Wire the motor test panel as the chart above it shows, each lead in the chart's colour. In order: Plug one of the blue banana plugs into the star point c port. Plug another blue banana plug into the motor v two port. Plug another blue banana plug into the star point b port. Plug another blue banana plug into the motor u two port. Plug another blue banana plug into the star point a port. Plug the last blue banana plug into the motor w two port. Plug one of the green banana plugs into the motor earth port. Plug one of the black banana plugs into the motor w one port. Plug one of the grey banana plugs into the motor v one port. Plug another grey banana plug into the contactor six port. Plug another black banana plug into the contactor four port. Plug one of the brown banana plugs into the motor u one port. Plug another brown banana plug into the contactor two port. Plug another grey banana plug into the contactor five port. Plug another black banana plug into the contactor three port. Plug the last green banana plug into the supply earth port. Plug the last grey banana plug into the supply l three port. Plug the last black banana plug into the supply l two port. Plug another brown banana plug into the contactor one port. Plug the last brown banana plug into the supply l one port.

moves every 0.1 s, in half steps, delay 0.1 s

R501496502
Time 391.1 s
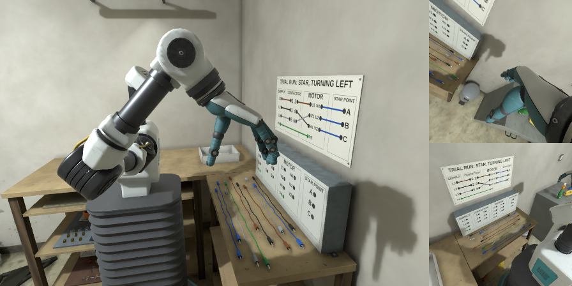C516 R513541358500600500599500517096t515488623i521606624m504606625r487607622l472604602e433547365

Rm500498500
Ri498500500m500481499r500489501l500498501
R499498504i496500500m500456485r500458494l502476507
Ri495500500m502444462r502436467l506446496
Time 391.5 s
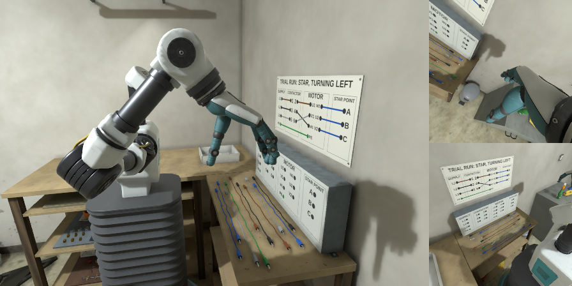C516 R513541358500600500599500517096t515488623i520606624m504595625r487600622l472603603e433547365

Rm502457456r503448447l507438468
Ri498500500m502481468r502475456l504461454
Rl502488462
Rm500499494
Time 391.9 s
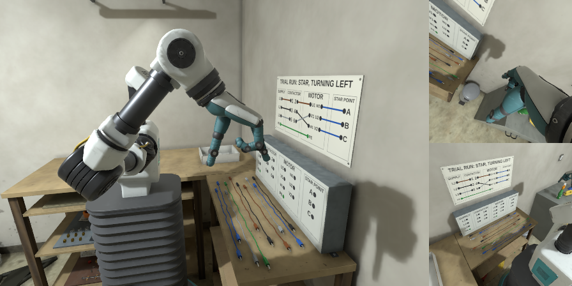C516 R513541359500600500599500517071t515488623i516604624m506544580r490540572l478538570e434548365

Rm500500495r500501495l501500494
R499492502l500500498e500496500
R499480502e498484499
R497464503e494466500
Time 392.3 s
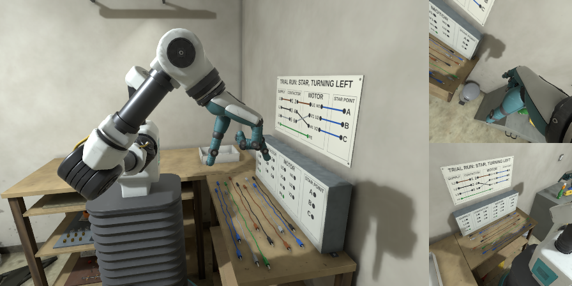C516 R513541358500600500599500517072t515488623i516605624m506544575r490540567l479539560e433547365

R499450504e489444501
R499440502e482424505
R501434502e481414509
R501438502e488426507
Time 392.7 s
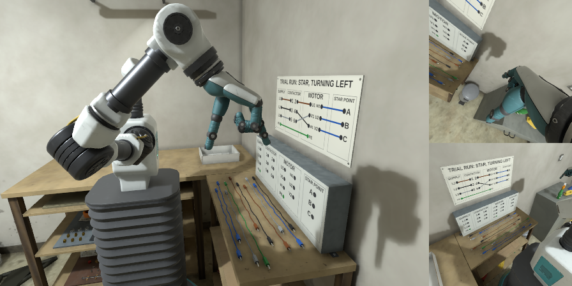C516 R512531358500600500599500517072t515488623i516605624m506544574r490540567l478539560e430536366

R503444503e495440503
R503450503e498448499
R504452501e501454498
R503454503e503460497
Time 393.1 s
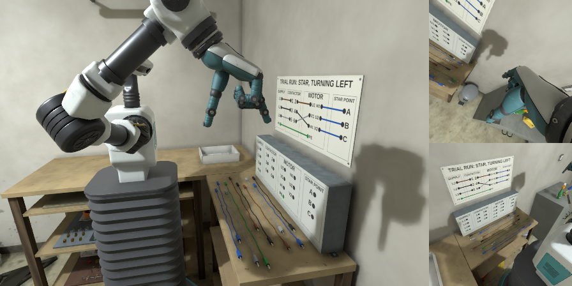C516 R512520358500600500599500517072t515488623i516605624m506544574r490540567l478539560e427521367

R503450503e502456499
R503452505e502456499
R503456505e506466495
R503470505e516494488
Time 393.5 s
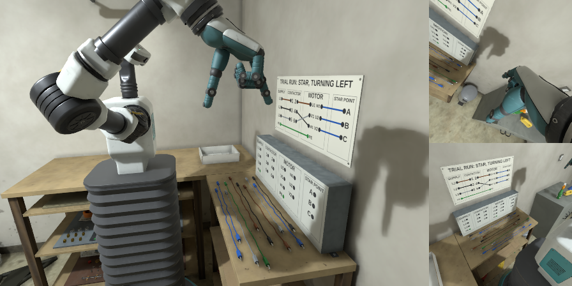C516 R513511358500600500599500517072t515488623i516605624m506544574r490540567l478539560e427511367

Re516506490
hold
hold
R499496504
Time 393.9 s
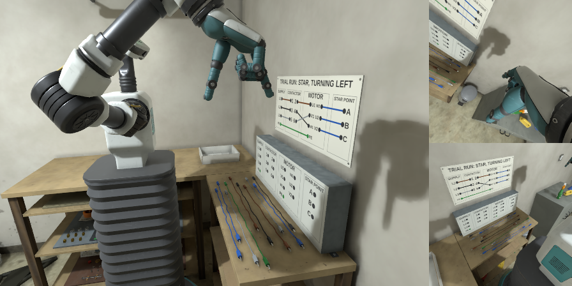C516 R513509358500600500599500517072t515488623i516605624m506544574r490540567l478539560e429510365

hold
hold
R501498502
R506502502
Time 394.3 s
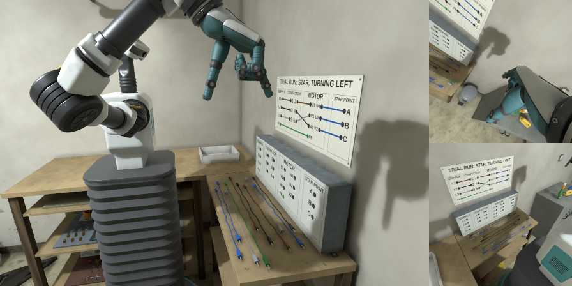C516 R513509359500600500599500517072t515488623i516605624m506544574r490540567l478539560e429510366

R513510504499502502500
R520518504501502502500
R527528506501504504500
R536540507501504504500
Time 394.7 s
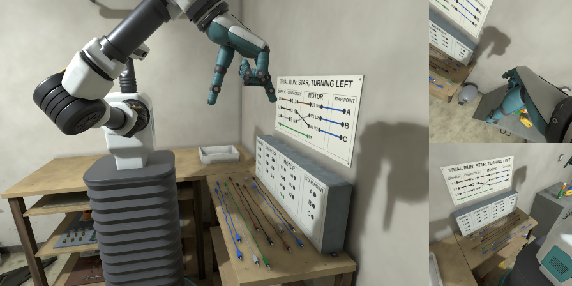C516 R515512358499600501599501516072t515488623i516605624m506544574r490540567l478539560e430511365

R543550509500506506500
R549560511502506507500
R552570514502506507500
R555578517503508505500
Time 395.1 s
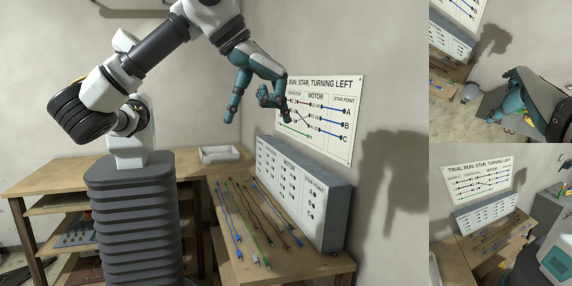C516 R523523360495600502599505512072t515488623i516605624m506544574r490540567l478539560e436516365

R558588522504508507500
R561596527504510507500e552574507
R559604534504510507500e551580511
R558608543503510505500e555590517
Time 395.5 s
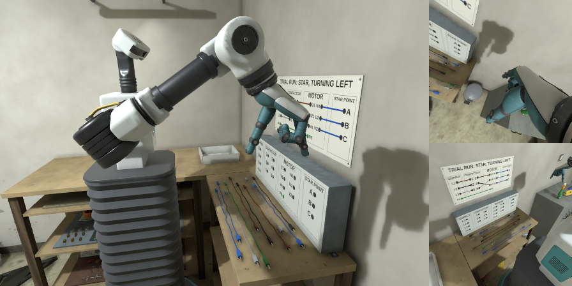C516 R535541364490599506599510506072t515488623i516605624m506544574r490540567l478539560e445529365

R555614546503512505500e546590522
R553618552503514505500e544598528
R550618557503514503500e538600534
R547614560502516499500
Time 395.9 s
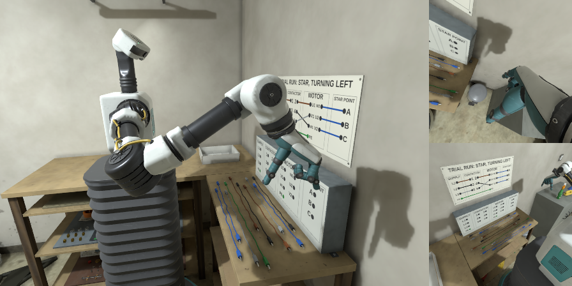C516 R546564372487599509599513498072t515488623i516605624m506544574r490540567l478539560e455548369

R544610561502518494500
R542600561499520489500
R538588562498522487500
R534576560496524484500
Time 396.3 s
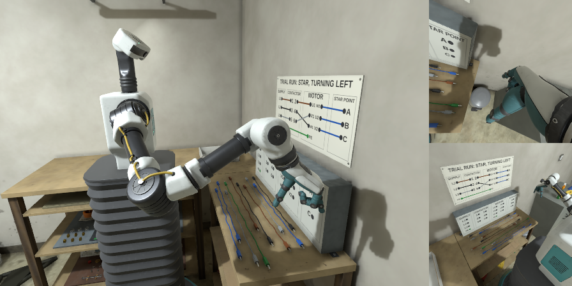C516 R555586384492599511599509486072t515488623i516605624m506544574r490540567l478539560e461567378

R530566559498524480500
R522556557496522478500
R516546557498522479500
R510540557499520481500
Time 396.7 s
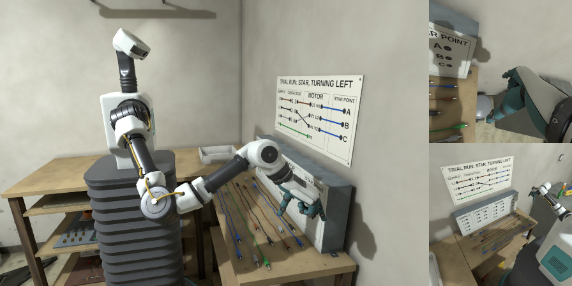C516 R561600395507599510595496470072t515488623i516605624m506544574r490540567l478539560e462585391

R506532556499520481500
R501526552499520481500
R498520549499520481500
R492514546501518482500
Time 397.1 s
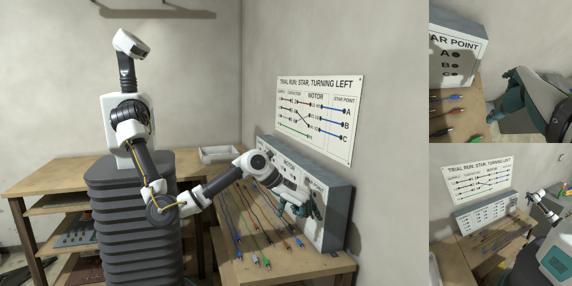C516 R563606406521597508589485457072t515488623i516605624m506544574r490540567l478539560e460598405

R491510543501516484500
R489506536500514485500
R490502533502512486500
R489500528502512488500
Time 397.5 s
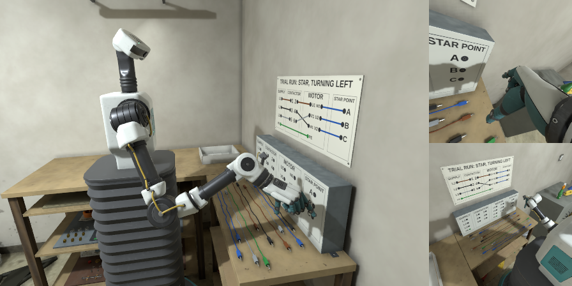C516 R562608414532594506582475448072t515488623i516605624m506544574r490540567l478539560e456606417

R489498524501510490500
R490498520500508492500
R491498516502506494500
R495498511501504496500
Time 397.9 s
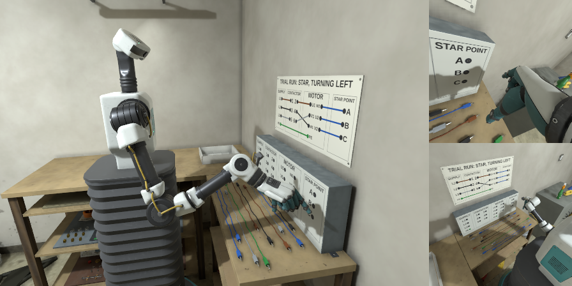C516 R561609418539592505576471442072t515488623i516605624m506544574r490540567l478539560e452610424

R496496505
hold
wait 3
R499494504
R498494506
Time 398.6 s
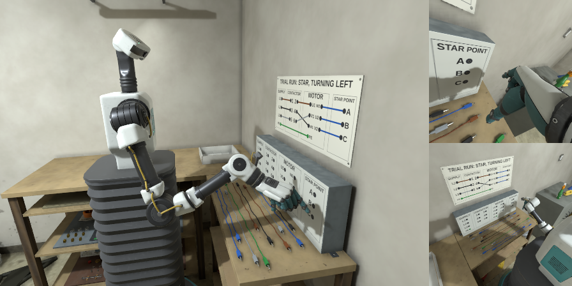C516 R560609418540592505575470441072t515488623i516605624m506544574r490540567l478539560e452610426

hold
hold
R498496501
hold
B499500502
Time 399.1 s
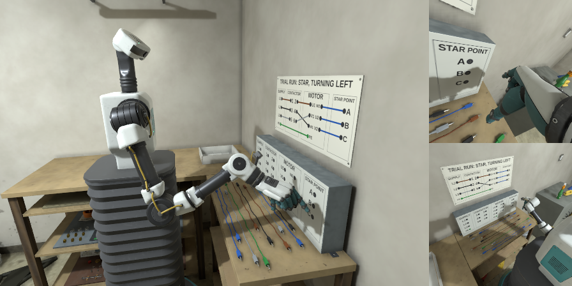C516 R560608419540592505575470441072t515488623i516605624m506544574r490540567l478539560e452610427

B496500508
B491501518
B486502530
B480502542
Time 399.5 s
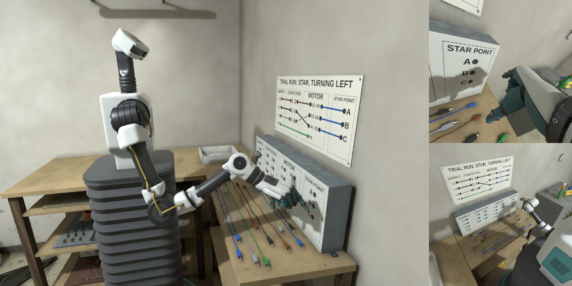C516 R561609424540592506577470444072t515488623i516605624m506544574r490540567l478539560e451610427

B475501552
B471501561
B468502567
B465502574
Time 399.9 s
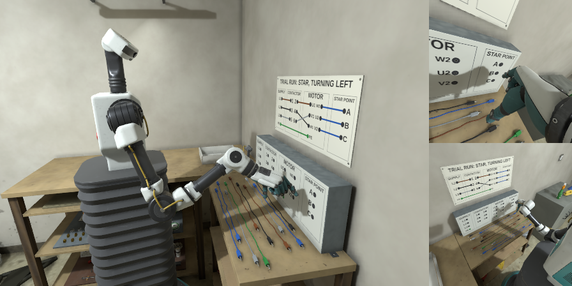C516 R558608445538592512585470456072t515488623i516605624m506544574r490540567l478539560e450611432

B463502579
B461501582
B461501582
B461501582
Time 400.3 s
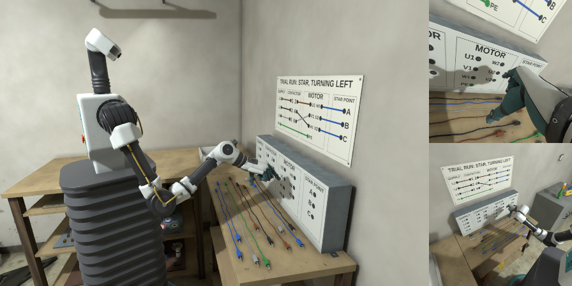C516 R549608477535592520593470477072t515488623i516605624m506544574r490540567l478539560e447610439

B462502580
B463502577
B466502571
B470502565
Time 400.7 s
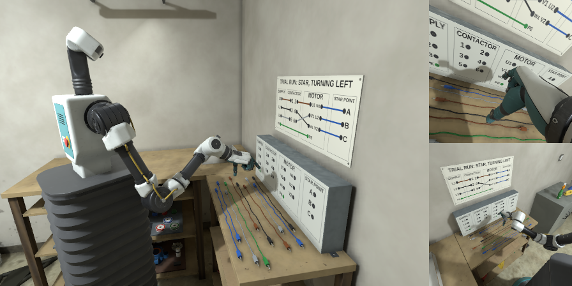C516 R533608504529592528595470498072t515488623i516605624m506544574r490540567l478539560e442610444

B474501556
B478501546
B483501536
B488501525
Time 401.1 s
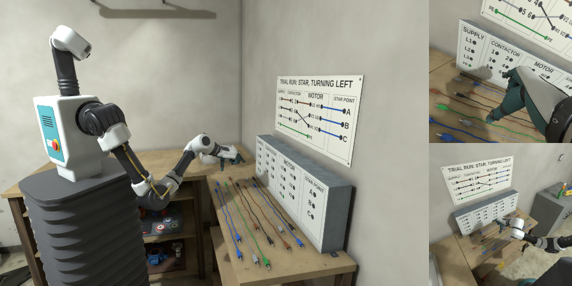C516 R519608520525592532595470513072t515488623i516605624m506544574r490540567l478539560e438610448

B494501514
hold
hold
hold
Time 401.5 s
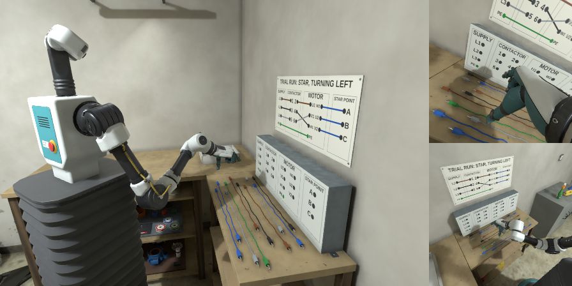C516 R515608524523592533594470516072t515488623i516605624m506544574r490540567l478539560e437610449

hold
hold
hold
R492506500499500502500t500511501i499489501
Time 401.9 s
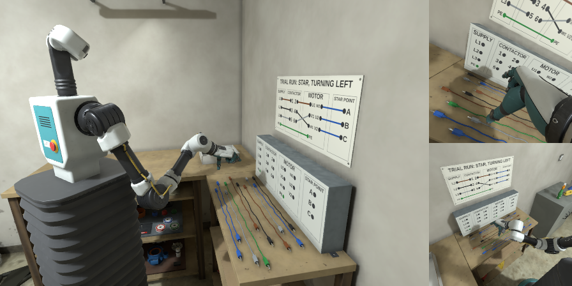C516 R516608524523592533594470516072t515488623i516605624m506544574r490540567l478539560e437610449

R485518502498500506500
R474542503497500510500t500513501i500487501
R466558502494500513500t500510497i500487490
R457576504492502519500t500511491i500487486
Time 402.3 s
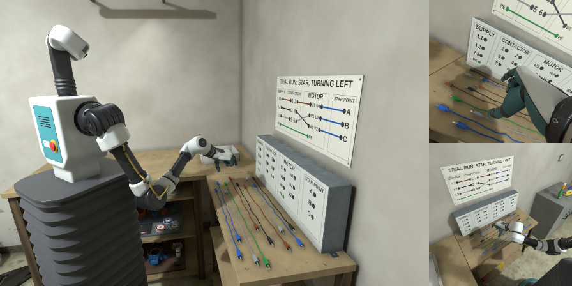C516 R512614524519593531595475517052t515500624i515592625m506544574r490540567l478539560e435611449

R453582504492502520500t501513483i501489483
R453582504492502520500t501509485i502491490
R458572502493502517500t501511490i502490496
R468552501494500513500t500511496i501490499
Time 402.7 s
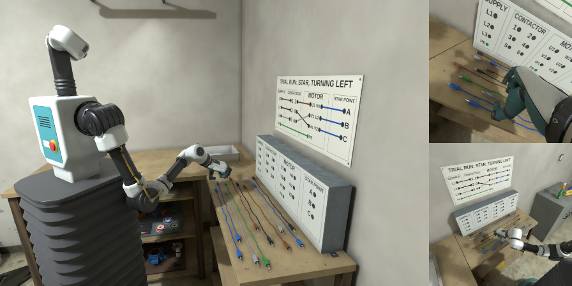C516 R503630525507596526598488517029t516515608i516576608m506544574r490540567l478539560e426614451

R479534500496500507500t500511499i500495500
R489512501497500503500t501508500i501495500
Rt500501499i501495498m500500499r500500498l501500499
R499496502t500497500i500497500m501500500r500500499l501500500
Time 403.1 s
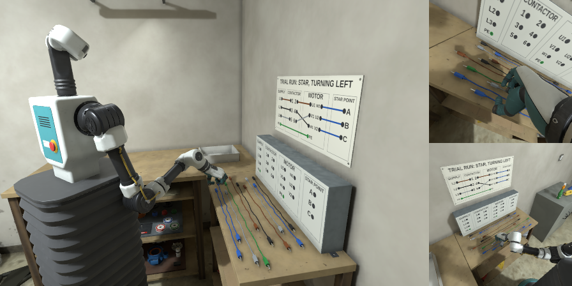C516 R499637525502597523598494517013t517527607i517567608m506544574r490540567l478539560e423615451

Rt500499500
Rt501502500m500500501
Rt501508497i502492497m500500499r500500499l500500499
R498498501t500502500i500499500m499500500r500500501l499500500
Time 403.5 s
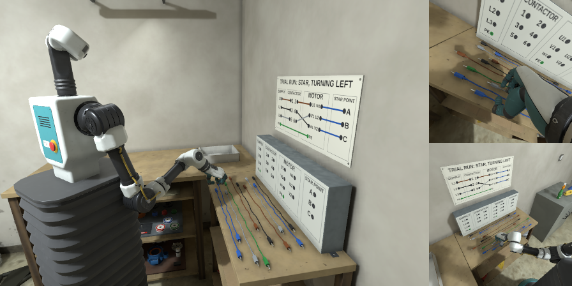C516 R500637525502597523598494517013t517527606i517565608m507543574r490540566l479539560e423614452

R497510510i500501501l500500501
R496524522m500500501r500500501l500500501
R493542538
R490556545
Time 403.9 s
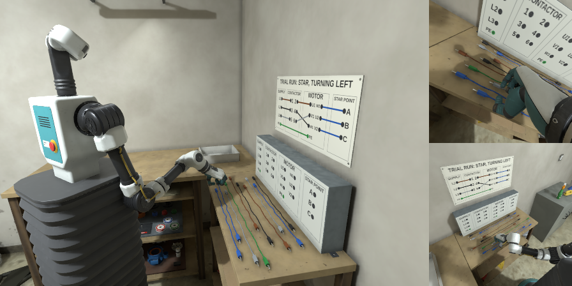C516 R499640527502597523598494517011t517528606i518565608m506543574r490540567l478539560e422614453

R493558538500498500500
R496548522
R498534508
R498522501
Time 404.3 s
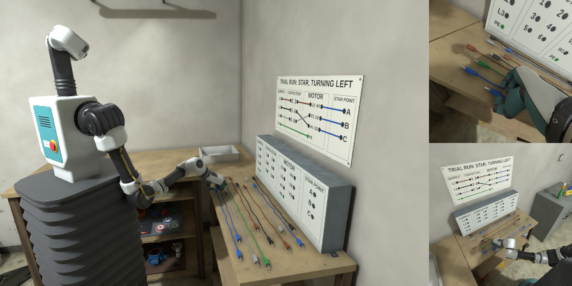C516 R499651534502597523598494518011t517528606i518565608m506543574r490540567l478539560e420614459

hold
R496502499
hold
hold
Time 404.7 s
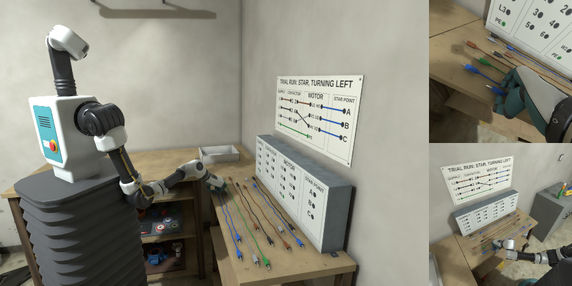C516 R499654534502597523598494518011t517528606i518565608m506543574r490540567l478539560e419614459

hold
Rt500505500i500495500
hold
Ri500495500
Ri501494500
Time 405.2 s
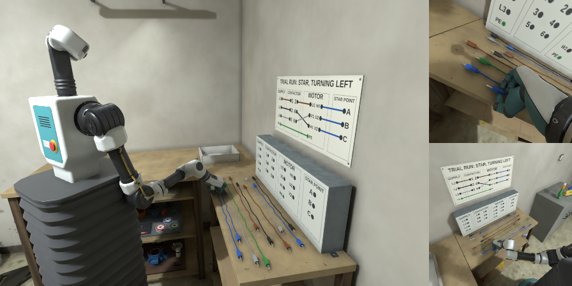C516 R498654534502597523598494517005t517532607i518561608m506543574r490540567l478539560e419614459

Rt501502500i501494500
Rt500502500i500499500
Rt501502498i501496497m500500499r500500499l501500499
Rt501503498i501495497m500500498r500500498l501500498
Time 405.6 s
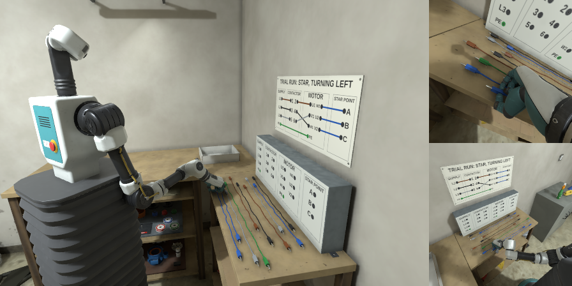C516 R499653534502597523598494517003t517533607i518558609m506543574r490540567l478539560e419614458

Rt501504498r500500497
R498496501m500500498l500500498
R498490501t500504498i501495498m500500498
R498482501t500505497i501494497r500501499
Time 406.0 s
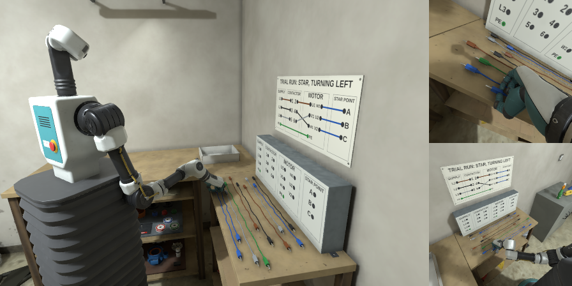C516 R498653534502597523598494517002t518533606i519557608m507543572r490540564l479539558e419614459

R500472500t500506497i501493497r500501499
R498462499
R498456499t500507497i501491496m500500499r500500499l500501499
R498456501
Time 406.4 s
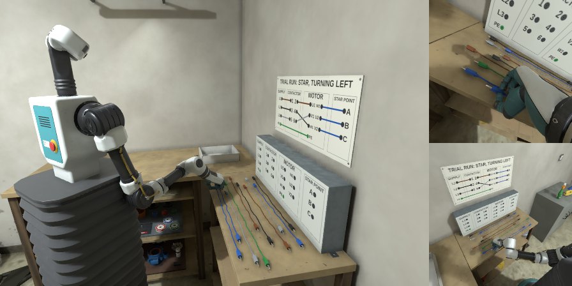C516 R499648534502597523598494517001t518534606i519557609m507543571r490541563l479539557e420614459

R498464501t500509496i502490494m500500499r500500499
R498476501
R498486499t500510495i502489493m500500499r500500499l501500499
hold
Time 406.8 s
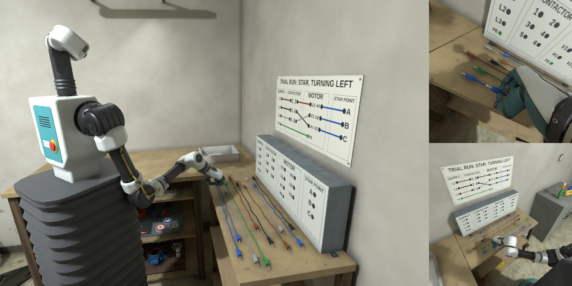C516 R498643534502597523598494518001t518534606i519557609m507543570r490541562l478540556e420614460

Rt501512494i503488492m500500499
Ri503487492m500500499r500500499l500500499
Rt501513493i503486491m500500498r500501498
Rm500500497r500501497l500500498
R498490501501500498500m500500497l500501498
R498484501m500500497r500501497l500501498
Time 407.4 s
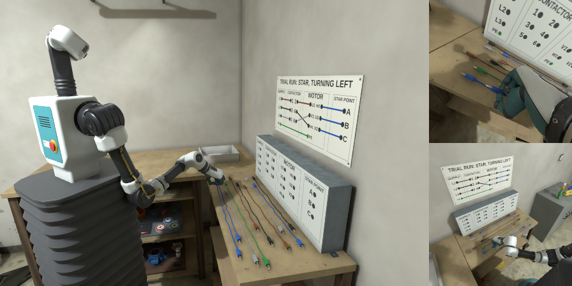C516 R499642534502597523598494518001t518534606i519557609m507544567r490541560l479540554e420614460

R498480499501500496500l500501498
R498480499m500501498l500501498
hold
R498492501501502498500r499501499
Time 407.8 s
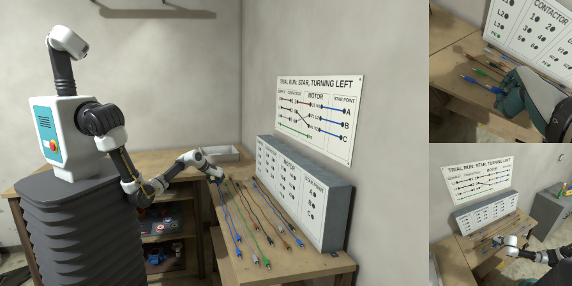C516 R499639534504597524598492517001t518534606i519557609m507544564r490542557l478541552e420614460

hold
hold
R498498499
hold
B500498499
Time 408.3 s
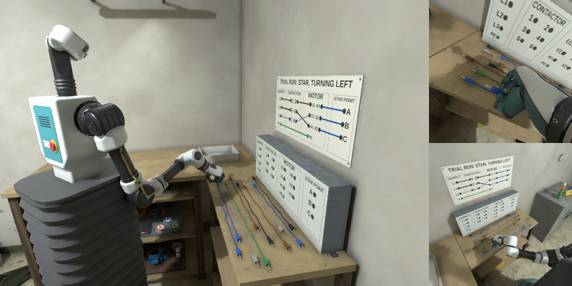C516 R499639534505597524598491517001t518534606i519557609m507545564r490543556l478542551e420614460

B498490497
B495480493
B492470489
B490463487
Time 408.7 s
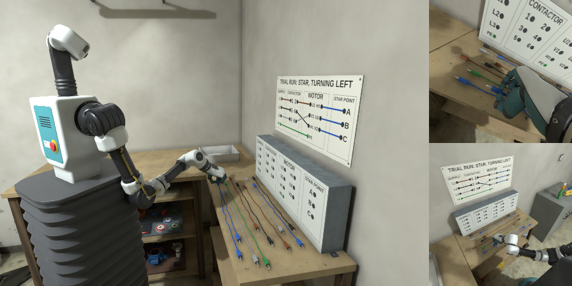C516 R503639529505597523598491515001t518534606i519557609m507545564r489543556l478542551e423614457

B490460486
B490461487
B491466488
B493474491
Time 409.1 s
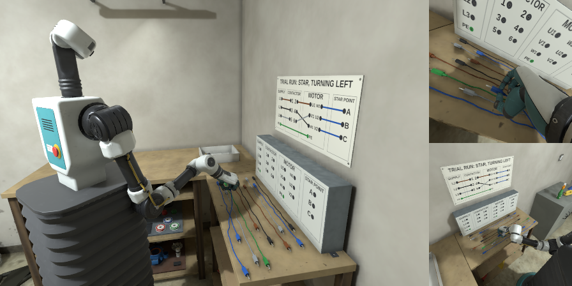C516 R518639510506597524599491511001t518534606i519557609m507545564r489543556l478542551e433614443

B496485494
hold
hold
hold
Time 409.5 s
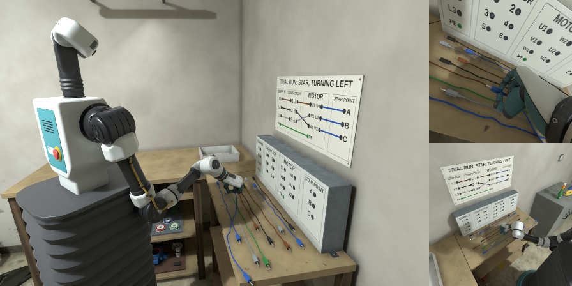C516 R521639504506597524599491510001t518534606i519557609m507545564r489543556l478542551e437614436

hold
Rt501513494i503485490m500501499
hold
hold
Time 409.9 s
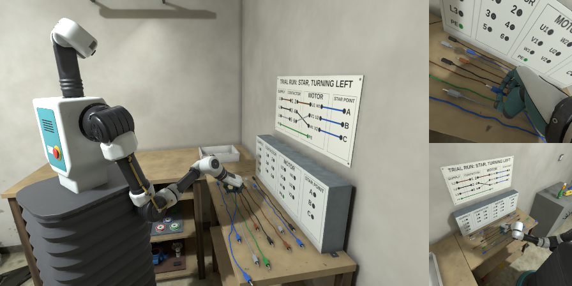C516 R521639505506597524599491510002t518534606i518556609m507545563r489543556l478542551e438614436

hold
hold
R498482501500498500500
R501464498
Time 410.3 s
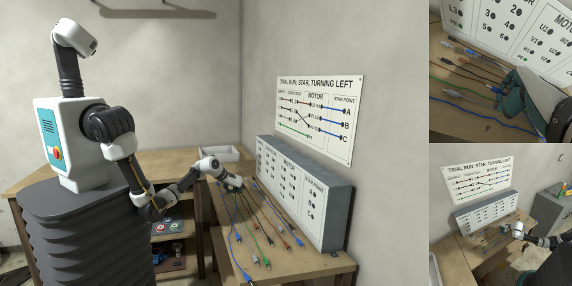C516 R521639504506597524599491510002t518534607i518556609m507546563r489543556l478542551e438614436

R504434495498494499500
R504412493499492498500
R507390492500492492500
R509380492502494486500
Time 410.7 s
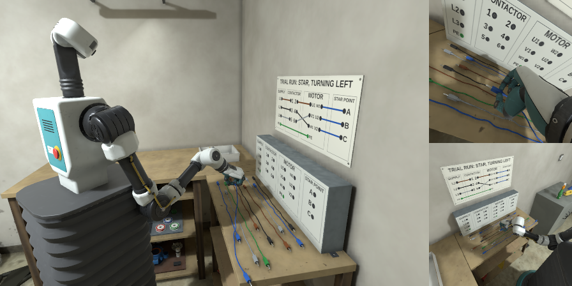C516 R522626503506597524599490514002t518534607i518556609m507546563r489543556l478542551e441613437

R509376490503494482500
R509376490504496480500
R510378488504498480500
R510376488506500479500
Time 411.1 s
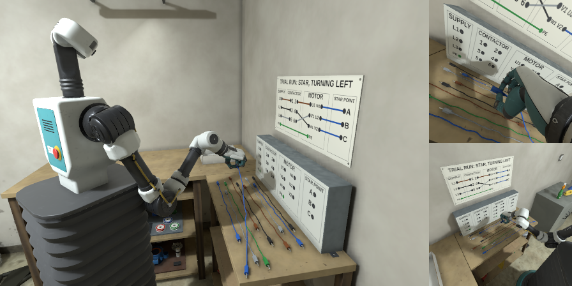C516 R525602501517595526596478517002t518534607i518556609m507546563r489543556l478542551e446611440

R510376488509500478500
R507376490511502476500
R507378490511506476500
R507378490513508477500
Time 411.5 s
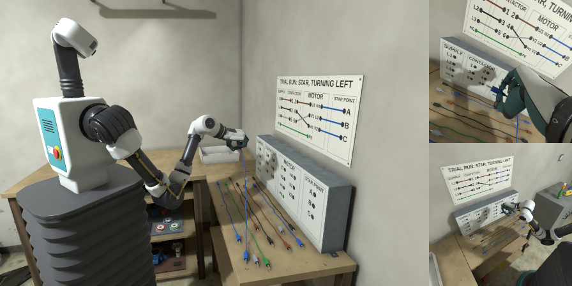C516 R528578499531590532592463514002t518534607i518556609m507546563r489543556l478542551e453607445

R510376488515510477500
R510378488517510478500
R507382490519512479500
R505390491520512481500
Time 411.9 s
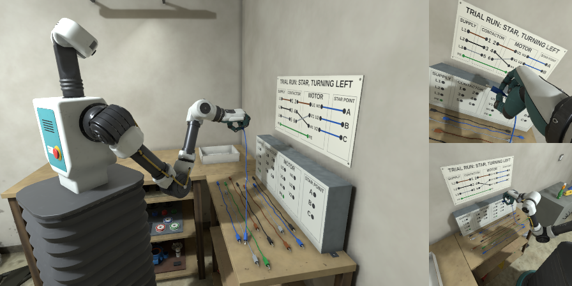C516 R531555497546580538586448504002t518534607i518556609m507546563r489543556l478542551e459600453

R502402492519512485500
R502418494518510489500
R499434498515508492500
R498450499512504493500
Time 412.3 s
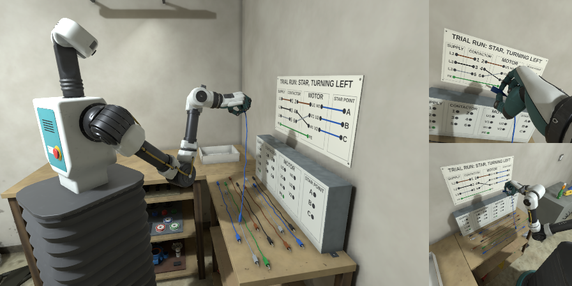C516 R533536496557570544580441490002t518534607i518556609m507546563r489543556l478542551e463593462

R496468499507502496500
hold
hold
R496496499501500498500
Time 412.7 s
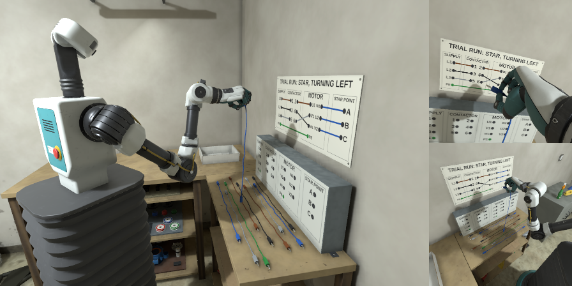C516 R533531496559567546579440487002t518534607i518556609m507546563r489543556l478542551e464590464

hold
hold
hold
R497496489502506501500
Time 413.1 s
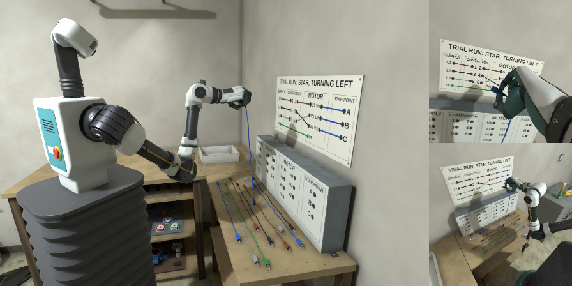C516 R533531496559566546578439486002t518534607i518556609m507546563r489543556l478542551e464590464

R499498475502512499500
R503514455500520500500
R506534439498524501500
R509550428495528503500
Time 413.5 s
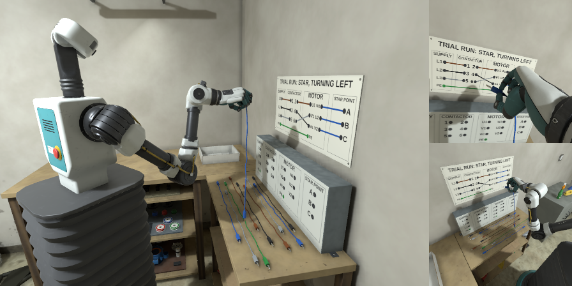C516 R534533490563566541577440479002t518534607i518556609m507546563r489543556l478542551e465591462

R509556423493528502500
R509558423491528503500
R509558423491528503500
R509558423489530501500
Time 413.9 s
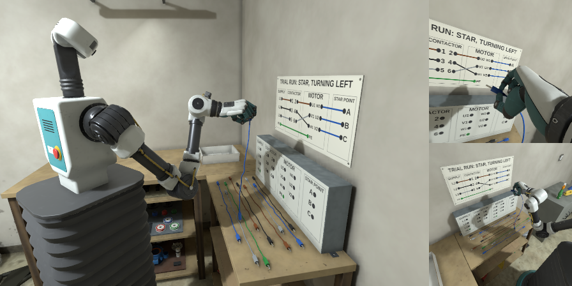C516 R537545474568569525573440467002t518534607i518556609m507546563r489543556l478542551e466599447

R510560426489528501500
R512562426489526501500
R515566429491524502500
R519574437494522505500
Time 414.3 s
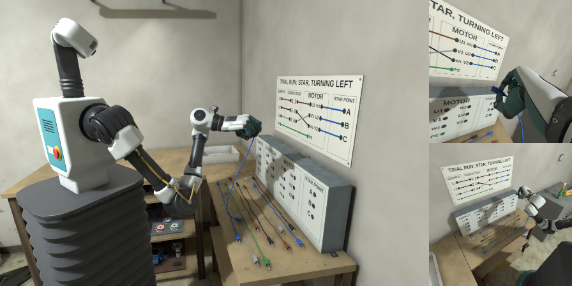C516 R539558459571570508566438459002t518534607i518556609m507546563r489543556l478542551e468603425

R526586447497520510500t500513493i503485489
R532594455504518516500
R537600461511518520500t500513494
R538600464516518522500t500514493i503484488
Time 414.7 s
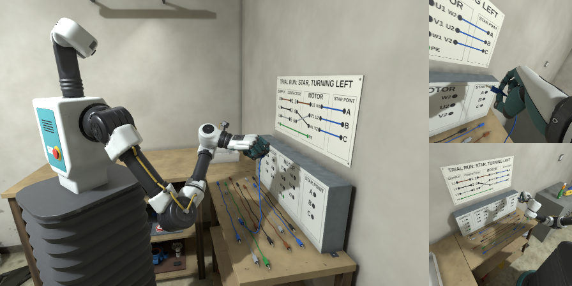C516 R545576447566575499565443450002t518534607i519556609m507546563r489543556l478542551e469602405

R537596467520518525500t501517491i503482486
R533590468523518526500t502520489i504480484
R530582471525520528500t502522487i505478482
R527574473525520528500t503524484i506476479
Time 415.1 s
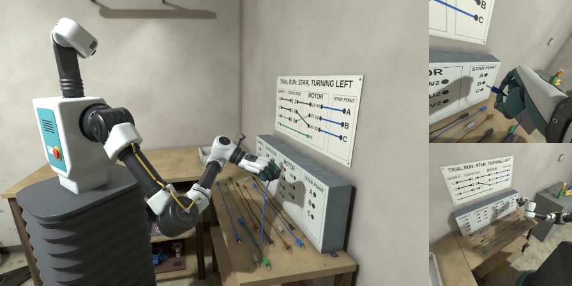C516 R552596441552585503566462435002t517534607i519556609m507546563r489543556l478542551e471596393

R526564477525522528500t503527482i506474476
R523558480523522526500
R520554483523522526500
R517548484524522524500t503526482i506474476
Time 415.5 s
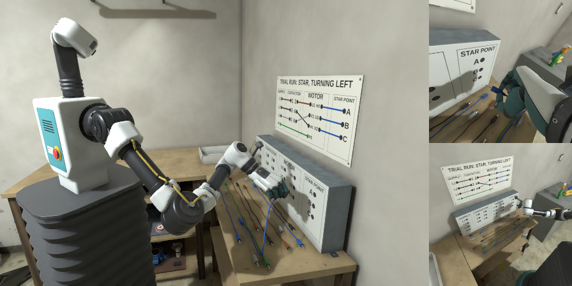C516 R557610436537592511560486421001t518534607i519557609m507546563r489543556l478542551e476590389

R517544484524524524500
R515542484522526523500
R515540486523526522500
R514536488523528522500t503525484i506475478r500500499
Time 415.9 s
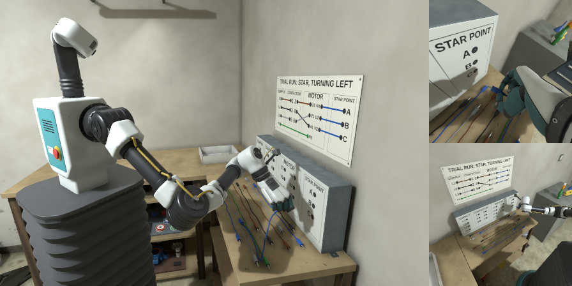C516 R560619433524595521546508412001t518535607i519557609m507546563r489543556l478542551e479586388

R514532488523528520500t502521487i505478481l500500499
R512530489521528519500t502520488i505479483
R507526490518524516500t501516491i504482486m500500499r500501499
R504516493514518510500t500512493i503485489
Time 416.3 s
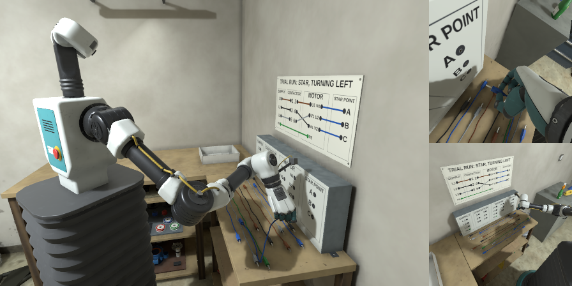C516 R563627431517593532526527407001t518534607i518556609m507546563r490543555l478542550e483583389

R503508497510512507500
R501502498
hold
hold
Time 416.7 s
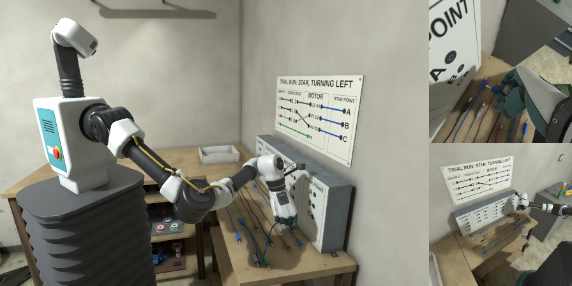C516 R563629430515592537518534408002t517534607i519556609m507546562r490544555l478542550e484582390

hold
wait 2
R514498502
R534498506501500498500
R551498509
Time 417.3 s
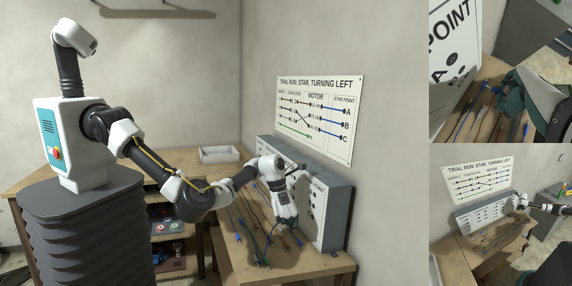C516 R565629430515592537518534408002t517534607i519556609m507545562r490544555l478542550e484582391

R557498511500502500500t502514493i503484489m500500501r500500501l501500501
R549496511t502517491i503482486
R535496509t502520489i504480484
R520496504t502522486i505478482
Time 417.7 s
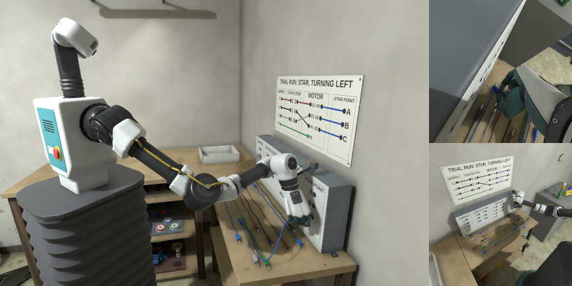C516 R576629432515592537518534408002t518534607i519556609m507545562r490544556l478542551e488584406

R510496501t502519489i504481485m500500499r500500499l500500499
Rt501514493i503485489
Rt502516492i504483488
Rt502519489i504481485
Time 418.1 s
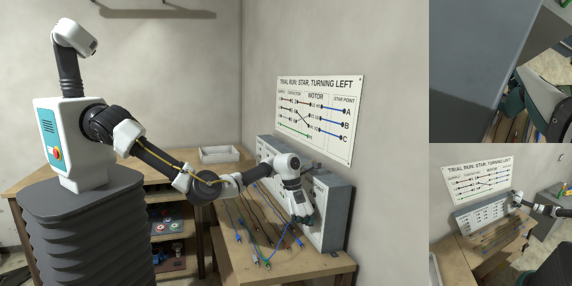C516 R578629432515592537518534408002t517534607i519556609m507546562r490543555l478542550e489583411

Rt503521487i505479483m500500501l500500501
R500496500t504524485i506477481
R502496501t504527481i506475477
R504496501l501500500
hold
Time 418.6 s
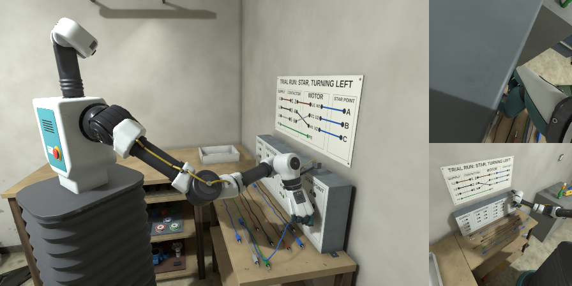C516 R578629432515592537518534408002t517534607i518556609m507545563r490543555l477542551e489583411

R504496501t504527482
hold
hold
R496496499501498498500
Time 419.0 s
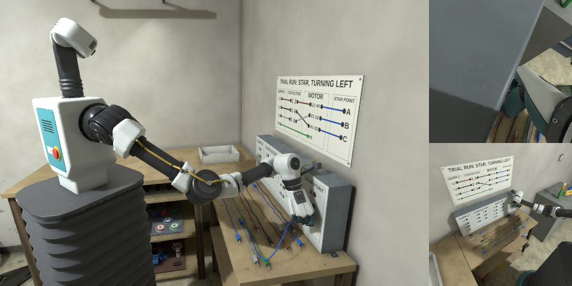C516 R578629432515592537518534408002t517534607i519556609m507546563r490543555l478542550e489583411

R490498497499496498500
R491504489
R494508486
R499506489
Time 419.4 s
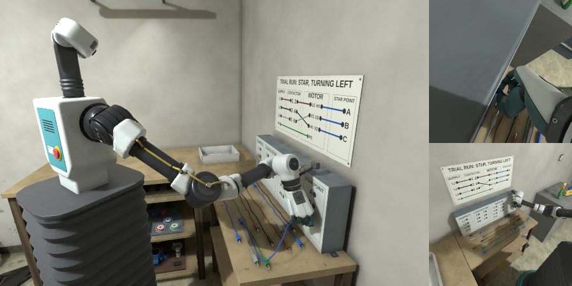C516 R578630432516592537520533408002t517534607i519556609m507546563r490543555l478542550e488584408

R501500496
R503492503500500500500
R500488506
R496486507
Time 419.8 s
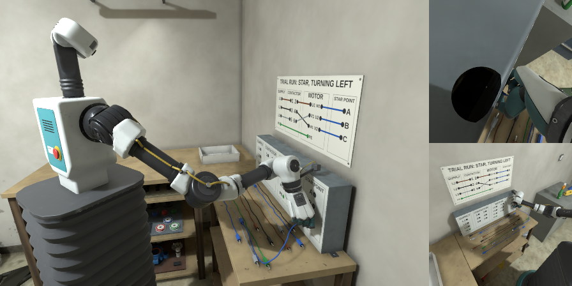C516 R578630431515592536520533408001t515534607i519556609m507546563r490543555l478542550e488584409

R495484509
R495486509
hold
hold
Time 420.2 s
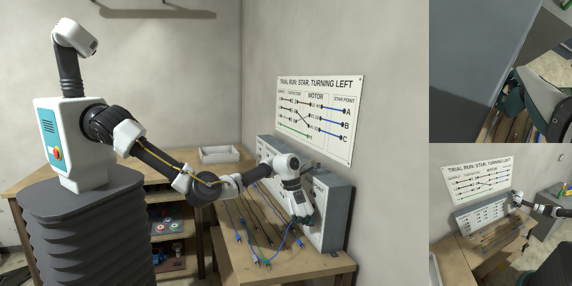C516 R578629432515592536520533408001t517535607i519556609m507546563r490543555l478542550e489584410

R499494502
R501496502
R504496501
hold
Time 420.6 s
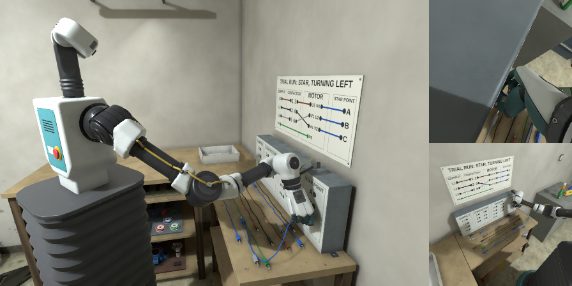C516 R578629432515592536520533408001t517535607i519556609m507546563r490543555l478542550e489584410

hold
hold
R496496501
R489500497t505526481i506474478
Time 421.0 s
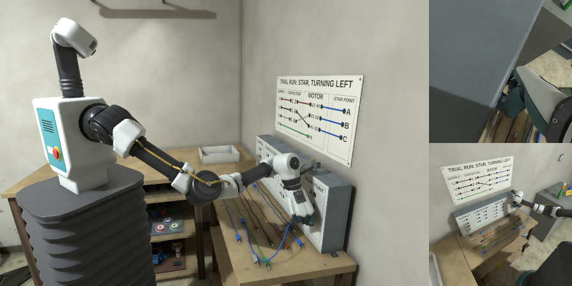C516 R578629432515592536520533408001t517535607i519556609m507546563r490543555l478542550e489583410

R490508493
R495514488
R502510492
R505502497
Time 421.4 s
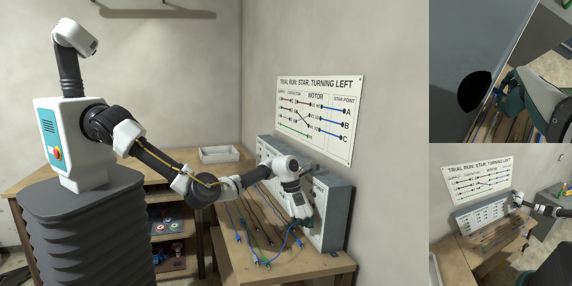C516 R577631431515592536520533408001t516534607i519556609m507546563r490543555l478542550e488584408

R506490506
R505486510
R504484514
R504484516
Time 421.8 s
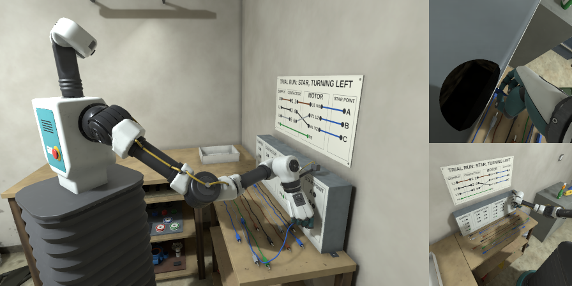C516 R577631431515592536520533408001t517535607i518557609m507546563r490543555l478542550e488584409

R502486513
R501488511
R503490509
R506492508
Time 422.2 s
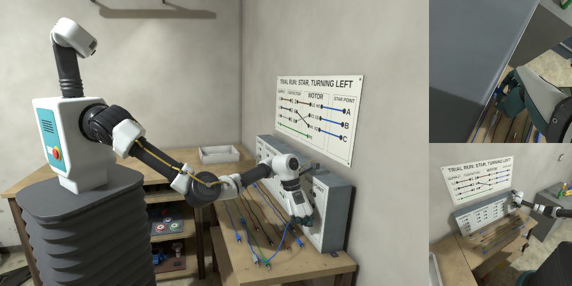C516 R577630432515592536519533408001t517535607i518557609m507546563r490543555l478542550e488584410

R508492507
R510494507
hold
hold
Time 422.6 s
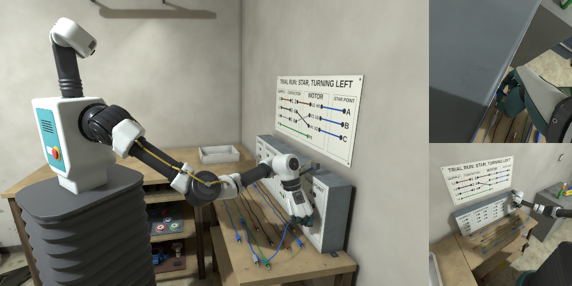C516 R577630432515592536519533408001t517535607i518557609m507546563r490543555l478542550e489584411

hold
hold
R503492505
R498494501
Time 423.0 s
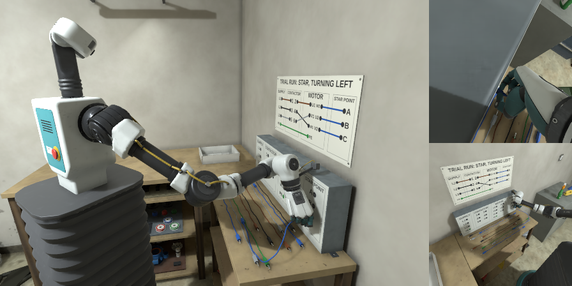C516 R577630432515592536519533408001t517535607i518557609m507546563r490543555l478542550e489584411

R498498491
R499502483
R502500486
R505494497
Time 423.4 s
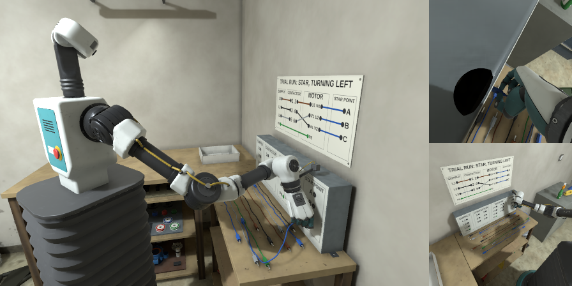C516 R577631430515592536520533408001t517535607i519556609m507546563r490543555l478542550e488584407

R504488507t505524483i506476479
R503484511t505526481i507474477
R502484513
R500486513
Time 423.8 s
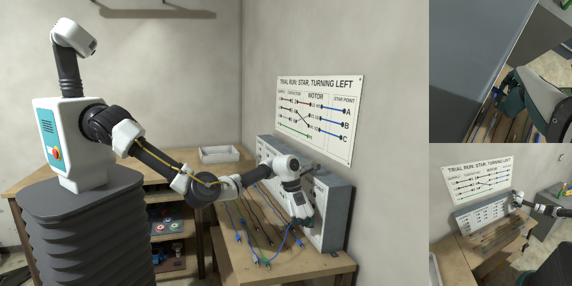C516 R577629431515592536520533408001t517535607i518556609m507546563r490543555l478542550e488584408

R499488510
hold
R501494504
R503496503
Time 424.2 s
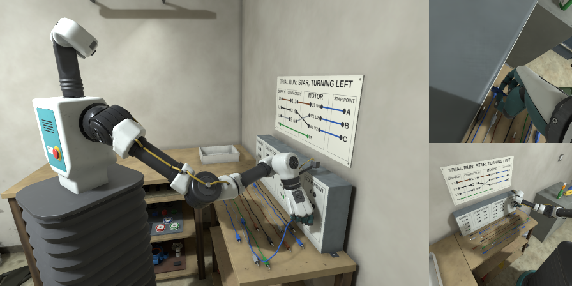C516 R577628432515592536520533408001t518535607i518556609m507546563r490543555l478542550e488584408

R502496501
R502496499
hold
hold
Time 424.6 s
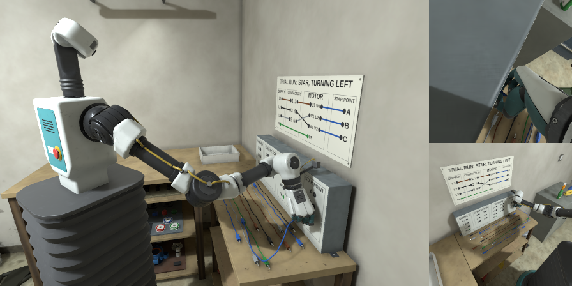C516 R578629432515592536520533408001t517535607i518556609m507546563r490543555l478542550e489583410

hold
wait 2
R502496501
R504496501
hold
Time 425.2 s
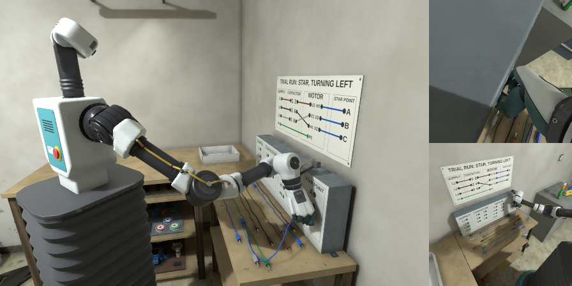C516 R578629432515592537520533408001t517535607i518556609m507546563r490543555l478542550e489583410

hold
hold
hold
hold
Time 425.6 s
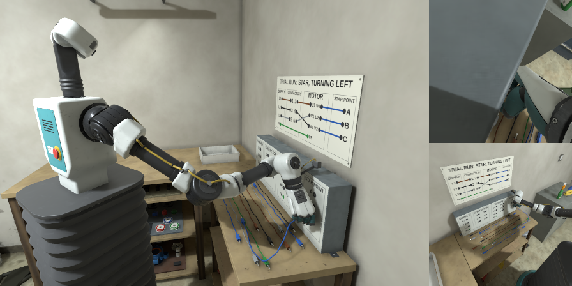C516 R579629433515592536520533408001t517535607i518556609m507546563r490543555l478542550e489583411

hold
R498496501
R499494502
R502492501
R506492502
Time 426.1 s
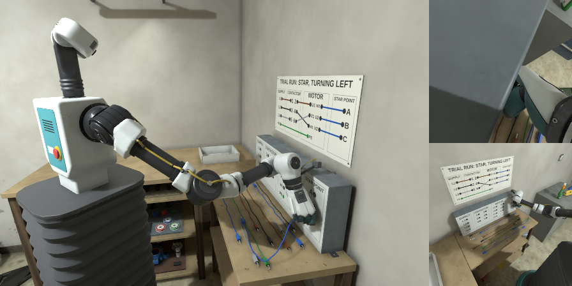C516 R579629433515592536520533408001t518535607i518556609m507546563r490543555l478542550e489583411

R506494500
R506496500
R506498502
R506498506
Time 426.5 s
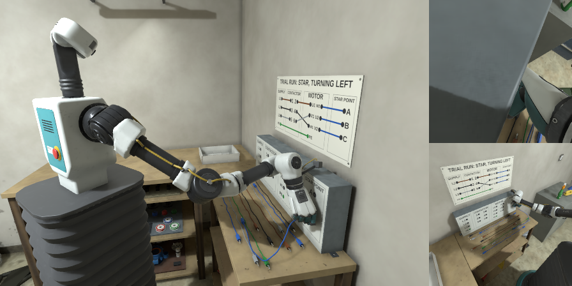C516 R580629433515592536520533408001t517535607i518557609m507546563r490543555l478542550e490583413

R508494507
R510492507
R510490507
R513490506
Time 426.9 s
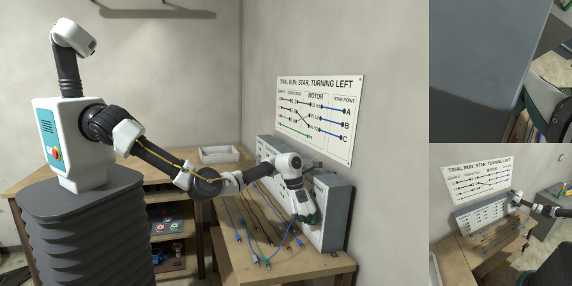C516 R580629433515592536520533408001t517535607i518557609m507546563r490543555l478542550e490582414

R517492507
R520492508
R522492509t506526480i507474478
R524490509
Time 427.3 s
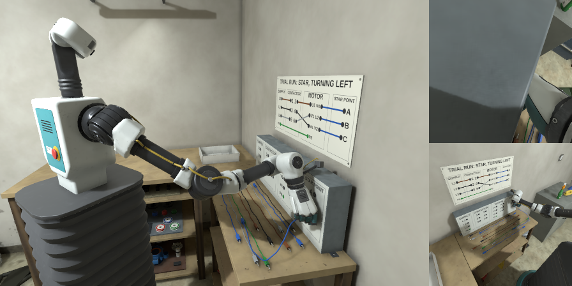C516 R581628433515592536520533408001t515535607i518557609m507546563r490543555l478542550e491581416

R520490508
hold
hold
R503492503t505521486i505479484
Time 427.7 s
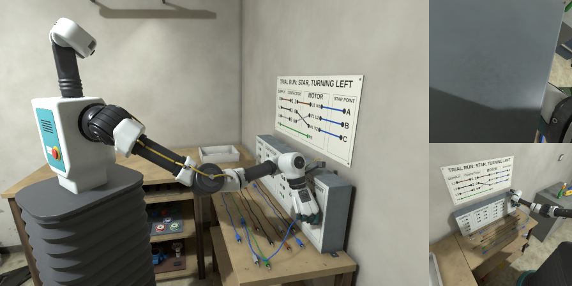C516 R582629433515592536519533408001t514535607i518557609m507546563r490543555l478542550e492580419

R496496501t502508496i502492496
R494496500t500499500i500501500
R494496500t500497500i500503500
R492492500t500495500i499505500
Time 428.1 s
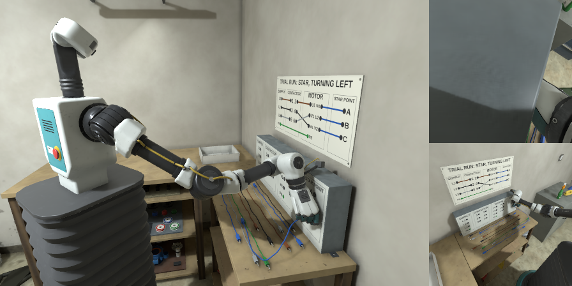C516 R582629433516592536520533408002t515534607i519557609m507546563r490543555l478542550e491582416

R489486497t501490501i498510499m500499505r500498504l500498504
R484474491500498500500t502495500i499508499m500498507l500499503
R479466487499496498500t502498499i499504498m500498507r500498507l501498506
R477464487495490494500t502502499i500500499m500499507r500499503l501499503
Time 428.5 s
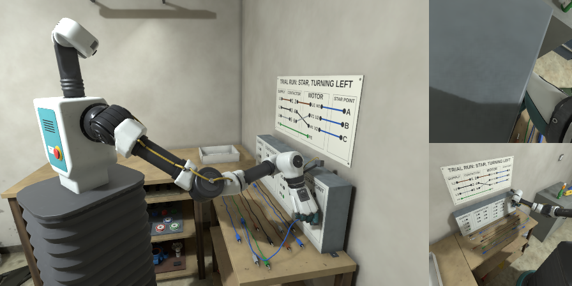C516 R581627433515592537521533408014t515526608i517566609m507544567r490542558l478540553e490582412

R478464491492484491500l500500502
R475472501490476491500i500499500r500500502l500500502
R472480508487468488500
R469490513486464490500
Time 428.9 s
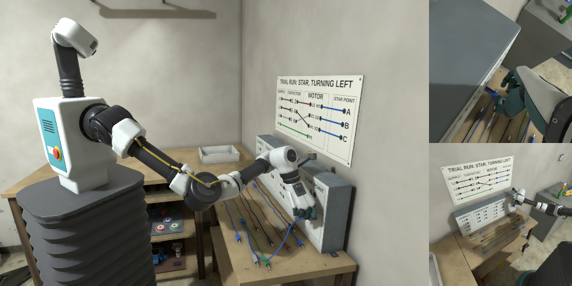C516 R577621431517593534531527409012t517528607i517566608m507543573r490541562l478540556e488582402

R466494515486464492500r500500502l500500502
R464496516486464492500r500500502
R461496517486464492500l501500501
R461498519488464492500r500499501
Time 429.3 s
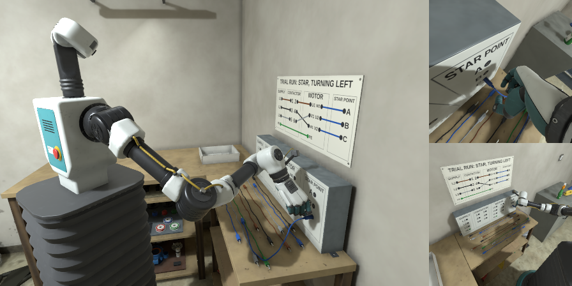C516 R571620433515595528554516417011t517528607i517566608m507543574r490541565l478540559e484583392

R461500519488464492500
R459502519487464494500
R458504521489462495500
R458508523491462495500
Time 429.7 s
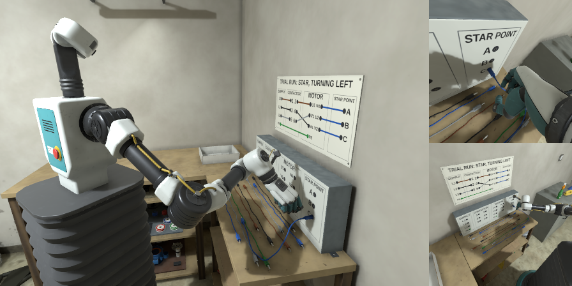C516 R563620437514596523573506432011t517528607i517566608m507543574r490540566l479540559e481582384

R456514522490462497500
R453518523490462497500
R453518523492460498500
R451520525494460498500
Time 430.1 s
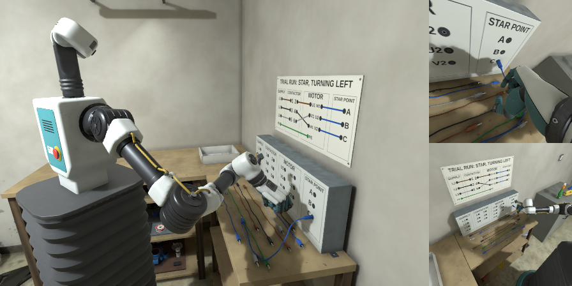C516 R555623440511597520588500453011t517528607i517566608m507543574r490540566l479540559e478580377

R453520523494462498500
R451524525496462499500
R451524525498460499500
R450524527498460499500
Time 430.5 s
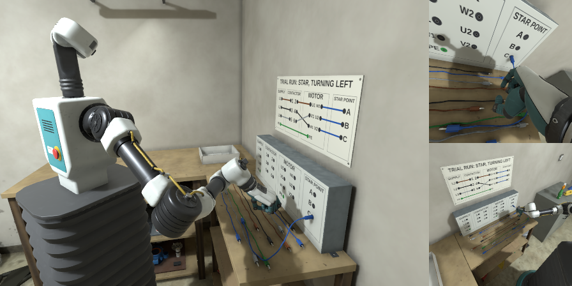C516 R545628445507598518598497478011t517528607i517566608m507543574r490540566l479540559e475578372

R455522526500460500500
R455522524502460499500
R458520523503462497500
R460518521505464497500
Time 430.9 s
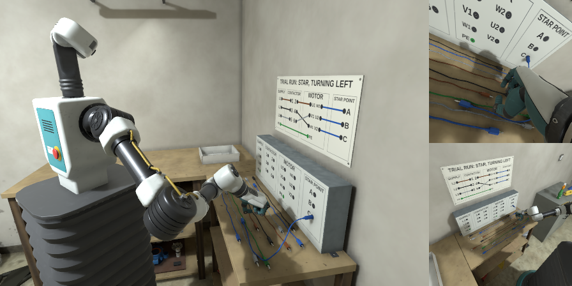C516 R536633449503598520600496506011t517528607i517566608m507543574r490540566l479540559e473575367

R464516521504468499500
R474512515504476499500
R482508511504486499500
R490504505502494501500
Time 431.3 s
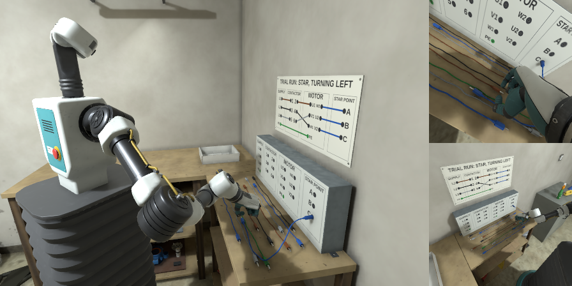C516 R529636453500597523596494527011t517528607i517566608m507543574r490540566l479540559e470574364

hold
R499498504
hold
hold
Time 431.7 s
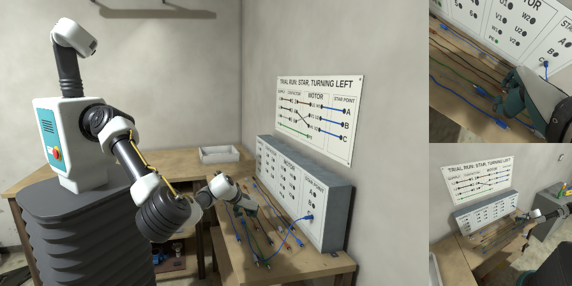C516 R528637453499597523595494530011t517528607i517566608m507543574r490540566l479540559e470574364

R500502506504504499500
R498510512507510498500
R497524524509518498500
R494534534506524500500
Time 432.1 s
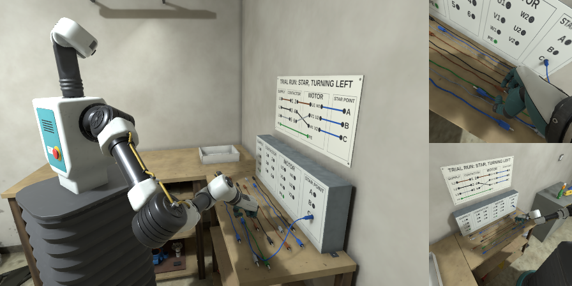C516 R528639455500596526596493525011t517528607i517566608m507543574r490540566l479540559e467578365

R494544542500524500500
R494546542494522500500
R496546532491514502500
R497540518
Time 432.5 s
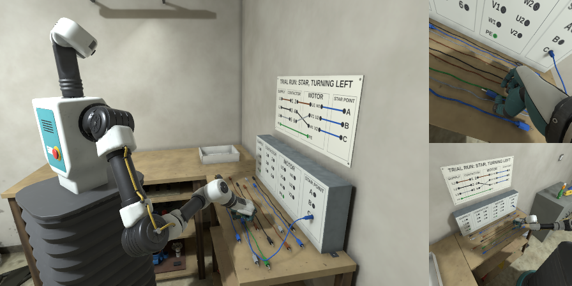C516 R527647462504597526599493510011t517528607i517566608m507543574r490540566l479540559e451602381

R498532506496502501500
R499520502
R499508502
hold
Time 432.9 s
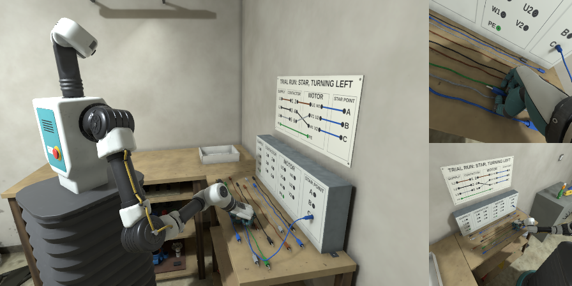C516 R527653463504597523599494509011t517528606i517566608m507543574r490540566l479540559e447607389

hold
Rt500505500i500495500
hold
hold
Ri501495500
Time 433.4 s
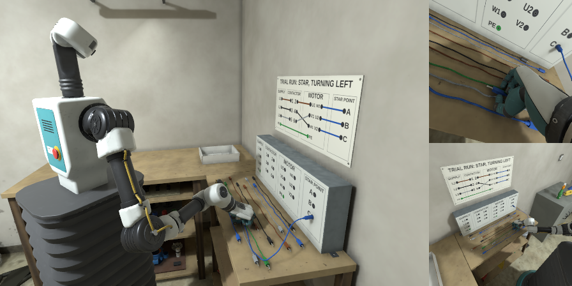C516 R527654463504597523599494509006t517531606i518562608m507543574r490540566l479540559e447608389

Ri501495500
Rt500502500i501495500
Rt500499500i500499500
Rt500503498i500496497r500500499
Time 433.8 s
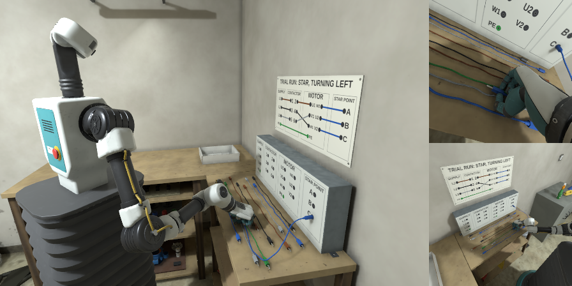C516 R527653463504597523599494509002t518533606i519558608m507543574r490540566l479540559e447608389

Ri500495497m500500499l500500499
Rm500500498r500501498
R498492501t500504499i501495498l500500498
R498484501t500505498i501494497m500500498r500501498
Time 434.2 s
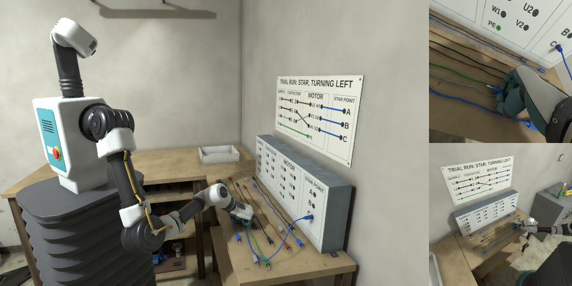C516 R527654463504597523599494509002t518534606i518557608m507543573r490540565l479540558e447608389

R499472502i501493497
R499462502t500507497l500500499
R499458502i502492496m500500499r500500499
R498458501t501508496i502491495m500500498l500500499
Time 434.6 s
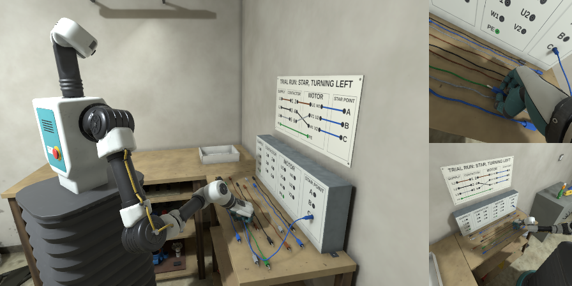C516 R527649463504597523599494509001t518534606i518557608m507543571r490541563l479540557e448606388

R498466501t501509496r500500498l500501498
R499476502t501510495i501490494m500500497r500500497
R499486502l501501498
Rt501511495i502489494m500500497r500501498l501500498
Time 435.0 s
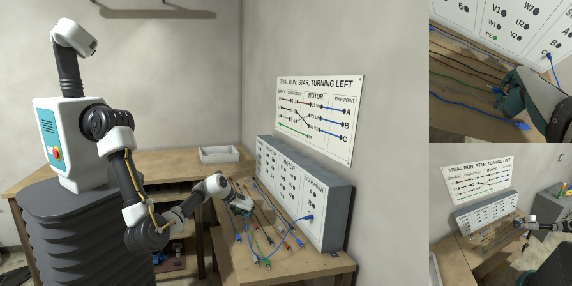C516 R527643463504597523599494509001t518534606i518557608m507543569r490541561l478540555e451604386

hold
Rt501512494i503488493m500501498r500501498l500501498
hold
Rt501513493i503487492m500501498r499501498
hold
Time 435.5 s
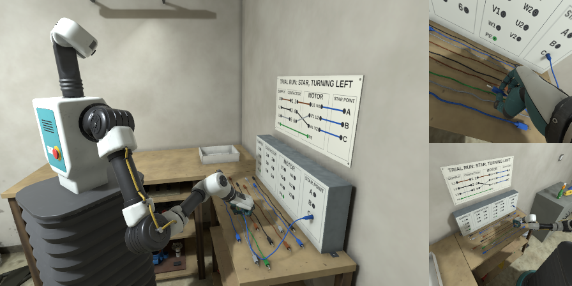C516 R527642463504597523599494509002t518534607i518557609m507544564r490542557l478542552e452604385

hold
R499498502
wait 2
R503494503502504501500
R507492504503508503500
R514488502506516506500
R520486502509524511500
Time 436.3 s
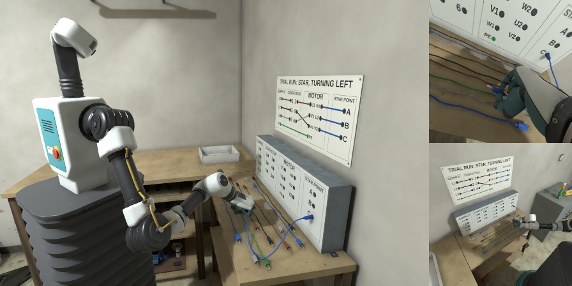C516 R528642463504597524600495506002t518534607i518556609m507545564r490543557l478542552e452604386

R524484503510530514500
R526484504512534514500
R528484504512534514500t501514493m500501499r500501499l500500499
R529484502512534516500
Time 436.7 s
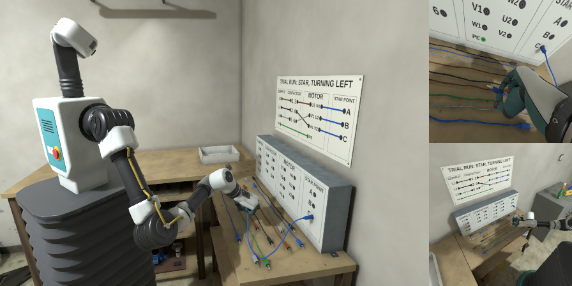C516 R532640464501595531599503487002t518534607i518556609m507545564r490543557l478542552e457603389

R529484502512534516500
R526484504512536514500
R526486504512536514500
R526486504512536514500
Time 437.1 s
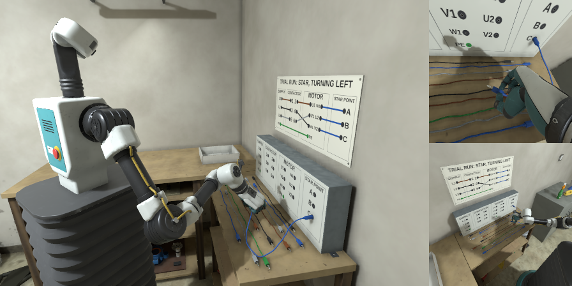C516 R538637464499592539592516465002t518534607i518557609m507546563r490543556l478542551e462602393

R527486502512534514500
R527484502512536514500
R527486502510536516500
R526486504510536516500
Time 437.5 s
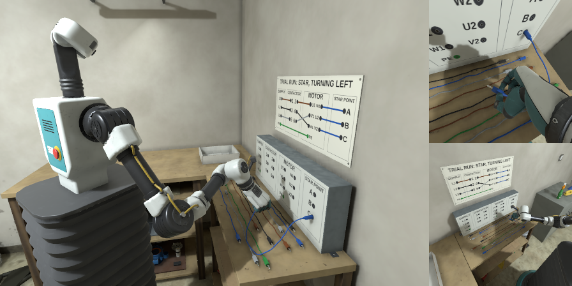C516 R544635465501588547579528446002t518534607i518557609m507546563r490543556l478542551e467600398

R524486505510534516500
R524486503510536516500
R524486503510536516500
R524486503510536516500
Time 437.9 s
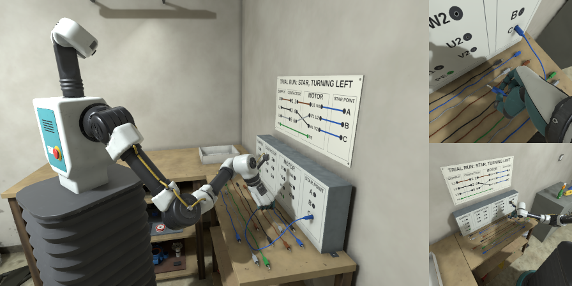C516 R549632466504585553560540431002t518534607i518557609m507546563r490543556l478542551e473599404

R522484503510534516500
R522484503508534515500
R520486502509532513500
R518488503507530512500
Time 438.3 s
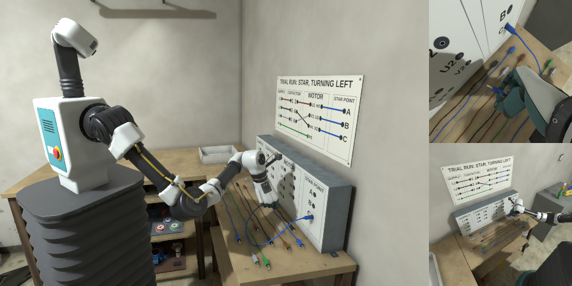C516 R555630466508582557538551422002t518534607i518557609m507546563r490543556l478542551e477596410

R513490500505522510500
R508492500504514507500
R502496499501508502500
hold
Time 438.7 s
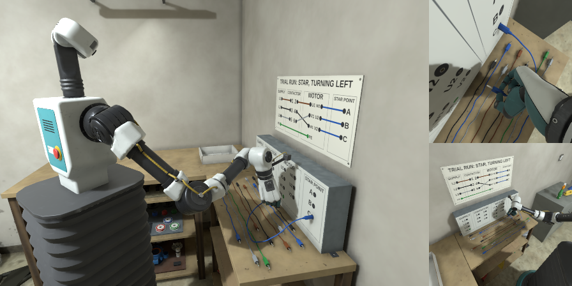C516 R558629467511580559521556420002t518534607i518557609m507546563r490543556l478542551e480593414

R496496501500500500500
hold
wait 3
R500496500
R514496502
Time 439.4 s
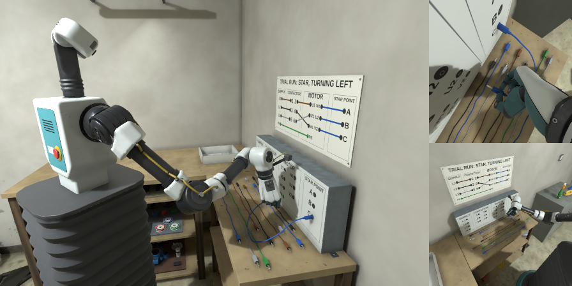C516 R558629467512580559520556420002t518534607i518557609m507546563r490543556l478542551e481593415

R530496505
R548496508499502502500
R555498511
R550496509t501515492i503485490
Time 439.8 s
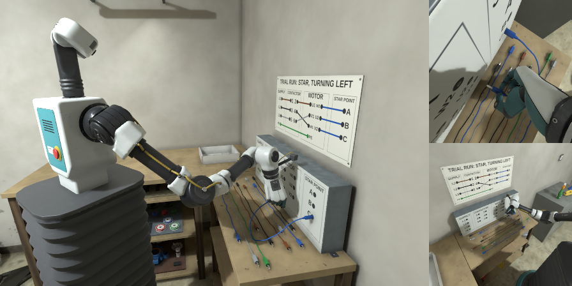C516 R565629468511580559519557420002t518534607i518557609m507546563r490543556l478542551e483591420

R534496506500502500500t502517490i504483488
R518496503t502520488i504481486
R510496501t502516491i503484489m500500499r500500499l500500499
Rt502513493i503487491
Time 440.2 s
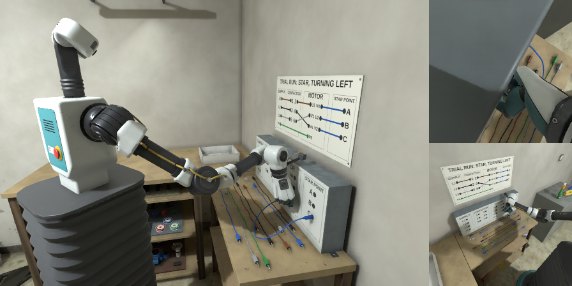C516 R572629469511580559518557420002t518534607i519557609m507546563r490543556l478542551e487586429

Rt502515492i503485490
Rt502517490i504483488
Rt503520488i505481486m500500501
Rt503522485i505479483l501500501
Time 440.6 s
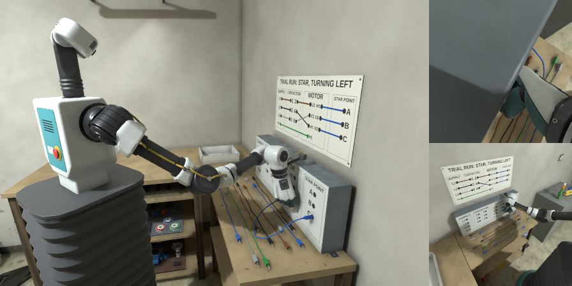C516 R572629469511580559518557420002t517534607i518557609m507545562r490543555l478542550e487585429

R500496500t504526482i506476480
R502496501t504527481i506475479
R504494501
hold
Ri506475478
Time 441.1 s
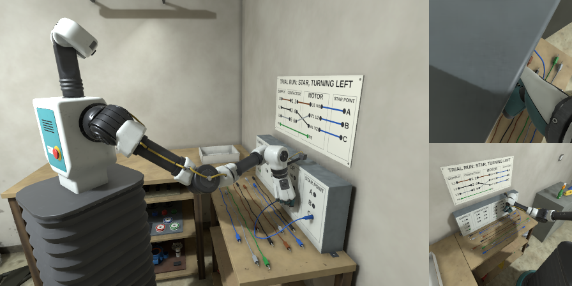C516 R573629469511580559518557420001t517535607i519557609m507546563r490543556l478542551e487585430

hold
R498496499
hold
R500496500
R500494500
R504492501
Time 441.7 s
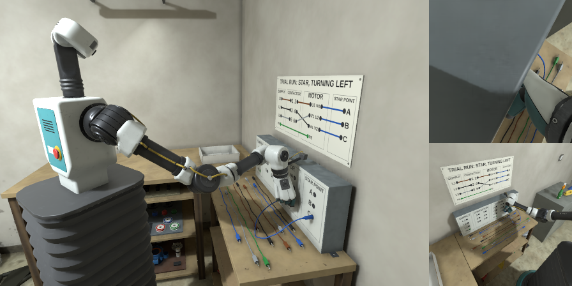C516 R573629469512580559518557420001t517535607i519557609m507546563r490543556l478542551e487585430

R506492500
R506494500
R506496500
R505498504
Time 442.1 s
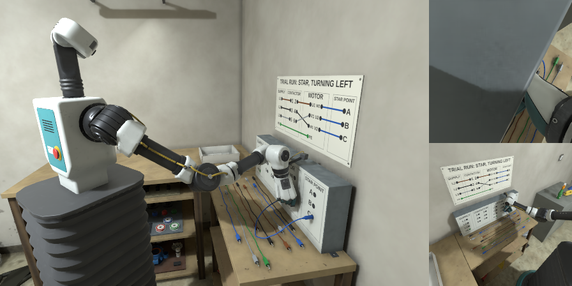C516 R574629469511580559518557419001t517535607i518557609m507546563r490543556l478542551e488584431

R506496506
R508492507
R508490507
R509490505
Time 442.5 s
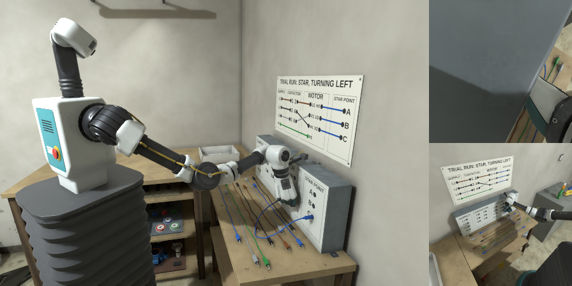C516 R574629469511580559517556419001t517535607i518557609m507546563r490543556l478542551e488583432

R511492505
R511492505
R513492506
R519490508
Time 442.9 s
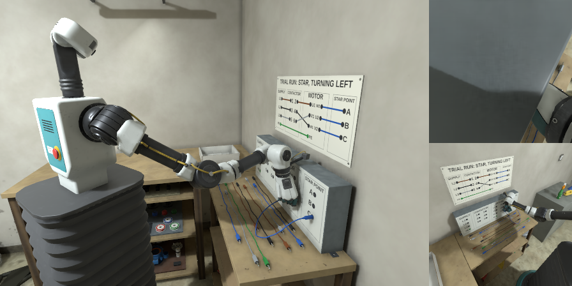C516 R575629470511580559517557419001t517535607i518557609m507546563r490543556l478542551e489582434

R523490507
hold
hold
hold
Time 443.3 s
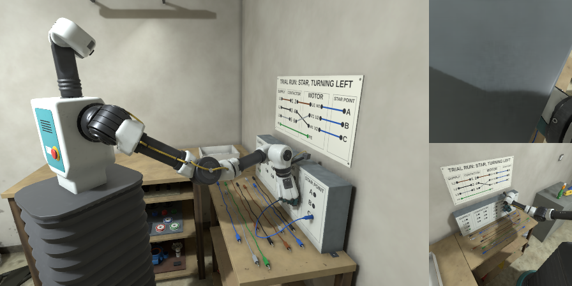C516 R576629470511580559517557419001t514535606i518558609m507546563r490543556l478542551e490580436

R505492504t504514492i503485491
R494494500t501500500i500499500
R492496500t500498500i500502500
Rt500495501i499504500
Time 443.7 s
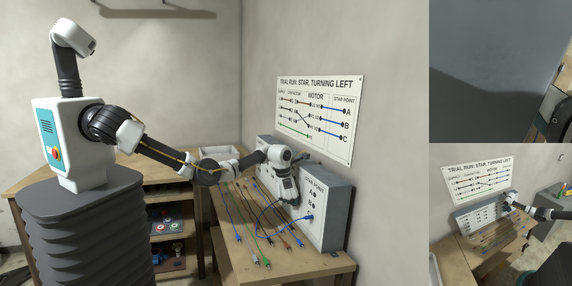C516 R576629470512580559517557419001t515535607i519557609m507546563r490543556l478542551e489582434

R492492500t500491501i499510499m500499503r500499502l500499501
R487486494t502491501m500499506r500496504l501497503
R483476487500498500500t502497499i499505499r500499505l501498505
R481470480499496498500t502501499i500500499m499500506r500499503
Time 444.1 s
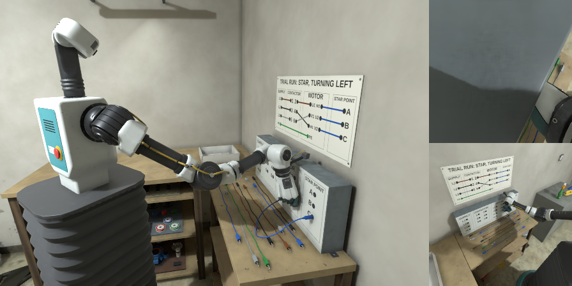C516 R575628470512580559518557419014t515527607i517566608m507545566r490542558l478540552e489583432

R481464482496492493500m499499505r500501505l500500502
R481464488495486490500t501502500m500499505l500500502
R481468501491478487500
R481476515490472484500r500500502l500500502
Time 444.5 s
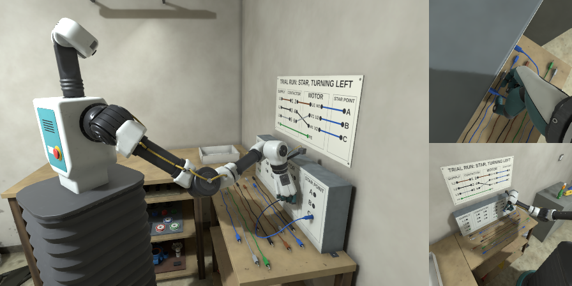C516 R572622466512581558524554419012t517527607i517566608m506543573r490541563l478539556e487586424

R475486526489468482500
R471492533489466482500l500500502
R469496539491466483500r500499501l501500502
R469498541491468483500
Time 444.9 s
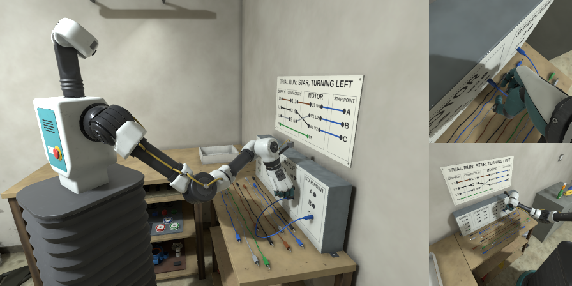C516 R568620470510584554546544423011t517529607i517566608m507543574r490541565l478539558e484590423

R466500542491468483500
R464504541490466484500
R464510543490466484500
R466518544490466486500
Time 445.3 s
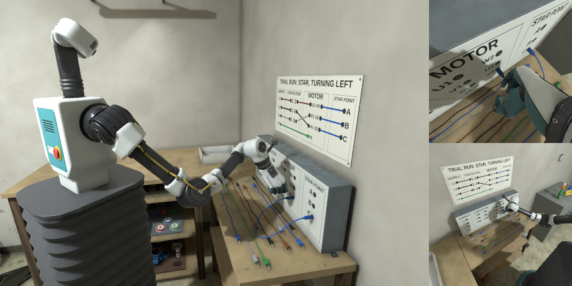C516 R562620478507586550567533433011t517529607i517566608m507543574r490540566l479539560e478596426

R465526546487466488500
R466528544485466487500
R464532543485468487500
R466532542485468487500
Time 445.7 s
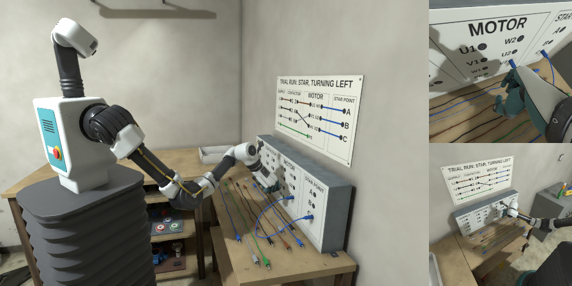C516 R556625487504590543583521448011t517529607i517566608m507543574r490540566l479539560e471601431

R469528539486470490500
R471524535486474490500
R478516525490482493500
R485510516494488494500
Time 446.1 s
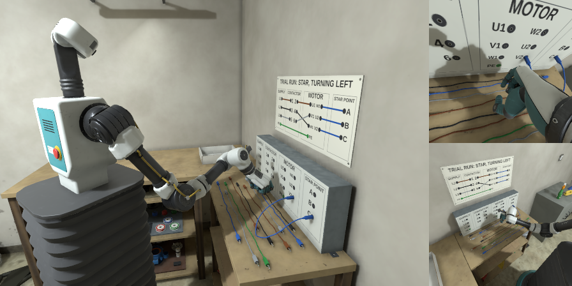C516 R550632494503594535593510465011t517529607i517566608m507543574r490540566l479539560e464604436

R493502508
hold
hold
R496496499
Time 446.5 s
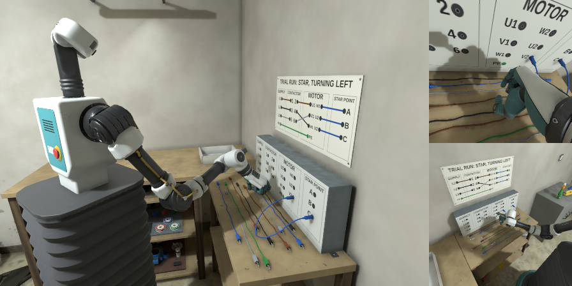C516 R548634496504595532595507470011t517529607i517566608m507543574r490540566l479539560e462605437

hold
B500504505
B498514519
B495528537
B493539552
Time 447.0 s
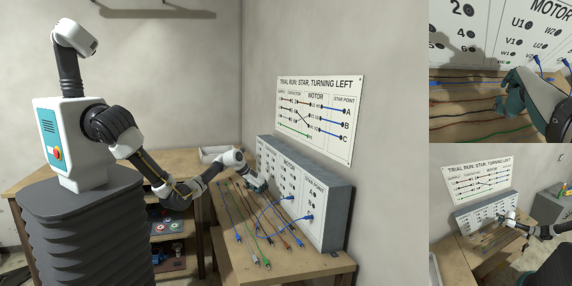C516 R544634503502594533596507473011t517529607i517566608m507543574r490540566l479539560e460605440

B492544558
B493541554
B495532542
B498517523
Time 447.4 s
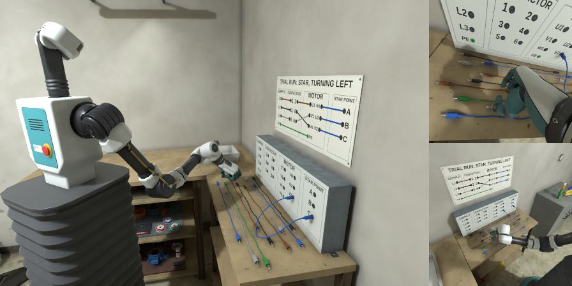C516 R514633536498595532599506488011t517529607i517566608m507543574r490540566l479539560e443605459

hold
hold
hold
hold
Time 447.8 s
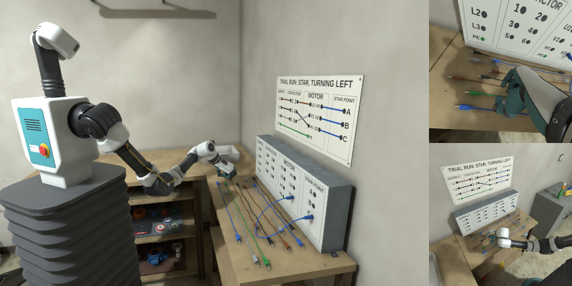C516 R513634538497595532599507490011t517529607i517566608m507543574r490540566l479539560e440605463

hold
hold
hold
hold
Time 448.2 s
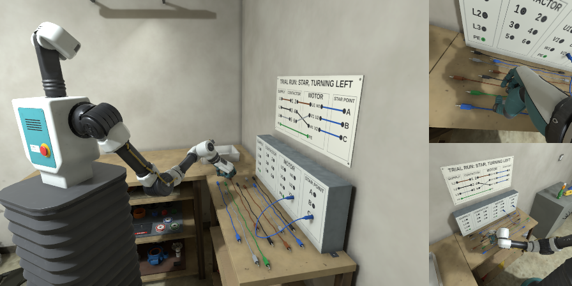C516 R511634539497595532599506490011t517529607i517566608m507543574r490540566l479539560e440605463

hold
hold
R493498504499496498500
R484498510497490495500
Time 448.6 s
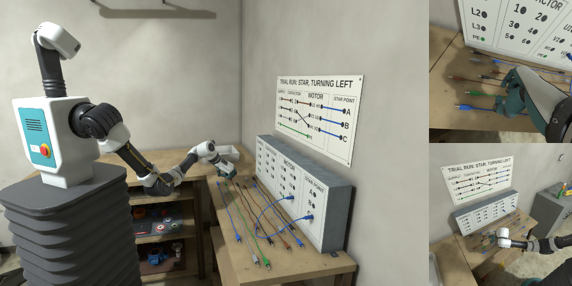C516 R512634539497595532599507490011t517529607i517566608m507543574r490540566l479539560e440605463

R473504519494482492500
R465506525493476488500
R462508528491474487500
R463508526490474486500
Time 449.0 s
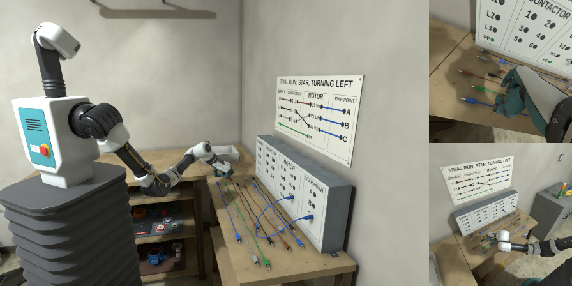C516 R507635543499596528600500503011t517529607i517566608m507543574r490540566l479539560e436606464

R470506522491478489500
R479504514494486492500
R490500505499494496500
R496498501501498498500
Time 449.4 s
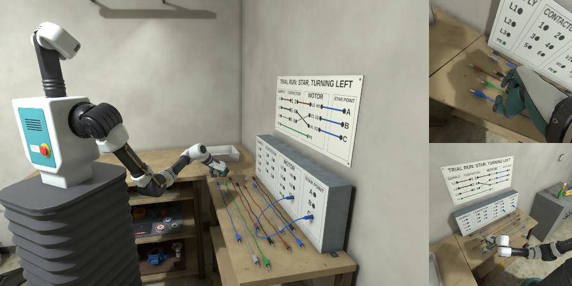C516 R502637547502597523599494516011t517529607i517566608m507543574r490540566l479539560e431607467

hold
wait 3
R497496497
R495494496
hold
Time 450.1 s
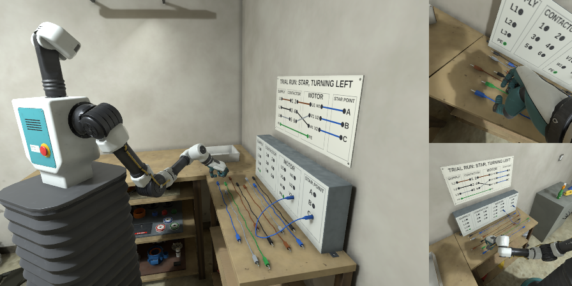C516 R502637547502597523598494516011t517529607i517566608m507543574r490540566l479539560e431607466

R496496499
hold
hold
R499512498
R499530496
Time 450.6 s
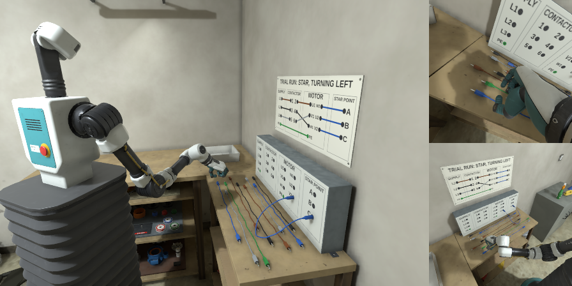C516 R502637546502597523598494516011t517529607i517566608m507543574r490540566l479539560e431607466

R500554494
R500562494
R499560496
R498544499
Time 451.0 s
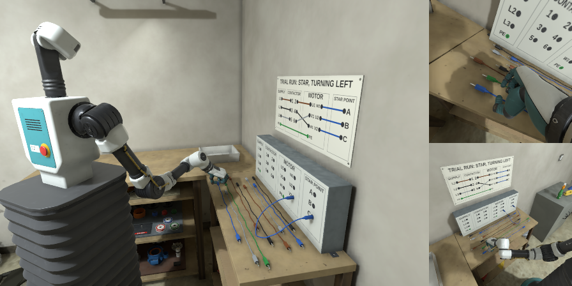C516 R503648545502597523598494516011t517529607i517566608m507543574r490540566l479539560e430608465

R495526509
R492512519
R492502527
R493498531
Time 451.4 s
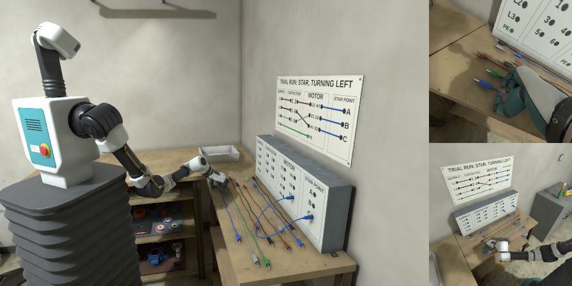C516 R502654548502597523598494516011t517529607i517566608m507543574r490540566l479539560e429608466

R493496531
R493496529
R493496523
R495494517
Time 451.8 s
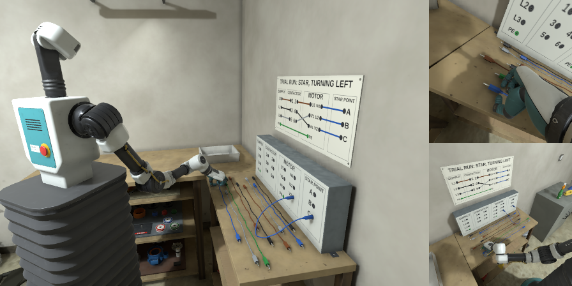C516 R501654554502597523598494516011t517529607i517566608m507543574r490540566l479539560e429605472

hold
hold
hold
Rt500505500i500495500
hold
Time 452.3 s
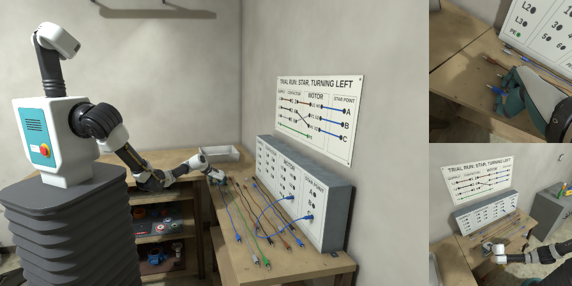C516 R501654556502597523598494516011t517529607i517566608m507543574r490540566l479539560e429604474

hold
Ri500495500
Ri500495500
Rt500501500
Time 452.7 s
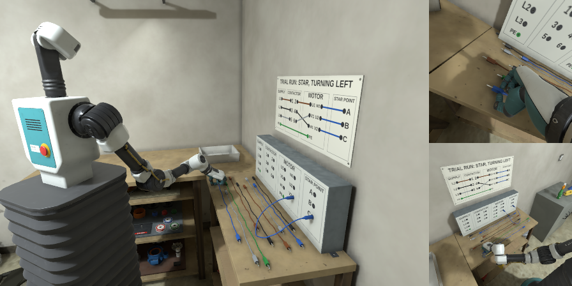C516 R501654556502597523598494516003t517533607i518560608m507543574r490540566l479539560e429604474

Rt501502498i501496498
Ri501497498m500500499r500500499l500500499
Rt501504498i501496498m500500498r500500498l500500498
hold
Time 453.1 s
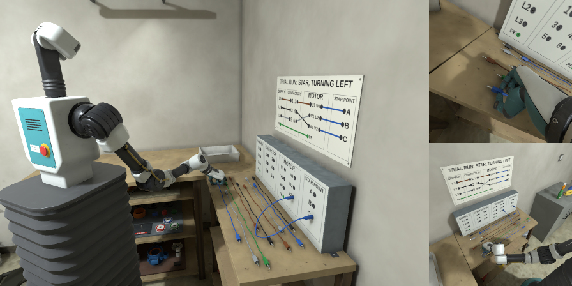C516 R501654555502597523598494516002t518534606i519558608m507543574r490540565l479539559e429604474

R498494499m500500498
R498486499t500505498i501495498r500500499l500500499
R498478499i501494498
R498466499t500506497i501493497m500500499r500501498
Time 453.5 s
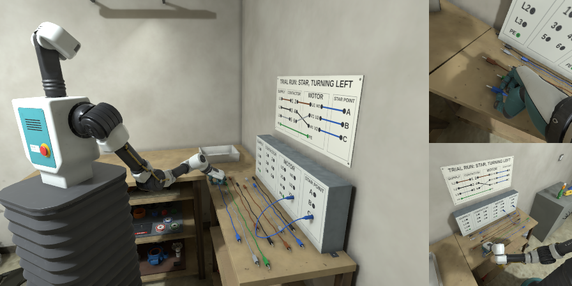C516 R501652556502597523598494516001t518534606i519558608m507543571r490540564l478539558e429604474

R498458499
R498456499t500508497i501492496m500500499l501501499
R498460499
R496470499t501509496i502491495m500500499
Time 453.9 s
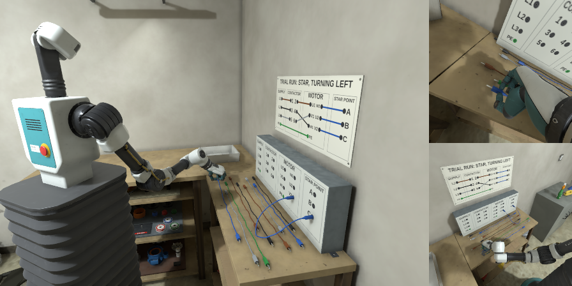C516 R501646556502597524598494516001t518534606i518557609m507543570r490541562l479540557e429604474

R498478499t501510495i502490494r500500499l500500499
hold
Rt501511495i502488493m500500499
Rt501512494m500500498r500500499l500500499
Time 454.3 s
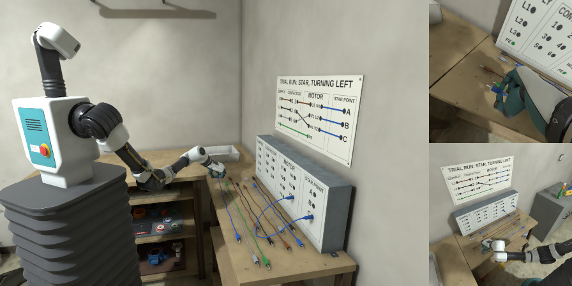C516 R501643556502597523598494516001t518534606i519557609m507543570r490541561l479540556e429604474

Ri502487492m500500497r500501497l500501498
Rt501513493i498487491m500500497
Rt502514493m500500497l501501498
Rt502515492i503486491m500500497r500501498l500501498
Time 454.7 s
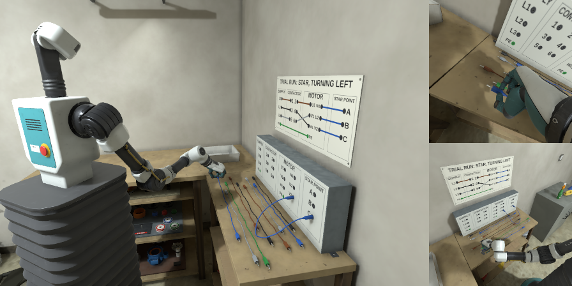C516 R501643556502597523598494516001t518534607i518557609m507544566r490542559l478541554e429604474

Rt502514492i503487491m500501498r499501498
R492494498m500501498l500501498
R486490492r500501498
R476486482503500497500
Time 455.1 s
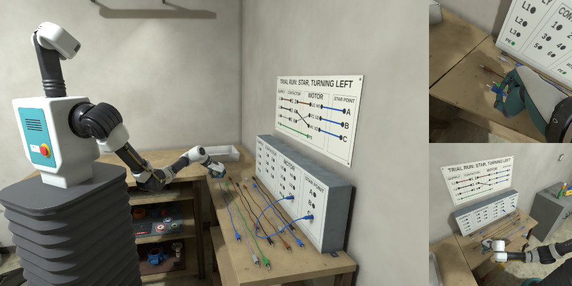C516 R500642555502597524598494516001t518534607i518557609m507544564r490543557l478542552e429604474

R468482474505500497500
R464484472505500497500
R468484476
R476490482502500499500
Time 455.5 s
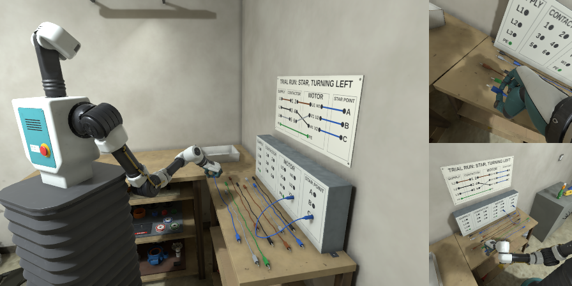C516 R495640551504596526598492516001t518534607i518557609m507545563r490543556l478542551e425608469

hold
hold
hold
R498496499
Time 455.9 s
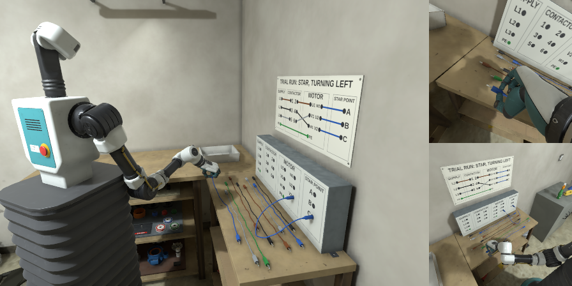C516 R493639549504596527598491516001t518534607i518557609m507545563r490543556l478542551e422610466

hold
B504501494
B511501484
B520502471
B528502459
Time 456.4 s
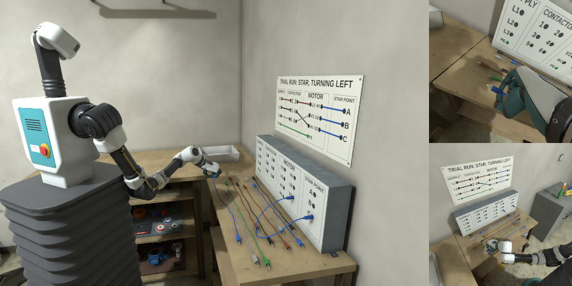C516 R495638548505596527599491514001t518534607i518557609m507545563r490543556l478542551e423610467

B535502448
B540502440
B544502434
B547502430
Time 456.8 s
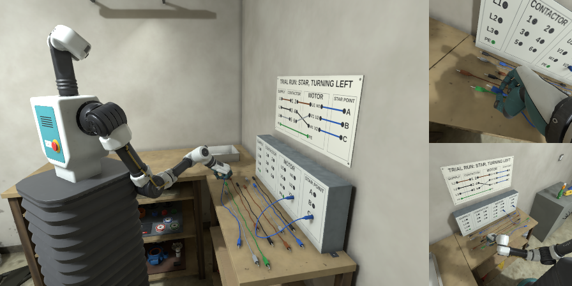C516 R512639542508596526600491500001t518534607i518557609m507545563r490543556l478542551e430610471

B548501428
Rt501513493i503486491 B548502429
B545502433
B541502438
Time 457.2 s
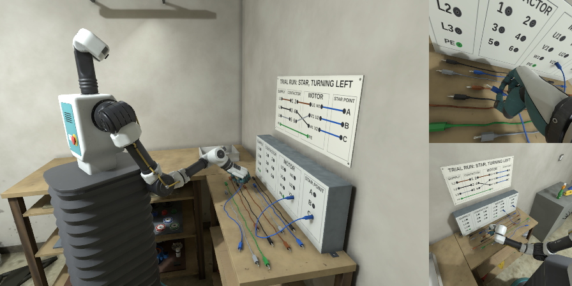C516 R535639528513596524598491480001t518534607i518557609m507545563r490543556l478542551e440610475

B535501448
B529502457
B521502469
B512501481
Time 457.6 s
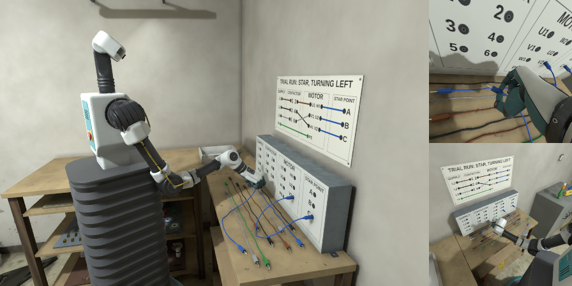C516 R551639514517596522593491465001t518534607i518557609m507545563r490543556l478542551e448610477

hold
hold
hold
hold
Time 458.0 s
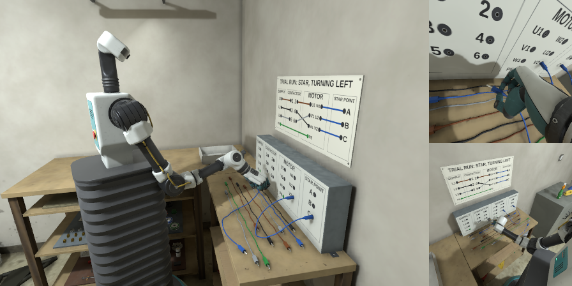C516 R554639510518596521592491462001t518534607i518557609m507545563r490543556l478542551e449610477

hold
R499488502501498496500
R496474499505498491500
R491450495511494485500
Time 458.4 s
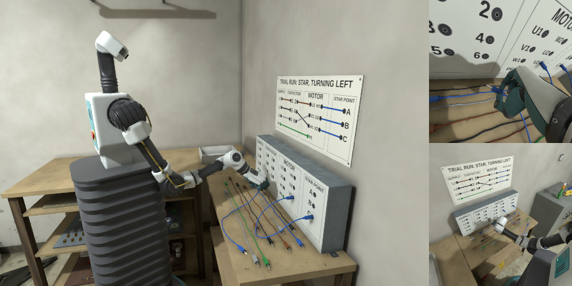C516 R554638511518596521592491462001t518534607i518557609m507545563r490543556l478542551e450610477

R484430491515492477500
R479412487519490472500
R475402486518488468500
R474394484517486465500t501516491i503484488
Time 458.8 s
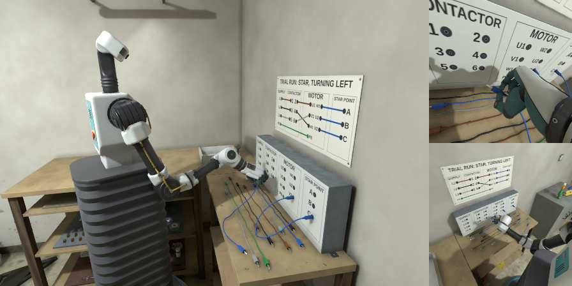C516 R552626509530590531592481465001t518534607i518557609m507545563r490543556l478542551e445612471

R472392483515484465500t501515492i503485489m500501499
R472390483512484466500t502517490i504483487
R470388482510484466500t502520488i504480485
R470386482507488462500t501516491i503484488l500500499
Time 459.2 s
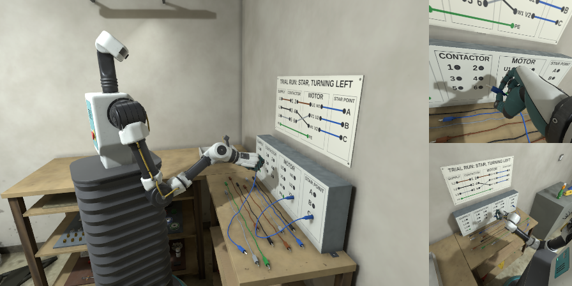C516 R547605506546578543589463472002t518534607i519557609m507545562r490543556l478542551e439615461

R470388482505492462500t501515492i503485489
R471392485503496461500t501513493i503486490
R473394486503500461500t501516491i503484488
R475400486501504461500t502519489i504481486l500500501
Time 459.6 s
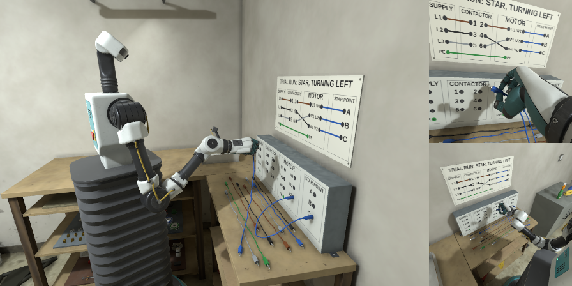C516 R542583503561562549578443475002t518534607i519557609m507545562r490543555l478542550e438614452

R475402486501506461500t502521487i504479484
R474404488501510463500t502519489i504482486
R473400486505512464500t502518490
R473396486510516467500t501514493i503486490l500500499
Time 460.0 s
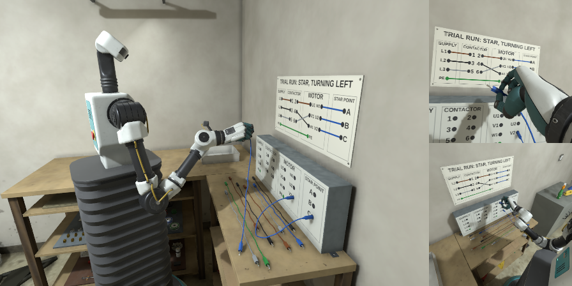C516 R538563499577544547560425472002t518534607i518557608m507545562r490544556l478542551e437614450

R472394487514516469500t501513493
R476402491516516474500l501500500
R481414494517512478500
R489430497517508484500
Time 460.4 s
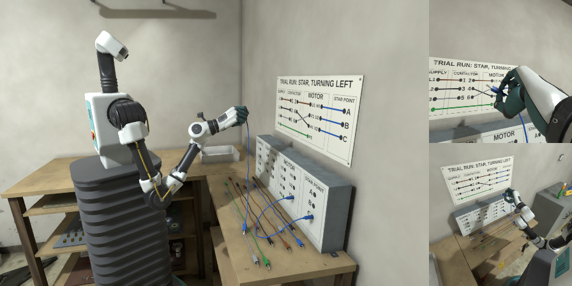C516 R534543496588523541540417460002t518534607i519557608m507545562r490544555l478542550e440614458

R494444498516506488500
R499458496512506493500
R500468494510506495500
R499480496
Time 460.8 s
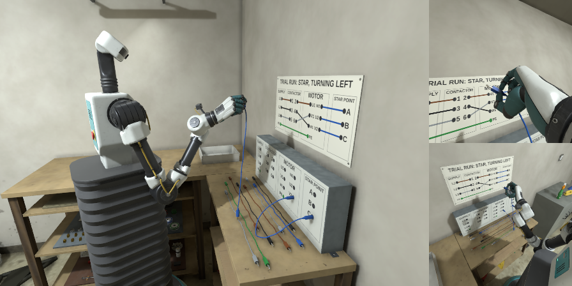C516 R533531495592511538530419450002t518534607i519557608m507545562r490544556l478542551e444613466

hold
hold
hold
hold
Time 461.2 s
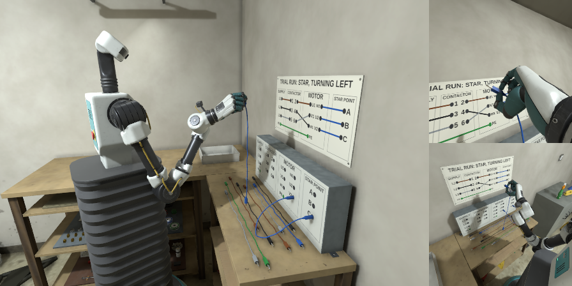C516 R533529494593509537529420447002t518534607i519557608m507545562r490544556l478542551e446612467

hold
R497498503
hold
hold
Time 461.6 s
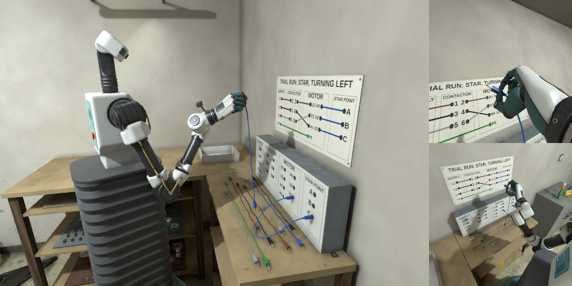C516 R533529494593509537529420447002t518534607i519557608m507545562r490544556l478542551e446612467

hold
hold
R500506485499508504500
R504516468497518510500
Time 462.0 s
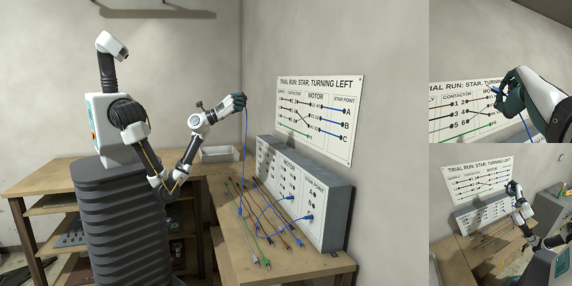C516 R533529494593509537529420447002t518534607i519557608m507545562r490544556l478542551e446612467

R506532447492526514500
R508544438488530519500t501515492i503485489
R508552431485532521500t501513493i502486490
R509554430487532521500t501516491i503484488
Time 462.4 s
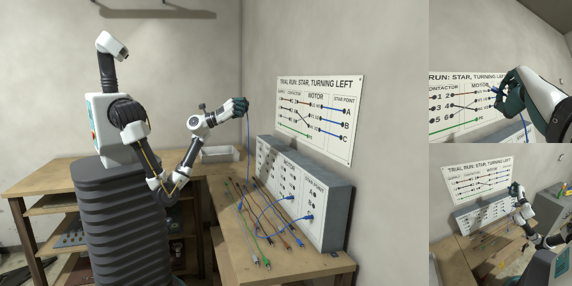C516 R534536484596519522528420447002t518534607i519557608m507545562r490544556l478542551e447612457

R509556430487532523500t502519489i504482486
R511556428487532523500t502521487i504480484
R511556428487530523500t503524485i505478482
R513558429489528524500t504526482i506476479
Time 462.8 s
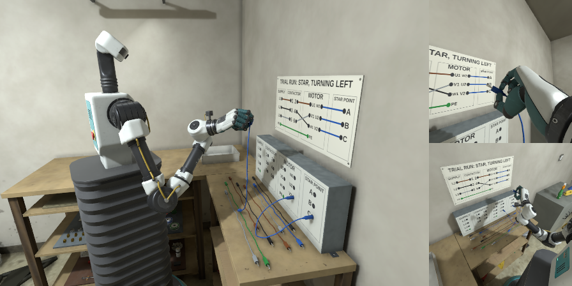C516 R536548469594534500529419448002t518534607i519557608m507545562r490544556l478542551e448609440

R514562433492526527500t504527481i507475478
R519564439496524528500
R525568447501520530500
R532572455509516532500
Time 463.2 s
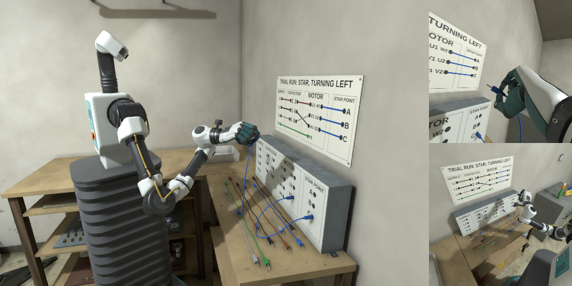C516 R539561454585549481533422447001t518535607i518557608m507545562r490544556l478542551e450602424

R536574463515512534500
R538574470519510535500
R535570473521510534500
R535568475524510532500
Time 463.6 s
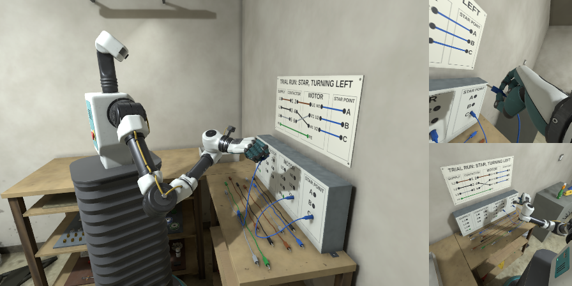C516 R546577445571568480544435438001t518535607i518557608m507545562r490544556l478542551e453596416

R533562474524510532500
R530560476524512530500
R528556477524512530500
R527552481525514528500
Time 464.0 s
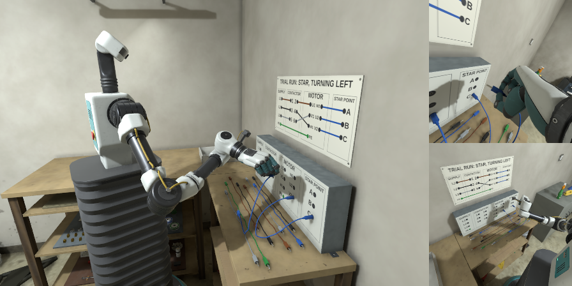C516 R552591440553584488551457425001t518535607i518557608m507545562r490544556l478542551e458590413

R527546481525514527500
R524546482528514525500
R522542482528516523500
R520538483529518521500
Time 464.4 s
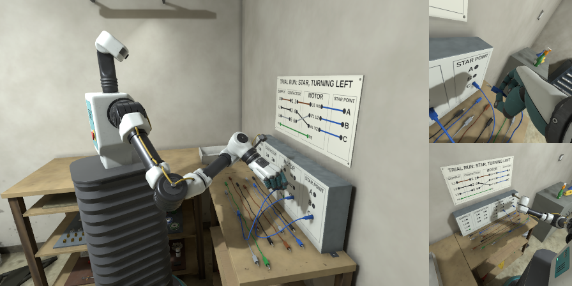C516 R557602436536593500549481415001t518535607i518557608m507545562r490544556l478542551e463586413

R519536487530518519500
R519536487530518519500
R517532486530520518500
R514530488530520518500t503526482i506476480
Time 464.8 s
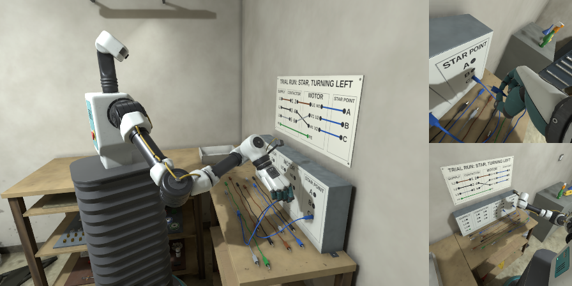C516 R560610433523596516540505408001t518535607i518557608m507545562r490544556l478542551e468583414

R514526490529520515500
R511522491526518512500t502523485i505479483
R509516492519514508500t501518489i504482487m500500499r499501499l500500499
R504508495511508505500t501514492i503486490
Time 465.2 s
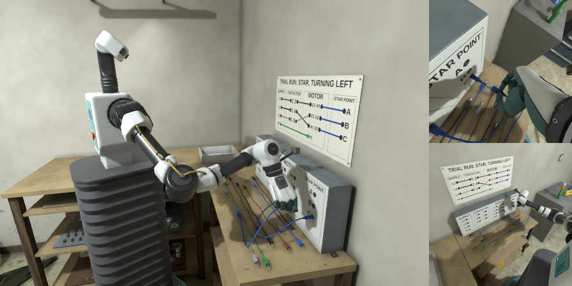C516 R563616431516593532525528407001t518534607i519557608m507545562r490544556l478542551e472580415

R501502498505504504500t501513493i503486491r500500499
Rr500499500
hold
hold
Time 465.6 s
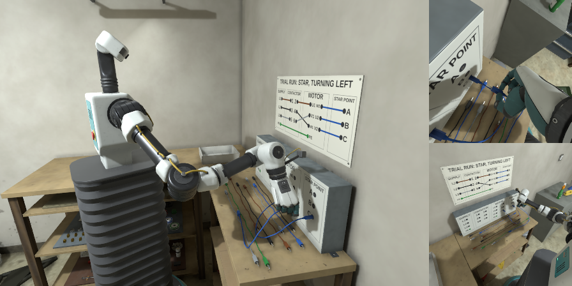C516 R564618431515592537520533408002t518534607i518556608m507545561r490544555l478542550e473580416

Rt501514492m500500501l500500501
hold
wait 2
R498496499
hold
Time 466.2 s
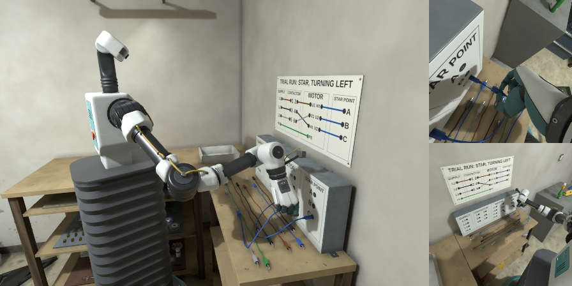C516 R564618431515592536520533408002t518534607i518556608m507545562r490543555l477542550e473580416

hold
hold
R513496504501500498500
R532496505
R550496509501502498500
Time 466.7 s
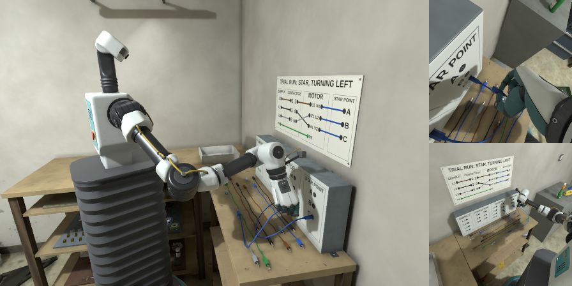C516 R565618430515592536521533408002t518534607i518556608m507545562r490543555l477542550e473580417

R557496511500502500500
R548496513t501517490i503484489r500500501
R535496509t502519488i504482487
R518496503t502522486i504480485
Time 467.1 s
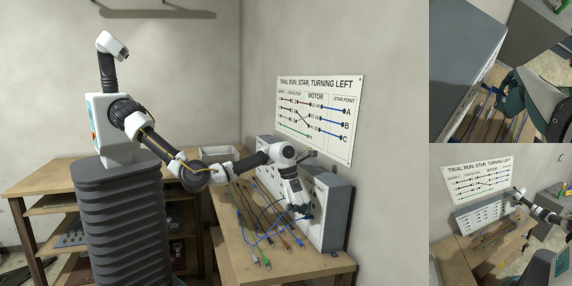C516 R575618432515592537520534408002t518534607i519557608m507545562r490543555l477542550e482581432

R510494503500502500500t502520487i504481486
Rt501516491i503485490m500500499r500501499
Rt501515491r500500499
Rt502518489i504483488m499500500
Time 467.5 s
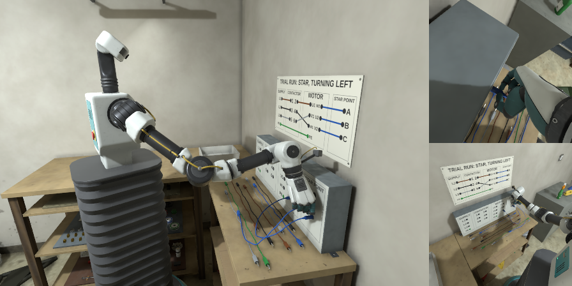C516 R578618433515592537519534408002t517534607i518557608m507545562r490543556l478542551e485580437

Rt501514492i503486491
Rt502517490i504484489m500500501
R501496502t502521487i504481486
R503496503t503523485i505479484
R507494504t504525482i506477481
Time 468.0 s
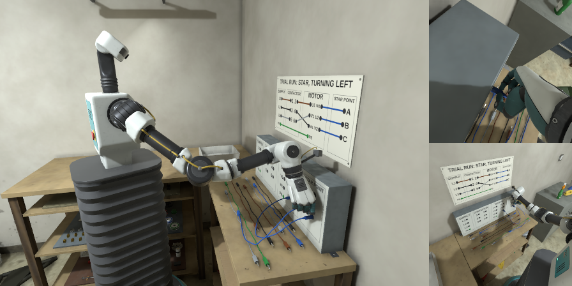C516 R578618433515592537519534408002t517534607i519557608m507545562r490543555l478542551e485580437

R508492502t504527480i506475479
R508492502
R506496502
R506498502
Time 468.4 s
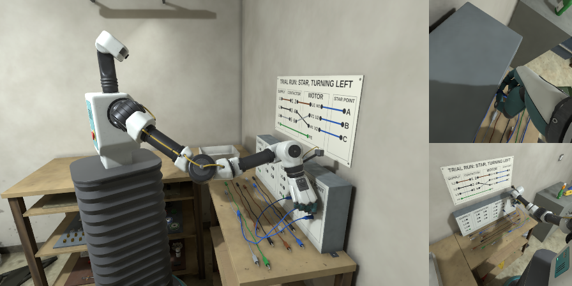C516 R580618433515592537519534408001t517535607i518557608m507545562r490543555l478542551e486579439

R505498504
R506496506
R508494509
R510492509
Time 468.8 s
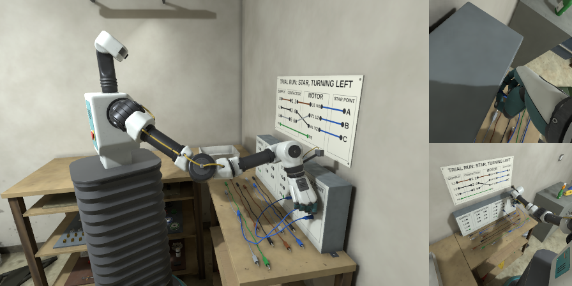C516 R580618433515592537519534408001t517535607i518557608m507545562r490543555l478542551e487579440

R510492507
R511492505
R513492506
R516492509
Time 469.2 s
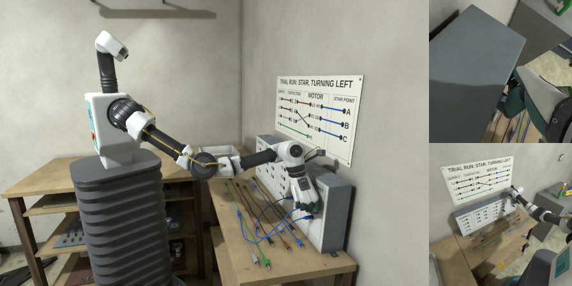C516 R581618433515592537519534408001t517535607i518557608m507545562r490543555l478542551e488578441

R520492510
R520492508
hold
hold
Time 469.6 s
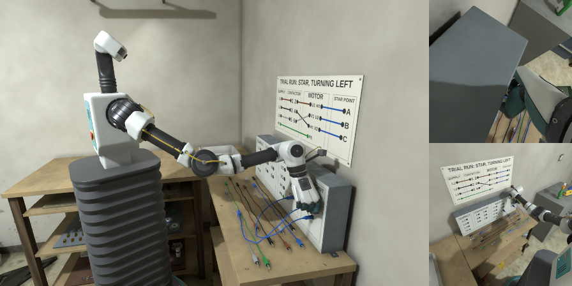C516 R582618433515592537518534408001t514535607i518557609m507545562r490543555l478542551e490576444

hold
hold
hold
hold
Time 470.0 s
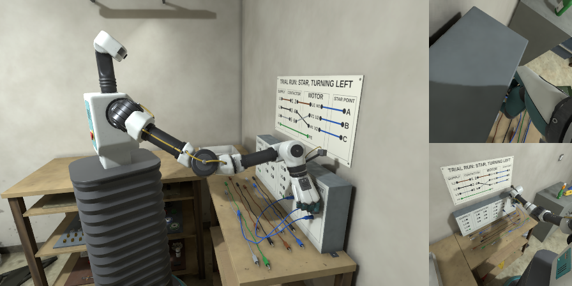C516 R582618433515592537518534408001t514535607i518557609m507545562r490543555l478542551e490576444

hold
hold
R505494506t504515491i503485491
R495496503t501500500i500499500
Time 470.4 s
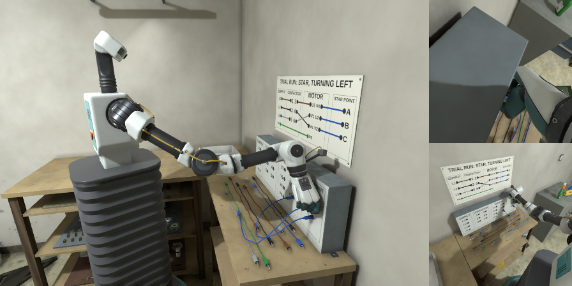C516 R582618433515592536518534408001t514535607i518557609m507545562r490543555l478542551e490576444

R493496502t500498500i500502500
R493496502500498500500t499495500i499504499
R491492502t501491500i499509499m500499503r500499502l500499501
R487486496t502492501i499509499m500498507r500498506l501497503
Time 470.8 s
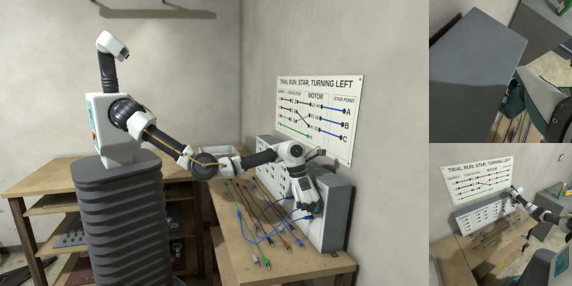C516 R582618434516592537519534408006t514532607i518560608m507545562r490543555l478542551e488578441

R482474490t503497500i499505500m500498507r500499504l501498506
R479466487499496498500t502501499i500501500m500499507r500497504l501499504
R478462489493492496500i500499500m500500505r500499505
R476464495488486492500t501502499m500500504r500499505l500500502
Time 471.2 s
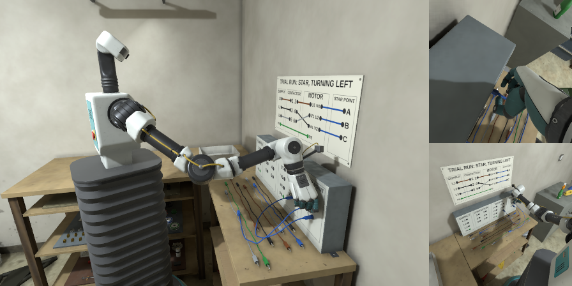C516 R579613432516592536521533408013t516527607i517566608m507543571r490540561l478540556e486578436

R473470506484480491500t501501500
R470480516480474490500r500500502
R466488523480470492500l501500502
R463494526480468492500
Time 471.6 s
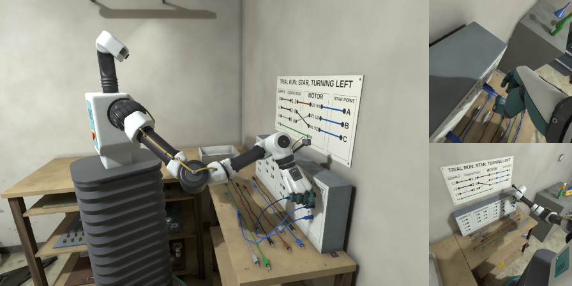C516 R574609432517595527536520409011t517528607i517566608m507543574r490540565l478540557e480581428

R460496528480468492500
R458500529480468492500
R455502532481466494500l500499501
R452506534483466495500
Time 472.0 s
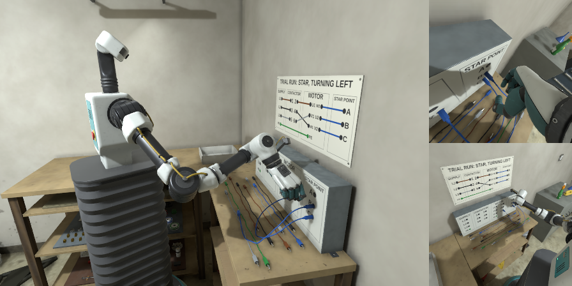C516 R566609437517597517556505417011t517528607i517566608m507543574r490540566l479540559e473585421

R452510535485464495500
R449516537485464495500
R447522538486464498500
R444530539488464498500
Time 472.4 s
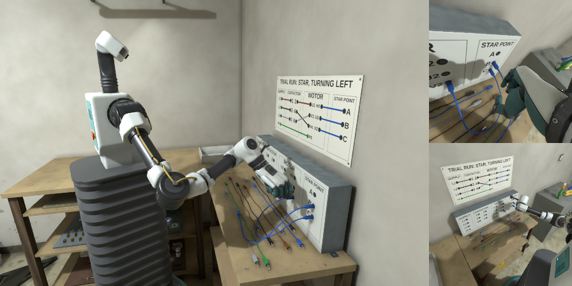C516 R557612444517598510574494433011t517528607i517566608m507543574r490540566l478539560e464586414

R443536543492462500500
R440542547494462500500
R435546549496462501500
R430548552499462502500
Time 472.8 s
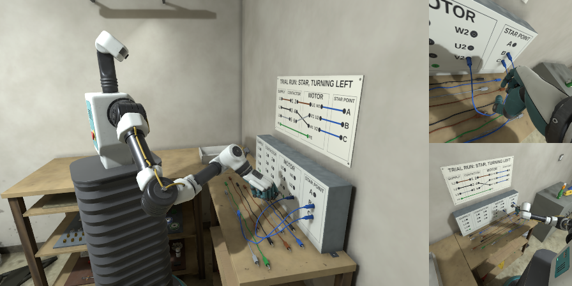C516 R545620452515598509588490454011t517528607i517566608m507543574r490540566l478539560e455588408

R427552555504462501500
R424554556508464502500
R430552552510470501500
R438546546512476502500
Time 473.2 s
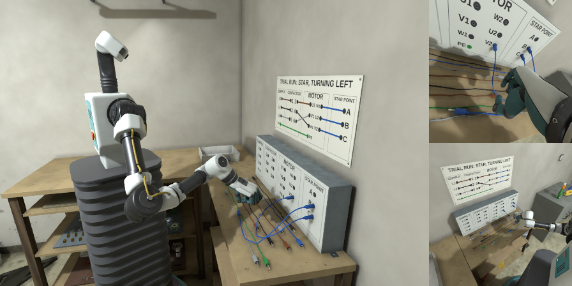C516 R531630462512598514597492478011t517528607i517566608m507543574r490540566l478539560e443593407

R454534536510484501500
R470522524508492502500
R486510512
R496504505502498501500
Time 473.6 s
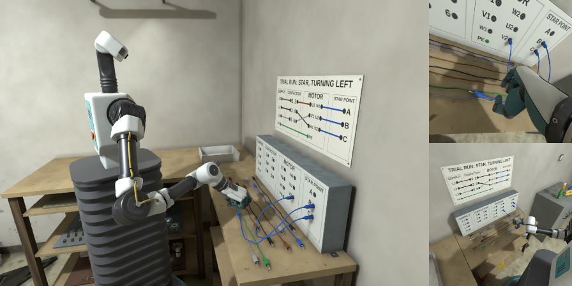C516 R522637469509597521599493486011t517528607i517566608m507543574r490540566l478539560e432598409

hold
R501498502
hold
R502504509
R502516520502496501500
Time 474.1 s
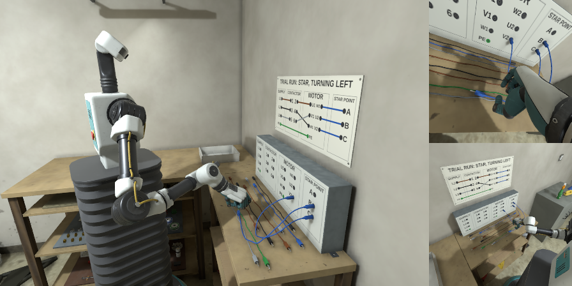C516 R522637469509597522599494487011t517528607i517566608m507543574r490540566l478539560e432598409

R505534531502492501500
R508550544500488500500
R506558544498488501500
R504554535498490499500
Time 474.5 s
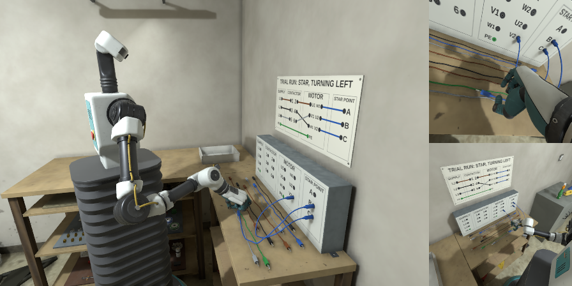C516 R523643474508597523599494492011t517528607i517566608m507543574r490540566l478539560e429605418

R501542517
R500530506500498500500
R500516500
hold
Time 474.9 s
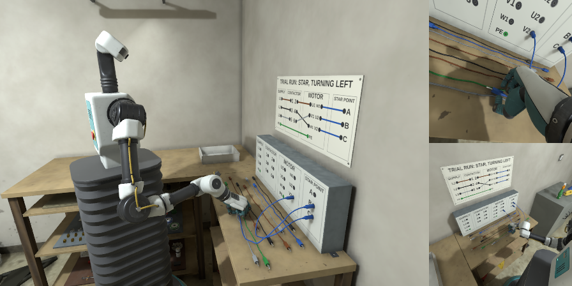C516 R524653478507597522600494496011t517528607i517566608m507543574r490540566l478539560e426610427

R499500502
hold
hold
hold
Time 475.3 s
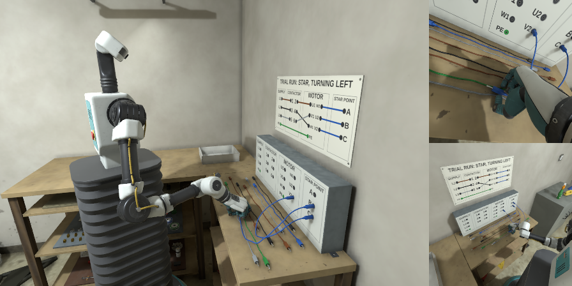C516 R524654478506597523600494496011t517528607i517566608m507543574r490540566l478539560e426610428

hold
R501498502
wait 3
Rt500505500i501495500
hold
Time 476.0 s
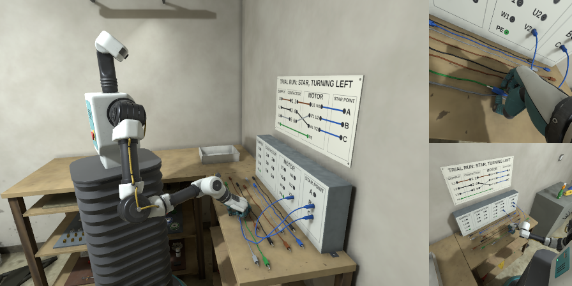C516 R524654478506597523600494496011t517528607i517566608m507543574r490540566l478539560e426610428

Ri501495500
Ri500495500
Ri500495500
Rt500497500i500495500
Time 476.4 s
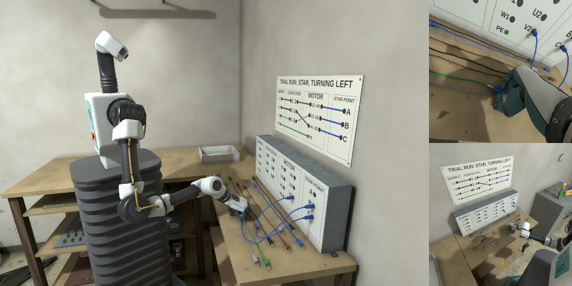C516 R524654478506597523600494496004t517533607i518560608m507543574r490540566l478539560e426610428

Rt500504497i501494497
Rt502516491i503485490m500500498r500501498l501501498
Rt503526484i505478483m500500497r500500497
R499498502t504526483i506477481m500500497l501500497
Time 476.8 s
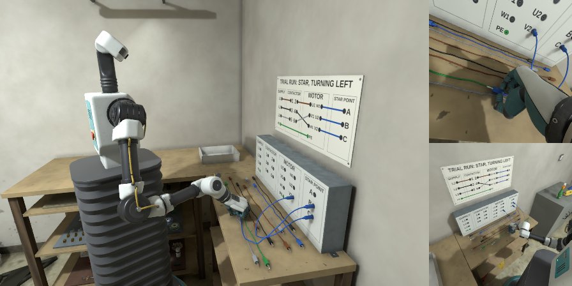C516 R524654478506597523600494496001t517534605i519557608m507543573r490540565l479539559e426610428

Ri505476481m500500497r500500497l501500497
R499496502m500500497r500500497
R499490502t504525483m500500497r500500497l500500498
R499482502t504525483i506475481m500500497r500500497l500500498
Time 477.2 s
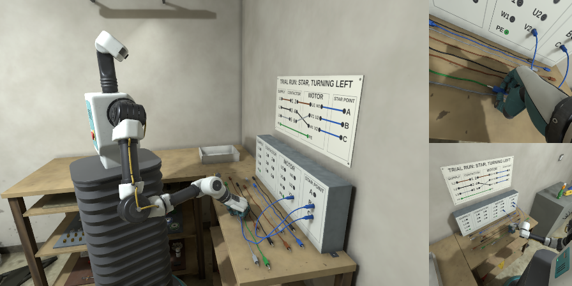C516 R524654478506597523600494496000t518535605i519557608m507543569r490540562l479539556e426610428

R499474502
R499464502t504525482m500500497r500501497l500501498
R499458502
R499458502
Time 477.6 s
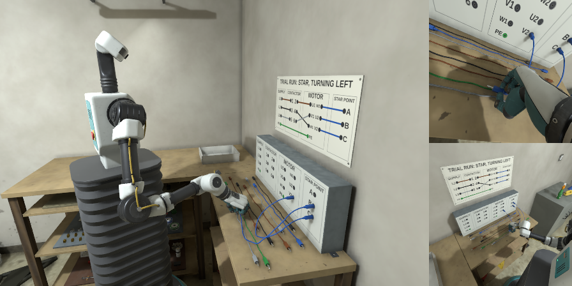C516 R524649478506597523600494496000t518536606i518557608m507543566r490540559l479540553e428609426

R499466502m500501498r499501499l500501498
R499476502
R499486502
Rm500501499r500501499l500501499
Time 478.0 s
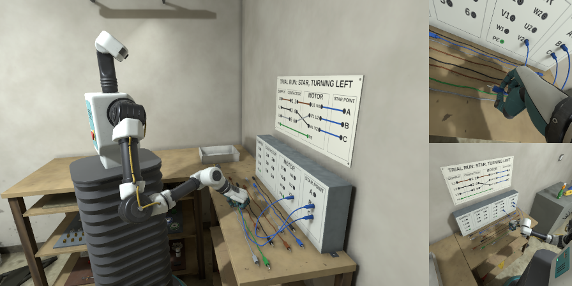C516 R524643478506597523600494496000t518536606i518557608m507544564r490541557l478541551e430607423

hold
hold
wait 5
R504494501501504502500
R509488498505508506500
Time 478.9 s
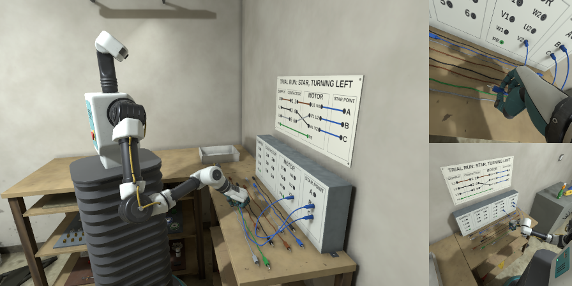C516 R524642478506597523600494496000t518536606i518557608m507545563r490542556l478542550e430607423

R518478497510516509500
R525470493513522512500
R532466491514528517500
R535466490515530519500
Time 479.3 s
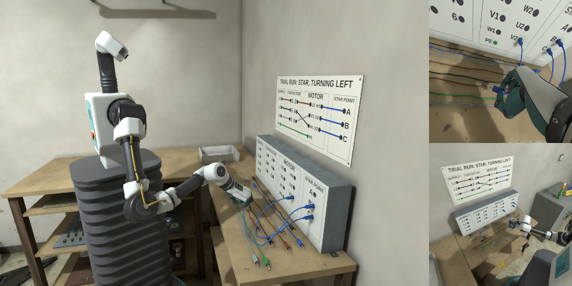C516 R528638477503596529599502485000t518536606i518557608m507545563r490542556l478542550e435605421

R535466490515532519500
R533466489515534519500
R533468489515534519500
R532468491515534519500
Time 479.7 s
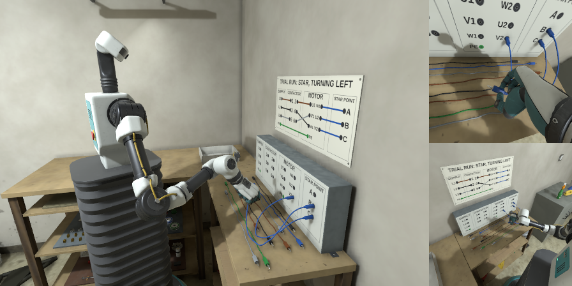C516 R534632475498592539592518464000t518536606i518557608m507545563r490542556l478542550e446600418

R530468490513534519500
R528470490514534517500
R528472490514534517500
R528474492514534517500
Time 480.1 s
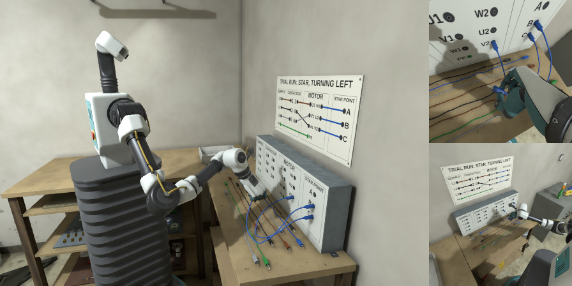C516 R540627473497587549578533447000t518536606i518557608m507545563r490542556l478542550e455595417

R530478492513534519500
R528480492513534519500
R528482492513534519500
R526482491514534517500
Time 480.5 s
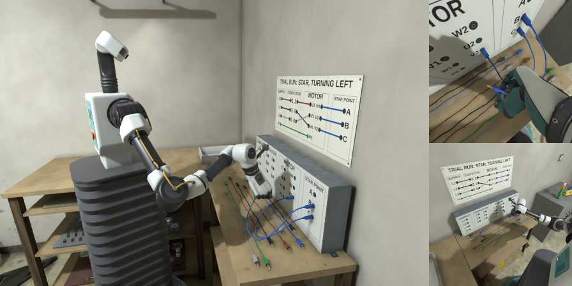C516 R546623471499582557559547434000t518536606i518557608m507545563r490542556l478542550e462592419

R528484492516534517500
R526484491516534517500
R526482491515534519500
R524482491513534519500
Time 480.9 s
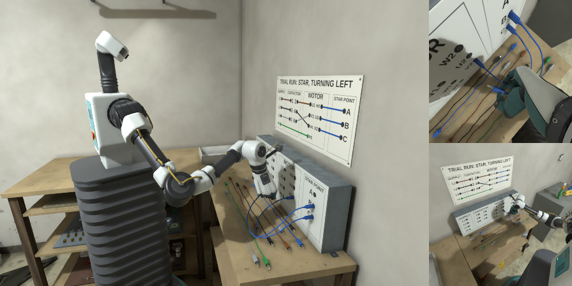C516 R552620469504575566536560429000t518536606i518557608m507545563r490542556l478542550e468589421

R523484492513530519500
R521488494512528516500
R514490496509520513500
R507492498506514508500
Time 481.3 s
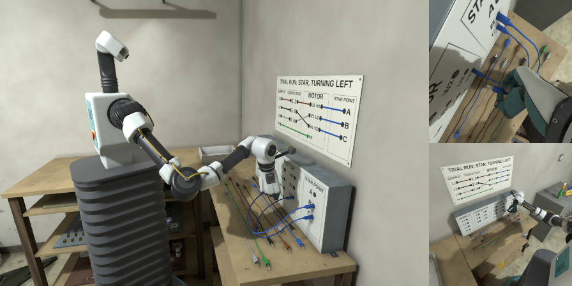C516 R557617468509570571514569429000t518536606i518557608m507545563r490542556l478542550e474586424

R502492501
hold
hold
hold
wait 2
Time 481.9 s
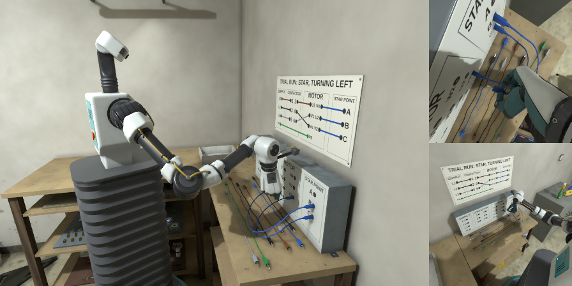C516 R558617467510569572509571430000t518536606i518557608m507545563r490542556l478542550e475585425

R496496501
hold
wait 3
R500498500
R514496502500502500500
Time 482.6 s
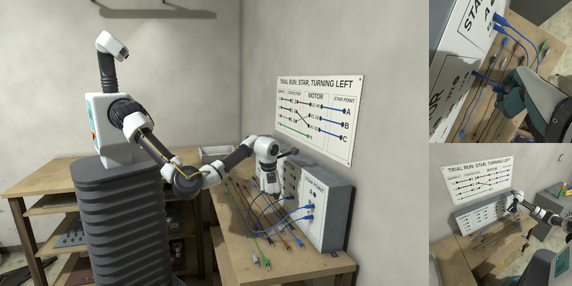C516 R558617467510569572509571430000t518536606i518557608m507545563r490542556l478542550e475585425

R532496505500504500500
R549494511502504501500
R557496513502506501500
R549496511
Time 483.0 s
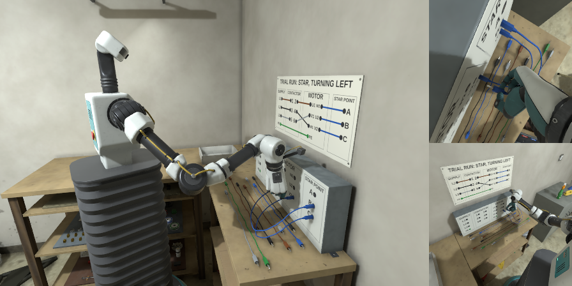C516 R565617468511568572507572431000t518536606i518557608m507545563r490542556l478542550e479586432

R535496509499504502500
R520496504
R510496503
R508494502
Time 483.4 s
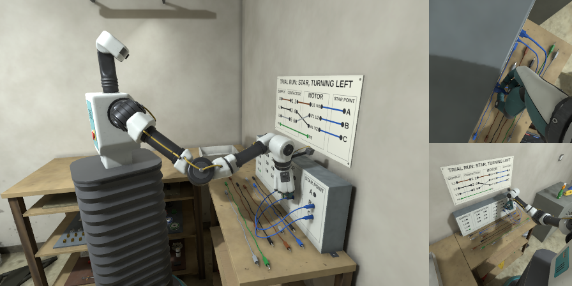C516 R571617469511568572504572431000t516536605i518557608m507545563r490542556l478542550e485583443

hold
hold
hold
hold
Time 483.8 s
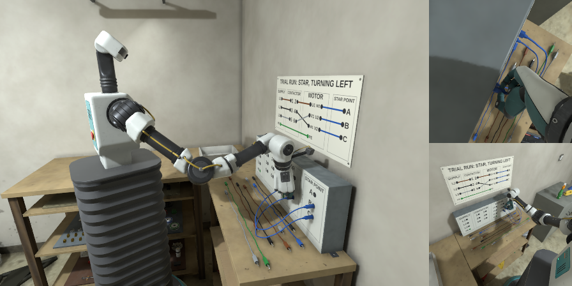C516 R572617469512569572504572431000t516536605i518558608m507545563r490542556l478542550e485583443

R499496504
R493496502
R495500503
R499502504
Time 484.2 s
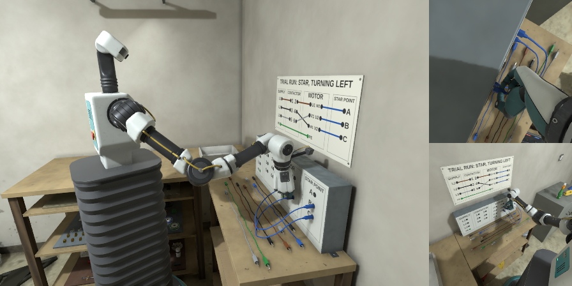C516 R571617469512568572505572431000t517536606i518557608m507545563r490542556l478542550e484583442

R503500505
R505496504
hold
hold
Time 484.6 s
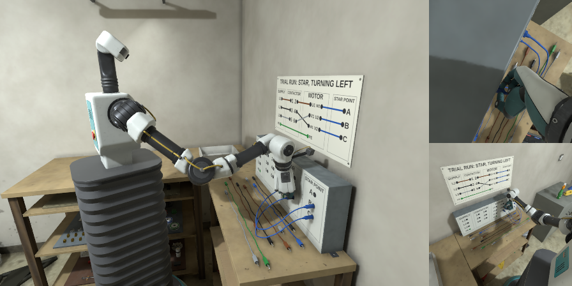C516 R572617470512568572505572431000t517536606i518557608m507545563r490542556l478542550e485583444

hold
R502496501
R506496502
R510496503
R510496503
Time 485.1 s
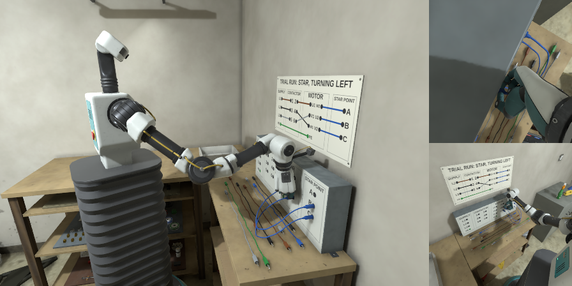C516 R573618470512568572505572431000t517536606i518557608m507545563r490542556l478542550e485583444

hold
hold
hold
hold
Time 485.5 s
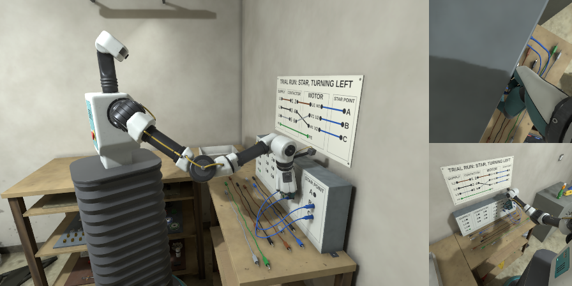C516 R574618470512568572505572431000t517536606i518557608m507545563r490542556l478542550e486582446

Rt505524484i506475481r500501500
R498496499t503512493i503486492
R494496498499498498500t500499500i500499500r500499500
R488498498499494496500t500498500i500502500r500499500
R482498499498490493500t500496500i500504500
R476500497498486493500t500496501i500504499
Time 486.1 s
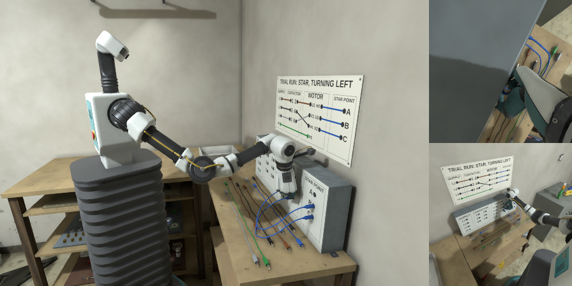C516 R574618470512568572507572431002t517534606i518559609m507545563r490542556l478542550e485583444

R476498497498486491500t500497500
R482496499t500499500m500499503r500499502l500499502
Rm500499506r500499503l500499503
Rm500500507r500499507l501498506
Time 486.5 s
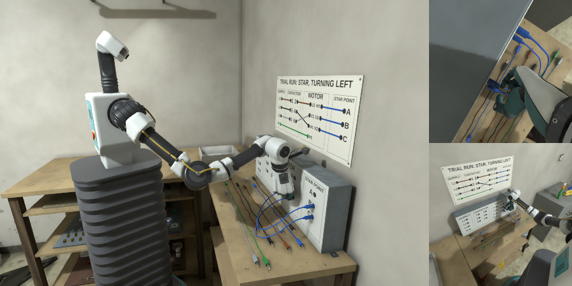C516 R570618469510569572516570431008t517531606i518563608m507545563r490542556l478542551e482585439

Rm500500506r500499506l501499503
Rm499500505
Rt500505500i500495500m499499505r500500504l500499504
hold
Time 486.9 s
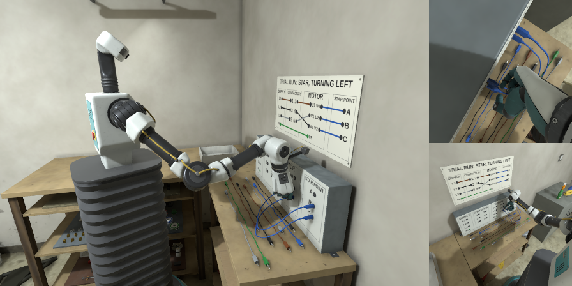C516 R570618469510569572516570431008t517531606i518563608m507544571r490540563l479540555e481585438

Ri500495500
Rt501502500i501494499
hold
Rt501496500i501495499
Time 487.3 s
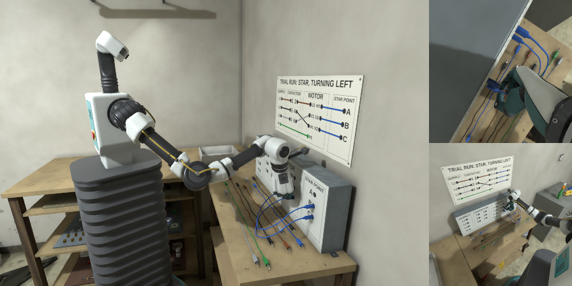C516 R570618469510569572516570431000t517536606i518557608m506543574r490540566l478539559e481585438

Rt500498500i500499500
Rt501509495i502491494m500500498r500500498l501500499
Rt502520488i504483487m500500497r500500497l501500497
Rt504525482i505478481
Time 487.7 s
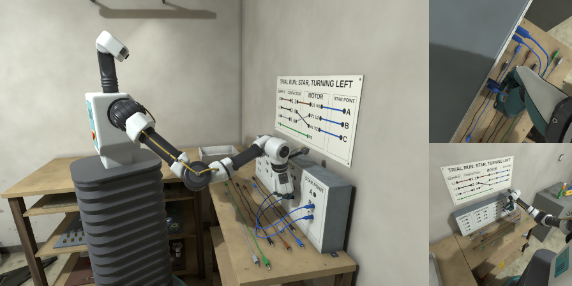C516 R570618469510569572516570431000t518535606i520553607m506543574r490540566l478539559e481585438

Rt503525482i504477480m501500497r500500497
Rm501500497r500500497l501501498
Rt504525483i506476480m500500497l501501498
Rt504525482m500500497r500500497l500501498
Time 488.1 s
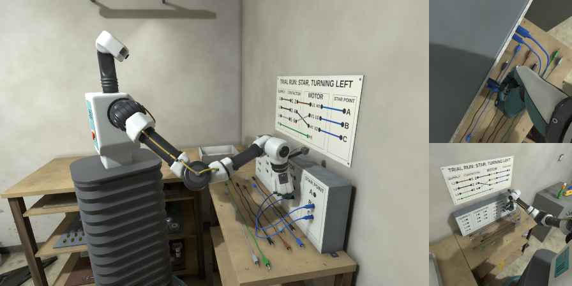C516 R570618470510569572516570431000t518538605i519553608m507543570r490540562l479539556e481585439

R501496498i506475479m500500497r500500497l500500498
R502494499t504526481m500500497l500500498
R504492499i506474478m500500497r500501497l500500498
R508492500
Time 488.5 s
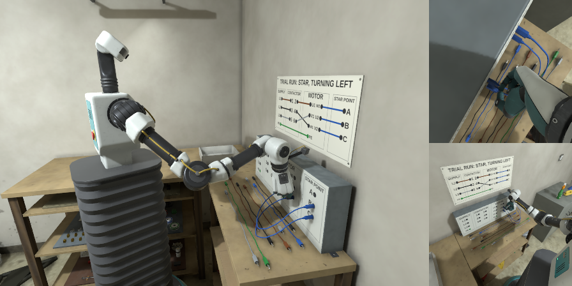C516 R570618469509569572516570431000t517538606i519553609m507543566r490540559l479540553e482585439

R510492503
R511492503t505526479i507473476m500501498r499501499l500501499
R511492505
R510494503499500498500
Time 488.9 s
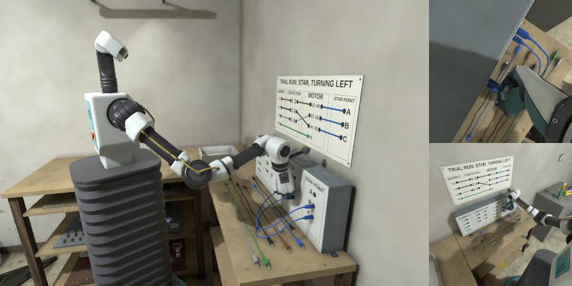C516 R570617469509569572516570431000t517539606i519554609m507544564r490541557l479540552e483585440

Rm500501499r500502499l500501499
hold
R505494504
hold
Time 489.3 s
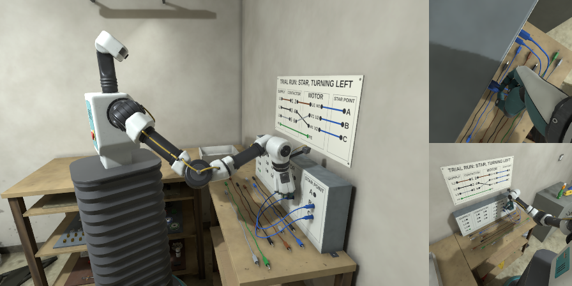C516 R571617469509569572516570430000t517539606i519554609m507545562r490543556l478542551e483584441

hold
R507496504
R507496504
R508496502
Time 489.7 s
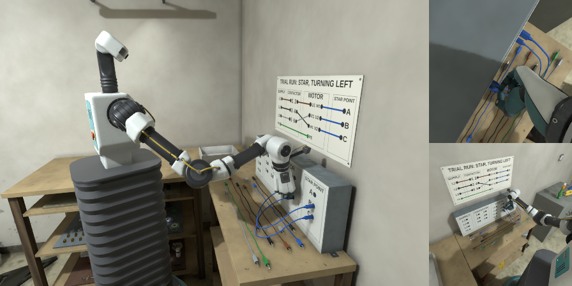C516 R571617470509569572516570430000t517539606i519554609m507545562r490543556l478542551e483584441

R508496500
R508494500
R510490503
R509490505
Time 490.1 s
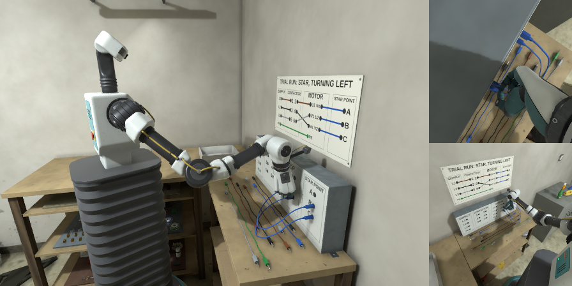C516 R571618469509569572516570430000t517539606i519554609m507545562r490543556l478542551e483584441

R510492507
hold
R511494505
R511496505
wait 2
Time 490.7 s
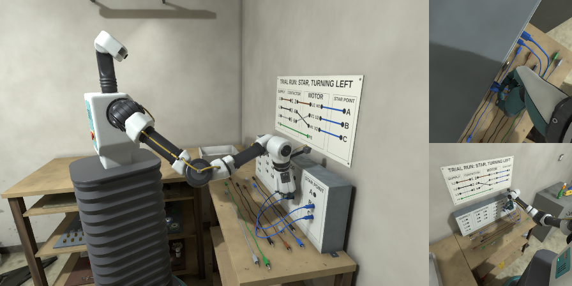C516 R571617469509569572516570430000t517539606i519554609m507545562r490543556l478542551e484584442

R504496501t505523482i506476479m500500501r500500501l500500501
R496496499t503511491i503488489m500499505r500499502l500500503
R494496498t501496499i500505497m500497508r500499505l501498506
Rt501489502i499512499m500499507r500498505l501498505
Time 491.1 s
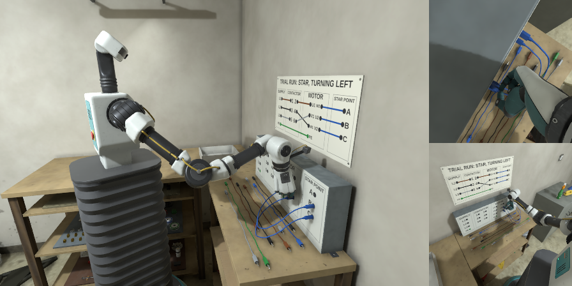C516 R571617469510569572517570431000t517539606i519554609m507545564r490543557l478542552e483584441

R493490496t500488503i498513500
R488488492m500500502r500500502l500500502
R484480485t500497499i500502500m500500504r500500502l500500502
R481474480499496498500t500501498
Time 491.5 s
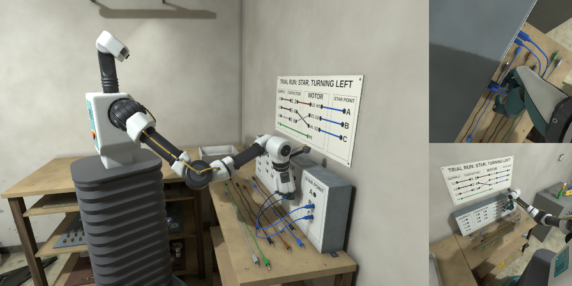C516 R571617468510569572517570430012t518528608i517566608m507543571r490541562l478540557e482585438

R483464480496490493500i500499500r500500502
R483464487491486489500r500500502l500500501
R484466499488480484500
R484472512487474481500r500499501
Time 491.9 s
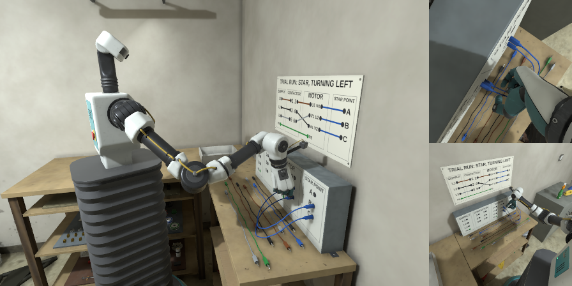C516 R568611465509571570523567429011t518528606i517566608m507543574r490541564l478540558e480583431

R480482525487468481500r500499501l501499501
R477488535487468481500
R474496544489466482500
R475498549491466483500
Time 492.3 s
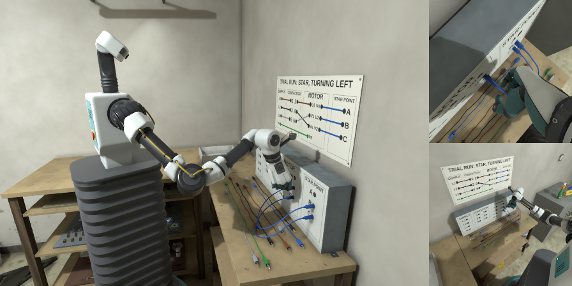C516 R564608468505576565544556430011t518529606i517566608m507543574r490540566l479539560e477585429

R476504551493466483500
R477506556493466481500
R476512559493466481500
R476518564493466481500
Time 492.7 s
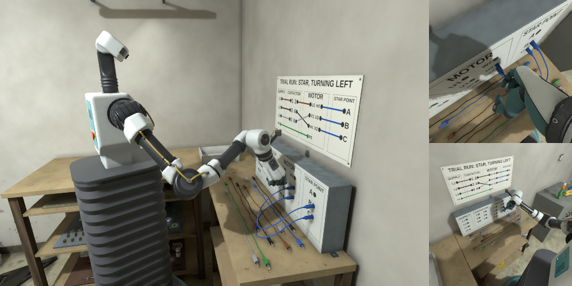C516 R560609478500580561566546440011t518529606i517566608m507543574r490540566l479539560e474591433

R477526568495466482500
R478530573495466482500
R479534575495466482500
R482536580494468479500
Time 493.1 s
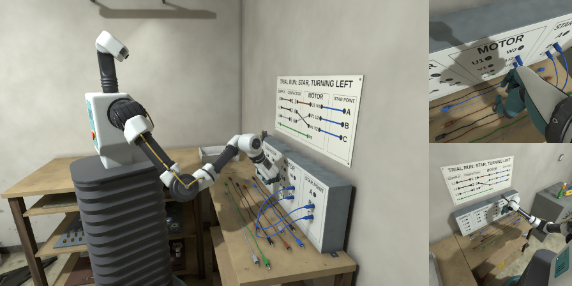C516 R555614491496582557583534456011t518529606i517566608m507543574r490540566l479539560e468599442

R485538583492468479500
R486536586491468481500
R489536584489470480500
R493536586487470479500
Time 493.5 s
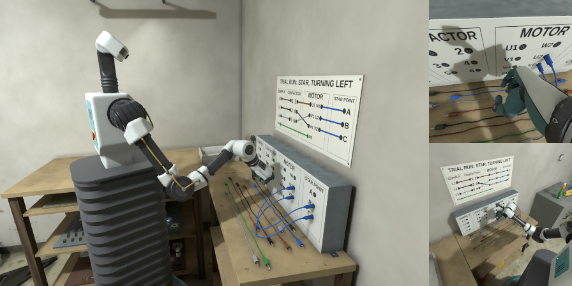C516 R553622506495586551595521475011t518529606i517566608m507543574r490540566l479539560e462606457

R496534582483470480500
R499532579481470482500
R502530576481472482500
R503528572481474482500
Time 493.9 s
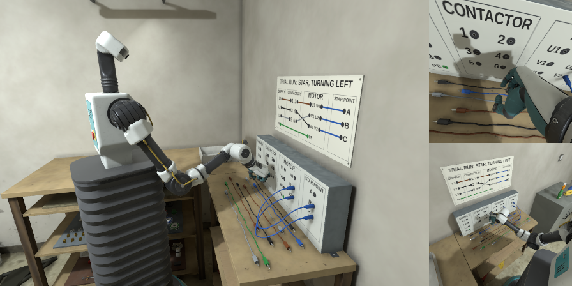C516 R552630522497591541600506494011t518529606i517566608m507543574r490540566l479539560e458607474

R504522564480476483500
R505518554481478486500
R506512535484484491500
R506506523490488493500
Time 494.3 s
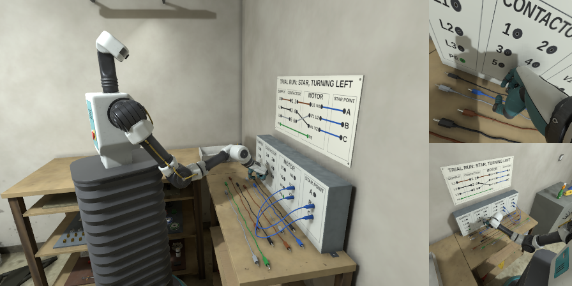C516 R554636535501596528599496511011t518529606i517566608m507543574r490540566l479539560e457604485

R501502511
hold
hold
hold
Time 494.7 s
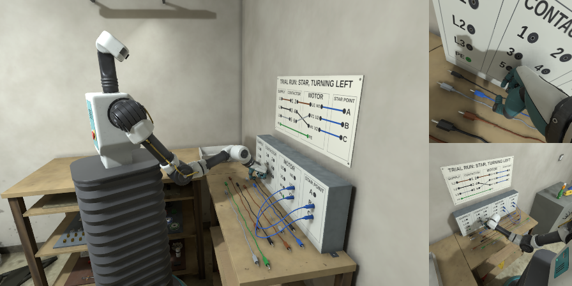C516 R555637537502597523598494517011t518529606i517566608m507543574r490540566l479539560e458603488

hold
R497508511
R495522524500498500500
R490542539500496500500
R489554545500494500500
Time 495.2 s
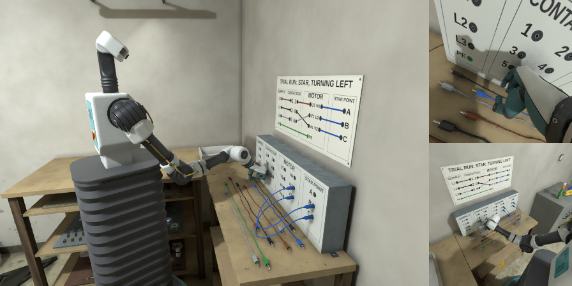C516 R555639539502597524598494517011t518529606i517566608m507543574r490540566l479539560e457602489

R491556537
R493546523500498500500
R495534509
R497520503
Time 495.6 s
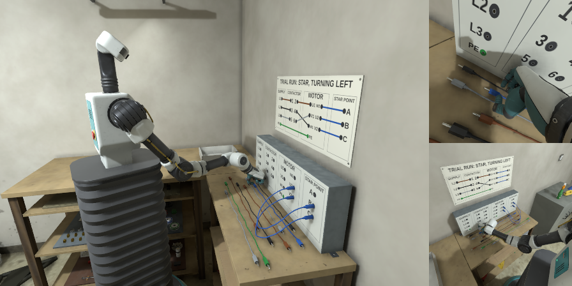C516 R553650546501597523598494520011t518529606i517566608m507543574r490540566l479539560e458600493

R498508499
hold
hold
hold
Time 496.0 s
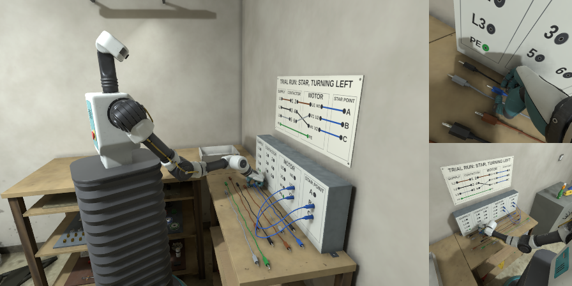C516 R553653547501597523598494520011t518529606i517566608m507543574r490540566l479539560e458600493

hold
Rt500505500i501495500
hold
Ri501495500
Ri500495500
Ri500495500
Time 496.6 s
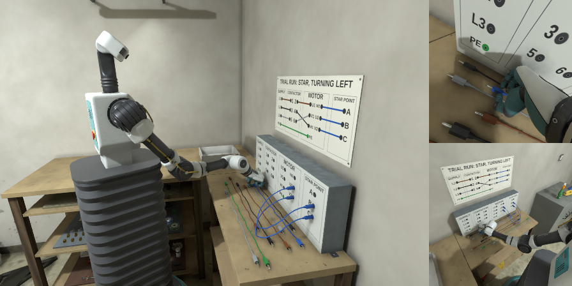C516 R553653547501597523598494519004t518533606i518561608m507543574r490540566l479539560e458600493

Rt499501500i500495500
Ri500500499
Rt500503498i501495497m500500499l500500499
Rt500504498i501494497m500500498r500500498l500501498
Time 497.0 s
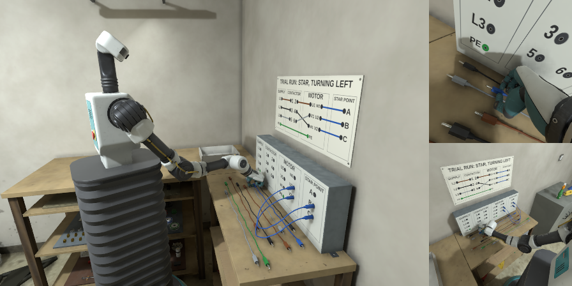C516 R553653547501597523598494519002t518533606i518558608m507543574r490540566l479539560e458600493

Rt500505498m500500497
R498494501i501493497r500500497l500501498
R498486501t500507497i501493496m500500498
R498476501i502492496l500500498
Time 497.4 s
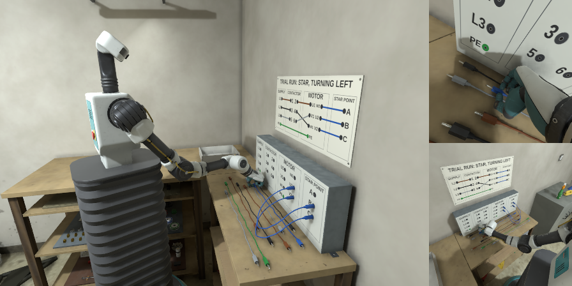C516 R553653546501597523598494519002t518534606i518557608m507543571r490540564l479540558e458600493

R498466501t501508496i502491496m500500498r500501498
R498458501t501509496i502491495m500500497l500500498
R498456501i501490494r500501498l500501498
R498460499t500510495m500500497r500501498l500501498
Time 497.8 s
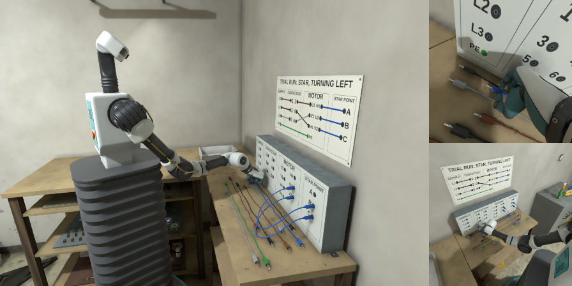C516 R553648547501597523598494519001t518534607i519557609m507543569r490541561l478540556e458600493

R498470499t501511494i502489493r500501497l500501498
R498480499
Rt501512494m500501498l500500498
R498494501t501513493i503488492r499501498
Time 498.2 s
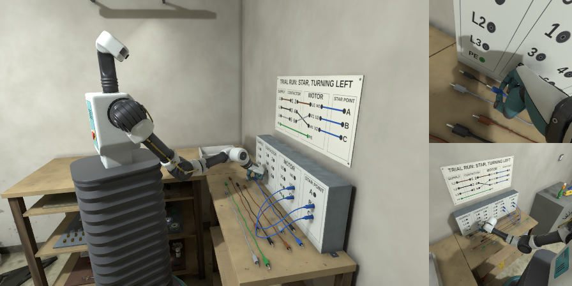C516 R553643547501597523598494519001t518534607i518557608m507543566r490542558l478541553e457600494

hold
Ri503487492m500501498l500501499
hold
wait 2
R498484499502496499500
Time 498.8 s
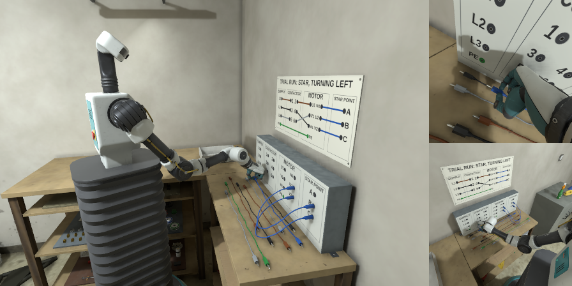C516 R553642547501597523598494520002t518534607i518556608m507545563r490543557l478542551e457600494

R498468499504490499500
R496446499507482498500
R495428496508476494500
R491412487512476489500
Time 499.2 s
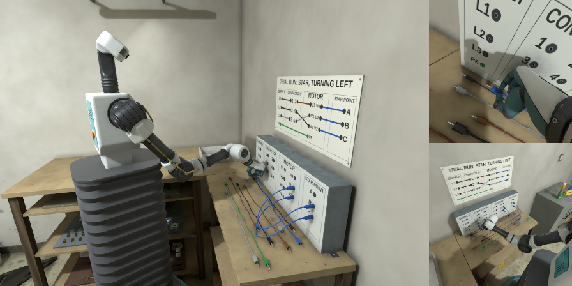C516 R553636547500596527596492527002t518534607i518556608m507545563r490543557l478542551e458600492

R489402476516482482500
R481402465520492477500t501515492i503486491r500500499
R478402456523502473500t501518490i504484489
R475404453527510475500t501520488i504481487
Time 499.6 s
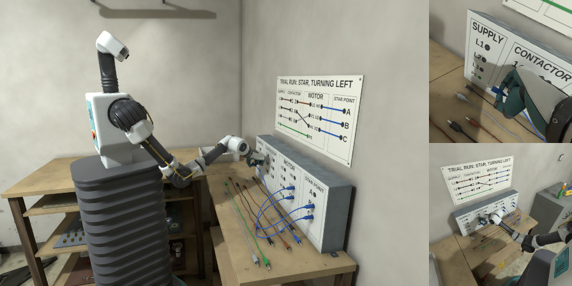C516 R551617542509592537591477535002t518534607i518556608m507545563r490543556l478542551e457604485

R475402451527514475500t502521486i505480485
R475404451528516475500t502522486
R476404449528518475500t502522485r500500501
R474404448528518477500i505479484m500500501
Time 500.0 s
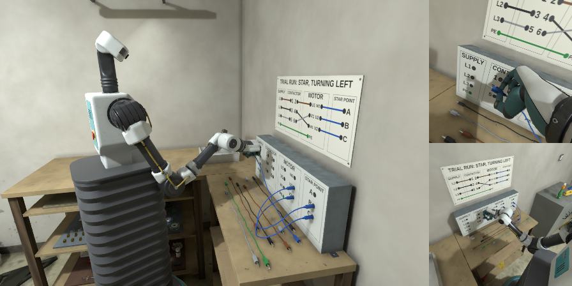C516 R548598532529581551587456520002t518534607i518556608m507545563r490543556l478542551e450610475

R473402450530518478500t502523484
R475402451530518478500i505478483
R475404451529518480500
R477404451529520480500t503524483i506477482
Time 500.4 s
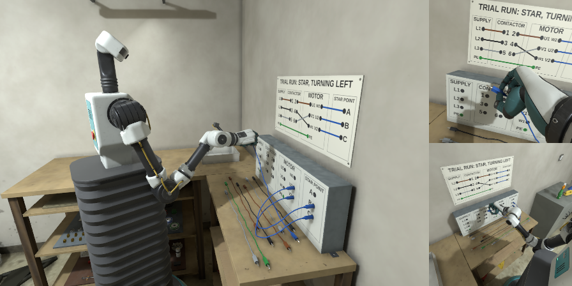C516 R544579522547564561581441499001t518534607i519557609m507545564r490543557l478542551e445613467

R477406453529520480500
R476406455532518478500t503525482i506476481m500500499
R476408455530518478500
R477408453528518477500t503526481i506475479r500500499
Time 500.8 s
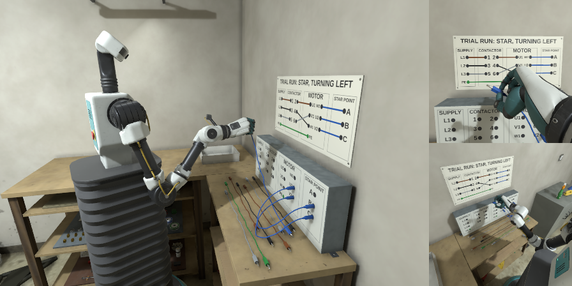C516 R540560513563543565570433476001t518535607i518557609m507545564r490543557l478542551e443614462

R477408453526518477500
R479412460522516475500
R483418468522516477500
R489428482522512484500
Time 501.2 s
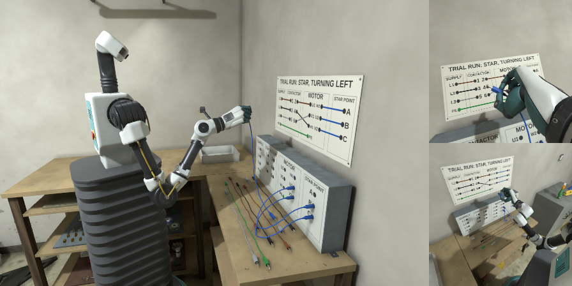C516 R536542503575521562555429457001t518535607i519557609m507545563r490543556l478542551e445613458

R492440491522508490500t502523484i505478482m500500499r500501499l501500499
R497452497522506496500t501519487i504481486m500501498r500501498l500501498
R499462498519506499500t500515491i503485490
R498476499512504502500t500512492i502487491m500500499
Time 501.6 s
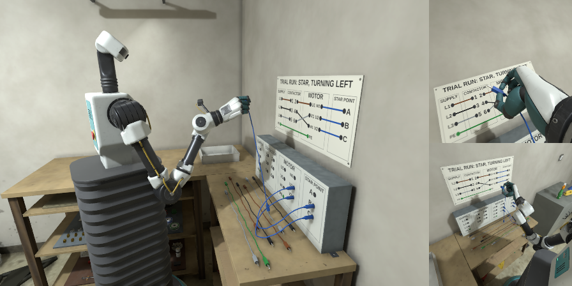C516 R536531501580507560548433444001t518535607i519557609m507546562r490544555l478543550e448612464

R498488501i503487491l501499501
hold
Rm500500501r500500501
hold
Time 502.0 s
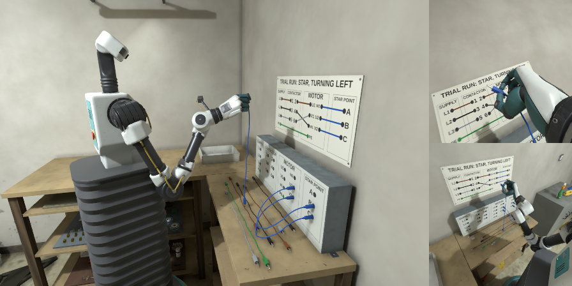C516 R536529500581506559548435441002t517535606i518557609m507546561r490544555l478542550e450611468

hold
hold
R499502489503510505500
R502508473502518509500
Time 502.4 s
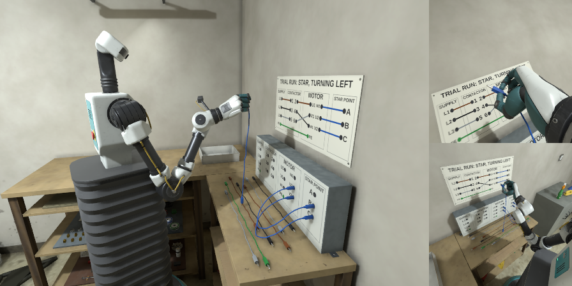C516 R536529500581506559548435441002t517535606i518557609m507546562r490544555l478542550e449611468

R505522457498526514500
R506534445493530517500
R509546436489532522500t501514493i503485490
R508550433487530523500t501516491i504482488
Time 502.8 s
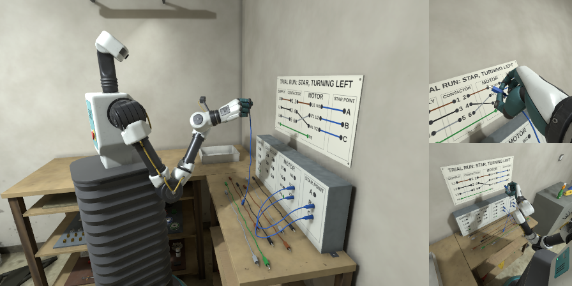C516 R538535490589515543543439434002t517535606i518557609m507546562r490544555l478542550e449611465

R508554431486530525500t502519489i505480485
R509556430486530525500t503521487i505478483
R511556428484530524500t503524484i505476480
R511556428484528524500t503526482i506475478
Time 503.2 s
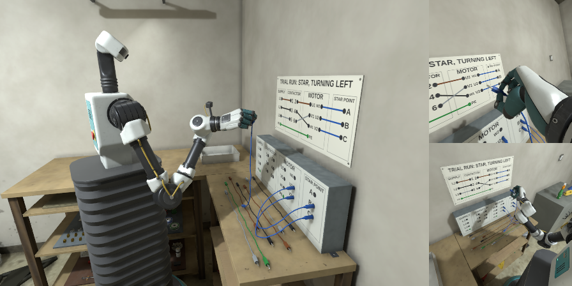C516 R540547475591534523539439431002t517534606i518557609m507546562r490544555l478542550e451610450

R513558429486526527500
R515560429487526529500
R522564436490524533500
R526566441494522534500
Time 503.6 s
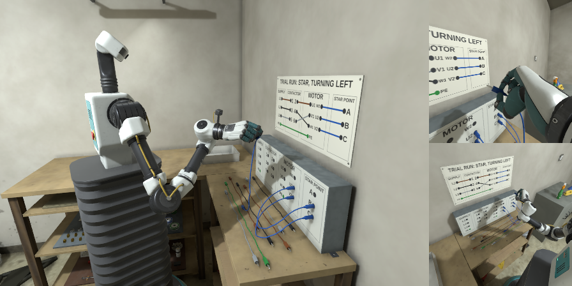C516 R543560460586551503538440430001t517535606i519557609m507546562r490544555l478542550e453604431

R533570447500518535500
R538568451506516535500
R539566455512516535500
R536564459514516536500
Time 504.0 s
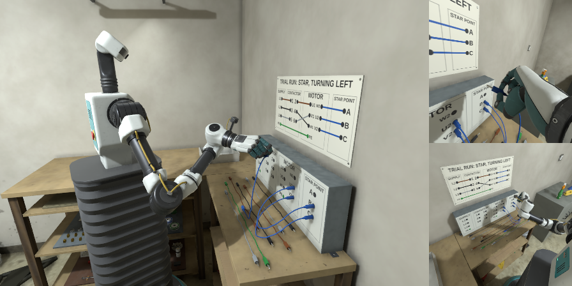C516 R549575449571570495543451424001t517535606i519557609m507546562r490544555l478542550e457596420

R533560462517516534500
R531554466519516533500
R529550467522516532500
R528548469522516530500
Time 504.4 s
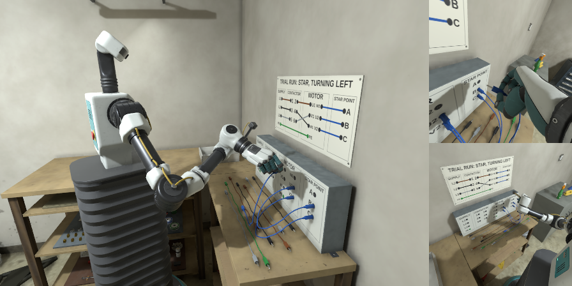C516 R555588441553585498543471415001t517535606i519557609m507546562r490544555l478542550e463589415

R526544470523514528500
R523540473525514528500
R520532477527512527500
R518530481529512528500
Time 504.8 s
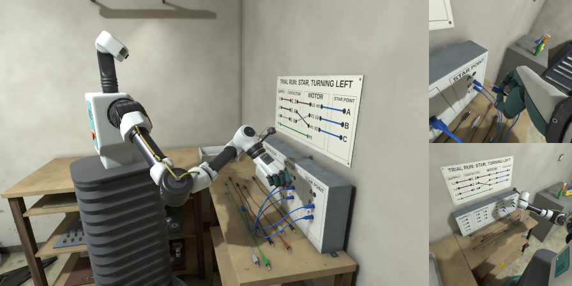C516 R559597435536593508538494408001t517535606i519557609m507546562r490544555l478542550e468583413

R516526482530512526500
R513526483530512524500
R513522485529512521500
R510518486526512516500
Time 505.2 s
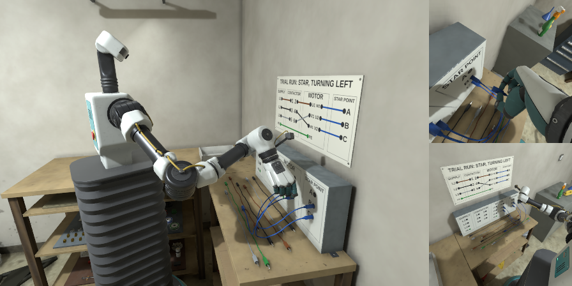C516 R562604431521594525529519406001t517535606i519557609m507546562r490544555l478542550e472576412

R507512492519510512500t504524484i506476479
R504504495512506508500t503520487i505479483m500500499r500500499
R501500498507502504500t502516491i504482487m500500498r500501498l500501499
Rt501512493i503486490m500500499r500501499
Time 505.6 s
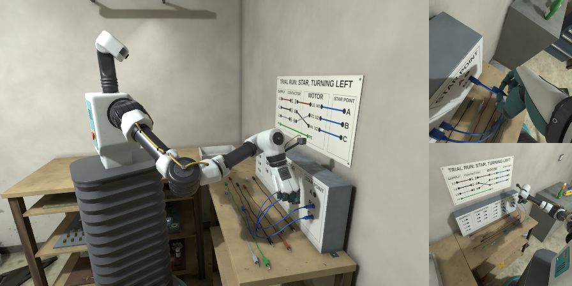C516 R564606430515592536521533408001t517535606i518557609m507546562r490543555l478542550e475574412

hold
Rm500500501r500500501l500499501
hold
hold
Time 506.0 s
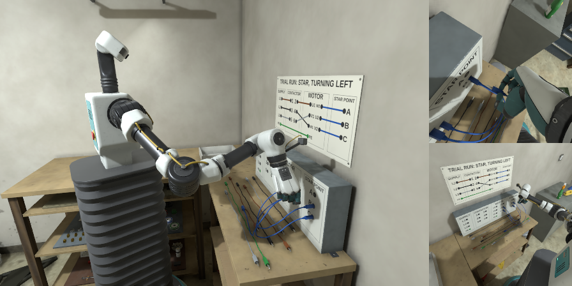C516 R564606430515592537521533408002t517534606i519557609m507546561r490544555l478542550e475573412

hold
R513496504501500498500
R531496507
R549498511
R557498513498502499500t502514493i503485489m500499501r500499500
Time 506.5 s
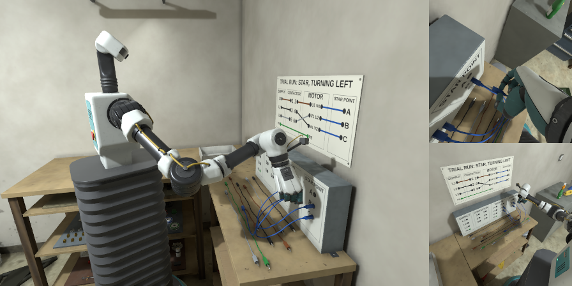C516 R567606430516591537522534408002t517534606i519557609m507546562r490544555l478542550e477575416

R548498513t502516491i503483487
R534496510498502501500t502519489i504481485
R519496506t503522486i505479483
R510496503
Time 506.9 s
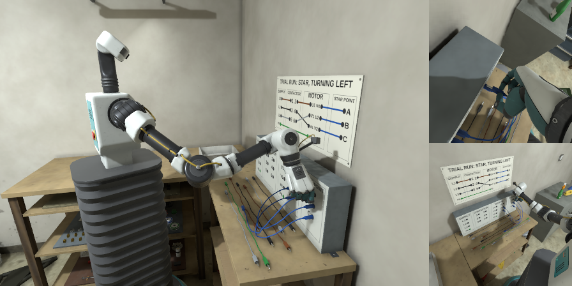C516 R577607432515592537521533408001t517534607i519557608m507545562r490543556l478542550e485577432

R504496501t503523485i505478482
R499496502t502519488i504481485m500501499
Rt502518490i504482487
Rt503520487i505480484
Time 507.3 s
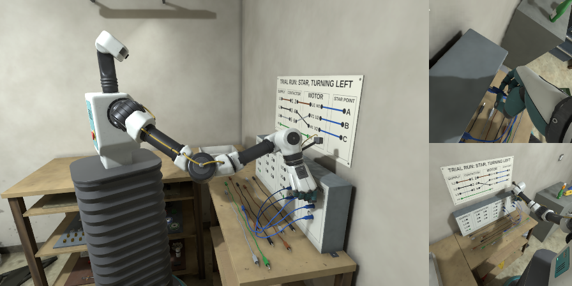C516 R578606433515592536520533408001t517534607i519557608m507545562r490543556l478542550e487577436

Rt503523485i505478482m500500501l501500500
R499496502t504526481i506475478
R501496502t504526482
R503496503
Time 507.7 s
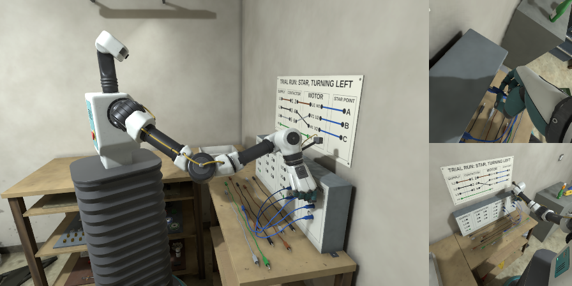C516 R578606433515592536520533408002t517534607i519557608m507546562r490543556l478542550e487577436

hold
hold
R503496503
hold
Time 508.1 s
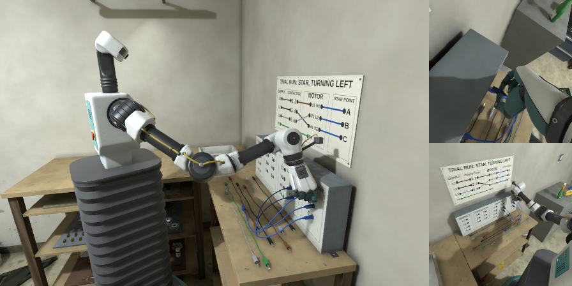C516 R578607433515592536520533408002t517535607i519557609m507546563r490543556l478542550e487577436

R507494504
R509492505
R510494503
R506496502
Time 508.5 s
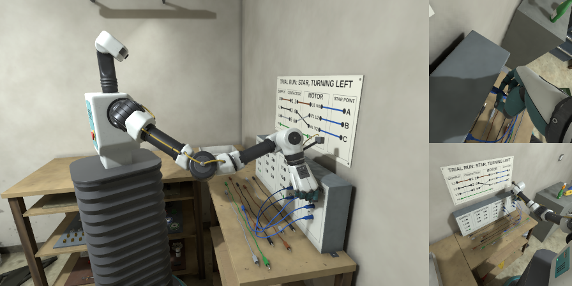C516 R580606433515592536520533408001t517535607i519557609m507546563r490543556l478542550e488576438

R505498504
R504498507
R505496510
R507492511
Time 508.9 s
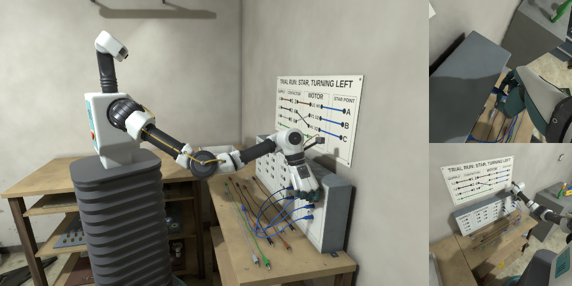C516 R580607433515592536520533408001t517535607i519557608m507546563r490543556l478542550e488576439

R510492509
R512492508
R516494509
R520494510501498498500
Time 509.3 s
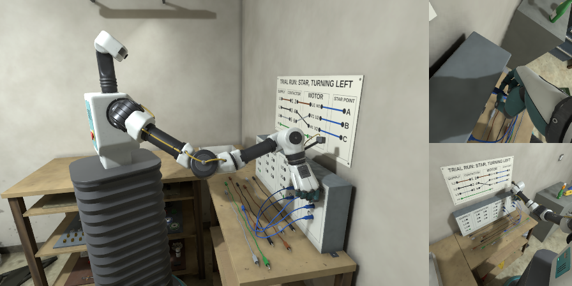C516 R580606433515592536520533408001t516535607i518557609m507546563r490543556l478542550e489575440

R522494511
R521494513t506526481i506475480
hold
R514492510
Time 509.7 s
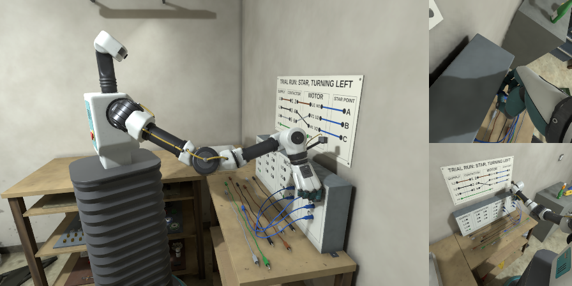C516 R582606433515592536520533408001t514535607i518557609m507546563r490543556l478542550e491573443

R514492510
hold
hold
R503494505t504515491i503485491
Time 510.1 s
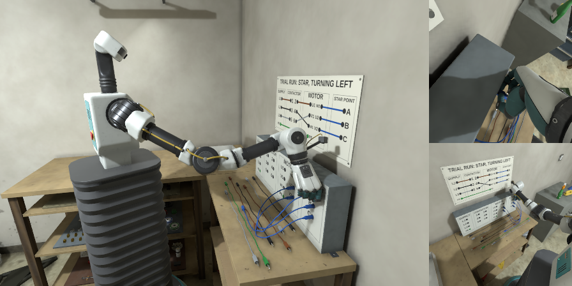C516 R582606433515592536520533408001t514535607i518557609m507546563r490543556l478542550e491573443

R496496501t501500500i500499500
R494498500t500498500i500502500
R493496502t499495501i499504500
R492492500t501491499i499510499m500499503r500499502l500499501
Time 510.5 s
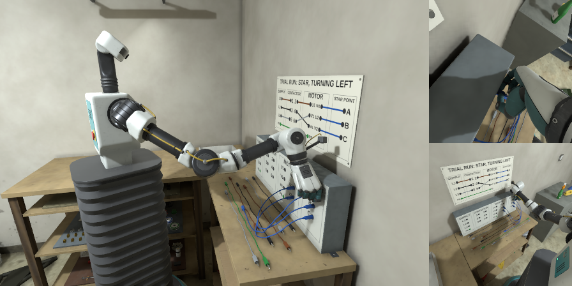C516 R582606433516592536521533408003t514534607i518558609m507546563r490543556l478542550e490575440

R487484496t502492500i499510499m500499506r500497503l500499503
R482472490t503498499i500506499r500498506l501498506
R478464489497496497500i500500499m499500506r500499504l501499504
R476460491494490494500i500498500m499499505r500500503
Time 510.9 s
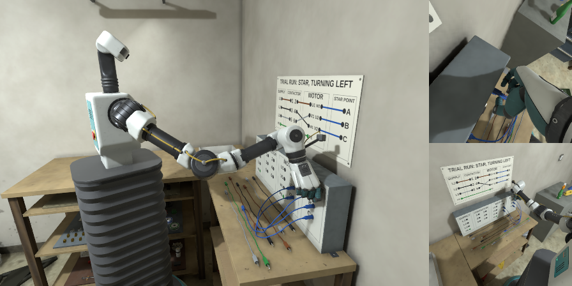C516 R580603432515592536521533408015t516526607i518568608m507544568r490540560l478540555e489575438

R475464501488482492500t501501500m500499505r500500502l500500502
R473472513484476491500
R472482525481470492500m500500502r500500502
R467490532480466492500r500500502l500500502
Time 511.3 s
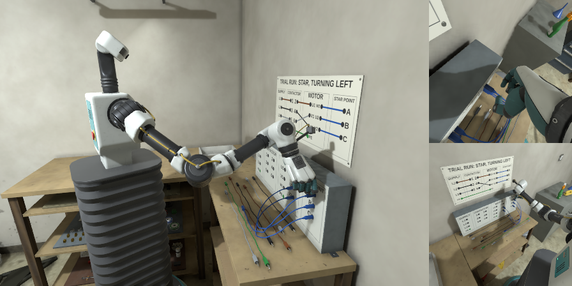C516 R576598432516594530534523409012t517528606i517566608m507543574r490541563l478540557e484577430

R466496536480466492500
R464500537481464492500r500500502
R463500539483464495500l500500501
R461504540483464495500
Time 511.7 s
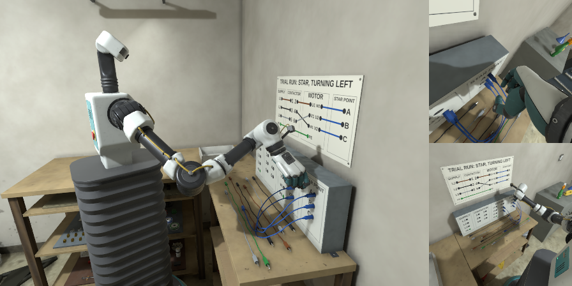C516 R569598439515597521556509418011t517528606i517566608m506543574r490540565l478540559e478581424

R460508542485464495500
R458516544484462497500
R457520545486462498500
R456526547488462498500
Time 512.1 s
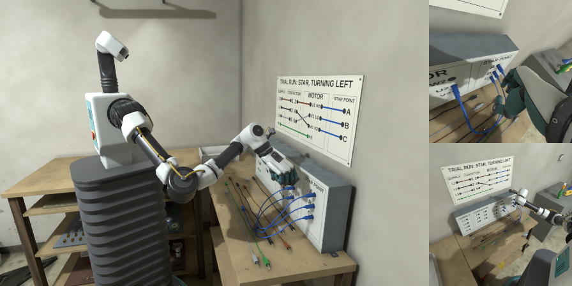C516 R561600447514598513575498434011t517528606i517566608m506543574r490540565l478540559e472584419

R456528549490462497500
R453530551492460498500
R451532552494458498500
R448532555496460499500
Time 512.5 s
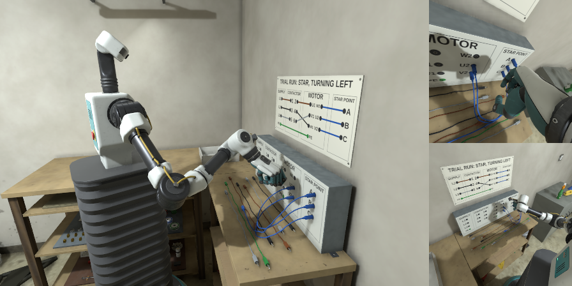C516 R553607456512599510590493456011t517528606i517566608m506543574r490540565l478540559e465588416

R447534557497460497500
R446540561501460498500
R446548561504462499500
R447564559508464500500
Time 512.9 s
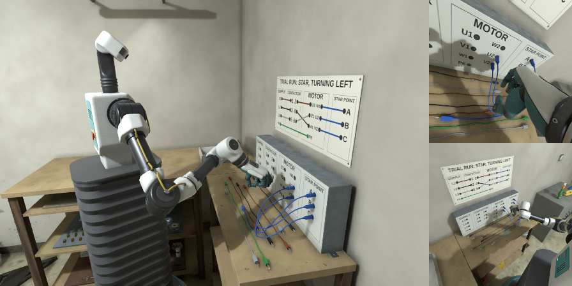C516 R542614467511599512598491482011t517528606i517566608m506543574r490540565l478540559e456592414

R450576554510470503500
R457584545511474503500
R466580538510482503500
R477562527508488502500
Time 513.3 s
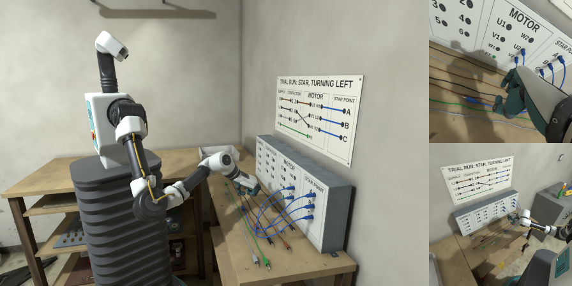C516 R533629477507598520600493502011t517528606i517566608m506543574r490540565l478540559e444601418

R486542519506492502500
R493518510
hold
hold
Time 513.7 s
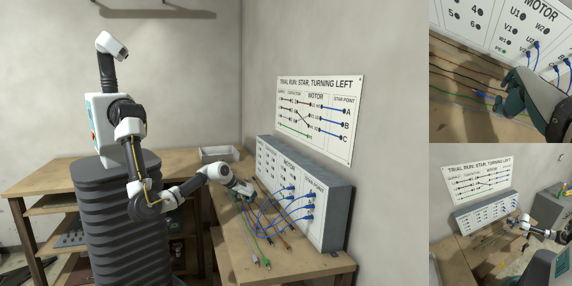C516 R530637480505597523600494506011t517528606i517566608m506543574r490540565l478540559e438605421

hold
hold
hold
R501498502
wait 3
R498510512
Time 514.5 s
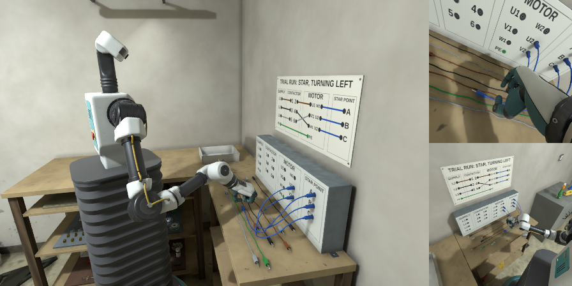C516 R531637480505597523600494506011t517528606i517566608m506543574r490540565l478540559e438605422

R497524522500502500500
R497544537
R498556541
R498558535
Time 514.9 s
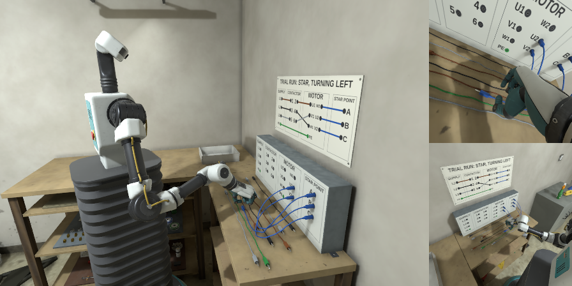C516 R530642483505597523600494505011t517528606i517566608m506543574r490540565l478540559e436609429

R497548522
R499534510
R499522502
R498510499
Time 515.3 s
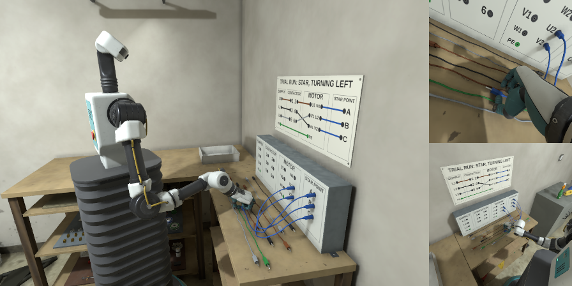C516 R530652488505597523600494505011t517528606i517566608m506543574r490540565l478540559e432613439

hold
hold
hold
R499498502t500505500i501495500
hold
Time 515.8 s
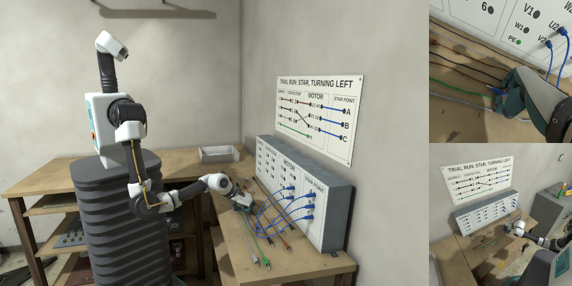C516 R530654488505597523600494505011t517528606i517566608m506543574r490540565l478540559e432613439

Ri500495500
Ri500495500
Ri500495500
Rt500498500i501495500
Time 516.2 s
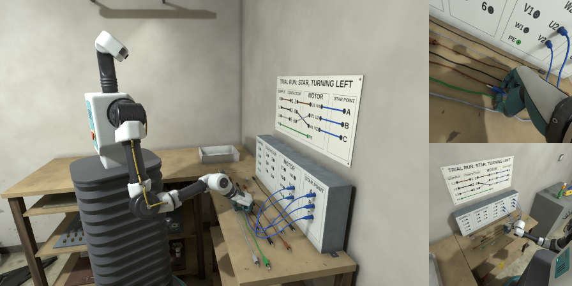C516 R530654488505597523600494505004t518533606i518560608m506543574r490540565l478540559e432613439

Rt500499500i500499499
Rt500504498i501495497m500500499
Rm500500498r500500499l501500499
Rm500500497r500500498l501500498
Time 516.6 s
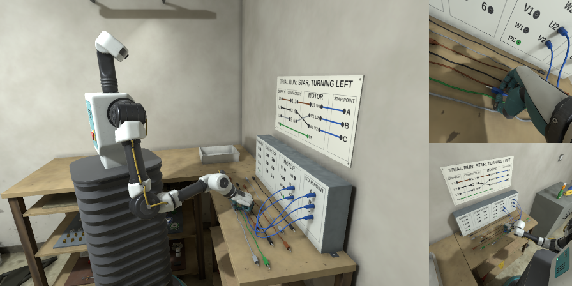C516 R530654488505597523600494505003t518532606i518557608m506543574r490540565l478540559e432613439

R499492502t500504498i501495498m500500497r500500497
R499484502t500505498m500500497l500500498
R499472502t500505498i501493497r500500498l500500498
R499462502t500506497i501492496m500500498r499501498
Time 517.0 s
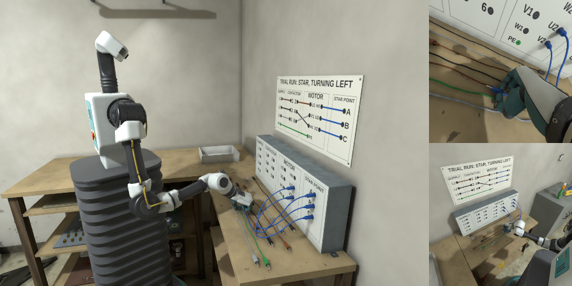C516 R530653488505597523600494505002t518534606i519558608m506543571r490540563l479540557e432613439

R499456502t501507497l500501498
R499458502t501508496i502491495m500500498r500501498
R499466502
R499476502t500509496i502490494
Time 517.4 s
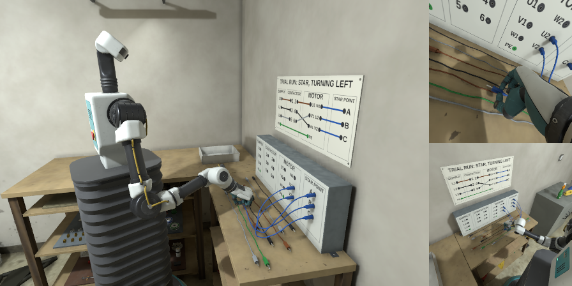C516 R530645488505597523600494505001t518534606i518557609m506544568r490541561l478540555e434612437

R498486501t500510496i502489494
Rt500510495i502489493l500500499
Rt500511495i502488493m500501499
R499498502t500511494i502487492r499500499
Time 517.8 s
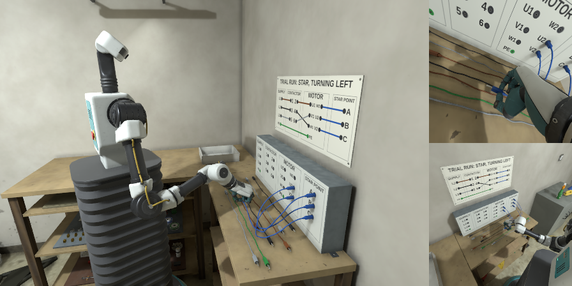C516 R530642488505597523600494505001t518534606i519557609m506543567r490541560l478541554e435612436

Rt501512494
Rt501513493i503486491
hold
Rt501514493i503485490
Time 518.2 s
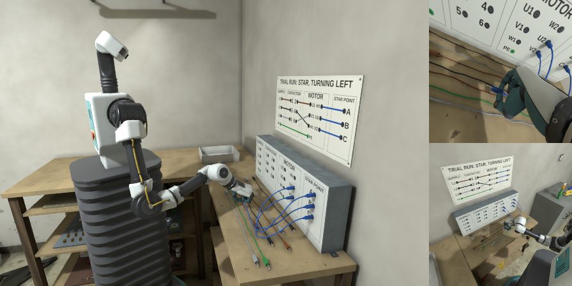C516 R530642488505597523600494505001t518534606i519557609m506544567r490541559l478541554e435612436

Rt501514492m500500499r500501499
Rt501515492i504484489
Rl501500499
Rt501516491i504483488
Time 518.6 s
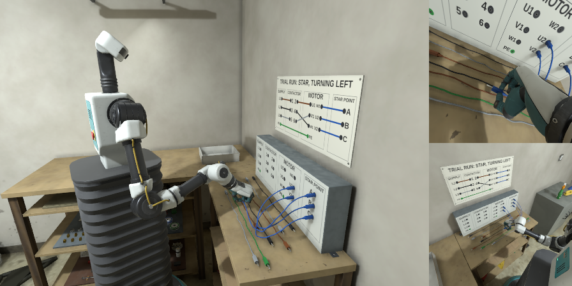C516 R530642488505597523600494505001t518534606i518557609m506544566r490542559l478541554e435612436

Rt501517491
Rt501517490i504482487
R499496502t501518490
R502490501501504502500i504481486
R506482495505508506500t501519489
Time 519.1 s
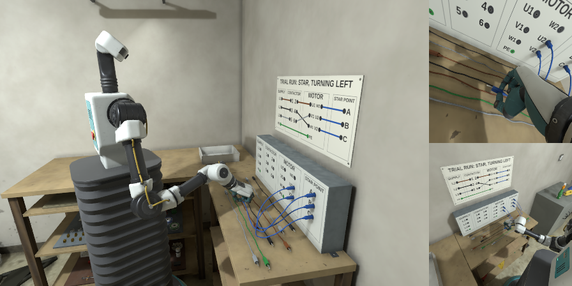C516 R530642488505597523600494505001t518534606i519557609m506544566r490542558l479541553e435612436

R511470491512516510500i504480485m500500499r500500499
R517460486514522515500t502520488
R522452484518526518500i504479484
R525450480517528520500
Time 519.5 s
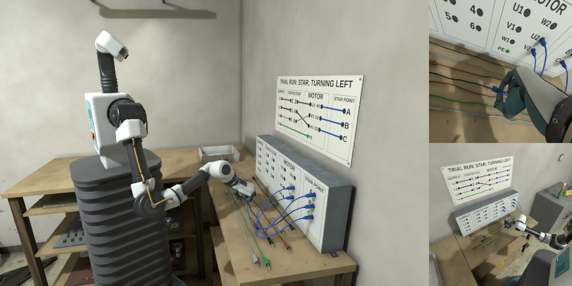C516 R532638487501596529600500495001t518535606i519557609m506544565r490542558l479541553e439609432

R525450478516530522500t502521487i505478483l500501500
R525450480516532522500
R523450480514534521500t502522486i505477482
R522452482513534521500
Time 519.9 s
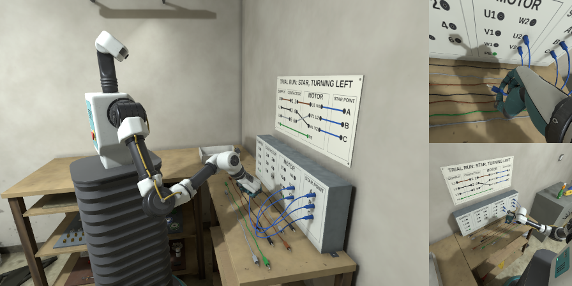C516 R537628483495591541596516476001t518535606i518557609m506544565r490542558l478541552e450602425

R522452482513534521500t503523485i506476481m500500499l500500499
R522454482513534519500
R522456482511534518500t503524484i506476479r500501499
R522460482511534518500
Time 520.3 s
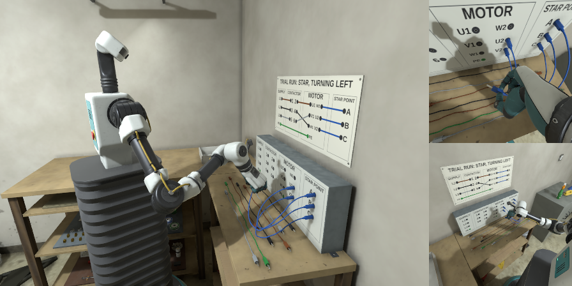C516 R541619479494586550585531457001t518535606i518557609m506544564r490542558l478541552e459595420

R522464482511534520500t503525483i507475478
R522470482511536520500
R522476482511536518500t503526482i507474477m500501499r500500499
R523480480511534518500
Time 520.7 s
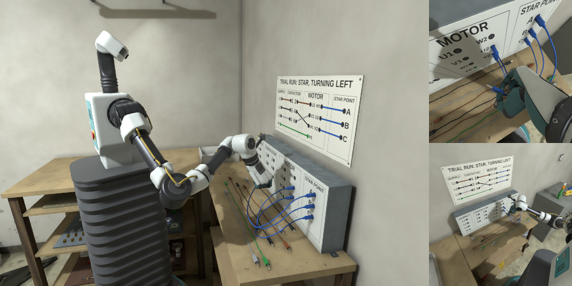C516 R546613475496581558567545442001t518535606i518557609m506544564r490543557l478541552e467588418

R523482478511534518500
R525482480511534518500
R522482482511536518500
R522482484512534516500
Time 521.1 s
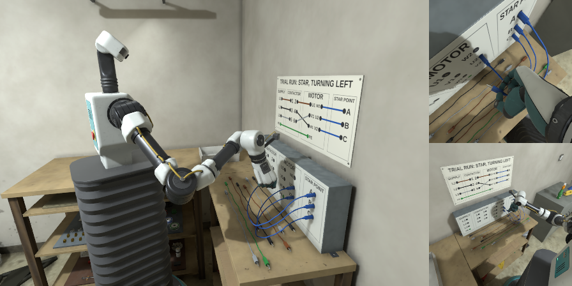C516 R551609471501576565546558432001t518535607i518557609m506545563r490543556l478541551e471584419

R520484483512532516500
R517486484512528516500
R512488489509522511500
R506492494504514507500
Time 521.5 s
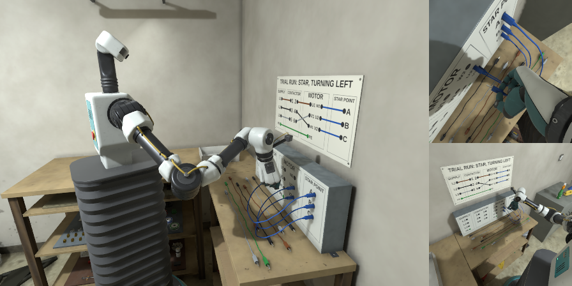C516 R556607468507571570523567430001t518535607i518557609m506545563r490543556l478541551e475581420

R501494498501506502500
hold
hold
R498498501
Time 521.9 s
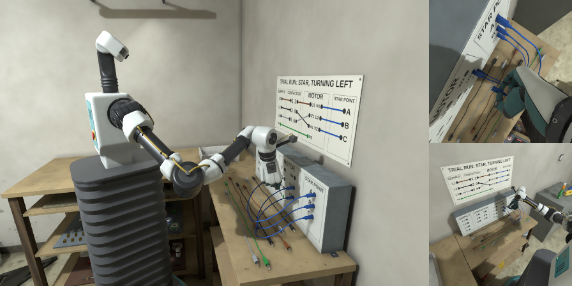C516 R557606467509569571517570430001t518535607i518557609m506545563r490543556l478541551e476580420

hold
hold
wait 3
R514498502
R532498505501500498500
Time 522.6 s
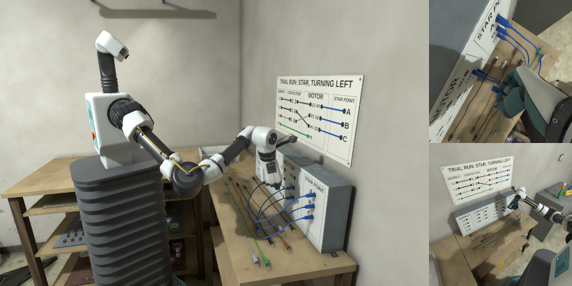C516 R557606467509569571517570430001t518535607i518557609m506545563r490543556l478541551e476580420

R551496509502502501500
R557496511
R549496511
R535498509
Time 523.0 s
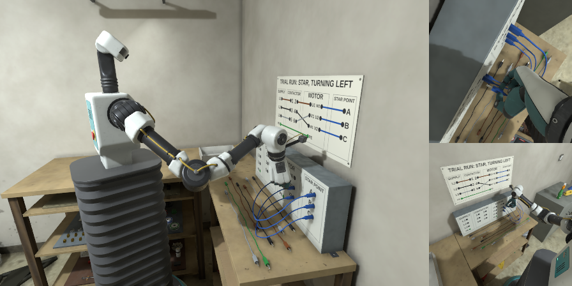C516 R567606468509569572516571431001t518535607i518557609m506545563r490543556l478541551e482582432

R521496506
R510494503
R506494502
R504496501500500500500
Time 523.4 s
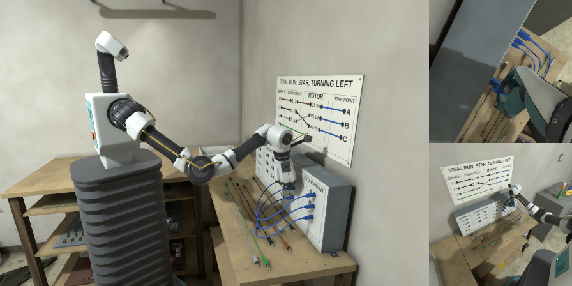C516 R571606469510569572516570431001t518535607i518557609m506545563r490543556l478541551e485581439

hold
hold
hold
R498496501
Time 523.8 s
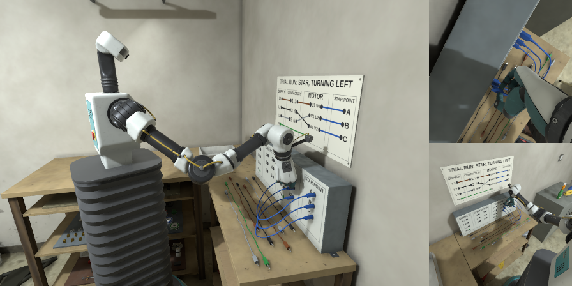C516 R572606469509569572516570431001t518535607i518557609m506545563r490543556l478541551e486580440

R499496502
R503496503
R505496504
R508494502
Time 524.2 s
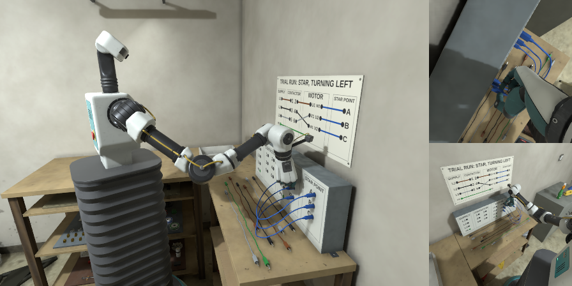C516 R572606469509569572516570431001t517535607i518557609m506545563r490543556l478541551e486580441

R508494502
R510496503
R507500504
R505498506
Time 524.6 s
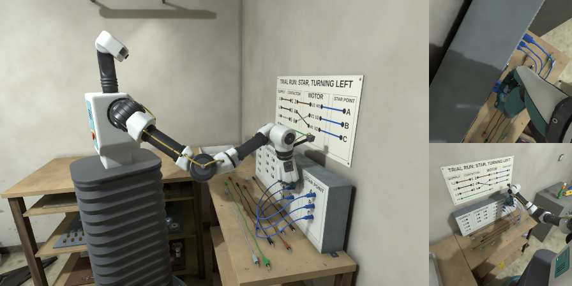C516 R574606469509569572516570431001t517535606i518557609m506545563r490543556l478541551e487580442

R504496507
R506494508
R506492508
R508490507
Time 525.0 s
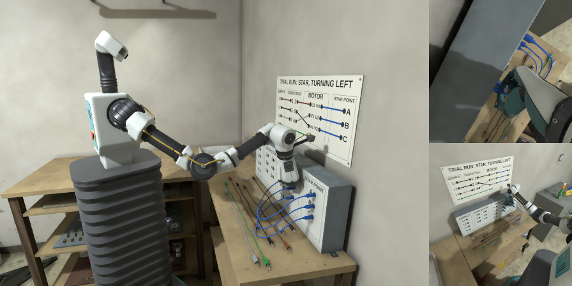C516 R574606469509569572515570431001t517536606i518557609m506545563r490543556l478541551e487579443

R511492505
R515492507
R518492510
R522492511
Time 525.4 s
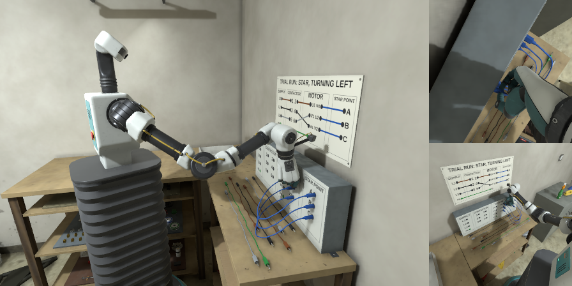C516 R574606469509569572515570431001t516536606i518558609m506545563r490543556l478541551e488579444

R524492511
hold
hold
hold
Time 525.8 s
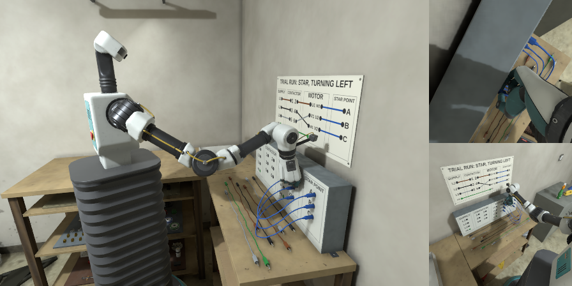C516 R576606470509569572515570430001t514536606i518558609m506545563r490543556l478541551e490577447

hold
hold
R501494502t506523484i506475480
R494498500t503511494i503487493
R484500499t500499500i500501500
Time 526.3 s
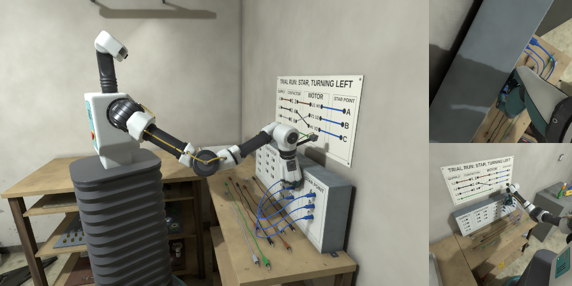C516 R576606470509569572515570431001t514536606i518558610m506545563r490543556l478541551e490577447

R475500499t499498500i498503500
R465500500t497495501i495505499
R460502500t499494500i497506499m500499504r500498502l501499502
R471500500t501495500i499504499m500499506r500499504l500499503
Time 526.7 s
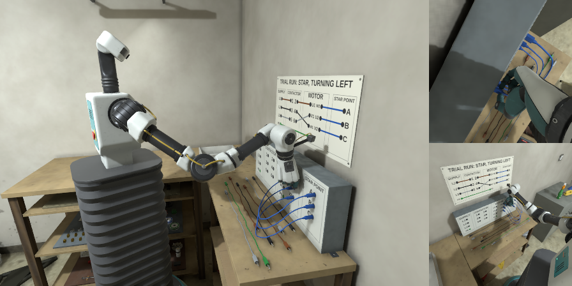C516 R573606470509569572516570431005t515533607i518561610m506545563r490543556l478541551e487580442

Rt503500500i500501499r500497505
R496496501i500499499m500500506r500499506l501499506
Rm500500505r500499505l501499505
Rt501501499m500499505r500501503
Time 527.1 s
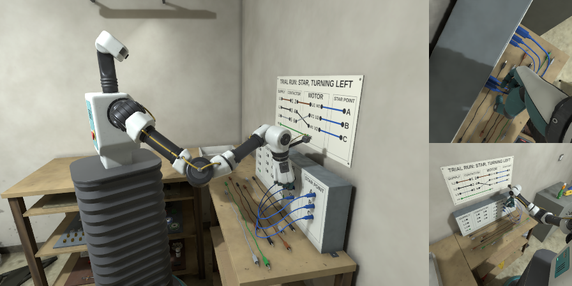C516 R570607469509569572516570431009t517530607i518564608m506544569r490540562l478540555e484582438

Ri500499500m500500502r500500502
Rt501504500i501495500m500500502l500500501
Rt500504500r500500501
Ri501495500
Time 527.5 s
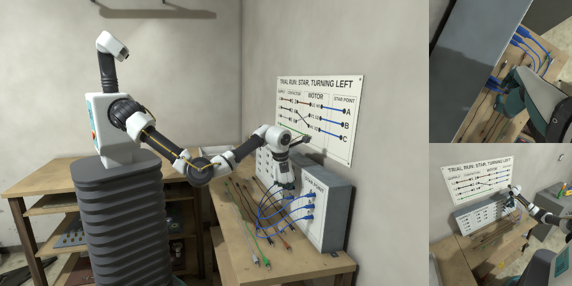C516 R570607470509569572516570431006t518532606i518562608m506544574r490540565l479539559e484582438

Rt500502500i501495500
Rt500502500i500495500
Rt500497500i500495500
Rt500498500i500499500
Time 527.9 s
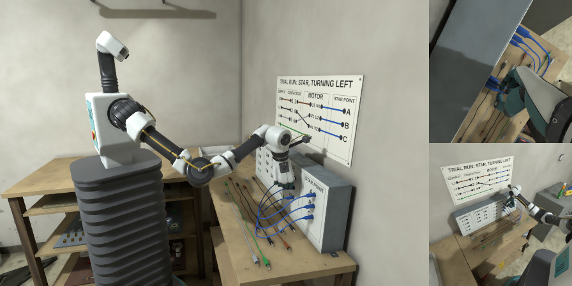C516 R570607469509569572516570431000t518536607i519556608m506544575r490540566l478539559e484582438

Rt501506497i502493496m500500498r500500499l500500499
Rt502517491i503485490m500500497r500500497l500500497
Rt503524484i505478482m500500497l501500497
Rt502520487i503482486m500500497r500500497
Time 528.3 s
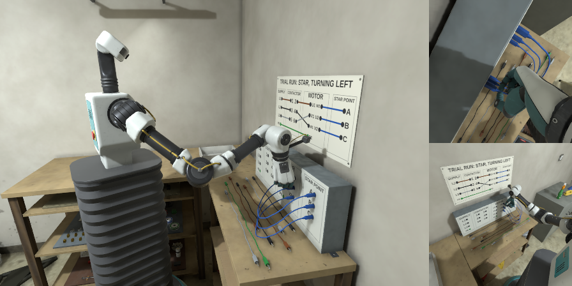C516 R570607469509569572516570431000t518538605i520552607m506544573r490540565l478539558e484582438

R500494500499500498500i504482487m500500497r500500497l501501498
Rt503521486i505480485m500500497l501501498
Rt503524483i505478482m500500497r500500497l500500498
Rt504525481i506478480m500500497r500500497l500500498
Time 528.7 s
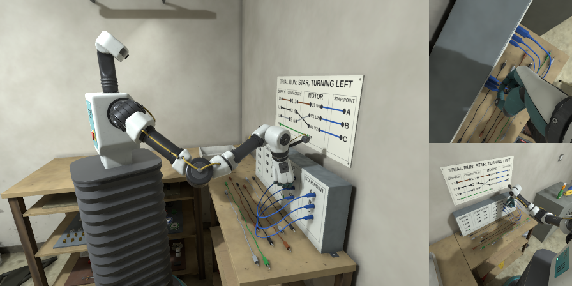C516 R569607469510569572516570430000t518540605i520550607m507544569r490540561l479540555e484582438

R502494501i506477480m500500497l500500498
R506492500t504525480m500500497r500501497l500501498
R508492500m500500497l500501498
R510492503t504526480i506477479
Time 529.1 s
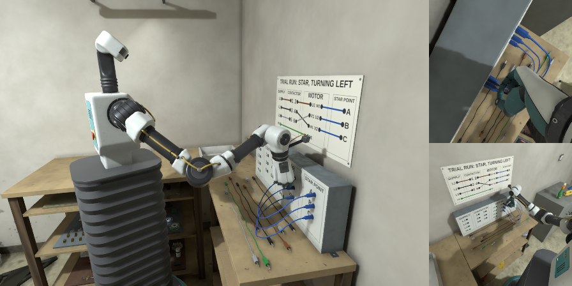C516 R570607469509569572516570430000t518540606i519550607m507544566r490540558l479540553e484582438

R513490504m500501498r499501499l500501499
hold
Rt505524481i506477480r500502499
R513492504t504521484i505479483
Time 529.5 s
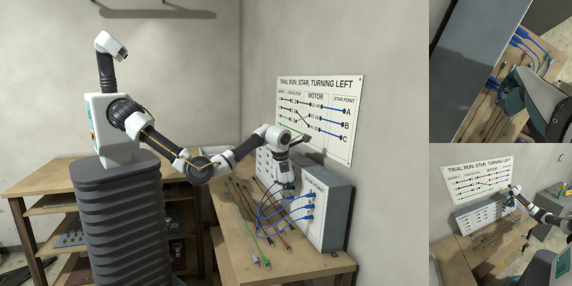C516 R570606469509569572516570430000t517541606i519550607m507545563r490542556l478542551e485581439

Rt503519486i504481485m500500501r500501500
Rt503516489i504483488m500500502r500500501l501499501
R511492505t502515490i503485489r500499502
R504494501t502509494i502492493m500499503l501499502
R496498501t501497498i500505498m500500504r500498506l501499505
R494498500t500489500i498514500m500500506r500499504l500499504
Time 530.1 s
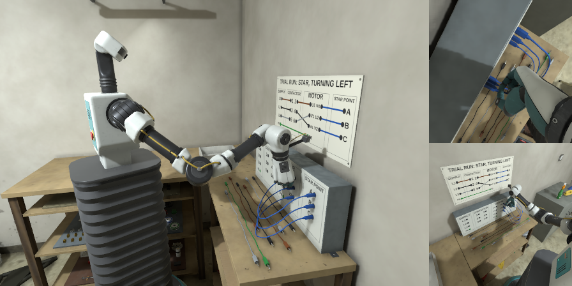C516 R570606469510569572516570430000t517541606i519550608m507545565r490542558l479541552e485581439

R494496498t500487501i498515501m500500504r500499503l500499503
R491492495t500489501i498512501r500500502l500500502
R488486492t500496500i499504500m499499504l500500502
R484478485501498498500r500500502
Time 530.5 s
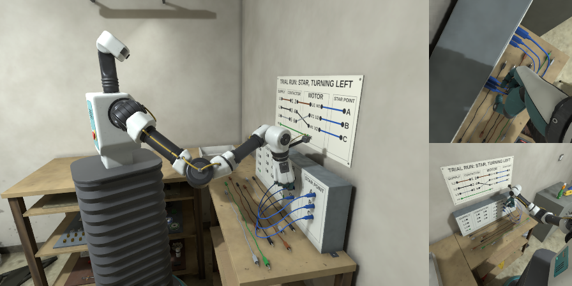C516 R570607469510569572516570430011t517528607i517565608m507544570r490541562l479539557e484582436

R481472480499496498500i500499500r500500502l500500502
R482468478494492492500
R486464485491488487500r500500502
R487464496487482481500
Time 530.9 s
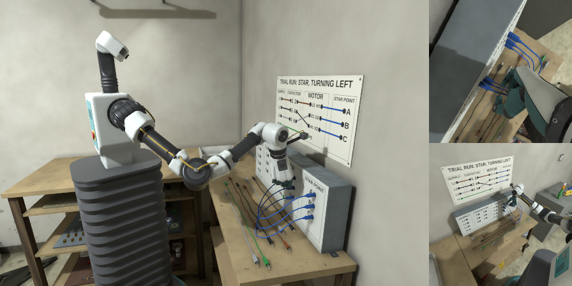C516 R567602465510570571520568430012t517528606i517566608m506543574r490541565l478540559e482580430

R487470509485478481500
R483480522484474478500l500499500
R478488531484470478500
R474494538486470479500
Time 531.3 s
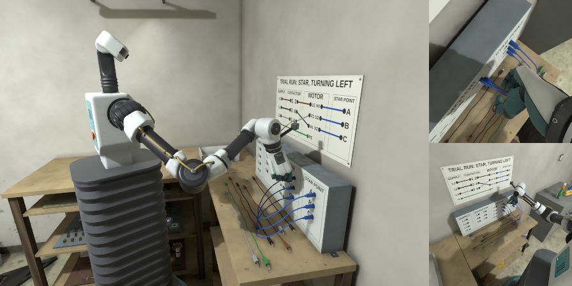C516 R564597465509575565538558428012t517528606i517566608m506543574r490541566l478539559e480580426

R473498540486470479500
R471502541487470479500
R470508545487468481500
R470518545487468481500
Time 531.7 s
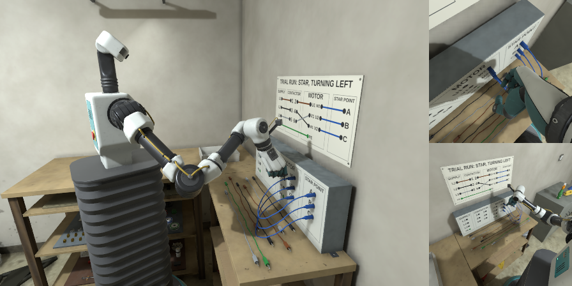C516 R559598473508580559560543433012t517528606i517566608m506543574r490541566l478539559e476585427

R469532547487468481500
R470552543484470483500
R472566544482470484500
R473578542481470486500
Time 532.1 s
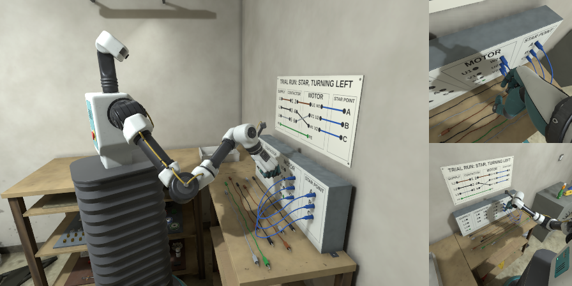C516 R554604481506585552578529444012t517528606i517566608m506543574r490541566l478539559e469595433

R473584542479470485500
R474580538479474487500
R475570534480478490500
R482548526485484493500
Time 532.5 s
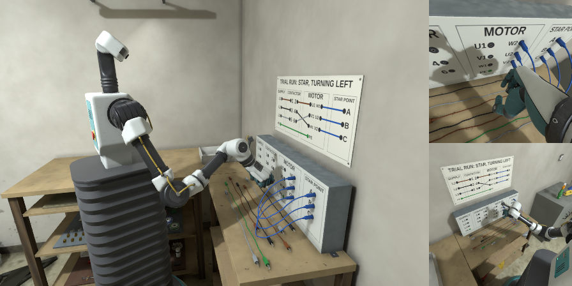C516 R549621488505591541590514458012t517528606i517566608m506543574r490541566l478539559e458606444

R488532517489490497500
R496512507
R497502503498498499500
hold
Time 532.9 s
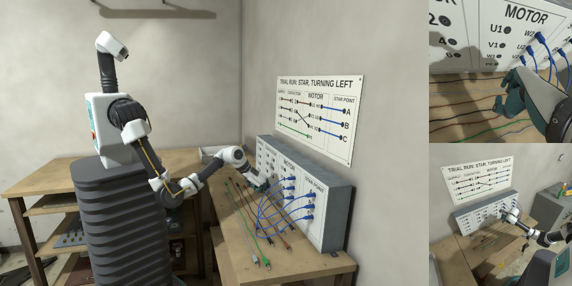C516 R546629492504594534593509465012t517528606i517566608m506543574r490541566l478539559e453610451

hold
hold
hold
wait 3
B498501504
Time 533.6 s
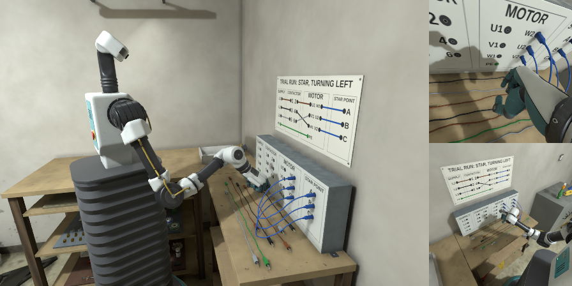C516 R546629492504594534593508465012t517528606i517566608m506543574r490541566l478539559e453609450

B494503517
R498494501 B489506534
B483509551
B479511562
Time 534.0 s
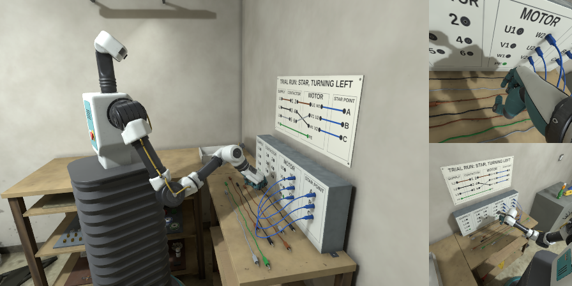C516 R544629501502594534595509471012t517528606i517566608m506543574r490541566l478539559e452609453

B477511568
B477511567
B480510561
B484508548
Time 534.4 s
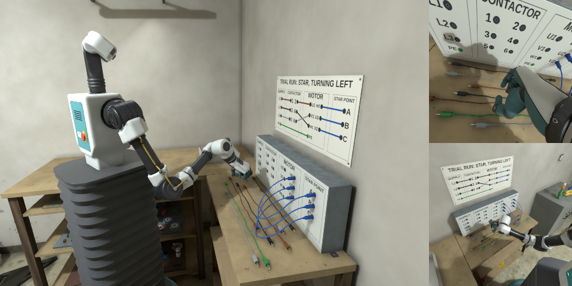C516 R529628528496594534599508490012t517528606i517566608m506543574r490541566l478539559e449609463

B490505532
hold
hold
hold
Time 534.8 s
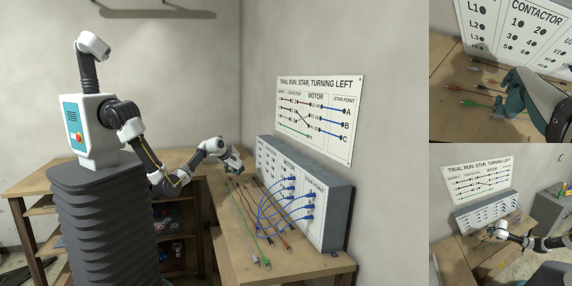C516 R522628537493594533600508497012t517528606i517566608m506543574r490541566l478539559e448609468

hold
hold
hold
hold
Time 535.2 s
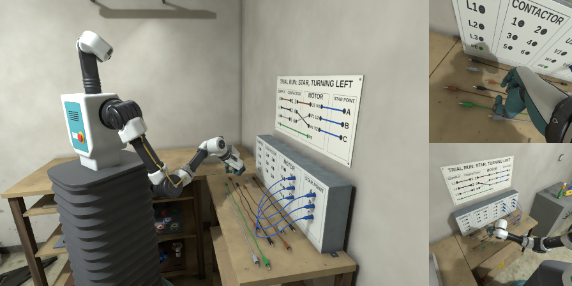C516 R523628538493594533600508497012t517528606i517566608m506543574r490541566l478539559e448609468

hold
hold
R494502505499496498500
R486508510497492495500
R475518520495486490500
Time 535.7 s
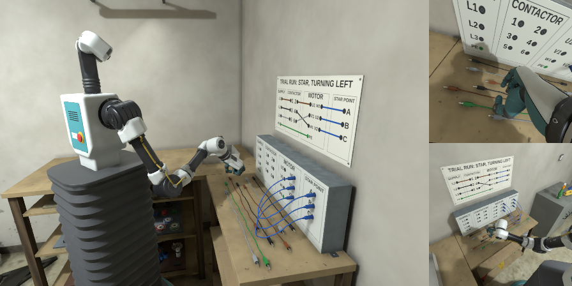C516 R523628538493594533600508498012t517528606i517566608m506543574r490541566l478539559e447610468

R467524527492480485500
R463530533491476483500
R463528531490476484500
R472522523491482487500
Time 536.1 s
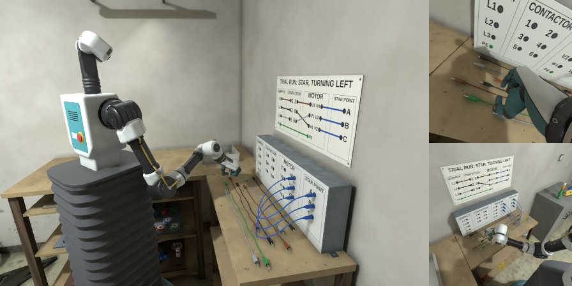C516 R517633542498596528599500510012t517528606i517566608m506543574r490541566l478539559e439613472

R481514515494488492500
R491506508497494495500
hold
hold
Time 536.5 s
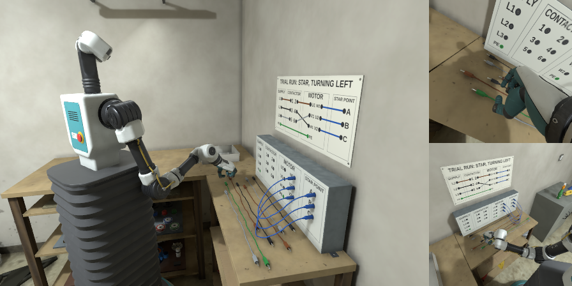C516 R514637545501597523598494520012t517528606i517566608m506543574r490541566l478539559e433614475

hold
R495510511500502500500
R494524521500504500500
R491544535
R492554541500504500500
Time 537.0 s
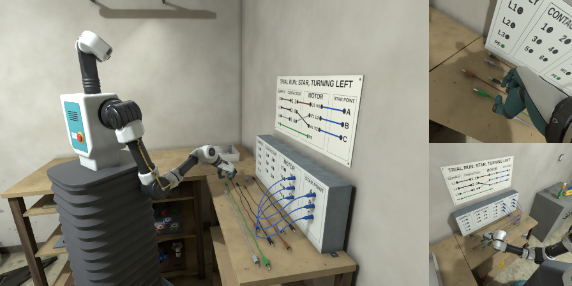C516 R513640547501597523598494519012t517528606i517566608m506543574r490541566l478539559e432614477

R491556535
R496548522
R498534508
R498522501
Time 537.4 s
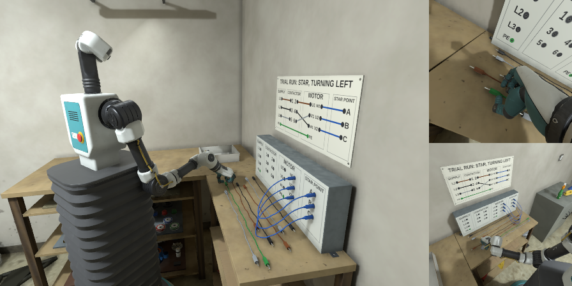C516 R512650554502597523598494517012t517528606i517566608m506543574r490541566l478539559e429614483

R498508499500502500500
hold
R498496501
hold
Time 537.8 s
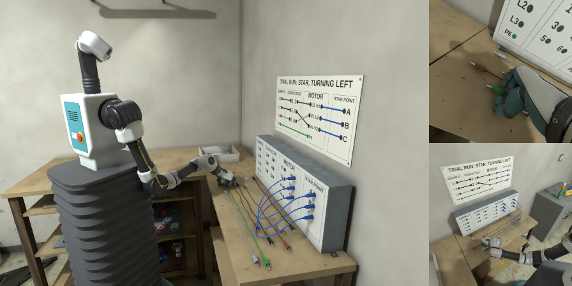C516 R513654554502597523599494516012t517528606i517566608m506543574r490541566l478539559e429614483

hold
Rt500505500i501495500
hold
hold
Ri500495500
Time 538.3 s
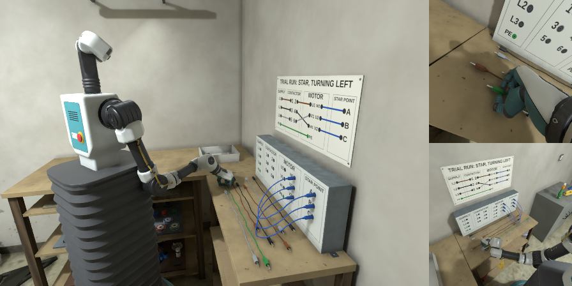C516 R512654554502597523599494516007t517531606i518563608m506543574r490541566l478539559e429614483

Rt500501500i500495500
Rt500497500i500495500
Rt500498500i500499500
Rt501503498i501497498m500500499r500500499
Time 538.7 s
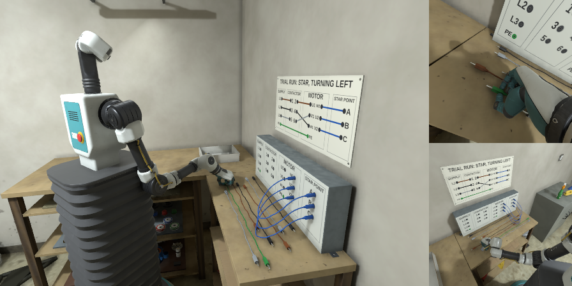C516 R512654554502597523599494516003t517532606i518558608m506543574r490541566l478539559e429614483

Ri501497498r500500498l501501499
R498496499t500504499m500500498l501501498
R498490499t500504499i501496498
R498482499i501495498m500500498r500500499
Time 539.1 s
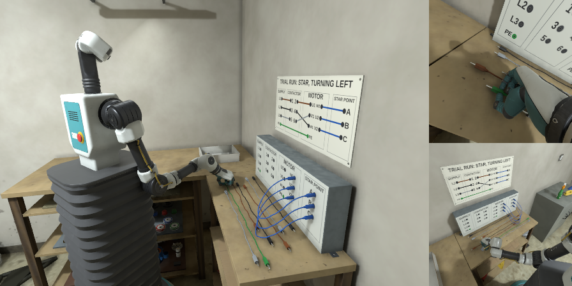C516 R512654554502597523599494516002t518533606i519558608m506543573r490541564l479539558e429614483

R498472501t500505498i501494498r500500499l500500499
R498462501t500506497i501493497r500500498
R498456501t500507497i501493496m500500499l500500499
R498458499t500508497i501492496
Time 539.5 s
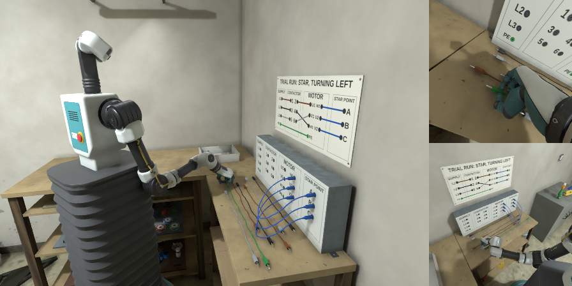C516 R512649554502597523599494516001t518534606i519557608m506543571r491541563l479540557e429614484

R500466500
R500476500t500509496i501491495m500500499l500500499
R498486501
Rt500510495i501489494r499501499
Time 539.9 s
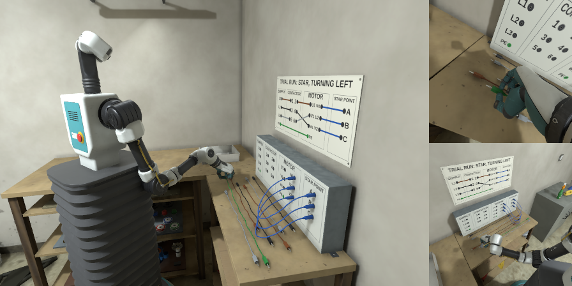C516 R513643554502597523599494516001t518534607i519557609m506543570r491540562l479540556e430613484

hold
Rt501511494i502488493m500500499
hold
R498494499t501513493i503487492r500500499l500500499
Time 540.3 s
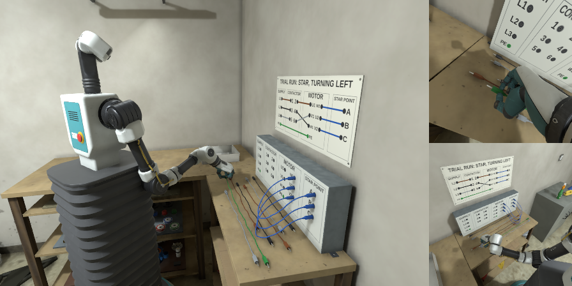C516 R512642554502597523599494516001t518534607i518557609m506543569r490541561l479540556e430613484

R498482499502500501500
R498466499502498501500t501514492i503486491m500501499
R498438501504496499500
R498414501506494500500t501515492i503485490l501501499
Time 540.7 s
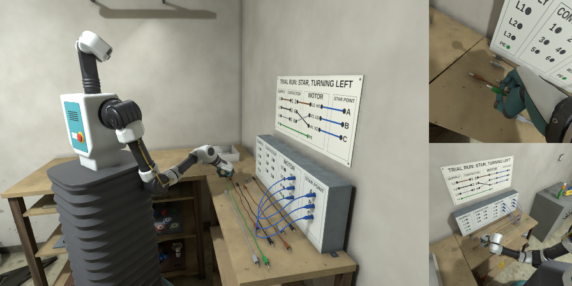C516 R512640554501597524599495516001t518534607i518557609m506544568r490541560l478540555e431613484

R497392503508492500500
R496384505510490501500t501516491i503484489m500500499r500501499
R493380508511490499500
R493378508510490495500t502517490i503483488
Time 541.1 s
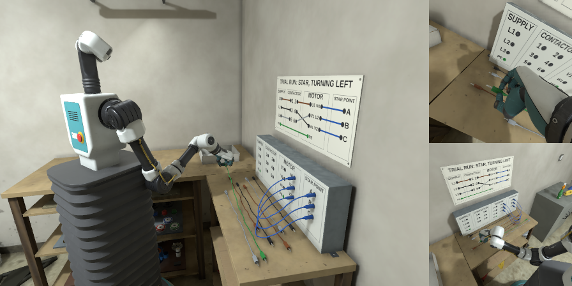C516 R512621555500596529598494521001t518534607i519557609m506544567r490541560l479541554e435612486

R493376510511488493500
R493376510513488491500t502518489i504482487r500500499
R493378510514488490500
R493380510517490486500t502519488i504481486m500500499l500500499
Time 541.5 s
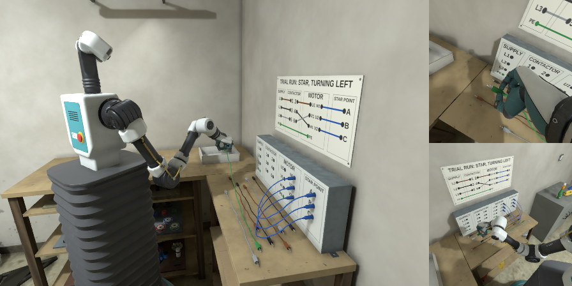C516 R511597557502593537595488528001t518534606i518557609m506544567r490542559l479541554e443608491

R493380510517492484500
R493380510519494485500t502520487i504480485r500501499
R491378510519496485500
R491380510520496483500t502521487i504479484m500500499
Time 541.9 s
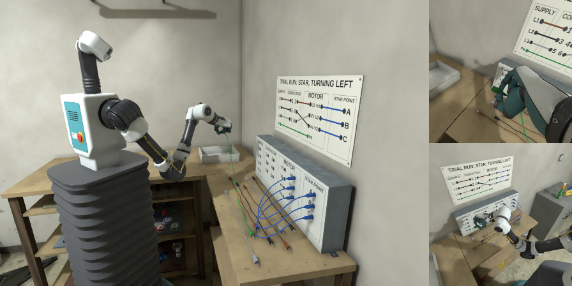C516 R511574559508588547592475531001t518535606i519557609m506544566r490542559l478541553e449602497

R491378510522496484500
R493378508522498484500t503522486i505478483r500500499
R491378508524500484500
R491382510524500484500t503523485i505478482l500501499
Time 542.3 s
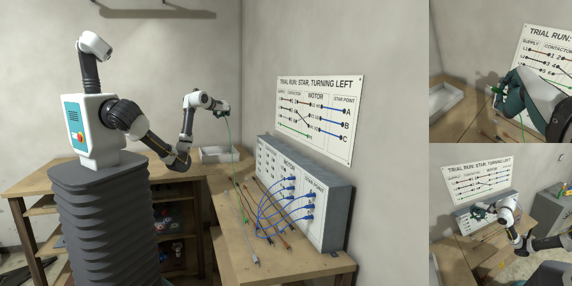C516 R510550561516579559588461528001t518535606i519557609m506544565r490543558l478541553e455595506

R491380510524502484500
R491380510523504486500t503524483i506477481m500501499r500500499
R491384510522504488500
R491390508522504490500
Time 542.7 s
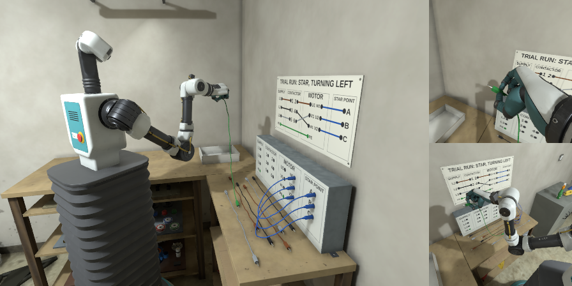C516 R510527564524567570583448520001t518535607i518557609m506544565r490542557l478542552e457584516

R493404504517504491500t503525482i506476480m500500499l500500499
R493418502515506492500
R496436501512506495500t503526481i506475479r499501499
R496450501509504497500
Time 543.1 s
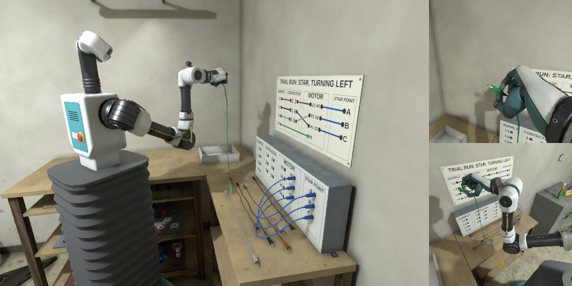C516 R509508565530556577580441511001t518535607i518557609m506545563r490542557l478542551e458573525

R496468501505502497500
hold
hold
hold
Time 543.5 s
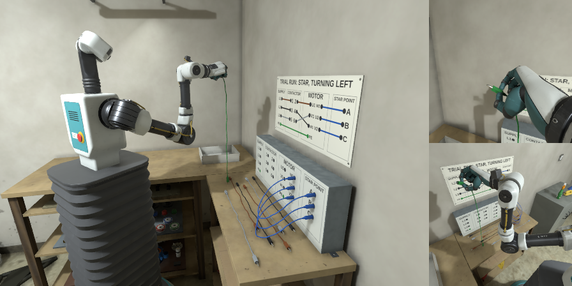C516 R509501566533552579580440507001t518535607i519557609m506545563r489543556l478542551e458569528

hold
R494496498
hold
R494498498
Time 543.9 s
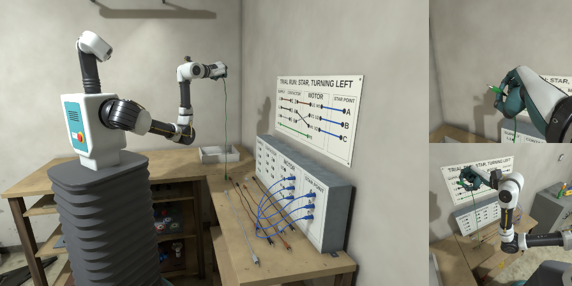C516 R509501565533552579579440507001t518535607i519557609m506545563r489543556l478542551e458569528

R494498498
hold
hold
hold
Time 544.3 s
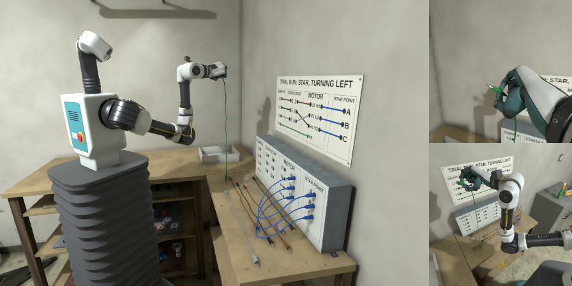C516 R509501565533552579579440507001t518535607i519557609m506545563r489543556l478542551e458569528

hold
hold
R497494489502506499500
R499494477503512497500
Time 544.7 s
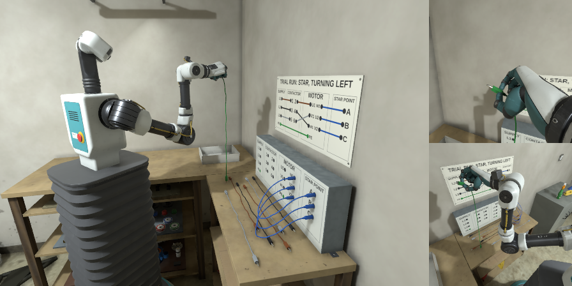C516 R509501565533552579579440507001t518535607i519557609m506545563r489543556l478542551e458569528

R503510457502518499500
R505530443500524500500
R507548429498530501500
R508554427496532501500
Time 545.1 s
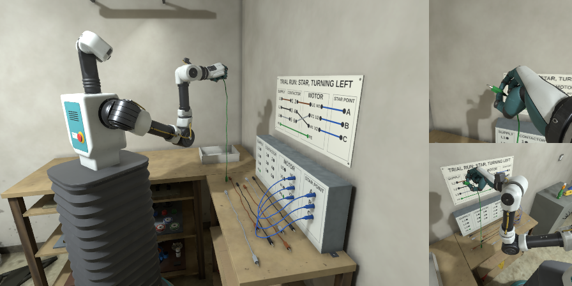C516 R510504558542551575579439497001t518535607i519557609m506545563r489543556l478542551e457573526

R508558425495534503500
R508558425493534504500
R508558425491536503500
R508558425489536503500
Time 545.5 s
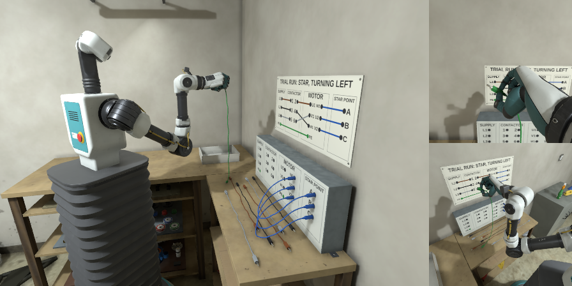C516 R513516543556554563578440481001t518535607i519557609m506545563r489543556l478542551e454583520

R509560428488536505500
R511562430489536507500
R515568438493534508500
R521578446495532511500
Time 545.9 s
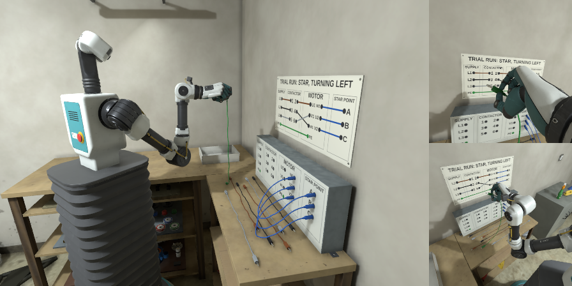C516 R516528527567559544574441467001t518535607i519557609m506545563r489543556l478542551e453592511

R528590456498530514500
R532598464502528515500
R533602466504526516500
R535602469504524514500
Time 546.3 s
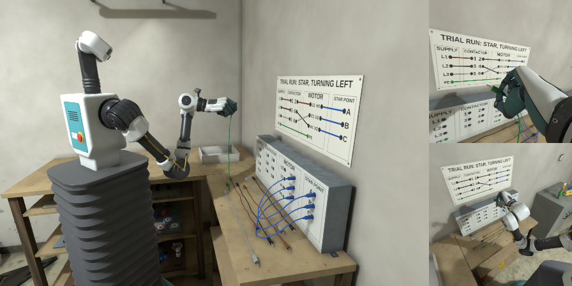C516 R522547517570566529570446453001t518535607i519557609m506545563r489543556l478542551e453602493

R535604469504524514500
R535604469507522512500
R535602469509520513500
R537604467510520514500
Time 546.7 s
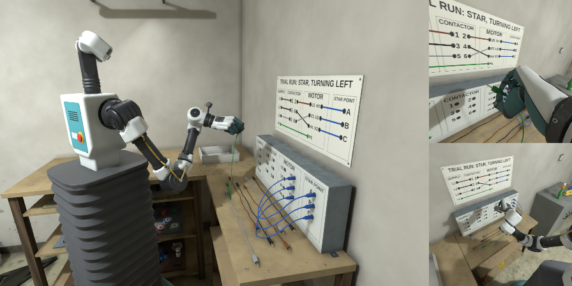C516 R529568510567571520566455440001t518535607i519557609m506545563r489543556l478542551e452607474

R537604467514518517500
R535604469516518517500
R535604469517518520500
R535604469518518522500
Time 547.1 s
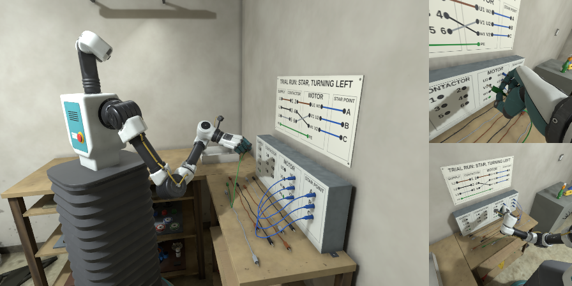C516 R537589504562576519562467429001t518535607i519557609m506545563r489543556l478542551e453606459

R537600469520518525500
R535598469522520525500
R532590472521520527500
R529586473523520528500
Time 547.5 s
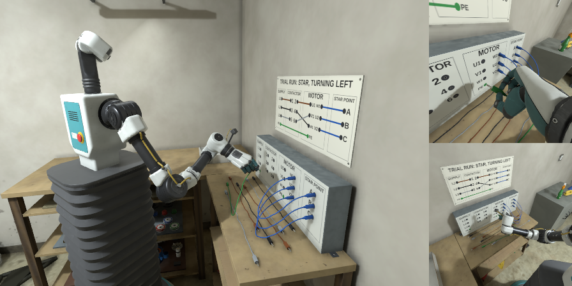C516 R544610497552583522556487418001t518535607i519557609m506545563r489543556l478542551e456603451

R528578477523520528500
R525572478521522527500
R523564480522524525500
R520560481522524525500
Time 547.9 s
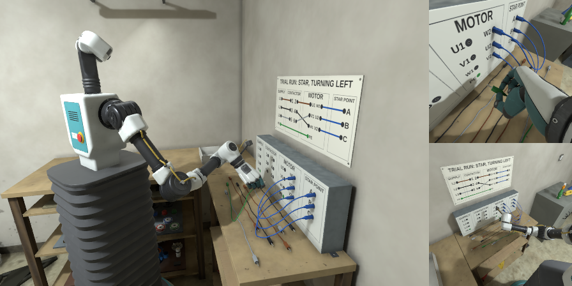C516 R549627493539587529544510411001t518535607i519557609m506545563r489543556l478542551e460600448

R520552483520522523500
R517544486517520520500
R509530490512516514500
R504518493510512509500
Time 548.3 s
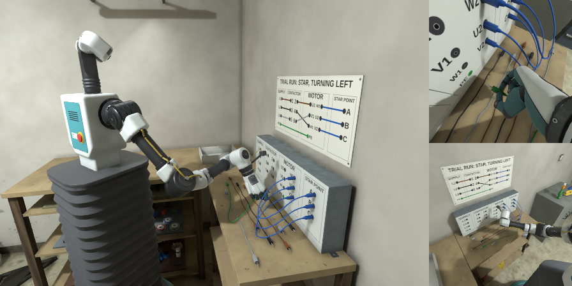C516 R553639489530588536527528408001t518535607i519557609m506545563r489543556l478542551e465597450

R501506498
hold
hold
hold
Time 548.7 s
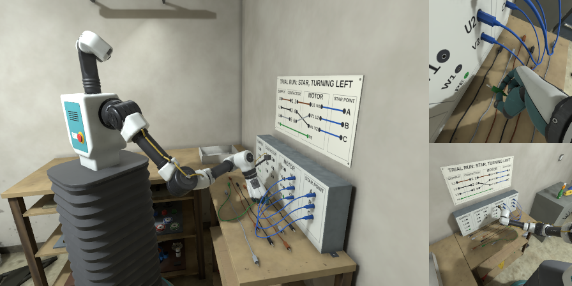C516 R554642489529588538521533408001t518535607i519557609m506545563r489543556l478542551e466596450

hold
R500496500
hold
R499496502
R499496502
hold
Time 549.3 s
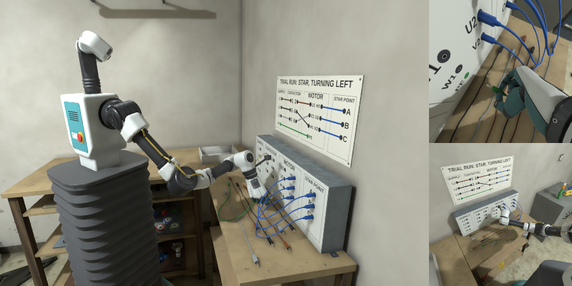C516 R554642489529588538521533408001t518535607i519557609m506545563r489543556l478542551e466596451

hold
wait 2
R513496504
R531494507t502525481i506475478
R549494511
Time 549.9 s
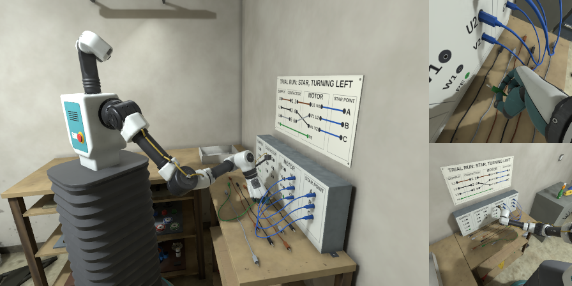C516 R555642489529588538521533408001t518535607i519557609m506545563r489543556l478542551e466596452

R555494511
R547496510
R533494508
R520494504
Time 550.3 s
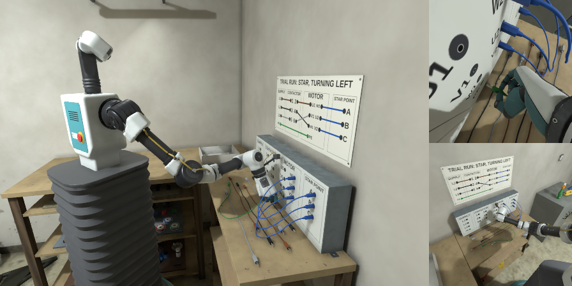C516 R565641491528588538521533408001t518535607i519557609m506545563r489543556l478542551e472593463

R510494501
hold
hold
hold
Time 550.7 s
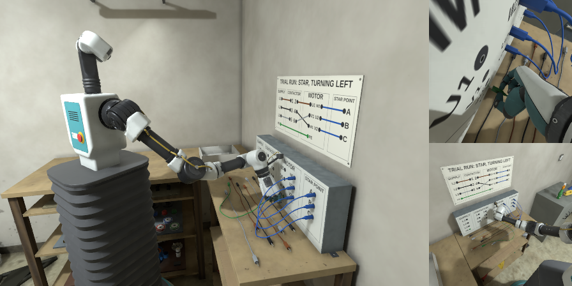C516 R568641491528588538521533408001t518535607i518557609m506545563r489543556l478542551e473591466

R502496501
R504496501
hold
hold
R500490500
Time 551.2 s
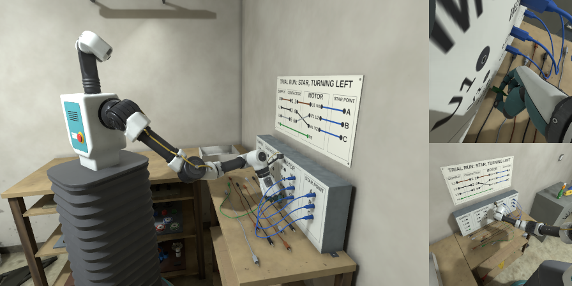C516 R569641491529588538521533408001t518535607i518557609m506545563r489543556l478542551e473591467

R499486502501502498500
R502484501501502496500
R506484502500502492500
R510484503500502492500
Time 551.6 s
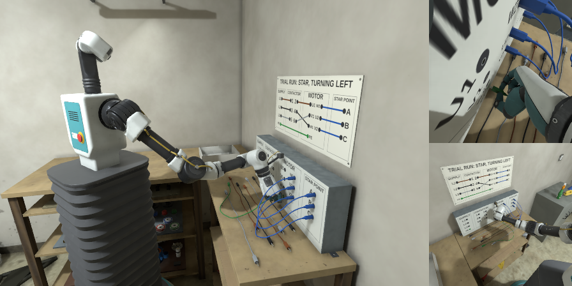C516 R569641491529588538520533408001t517535606i518557609m506545563r489543556l478542551e473591466

R508486502500502492500
hold
R499488502
hold
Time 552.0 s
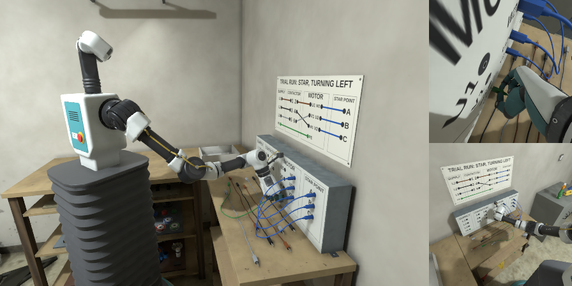C516 R570640491533587537520532407001t517536606i518558610m506545563r489543556l478542551e473591467

Rt503524483i507474476
hold
hold
hold
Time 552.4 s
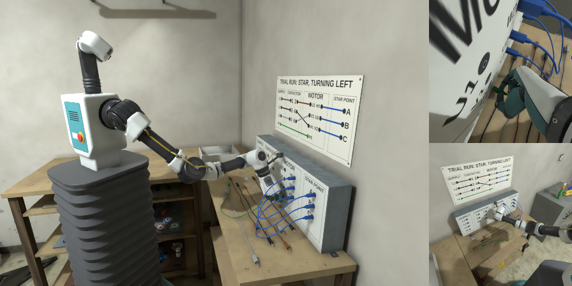C516 R570640491533587537520532407000t517536606i518558610m506545563r489543556l478542551e473591467

R498492501t503521486i506476480
R494496500t501509495i502488493
R490498499500498500500t500499500i500501500
R484498497499498502500t500497500i500503500
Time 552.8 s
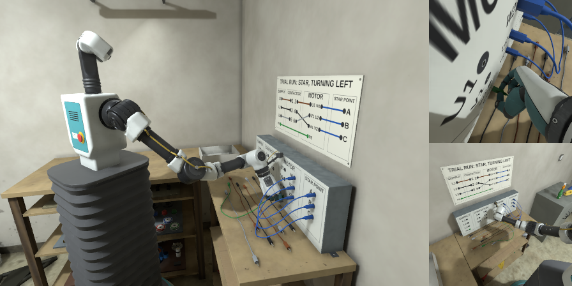C516 R570640491533586537520532408001t517536607i518558610m506545563r489543556l478542551e473592466

R478500497500498506500t499495501i499505500
R476502495t500494500i500506499m500499504r500498503l501498502
Rt501497500i500504498m500498507r500499503l501498503
R492498498499500502500t501500499i500501498m500498508r500498507l501498505
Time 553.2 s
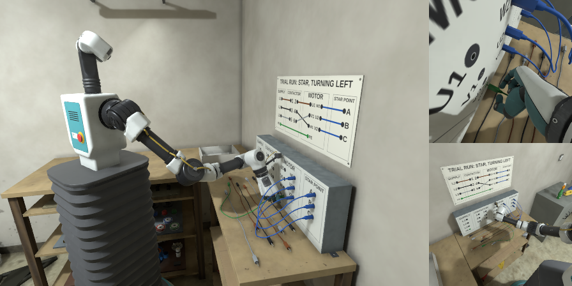C516 R567641491531587538520533408008t517530607i518563609m506544565r490542557l478541552e472592464

Ri500499499m500500506
Rt500501500m500501504r500500504
Ri500499500m500500502r500500502l500500502
Rt500504500i501495500m500500502r500499503l500500503
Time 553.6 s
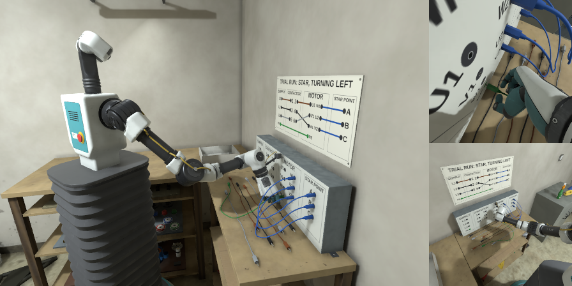C516 R567641491530588538520533408007t518531606i518564608m506543573r490541563l479539556e472592464

Rt500504500
Ri501495500
Rt500502500i500495500
Ri500495500
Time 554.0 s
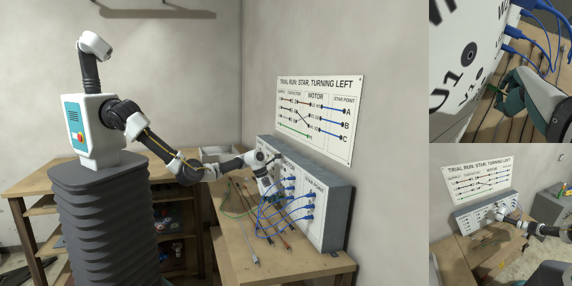C516 R567641491530588538520533408001t518535606i519558608m506543574r490540566l478539559e472592464

Rt500497500i500495500
Ri501495500
Rt500505497i501494496m500500499r500500499
Rt502516492i503487490m500500497r500500497l501500498
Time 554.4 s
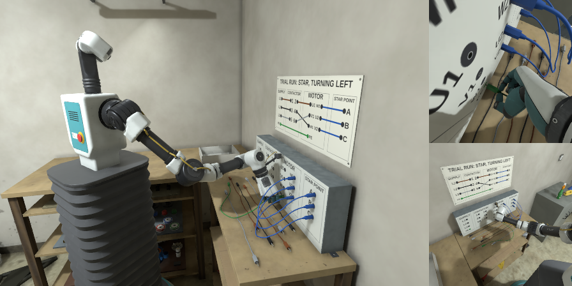C516 R567641491530588538520533408000t518533606i519553608m506543574r490540566l478539559e472592464

Rt503524485i504481483
R498496501t504526482i506477480m500500497r500500497l501501497
Rt504526482m500500497r500500497
Rm500500497l501501498
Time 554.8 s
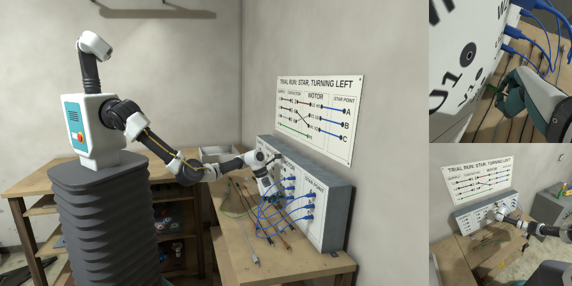C516 R566641491530588538520533408000t517537605i519553608m506543571r490540563l479540556e472592464

Rt504526482i506475478m500500497r500500497l500500498
R500494500t504526481m500500497l500500498
R502492501i507474477m500500497r500501497l500500498
R504490499
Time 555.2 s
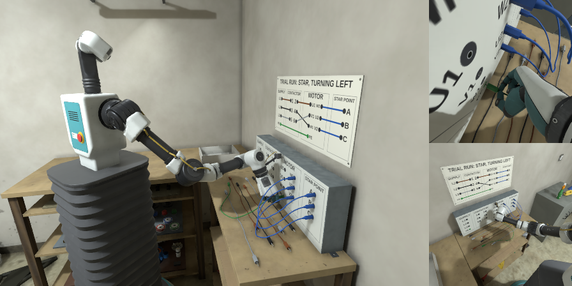C516 R566641491530588538520533408000t517539606i519554609m506543567r490540560l478540554e472592464

R508490502i507473476m500500497r500501498l500501498
R510490503
R511490505
R513490506t505525480m500501499r500501499l500501499
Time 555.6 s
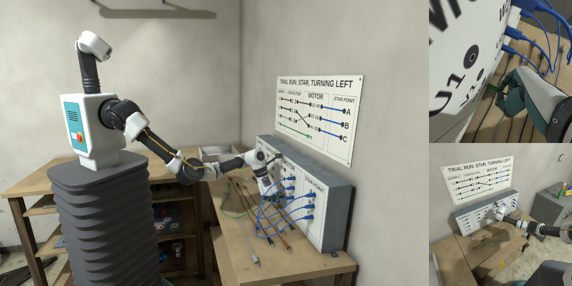C516 R567641491529588538520533408000t517539606i518555610m507543564r490541558l478541552e472592464

hold
hold
Ri507472475m500501500r500501499
hold
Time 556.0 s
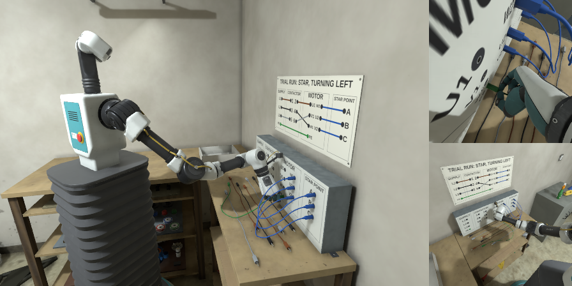C516 R568640491529588538520533408000t517540606i518555610m507545563r490542556l478542551e473591466

hold
R506496502
R508498502
R508496500
R511494499
hold
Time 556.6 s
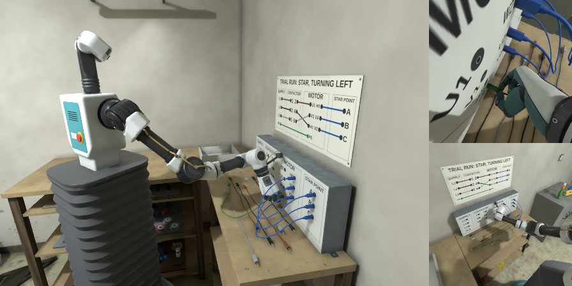C516 R568640491530588538520533408000t517540606i518555610m507545563r490542556l478542551e473591466

R510492501
R511492505
hold
R511494505
R511494503
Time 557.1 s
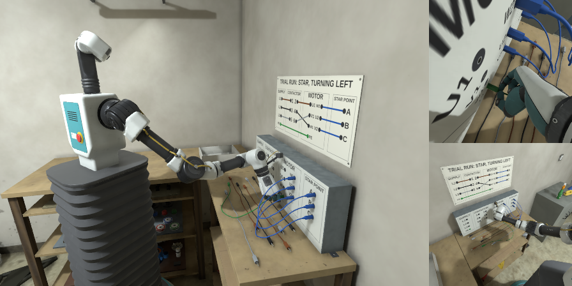C516 R568640491529588537520533408000t517540606i518555610m507545563r490542556l478542551e473591466

hold
hold
R504496501t504523483i506475478m500500501
R496496499t502511493i503488489m500499505r500498502l500499501
R494496500t501496499i500504496m500498508r500499505l501499504
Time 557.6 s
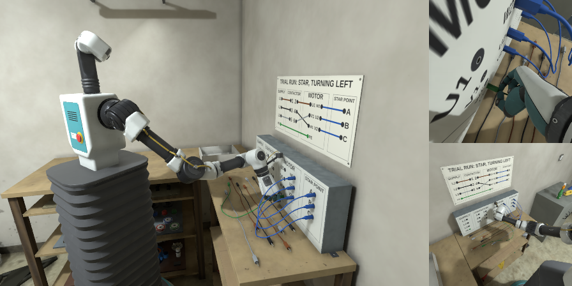C516 R568640491530588538520533408000t517539606i518555610m507545563r490542556l478542551e473591466

R494494500t500489502i499511498m500499505r500498509l501498505
R490490497t500487503i498512499
R485484495i499509501m500500502
R480476490499498498500t500497499i500503500m500500505r500500502l500500502
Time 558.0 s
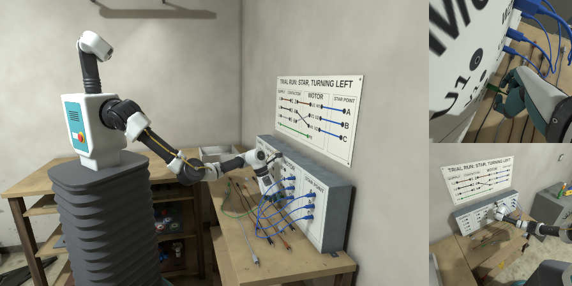C516 R567640491530588538520533408010t517529608i517565607m507544569r490540565l479540556e473592464

R479468487499496498500i500499500
R476464489496490499500t500501499i500499500l500500502
R478464496492482498500
R479470508491474495500
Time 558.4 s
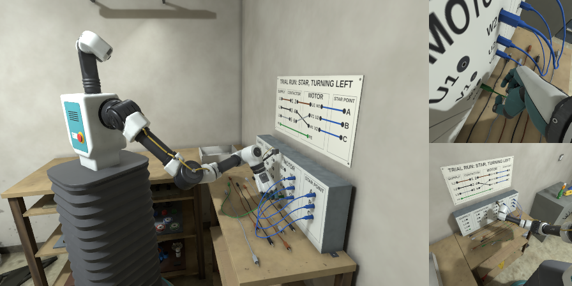C516 R563634489529588537524531408012t517528606i517566608m507543574r490540566l478540558e471592457

R479478521489468495500l500499501
R477486533490464497500
R475494541490462497500
R475498542492462498500
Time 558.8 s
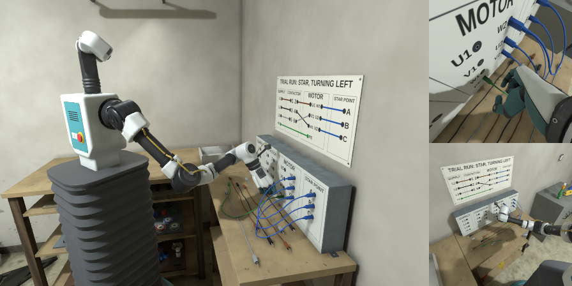C516 R559631493524590537545524414012t517528607i517566608m507543574r490540566l478539559e469593452

R471500546492460498500
R471500546492460498500
R471502548492462498500
R471502548493462496500
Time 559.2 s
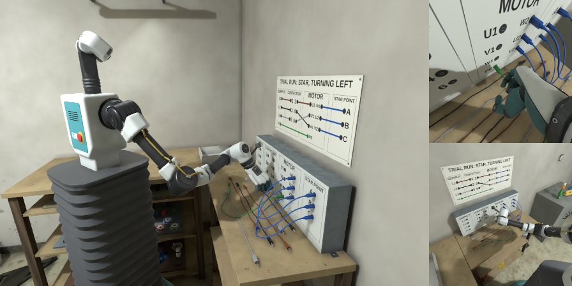C516 R554631502515592537567518428012t517528607i517566608m507543574r490540566l478539559e466596453

R470504550493462496500
R468504549493462496500
R468504551493462496500
R468502551494462494500
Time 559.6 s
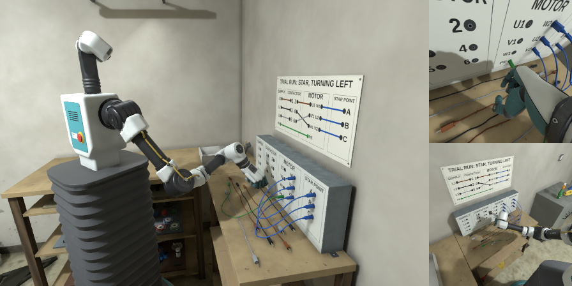C516 R548633511508593535584513447012t517528607i517566608m507543574r490540566l478539559e462600456

R469504553494462494500
R469504553492462493500
R466504557492460491500
R466504557492462491500
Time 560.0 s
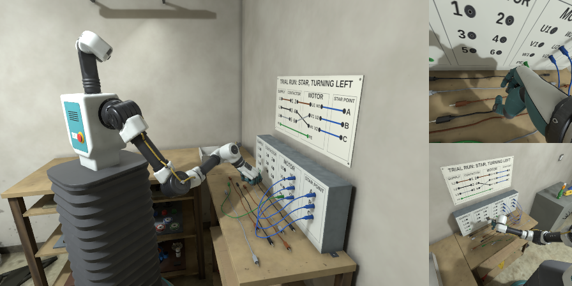C516 R542634522503595532595507470012t517528607i517566608m507543574r490540566l478539559e457604461

R466504557494462492500
R466504557494462492500
R466504557493464489500
R467504553493466489500
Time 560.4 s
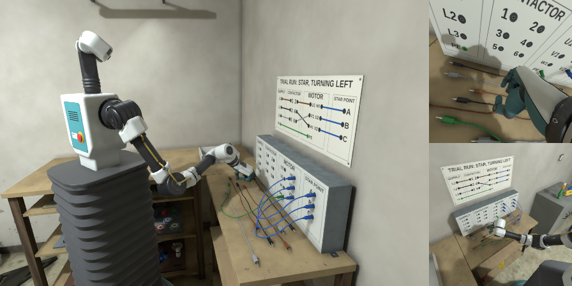C516 R536636533501596527600501496012t517528607i517566608m507543574r490540566l478539559e452607467

R471502548495470490500
R477500535496478493500
R485500523497486495500
R491498510
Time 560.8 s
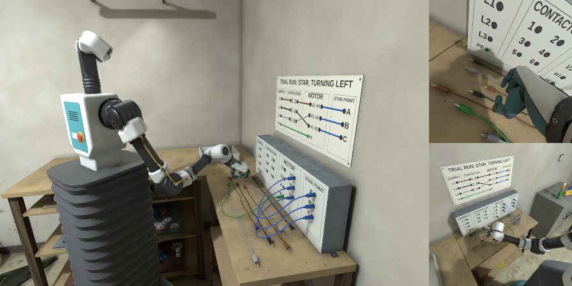C516 R531637541502597524599495514012t517528607i517566608m507543574r490540566l478539559e448609472

R495498503
hold
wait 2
R498510508500498500500
R495526515
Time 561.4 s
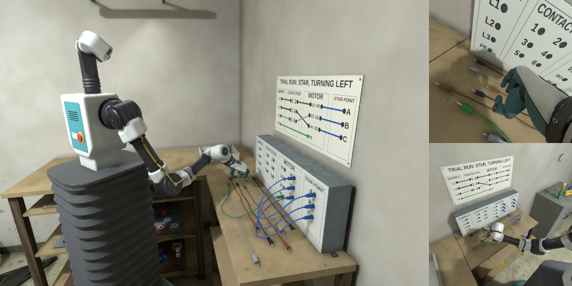C516 R530637542502597524599494516012t517528607i517566608m507543574r490540566l478539559e447609473

R494546525500496500500
R493556529
R495556524501498498500
R496546513
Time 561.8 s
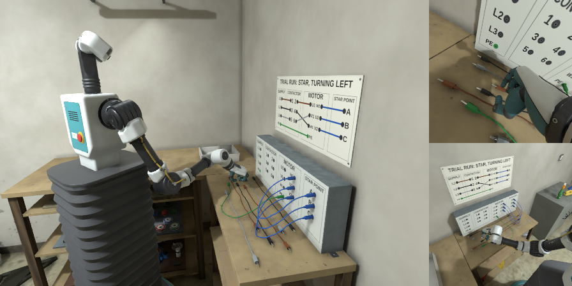C516 R530645546501597523598495518012t517528607i517566608m507543574r490540566l478539559e445610477

R497532511
R496520513
R495508515
R494500513
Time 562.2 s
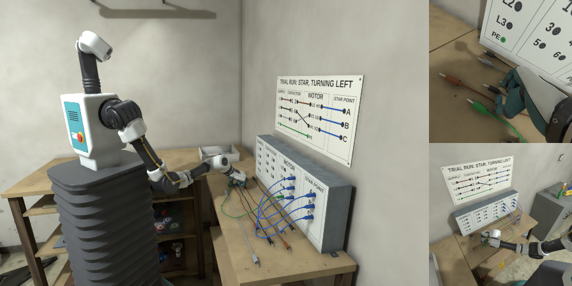C516 R530653549502597524598494518012t517528607i517566608m507543574r490540566l478539559e443610481

hold
R497498503
hold
hold
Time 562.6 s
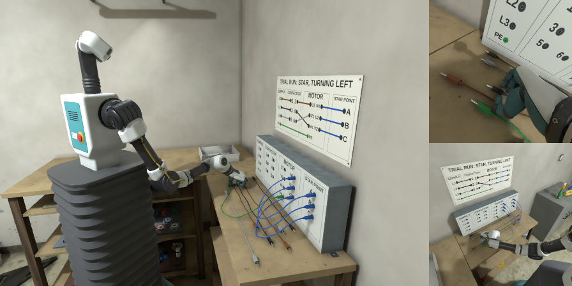C516 R529654551502597524598494518011t517528607i517566607m507543574r490540566l478539559e443610482

hold
hold
Rt500505500i500495501
Ri500495500
hold
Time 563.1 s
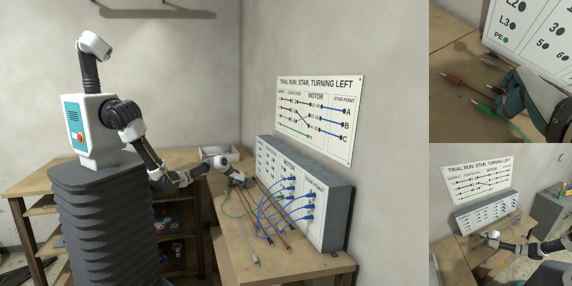C516 R529654551502597524598494518011t517529607i517565608m507543574r490540566l478539559e443610482

Ri501494500
hold
Rt500502500i500495500
Rt500501499i500497498l501500500
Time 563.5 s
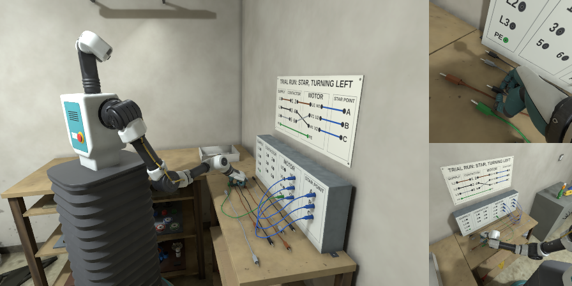C516 R529654551502597524598494518003t517533607i518559608m507543574r490540566l478539559e443610482

Rt501503498i501495497m500500499r500501499l501500499
Rm500500498r500501498
R498496501
R498492501t500504498i501495498m500500498r500500498l500501499
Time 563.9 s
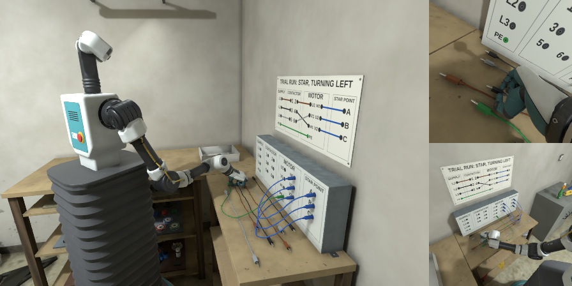C516 R529654551502597524598494518002t518533606i519557608m507544573r490541565l479539559e443610482

R498484501i501494498l500501499
R498474499t500505498i501493497m500500498l500501499
R498462499t500506497r500500499l500500499
R498456499t500507497i501492496
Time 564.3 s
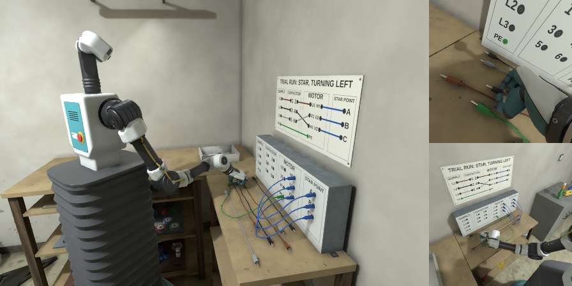C516 R529652551502597524598494518002t518534606i519557608m507544571r490541563l479540557e443610482

R498456501
R498464501t500508496i502490495m500500499r500500499l500500499
R498472501t500509495i502490494m500500498r500501498l500500498
R498484499t500510495i502489494m500500497r500500497
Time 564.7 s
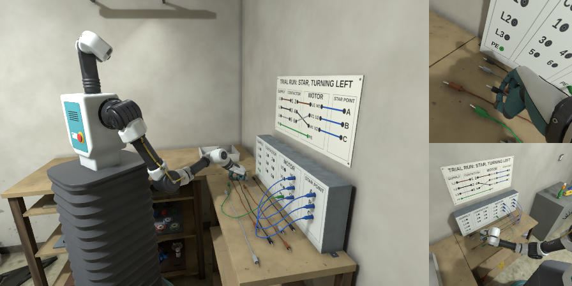C516 R529644551502597524598494518001t518534606i518557609m507544570r490541563l479540557e444610482

R498492499t501511495m500500497l500501498
Ri503488493m500500497r499501497l501501498
Rt501512494
Rt501513493i503487491m500501498l500501498
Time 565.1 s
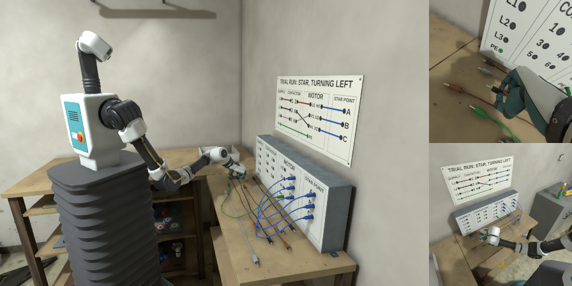C516 R529642551502597524598494518001t518534607i518557609m507544567r490541559l478541554e444609482

Rm500501498r500501498
R496486499
R496470499501500496500
R498442499504504493500
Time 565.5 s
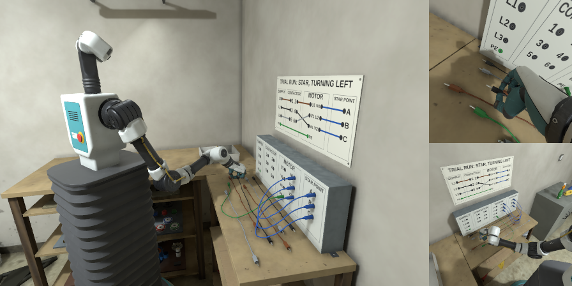C516 R529641551502597524598494518002t518534606i518557609m507545564r490542557l478542552e444609482

R496418501505506489500
R494396500508510486500i503486491m500500499r500501499l500500499
R492384500511510485500
R492380500515510486500
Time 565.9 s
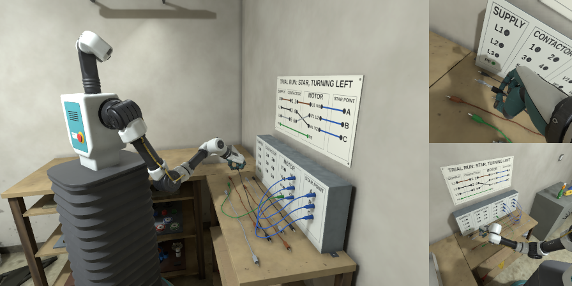C516 R529625551511595528598485512002t518534606i518556609m507545564r490543556l478542552e444610482

R492376500515510486500t501514492
R490378499517510486500t501516491i503484489
R490376499519508485500t501514493i503486491
R488380498519506485500
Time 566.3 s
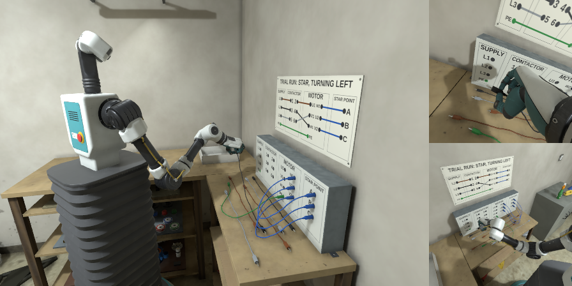C516 R528601551522590537597474504001t518534606i519556609m507545563r490543556l478542551e445609485

R490380497521506486500t501513493
R490378499523506486500
R490378499523506486500
R490380499524504484500
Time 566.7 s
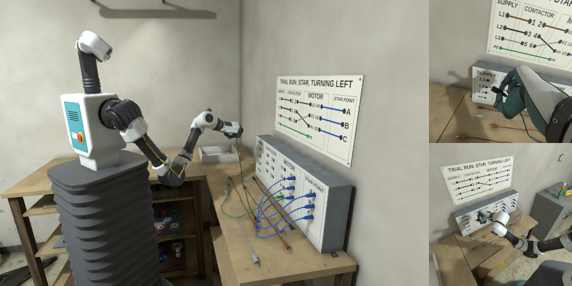C516 R527578551533581549594465495001t518534606i518556609m507545563r490543556l478542551e448606489

R490380499526504485500t501514492i503485490
R490380499527504485500t502517490i504483488
R490380499527504485500t502520488i505480485
R488382498529504486500t503522486i505478483
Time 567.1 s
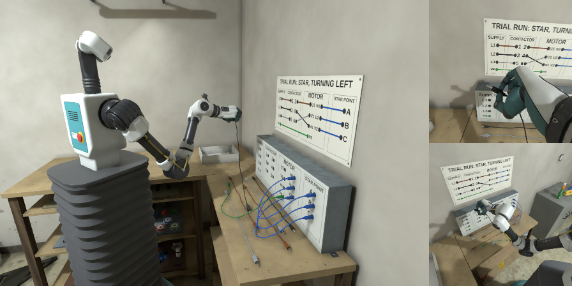C516 R526554551542568560589458486001t518534606i519556609m507545563r490543556l478542551e452601496

R488382498531504488500t502523485
R490388499530504490500t502522486
R492400500530502492500t503525484i506477481
R494420498525502495500t503525483i506476480
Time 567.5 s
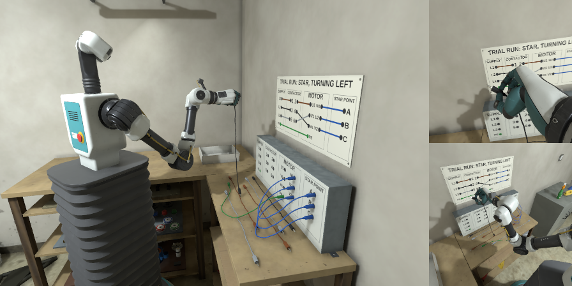C516 R525532551548551571586455475001t518534607i518556609m507545563r490543556l478542551e456594505

R494434498520502496500t503526482i506476479
R496450499516502496500i506475478
R496462501513502498500t503527481
R496476501508502500500
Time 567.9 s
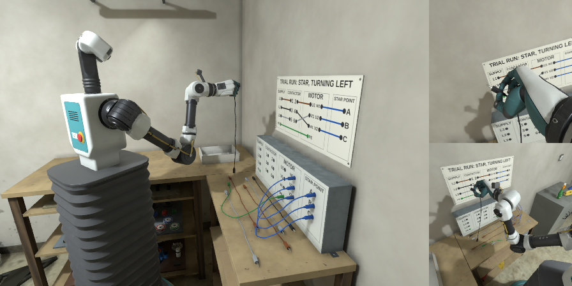C516 R525520551550540577584457468001t518534607i519556609m507545563r490543556l478542551e459588510

hold
hold
R496496499
hold
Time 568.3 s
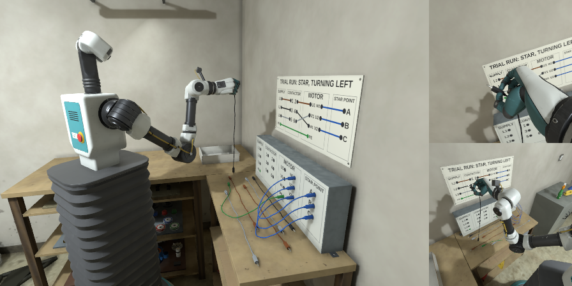C516 R525518552551538577584458466001t518535607i519557609m507545563r490543556l478542551e459587511

hold
hold
R494508500503502503500
R494522500506504508500
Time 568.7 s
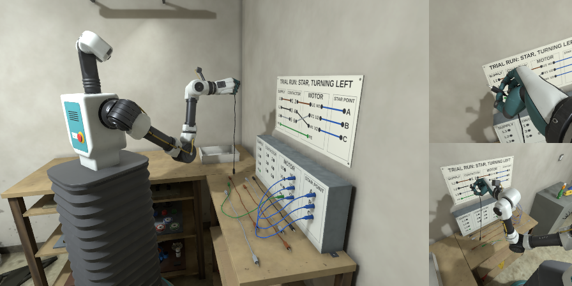C516 R525518551551538577584458466001t518535607i519557609m507545563r490543556l478542551e460587511

R495544496505506512500
R499556489502508515500
R501564475502510515500
R504562459500516513500
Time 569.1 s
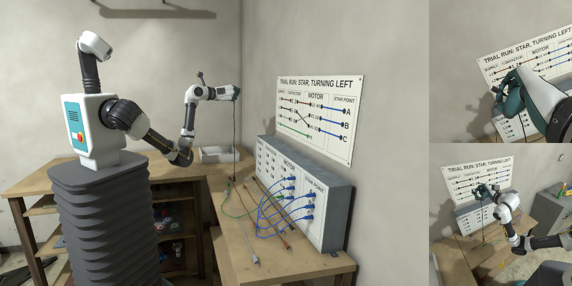C516 R525527550550541576586466461001t518535607i519557609m507545563r490543556l478542551e456591509

R505560441500520508500
R507556429496524505500
R509556423494526505500
R509554423493526504500
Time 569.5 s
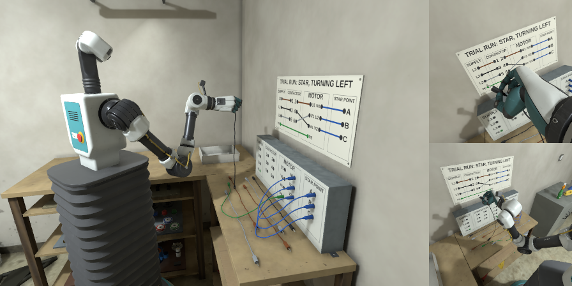C516 R527540538558544568581471450001t518535607i519557609m507545563r490543556l478542551e456599497

R509554423491526503500
R509554423489526503500
R511554424486526504500
R511556424486526504500
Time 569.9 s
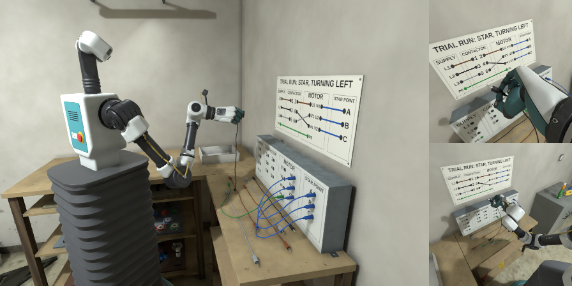C516 R530552522568549554572469438001t518535607i519557609m507545563r490543556l478542551e457604478

R515562431485524508500
R518572441486522510500
R525584451488522517500
R531592459493520523500
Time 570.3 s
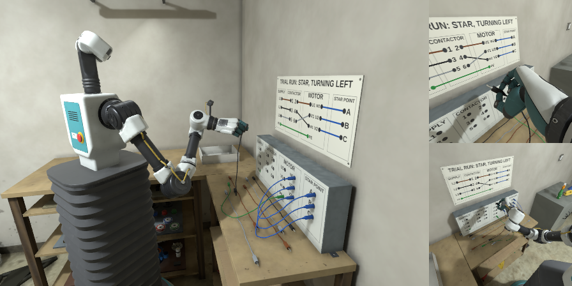C516 R534566508572558538563467430001t518535607i519557609m507545563r490543556l478542551e458603458

R535596467498518529500
R534600471501518532500
R533598473502518534500
R533594473504518537500
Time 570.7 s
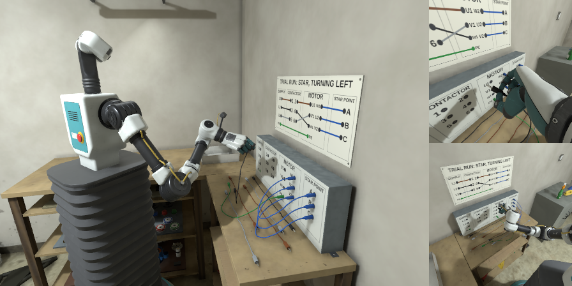C516 R540586500564571529559478423001t518535607i519557609m507545563r490543556l478542551e459600448

R531586474505518537500
R528580475508518536500
R525574478508516536500
R525568480510516535500
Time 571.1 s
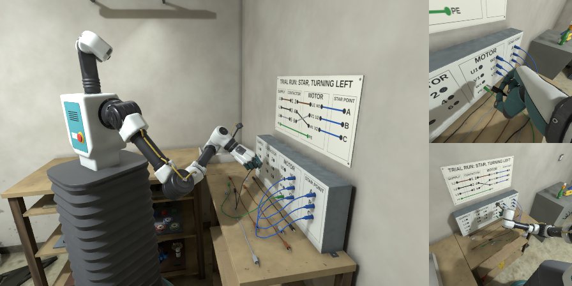C516 R546604495548584525553496415001t518535607i519557609m507545563r490543556l478542551e463597446

R522564482512518535500
R522558482513520533500
R520554483515520534500
R517550484515520532500
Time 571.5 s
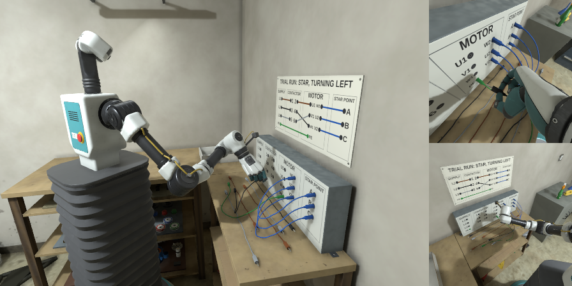C516 R550618491530591528541514410001t518535607i519557609m507545563r490543556l478542551e467594448

R515544486515520527500
R514538488514518523500
R509526492511514518500
R504514495507510512500t502523484i505477481m500501499r500500499
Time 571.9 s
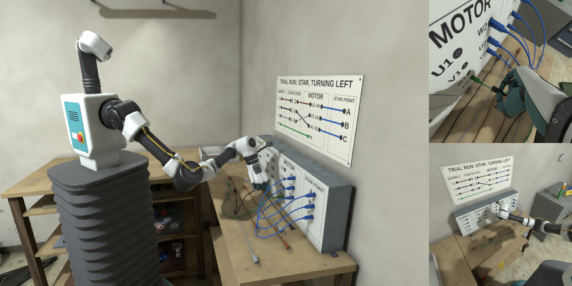C516 R553627488517592535525530408001t518535607i519557609m507545563r490543556l478542551e472590450

R501504498t502519488i504480485m500501498r500501498l500501498
R498500499502502501500t501515491i503484488
Rt501513493i503486490l500501499
hold
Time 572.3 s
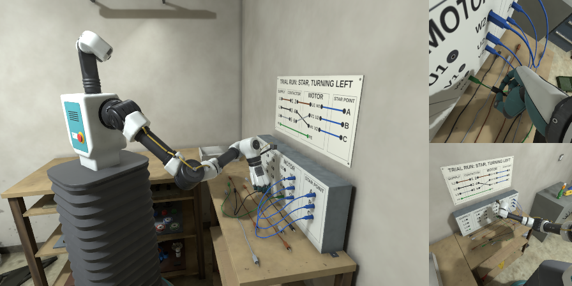C516 R554629488515592536520533408002t518534607i519556609m507546561r490544554l478542549e473590452

Rm500500501r500500501l501500501
hold
hold
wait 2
R500496500
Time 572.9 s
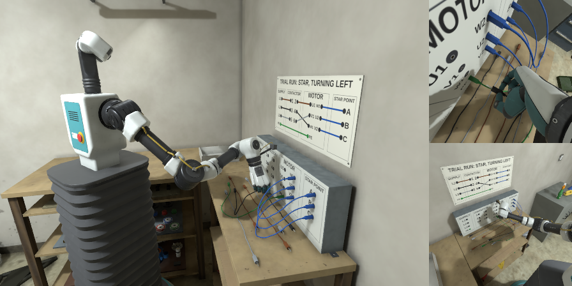C516 R554629488515592536520533408002t518534607i518556609m507546562r490544555l478543550e473589451

R514496502
R532496505
R549496511
R555498512
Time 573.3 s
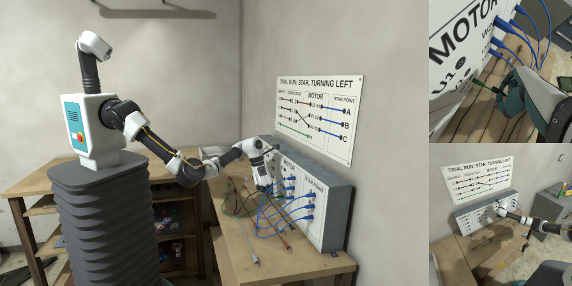C516 R558629489515592537520533408002t518534607i518556609m507546562r490544555l478543550e474589455

R547496510t502516491i504484489r499499500l500499501
R534496506t502519488i504482486
R520496504t502521486i505479484
R510496501t501518489i504483487r500501499l500500499
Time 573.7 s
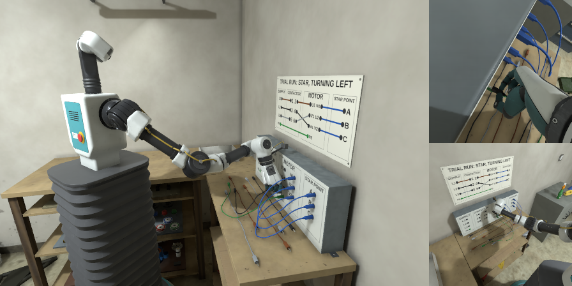C516 R567629490515592536520533408002t518534607i519556609m507546562r489543556l478542551e478586466

R502496501500500500500t501513493i503486491
Rt501515492i503485490
R500496500t502518490i504483488l501500500
Rt502520487i505480485r500499501l501500501
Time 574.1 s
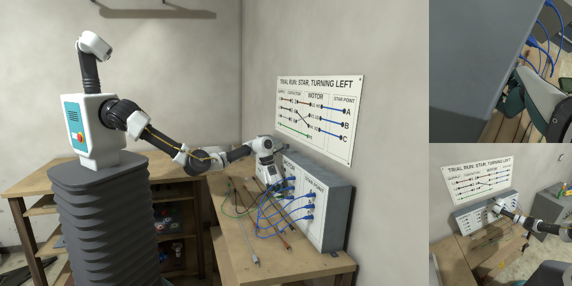C516 R568629490515592537520533408002t518534607i519556609m507546562r490544555l477542550e479584469

Rt503523485i505478483
Rt503525483i506476481
Rt504527481i507475478
R500496500
R504496501
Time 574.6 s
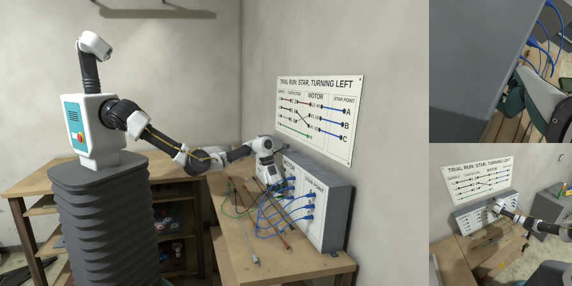C516 R568629490515592537520533408002t518534607i518556609m507546562r490543556l478542551e479584469

hold
hold
hold
hold
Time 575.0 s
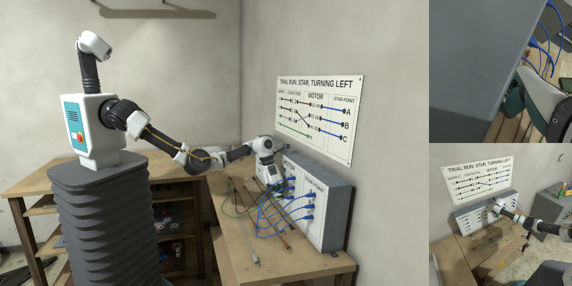C516 R569629490515592537520533408001t518534607i518556609m507546562r490543556l478542551e479584469

hold
R499496502
R499496502
R503494503
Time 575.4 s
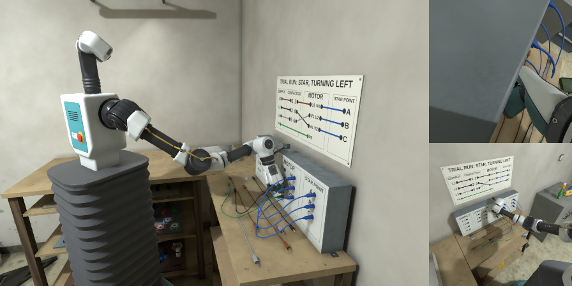C516 R569629491515592537521533408001t518534607i518556609m507546562r490543556l478542551e479584470

R506492502
R506494502
R506498500
R505498504
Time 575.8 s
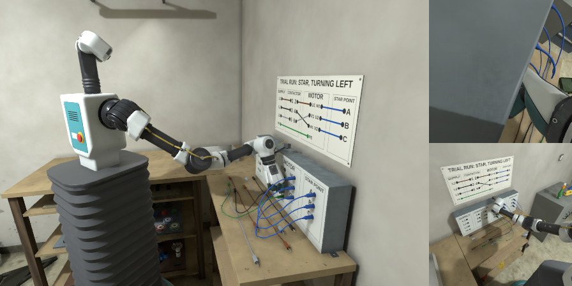C516 R570629491514592536520533408001t518535607i518556609m507546562r490543556l478542551e480583471

R506498506
R506496508
R508492509
R510490507
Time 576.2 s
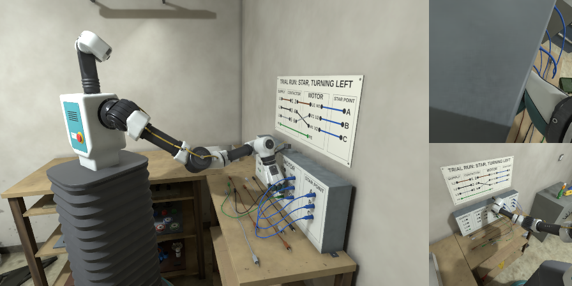C516 R570629491515592536520533408001t517535607i518557609m507546562r490543556l478542551e480583472

R513492506
R517492507
R518494510
R522494511
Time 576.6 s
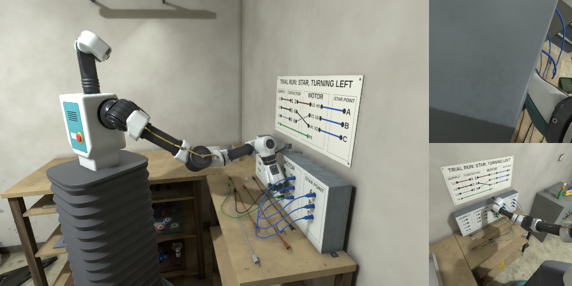C516 R571629491514592536520533408001t516535607i518557609m507546562r490543556l478542551e481582473

R520492508
R518490510
hold
hold
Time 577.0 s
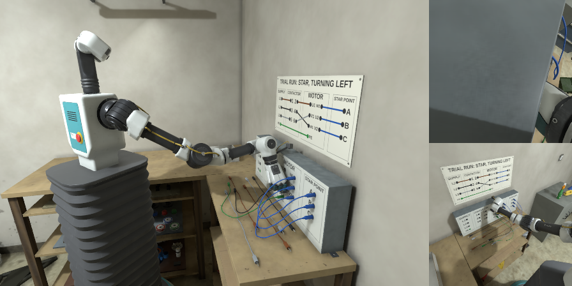C516 R572629491514592536520533408001t515535607i518557609m507546562r490543556l478542551e482580476

hold
R505494504t503515492i503485491
R496496501t501500500i500499500
R494496500t500498500i500502500
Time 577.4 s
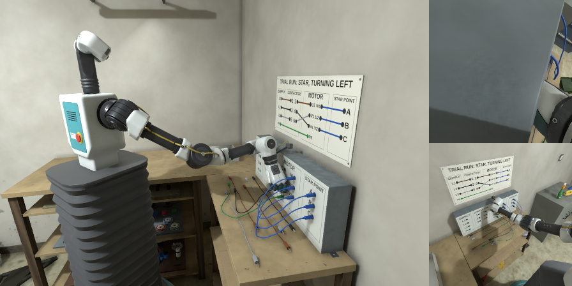C516 R572629491515592536520533408001t515535607i518557609m507546562r490543556l478542551e482580476

R494496500t500495501i499504500
R492492500t501491500i499510499m500499503r500499502l500499501
R487484496t502491501i499510499m500498507r500500504l501497503
R480470490498498499500t502498499i499505499m500498507r500499503l501498505
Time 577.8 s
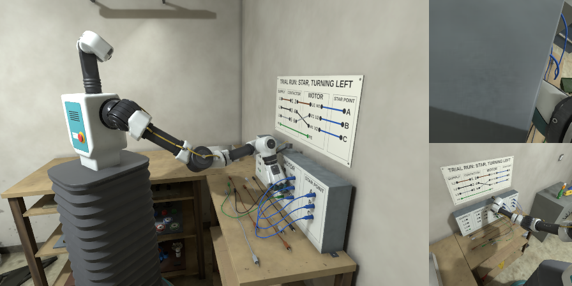C516 R572629491515592536520533408011t515528607i518563609m507545564r490542557l478541551e481582473

R477460487499494498500m499499507r500498506l501499503
R476458491495486494500t501503499i500498500m499500505l500500502
R475464501494478494500m500500504r500500503l500500502
R470476516489470495500r500500502
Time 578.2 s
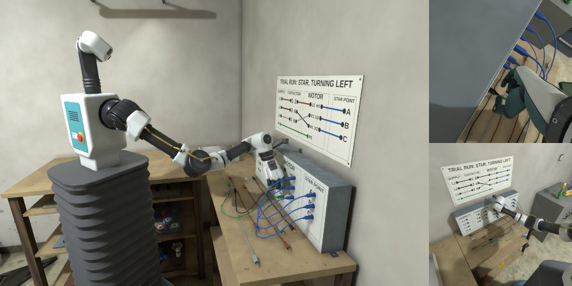C516 R568622489515592535527531409012t517528607i517566608m506543572r490540563l478539555e479584465

R467484532489464495500r500500502
R466492544489460495500m500500501l501500502
R467496548492460493500r500500502
R465500552494458494500
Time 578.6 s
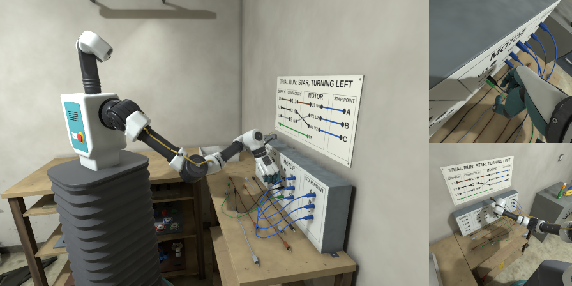C516 R562620495510594532549523416011t517528606i517566608m507543574r490540565l479539558e476588462

R465504552495458494500l500500502
R468508557496458493500l500500501
R467512561498460493500
R468514565498460493500
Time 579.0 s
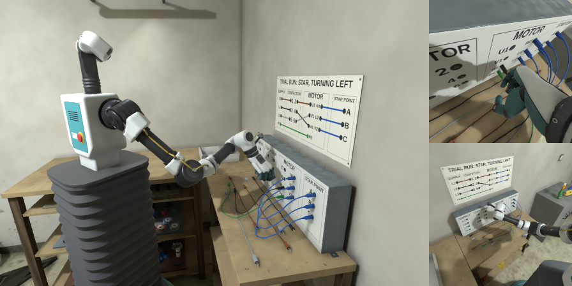C516 R556622506506595530572517433011t517528606i517566608m506543574r490541566l479539559e471593462

R470516566497458495500
R473520569498458493500
R474520572500458494500
R475520576500460492500
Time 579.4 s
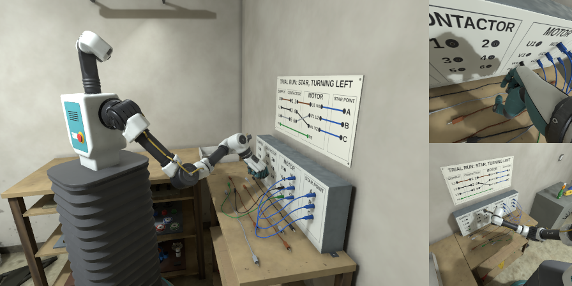C516 R550625519501595530588513455011t517528606i517566608m506543574r490541566l479539559e466598467

R478520579498460491500
R479522582499460489500
R483520583498460487500
R485522583498460487500
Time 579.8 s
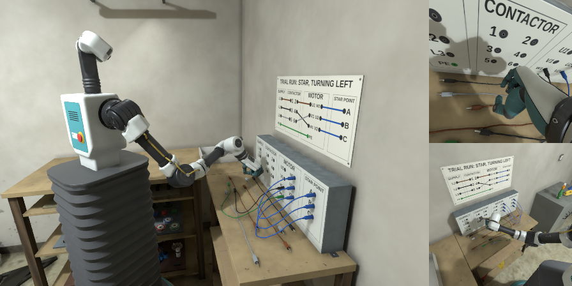C516 R546630535499596529598507481011t517528606i517566608m506543574r490541566l479539559e461601476

R491522585496462486500
R495520580496464486500
R499518573493468488500
R502512555495476490500
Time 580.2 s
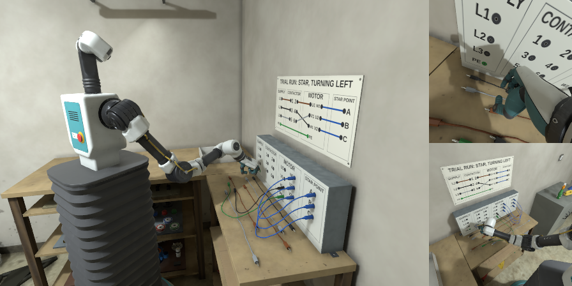C516 R545635551500597525600498507011t517528606i517566608m506543574r490541566l479539559e457602487

R502506536496484493500
R499500516
hold
R498496499
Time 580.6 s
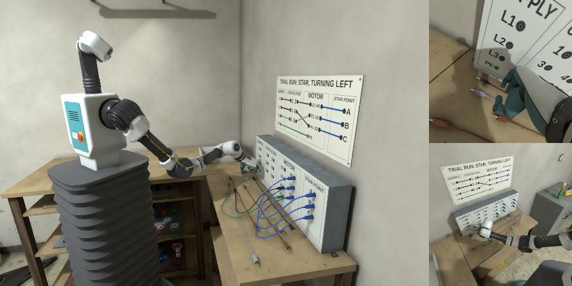C516 R546637558502597523598494517011t517528606i517566608m506543574r490541566l479539559e457599493

hold
hold
R496514505500498500500
R497534511501496498500
R497558518501494498500
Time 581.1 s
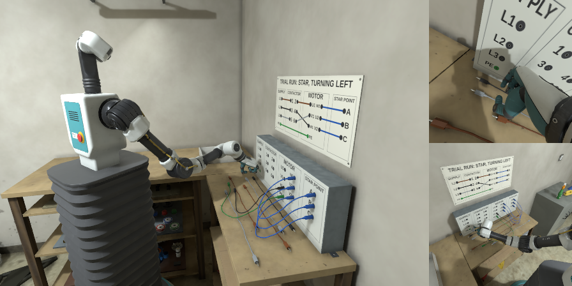C516 R546638558502597523598494517011t517528606i517566608m506543574r490541566l479539559e457599494

R499566518502494499500
R495558515502496501500
R497540511
R493520517
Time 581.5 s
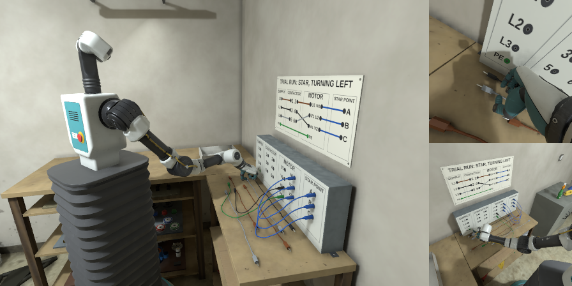C516 R546650562501597524598494521011t517528606i517566608m506543574r490541566l479539559e456598497

R491508522
R490498526
R492496519
R495496511
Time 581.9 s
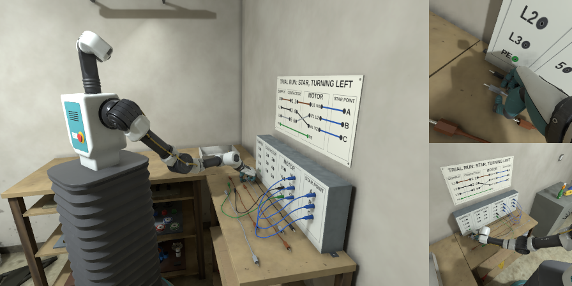C516 R545654566501597524598494521011t517528606i517566608m506543574r490541566l479539559e456596501

R497496503
hold
hold
hold
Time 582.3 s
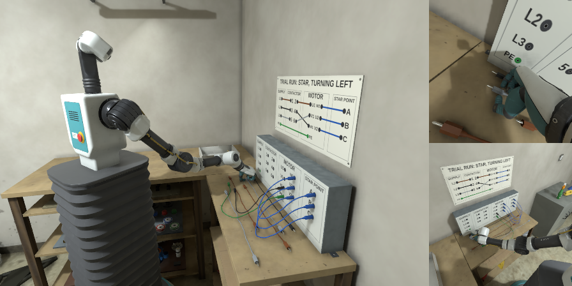C516 R545654567501597524598494521011t517528606i517566608m506543574r490541566l479539559e456595503

hold
R497496497
hold
hold
hold
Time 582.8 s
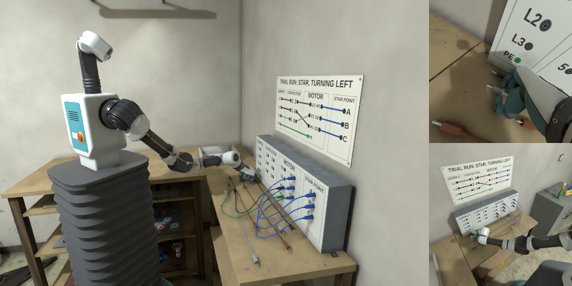C516 R545654567501597524598494521011t517528606i517566608m506543574r490541566l479539559e456596502

Rt501505500i501495500
hold
Rt500504500i501494500
Rt500502500i501494500
Ri500495500
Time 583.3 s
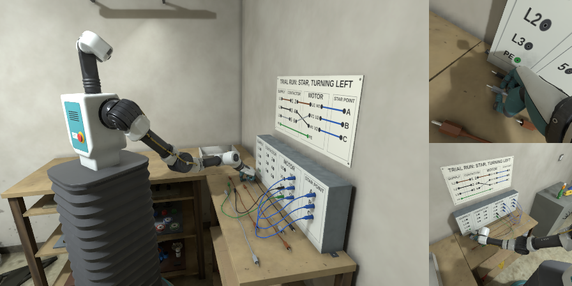C516 R545654567501597524598494521004t518532607i518561608m506543574r490541566l479539559e456596502

Rt500498499i500499499
Rt500502498i500497497m500500499r500500499l500500499
R498494499t500504498i501495497m500500498r500500498
R498492499l500500498
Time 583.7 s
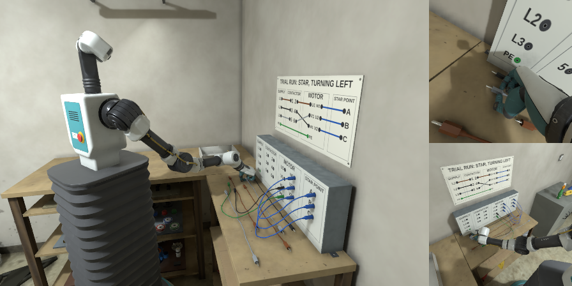C516 R545654567501597524598494521004t518532606i518558608m506543574r490541566l479539559e456596502

R498484499m500500498r500500498
R496478499t500504498i501494497
R496466499t500505498m500500498r500500498
R496458499i501493497l501501499
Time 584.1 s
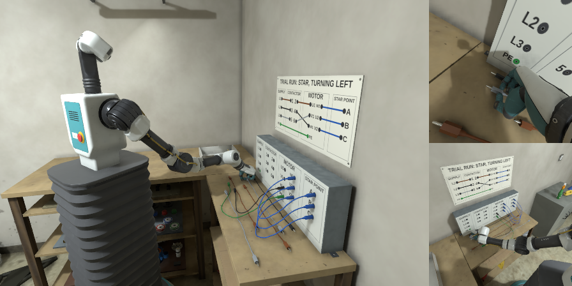C516 R545652567501597524598494521002t518533606i518557608m507543572r490541564l478539557e456596502

R498454499t500506497i501492496
R498460499
R498470499t500508496i502490495m500500499l500500499
R498480499
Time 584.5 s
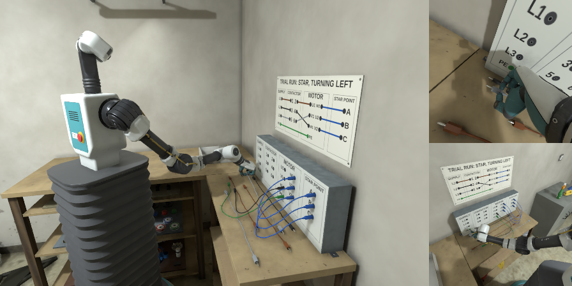C516 R545644567501597524598494521001t518534606i518557608m507543570r490541563l479540557e456597501

Rt500509496i502489494r500501499
hold
Rt501510495i503488492m500501499r500501498l500500499
Rt501511495m500501498r500500498l500501498
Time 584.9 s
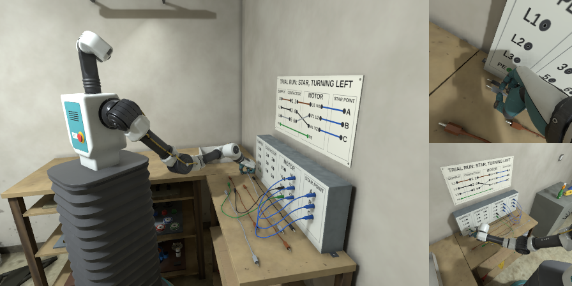C516 R545642567501597524598494521001t518534606i518557609m507543569r490541562l479540556e456597500

Rt501511494i503487491m500500497r500500497
R496488501t501512494m500500497l501501498
R496476501501500496500i503486491m500500497r500501497l500501498
R496452501504504493500
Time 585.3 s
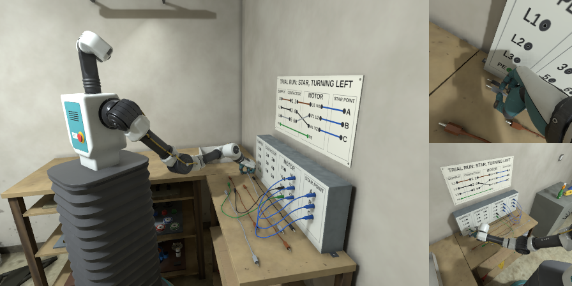C516 R545642567501597524598494521001t518534606i518557609m507544567r490541559l478541554e456597500

R494426498507508490500m500501498l500501498
R492402500512510489500m500501498r499501498
R487388500514510490500
R484382504514510490500t501515492i504484488
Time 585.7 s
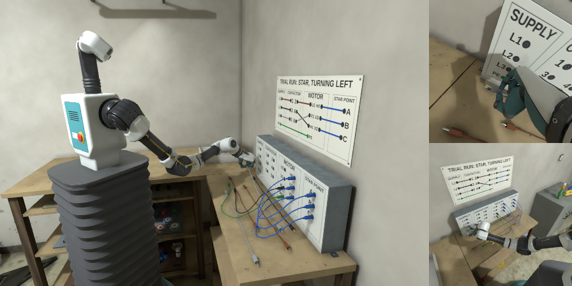C516 R544629567508596528598487516002t518534606i519557609m507545564r490542557l478542551e454599499

R482378505516510490500t501516491i504483487
R480380504516510490500t501517491i504482487r500500501
R478380504517510491500t501518490i504481486
R477378506517510491500t501514493i504484490r500501500
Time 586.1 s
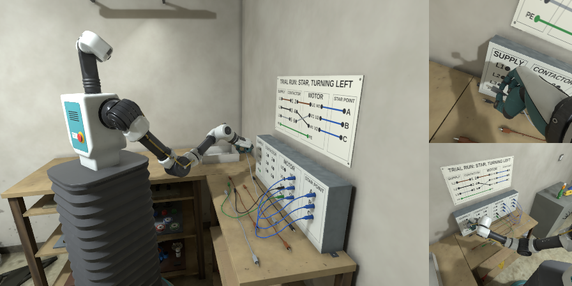C516 R542607568517591537598479507002t518534606i518557609m507545563r490543556l478542551e453599499

R478380504519508491500t500513494i503485490
R478380504519506491500
R478382504519504491500
R478380504519504491500
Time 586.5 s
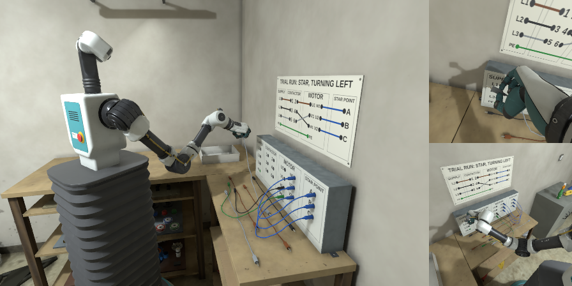C516 R538583569525585547596473498002t518534606i519556609m507545563r490544556l478542551e453597504

R480380504521504492500
R480380504522502490500
R478380504524502489500
R478382504524500489500
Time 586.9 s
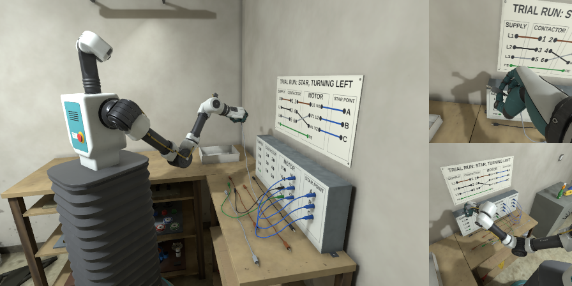C516 R535560570531575558594468492002t518534607i519556609m507545563r490544556l478542551e455591510

R478384504524500491500
R480386504524500491500
R480394502524500491500
R485410502521500492500
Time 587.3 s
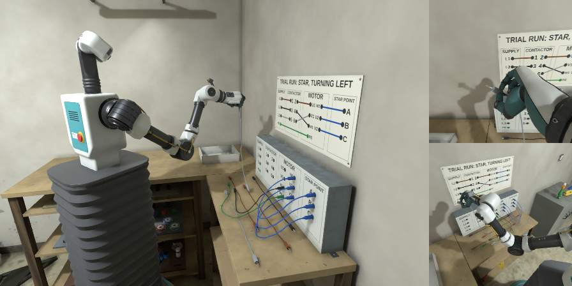C516 R532537571536563569592463486002t518534607i519556609m507545563r490544556l478542551e457584517

R489426501517500493500
R494442500514500496500
R496454501511502497500
R496466499509502498500
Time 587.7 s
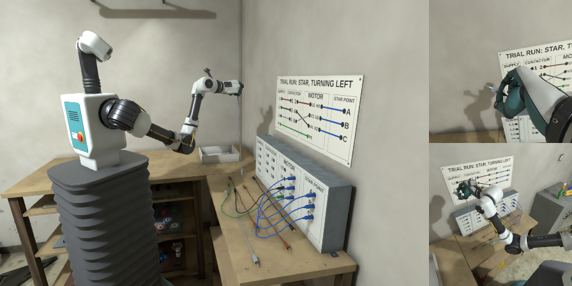C516 R530522572539552576590461481002t518534607i519556609m507545563r490544556l478542551e458578521

hold
hold
hold
hold
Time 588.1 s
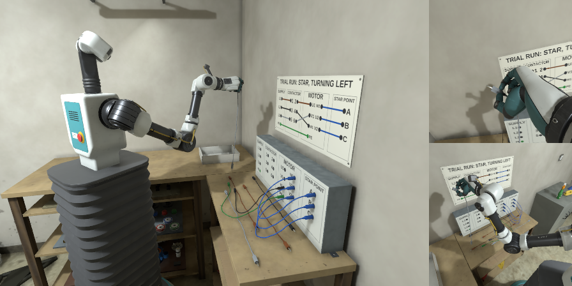C516 R530518572540549578590461479002t518534607i519556609m507545563r490544556l478542551e459577522

hold
hold
R494496500
hold
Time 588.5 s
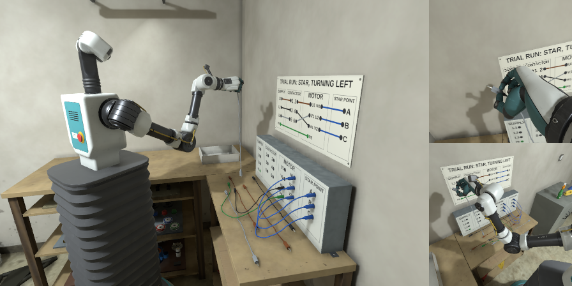C516 R530518572540549578590461479002t518534607i519556609m507545563r490544556l478542551e459577522

hold
hold
hold
hold
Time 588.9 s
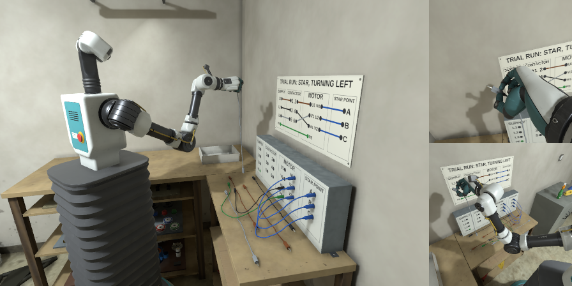C516 R530518572540549578590461479002t518534607i519556609m507545563r490544556l478542551e458577522

R496506499
R496516499501502504500
R497538497502502509500
R497552495501504511500
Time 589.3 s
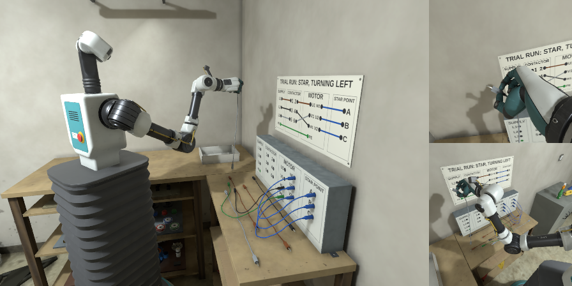C516 R530520572539549578590462478002t518534607i519556609m507545563r490544556l478542551e458578522

R499564481499506510500
R502562465499510510500
R506560445500514508500
R508556431500516506500
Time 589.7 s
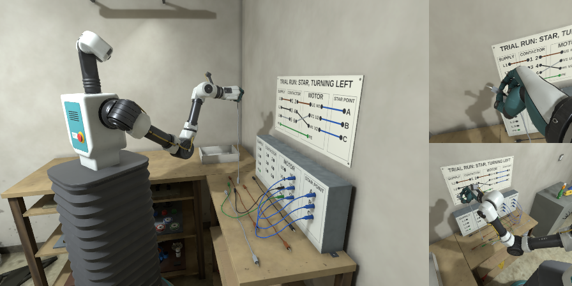C516 R531532569539552576592469475002t517534607i519556609m507545563r490544556l478542551e456585516

R509556423499518504500
R509554421498518506500t502513494i503485489
R509554421498518506500
R509554423496516507500
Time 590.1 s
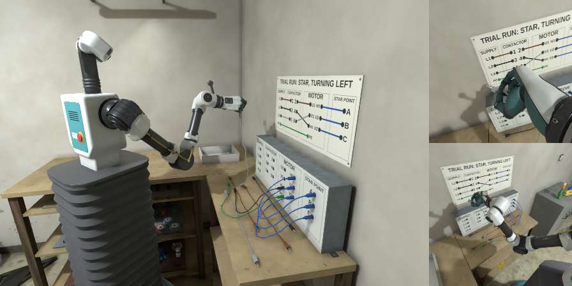C516 R533544554545554571589472464002t517534607i519556609m507545563r490544556l478542551e458594503

R509556423494516506500
R511554424493516508500
R513558424491516510500
R514562425490516514500
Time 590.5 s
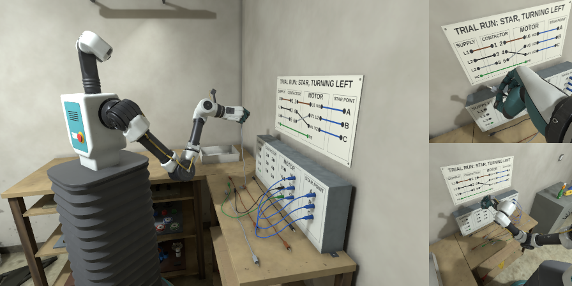C516 R536555539550558564586475455002t518534607i519556609m507545563r490544556l478542551e460600484

R518570428488516517500
R522576429489518522500
R525580432490518526500
R526584435491520531500
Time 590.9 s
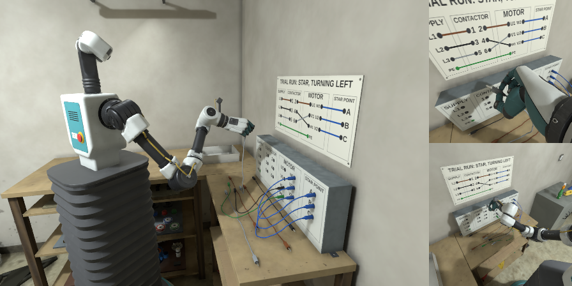C516 R540570524550568554583481447002t518534607i519556609m507545563r490544556l478542551e464599462

R525580439494520534500t501515492i503484488
R524576441496520534500t502518490i504482486
R523570444500522535500t502520489i504480484
R520566449502524534500t503523486i505478481
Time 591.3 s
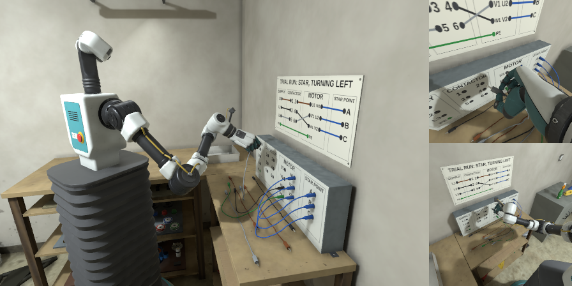C516 R545587511540579546578496437002t518534607i519556609m507545563r490544556l478542551e469592446

R517558457505524533500t503525484i506476479
R517552459505524531500t504527482i507474477
R515546463507524531500
R513544464510526530500
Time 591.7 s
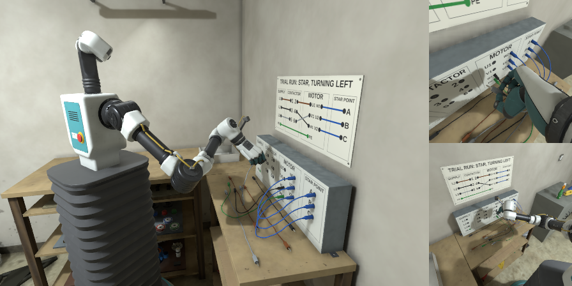C516 R548600501529586542565515426002t518534607i518556609m507545563r490544556l478542551e473584439

R512542468512526529500i507474477
R511538470513526527500
R511536472513526527500t503523485i506477481m500500499r500500499
R510532474513528527500t502519488i505480484l500500499
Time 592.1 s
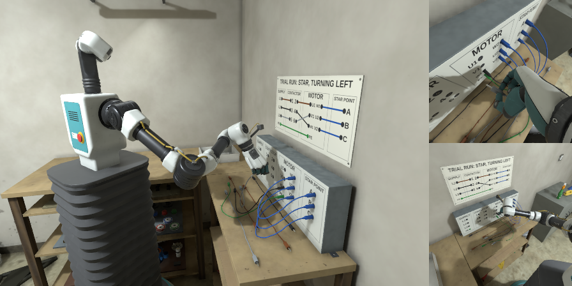C516 R551609494519587545547533418001t518534607i518556609m507545563r490544556l478542551e476579436

R509530476512528522500t501515492i504483488m500501498r500500498
R508524480511524520500t500513493i503485490m500500499r500500499
R505518485509518513500t501513493
R501508490507512511500m500500501
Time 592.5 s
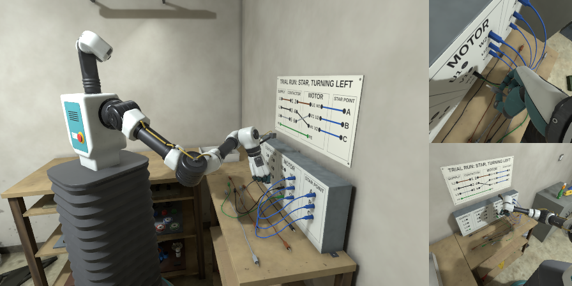C516 R553616490513586550525546415002t518534607i519556609m507546561r490543555l478542550e477577437

R499504496
R498498499
hold
hold
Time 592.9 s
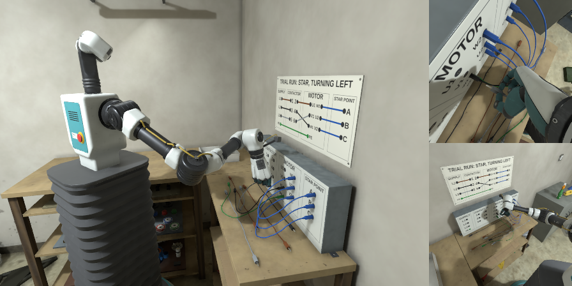C516 R554618488512585552518550415002t518534607i519556609m507546562r490543555l478542550e478576437

hold
hold
hold
R499496502
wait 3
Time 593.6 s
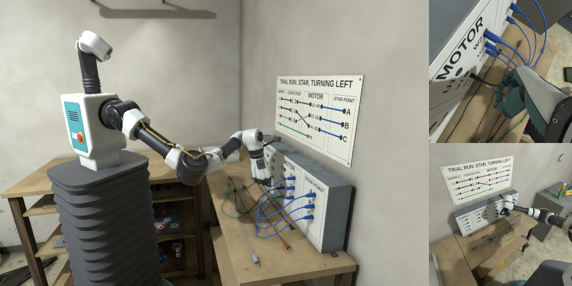C516 R554617489512585552518549415002t518534607i519556609m507546562r490543555l478542550e478576437

hold
R514498502501502498500
R532498504
R550498509
R555498511
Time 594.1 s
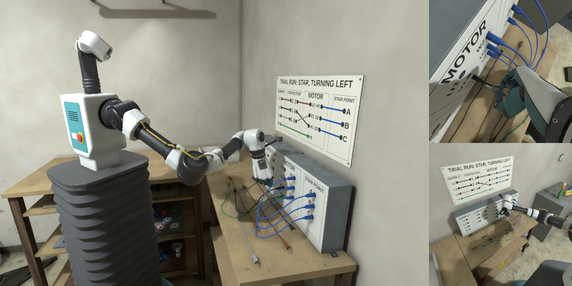C516 R557618489513584552518550415002t518534607i519556609m507546562r490543555l478542550e478578441

R547498510t502516491i503483487r500500501l500500501
R534496506t502519489i504481485
R520496502t502521487i504479483
R510496501t502518490i504482486r500500499l501500500
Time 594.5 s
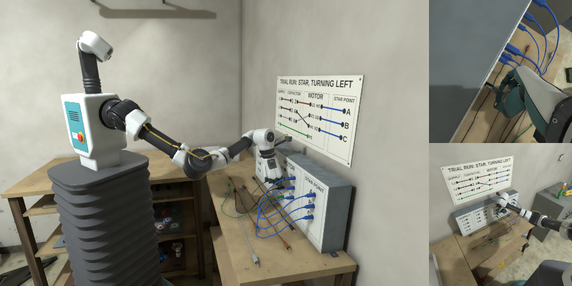C516 R567618490513584552518550415002t518534607i519556609m507546562r490543556l478542551e481580455

Rt501513493i503485490
R500494500500502500500t502515492i504484489
R498496499t502518490i504482486
Rt501513493i503485490
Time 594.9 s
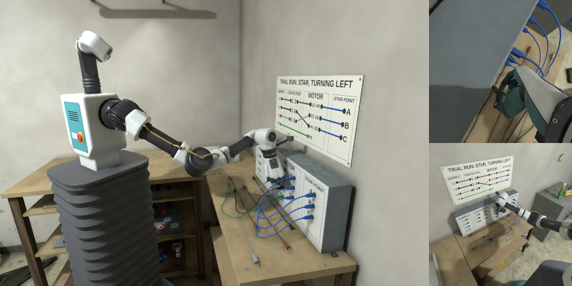C516 R568618491513584552518550415002t518534607i519556609m507546562r490543555l478542550e482580458

Rt502516491i504483487
Rt502515492i504484488
Rt502518490i504482486
R500496500t503520488i505480484
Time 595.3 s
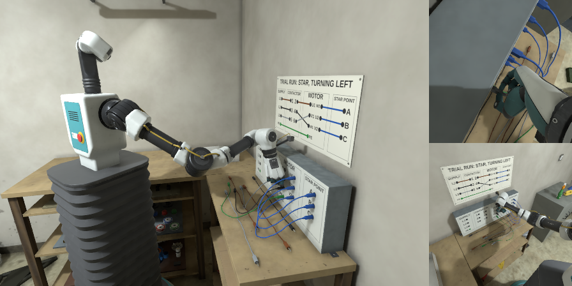C516 R568618491513584552517550415002t518534607i519556609m507546562r490543555l478542550e482580458

R504496501t503523486i505478482r500500501
R506496502t503525483i506476479
R508494502t504527481i507474477
R508494500
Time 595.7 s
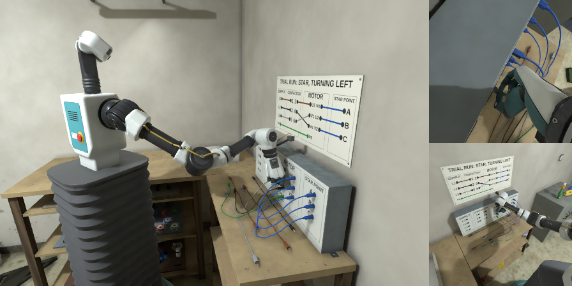C516 R569618491513585552517550415002t518534607i519556609m507546562r490543556l478542551e482579459

R506498500
R504498501
R503498503
R505496506
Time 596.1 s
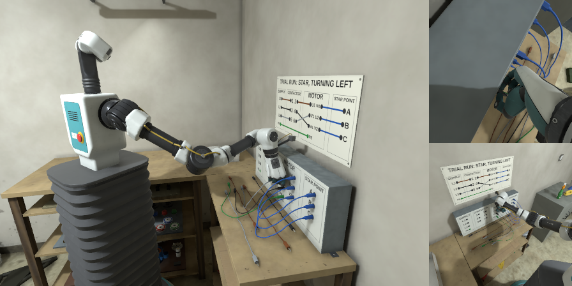C516 R570618491513584552517550415002t517534607i518556609m507546562r490543556l478542551e483579461

R506494506
R508492507
R509492505
R511492503
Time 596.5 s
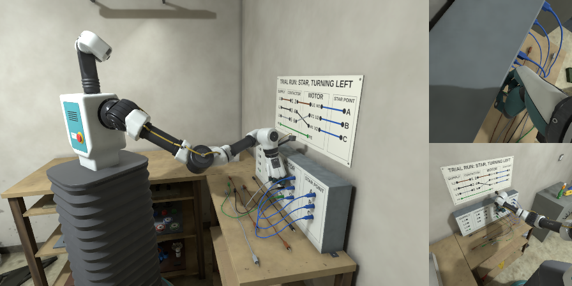C516 R570618491513585552517550415001t517535607i518556609m507546562r490543556l478542551e483578463

R513494506
R515492507
R519492506
R519490506t505527480i507474478
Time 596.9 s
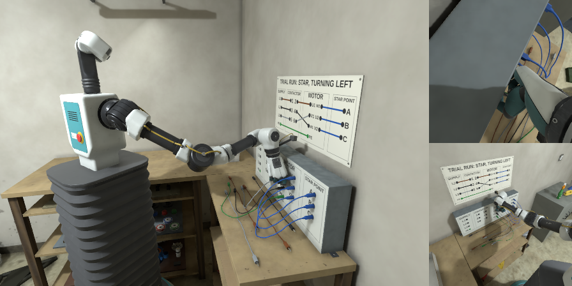C516 R571618491512585552516550415001t517535607i518557609m507546562r490543556l478542551e484578465

hold
hold
R506494502t505520487i505480485
R496496499t501506497i501493497
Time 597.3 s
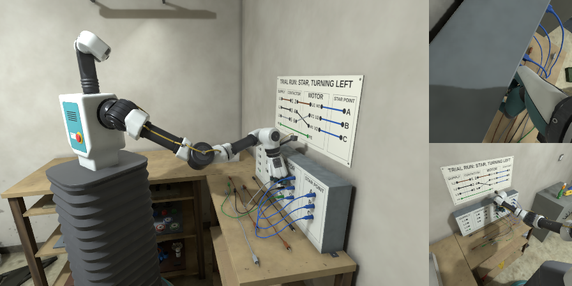C516 R572618492512585552516550415001t515535607i518557609m507546562r490543556l478542551e484577467

R494496500t500499500i500501500
R494496500t500497500i499504500
R490492499t500495500i499507499m500500501
R487486494t501490501i499511499m500499505r500500503l500499501
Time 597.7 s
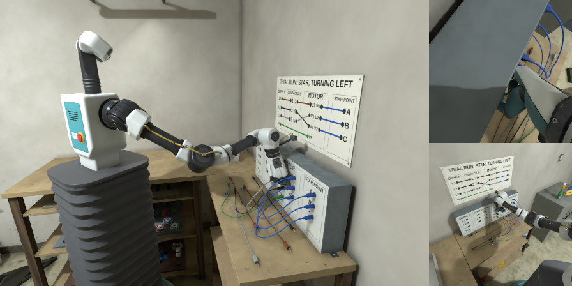C516 R572617491513584552517550415003t515533607i518558609m507546562r490543556l478542551e484578463

R481474486499498498500t502493500i499507499m500498507r500499504l501498505
R478466483497494497500t502499499i500503499m500498507r500498507l500498504
R477462485494488494500m499499507l501498506
R481462494492480491500i500499500r500500503l500499504
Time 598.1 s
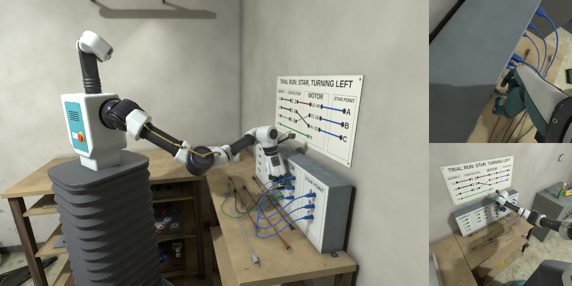C516 R569614489514585551519548415015t517525607i517567608m507544569r490542560l479540554e483578457

R481470507489472488500i500499500r500500502l500499504
R479480521488468486500r500500502l500500502
R474488530486464485500m500500501r500499502
R471494535487464488500
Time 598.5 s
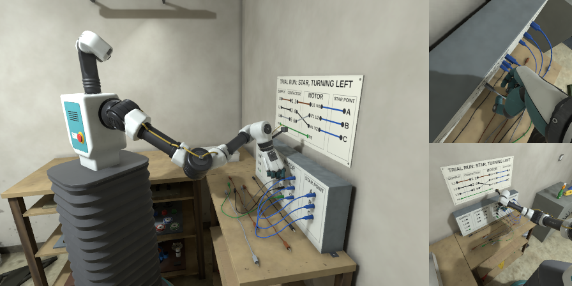C516 R566609490512587547536540416012t517528606i517566608m506543573r490541564l478539559e481578450

R468498536487462488500r500499501
R467500538490462486500
R467502540490462486500
R466504542489462488500
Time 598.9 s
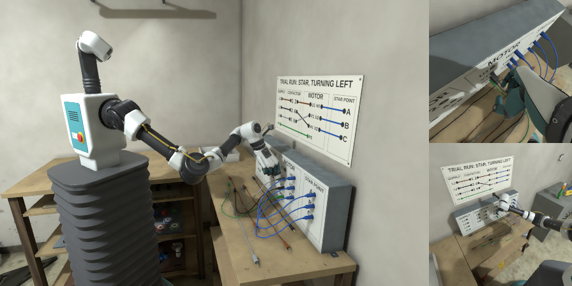C516 R560609496508591542560529425012t517528606i517566608m506543574r490540566l479539559e478583448

R466512542489462488500
R464520543491462489500
R463530545491462489500
R463536547490462491500
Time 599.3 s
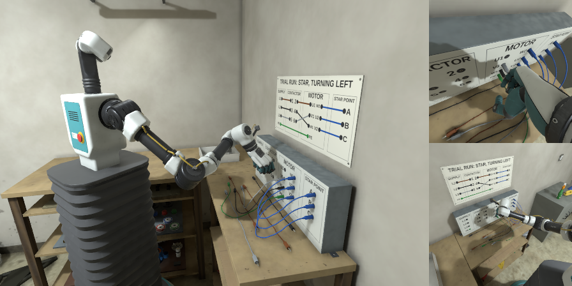C516 R554612504506593537579518442012t517528606i517566608m506543574r490540566l479539559e473588449

R463542547490460491500
R462544549493460489500
R460544550493462489500
R459546552491462489500
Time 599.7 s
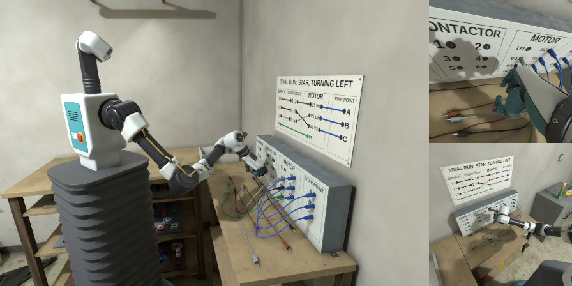C516 R547620513503595532593509464012t517528606i517566608m506543574r490540566l479539559e466596453

R457548552489462488500
R457548552490462486500
R460544550491466487500
R463542547493470489500
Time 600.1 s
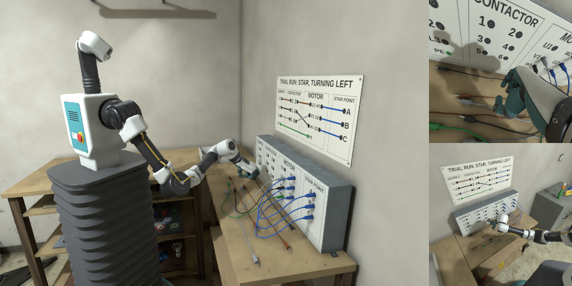C516 R539630523503597526599500489012t517528606i517566608m506543574r490540566l479539559e456604459

R471530535494476492500
R480520523495484494500
hold
R494500505
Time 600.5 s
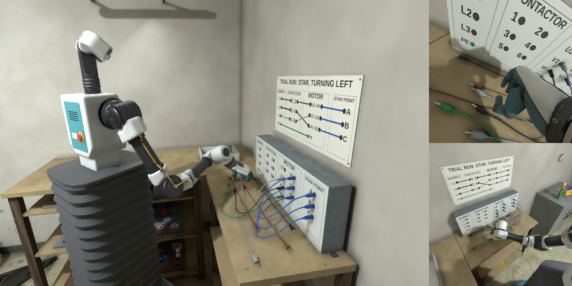C516 R533637530505598522600494507012t517528606i517566608m506543574r490540566l479539559e449609464

R498496501500500500500
hold
hold
R500512494500502500500
R502528486502504501500
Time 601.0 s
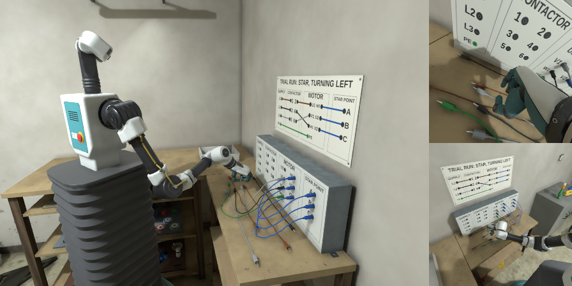C516 R533637531505598521600494507012t517528606i517566608m506543574r490540566l479539559e449609464

R505550476502506501500
R506558473502506501500
R504560478502504501500
R500546492
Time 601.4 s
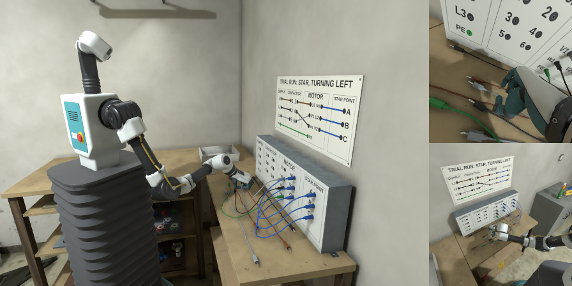C516 R534648527505597522600495504012t517528606i517566608m506543574r490540566l479539559e447609462

R498530508501502498500
R496516520
R498504529
R496498532
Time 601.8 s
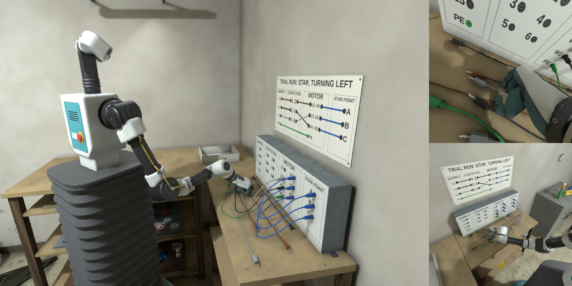C516 R534654528505597523600494503012t517528606i517566608m506543574r490540566l479539559e445610463

R498496533
R498498533
R498498533
R496496532t501501501
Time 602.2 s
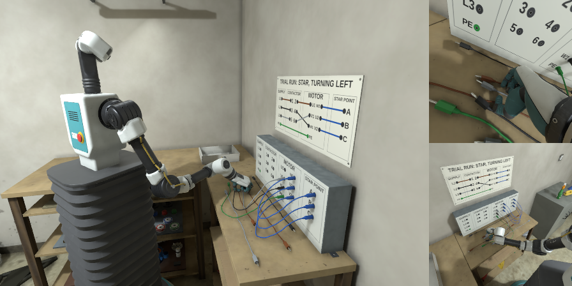C516 R534654534505597523600494503012t517528606i517566608m506543574r490540566l479539559e445610470

R496496526
R496496520
Rt501500500
hold
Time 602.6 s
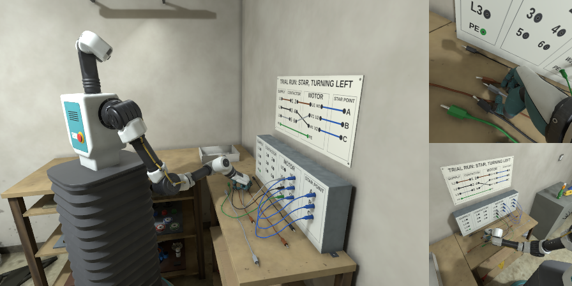C516 R534654539505597523600494503011t517529607i517566608m506543574r490540566l479539559e445610475

hold
Rt500499500
hold
R498498506
R497498516
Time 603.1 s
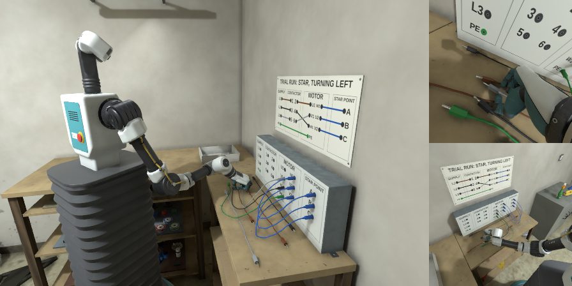C516 R534654539505597523600494503011t518528607i517566608m506543574r490540566l479539559e445610476

R497496518
R498496512
hold
hold
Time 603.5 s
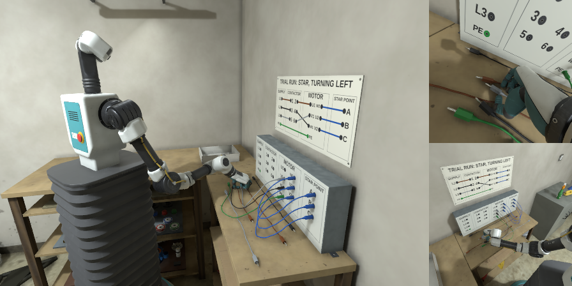C516 R534654542505597523600494503011t518528607i517566608m506543574r490540566l479539559e445610478

hold
Rt500505500i501495500
hold
Ri501495500
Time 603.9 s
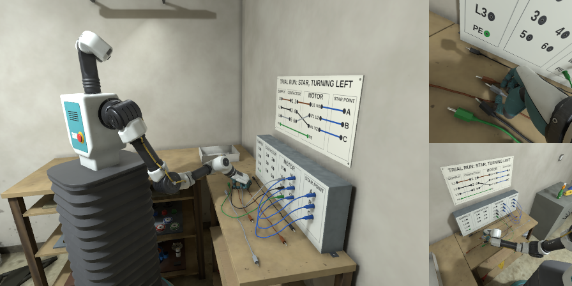C516 R534654542505597523600494503008t518530607i518564608m506543574r490540566l479539559e445610478

Ri500495500
Ri500495500
Rt500498500i500495500
Rt500502498i501495497
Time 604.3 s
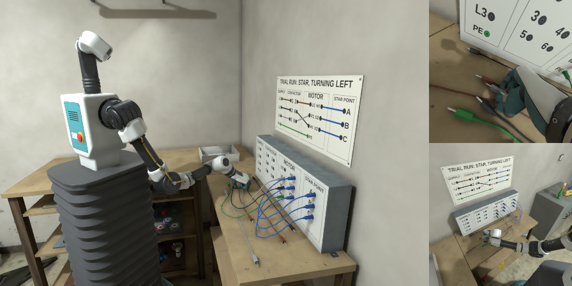C516 R534654542505597523600494503003t518533607i518559609m506543574r490540566l479539559e445610478

Rt500504498i501495497m500500499r500500499l500500499
Rm500500498r500500498
Rl500500498
R498490499t501505498i501495498m500500498r500501498
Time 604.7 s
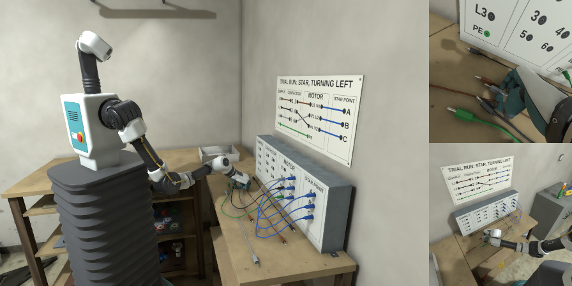C516 R534654542505597523600494503002t518533606i519557608m506543573r490540565l478539558e445610478

R498482499i501494498
R498472499t500506498i501493497m500500498r500501498
R498462501t500507497i501492496l501501499
R498456501
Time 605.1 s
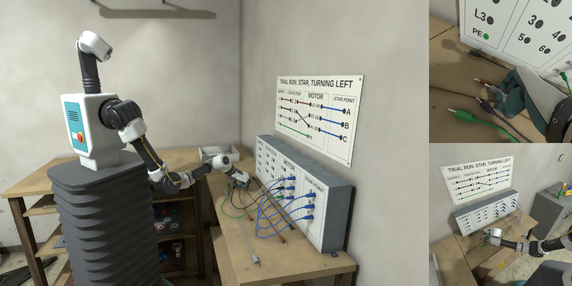C516 R534650542505597523600494503001t518534606i518557608m506543571r490541563l478539557e445610478

R498456501t501508496i502491495
R498464499
R498476499t501510495i502490494m500501499r500500499l500500499
R498484499
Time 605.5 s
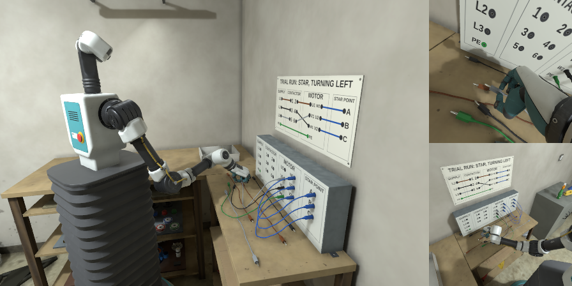C516 R534643542506597523600494503001t518534606i519557608m506543570r490541562l479540556e446609478

Rt501511495i502489494
hold
Rt501512494i502488493m500500499
Rt501513493i501487492r499500499l500500499
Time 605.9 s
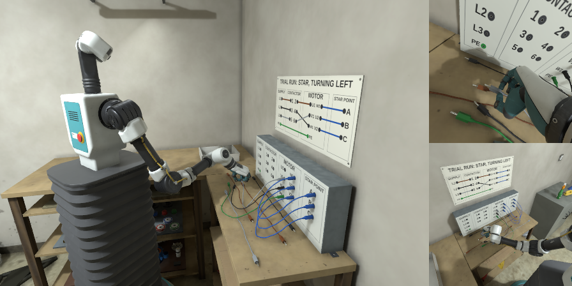C516 R534642542505597523600494503001t518534606i520557609m506544569r490541561l479540555e446609478

hold
Rt502514493i501486491m500500499
hold
Rt502515492i501485490r500501499
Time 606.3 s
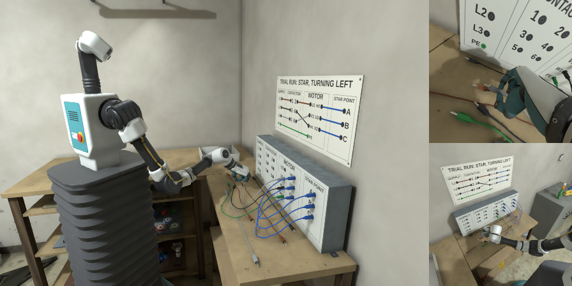C516 R534642542505597523600494503001t517534606i519557609m506544568r490541560l478540555e446609478

hold
Rt503516491i504484489m500500499
hold
Rt503517490i504483488r500500499l500501499
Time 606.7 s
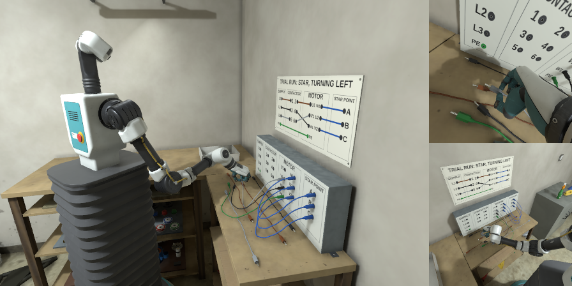C516 R534642542505597523600494503001t518534607i518557609m506544567r490542560l478540554e446609478

Rt502518489
R498496499502502501500
R501494498503504503500t502519488i504482487m500500499
R502492492506510506500
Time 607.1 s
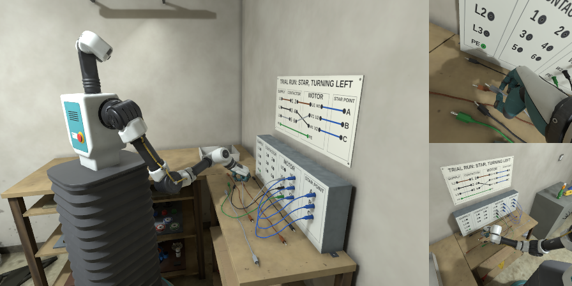C516 R534642542505597523600494502001t518534607i518556609m506544567r490542559l478541554e446609478

R505488489510516509500t502520488i504481486r500500499l501500499
R505486483513524512500
R508482481514528515500t503521487i505480485m500500499
R509482478516530517500
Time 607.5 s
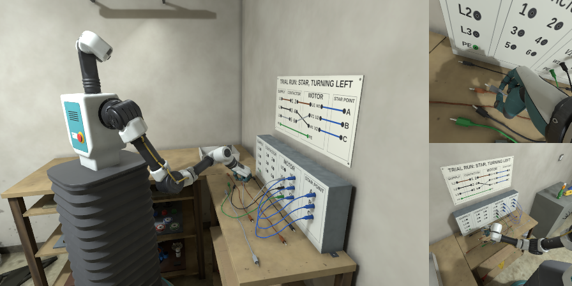C516 R535641540502595530599501489001t518534607i519557609m506544566r490542558l479541553e448608476

R511482478516532517500t503522486i505479484r500501499
R511484476514532517500
R509484478514532517500t503523485i505478483
R509486478514532517500
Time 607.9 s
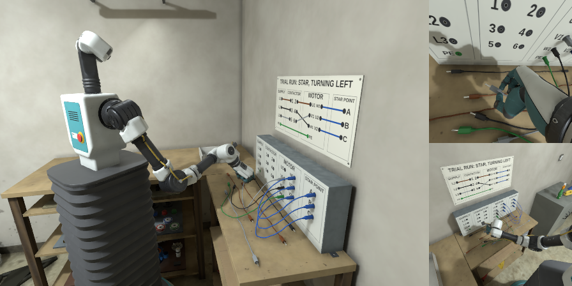C516 R538638536498592539594515469001t518534607i518556609m506544565r490542558l479541553e453607474

R509486478512534516500t503524484i506477482m500501499l500501499
R509486478511534518500
R509486478511534518500t503525483i505477481r500500499
R511484476510534516500t503526482i506476480
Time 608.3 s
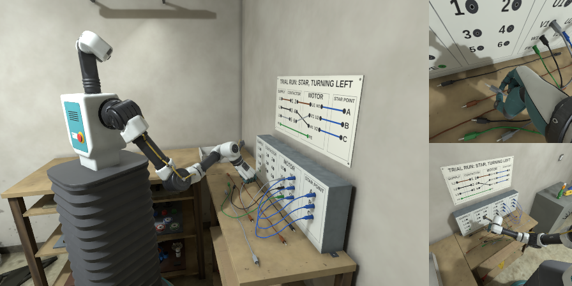C516 R540636532498588548582529451001t518534607i518556609m506545564r490543557l478542552e457604471

R511484476510534516500
R509484478510534516500t504526481i506475479m500500499r500501499
R508486480508534515500
R509486478508534515500
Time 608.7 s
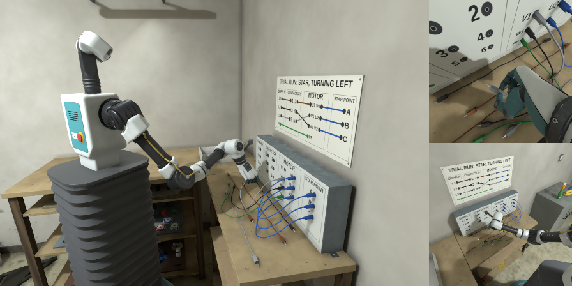C516 R542633527501584554565541436001t518535607i518556609m506545563r490543556l478542552e461602469

R509484478508534515500
R509484478507534517500
R508484480505536516500
R508486480506534514500
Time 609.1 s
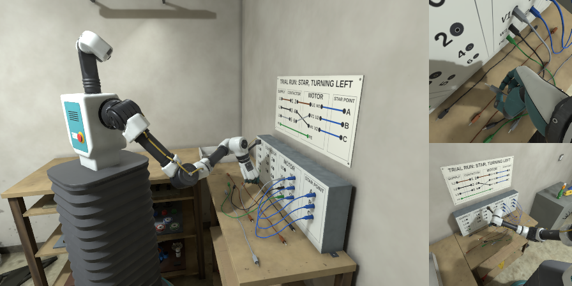C516 R545631523505581558543551425001t518535607i518557609m506545563r490543556l478542551e465598468

R508486481505532512500
R507488485503526511500
R503490489502518509500
R502492494503512505500
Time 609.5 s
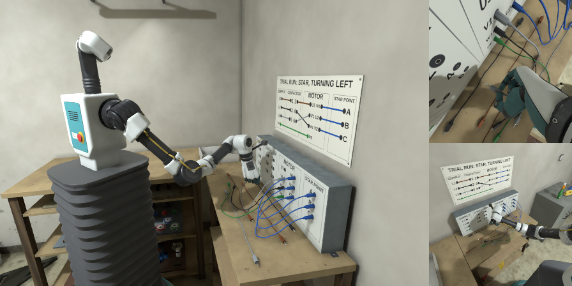C516 R547629520510580559523555420001t518535607i518557609m506545563r490543556l478542551e469595468

hold
hold
hold
hold
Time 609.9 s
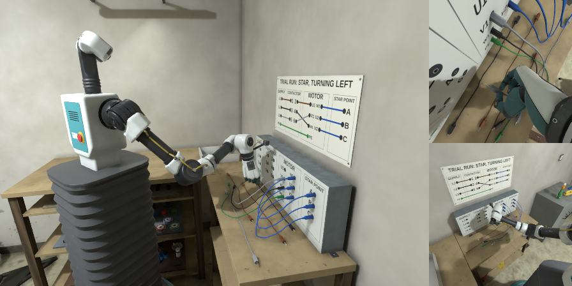C516 R547629519511580559519557420001t518535607i518557609m506545563r490543556l478542551e470595468

hold
hold
hold
hold
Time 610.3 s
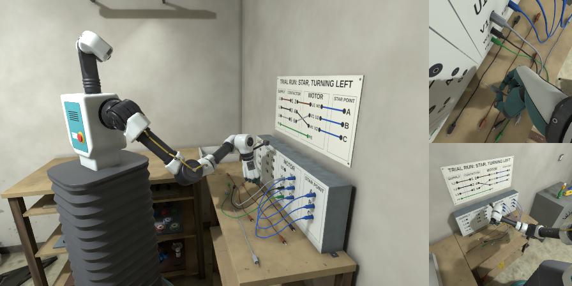C516 R547629519511580559519557420001t518535607i518557609m506545563r490543556l478542551e470595468

hold
hold
hold
hold
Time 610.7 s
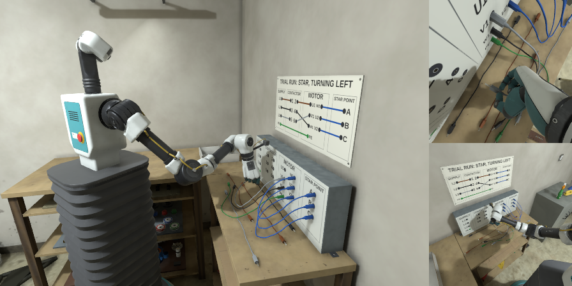C516 R547629519511580559519557420001t518535607i518557609m506545563r490543556l478542551e470595468

hold
R512496502
R530496505
R550496509
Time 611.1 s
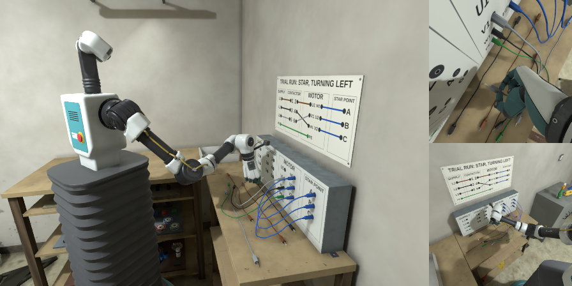C516 R549629519511580559519557420001t518535607i518557609m506545563r490543556l478542551e470594469

R557496513
R549496511
R534496506
R520496502
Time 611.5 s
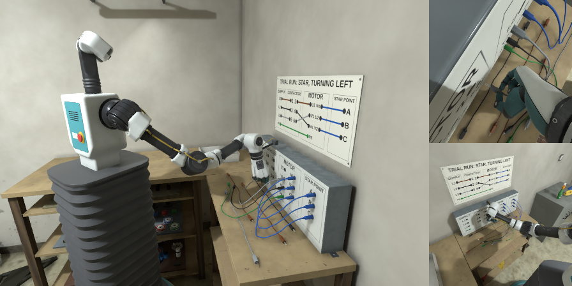C516 R559629522511580559519557420001t518535607i518557609m506545563r490543556l478542551e475588478

R510494501
R502494501
hold
hold
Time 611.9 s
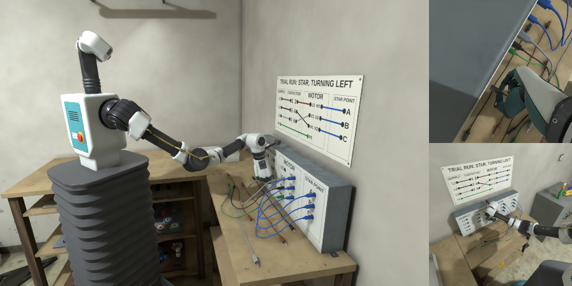C516 R562629522511580559519557420001t518535607i518557609m506545563r490543556l478542551e476586481

hold
R502496501
hold
R502496501
hold
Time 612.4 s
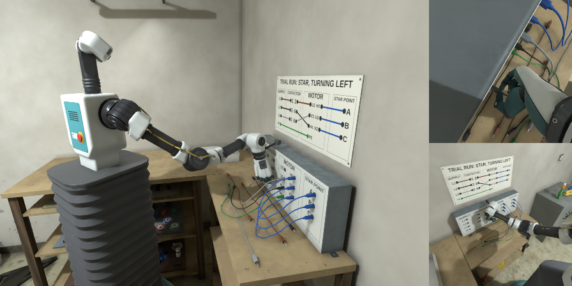C516 R562629522511580559519557420001t518535607i518557609m506545563r490543556l478542551e477586482

hold
hold
R500496500
R501494502
R502492501
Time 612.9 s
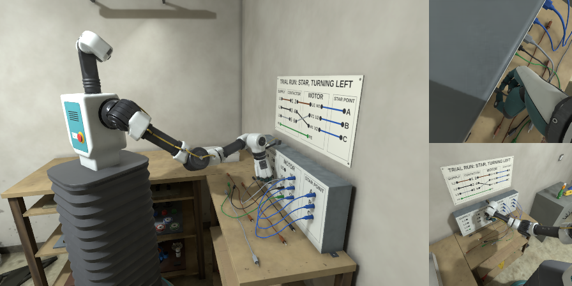C516 R562629522511580559519557420001t518535607i518557609m506545563r490543556l478542551e477585482

R504492501
R504494499
R504496501
R505498504
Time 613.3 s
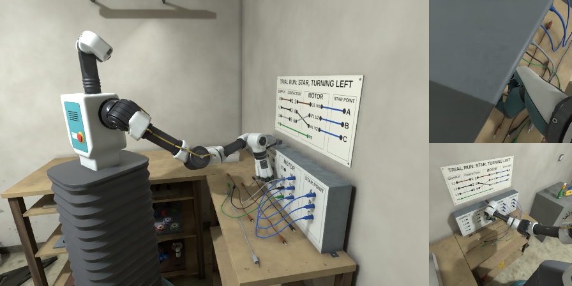C516 R563629522511580559519557420001t518535607i518557609m506545563r490543556l478542551e477584483

R505496506
R506492506
R506490506
R509490505
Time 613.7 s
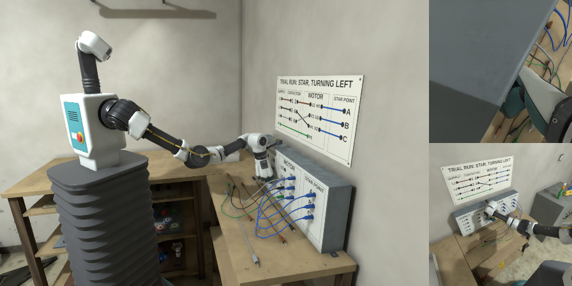C516 R563629522511580559519557420001t518535607i518557609m506545563r490543556l478542551e478584484

R511490503
R515490505
R517492505t503526481i507474478l500500499
R517492507
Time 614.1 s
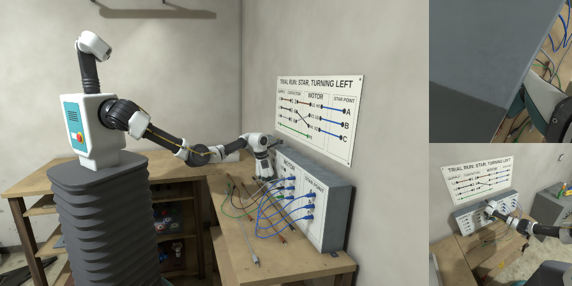C516 R565629522511580559519557420001t518535607i518557609m506545563r490543556l478542551e478582485

R519490508
R519490508
hold
hold
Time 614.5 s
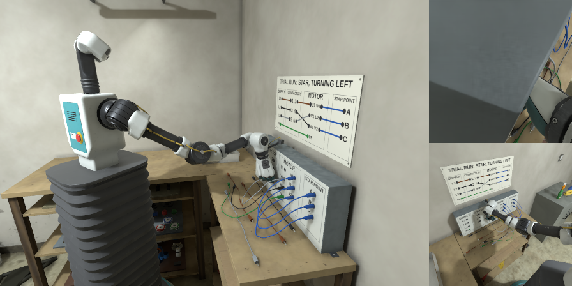C516 R565629522511580559518557420001t515535606i518557609m506545563r490543556l478542551e479580487

hold
hold
R503494503t503514492i503485491
R494496500t501500500i500499500
R492498500t500498500i500502500
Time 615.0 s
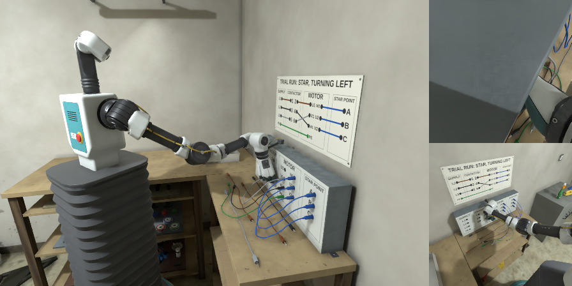C516 R565629522511580559519557420001t515535606i518557609m506545563r490543556l478542551e479581487

R492496500t499496500i499504500
R490492499t500491501i499510499m500499503r500499502l500499501
R485486493t502491501i499510498m500499507r500500504l501498505
R484476485499498498500t502496500i499505499m500498507r500499504l500499504
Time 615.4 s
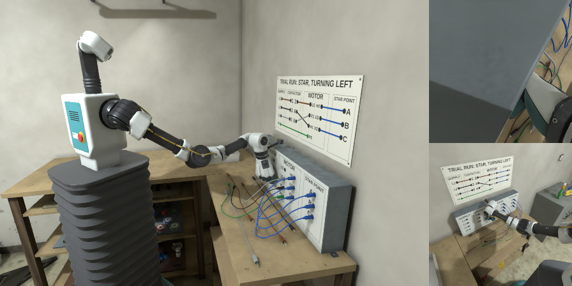C516 R565628522511580559519557420010t515529607i517564609m506544564r490543557l478541551e478583484

R480468477497494495500t502501499m500499507r500497504l501498504
R481464482497488491500i500498500m500500505r500497504l500499504
R481464488493482488500r500499504l501499504
R478470497490476484500r500500504
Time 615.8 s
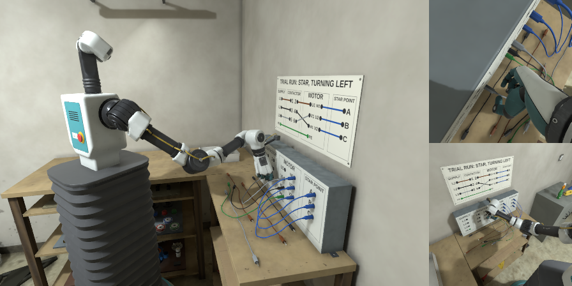C516 R561623519512580558526554420012t517527606i517566608m506543573r490540562l478539557e477586477

R475476505487470479500t500501500r500500502
R469488513487466479500r500500502l500500501
R463494518487464481500
R459498519487464481500
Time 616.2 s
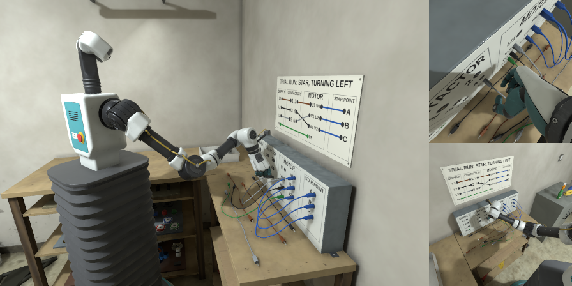C516 R557620520511584554548543423011t517528606i517566608m506543574r490540566l479539559e473591472

R456498520487466481500
R456500520489466482500m500500501
R454500521488466484500
R451506523486464483500
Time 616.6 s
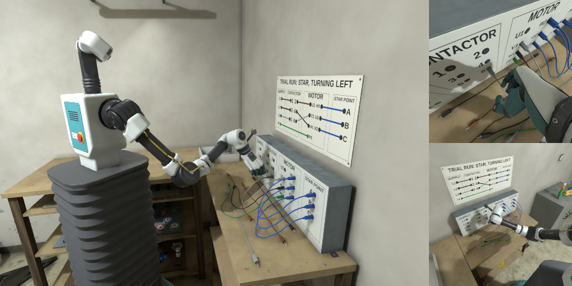C516 R549620524509587548570529434011t517529606i517566608m506543574r490540566l479539559e467597470

R451510525486464483500
R451518525486464485500
R451522525486464485500
R451530525483464487500
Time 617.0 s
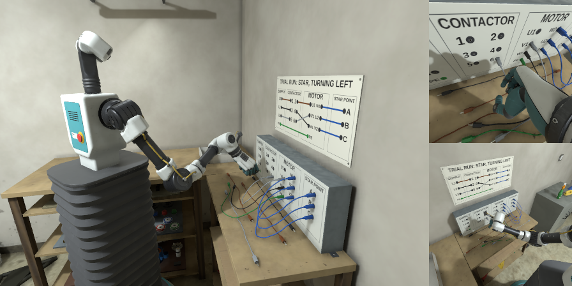C516 R539623528508591542586515451011t517529606i517566608m506543574r490540566l479539559e458604469

R451534525483466487500
R451536525483466488500
R449534524483466488500
R451534523483468488500
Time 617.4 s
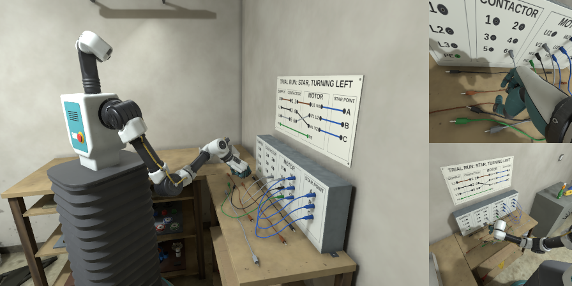C516 R530631533507594532596503472011t517529606i517566608m506543574r490540566l479539559e448609471

R456530520482472490500
R468522515488480492500
R478514510491486495500
hold
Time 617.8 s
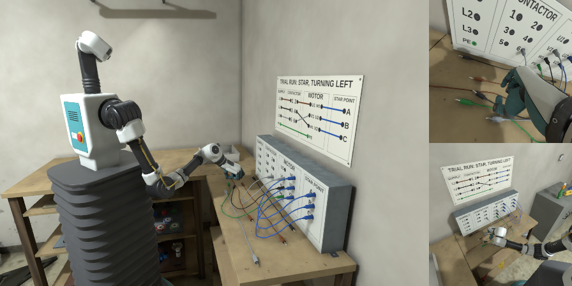C516 R523636536508597524599495489011t517529606i517566608m506543574r490540566l479539559e439613473

R495500503
hold
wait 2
R499508510500506500500
R501522519502514501500
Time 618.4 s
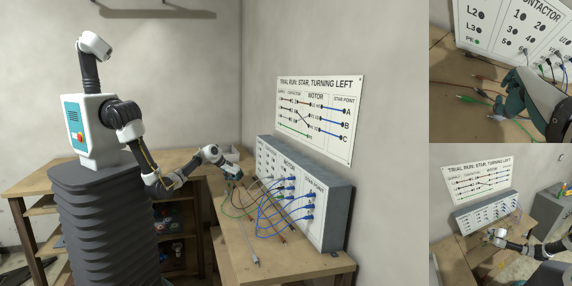C516 R522637536508597522599494491011t517529606i517566608m506543574r490540566l479539559e437613473

R503542532502522501500
R503554539500526500500
R501556532498520499500
R499548518498512499500
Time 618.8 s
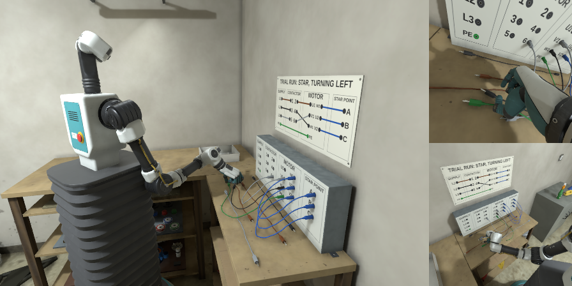C516 R523646543510597522597495477011t517529606i517566608m506543574r490540566l479539559e435613482

R498534506
R499520502
hold
hold
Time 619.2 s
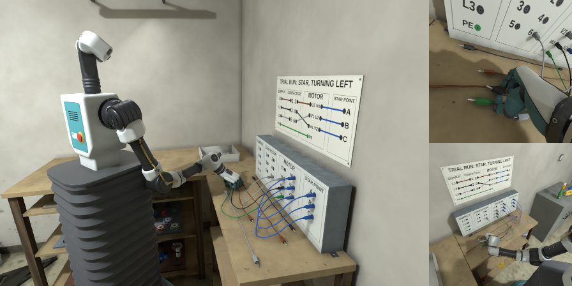C516 R523653544511597520596495474011t517529606i517566608m506543574r490540566l479539559e434612486

hold
hold
Rt501504500i501495500
R498498499t500505500
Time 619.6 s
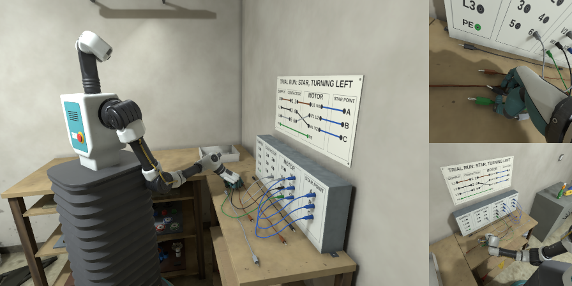C516 R523653544511597521596495474011t517529606i517566608m506543574r490540566l479539559e434612486

Rt500504500i500495500
Ri500495500
Rt500501500i500495500
Rt500501500i501495500
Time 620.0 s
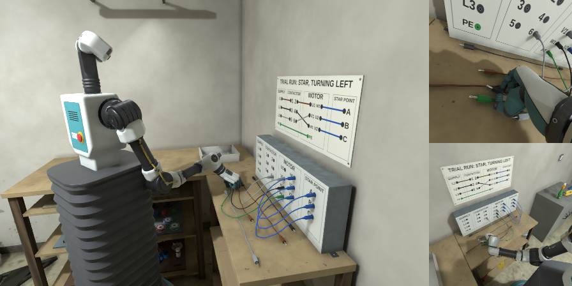C516 R523653544511597521596495474003t517533606i518560608m506543574r490540566l479539559e434612485

Rt500503500i500499500
Rt500503498i501495497m500500499r500500499l500500499
Rt500503498m500500498r500500498
Rt500503498l500500498
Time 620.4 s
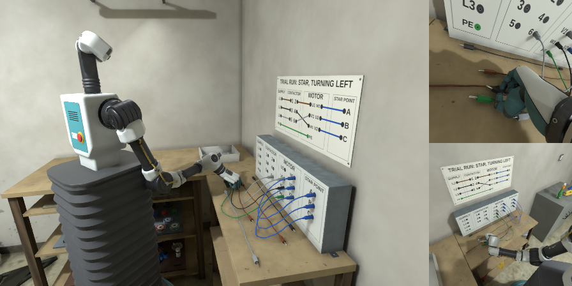C516 R523653544511597521596495474002t518534606i518558608m506543574r490540566l478539559e434612485

R498494501t500504498i501494497m500500498r500500498
R498486501t500505498m500500498
R498476501t500506498i501493497m500500498r500501498l501501499
R498466499t500507497i501492496m500500498
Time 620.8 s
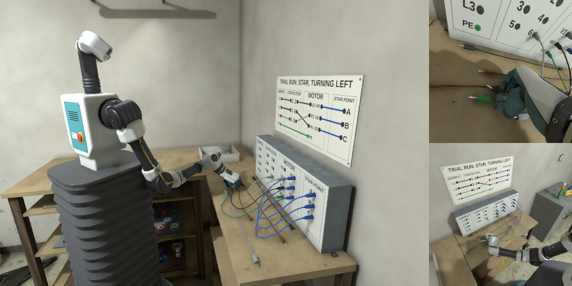C516 R523652544511597521596495474002t518534606i518557608m506543571r490540563l478539557e434612486

R498460499i502492496m500500498r500501498l501501498
R498456499t501508496i502491495m500500497r500500498
R498460499t501509496r499500497l500500498
R498470499t501510495i502490494m500500497l500500498
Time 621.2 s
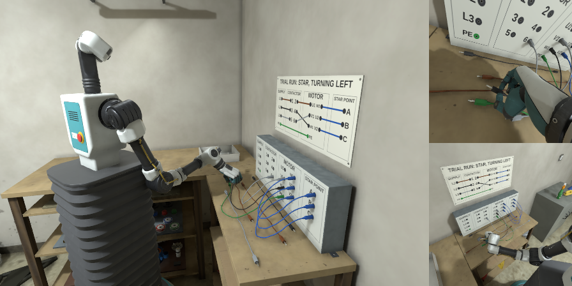C516 R523645544511597521596495474001t518534606i519557608m506544569r490541561l479540555e435612486

R498482499m500501498r500501498
R498490499
Rt501511494i500488493m500501498r500501498l500501498
hold
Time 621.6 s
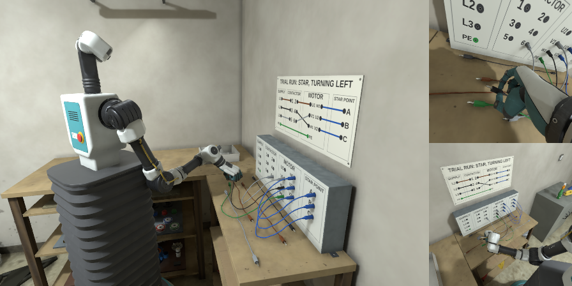C516 R523642544511597521596495474002t518534606i521557609m506544566r490542559l479540554e435612486

Rt501513493i500487492m500500498
hold
Rt501514493m500500499r500501498l500501499
hold
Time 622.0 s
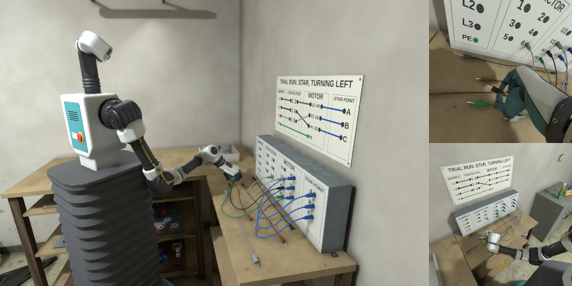C516 R523642544511597521596495474002t518534607i518557609m507545564r490542557l478541552e435611486

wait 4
R498494499502502501500
R501490496508506502500
R507482492515510505500
R511478485521516506500
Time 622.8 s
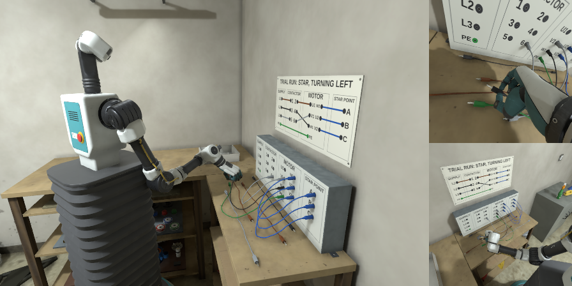C516 R523642544511597522596496472002t518534607i518557609m507545564r490543556l478542551e436611486

R514472481524520509500
R517470478526522512500
R520468477527522514500
R520468475527524514500
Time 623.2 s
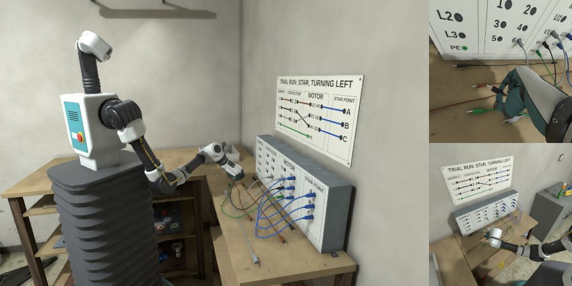C516 R526637541509593536592507461002t518534607i518557609m507545564r490543556l478542551e441611481

R522466475526524516500
R522464475524524516500
R525464474524526518500
R525464472521526519500
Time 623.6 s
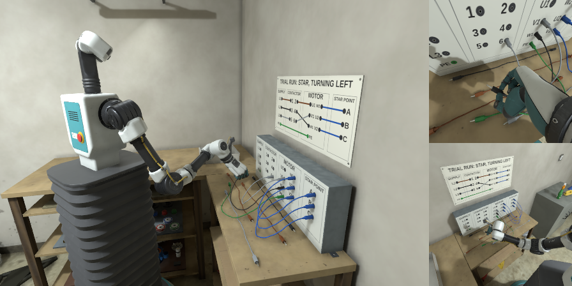C516 R531631536506586551583524449002t518534607i518557609m507545564r490543556l478542551e449609473

R526464470519526520500
R526466470516526522500
R526472470516526522500
R528476471514528523500
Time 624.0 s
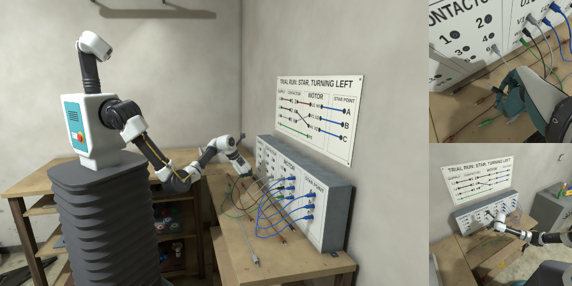C516 R536625531506579562568542440002t518534607i518557609m507545564r490543556l478542551e459603465

R528478471511528524500
R527478473511530524500
R525480472512530522500
R523482473510528522500
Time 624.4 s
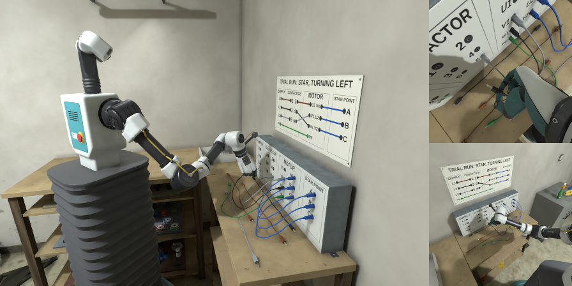C516 R542621526506574567547557433002t518534607i518557609m507545564r490543556l478542551e467596460

R520484475508526521500
R517486480509524519500
R513488485506518514500
R507490490503512509500
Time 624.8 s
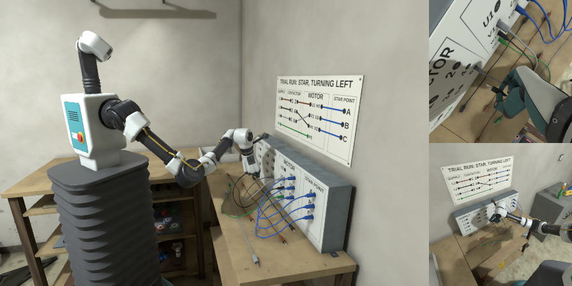C516 R547618521509570571525567431002t518534607i518557609m507545564r490543556l478542551e473590457

R501494496
hold
hold
hold
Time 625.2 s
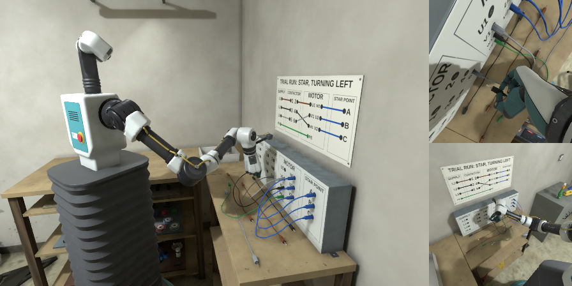C516 R548617520509569572519569430002t518534607i518557609m507545564r490543556l478542551e475589457

R514496502
R534496506
R551496509502500501500
R557498511
R550496509500502500500t501516490i503484489m500500499
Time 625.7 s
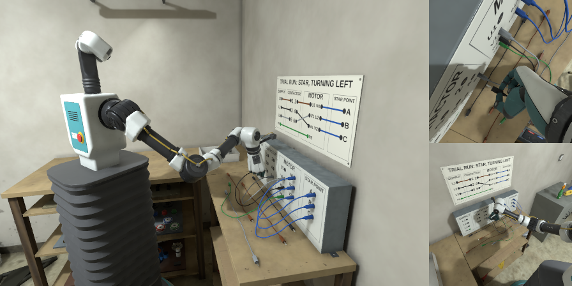C516 R554617520509569572519570431002t518534607i518557609m507545564r490543556l478542551e477587463

R535496509t502519488i504482487
R520496504t502521486i504480485
R510496501t502517489i503483488m500501499r500501499l500500499
Rt502516491i503484489
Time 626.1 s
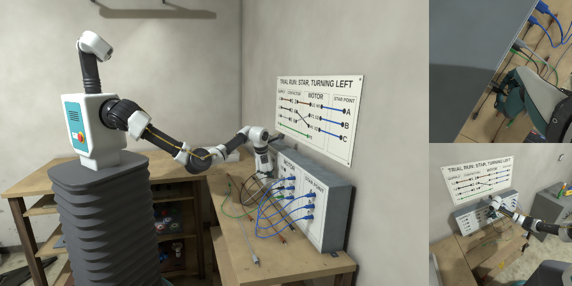C516 R562618522509569572518570431001t517534606i519557609m507545563r490543556l478542551e480584472

Rt503518489i504482487
R506496502500500500500t504521487i505479484
Rt505523485i506477482
Rt505525483i506475480r500500501
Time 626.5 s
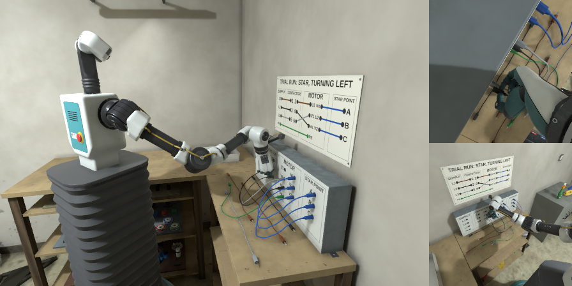C516 R562618522509569572518570431002t516535606i518557609m507546562r490544555l478542550e480583472

Rt506526482i507474478
hold
hold
R498494499
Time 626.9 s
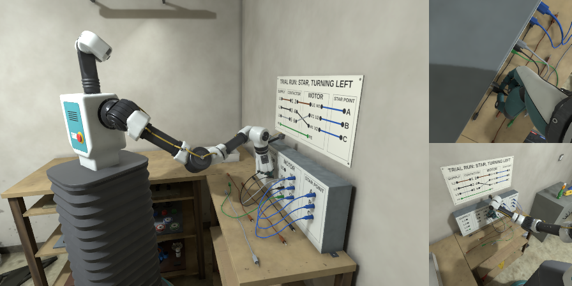C516 R562618522509569572518570431001t516535606i518557609m507546562r490544556l478542550e480583473

R492498498
R494506494
R496516493t504524484i506475479
R502508494
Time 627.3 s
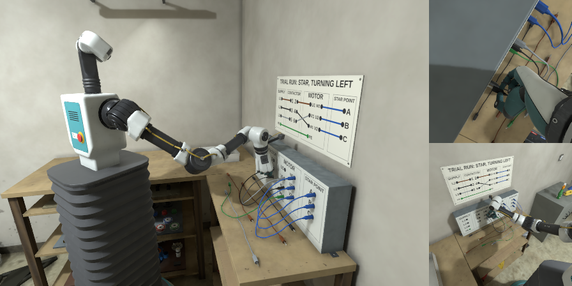C516 R562618522509569572518570431001t518535606i518557609m507546562r490544556l478542550e480584471

R504496501t504522486i506477481r499500499
R503486505t504524483i506475478
R502484507t505525482i507474477
R502482507
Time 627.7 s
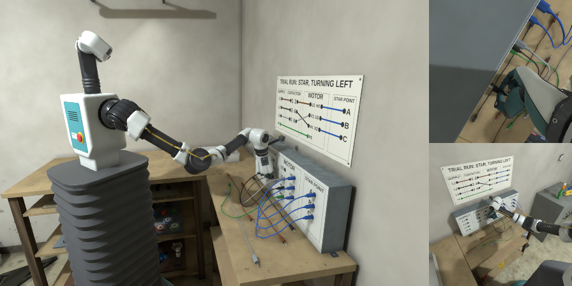C516 R562620521509569572518570431001t518535606i518557609m507546562r490544555l478542550e480584471

R502482507t504525482l501500501
R501484504
R499486502
R500492500
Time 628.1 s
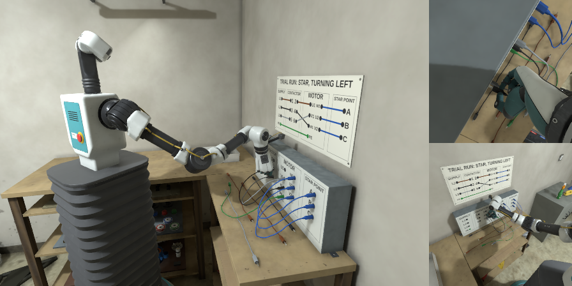C516 R562617522509569572518570431001t518535606i518557609m507546562r489544555l478542551e480583472

R499496502t503522486i506477481
R500496500t503518489i505480484
R500498500t502514492i504484488m500500499l500500499
Rt502516491i504482487
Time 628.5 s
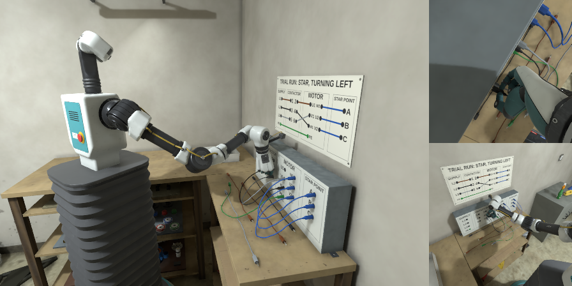C516 R563617522509569572518570431001t518535606i518557609m507546562r489544555l478542551e480583473

Rt503519489i505480485m500499500
R500496500t503521487i505478483l501500501
Rt503524484i506476480m500500501
Rt504526482i507475478
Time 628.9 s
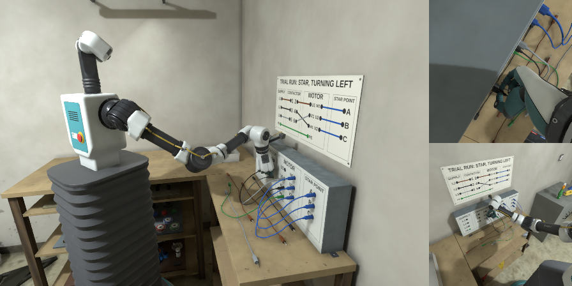C516 R563617522509569572518570431001t518535606i518557609m507545562r489543555l478542550e480583473

R502496501
R504494501
R508494502
R510492501
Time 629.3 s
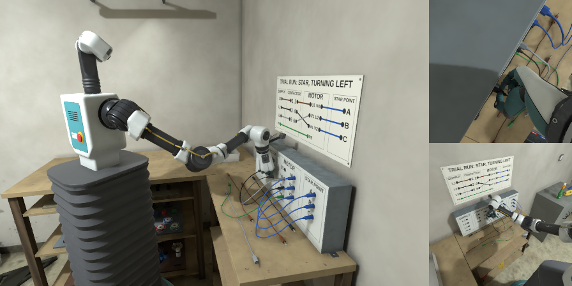C516 R563617522509569572518570431001t518535606i518557609m507545562r489544555l478542551e480582473

R510494501
R506496500
R506496502
R505496506
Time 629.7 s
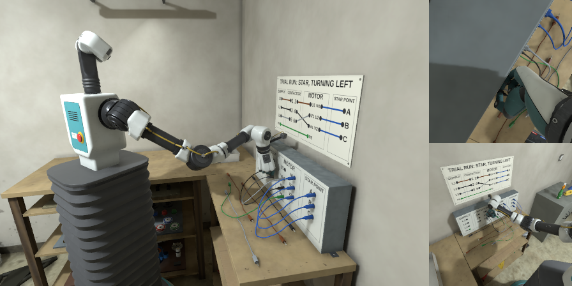C516 R565617522509569572518570431001t518535606i518557609m507545562r489544555l478542551e481581475

R506494506
R508492507
R511490505
R511490503
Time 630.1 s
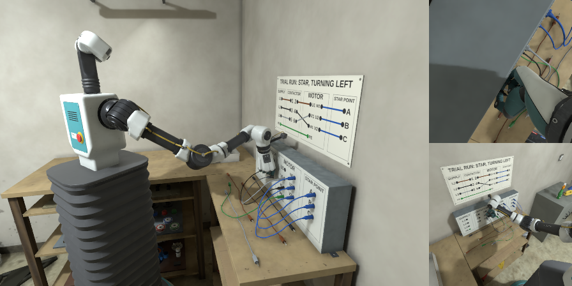C516 R565617523509569572517570431001t517535606i518557609m507545562r489544555l478542551e481581476

R515490505
R519490508
R520490508t505526481
R520490508
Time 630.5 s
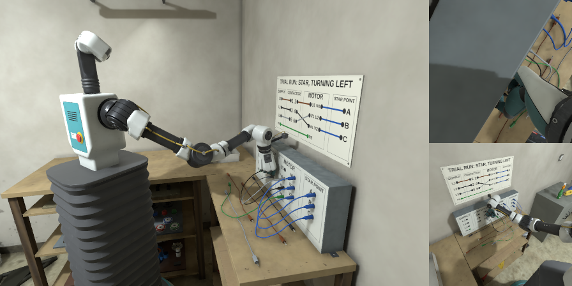C516 R566617523509569572517570430001t517535607i518557609m507545562r489544555l478542551e482580477

R519488506
hold
hold
R505492504t505521486i505479485
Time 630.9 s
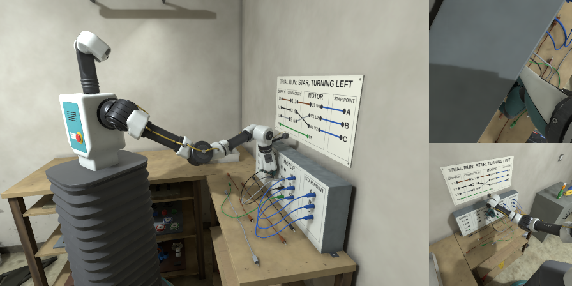C516 R567617523508569572517570430001t515535607i518557609m507545562r489544555l478542551e482578479

R496494501t502508496i502492496
R494496500t500499500i500501500
R494494500t500497500i500503500
R492492498t500494501i499505500
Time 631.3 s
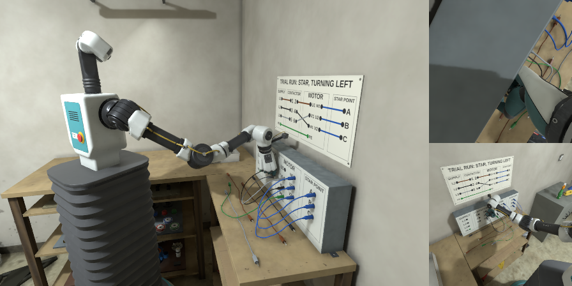C516 R567617523510569572518570431002t515534607i519558609m507545562r489544555l478542551e482580477

R488486492t501491500i498510499m500499505r500498504l500498504
R482478482501498498500t502495500i499507499m500499506l500499503
R481470473499496496500t502499499i500503499m500500506r500499505l501498506
R480468475497490491500m500500506r500499502l501500503
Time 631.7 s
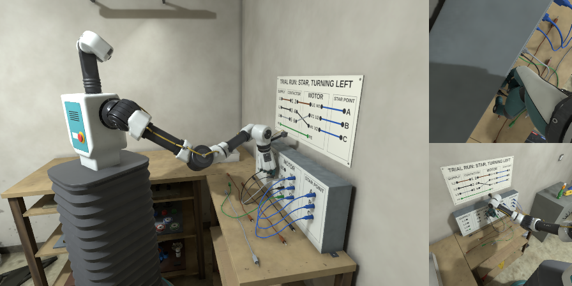C516 R565615521509569572519570431014t517527607i517567608m507544567r489542559l478541554e481581473

R484464483494482486500m500499505r501497504l500500503
R486468498491476481500m500499505r501498504l500500502
R485474508490470478500
R480484519490468478500r500501503l501499502
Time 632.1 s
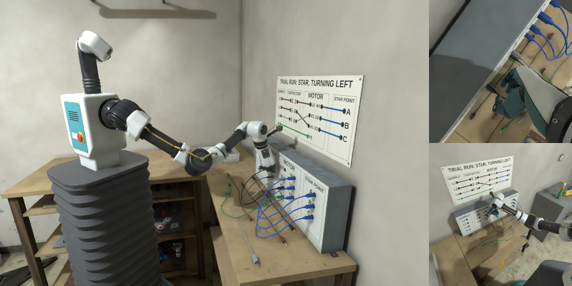C516 R562609518508571570534564431011t517528606i518566608m507544573r490539564l478540558e480583465

R474492523490466478500l501499502
R471494527490466478500
R470496529490464478500
R470496531492466479500
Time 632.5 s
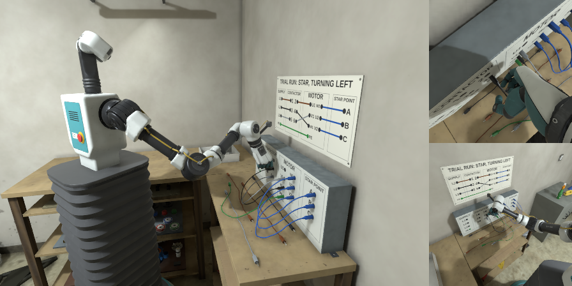C516 R558608522503575566558552438011t517528606i518566608m507544574r490540566l479539560e477586464

R467498532492466479500
R467500532492466479500
R467502534492464479500
R467506534491466481500
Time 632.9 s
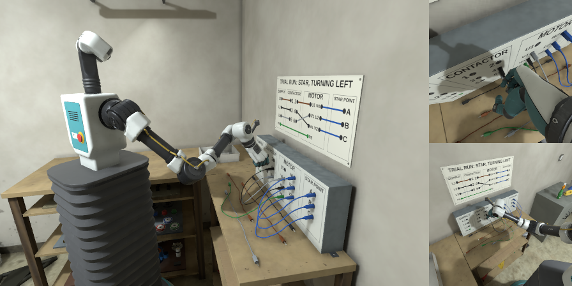C516 R552609528499579561578539451011t517528606i518566608m507544574r490540566l479539560e473591464

R467510532489466480500
R470522531487466479500
R473532527487468479500
R476542524485468481500
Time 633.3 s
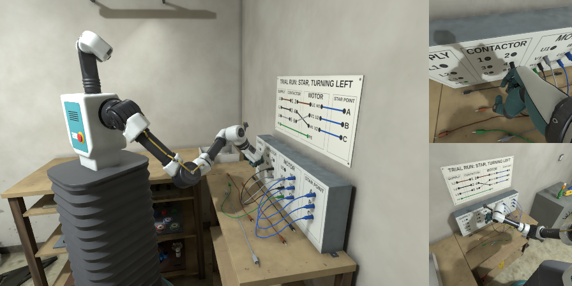C516 R546612534497584554592524469011t517528606i518566608m507544574r490540566l479539560e468596466

R477548520482468482500
R480552519481468482500
R482552519481470482500
R480552519479470481500
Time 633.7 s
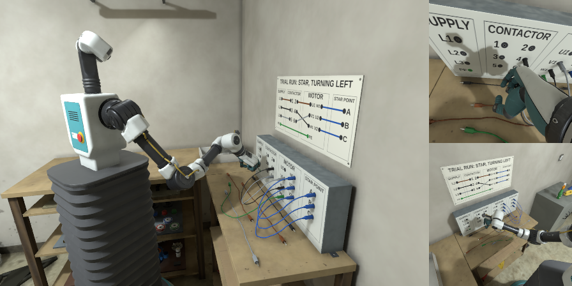C516 R542623538497590543599509488011t517528606i518566608m507544574r490540566l479539560e461602469

R480550519478470483500
R482546518480472483500
R485540516481474486500
R486530512486482490500
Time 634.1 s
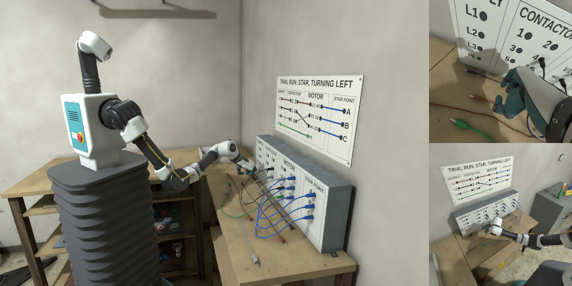C516 R539633541500596529600498508011t517528606i518566608m507544574r490540566l479539560e455605473

R489516507492488493500
R494506505
hold
R498498499500500500500
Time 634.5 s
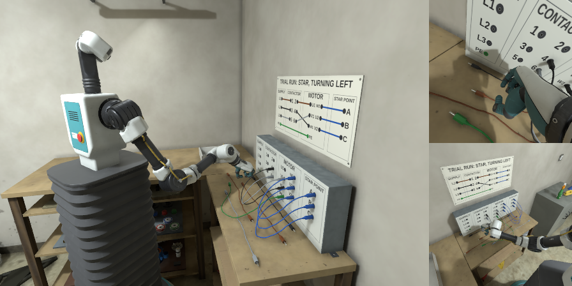C516 R538637543502597524599494515011t517528606i518566608m507544574r490540566l479539560e452607475

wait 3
R495508511
R494522521
R491542535501498498500
R492554541
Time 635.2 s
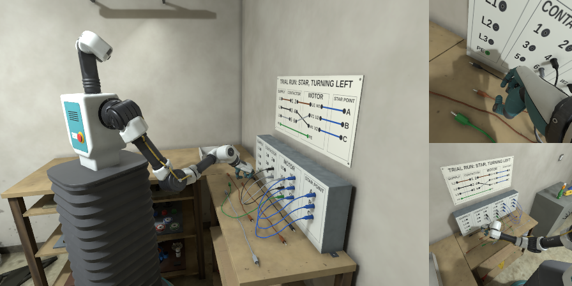C516 R537639544502597524599494515011t517528606i518566608m507544574r490540566l479539560e451607477

R491558535498498499500
R494546521498498499500
R498532508
R498522501
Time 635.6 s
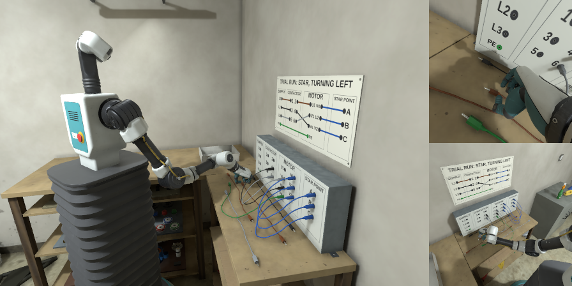C516 R537650551502597523598494517011t517528606i518566608m507544574r490540566l479539560e449607484

R498508499
hold
hold
Rt500505500i500495500
hold
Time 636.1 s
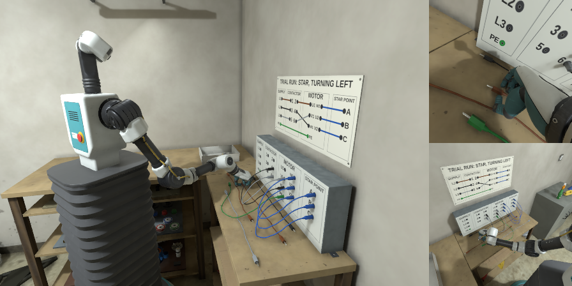C516 R537654551502597523598494517011t517528606i518566608m507544574r490540566l479539560e448607485

Ri500495500
Ri501495500
Rt500501500i501495500
Rt500501500i501495500
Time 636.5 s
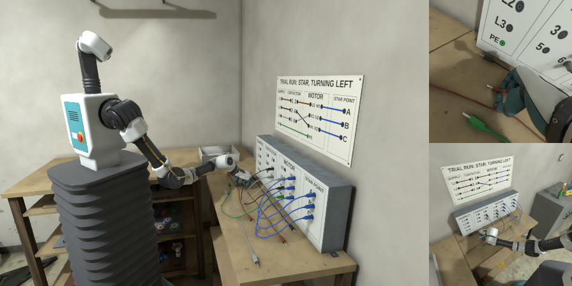C516 R537654551502597523598494517004t517533606i518560608m507544574r490540566l479539560e448607485

Rt500498499i500499499
Rt500502498i500497497m500500499r500500499l500500499
Rt501504498i501495498m500500498r500500498l500500498
hold
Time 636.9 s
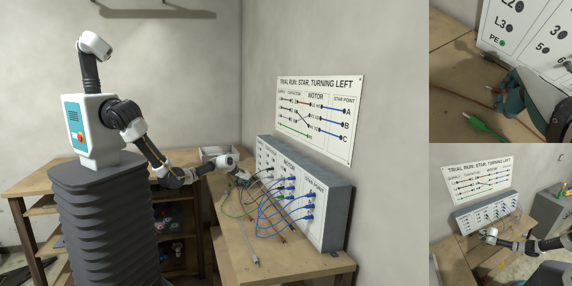C516 R537653551502597523598494517003t517532606i519557608m507544574r490540566l479539560e448607485

R498490499t500504499i501495498m500500498r500500498
R496482499t500505498i501494497m500500498l500500499
R498470499t500506497i501493496m500500498r500501498l500501498
R498462501t500507497i501492496m500500497
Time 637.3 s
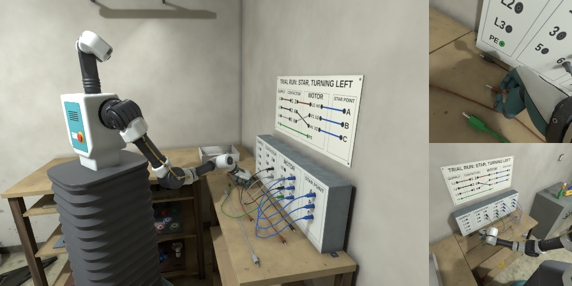C516 R537652551502597523598494517002t518533606i519557608m507544572r490540564l479539558e448607485

R498456501t500508496i501491495m500500497r500501498l500501498
R496456499m500500497r499500497l500500498
R496464499t500509495i502490494l500500498
R498476499
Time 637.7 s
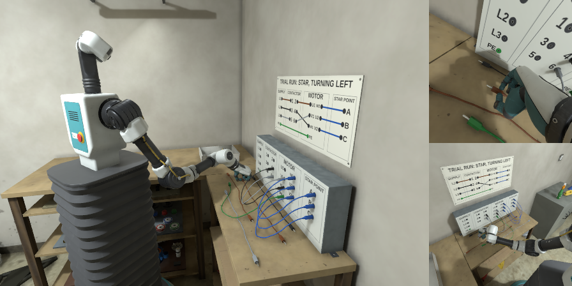C516 R537645551502597523598494517002t518534607i518557609m507544568r490541561l478540555e449607484

R498486499t500510495i502489494m500500498r500501498l501501498
hold
Rt501512494i503488493m500501498
hold
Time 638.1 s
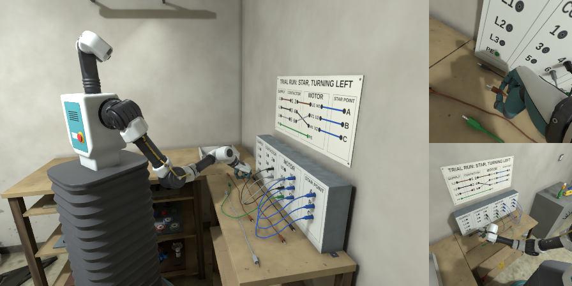C516 R537642551502597523598494517001t518534607i518557609m507544566r490541559l479541553e450607484

R498496501t501513493i503487491m500501498r500501498l500500499
hold
hold
hold
hold
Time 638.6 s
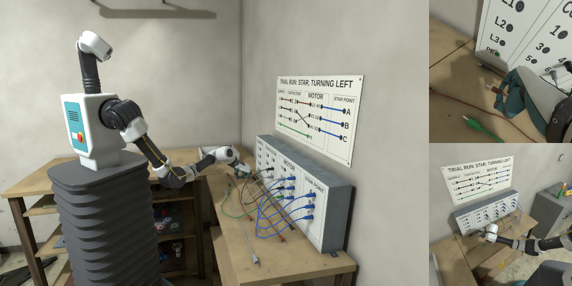C516 R537642551502597523598494517002t518534607i518556609m507545564r490542557l478541552e450606484

R498494499
R498482499501500498500
R498464499502502494500
R496436499505506491500
R494412498505508489500
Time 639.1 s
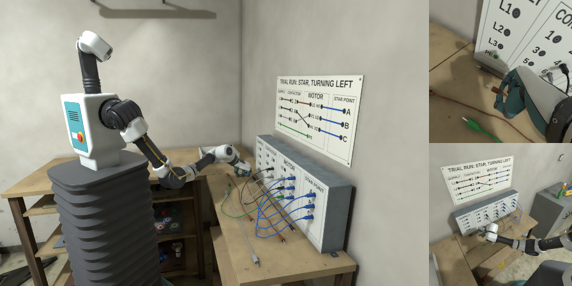C516 R537638551504597524598491516002t518534607i518556609m507545564r490542557l478541552e450607484

R494392498506510487500
R494382498508512486500
R494376498511512485500
R494376498513512485500t501516491i503484489m500500499r500501499l500501499
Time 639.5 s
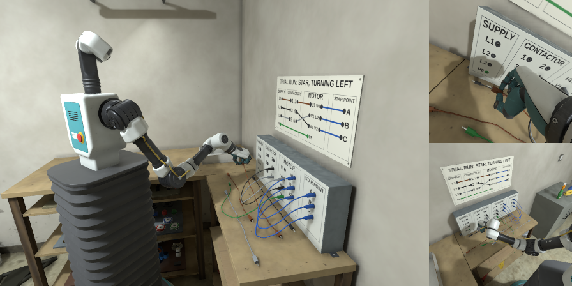C516 R537618551515595528598482508002t518534607i518556609m507545564r490542557l478541552e450606484

R494378498515510486500
R494378498515510486500t501513493i503486491
R494376498517508484500
R494378498517506484500
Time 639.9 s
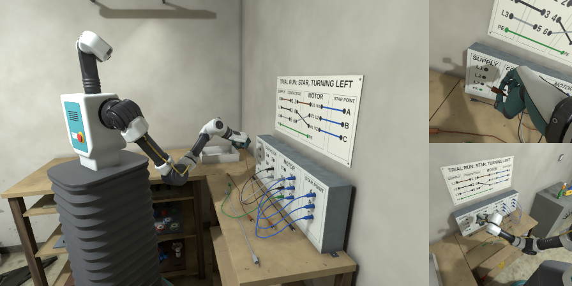C516 R537594551527589536596472499002t518534607i519556609m507545563r490543556l478542551e452604487

R494378498519506485500
R494378498519504485500
R492376498522504484500
R492378498522502484500
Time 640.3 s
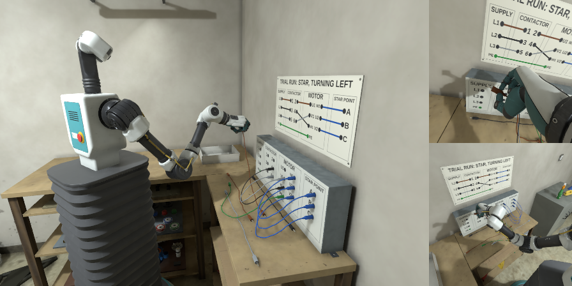C516 R536570551537581546592463491002t518534607i518556609m507545563r490543556l478542551e456600492

R492378498522502484500
R494378498522502484500
R494378498524502484500
R494382500524502484500
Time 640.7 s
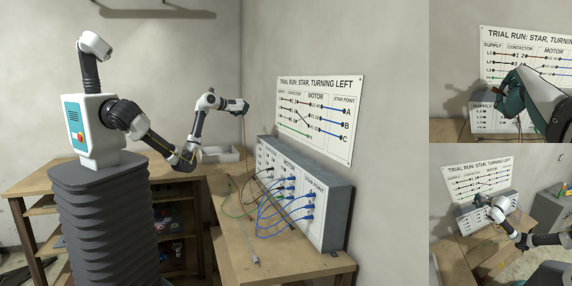C516 R536546551546568556588455484002t518534607i518556609m507545563r490543556l478542551e461594498

R494394498521500486500
R494408498520500489500
R494424498517500493500
R494438498514502494500
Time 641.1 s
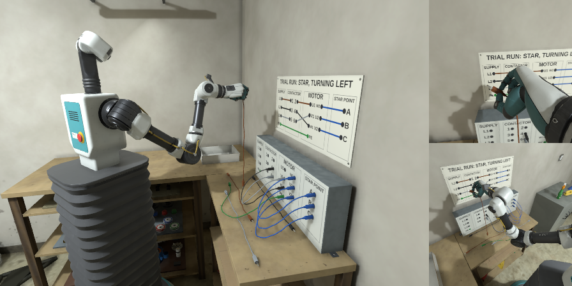C516 R536526551551556565584450476002t518534607i518556609m507545563r490543556l478542551e466586504

R496456501510502495500
R496468501509500497500
R496482501
hold
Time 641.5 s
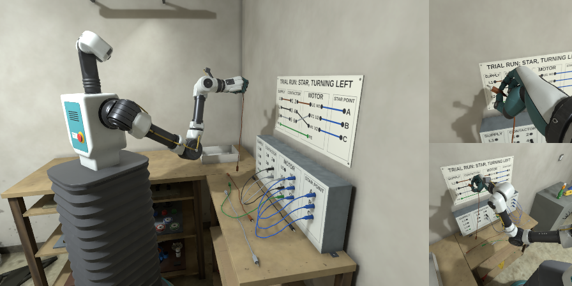C516 R536518551553550569582450473002t518534607i518556609m507545563r490543556l478542551e467582508

hold
R496496499
hold
hold
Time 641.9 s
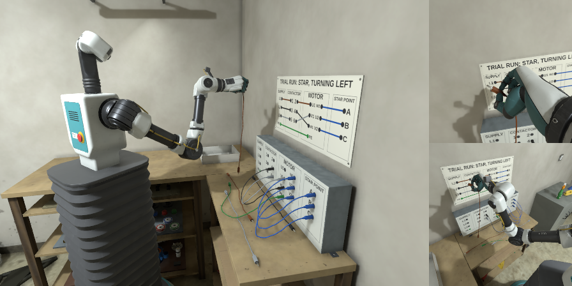C516 R536518551553549569582450472002t518534607i518556609m507545563r490543556l478542551e468582508

hold
R494496498
hold
hold
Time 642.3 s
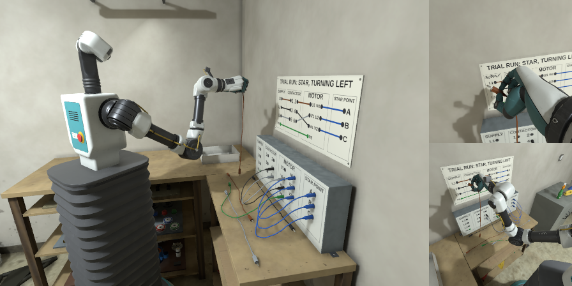C516 R536518551553549569582450472002t518534607i518556609m507545563r490543556l478542551e468582507

hold
hold
hold
R496510501499502502500
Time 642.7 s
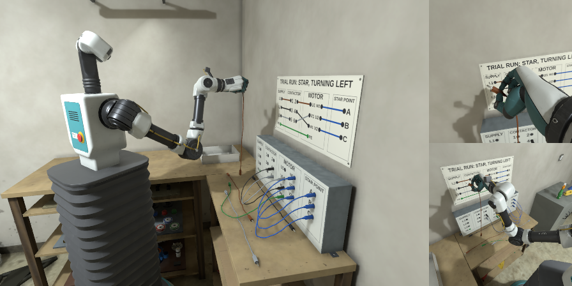C516 R536518551553549569582450472002t518534607i518556609m507545563r490543556l478542551e468582507

R496528499498502506500
R497548495497504510500
R498560487497506510500
R500564471495510509500
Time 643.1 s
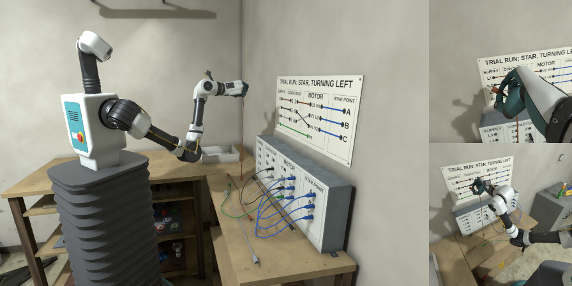C516 R536525550552552567584453471002t518534607i518556609m507545563r490543556l478542551e466585506

R503562455494512506500
R507558437493516504500
R508558427491518502500
R509556421489520503500
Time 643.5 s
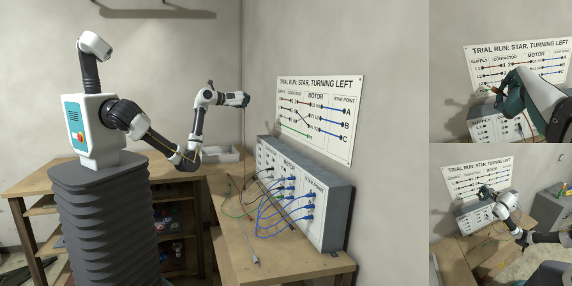C516 R537538541556557560583455466002t518534607i518556609m507545563r490543556l478542551e466592494

R509554421487520502500
R509554423486522504500
R509556423486522504500
R511556424484522505500
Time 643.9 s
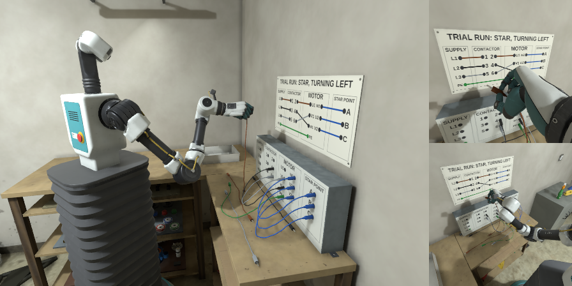C516 R540550524562563547578454458002t518534607i518556609m507545563r490543556l478542551e467596474

R513558424484520505500
R513564431488520511500t500515492i503485490
R515574436492522514500i503486490
R521584444498524520500i503485490
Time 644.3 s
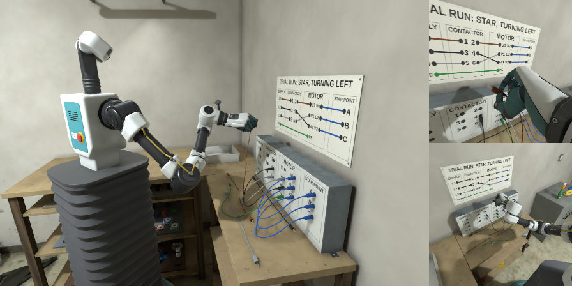C516 R543563509564570532574454452002t517534607i519556609m507545563r490543556l478542551e469593451

R525590451505524525500t501513493i502486491
R526588456511524526500t501515492i502485490
R523584459514524529500t502517490i503483488
R518568468516520530500t503520487i503481485
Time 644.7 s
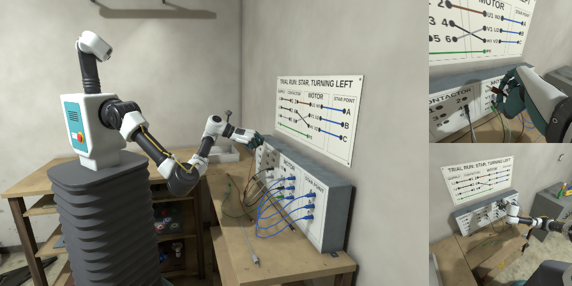C516 R548581499557578525572468438002t517534607i520556609m507545563r490543556l478542551e469588439

R514554475517518532500t503522485i504479483
R512540481517518532500t503525483i505477481
R509532484517518532500t504527481i506475478
R508528488517518532500
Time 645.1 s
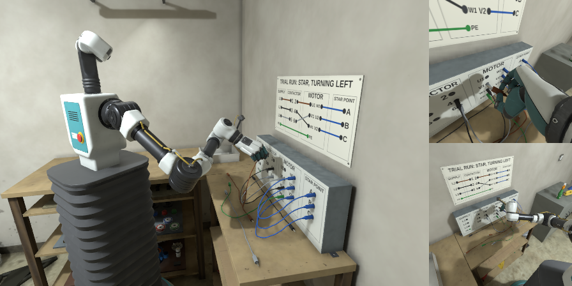C516 R550593493542586529567492427001t517534607i519556609m507545563r490543556l478542551e472581433

R506526487520518531500
R505524489520520531500
R505522489518522529500
R505522491518522529500t503525482i505476480
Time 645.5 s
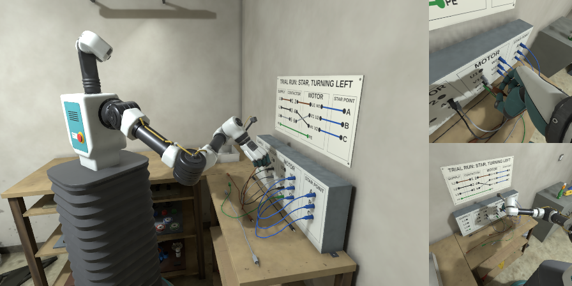C516 R552599491528589536556515419001t517534607i519556609m507545563r490543556l478542551e477573430

R505520491519522527500t503521486i505479484m500501499r499501499l500500499
R505518491521524527500t502517489i504483487m500501498r499501498
R505518491519524527500t501514492i503486490
R505516491518524524500t501513493i503486491m500499500r500500499
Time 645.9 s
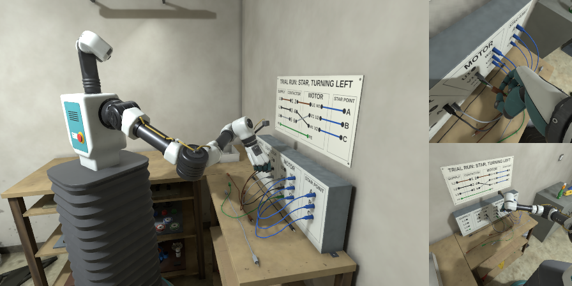C516 R552603489518588545538536415002t517534607i518556609m507546561r489544555l478542550e479569431

R502514492516522522500r500500501
R501508496512516514500l501500501
R499504498510510509500
R498500499505504506500
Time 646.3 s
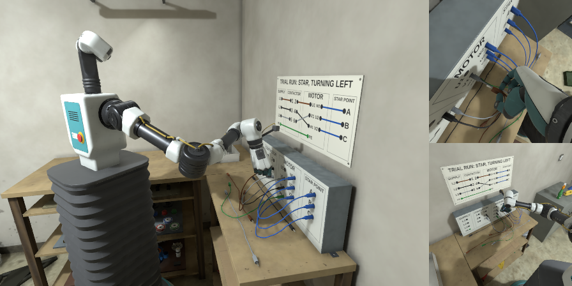C516 R553606488513585552521548415002t517534607i519556609m507545562r490544555l478542550e481567432

hold
hold
hold
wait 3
R499498502
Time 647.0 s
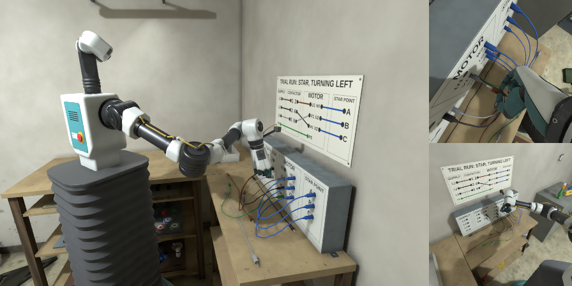C516 R553607488512584553520550416002t517534607i519556609m507545562r490544556l478542551e481567432

hold
hold
hold
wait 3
R514496502501500498500
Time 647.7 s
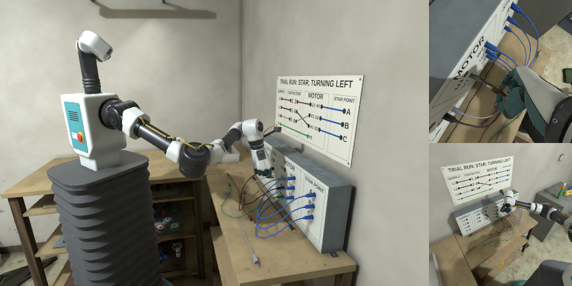C516 R554607488512584553520550416002t517534607i519556609m507545562r490544556l478542551e481568433

R532494505499500496500
R551496509
R557496513498500499500t502515491i503485490m500500501
R550496513t502518489i504483488
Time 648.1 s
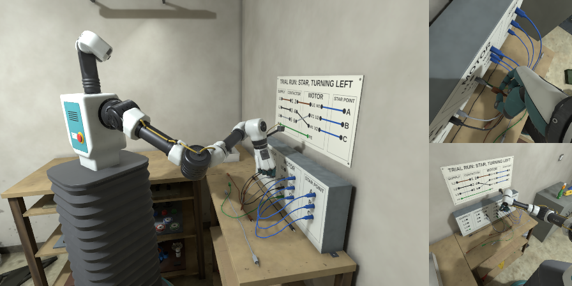C516 R559606488514584552520549416002t517534607i519556609m507545562r490544556l478542551e481573441

R534496510498500501500t502520487i504481486
R520496504t503523485i505479483
R510496503t502519489i504482487m500501499
Rt501514491i503486490r500500499l500500499
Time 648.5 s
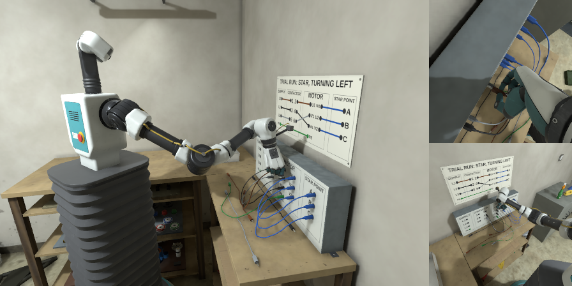C516 R568606491512585552520549415001t517534607i519556609m507545563r490544556l478542551e484576456

R500496500t501513492i503487491
Rt502516490i504484489l500499500
Rt502513493i503487491l500500501
Rt502516491i504484489m500499501r500500501
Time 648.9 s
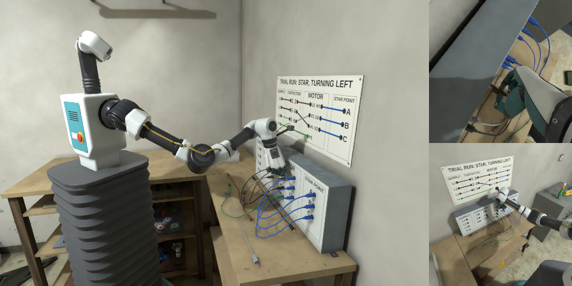C516 R568606491512585552520549415002t517534607i518556609m507546562r490544555l478542550e484576457

Rt502519489i504482487
R500496500t503522485i505479483l501500500
R503496503t504525483i506477481
R505494504t504527481i506475479
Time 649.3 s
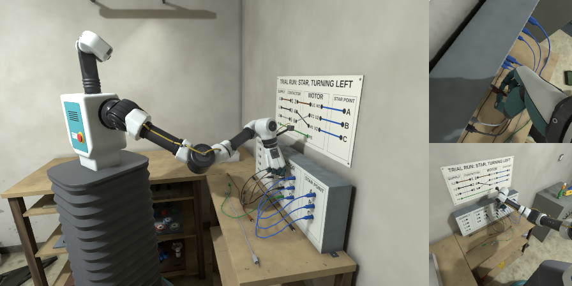C516 R568607491512585552520549415001t517534607i519556609m507545562r490544556l478542551e484576457

R508492502
R510494501
R508498500i506475478
R505498504
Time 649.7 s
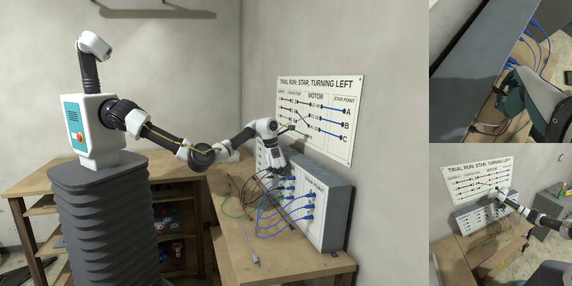C516 R570606491512585552520549415001t517535607i518557609m507545563r490544556l478542551e485575460

R505498506
R504496507
R506492508
R508492507
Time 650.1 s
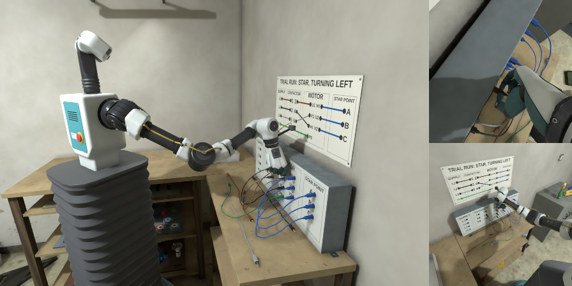C516 R570606491513585552520549415001t516535606i519557609m507545563r490544556l478542551e485575461

R511492505
R515492507501500498500
R517492507
R520494508
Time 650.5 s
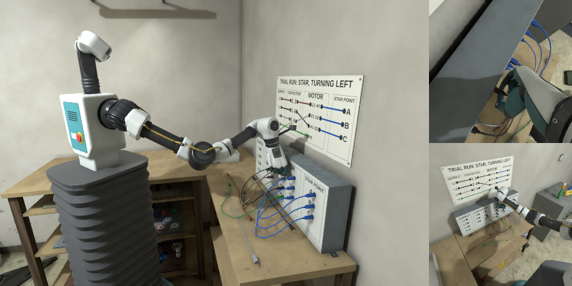C516 R571606491512585551519549415001t515535606i518557609m507545563r490544556l478542551e485575462

R522492509
R522492509
hold
hold
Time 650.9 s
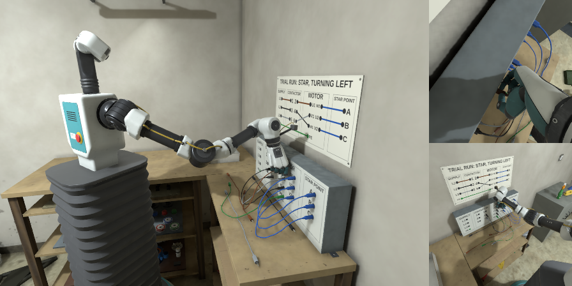C516 R572606491512585551519549415001t512536606i518557609m507545563r490544556l478542551e486574466

hold
hold
hold
hold
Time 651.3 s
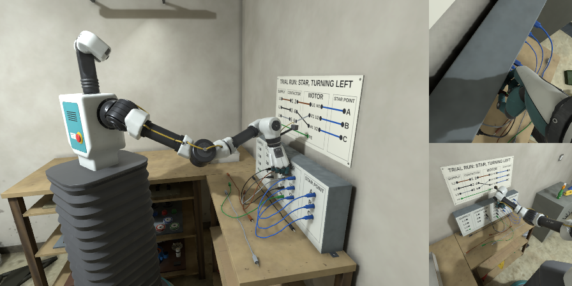C516 R573606492513585551519549415001t513535606i518557609m507545563r490544556l478542551e486573466

hold
R498494501t506519488i504480486
R490494497t502506497i501493497
R489496497t500499500i500501500
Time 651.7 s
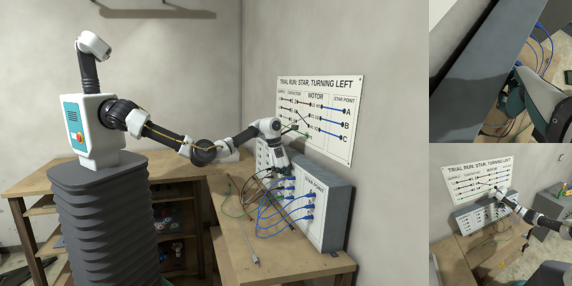C516 R573606492513585551519549415001t513535607i519557609m507545563r490544556l478542551e486574465

R488494498t499497500i499504500
R487490496t499495500i499507500m500500501
R485486493t502491501i499510499m500499505r500500503l500499501
R484476485t503495500i499506499m500498507r500498506l501498505
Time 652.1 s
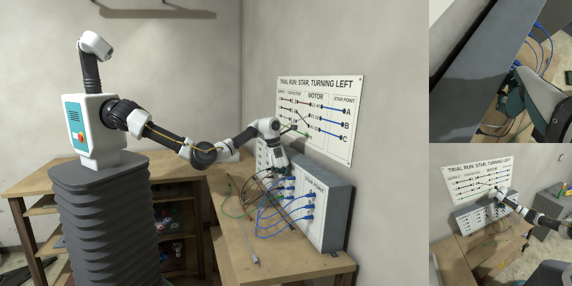C516 R572606491513585552520549415006t513532607i518561609m507545563r490544556l478542551e485575462

R480466483499496498500t504498499m500498508r500497507l500498504
R479462485494490492500t503501499i500499499m499500506r500498504l501498506
R476464495489484488500m499501504r500500502
R473470506486476485500t501501500i500499500m500501503r500500502l501499504
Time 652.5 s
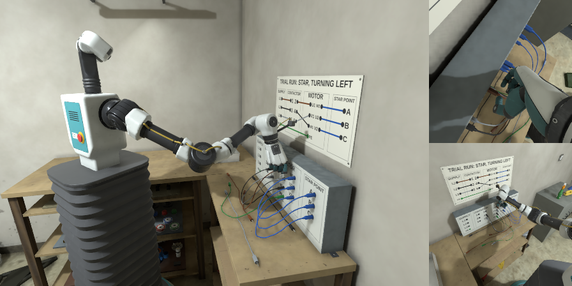C516 R569601488513585551523547415012t516527606i517567608m507543571r490541563l478540555e485574454

R469480520484472485500
R467488527482468484500m500500501r500500502
R462496535484466485500r500500501
R460498536486466485500r500499501
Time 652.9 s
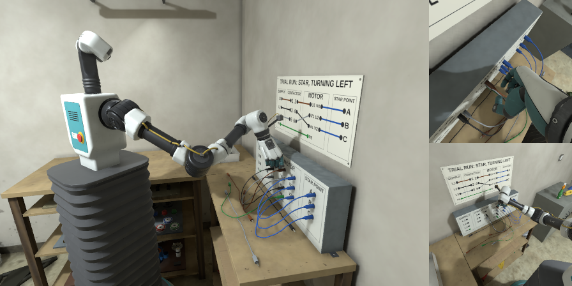C516 R564597491514589543543534416012t517528606i517566608m506544574r490541565l479539559e482576449

R457502537486464485500r500499501
R455506539486464485500
R452512542488464486500
R449520545490464486500
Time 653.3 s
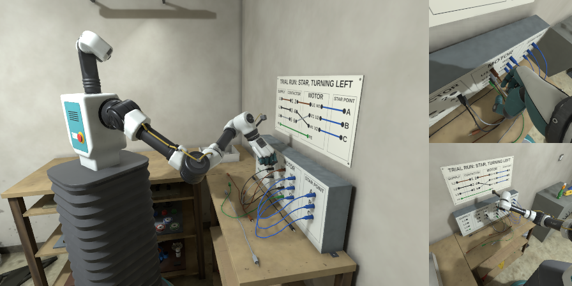C516 R556598498514592537564520426011t517528606i517566608m506543574r490540566l479539559e478581447

R448530547491462487500
R445538550493462488500
R443544552493462489500
R440552553495462490500
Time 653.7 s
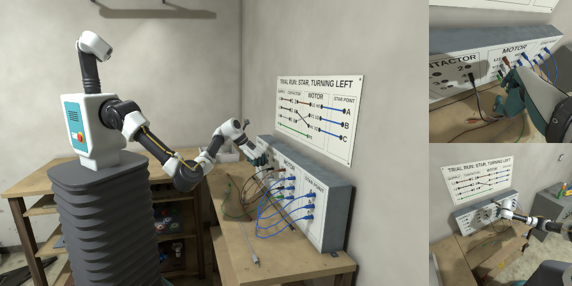C516 R546604507513593535582509444011t517528606i517566608m506543574r490540566l479539559e471590447

R445560550495464490500
R457576539492468491500
R471588527485474493500
R483596514481478494500
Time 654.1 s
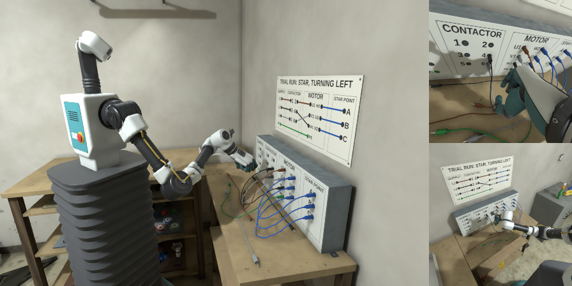C516 R536616516511594533594501466011t517528606i517566608m506543574r490540566l479539559e459601450

R492592506480482496500
R498570501485486495500
R500544500489492497500
R498520501494496498500
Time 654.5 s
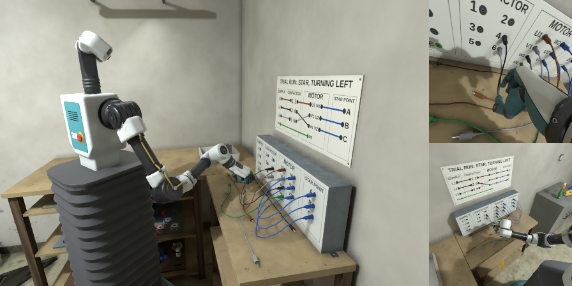C516 R534634517510597522598495479011t517528606i517566608m506543574r490540566l479539559e449608455

R498504501
hold
hold
R498480499
R498462499
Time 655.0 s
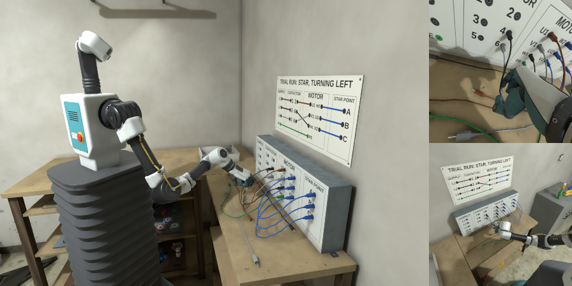C516 R534637517510597520598494480011t517528606i517566608m506543574r490540566l479539559e448608456

R500444513
R505444526502502499500
R509464547502504499500
R510498557500506500500
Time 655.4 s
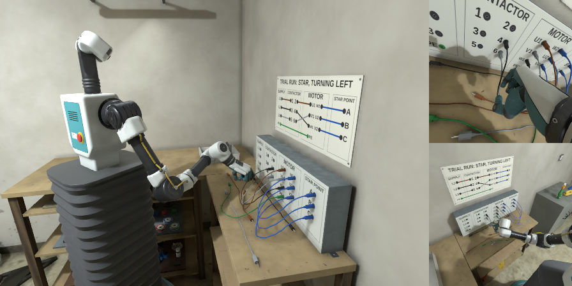C516 R534629519511597521598494480011t517528606i517566608m506543574r490540566l479539559e451607458

R507538546
R501568523
R498586501
R496586493
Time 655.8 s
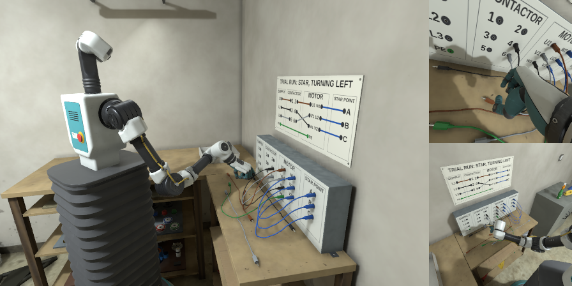C516 R536634528511597520597494477011t517528606i517566608m506543574r490540566l479539559e449609470

R497574491
R495558494
R496538499
R498526499
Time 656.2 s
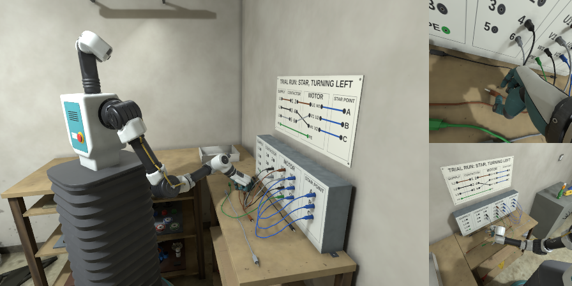C516 R536650526511597521597494478011t517528606i517566608m506543574r490540566l479539559e445610469

hold
R498502499
R498496501
hold
hold
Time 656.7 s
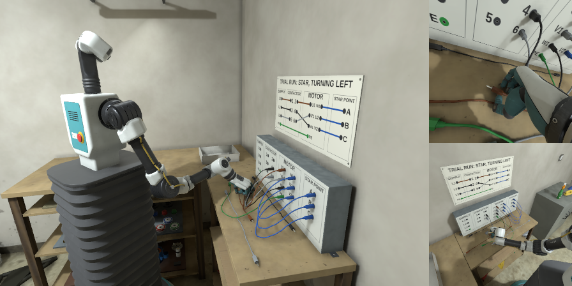C516 R536654526511597521597494477011t517528606i517566608m506543574r490540566l479539559e444611469

hold
Rt500505500i501495500
hold
Ri501495500
Rt500502500i500495500
Ri500495500
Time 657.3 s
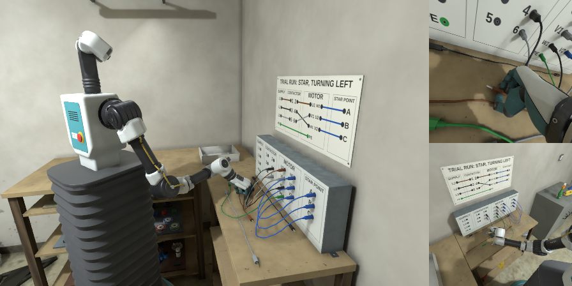C516 R536654526511597521597494477005t518532607i518561608m506543574r490540566l479539559e444611470

Rt500498500i500495500
Rt500502498i501495497
R498498499t500504498i501495497m500500499r500500499l500501499
Rm500500498r500500498
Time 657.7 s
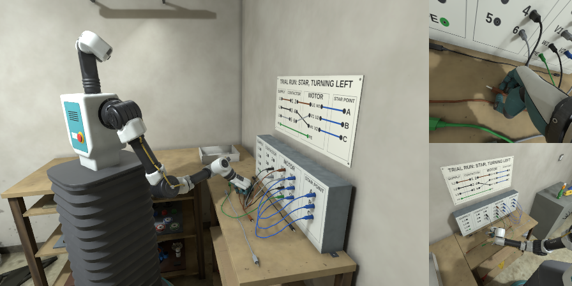C516 R536653526511597521597494477003t517532606i518557608m506543574r490540566l479539559e444611470

R498496499i501495498l500501498
R498490499t500505498i501494497m500500498r500501498
R498482501t500506498m500500498
R498472501t500507497i501493496r500501498l500500499
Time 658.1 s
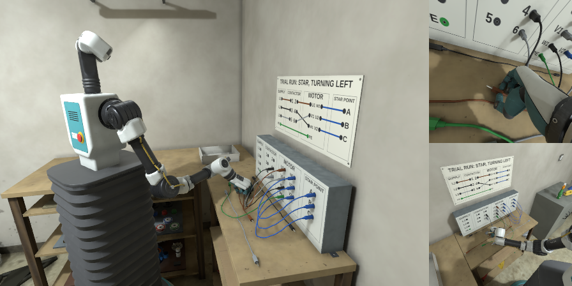C516 R536653526511597521597494477002t518533606i519557608m506543572r490540564l479540558e444611469

R498462501
R498456499t501508496i502491495m500500499
R500456500t501509496l501500499
R500466500i502490495m500500498r500500499
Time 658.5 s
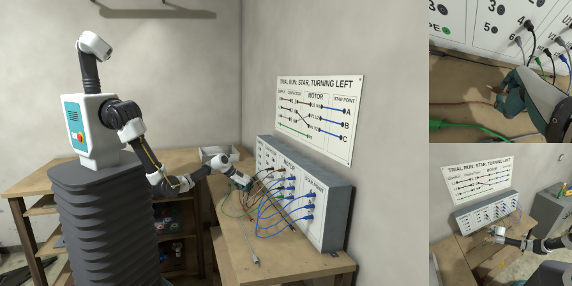C516 R536647526511597521597494477001t518534606i518557608m506543570r490541562l478540557e445610469

R498476501t501510495i502489494m500500497r500500497l500501498
R498486501t501511495l500500498
Rt501512494i502488493m500500497r500500497l500500498
Rm500501498r500501498l500501498
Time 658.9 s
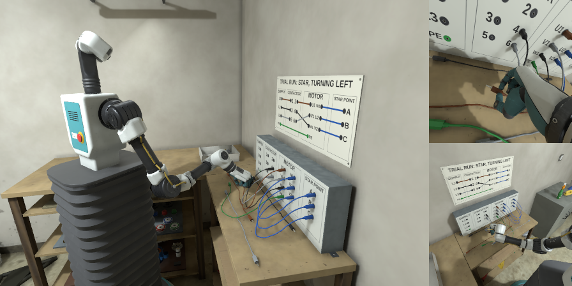C516 R536643526511597521597494477001t518534607i520556609m506544567r490541560l478540555e446610468

Rt501513493i501487492m500501498
hold
Rt501514492i503486491m500501498r500501498l500501498
hold
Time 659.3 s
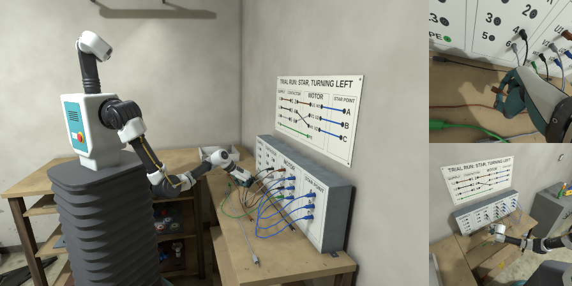C516 R536642526511597521597494477001t518534607i520556609m506544565r490542558l478541553e446610468

hold
hold
hold
hold
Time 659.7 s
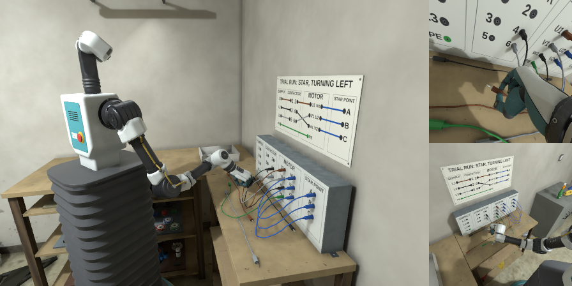C516 R536642526511597521597494477002t518534607i518556609m506545563r490543556l478542551e446610468

R498492499504502501500
R498486499510506503500
R498476499517512507500
R496468499524516509500
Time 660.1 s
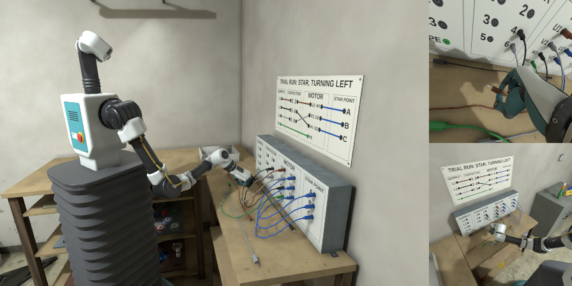C516 R536641526510596524597496475002t518534607i518556609m506545563r490543556l478542551e447610468

R498458499529518513500
R496454499531520516500
R498450499530520518500
R498448499530522518500
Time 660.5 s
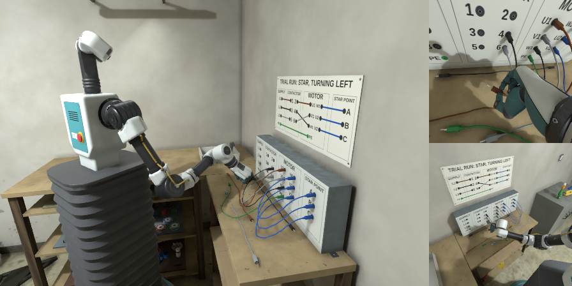C516 R535633527506591542592511463002t518534607i518556609m506545563r490543556l478542551e451608463

R498446499530522519500
R498444501527522521500
R498444501526522525500
R500444500524524524500m500500499
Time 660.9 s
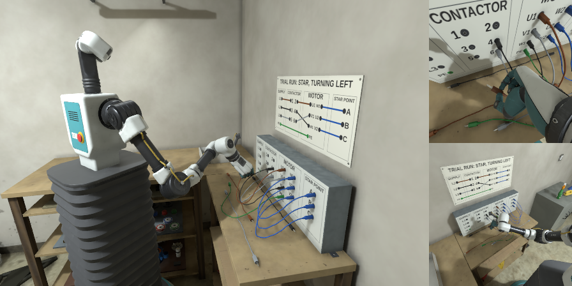C516 R535623527502581558583531454002t518534607i518556609m506545563r490543556l478542551e458603456

R504446495520524525500t501516491i503485490
R509452492517526526500t501515492r499501499
R516460488515528526500
R521470486513530525500t501514492i502486491
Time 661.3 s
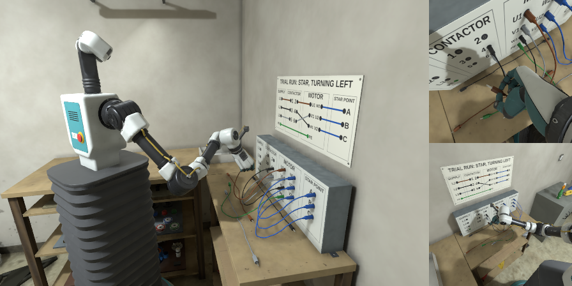C516 R537613527500573569567551446002t518534607i519556609m506545563r490543556l478542551e466596452

R526476483511530526500
R527478481509530526500
R527480481509530526500
R527484481509530526500
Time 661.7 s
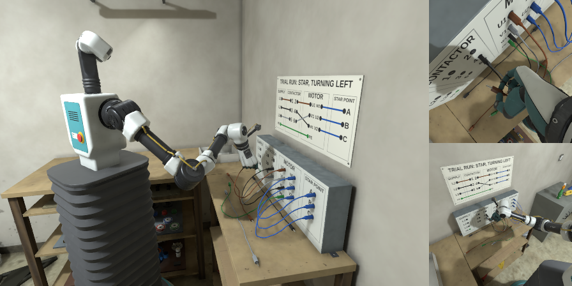C516 R542609523503567574545565439002t518534606i520557609m506545563r490543556l478542551e473588450

R524484482509530524500
R519486485508526521500
R514488490506520514500
R508492494503512509500
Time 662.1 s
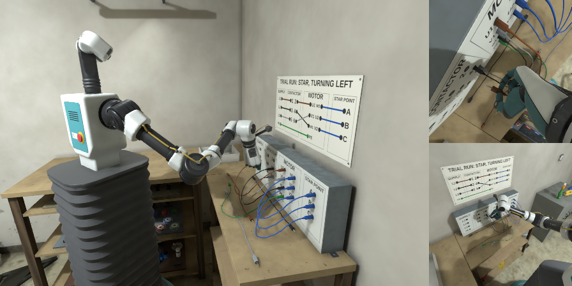C516 R547607520507563577522574437002t518534606i520557609m506545563r490543556l478542551e478583449

R503492497503506505500
hold
hold
hold
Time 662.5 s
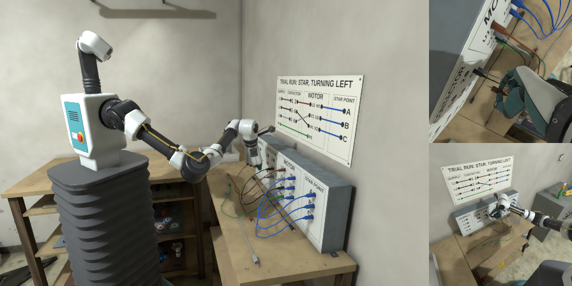C516 R548606519508562578517576437002t518534606i520557609m506545563r490543556l478542551e479581449

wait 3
R513498504
R531498507500502500500
R549498511
R555498512499502502500
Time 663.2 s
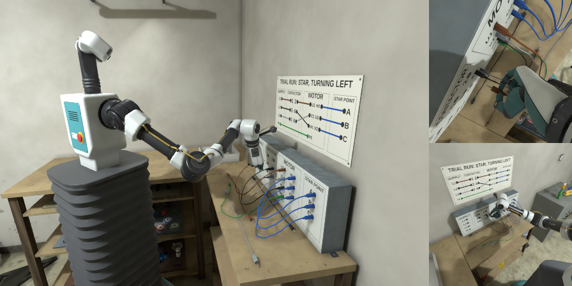C516 R551606520508562578516576437002t518534606i520557609m506545563r490543556l478542551e480582453

R549498511499502502500
R533496508t502516491i502483488
R520496504498502499500t503519489i503481486
R510494503t502515492i502484489
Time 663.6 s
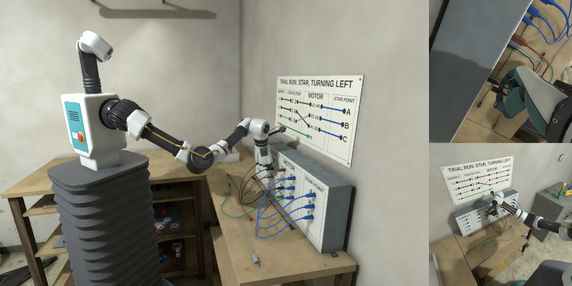C516 R561607522508563578515576437002t518534606i520557609m506545563r490543556l478542551e482580466

Rt502514493i502486490
R500496500i503486491
Rt502515492i503484489
Rt502518490i503482487
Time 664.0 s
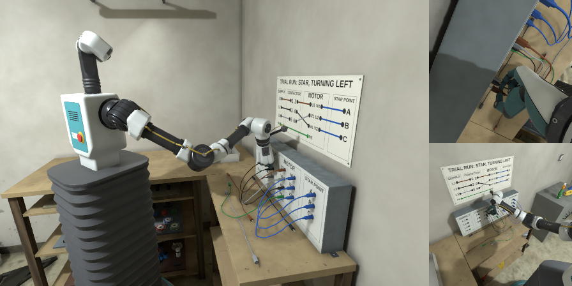C516 R563606522508563577514576436002t518534606i519557609m506545563r490543556l478542551e483579469

Rt504520488i505480485
Rt503518490i504482487
Rt504520488i505480485
Rt503523486i505478483
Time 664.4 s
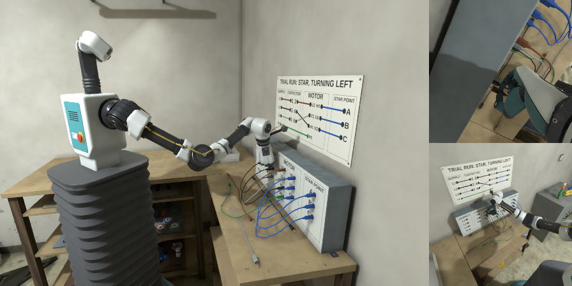C516 R563606522509563577515576436002t518534607i518557609m506545563r490543556l478542551e483579469

R502496501t504525483i506476480
R506494502t505527481i507474478
R508494500
R508494500
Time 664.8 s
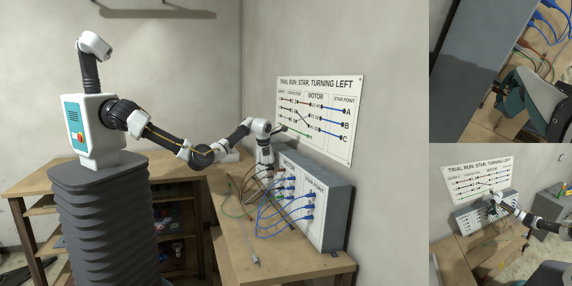C516 R563606522508563577514576436001t518534607i518557609m506545563r490543556l478542551e483579469

R506500500t504527481
R506500502
R505498506
R505494506
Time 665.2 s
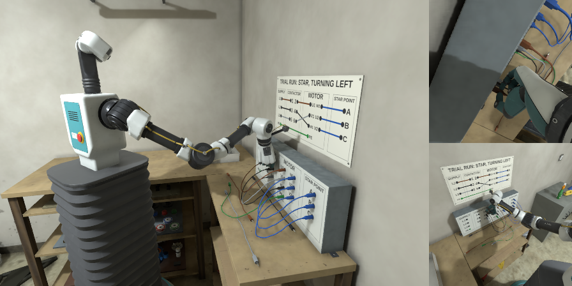C516 R564606523508563577515576436001t518535607i518557609m506545563r490543556l478542551e483578471

R506492506
R510490503
R511492503
R513494504
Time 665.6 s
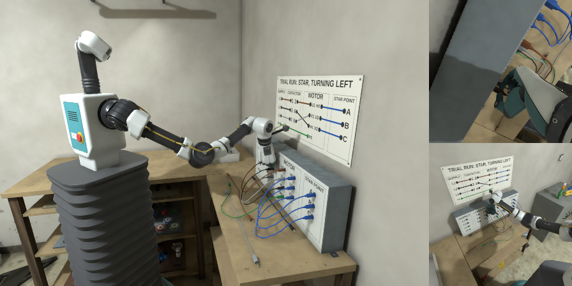C516 R565606523508563577514576436001t518535607i518557609m506545563r490543556l478542551e484577472

R515494505
R519494508
R519492508
hold
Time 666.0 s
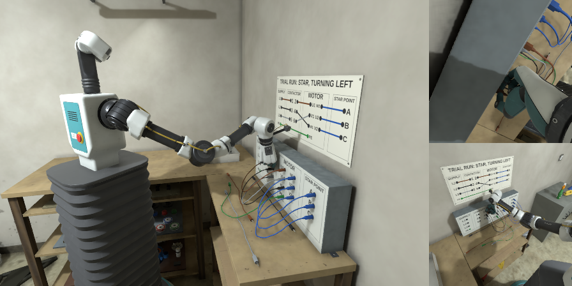C516 R566606523508563577514576436001t517535607i518557609m506545563r490543556l478542551e484576474

hold
Rt505525482i507474479
R505496504t502513493i503486492
R494498500t501500500i500499500
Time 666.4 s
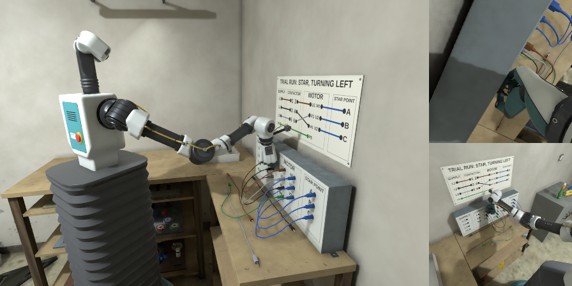C516 R566606523508563577514576436001t516536606i518558609m506545563r490543556l478542551e485575475

R492498500t501498500i500502500
R491498502t500495501i499505500
R490494497t500492500i499511499m500499503r500498502l500499502
R486488492t501491500i499509498m500498507r500499504
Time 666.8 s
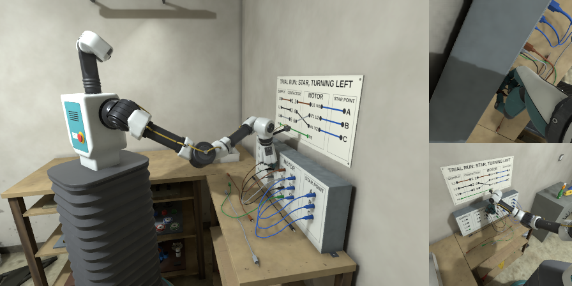C516 R566606523509563577514576436004t516533607i518559609m506545563r490543556l478542551e484577472

R483478480501498498500t501496499i500504498m500499508r500498507l501498506
R480472475499496496500t501501499m500499507l501499503
R483466474497492489500i500498500m500500505r500500504l501498504
R485462481495486484500t500502500r500500502l501499503
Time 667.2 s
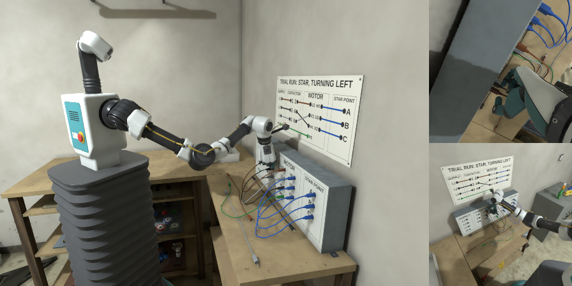C516 R564603520509563577516575436014t517526606i517567607m506543571r490541562l478540556e484578466

R484466491490478478500r500500502
R479472500487474475500m500500501r500500502
R472482504485472474500l500500501
R465490504484472476500r500499501l500500501
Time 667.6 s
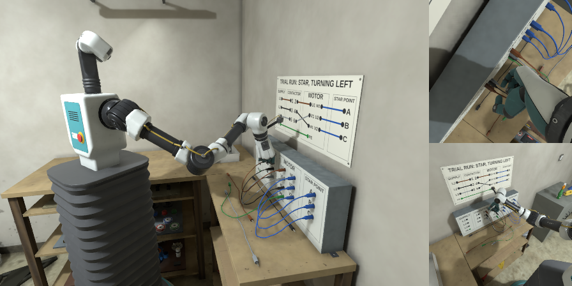C516 R561598517508567574534568435011t517528606i517566608m506543573r490541565l479539558e483579459

R460496502484470478500
R458498502484468478500r500499501
R456498501484468478500
R455500503484468478500
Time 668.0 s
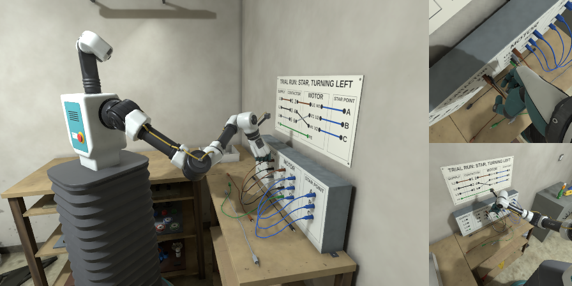C516 R554597518505574568557554438011t517528606i517566608m506543574r490540566l479539559e480582453

R455500505484468478500
R455502505483468480500
R453504504483468480500
R451506504483468480500
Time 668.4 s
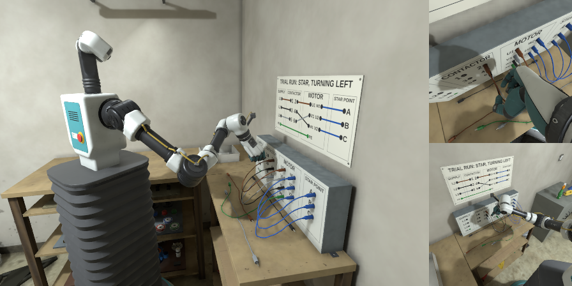C516 R545598518502581559576537447011t517528606i517566608m506543574r490540566l479539559e476584446

R451510504482468482500
R450512506482468482500
R448518507484466483500
R446522507484466485500
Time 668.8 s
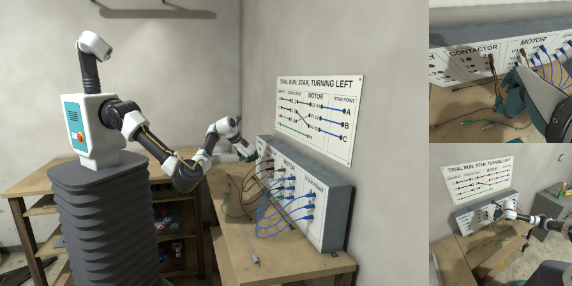C516 R536601518501587549590521461011t517528606i517566608m506543574r490540566l479539559e472587442

R442528505486464485500
R441532507486464485500
R441542507488464486500
R445554508487466488500
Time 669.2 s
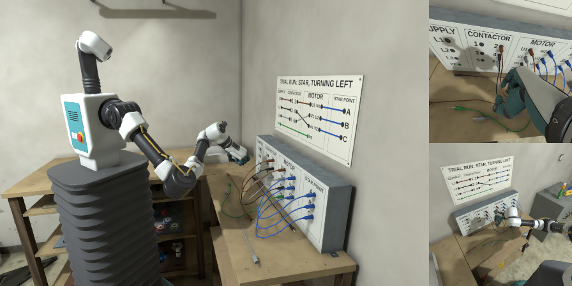C516 R525606518500592540598508483011t517528606i517566608m506543574r490540566l479539559e465591436

R454576507487468488500
R463592505486470490500
R472600504486474490500
R478596504486478490500
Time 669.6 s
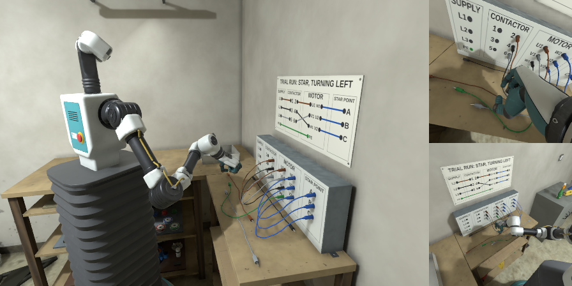C516 R516621519500595532600499505011t517528606i517566608m506543574r490540566l479539559e451601437

R486572504488484492500
R491548503491490495500
R495520503
R498506501498498499500
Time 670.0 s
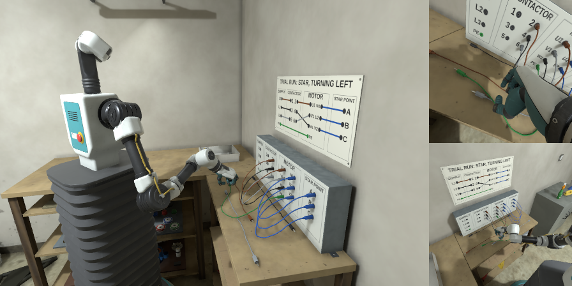C516 R513636519501597524598495517011t517528606i517566608m506543574r490540566l479539559e440608441

hold
hold
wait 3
R499498504
hold
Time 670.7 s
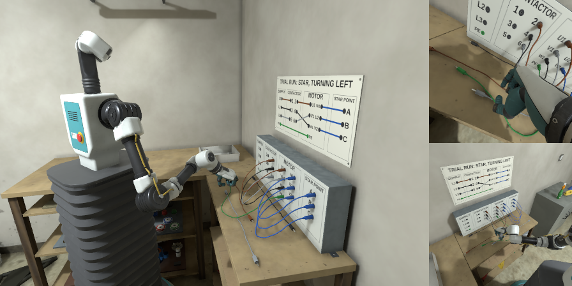C516 R513637519501597523598495518011t517528606i517566608m506543574r490540566l479539559e439608441

hold
hold
R499514496
R502534488501502498500
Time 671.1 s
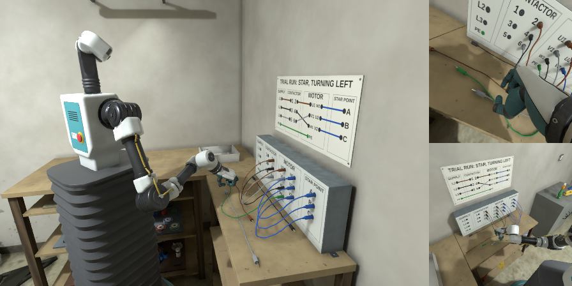C516 R513637519501597523598494518011t517528606i517566608m506543574r490540566l479539559e439608441

R503558482
R503566484
R500560492
R498544501
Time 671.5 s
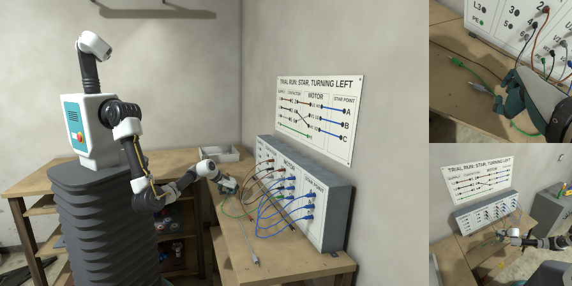C516 R514649516502597523598494517011t517528606i517566608m506543574r490540566l479539559e436609440

R495524515502500499500
R494510527
R494500534
R493498536
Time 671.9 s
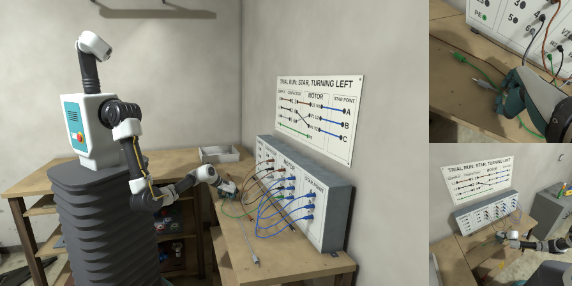C516 R513654519502597524598493517011t517528606i517566608m506543574r490540566l479539559e433611443

R493496536
R493496536
R493496529
R494498521
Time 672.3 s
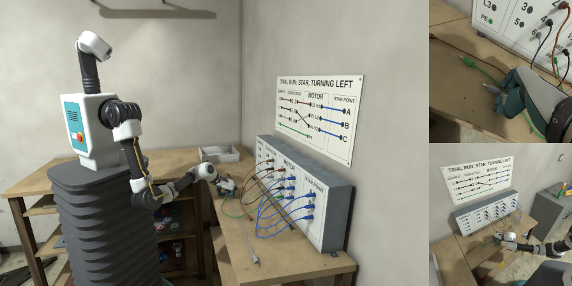C516 R512654526502597524598493517011t517528606i517566608m506543574r490540566l479539559e431613451

R497498511498500499500
hold
hold
hold
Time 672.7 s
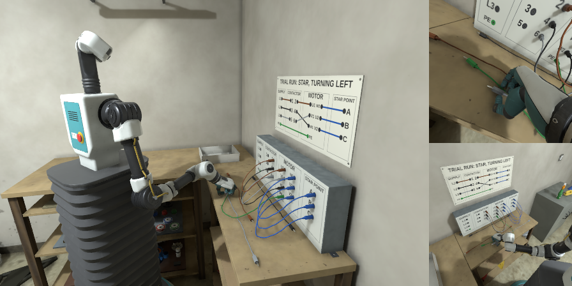C516 R512654528502597524598493517011t517528606i517566608m506543574r490540566l479539559e430614455

hold
hold
R498498499
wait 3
Rt501505500i501495500
hold
Rt500504500i500495500
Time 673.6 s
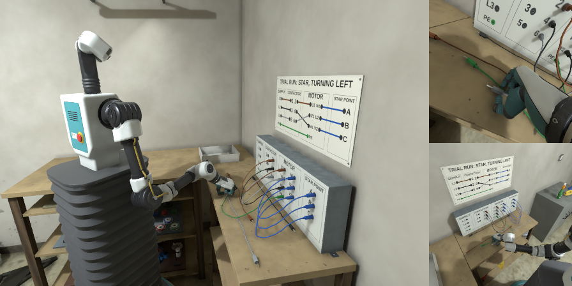C516 R512654528503597524598493517010t517529606i518565608m506543574r490540566l479539559e429614455

Rt499500500i501495500
Rt500497500i501495500
Ri501494500
Ri500494500
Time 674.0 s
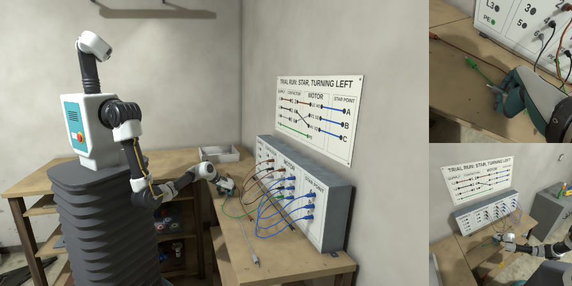C516 R512654528503597524598493517005t517531607i519559609m506543574r490540566l479539559e429614455

Ri500494499
Ri501494499
Rt500501499i501498498
Rt500505498i501494496m500500499r500500499l500500499
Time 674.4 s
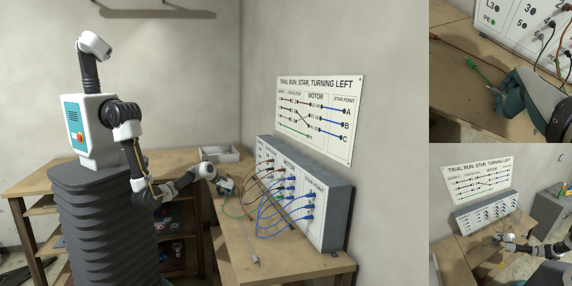C516 R512654528503597524598493517005t518529607i518555610m506543574r490540566l479539559e430614455

Rr500500498
Rm500500498l500501498
R498496499t500504498
R498492499r500501499
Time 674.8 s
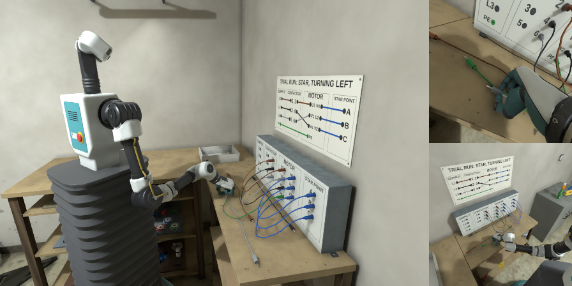C516 R512654528503597524598493517003t518531606i518556610m506543573r490540565l478539558e429614455

R499484502i502492496m500500499
R499472502
R499462502
R498456501t499503499i501491495
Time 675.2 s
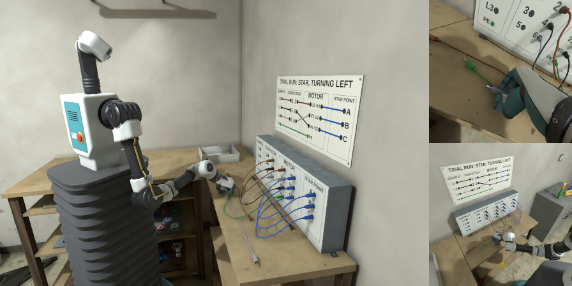C516 R512651528503597524598493517002t518533606i519557611m506543571r490541564l478540557e430614454

R499458502
R499466502r500500499
R499476502t500504498
R498486501i502490494
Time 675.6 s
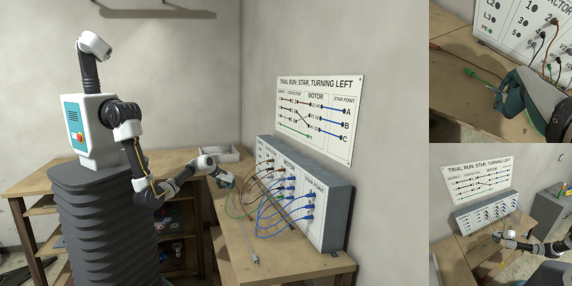C516 R512644527503597524598493517002t518533607i518557611m506543571r490541564l478540557e432613454

Rt500505497i502489494m500500499l501500499
hold
hold
Ri502489493
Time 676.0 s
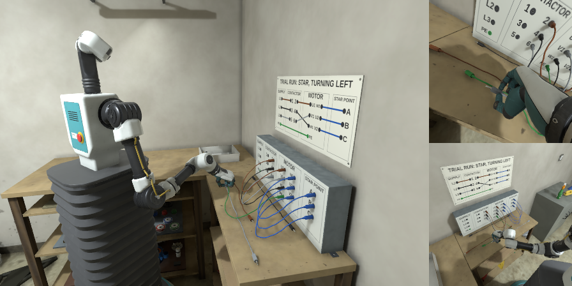C516 R512642527503597524598493517002t518533607i519557611m506543571r490541563l479540557e433613454

Rt500506497i502488493
Rt500507496i502488492r500500499
Rt500508496i502487492m500500499
Ri503486491l500500499
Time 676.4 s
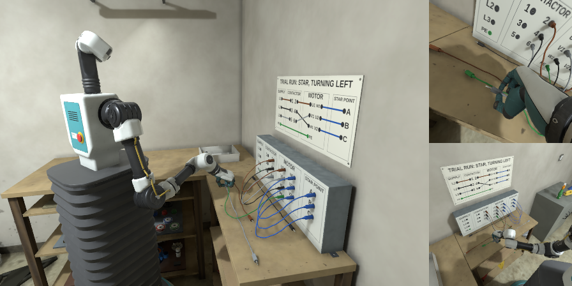C516 R512642527503597524598493517002t518533607i518557611m506543570r490541563l479540557e432613454

Rt500509495
Rt500510495i500485490r500500499
Ri502484489m500501498r500501498l500500499
Rt501511494m500500497l500501498
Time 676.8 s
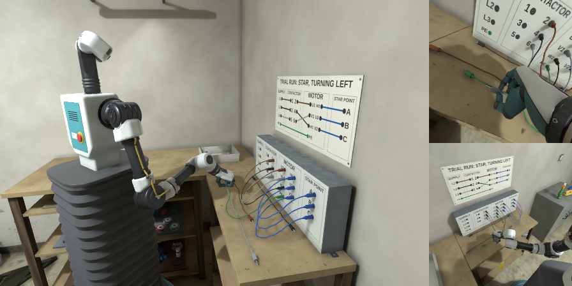C516 R512642527503597524598493517002t518533607i519556612m506543570r490541562l479540556e432613454

Rt501512494i504483488m500500497r500501497
R500494500502502501500t501512493m500500497l500501498
R501482498504504501500t501513493i504482487r500501497l500501498
R502462492506506500500m500501498l500501498
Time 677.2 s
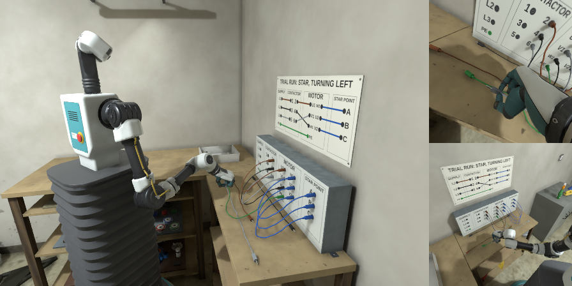C516 R512642527502597524598493517002t518533607i518556612m507544566r490542559l478541554e433613454

R507434485509510498500t501514493m500501498
R511412478511516497500r500501499
R512394474514518496500l500500499
R513386472514518494500i504481486m500500499
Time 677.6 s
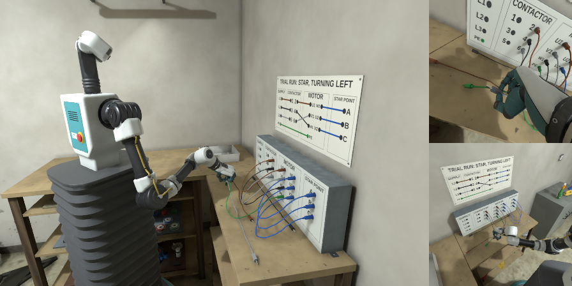C516 R513632525505595529599492510002t518533607i518556612m507545564r490543557l478542552e437611448

R512390474511516493500
R511406478506514494500
R507430485504510495500
R504456493501506496500
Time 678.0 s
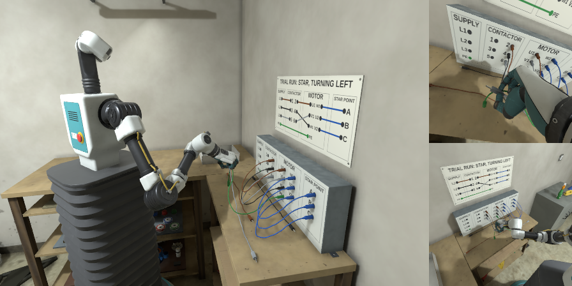C516 R516611520513593536599487497002t518533607i518556612m507545563r490543556l478542551e449603439

R501478498
R499490502501502498500
hold
R498498501500500500500
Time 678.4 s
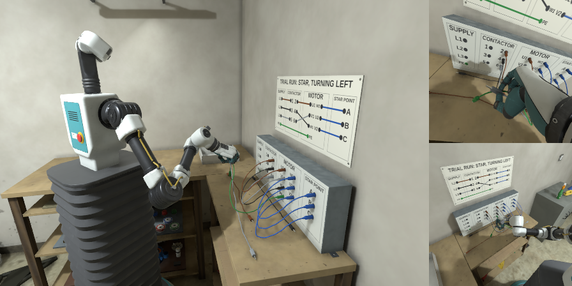C516 R517605518516592536599485494002t518533607i518556612m507545563r490543556l478542551e453600437

hold
R499498502
hold
hold
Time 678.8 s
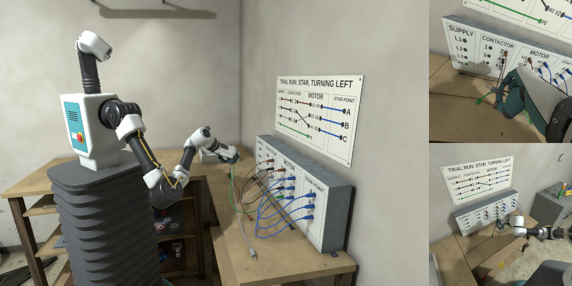C516 R517605518516592536599486494002t518533607i518556612m507545563r490543556l478542551e453600436

R497498503
B499500505
B498499518
B496498535
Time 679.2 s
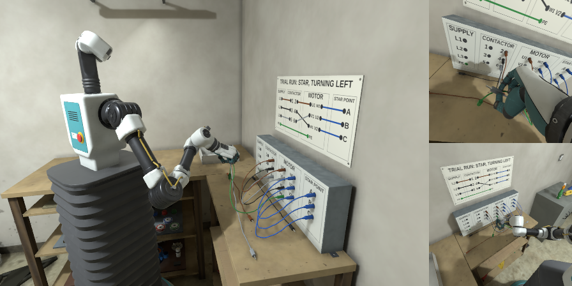C516 R517605519515592536599486495002t518533607i518556612m507545563r490543556l478542551e453600437

B495496550
B493495561
B492495570
B492495574
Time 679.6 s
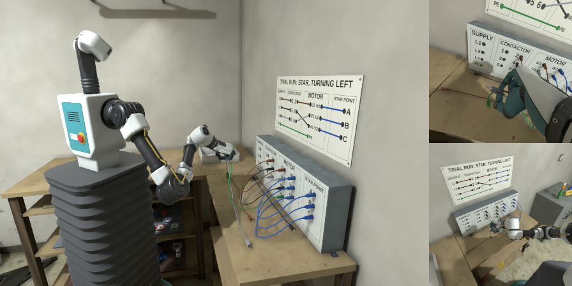C516 R512605534511592538599486507002t518533607i518556612m507545563r490543556l478542551e460600445

B493495571
B493495566
B494496557
B495497543
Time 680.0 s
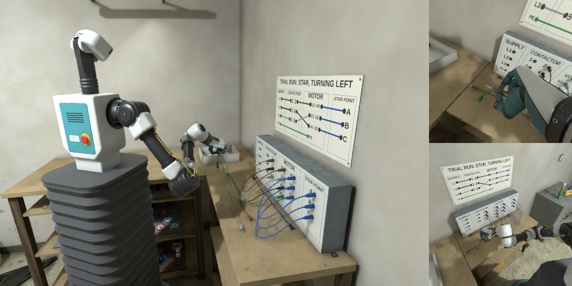C516 R501605557503592539595486527002t518533607i518556612m507545563r490543556l478542551e467600459

B497498527
B499500512
hold
hold
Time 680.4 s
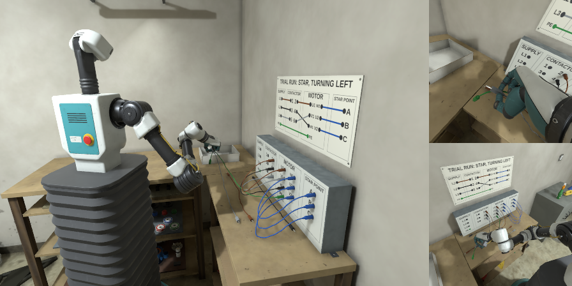C516 R494605567499592539592486536002t518533607i518556612m507545563r490543556l478542551e470600466

hold
hold
hold
hold
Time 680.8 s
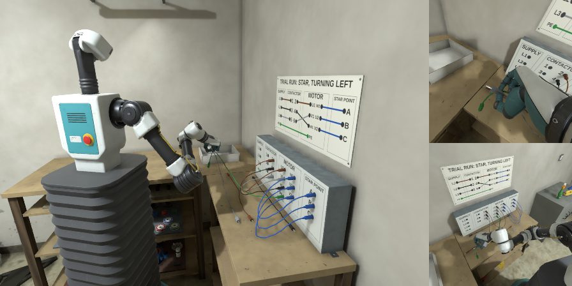C516 R494605567499592539592486536002t518533607i518556612m507545563r490543556l478542551e470600466

hold
hold
hold
hold
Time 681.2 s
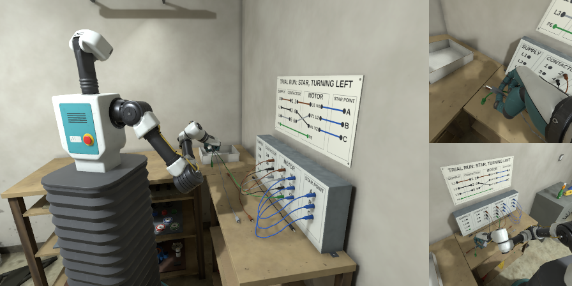C516 R494605567499592539592486536002t518533607i518556612m507545563r490543556l478542551e470600466

R498490501499498496500
R498480501499496489500
R501462504500494479500
R506446508500492473500
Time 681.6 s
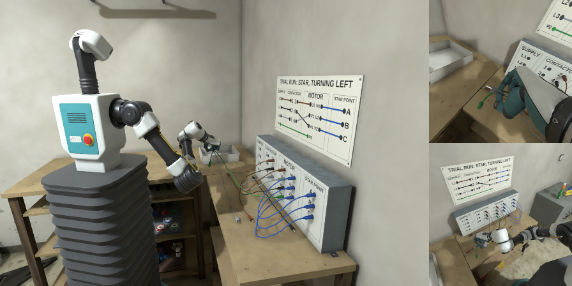C516 R495604567501592539591483537002t518533607i518556612m507545563r490543556l478542551e470600466

R516426515502492465500
R525412520503496461500
R533402523505500462500t502517490i505479484
R537396524509502465500t502519488i505477481
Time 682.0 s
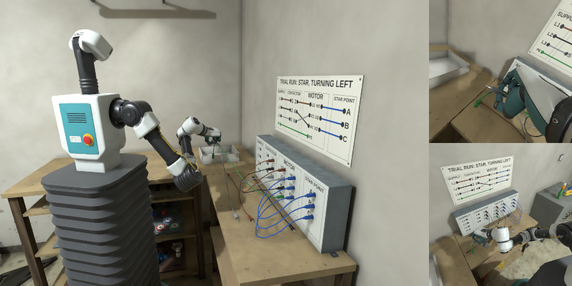C516 R499591569519589540584464541002t518533607i518556612m507545563r490543556l478542551e469601472

R539390524512504468500t502522486i506475478
R538388526513506472500t503524484i507473476
R536386526514508475500t503526482i507472474
R538390526517510480500t503527481i507471473
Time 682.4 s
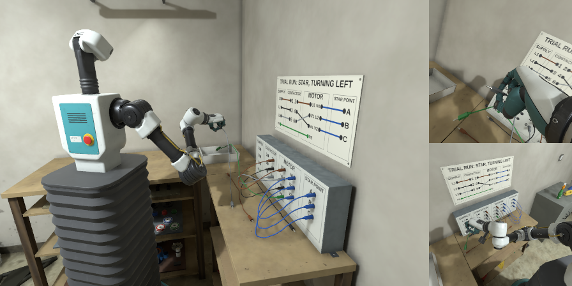C516 R508570573539580545575444536001t518534606i518556611m507545563r490543556l478542551e473598482

R539392524520510483500t503524483i507472475r499500499
R541390523523510486500t502521487i506475479m500501499
R539390522524510489500t502516490i505478483m500501498r500501498l500501499
R539390522525510493500t501514492i504481486m500501499
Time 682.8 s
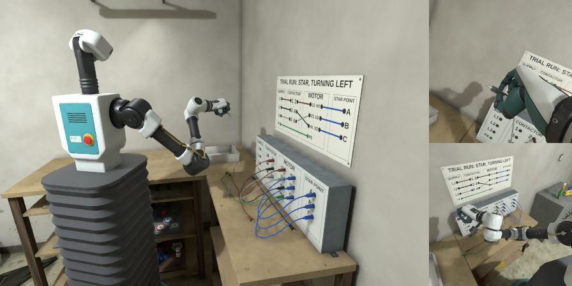C516 R516549578551569551569432523001t518534607i518556611m507545562r490543556l478542551e476593495

R537392524526510495500t501513492i504482487
R535394523530508499500m500500501r500500501l501499500
R528404517529506500500t501515491i504481486l501499501
R522416511525504501500t501518489i505479483m500499501
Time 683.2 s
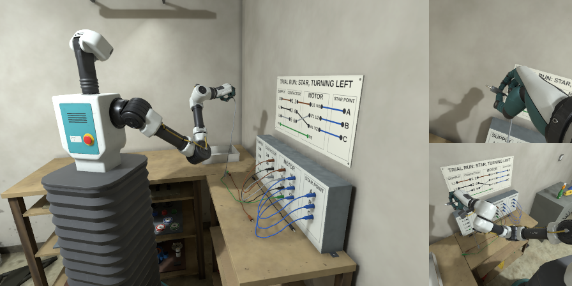C516 R525528583556558559568427506002t518534607i518556611m507546562r490544555l478543550e477585510

R511432505521504500500t502520487i506477481
R502444501516504501500t502523485i506475478
R496460499515502500500t502519488i506478482m500500499r500500499
R496474499510502501500t501515491i504481486l500501499
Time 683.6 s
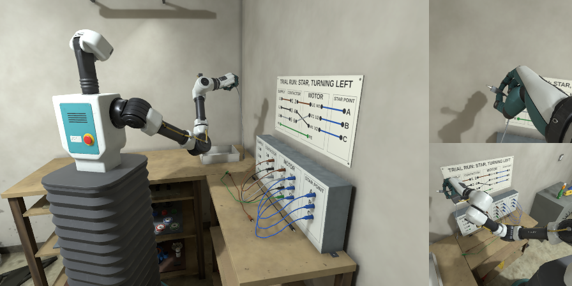C516 R528514585557549566569428494001t518534607i518556611m507545563r490544556l478542551e477579519

R496486499506502500500t501513492i504482487
hold
Rm500500501l501499501
hold
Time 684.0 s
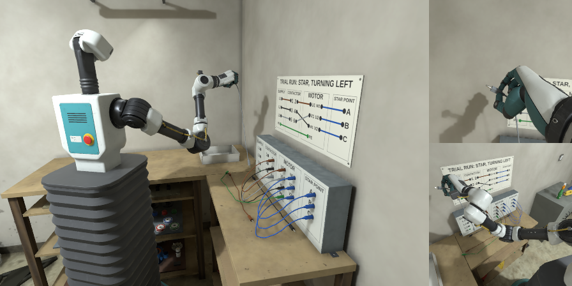C516 R528511586558546567569429489001t518534607i518556611m507545562r490544555l478543550e476578521

hold
hold
hold
R495494496
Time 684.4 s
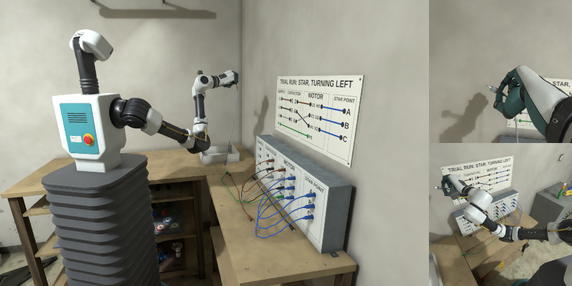C516 R528511586558546567569428489001t518534607i518556611m507545562r490544555l478542551e476578521

hold
hold
hold
hold
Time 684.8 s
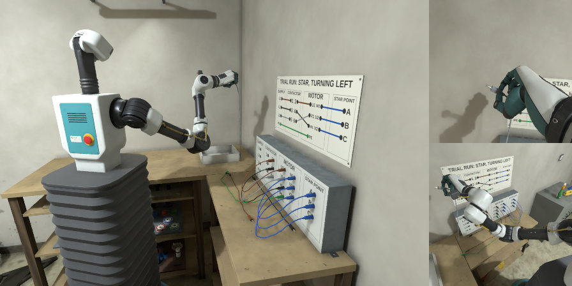C516 R528510585558546567569428489001t518534607i518555611m507545562r490544555l478542551e476578521

hold
R496514499499502502500
R494534498497504503500
R494556498496506507500
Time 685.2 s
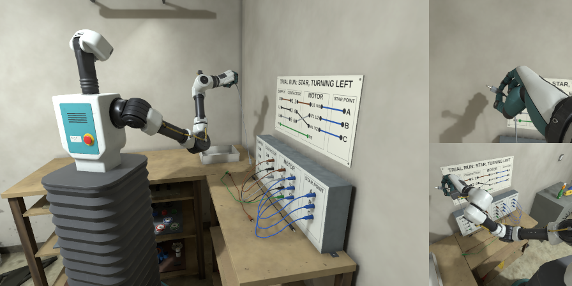C516 R528511585558546567569429489001t518534607i518555611m507545562r490544555l478542551e476578520

R497564497495508509500
R498570493493510508500
R499568483494512506500
R500564465493516504500
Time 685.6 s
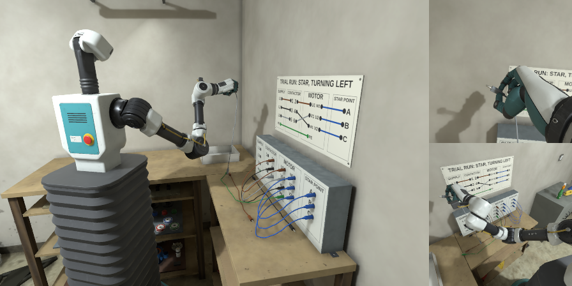C516 R528524585559552562572432488001t518534607i518555611m507545562r490544555l478542551e474584516

R506560447492520500500
R508558431490526497500
R509556423489528495500t500514492i503483488
R507554421490528493500t501515491i504481487
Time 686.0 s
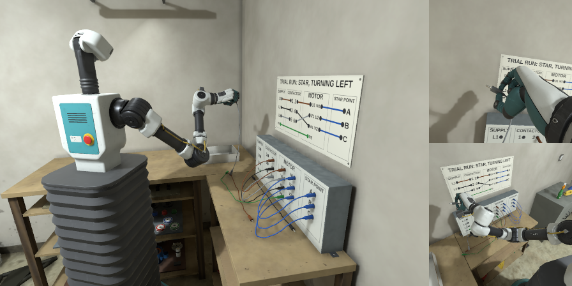C516 R530537575566555551571432482001t518534607i518555611m507545562r490544555l478542551e476590504

R509556421490528493500t501518488i504479484r500499500
R509554421490530493500t502520487i505477482
R509554421489530495500t502523484i506475479
R511558424491528495500t502525482i506473477
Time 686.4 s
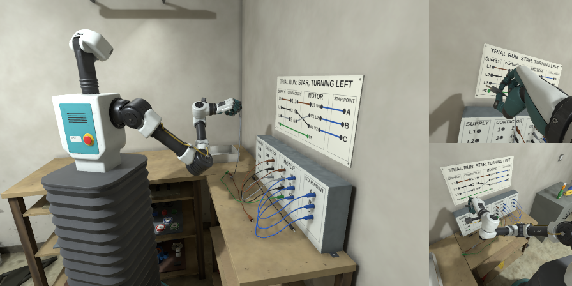C516 R532549559577554534563427474001t518534607i519555611m507545562r490543556l478542551e480591487

R511562428492526498500t503527480i507471474
R512572441499524504500
R513582456505520512500
R514594473512516522500
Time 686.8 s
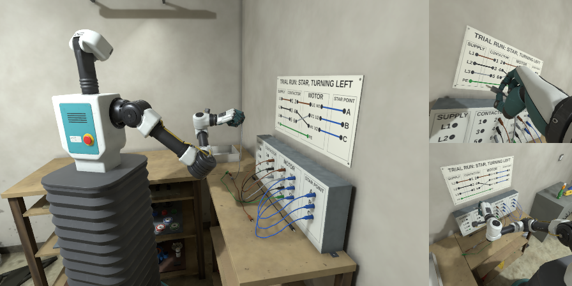C516 R535562544582554518557425466001t518534607i518556611m507545562r490543556l478542551e484588471

R515598486518514529500t503524482i507472476
R515600492522514532500t502522484i506474479r499501500
R514598494524514532500
R514592494522516532500t501518488i505478483m500500499l500501499
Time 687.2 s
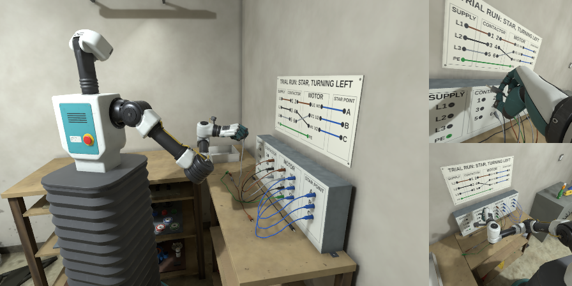C516 R538582540574566517564440452001t518534607i518556611m507545562r490543556l478542551e481591468

R512588493522518530500t502520486i506476481l500501500
R512582493520520529500t502522484i506474479
R512576495520520529500t503524482i507473476m500500501
R509568497520520531500t503527479i508471473
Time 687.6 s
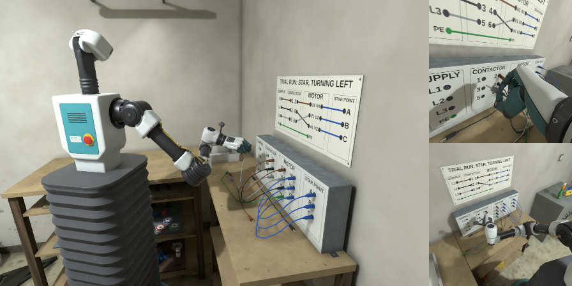C516 R541600538561576520568462437001t518534607i518556611m507545562r489544556l478542551e478594469

R507558496520522531500
R507548496518522531500
R507540498516524530500l500499500
R505534497514524529500
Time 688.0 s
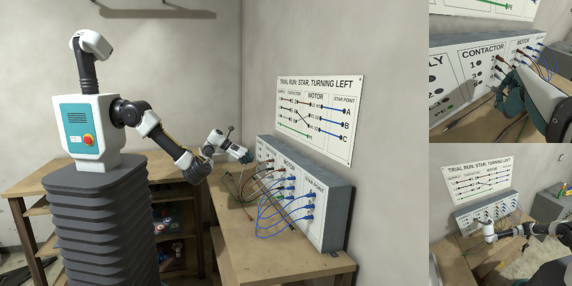C516 R543614537548585523563485424001t518535607i518556611m507545563r489544556l478542551e479593471

R502528499514526529500
R502526499514526529500t503523483i507473477m500500499l501500500
R502526499513526527500t502522484i506474479
R502526499513528527500t501518487i505477482r500500499
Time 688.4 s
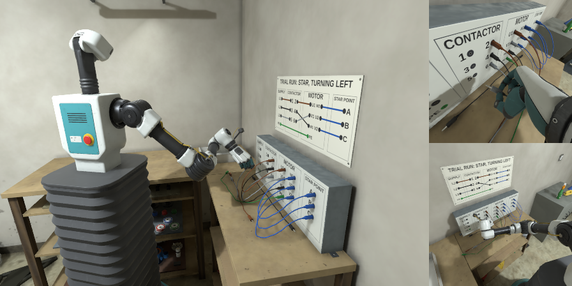C516 R543621537534591524550505413001t518535607i518556611m507545563r489544556l478542551e482590475

R503524497511528526500t501514490i504481486
R502520499511528526500t501513491i504482487
R502518499510524522500
R501512498507518517500
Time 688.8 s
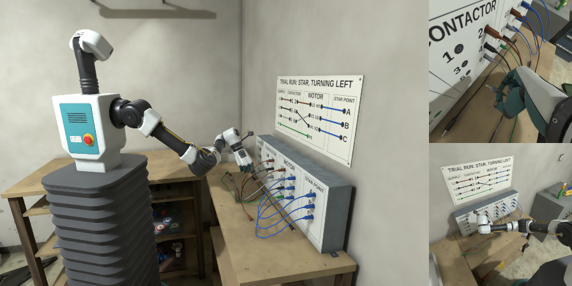C516 R544627537522594527530519407001t518534607i518556611m507545562r490544555l478542551e484587479

R499506498505512510500
R498500499503506505500
hold
hold
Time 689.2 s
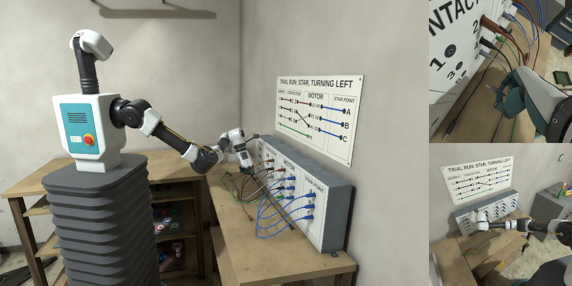C516 R544629537517594529519525405001t518534607i518556611m507545562r490544555l478542551e486586481

hold
hold
hold
R498498499
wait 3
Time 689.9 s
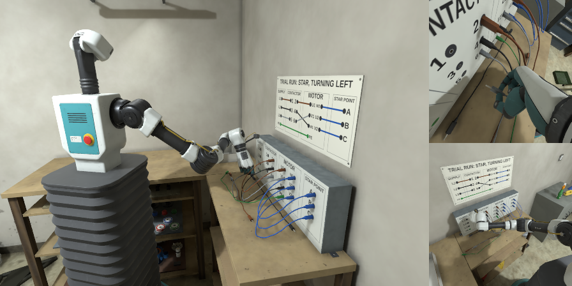C516 R544629537517594529519525405001t518534607i518556611m507545562r490544555l478542551e485586481

R516496503
R534496506
R553496510i504483488m500500501r500500501
R560496510t500515490i504482487
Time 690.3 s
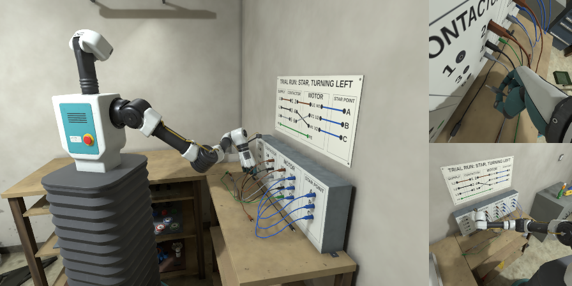C516 R549629538516594529519525405001t518534607i518556611m507545562r490544555l478542551e485586484

R551494509500500500500t501518488i505479485
R538496507t501521486i505477482
R524496503t502523484i506475480
R515494500t501519487i505478484m500500499r500500499
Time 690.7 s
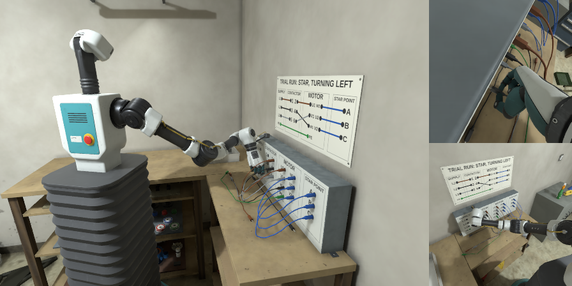C516 R559629539516595529519525405001t518534607i518556611m507545563r490543556l478542551e485583495

Rt501515490i504481487
Rt502518488i505479485
Rt502520486i505477482
Rt503523484i506475480m500500501
Rt503525482i507473477
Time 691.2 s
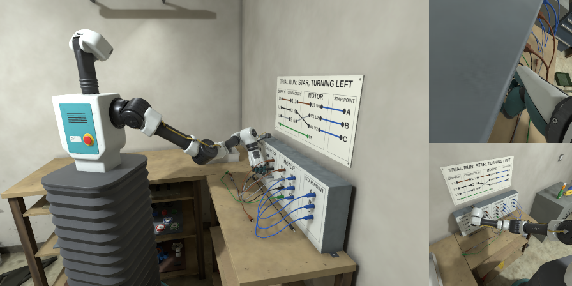C516 R560629539516595528519525405001t517534607i518556611m507545562r490543556l478542551e485582497

R502496501t504527479i507471474
R504496501
hold
hold
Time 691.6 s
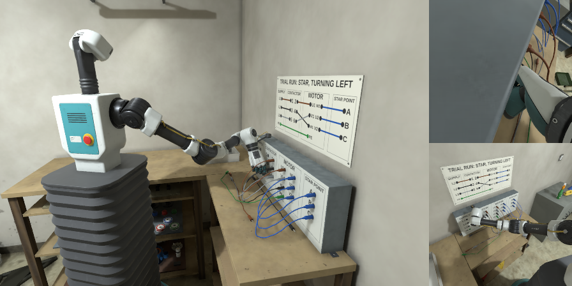C516 R560629539516594529519525405001t517535606i518556611m507545563r490543556l478542551e485582497

R502496499
hold
hold
R502496501
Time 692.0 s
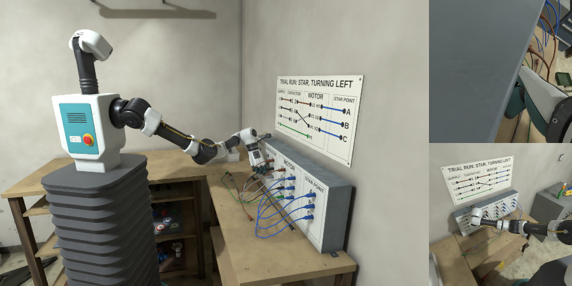C516 R560629539516594529519525405000t517535606i518557611m507545563r490543556l478542551e485582498

R503496503
R506494502
R508492502
R508494500
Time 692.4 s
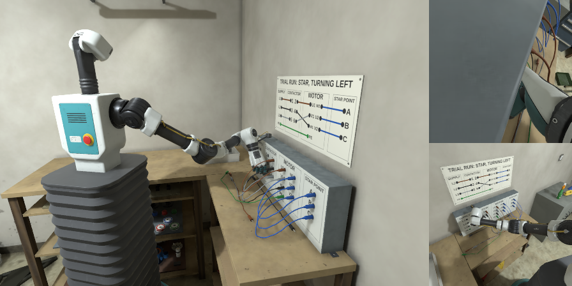C516 R561629540516595528519525405000t517536606i518557611m507545563r490543556l478542551e485582498

R506498500
R508498502
R509500505
R508496507
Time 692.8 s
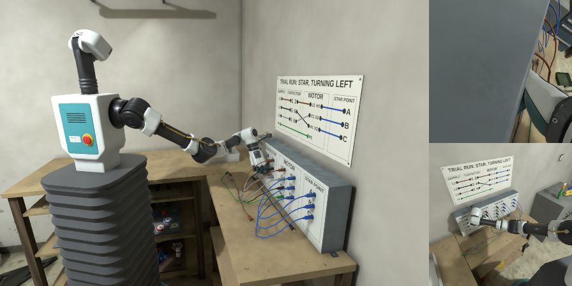C516 R561629540516595528519525405000t516536606i518557611m507545563r490543556l478542551e485581500

R510494507
R513494506
R515492505t505524482i508469472
R517492505
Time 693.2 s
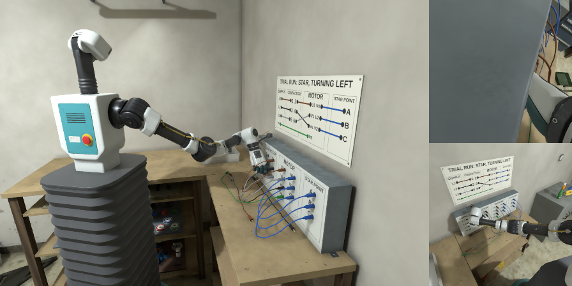C516 R562629540516595528519525405000t515536606i518558611m507545563r490543556l478542551e485581502

R521494506
R525494508
R527494508
hold
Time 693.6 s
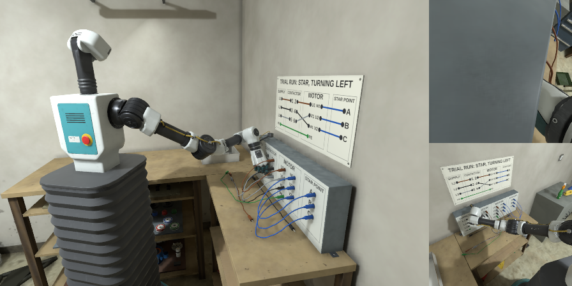C516 R563629540516595528518525405000t513537605i518558611m507545563r490543556l478542551e485579504

hold
hold
hold
hold
R502496501t505519488i506474481
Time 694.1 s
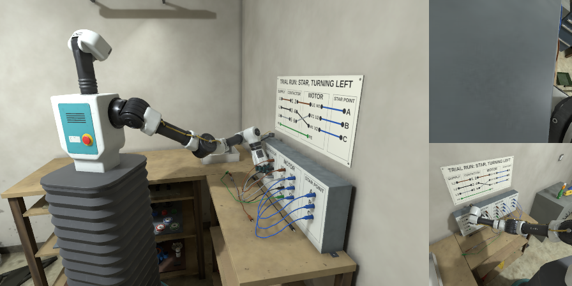C516 R565629541516595528518525405000t514537605i518558611m507545563r490543556l478542551e485578506

R496498499t502507496i502490495
R486500498t500499500i500501500
R474502496500498500500t499497500i499504500
R462504495500496500500t498495500i499506500
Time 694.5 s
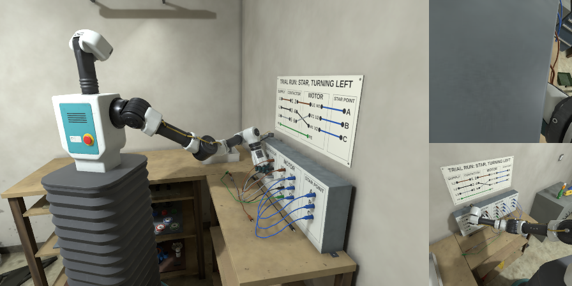C516 R564629540517594529519525405002t515535606i518558611m507545563r490543556l478542551e485580503

R458502494t500493500i499507498m500499505r500498504l500499504
R470498495t502494501i500504497m500499506r500499503l500499503
Rt503500501i500500498m500500506r500498507l501498506
Rm500500506r500499504l500500503
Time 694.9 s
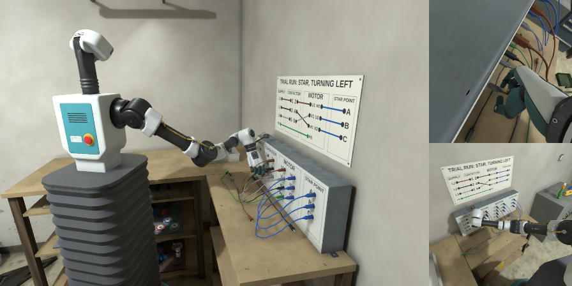C516 R558630540517594529520525405012t515528606i517565609m507544568r490542559l478541554e485584495

Rm500500505r500500504l500501503
Rt501502500m500499504r500500502l500500502
Rt501504500i501494500r500499504l501499503
hold
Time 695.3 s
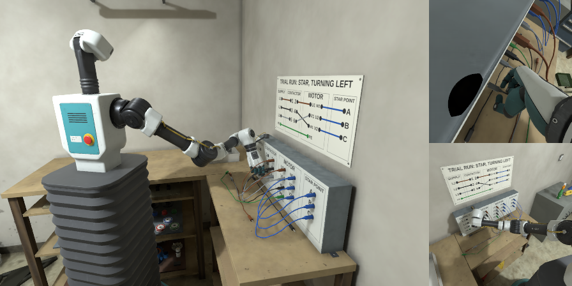C516 R558630540516594529520525405007t517531607i518564608m507544573r490541564l478540558e485584495

Ri501494499
Rt500502499i501494499
Rt500502500i501494500
Rt500497500
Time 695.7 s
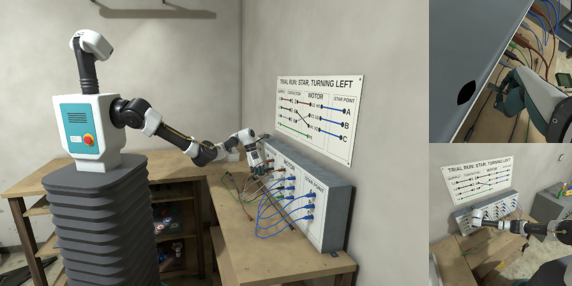C516 R558630540516594529520525405000t518535606i519556608m507543574r490540566l479539559e485584495

Rt500503498i500496497r500500499
Rt501513492i502489491m500500498r500500497l500500498
Rt503521487i504483485m500500497
Rt503522486i504481485m500500497r500500497l501500497
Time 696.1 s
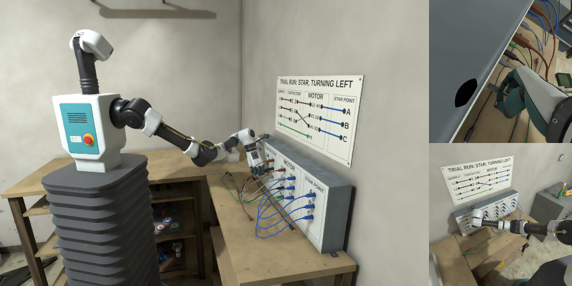C516 R558630540516594529520525405000t518536605i519553607m507543573r490540565l478539558e485584495

Rt503522486i504480485m500500497r500500497
Rt503524484i505478483m500500497r500500497l501501498
Rm500500497r500500497l501501498
R502492501t504524483i505477482m500500497r500500497l500500498
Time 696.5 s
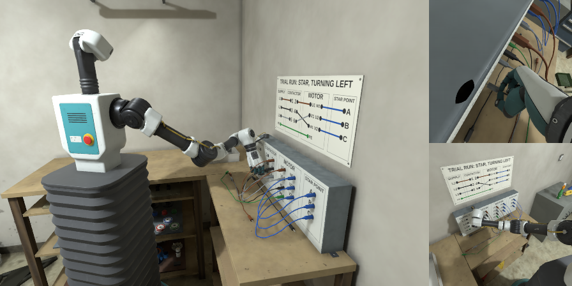C516 R558630540516594529520525405000t518538605i519553607m507543569r490540561l479540556e485584495

R504490501m500500497l500500498
R506490502t504524482i506476481m500500497r500501497l500500498
R510492503
R511492503t504525482i506476480m500501498l500501498
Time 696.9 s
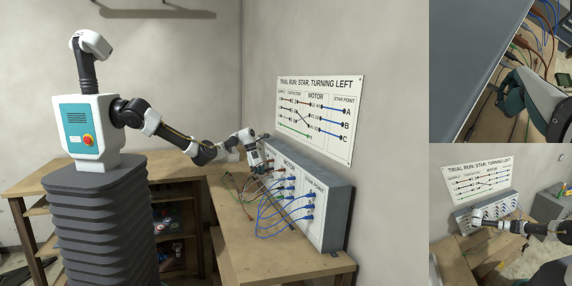C516 R558629540516594529520525405000t517538605i519553607m507543565r490540558l479540553e485583496

R511494505
Rm500501498r500501499
hold
hold
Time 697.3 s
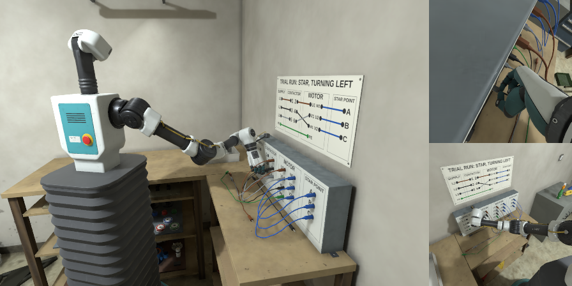C516 R558629540516594529520525405000t516539605i519553608m507545563r490541557l478541551e485583497

R511496503t505525481i506475479r499501499l500501499
hold
R512494502
R512492502
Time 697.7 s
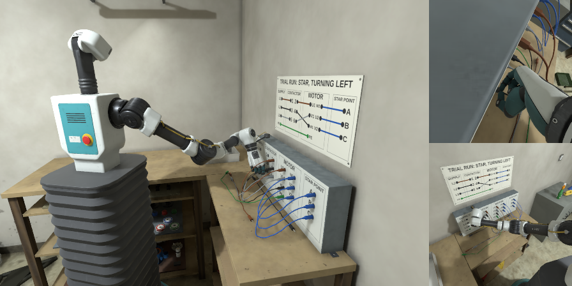C516 R559630540516594529520525405000t516539605i519553608m507545563r490542556l478542551e485583498

R514490502
R513490506
R510490507
R508490509
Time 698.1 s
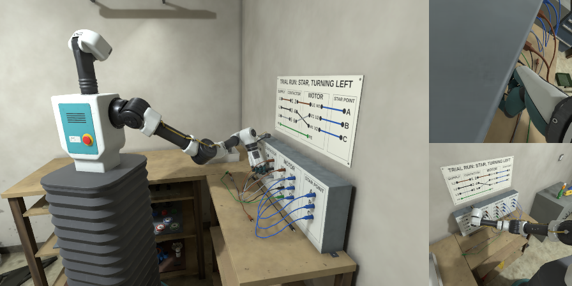C516 R560629540516594529520525405000t516539606i519553608m507545563r490542556l478542551e485582498

R508492507
R510492503
hold
hold
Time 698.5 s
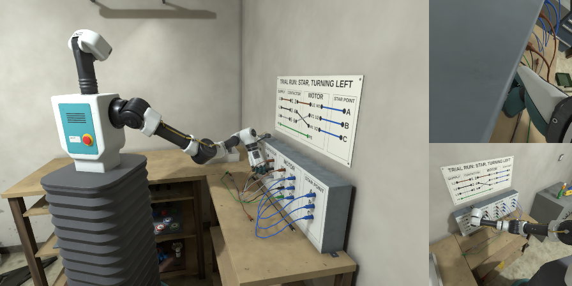C516 R560630540516595529520525405000t516539606i519553608m507545563r490542556l478542551e485582499

hold
R502494501t506522488i505476486m500500501r500500501l500499501
R496496499t505501511i499498510m500499505r500500503
R494498498t497467520i495537519m500498508r500498508l501497505
R496500501t499452514i495550512m499499509l501498508
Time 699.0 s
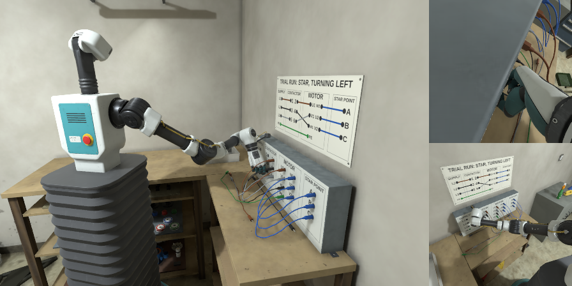C516 R560629540517594529520525405000t516538609i518553612m507544564r490542557l478541551e485583497

R494498500t498453505i498547502r500499504
R489484497i501523496m500501504r500500502
R482472490499498498500t500490498r500500502
R479464487497496497500
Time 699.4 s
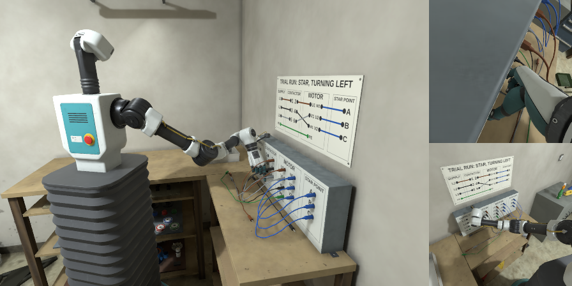C516 R559629540516594529520525405069t515490623i514604624m506543573r490540564l478539559e485583495

R481460488494492492500m500500501r500500502
R484462491492488485500t500501500i500499500
R489464495487482479500
R494464498485478474500
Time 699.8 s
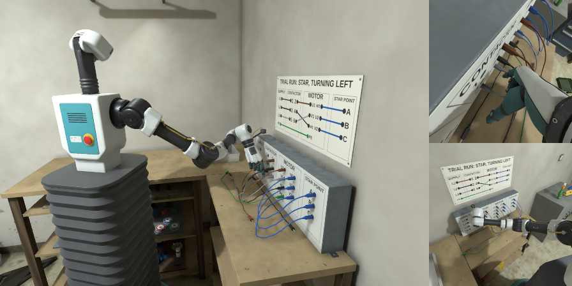C516 R556622538520594526526521406072t515487623i515606624m507544574r490540566l478539559e487583488

R496466499483478472500
R498466499482478469500
R498464499482478469500
R498462499482478471500
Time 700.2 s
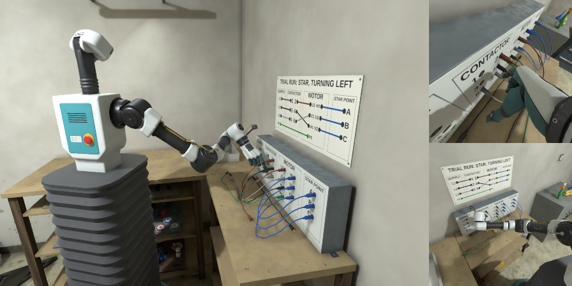C516 R556616537534592520542504409071t515488623i515605623m506544574r490540566l478539559e485586484

R496458499482476476500
R498454499483474480500
R500450500481472486500
R498450499480470490500
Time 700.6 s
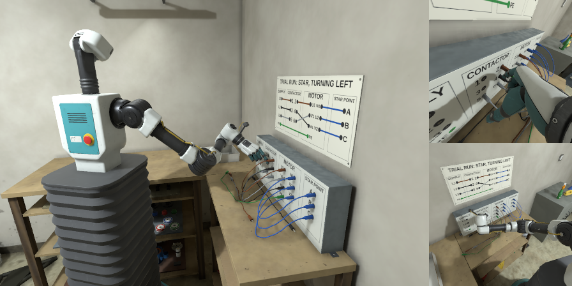C516 R556608537546587516556485418071t515488623i515605623m506544574r490540566l478539559e484588480

R496460505480468496500
R493476510481466501500
R490500520483466507500
R486520527487468515500
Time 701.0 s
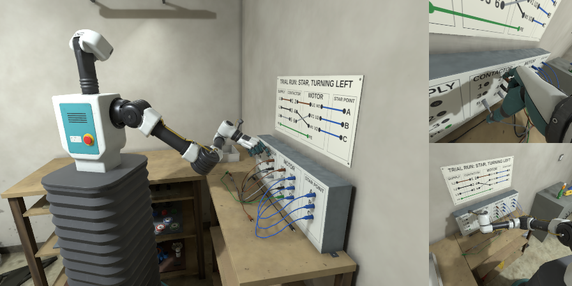C516 R556601538546588514571473435071t515488623i515605623m506544574r490540566l478539559e487583474

R484534533490468520500
R483538535490468520500
R483542537492466520500
R481544536494466521500
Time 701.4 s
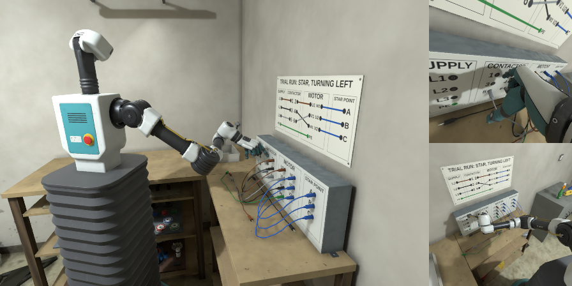C516 R553607543533593515586477455071t515488623i515605623m506544574r490540566l478539559e487584473

R481544536494466521500
R483544537496466520500
R482544538498466520500
R480548538500466521500
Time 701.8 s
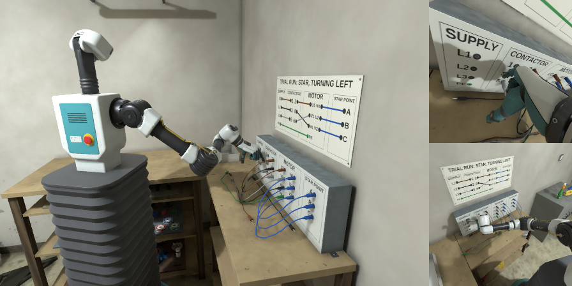C516 R549617551515597517597489477071t515488623i515605623m506544574r490540566l478539559e486586475

R480548540500466521500
R482546538502466520500
R482544538505468518500
R483542535507472517500
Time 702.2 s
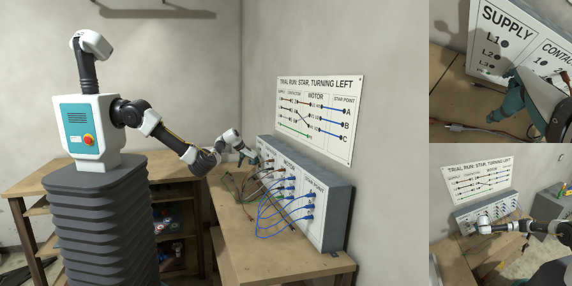C516 R545627559497598518600503500071t515488623i515605623m506544574r490540566l478539559e484588478

R486530525507480512500
R489520515504486507500
R493506508
hold
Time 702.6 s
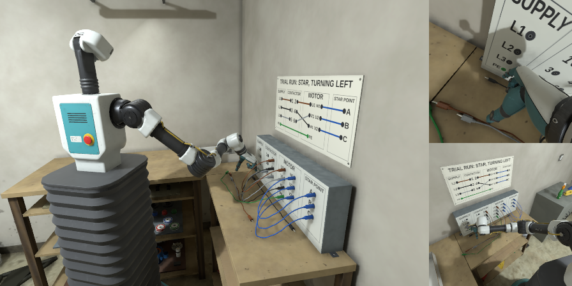C516 R543634564485597520598512515071t515488623i515605623m506544574r490540566l478539559e482589480

R498496499
hold
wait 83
R500508506502500501500
R502522513
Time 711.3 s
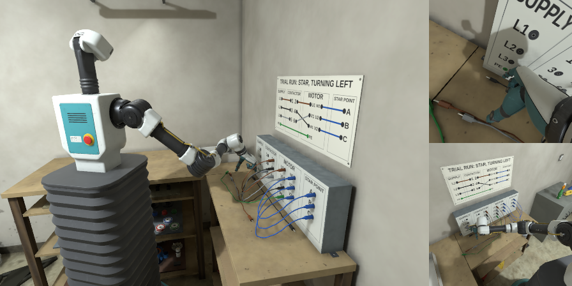C516 R542634564485597520598512516071t515488623i515605623m506544574r490540566l478539559e482590481

R504538522
R505546526
R502548520
R501540511
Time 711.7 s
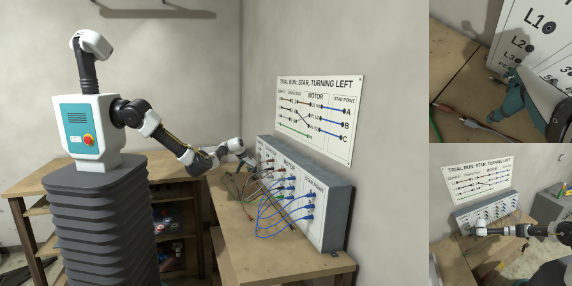C516 R544641568484596521598513517071t515488623i515605623m506544574r490540566l478539559e478593488

R499526502500500500500
R498512499
R496504499
R496500499
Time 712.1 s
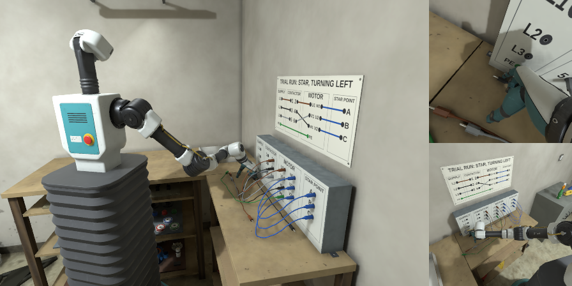C516 R544648570484596521598513517071t515488623i515605623m506544574r490540566l478539559e476594492

hold
hold
hold
R489496497t500506502i500493503
R478496496t500516501
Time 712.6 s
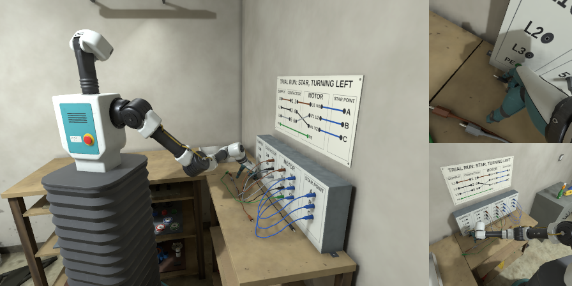C516 R544648570484596521598513517072t515488623i515606623m506544574r490540566l478539559e476595492

R468496495t500517498
R464494493t500512496i500499500
R464492493t500509491
R471484493t501510485
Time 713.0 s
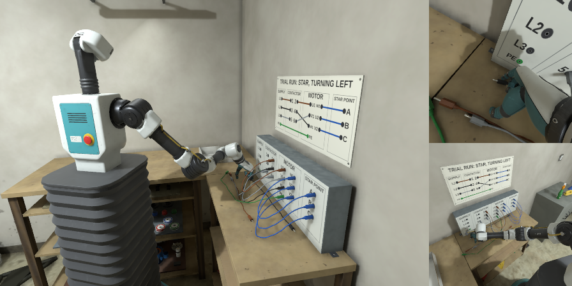C516 R539648569484596521598513517051t515505622i515599626m506544574r490540566l478539559e474596488

R482470497t501511487
R495460494501498498500t501511491
R513462491502494494500t501510496
R526472485503492489500
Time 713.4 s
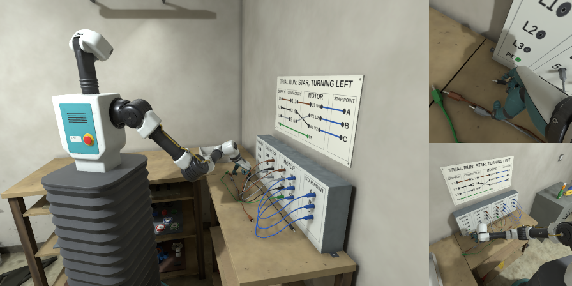C516 R535644568484596521598512517039t516518608i515600625m506544574r490540566l478539559e475596484

R532480478504490487500
R534482477505488485500t500503500
R536482478502488486500
R534484479502490486500
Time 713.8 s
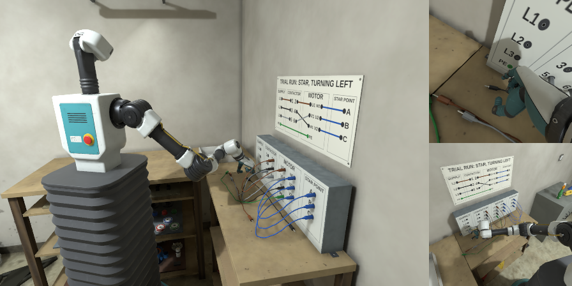C516 R542640564491597522597504523032t517525606i515600625m506544574r490540566l478539559e480592477

R531486480502490488500t500501500i500499500
R524488484503492490500t499499499i500485503m500500499r500500499l501500499
R513492491t500499500i500494500m499500500r501500500l501500500
R503494497t501500500i500489494
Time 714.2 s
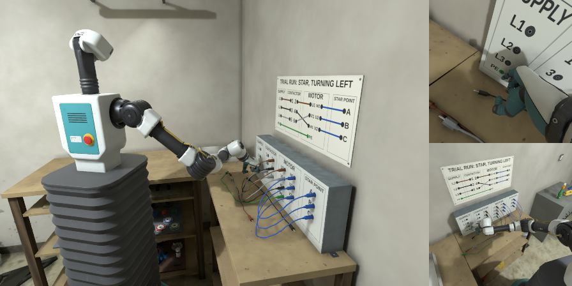C516 R549637561497597523595495530029t517526606i515597626m506544574r490540566l479539559e483588472

Rt501501501
Ri500489483
Ri501490486m501500500r499500500
Ri501490490
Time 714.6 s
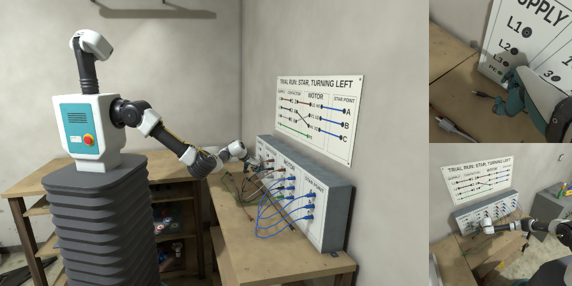C516 R549637560498597524595495530022t517526607i515583618m506544574r491540566l479539559e484588471

Rt499495500i501490497
Rt499492500
Ri501494500
Rt500502499i501497499
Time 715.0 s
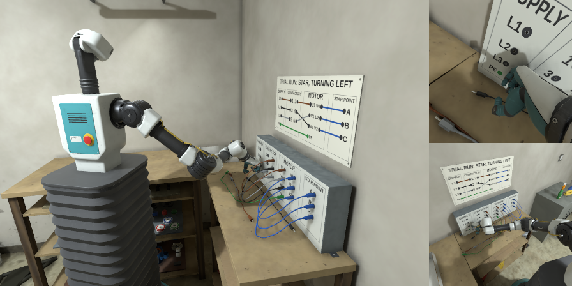C516 R549637560498597524595495530019t517523607i517570608m507544574r490540566l479539559e484588472

Rt501515495i502488494m500500498r500500498l500500498
Rt500505500i500498500m499500500r501500500l500499500
R498500501t501502501r500500501l500500501
R495512509500494500500t500498502i499502502m500500501r500500501l500500501
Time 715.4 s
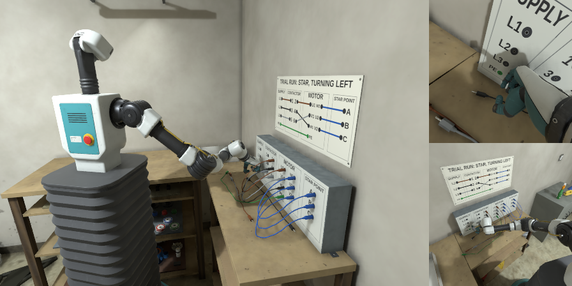C516 R549637560498597524595495530008t517530604i518561605m506544573r490540565l479539558e484588472

R492526519501488498500t501508497i502491496m500500498r500500498l500501499
R488544532499482498500t500501500i500499500m501500500r500500499l501500500
R487556536499482498500i499503501m500500501r500500501l500500501
R488556532501486498500r500500501
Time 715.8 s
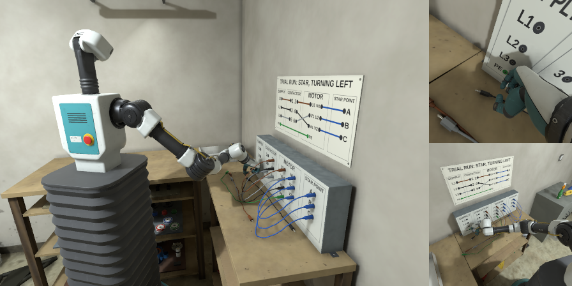C516 R548642563497597523593494537004t518532605i519559605m506543573r490540565l479540559e481591476

R493546517501492498500
R496532505
R498518499
R496508499
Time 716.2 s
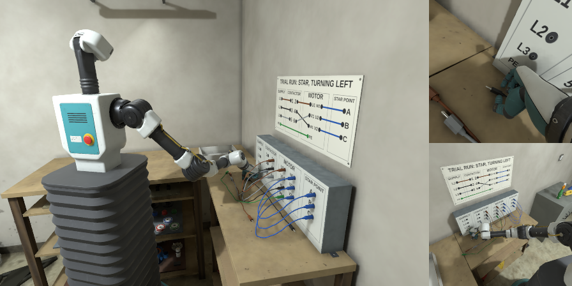C516 R547653568496597523590494543011t517529606i517566608m506543575r490540566l479539560e476596484

hold
hold
Rt500501500i500499500
Rt500505500i500495500
hold
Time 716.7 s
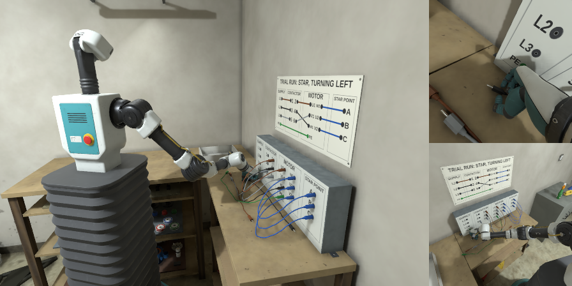C516 R547654568496597523590493543010t517529606i517565608m506543575r490540566l479539560e475596484

Ri500495500
Ri500495500
Rt500501500i500495500
R498496499t500497500i500499500
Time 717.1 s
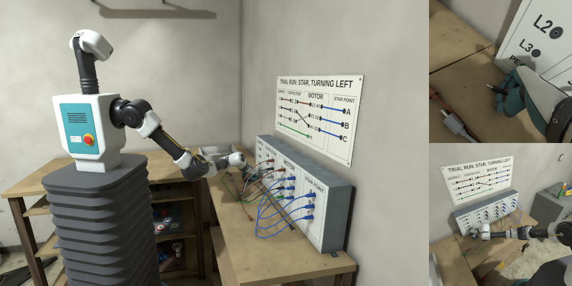C516 R547654568496597523590493543003t517533607i518560608m506543574r490540566l479539560e475596484

Rt501509495i502490494m500500498r500500498l500500498
Rt503519488i504482487m500500497r500500497
Rt503522487i505481486m500500497l501500497
Rm500500497r500500497l501501497
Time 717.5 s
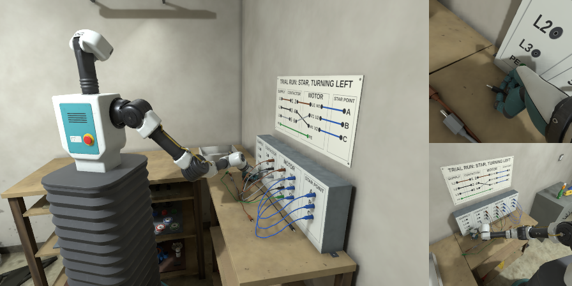C516 R547654568496597523590493543001t518535605i519558607m506543572r490540564l478539558e475596484

Rt502522487i505478484m500500497r500500497
R498494499t502522486i505477483m500500497l500500498
R498490499t502522486m500500497r500500497l500500498
R498482499t503523485i506476481m500500497l500500498
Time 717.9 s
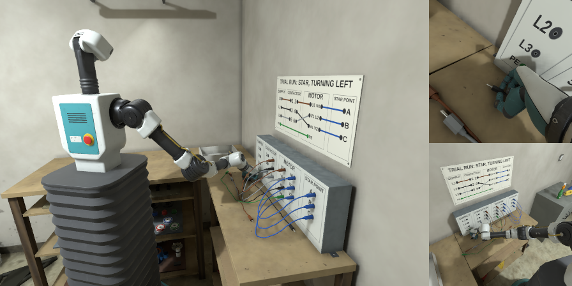C516 R547654568496597523590493543000t518536605i519558608m506543569r490540561l479540555e475596484

R498470499
R498460499t503523484i506475480m500500497r500501498l500501498
R496456499
R496456499
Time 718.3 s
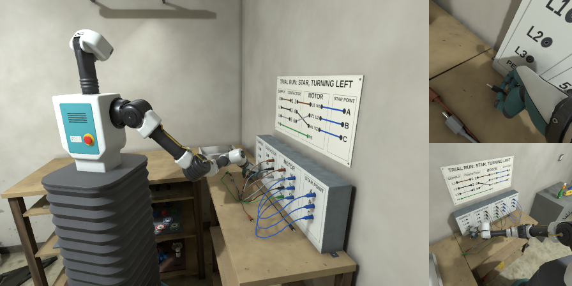C516 R547648568496597523590493543000t518536606i518558609m506544565r490541558l479541553e477595482

R498464499i506475479m500501498r499501499l500501498
R498476499
hold
R498494501t502523484m500501499r500501499
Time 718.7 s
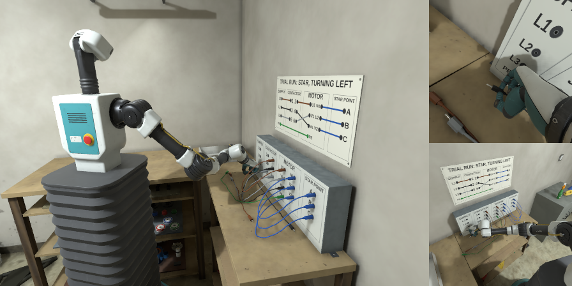C516 R547643568496597523590493543000t518536605i518558609m506544563r490542557l478542551e479593480

hold
hold
R496496499
hold
hold
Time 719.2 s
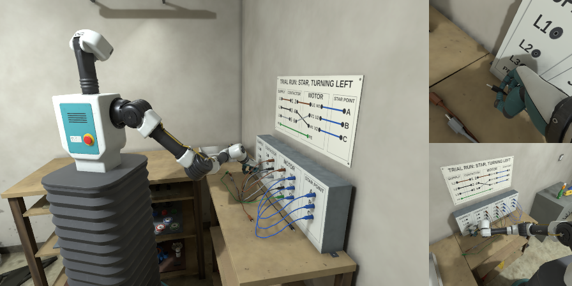C516 R547643568496597523590493543001t518536606i518558609m506545562r490542556l478542551e479593480

hold
R498484499497498495500
R498468499495496490500
R496440501493494481500
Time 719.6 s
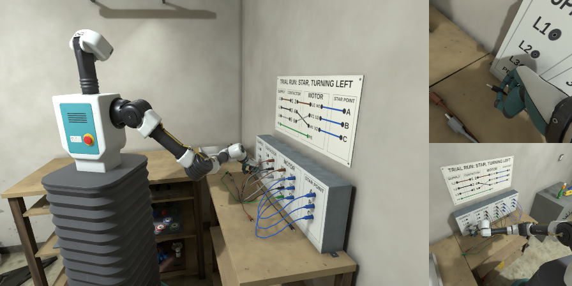C516 R547641568498598522590492544001t518536606i518558609m506545562r490542556l478542551e480592479

R491418503491494474500
R481398507491494468500
R469392512491494466500
R457386516496494465500
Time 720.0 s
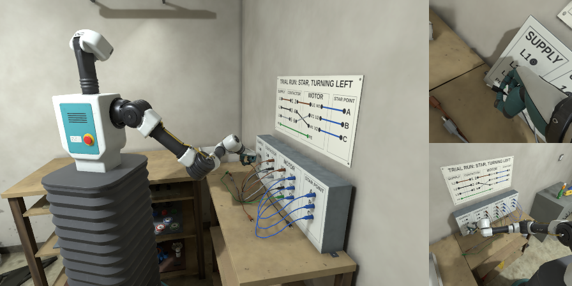C516 R546625568515598517585479548001t518536606i518558609m506545562r490542556l478542551e482590476

R450390520502496467500
R447390522505498470500t502523485i506474478r500501500
R447390522508500473500
R445388523511500476500
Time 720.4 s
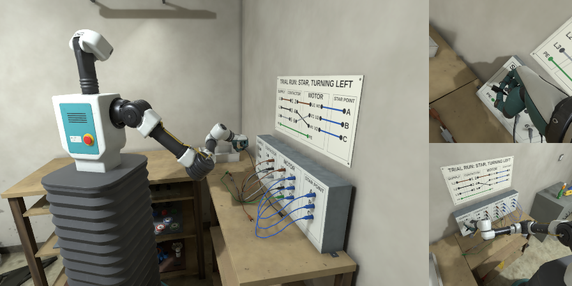C516 R537604572535592518577461550001t518536606i518558609m506545562r490543556l478542551e481591475

R445390523515502479500
R446390521516502482500
R447390522517502484500
R447390522521502487500
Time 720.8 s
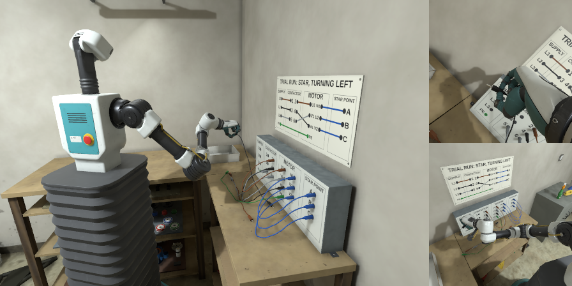C516 R528582577548584526571446544001t518536606i518558609m506545562r490543556l478542551e477594483

R447390522524502491500
R447390522525500493500
R447390522525500495500
R447390522526498497500
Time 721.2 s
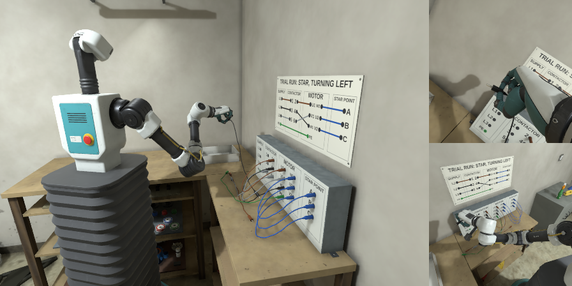C516 R518561581553576539568435534001t518536606i518558609m506545562r490543556l478542551e470598497

R446392521528496498500
R448392520529494500500
R448392520529494500500
R451392518530494503500
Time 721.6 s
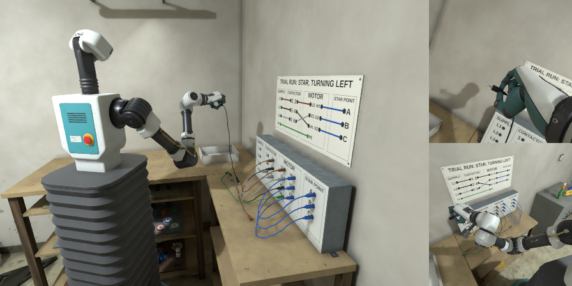C516 R508539586552567553567430523001t518536606i518558609m506545562r490543556l478542551e461596516

R451396516530492505500
R460406513526494504500
R470420508522496503500
R484436505516498501500t502522486i507474477
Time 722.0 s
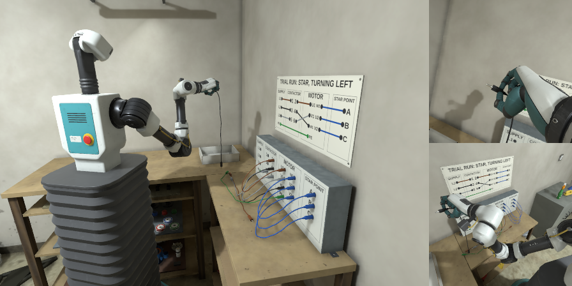C516 R500520590548557567568428513001t518536606i518558609m506545562r490543556l478542551e452588532

R492446500515500500500
R496462499510502501500
R497478497506502502500
R496490499
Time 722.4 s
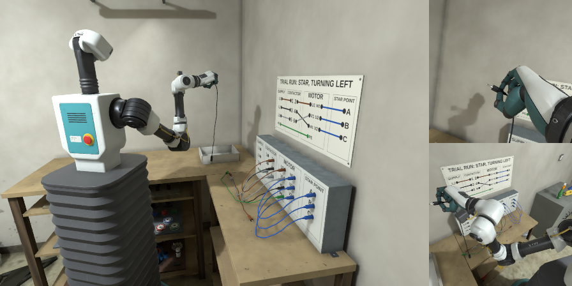C516 R499511591548551571569428506001t518536606i518558609m506545562r490543556l478542551e450582539

hold
hold
hold
hold
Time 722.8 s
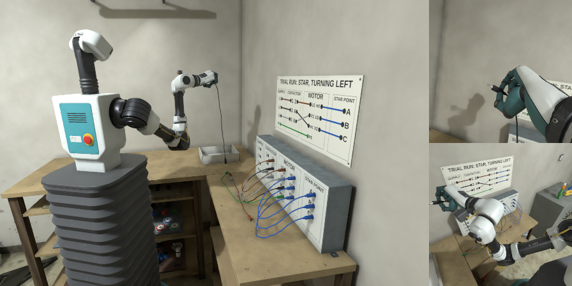C516 R499511591548551571569428506001t518536606i518558609m506545562r490543556l478542551e450581539

hold
R495496496
hold
hold
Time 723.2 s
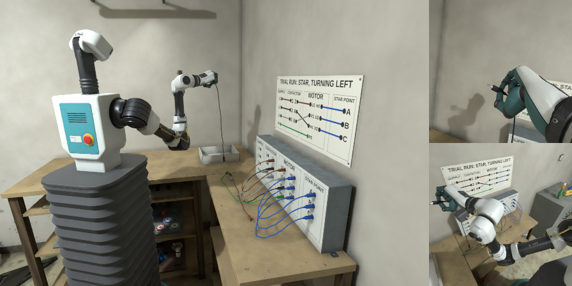C516 R499511591548551571569428506001t518536606i518558609m506545562r490543556l478542551e450581539

hold
hold
hold
R496516499497502503500
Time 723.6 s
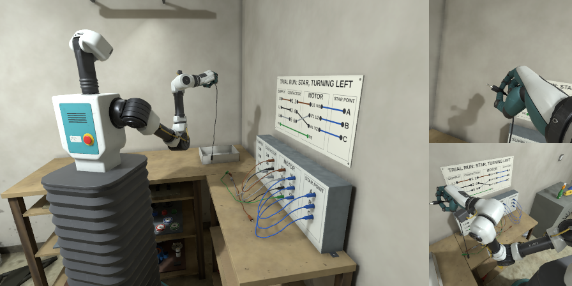C516 R499511591548551571569428506001t518536606i518558609m506545562r490543556l478542551e450581539

R496538499496504507500
R494558498493506510500t501522487i507474476
R495566494491508510500
R497568489491510510500
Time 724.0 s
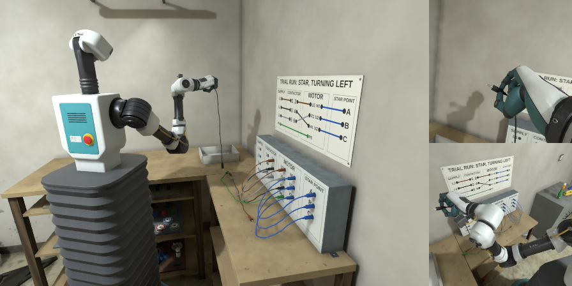C516 R499520591547556568573432506001t518536606i518558609m506545562r490543556l478542551e448585537

R500568479493512510500
R503564461497514510500
R505562443498518506500
R508558427499522504500
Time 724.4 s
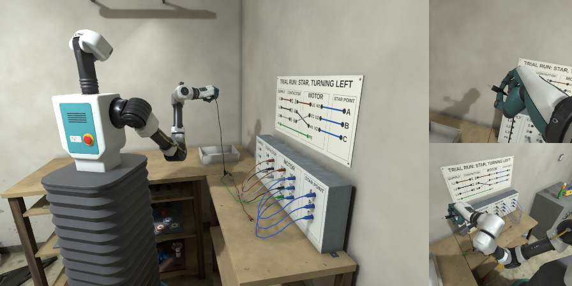C516 R499534586548562562578437502001t518536606i518558609m506545562r490543556l478542551e446593530

R509556421499524502500
R510556419500524500500
R510556419500526500500
R510554419498526499500
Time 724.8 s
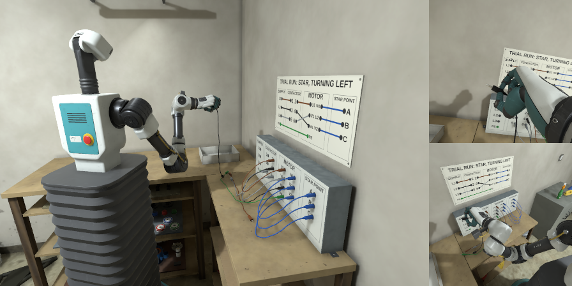C516 R502546570557562554577437490001t518536606i518558609m506545562r490543556l478542551e449602515

R511554422497526497500
R513558424495524496500
R517562430494522498500
R531568440494518500500
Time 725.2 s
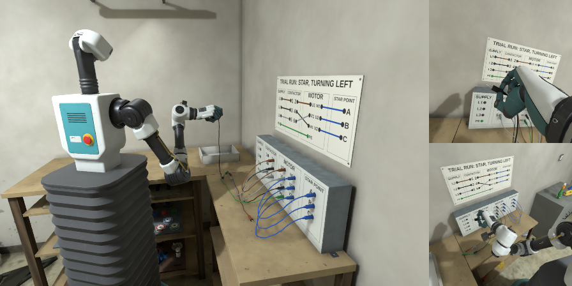C516 R505557554566562542574436478001t518536606i518558609m506545562r490543556l478542551e454608496

R543574455493516504500
R555584469495514511500
R563588479501516519500
R567590485506518523500
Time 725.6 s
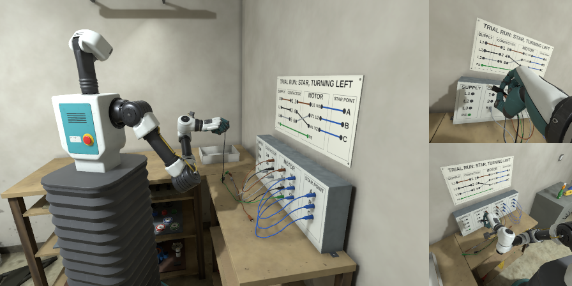C516 R515573545567566533574438473001t518536606i518558609m506545562r490543556l478542551e467603472

R565586486511520526500
R560580487515522527500
R554574487517524528500
R547564489518526529500
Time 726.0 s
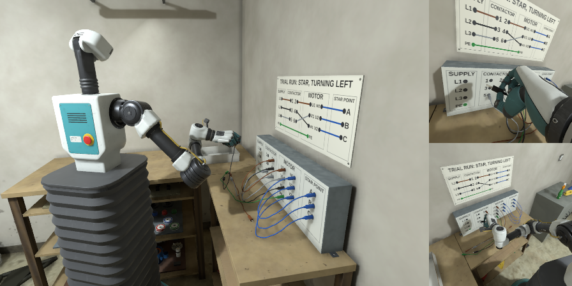C516 R528591542559575530578455458001t518536606i518558609m506545562r490543556l478542551e478592462

R540556491518526529500
R533544493519526527500
R528538496517524528500
R524532497517524528500i507474475
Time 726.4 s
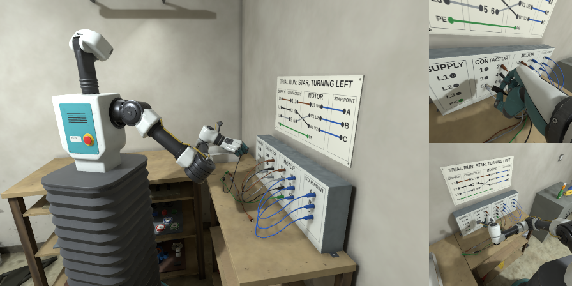C516 R536603539550581530576476440001t518536606i518558609m506545562r490543556l478542551e483587462

R520528498514526529500
R516524496512526529500
R515518498512526531500
R515516498512526529500
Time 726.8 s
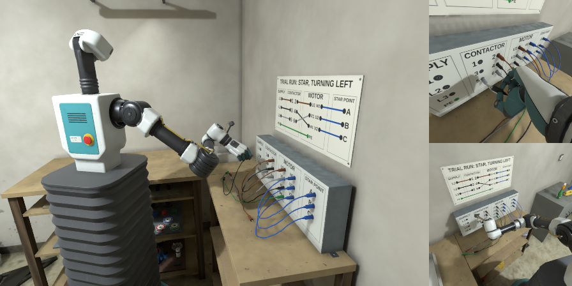C516 R540609539538587531567497426001t518536606i518558609m506545562r490543556l478542551e487583465

R513516498510528528500
R511516497510528528500
R511516497510528528500
R511514497511530526500
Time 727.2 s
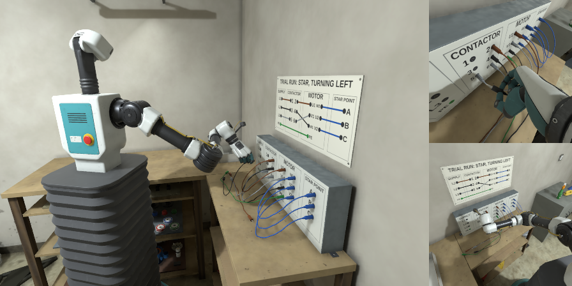C516 R542613538527591532550515415001t518536606i518558609m506545562r490543556l478542551e490579469

R511514497511530526500
R509510498511528524500t501521488i507474474
R509508498510526522500
R505506497508520515500
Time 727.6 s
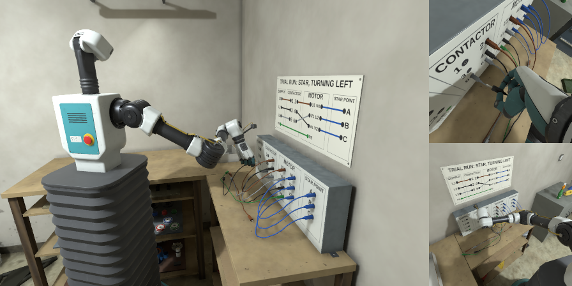C516 R544616538517592535529529409001t518536606i518558608m506545562r490543556l478542551e492576473

R502504499505512510500
hold
hold
R498496499500500500500
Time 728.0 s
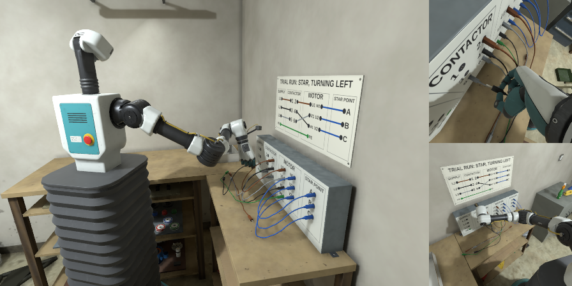C516 R545618538514592536520533408001t518535606i518558608m506545562r490543556l478542551e493575474

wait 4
R498496501
hold
hold
hold
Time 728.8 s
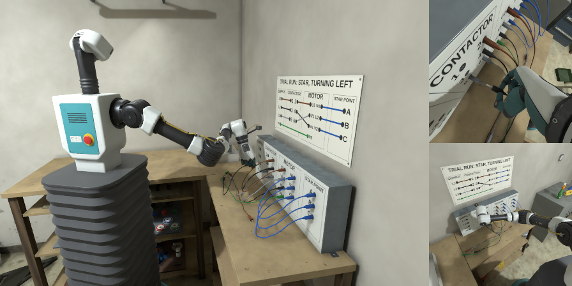C516 R545618538514592536520533408001t518535606i518558608m506545562r490543556l478542551e493575475

R514496502
R532496504500502500500
R550498507500504500500
R556498509502504501500
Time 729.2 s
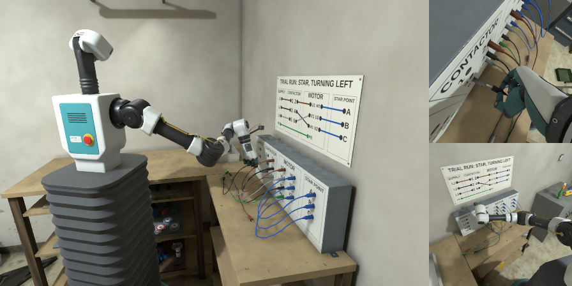C516 R550617538514592536519533408001t518535606i518558608m506545562r490543556l478542551e492576477

R548496508
R534496506501502498500
R518496503
R510496501
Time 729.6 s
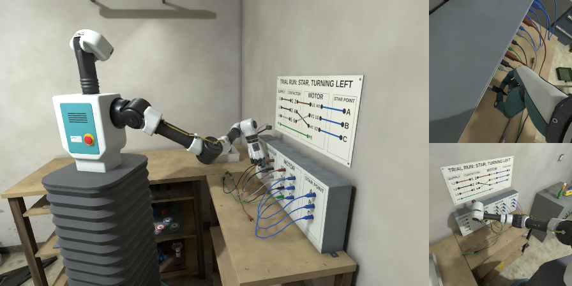C516 R559618540514592537517534408001t518535606i518558608m506545562r490543556l478542551e491577488

hold
hold
R501496498
hold
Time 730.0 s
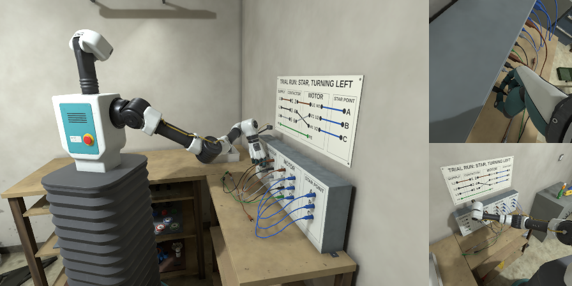C516 R560618540515592537517534408001t518535606i518558608m506545562r490543556l478542551e490578490

hold
hold
R502496501
R504496499
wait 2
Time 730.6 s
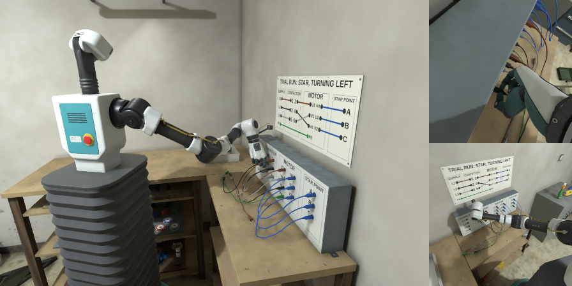C516 R560618540515592536517534408001t517535606i518558608m506545562r490543556l478542551e490578491

hold
hold
R499496502
hold
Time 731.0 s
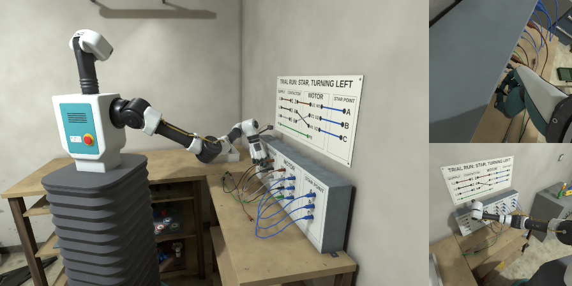C516 R560618540515592536517534408001t517535606i519557607m506545562r490543556l478542551e490577491

R504494501t501523487i506475477
R506492500
R506494500
R506496500
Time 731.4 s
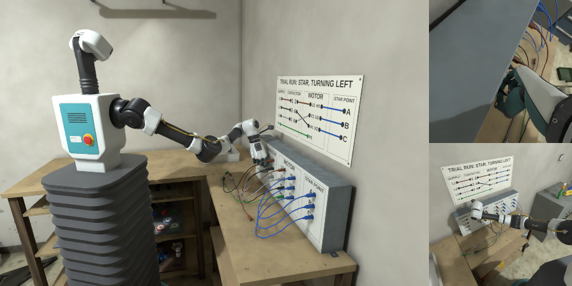C516 R561618540515592536517534407001t516535607i519558607m506545562r490543556l478542551e490577492

R503498503
R502498507
R503496509
R504492507t505523485
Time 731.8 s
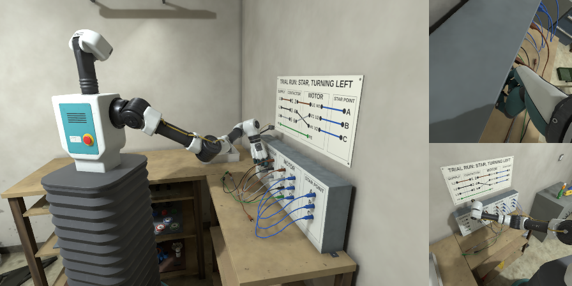C516 R562618540515592536517534407001t515535607i519558607m506545562r490543556l478542551e490577493

R506490506
R509492505
R513494506
R515494507
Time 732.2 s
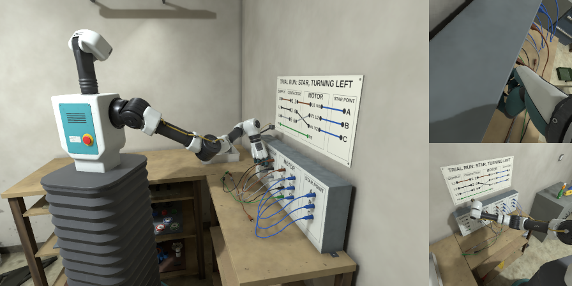C516 R562617540515592536517534407001t514535607i519558607m506545562r490543556l478542551e490577495

R518494510
R518492510
Rt507525481i505476482
hold
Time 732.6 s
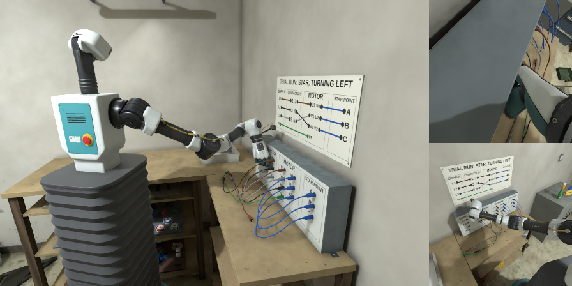C516 R564618541514592536516534407001t513535607i519558607m506545562r490543556l478542551e489576498

hold
R503494503t505514492i503486492
R496496499t500499500i500499500
R494498498t500497500i500502499
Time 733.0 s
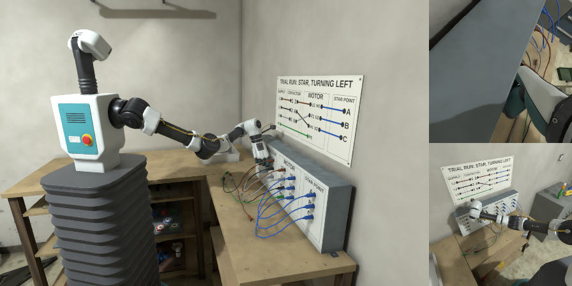C516 R564618541515592536517534407001t513535607i518558608m506545562r490543556l478542551e489576498

R492498498t500495501i500504499
R490492497t501493502i499507500m500499503r500499502l500499501
R487484494t503493501m500499506r500500504l501497503
R482474490t504497499m500500507r500499505l500499504
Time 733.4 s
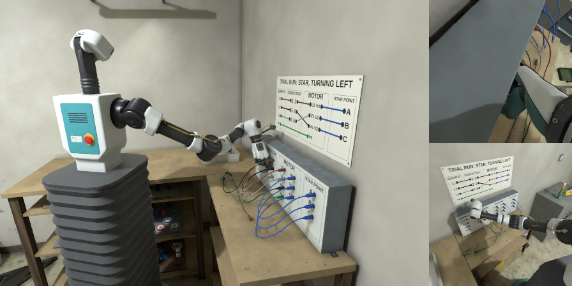C516 R564617541515592537517534408010t513529608i518563607m506545564r490543557l478541551e490577494

R479466485499500496500m500500506r500499503l500499503
R481462486497496489500t502502499m500500505r500497504l500499506
R485462487493492481500m500499504r500498504
R490464493491490474500t501501500m500499503
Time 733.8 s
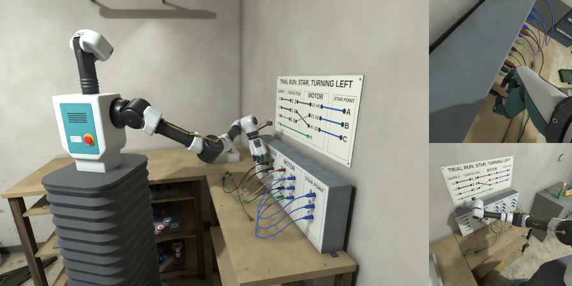C516 R561612538519591536520532407012t517528607i517565608m506544572r490540562l478539557e492576487

R493464496491488468500m500500502r500500502
R494464498491486466500m500500501r500500502
R496464499491484466500
R495464503493484467500
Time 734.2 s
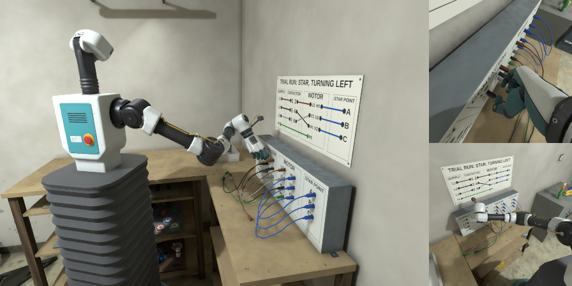C516 R560605538535588532534520408011t517529607i517566608m506544574r490540566l478539559e492576480

R492468506493482467500
R478482518494478471500
R465502531494474477500
R449524549496470486500
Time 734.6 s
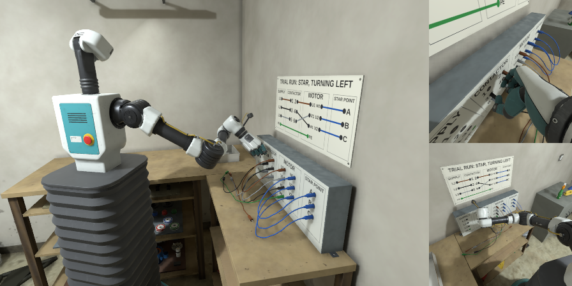C516 R558600540549580534549507413011t517529607i517566608m506544574r490540566l478539559e492577474

R440540561498470491500
R430550571501470496500
R428554572500472500500
R428554570495474503500
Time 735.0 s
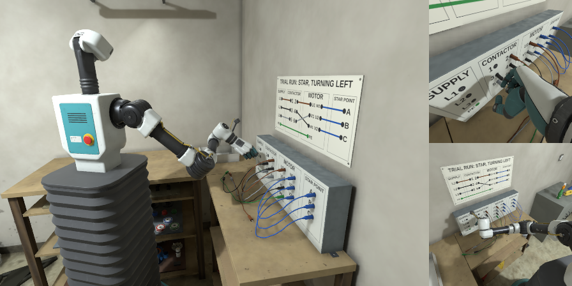C516 R547609552545578543566504425011t517529607i517566608m506544574r490540566l478539559e482590478

R428554570493476504500
R428554570488476507500
R428554570483478507500
R430552571478478510500
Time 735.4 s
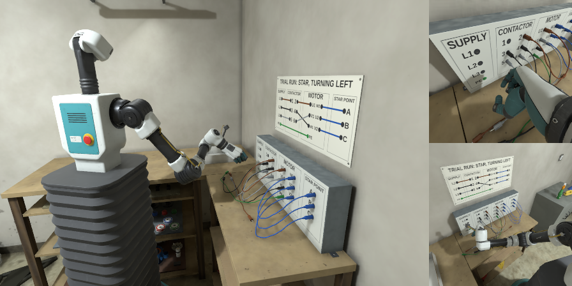C516 R533620566535583544577502436011t517529607i517566608m506544574r490540566l478539559e467602489

R433548568476478509500
R437544562472476510500
R441542557470478510500
R449536549472480508500
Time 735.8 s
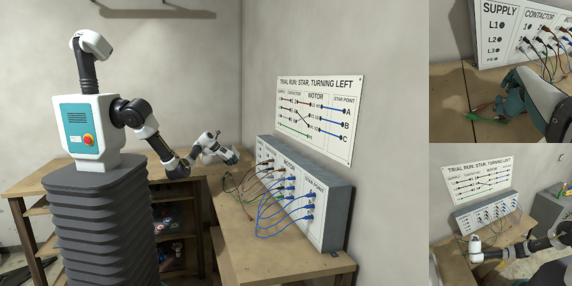C516 R520630579523592533586497449011t517529607i517566608m506544574r490540566l478539559e453606504

R456530541475482507500
R468520528481486507500
R478510516488490505500
R489502507
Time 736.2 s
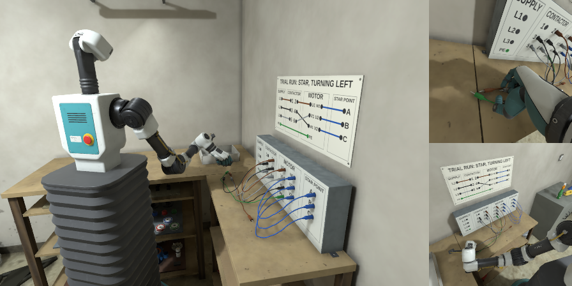C516 R512637586515597520591494460011t517529607i517566608m506544574r490540566l478539559e446604515

R496498501498498499500
R498496499
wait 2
R495512496500504500500
R492532493500508500500
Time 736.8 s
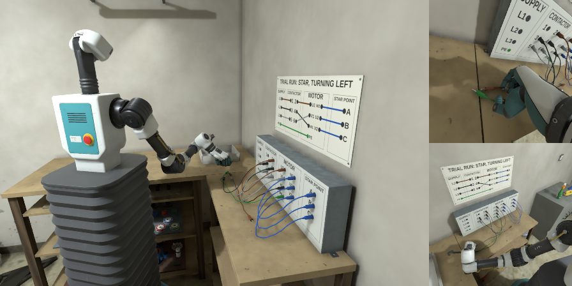C516 R511637587514597518592494461011t517529607i517566608m506544574r490540566l478539559e445603516

R486554490500512500500
R486562490502514501500
R490556493
R496542499500504500500
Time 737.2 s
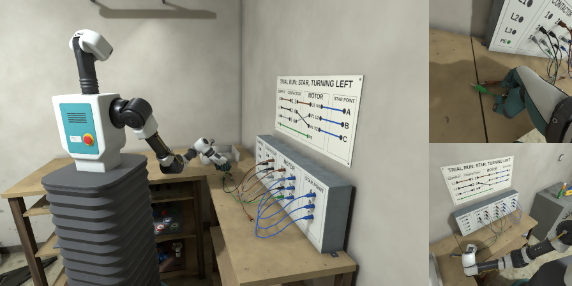C516 R509647586515597517589494455011t517529607i517566608m506544574r490540566l478539559e443604516

R502526507
R507512517
R509502524
R513496527
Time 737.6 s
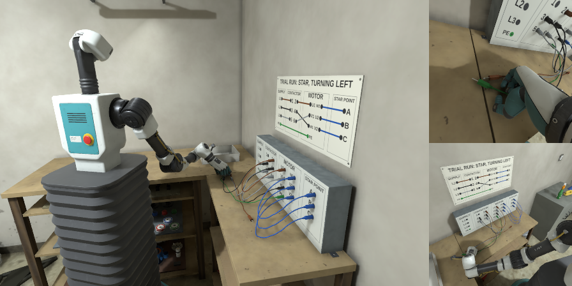C516 R510654587515597517588494453011t517529607i517566608m506544574r490540566l478539559e443602519

R513496527
R513494525
R511496520
R508494515
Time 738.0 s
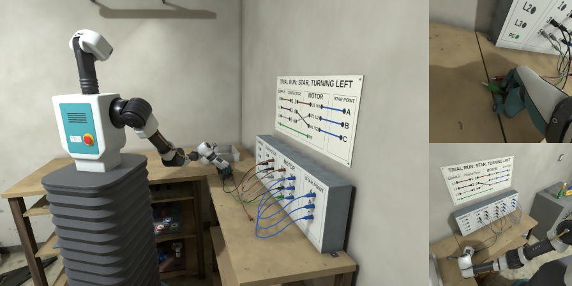C516 R513654592515597517588494453011t517529607i517566608m506544574r490540566l478539559e444597526

R502496507
hold
hold
hold
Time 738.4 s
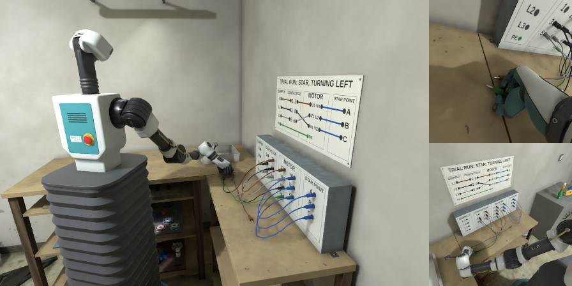C516 R514654595516597517588494453011t517529607i517566608m506544574r490540566l478539559e445594529

Rt500505500i501495500
hold
R498496499i501495500
Ri500495500
Rt500501500i500495500
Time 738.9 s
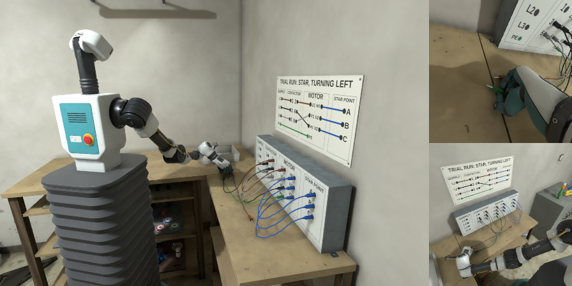C516 R514654595515597517588494453004t517533607i518561608m506544574r490540566l478539559e445594529

Rt500498500i500499500
Rt501506495i502492495m500500499r500501498l501501499
Rt501504497i501496497m500500497l501501498
Rt500504498r500500497
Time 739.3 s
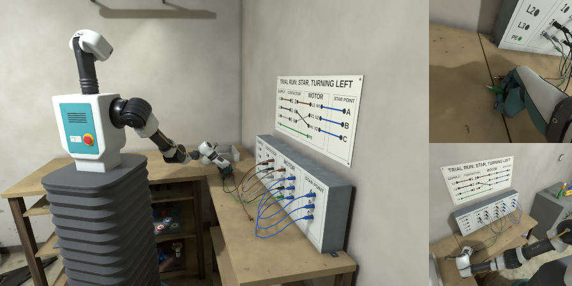C516 R514654595515597517588494453002t518533606i519558607m506544573r490540565l479539559e445594529

R496494499r500500498
R496490499i500496499l500500499
R499482498t501504498i501495498m500500499
R499470498
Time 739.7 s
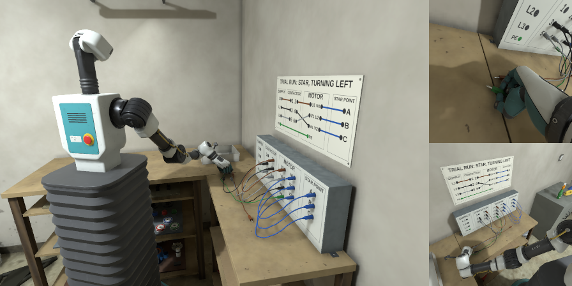C516 R514653595515597517588494453002t518534606i518558608m506544571r490541563l479540557e445595529

R499460498t500506498i501493497r500500499
R498456499
R499458498t500507497i501492496m500500499l500500499
R499464498t501508496i502491495
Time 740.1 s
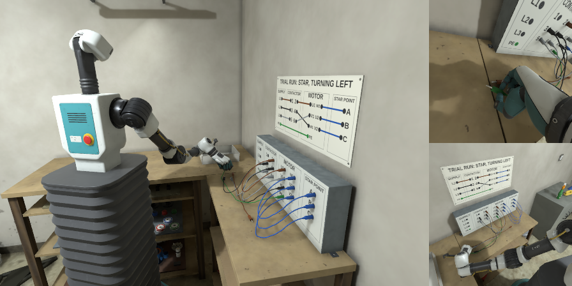C516 R514646595515597517588494453001t518534606i518558608m507544570r490540562l479540557e445595527

R499476498
R498486499t501510495i502490494r500501499
R496492499
Rt500511495i502488494m500500499l500500499
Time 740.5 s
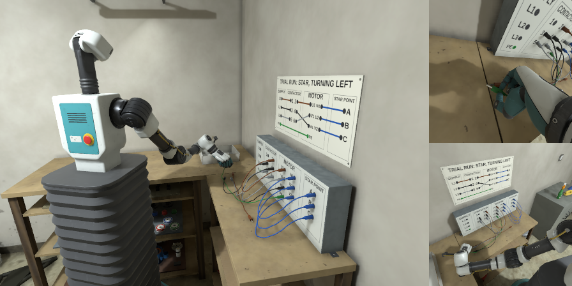C516 R514643595515597517588494453001t518534606i518557608m507544569r490541562l479540556e446596527

hold
Rt501512494i503487492r500500499
R499496498502502501500t501513493m500500499
R502494494504504501500i503486491r500500499l501501499
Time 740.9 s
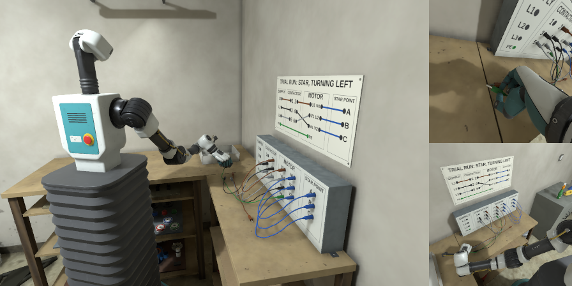C516 R514643595515597517588494453001t518534606i518557609m507544568r490541561l478540555e446596527

R505492491508508502500t501514493i503486490m500500499r499500499
R511492485516512503500i503485490m500500499
R515492477522518504500t501515492i503485489m500501498r500501498l500500499
R521494471527524508500t501513494i502486491m500500497r500501497l500500498
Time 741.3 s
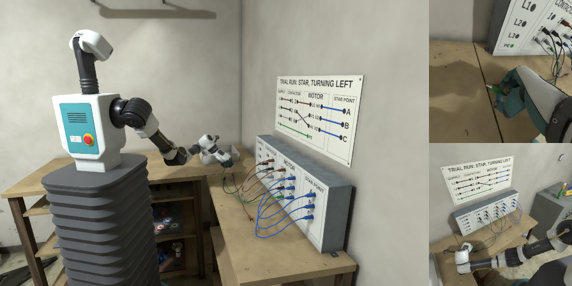C516 R516642593515596524585499447001t518535606i519557609m507544567r490541560l479541554e447597525

R524494468529526509500m500500497
R528496464528528511500m500501497r500501498l500501498
R528496464530528511500r500501498
R528496464530528511500
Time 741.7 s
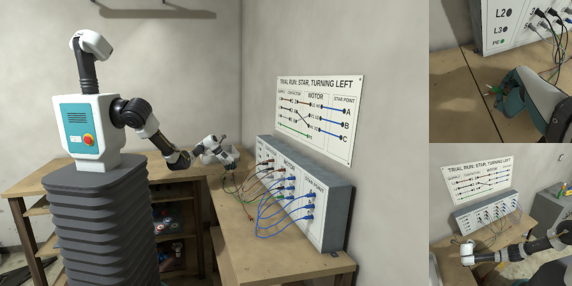C516 R521642587515591539574516434001t518535607i519557609m507545564r490542557l478541552e452600518

R529498461528528513500
R531496461525528514500
R533496460525528514500
R533496460525528514500
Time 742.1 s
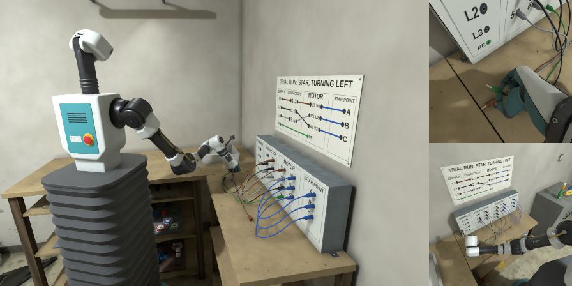C516 R527641581516584552558535426001t518535607i519557609m507545563r490543556l478542551e459601508

R534496458524530516500
R533494460522530517500
R531496459520530517500
R529498461518530516500
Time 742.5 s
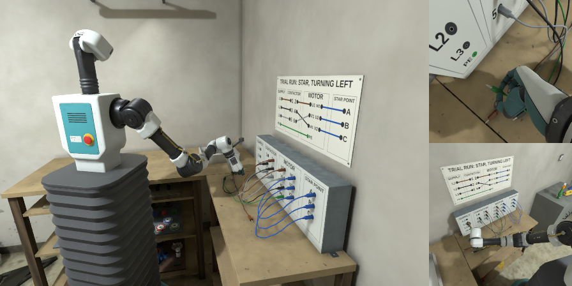C516 R534641573520576562538552424001t518535607i519557609m507545563r490543556l478542551e467599499

R527496466516528515500
R520496475511522512500
R512496483506514508500
hold
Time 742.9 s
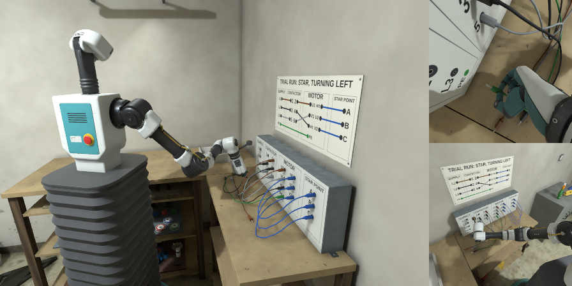C516 R540641567524572565519562424001t518535607i519557609m507545563r490543556l478542551e474596491

hold
hold
R516496503
R534498506t501512494i503486490
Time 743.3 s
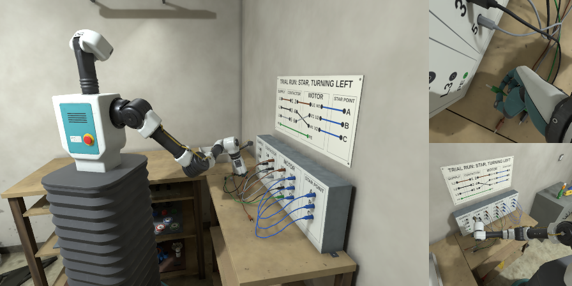C516 R540641567524572565517563424001t518535607i519557609m507545563r490543556l478542551e475595491

R551496509
R555498511500498500500
R550496509t501514493i504485489
R536496507t501516491i504483487
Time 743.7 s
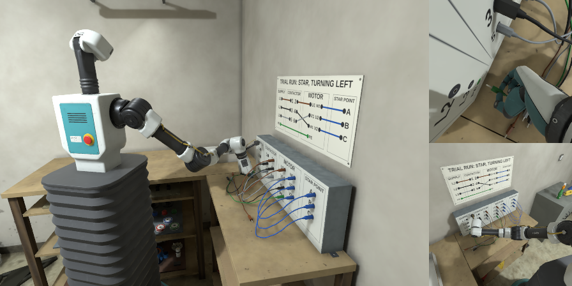C516 R550641569523572565518563424001t518534607i518557609m507545563r490543556l478542551e477591498

R520494502t502519489i505481485
R510496501t501515492i504484488m500500499l500501499
R504496499t500512494i503486490
hold
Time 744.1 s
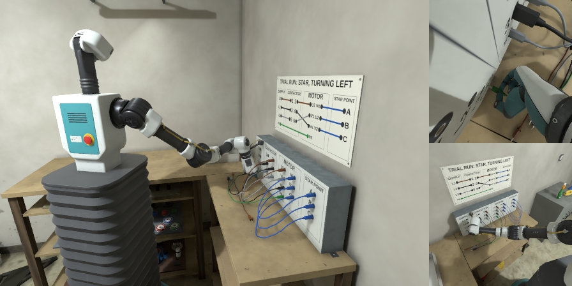C516 R555641570523572565518563424001t518534607i518557609m507545563r490543556l478542551e478588503

Rt501515492i504484488
Rt502518490i504482486
Rt502520488i504480484
Rt503523486i506478482
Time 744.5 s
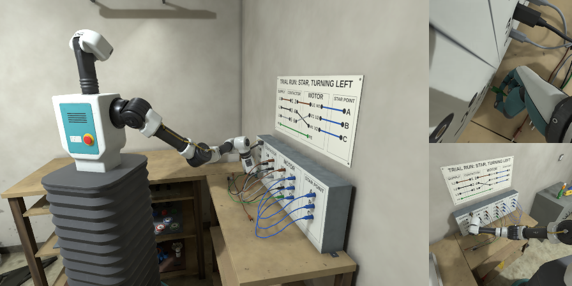C516 R555641570523572565518563424002t518534607i518557608m507545562r490543556l478542550e478588504

Rt503525483i506476479
R499492498t503526482i506475478
R501488498501502498500
R503486497501504496500
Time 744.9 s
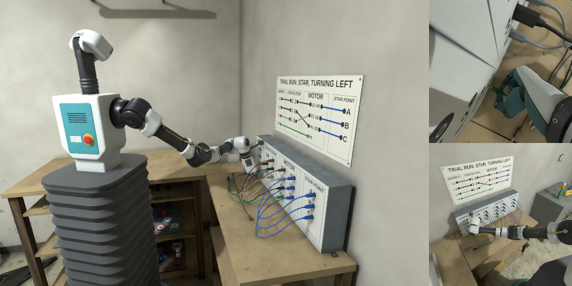C516 R555641570524572565518563424001t518535607i519557608m507545562r490543556l478542550e478588503

R507484498502504494500
R511484497502504494500
R513486498502504494500
R513486500
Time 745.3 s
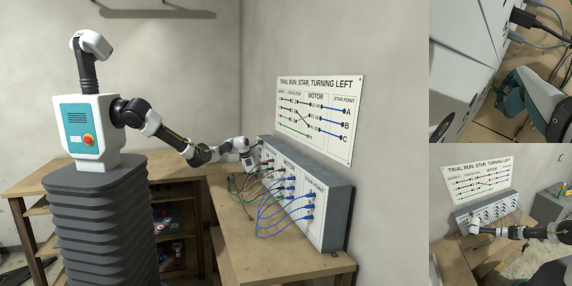C516 R556640569527571565517563424001t517535607i518557608m507545562r490543556l478542550e478588503

R504488499
hold
R501488498501500496500
hold
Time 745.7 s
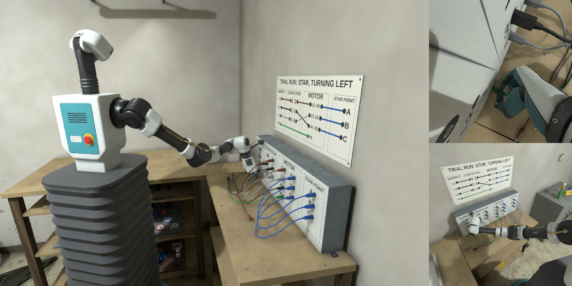C516 R556640570528571565517563424001t517535607i518557609m507545562r490543556l478542550e478588503

hold
Rt504525483i506475479
R498492499t502513493i503486491
R496496499t500499500i500499500
R490498499500500500500t500497500i500502500
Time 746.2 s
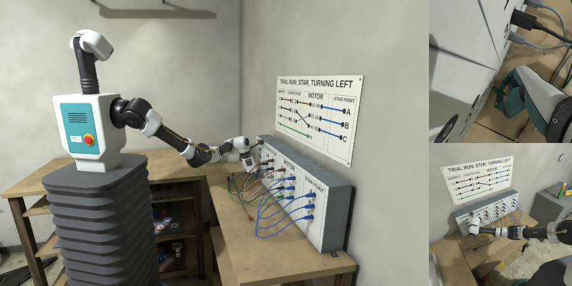C516 R556640569528571565517563424001t517535607i518557609m507545562r490543556l478542550e478588503

R486498498499498502500t500495501i500505500
R482500499499496504500t500495501i500506499m500499503r500498502l500499501
R482498499499496504500t500497499i499505499m500498507r500499504l501498504
Rt500500498i499502499m500498508r500497505l501497506
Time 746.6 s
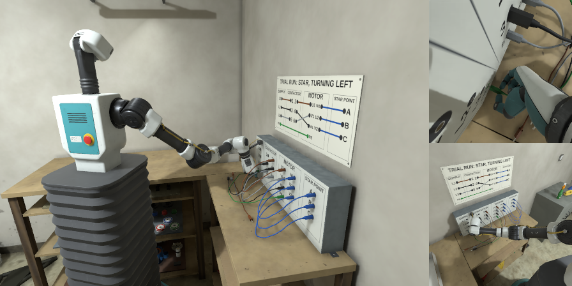C516 R555641569527571565518563424007t517531608i518561609m507545563r490543556l478542551e478589502

Rm500499507r500499506l500499503
Ri500499500m500500505l501498503
Rt500501500m500501504r500500504l501499503
hold
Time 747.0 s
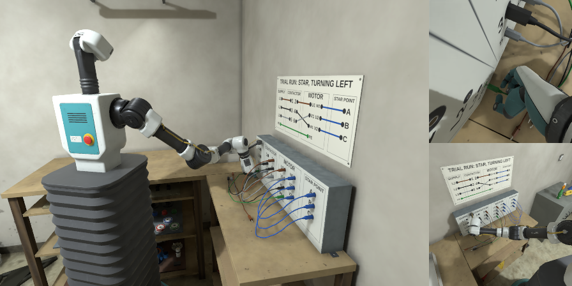C516 R553641569525571565517563424008t517531606i518564608m507543572r490540563l478540555e478589501

Rt500505500i500495500r500500502l500500503
hold
Ri501495500r500500501
Ri501495500
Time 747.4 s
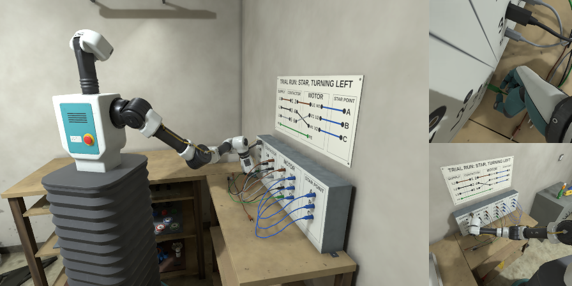C516 R553641569525571565517563424003t517534606i518560608m507544574r490540565l479539559e478589501

Rt500501500i500495500
Rt500497500i500495500
Rt500498500
Rt501506496i502493495m500500499r500500499l500501499
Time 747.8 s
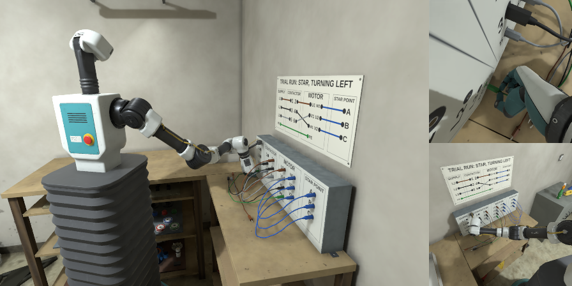C516 R553641569525571565517563424000t517535606i519555608m507544574r490540566l479539560e478589501

Rt502513493i503489491m500500497r500500497l501500497
Ri502490493
R498496499t501512494i502488493m500500497r500500497l501501497
Rm500500497r500500497l501500497
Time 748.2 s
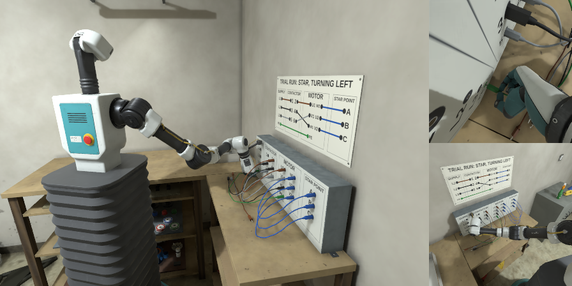C516 R553641569525571565517563424000t518536605i519553607m507544572r490540564l479539557e478589501

Rt502515492i503485490m500500497r500500497
R502492499t502518490i503483487m500500497r500500497l500500498
R505492497t502520488i504480485m500500497r500500497l500500498
R507490498t503522485i505478482m500500497
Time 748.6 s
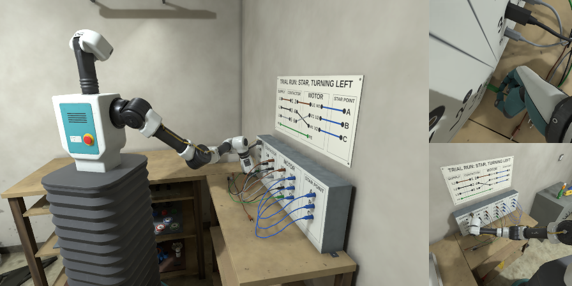C516 R553641569525571565517563424000t518537605i519553608m507544568r491540560l479539554e478589501

R511490499t504525483i506476480m500500497r500501498l500501498
R512490502t504526481i506475478m500500497
Rm500501498r499501498
R510492501i507474477m500501498r499501499l500501499
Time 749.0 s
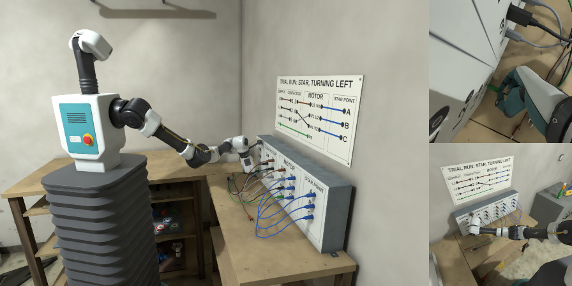C516 R554640570525572565517563424000t517539606i519554609m507544564r491541558l479540552e478589502

hold
hold
Rr500502499l500501499
R511492499
R513494500
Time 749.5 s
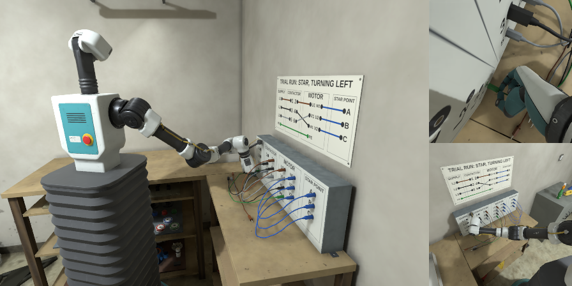C516 R554640570525572565517563424000t517539606i519554609m507545563r490542557l478541551e478588503

R515496500
R515494498
R516492496
hold
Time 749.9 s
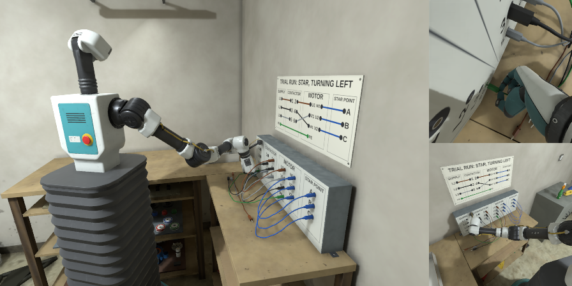C516 R554641570525571565517563424000t516539606i519554609m507545562r490543556l478542550e478588503

R518488497
R516488501
R516488503
R516490503
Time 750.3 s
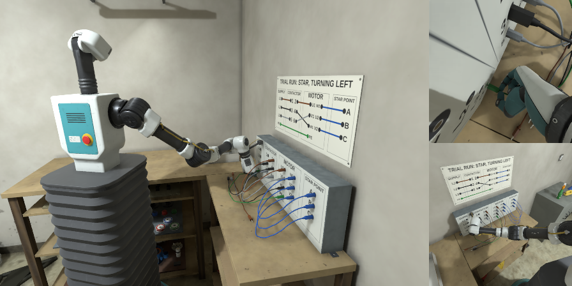C516 R554641570525572565517563424000t516539606i519554609m507545562r490543556l478542550e478588503

R510494501
hold
hold
R502496499t505523483i506476480m500500501r500500501l500500501
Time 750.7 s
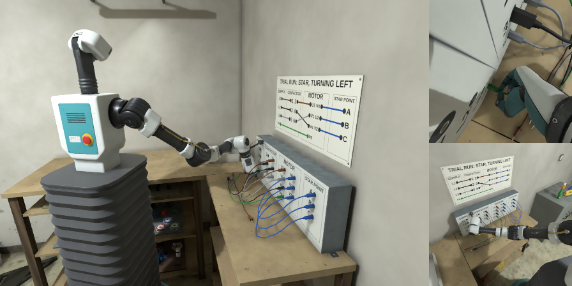C516 R555640570525572565517563424000t516539606i519554609m507545562r490543556l478542550e478588504

R496496499t503512493i503488490m500499505r500498503l501498502
R494496498t501495499i500505497m499498508r500497507l501497505
Rt501489502i499512499m499499506r500498508l501498508
R491492495t501488502i499513499l500499506
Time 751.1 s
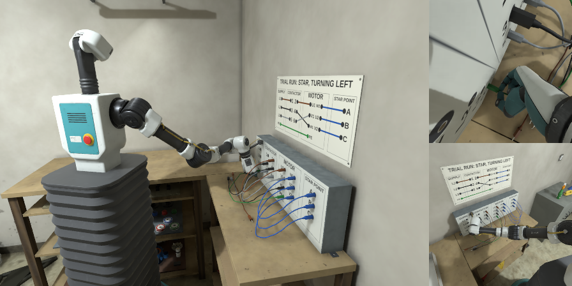C516 R555641570525571565517563424000t517538606i519555608m507544567r490541559l479540553e478589502

R486486490t500491502m500500502r500500504
R480478483501498498500t500497499i499502500m500500505l500500502
R477472478499494498500t500500499m500500504
R480470477497488495500
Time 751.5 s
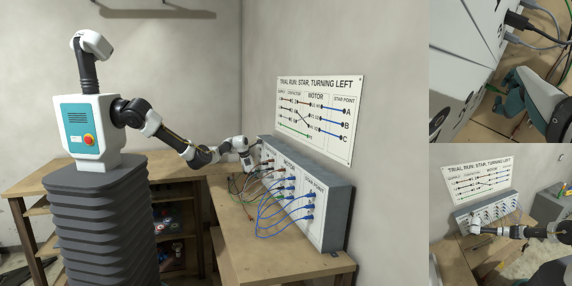C516 R553639568525571565518563424013t518527607i518567607m506543572r490540566l478539559e479590498

R482468482495482490500t500501500
R489470488492474485500i500499500
R491474495489468482500
R492478498489464482500
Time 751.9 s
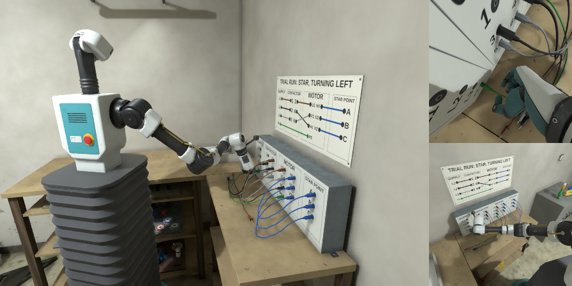C516 R550633565522572566530559425012t518528606i517566608m506543574r490540566l479539560e480590489

R485484500488464484500
R480490498486464485500
R476494497486464485500
R474496496486464485500
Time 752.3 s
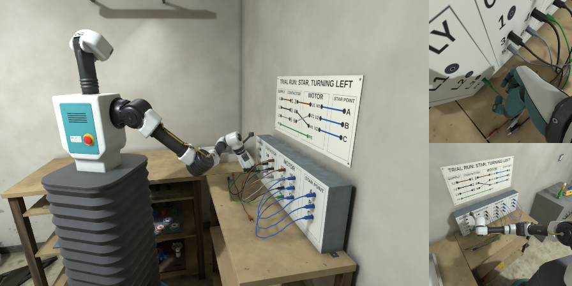C516 R547631564515576564554548431011t518528606i517566608m506543574r490540566l479539560e481591484

R472498496486464485500
R471500498484464485500
R471500498484464485500
R471502498483466487500
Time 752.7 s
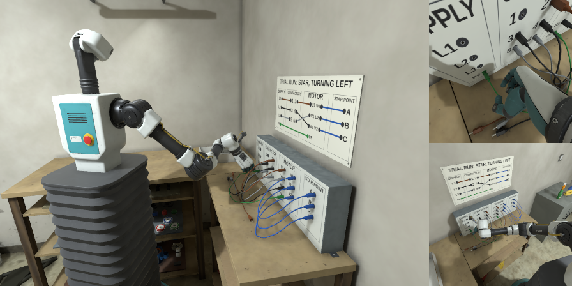C516 R542631563508581558574535442011t518528606i517566608m506543574r490540566l479539560e480592479

R471502498485466487500
R471504500483464487500
R471504498484464485500
R471502500483464487500
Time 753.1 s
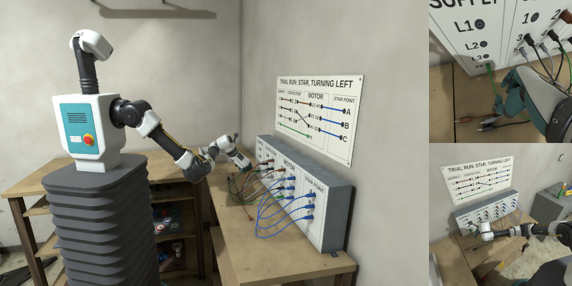C516 R537633563502587550589521459011t518528606i517566608m506543574r490540566l479539560e478594476

R470504497483466487500
R469502499485466487500
R470506497484466485500
R469504499484464485500
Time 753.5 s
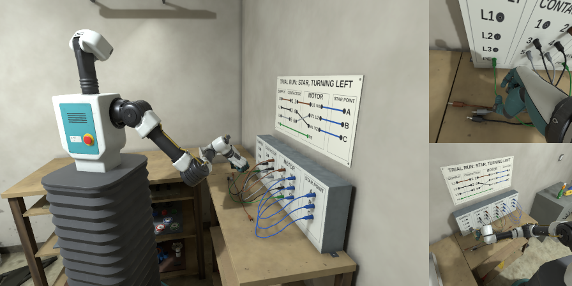C516 R531634562500592540598509480011t518528606i517566608m506543574r490540566l479539560e476596473

R469508499483464487500
R471506500485468487500
R473508498487472488500
R480506498488478490500
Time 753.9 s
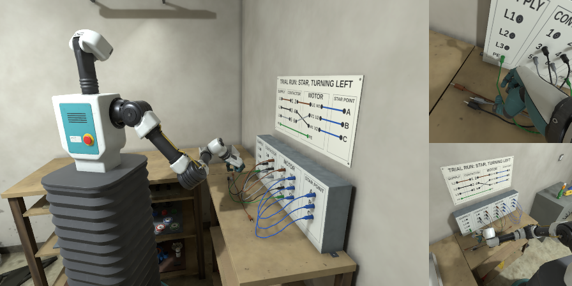C516 R526636561501596530600498503011t518528606i517566608m506543574r490540566l479539560e473598470

R485504500492486493500
hold
R496498501500498500500
hold
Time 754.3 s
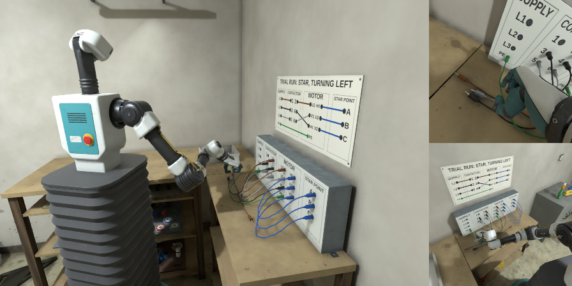C516 R523637561503597524599494514011t518528606i517566608m506543574r490540566l479539560e471600469

hold
hold
R496512507
R495528515500502500500
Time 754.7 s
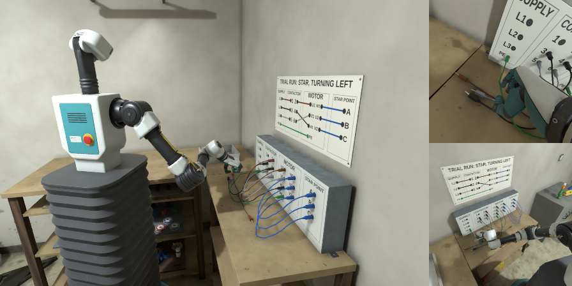C516 R523637561502597524599494514011t518528606i517566608m506543574r490540566l479539560e471599468

R495550524500504500500
R494560525498504499500
R494558521
R494546513
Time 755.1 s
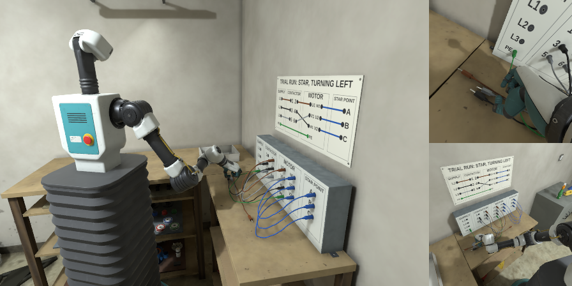C516 R522648565502597523599495513011t518528606i517566608m506543574r490540566l479539560e464605475

R497530511
R497516518
R496504520
R495500517
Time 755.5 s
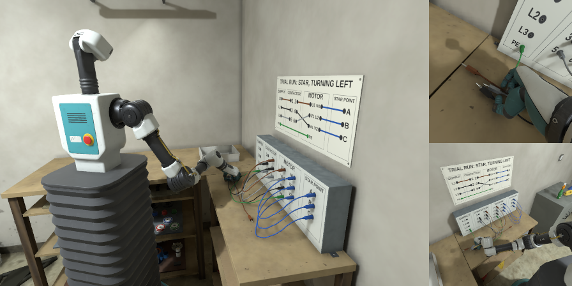C516 R522654568503597523599494512011t518528606i517566608m506543574r490540566l479539560e460607480

hold
hold
hold
Rt500504500i500495500
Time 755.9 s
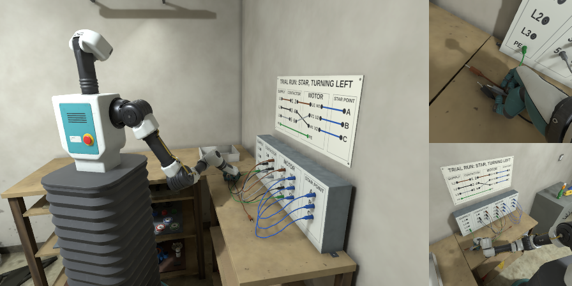C516 R521654570503597523599494513011t517528606i517566608m506543574r490540566l479539560e459607483

hold
Ri501495500
Rt500503500i501495500
Ri501495500
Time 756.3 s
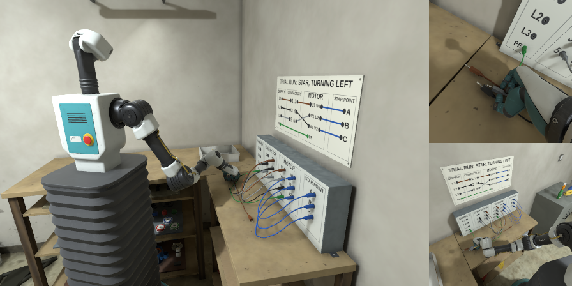C516 R521654570503597523599494512005t517532606i518561608m506543574r490540566l479539560e459607482

Rt500502500i500495500
Rt500500501i500499499
Rt500503499i500495498m500500499r500500499l500500499
Rr500500498l500500498
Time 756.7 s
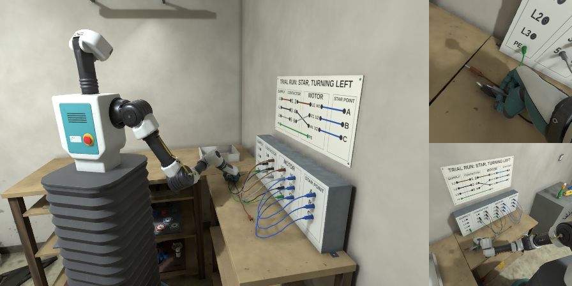C516 R521654570503597524599494512003t518533607i518558608m506543574r490540566l479539560e459607483

Rt500503498i501495498m500500498
R498496501t500503498r500500498
R498488501i501495498l501500499
R498478501m500500499
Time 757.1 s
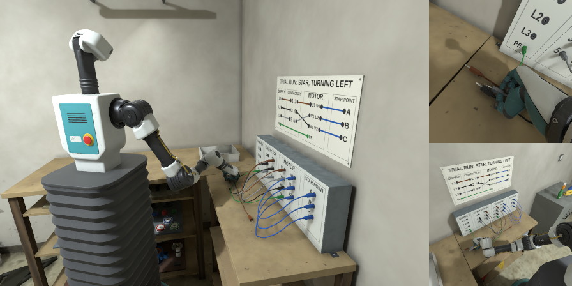C516 R521654570503597523599494512001t518534606i519557608m506543572r490540564l478539558e459607483

R498466499t501504498i501494497
R498458499t500505498r500501499
R498456499t500506497i501493496m500500499l500501499
R498460499
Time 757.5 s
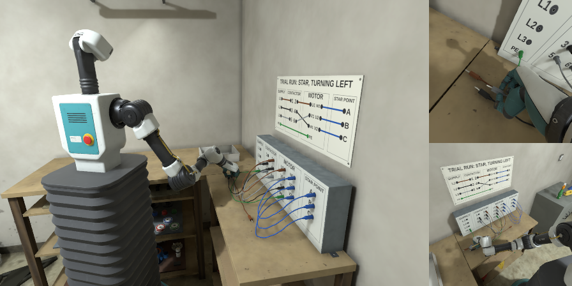C516 R521647570503597524599494512001t518534606i519557608m506543571r490541563l479539557e460607482

R500470500t501508497i502492496r500500499
R500480500
Rt501509496i502491495m500500499l500500499
hold
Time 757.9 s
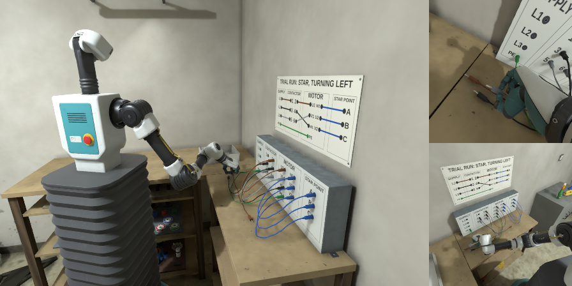C516 R522643570503597524599494512001t518534607i520557608m506543570r490541562l479540556e463605481

Rt501510495i501489494r500500499
hold
Rt501512494i502488493m500500499
R498494499500502500500
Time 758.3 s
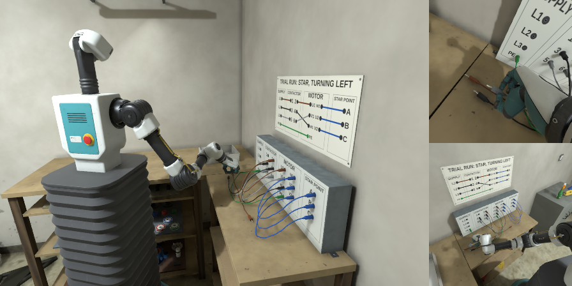C516 R522643570503597523599494512001t518534607i519557609m506543569r490541561l479540556e463605481

R498492499503504503500t501513493i503487492r500501499l500500499
R498488499508510507500
R498484499513516512500t501514492i503486491m500501499
R501482498516520515500
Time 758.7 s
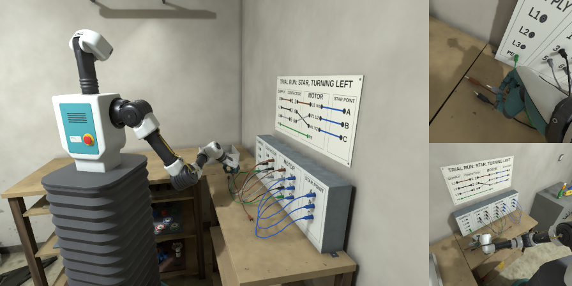C516 R521642570501596527600497508001t518534607i518557608m506543569r490542560l478540555e463605481

R505480497518524518500t501515491i503485490
R509482497517528520500
R514482496515530519500t501517490i503484489m500500499r500500499
R514482496515530519500
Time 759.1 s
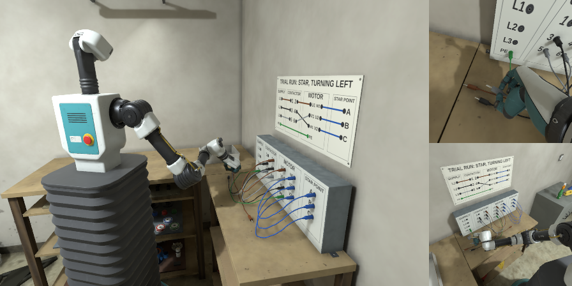C516 R523638570495592538599509491001t518534607i519557609m506544568r490542560l478540555e467603479

R514484494515530519500
R516484495515532519500t502518489i503482488m500500499r499500498l500501498
R516486495513532519500t502514492i503485491m500500497
R516486495513532519500t501513493i502486492r500501497l501501498
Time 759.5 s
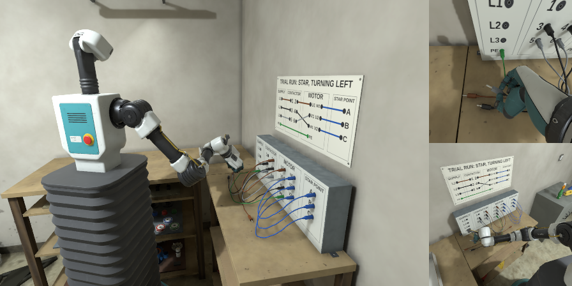C516 R526636569492587549593524472001t517534607i519557609m506544567r490542559l478541554e472599479

R516486495513532519500m500500497r500501498l500501498
R516486495511532518500i503486491m500501498
R514488494511532520500
R514488494511534520500
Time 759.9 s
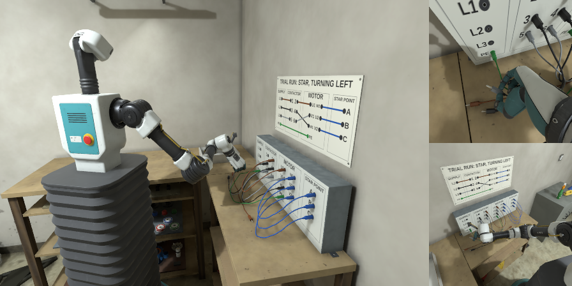C516 R530634568493581558581538456001t517534607i519556609m506545563r490542557l478542551e476596479

R516488495511534518500
R516488496509534517500
R516488496509532517500
R514488496509532519500
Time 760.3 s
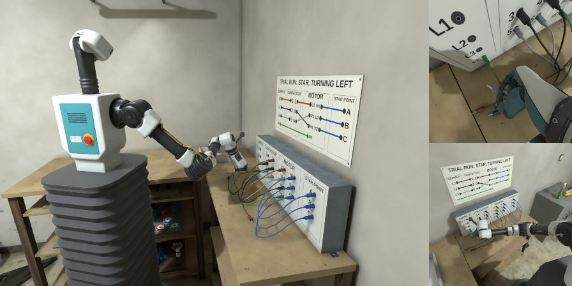C516 R533632568497576565563551442002t517534607i518556609m506545563r490542556l478542551e479593480

R514490494509534519500
R514488496509534519500
R514488496509534517500
R514488494507532517500
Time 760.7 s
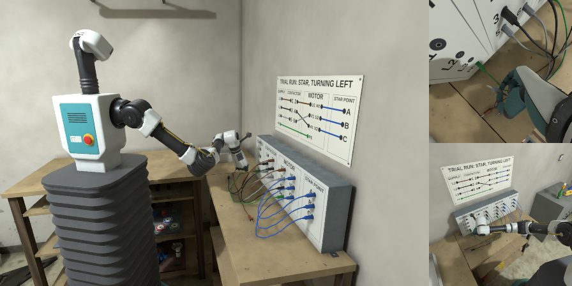C516 R537630567503572569541562434002t517534607i518556609m506545563r490542556l478542551e482589481

R512490495505530516500
R509492497504524514500
R507494498503516509500
R502494499503510505500
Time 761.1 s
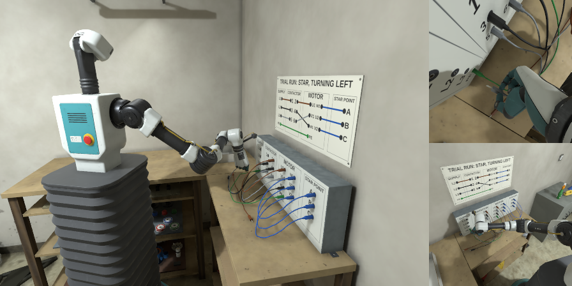C516 R540629566509570571522568430002t517534607i518556609m506545563r490542556l478542551e485587483

hold
hold
hold
R514496502
R534496506
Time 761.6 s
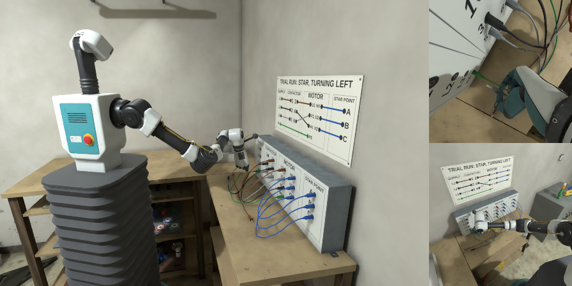C516 R540629566511569571518569430002t517534607i518556609m506545563r490542556l478542551e485586483

R551496509501500502500
R558498509501502504500
R550498509
R536498507501502502500t502516491i504484488r500501499
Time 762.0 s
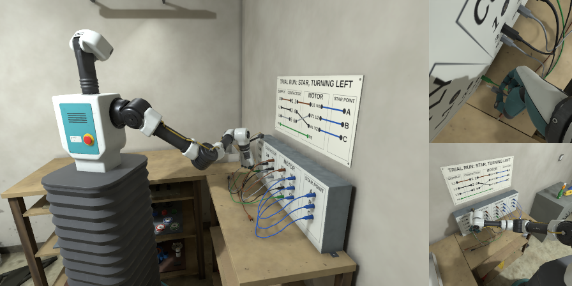C516 R549629568510569572517570430002t517534607i518556609m506545563r490542556l478542551e485584491

R520496502t502519489i504481486
R513494500t502515492i504485489l500500499
Rt501513493i503486490
hold
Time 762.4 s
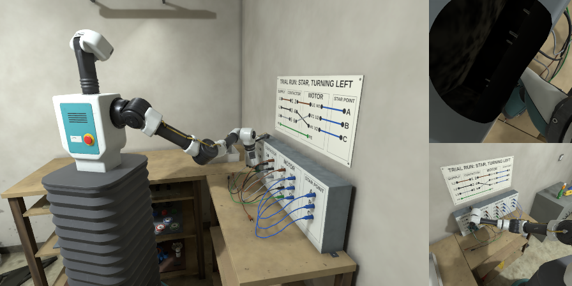C516 R555629569509569572515570431002t517534607i518556609m506545563r490543556l478542551e486582497

Rt502516491i504484488l501500500
Rt502519489i504481486
Rt503521487i505479484
Rt503524485i505477481
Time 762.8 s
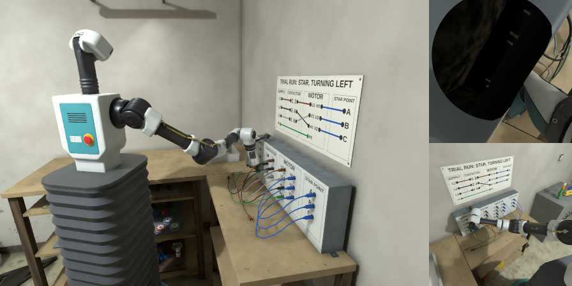C516 R555629569509569572516570431002t517534607i518556609m506545563r490543556l478542550e486582497

Rt504527482i506475478
R500494500t504527481
R504494501i506475477
R506494502
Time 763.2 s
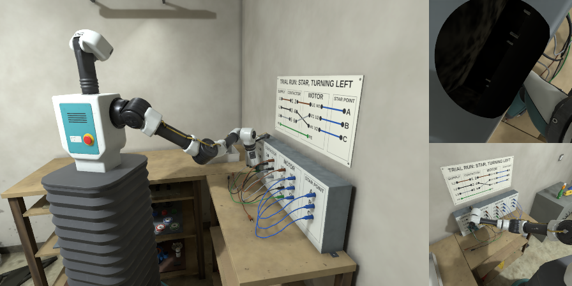C516 R555629569509569572516570431001t517535607i519557609m506545563r490543556l478542550e486582498

R508492500
R506494500
R506496500
R506498502
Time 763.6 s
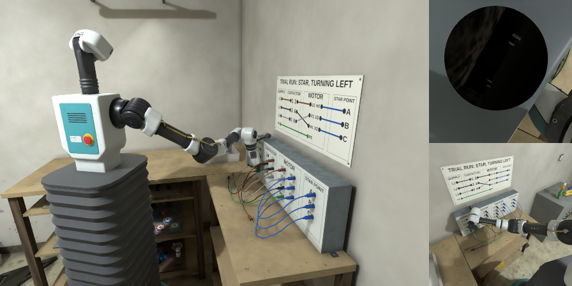C516 R557629569509569572515570431001t517535607i518557609m506545563r490543556l478542550e486581499

R505496504
R506492506
R506490506
R507490504
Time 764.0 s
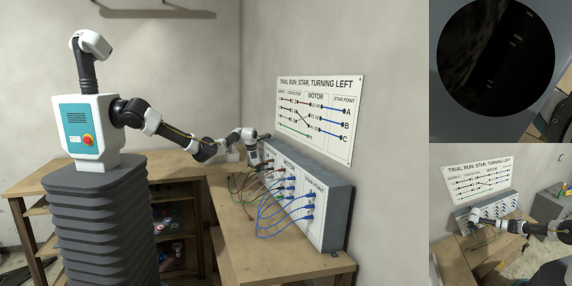C516 R557629569509569572515570431001t517535607i518557609m506545563r490543556l478542550e485580501

R508490502
R510490503
R513490504
R517490505
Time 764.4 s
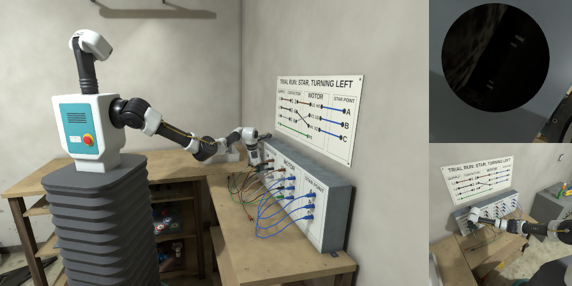C516 R558629569509569572515570430001t517535607i518557609m506545563r490543556l478542550e485580502

R521490506t505526480i506474479
R521488506
R519490506
hold
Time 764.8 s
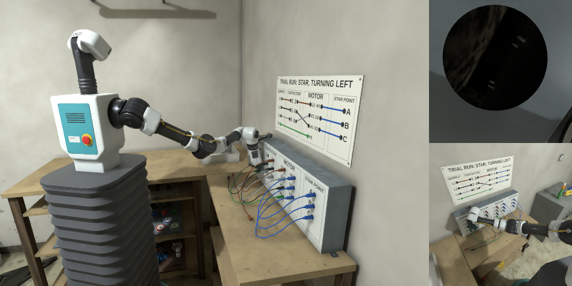C516 R559629570509569572514570430001t514536607i518558609m506545563r490543556l478542550e485578505

hold
R506492502t507524483i506476481
R496494499t503512493i502487493
R494496498t500499500i499500500
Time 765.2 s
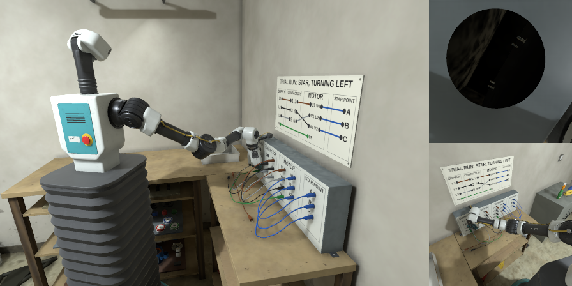C516 R559629570509569572515570431001t514535607i518557609m506545563r490543556l478542550e485579504

R494494498t500497500i500503500
R493490496t500495501i500505500
R488488490t501492499i499509499m500499504r500499502l500499501
R482478482499498498500t502495500i499507499m500499506r500498506l501498505
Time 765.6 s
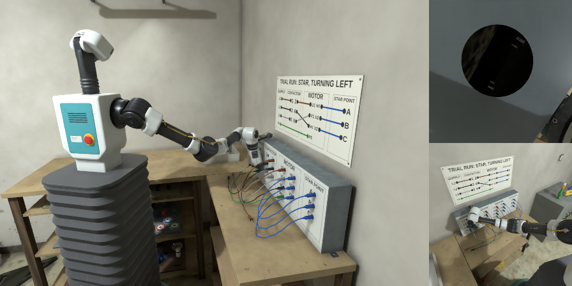C516 R559628569510569572515570431007t514531607i518561609m506545563r490543556l478542550e486580501

R480472475497496495500t503498499i499504499r500498504l500498504
R482464476497490491500m500500506r500497504l501498506
R483466480493484488500i500499500m500500505r500498504
R485468489491476483500m500499505l501500504
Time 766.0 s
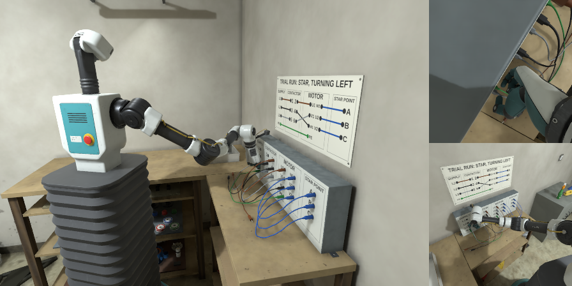C516 R555623565510570571522568430012t516528606i517566608m506544570r490540561l478539556e488581492

R482474497488472478500l500500502
R477482501486470477500r500500502
R470490503486468479500t501500500l500500501
R465494504485468481500r500501501
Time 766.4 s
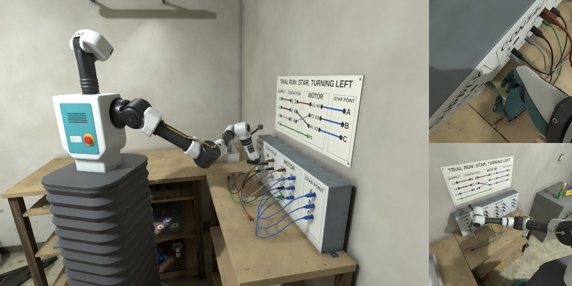C516 R552619564507575566543558431011t517528606i517566608m506543574r490539565l478539559e488581486

R461496503485468481500r500501501
R460498502486468479500
R458500502486468479500
R456500506485468481500
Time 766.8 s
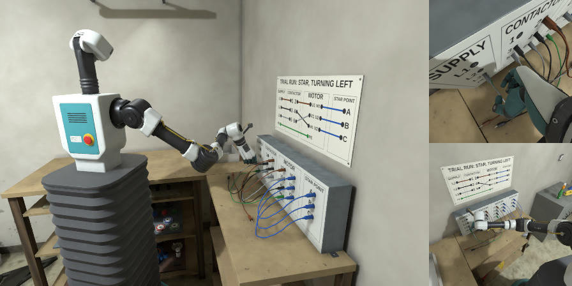C516 R545620565504580559565543438011t518528606i517566608m506543574r490540566l479539560e486585483

R455502505485466481500
R453504504485466481500
R448508505485466481500
R448510505485468481500
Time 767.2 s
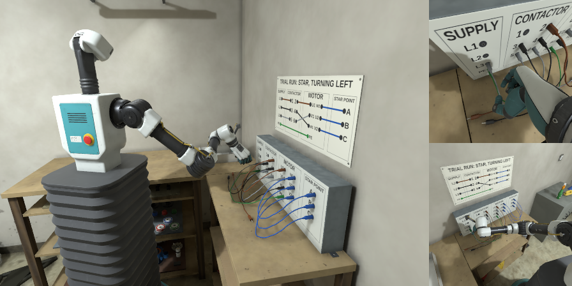C516 R536621565502586551583527451011t518528606i517566608m506543574r490540566l479539560e482590481

R446512507487468481500
R444518506485468481500
R439522507484468483500
R441530507482470482500
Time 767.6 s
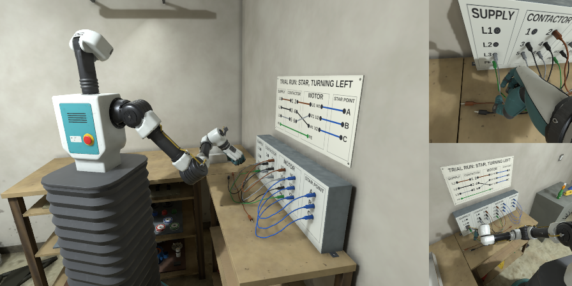C516 R526624566503590543594512469011t518528606i517566608m506543574r490540566l479539560e474597480

R448536507480472483500
R461542505477476485500
R474544503476480489500
R487536502481486492500
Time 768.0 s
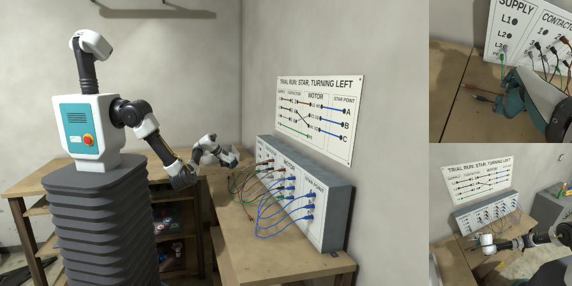C516 R517632567506595530599498486011t518528606i517566608m506543574r490540566l479539560e462606482

R495524503487492494500
R498510501
R498502499
R499496498500500500500
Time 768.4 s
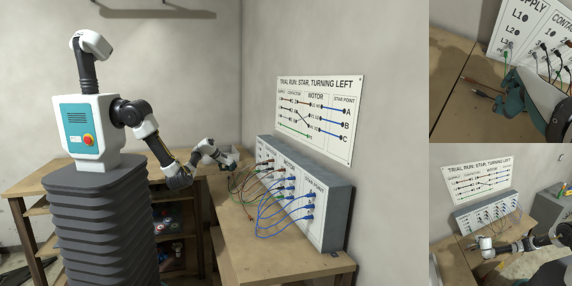C516 R516637567508597523599494491011t518528606i517566608m506543574r490540566l479539560e457608484

hold
R498496499
R498504506
R499516516
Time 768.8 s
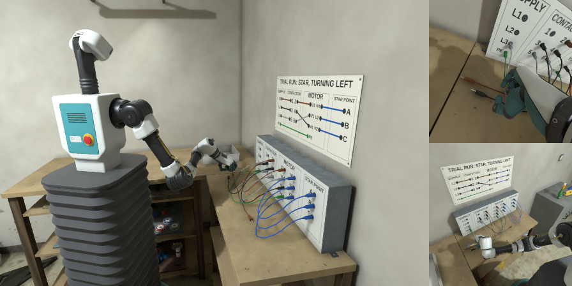C516 R516637567508597523599494491011t518528606i517566608m506543574r490540566l479539560e457608484

R502534528
R502550540
R500556540498500499500
R500552529
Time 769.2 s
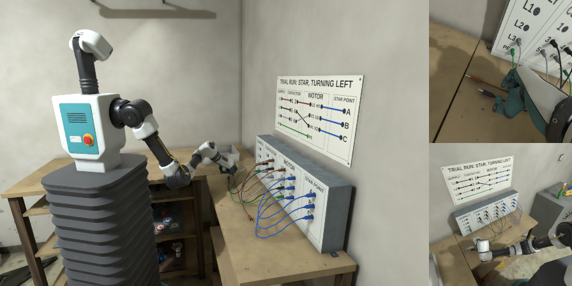C516 R517645573508597523599494491011t518528606i517566608m506543574r490540566l479539560e454609490

R500540513
R499528502
R499512498
hold
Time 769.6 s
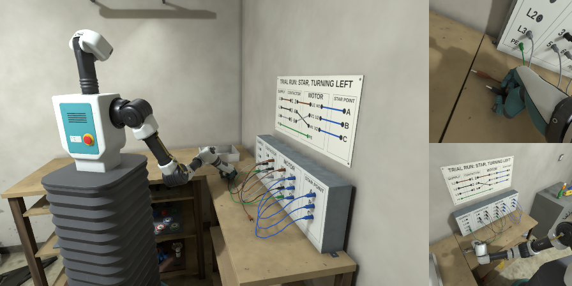C516 R517653575508597522599494491011t518528606i517566608m506543574r490540566l479539560e451609495

hold
hold
Rt500505500i501495500
R498498499
Ri501495500
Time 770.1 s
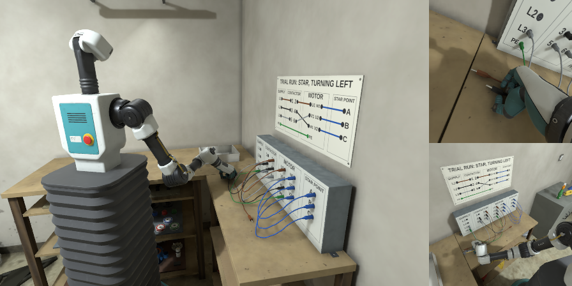C516 R517654575508597522599494491008t518530606i518563608m506543574r490540566l479539560e451609495

Rt500502500i500495500
Ri500495500
Rt500502500i500495500
Rt500502499i501496498
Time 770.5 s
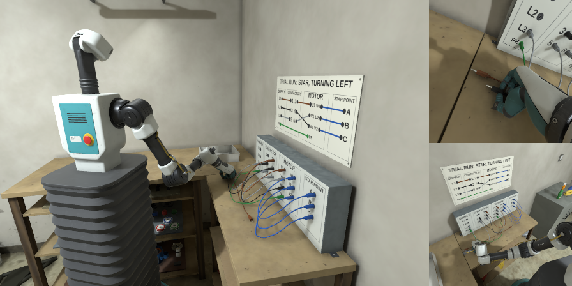C516 R517654575508597522599494491003t518533606i518558608m506543574r490540566l479539560e451609495

Rm500500499r500500499l500500499
Rt500504498i501495497m500500498r500500498l500500498
hold
R498494501
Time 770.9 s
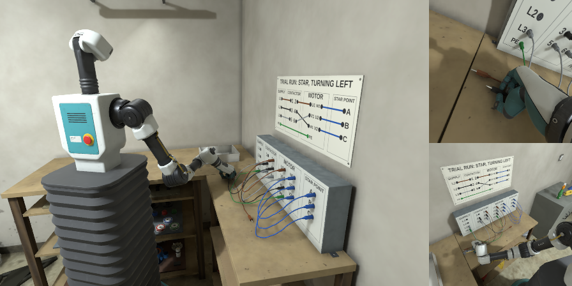C516 R517654575508597522599494491002t518533606i519557608m506543573r490540565l478539558e451609495

R498486499t501505498i501495498m500500499r500501499
R498476499i501494497l501501499
R498466499t501506497i501493497m500501498r500500499
R498458499
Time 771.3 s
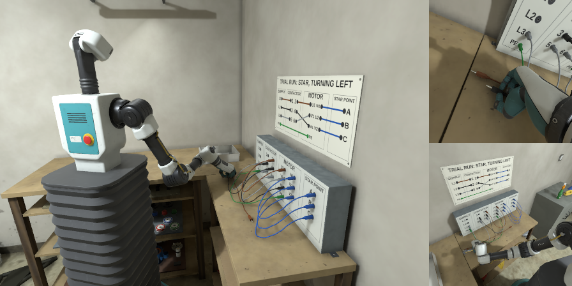C516 R517651575508597522599494491001t518534606i518557608m506543571r490541563l479540557e451609494

R498456499t500508497i501492496r500500499l500500499
R498460499t500508496i502491495
R498470501
R498480499t501510495i502490494m500500499r500500499l500500499
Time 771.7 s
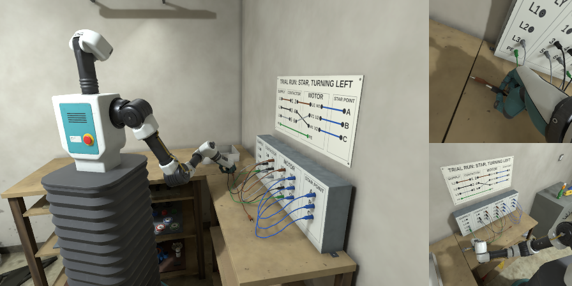C516 R517644575508597522599494491001t518534606i518557609m506544570r490541562l479540556e453608494

hold
Rt501511495i502488493
hold
Rt501512494i503487492m500500499r500501499
hold
R498494499502502501500t501513493i503486491l500500499
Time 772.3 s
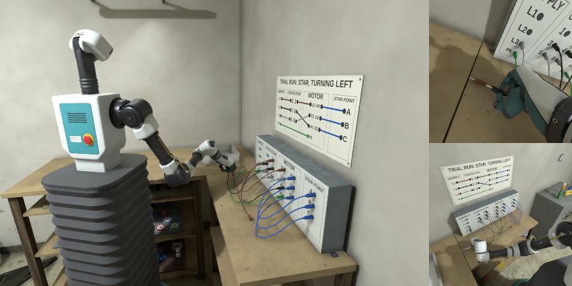C516 R517642575508597522599494491001t518534606i518557609m506544569r490541561l479540555e454608494

R498492499503504503500t501514493m500500499r499500499
R501484498509508505500m500500497r499501497l500501498
R503478497514514508500l501501498
R506472495519520512500m500500497r500501497l501501498
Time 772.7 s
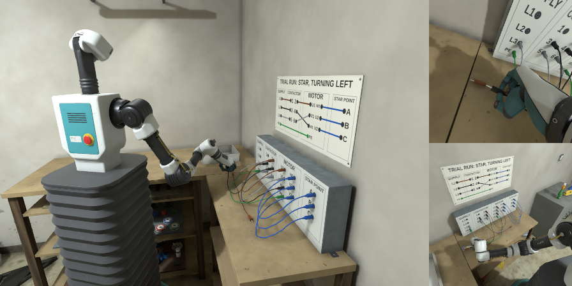C516 R517641575507596525599497487001t518534606i519557609m507544567r490542559l478541554e454608494

R506466494523522515500t501513493m500500497r500501498l500501498
R508462494524524518500
R508462494524526518500
R511462493521528519500
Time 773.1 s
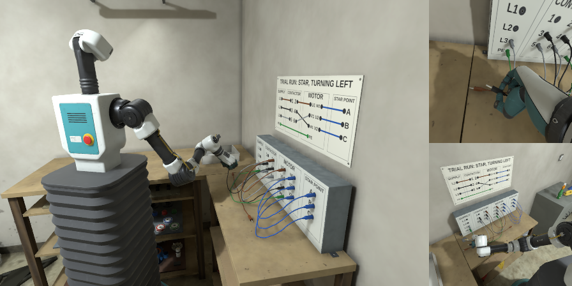C516 R519635575502592539596510473001t518534606i519557609m507544563r490543557l478542552e459606491

R513464491519526518500
R516466490518528518500
R520470489515530519500
R522472488515530519500
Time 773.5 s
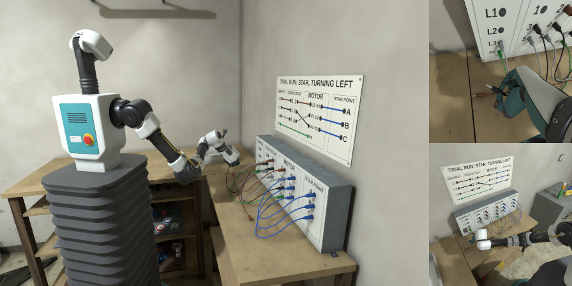C516 R522629574499586551587526457001t518534606i519557609m507544563r490543557l478542552e467602488

R525474487513530519500
R525478487511532520500
R527480487509532519500
R527482487509532519500
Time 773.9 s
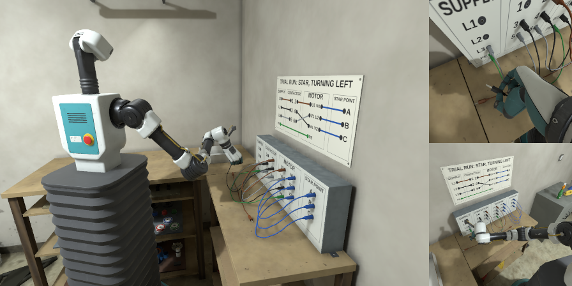C516 R527624572500581559571541443001t518534606i519557609m507544563r490543557l478542552e474597487

R527482487507534519500
R525482487507534519500
R525482487507532519500
R525482487507532519500
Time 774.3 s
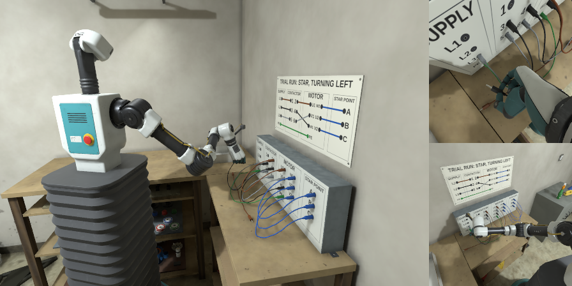C516 R533621569503578562551552432001t518534606i519557609m507544563r490543557l478542552e480591487

R522482488507534519500
R520484489507532517500
R518486489505528516500
R516488490504522514500
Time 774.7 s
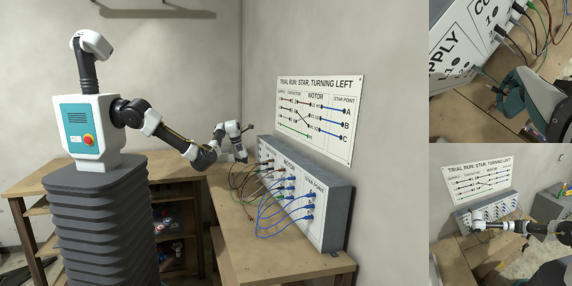C516 R538619567508575565528561426001t518534606i519557609m507544563r490543557l478542552e485586488

R510488495503516509500
R505492497503510505500
hold
hold
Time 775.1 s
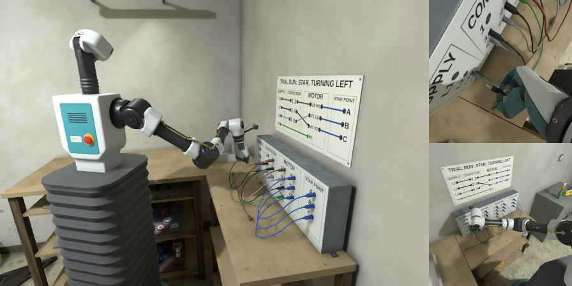C516 R540618566510575566516564425001t518534606i519557609m507544563r490543557l478542552e487583488

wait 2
R500496500
R514496502
R530496505
R548498508
R555498511498502499500
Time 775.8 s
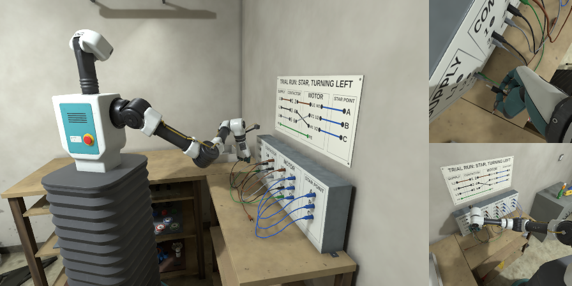C516 R543617567510575566516564425001t518534606i519557609m507544563r490543557l478542552e487583491

R550496509
R534494506500502500500t502516492i504483488m500501500r500500499l500500499
R520494502t502518490i504481486
R511496499
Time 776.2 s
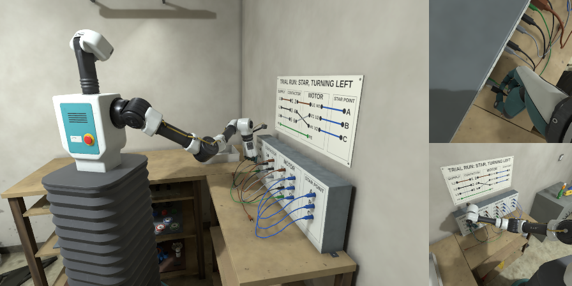C516 R553618569510575565515564424001t518534606i518557609m507544563r490543557l478542551e486580500

R504496499
hold
Rt503521488i505479484
Rt503523485i506477481
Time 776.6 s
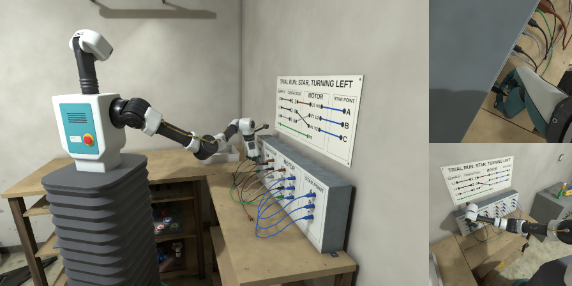C516 R555618569510575565515564424001t518534606i518557609m507545563r490543556l478542551e486579502

Rt503525483i506475479
Rt504527482i507474478
R502496499
R504496499t504526482
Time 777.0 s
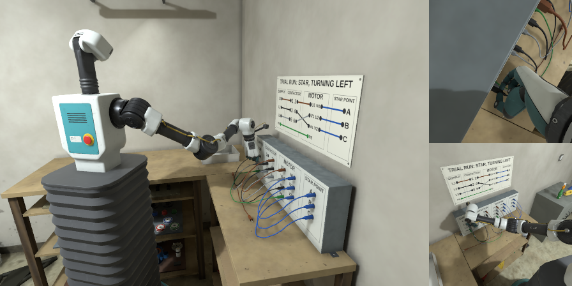C516 R555618569511575565515564424001t518535606i518557609m507545563r490543556l478542551e486579502

hold
hold
R496498499501498498500
R489500495
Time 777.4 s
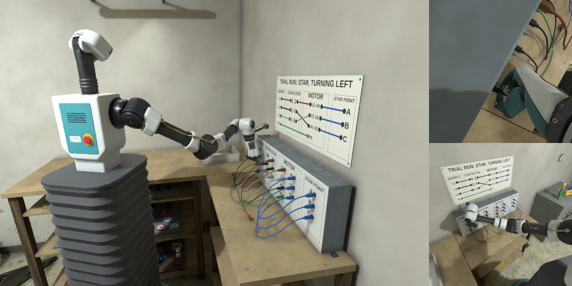C516 R555618569511575565515564425001t518535606i518557609m507545563r490543556l478542551e486578503

R488508490499498498500
R491514489498498499500t503524484i506476479m500500499
R498510491t504526482i507474477
R504500495i507474476
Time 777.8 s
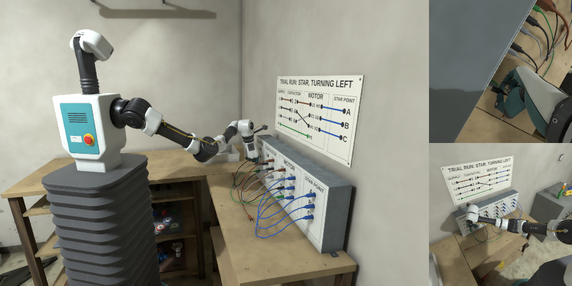C516 R554620568511575565518563424001t517535606i518557609m507545563r490543556l478542551e486580500

R506488502t504524484i506475477
R505482506i507474477
R505480506t505525483i507473476
R502482507
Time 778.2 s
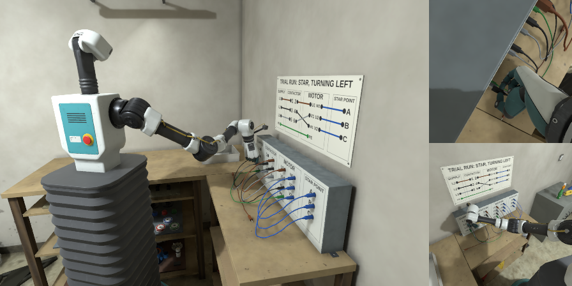C516 R554619568510575565517563424001t517535606i518557609m507545562r490543556l478542551e486580501

R501486504
R501490504
Rt503522486i506476479r500501499
R498494499t503520487i506477481
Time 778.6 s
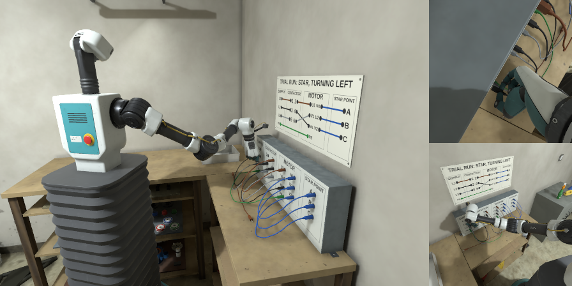C516 R555617569510575565517563424001t518535606i518557609m507545562r490543556l478542551e486579502

R501496498t503523485i506475479
R502496499t504526482i507474476
hold
hold
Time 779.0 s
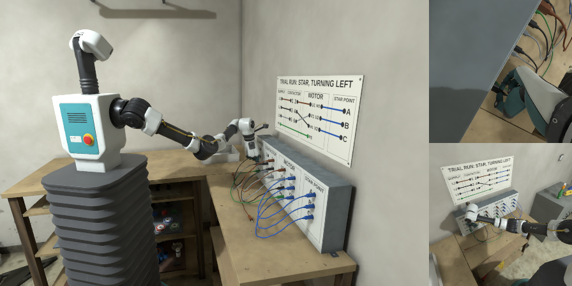C516 R555617569510575565517563424001t518535607i518557609m507545562r490544555l478542551e486579502

hold
R500496500
R498496499
R492496498
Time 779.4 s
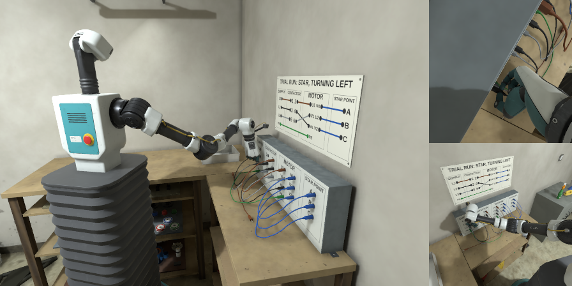C516 R555617569510575565517563424001t518535607i518557609m507545562r490544555l478542551e486579502

R487500496
R490510493
R496516493t503524484i506476479
R503510497t504525482i507474477
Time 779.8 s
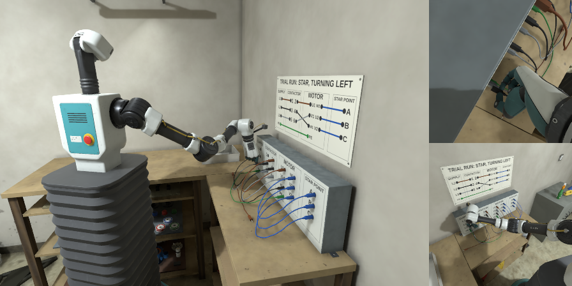C516 R554619568511575565518563425001t518535607i518557609m507545562r490544555l478542551e486580500

R506500502t503524484i506476479
R507488504t504525482i507474477
R506484506t504526482
R504480507
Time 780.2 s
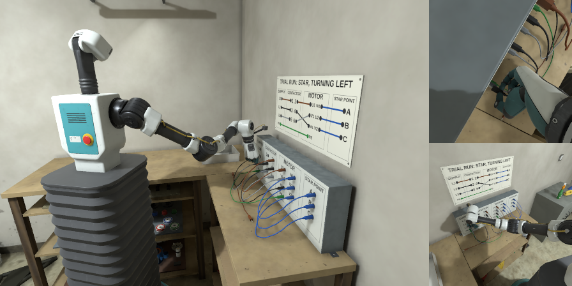C516 R554620568510575565517563424001t518535607i518557609m507545562r490544555l478542551e486580501

R504480507
R503484505
hold
hold
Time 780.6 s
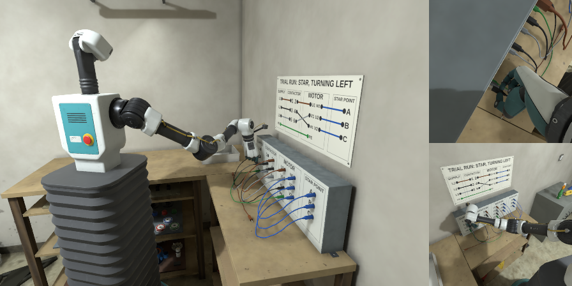C516 R554618569510576565517563424001t518535607i518557609m507545562r490544555l478542551e486579502

R506488502
R510490503
hold
R510490503
hold
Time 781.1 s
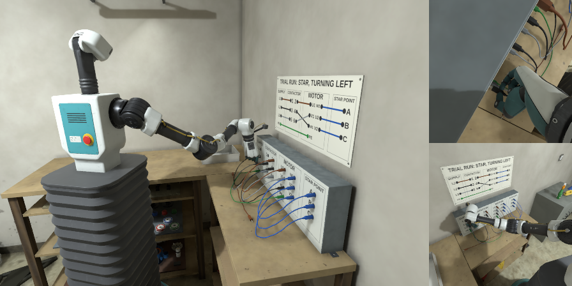C516 R554618569510576565516563424001t518535607i518557609m507545562r490544555l478542551e486579503

hold
hold
hold
R502490501
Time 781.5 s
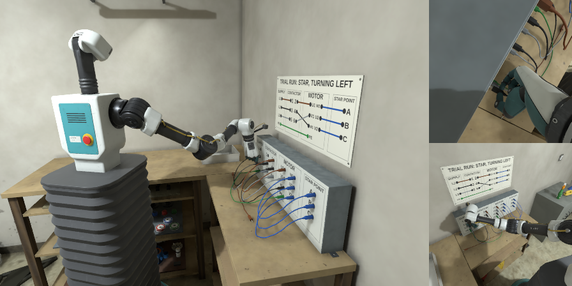C516 R554618569510575565517563424001t517535607i518557609m507545562r490544555l478542551e486579503

R497492497
R497502491
R497510482
R500506487
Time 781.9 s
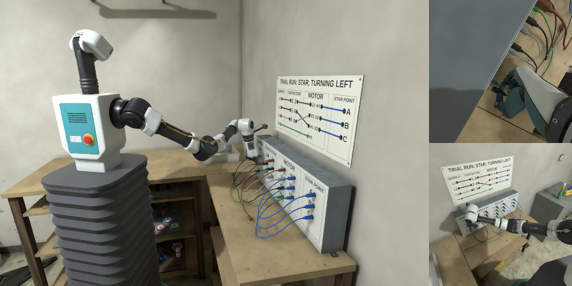C516 R554618569510575565517563424001t517535607i518557609m507545562r490544555l478542551e486580501

R504494495t504524483i506475479
R501486502t503521487i505478483
R501482504t503521486i505478482
R501482504t504524484i506476480
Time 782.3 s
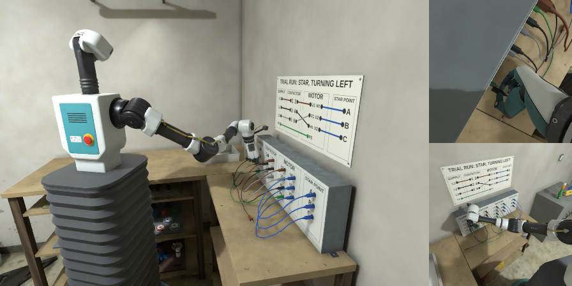C516 R554619567510575565517563424001t517535607i518557609m507545562r490544555l478542551e486580500

R501482504t504526481i506474477
R499484504
hold
Rt504524484i506476480
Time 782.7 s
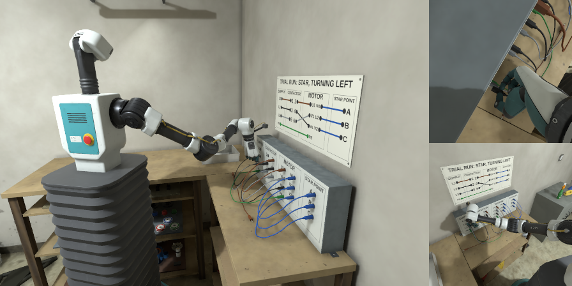C516 R554617568510575565517563424001t517535607i519557609m507545562r490544555l478542551e486579501

R501494498t504526481i506474477
R501494498
R502496499
hold
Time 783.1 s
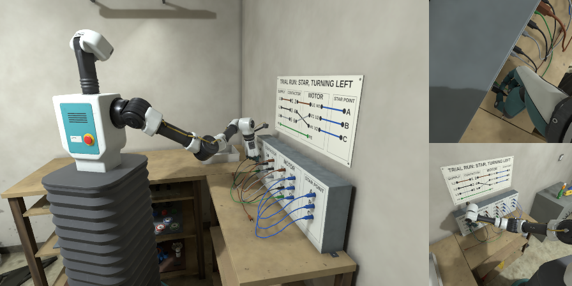C516 R555617568510575565517563424001t517535607i518557609m507545562r490544555l478542551e486579501

hold
hold
R501496498
R502496501
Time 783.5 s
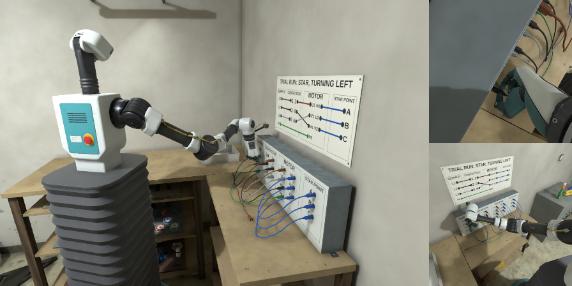C516 R555617569510575565517563424001t517535607i519557609m507545562r490544555l478542551e486579502

hold
hold
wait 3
R502494499
R504494499
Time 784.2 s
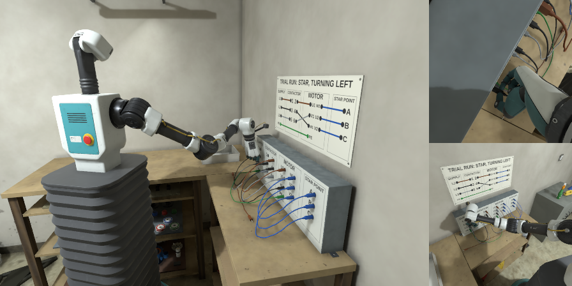C516 R555617569510575565517563424001t517535607i519557609m507545562r490544555l478542551e486579502

R506492500
R508492500
R506494500
R504496499
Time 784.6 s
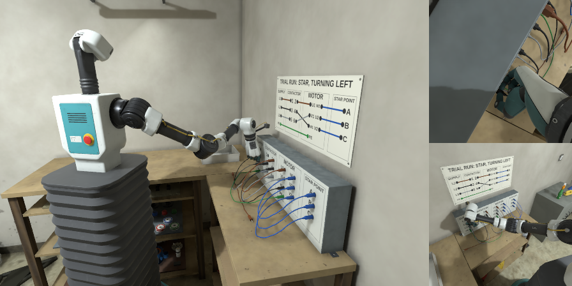C516 R556617569510575565517563424001t517535607i518557609m507545562r490544555l478542551e486578503

R506496502
R505494504
R506492506
R509490505
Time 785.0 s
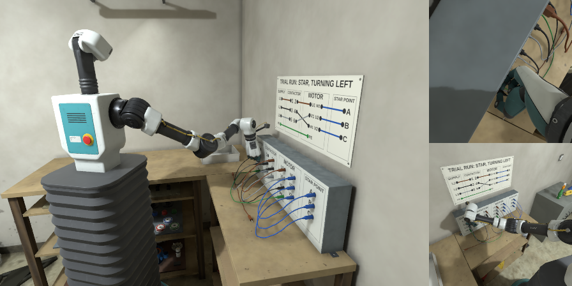C516 R557617569510575565517563424001t517535607i518557609m507545562r490544555l478542551e486577505

R510488503
R512490502
R516490503
R521490506t505526480i507474479
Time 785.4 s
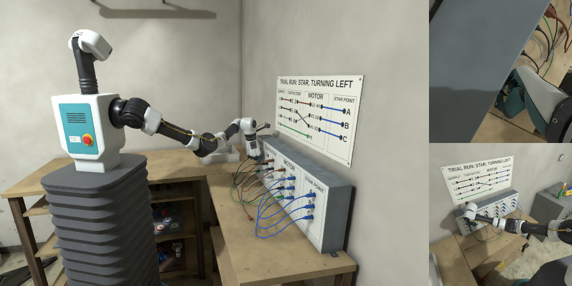C516 R557617569510575565517563424001t516535607i518557609m507545562r490544555l478542551e486577506

R523490507
R523490507
hold
R511488503
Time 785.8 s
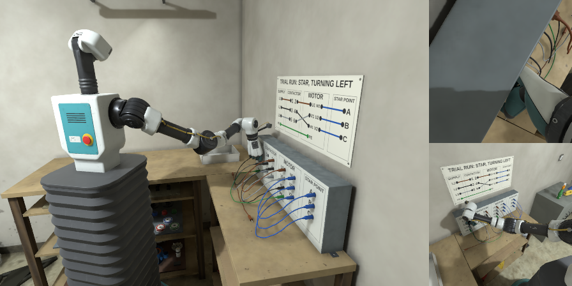C516 R559617570510575565516563424001t515536607i518558609m507545562r490544555l478542551e486575509

hold
hold
R502492501t503514492i503484491
R494496498t500499500i500499500
R484498499t500498500i500502500
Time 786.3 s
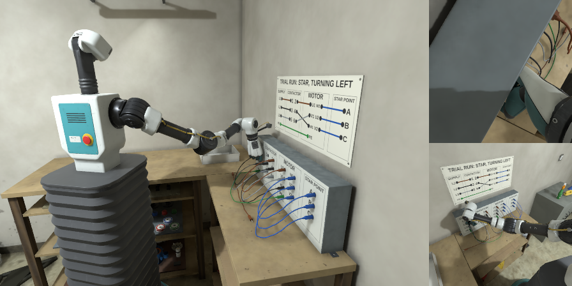C516 R559617570511575565517563424001t515536607i519558609m507545562r490544555l478542551e486575509

R473500498t500496500i499505500
R463502499t500494501i499506499m500499503r500499502l500499501
R461502497t501495500m500499506r500498506l501498505
R472498496t502498499i500502499m500500507r500498504l501499504
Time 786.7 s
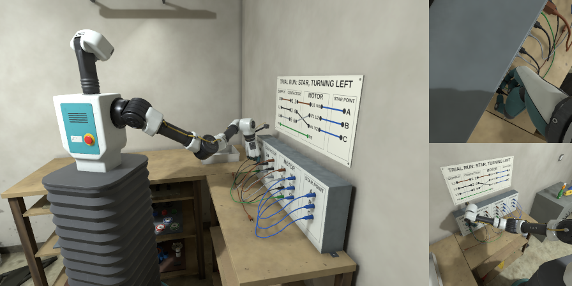C516 R555618570511575565517563424008t515530607i518563609m507544564r490543556l478541551e486579504

Rt502501499i500499499m500500506r500498506l501498504
Rt501502499m500500506r500500504l501499504
Rt501502500l501499504
Rr500500502
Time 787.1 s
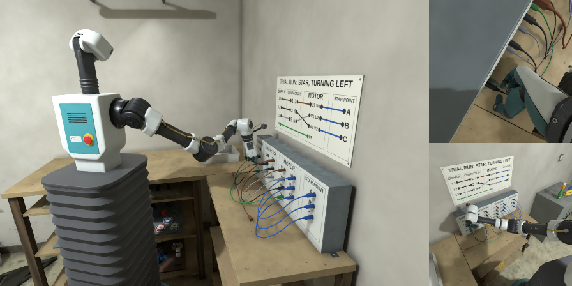C516 R553618569511575565517563424008t517530606i518563608m507544572r490541563l479539557e486580501

Rt501504500i501495500m500500502r500499503l500500502
R496496499t500504500
Rt500504500i501495500
Ri501495500
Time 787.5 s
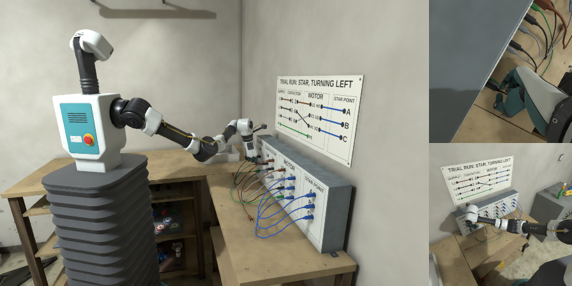C516 R553618569510575565517563424002t518534606i519559608m507544574r490540566l479539559e486580501

Rt500502500i500495500
Rt500497500i500495500
Rt500498500i500499500
Rt501506496i502493496m500500498r500500499l500500499
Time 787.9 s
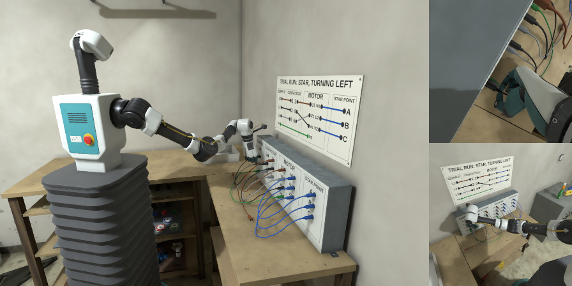C516 R553618569510575565517563424000t518535606i519554608m507544574r490540566l479539560e486580501

Rt502517491i503486490m500500497r500500497l501500497
Rt504525484i505478482m500500497
Rt504524483i505478481m500500497r500500497
Ri505478482m500500497r500500497l501501497
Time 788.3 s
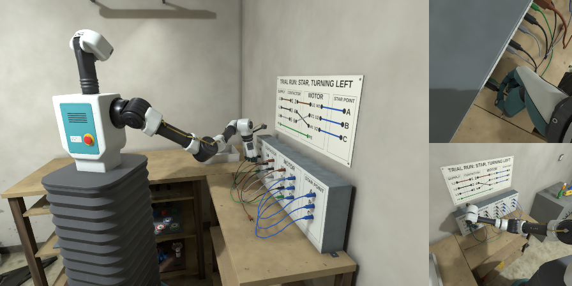C516 R553618569510575565517563424000t518539605i520551606m507544571r490540563l479539557e486580501

Rt504523483i505478483m500500497
Rm500500497r500500497
Rt504523483i505478483m500500497r500500497l500500498
R504492499t504524481i505478481m500500497l500500498
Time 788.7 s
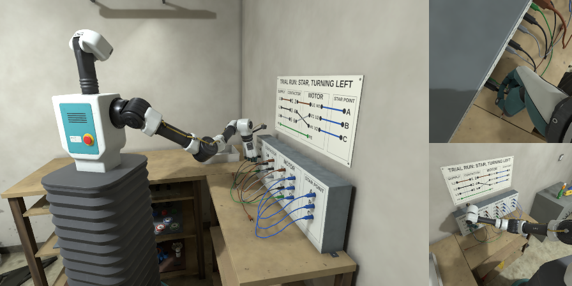C516 R552618569510575565517563424000t518541605i520550606m507544568r490540560l479540554e486580501

R506490500m500500497r500501497l500500498
R508488500m500500497l500501498
R510490501t505525480i506476479
R513490504m500501498r499501499
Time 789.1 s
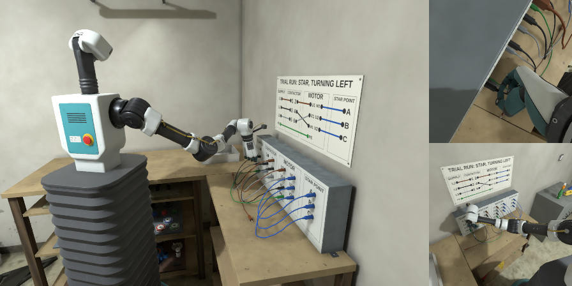C516 R553618569510575565517563424000t517541606i519550607m507544564r491541557l479540552e486580501

Rl500501499
R513490504r499501499
R513490504r500502499
hold
hold
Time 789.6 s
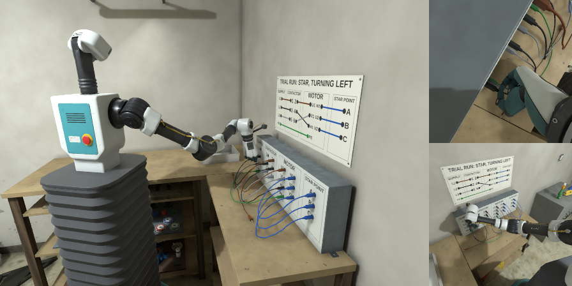C516 R553618569510575565517563424000t517541606i519551607m507545563r490543556l478542551e486580502

R504492501t504523483i505479482m500500501r500500501l500500501
R494496498t502511492i502491492m499501503r500499502l501498502
R494496498t501495500i499508499m499500506r500499505l501498505
R494496498t500488500i498515500m500499506r500498505l501498507
R491490495t500486501i497515501m500499505r500499504l500499506
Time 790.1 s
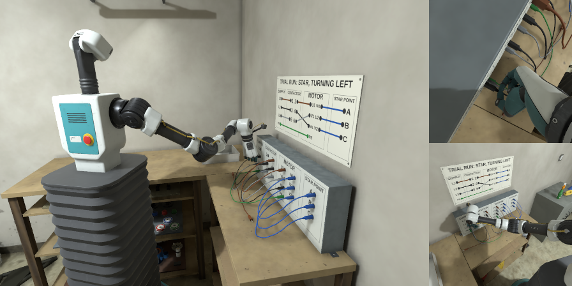C516 R553618569511575565517563425000t517539606i520553607m506545565r490542558l479540553e486580500

R486484490i498510501
R482476482501498498500t500497500i500503500m500499505r500500502l500500502
R480470475499494496500i500499500r500500502
R482464478497488491500r500500502
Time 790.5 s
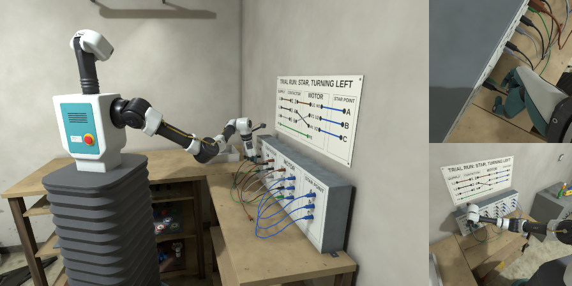C516 R551616567511575565518563425014t517526607i517567608m506544571r490541563l479539559e487580496

R486462485496482486500t500501500r500500502
R487468496493476481500
R484474504492470479500r500499501
R475484513492466479500r500499501
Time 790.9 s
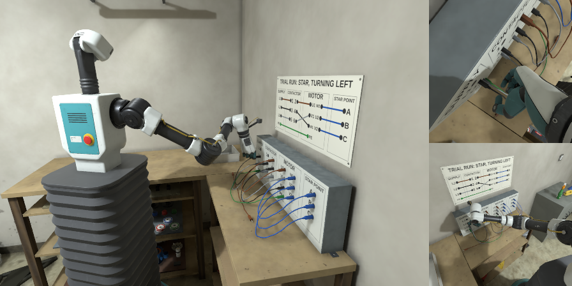C516 R548610564510576564532559426011t517528607i517566608m506543574r490541565l479539559e489579488

R469490518492464479500
R464498522494464479500
R463500524494464479500
R461502526494464479500
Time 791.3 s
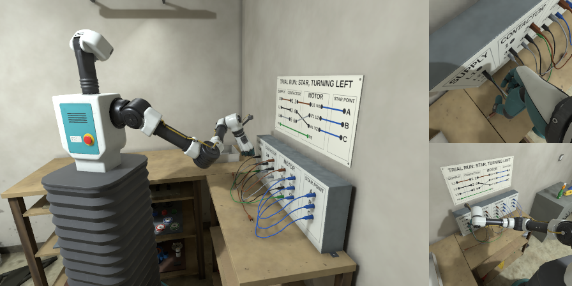C516 R543608567506578562556548433011t517528607i517566608m506543574r490540566l479539559e487583487

R459502525493464481500
R458506527493464481500
R458510527493464481500
R458518529493464481500
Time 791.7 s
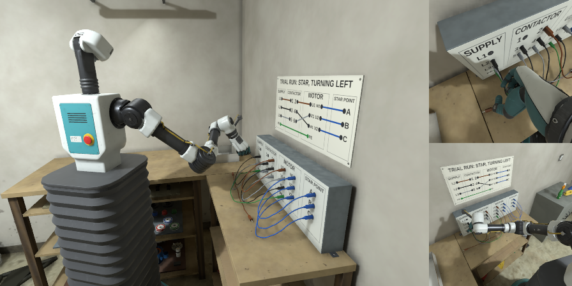C516 R536610572502581559577537448011t517528607i517566608m506543574r490540566l479539559e482589488

R461524526491466481500
R466536521487466481500
R472546517483468480500
R479554513479470481500
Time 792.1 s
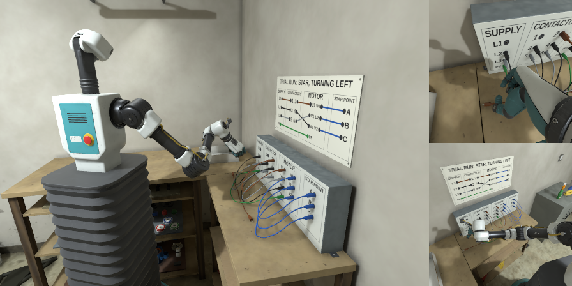C516 R528615577499584554591523466011t517528607i517566608m506543574r490540566l479539559e475596490

R485554508477472480500
R489554507477474480500
R490554505474474482500
R490550505476476484500
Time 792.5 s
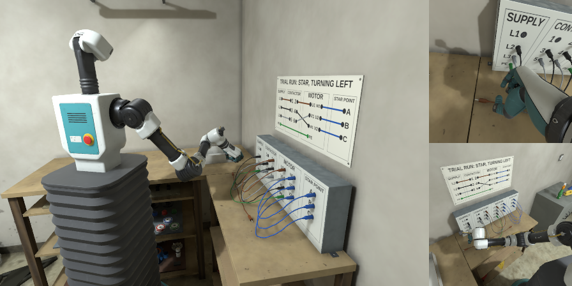C516 R525627579501592540598507483011t517528607i517566608m506543574r490540566l479539559e466602493

R490542505477478485500
R493530504483484488500
R496518501488490492500
hold
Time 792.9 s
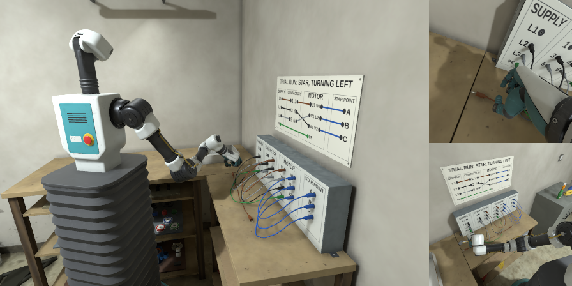C516 R524636580505597525600495498011t517528607i517566608m506543574r490540566l479539559e460604496

R498500499
hold
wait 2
R497508510500498500500
R498522520
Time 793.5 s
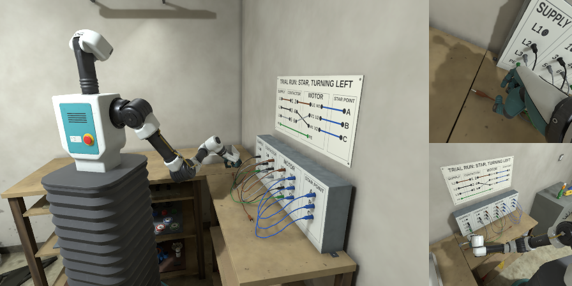C516 R524637580506597523600494500011t517528607i517566608m506543574r490540566l479539559e460605497

R498542535500498500500
R498554541500498500500
R498554535
R498546520501498498500
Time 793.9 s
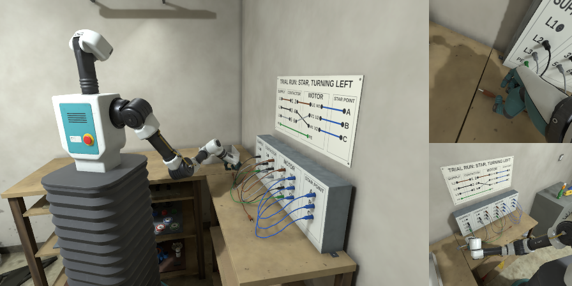C516 R524645585505597523600494501011t517528607i517566608m506543574r490540566l479539559e456604504

R498534508
R498522499
hold
hold
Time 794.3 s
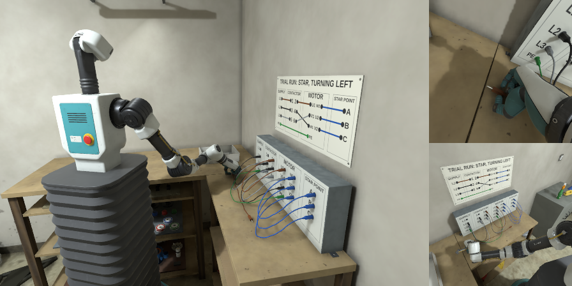C516 R524653588506597523600494502011t517528607i517566608m506543574r490540566l479539559e454604507

hold
Rt500505500i501495500
hold
Ri500495500
Ri500495500
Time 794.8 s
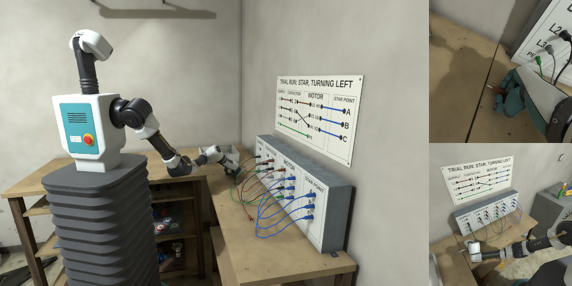C516 R524653588506597523600494502006t517532607i518562608m506543574r490540566l479539559e454604507

Rt500501500i500495500
Rt500501500i501495500
Rt500499499i500499499
R498498499t501502498i501496498m500500499r500500499l500500499
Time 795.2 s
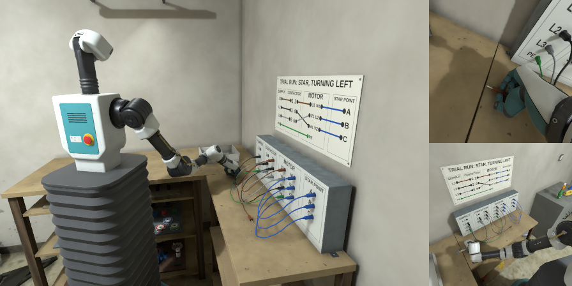C516 R524653588506597523600494502002t517533607i518558609m506543574r490540566l479539559e454604507

Rt501504497i501495497m500500498r500500498
R498496499t501505498l500501498
R496492499t500505498i501495497m500500498r500501498
R496486499t500505498i501494497m500500498
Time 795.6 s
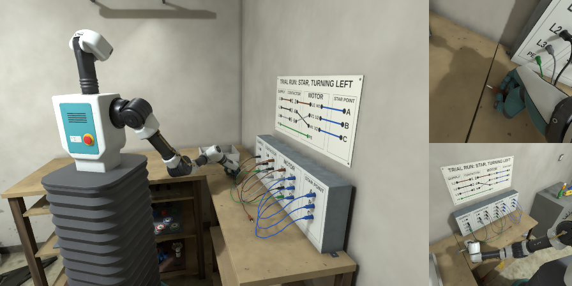C516 R524654588506597523600494502001t518534606i519557608m506543572r490540564l478539558e454604507

R499478498t500506497i501493496r500501498l501500499
R499466498
R499458498t500508497i502491496m500500499l500500499
R498456499t500508496i502491495m500500498r500500498l500500498
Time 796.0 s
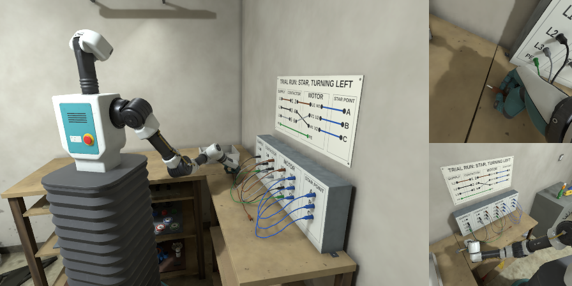C516 R524650588506597523600494502001t518534606i518557608m507543571r490541562l479540557e455604507

R498460499t500509496i502490495m500500497r500500497
R498470499t500510495i501490494m500500497l500501498
R496480499i501489494m500500497r499501498l500501498
hold
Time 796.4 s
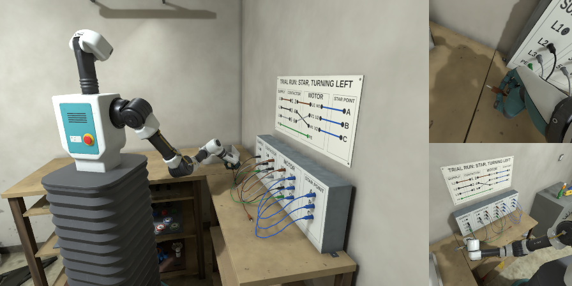C516 R524643588506597523600494502001t518534606i519557609m507543568r490541560l479540555e456603506

Rt501511494i503488493m500501498r500501498l500501498
R499496498
Rt501513493i503487491m500501498r500501498
hold
hold
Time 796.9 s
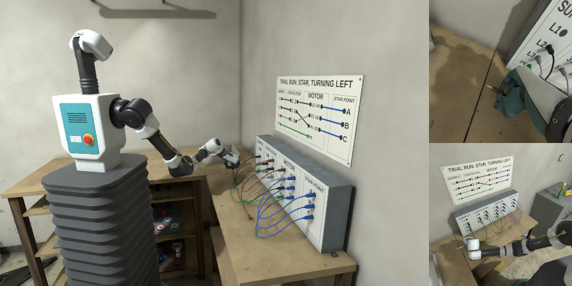C516 R524642588506597523600494502001t518534606i518557609m507544564r490542557l478542552e456603506

hold
hold
R495490503501504502500
R493484504505508504500
R489474509512514508500
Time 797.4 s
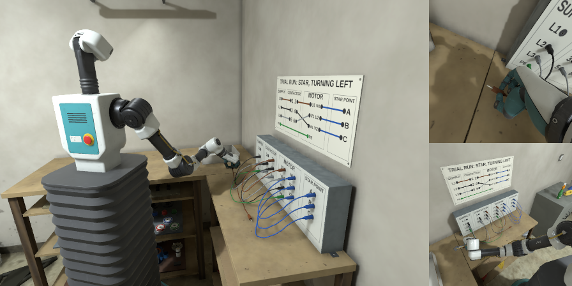C516 R524642589505597524600495500002t518534606i518557609m507545564r490543557l478542552e456603506

R485466514515520511500m500501499r500501499l500500499
R482458519518526516500
R479452521519530518500
R477452520519530518500
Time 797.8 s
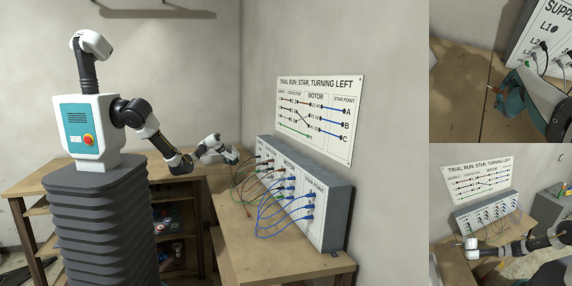C516 R521636592501594533599504486002t518534606i518557609m507545563r490543556l478542551e456602509

R477452522519530520500
R477454522519530520500
R478452523519530520500
R476452524519530520500
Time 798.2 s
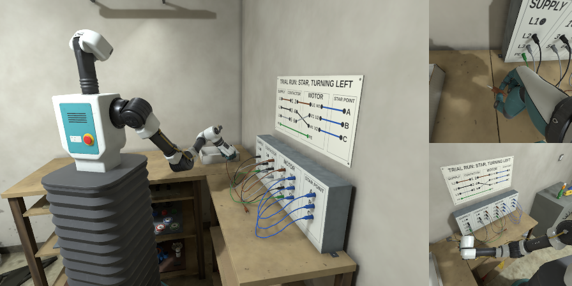C516 R517627597497589546592520467002t518534606i518557609m507546563r490544556l478542551e456600514

R476450524516530522500
R474450523516530522500
R476450524514530523500
R476450524514530523500
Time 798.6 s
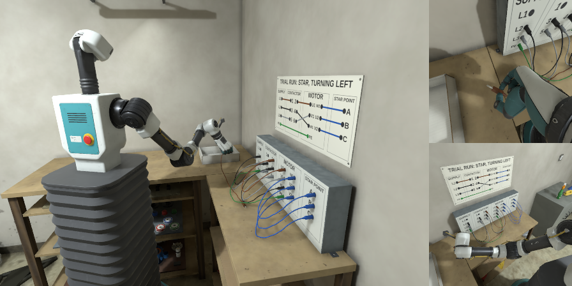C516 R513618602496582557580537453002t518534606i518557609m507546563r490544556l478542551e456596520

R475448526514530523500t501515492i503484489
R477452522512528522500i503485489m500500499
R479454521509526519500i503484489
R483464516506520514500t502518490i503482487
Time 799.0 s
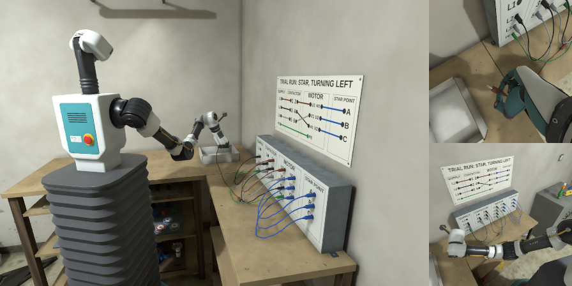C516 R509608608495576565562553442002t518534606i520557609m507546562r490544556l478542551e455591527

R486476510503512509500t503521488i504480485
R493488504t503523485i505478482
R496492499501502502500t502519488i504481485r500500499l500501499
Rt501515491i503485489m500500499r500500498
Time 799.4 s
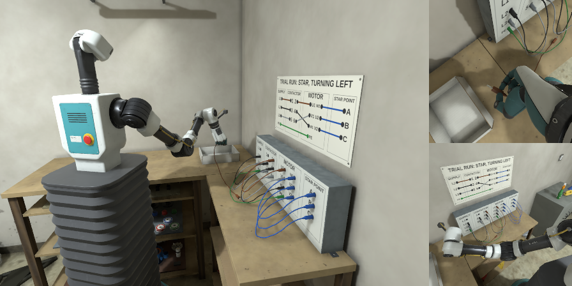C516 R507605610496575567554557439002t518534607i518556608m507546562r490544556l478542551e455587531

R499496498t501513493i503487491r500500499
Rm500499500l501500500
Rm500500501
hold
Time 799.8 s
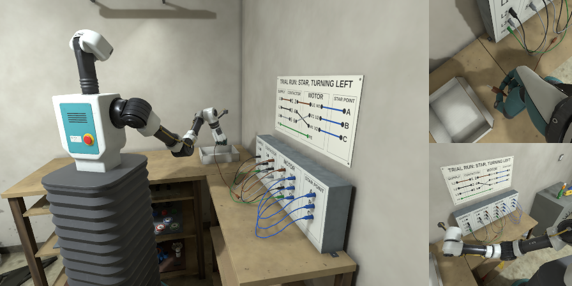C516 R507605610496574567554558439002t518534607i518557608m507545561r490543555l478543550e455587531

hold
B498499493
B492496477
B486493460
B483492452
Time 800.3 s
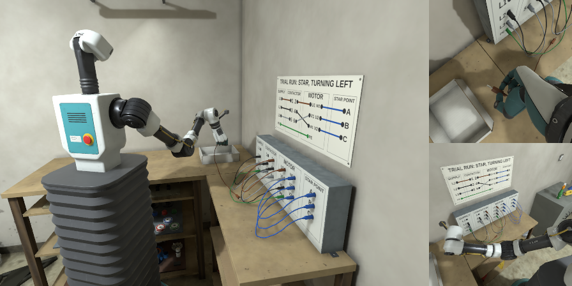C516 R510605606498575567552558437002t518534607i518557608m507545562r490543555l478542550e457587528

B485492457
B490495473
hold
hold
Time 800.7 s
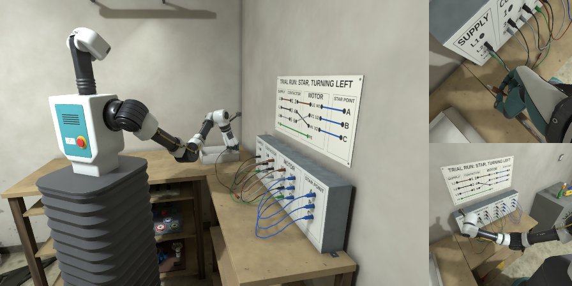C516 R526604581505574567545558432002t518534607i518557608m507545562r490543555l478542550e463587511

hold
hold
hold
hold
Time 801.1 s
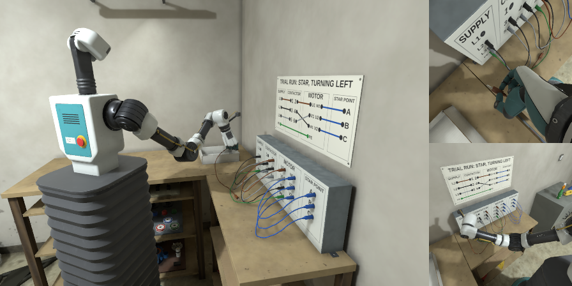C516 R524605584506574566545558432002t518534607i518557608m507545562r490543555l478542550e462587512

hold
hold
hold
hold
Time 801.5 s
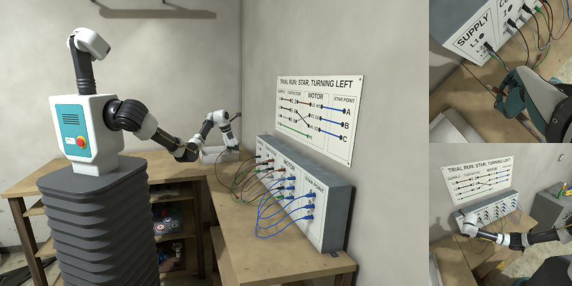C516 R525605582506574567545558432002t518534607i518557608m507545562r490543555l478542550e463587512

hold
hold
hold
hold
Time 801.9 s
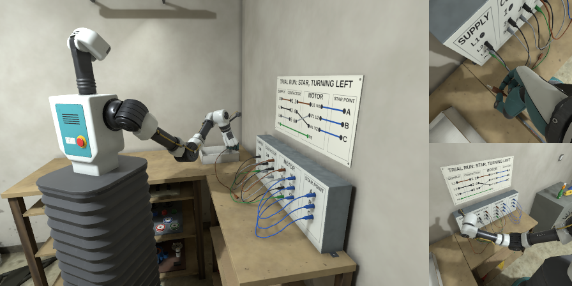C516 R525605583505574567545558432002t518534607i518557608m507545562r490543555l478542550e463587512

hold
R496484499502500494500
R496470499503498489500
R492444498506498481500
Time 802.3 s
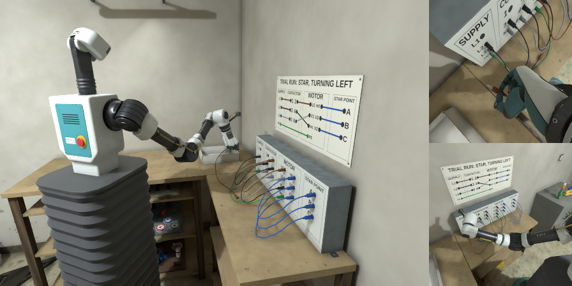C516 R525603583507574567546557432002t518534607i518557608m507545562r490543555l478542550e462587512

R490422499508498473500
R485400500512498466500
R483390501515498463500t501514493i503486490r500500501
R484382499517500463500t502517491i504483488
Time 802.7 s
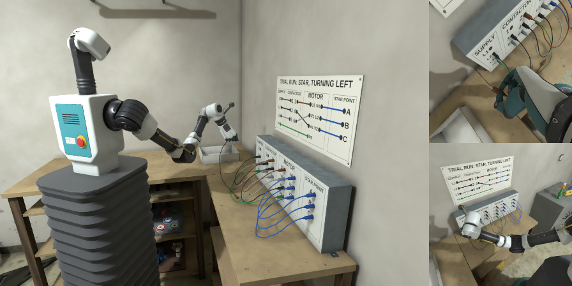C516 R524588583519567572557552436002t518534607i518557608m507545562r490543555l478542550e459589513

R483378501519500466500t502519489i504481486
R483378501519502470500t503522486i505479483
R483378501521502473500t503524484i505477481
R484380499522504475500t504526482i506476479
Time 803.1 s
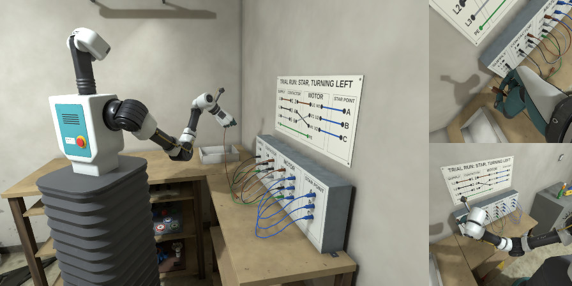C516 R522564583533552579568545442002t518534607i519556608m507545562r490543556l478542550e455587517

R482378499523502478500
R481380501527502481500
R481380501527502481500t503526481
R483382501528502483500
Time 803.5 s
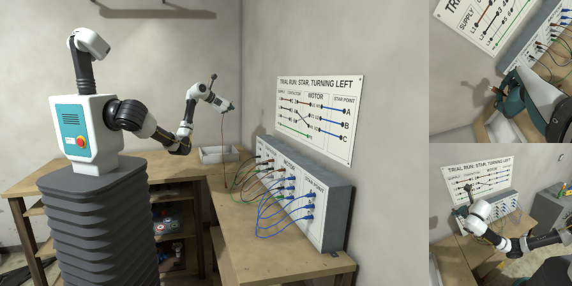C516 R519540584540533585573544448002t518534607i519556608m507545562r490543556l478542550e453582523

R484386499527500485500
R487402500524500489500
R490416499522500490500
R494434498517500493500
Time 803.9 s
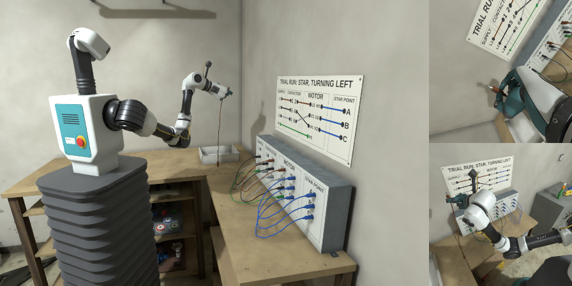C516 R517519584543514589577545455001t518534607i518556608m507545562r490543556l478542550e452574529

R494446498512500493500
R496466499509500497500
R496480499507500498500
hold
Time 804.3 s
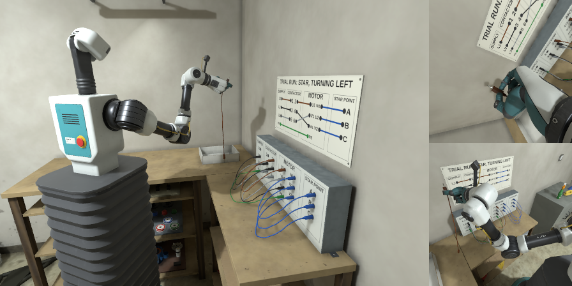C516 R517510584544505590579546459001t518534607i518556608m507545562r490543556l478542550e452570532

hold
hold
hold
hold
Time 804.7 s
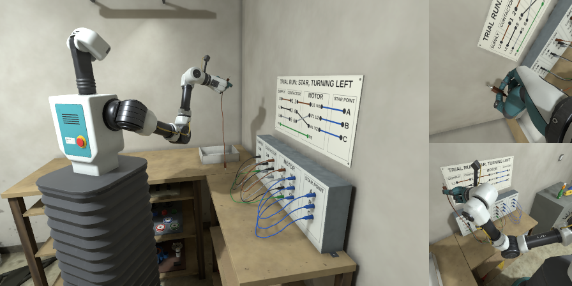C516 R517510584544504590579546460001t518534607i518556608m507545562r490543556l478542550e452570532

R494496498
R495496496
hold
hold
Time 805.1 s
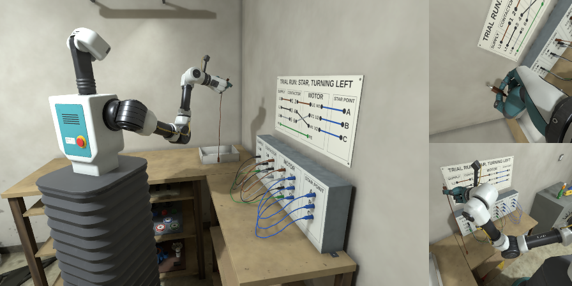C516 R517510584544504590579546460001t518534607i518556608m507545562r490543556l478542550e452570532

hold
hold
R496518499500502500500
R496540499498502501500
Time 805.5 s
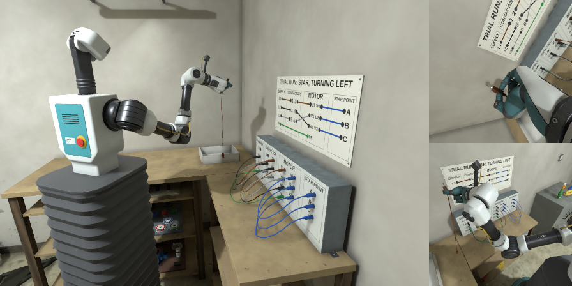C516 R517510584544504590579546460001t518534607i518556608m507545562r490543556l478542550e452570531

R494562498497502503500
R495566496496502505500
R497570489496504505500
R500566479497504503500
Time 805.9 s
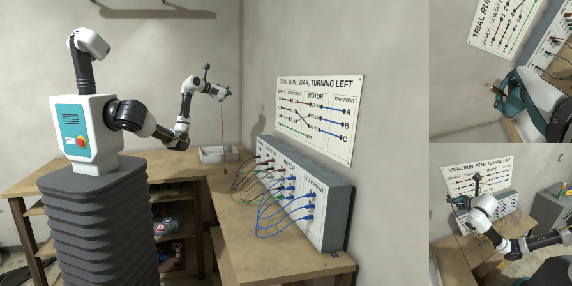C516 R516522584545507589577548457001t518534607i518556608m507545562r490543556l478542550e450577528

R504564459498506499500
R507560442501508498500
R509558428499510496500
R509558421499508496500
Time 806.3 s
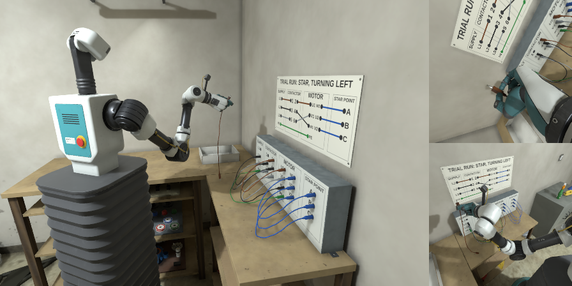C516 R518536575549508587575547453001t518534607i518556608m507545562r490543556l478542550e451589518

R510556419495506494500
R510556419492506493500
R510554419488504492500
R510558419481502492500
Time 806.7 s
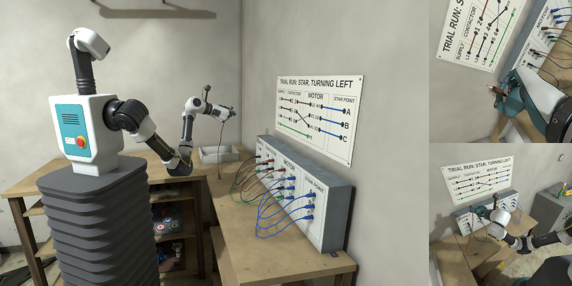C516 R521548559553509584575542448001t518534607i518556608m507545562r490543556l478542550e456600499

R513558424475500494500
R517560432470500497500
R525570445468498503500
R533578460468498509500
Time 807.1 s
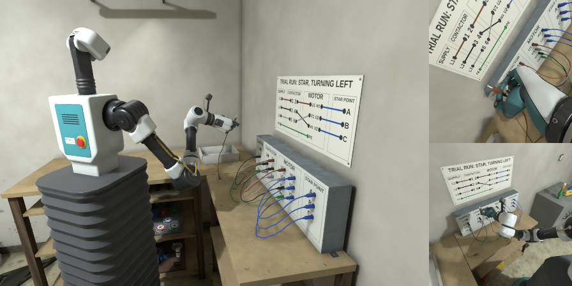C516 R524560545554521582576530442001t518534607i518556608m507545562r490543556l478542550e467603472

R543588475471498520500
R546592487474500530500
R544586494481502536500
R539580495486502540500
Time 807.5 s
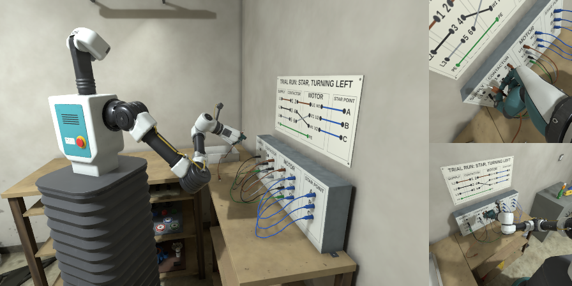C516 R533579539548544576572530438001t518534607i518556608m507545562r490543556l478542550e478593453

R532564497490504541500
R528552496492504541500
R521540498494506540500
R520536498496508541500
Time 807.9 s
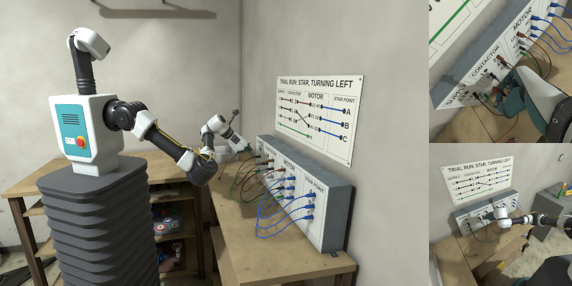C516 R539593538535560572560544434001t518534607i518556608m507545562r490543556l478542550e485584450

R515532498498508541500
R515530498500510540500
R515528498502510540500
R513526500505512539500t502525482i506477481
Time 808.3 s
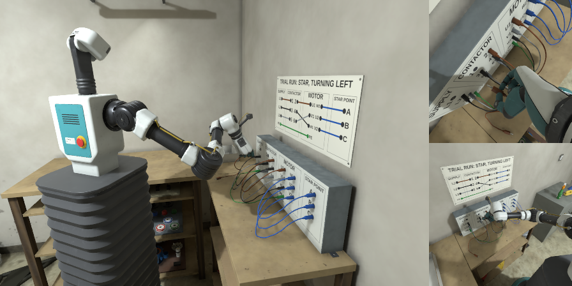C516 R542600538522568570542558430001t518534607i518556608m507545562r490543556l478542550e490578451

R511522499506512535500t502521486i505480485r499500499
R509518498505512533500t501520486
R506512500505510525500t501516490i504484489m500500499
R502506499504506516500t500512492i503487491
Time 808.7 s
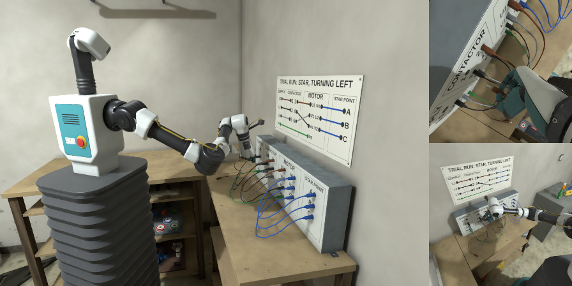C516 R545605537511569571520568430001t518534607i518556608m507545562r489543555l478542550e492575454

R500502500502504507500
Rm500500501
hold
hold
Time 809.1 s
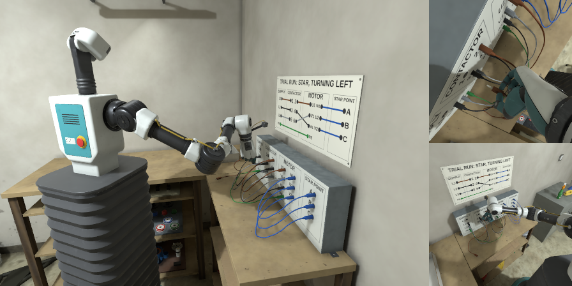C516 R545606537510569572515570431002t518534607i518557608m507545562r489543555l478542550e493575455

hold
hold
hold
R498498501
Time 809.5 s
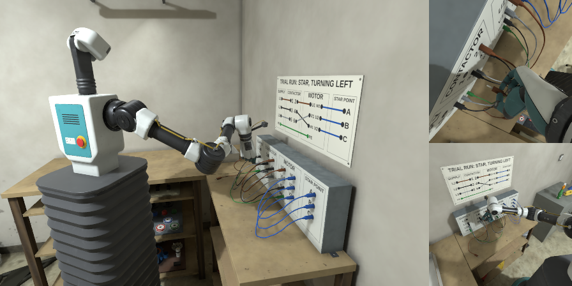C516 R545606538510569572515570431002t518534606i518557608m507545563r489543555l478542550e493575455

hold
hold
R498496499
hold
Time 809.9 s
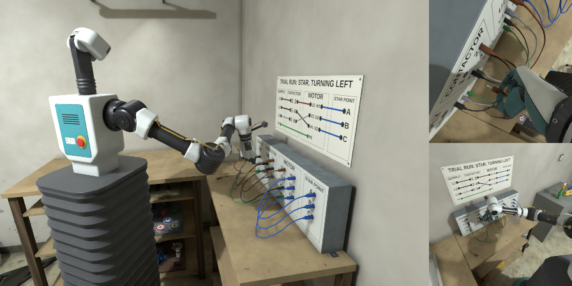C516 R545606538510569572515570431002t518534606i518557608m507545563r489543555l478542550e493575456

hold
hold
R500496500
R516496503
R533496508501498498500
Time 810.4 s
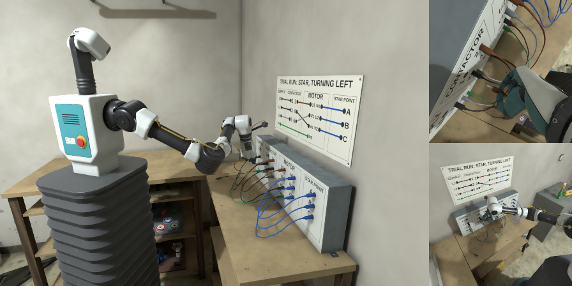C516 R546606538510569572515570431002t518534606i518557608m507545563r489543555l478542550e493575456

R549496511
R557496513
R551496511t501514493i504485490
R535496509500500500500t501516491i504483488
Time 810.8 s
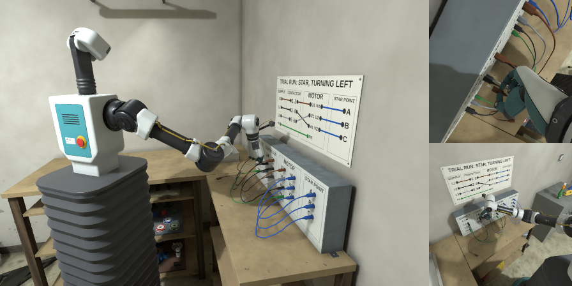C516 R556606540509569572516570431002t517534606i518557609m507545563r489543555l478542550e492577465

R520496504t502519489i505481485
R510496501t501517490i504482487
Rt501514493i504485490m500500499
R500494500t501512494i503487491
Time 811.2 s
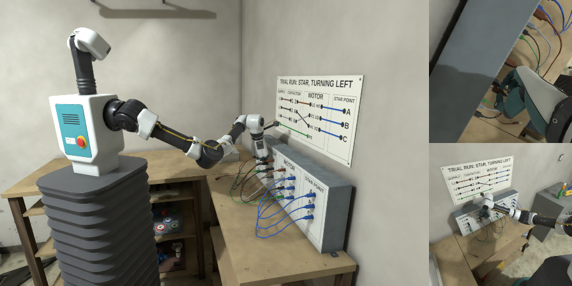C516 R560606541509569572516570431002t517534606i518557608m507545563r489543555l478542550e492577472

Rt501515492i504484489
Rt501518490i504482487m500500501
Rt502521487i505480484
Rt503523485i506478482
R500496500500500500500t503526482i506476479
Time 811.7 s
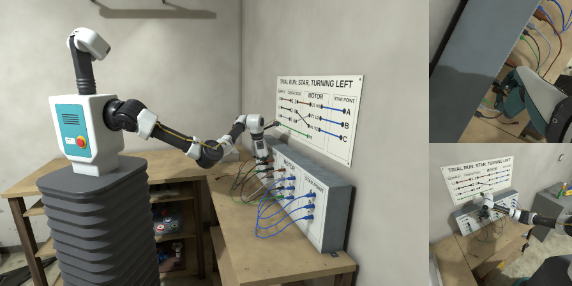C516 R560606541509569572516570431002t517534607i518557608m507545563r489543555l478542550e492577472

R502496501i506475479
R504494501
R508492502
R510492501
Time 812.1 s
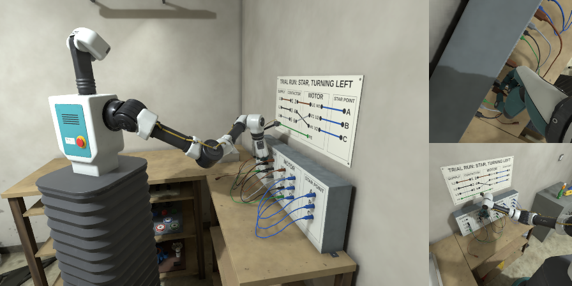C516 R560606541509569572516570431001t517535607i519557608m507546563r489543555l478542550e491577473

R508494502
R504496501
R503496503
R505496506
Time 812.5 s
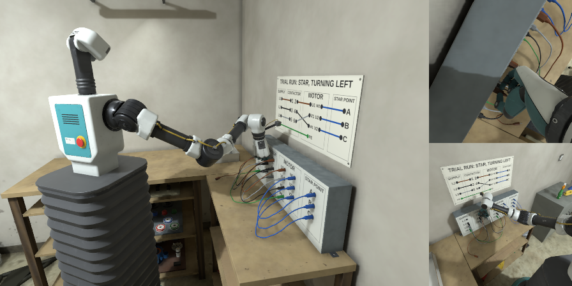C516 R562606541509569572516570431001t517535607i519557608m507546563r489543555l478542550e492576475

R506494508
R506490506
R509488505
R511490503
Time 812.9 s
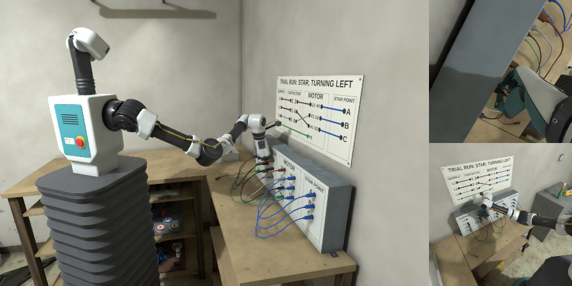C516 R562606541509569572515570431001t517535607i518557608m507546563r489543555l478542550e491576476

R513490506
R515490507
R515490507
R519488508t505526480i506475480
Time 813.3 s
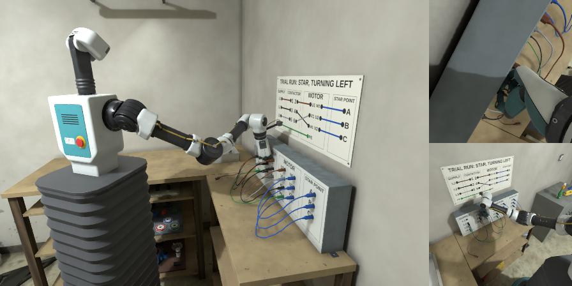C516 R563606541508569572515570430001t516535607i518557608m507546563r489543555l478542550e491575478

R519488508
R517488507
hold
hold
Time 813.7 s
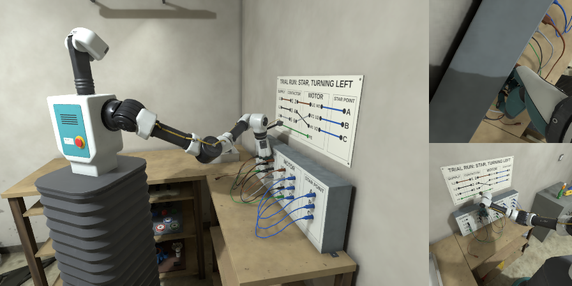C516 R564606541508569572515570430001t513536607i518558609m507546563r489543555l478542550e491575480

R506492502t505518489i504481488
R496496499t501504498i501495498
R494496500t500498500i500501500
R494494500t500496500i499504500
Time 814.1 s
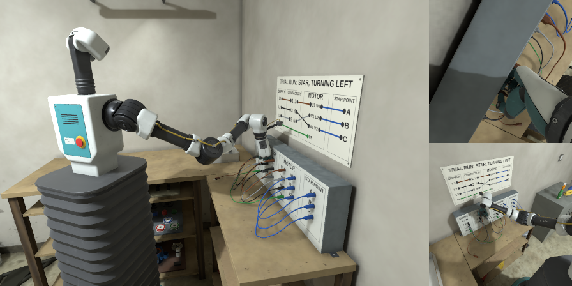C516 R564606541509569572516570431002t513535607i518558609m507546563r489543555l478542550e491575478

R490492497t501494500i499507500m500500501r500499501l500499501
R488488490t503492501i499509499m500499505r500498504l500498503
R483478480499498498500t503496500i499505499m500498507r501497505l501497504
R481470473497496495500m500498508r500498506l501499504
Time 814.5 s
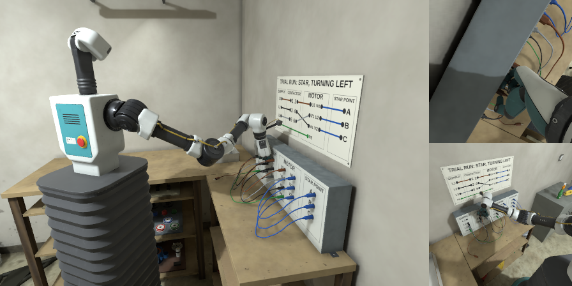C516 R563605541509569572516570431012t515527607i518564608m507545566r490542558l478541552e492575475

R481462473495492490500t502501499i500502500m500500506r500499503l501499503
R482462478493488483500m500500504r500500502
R478466491490480478500i500503500r500500502l500500502
R471476506487474475500i500501500l500500502
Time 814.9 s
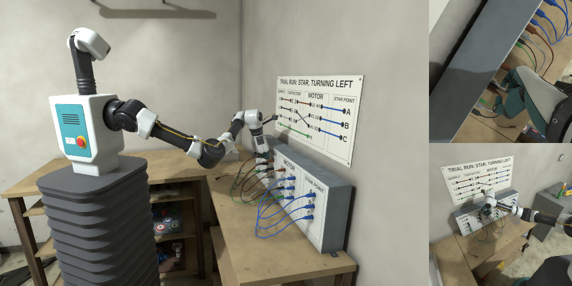C516 R560599537511571570526566430012t517528606i518566608m507544573r490540562l478539556e494574466

R461484517485470474500i500499500m500500501r500500502
R453492523487470475500r500500502l501500502
R448498528489470476500r500500502
R444500527489470476500
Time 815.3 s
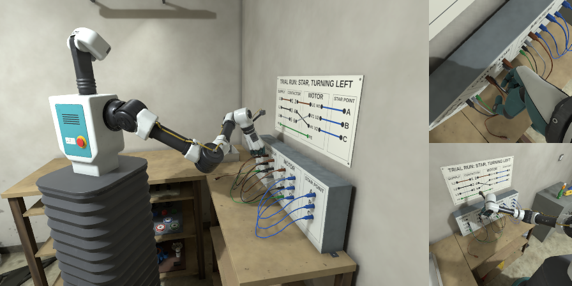C516 R552597540510575565550553432012t517528606i518566608m507543574r490540565l479539558e491578465

R439506529491468474500r500500501l500500501
R434512532491468474500
R426524538491468476500
R419536540490468478500
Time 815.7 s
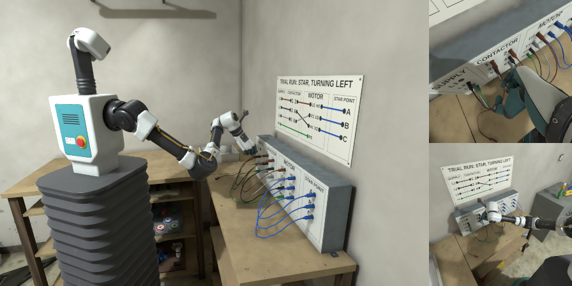C516 R540599546509578562572538442012t517528606i518566608m507543574r490540566l478539559e485587466

R414550543489470480500
R414560543489472482500
R413566545486474485500
R414570543481476486500
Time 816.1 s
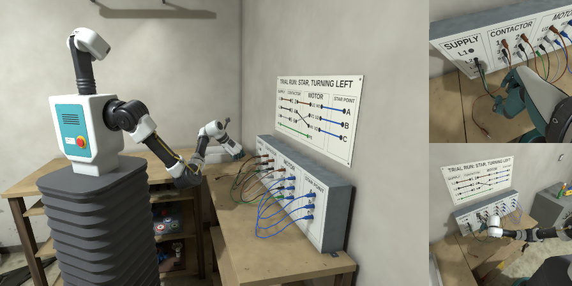C516 R524610554507582557587523456012t517528606i518566608m507543574r490540566l478539559e468602474

R416570541475478486500
R424568537473478486500
R434564532471478487500
R444560527468478488500
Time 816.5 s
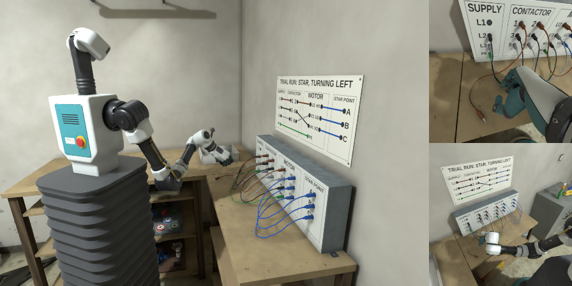C516 R509624561507590544594508467012t517528606i518566608m507543574r490540566l478539559e445610484

R456552522467480490500
R465544519471484491500
R475532513480488492500
R483520507487492494500
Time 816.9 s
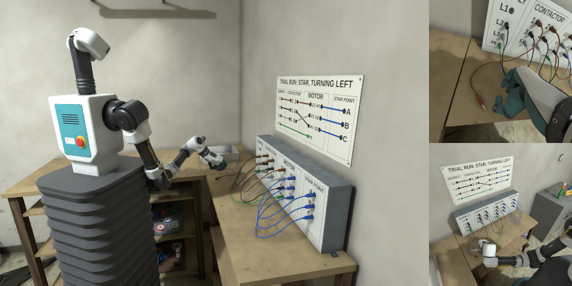C516 R501635565509596525598497479012t517528606i518566608m507543574r490540566l478539559e433611491

R491508502492496498500
hold
hold
hold
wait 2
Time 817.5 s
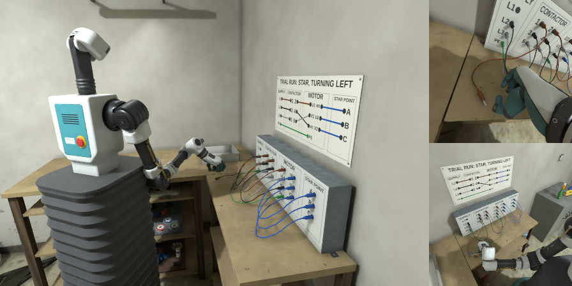C516 R499637566510597521598494482012t517528606i518566608m507543574r490540566l478539559e431611492

R499496498
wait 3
R496488501500496500500
R494478505499490502500
R491462508498480506500
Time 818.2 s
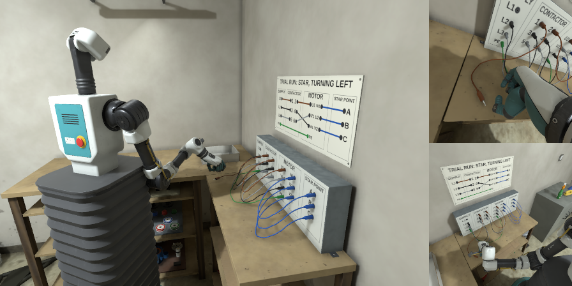C516 R499637565509597521598494482012t517528606i518566608m507543574r490540566l478539559e431611492

R489446509496474507500
R488436511496468507500
R486432512494464505500
R486432512495460503500
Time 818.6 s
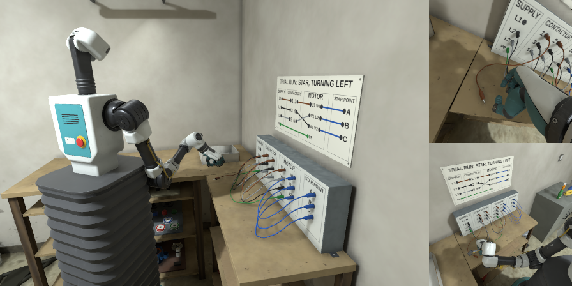C516 R497628567502598520600498499012t517528606i518566608m507543574r490540566l478539559e433610493

R486434510496460501500
R489442509496462501500
R489448509496468499500
R491462508496476499500
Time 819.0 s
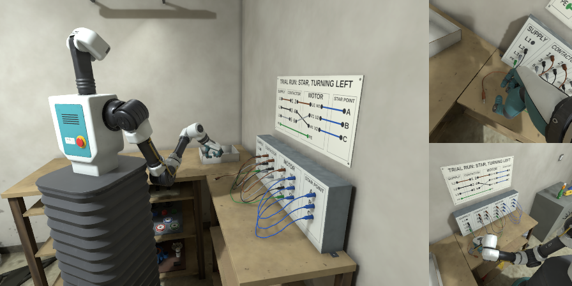C516 R495616569496599516597500525012t517528606i518566608m507543574r490540566l478539559e437608496

R494474505498484499500
R496486501
hold
hold
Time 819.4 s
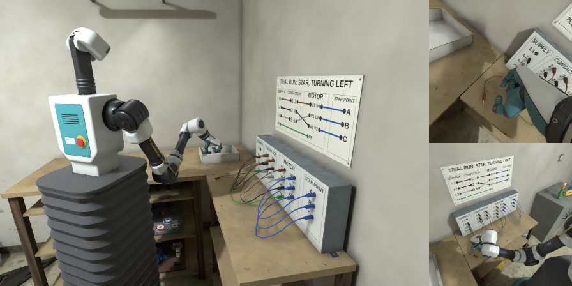C516 R494611570495599514593500537012t517528606i518566608m507543574r490540566l478539559e439607498

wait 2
B501499499
B507496491
B517489477
B527483464
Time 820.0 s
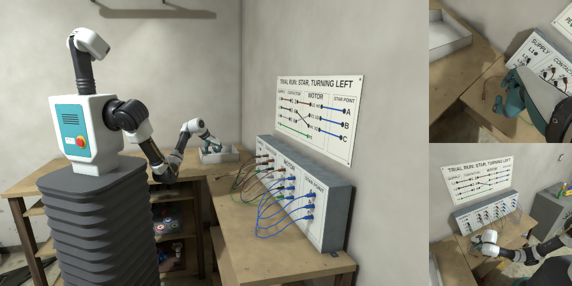C516 R495610570495599514593500536012t517528606i518566608m507543574r490540566l478539559e440607498

B532479458
B530481460
B523485470
B511493486
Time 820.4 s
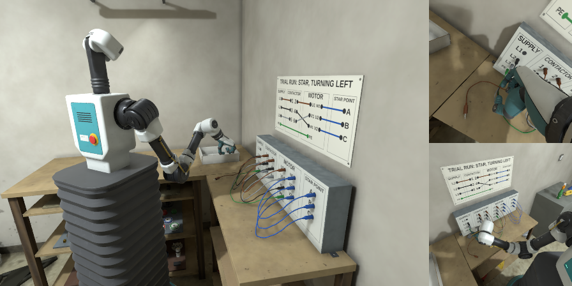C516 R517611565496599514597500526012t517528606i518566608m507543574r490540566l478539559e454607499

hold
hold
hold
hold
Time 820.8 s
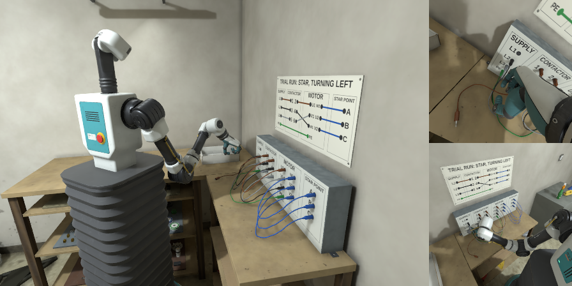C516 R521610563497599515597500524012t517528606i518566608m507543574r490540566l478539559e456608499

hold
hold
hold
hold
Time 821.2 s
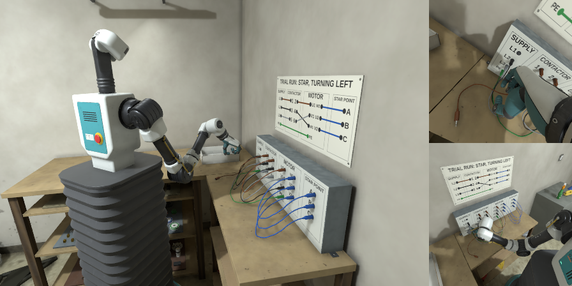C516 R522611563496599515597500524012t517528606i518566608m507543574r490540566l478539559e457607499

hold
hold
R498498501498496501500
R497502503496490501500
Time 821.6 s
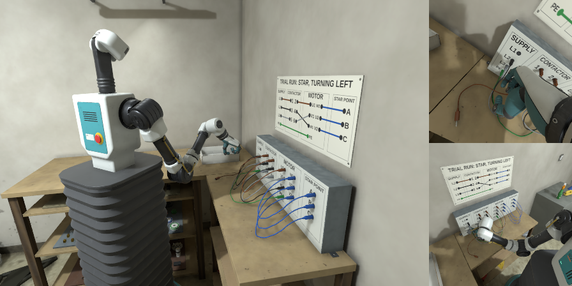C516 R521610563497599515597500524012t517528606i518566608m507543574r490540566l478539559e456607499

R496504507491482502500
R493508508489476503500
R491508510486470506500
R489510509486464506500
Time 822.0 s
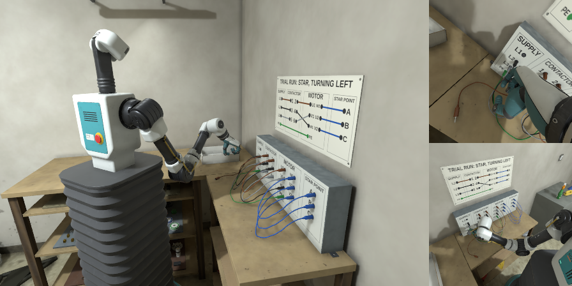C516 R521612564494599509594503534012t517528606i518566608m507543574r490540566l478539559e458606500

R490510512486462506500
R490510512486462506500
R490512512486462506500
R488512511488462507500
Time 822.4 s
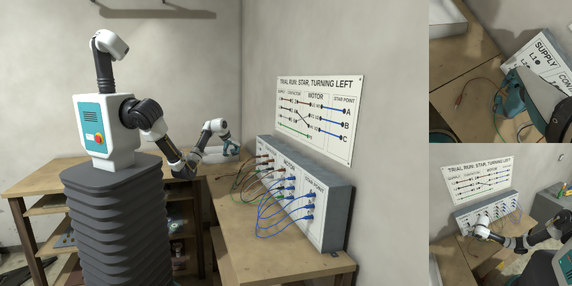C516 R519615566489599496583511555012t517528606i518566608m507543574r490540566l478539559e461605501

R488512511488462507500
R488510511490462505500
R490510512490462505500
R490512512491462508500
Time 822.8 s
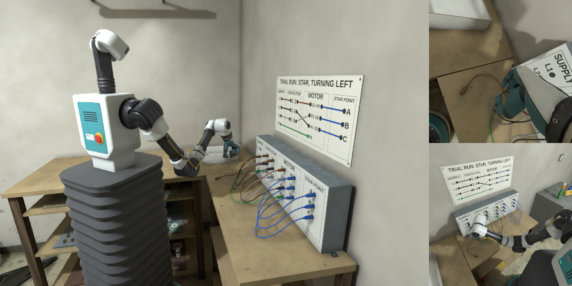C516 R517618568487598485565520573012t517528606i518566608m507543574r490540566l478539559e464602503

R488512511493462508500
R488512513493462508500
R488510513496462507500
R490510512496460507500
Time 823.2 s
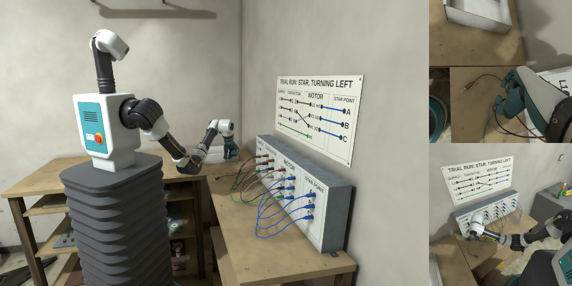C516 R516621570487596476542528586012t517528606i518566608m507543574r490540566l478539559e467600506

R490512512497460510500
R488512511497460510500
R488512511499462510500
R488512511501462511500
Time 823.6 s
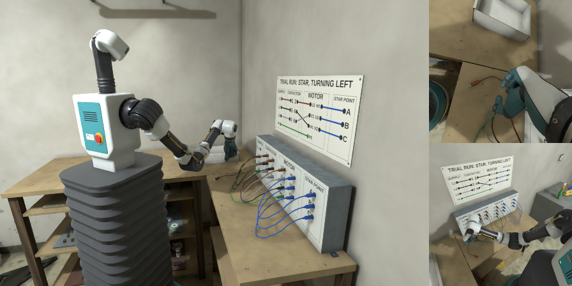C516 R514623573488595470516532593012t517528606i518566608m507543574r490540566l478539559e469597508

R488512511503462511500
R488512511505462512500
R488512513507462512500
R488512513509462513500
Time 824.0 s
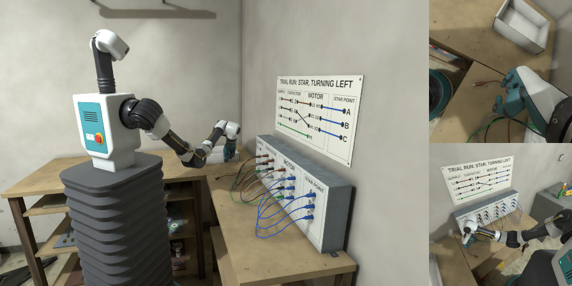C516 R512627575490594468488531594012t517528606i518566608m507543574r490540566l478539559e472594511

R488512513509462513500
R488514511511464512500
R488514511513466512500
R486516510516466515500
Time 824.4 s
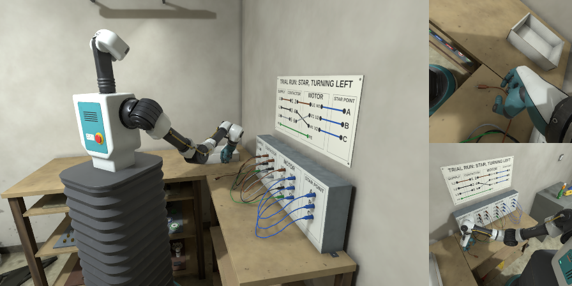C516 R510630578489595471462523589012t517528606i518566608m507543574r490540566l478539559e475590514

R488516511518468516500
R488518511520470517500
R489516509521474515500
R489514509521478513500
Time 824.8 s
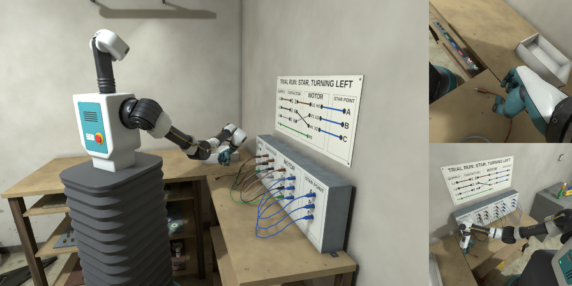C516 R508634580485597479441508580012t517528606i518566608m507543574r490540566l478539559e478585516

R492510506518484510500
R493506504513490506500
R496500501
R496498499502498501500
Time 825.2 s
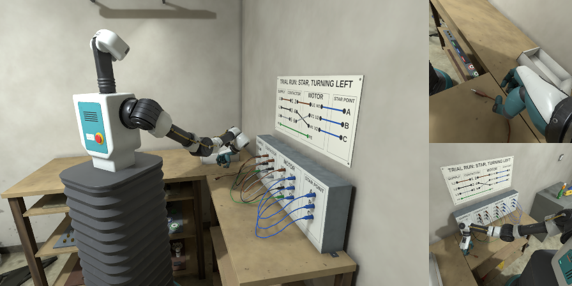C516 R507637582480597488432494573012t517528606i518566608m507543574r490540566l478539559e480582517

hold
R496496499
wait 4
R494496498
hold
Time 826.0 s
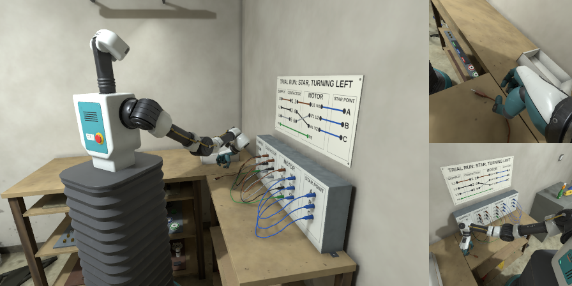C516 R507637582480597489431494572012t517528606i518566608m507543574r490540566l478539559e480582517

hold
hold
R490508493
R484524485
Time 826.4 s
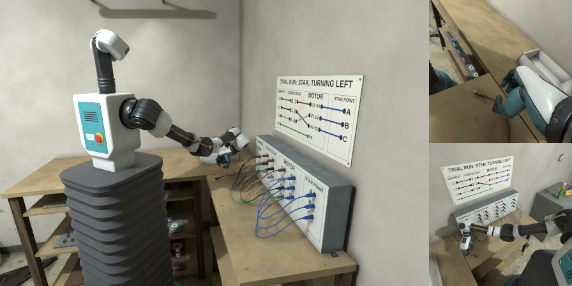C516 R507637582480597489431494572012t517528606i518566608m507543574r490540566l478539559e480582517

R473544473500502500500
R468554467500504500500
R473556473500504500500
R484548485
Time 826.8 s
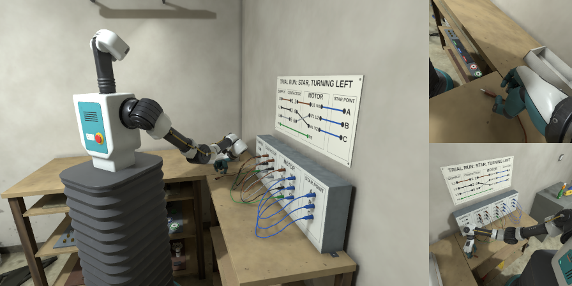C516 R502646577479597489432494573012t517528606i518566608m507543574r490540566l478539559e477590511

R491534495500502500500
R494522498
R498508499
hold
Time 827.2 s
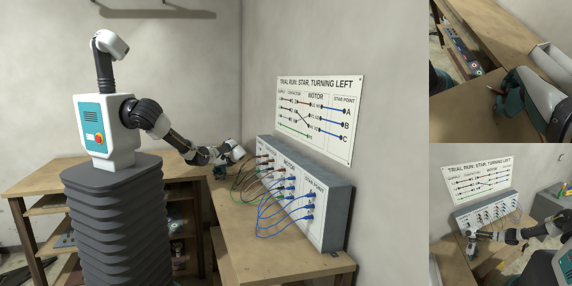C516 R500653577479597489433493574012t517528606i518566608m507543574r490540566l478539559e476592510

hold
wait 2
Rt500505500i500495500
hold
hold
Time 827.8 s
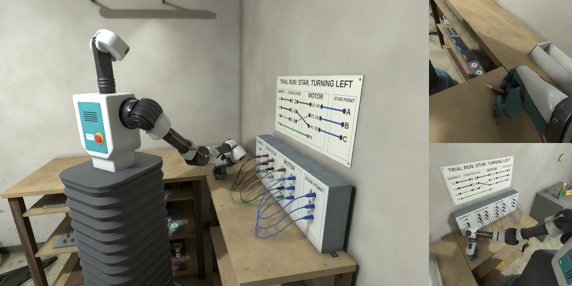C516 R501654576479597490433494574011t517529606i518565608m507543574r490540566l478539559e476591510

Rt500502500i501495500
Rt500501500i501495500
Rt500498500i501495500
Rt500502498i500496498
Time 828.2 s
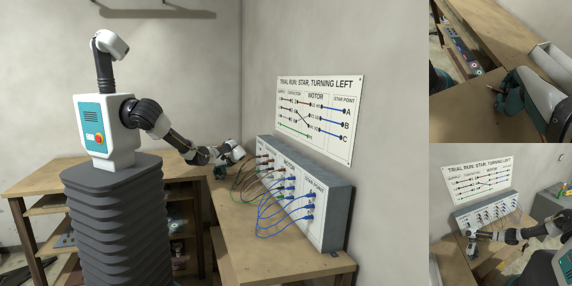C516 R501654576479597490433494574003t517533606i518559608m507543574r490540566l478539559e476591510

Ri500498498m500500499r500500499l501500499
Rt500505498i500497498m500500498r500500498
Ri501496498m500500497l500500498
R498490499t500504499i501494498r500500498
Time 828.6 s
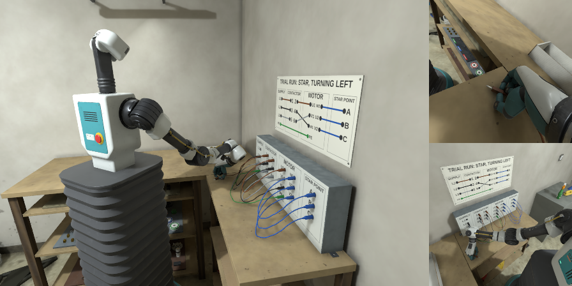C516 R501654576479597489433494574002t518534606i518558608m507544573r490540565l479539559e476591510

R496482499t500505498i501494497
R496470499t500506498i501493497m500500499r500501498l500500499
R496462499t501507497i502492496m500500499
R498456499
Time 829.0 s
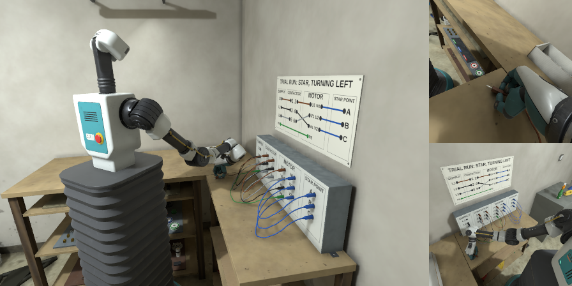C516 R500651576479597489433494574002t518534606i518557608m507544571r490540563l478539557e475592509

R498458499t501509496i502491495m500500498r500500499l501501499
R498466499i501490495m500500497r500500498l501501498
R498476499t500510495i501490494r500500497
R496486499t500511495i501489494m500500497l500500498
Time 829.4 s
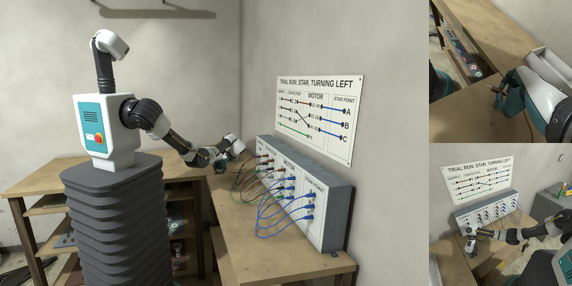C516 R501644576479597490433494574001t518534606i519557608m507544569r490541562l479540556e476593508

R496492499i502489493r500501498l500500498
Rt501512494i503488492m500501498r500501498
hold
Rt501513493i503487491m500501498r500501498l500501498
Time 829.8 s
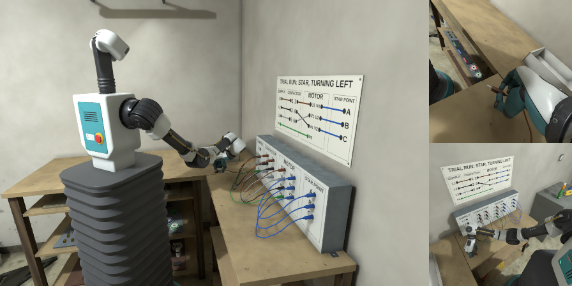C516 R501642576479597489433494574001t518534607i518557609m507544566r490542558l479540553e476593508

hold
R498494499498504499500
R501492498494508500500
R503488497489516503500i503486491m500500499r499501499
R507482496486524504500
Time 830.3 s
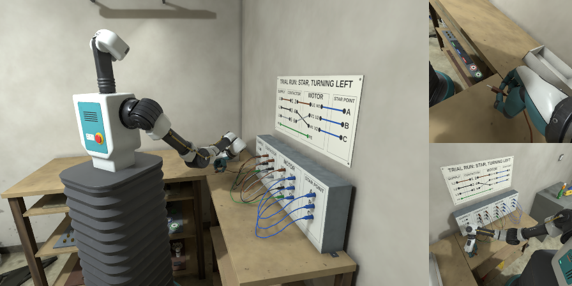C516 R501642576478597488436495577002t518534607i518557609m507545564r490543557l478541552e476593508

R509480497482530505500
R510478495480534504500
R510478495479534506500
R510478495481534507500
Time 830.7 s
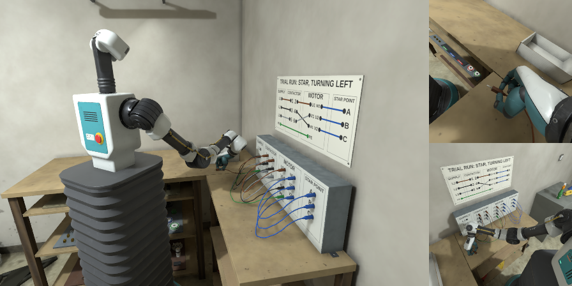C516 R503638575472594481453504588002t518534607i519557609m507545563r490543556l478541551e477593507

R510478495481536507500
R510478495482536505500
R508480494482536505500
R508480494483536507500
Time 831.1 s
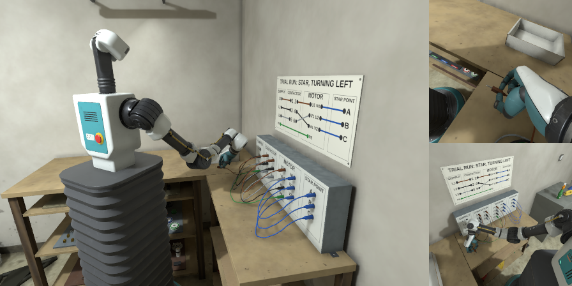C516 R505635574462590477475514596002t518534607i519557609m507545563r489543556l478541551e478594505

R510480495483536507500
R512480495483536507500
R510480495483536507500
R510478495483536507500
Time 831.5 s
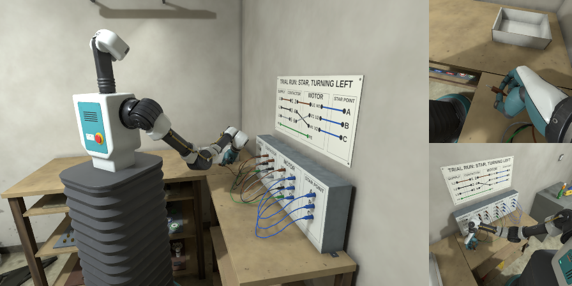C516 R507631573452585478498525597002t518534607i519557609m507545563r489543556l478541551e479594503

R510478495486536506500
R510478495486538506500
R511480493488538507500
R511478493487538509500
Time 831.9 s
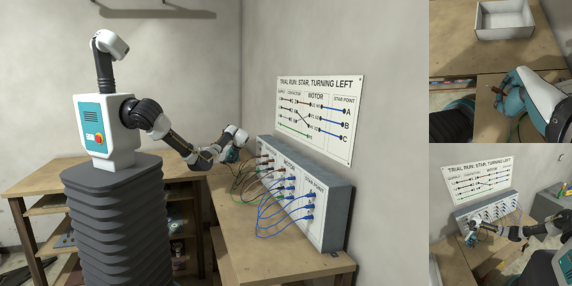C516 R509627573443580483521535591002t518534607i519557609m507545563r489543556l478541551e480594501

R510480495487538509500
R510478495488538507500
R508478494488538507500
R508478494489538507500
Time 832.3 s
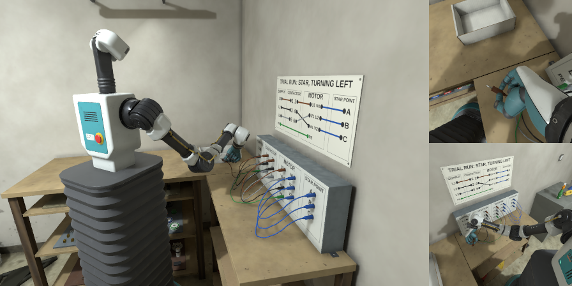C516 R512624572435576492541544580002t518534607i519557609m507545563r490543556l478541551e481595498

R510478495489538507500
R511480493489538507500
R511478493491538508500
R511480493491540508500
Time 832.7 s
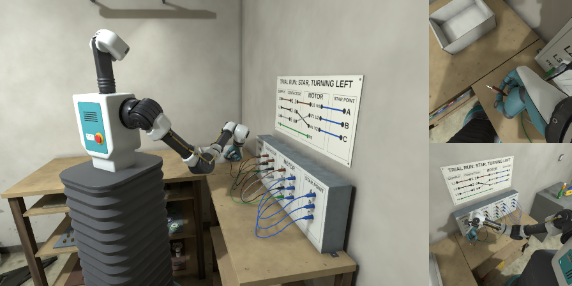C516 R514620571431572505558552563002t518534607i519557609m507545563r489543556l478541551e482596495

R511482493491540508500
R510484495491540508500
R512484493493538508500
R514482494493538508500
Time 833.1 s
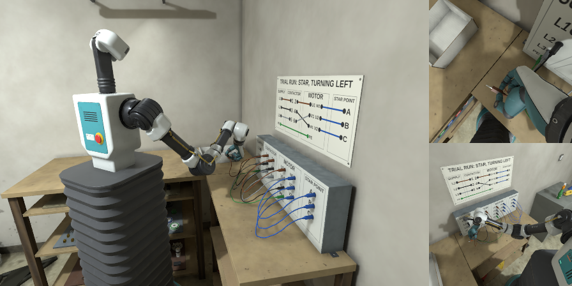C516 R516617571430569520569558543002t518534607i519557609m507545563r489543556l478541551e482596493

R515484492495540509500
R512484493495540509500
R512484493495540509500
R512484493495538509500
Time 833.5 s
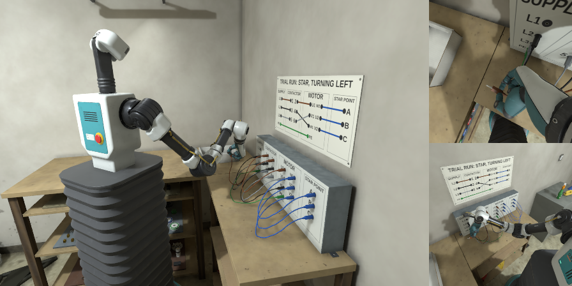C516 R520615570433565536574564521002t518534607i519557609m507545563r489543556l478541551e483597490

R512486493498538508500
R514486494498540508500
R514486494497540510500
R514488494497540510500
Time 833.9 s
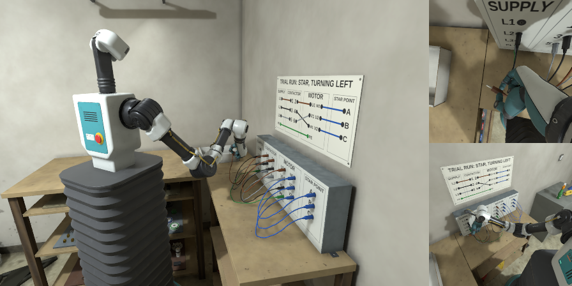C516 R524612570442563552573568499002t518534607i519557609m507545563r489543556l478541551e484597488

R512490493499538510500
R514488494500540508500
R515488492499540510500
R514488494501540511500
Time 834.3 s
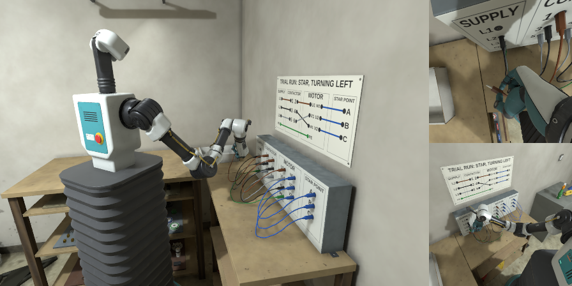C516 R527611569454560565565573480002t518534607i519557609m507545563r489543556l478541551e484597486

R514490494502538509500
R514488494502540509500
R514488494502540509500
R512490495503536509500t500513494i503486490m500500499
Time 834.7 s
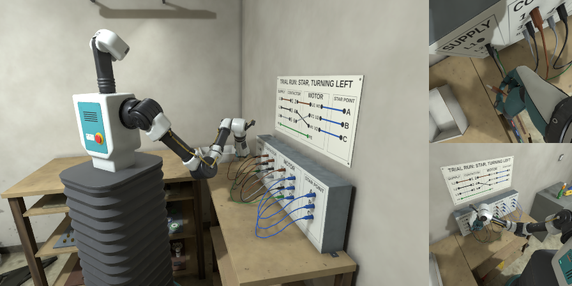C516 R531609568469556576552577464002t518534607i519557609m507545563r489543556l478541551e485597485

R507492496502524507500
hold
hold
hold
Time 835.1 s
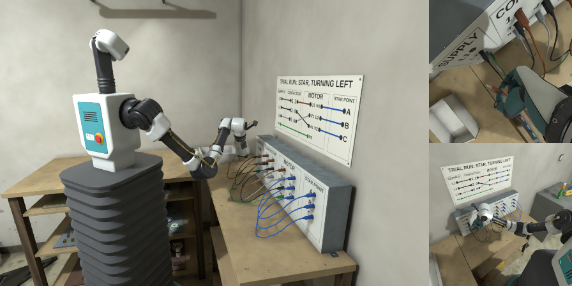C516 R534608568478555581543580458002t518534607i518557609m507545562r489543556l478541551e485597484

R502494499503514503500
R509492497504530507500
R514490494505538510500
R514488494505538512500
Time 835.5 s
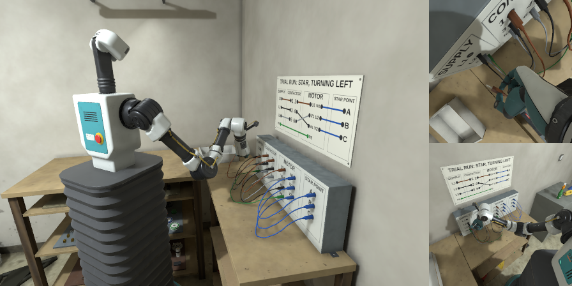C516 R535607568487553584535582455002t518534607i518557609m507545562r489543556l478541551e485597484

R512490495505536512500
R512490495505534510500
R507492496504524507500
R505492497503516503500
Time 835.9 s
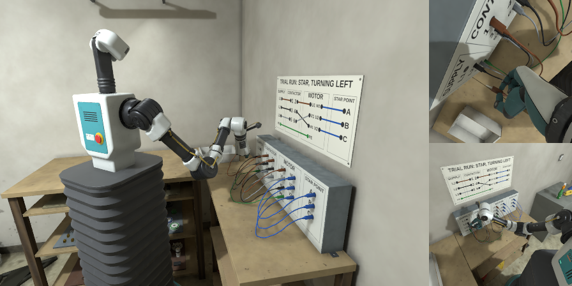C516 R539606567503549587518585451002t518534607i518557609m507545562r489543556l478541551e485597484

hold
hold
hold
R512498502498500501500
R532498505
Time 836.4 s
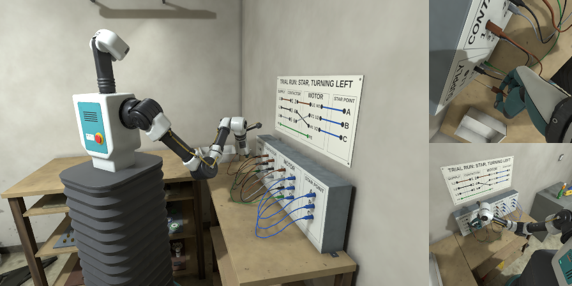C516 R540606567507548587515586451002t518534607i518557609m507545562r489543556l478541551e485597483

R550498509499500502500
R557498511501502502500
R550496509
R536496507t501514493i504484488
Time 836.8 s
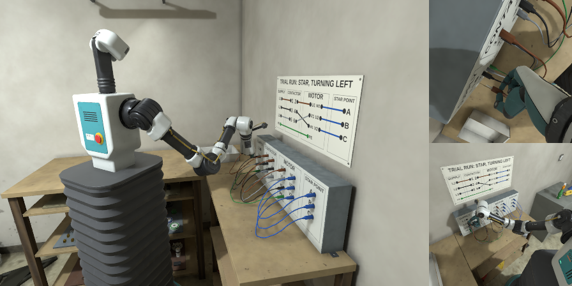C516 R549606568506549587513586451002t518534607i518557609m507545562r489543556l478541551e489593487

R520496502t500513493l500501499
R510496501t500512494i503485489
R504494501
hold
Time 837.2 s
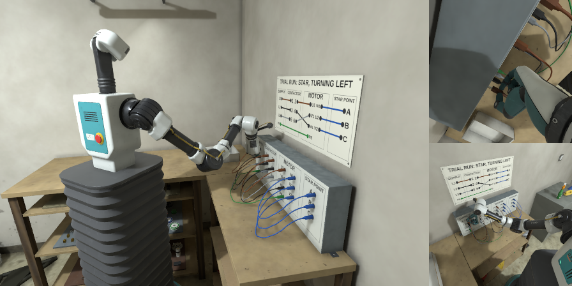C516 R554606569507549587512586451002t518534607i518557609m507545562r489543556l478542551e491590490

Rt500514493
Rt501517491i503482487
Rt502519489i504480485
R500494500t503523485i505477481
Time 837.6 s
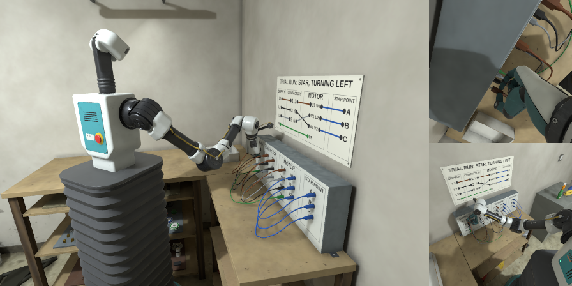C516 R555606569507549587512586451001t517534607i519557608m507545562r489543556l478542551e491590490

R502496501t503526483i506476479
R506496502t504527482i507475478
R508494500
R508494500
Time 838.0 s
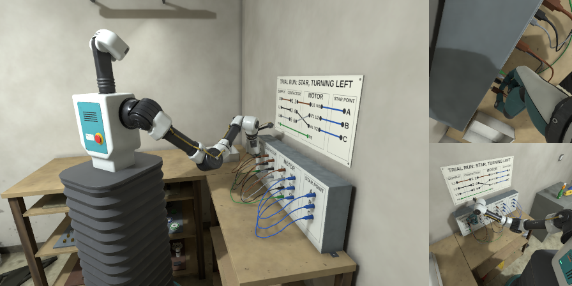C516 R555606570507549587512586451001t517534607i518557608m507545562r489543556l478542551e491589491

R508498500
R505500504
R503498505
R505494506
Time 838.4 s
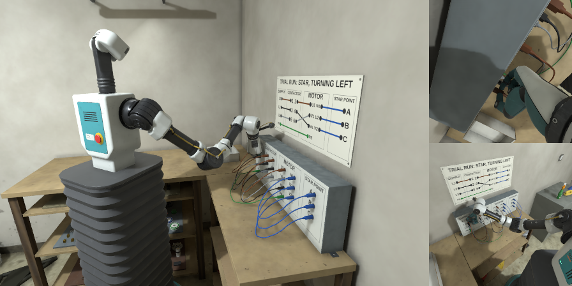C516 R556606570507549587513586451001t517535607i518557608m507545562r489543556l478542551e492589491

R506490506
R507488504
R510490503
R514492502
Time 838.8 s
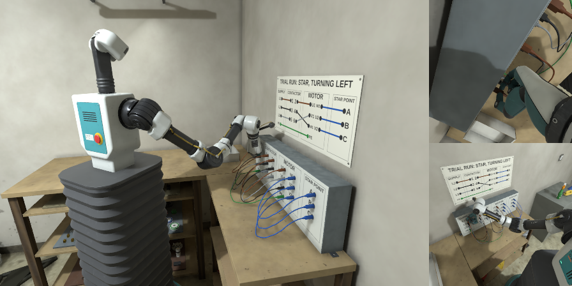C516 R557606570507549587512586450001t517535607i518557608m507545562r489543556l478542551e492588492

R517492505
R521492506
R520492508
R517490507t505526480i506475480
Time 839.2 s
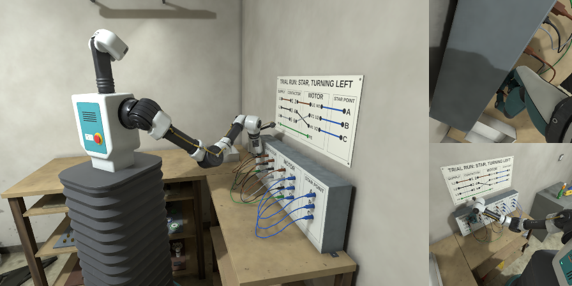C516 R558606570506549587512586450001t516535607i518557608m507545562r489543556l478542551e492587493

R517490507
R517490507501500498500
hold
hold
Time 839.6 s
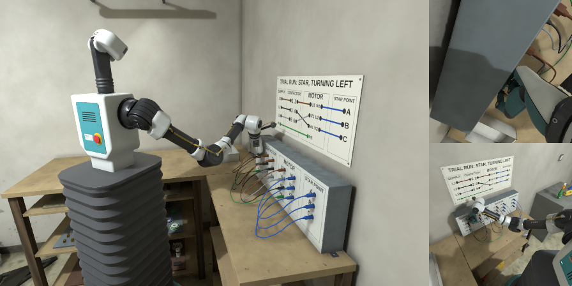C516 R558606570506549587511586450001t515536607i518558608m507545562r489543556l478542551e493586493

R503494503t505520486i505479486
R494498500t502508496i502492496
R492498500t500499500i500501500
R492496500t500497500i500503500
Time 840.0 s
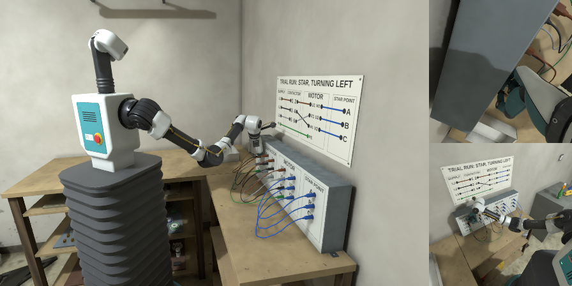C516 R558606570507549587512586451001t515535607i518557609m507545562r489543556l478542551e492587492

R491494495t500495500i499506500
R486490490t500484499i498517499m500499505r500498503l501498503
R484484478499498498500t501485500i498515499m500499506r500499503l501497505
R482478471497496495500m499501507r500498506l501497505
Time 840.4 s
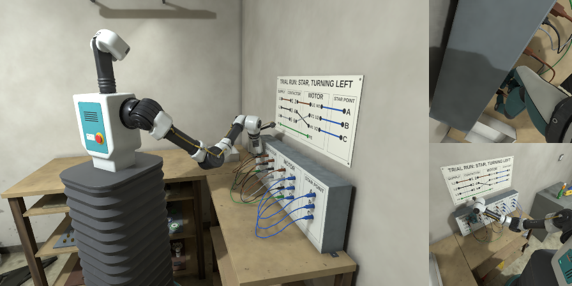C516 R558605569507549587512586451011t515529607i518565608m507545563r490543556l478542551e492588491

R483472472495490488500t501497500i499503500m499500506r500499503l501499505
R487468479493486481500t501501500m500500505r500500502
R491468489491482474500m500499504r500500502l500500503
R493468496488478469500l500500502
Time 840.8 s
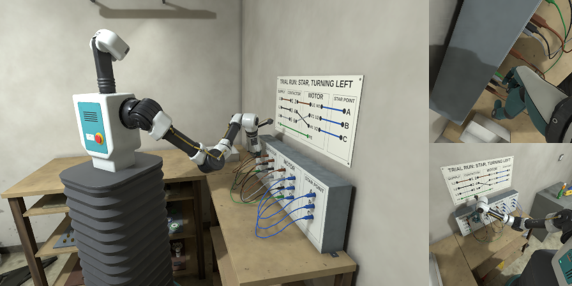C516 R555601564506551586521583449026t516518607i516575608m506544572r490541562l479539557e493589486

R485474500487476469500r500500502
R480478498484476470500r500500502
R471486498483474472500
R468490495481474473500
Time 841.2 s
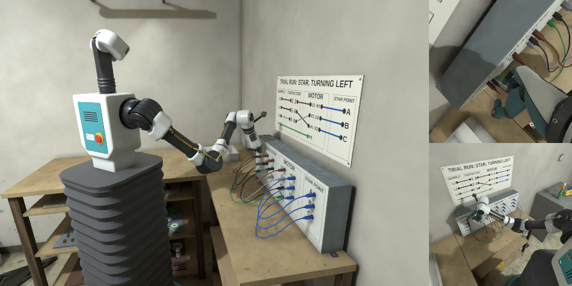C516 R553597563504558582545572447025t516519607i516575608m506544574r490541564l478539559e490592487

R464496495481474473500r500499501
R462494495478474475500
R459494496478474475500
R457494495478474475500
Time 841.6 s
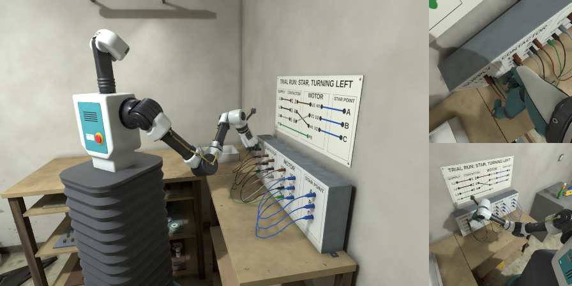C516 R546596562501568574566555449024t516520607i516575608m506544574r490540565l478539559e484596490

R454496494478474477500
R454494494477474478500
R453492496475474480500
R451492496473476479500
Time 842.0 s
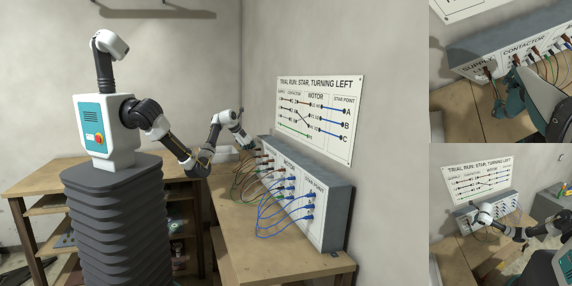C516 R538596561500578562582535455024t516520607i516575608m506544574r490540566l478539559e476600494

R449492495472476481500
R447492494472476483500
R447492496469476484500
R447490496469476486500
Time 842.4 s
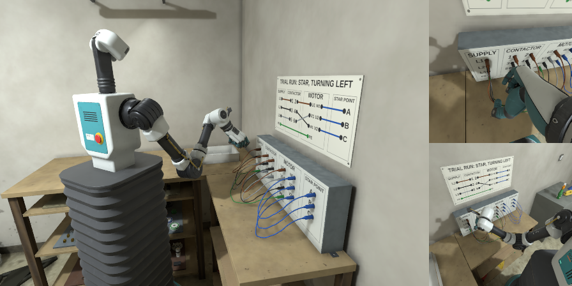C516 R529595559502588547592517465024t516520607i516575608m506544574r490540566l478539559e466603500

R451490498470478489500
R456490499471480491500
R466490500476484495500
R477492501484490497500
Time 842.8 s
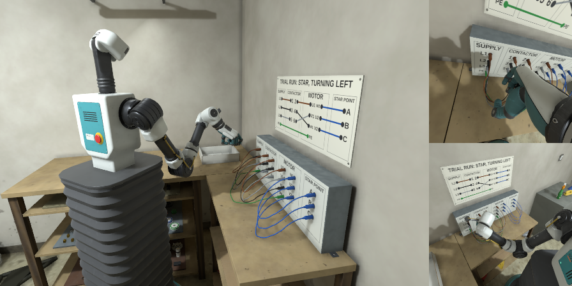C516 R520595558504596528597503477024t516520607i516575608m506544574r490540566l478539559e455603508

hold
R494496498498498499500
hold
hold
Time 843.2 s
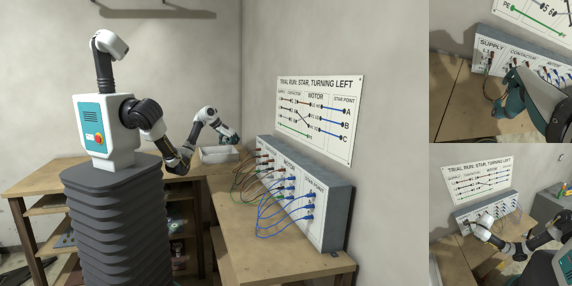C516 R517594558504598522598500482024t516520607i516575608m506544574r490540566l478539559e452603510

hold
hold
hold
hold
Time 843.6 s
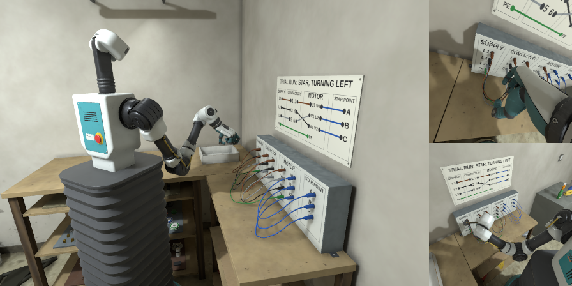C516 R517594558503598522598500482024t516520607i516575608m506544574r490540566l478539559e452603510

hold
hold
hold
hold
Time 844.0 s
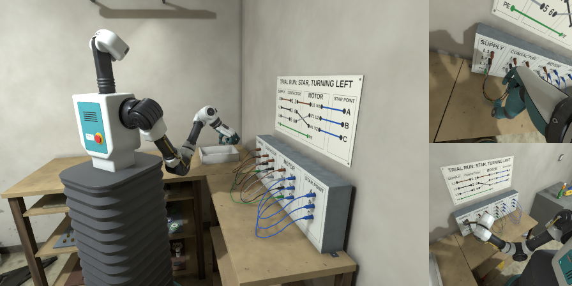C516 R517594558503598522598501482024t516520607i516575608m506544574r490540566l478539559e452603510

done
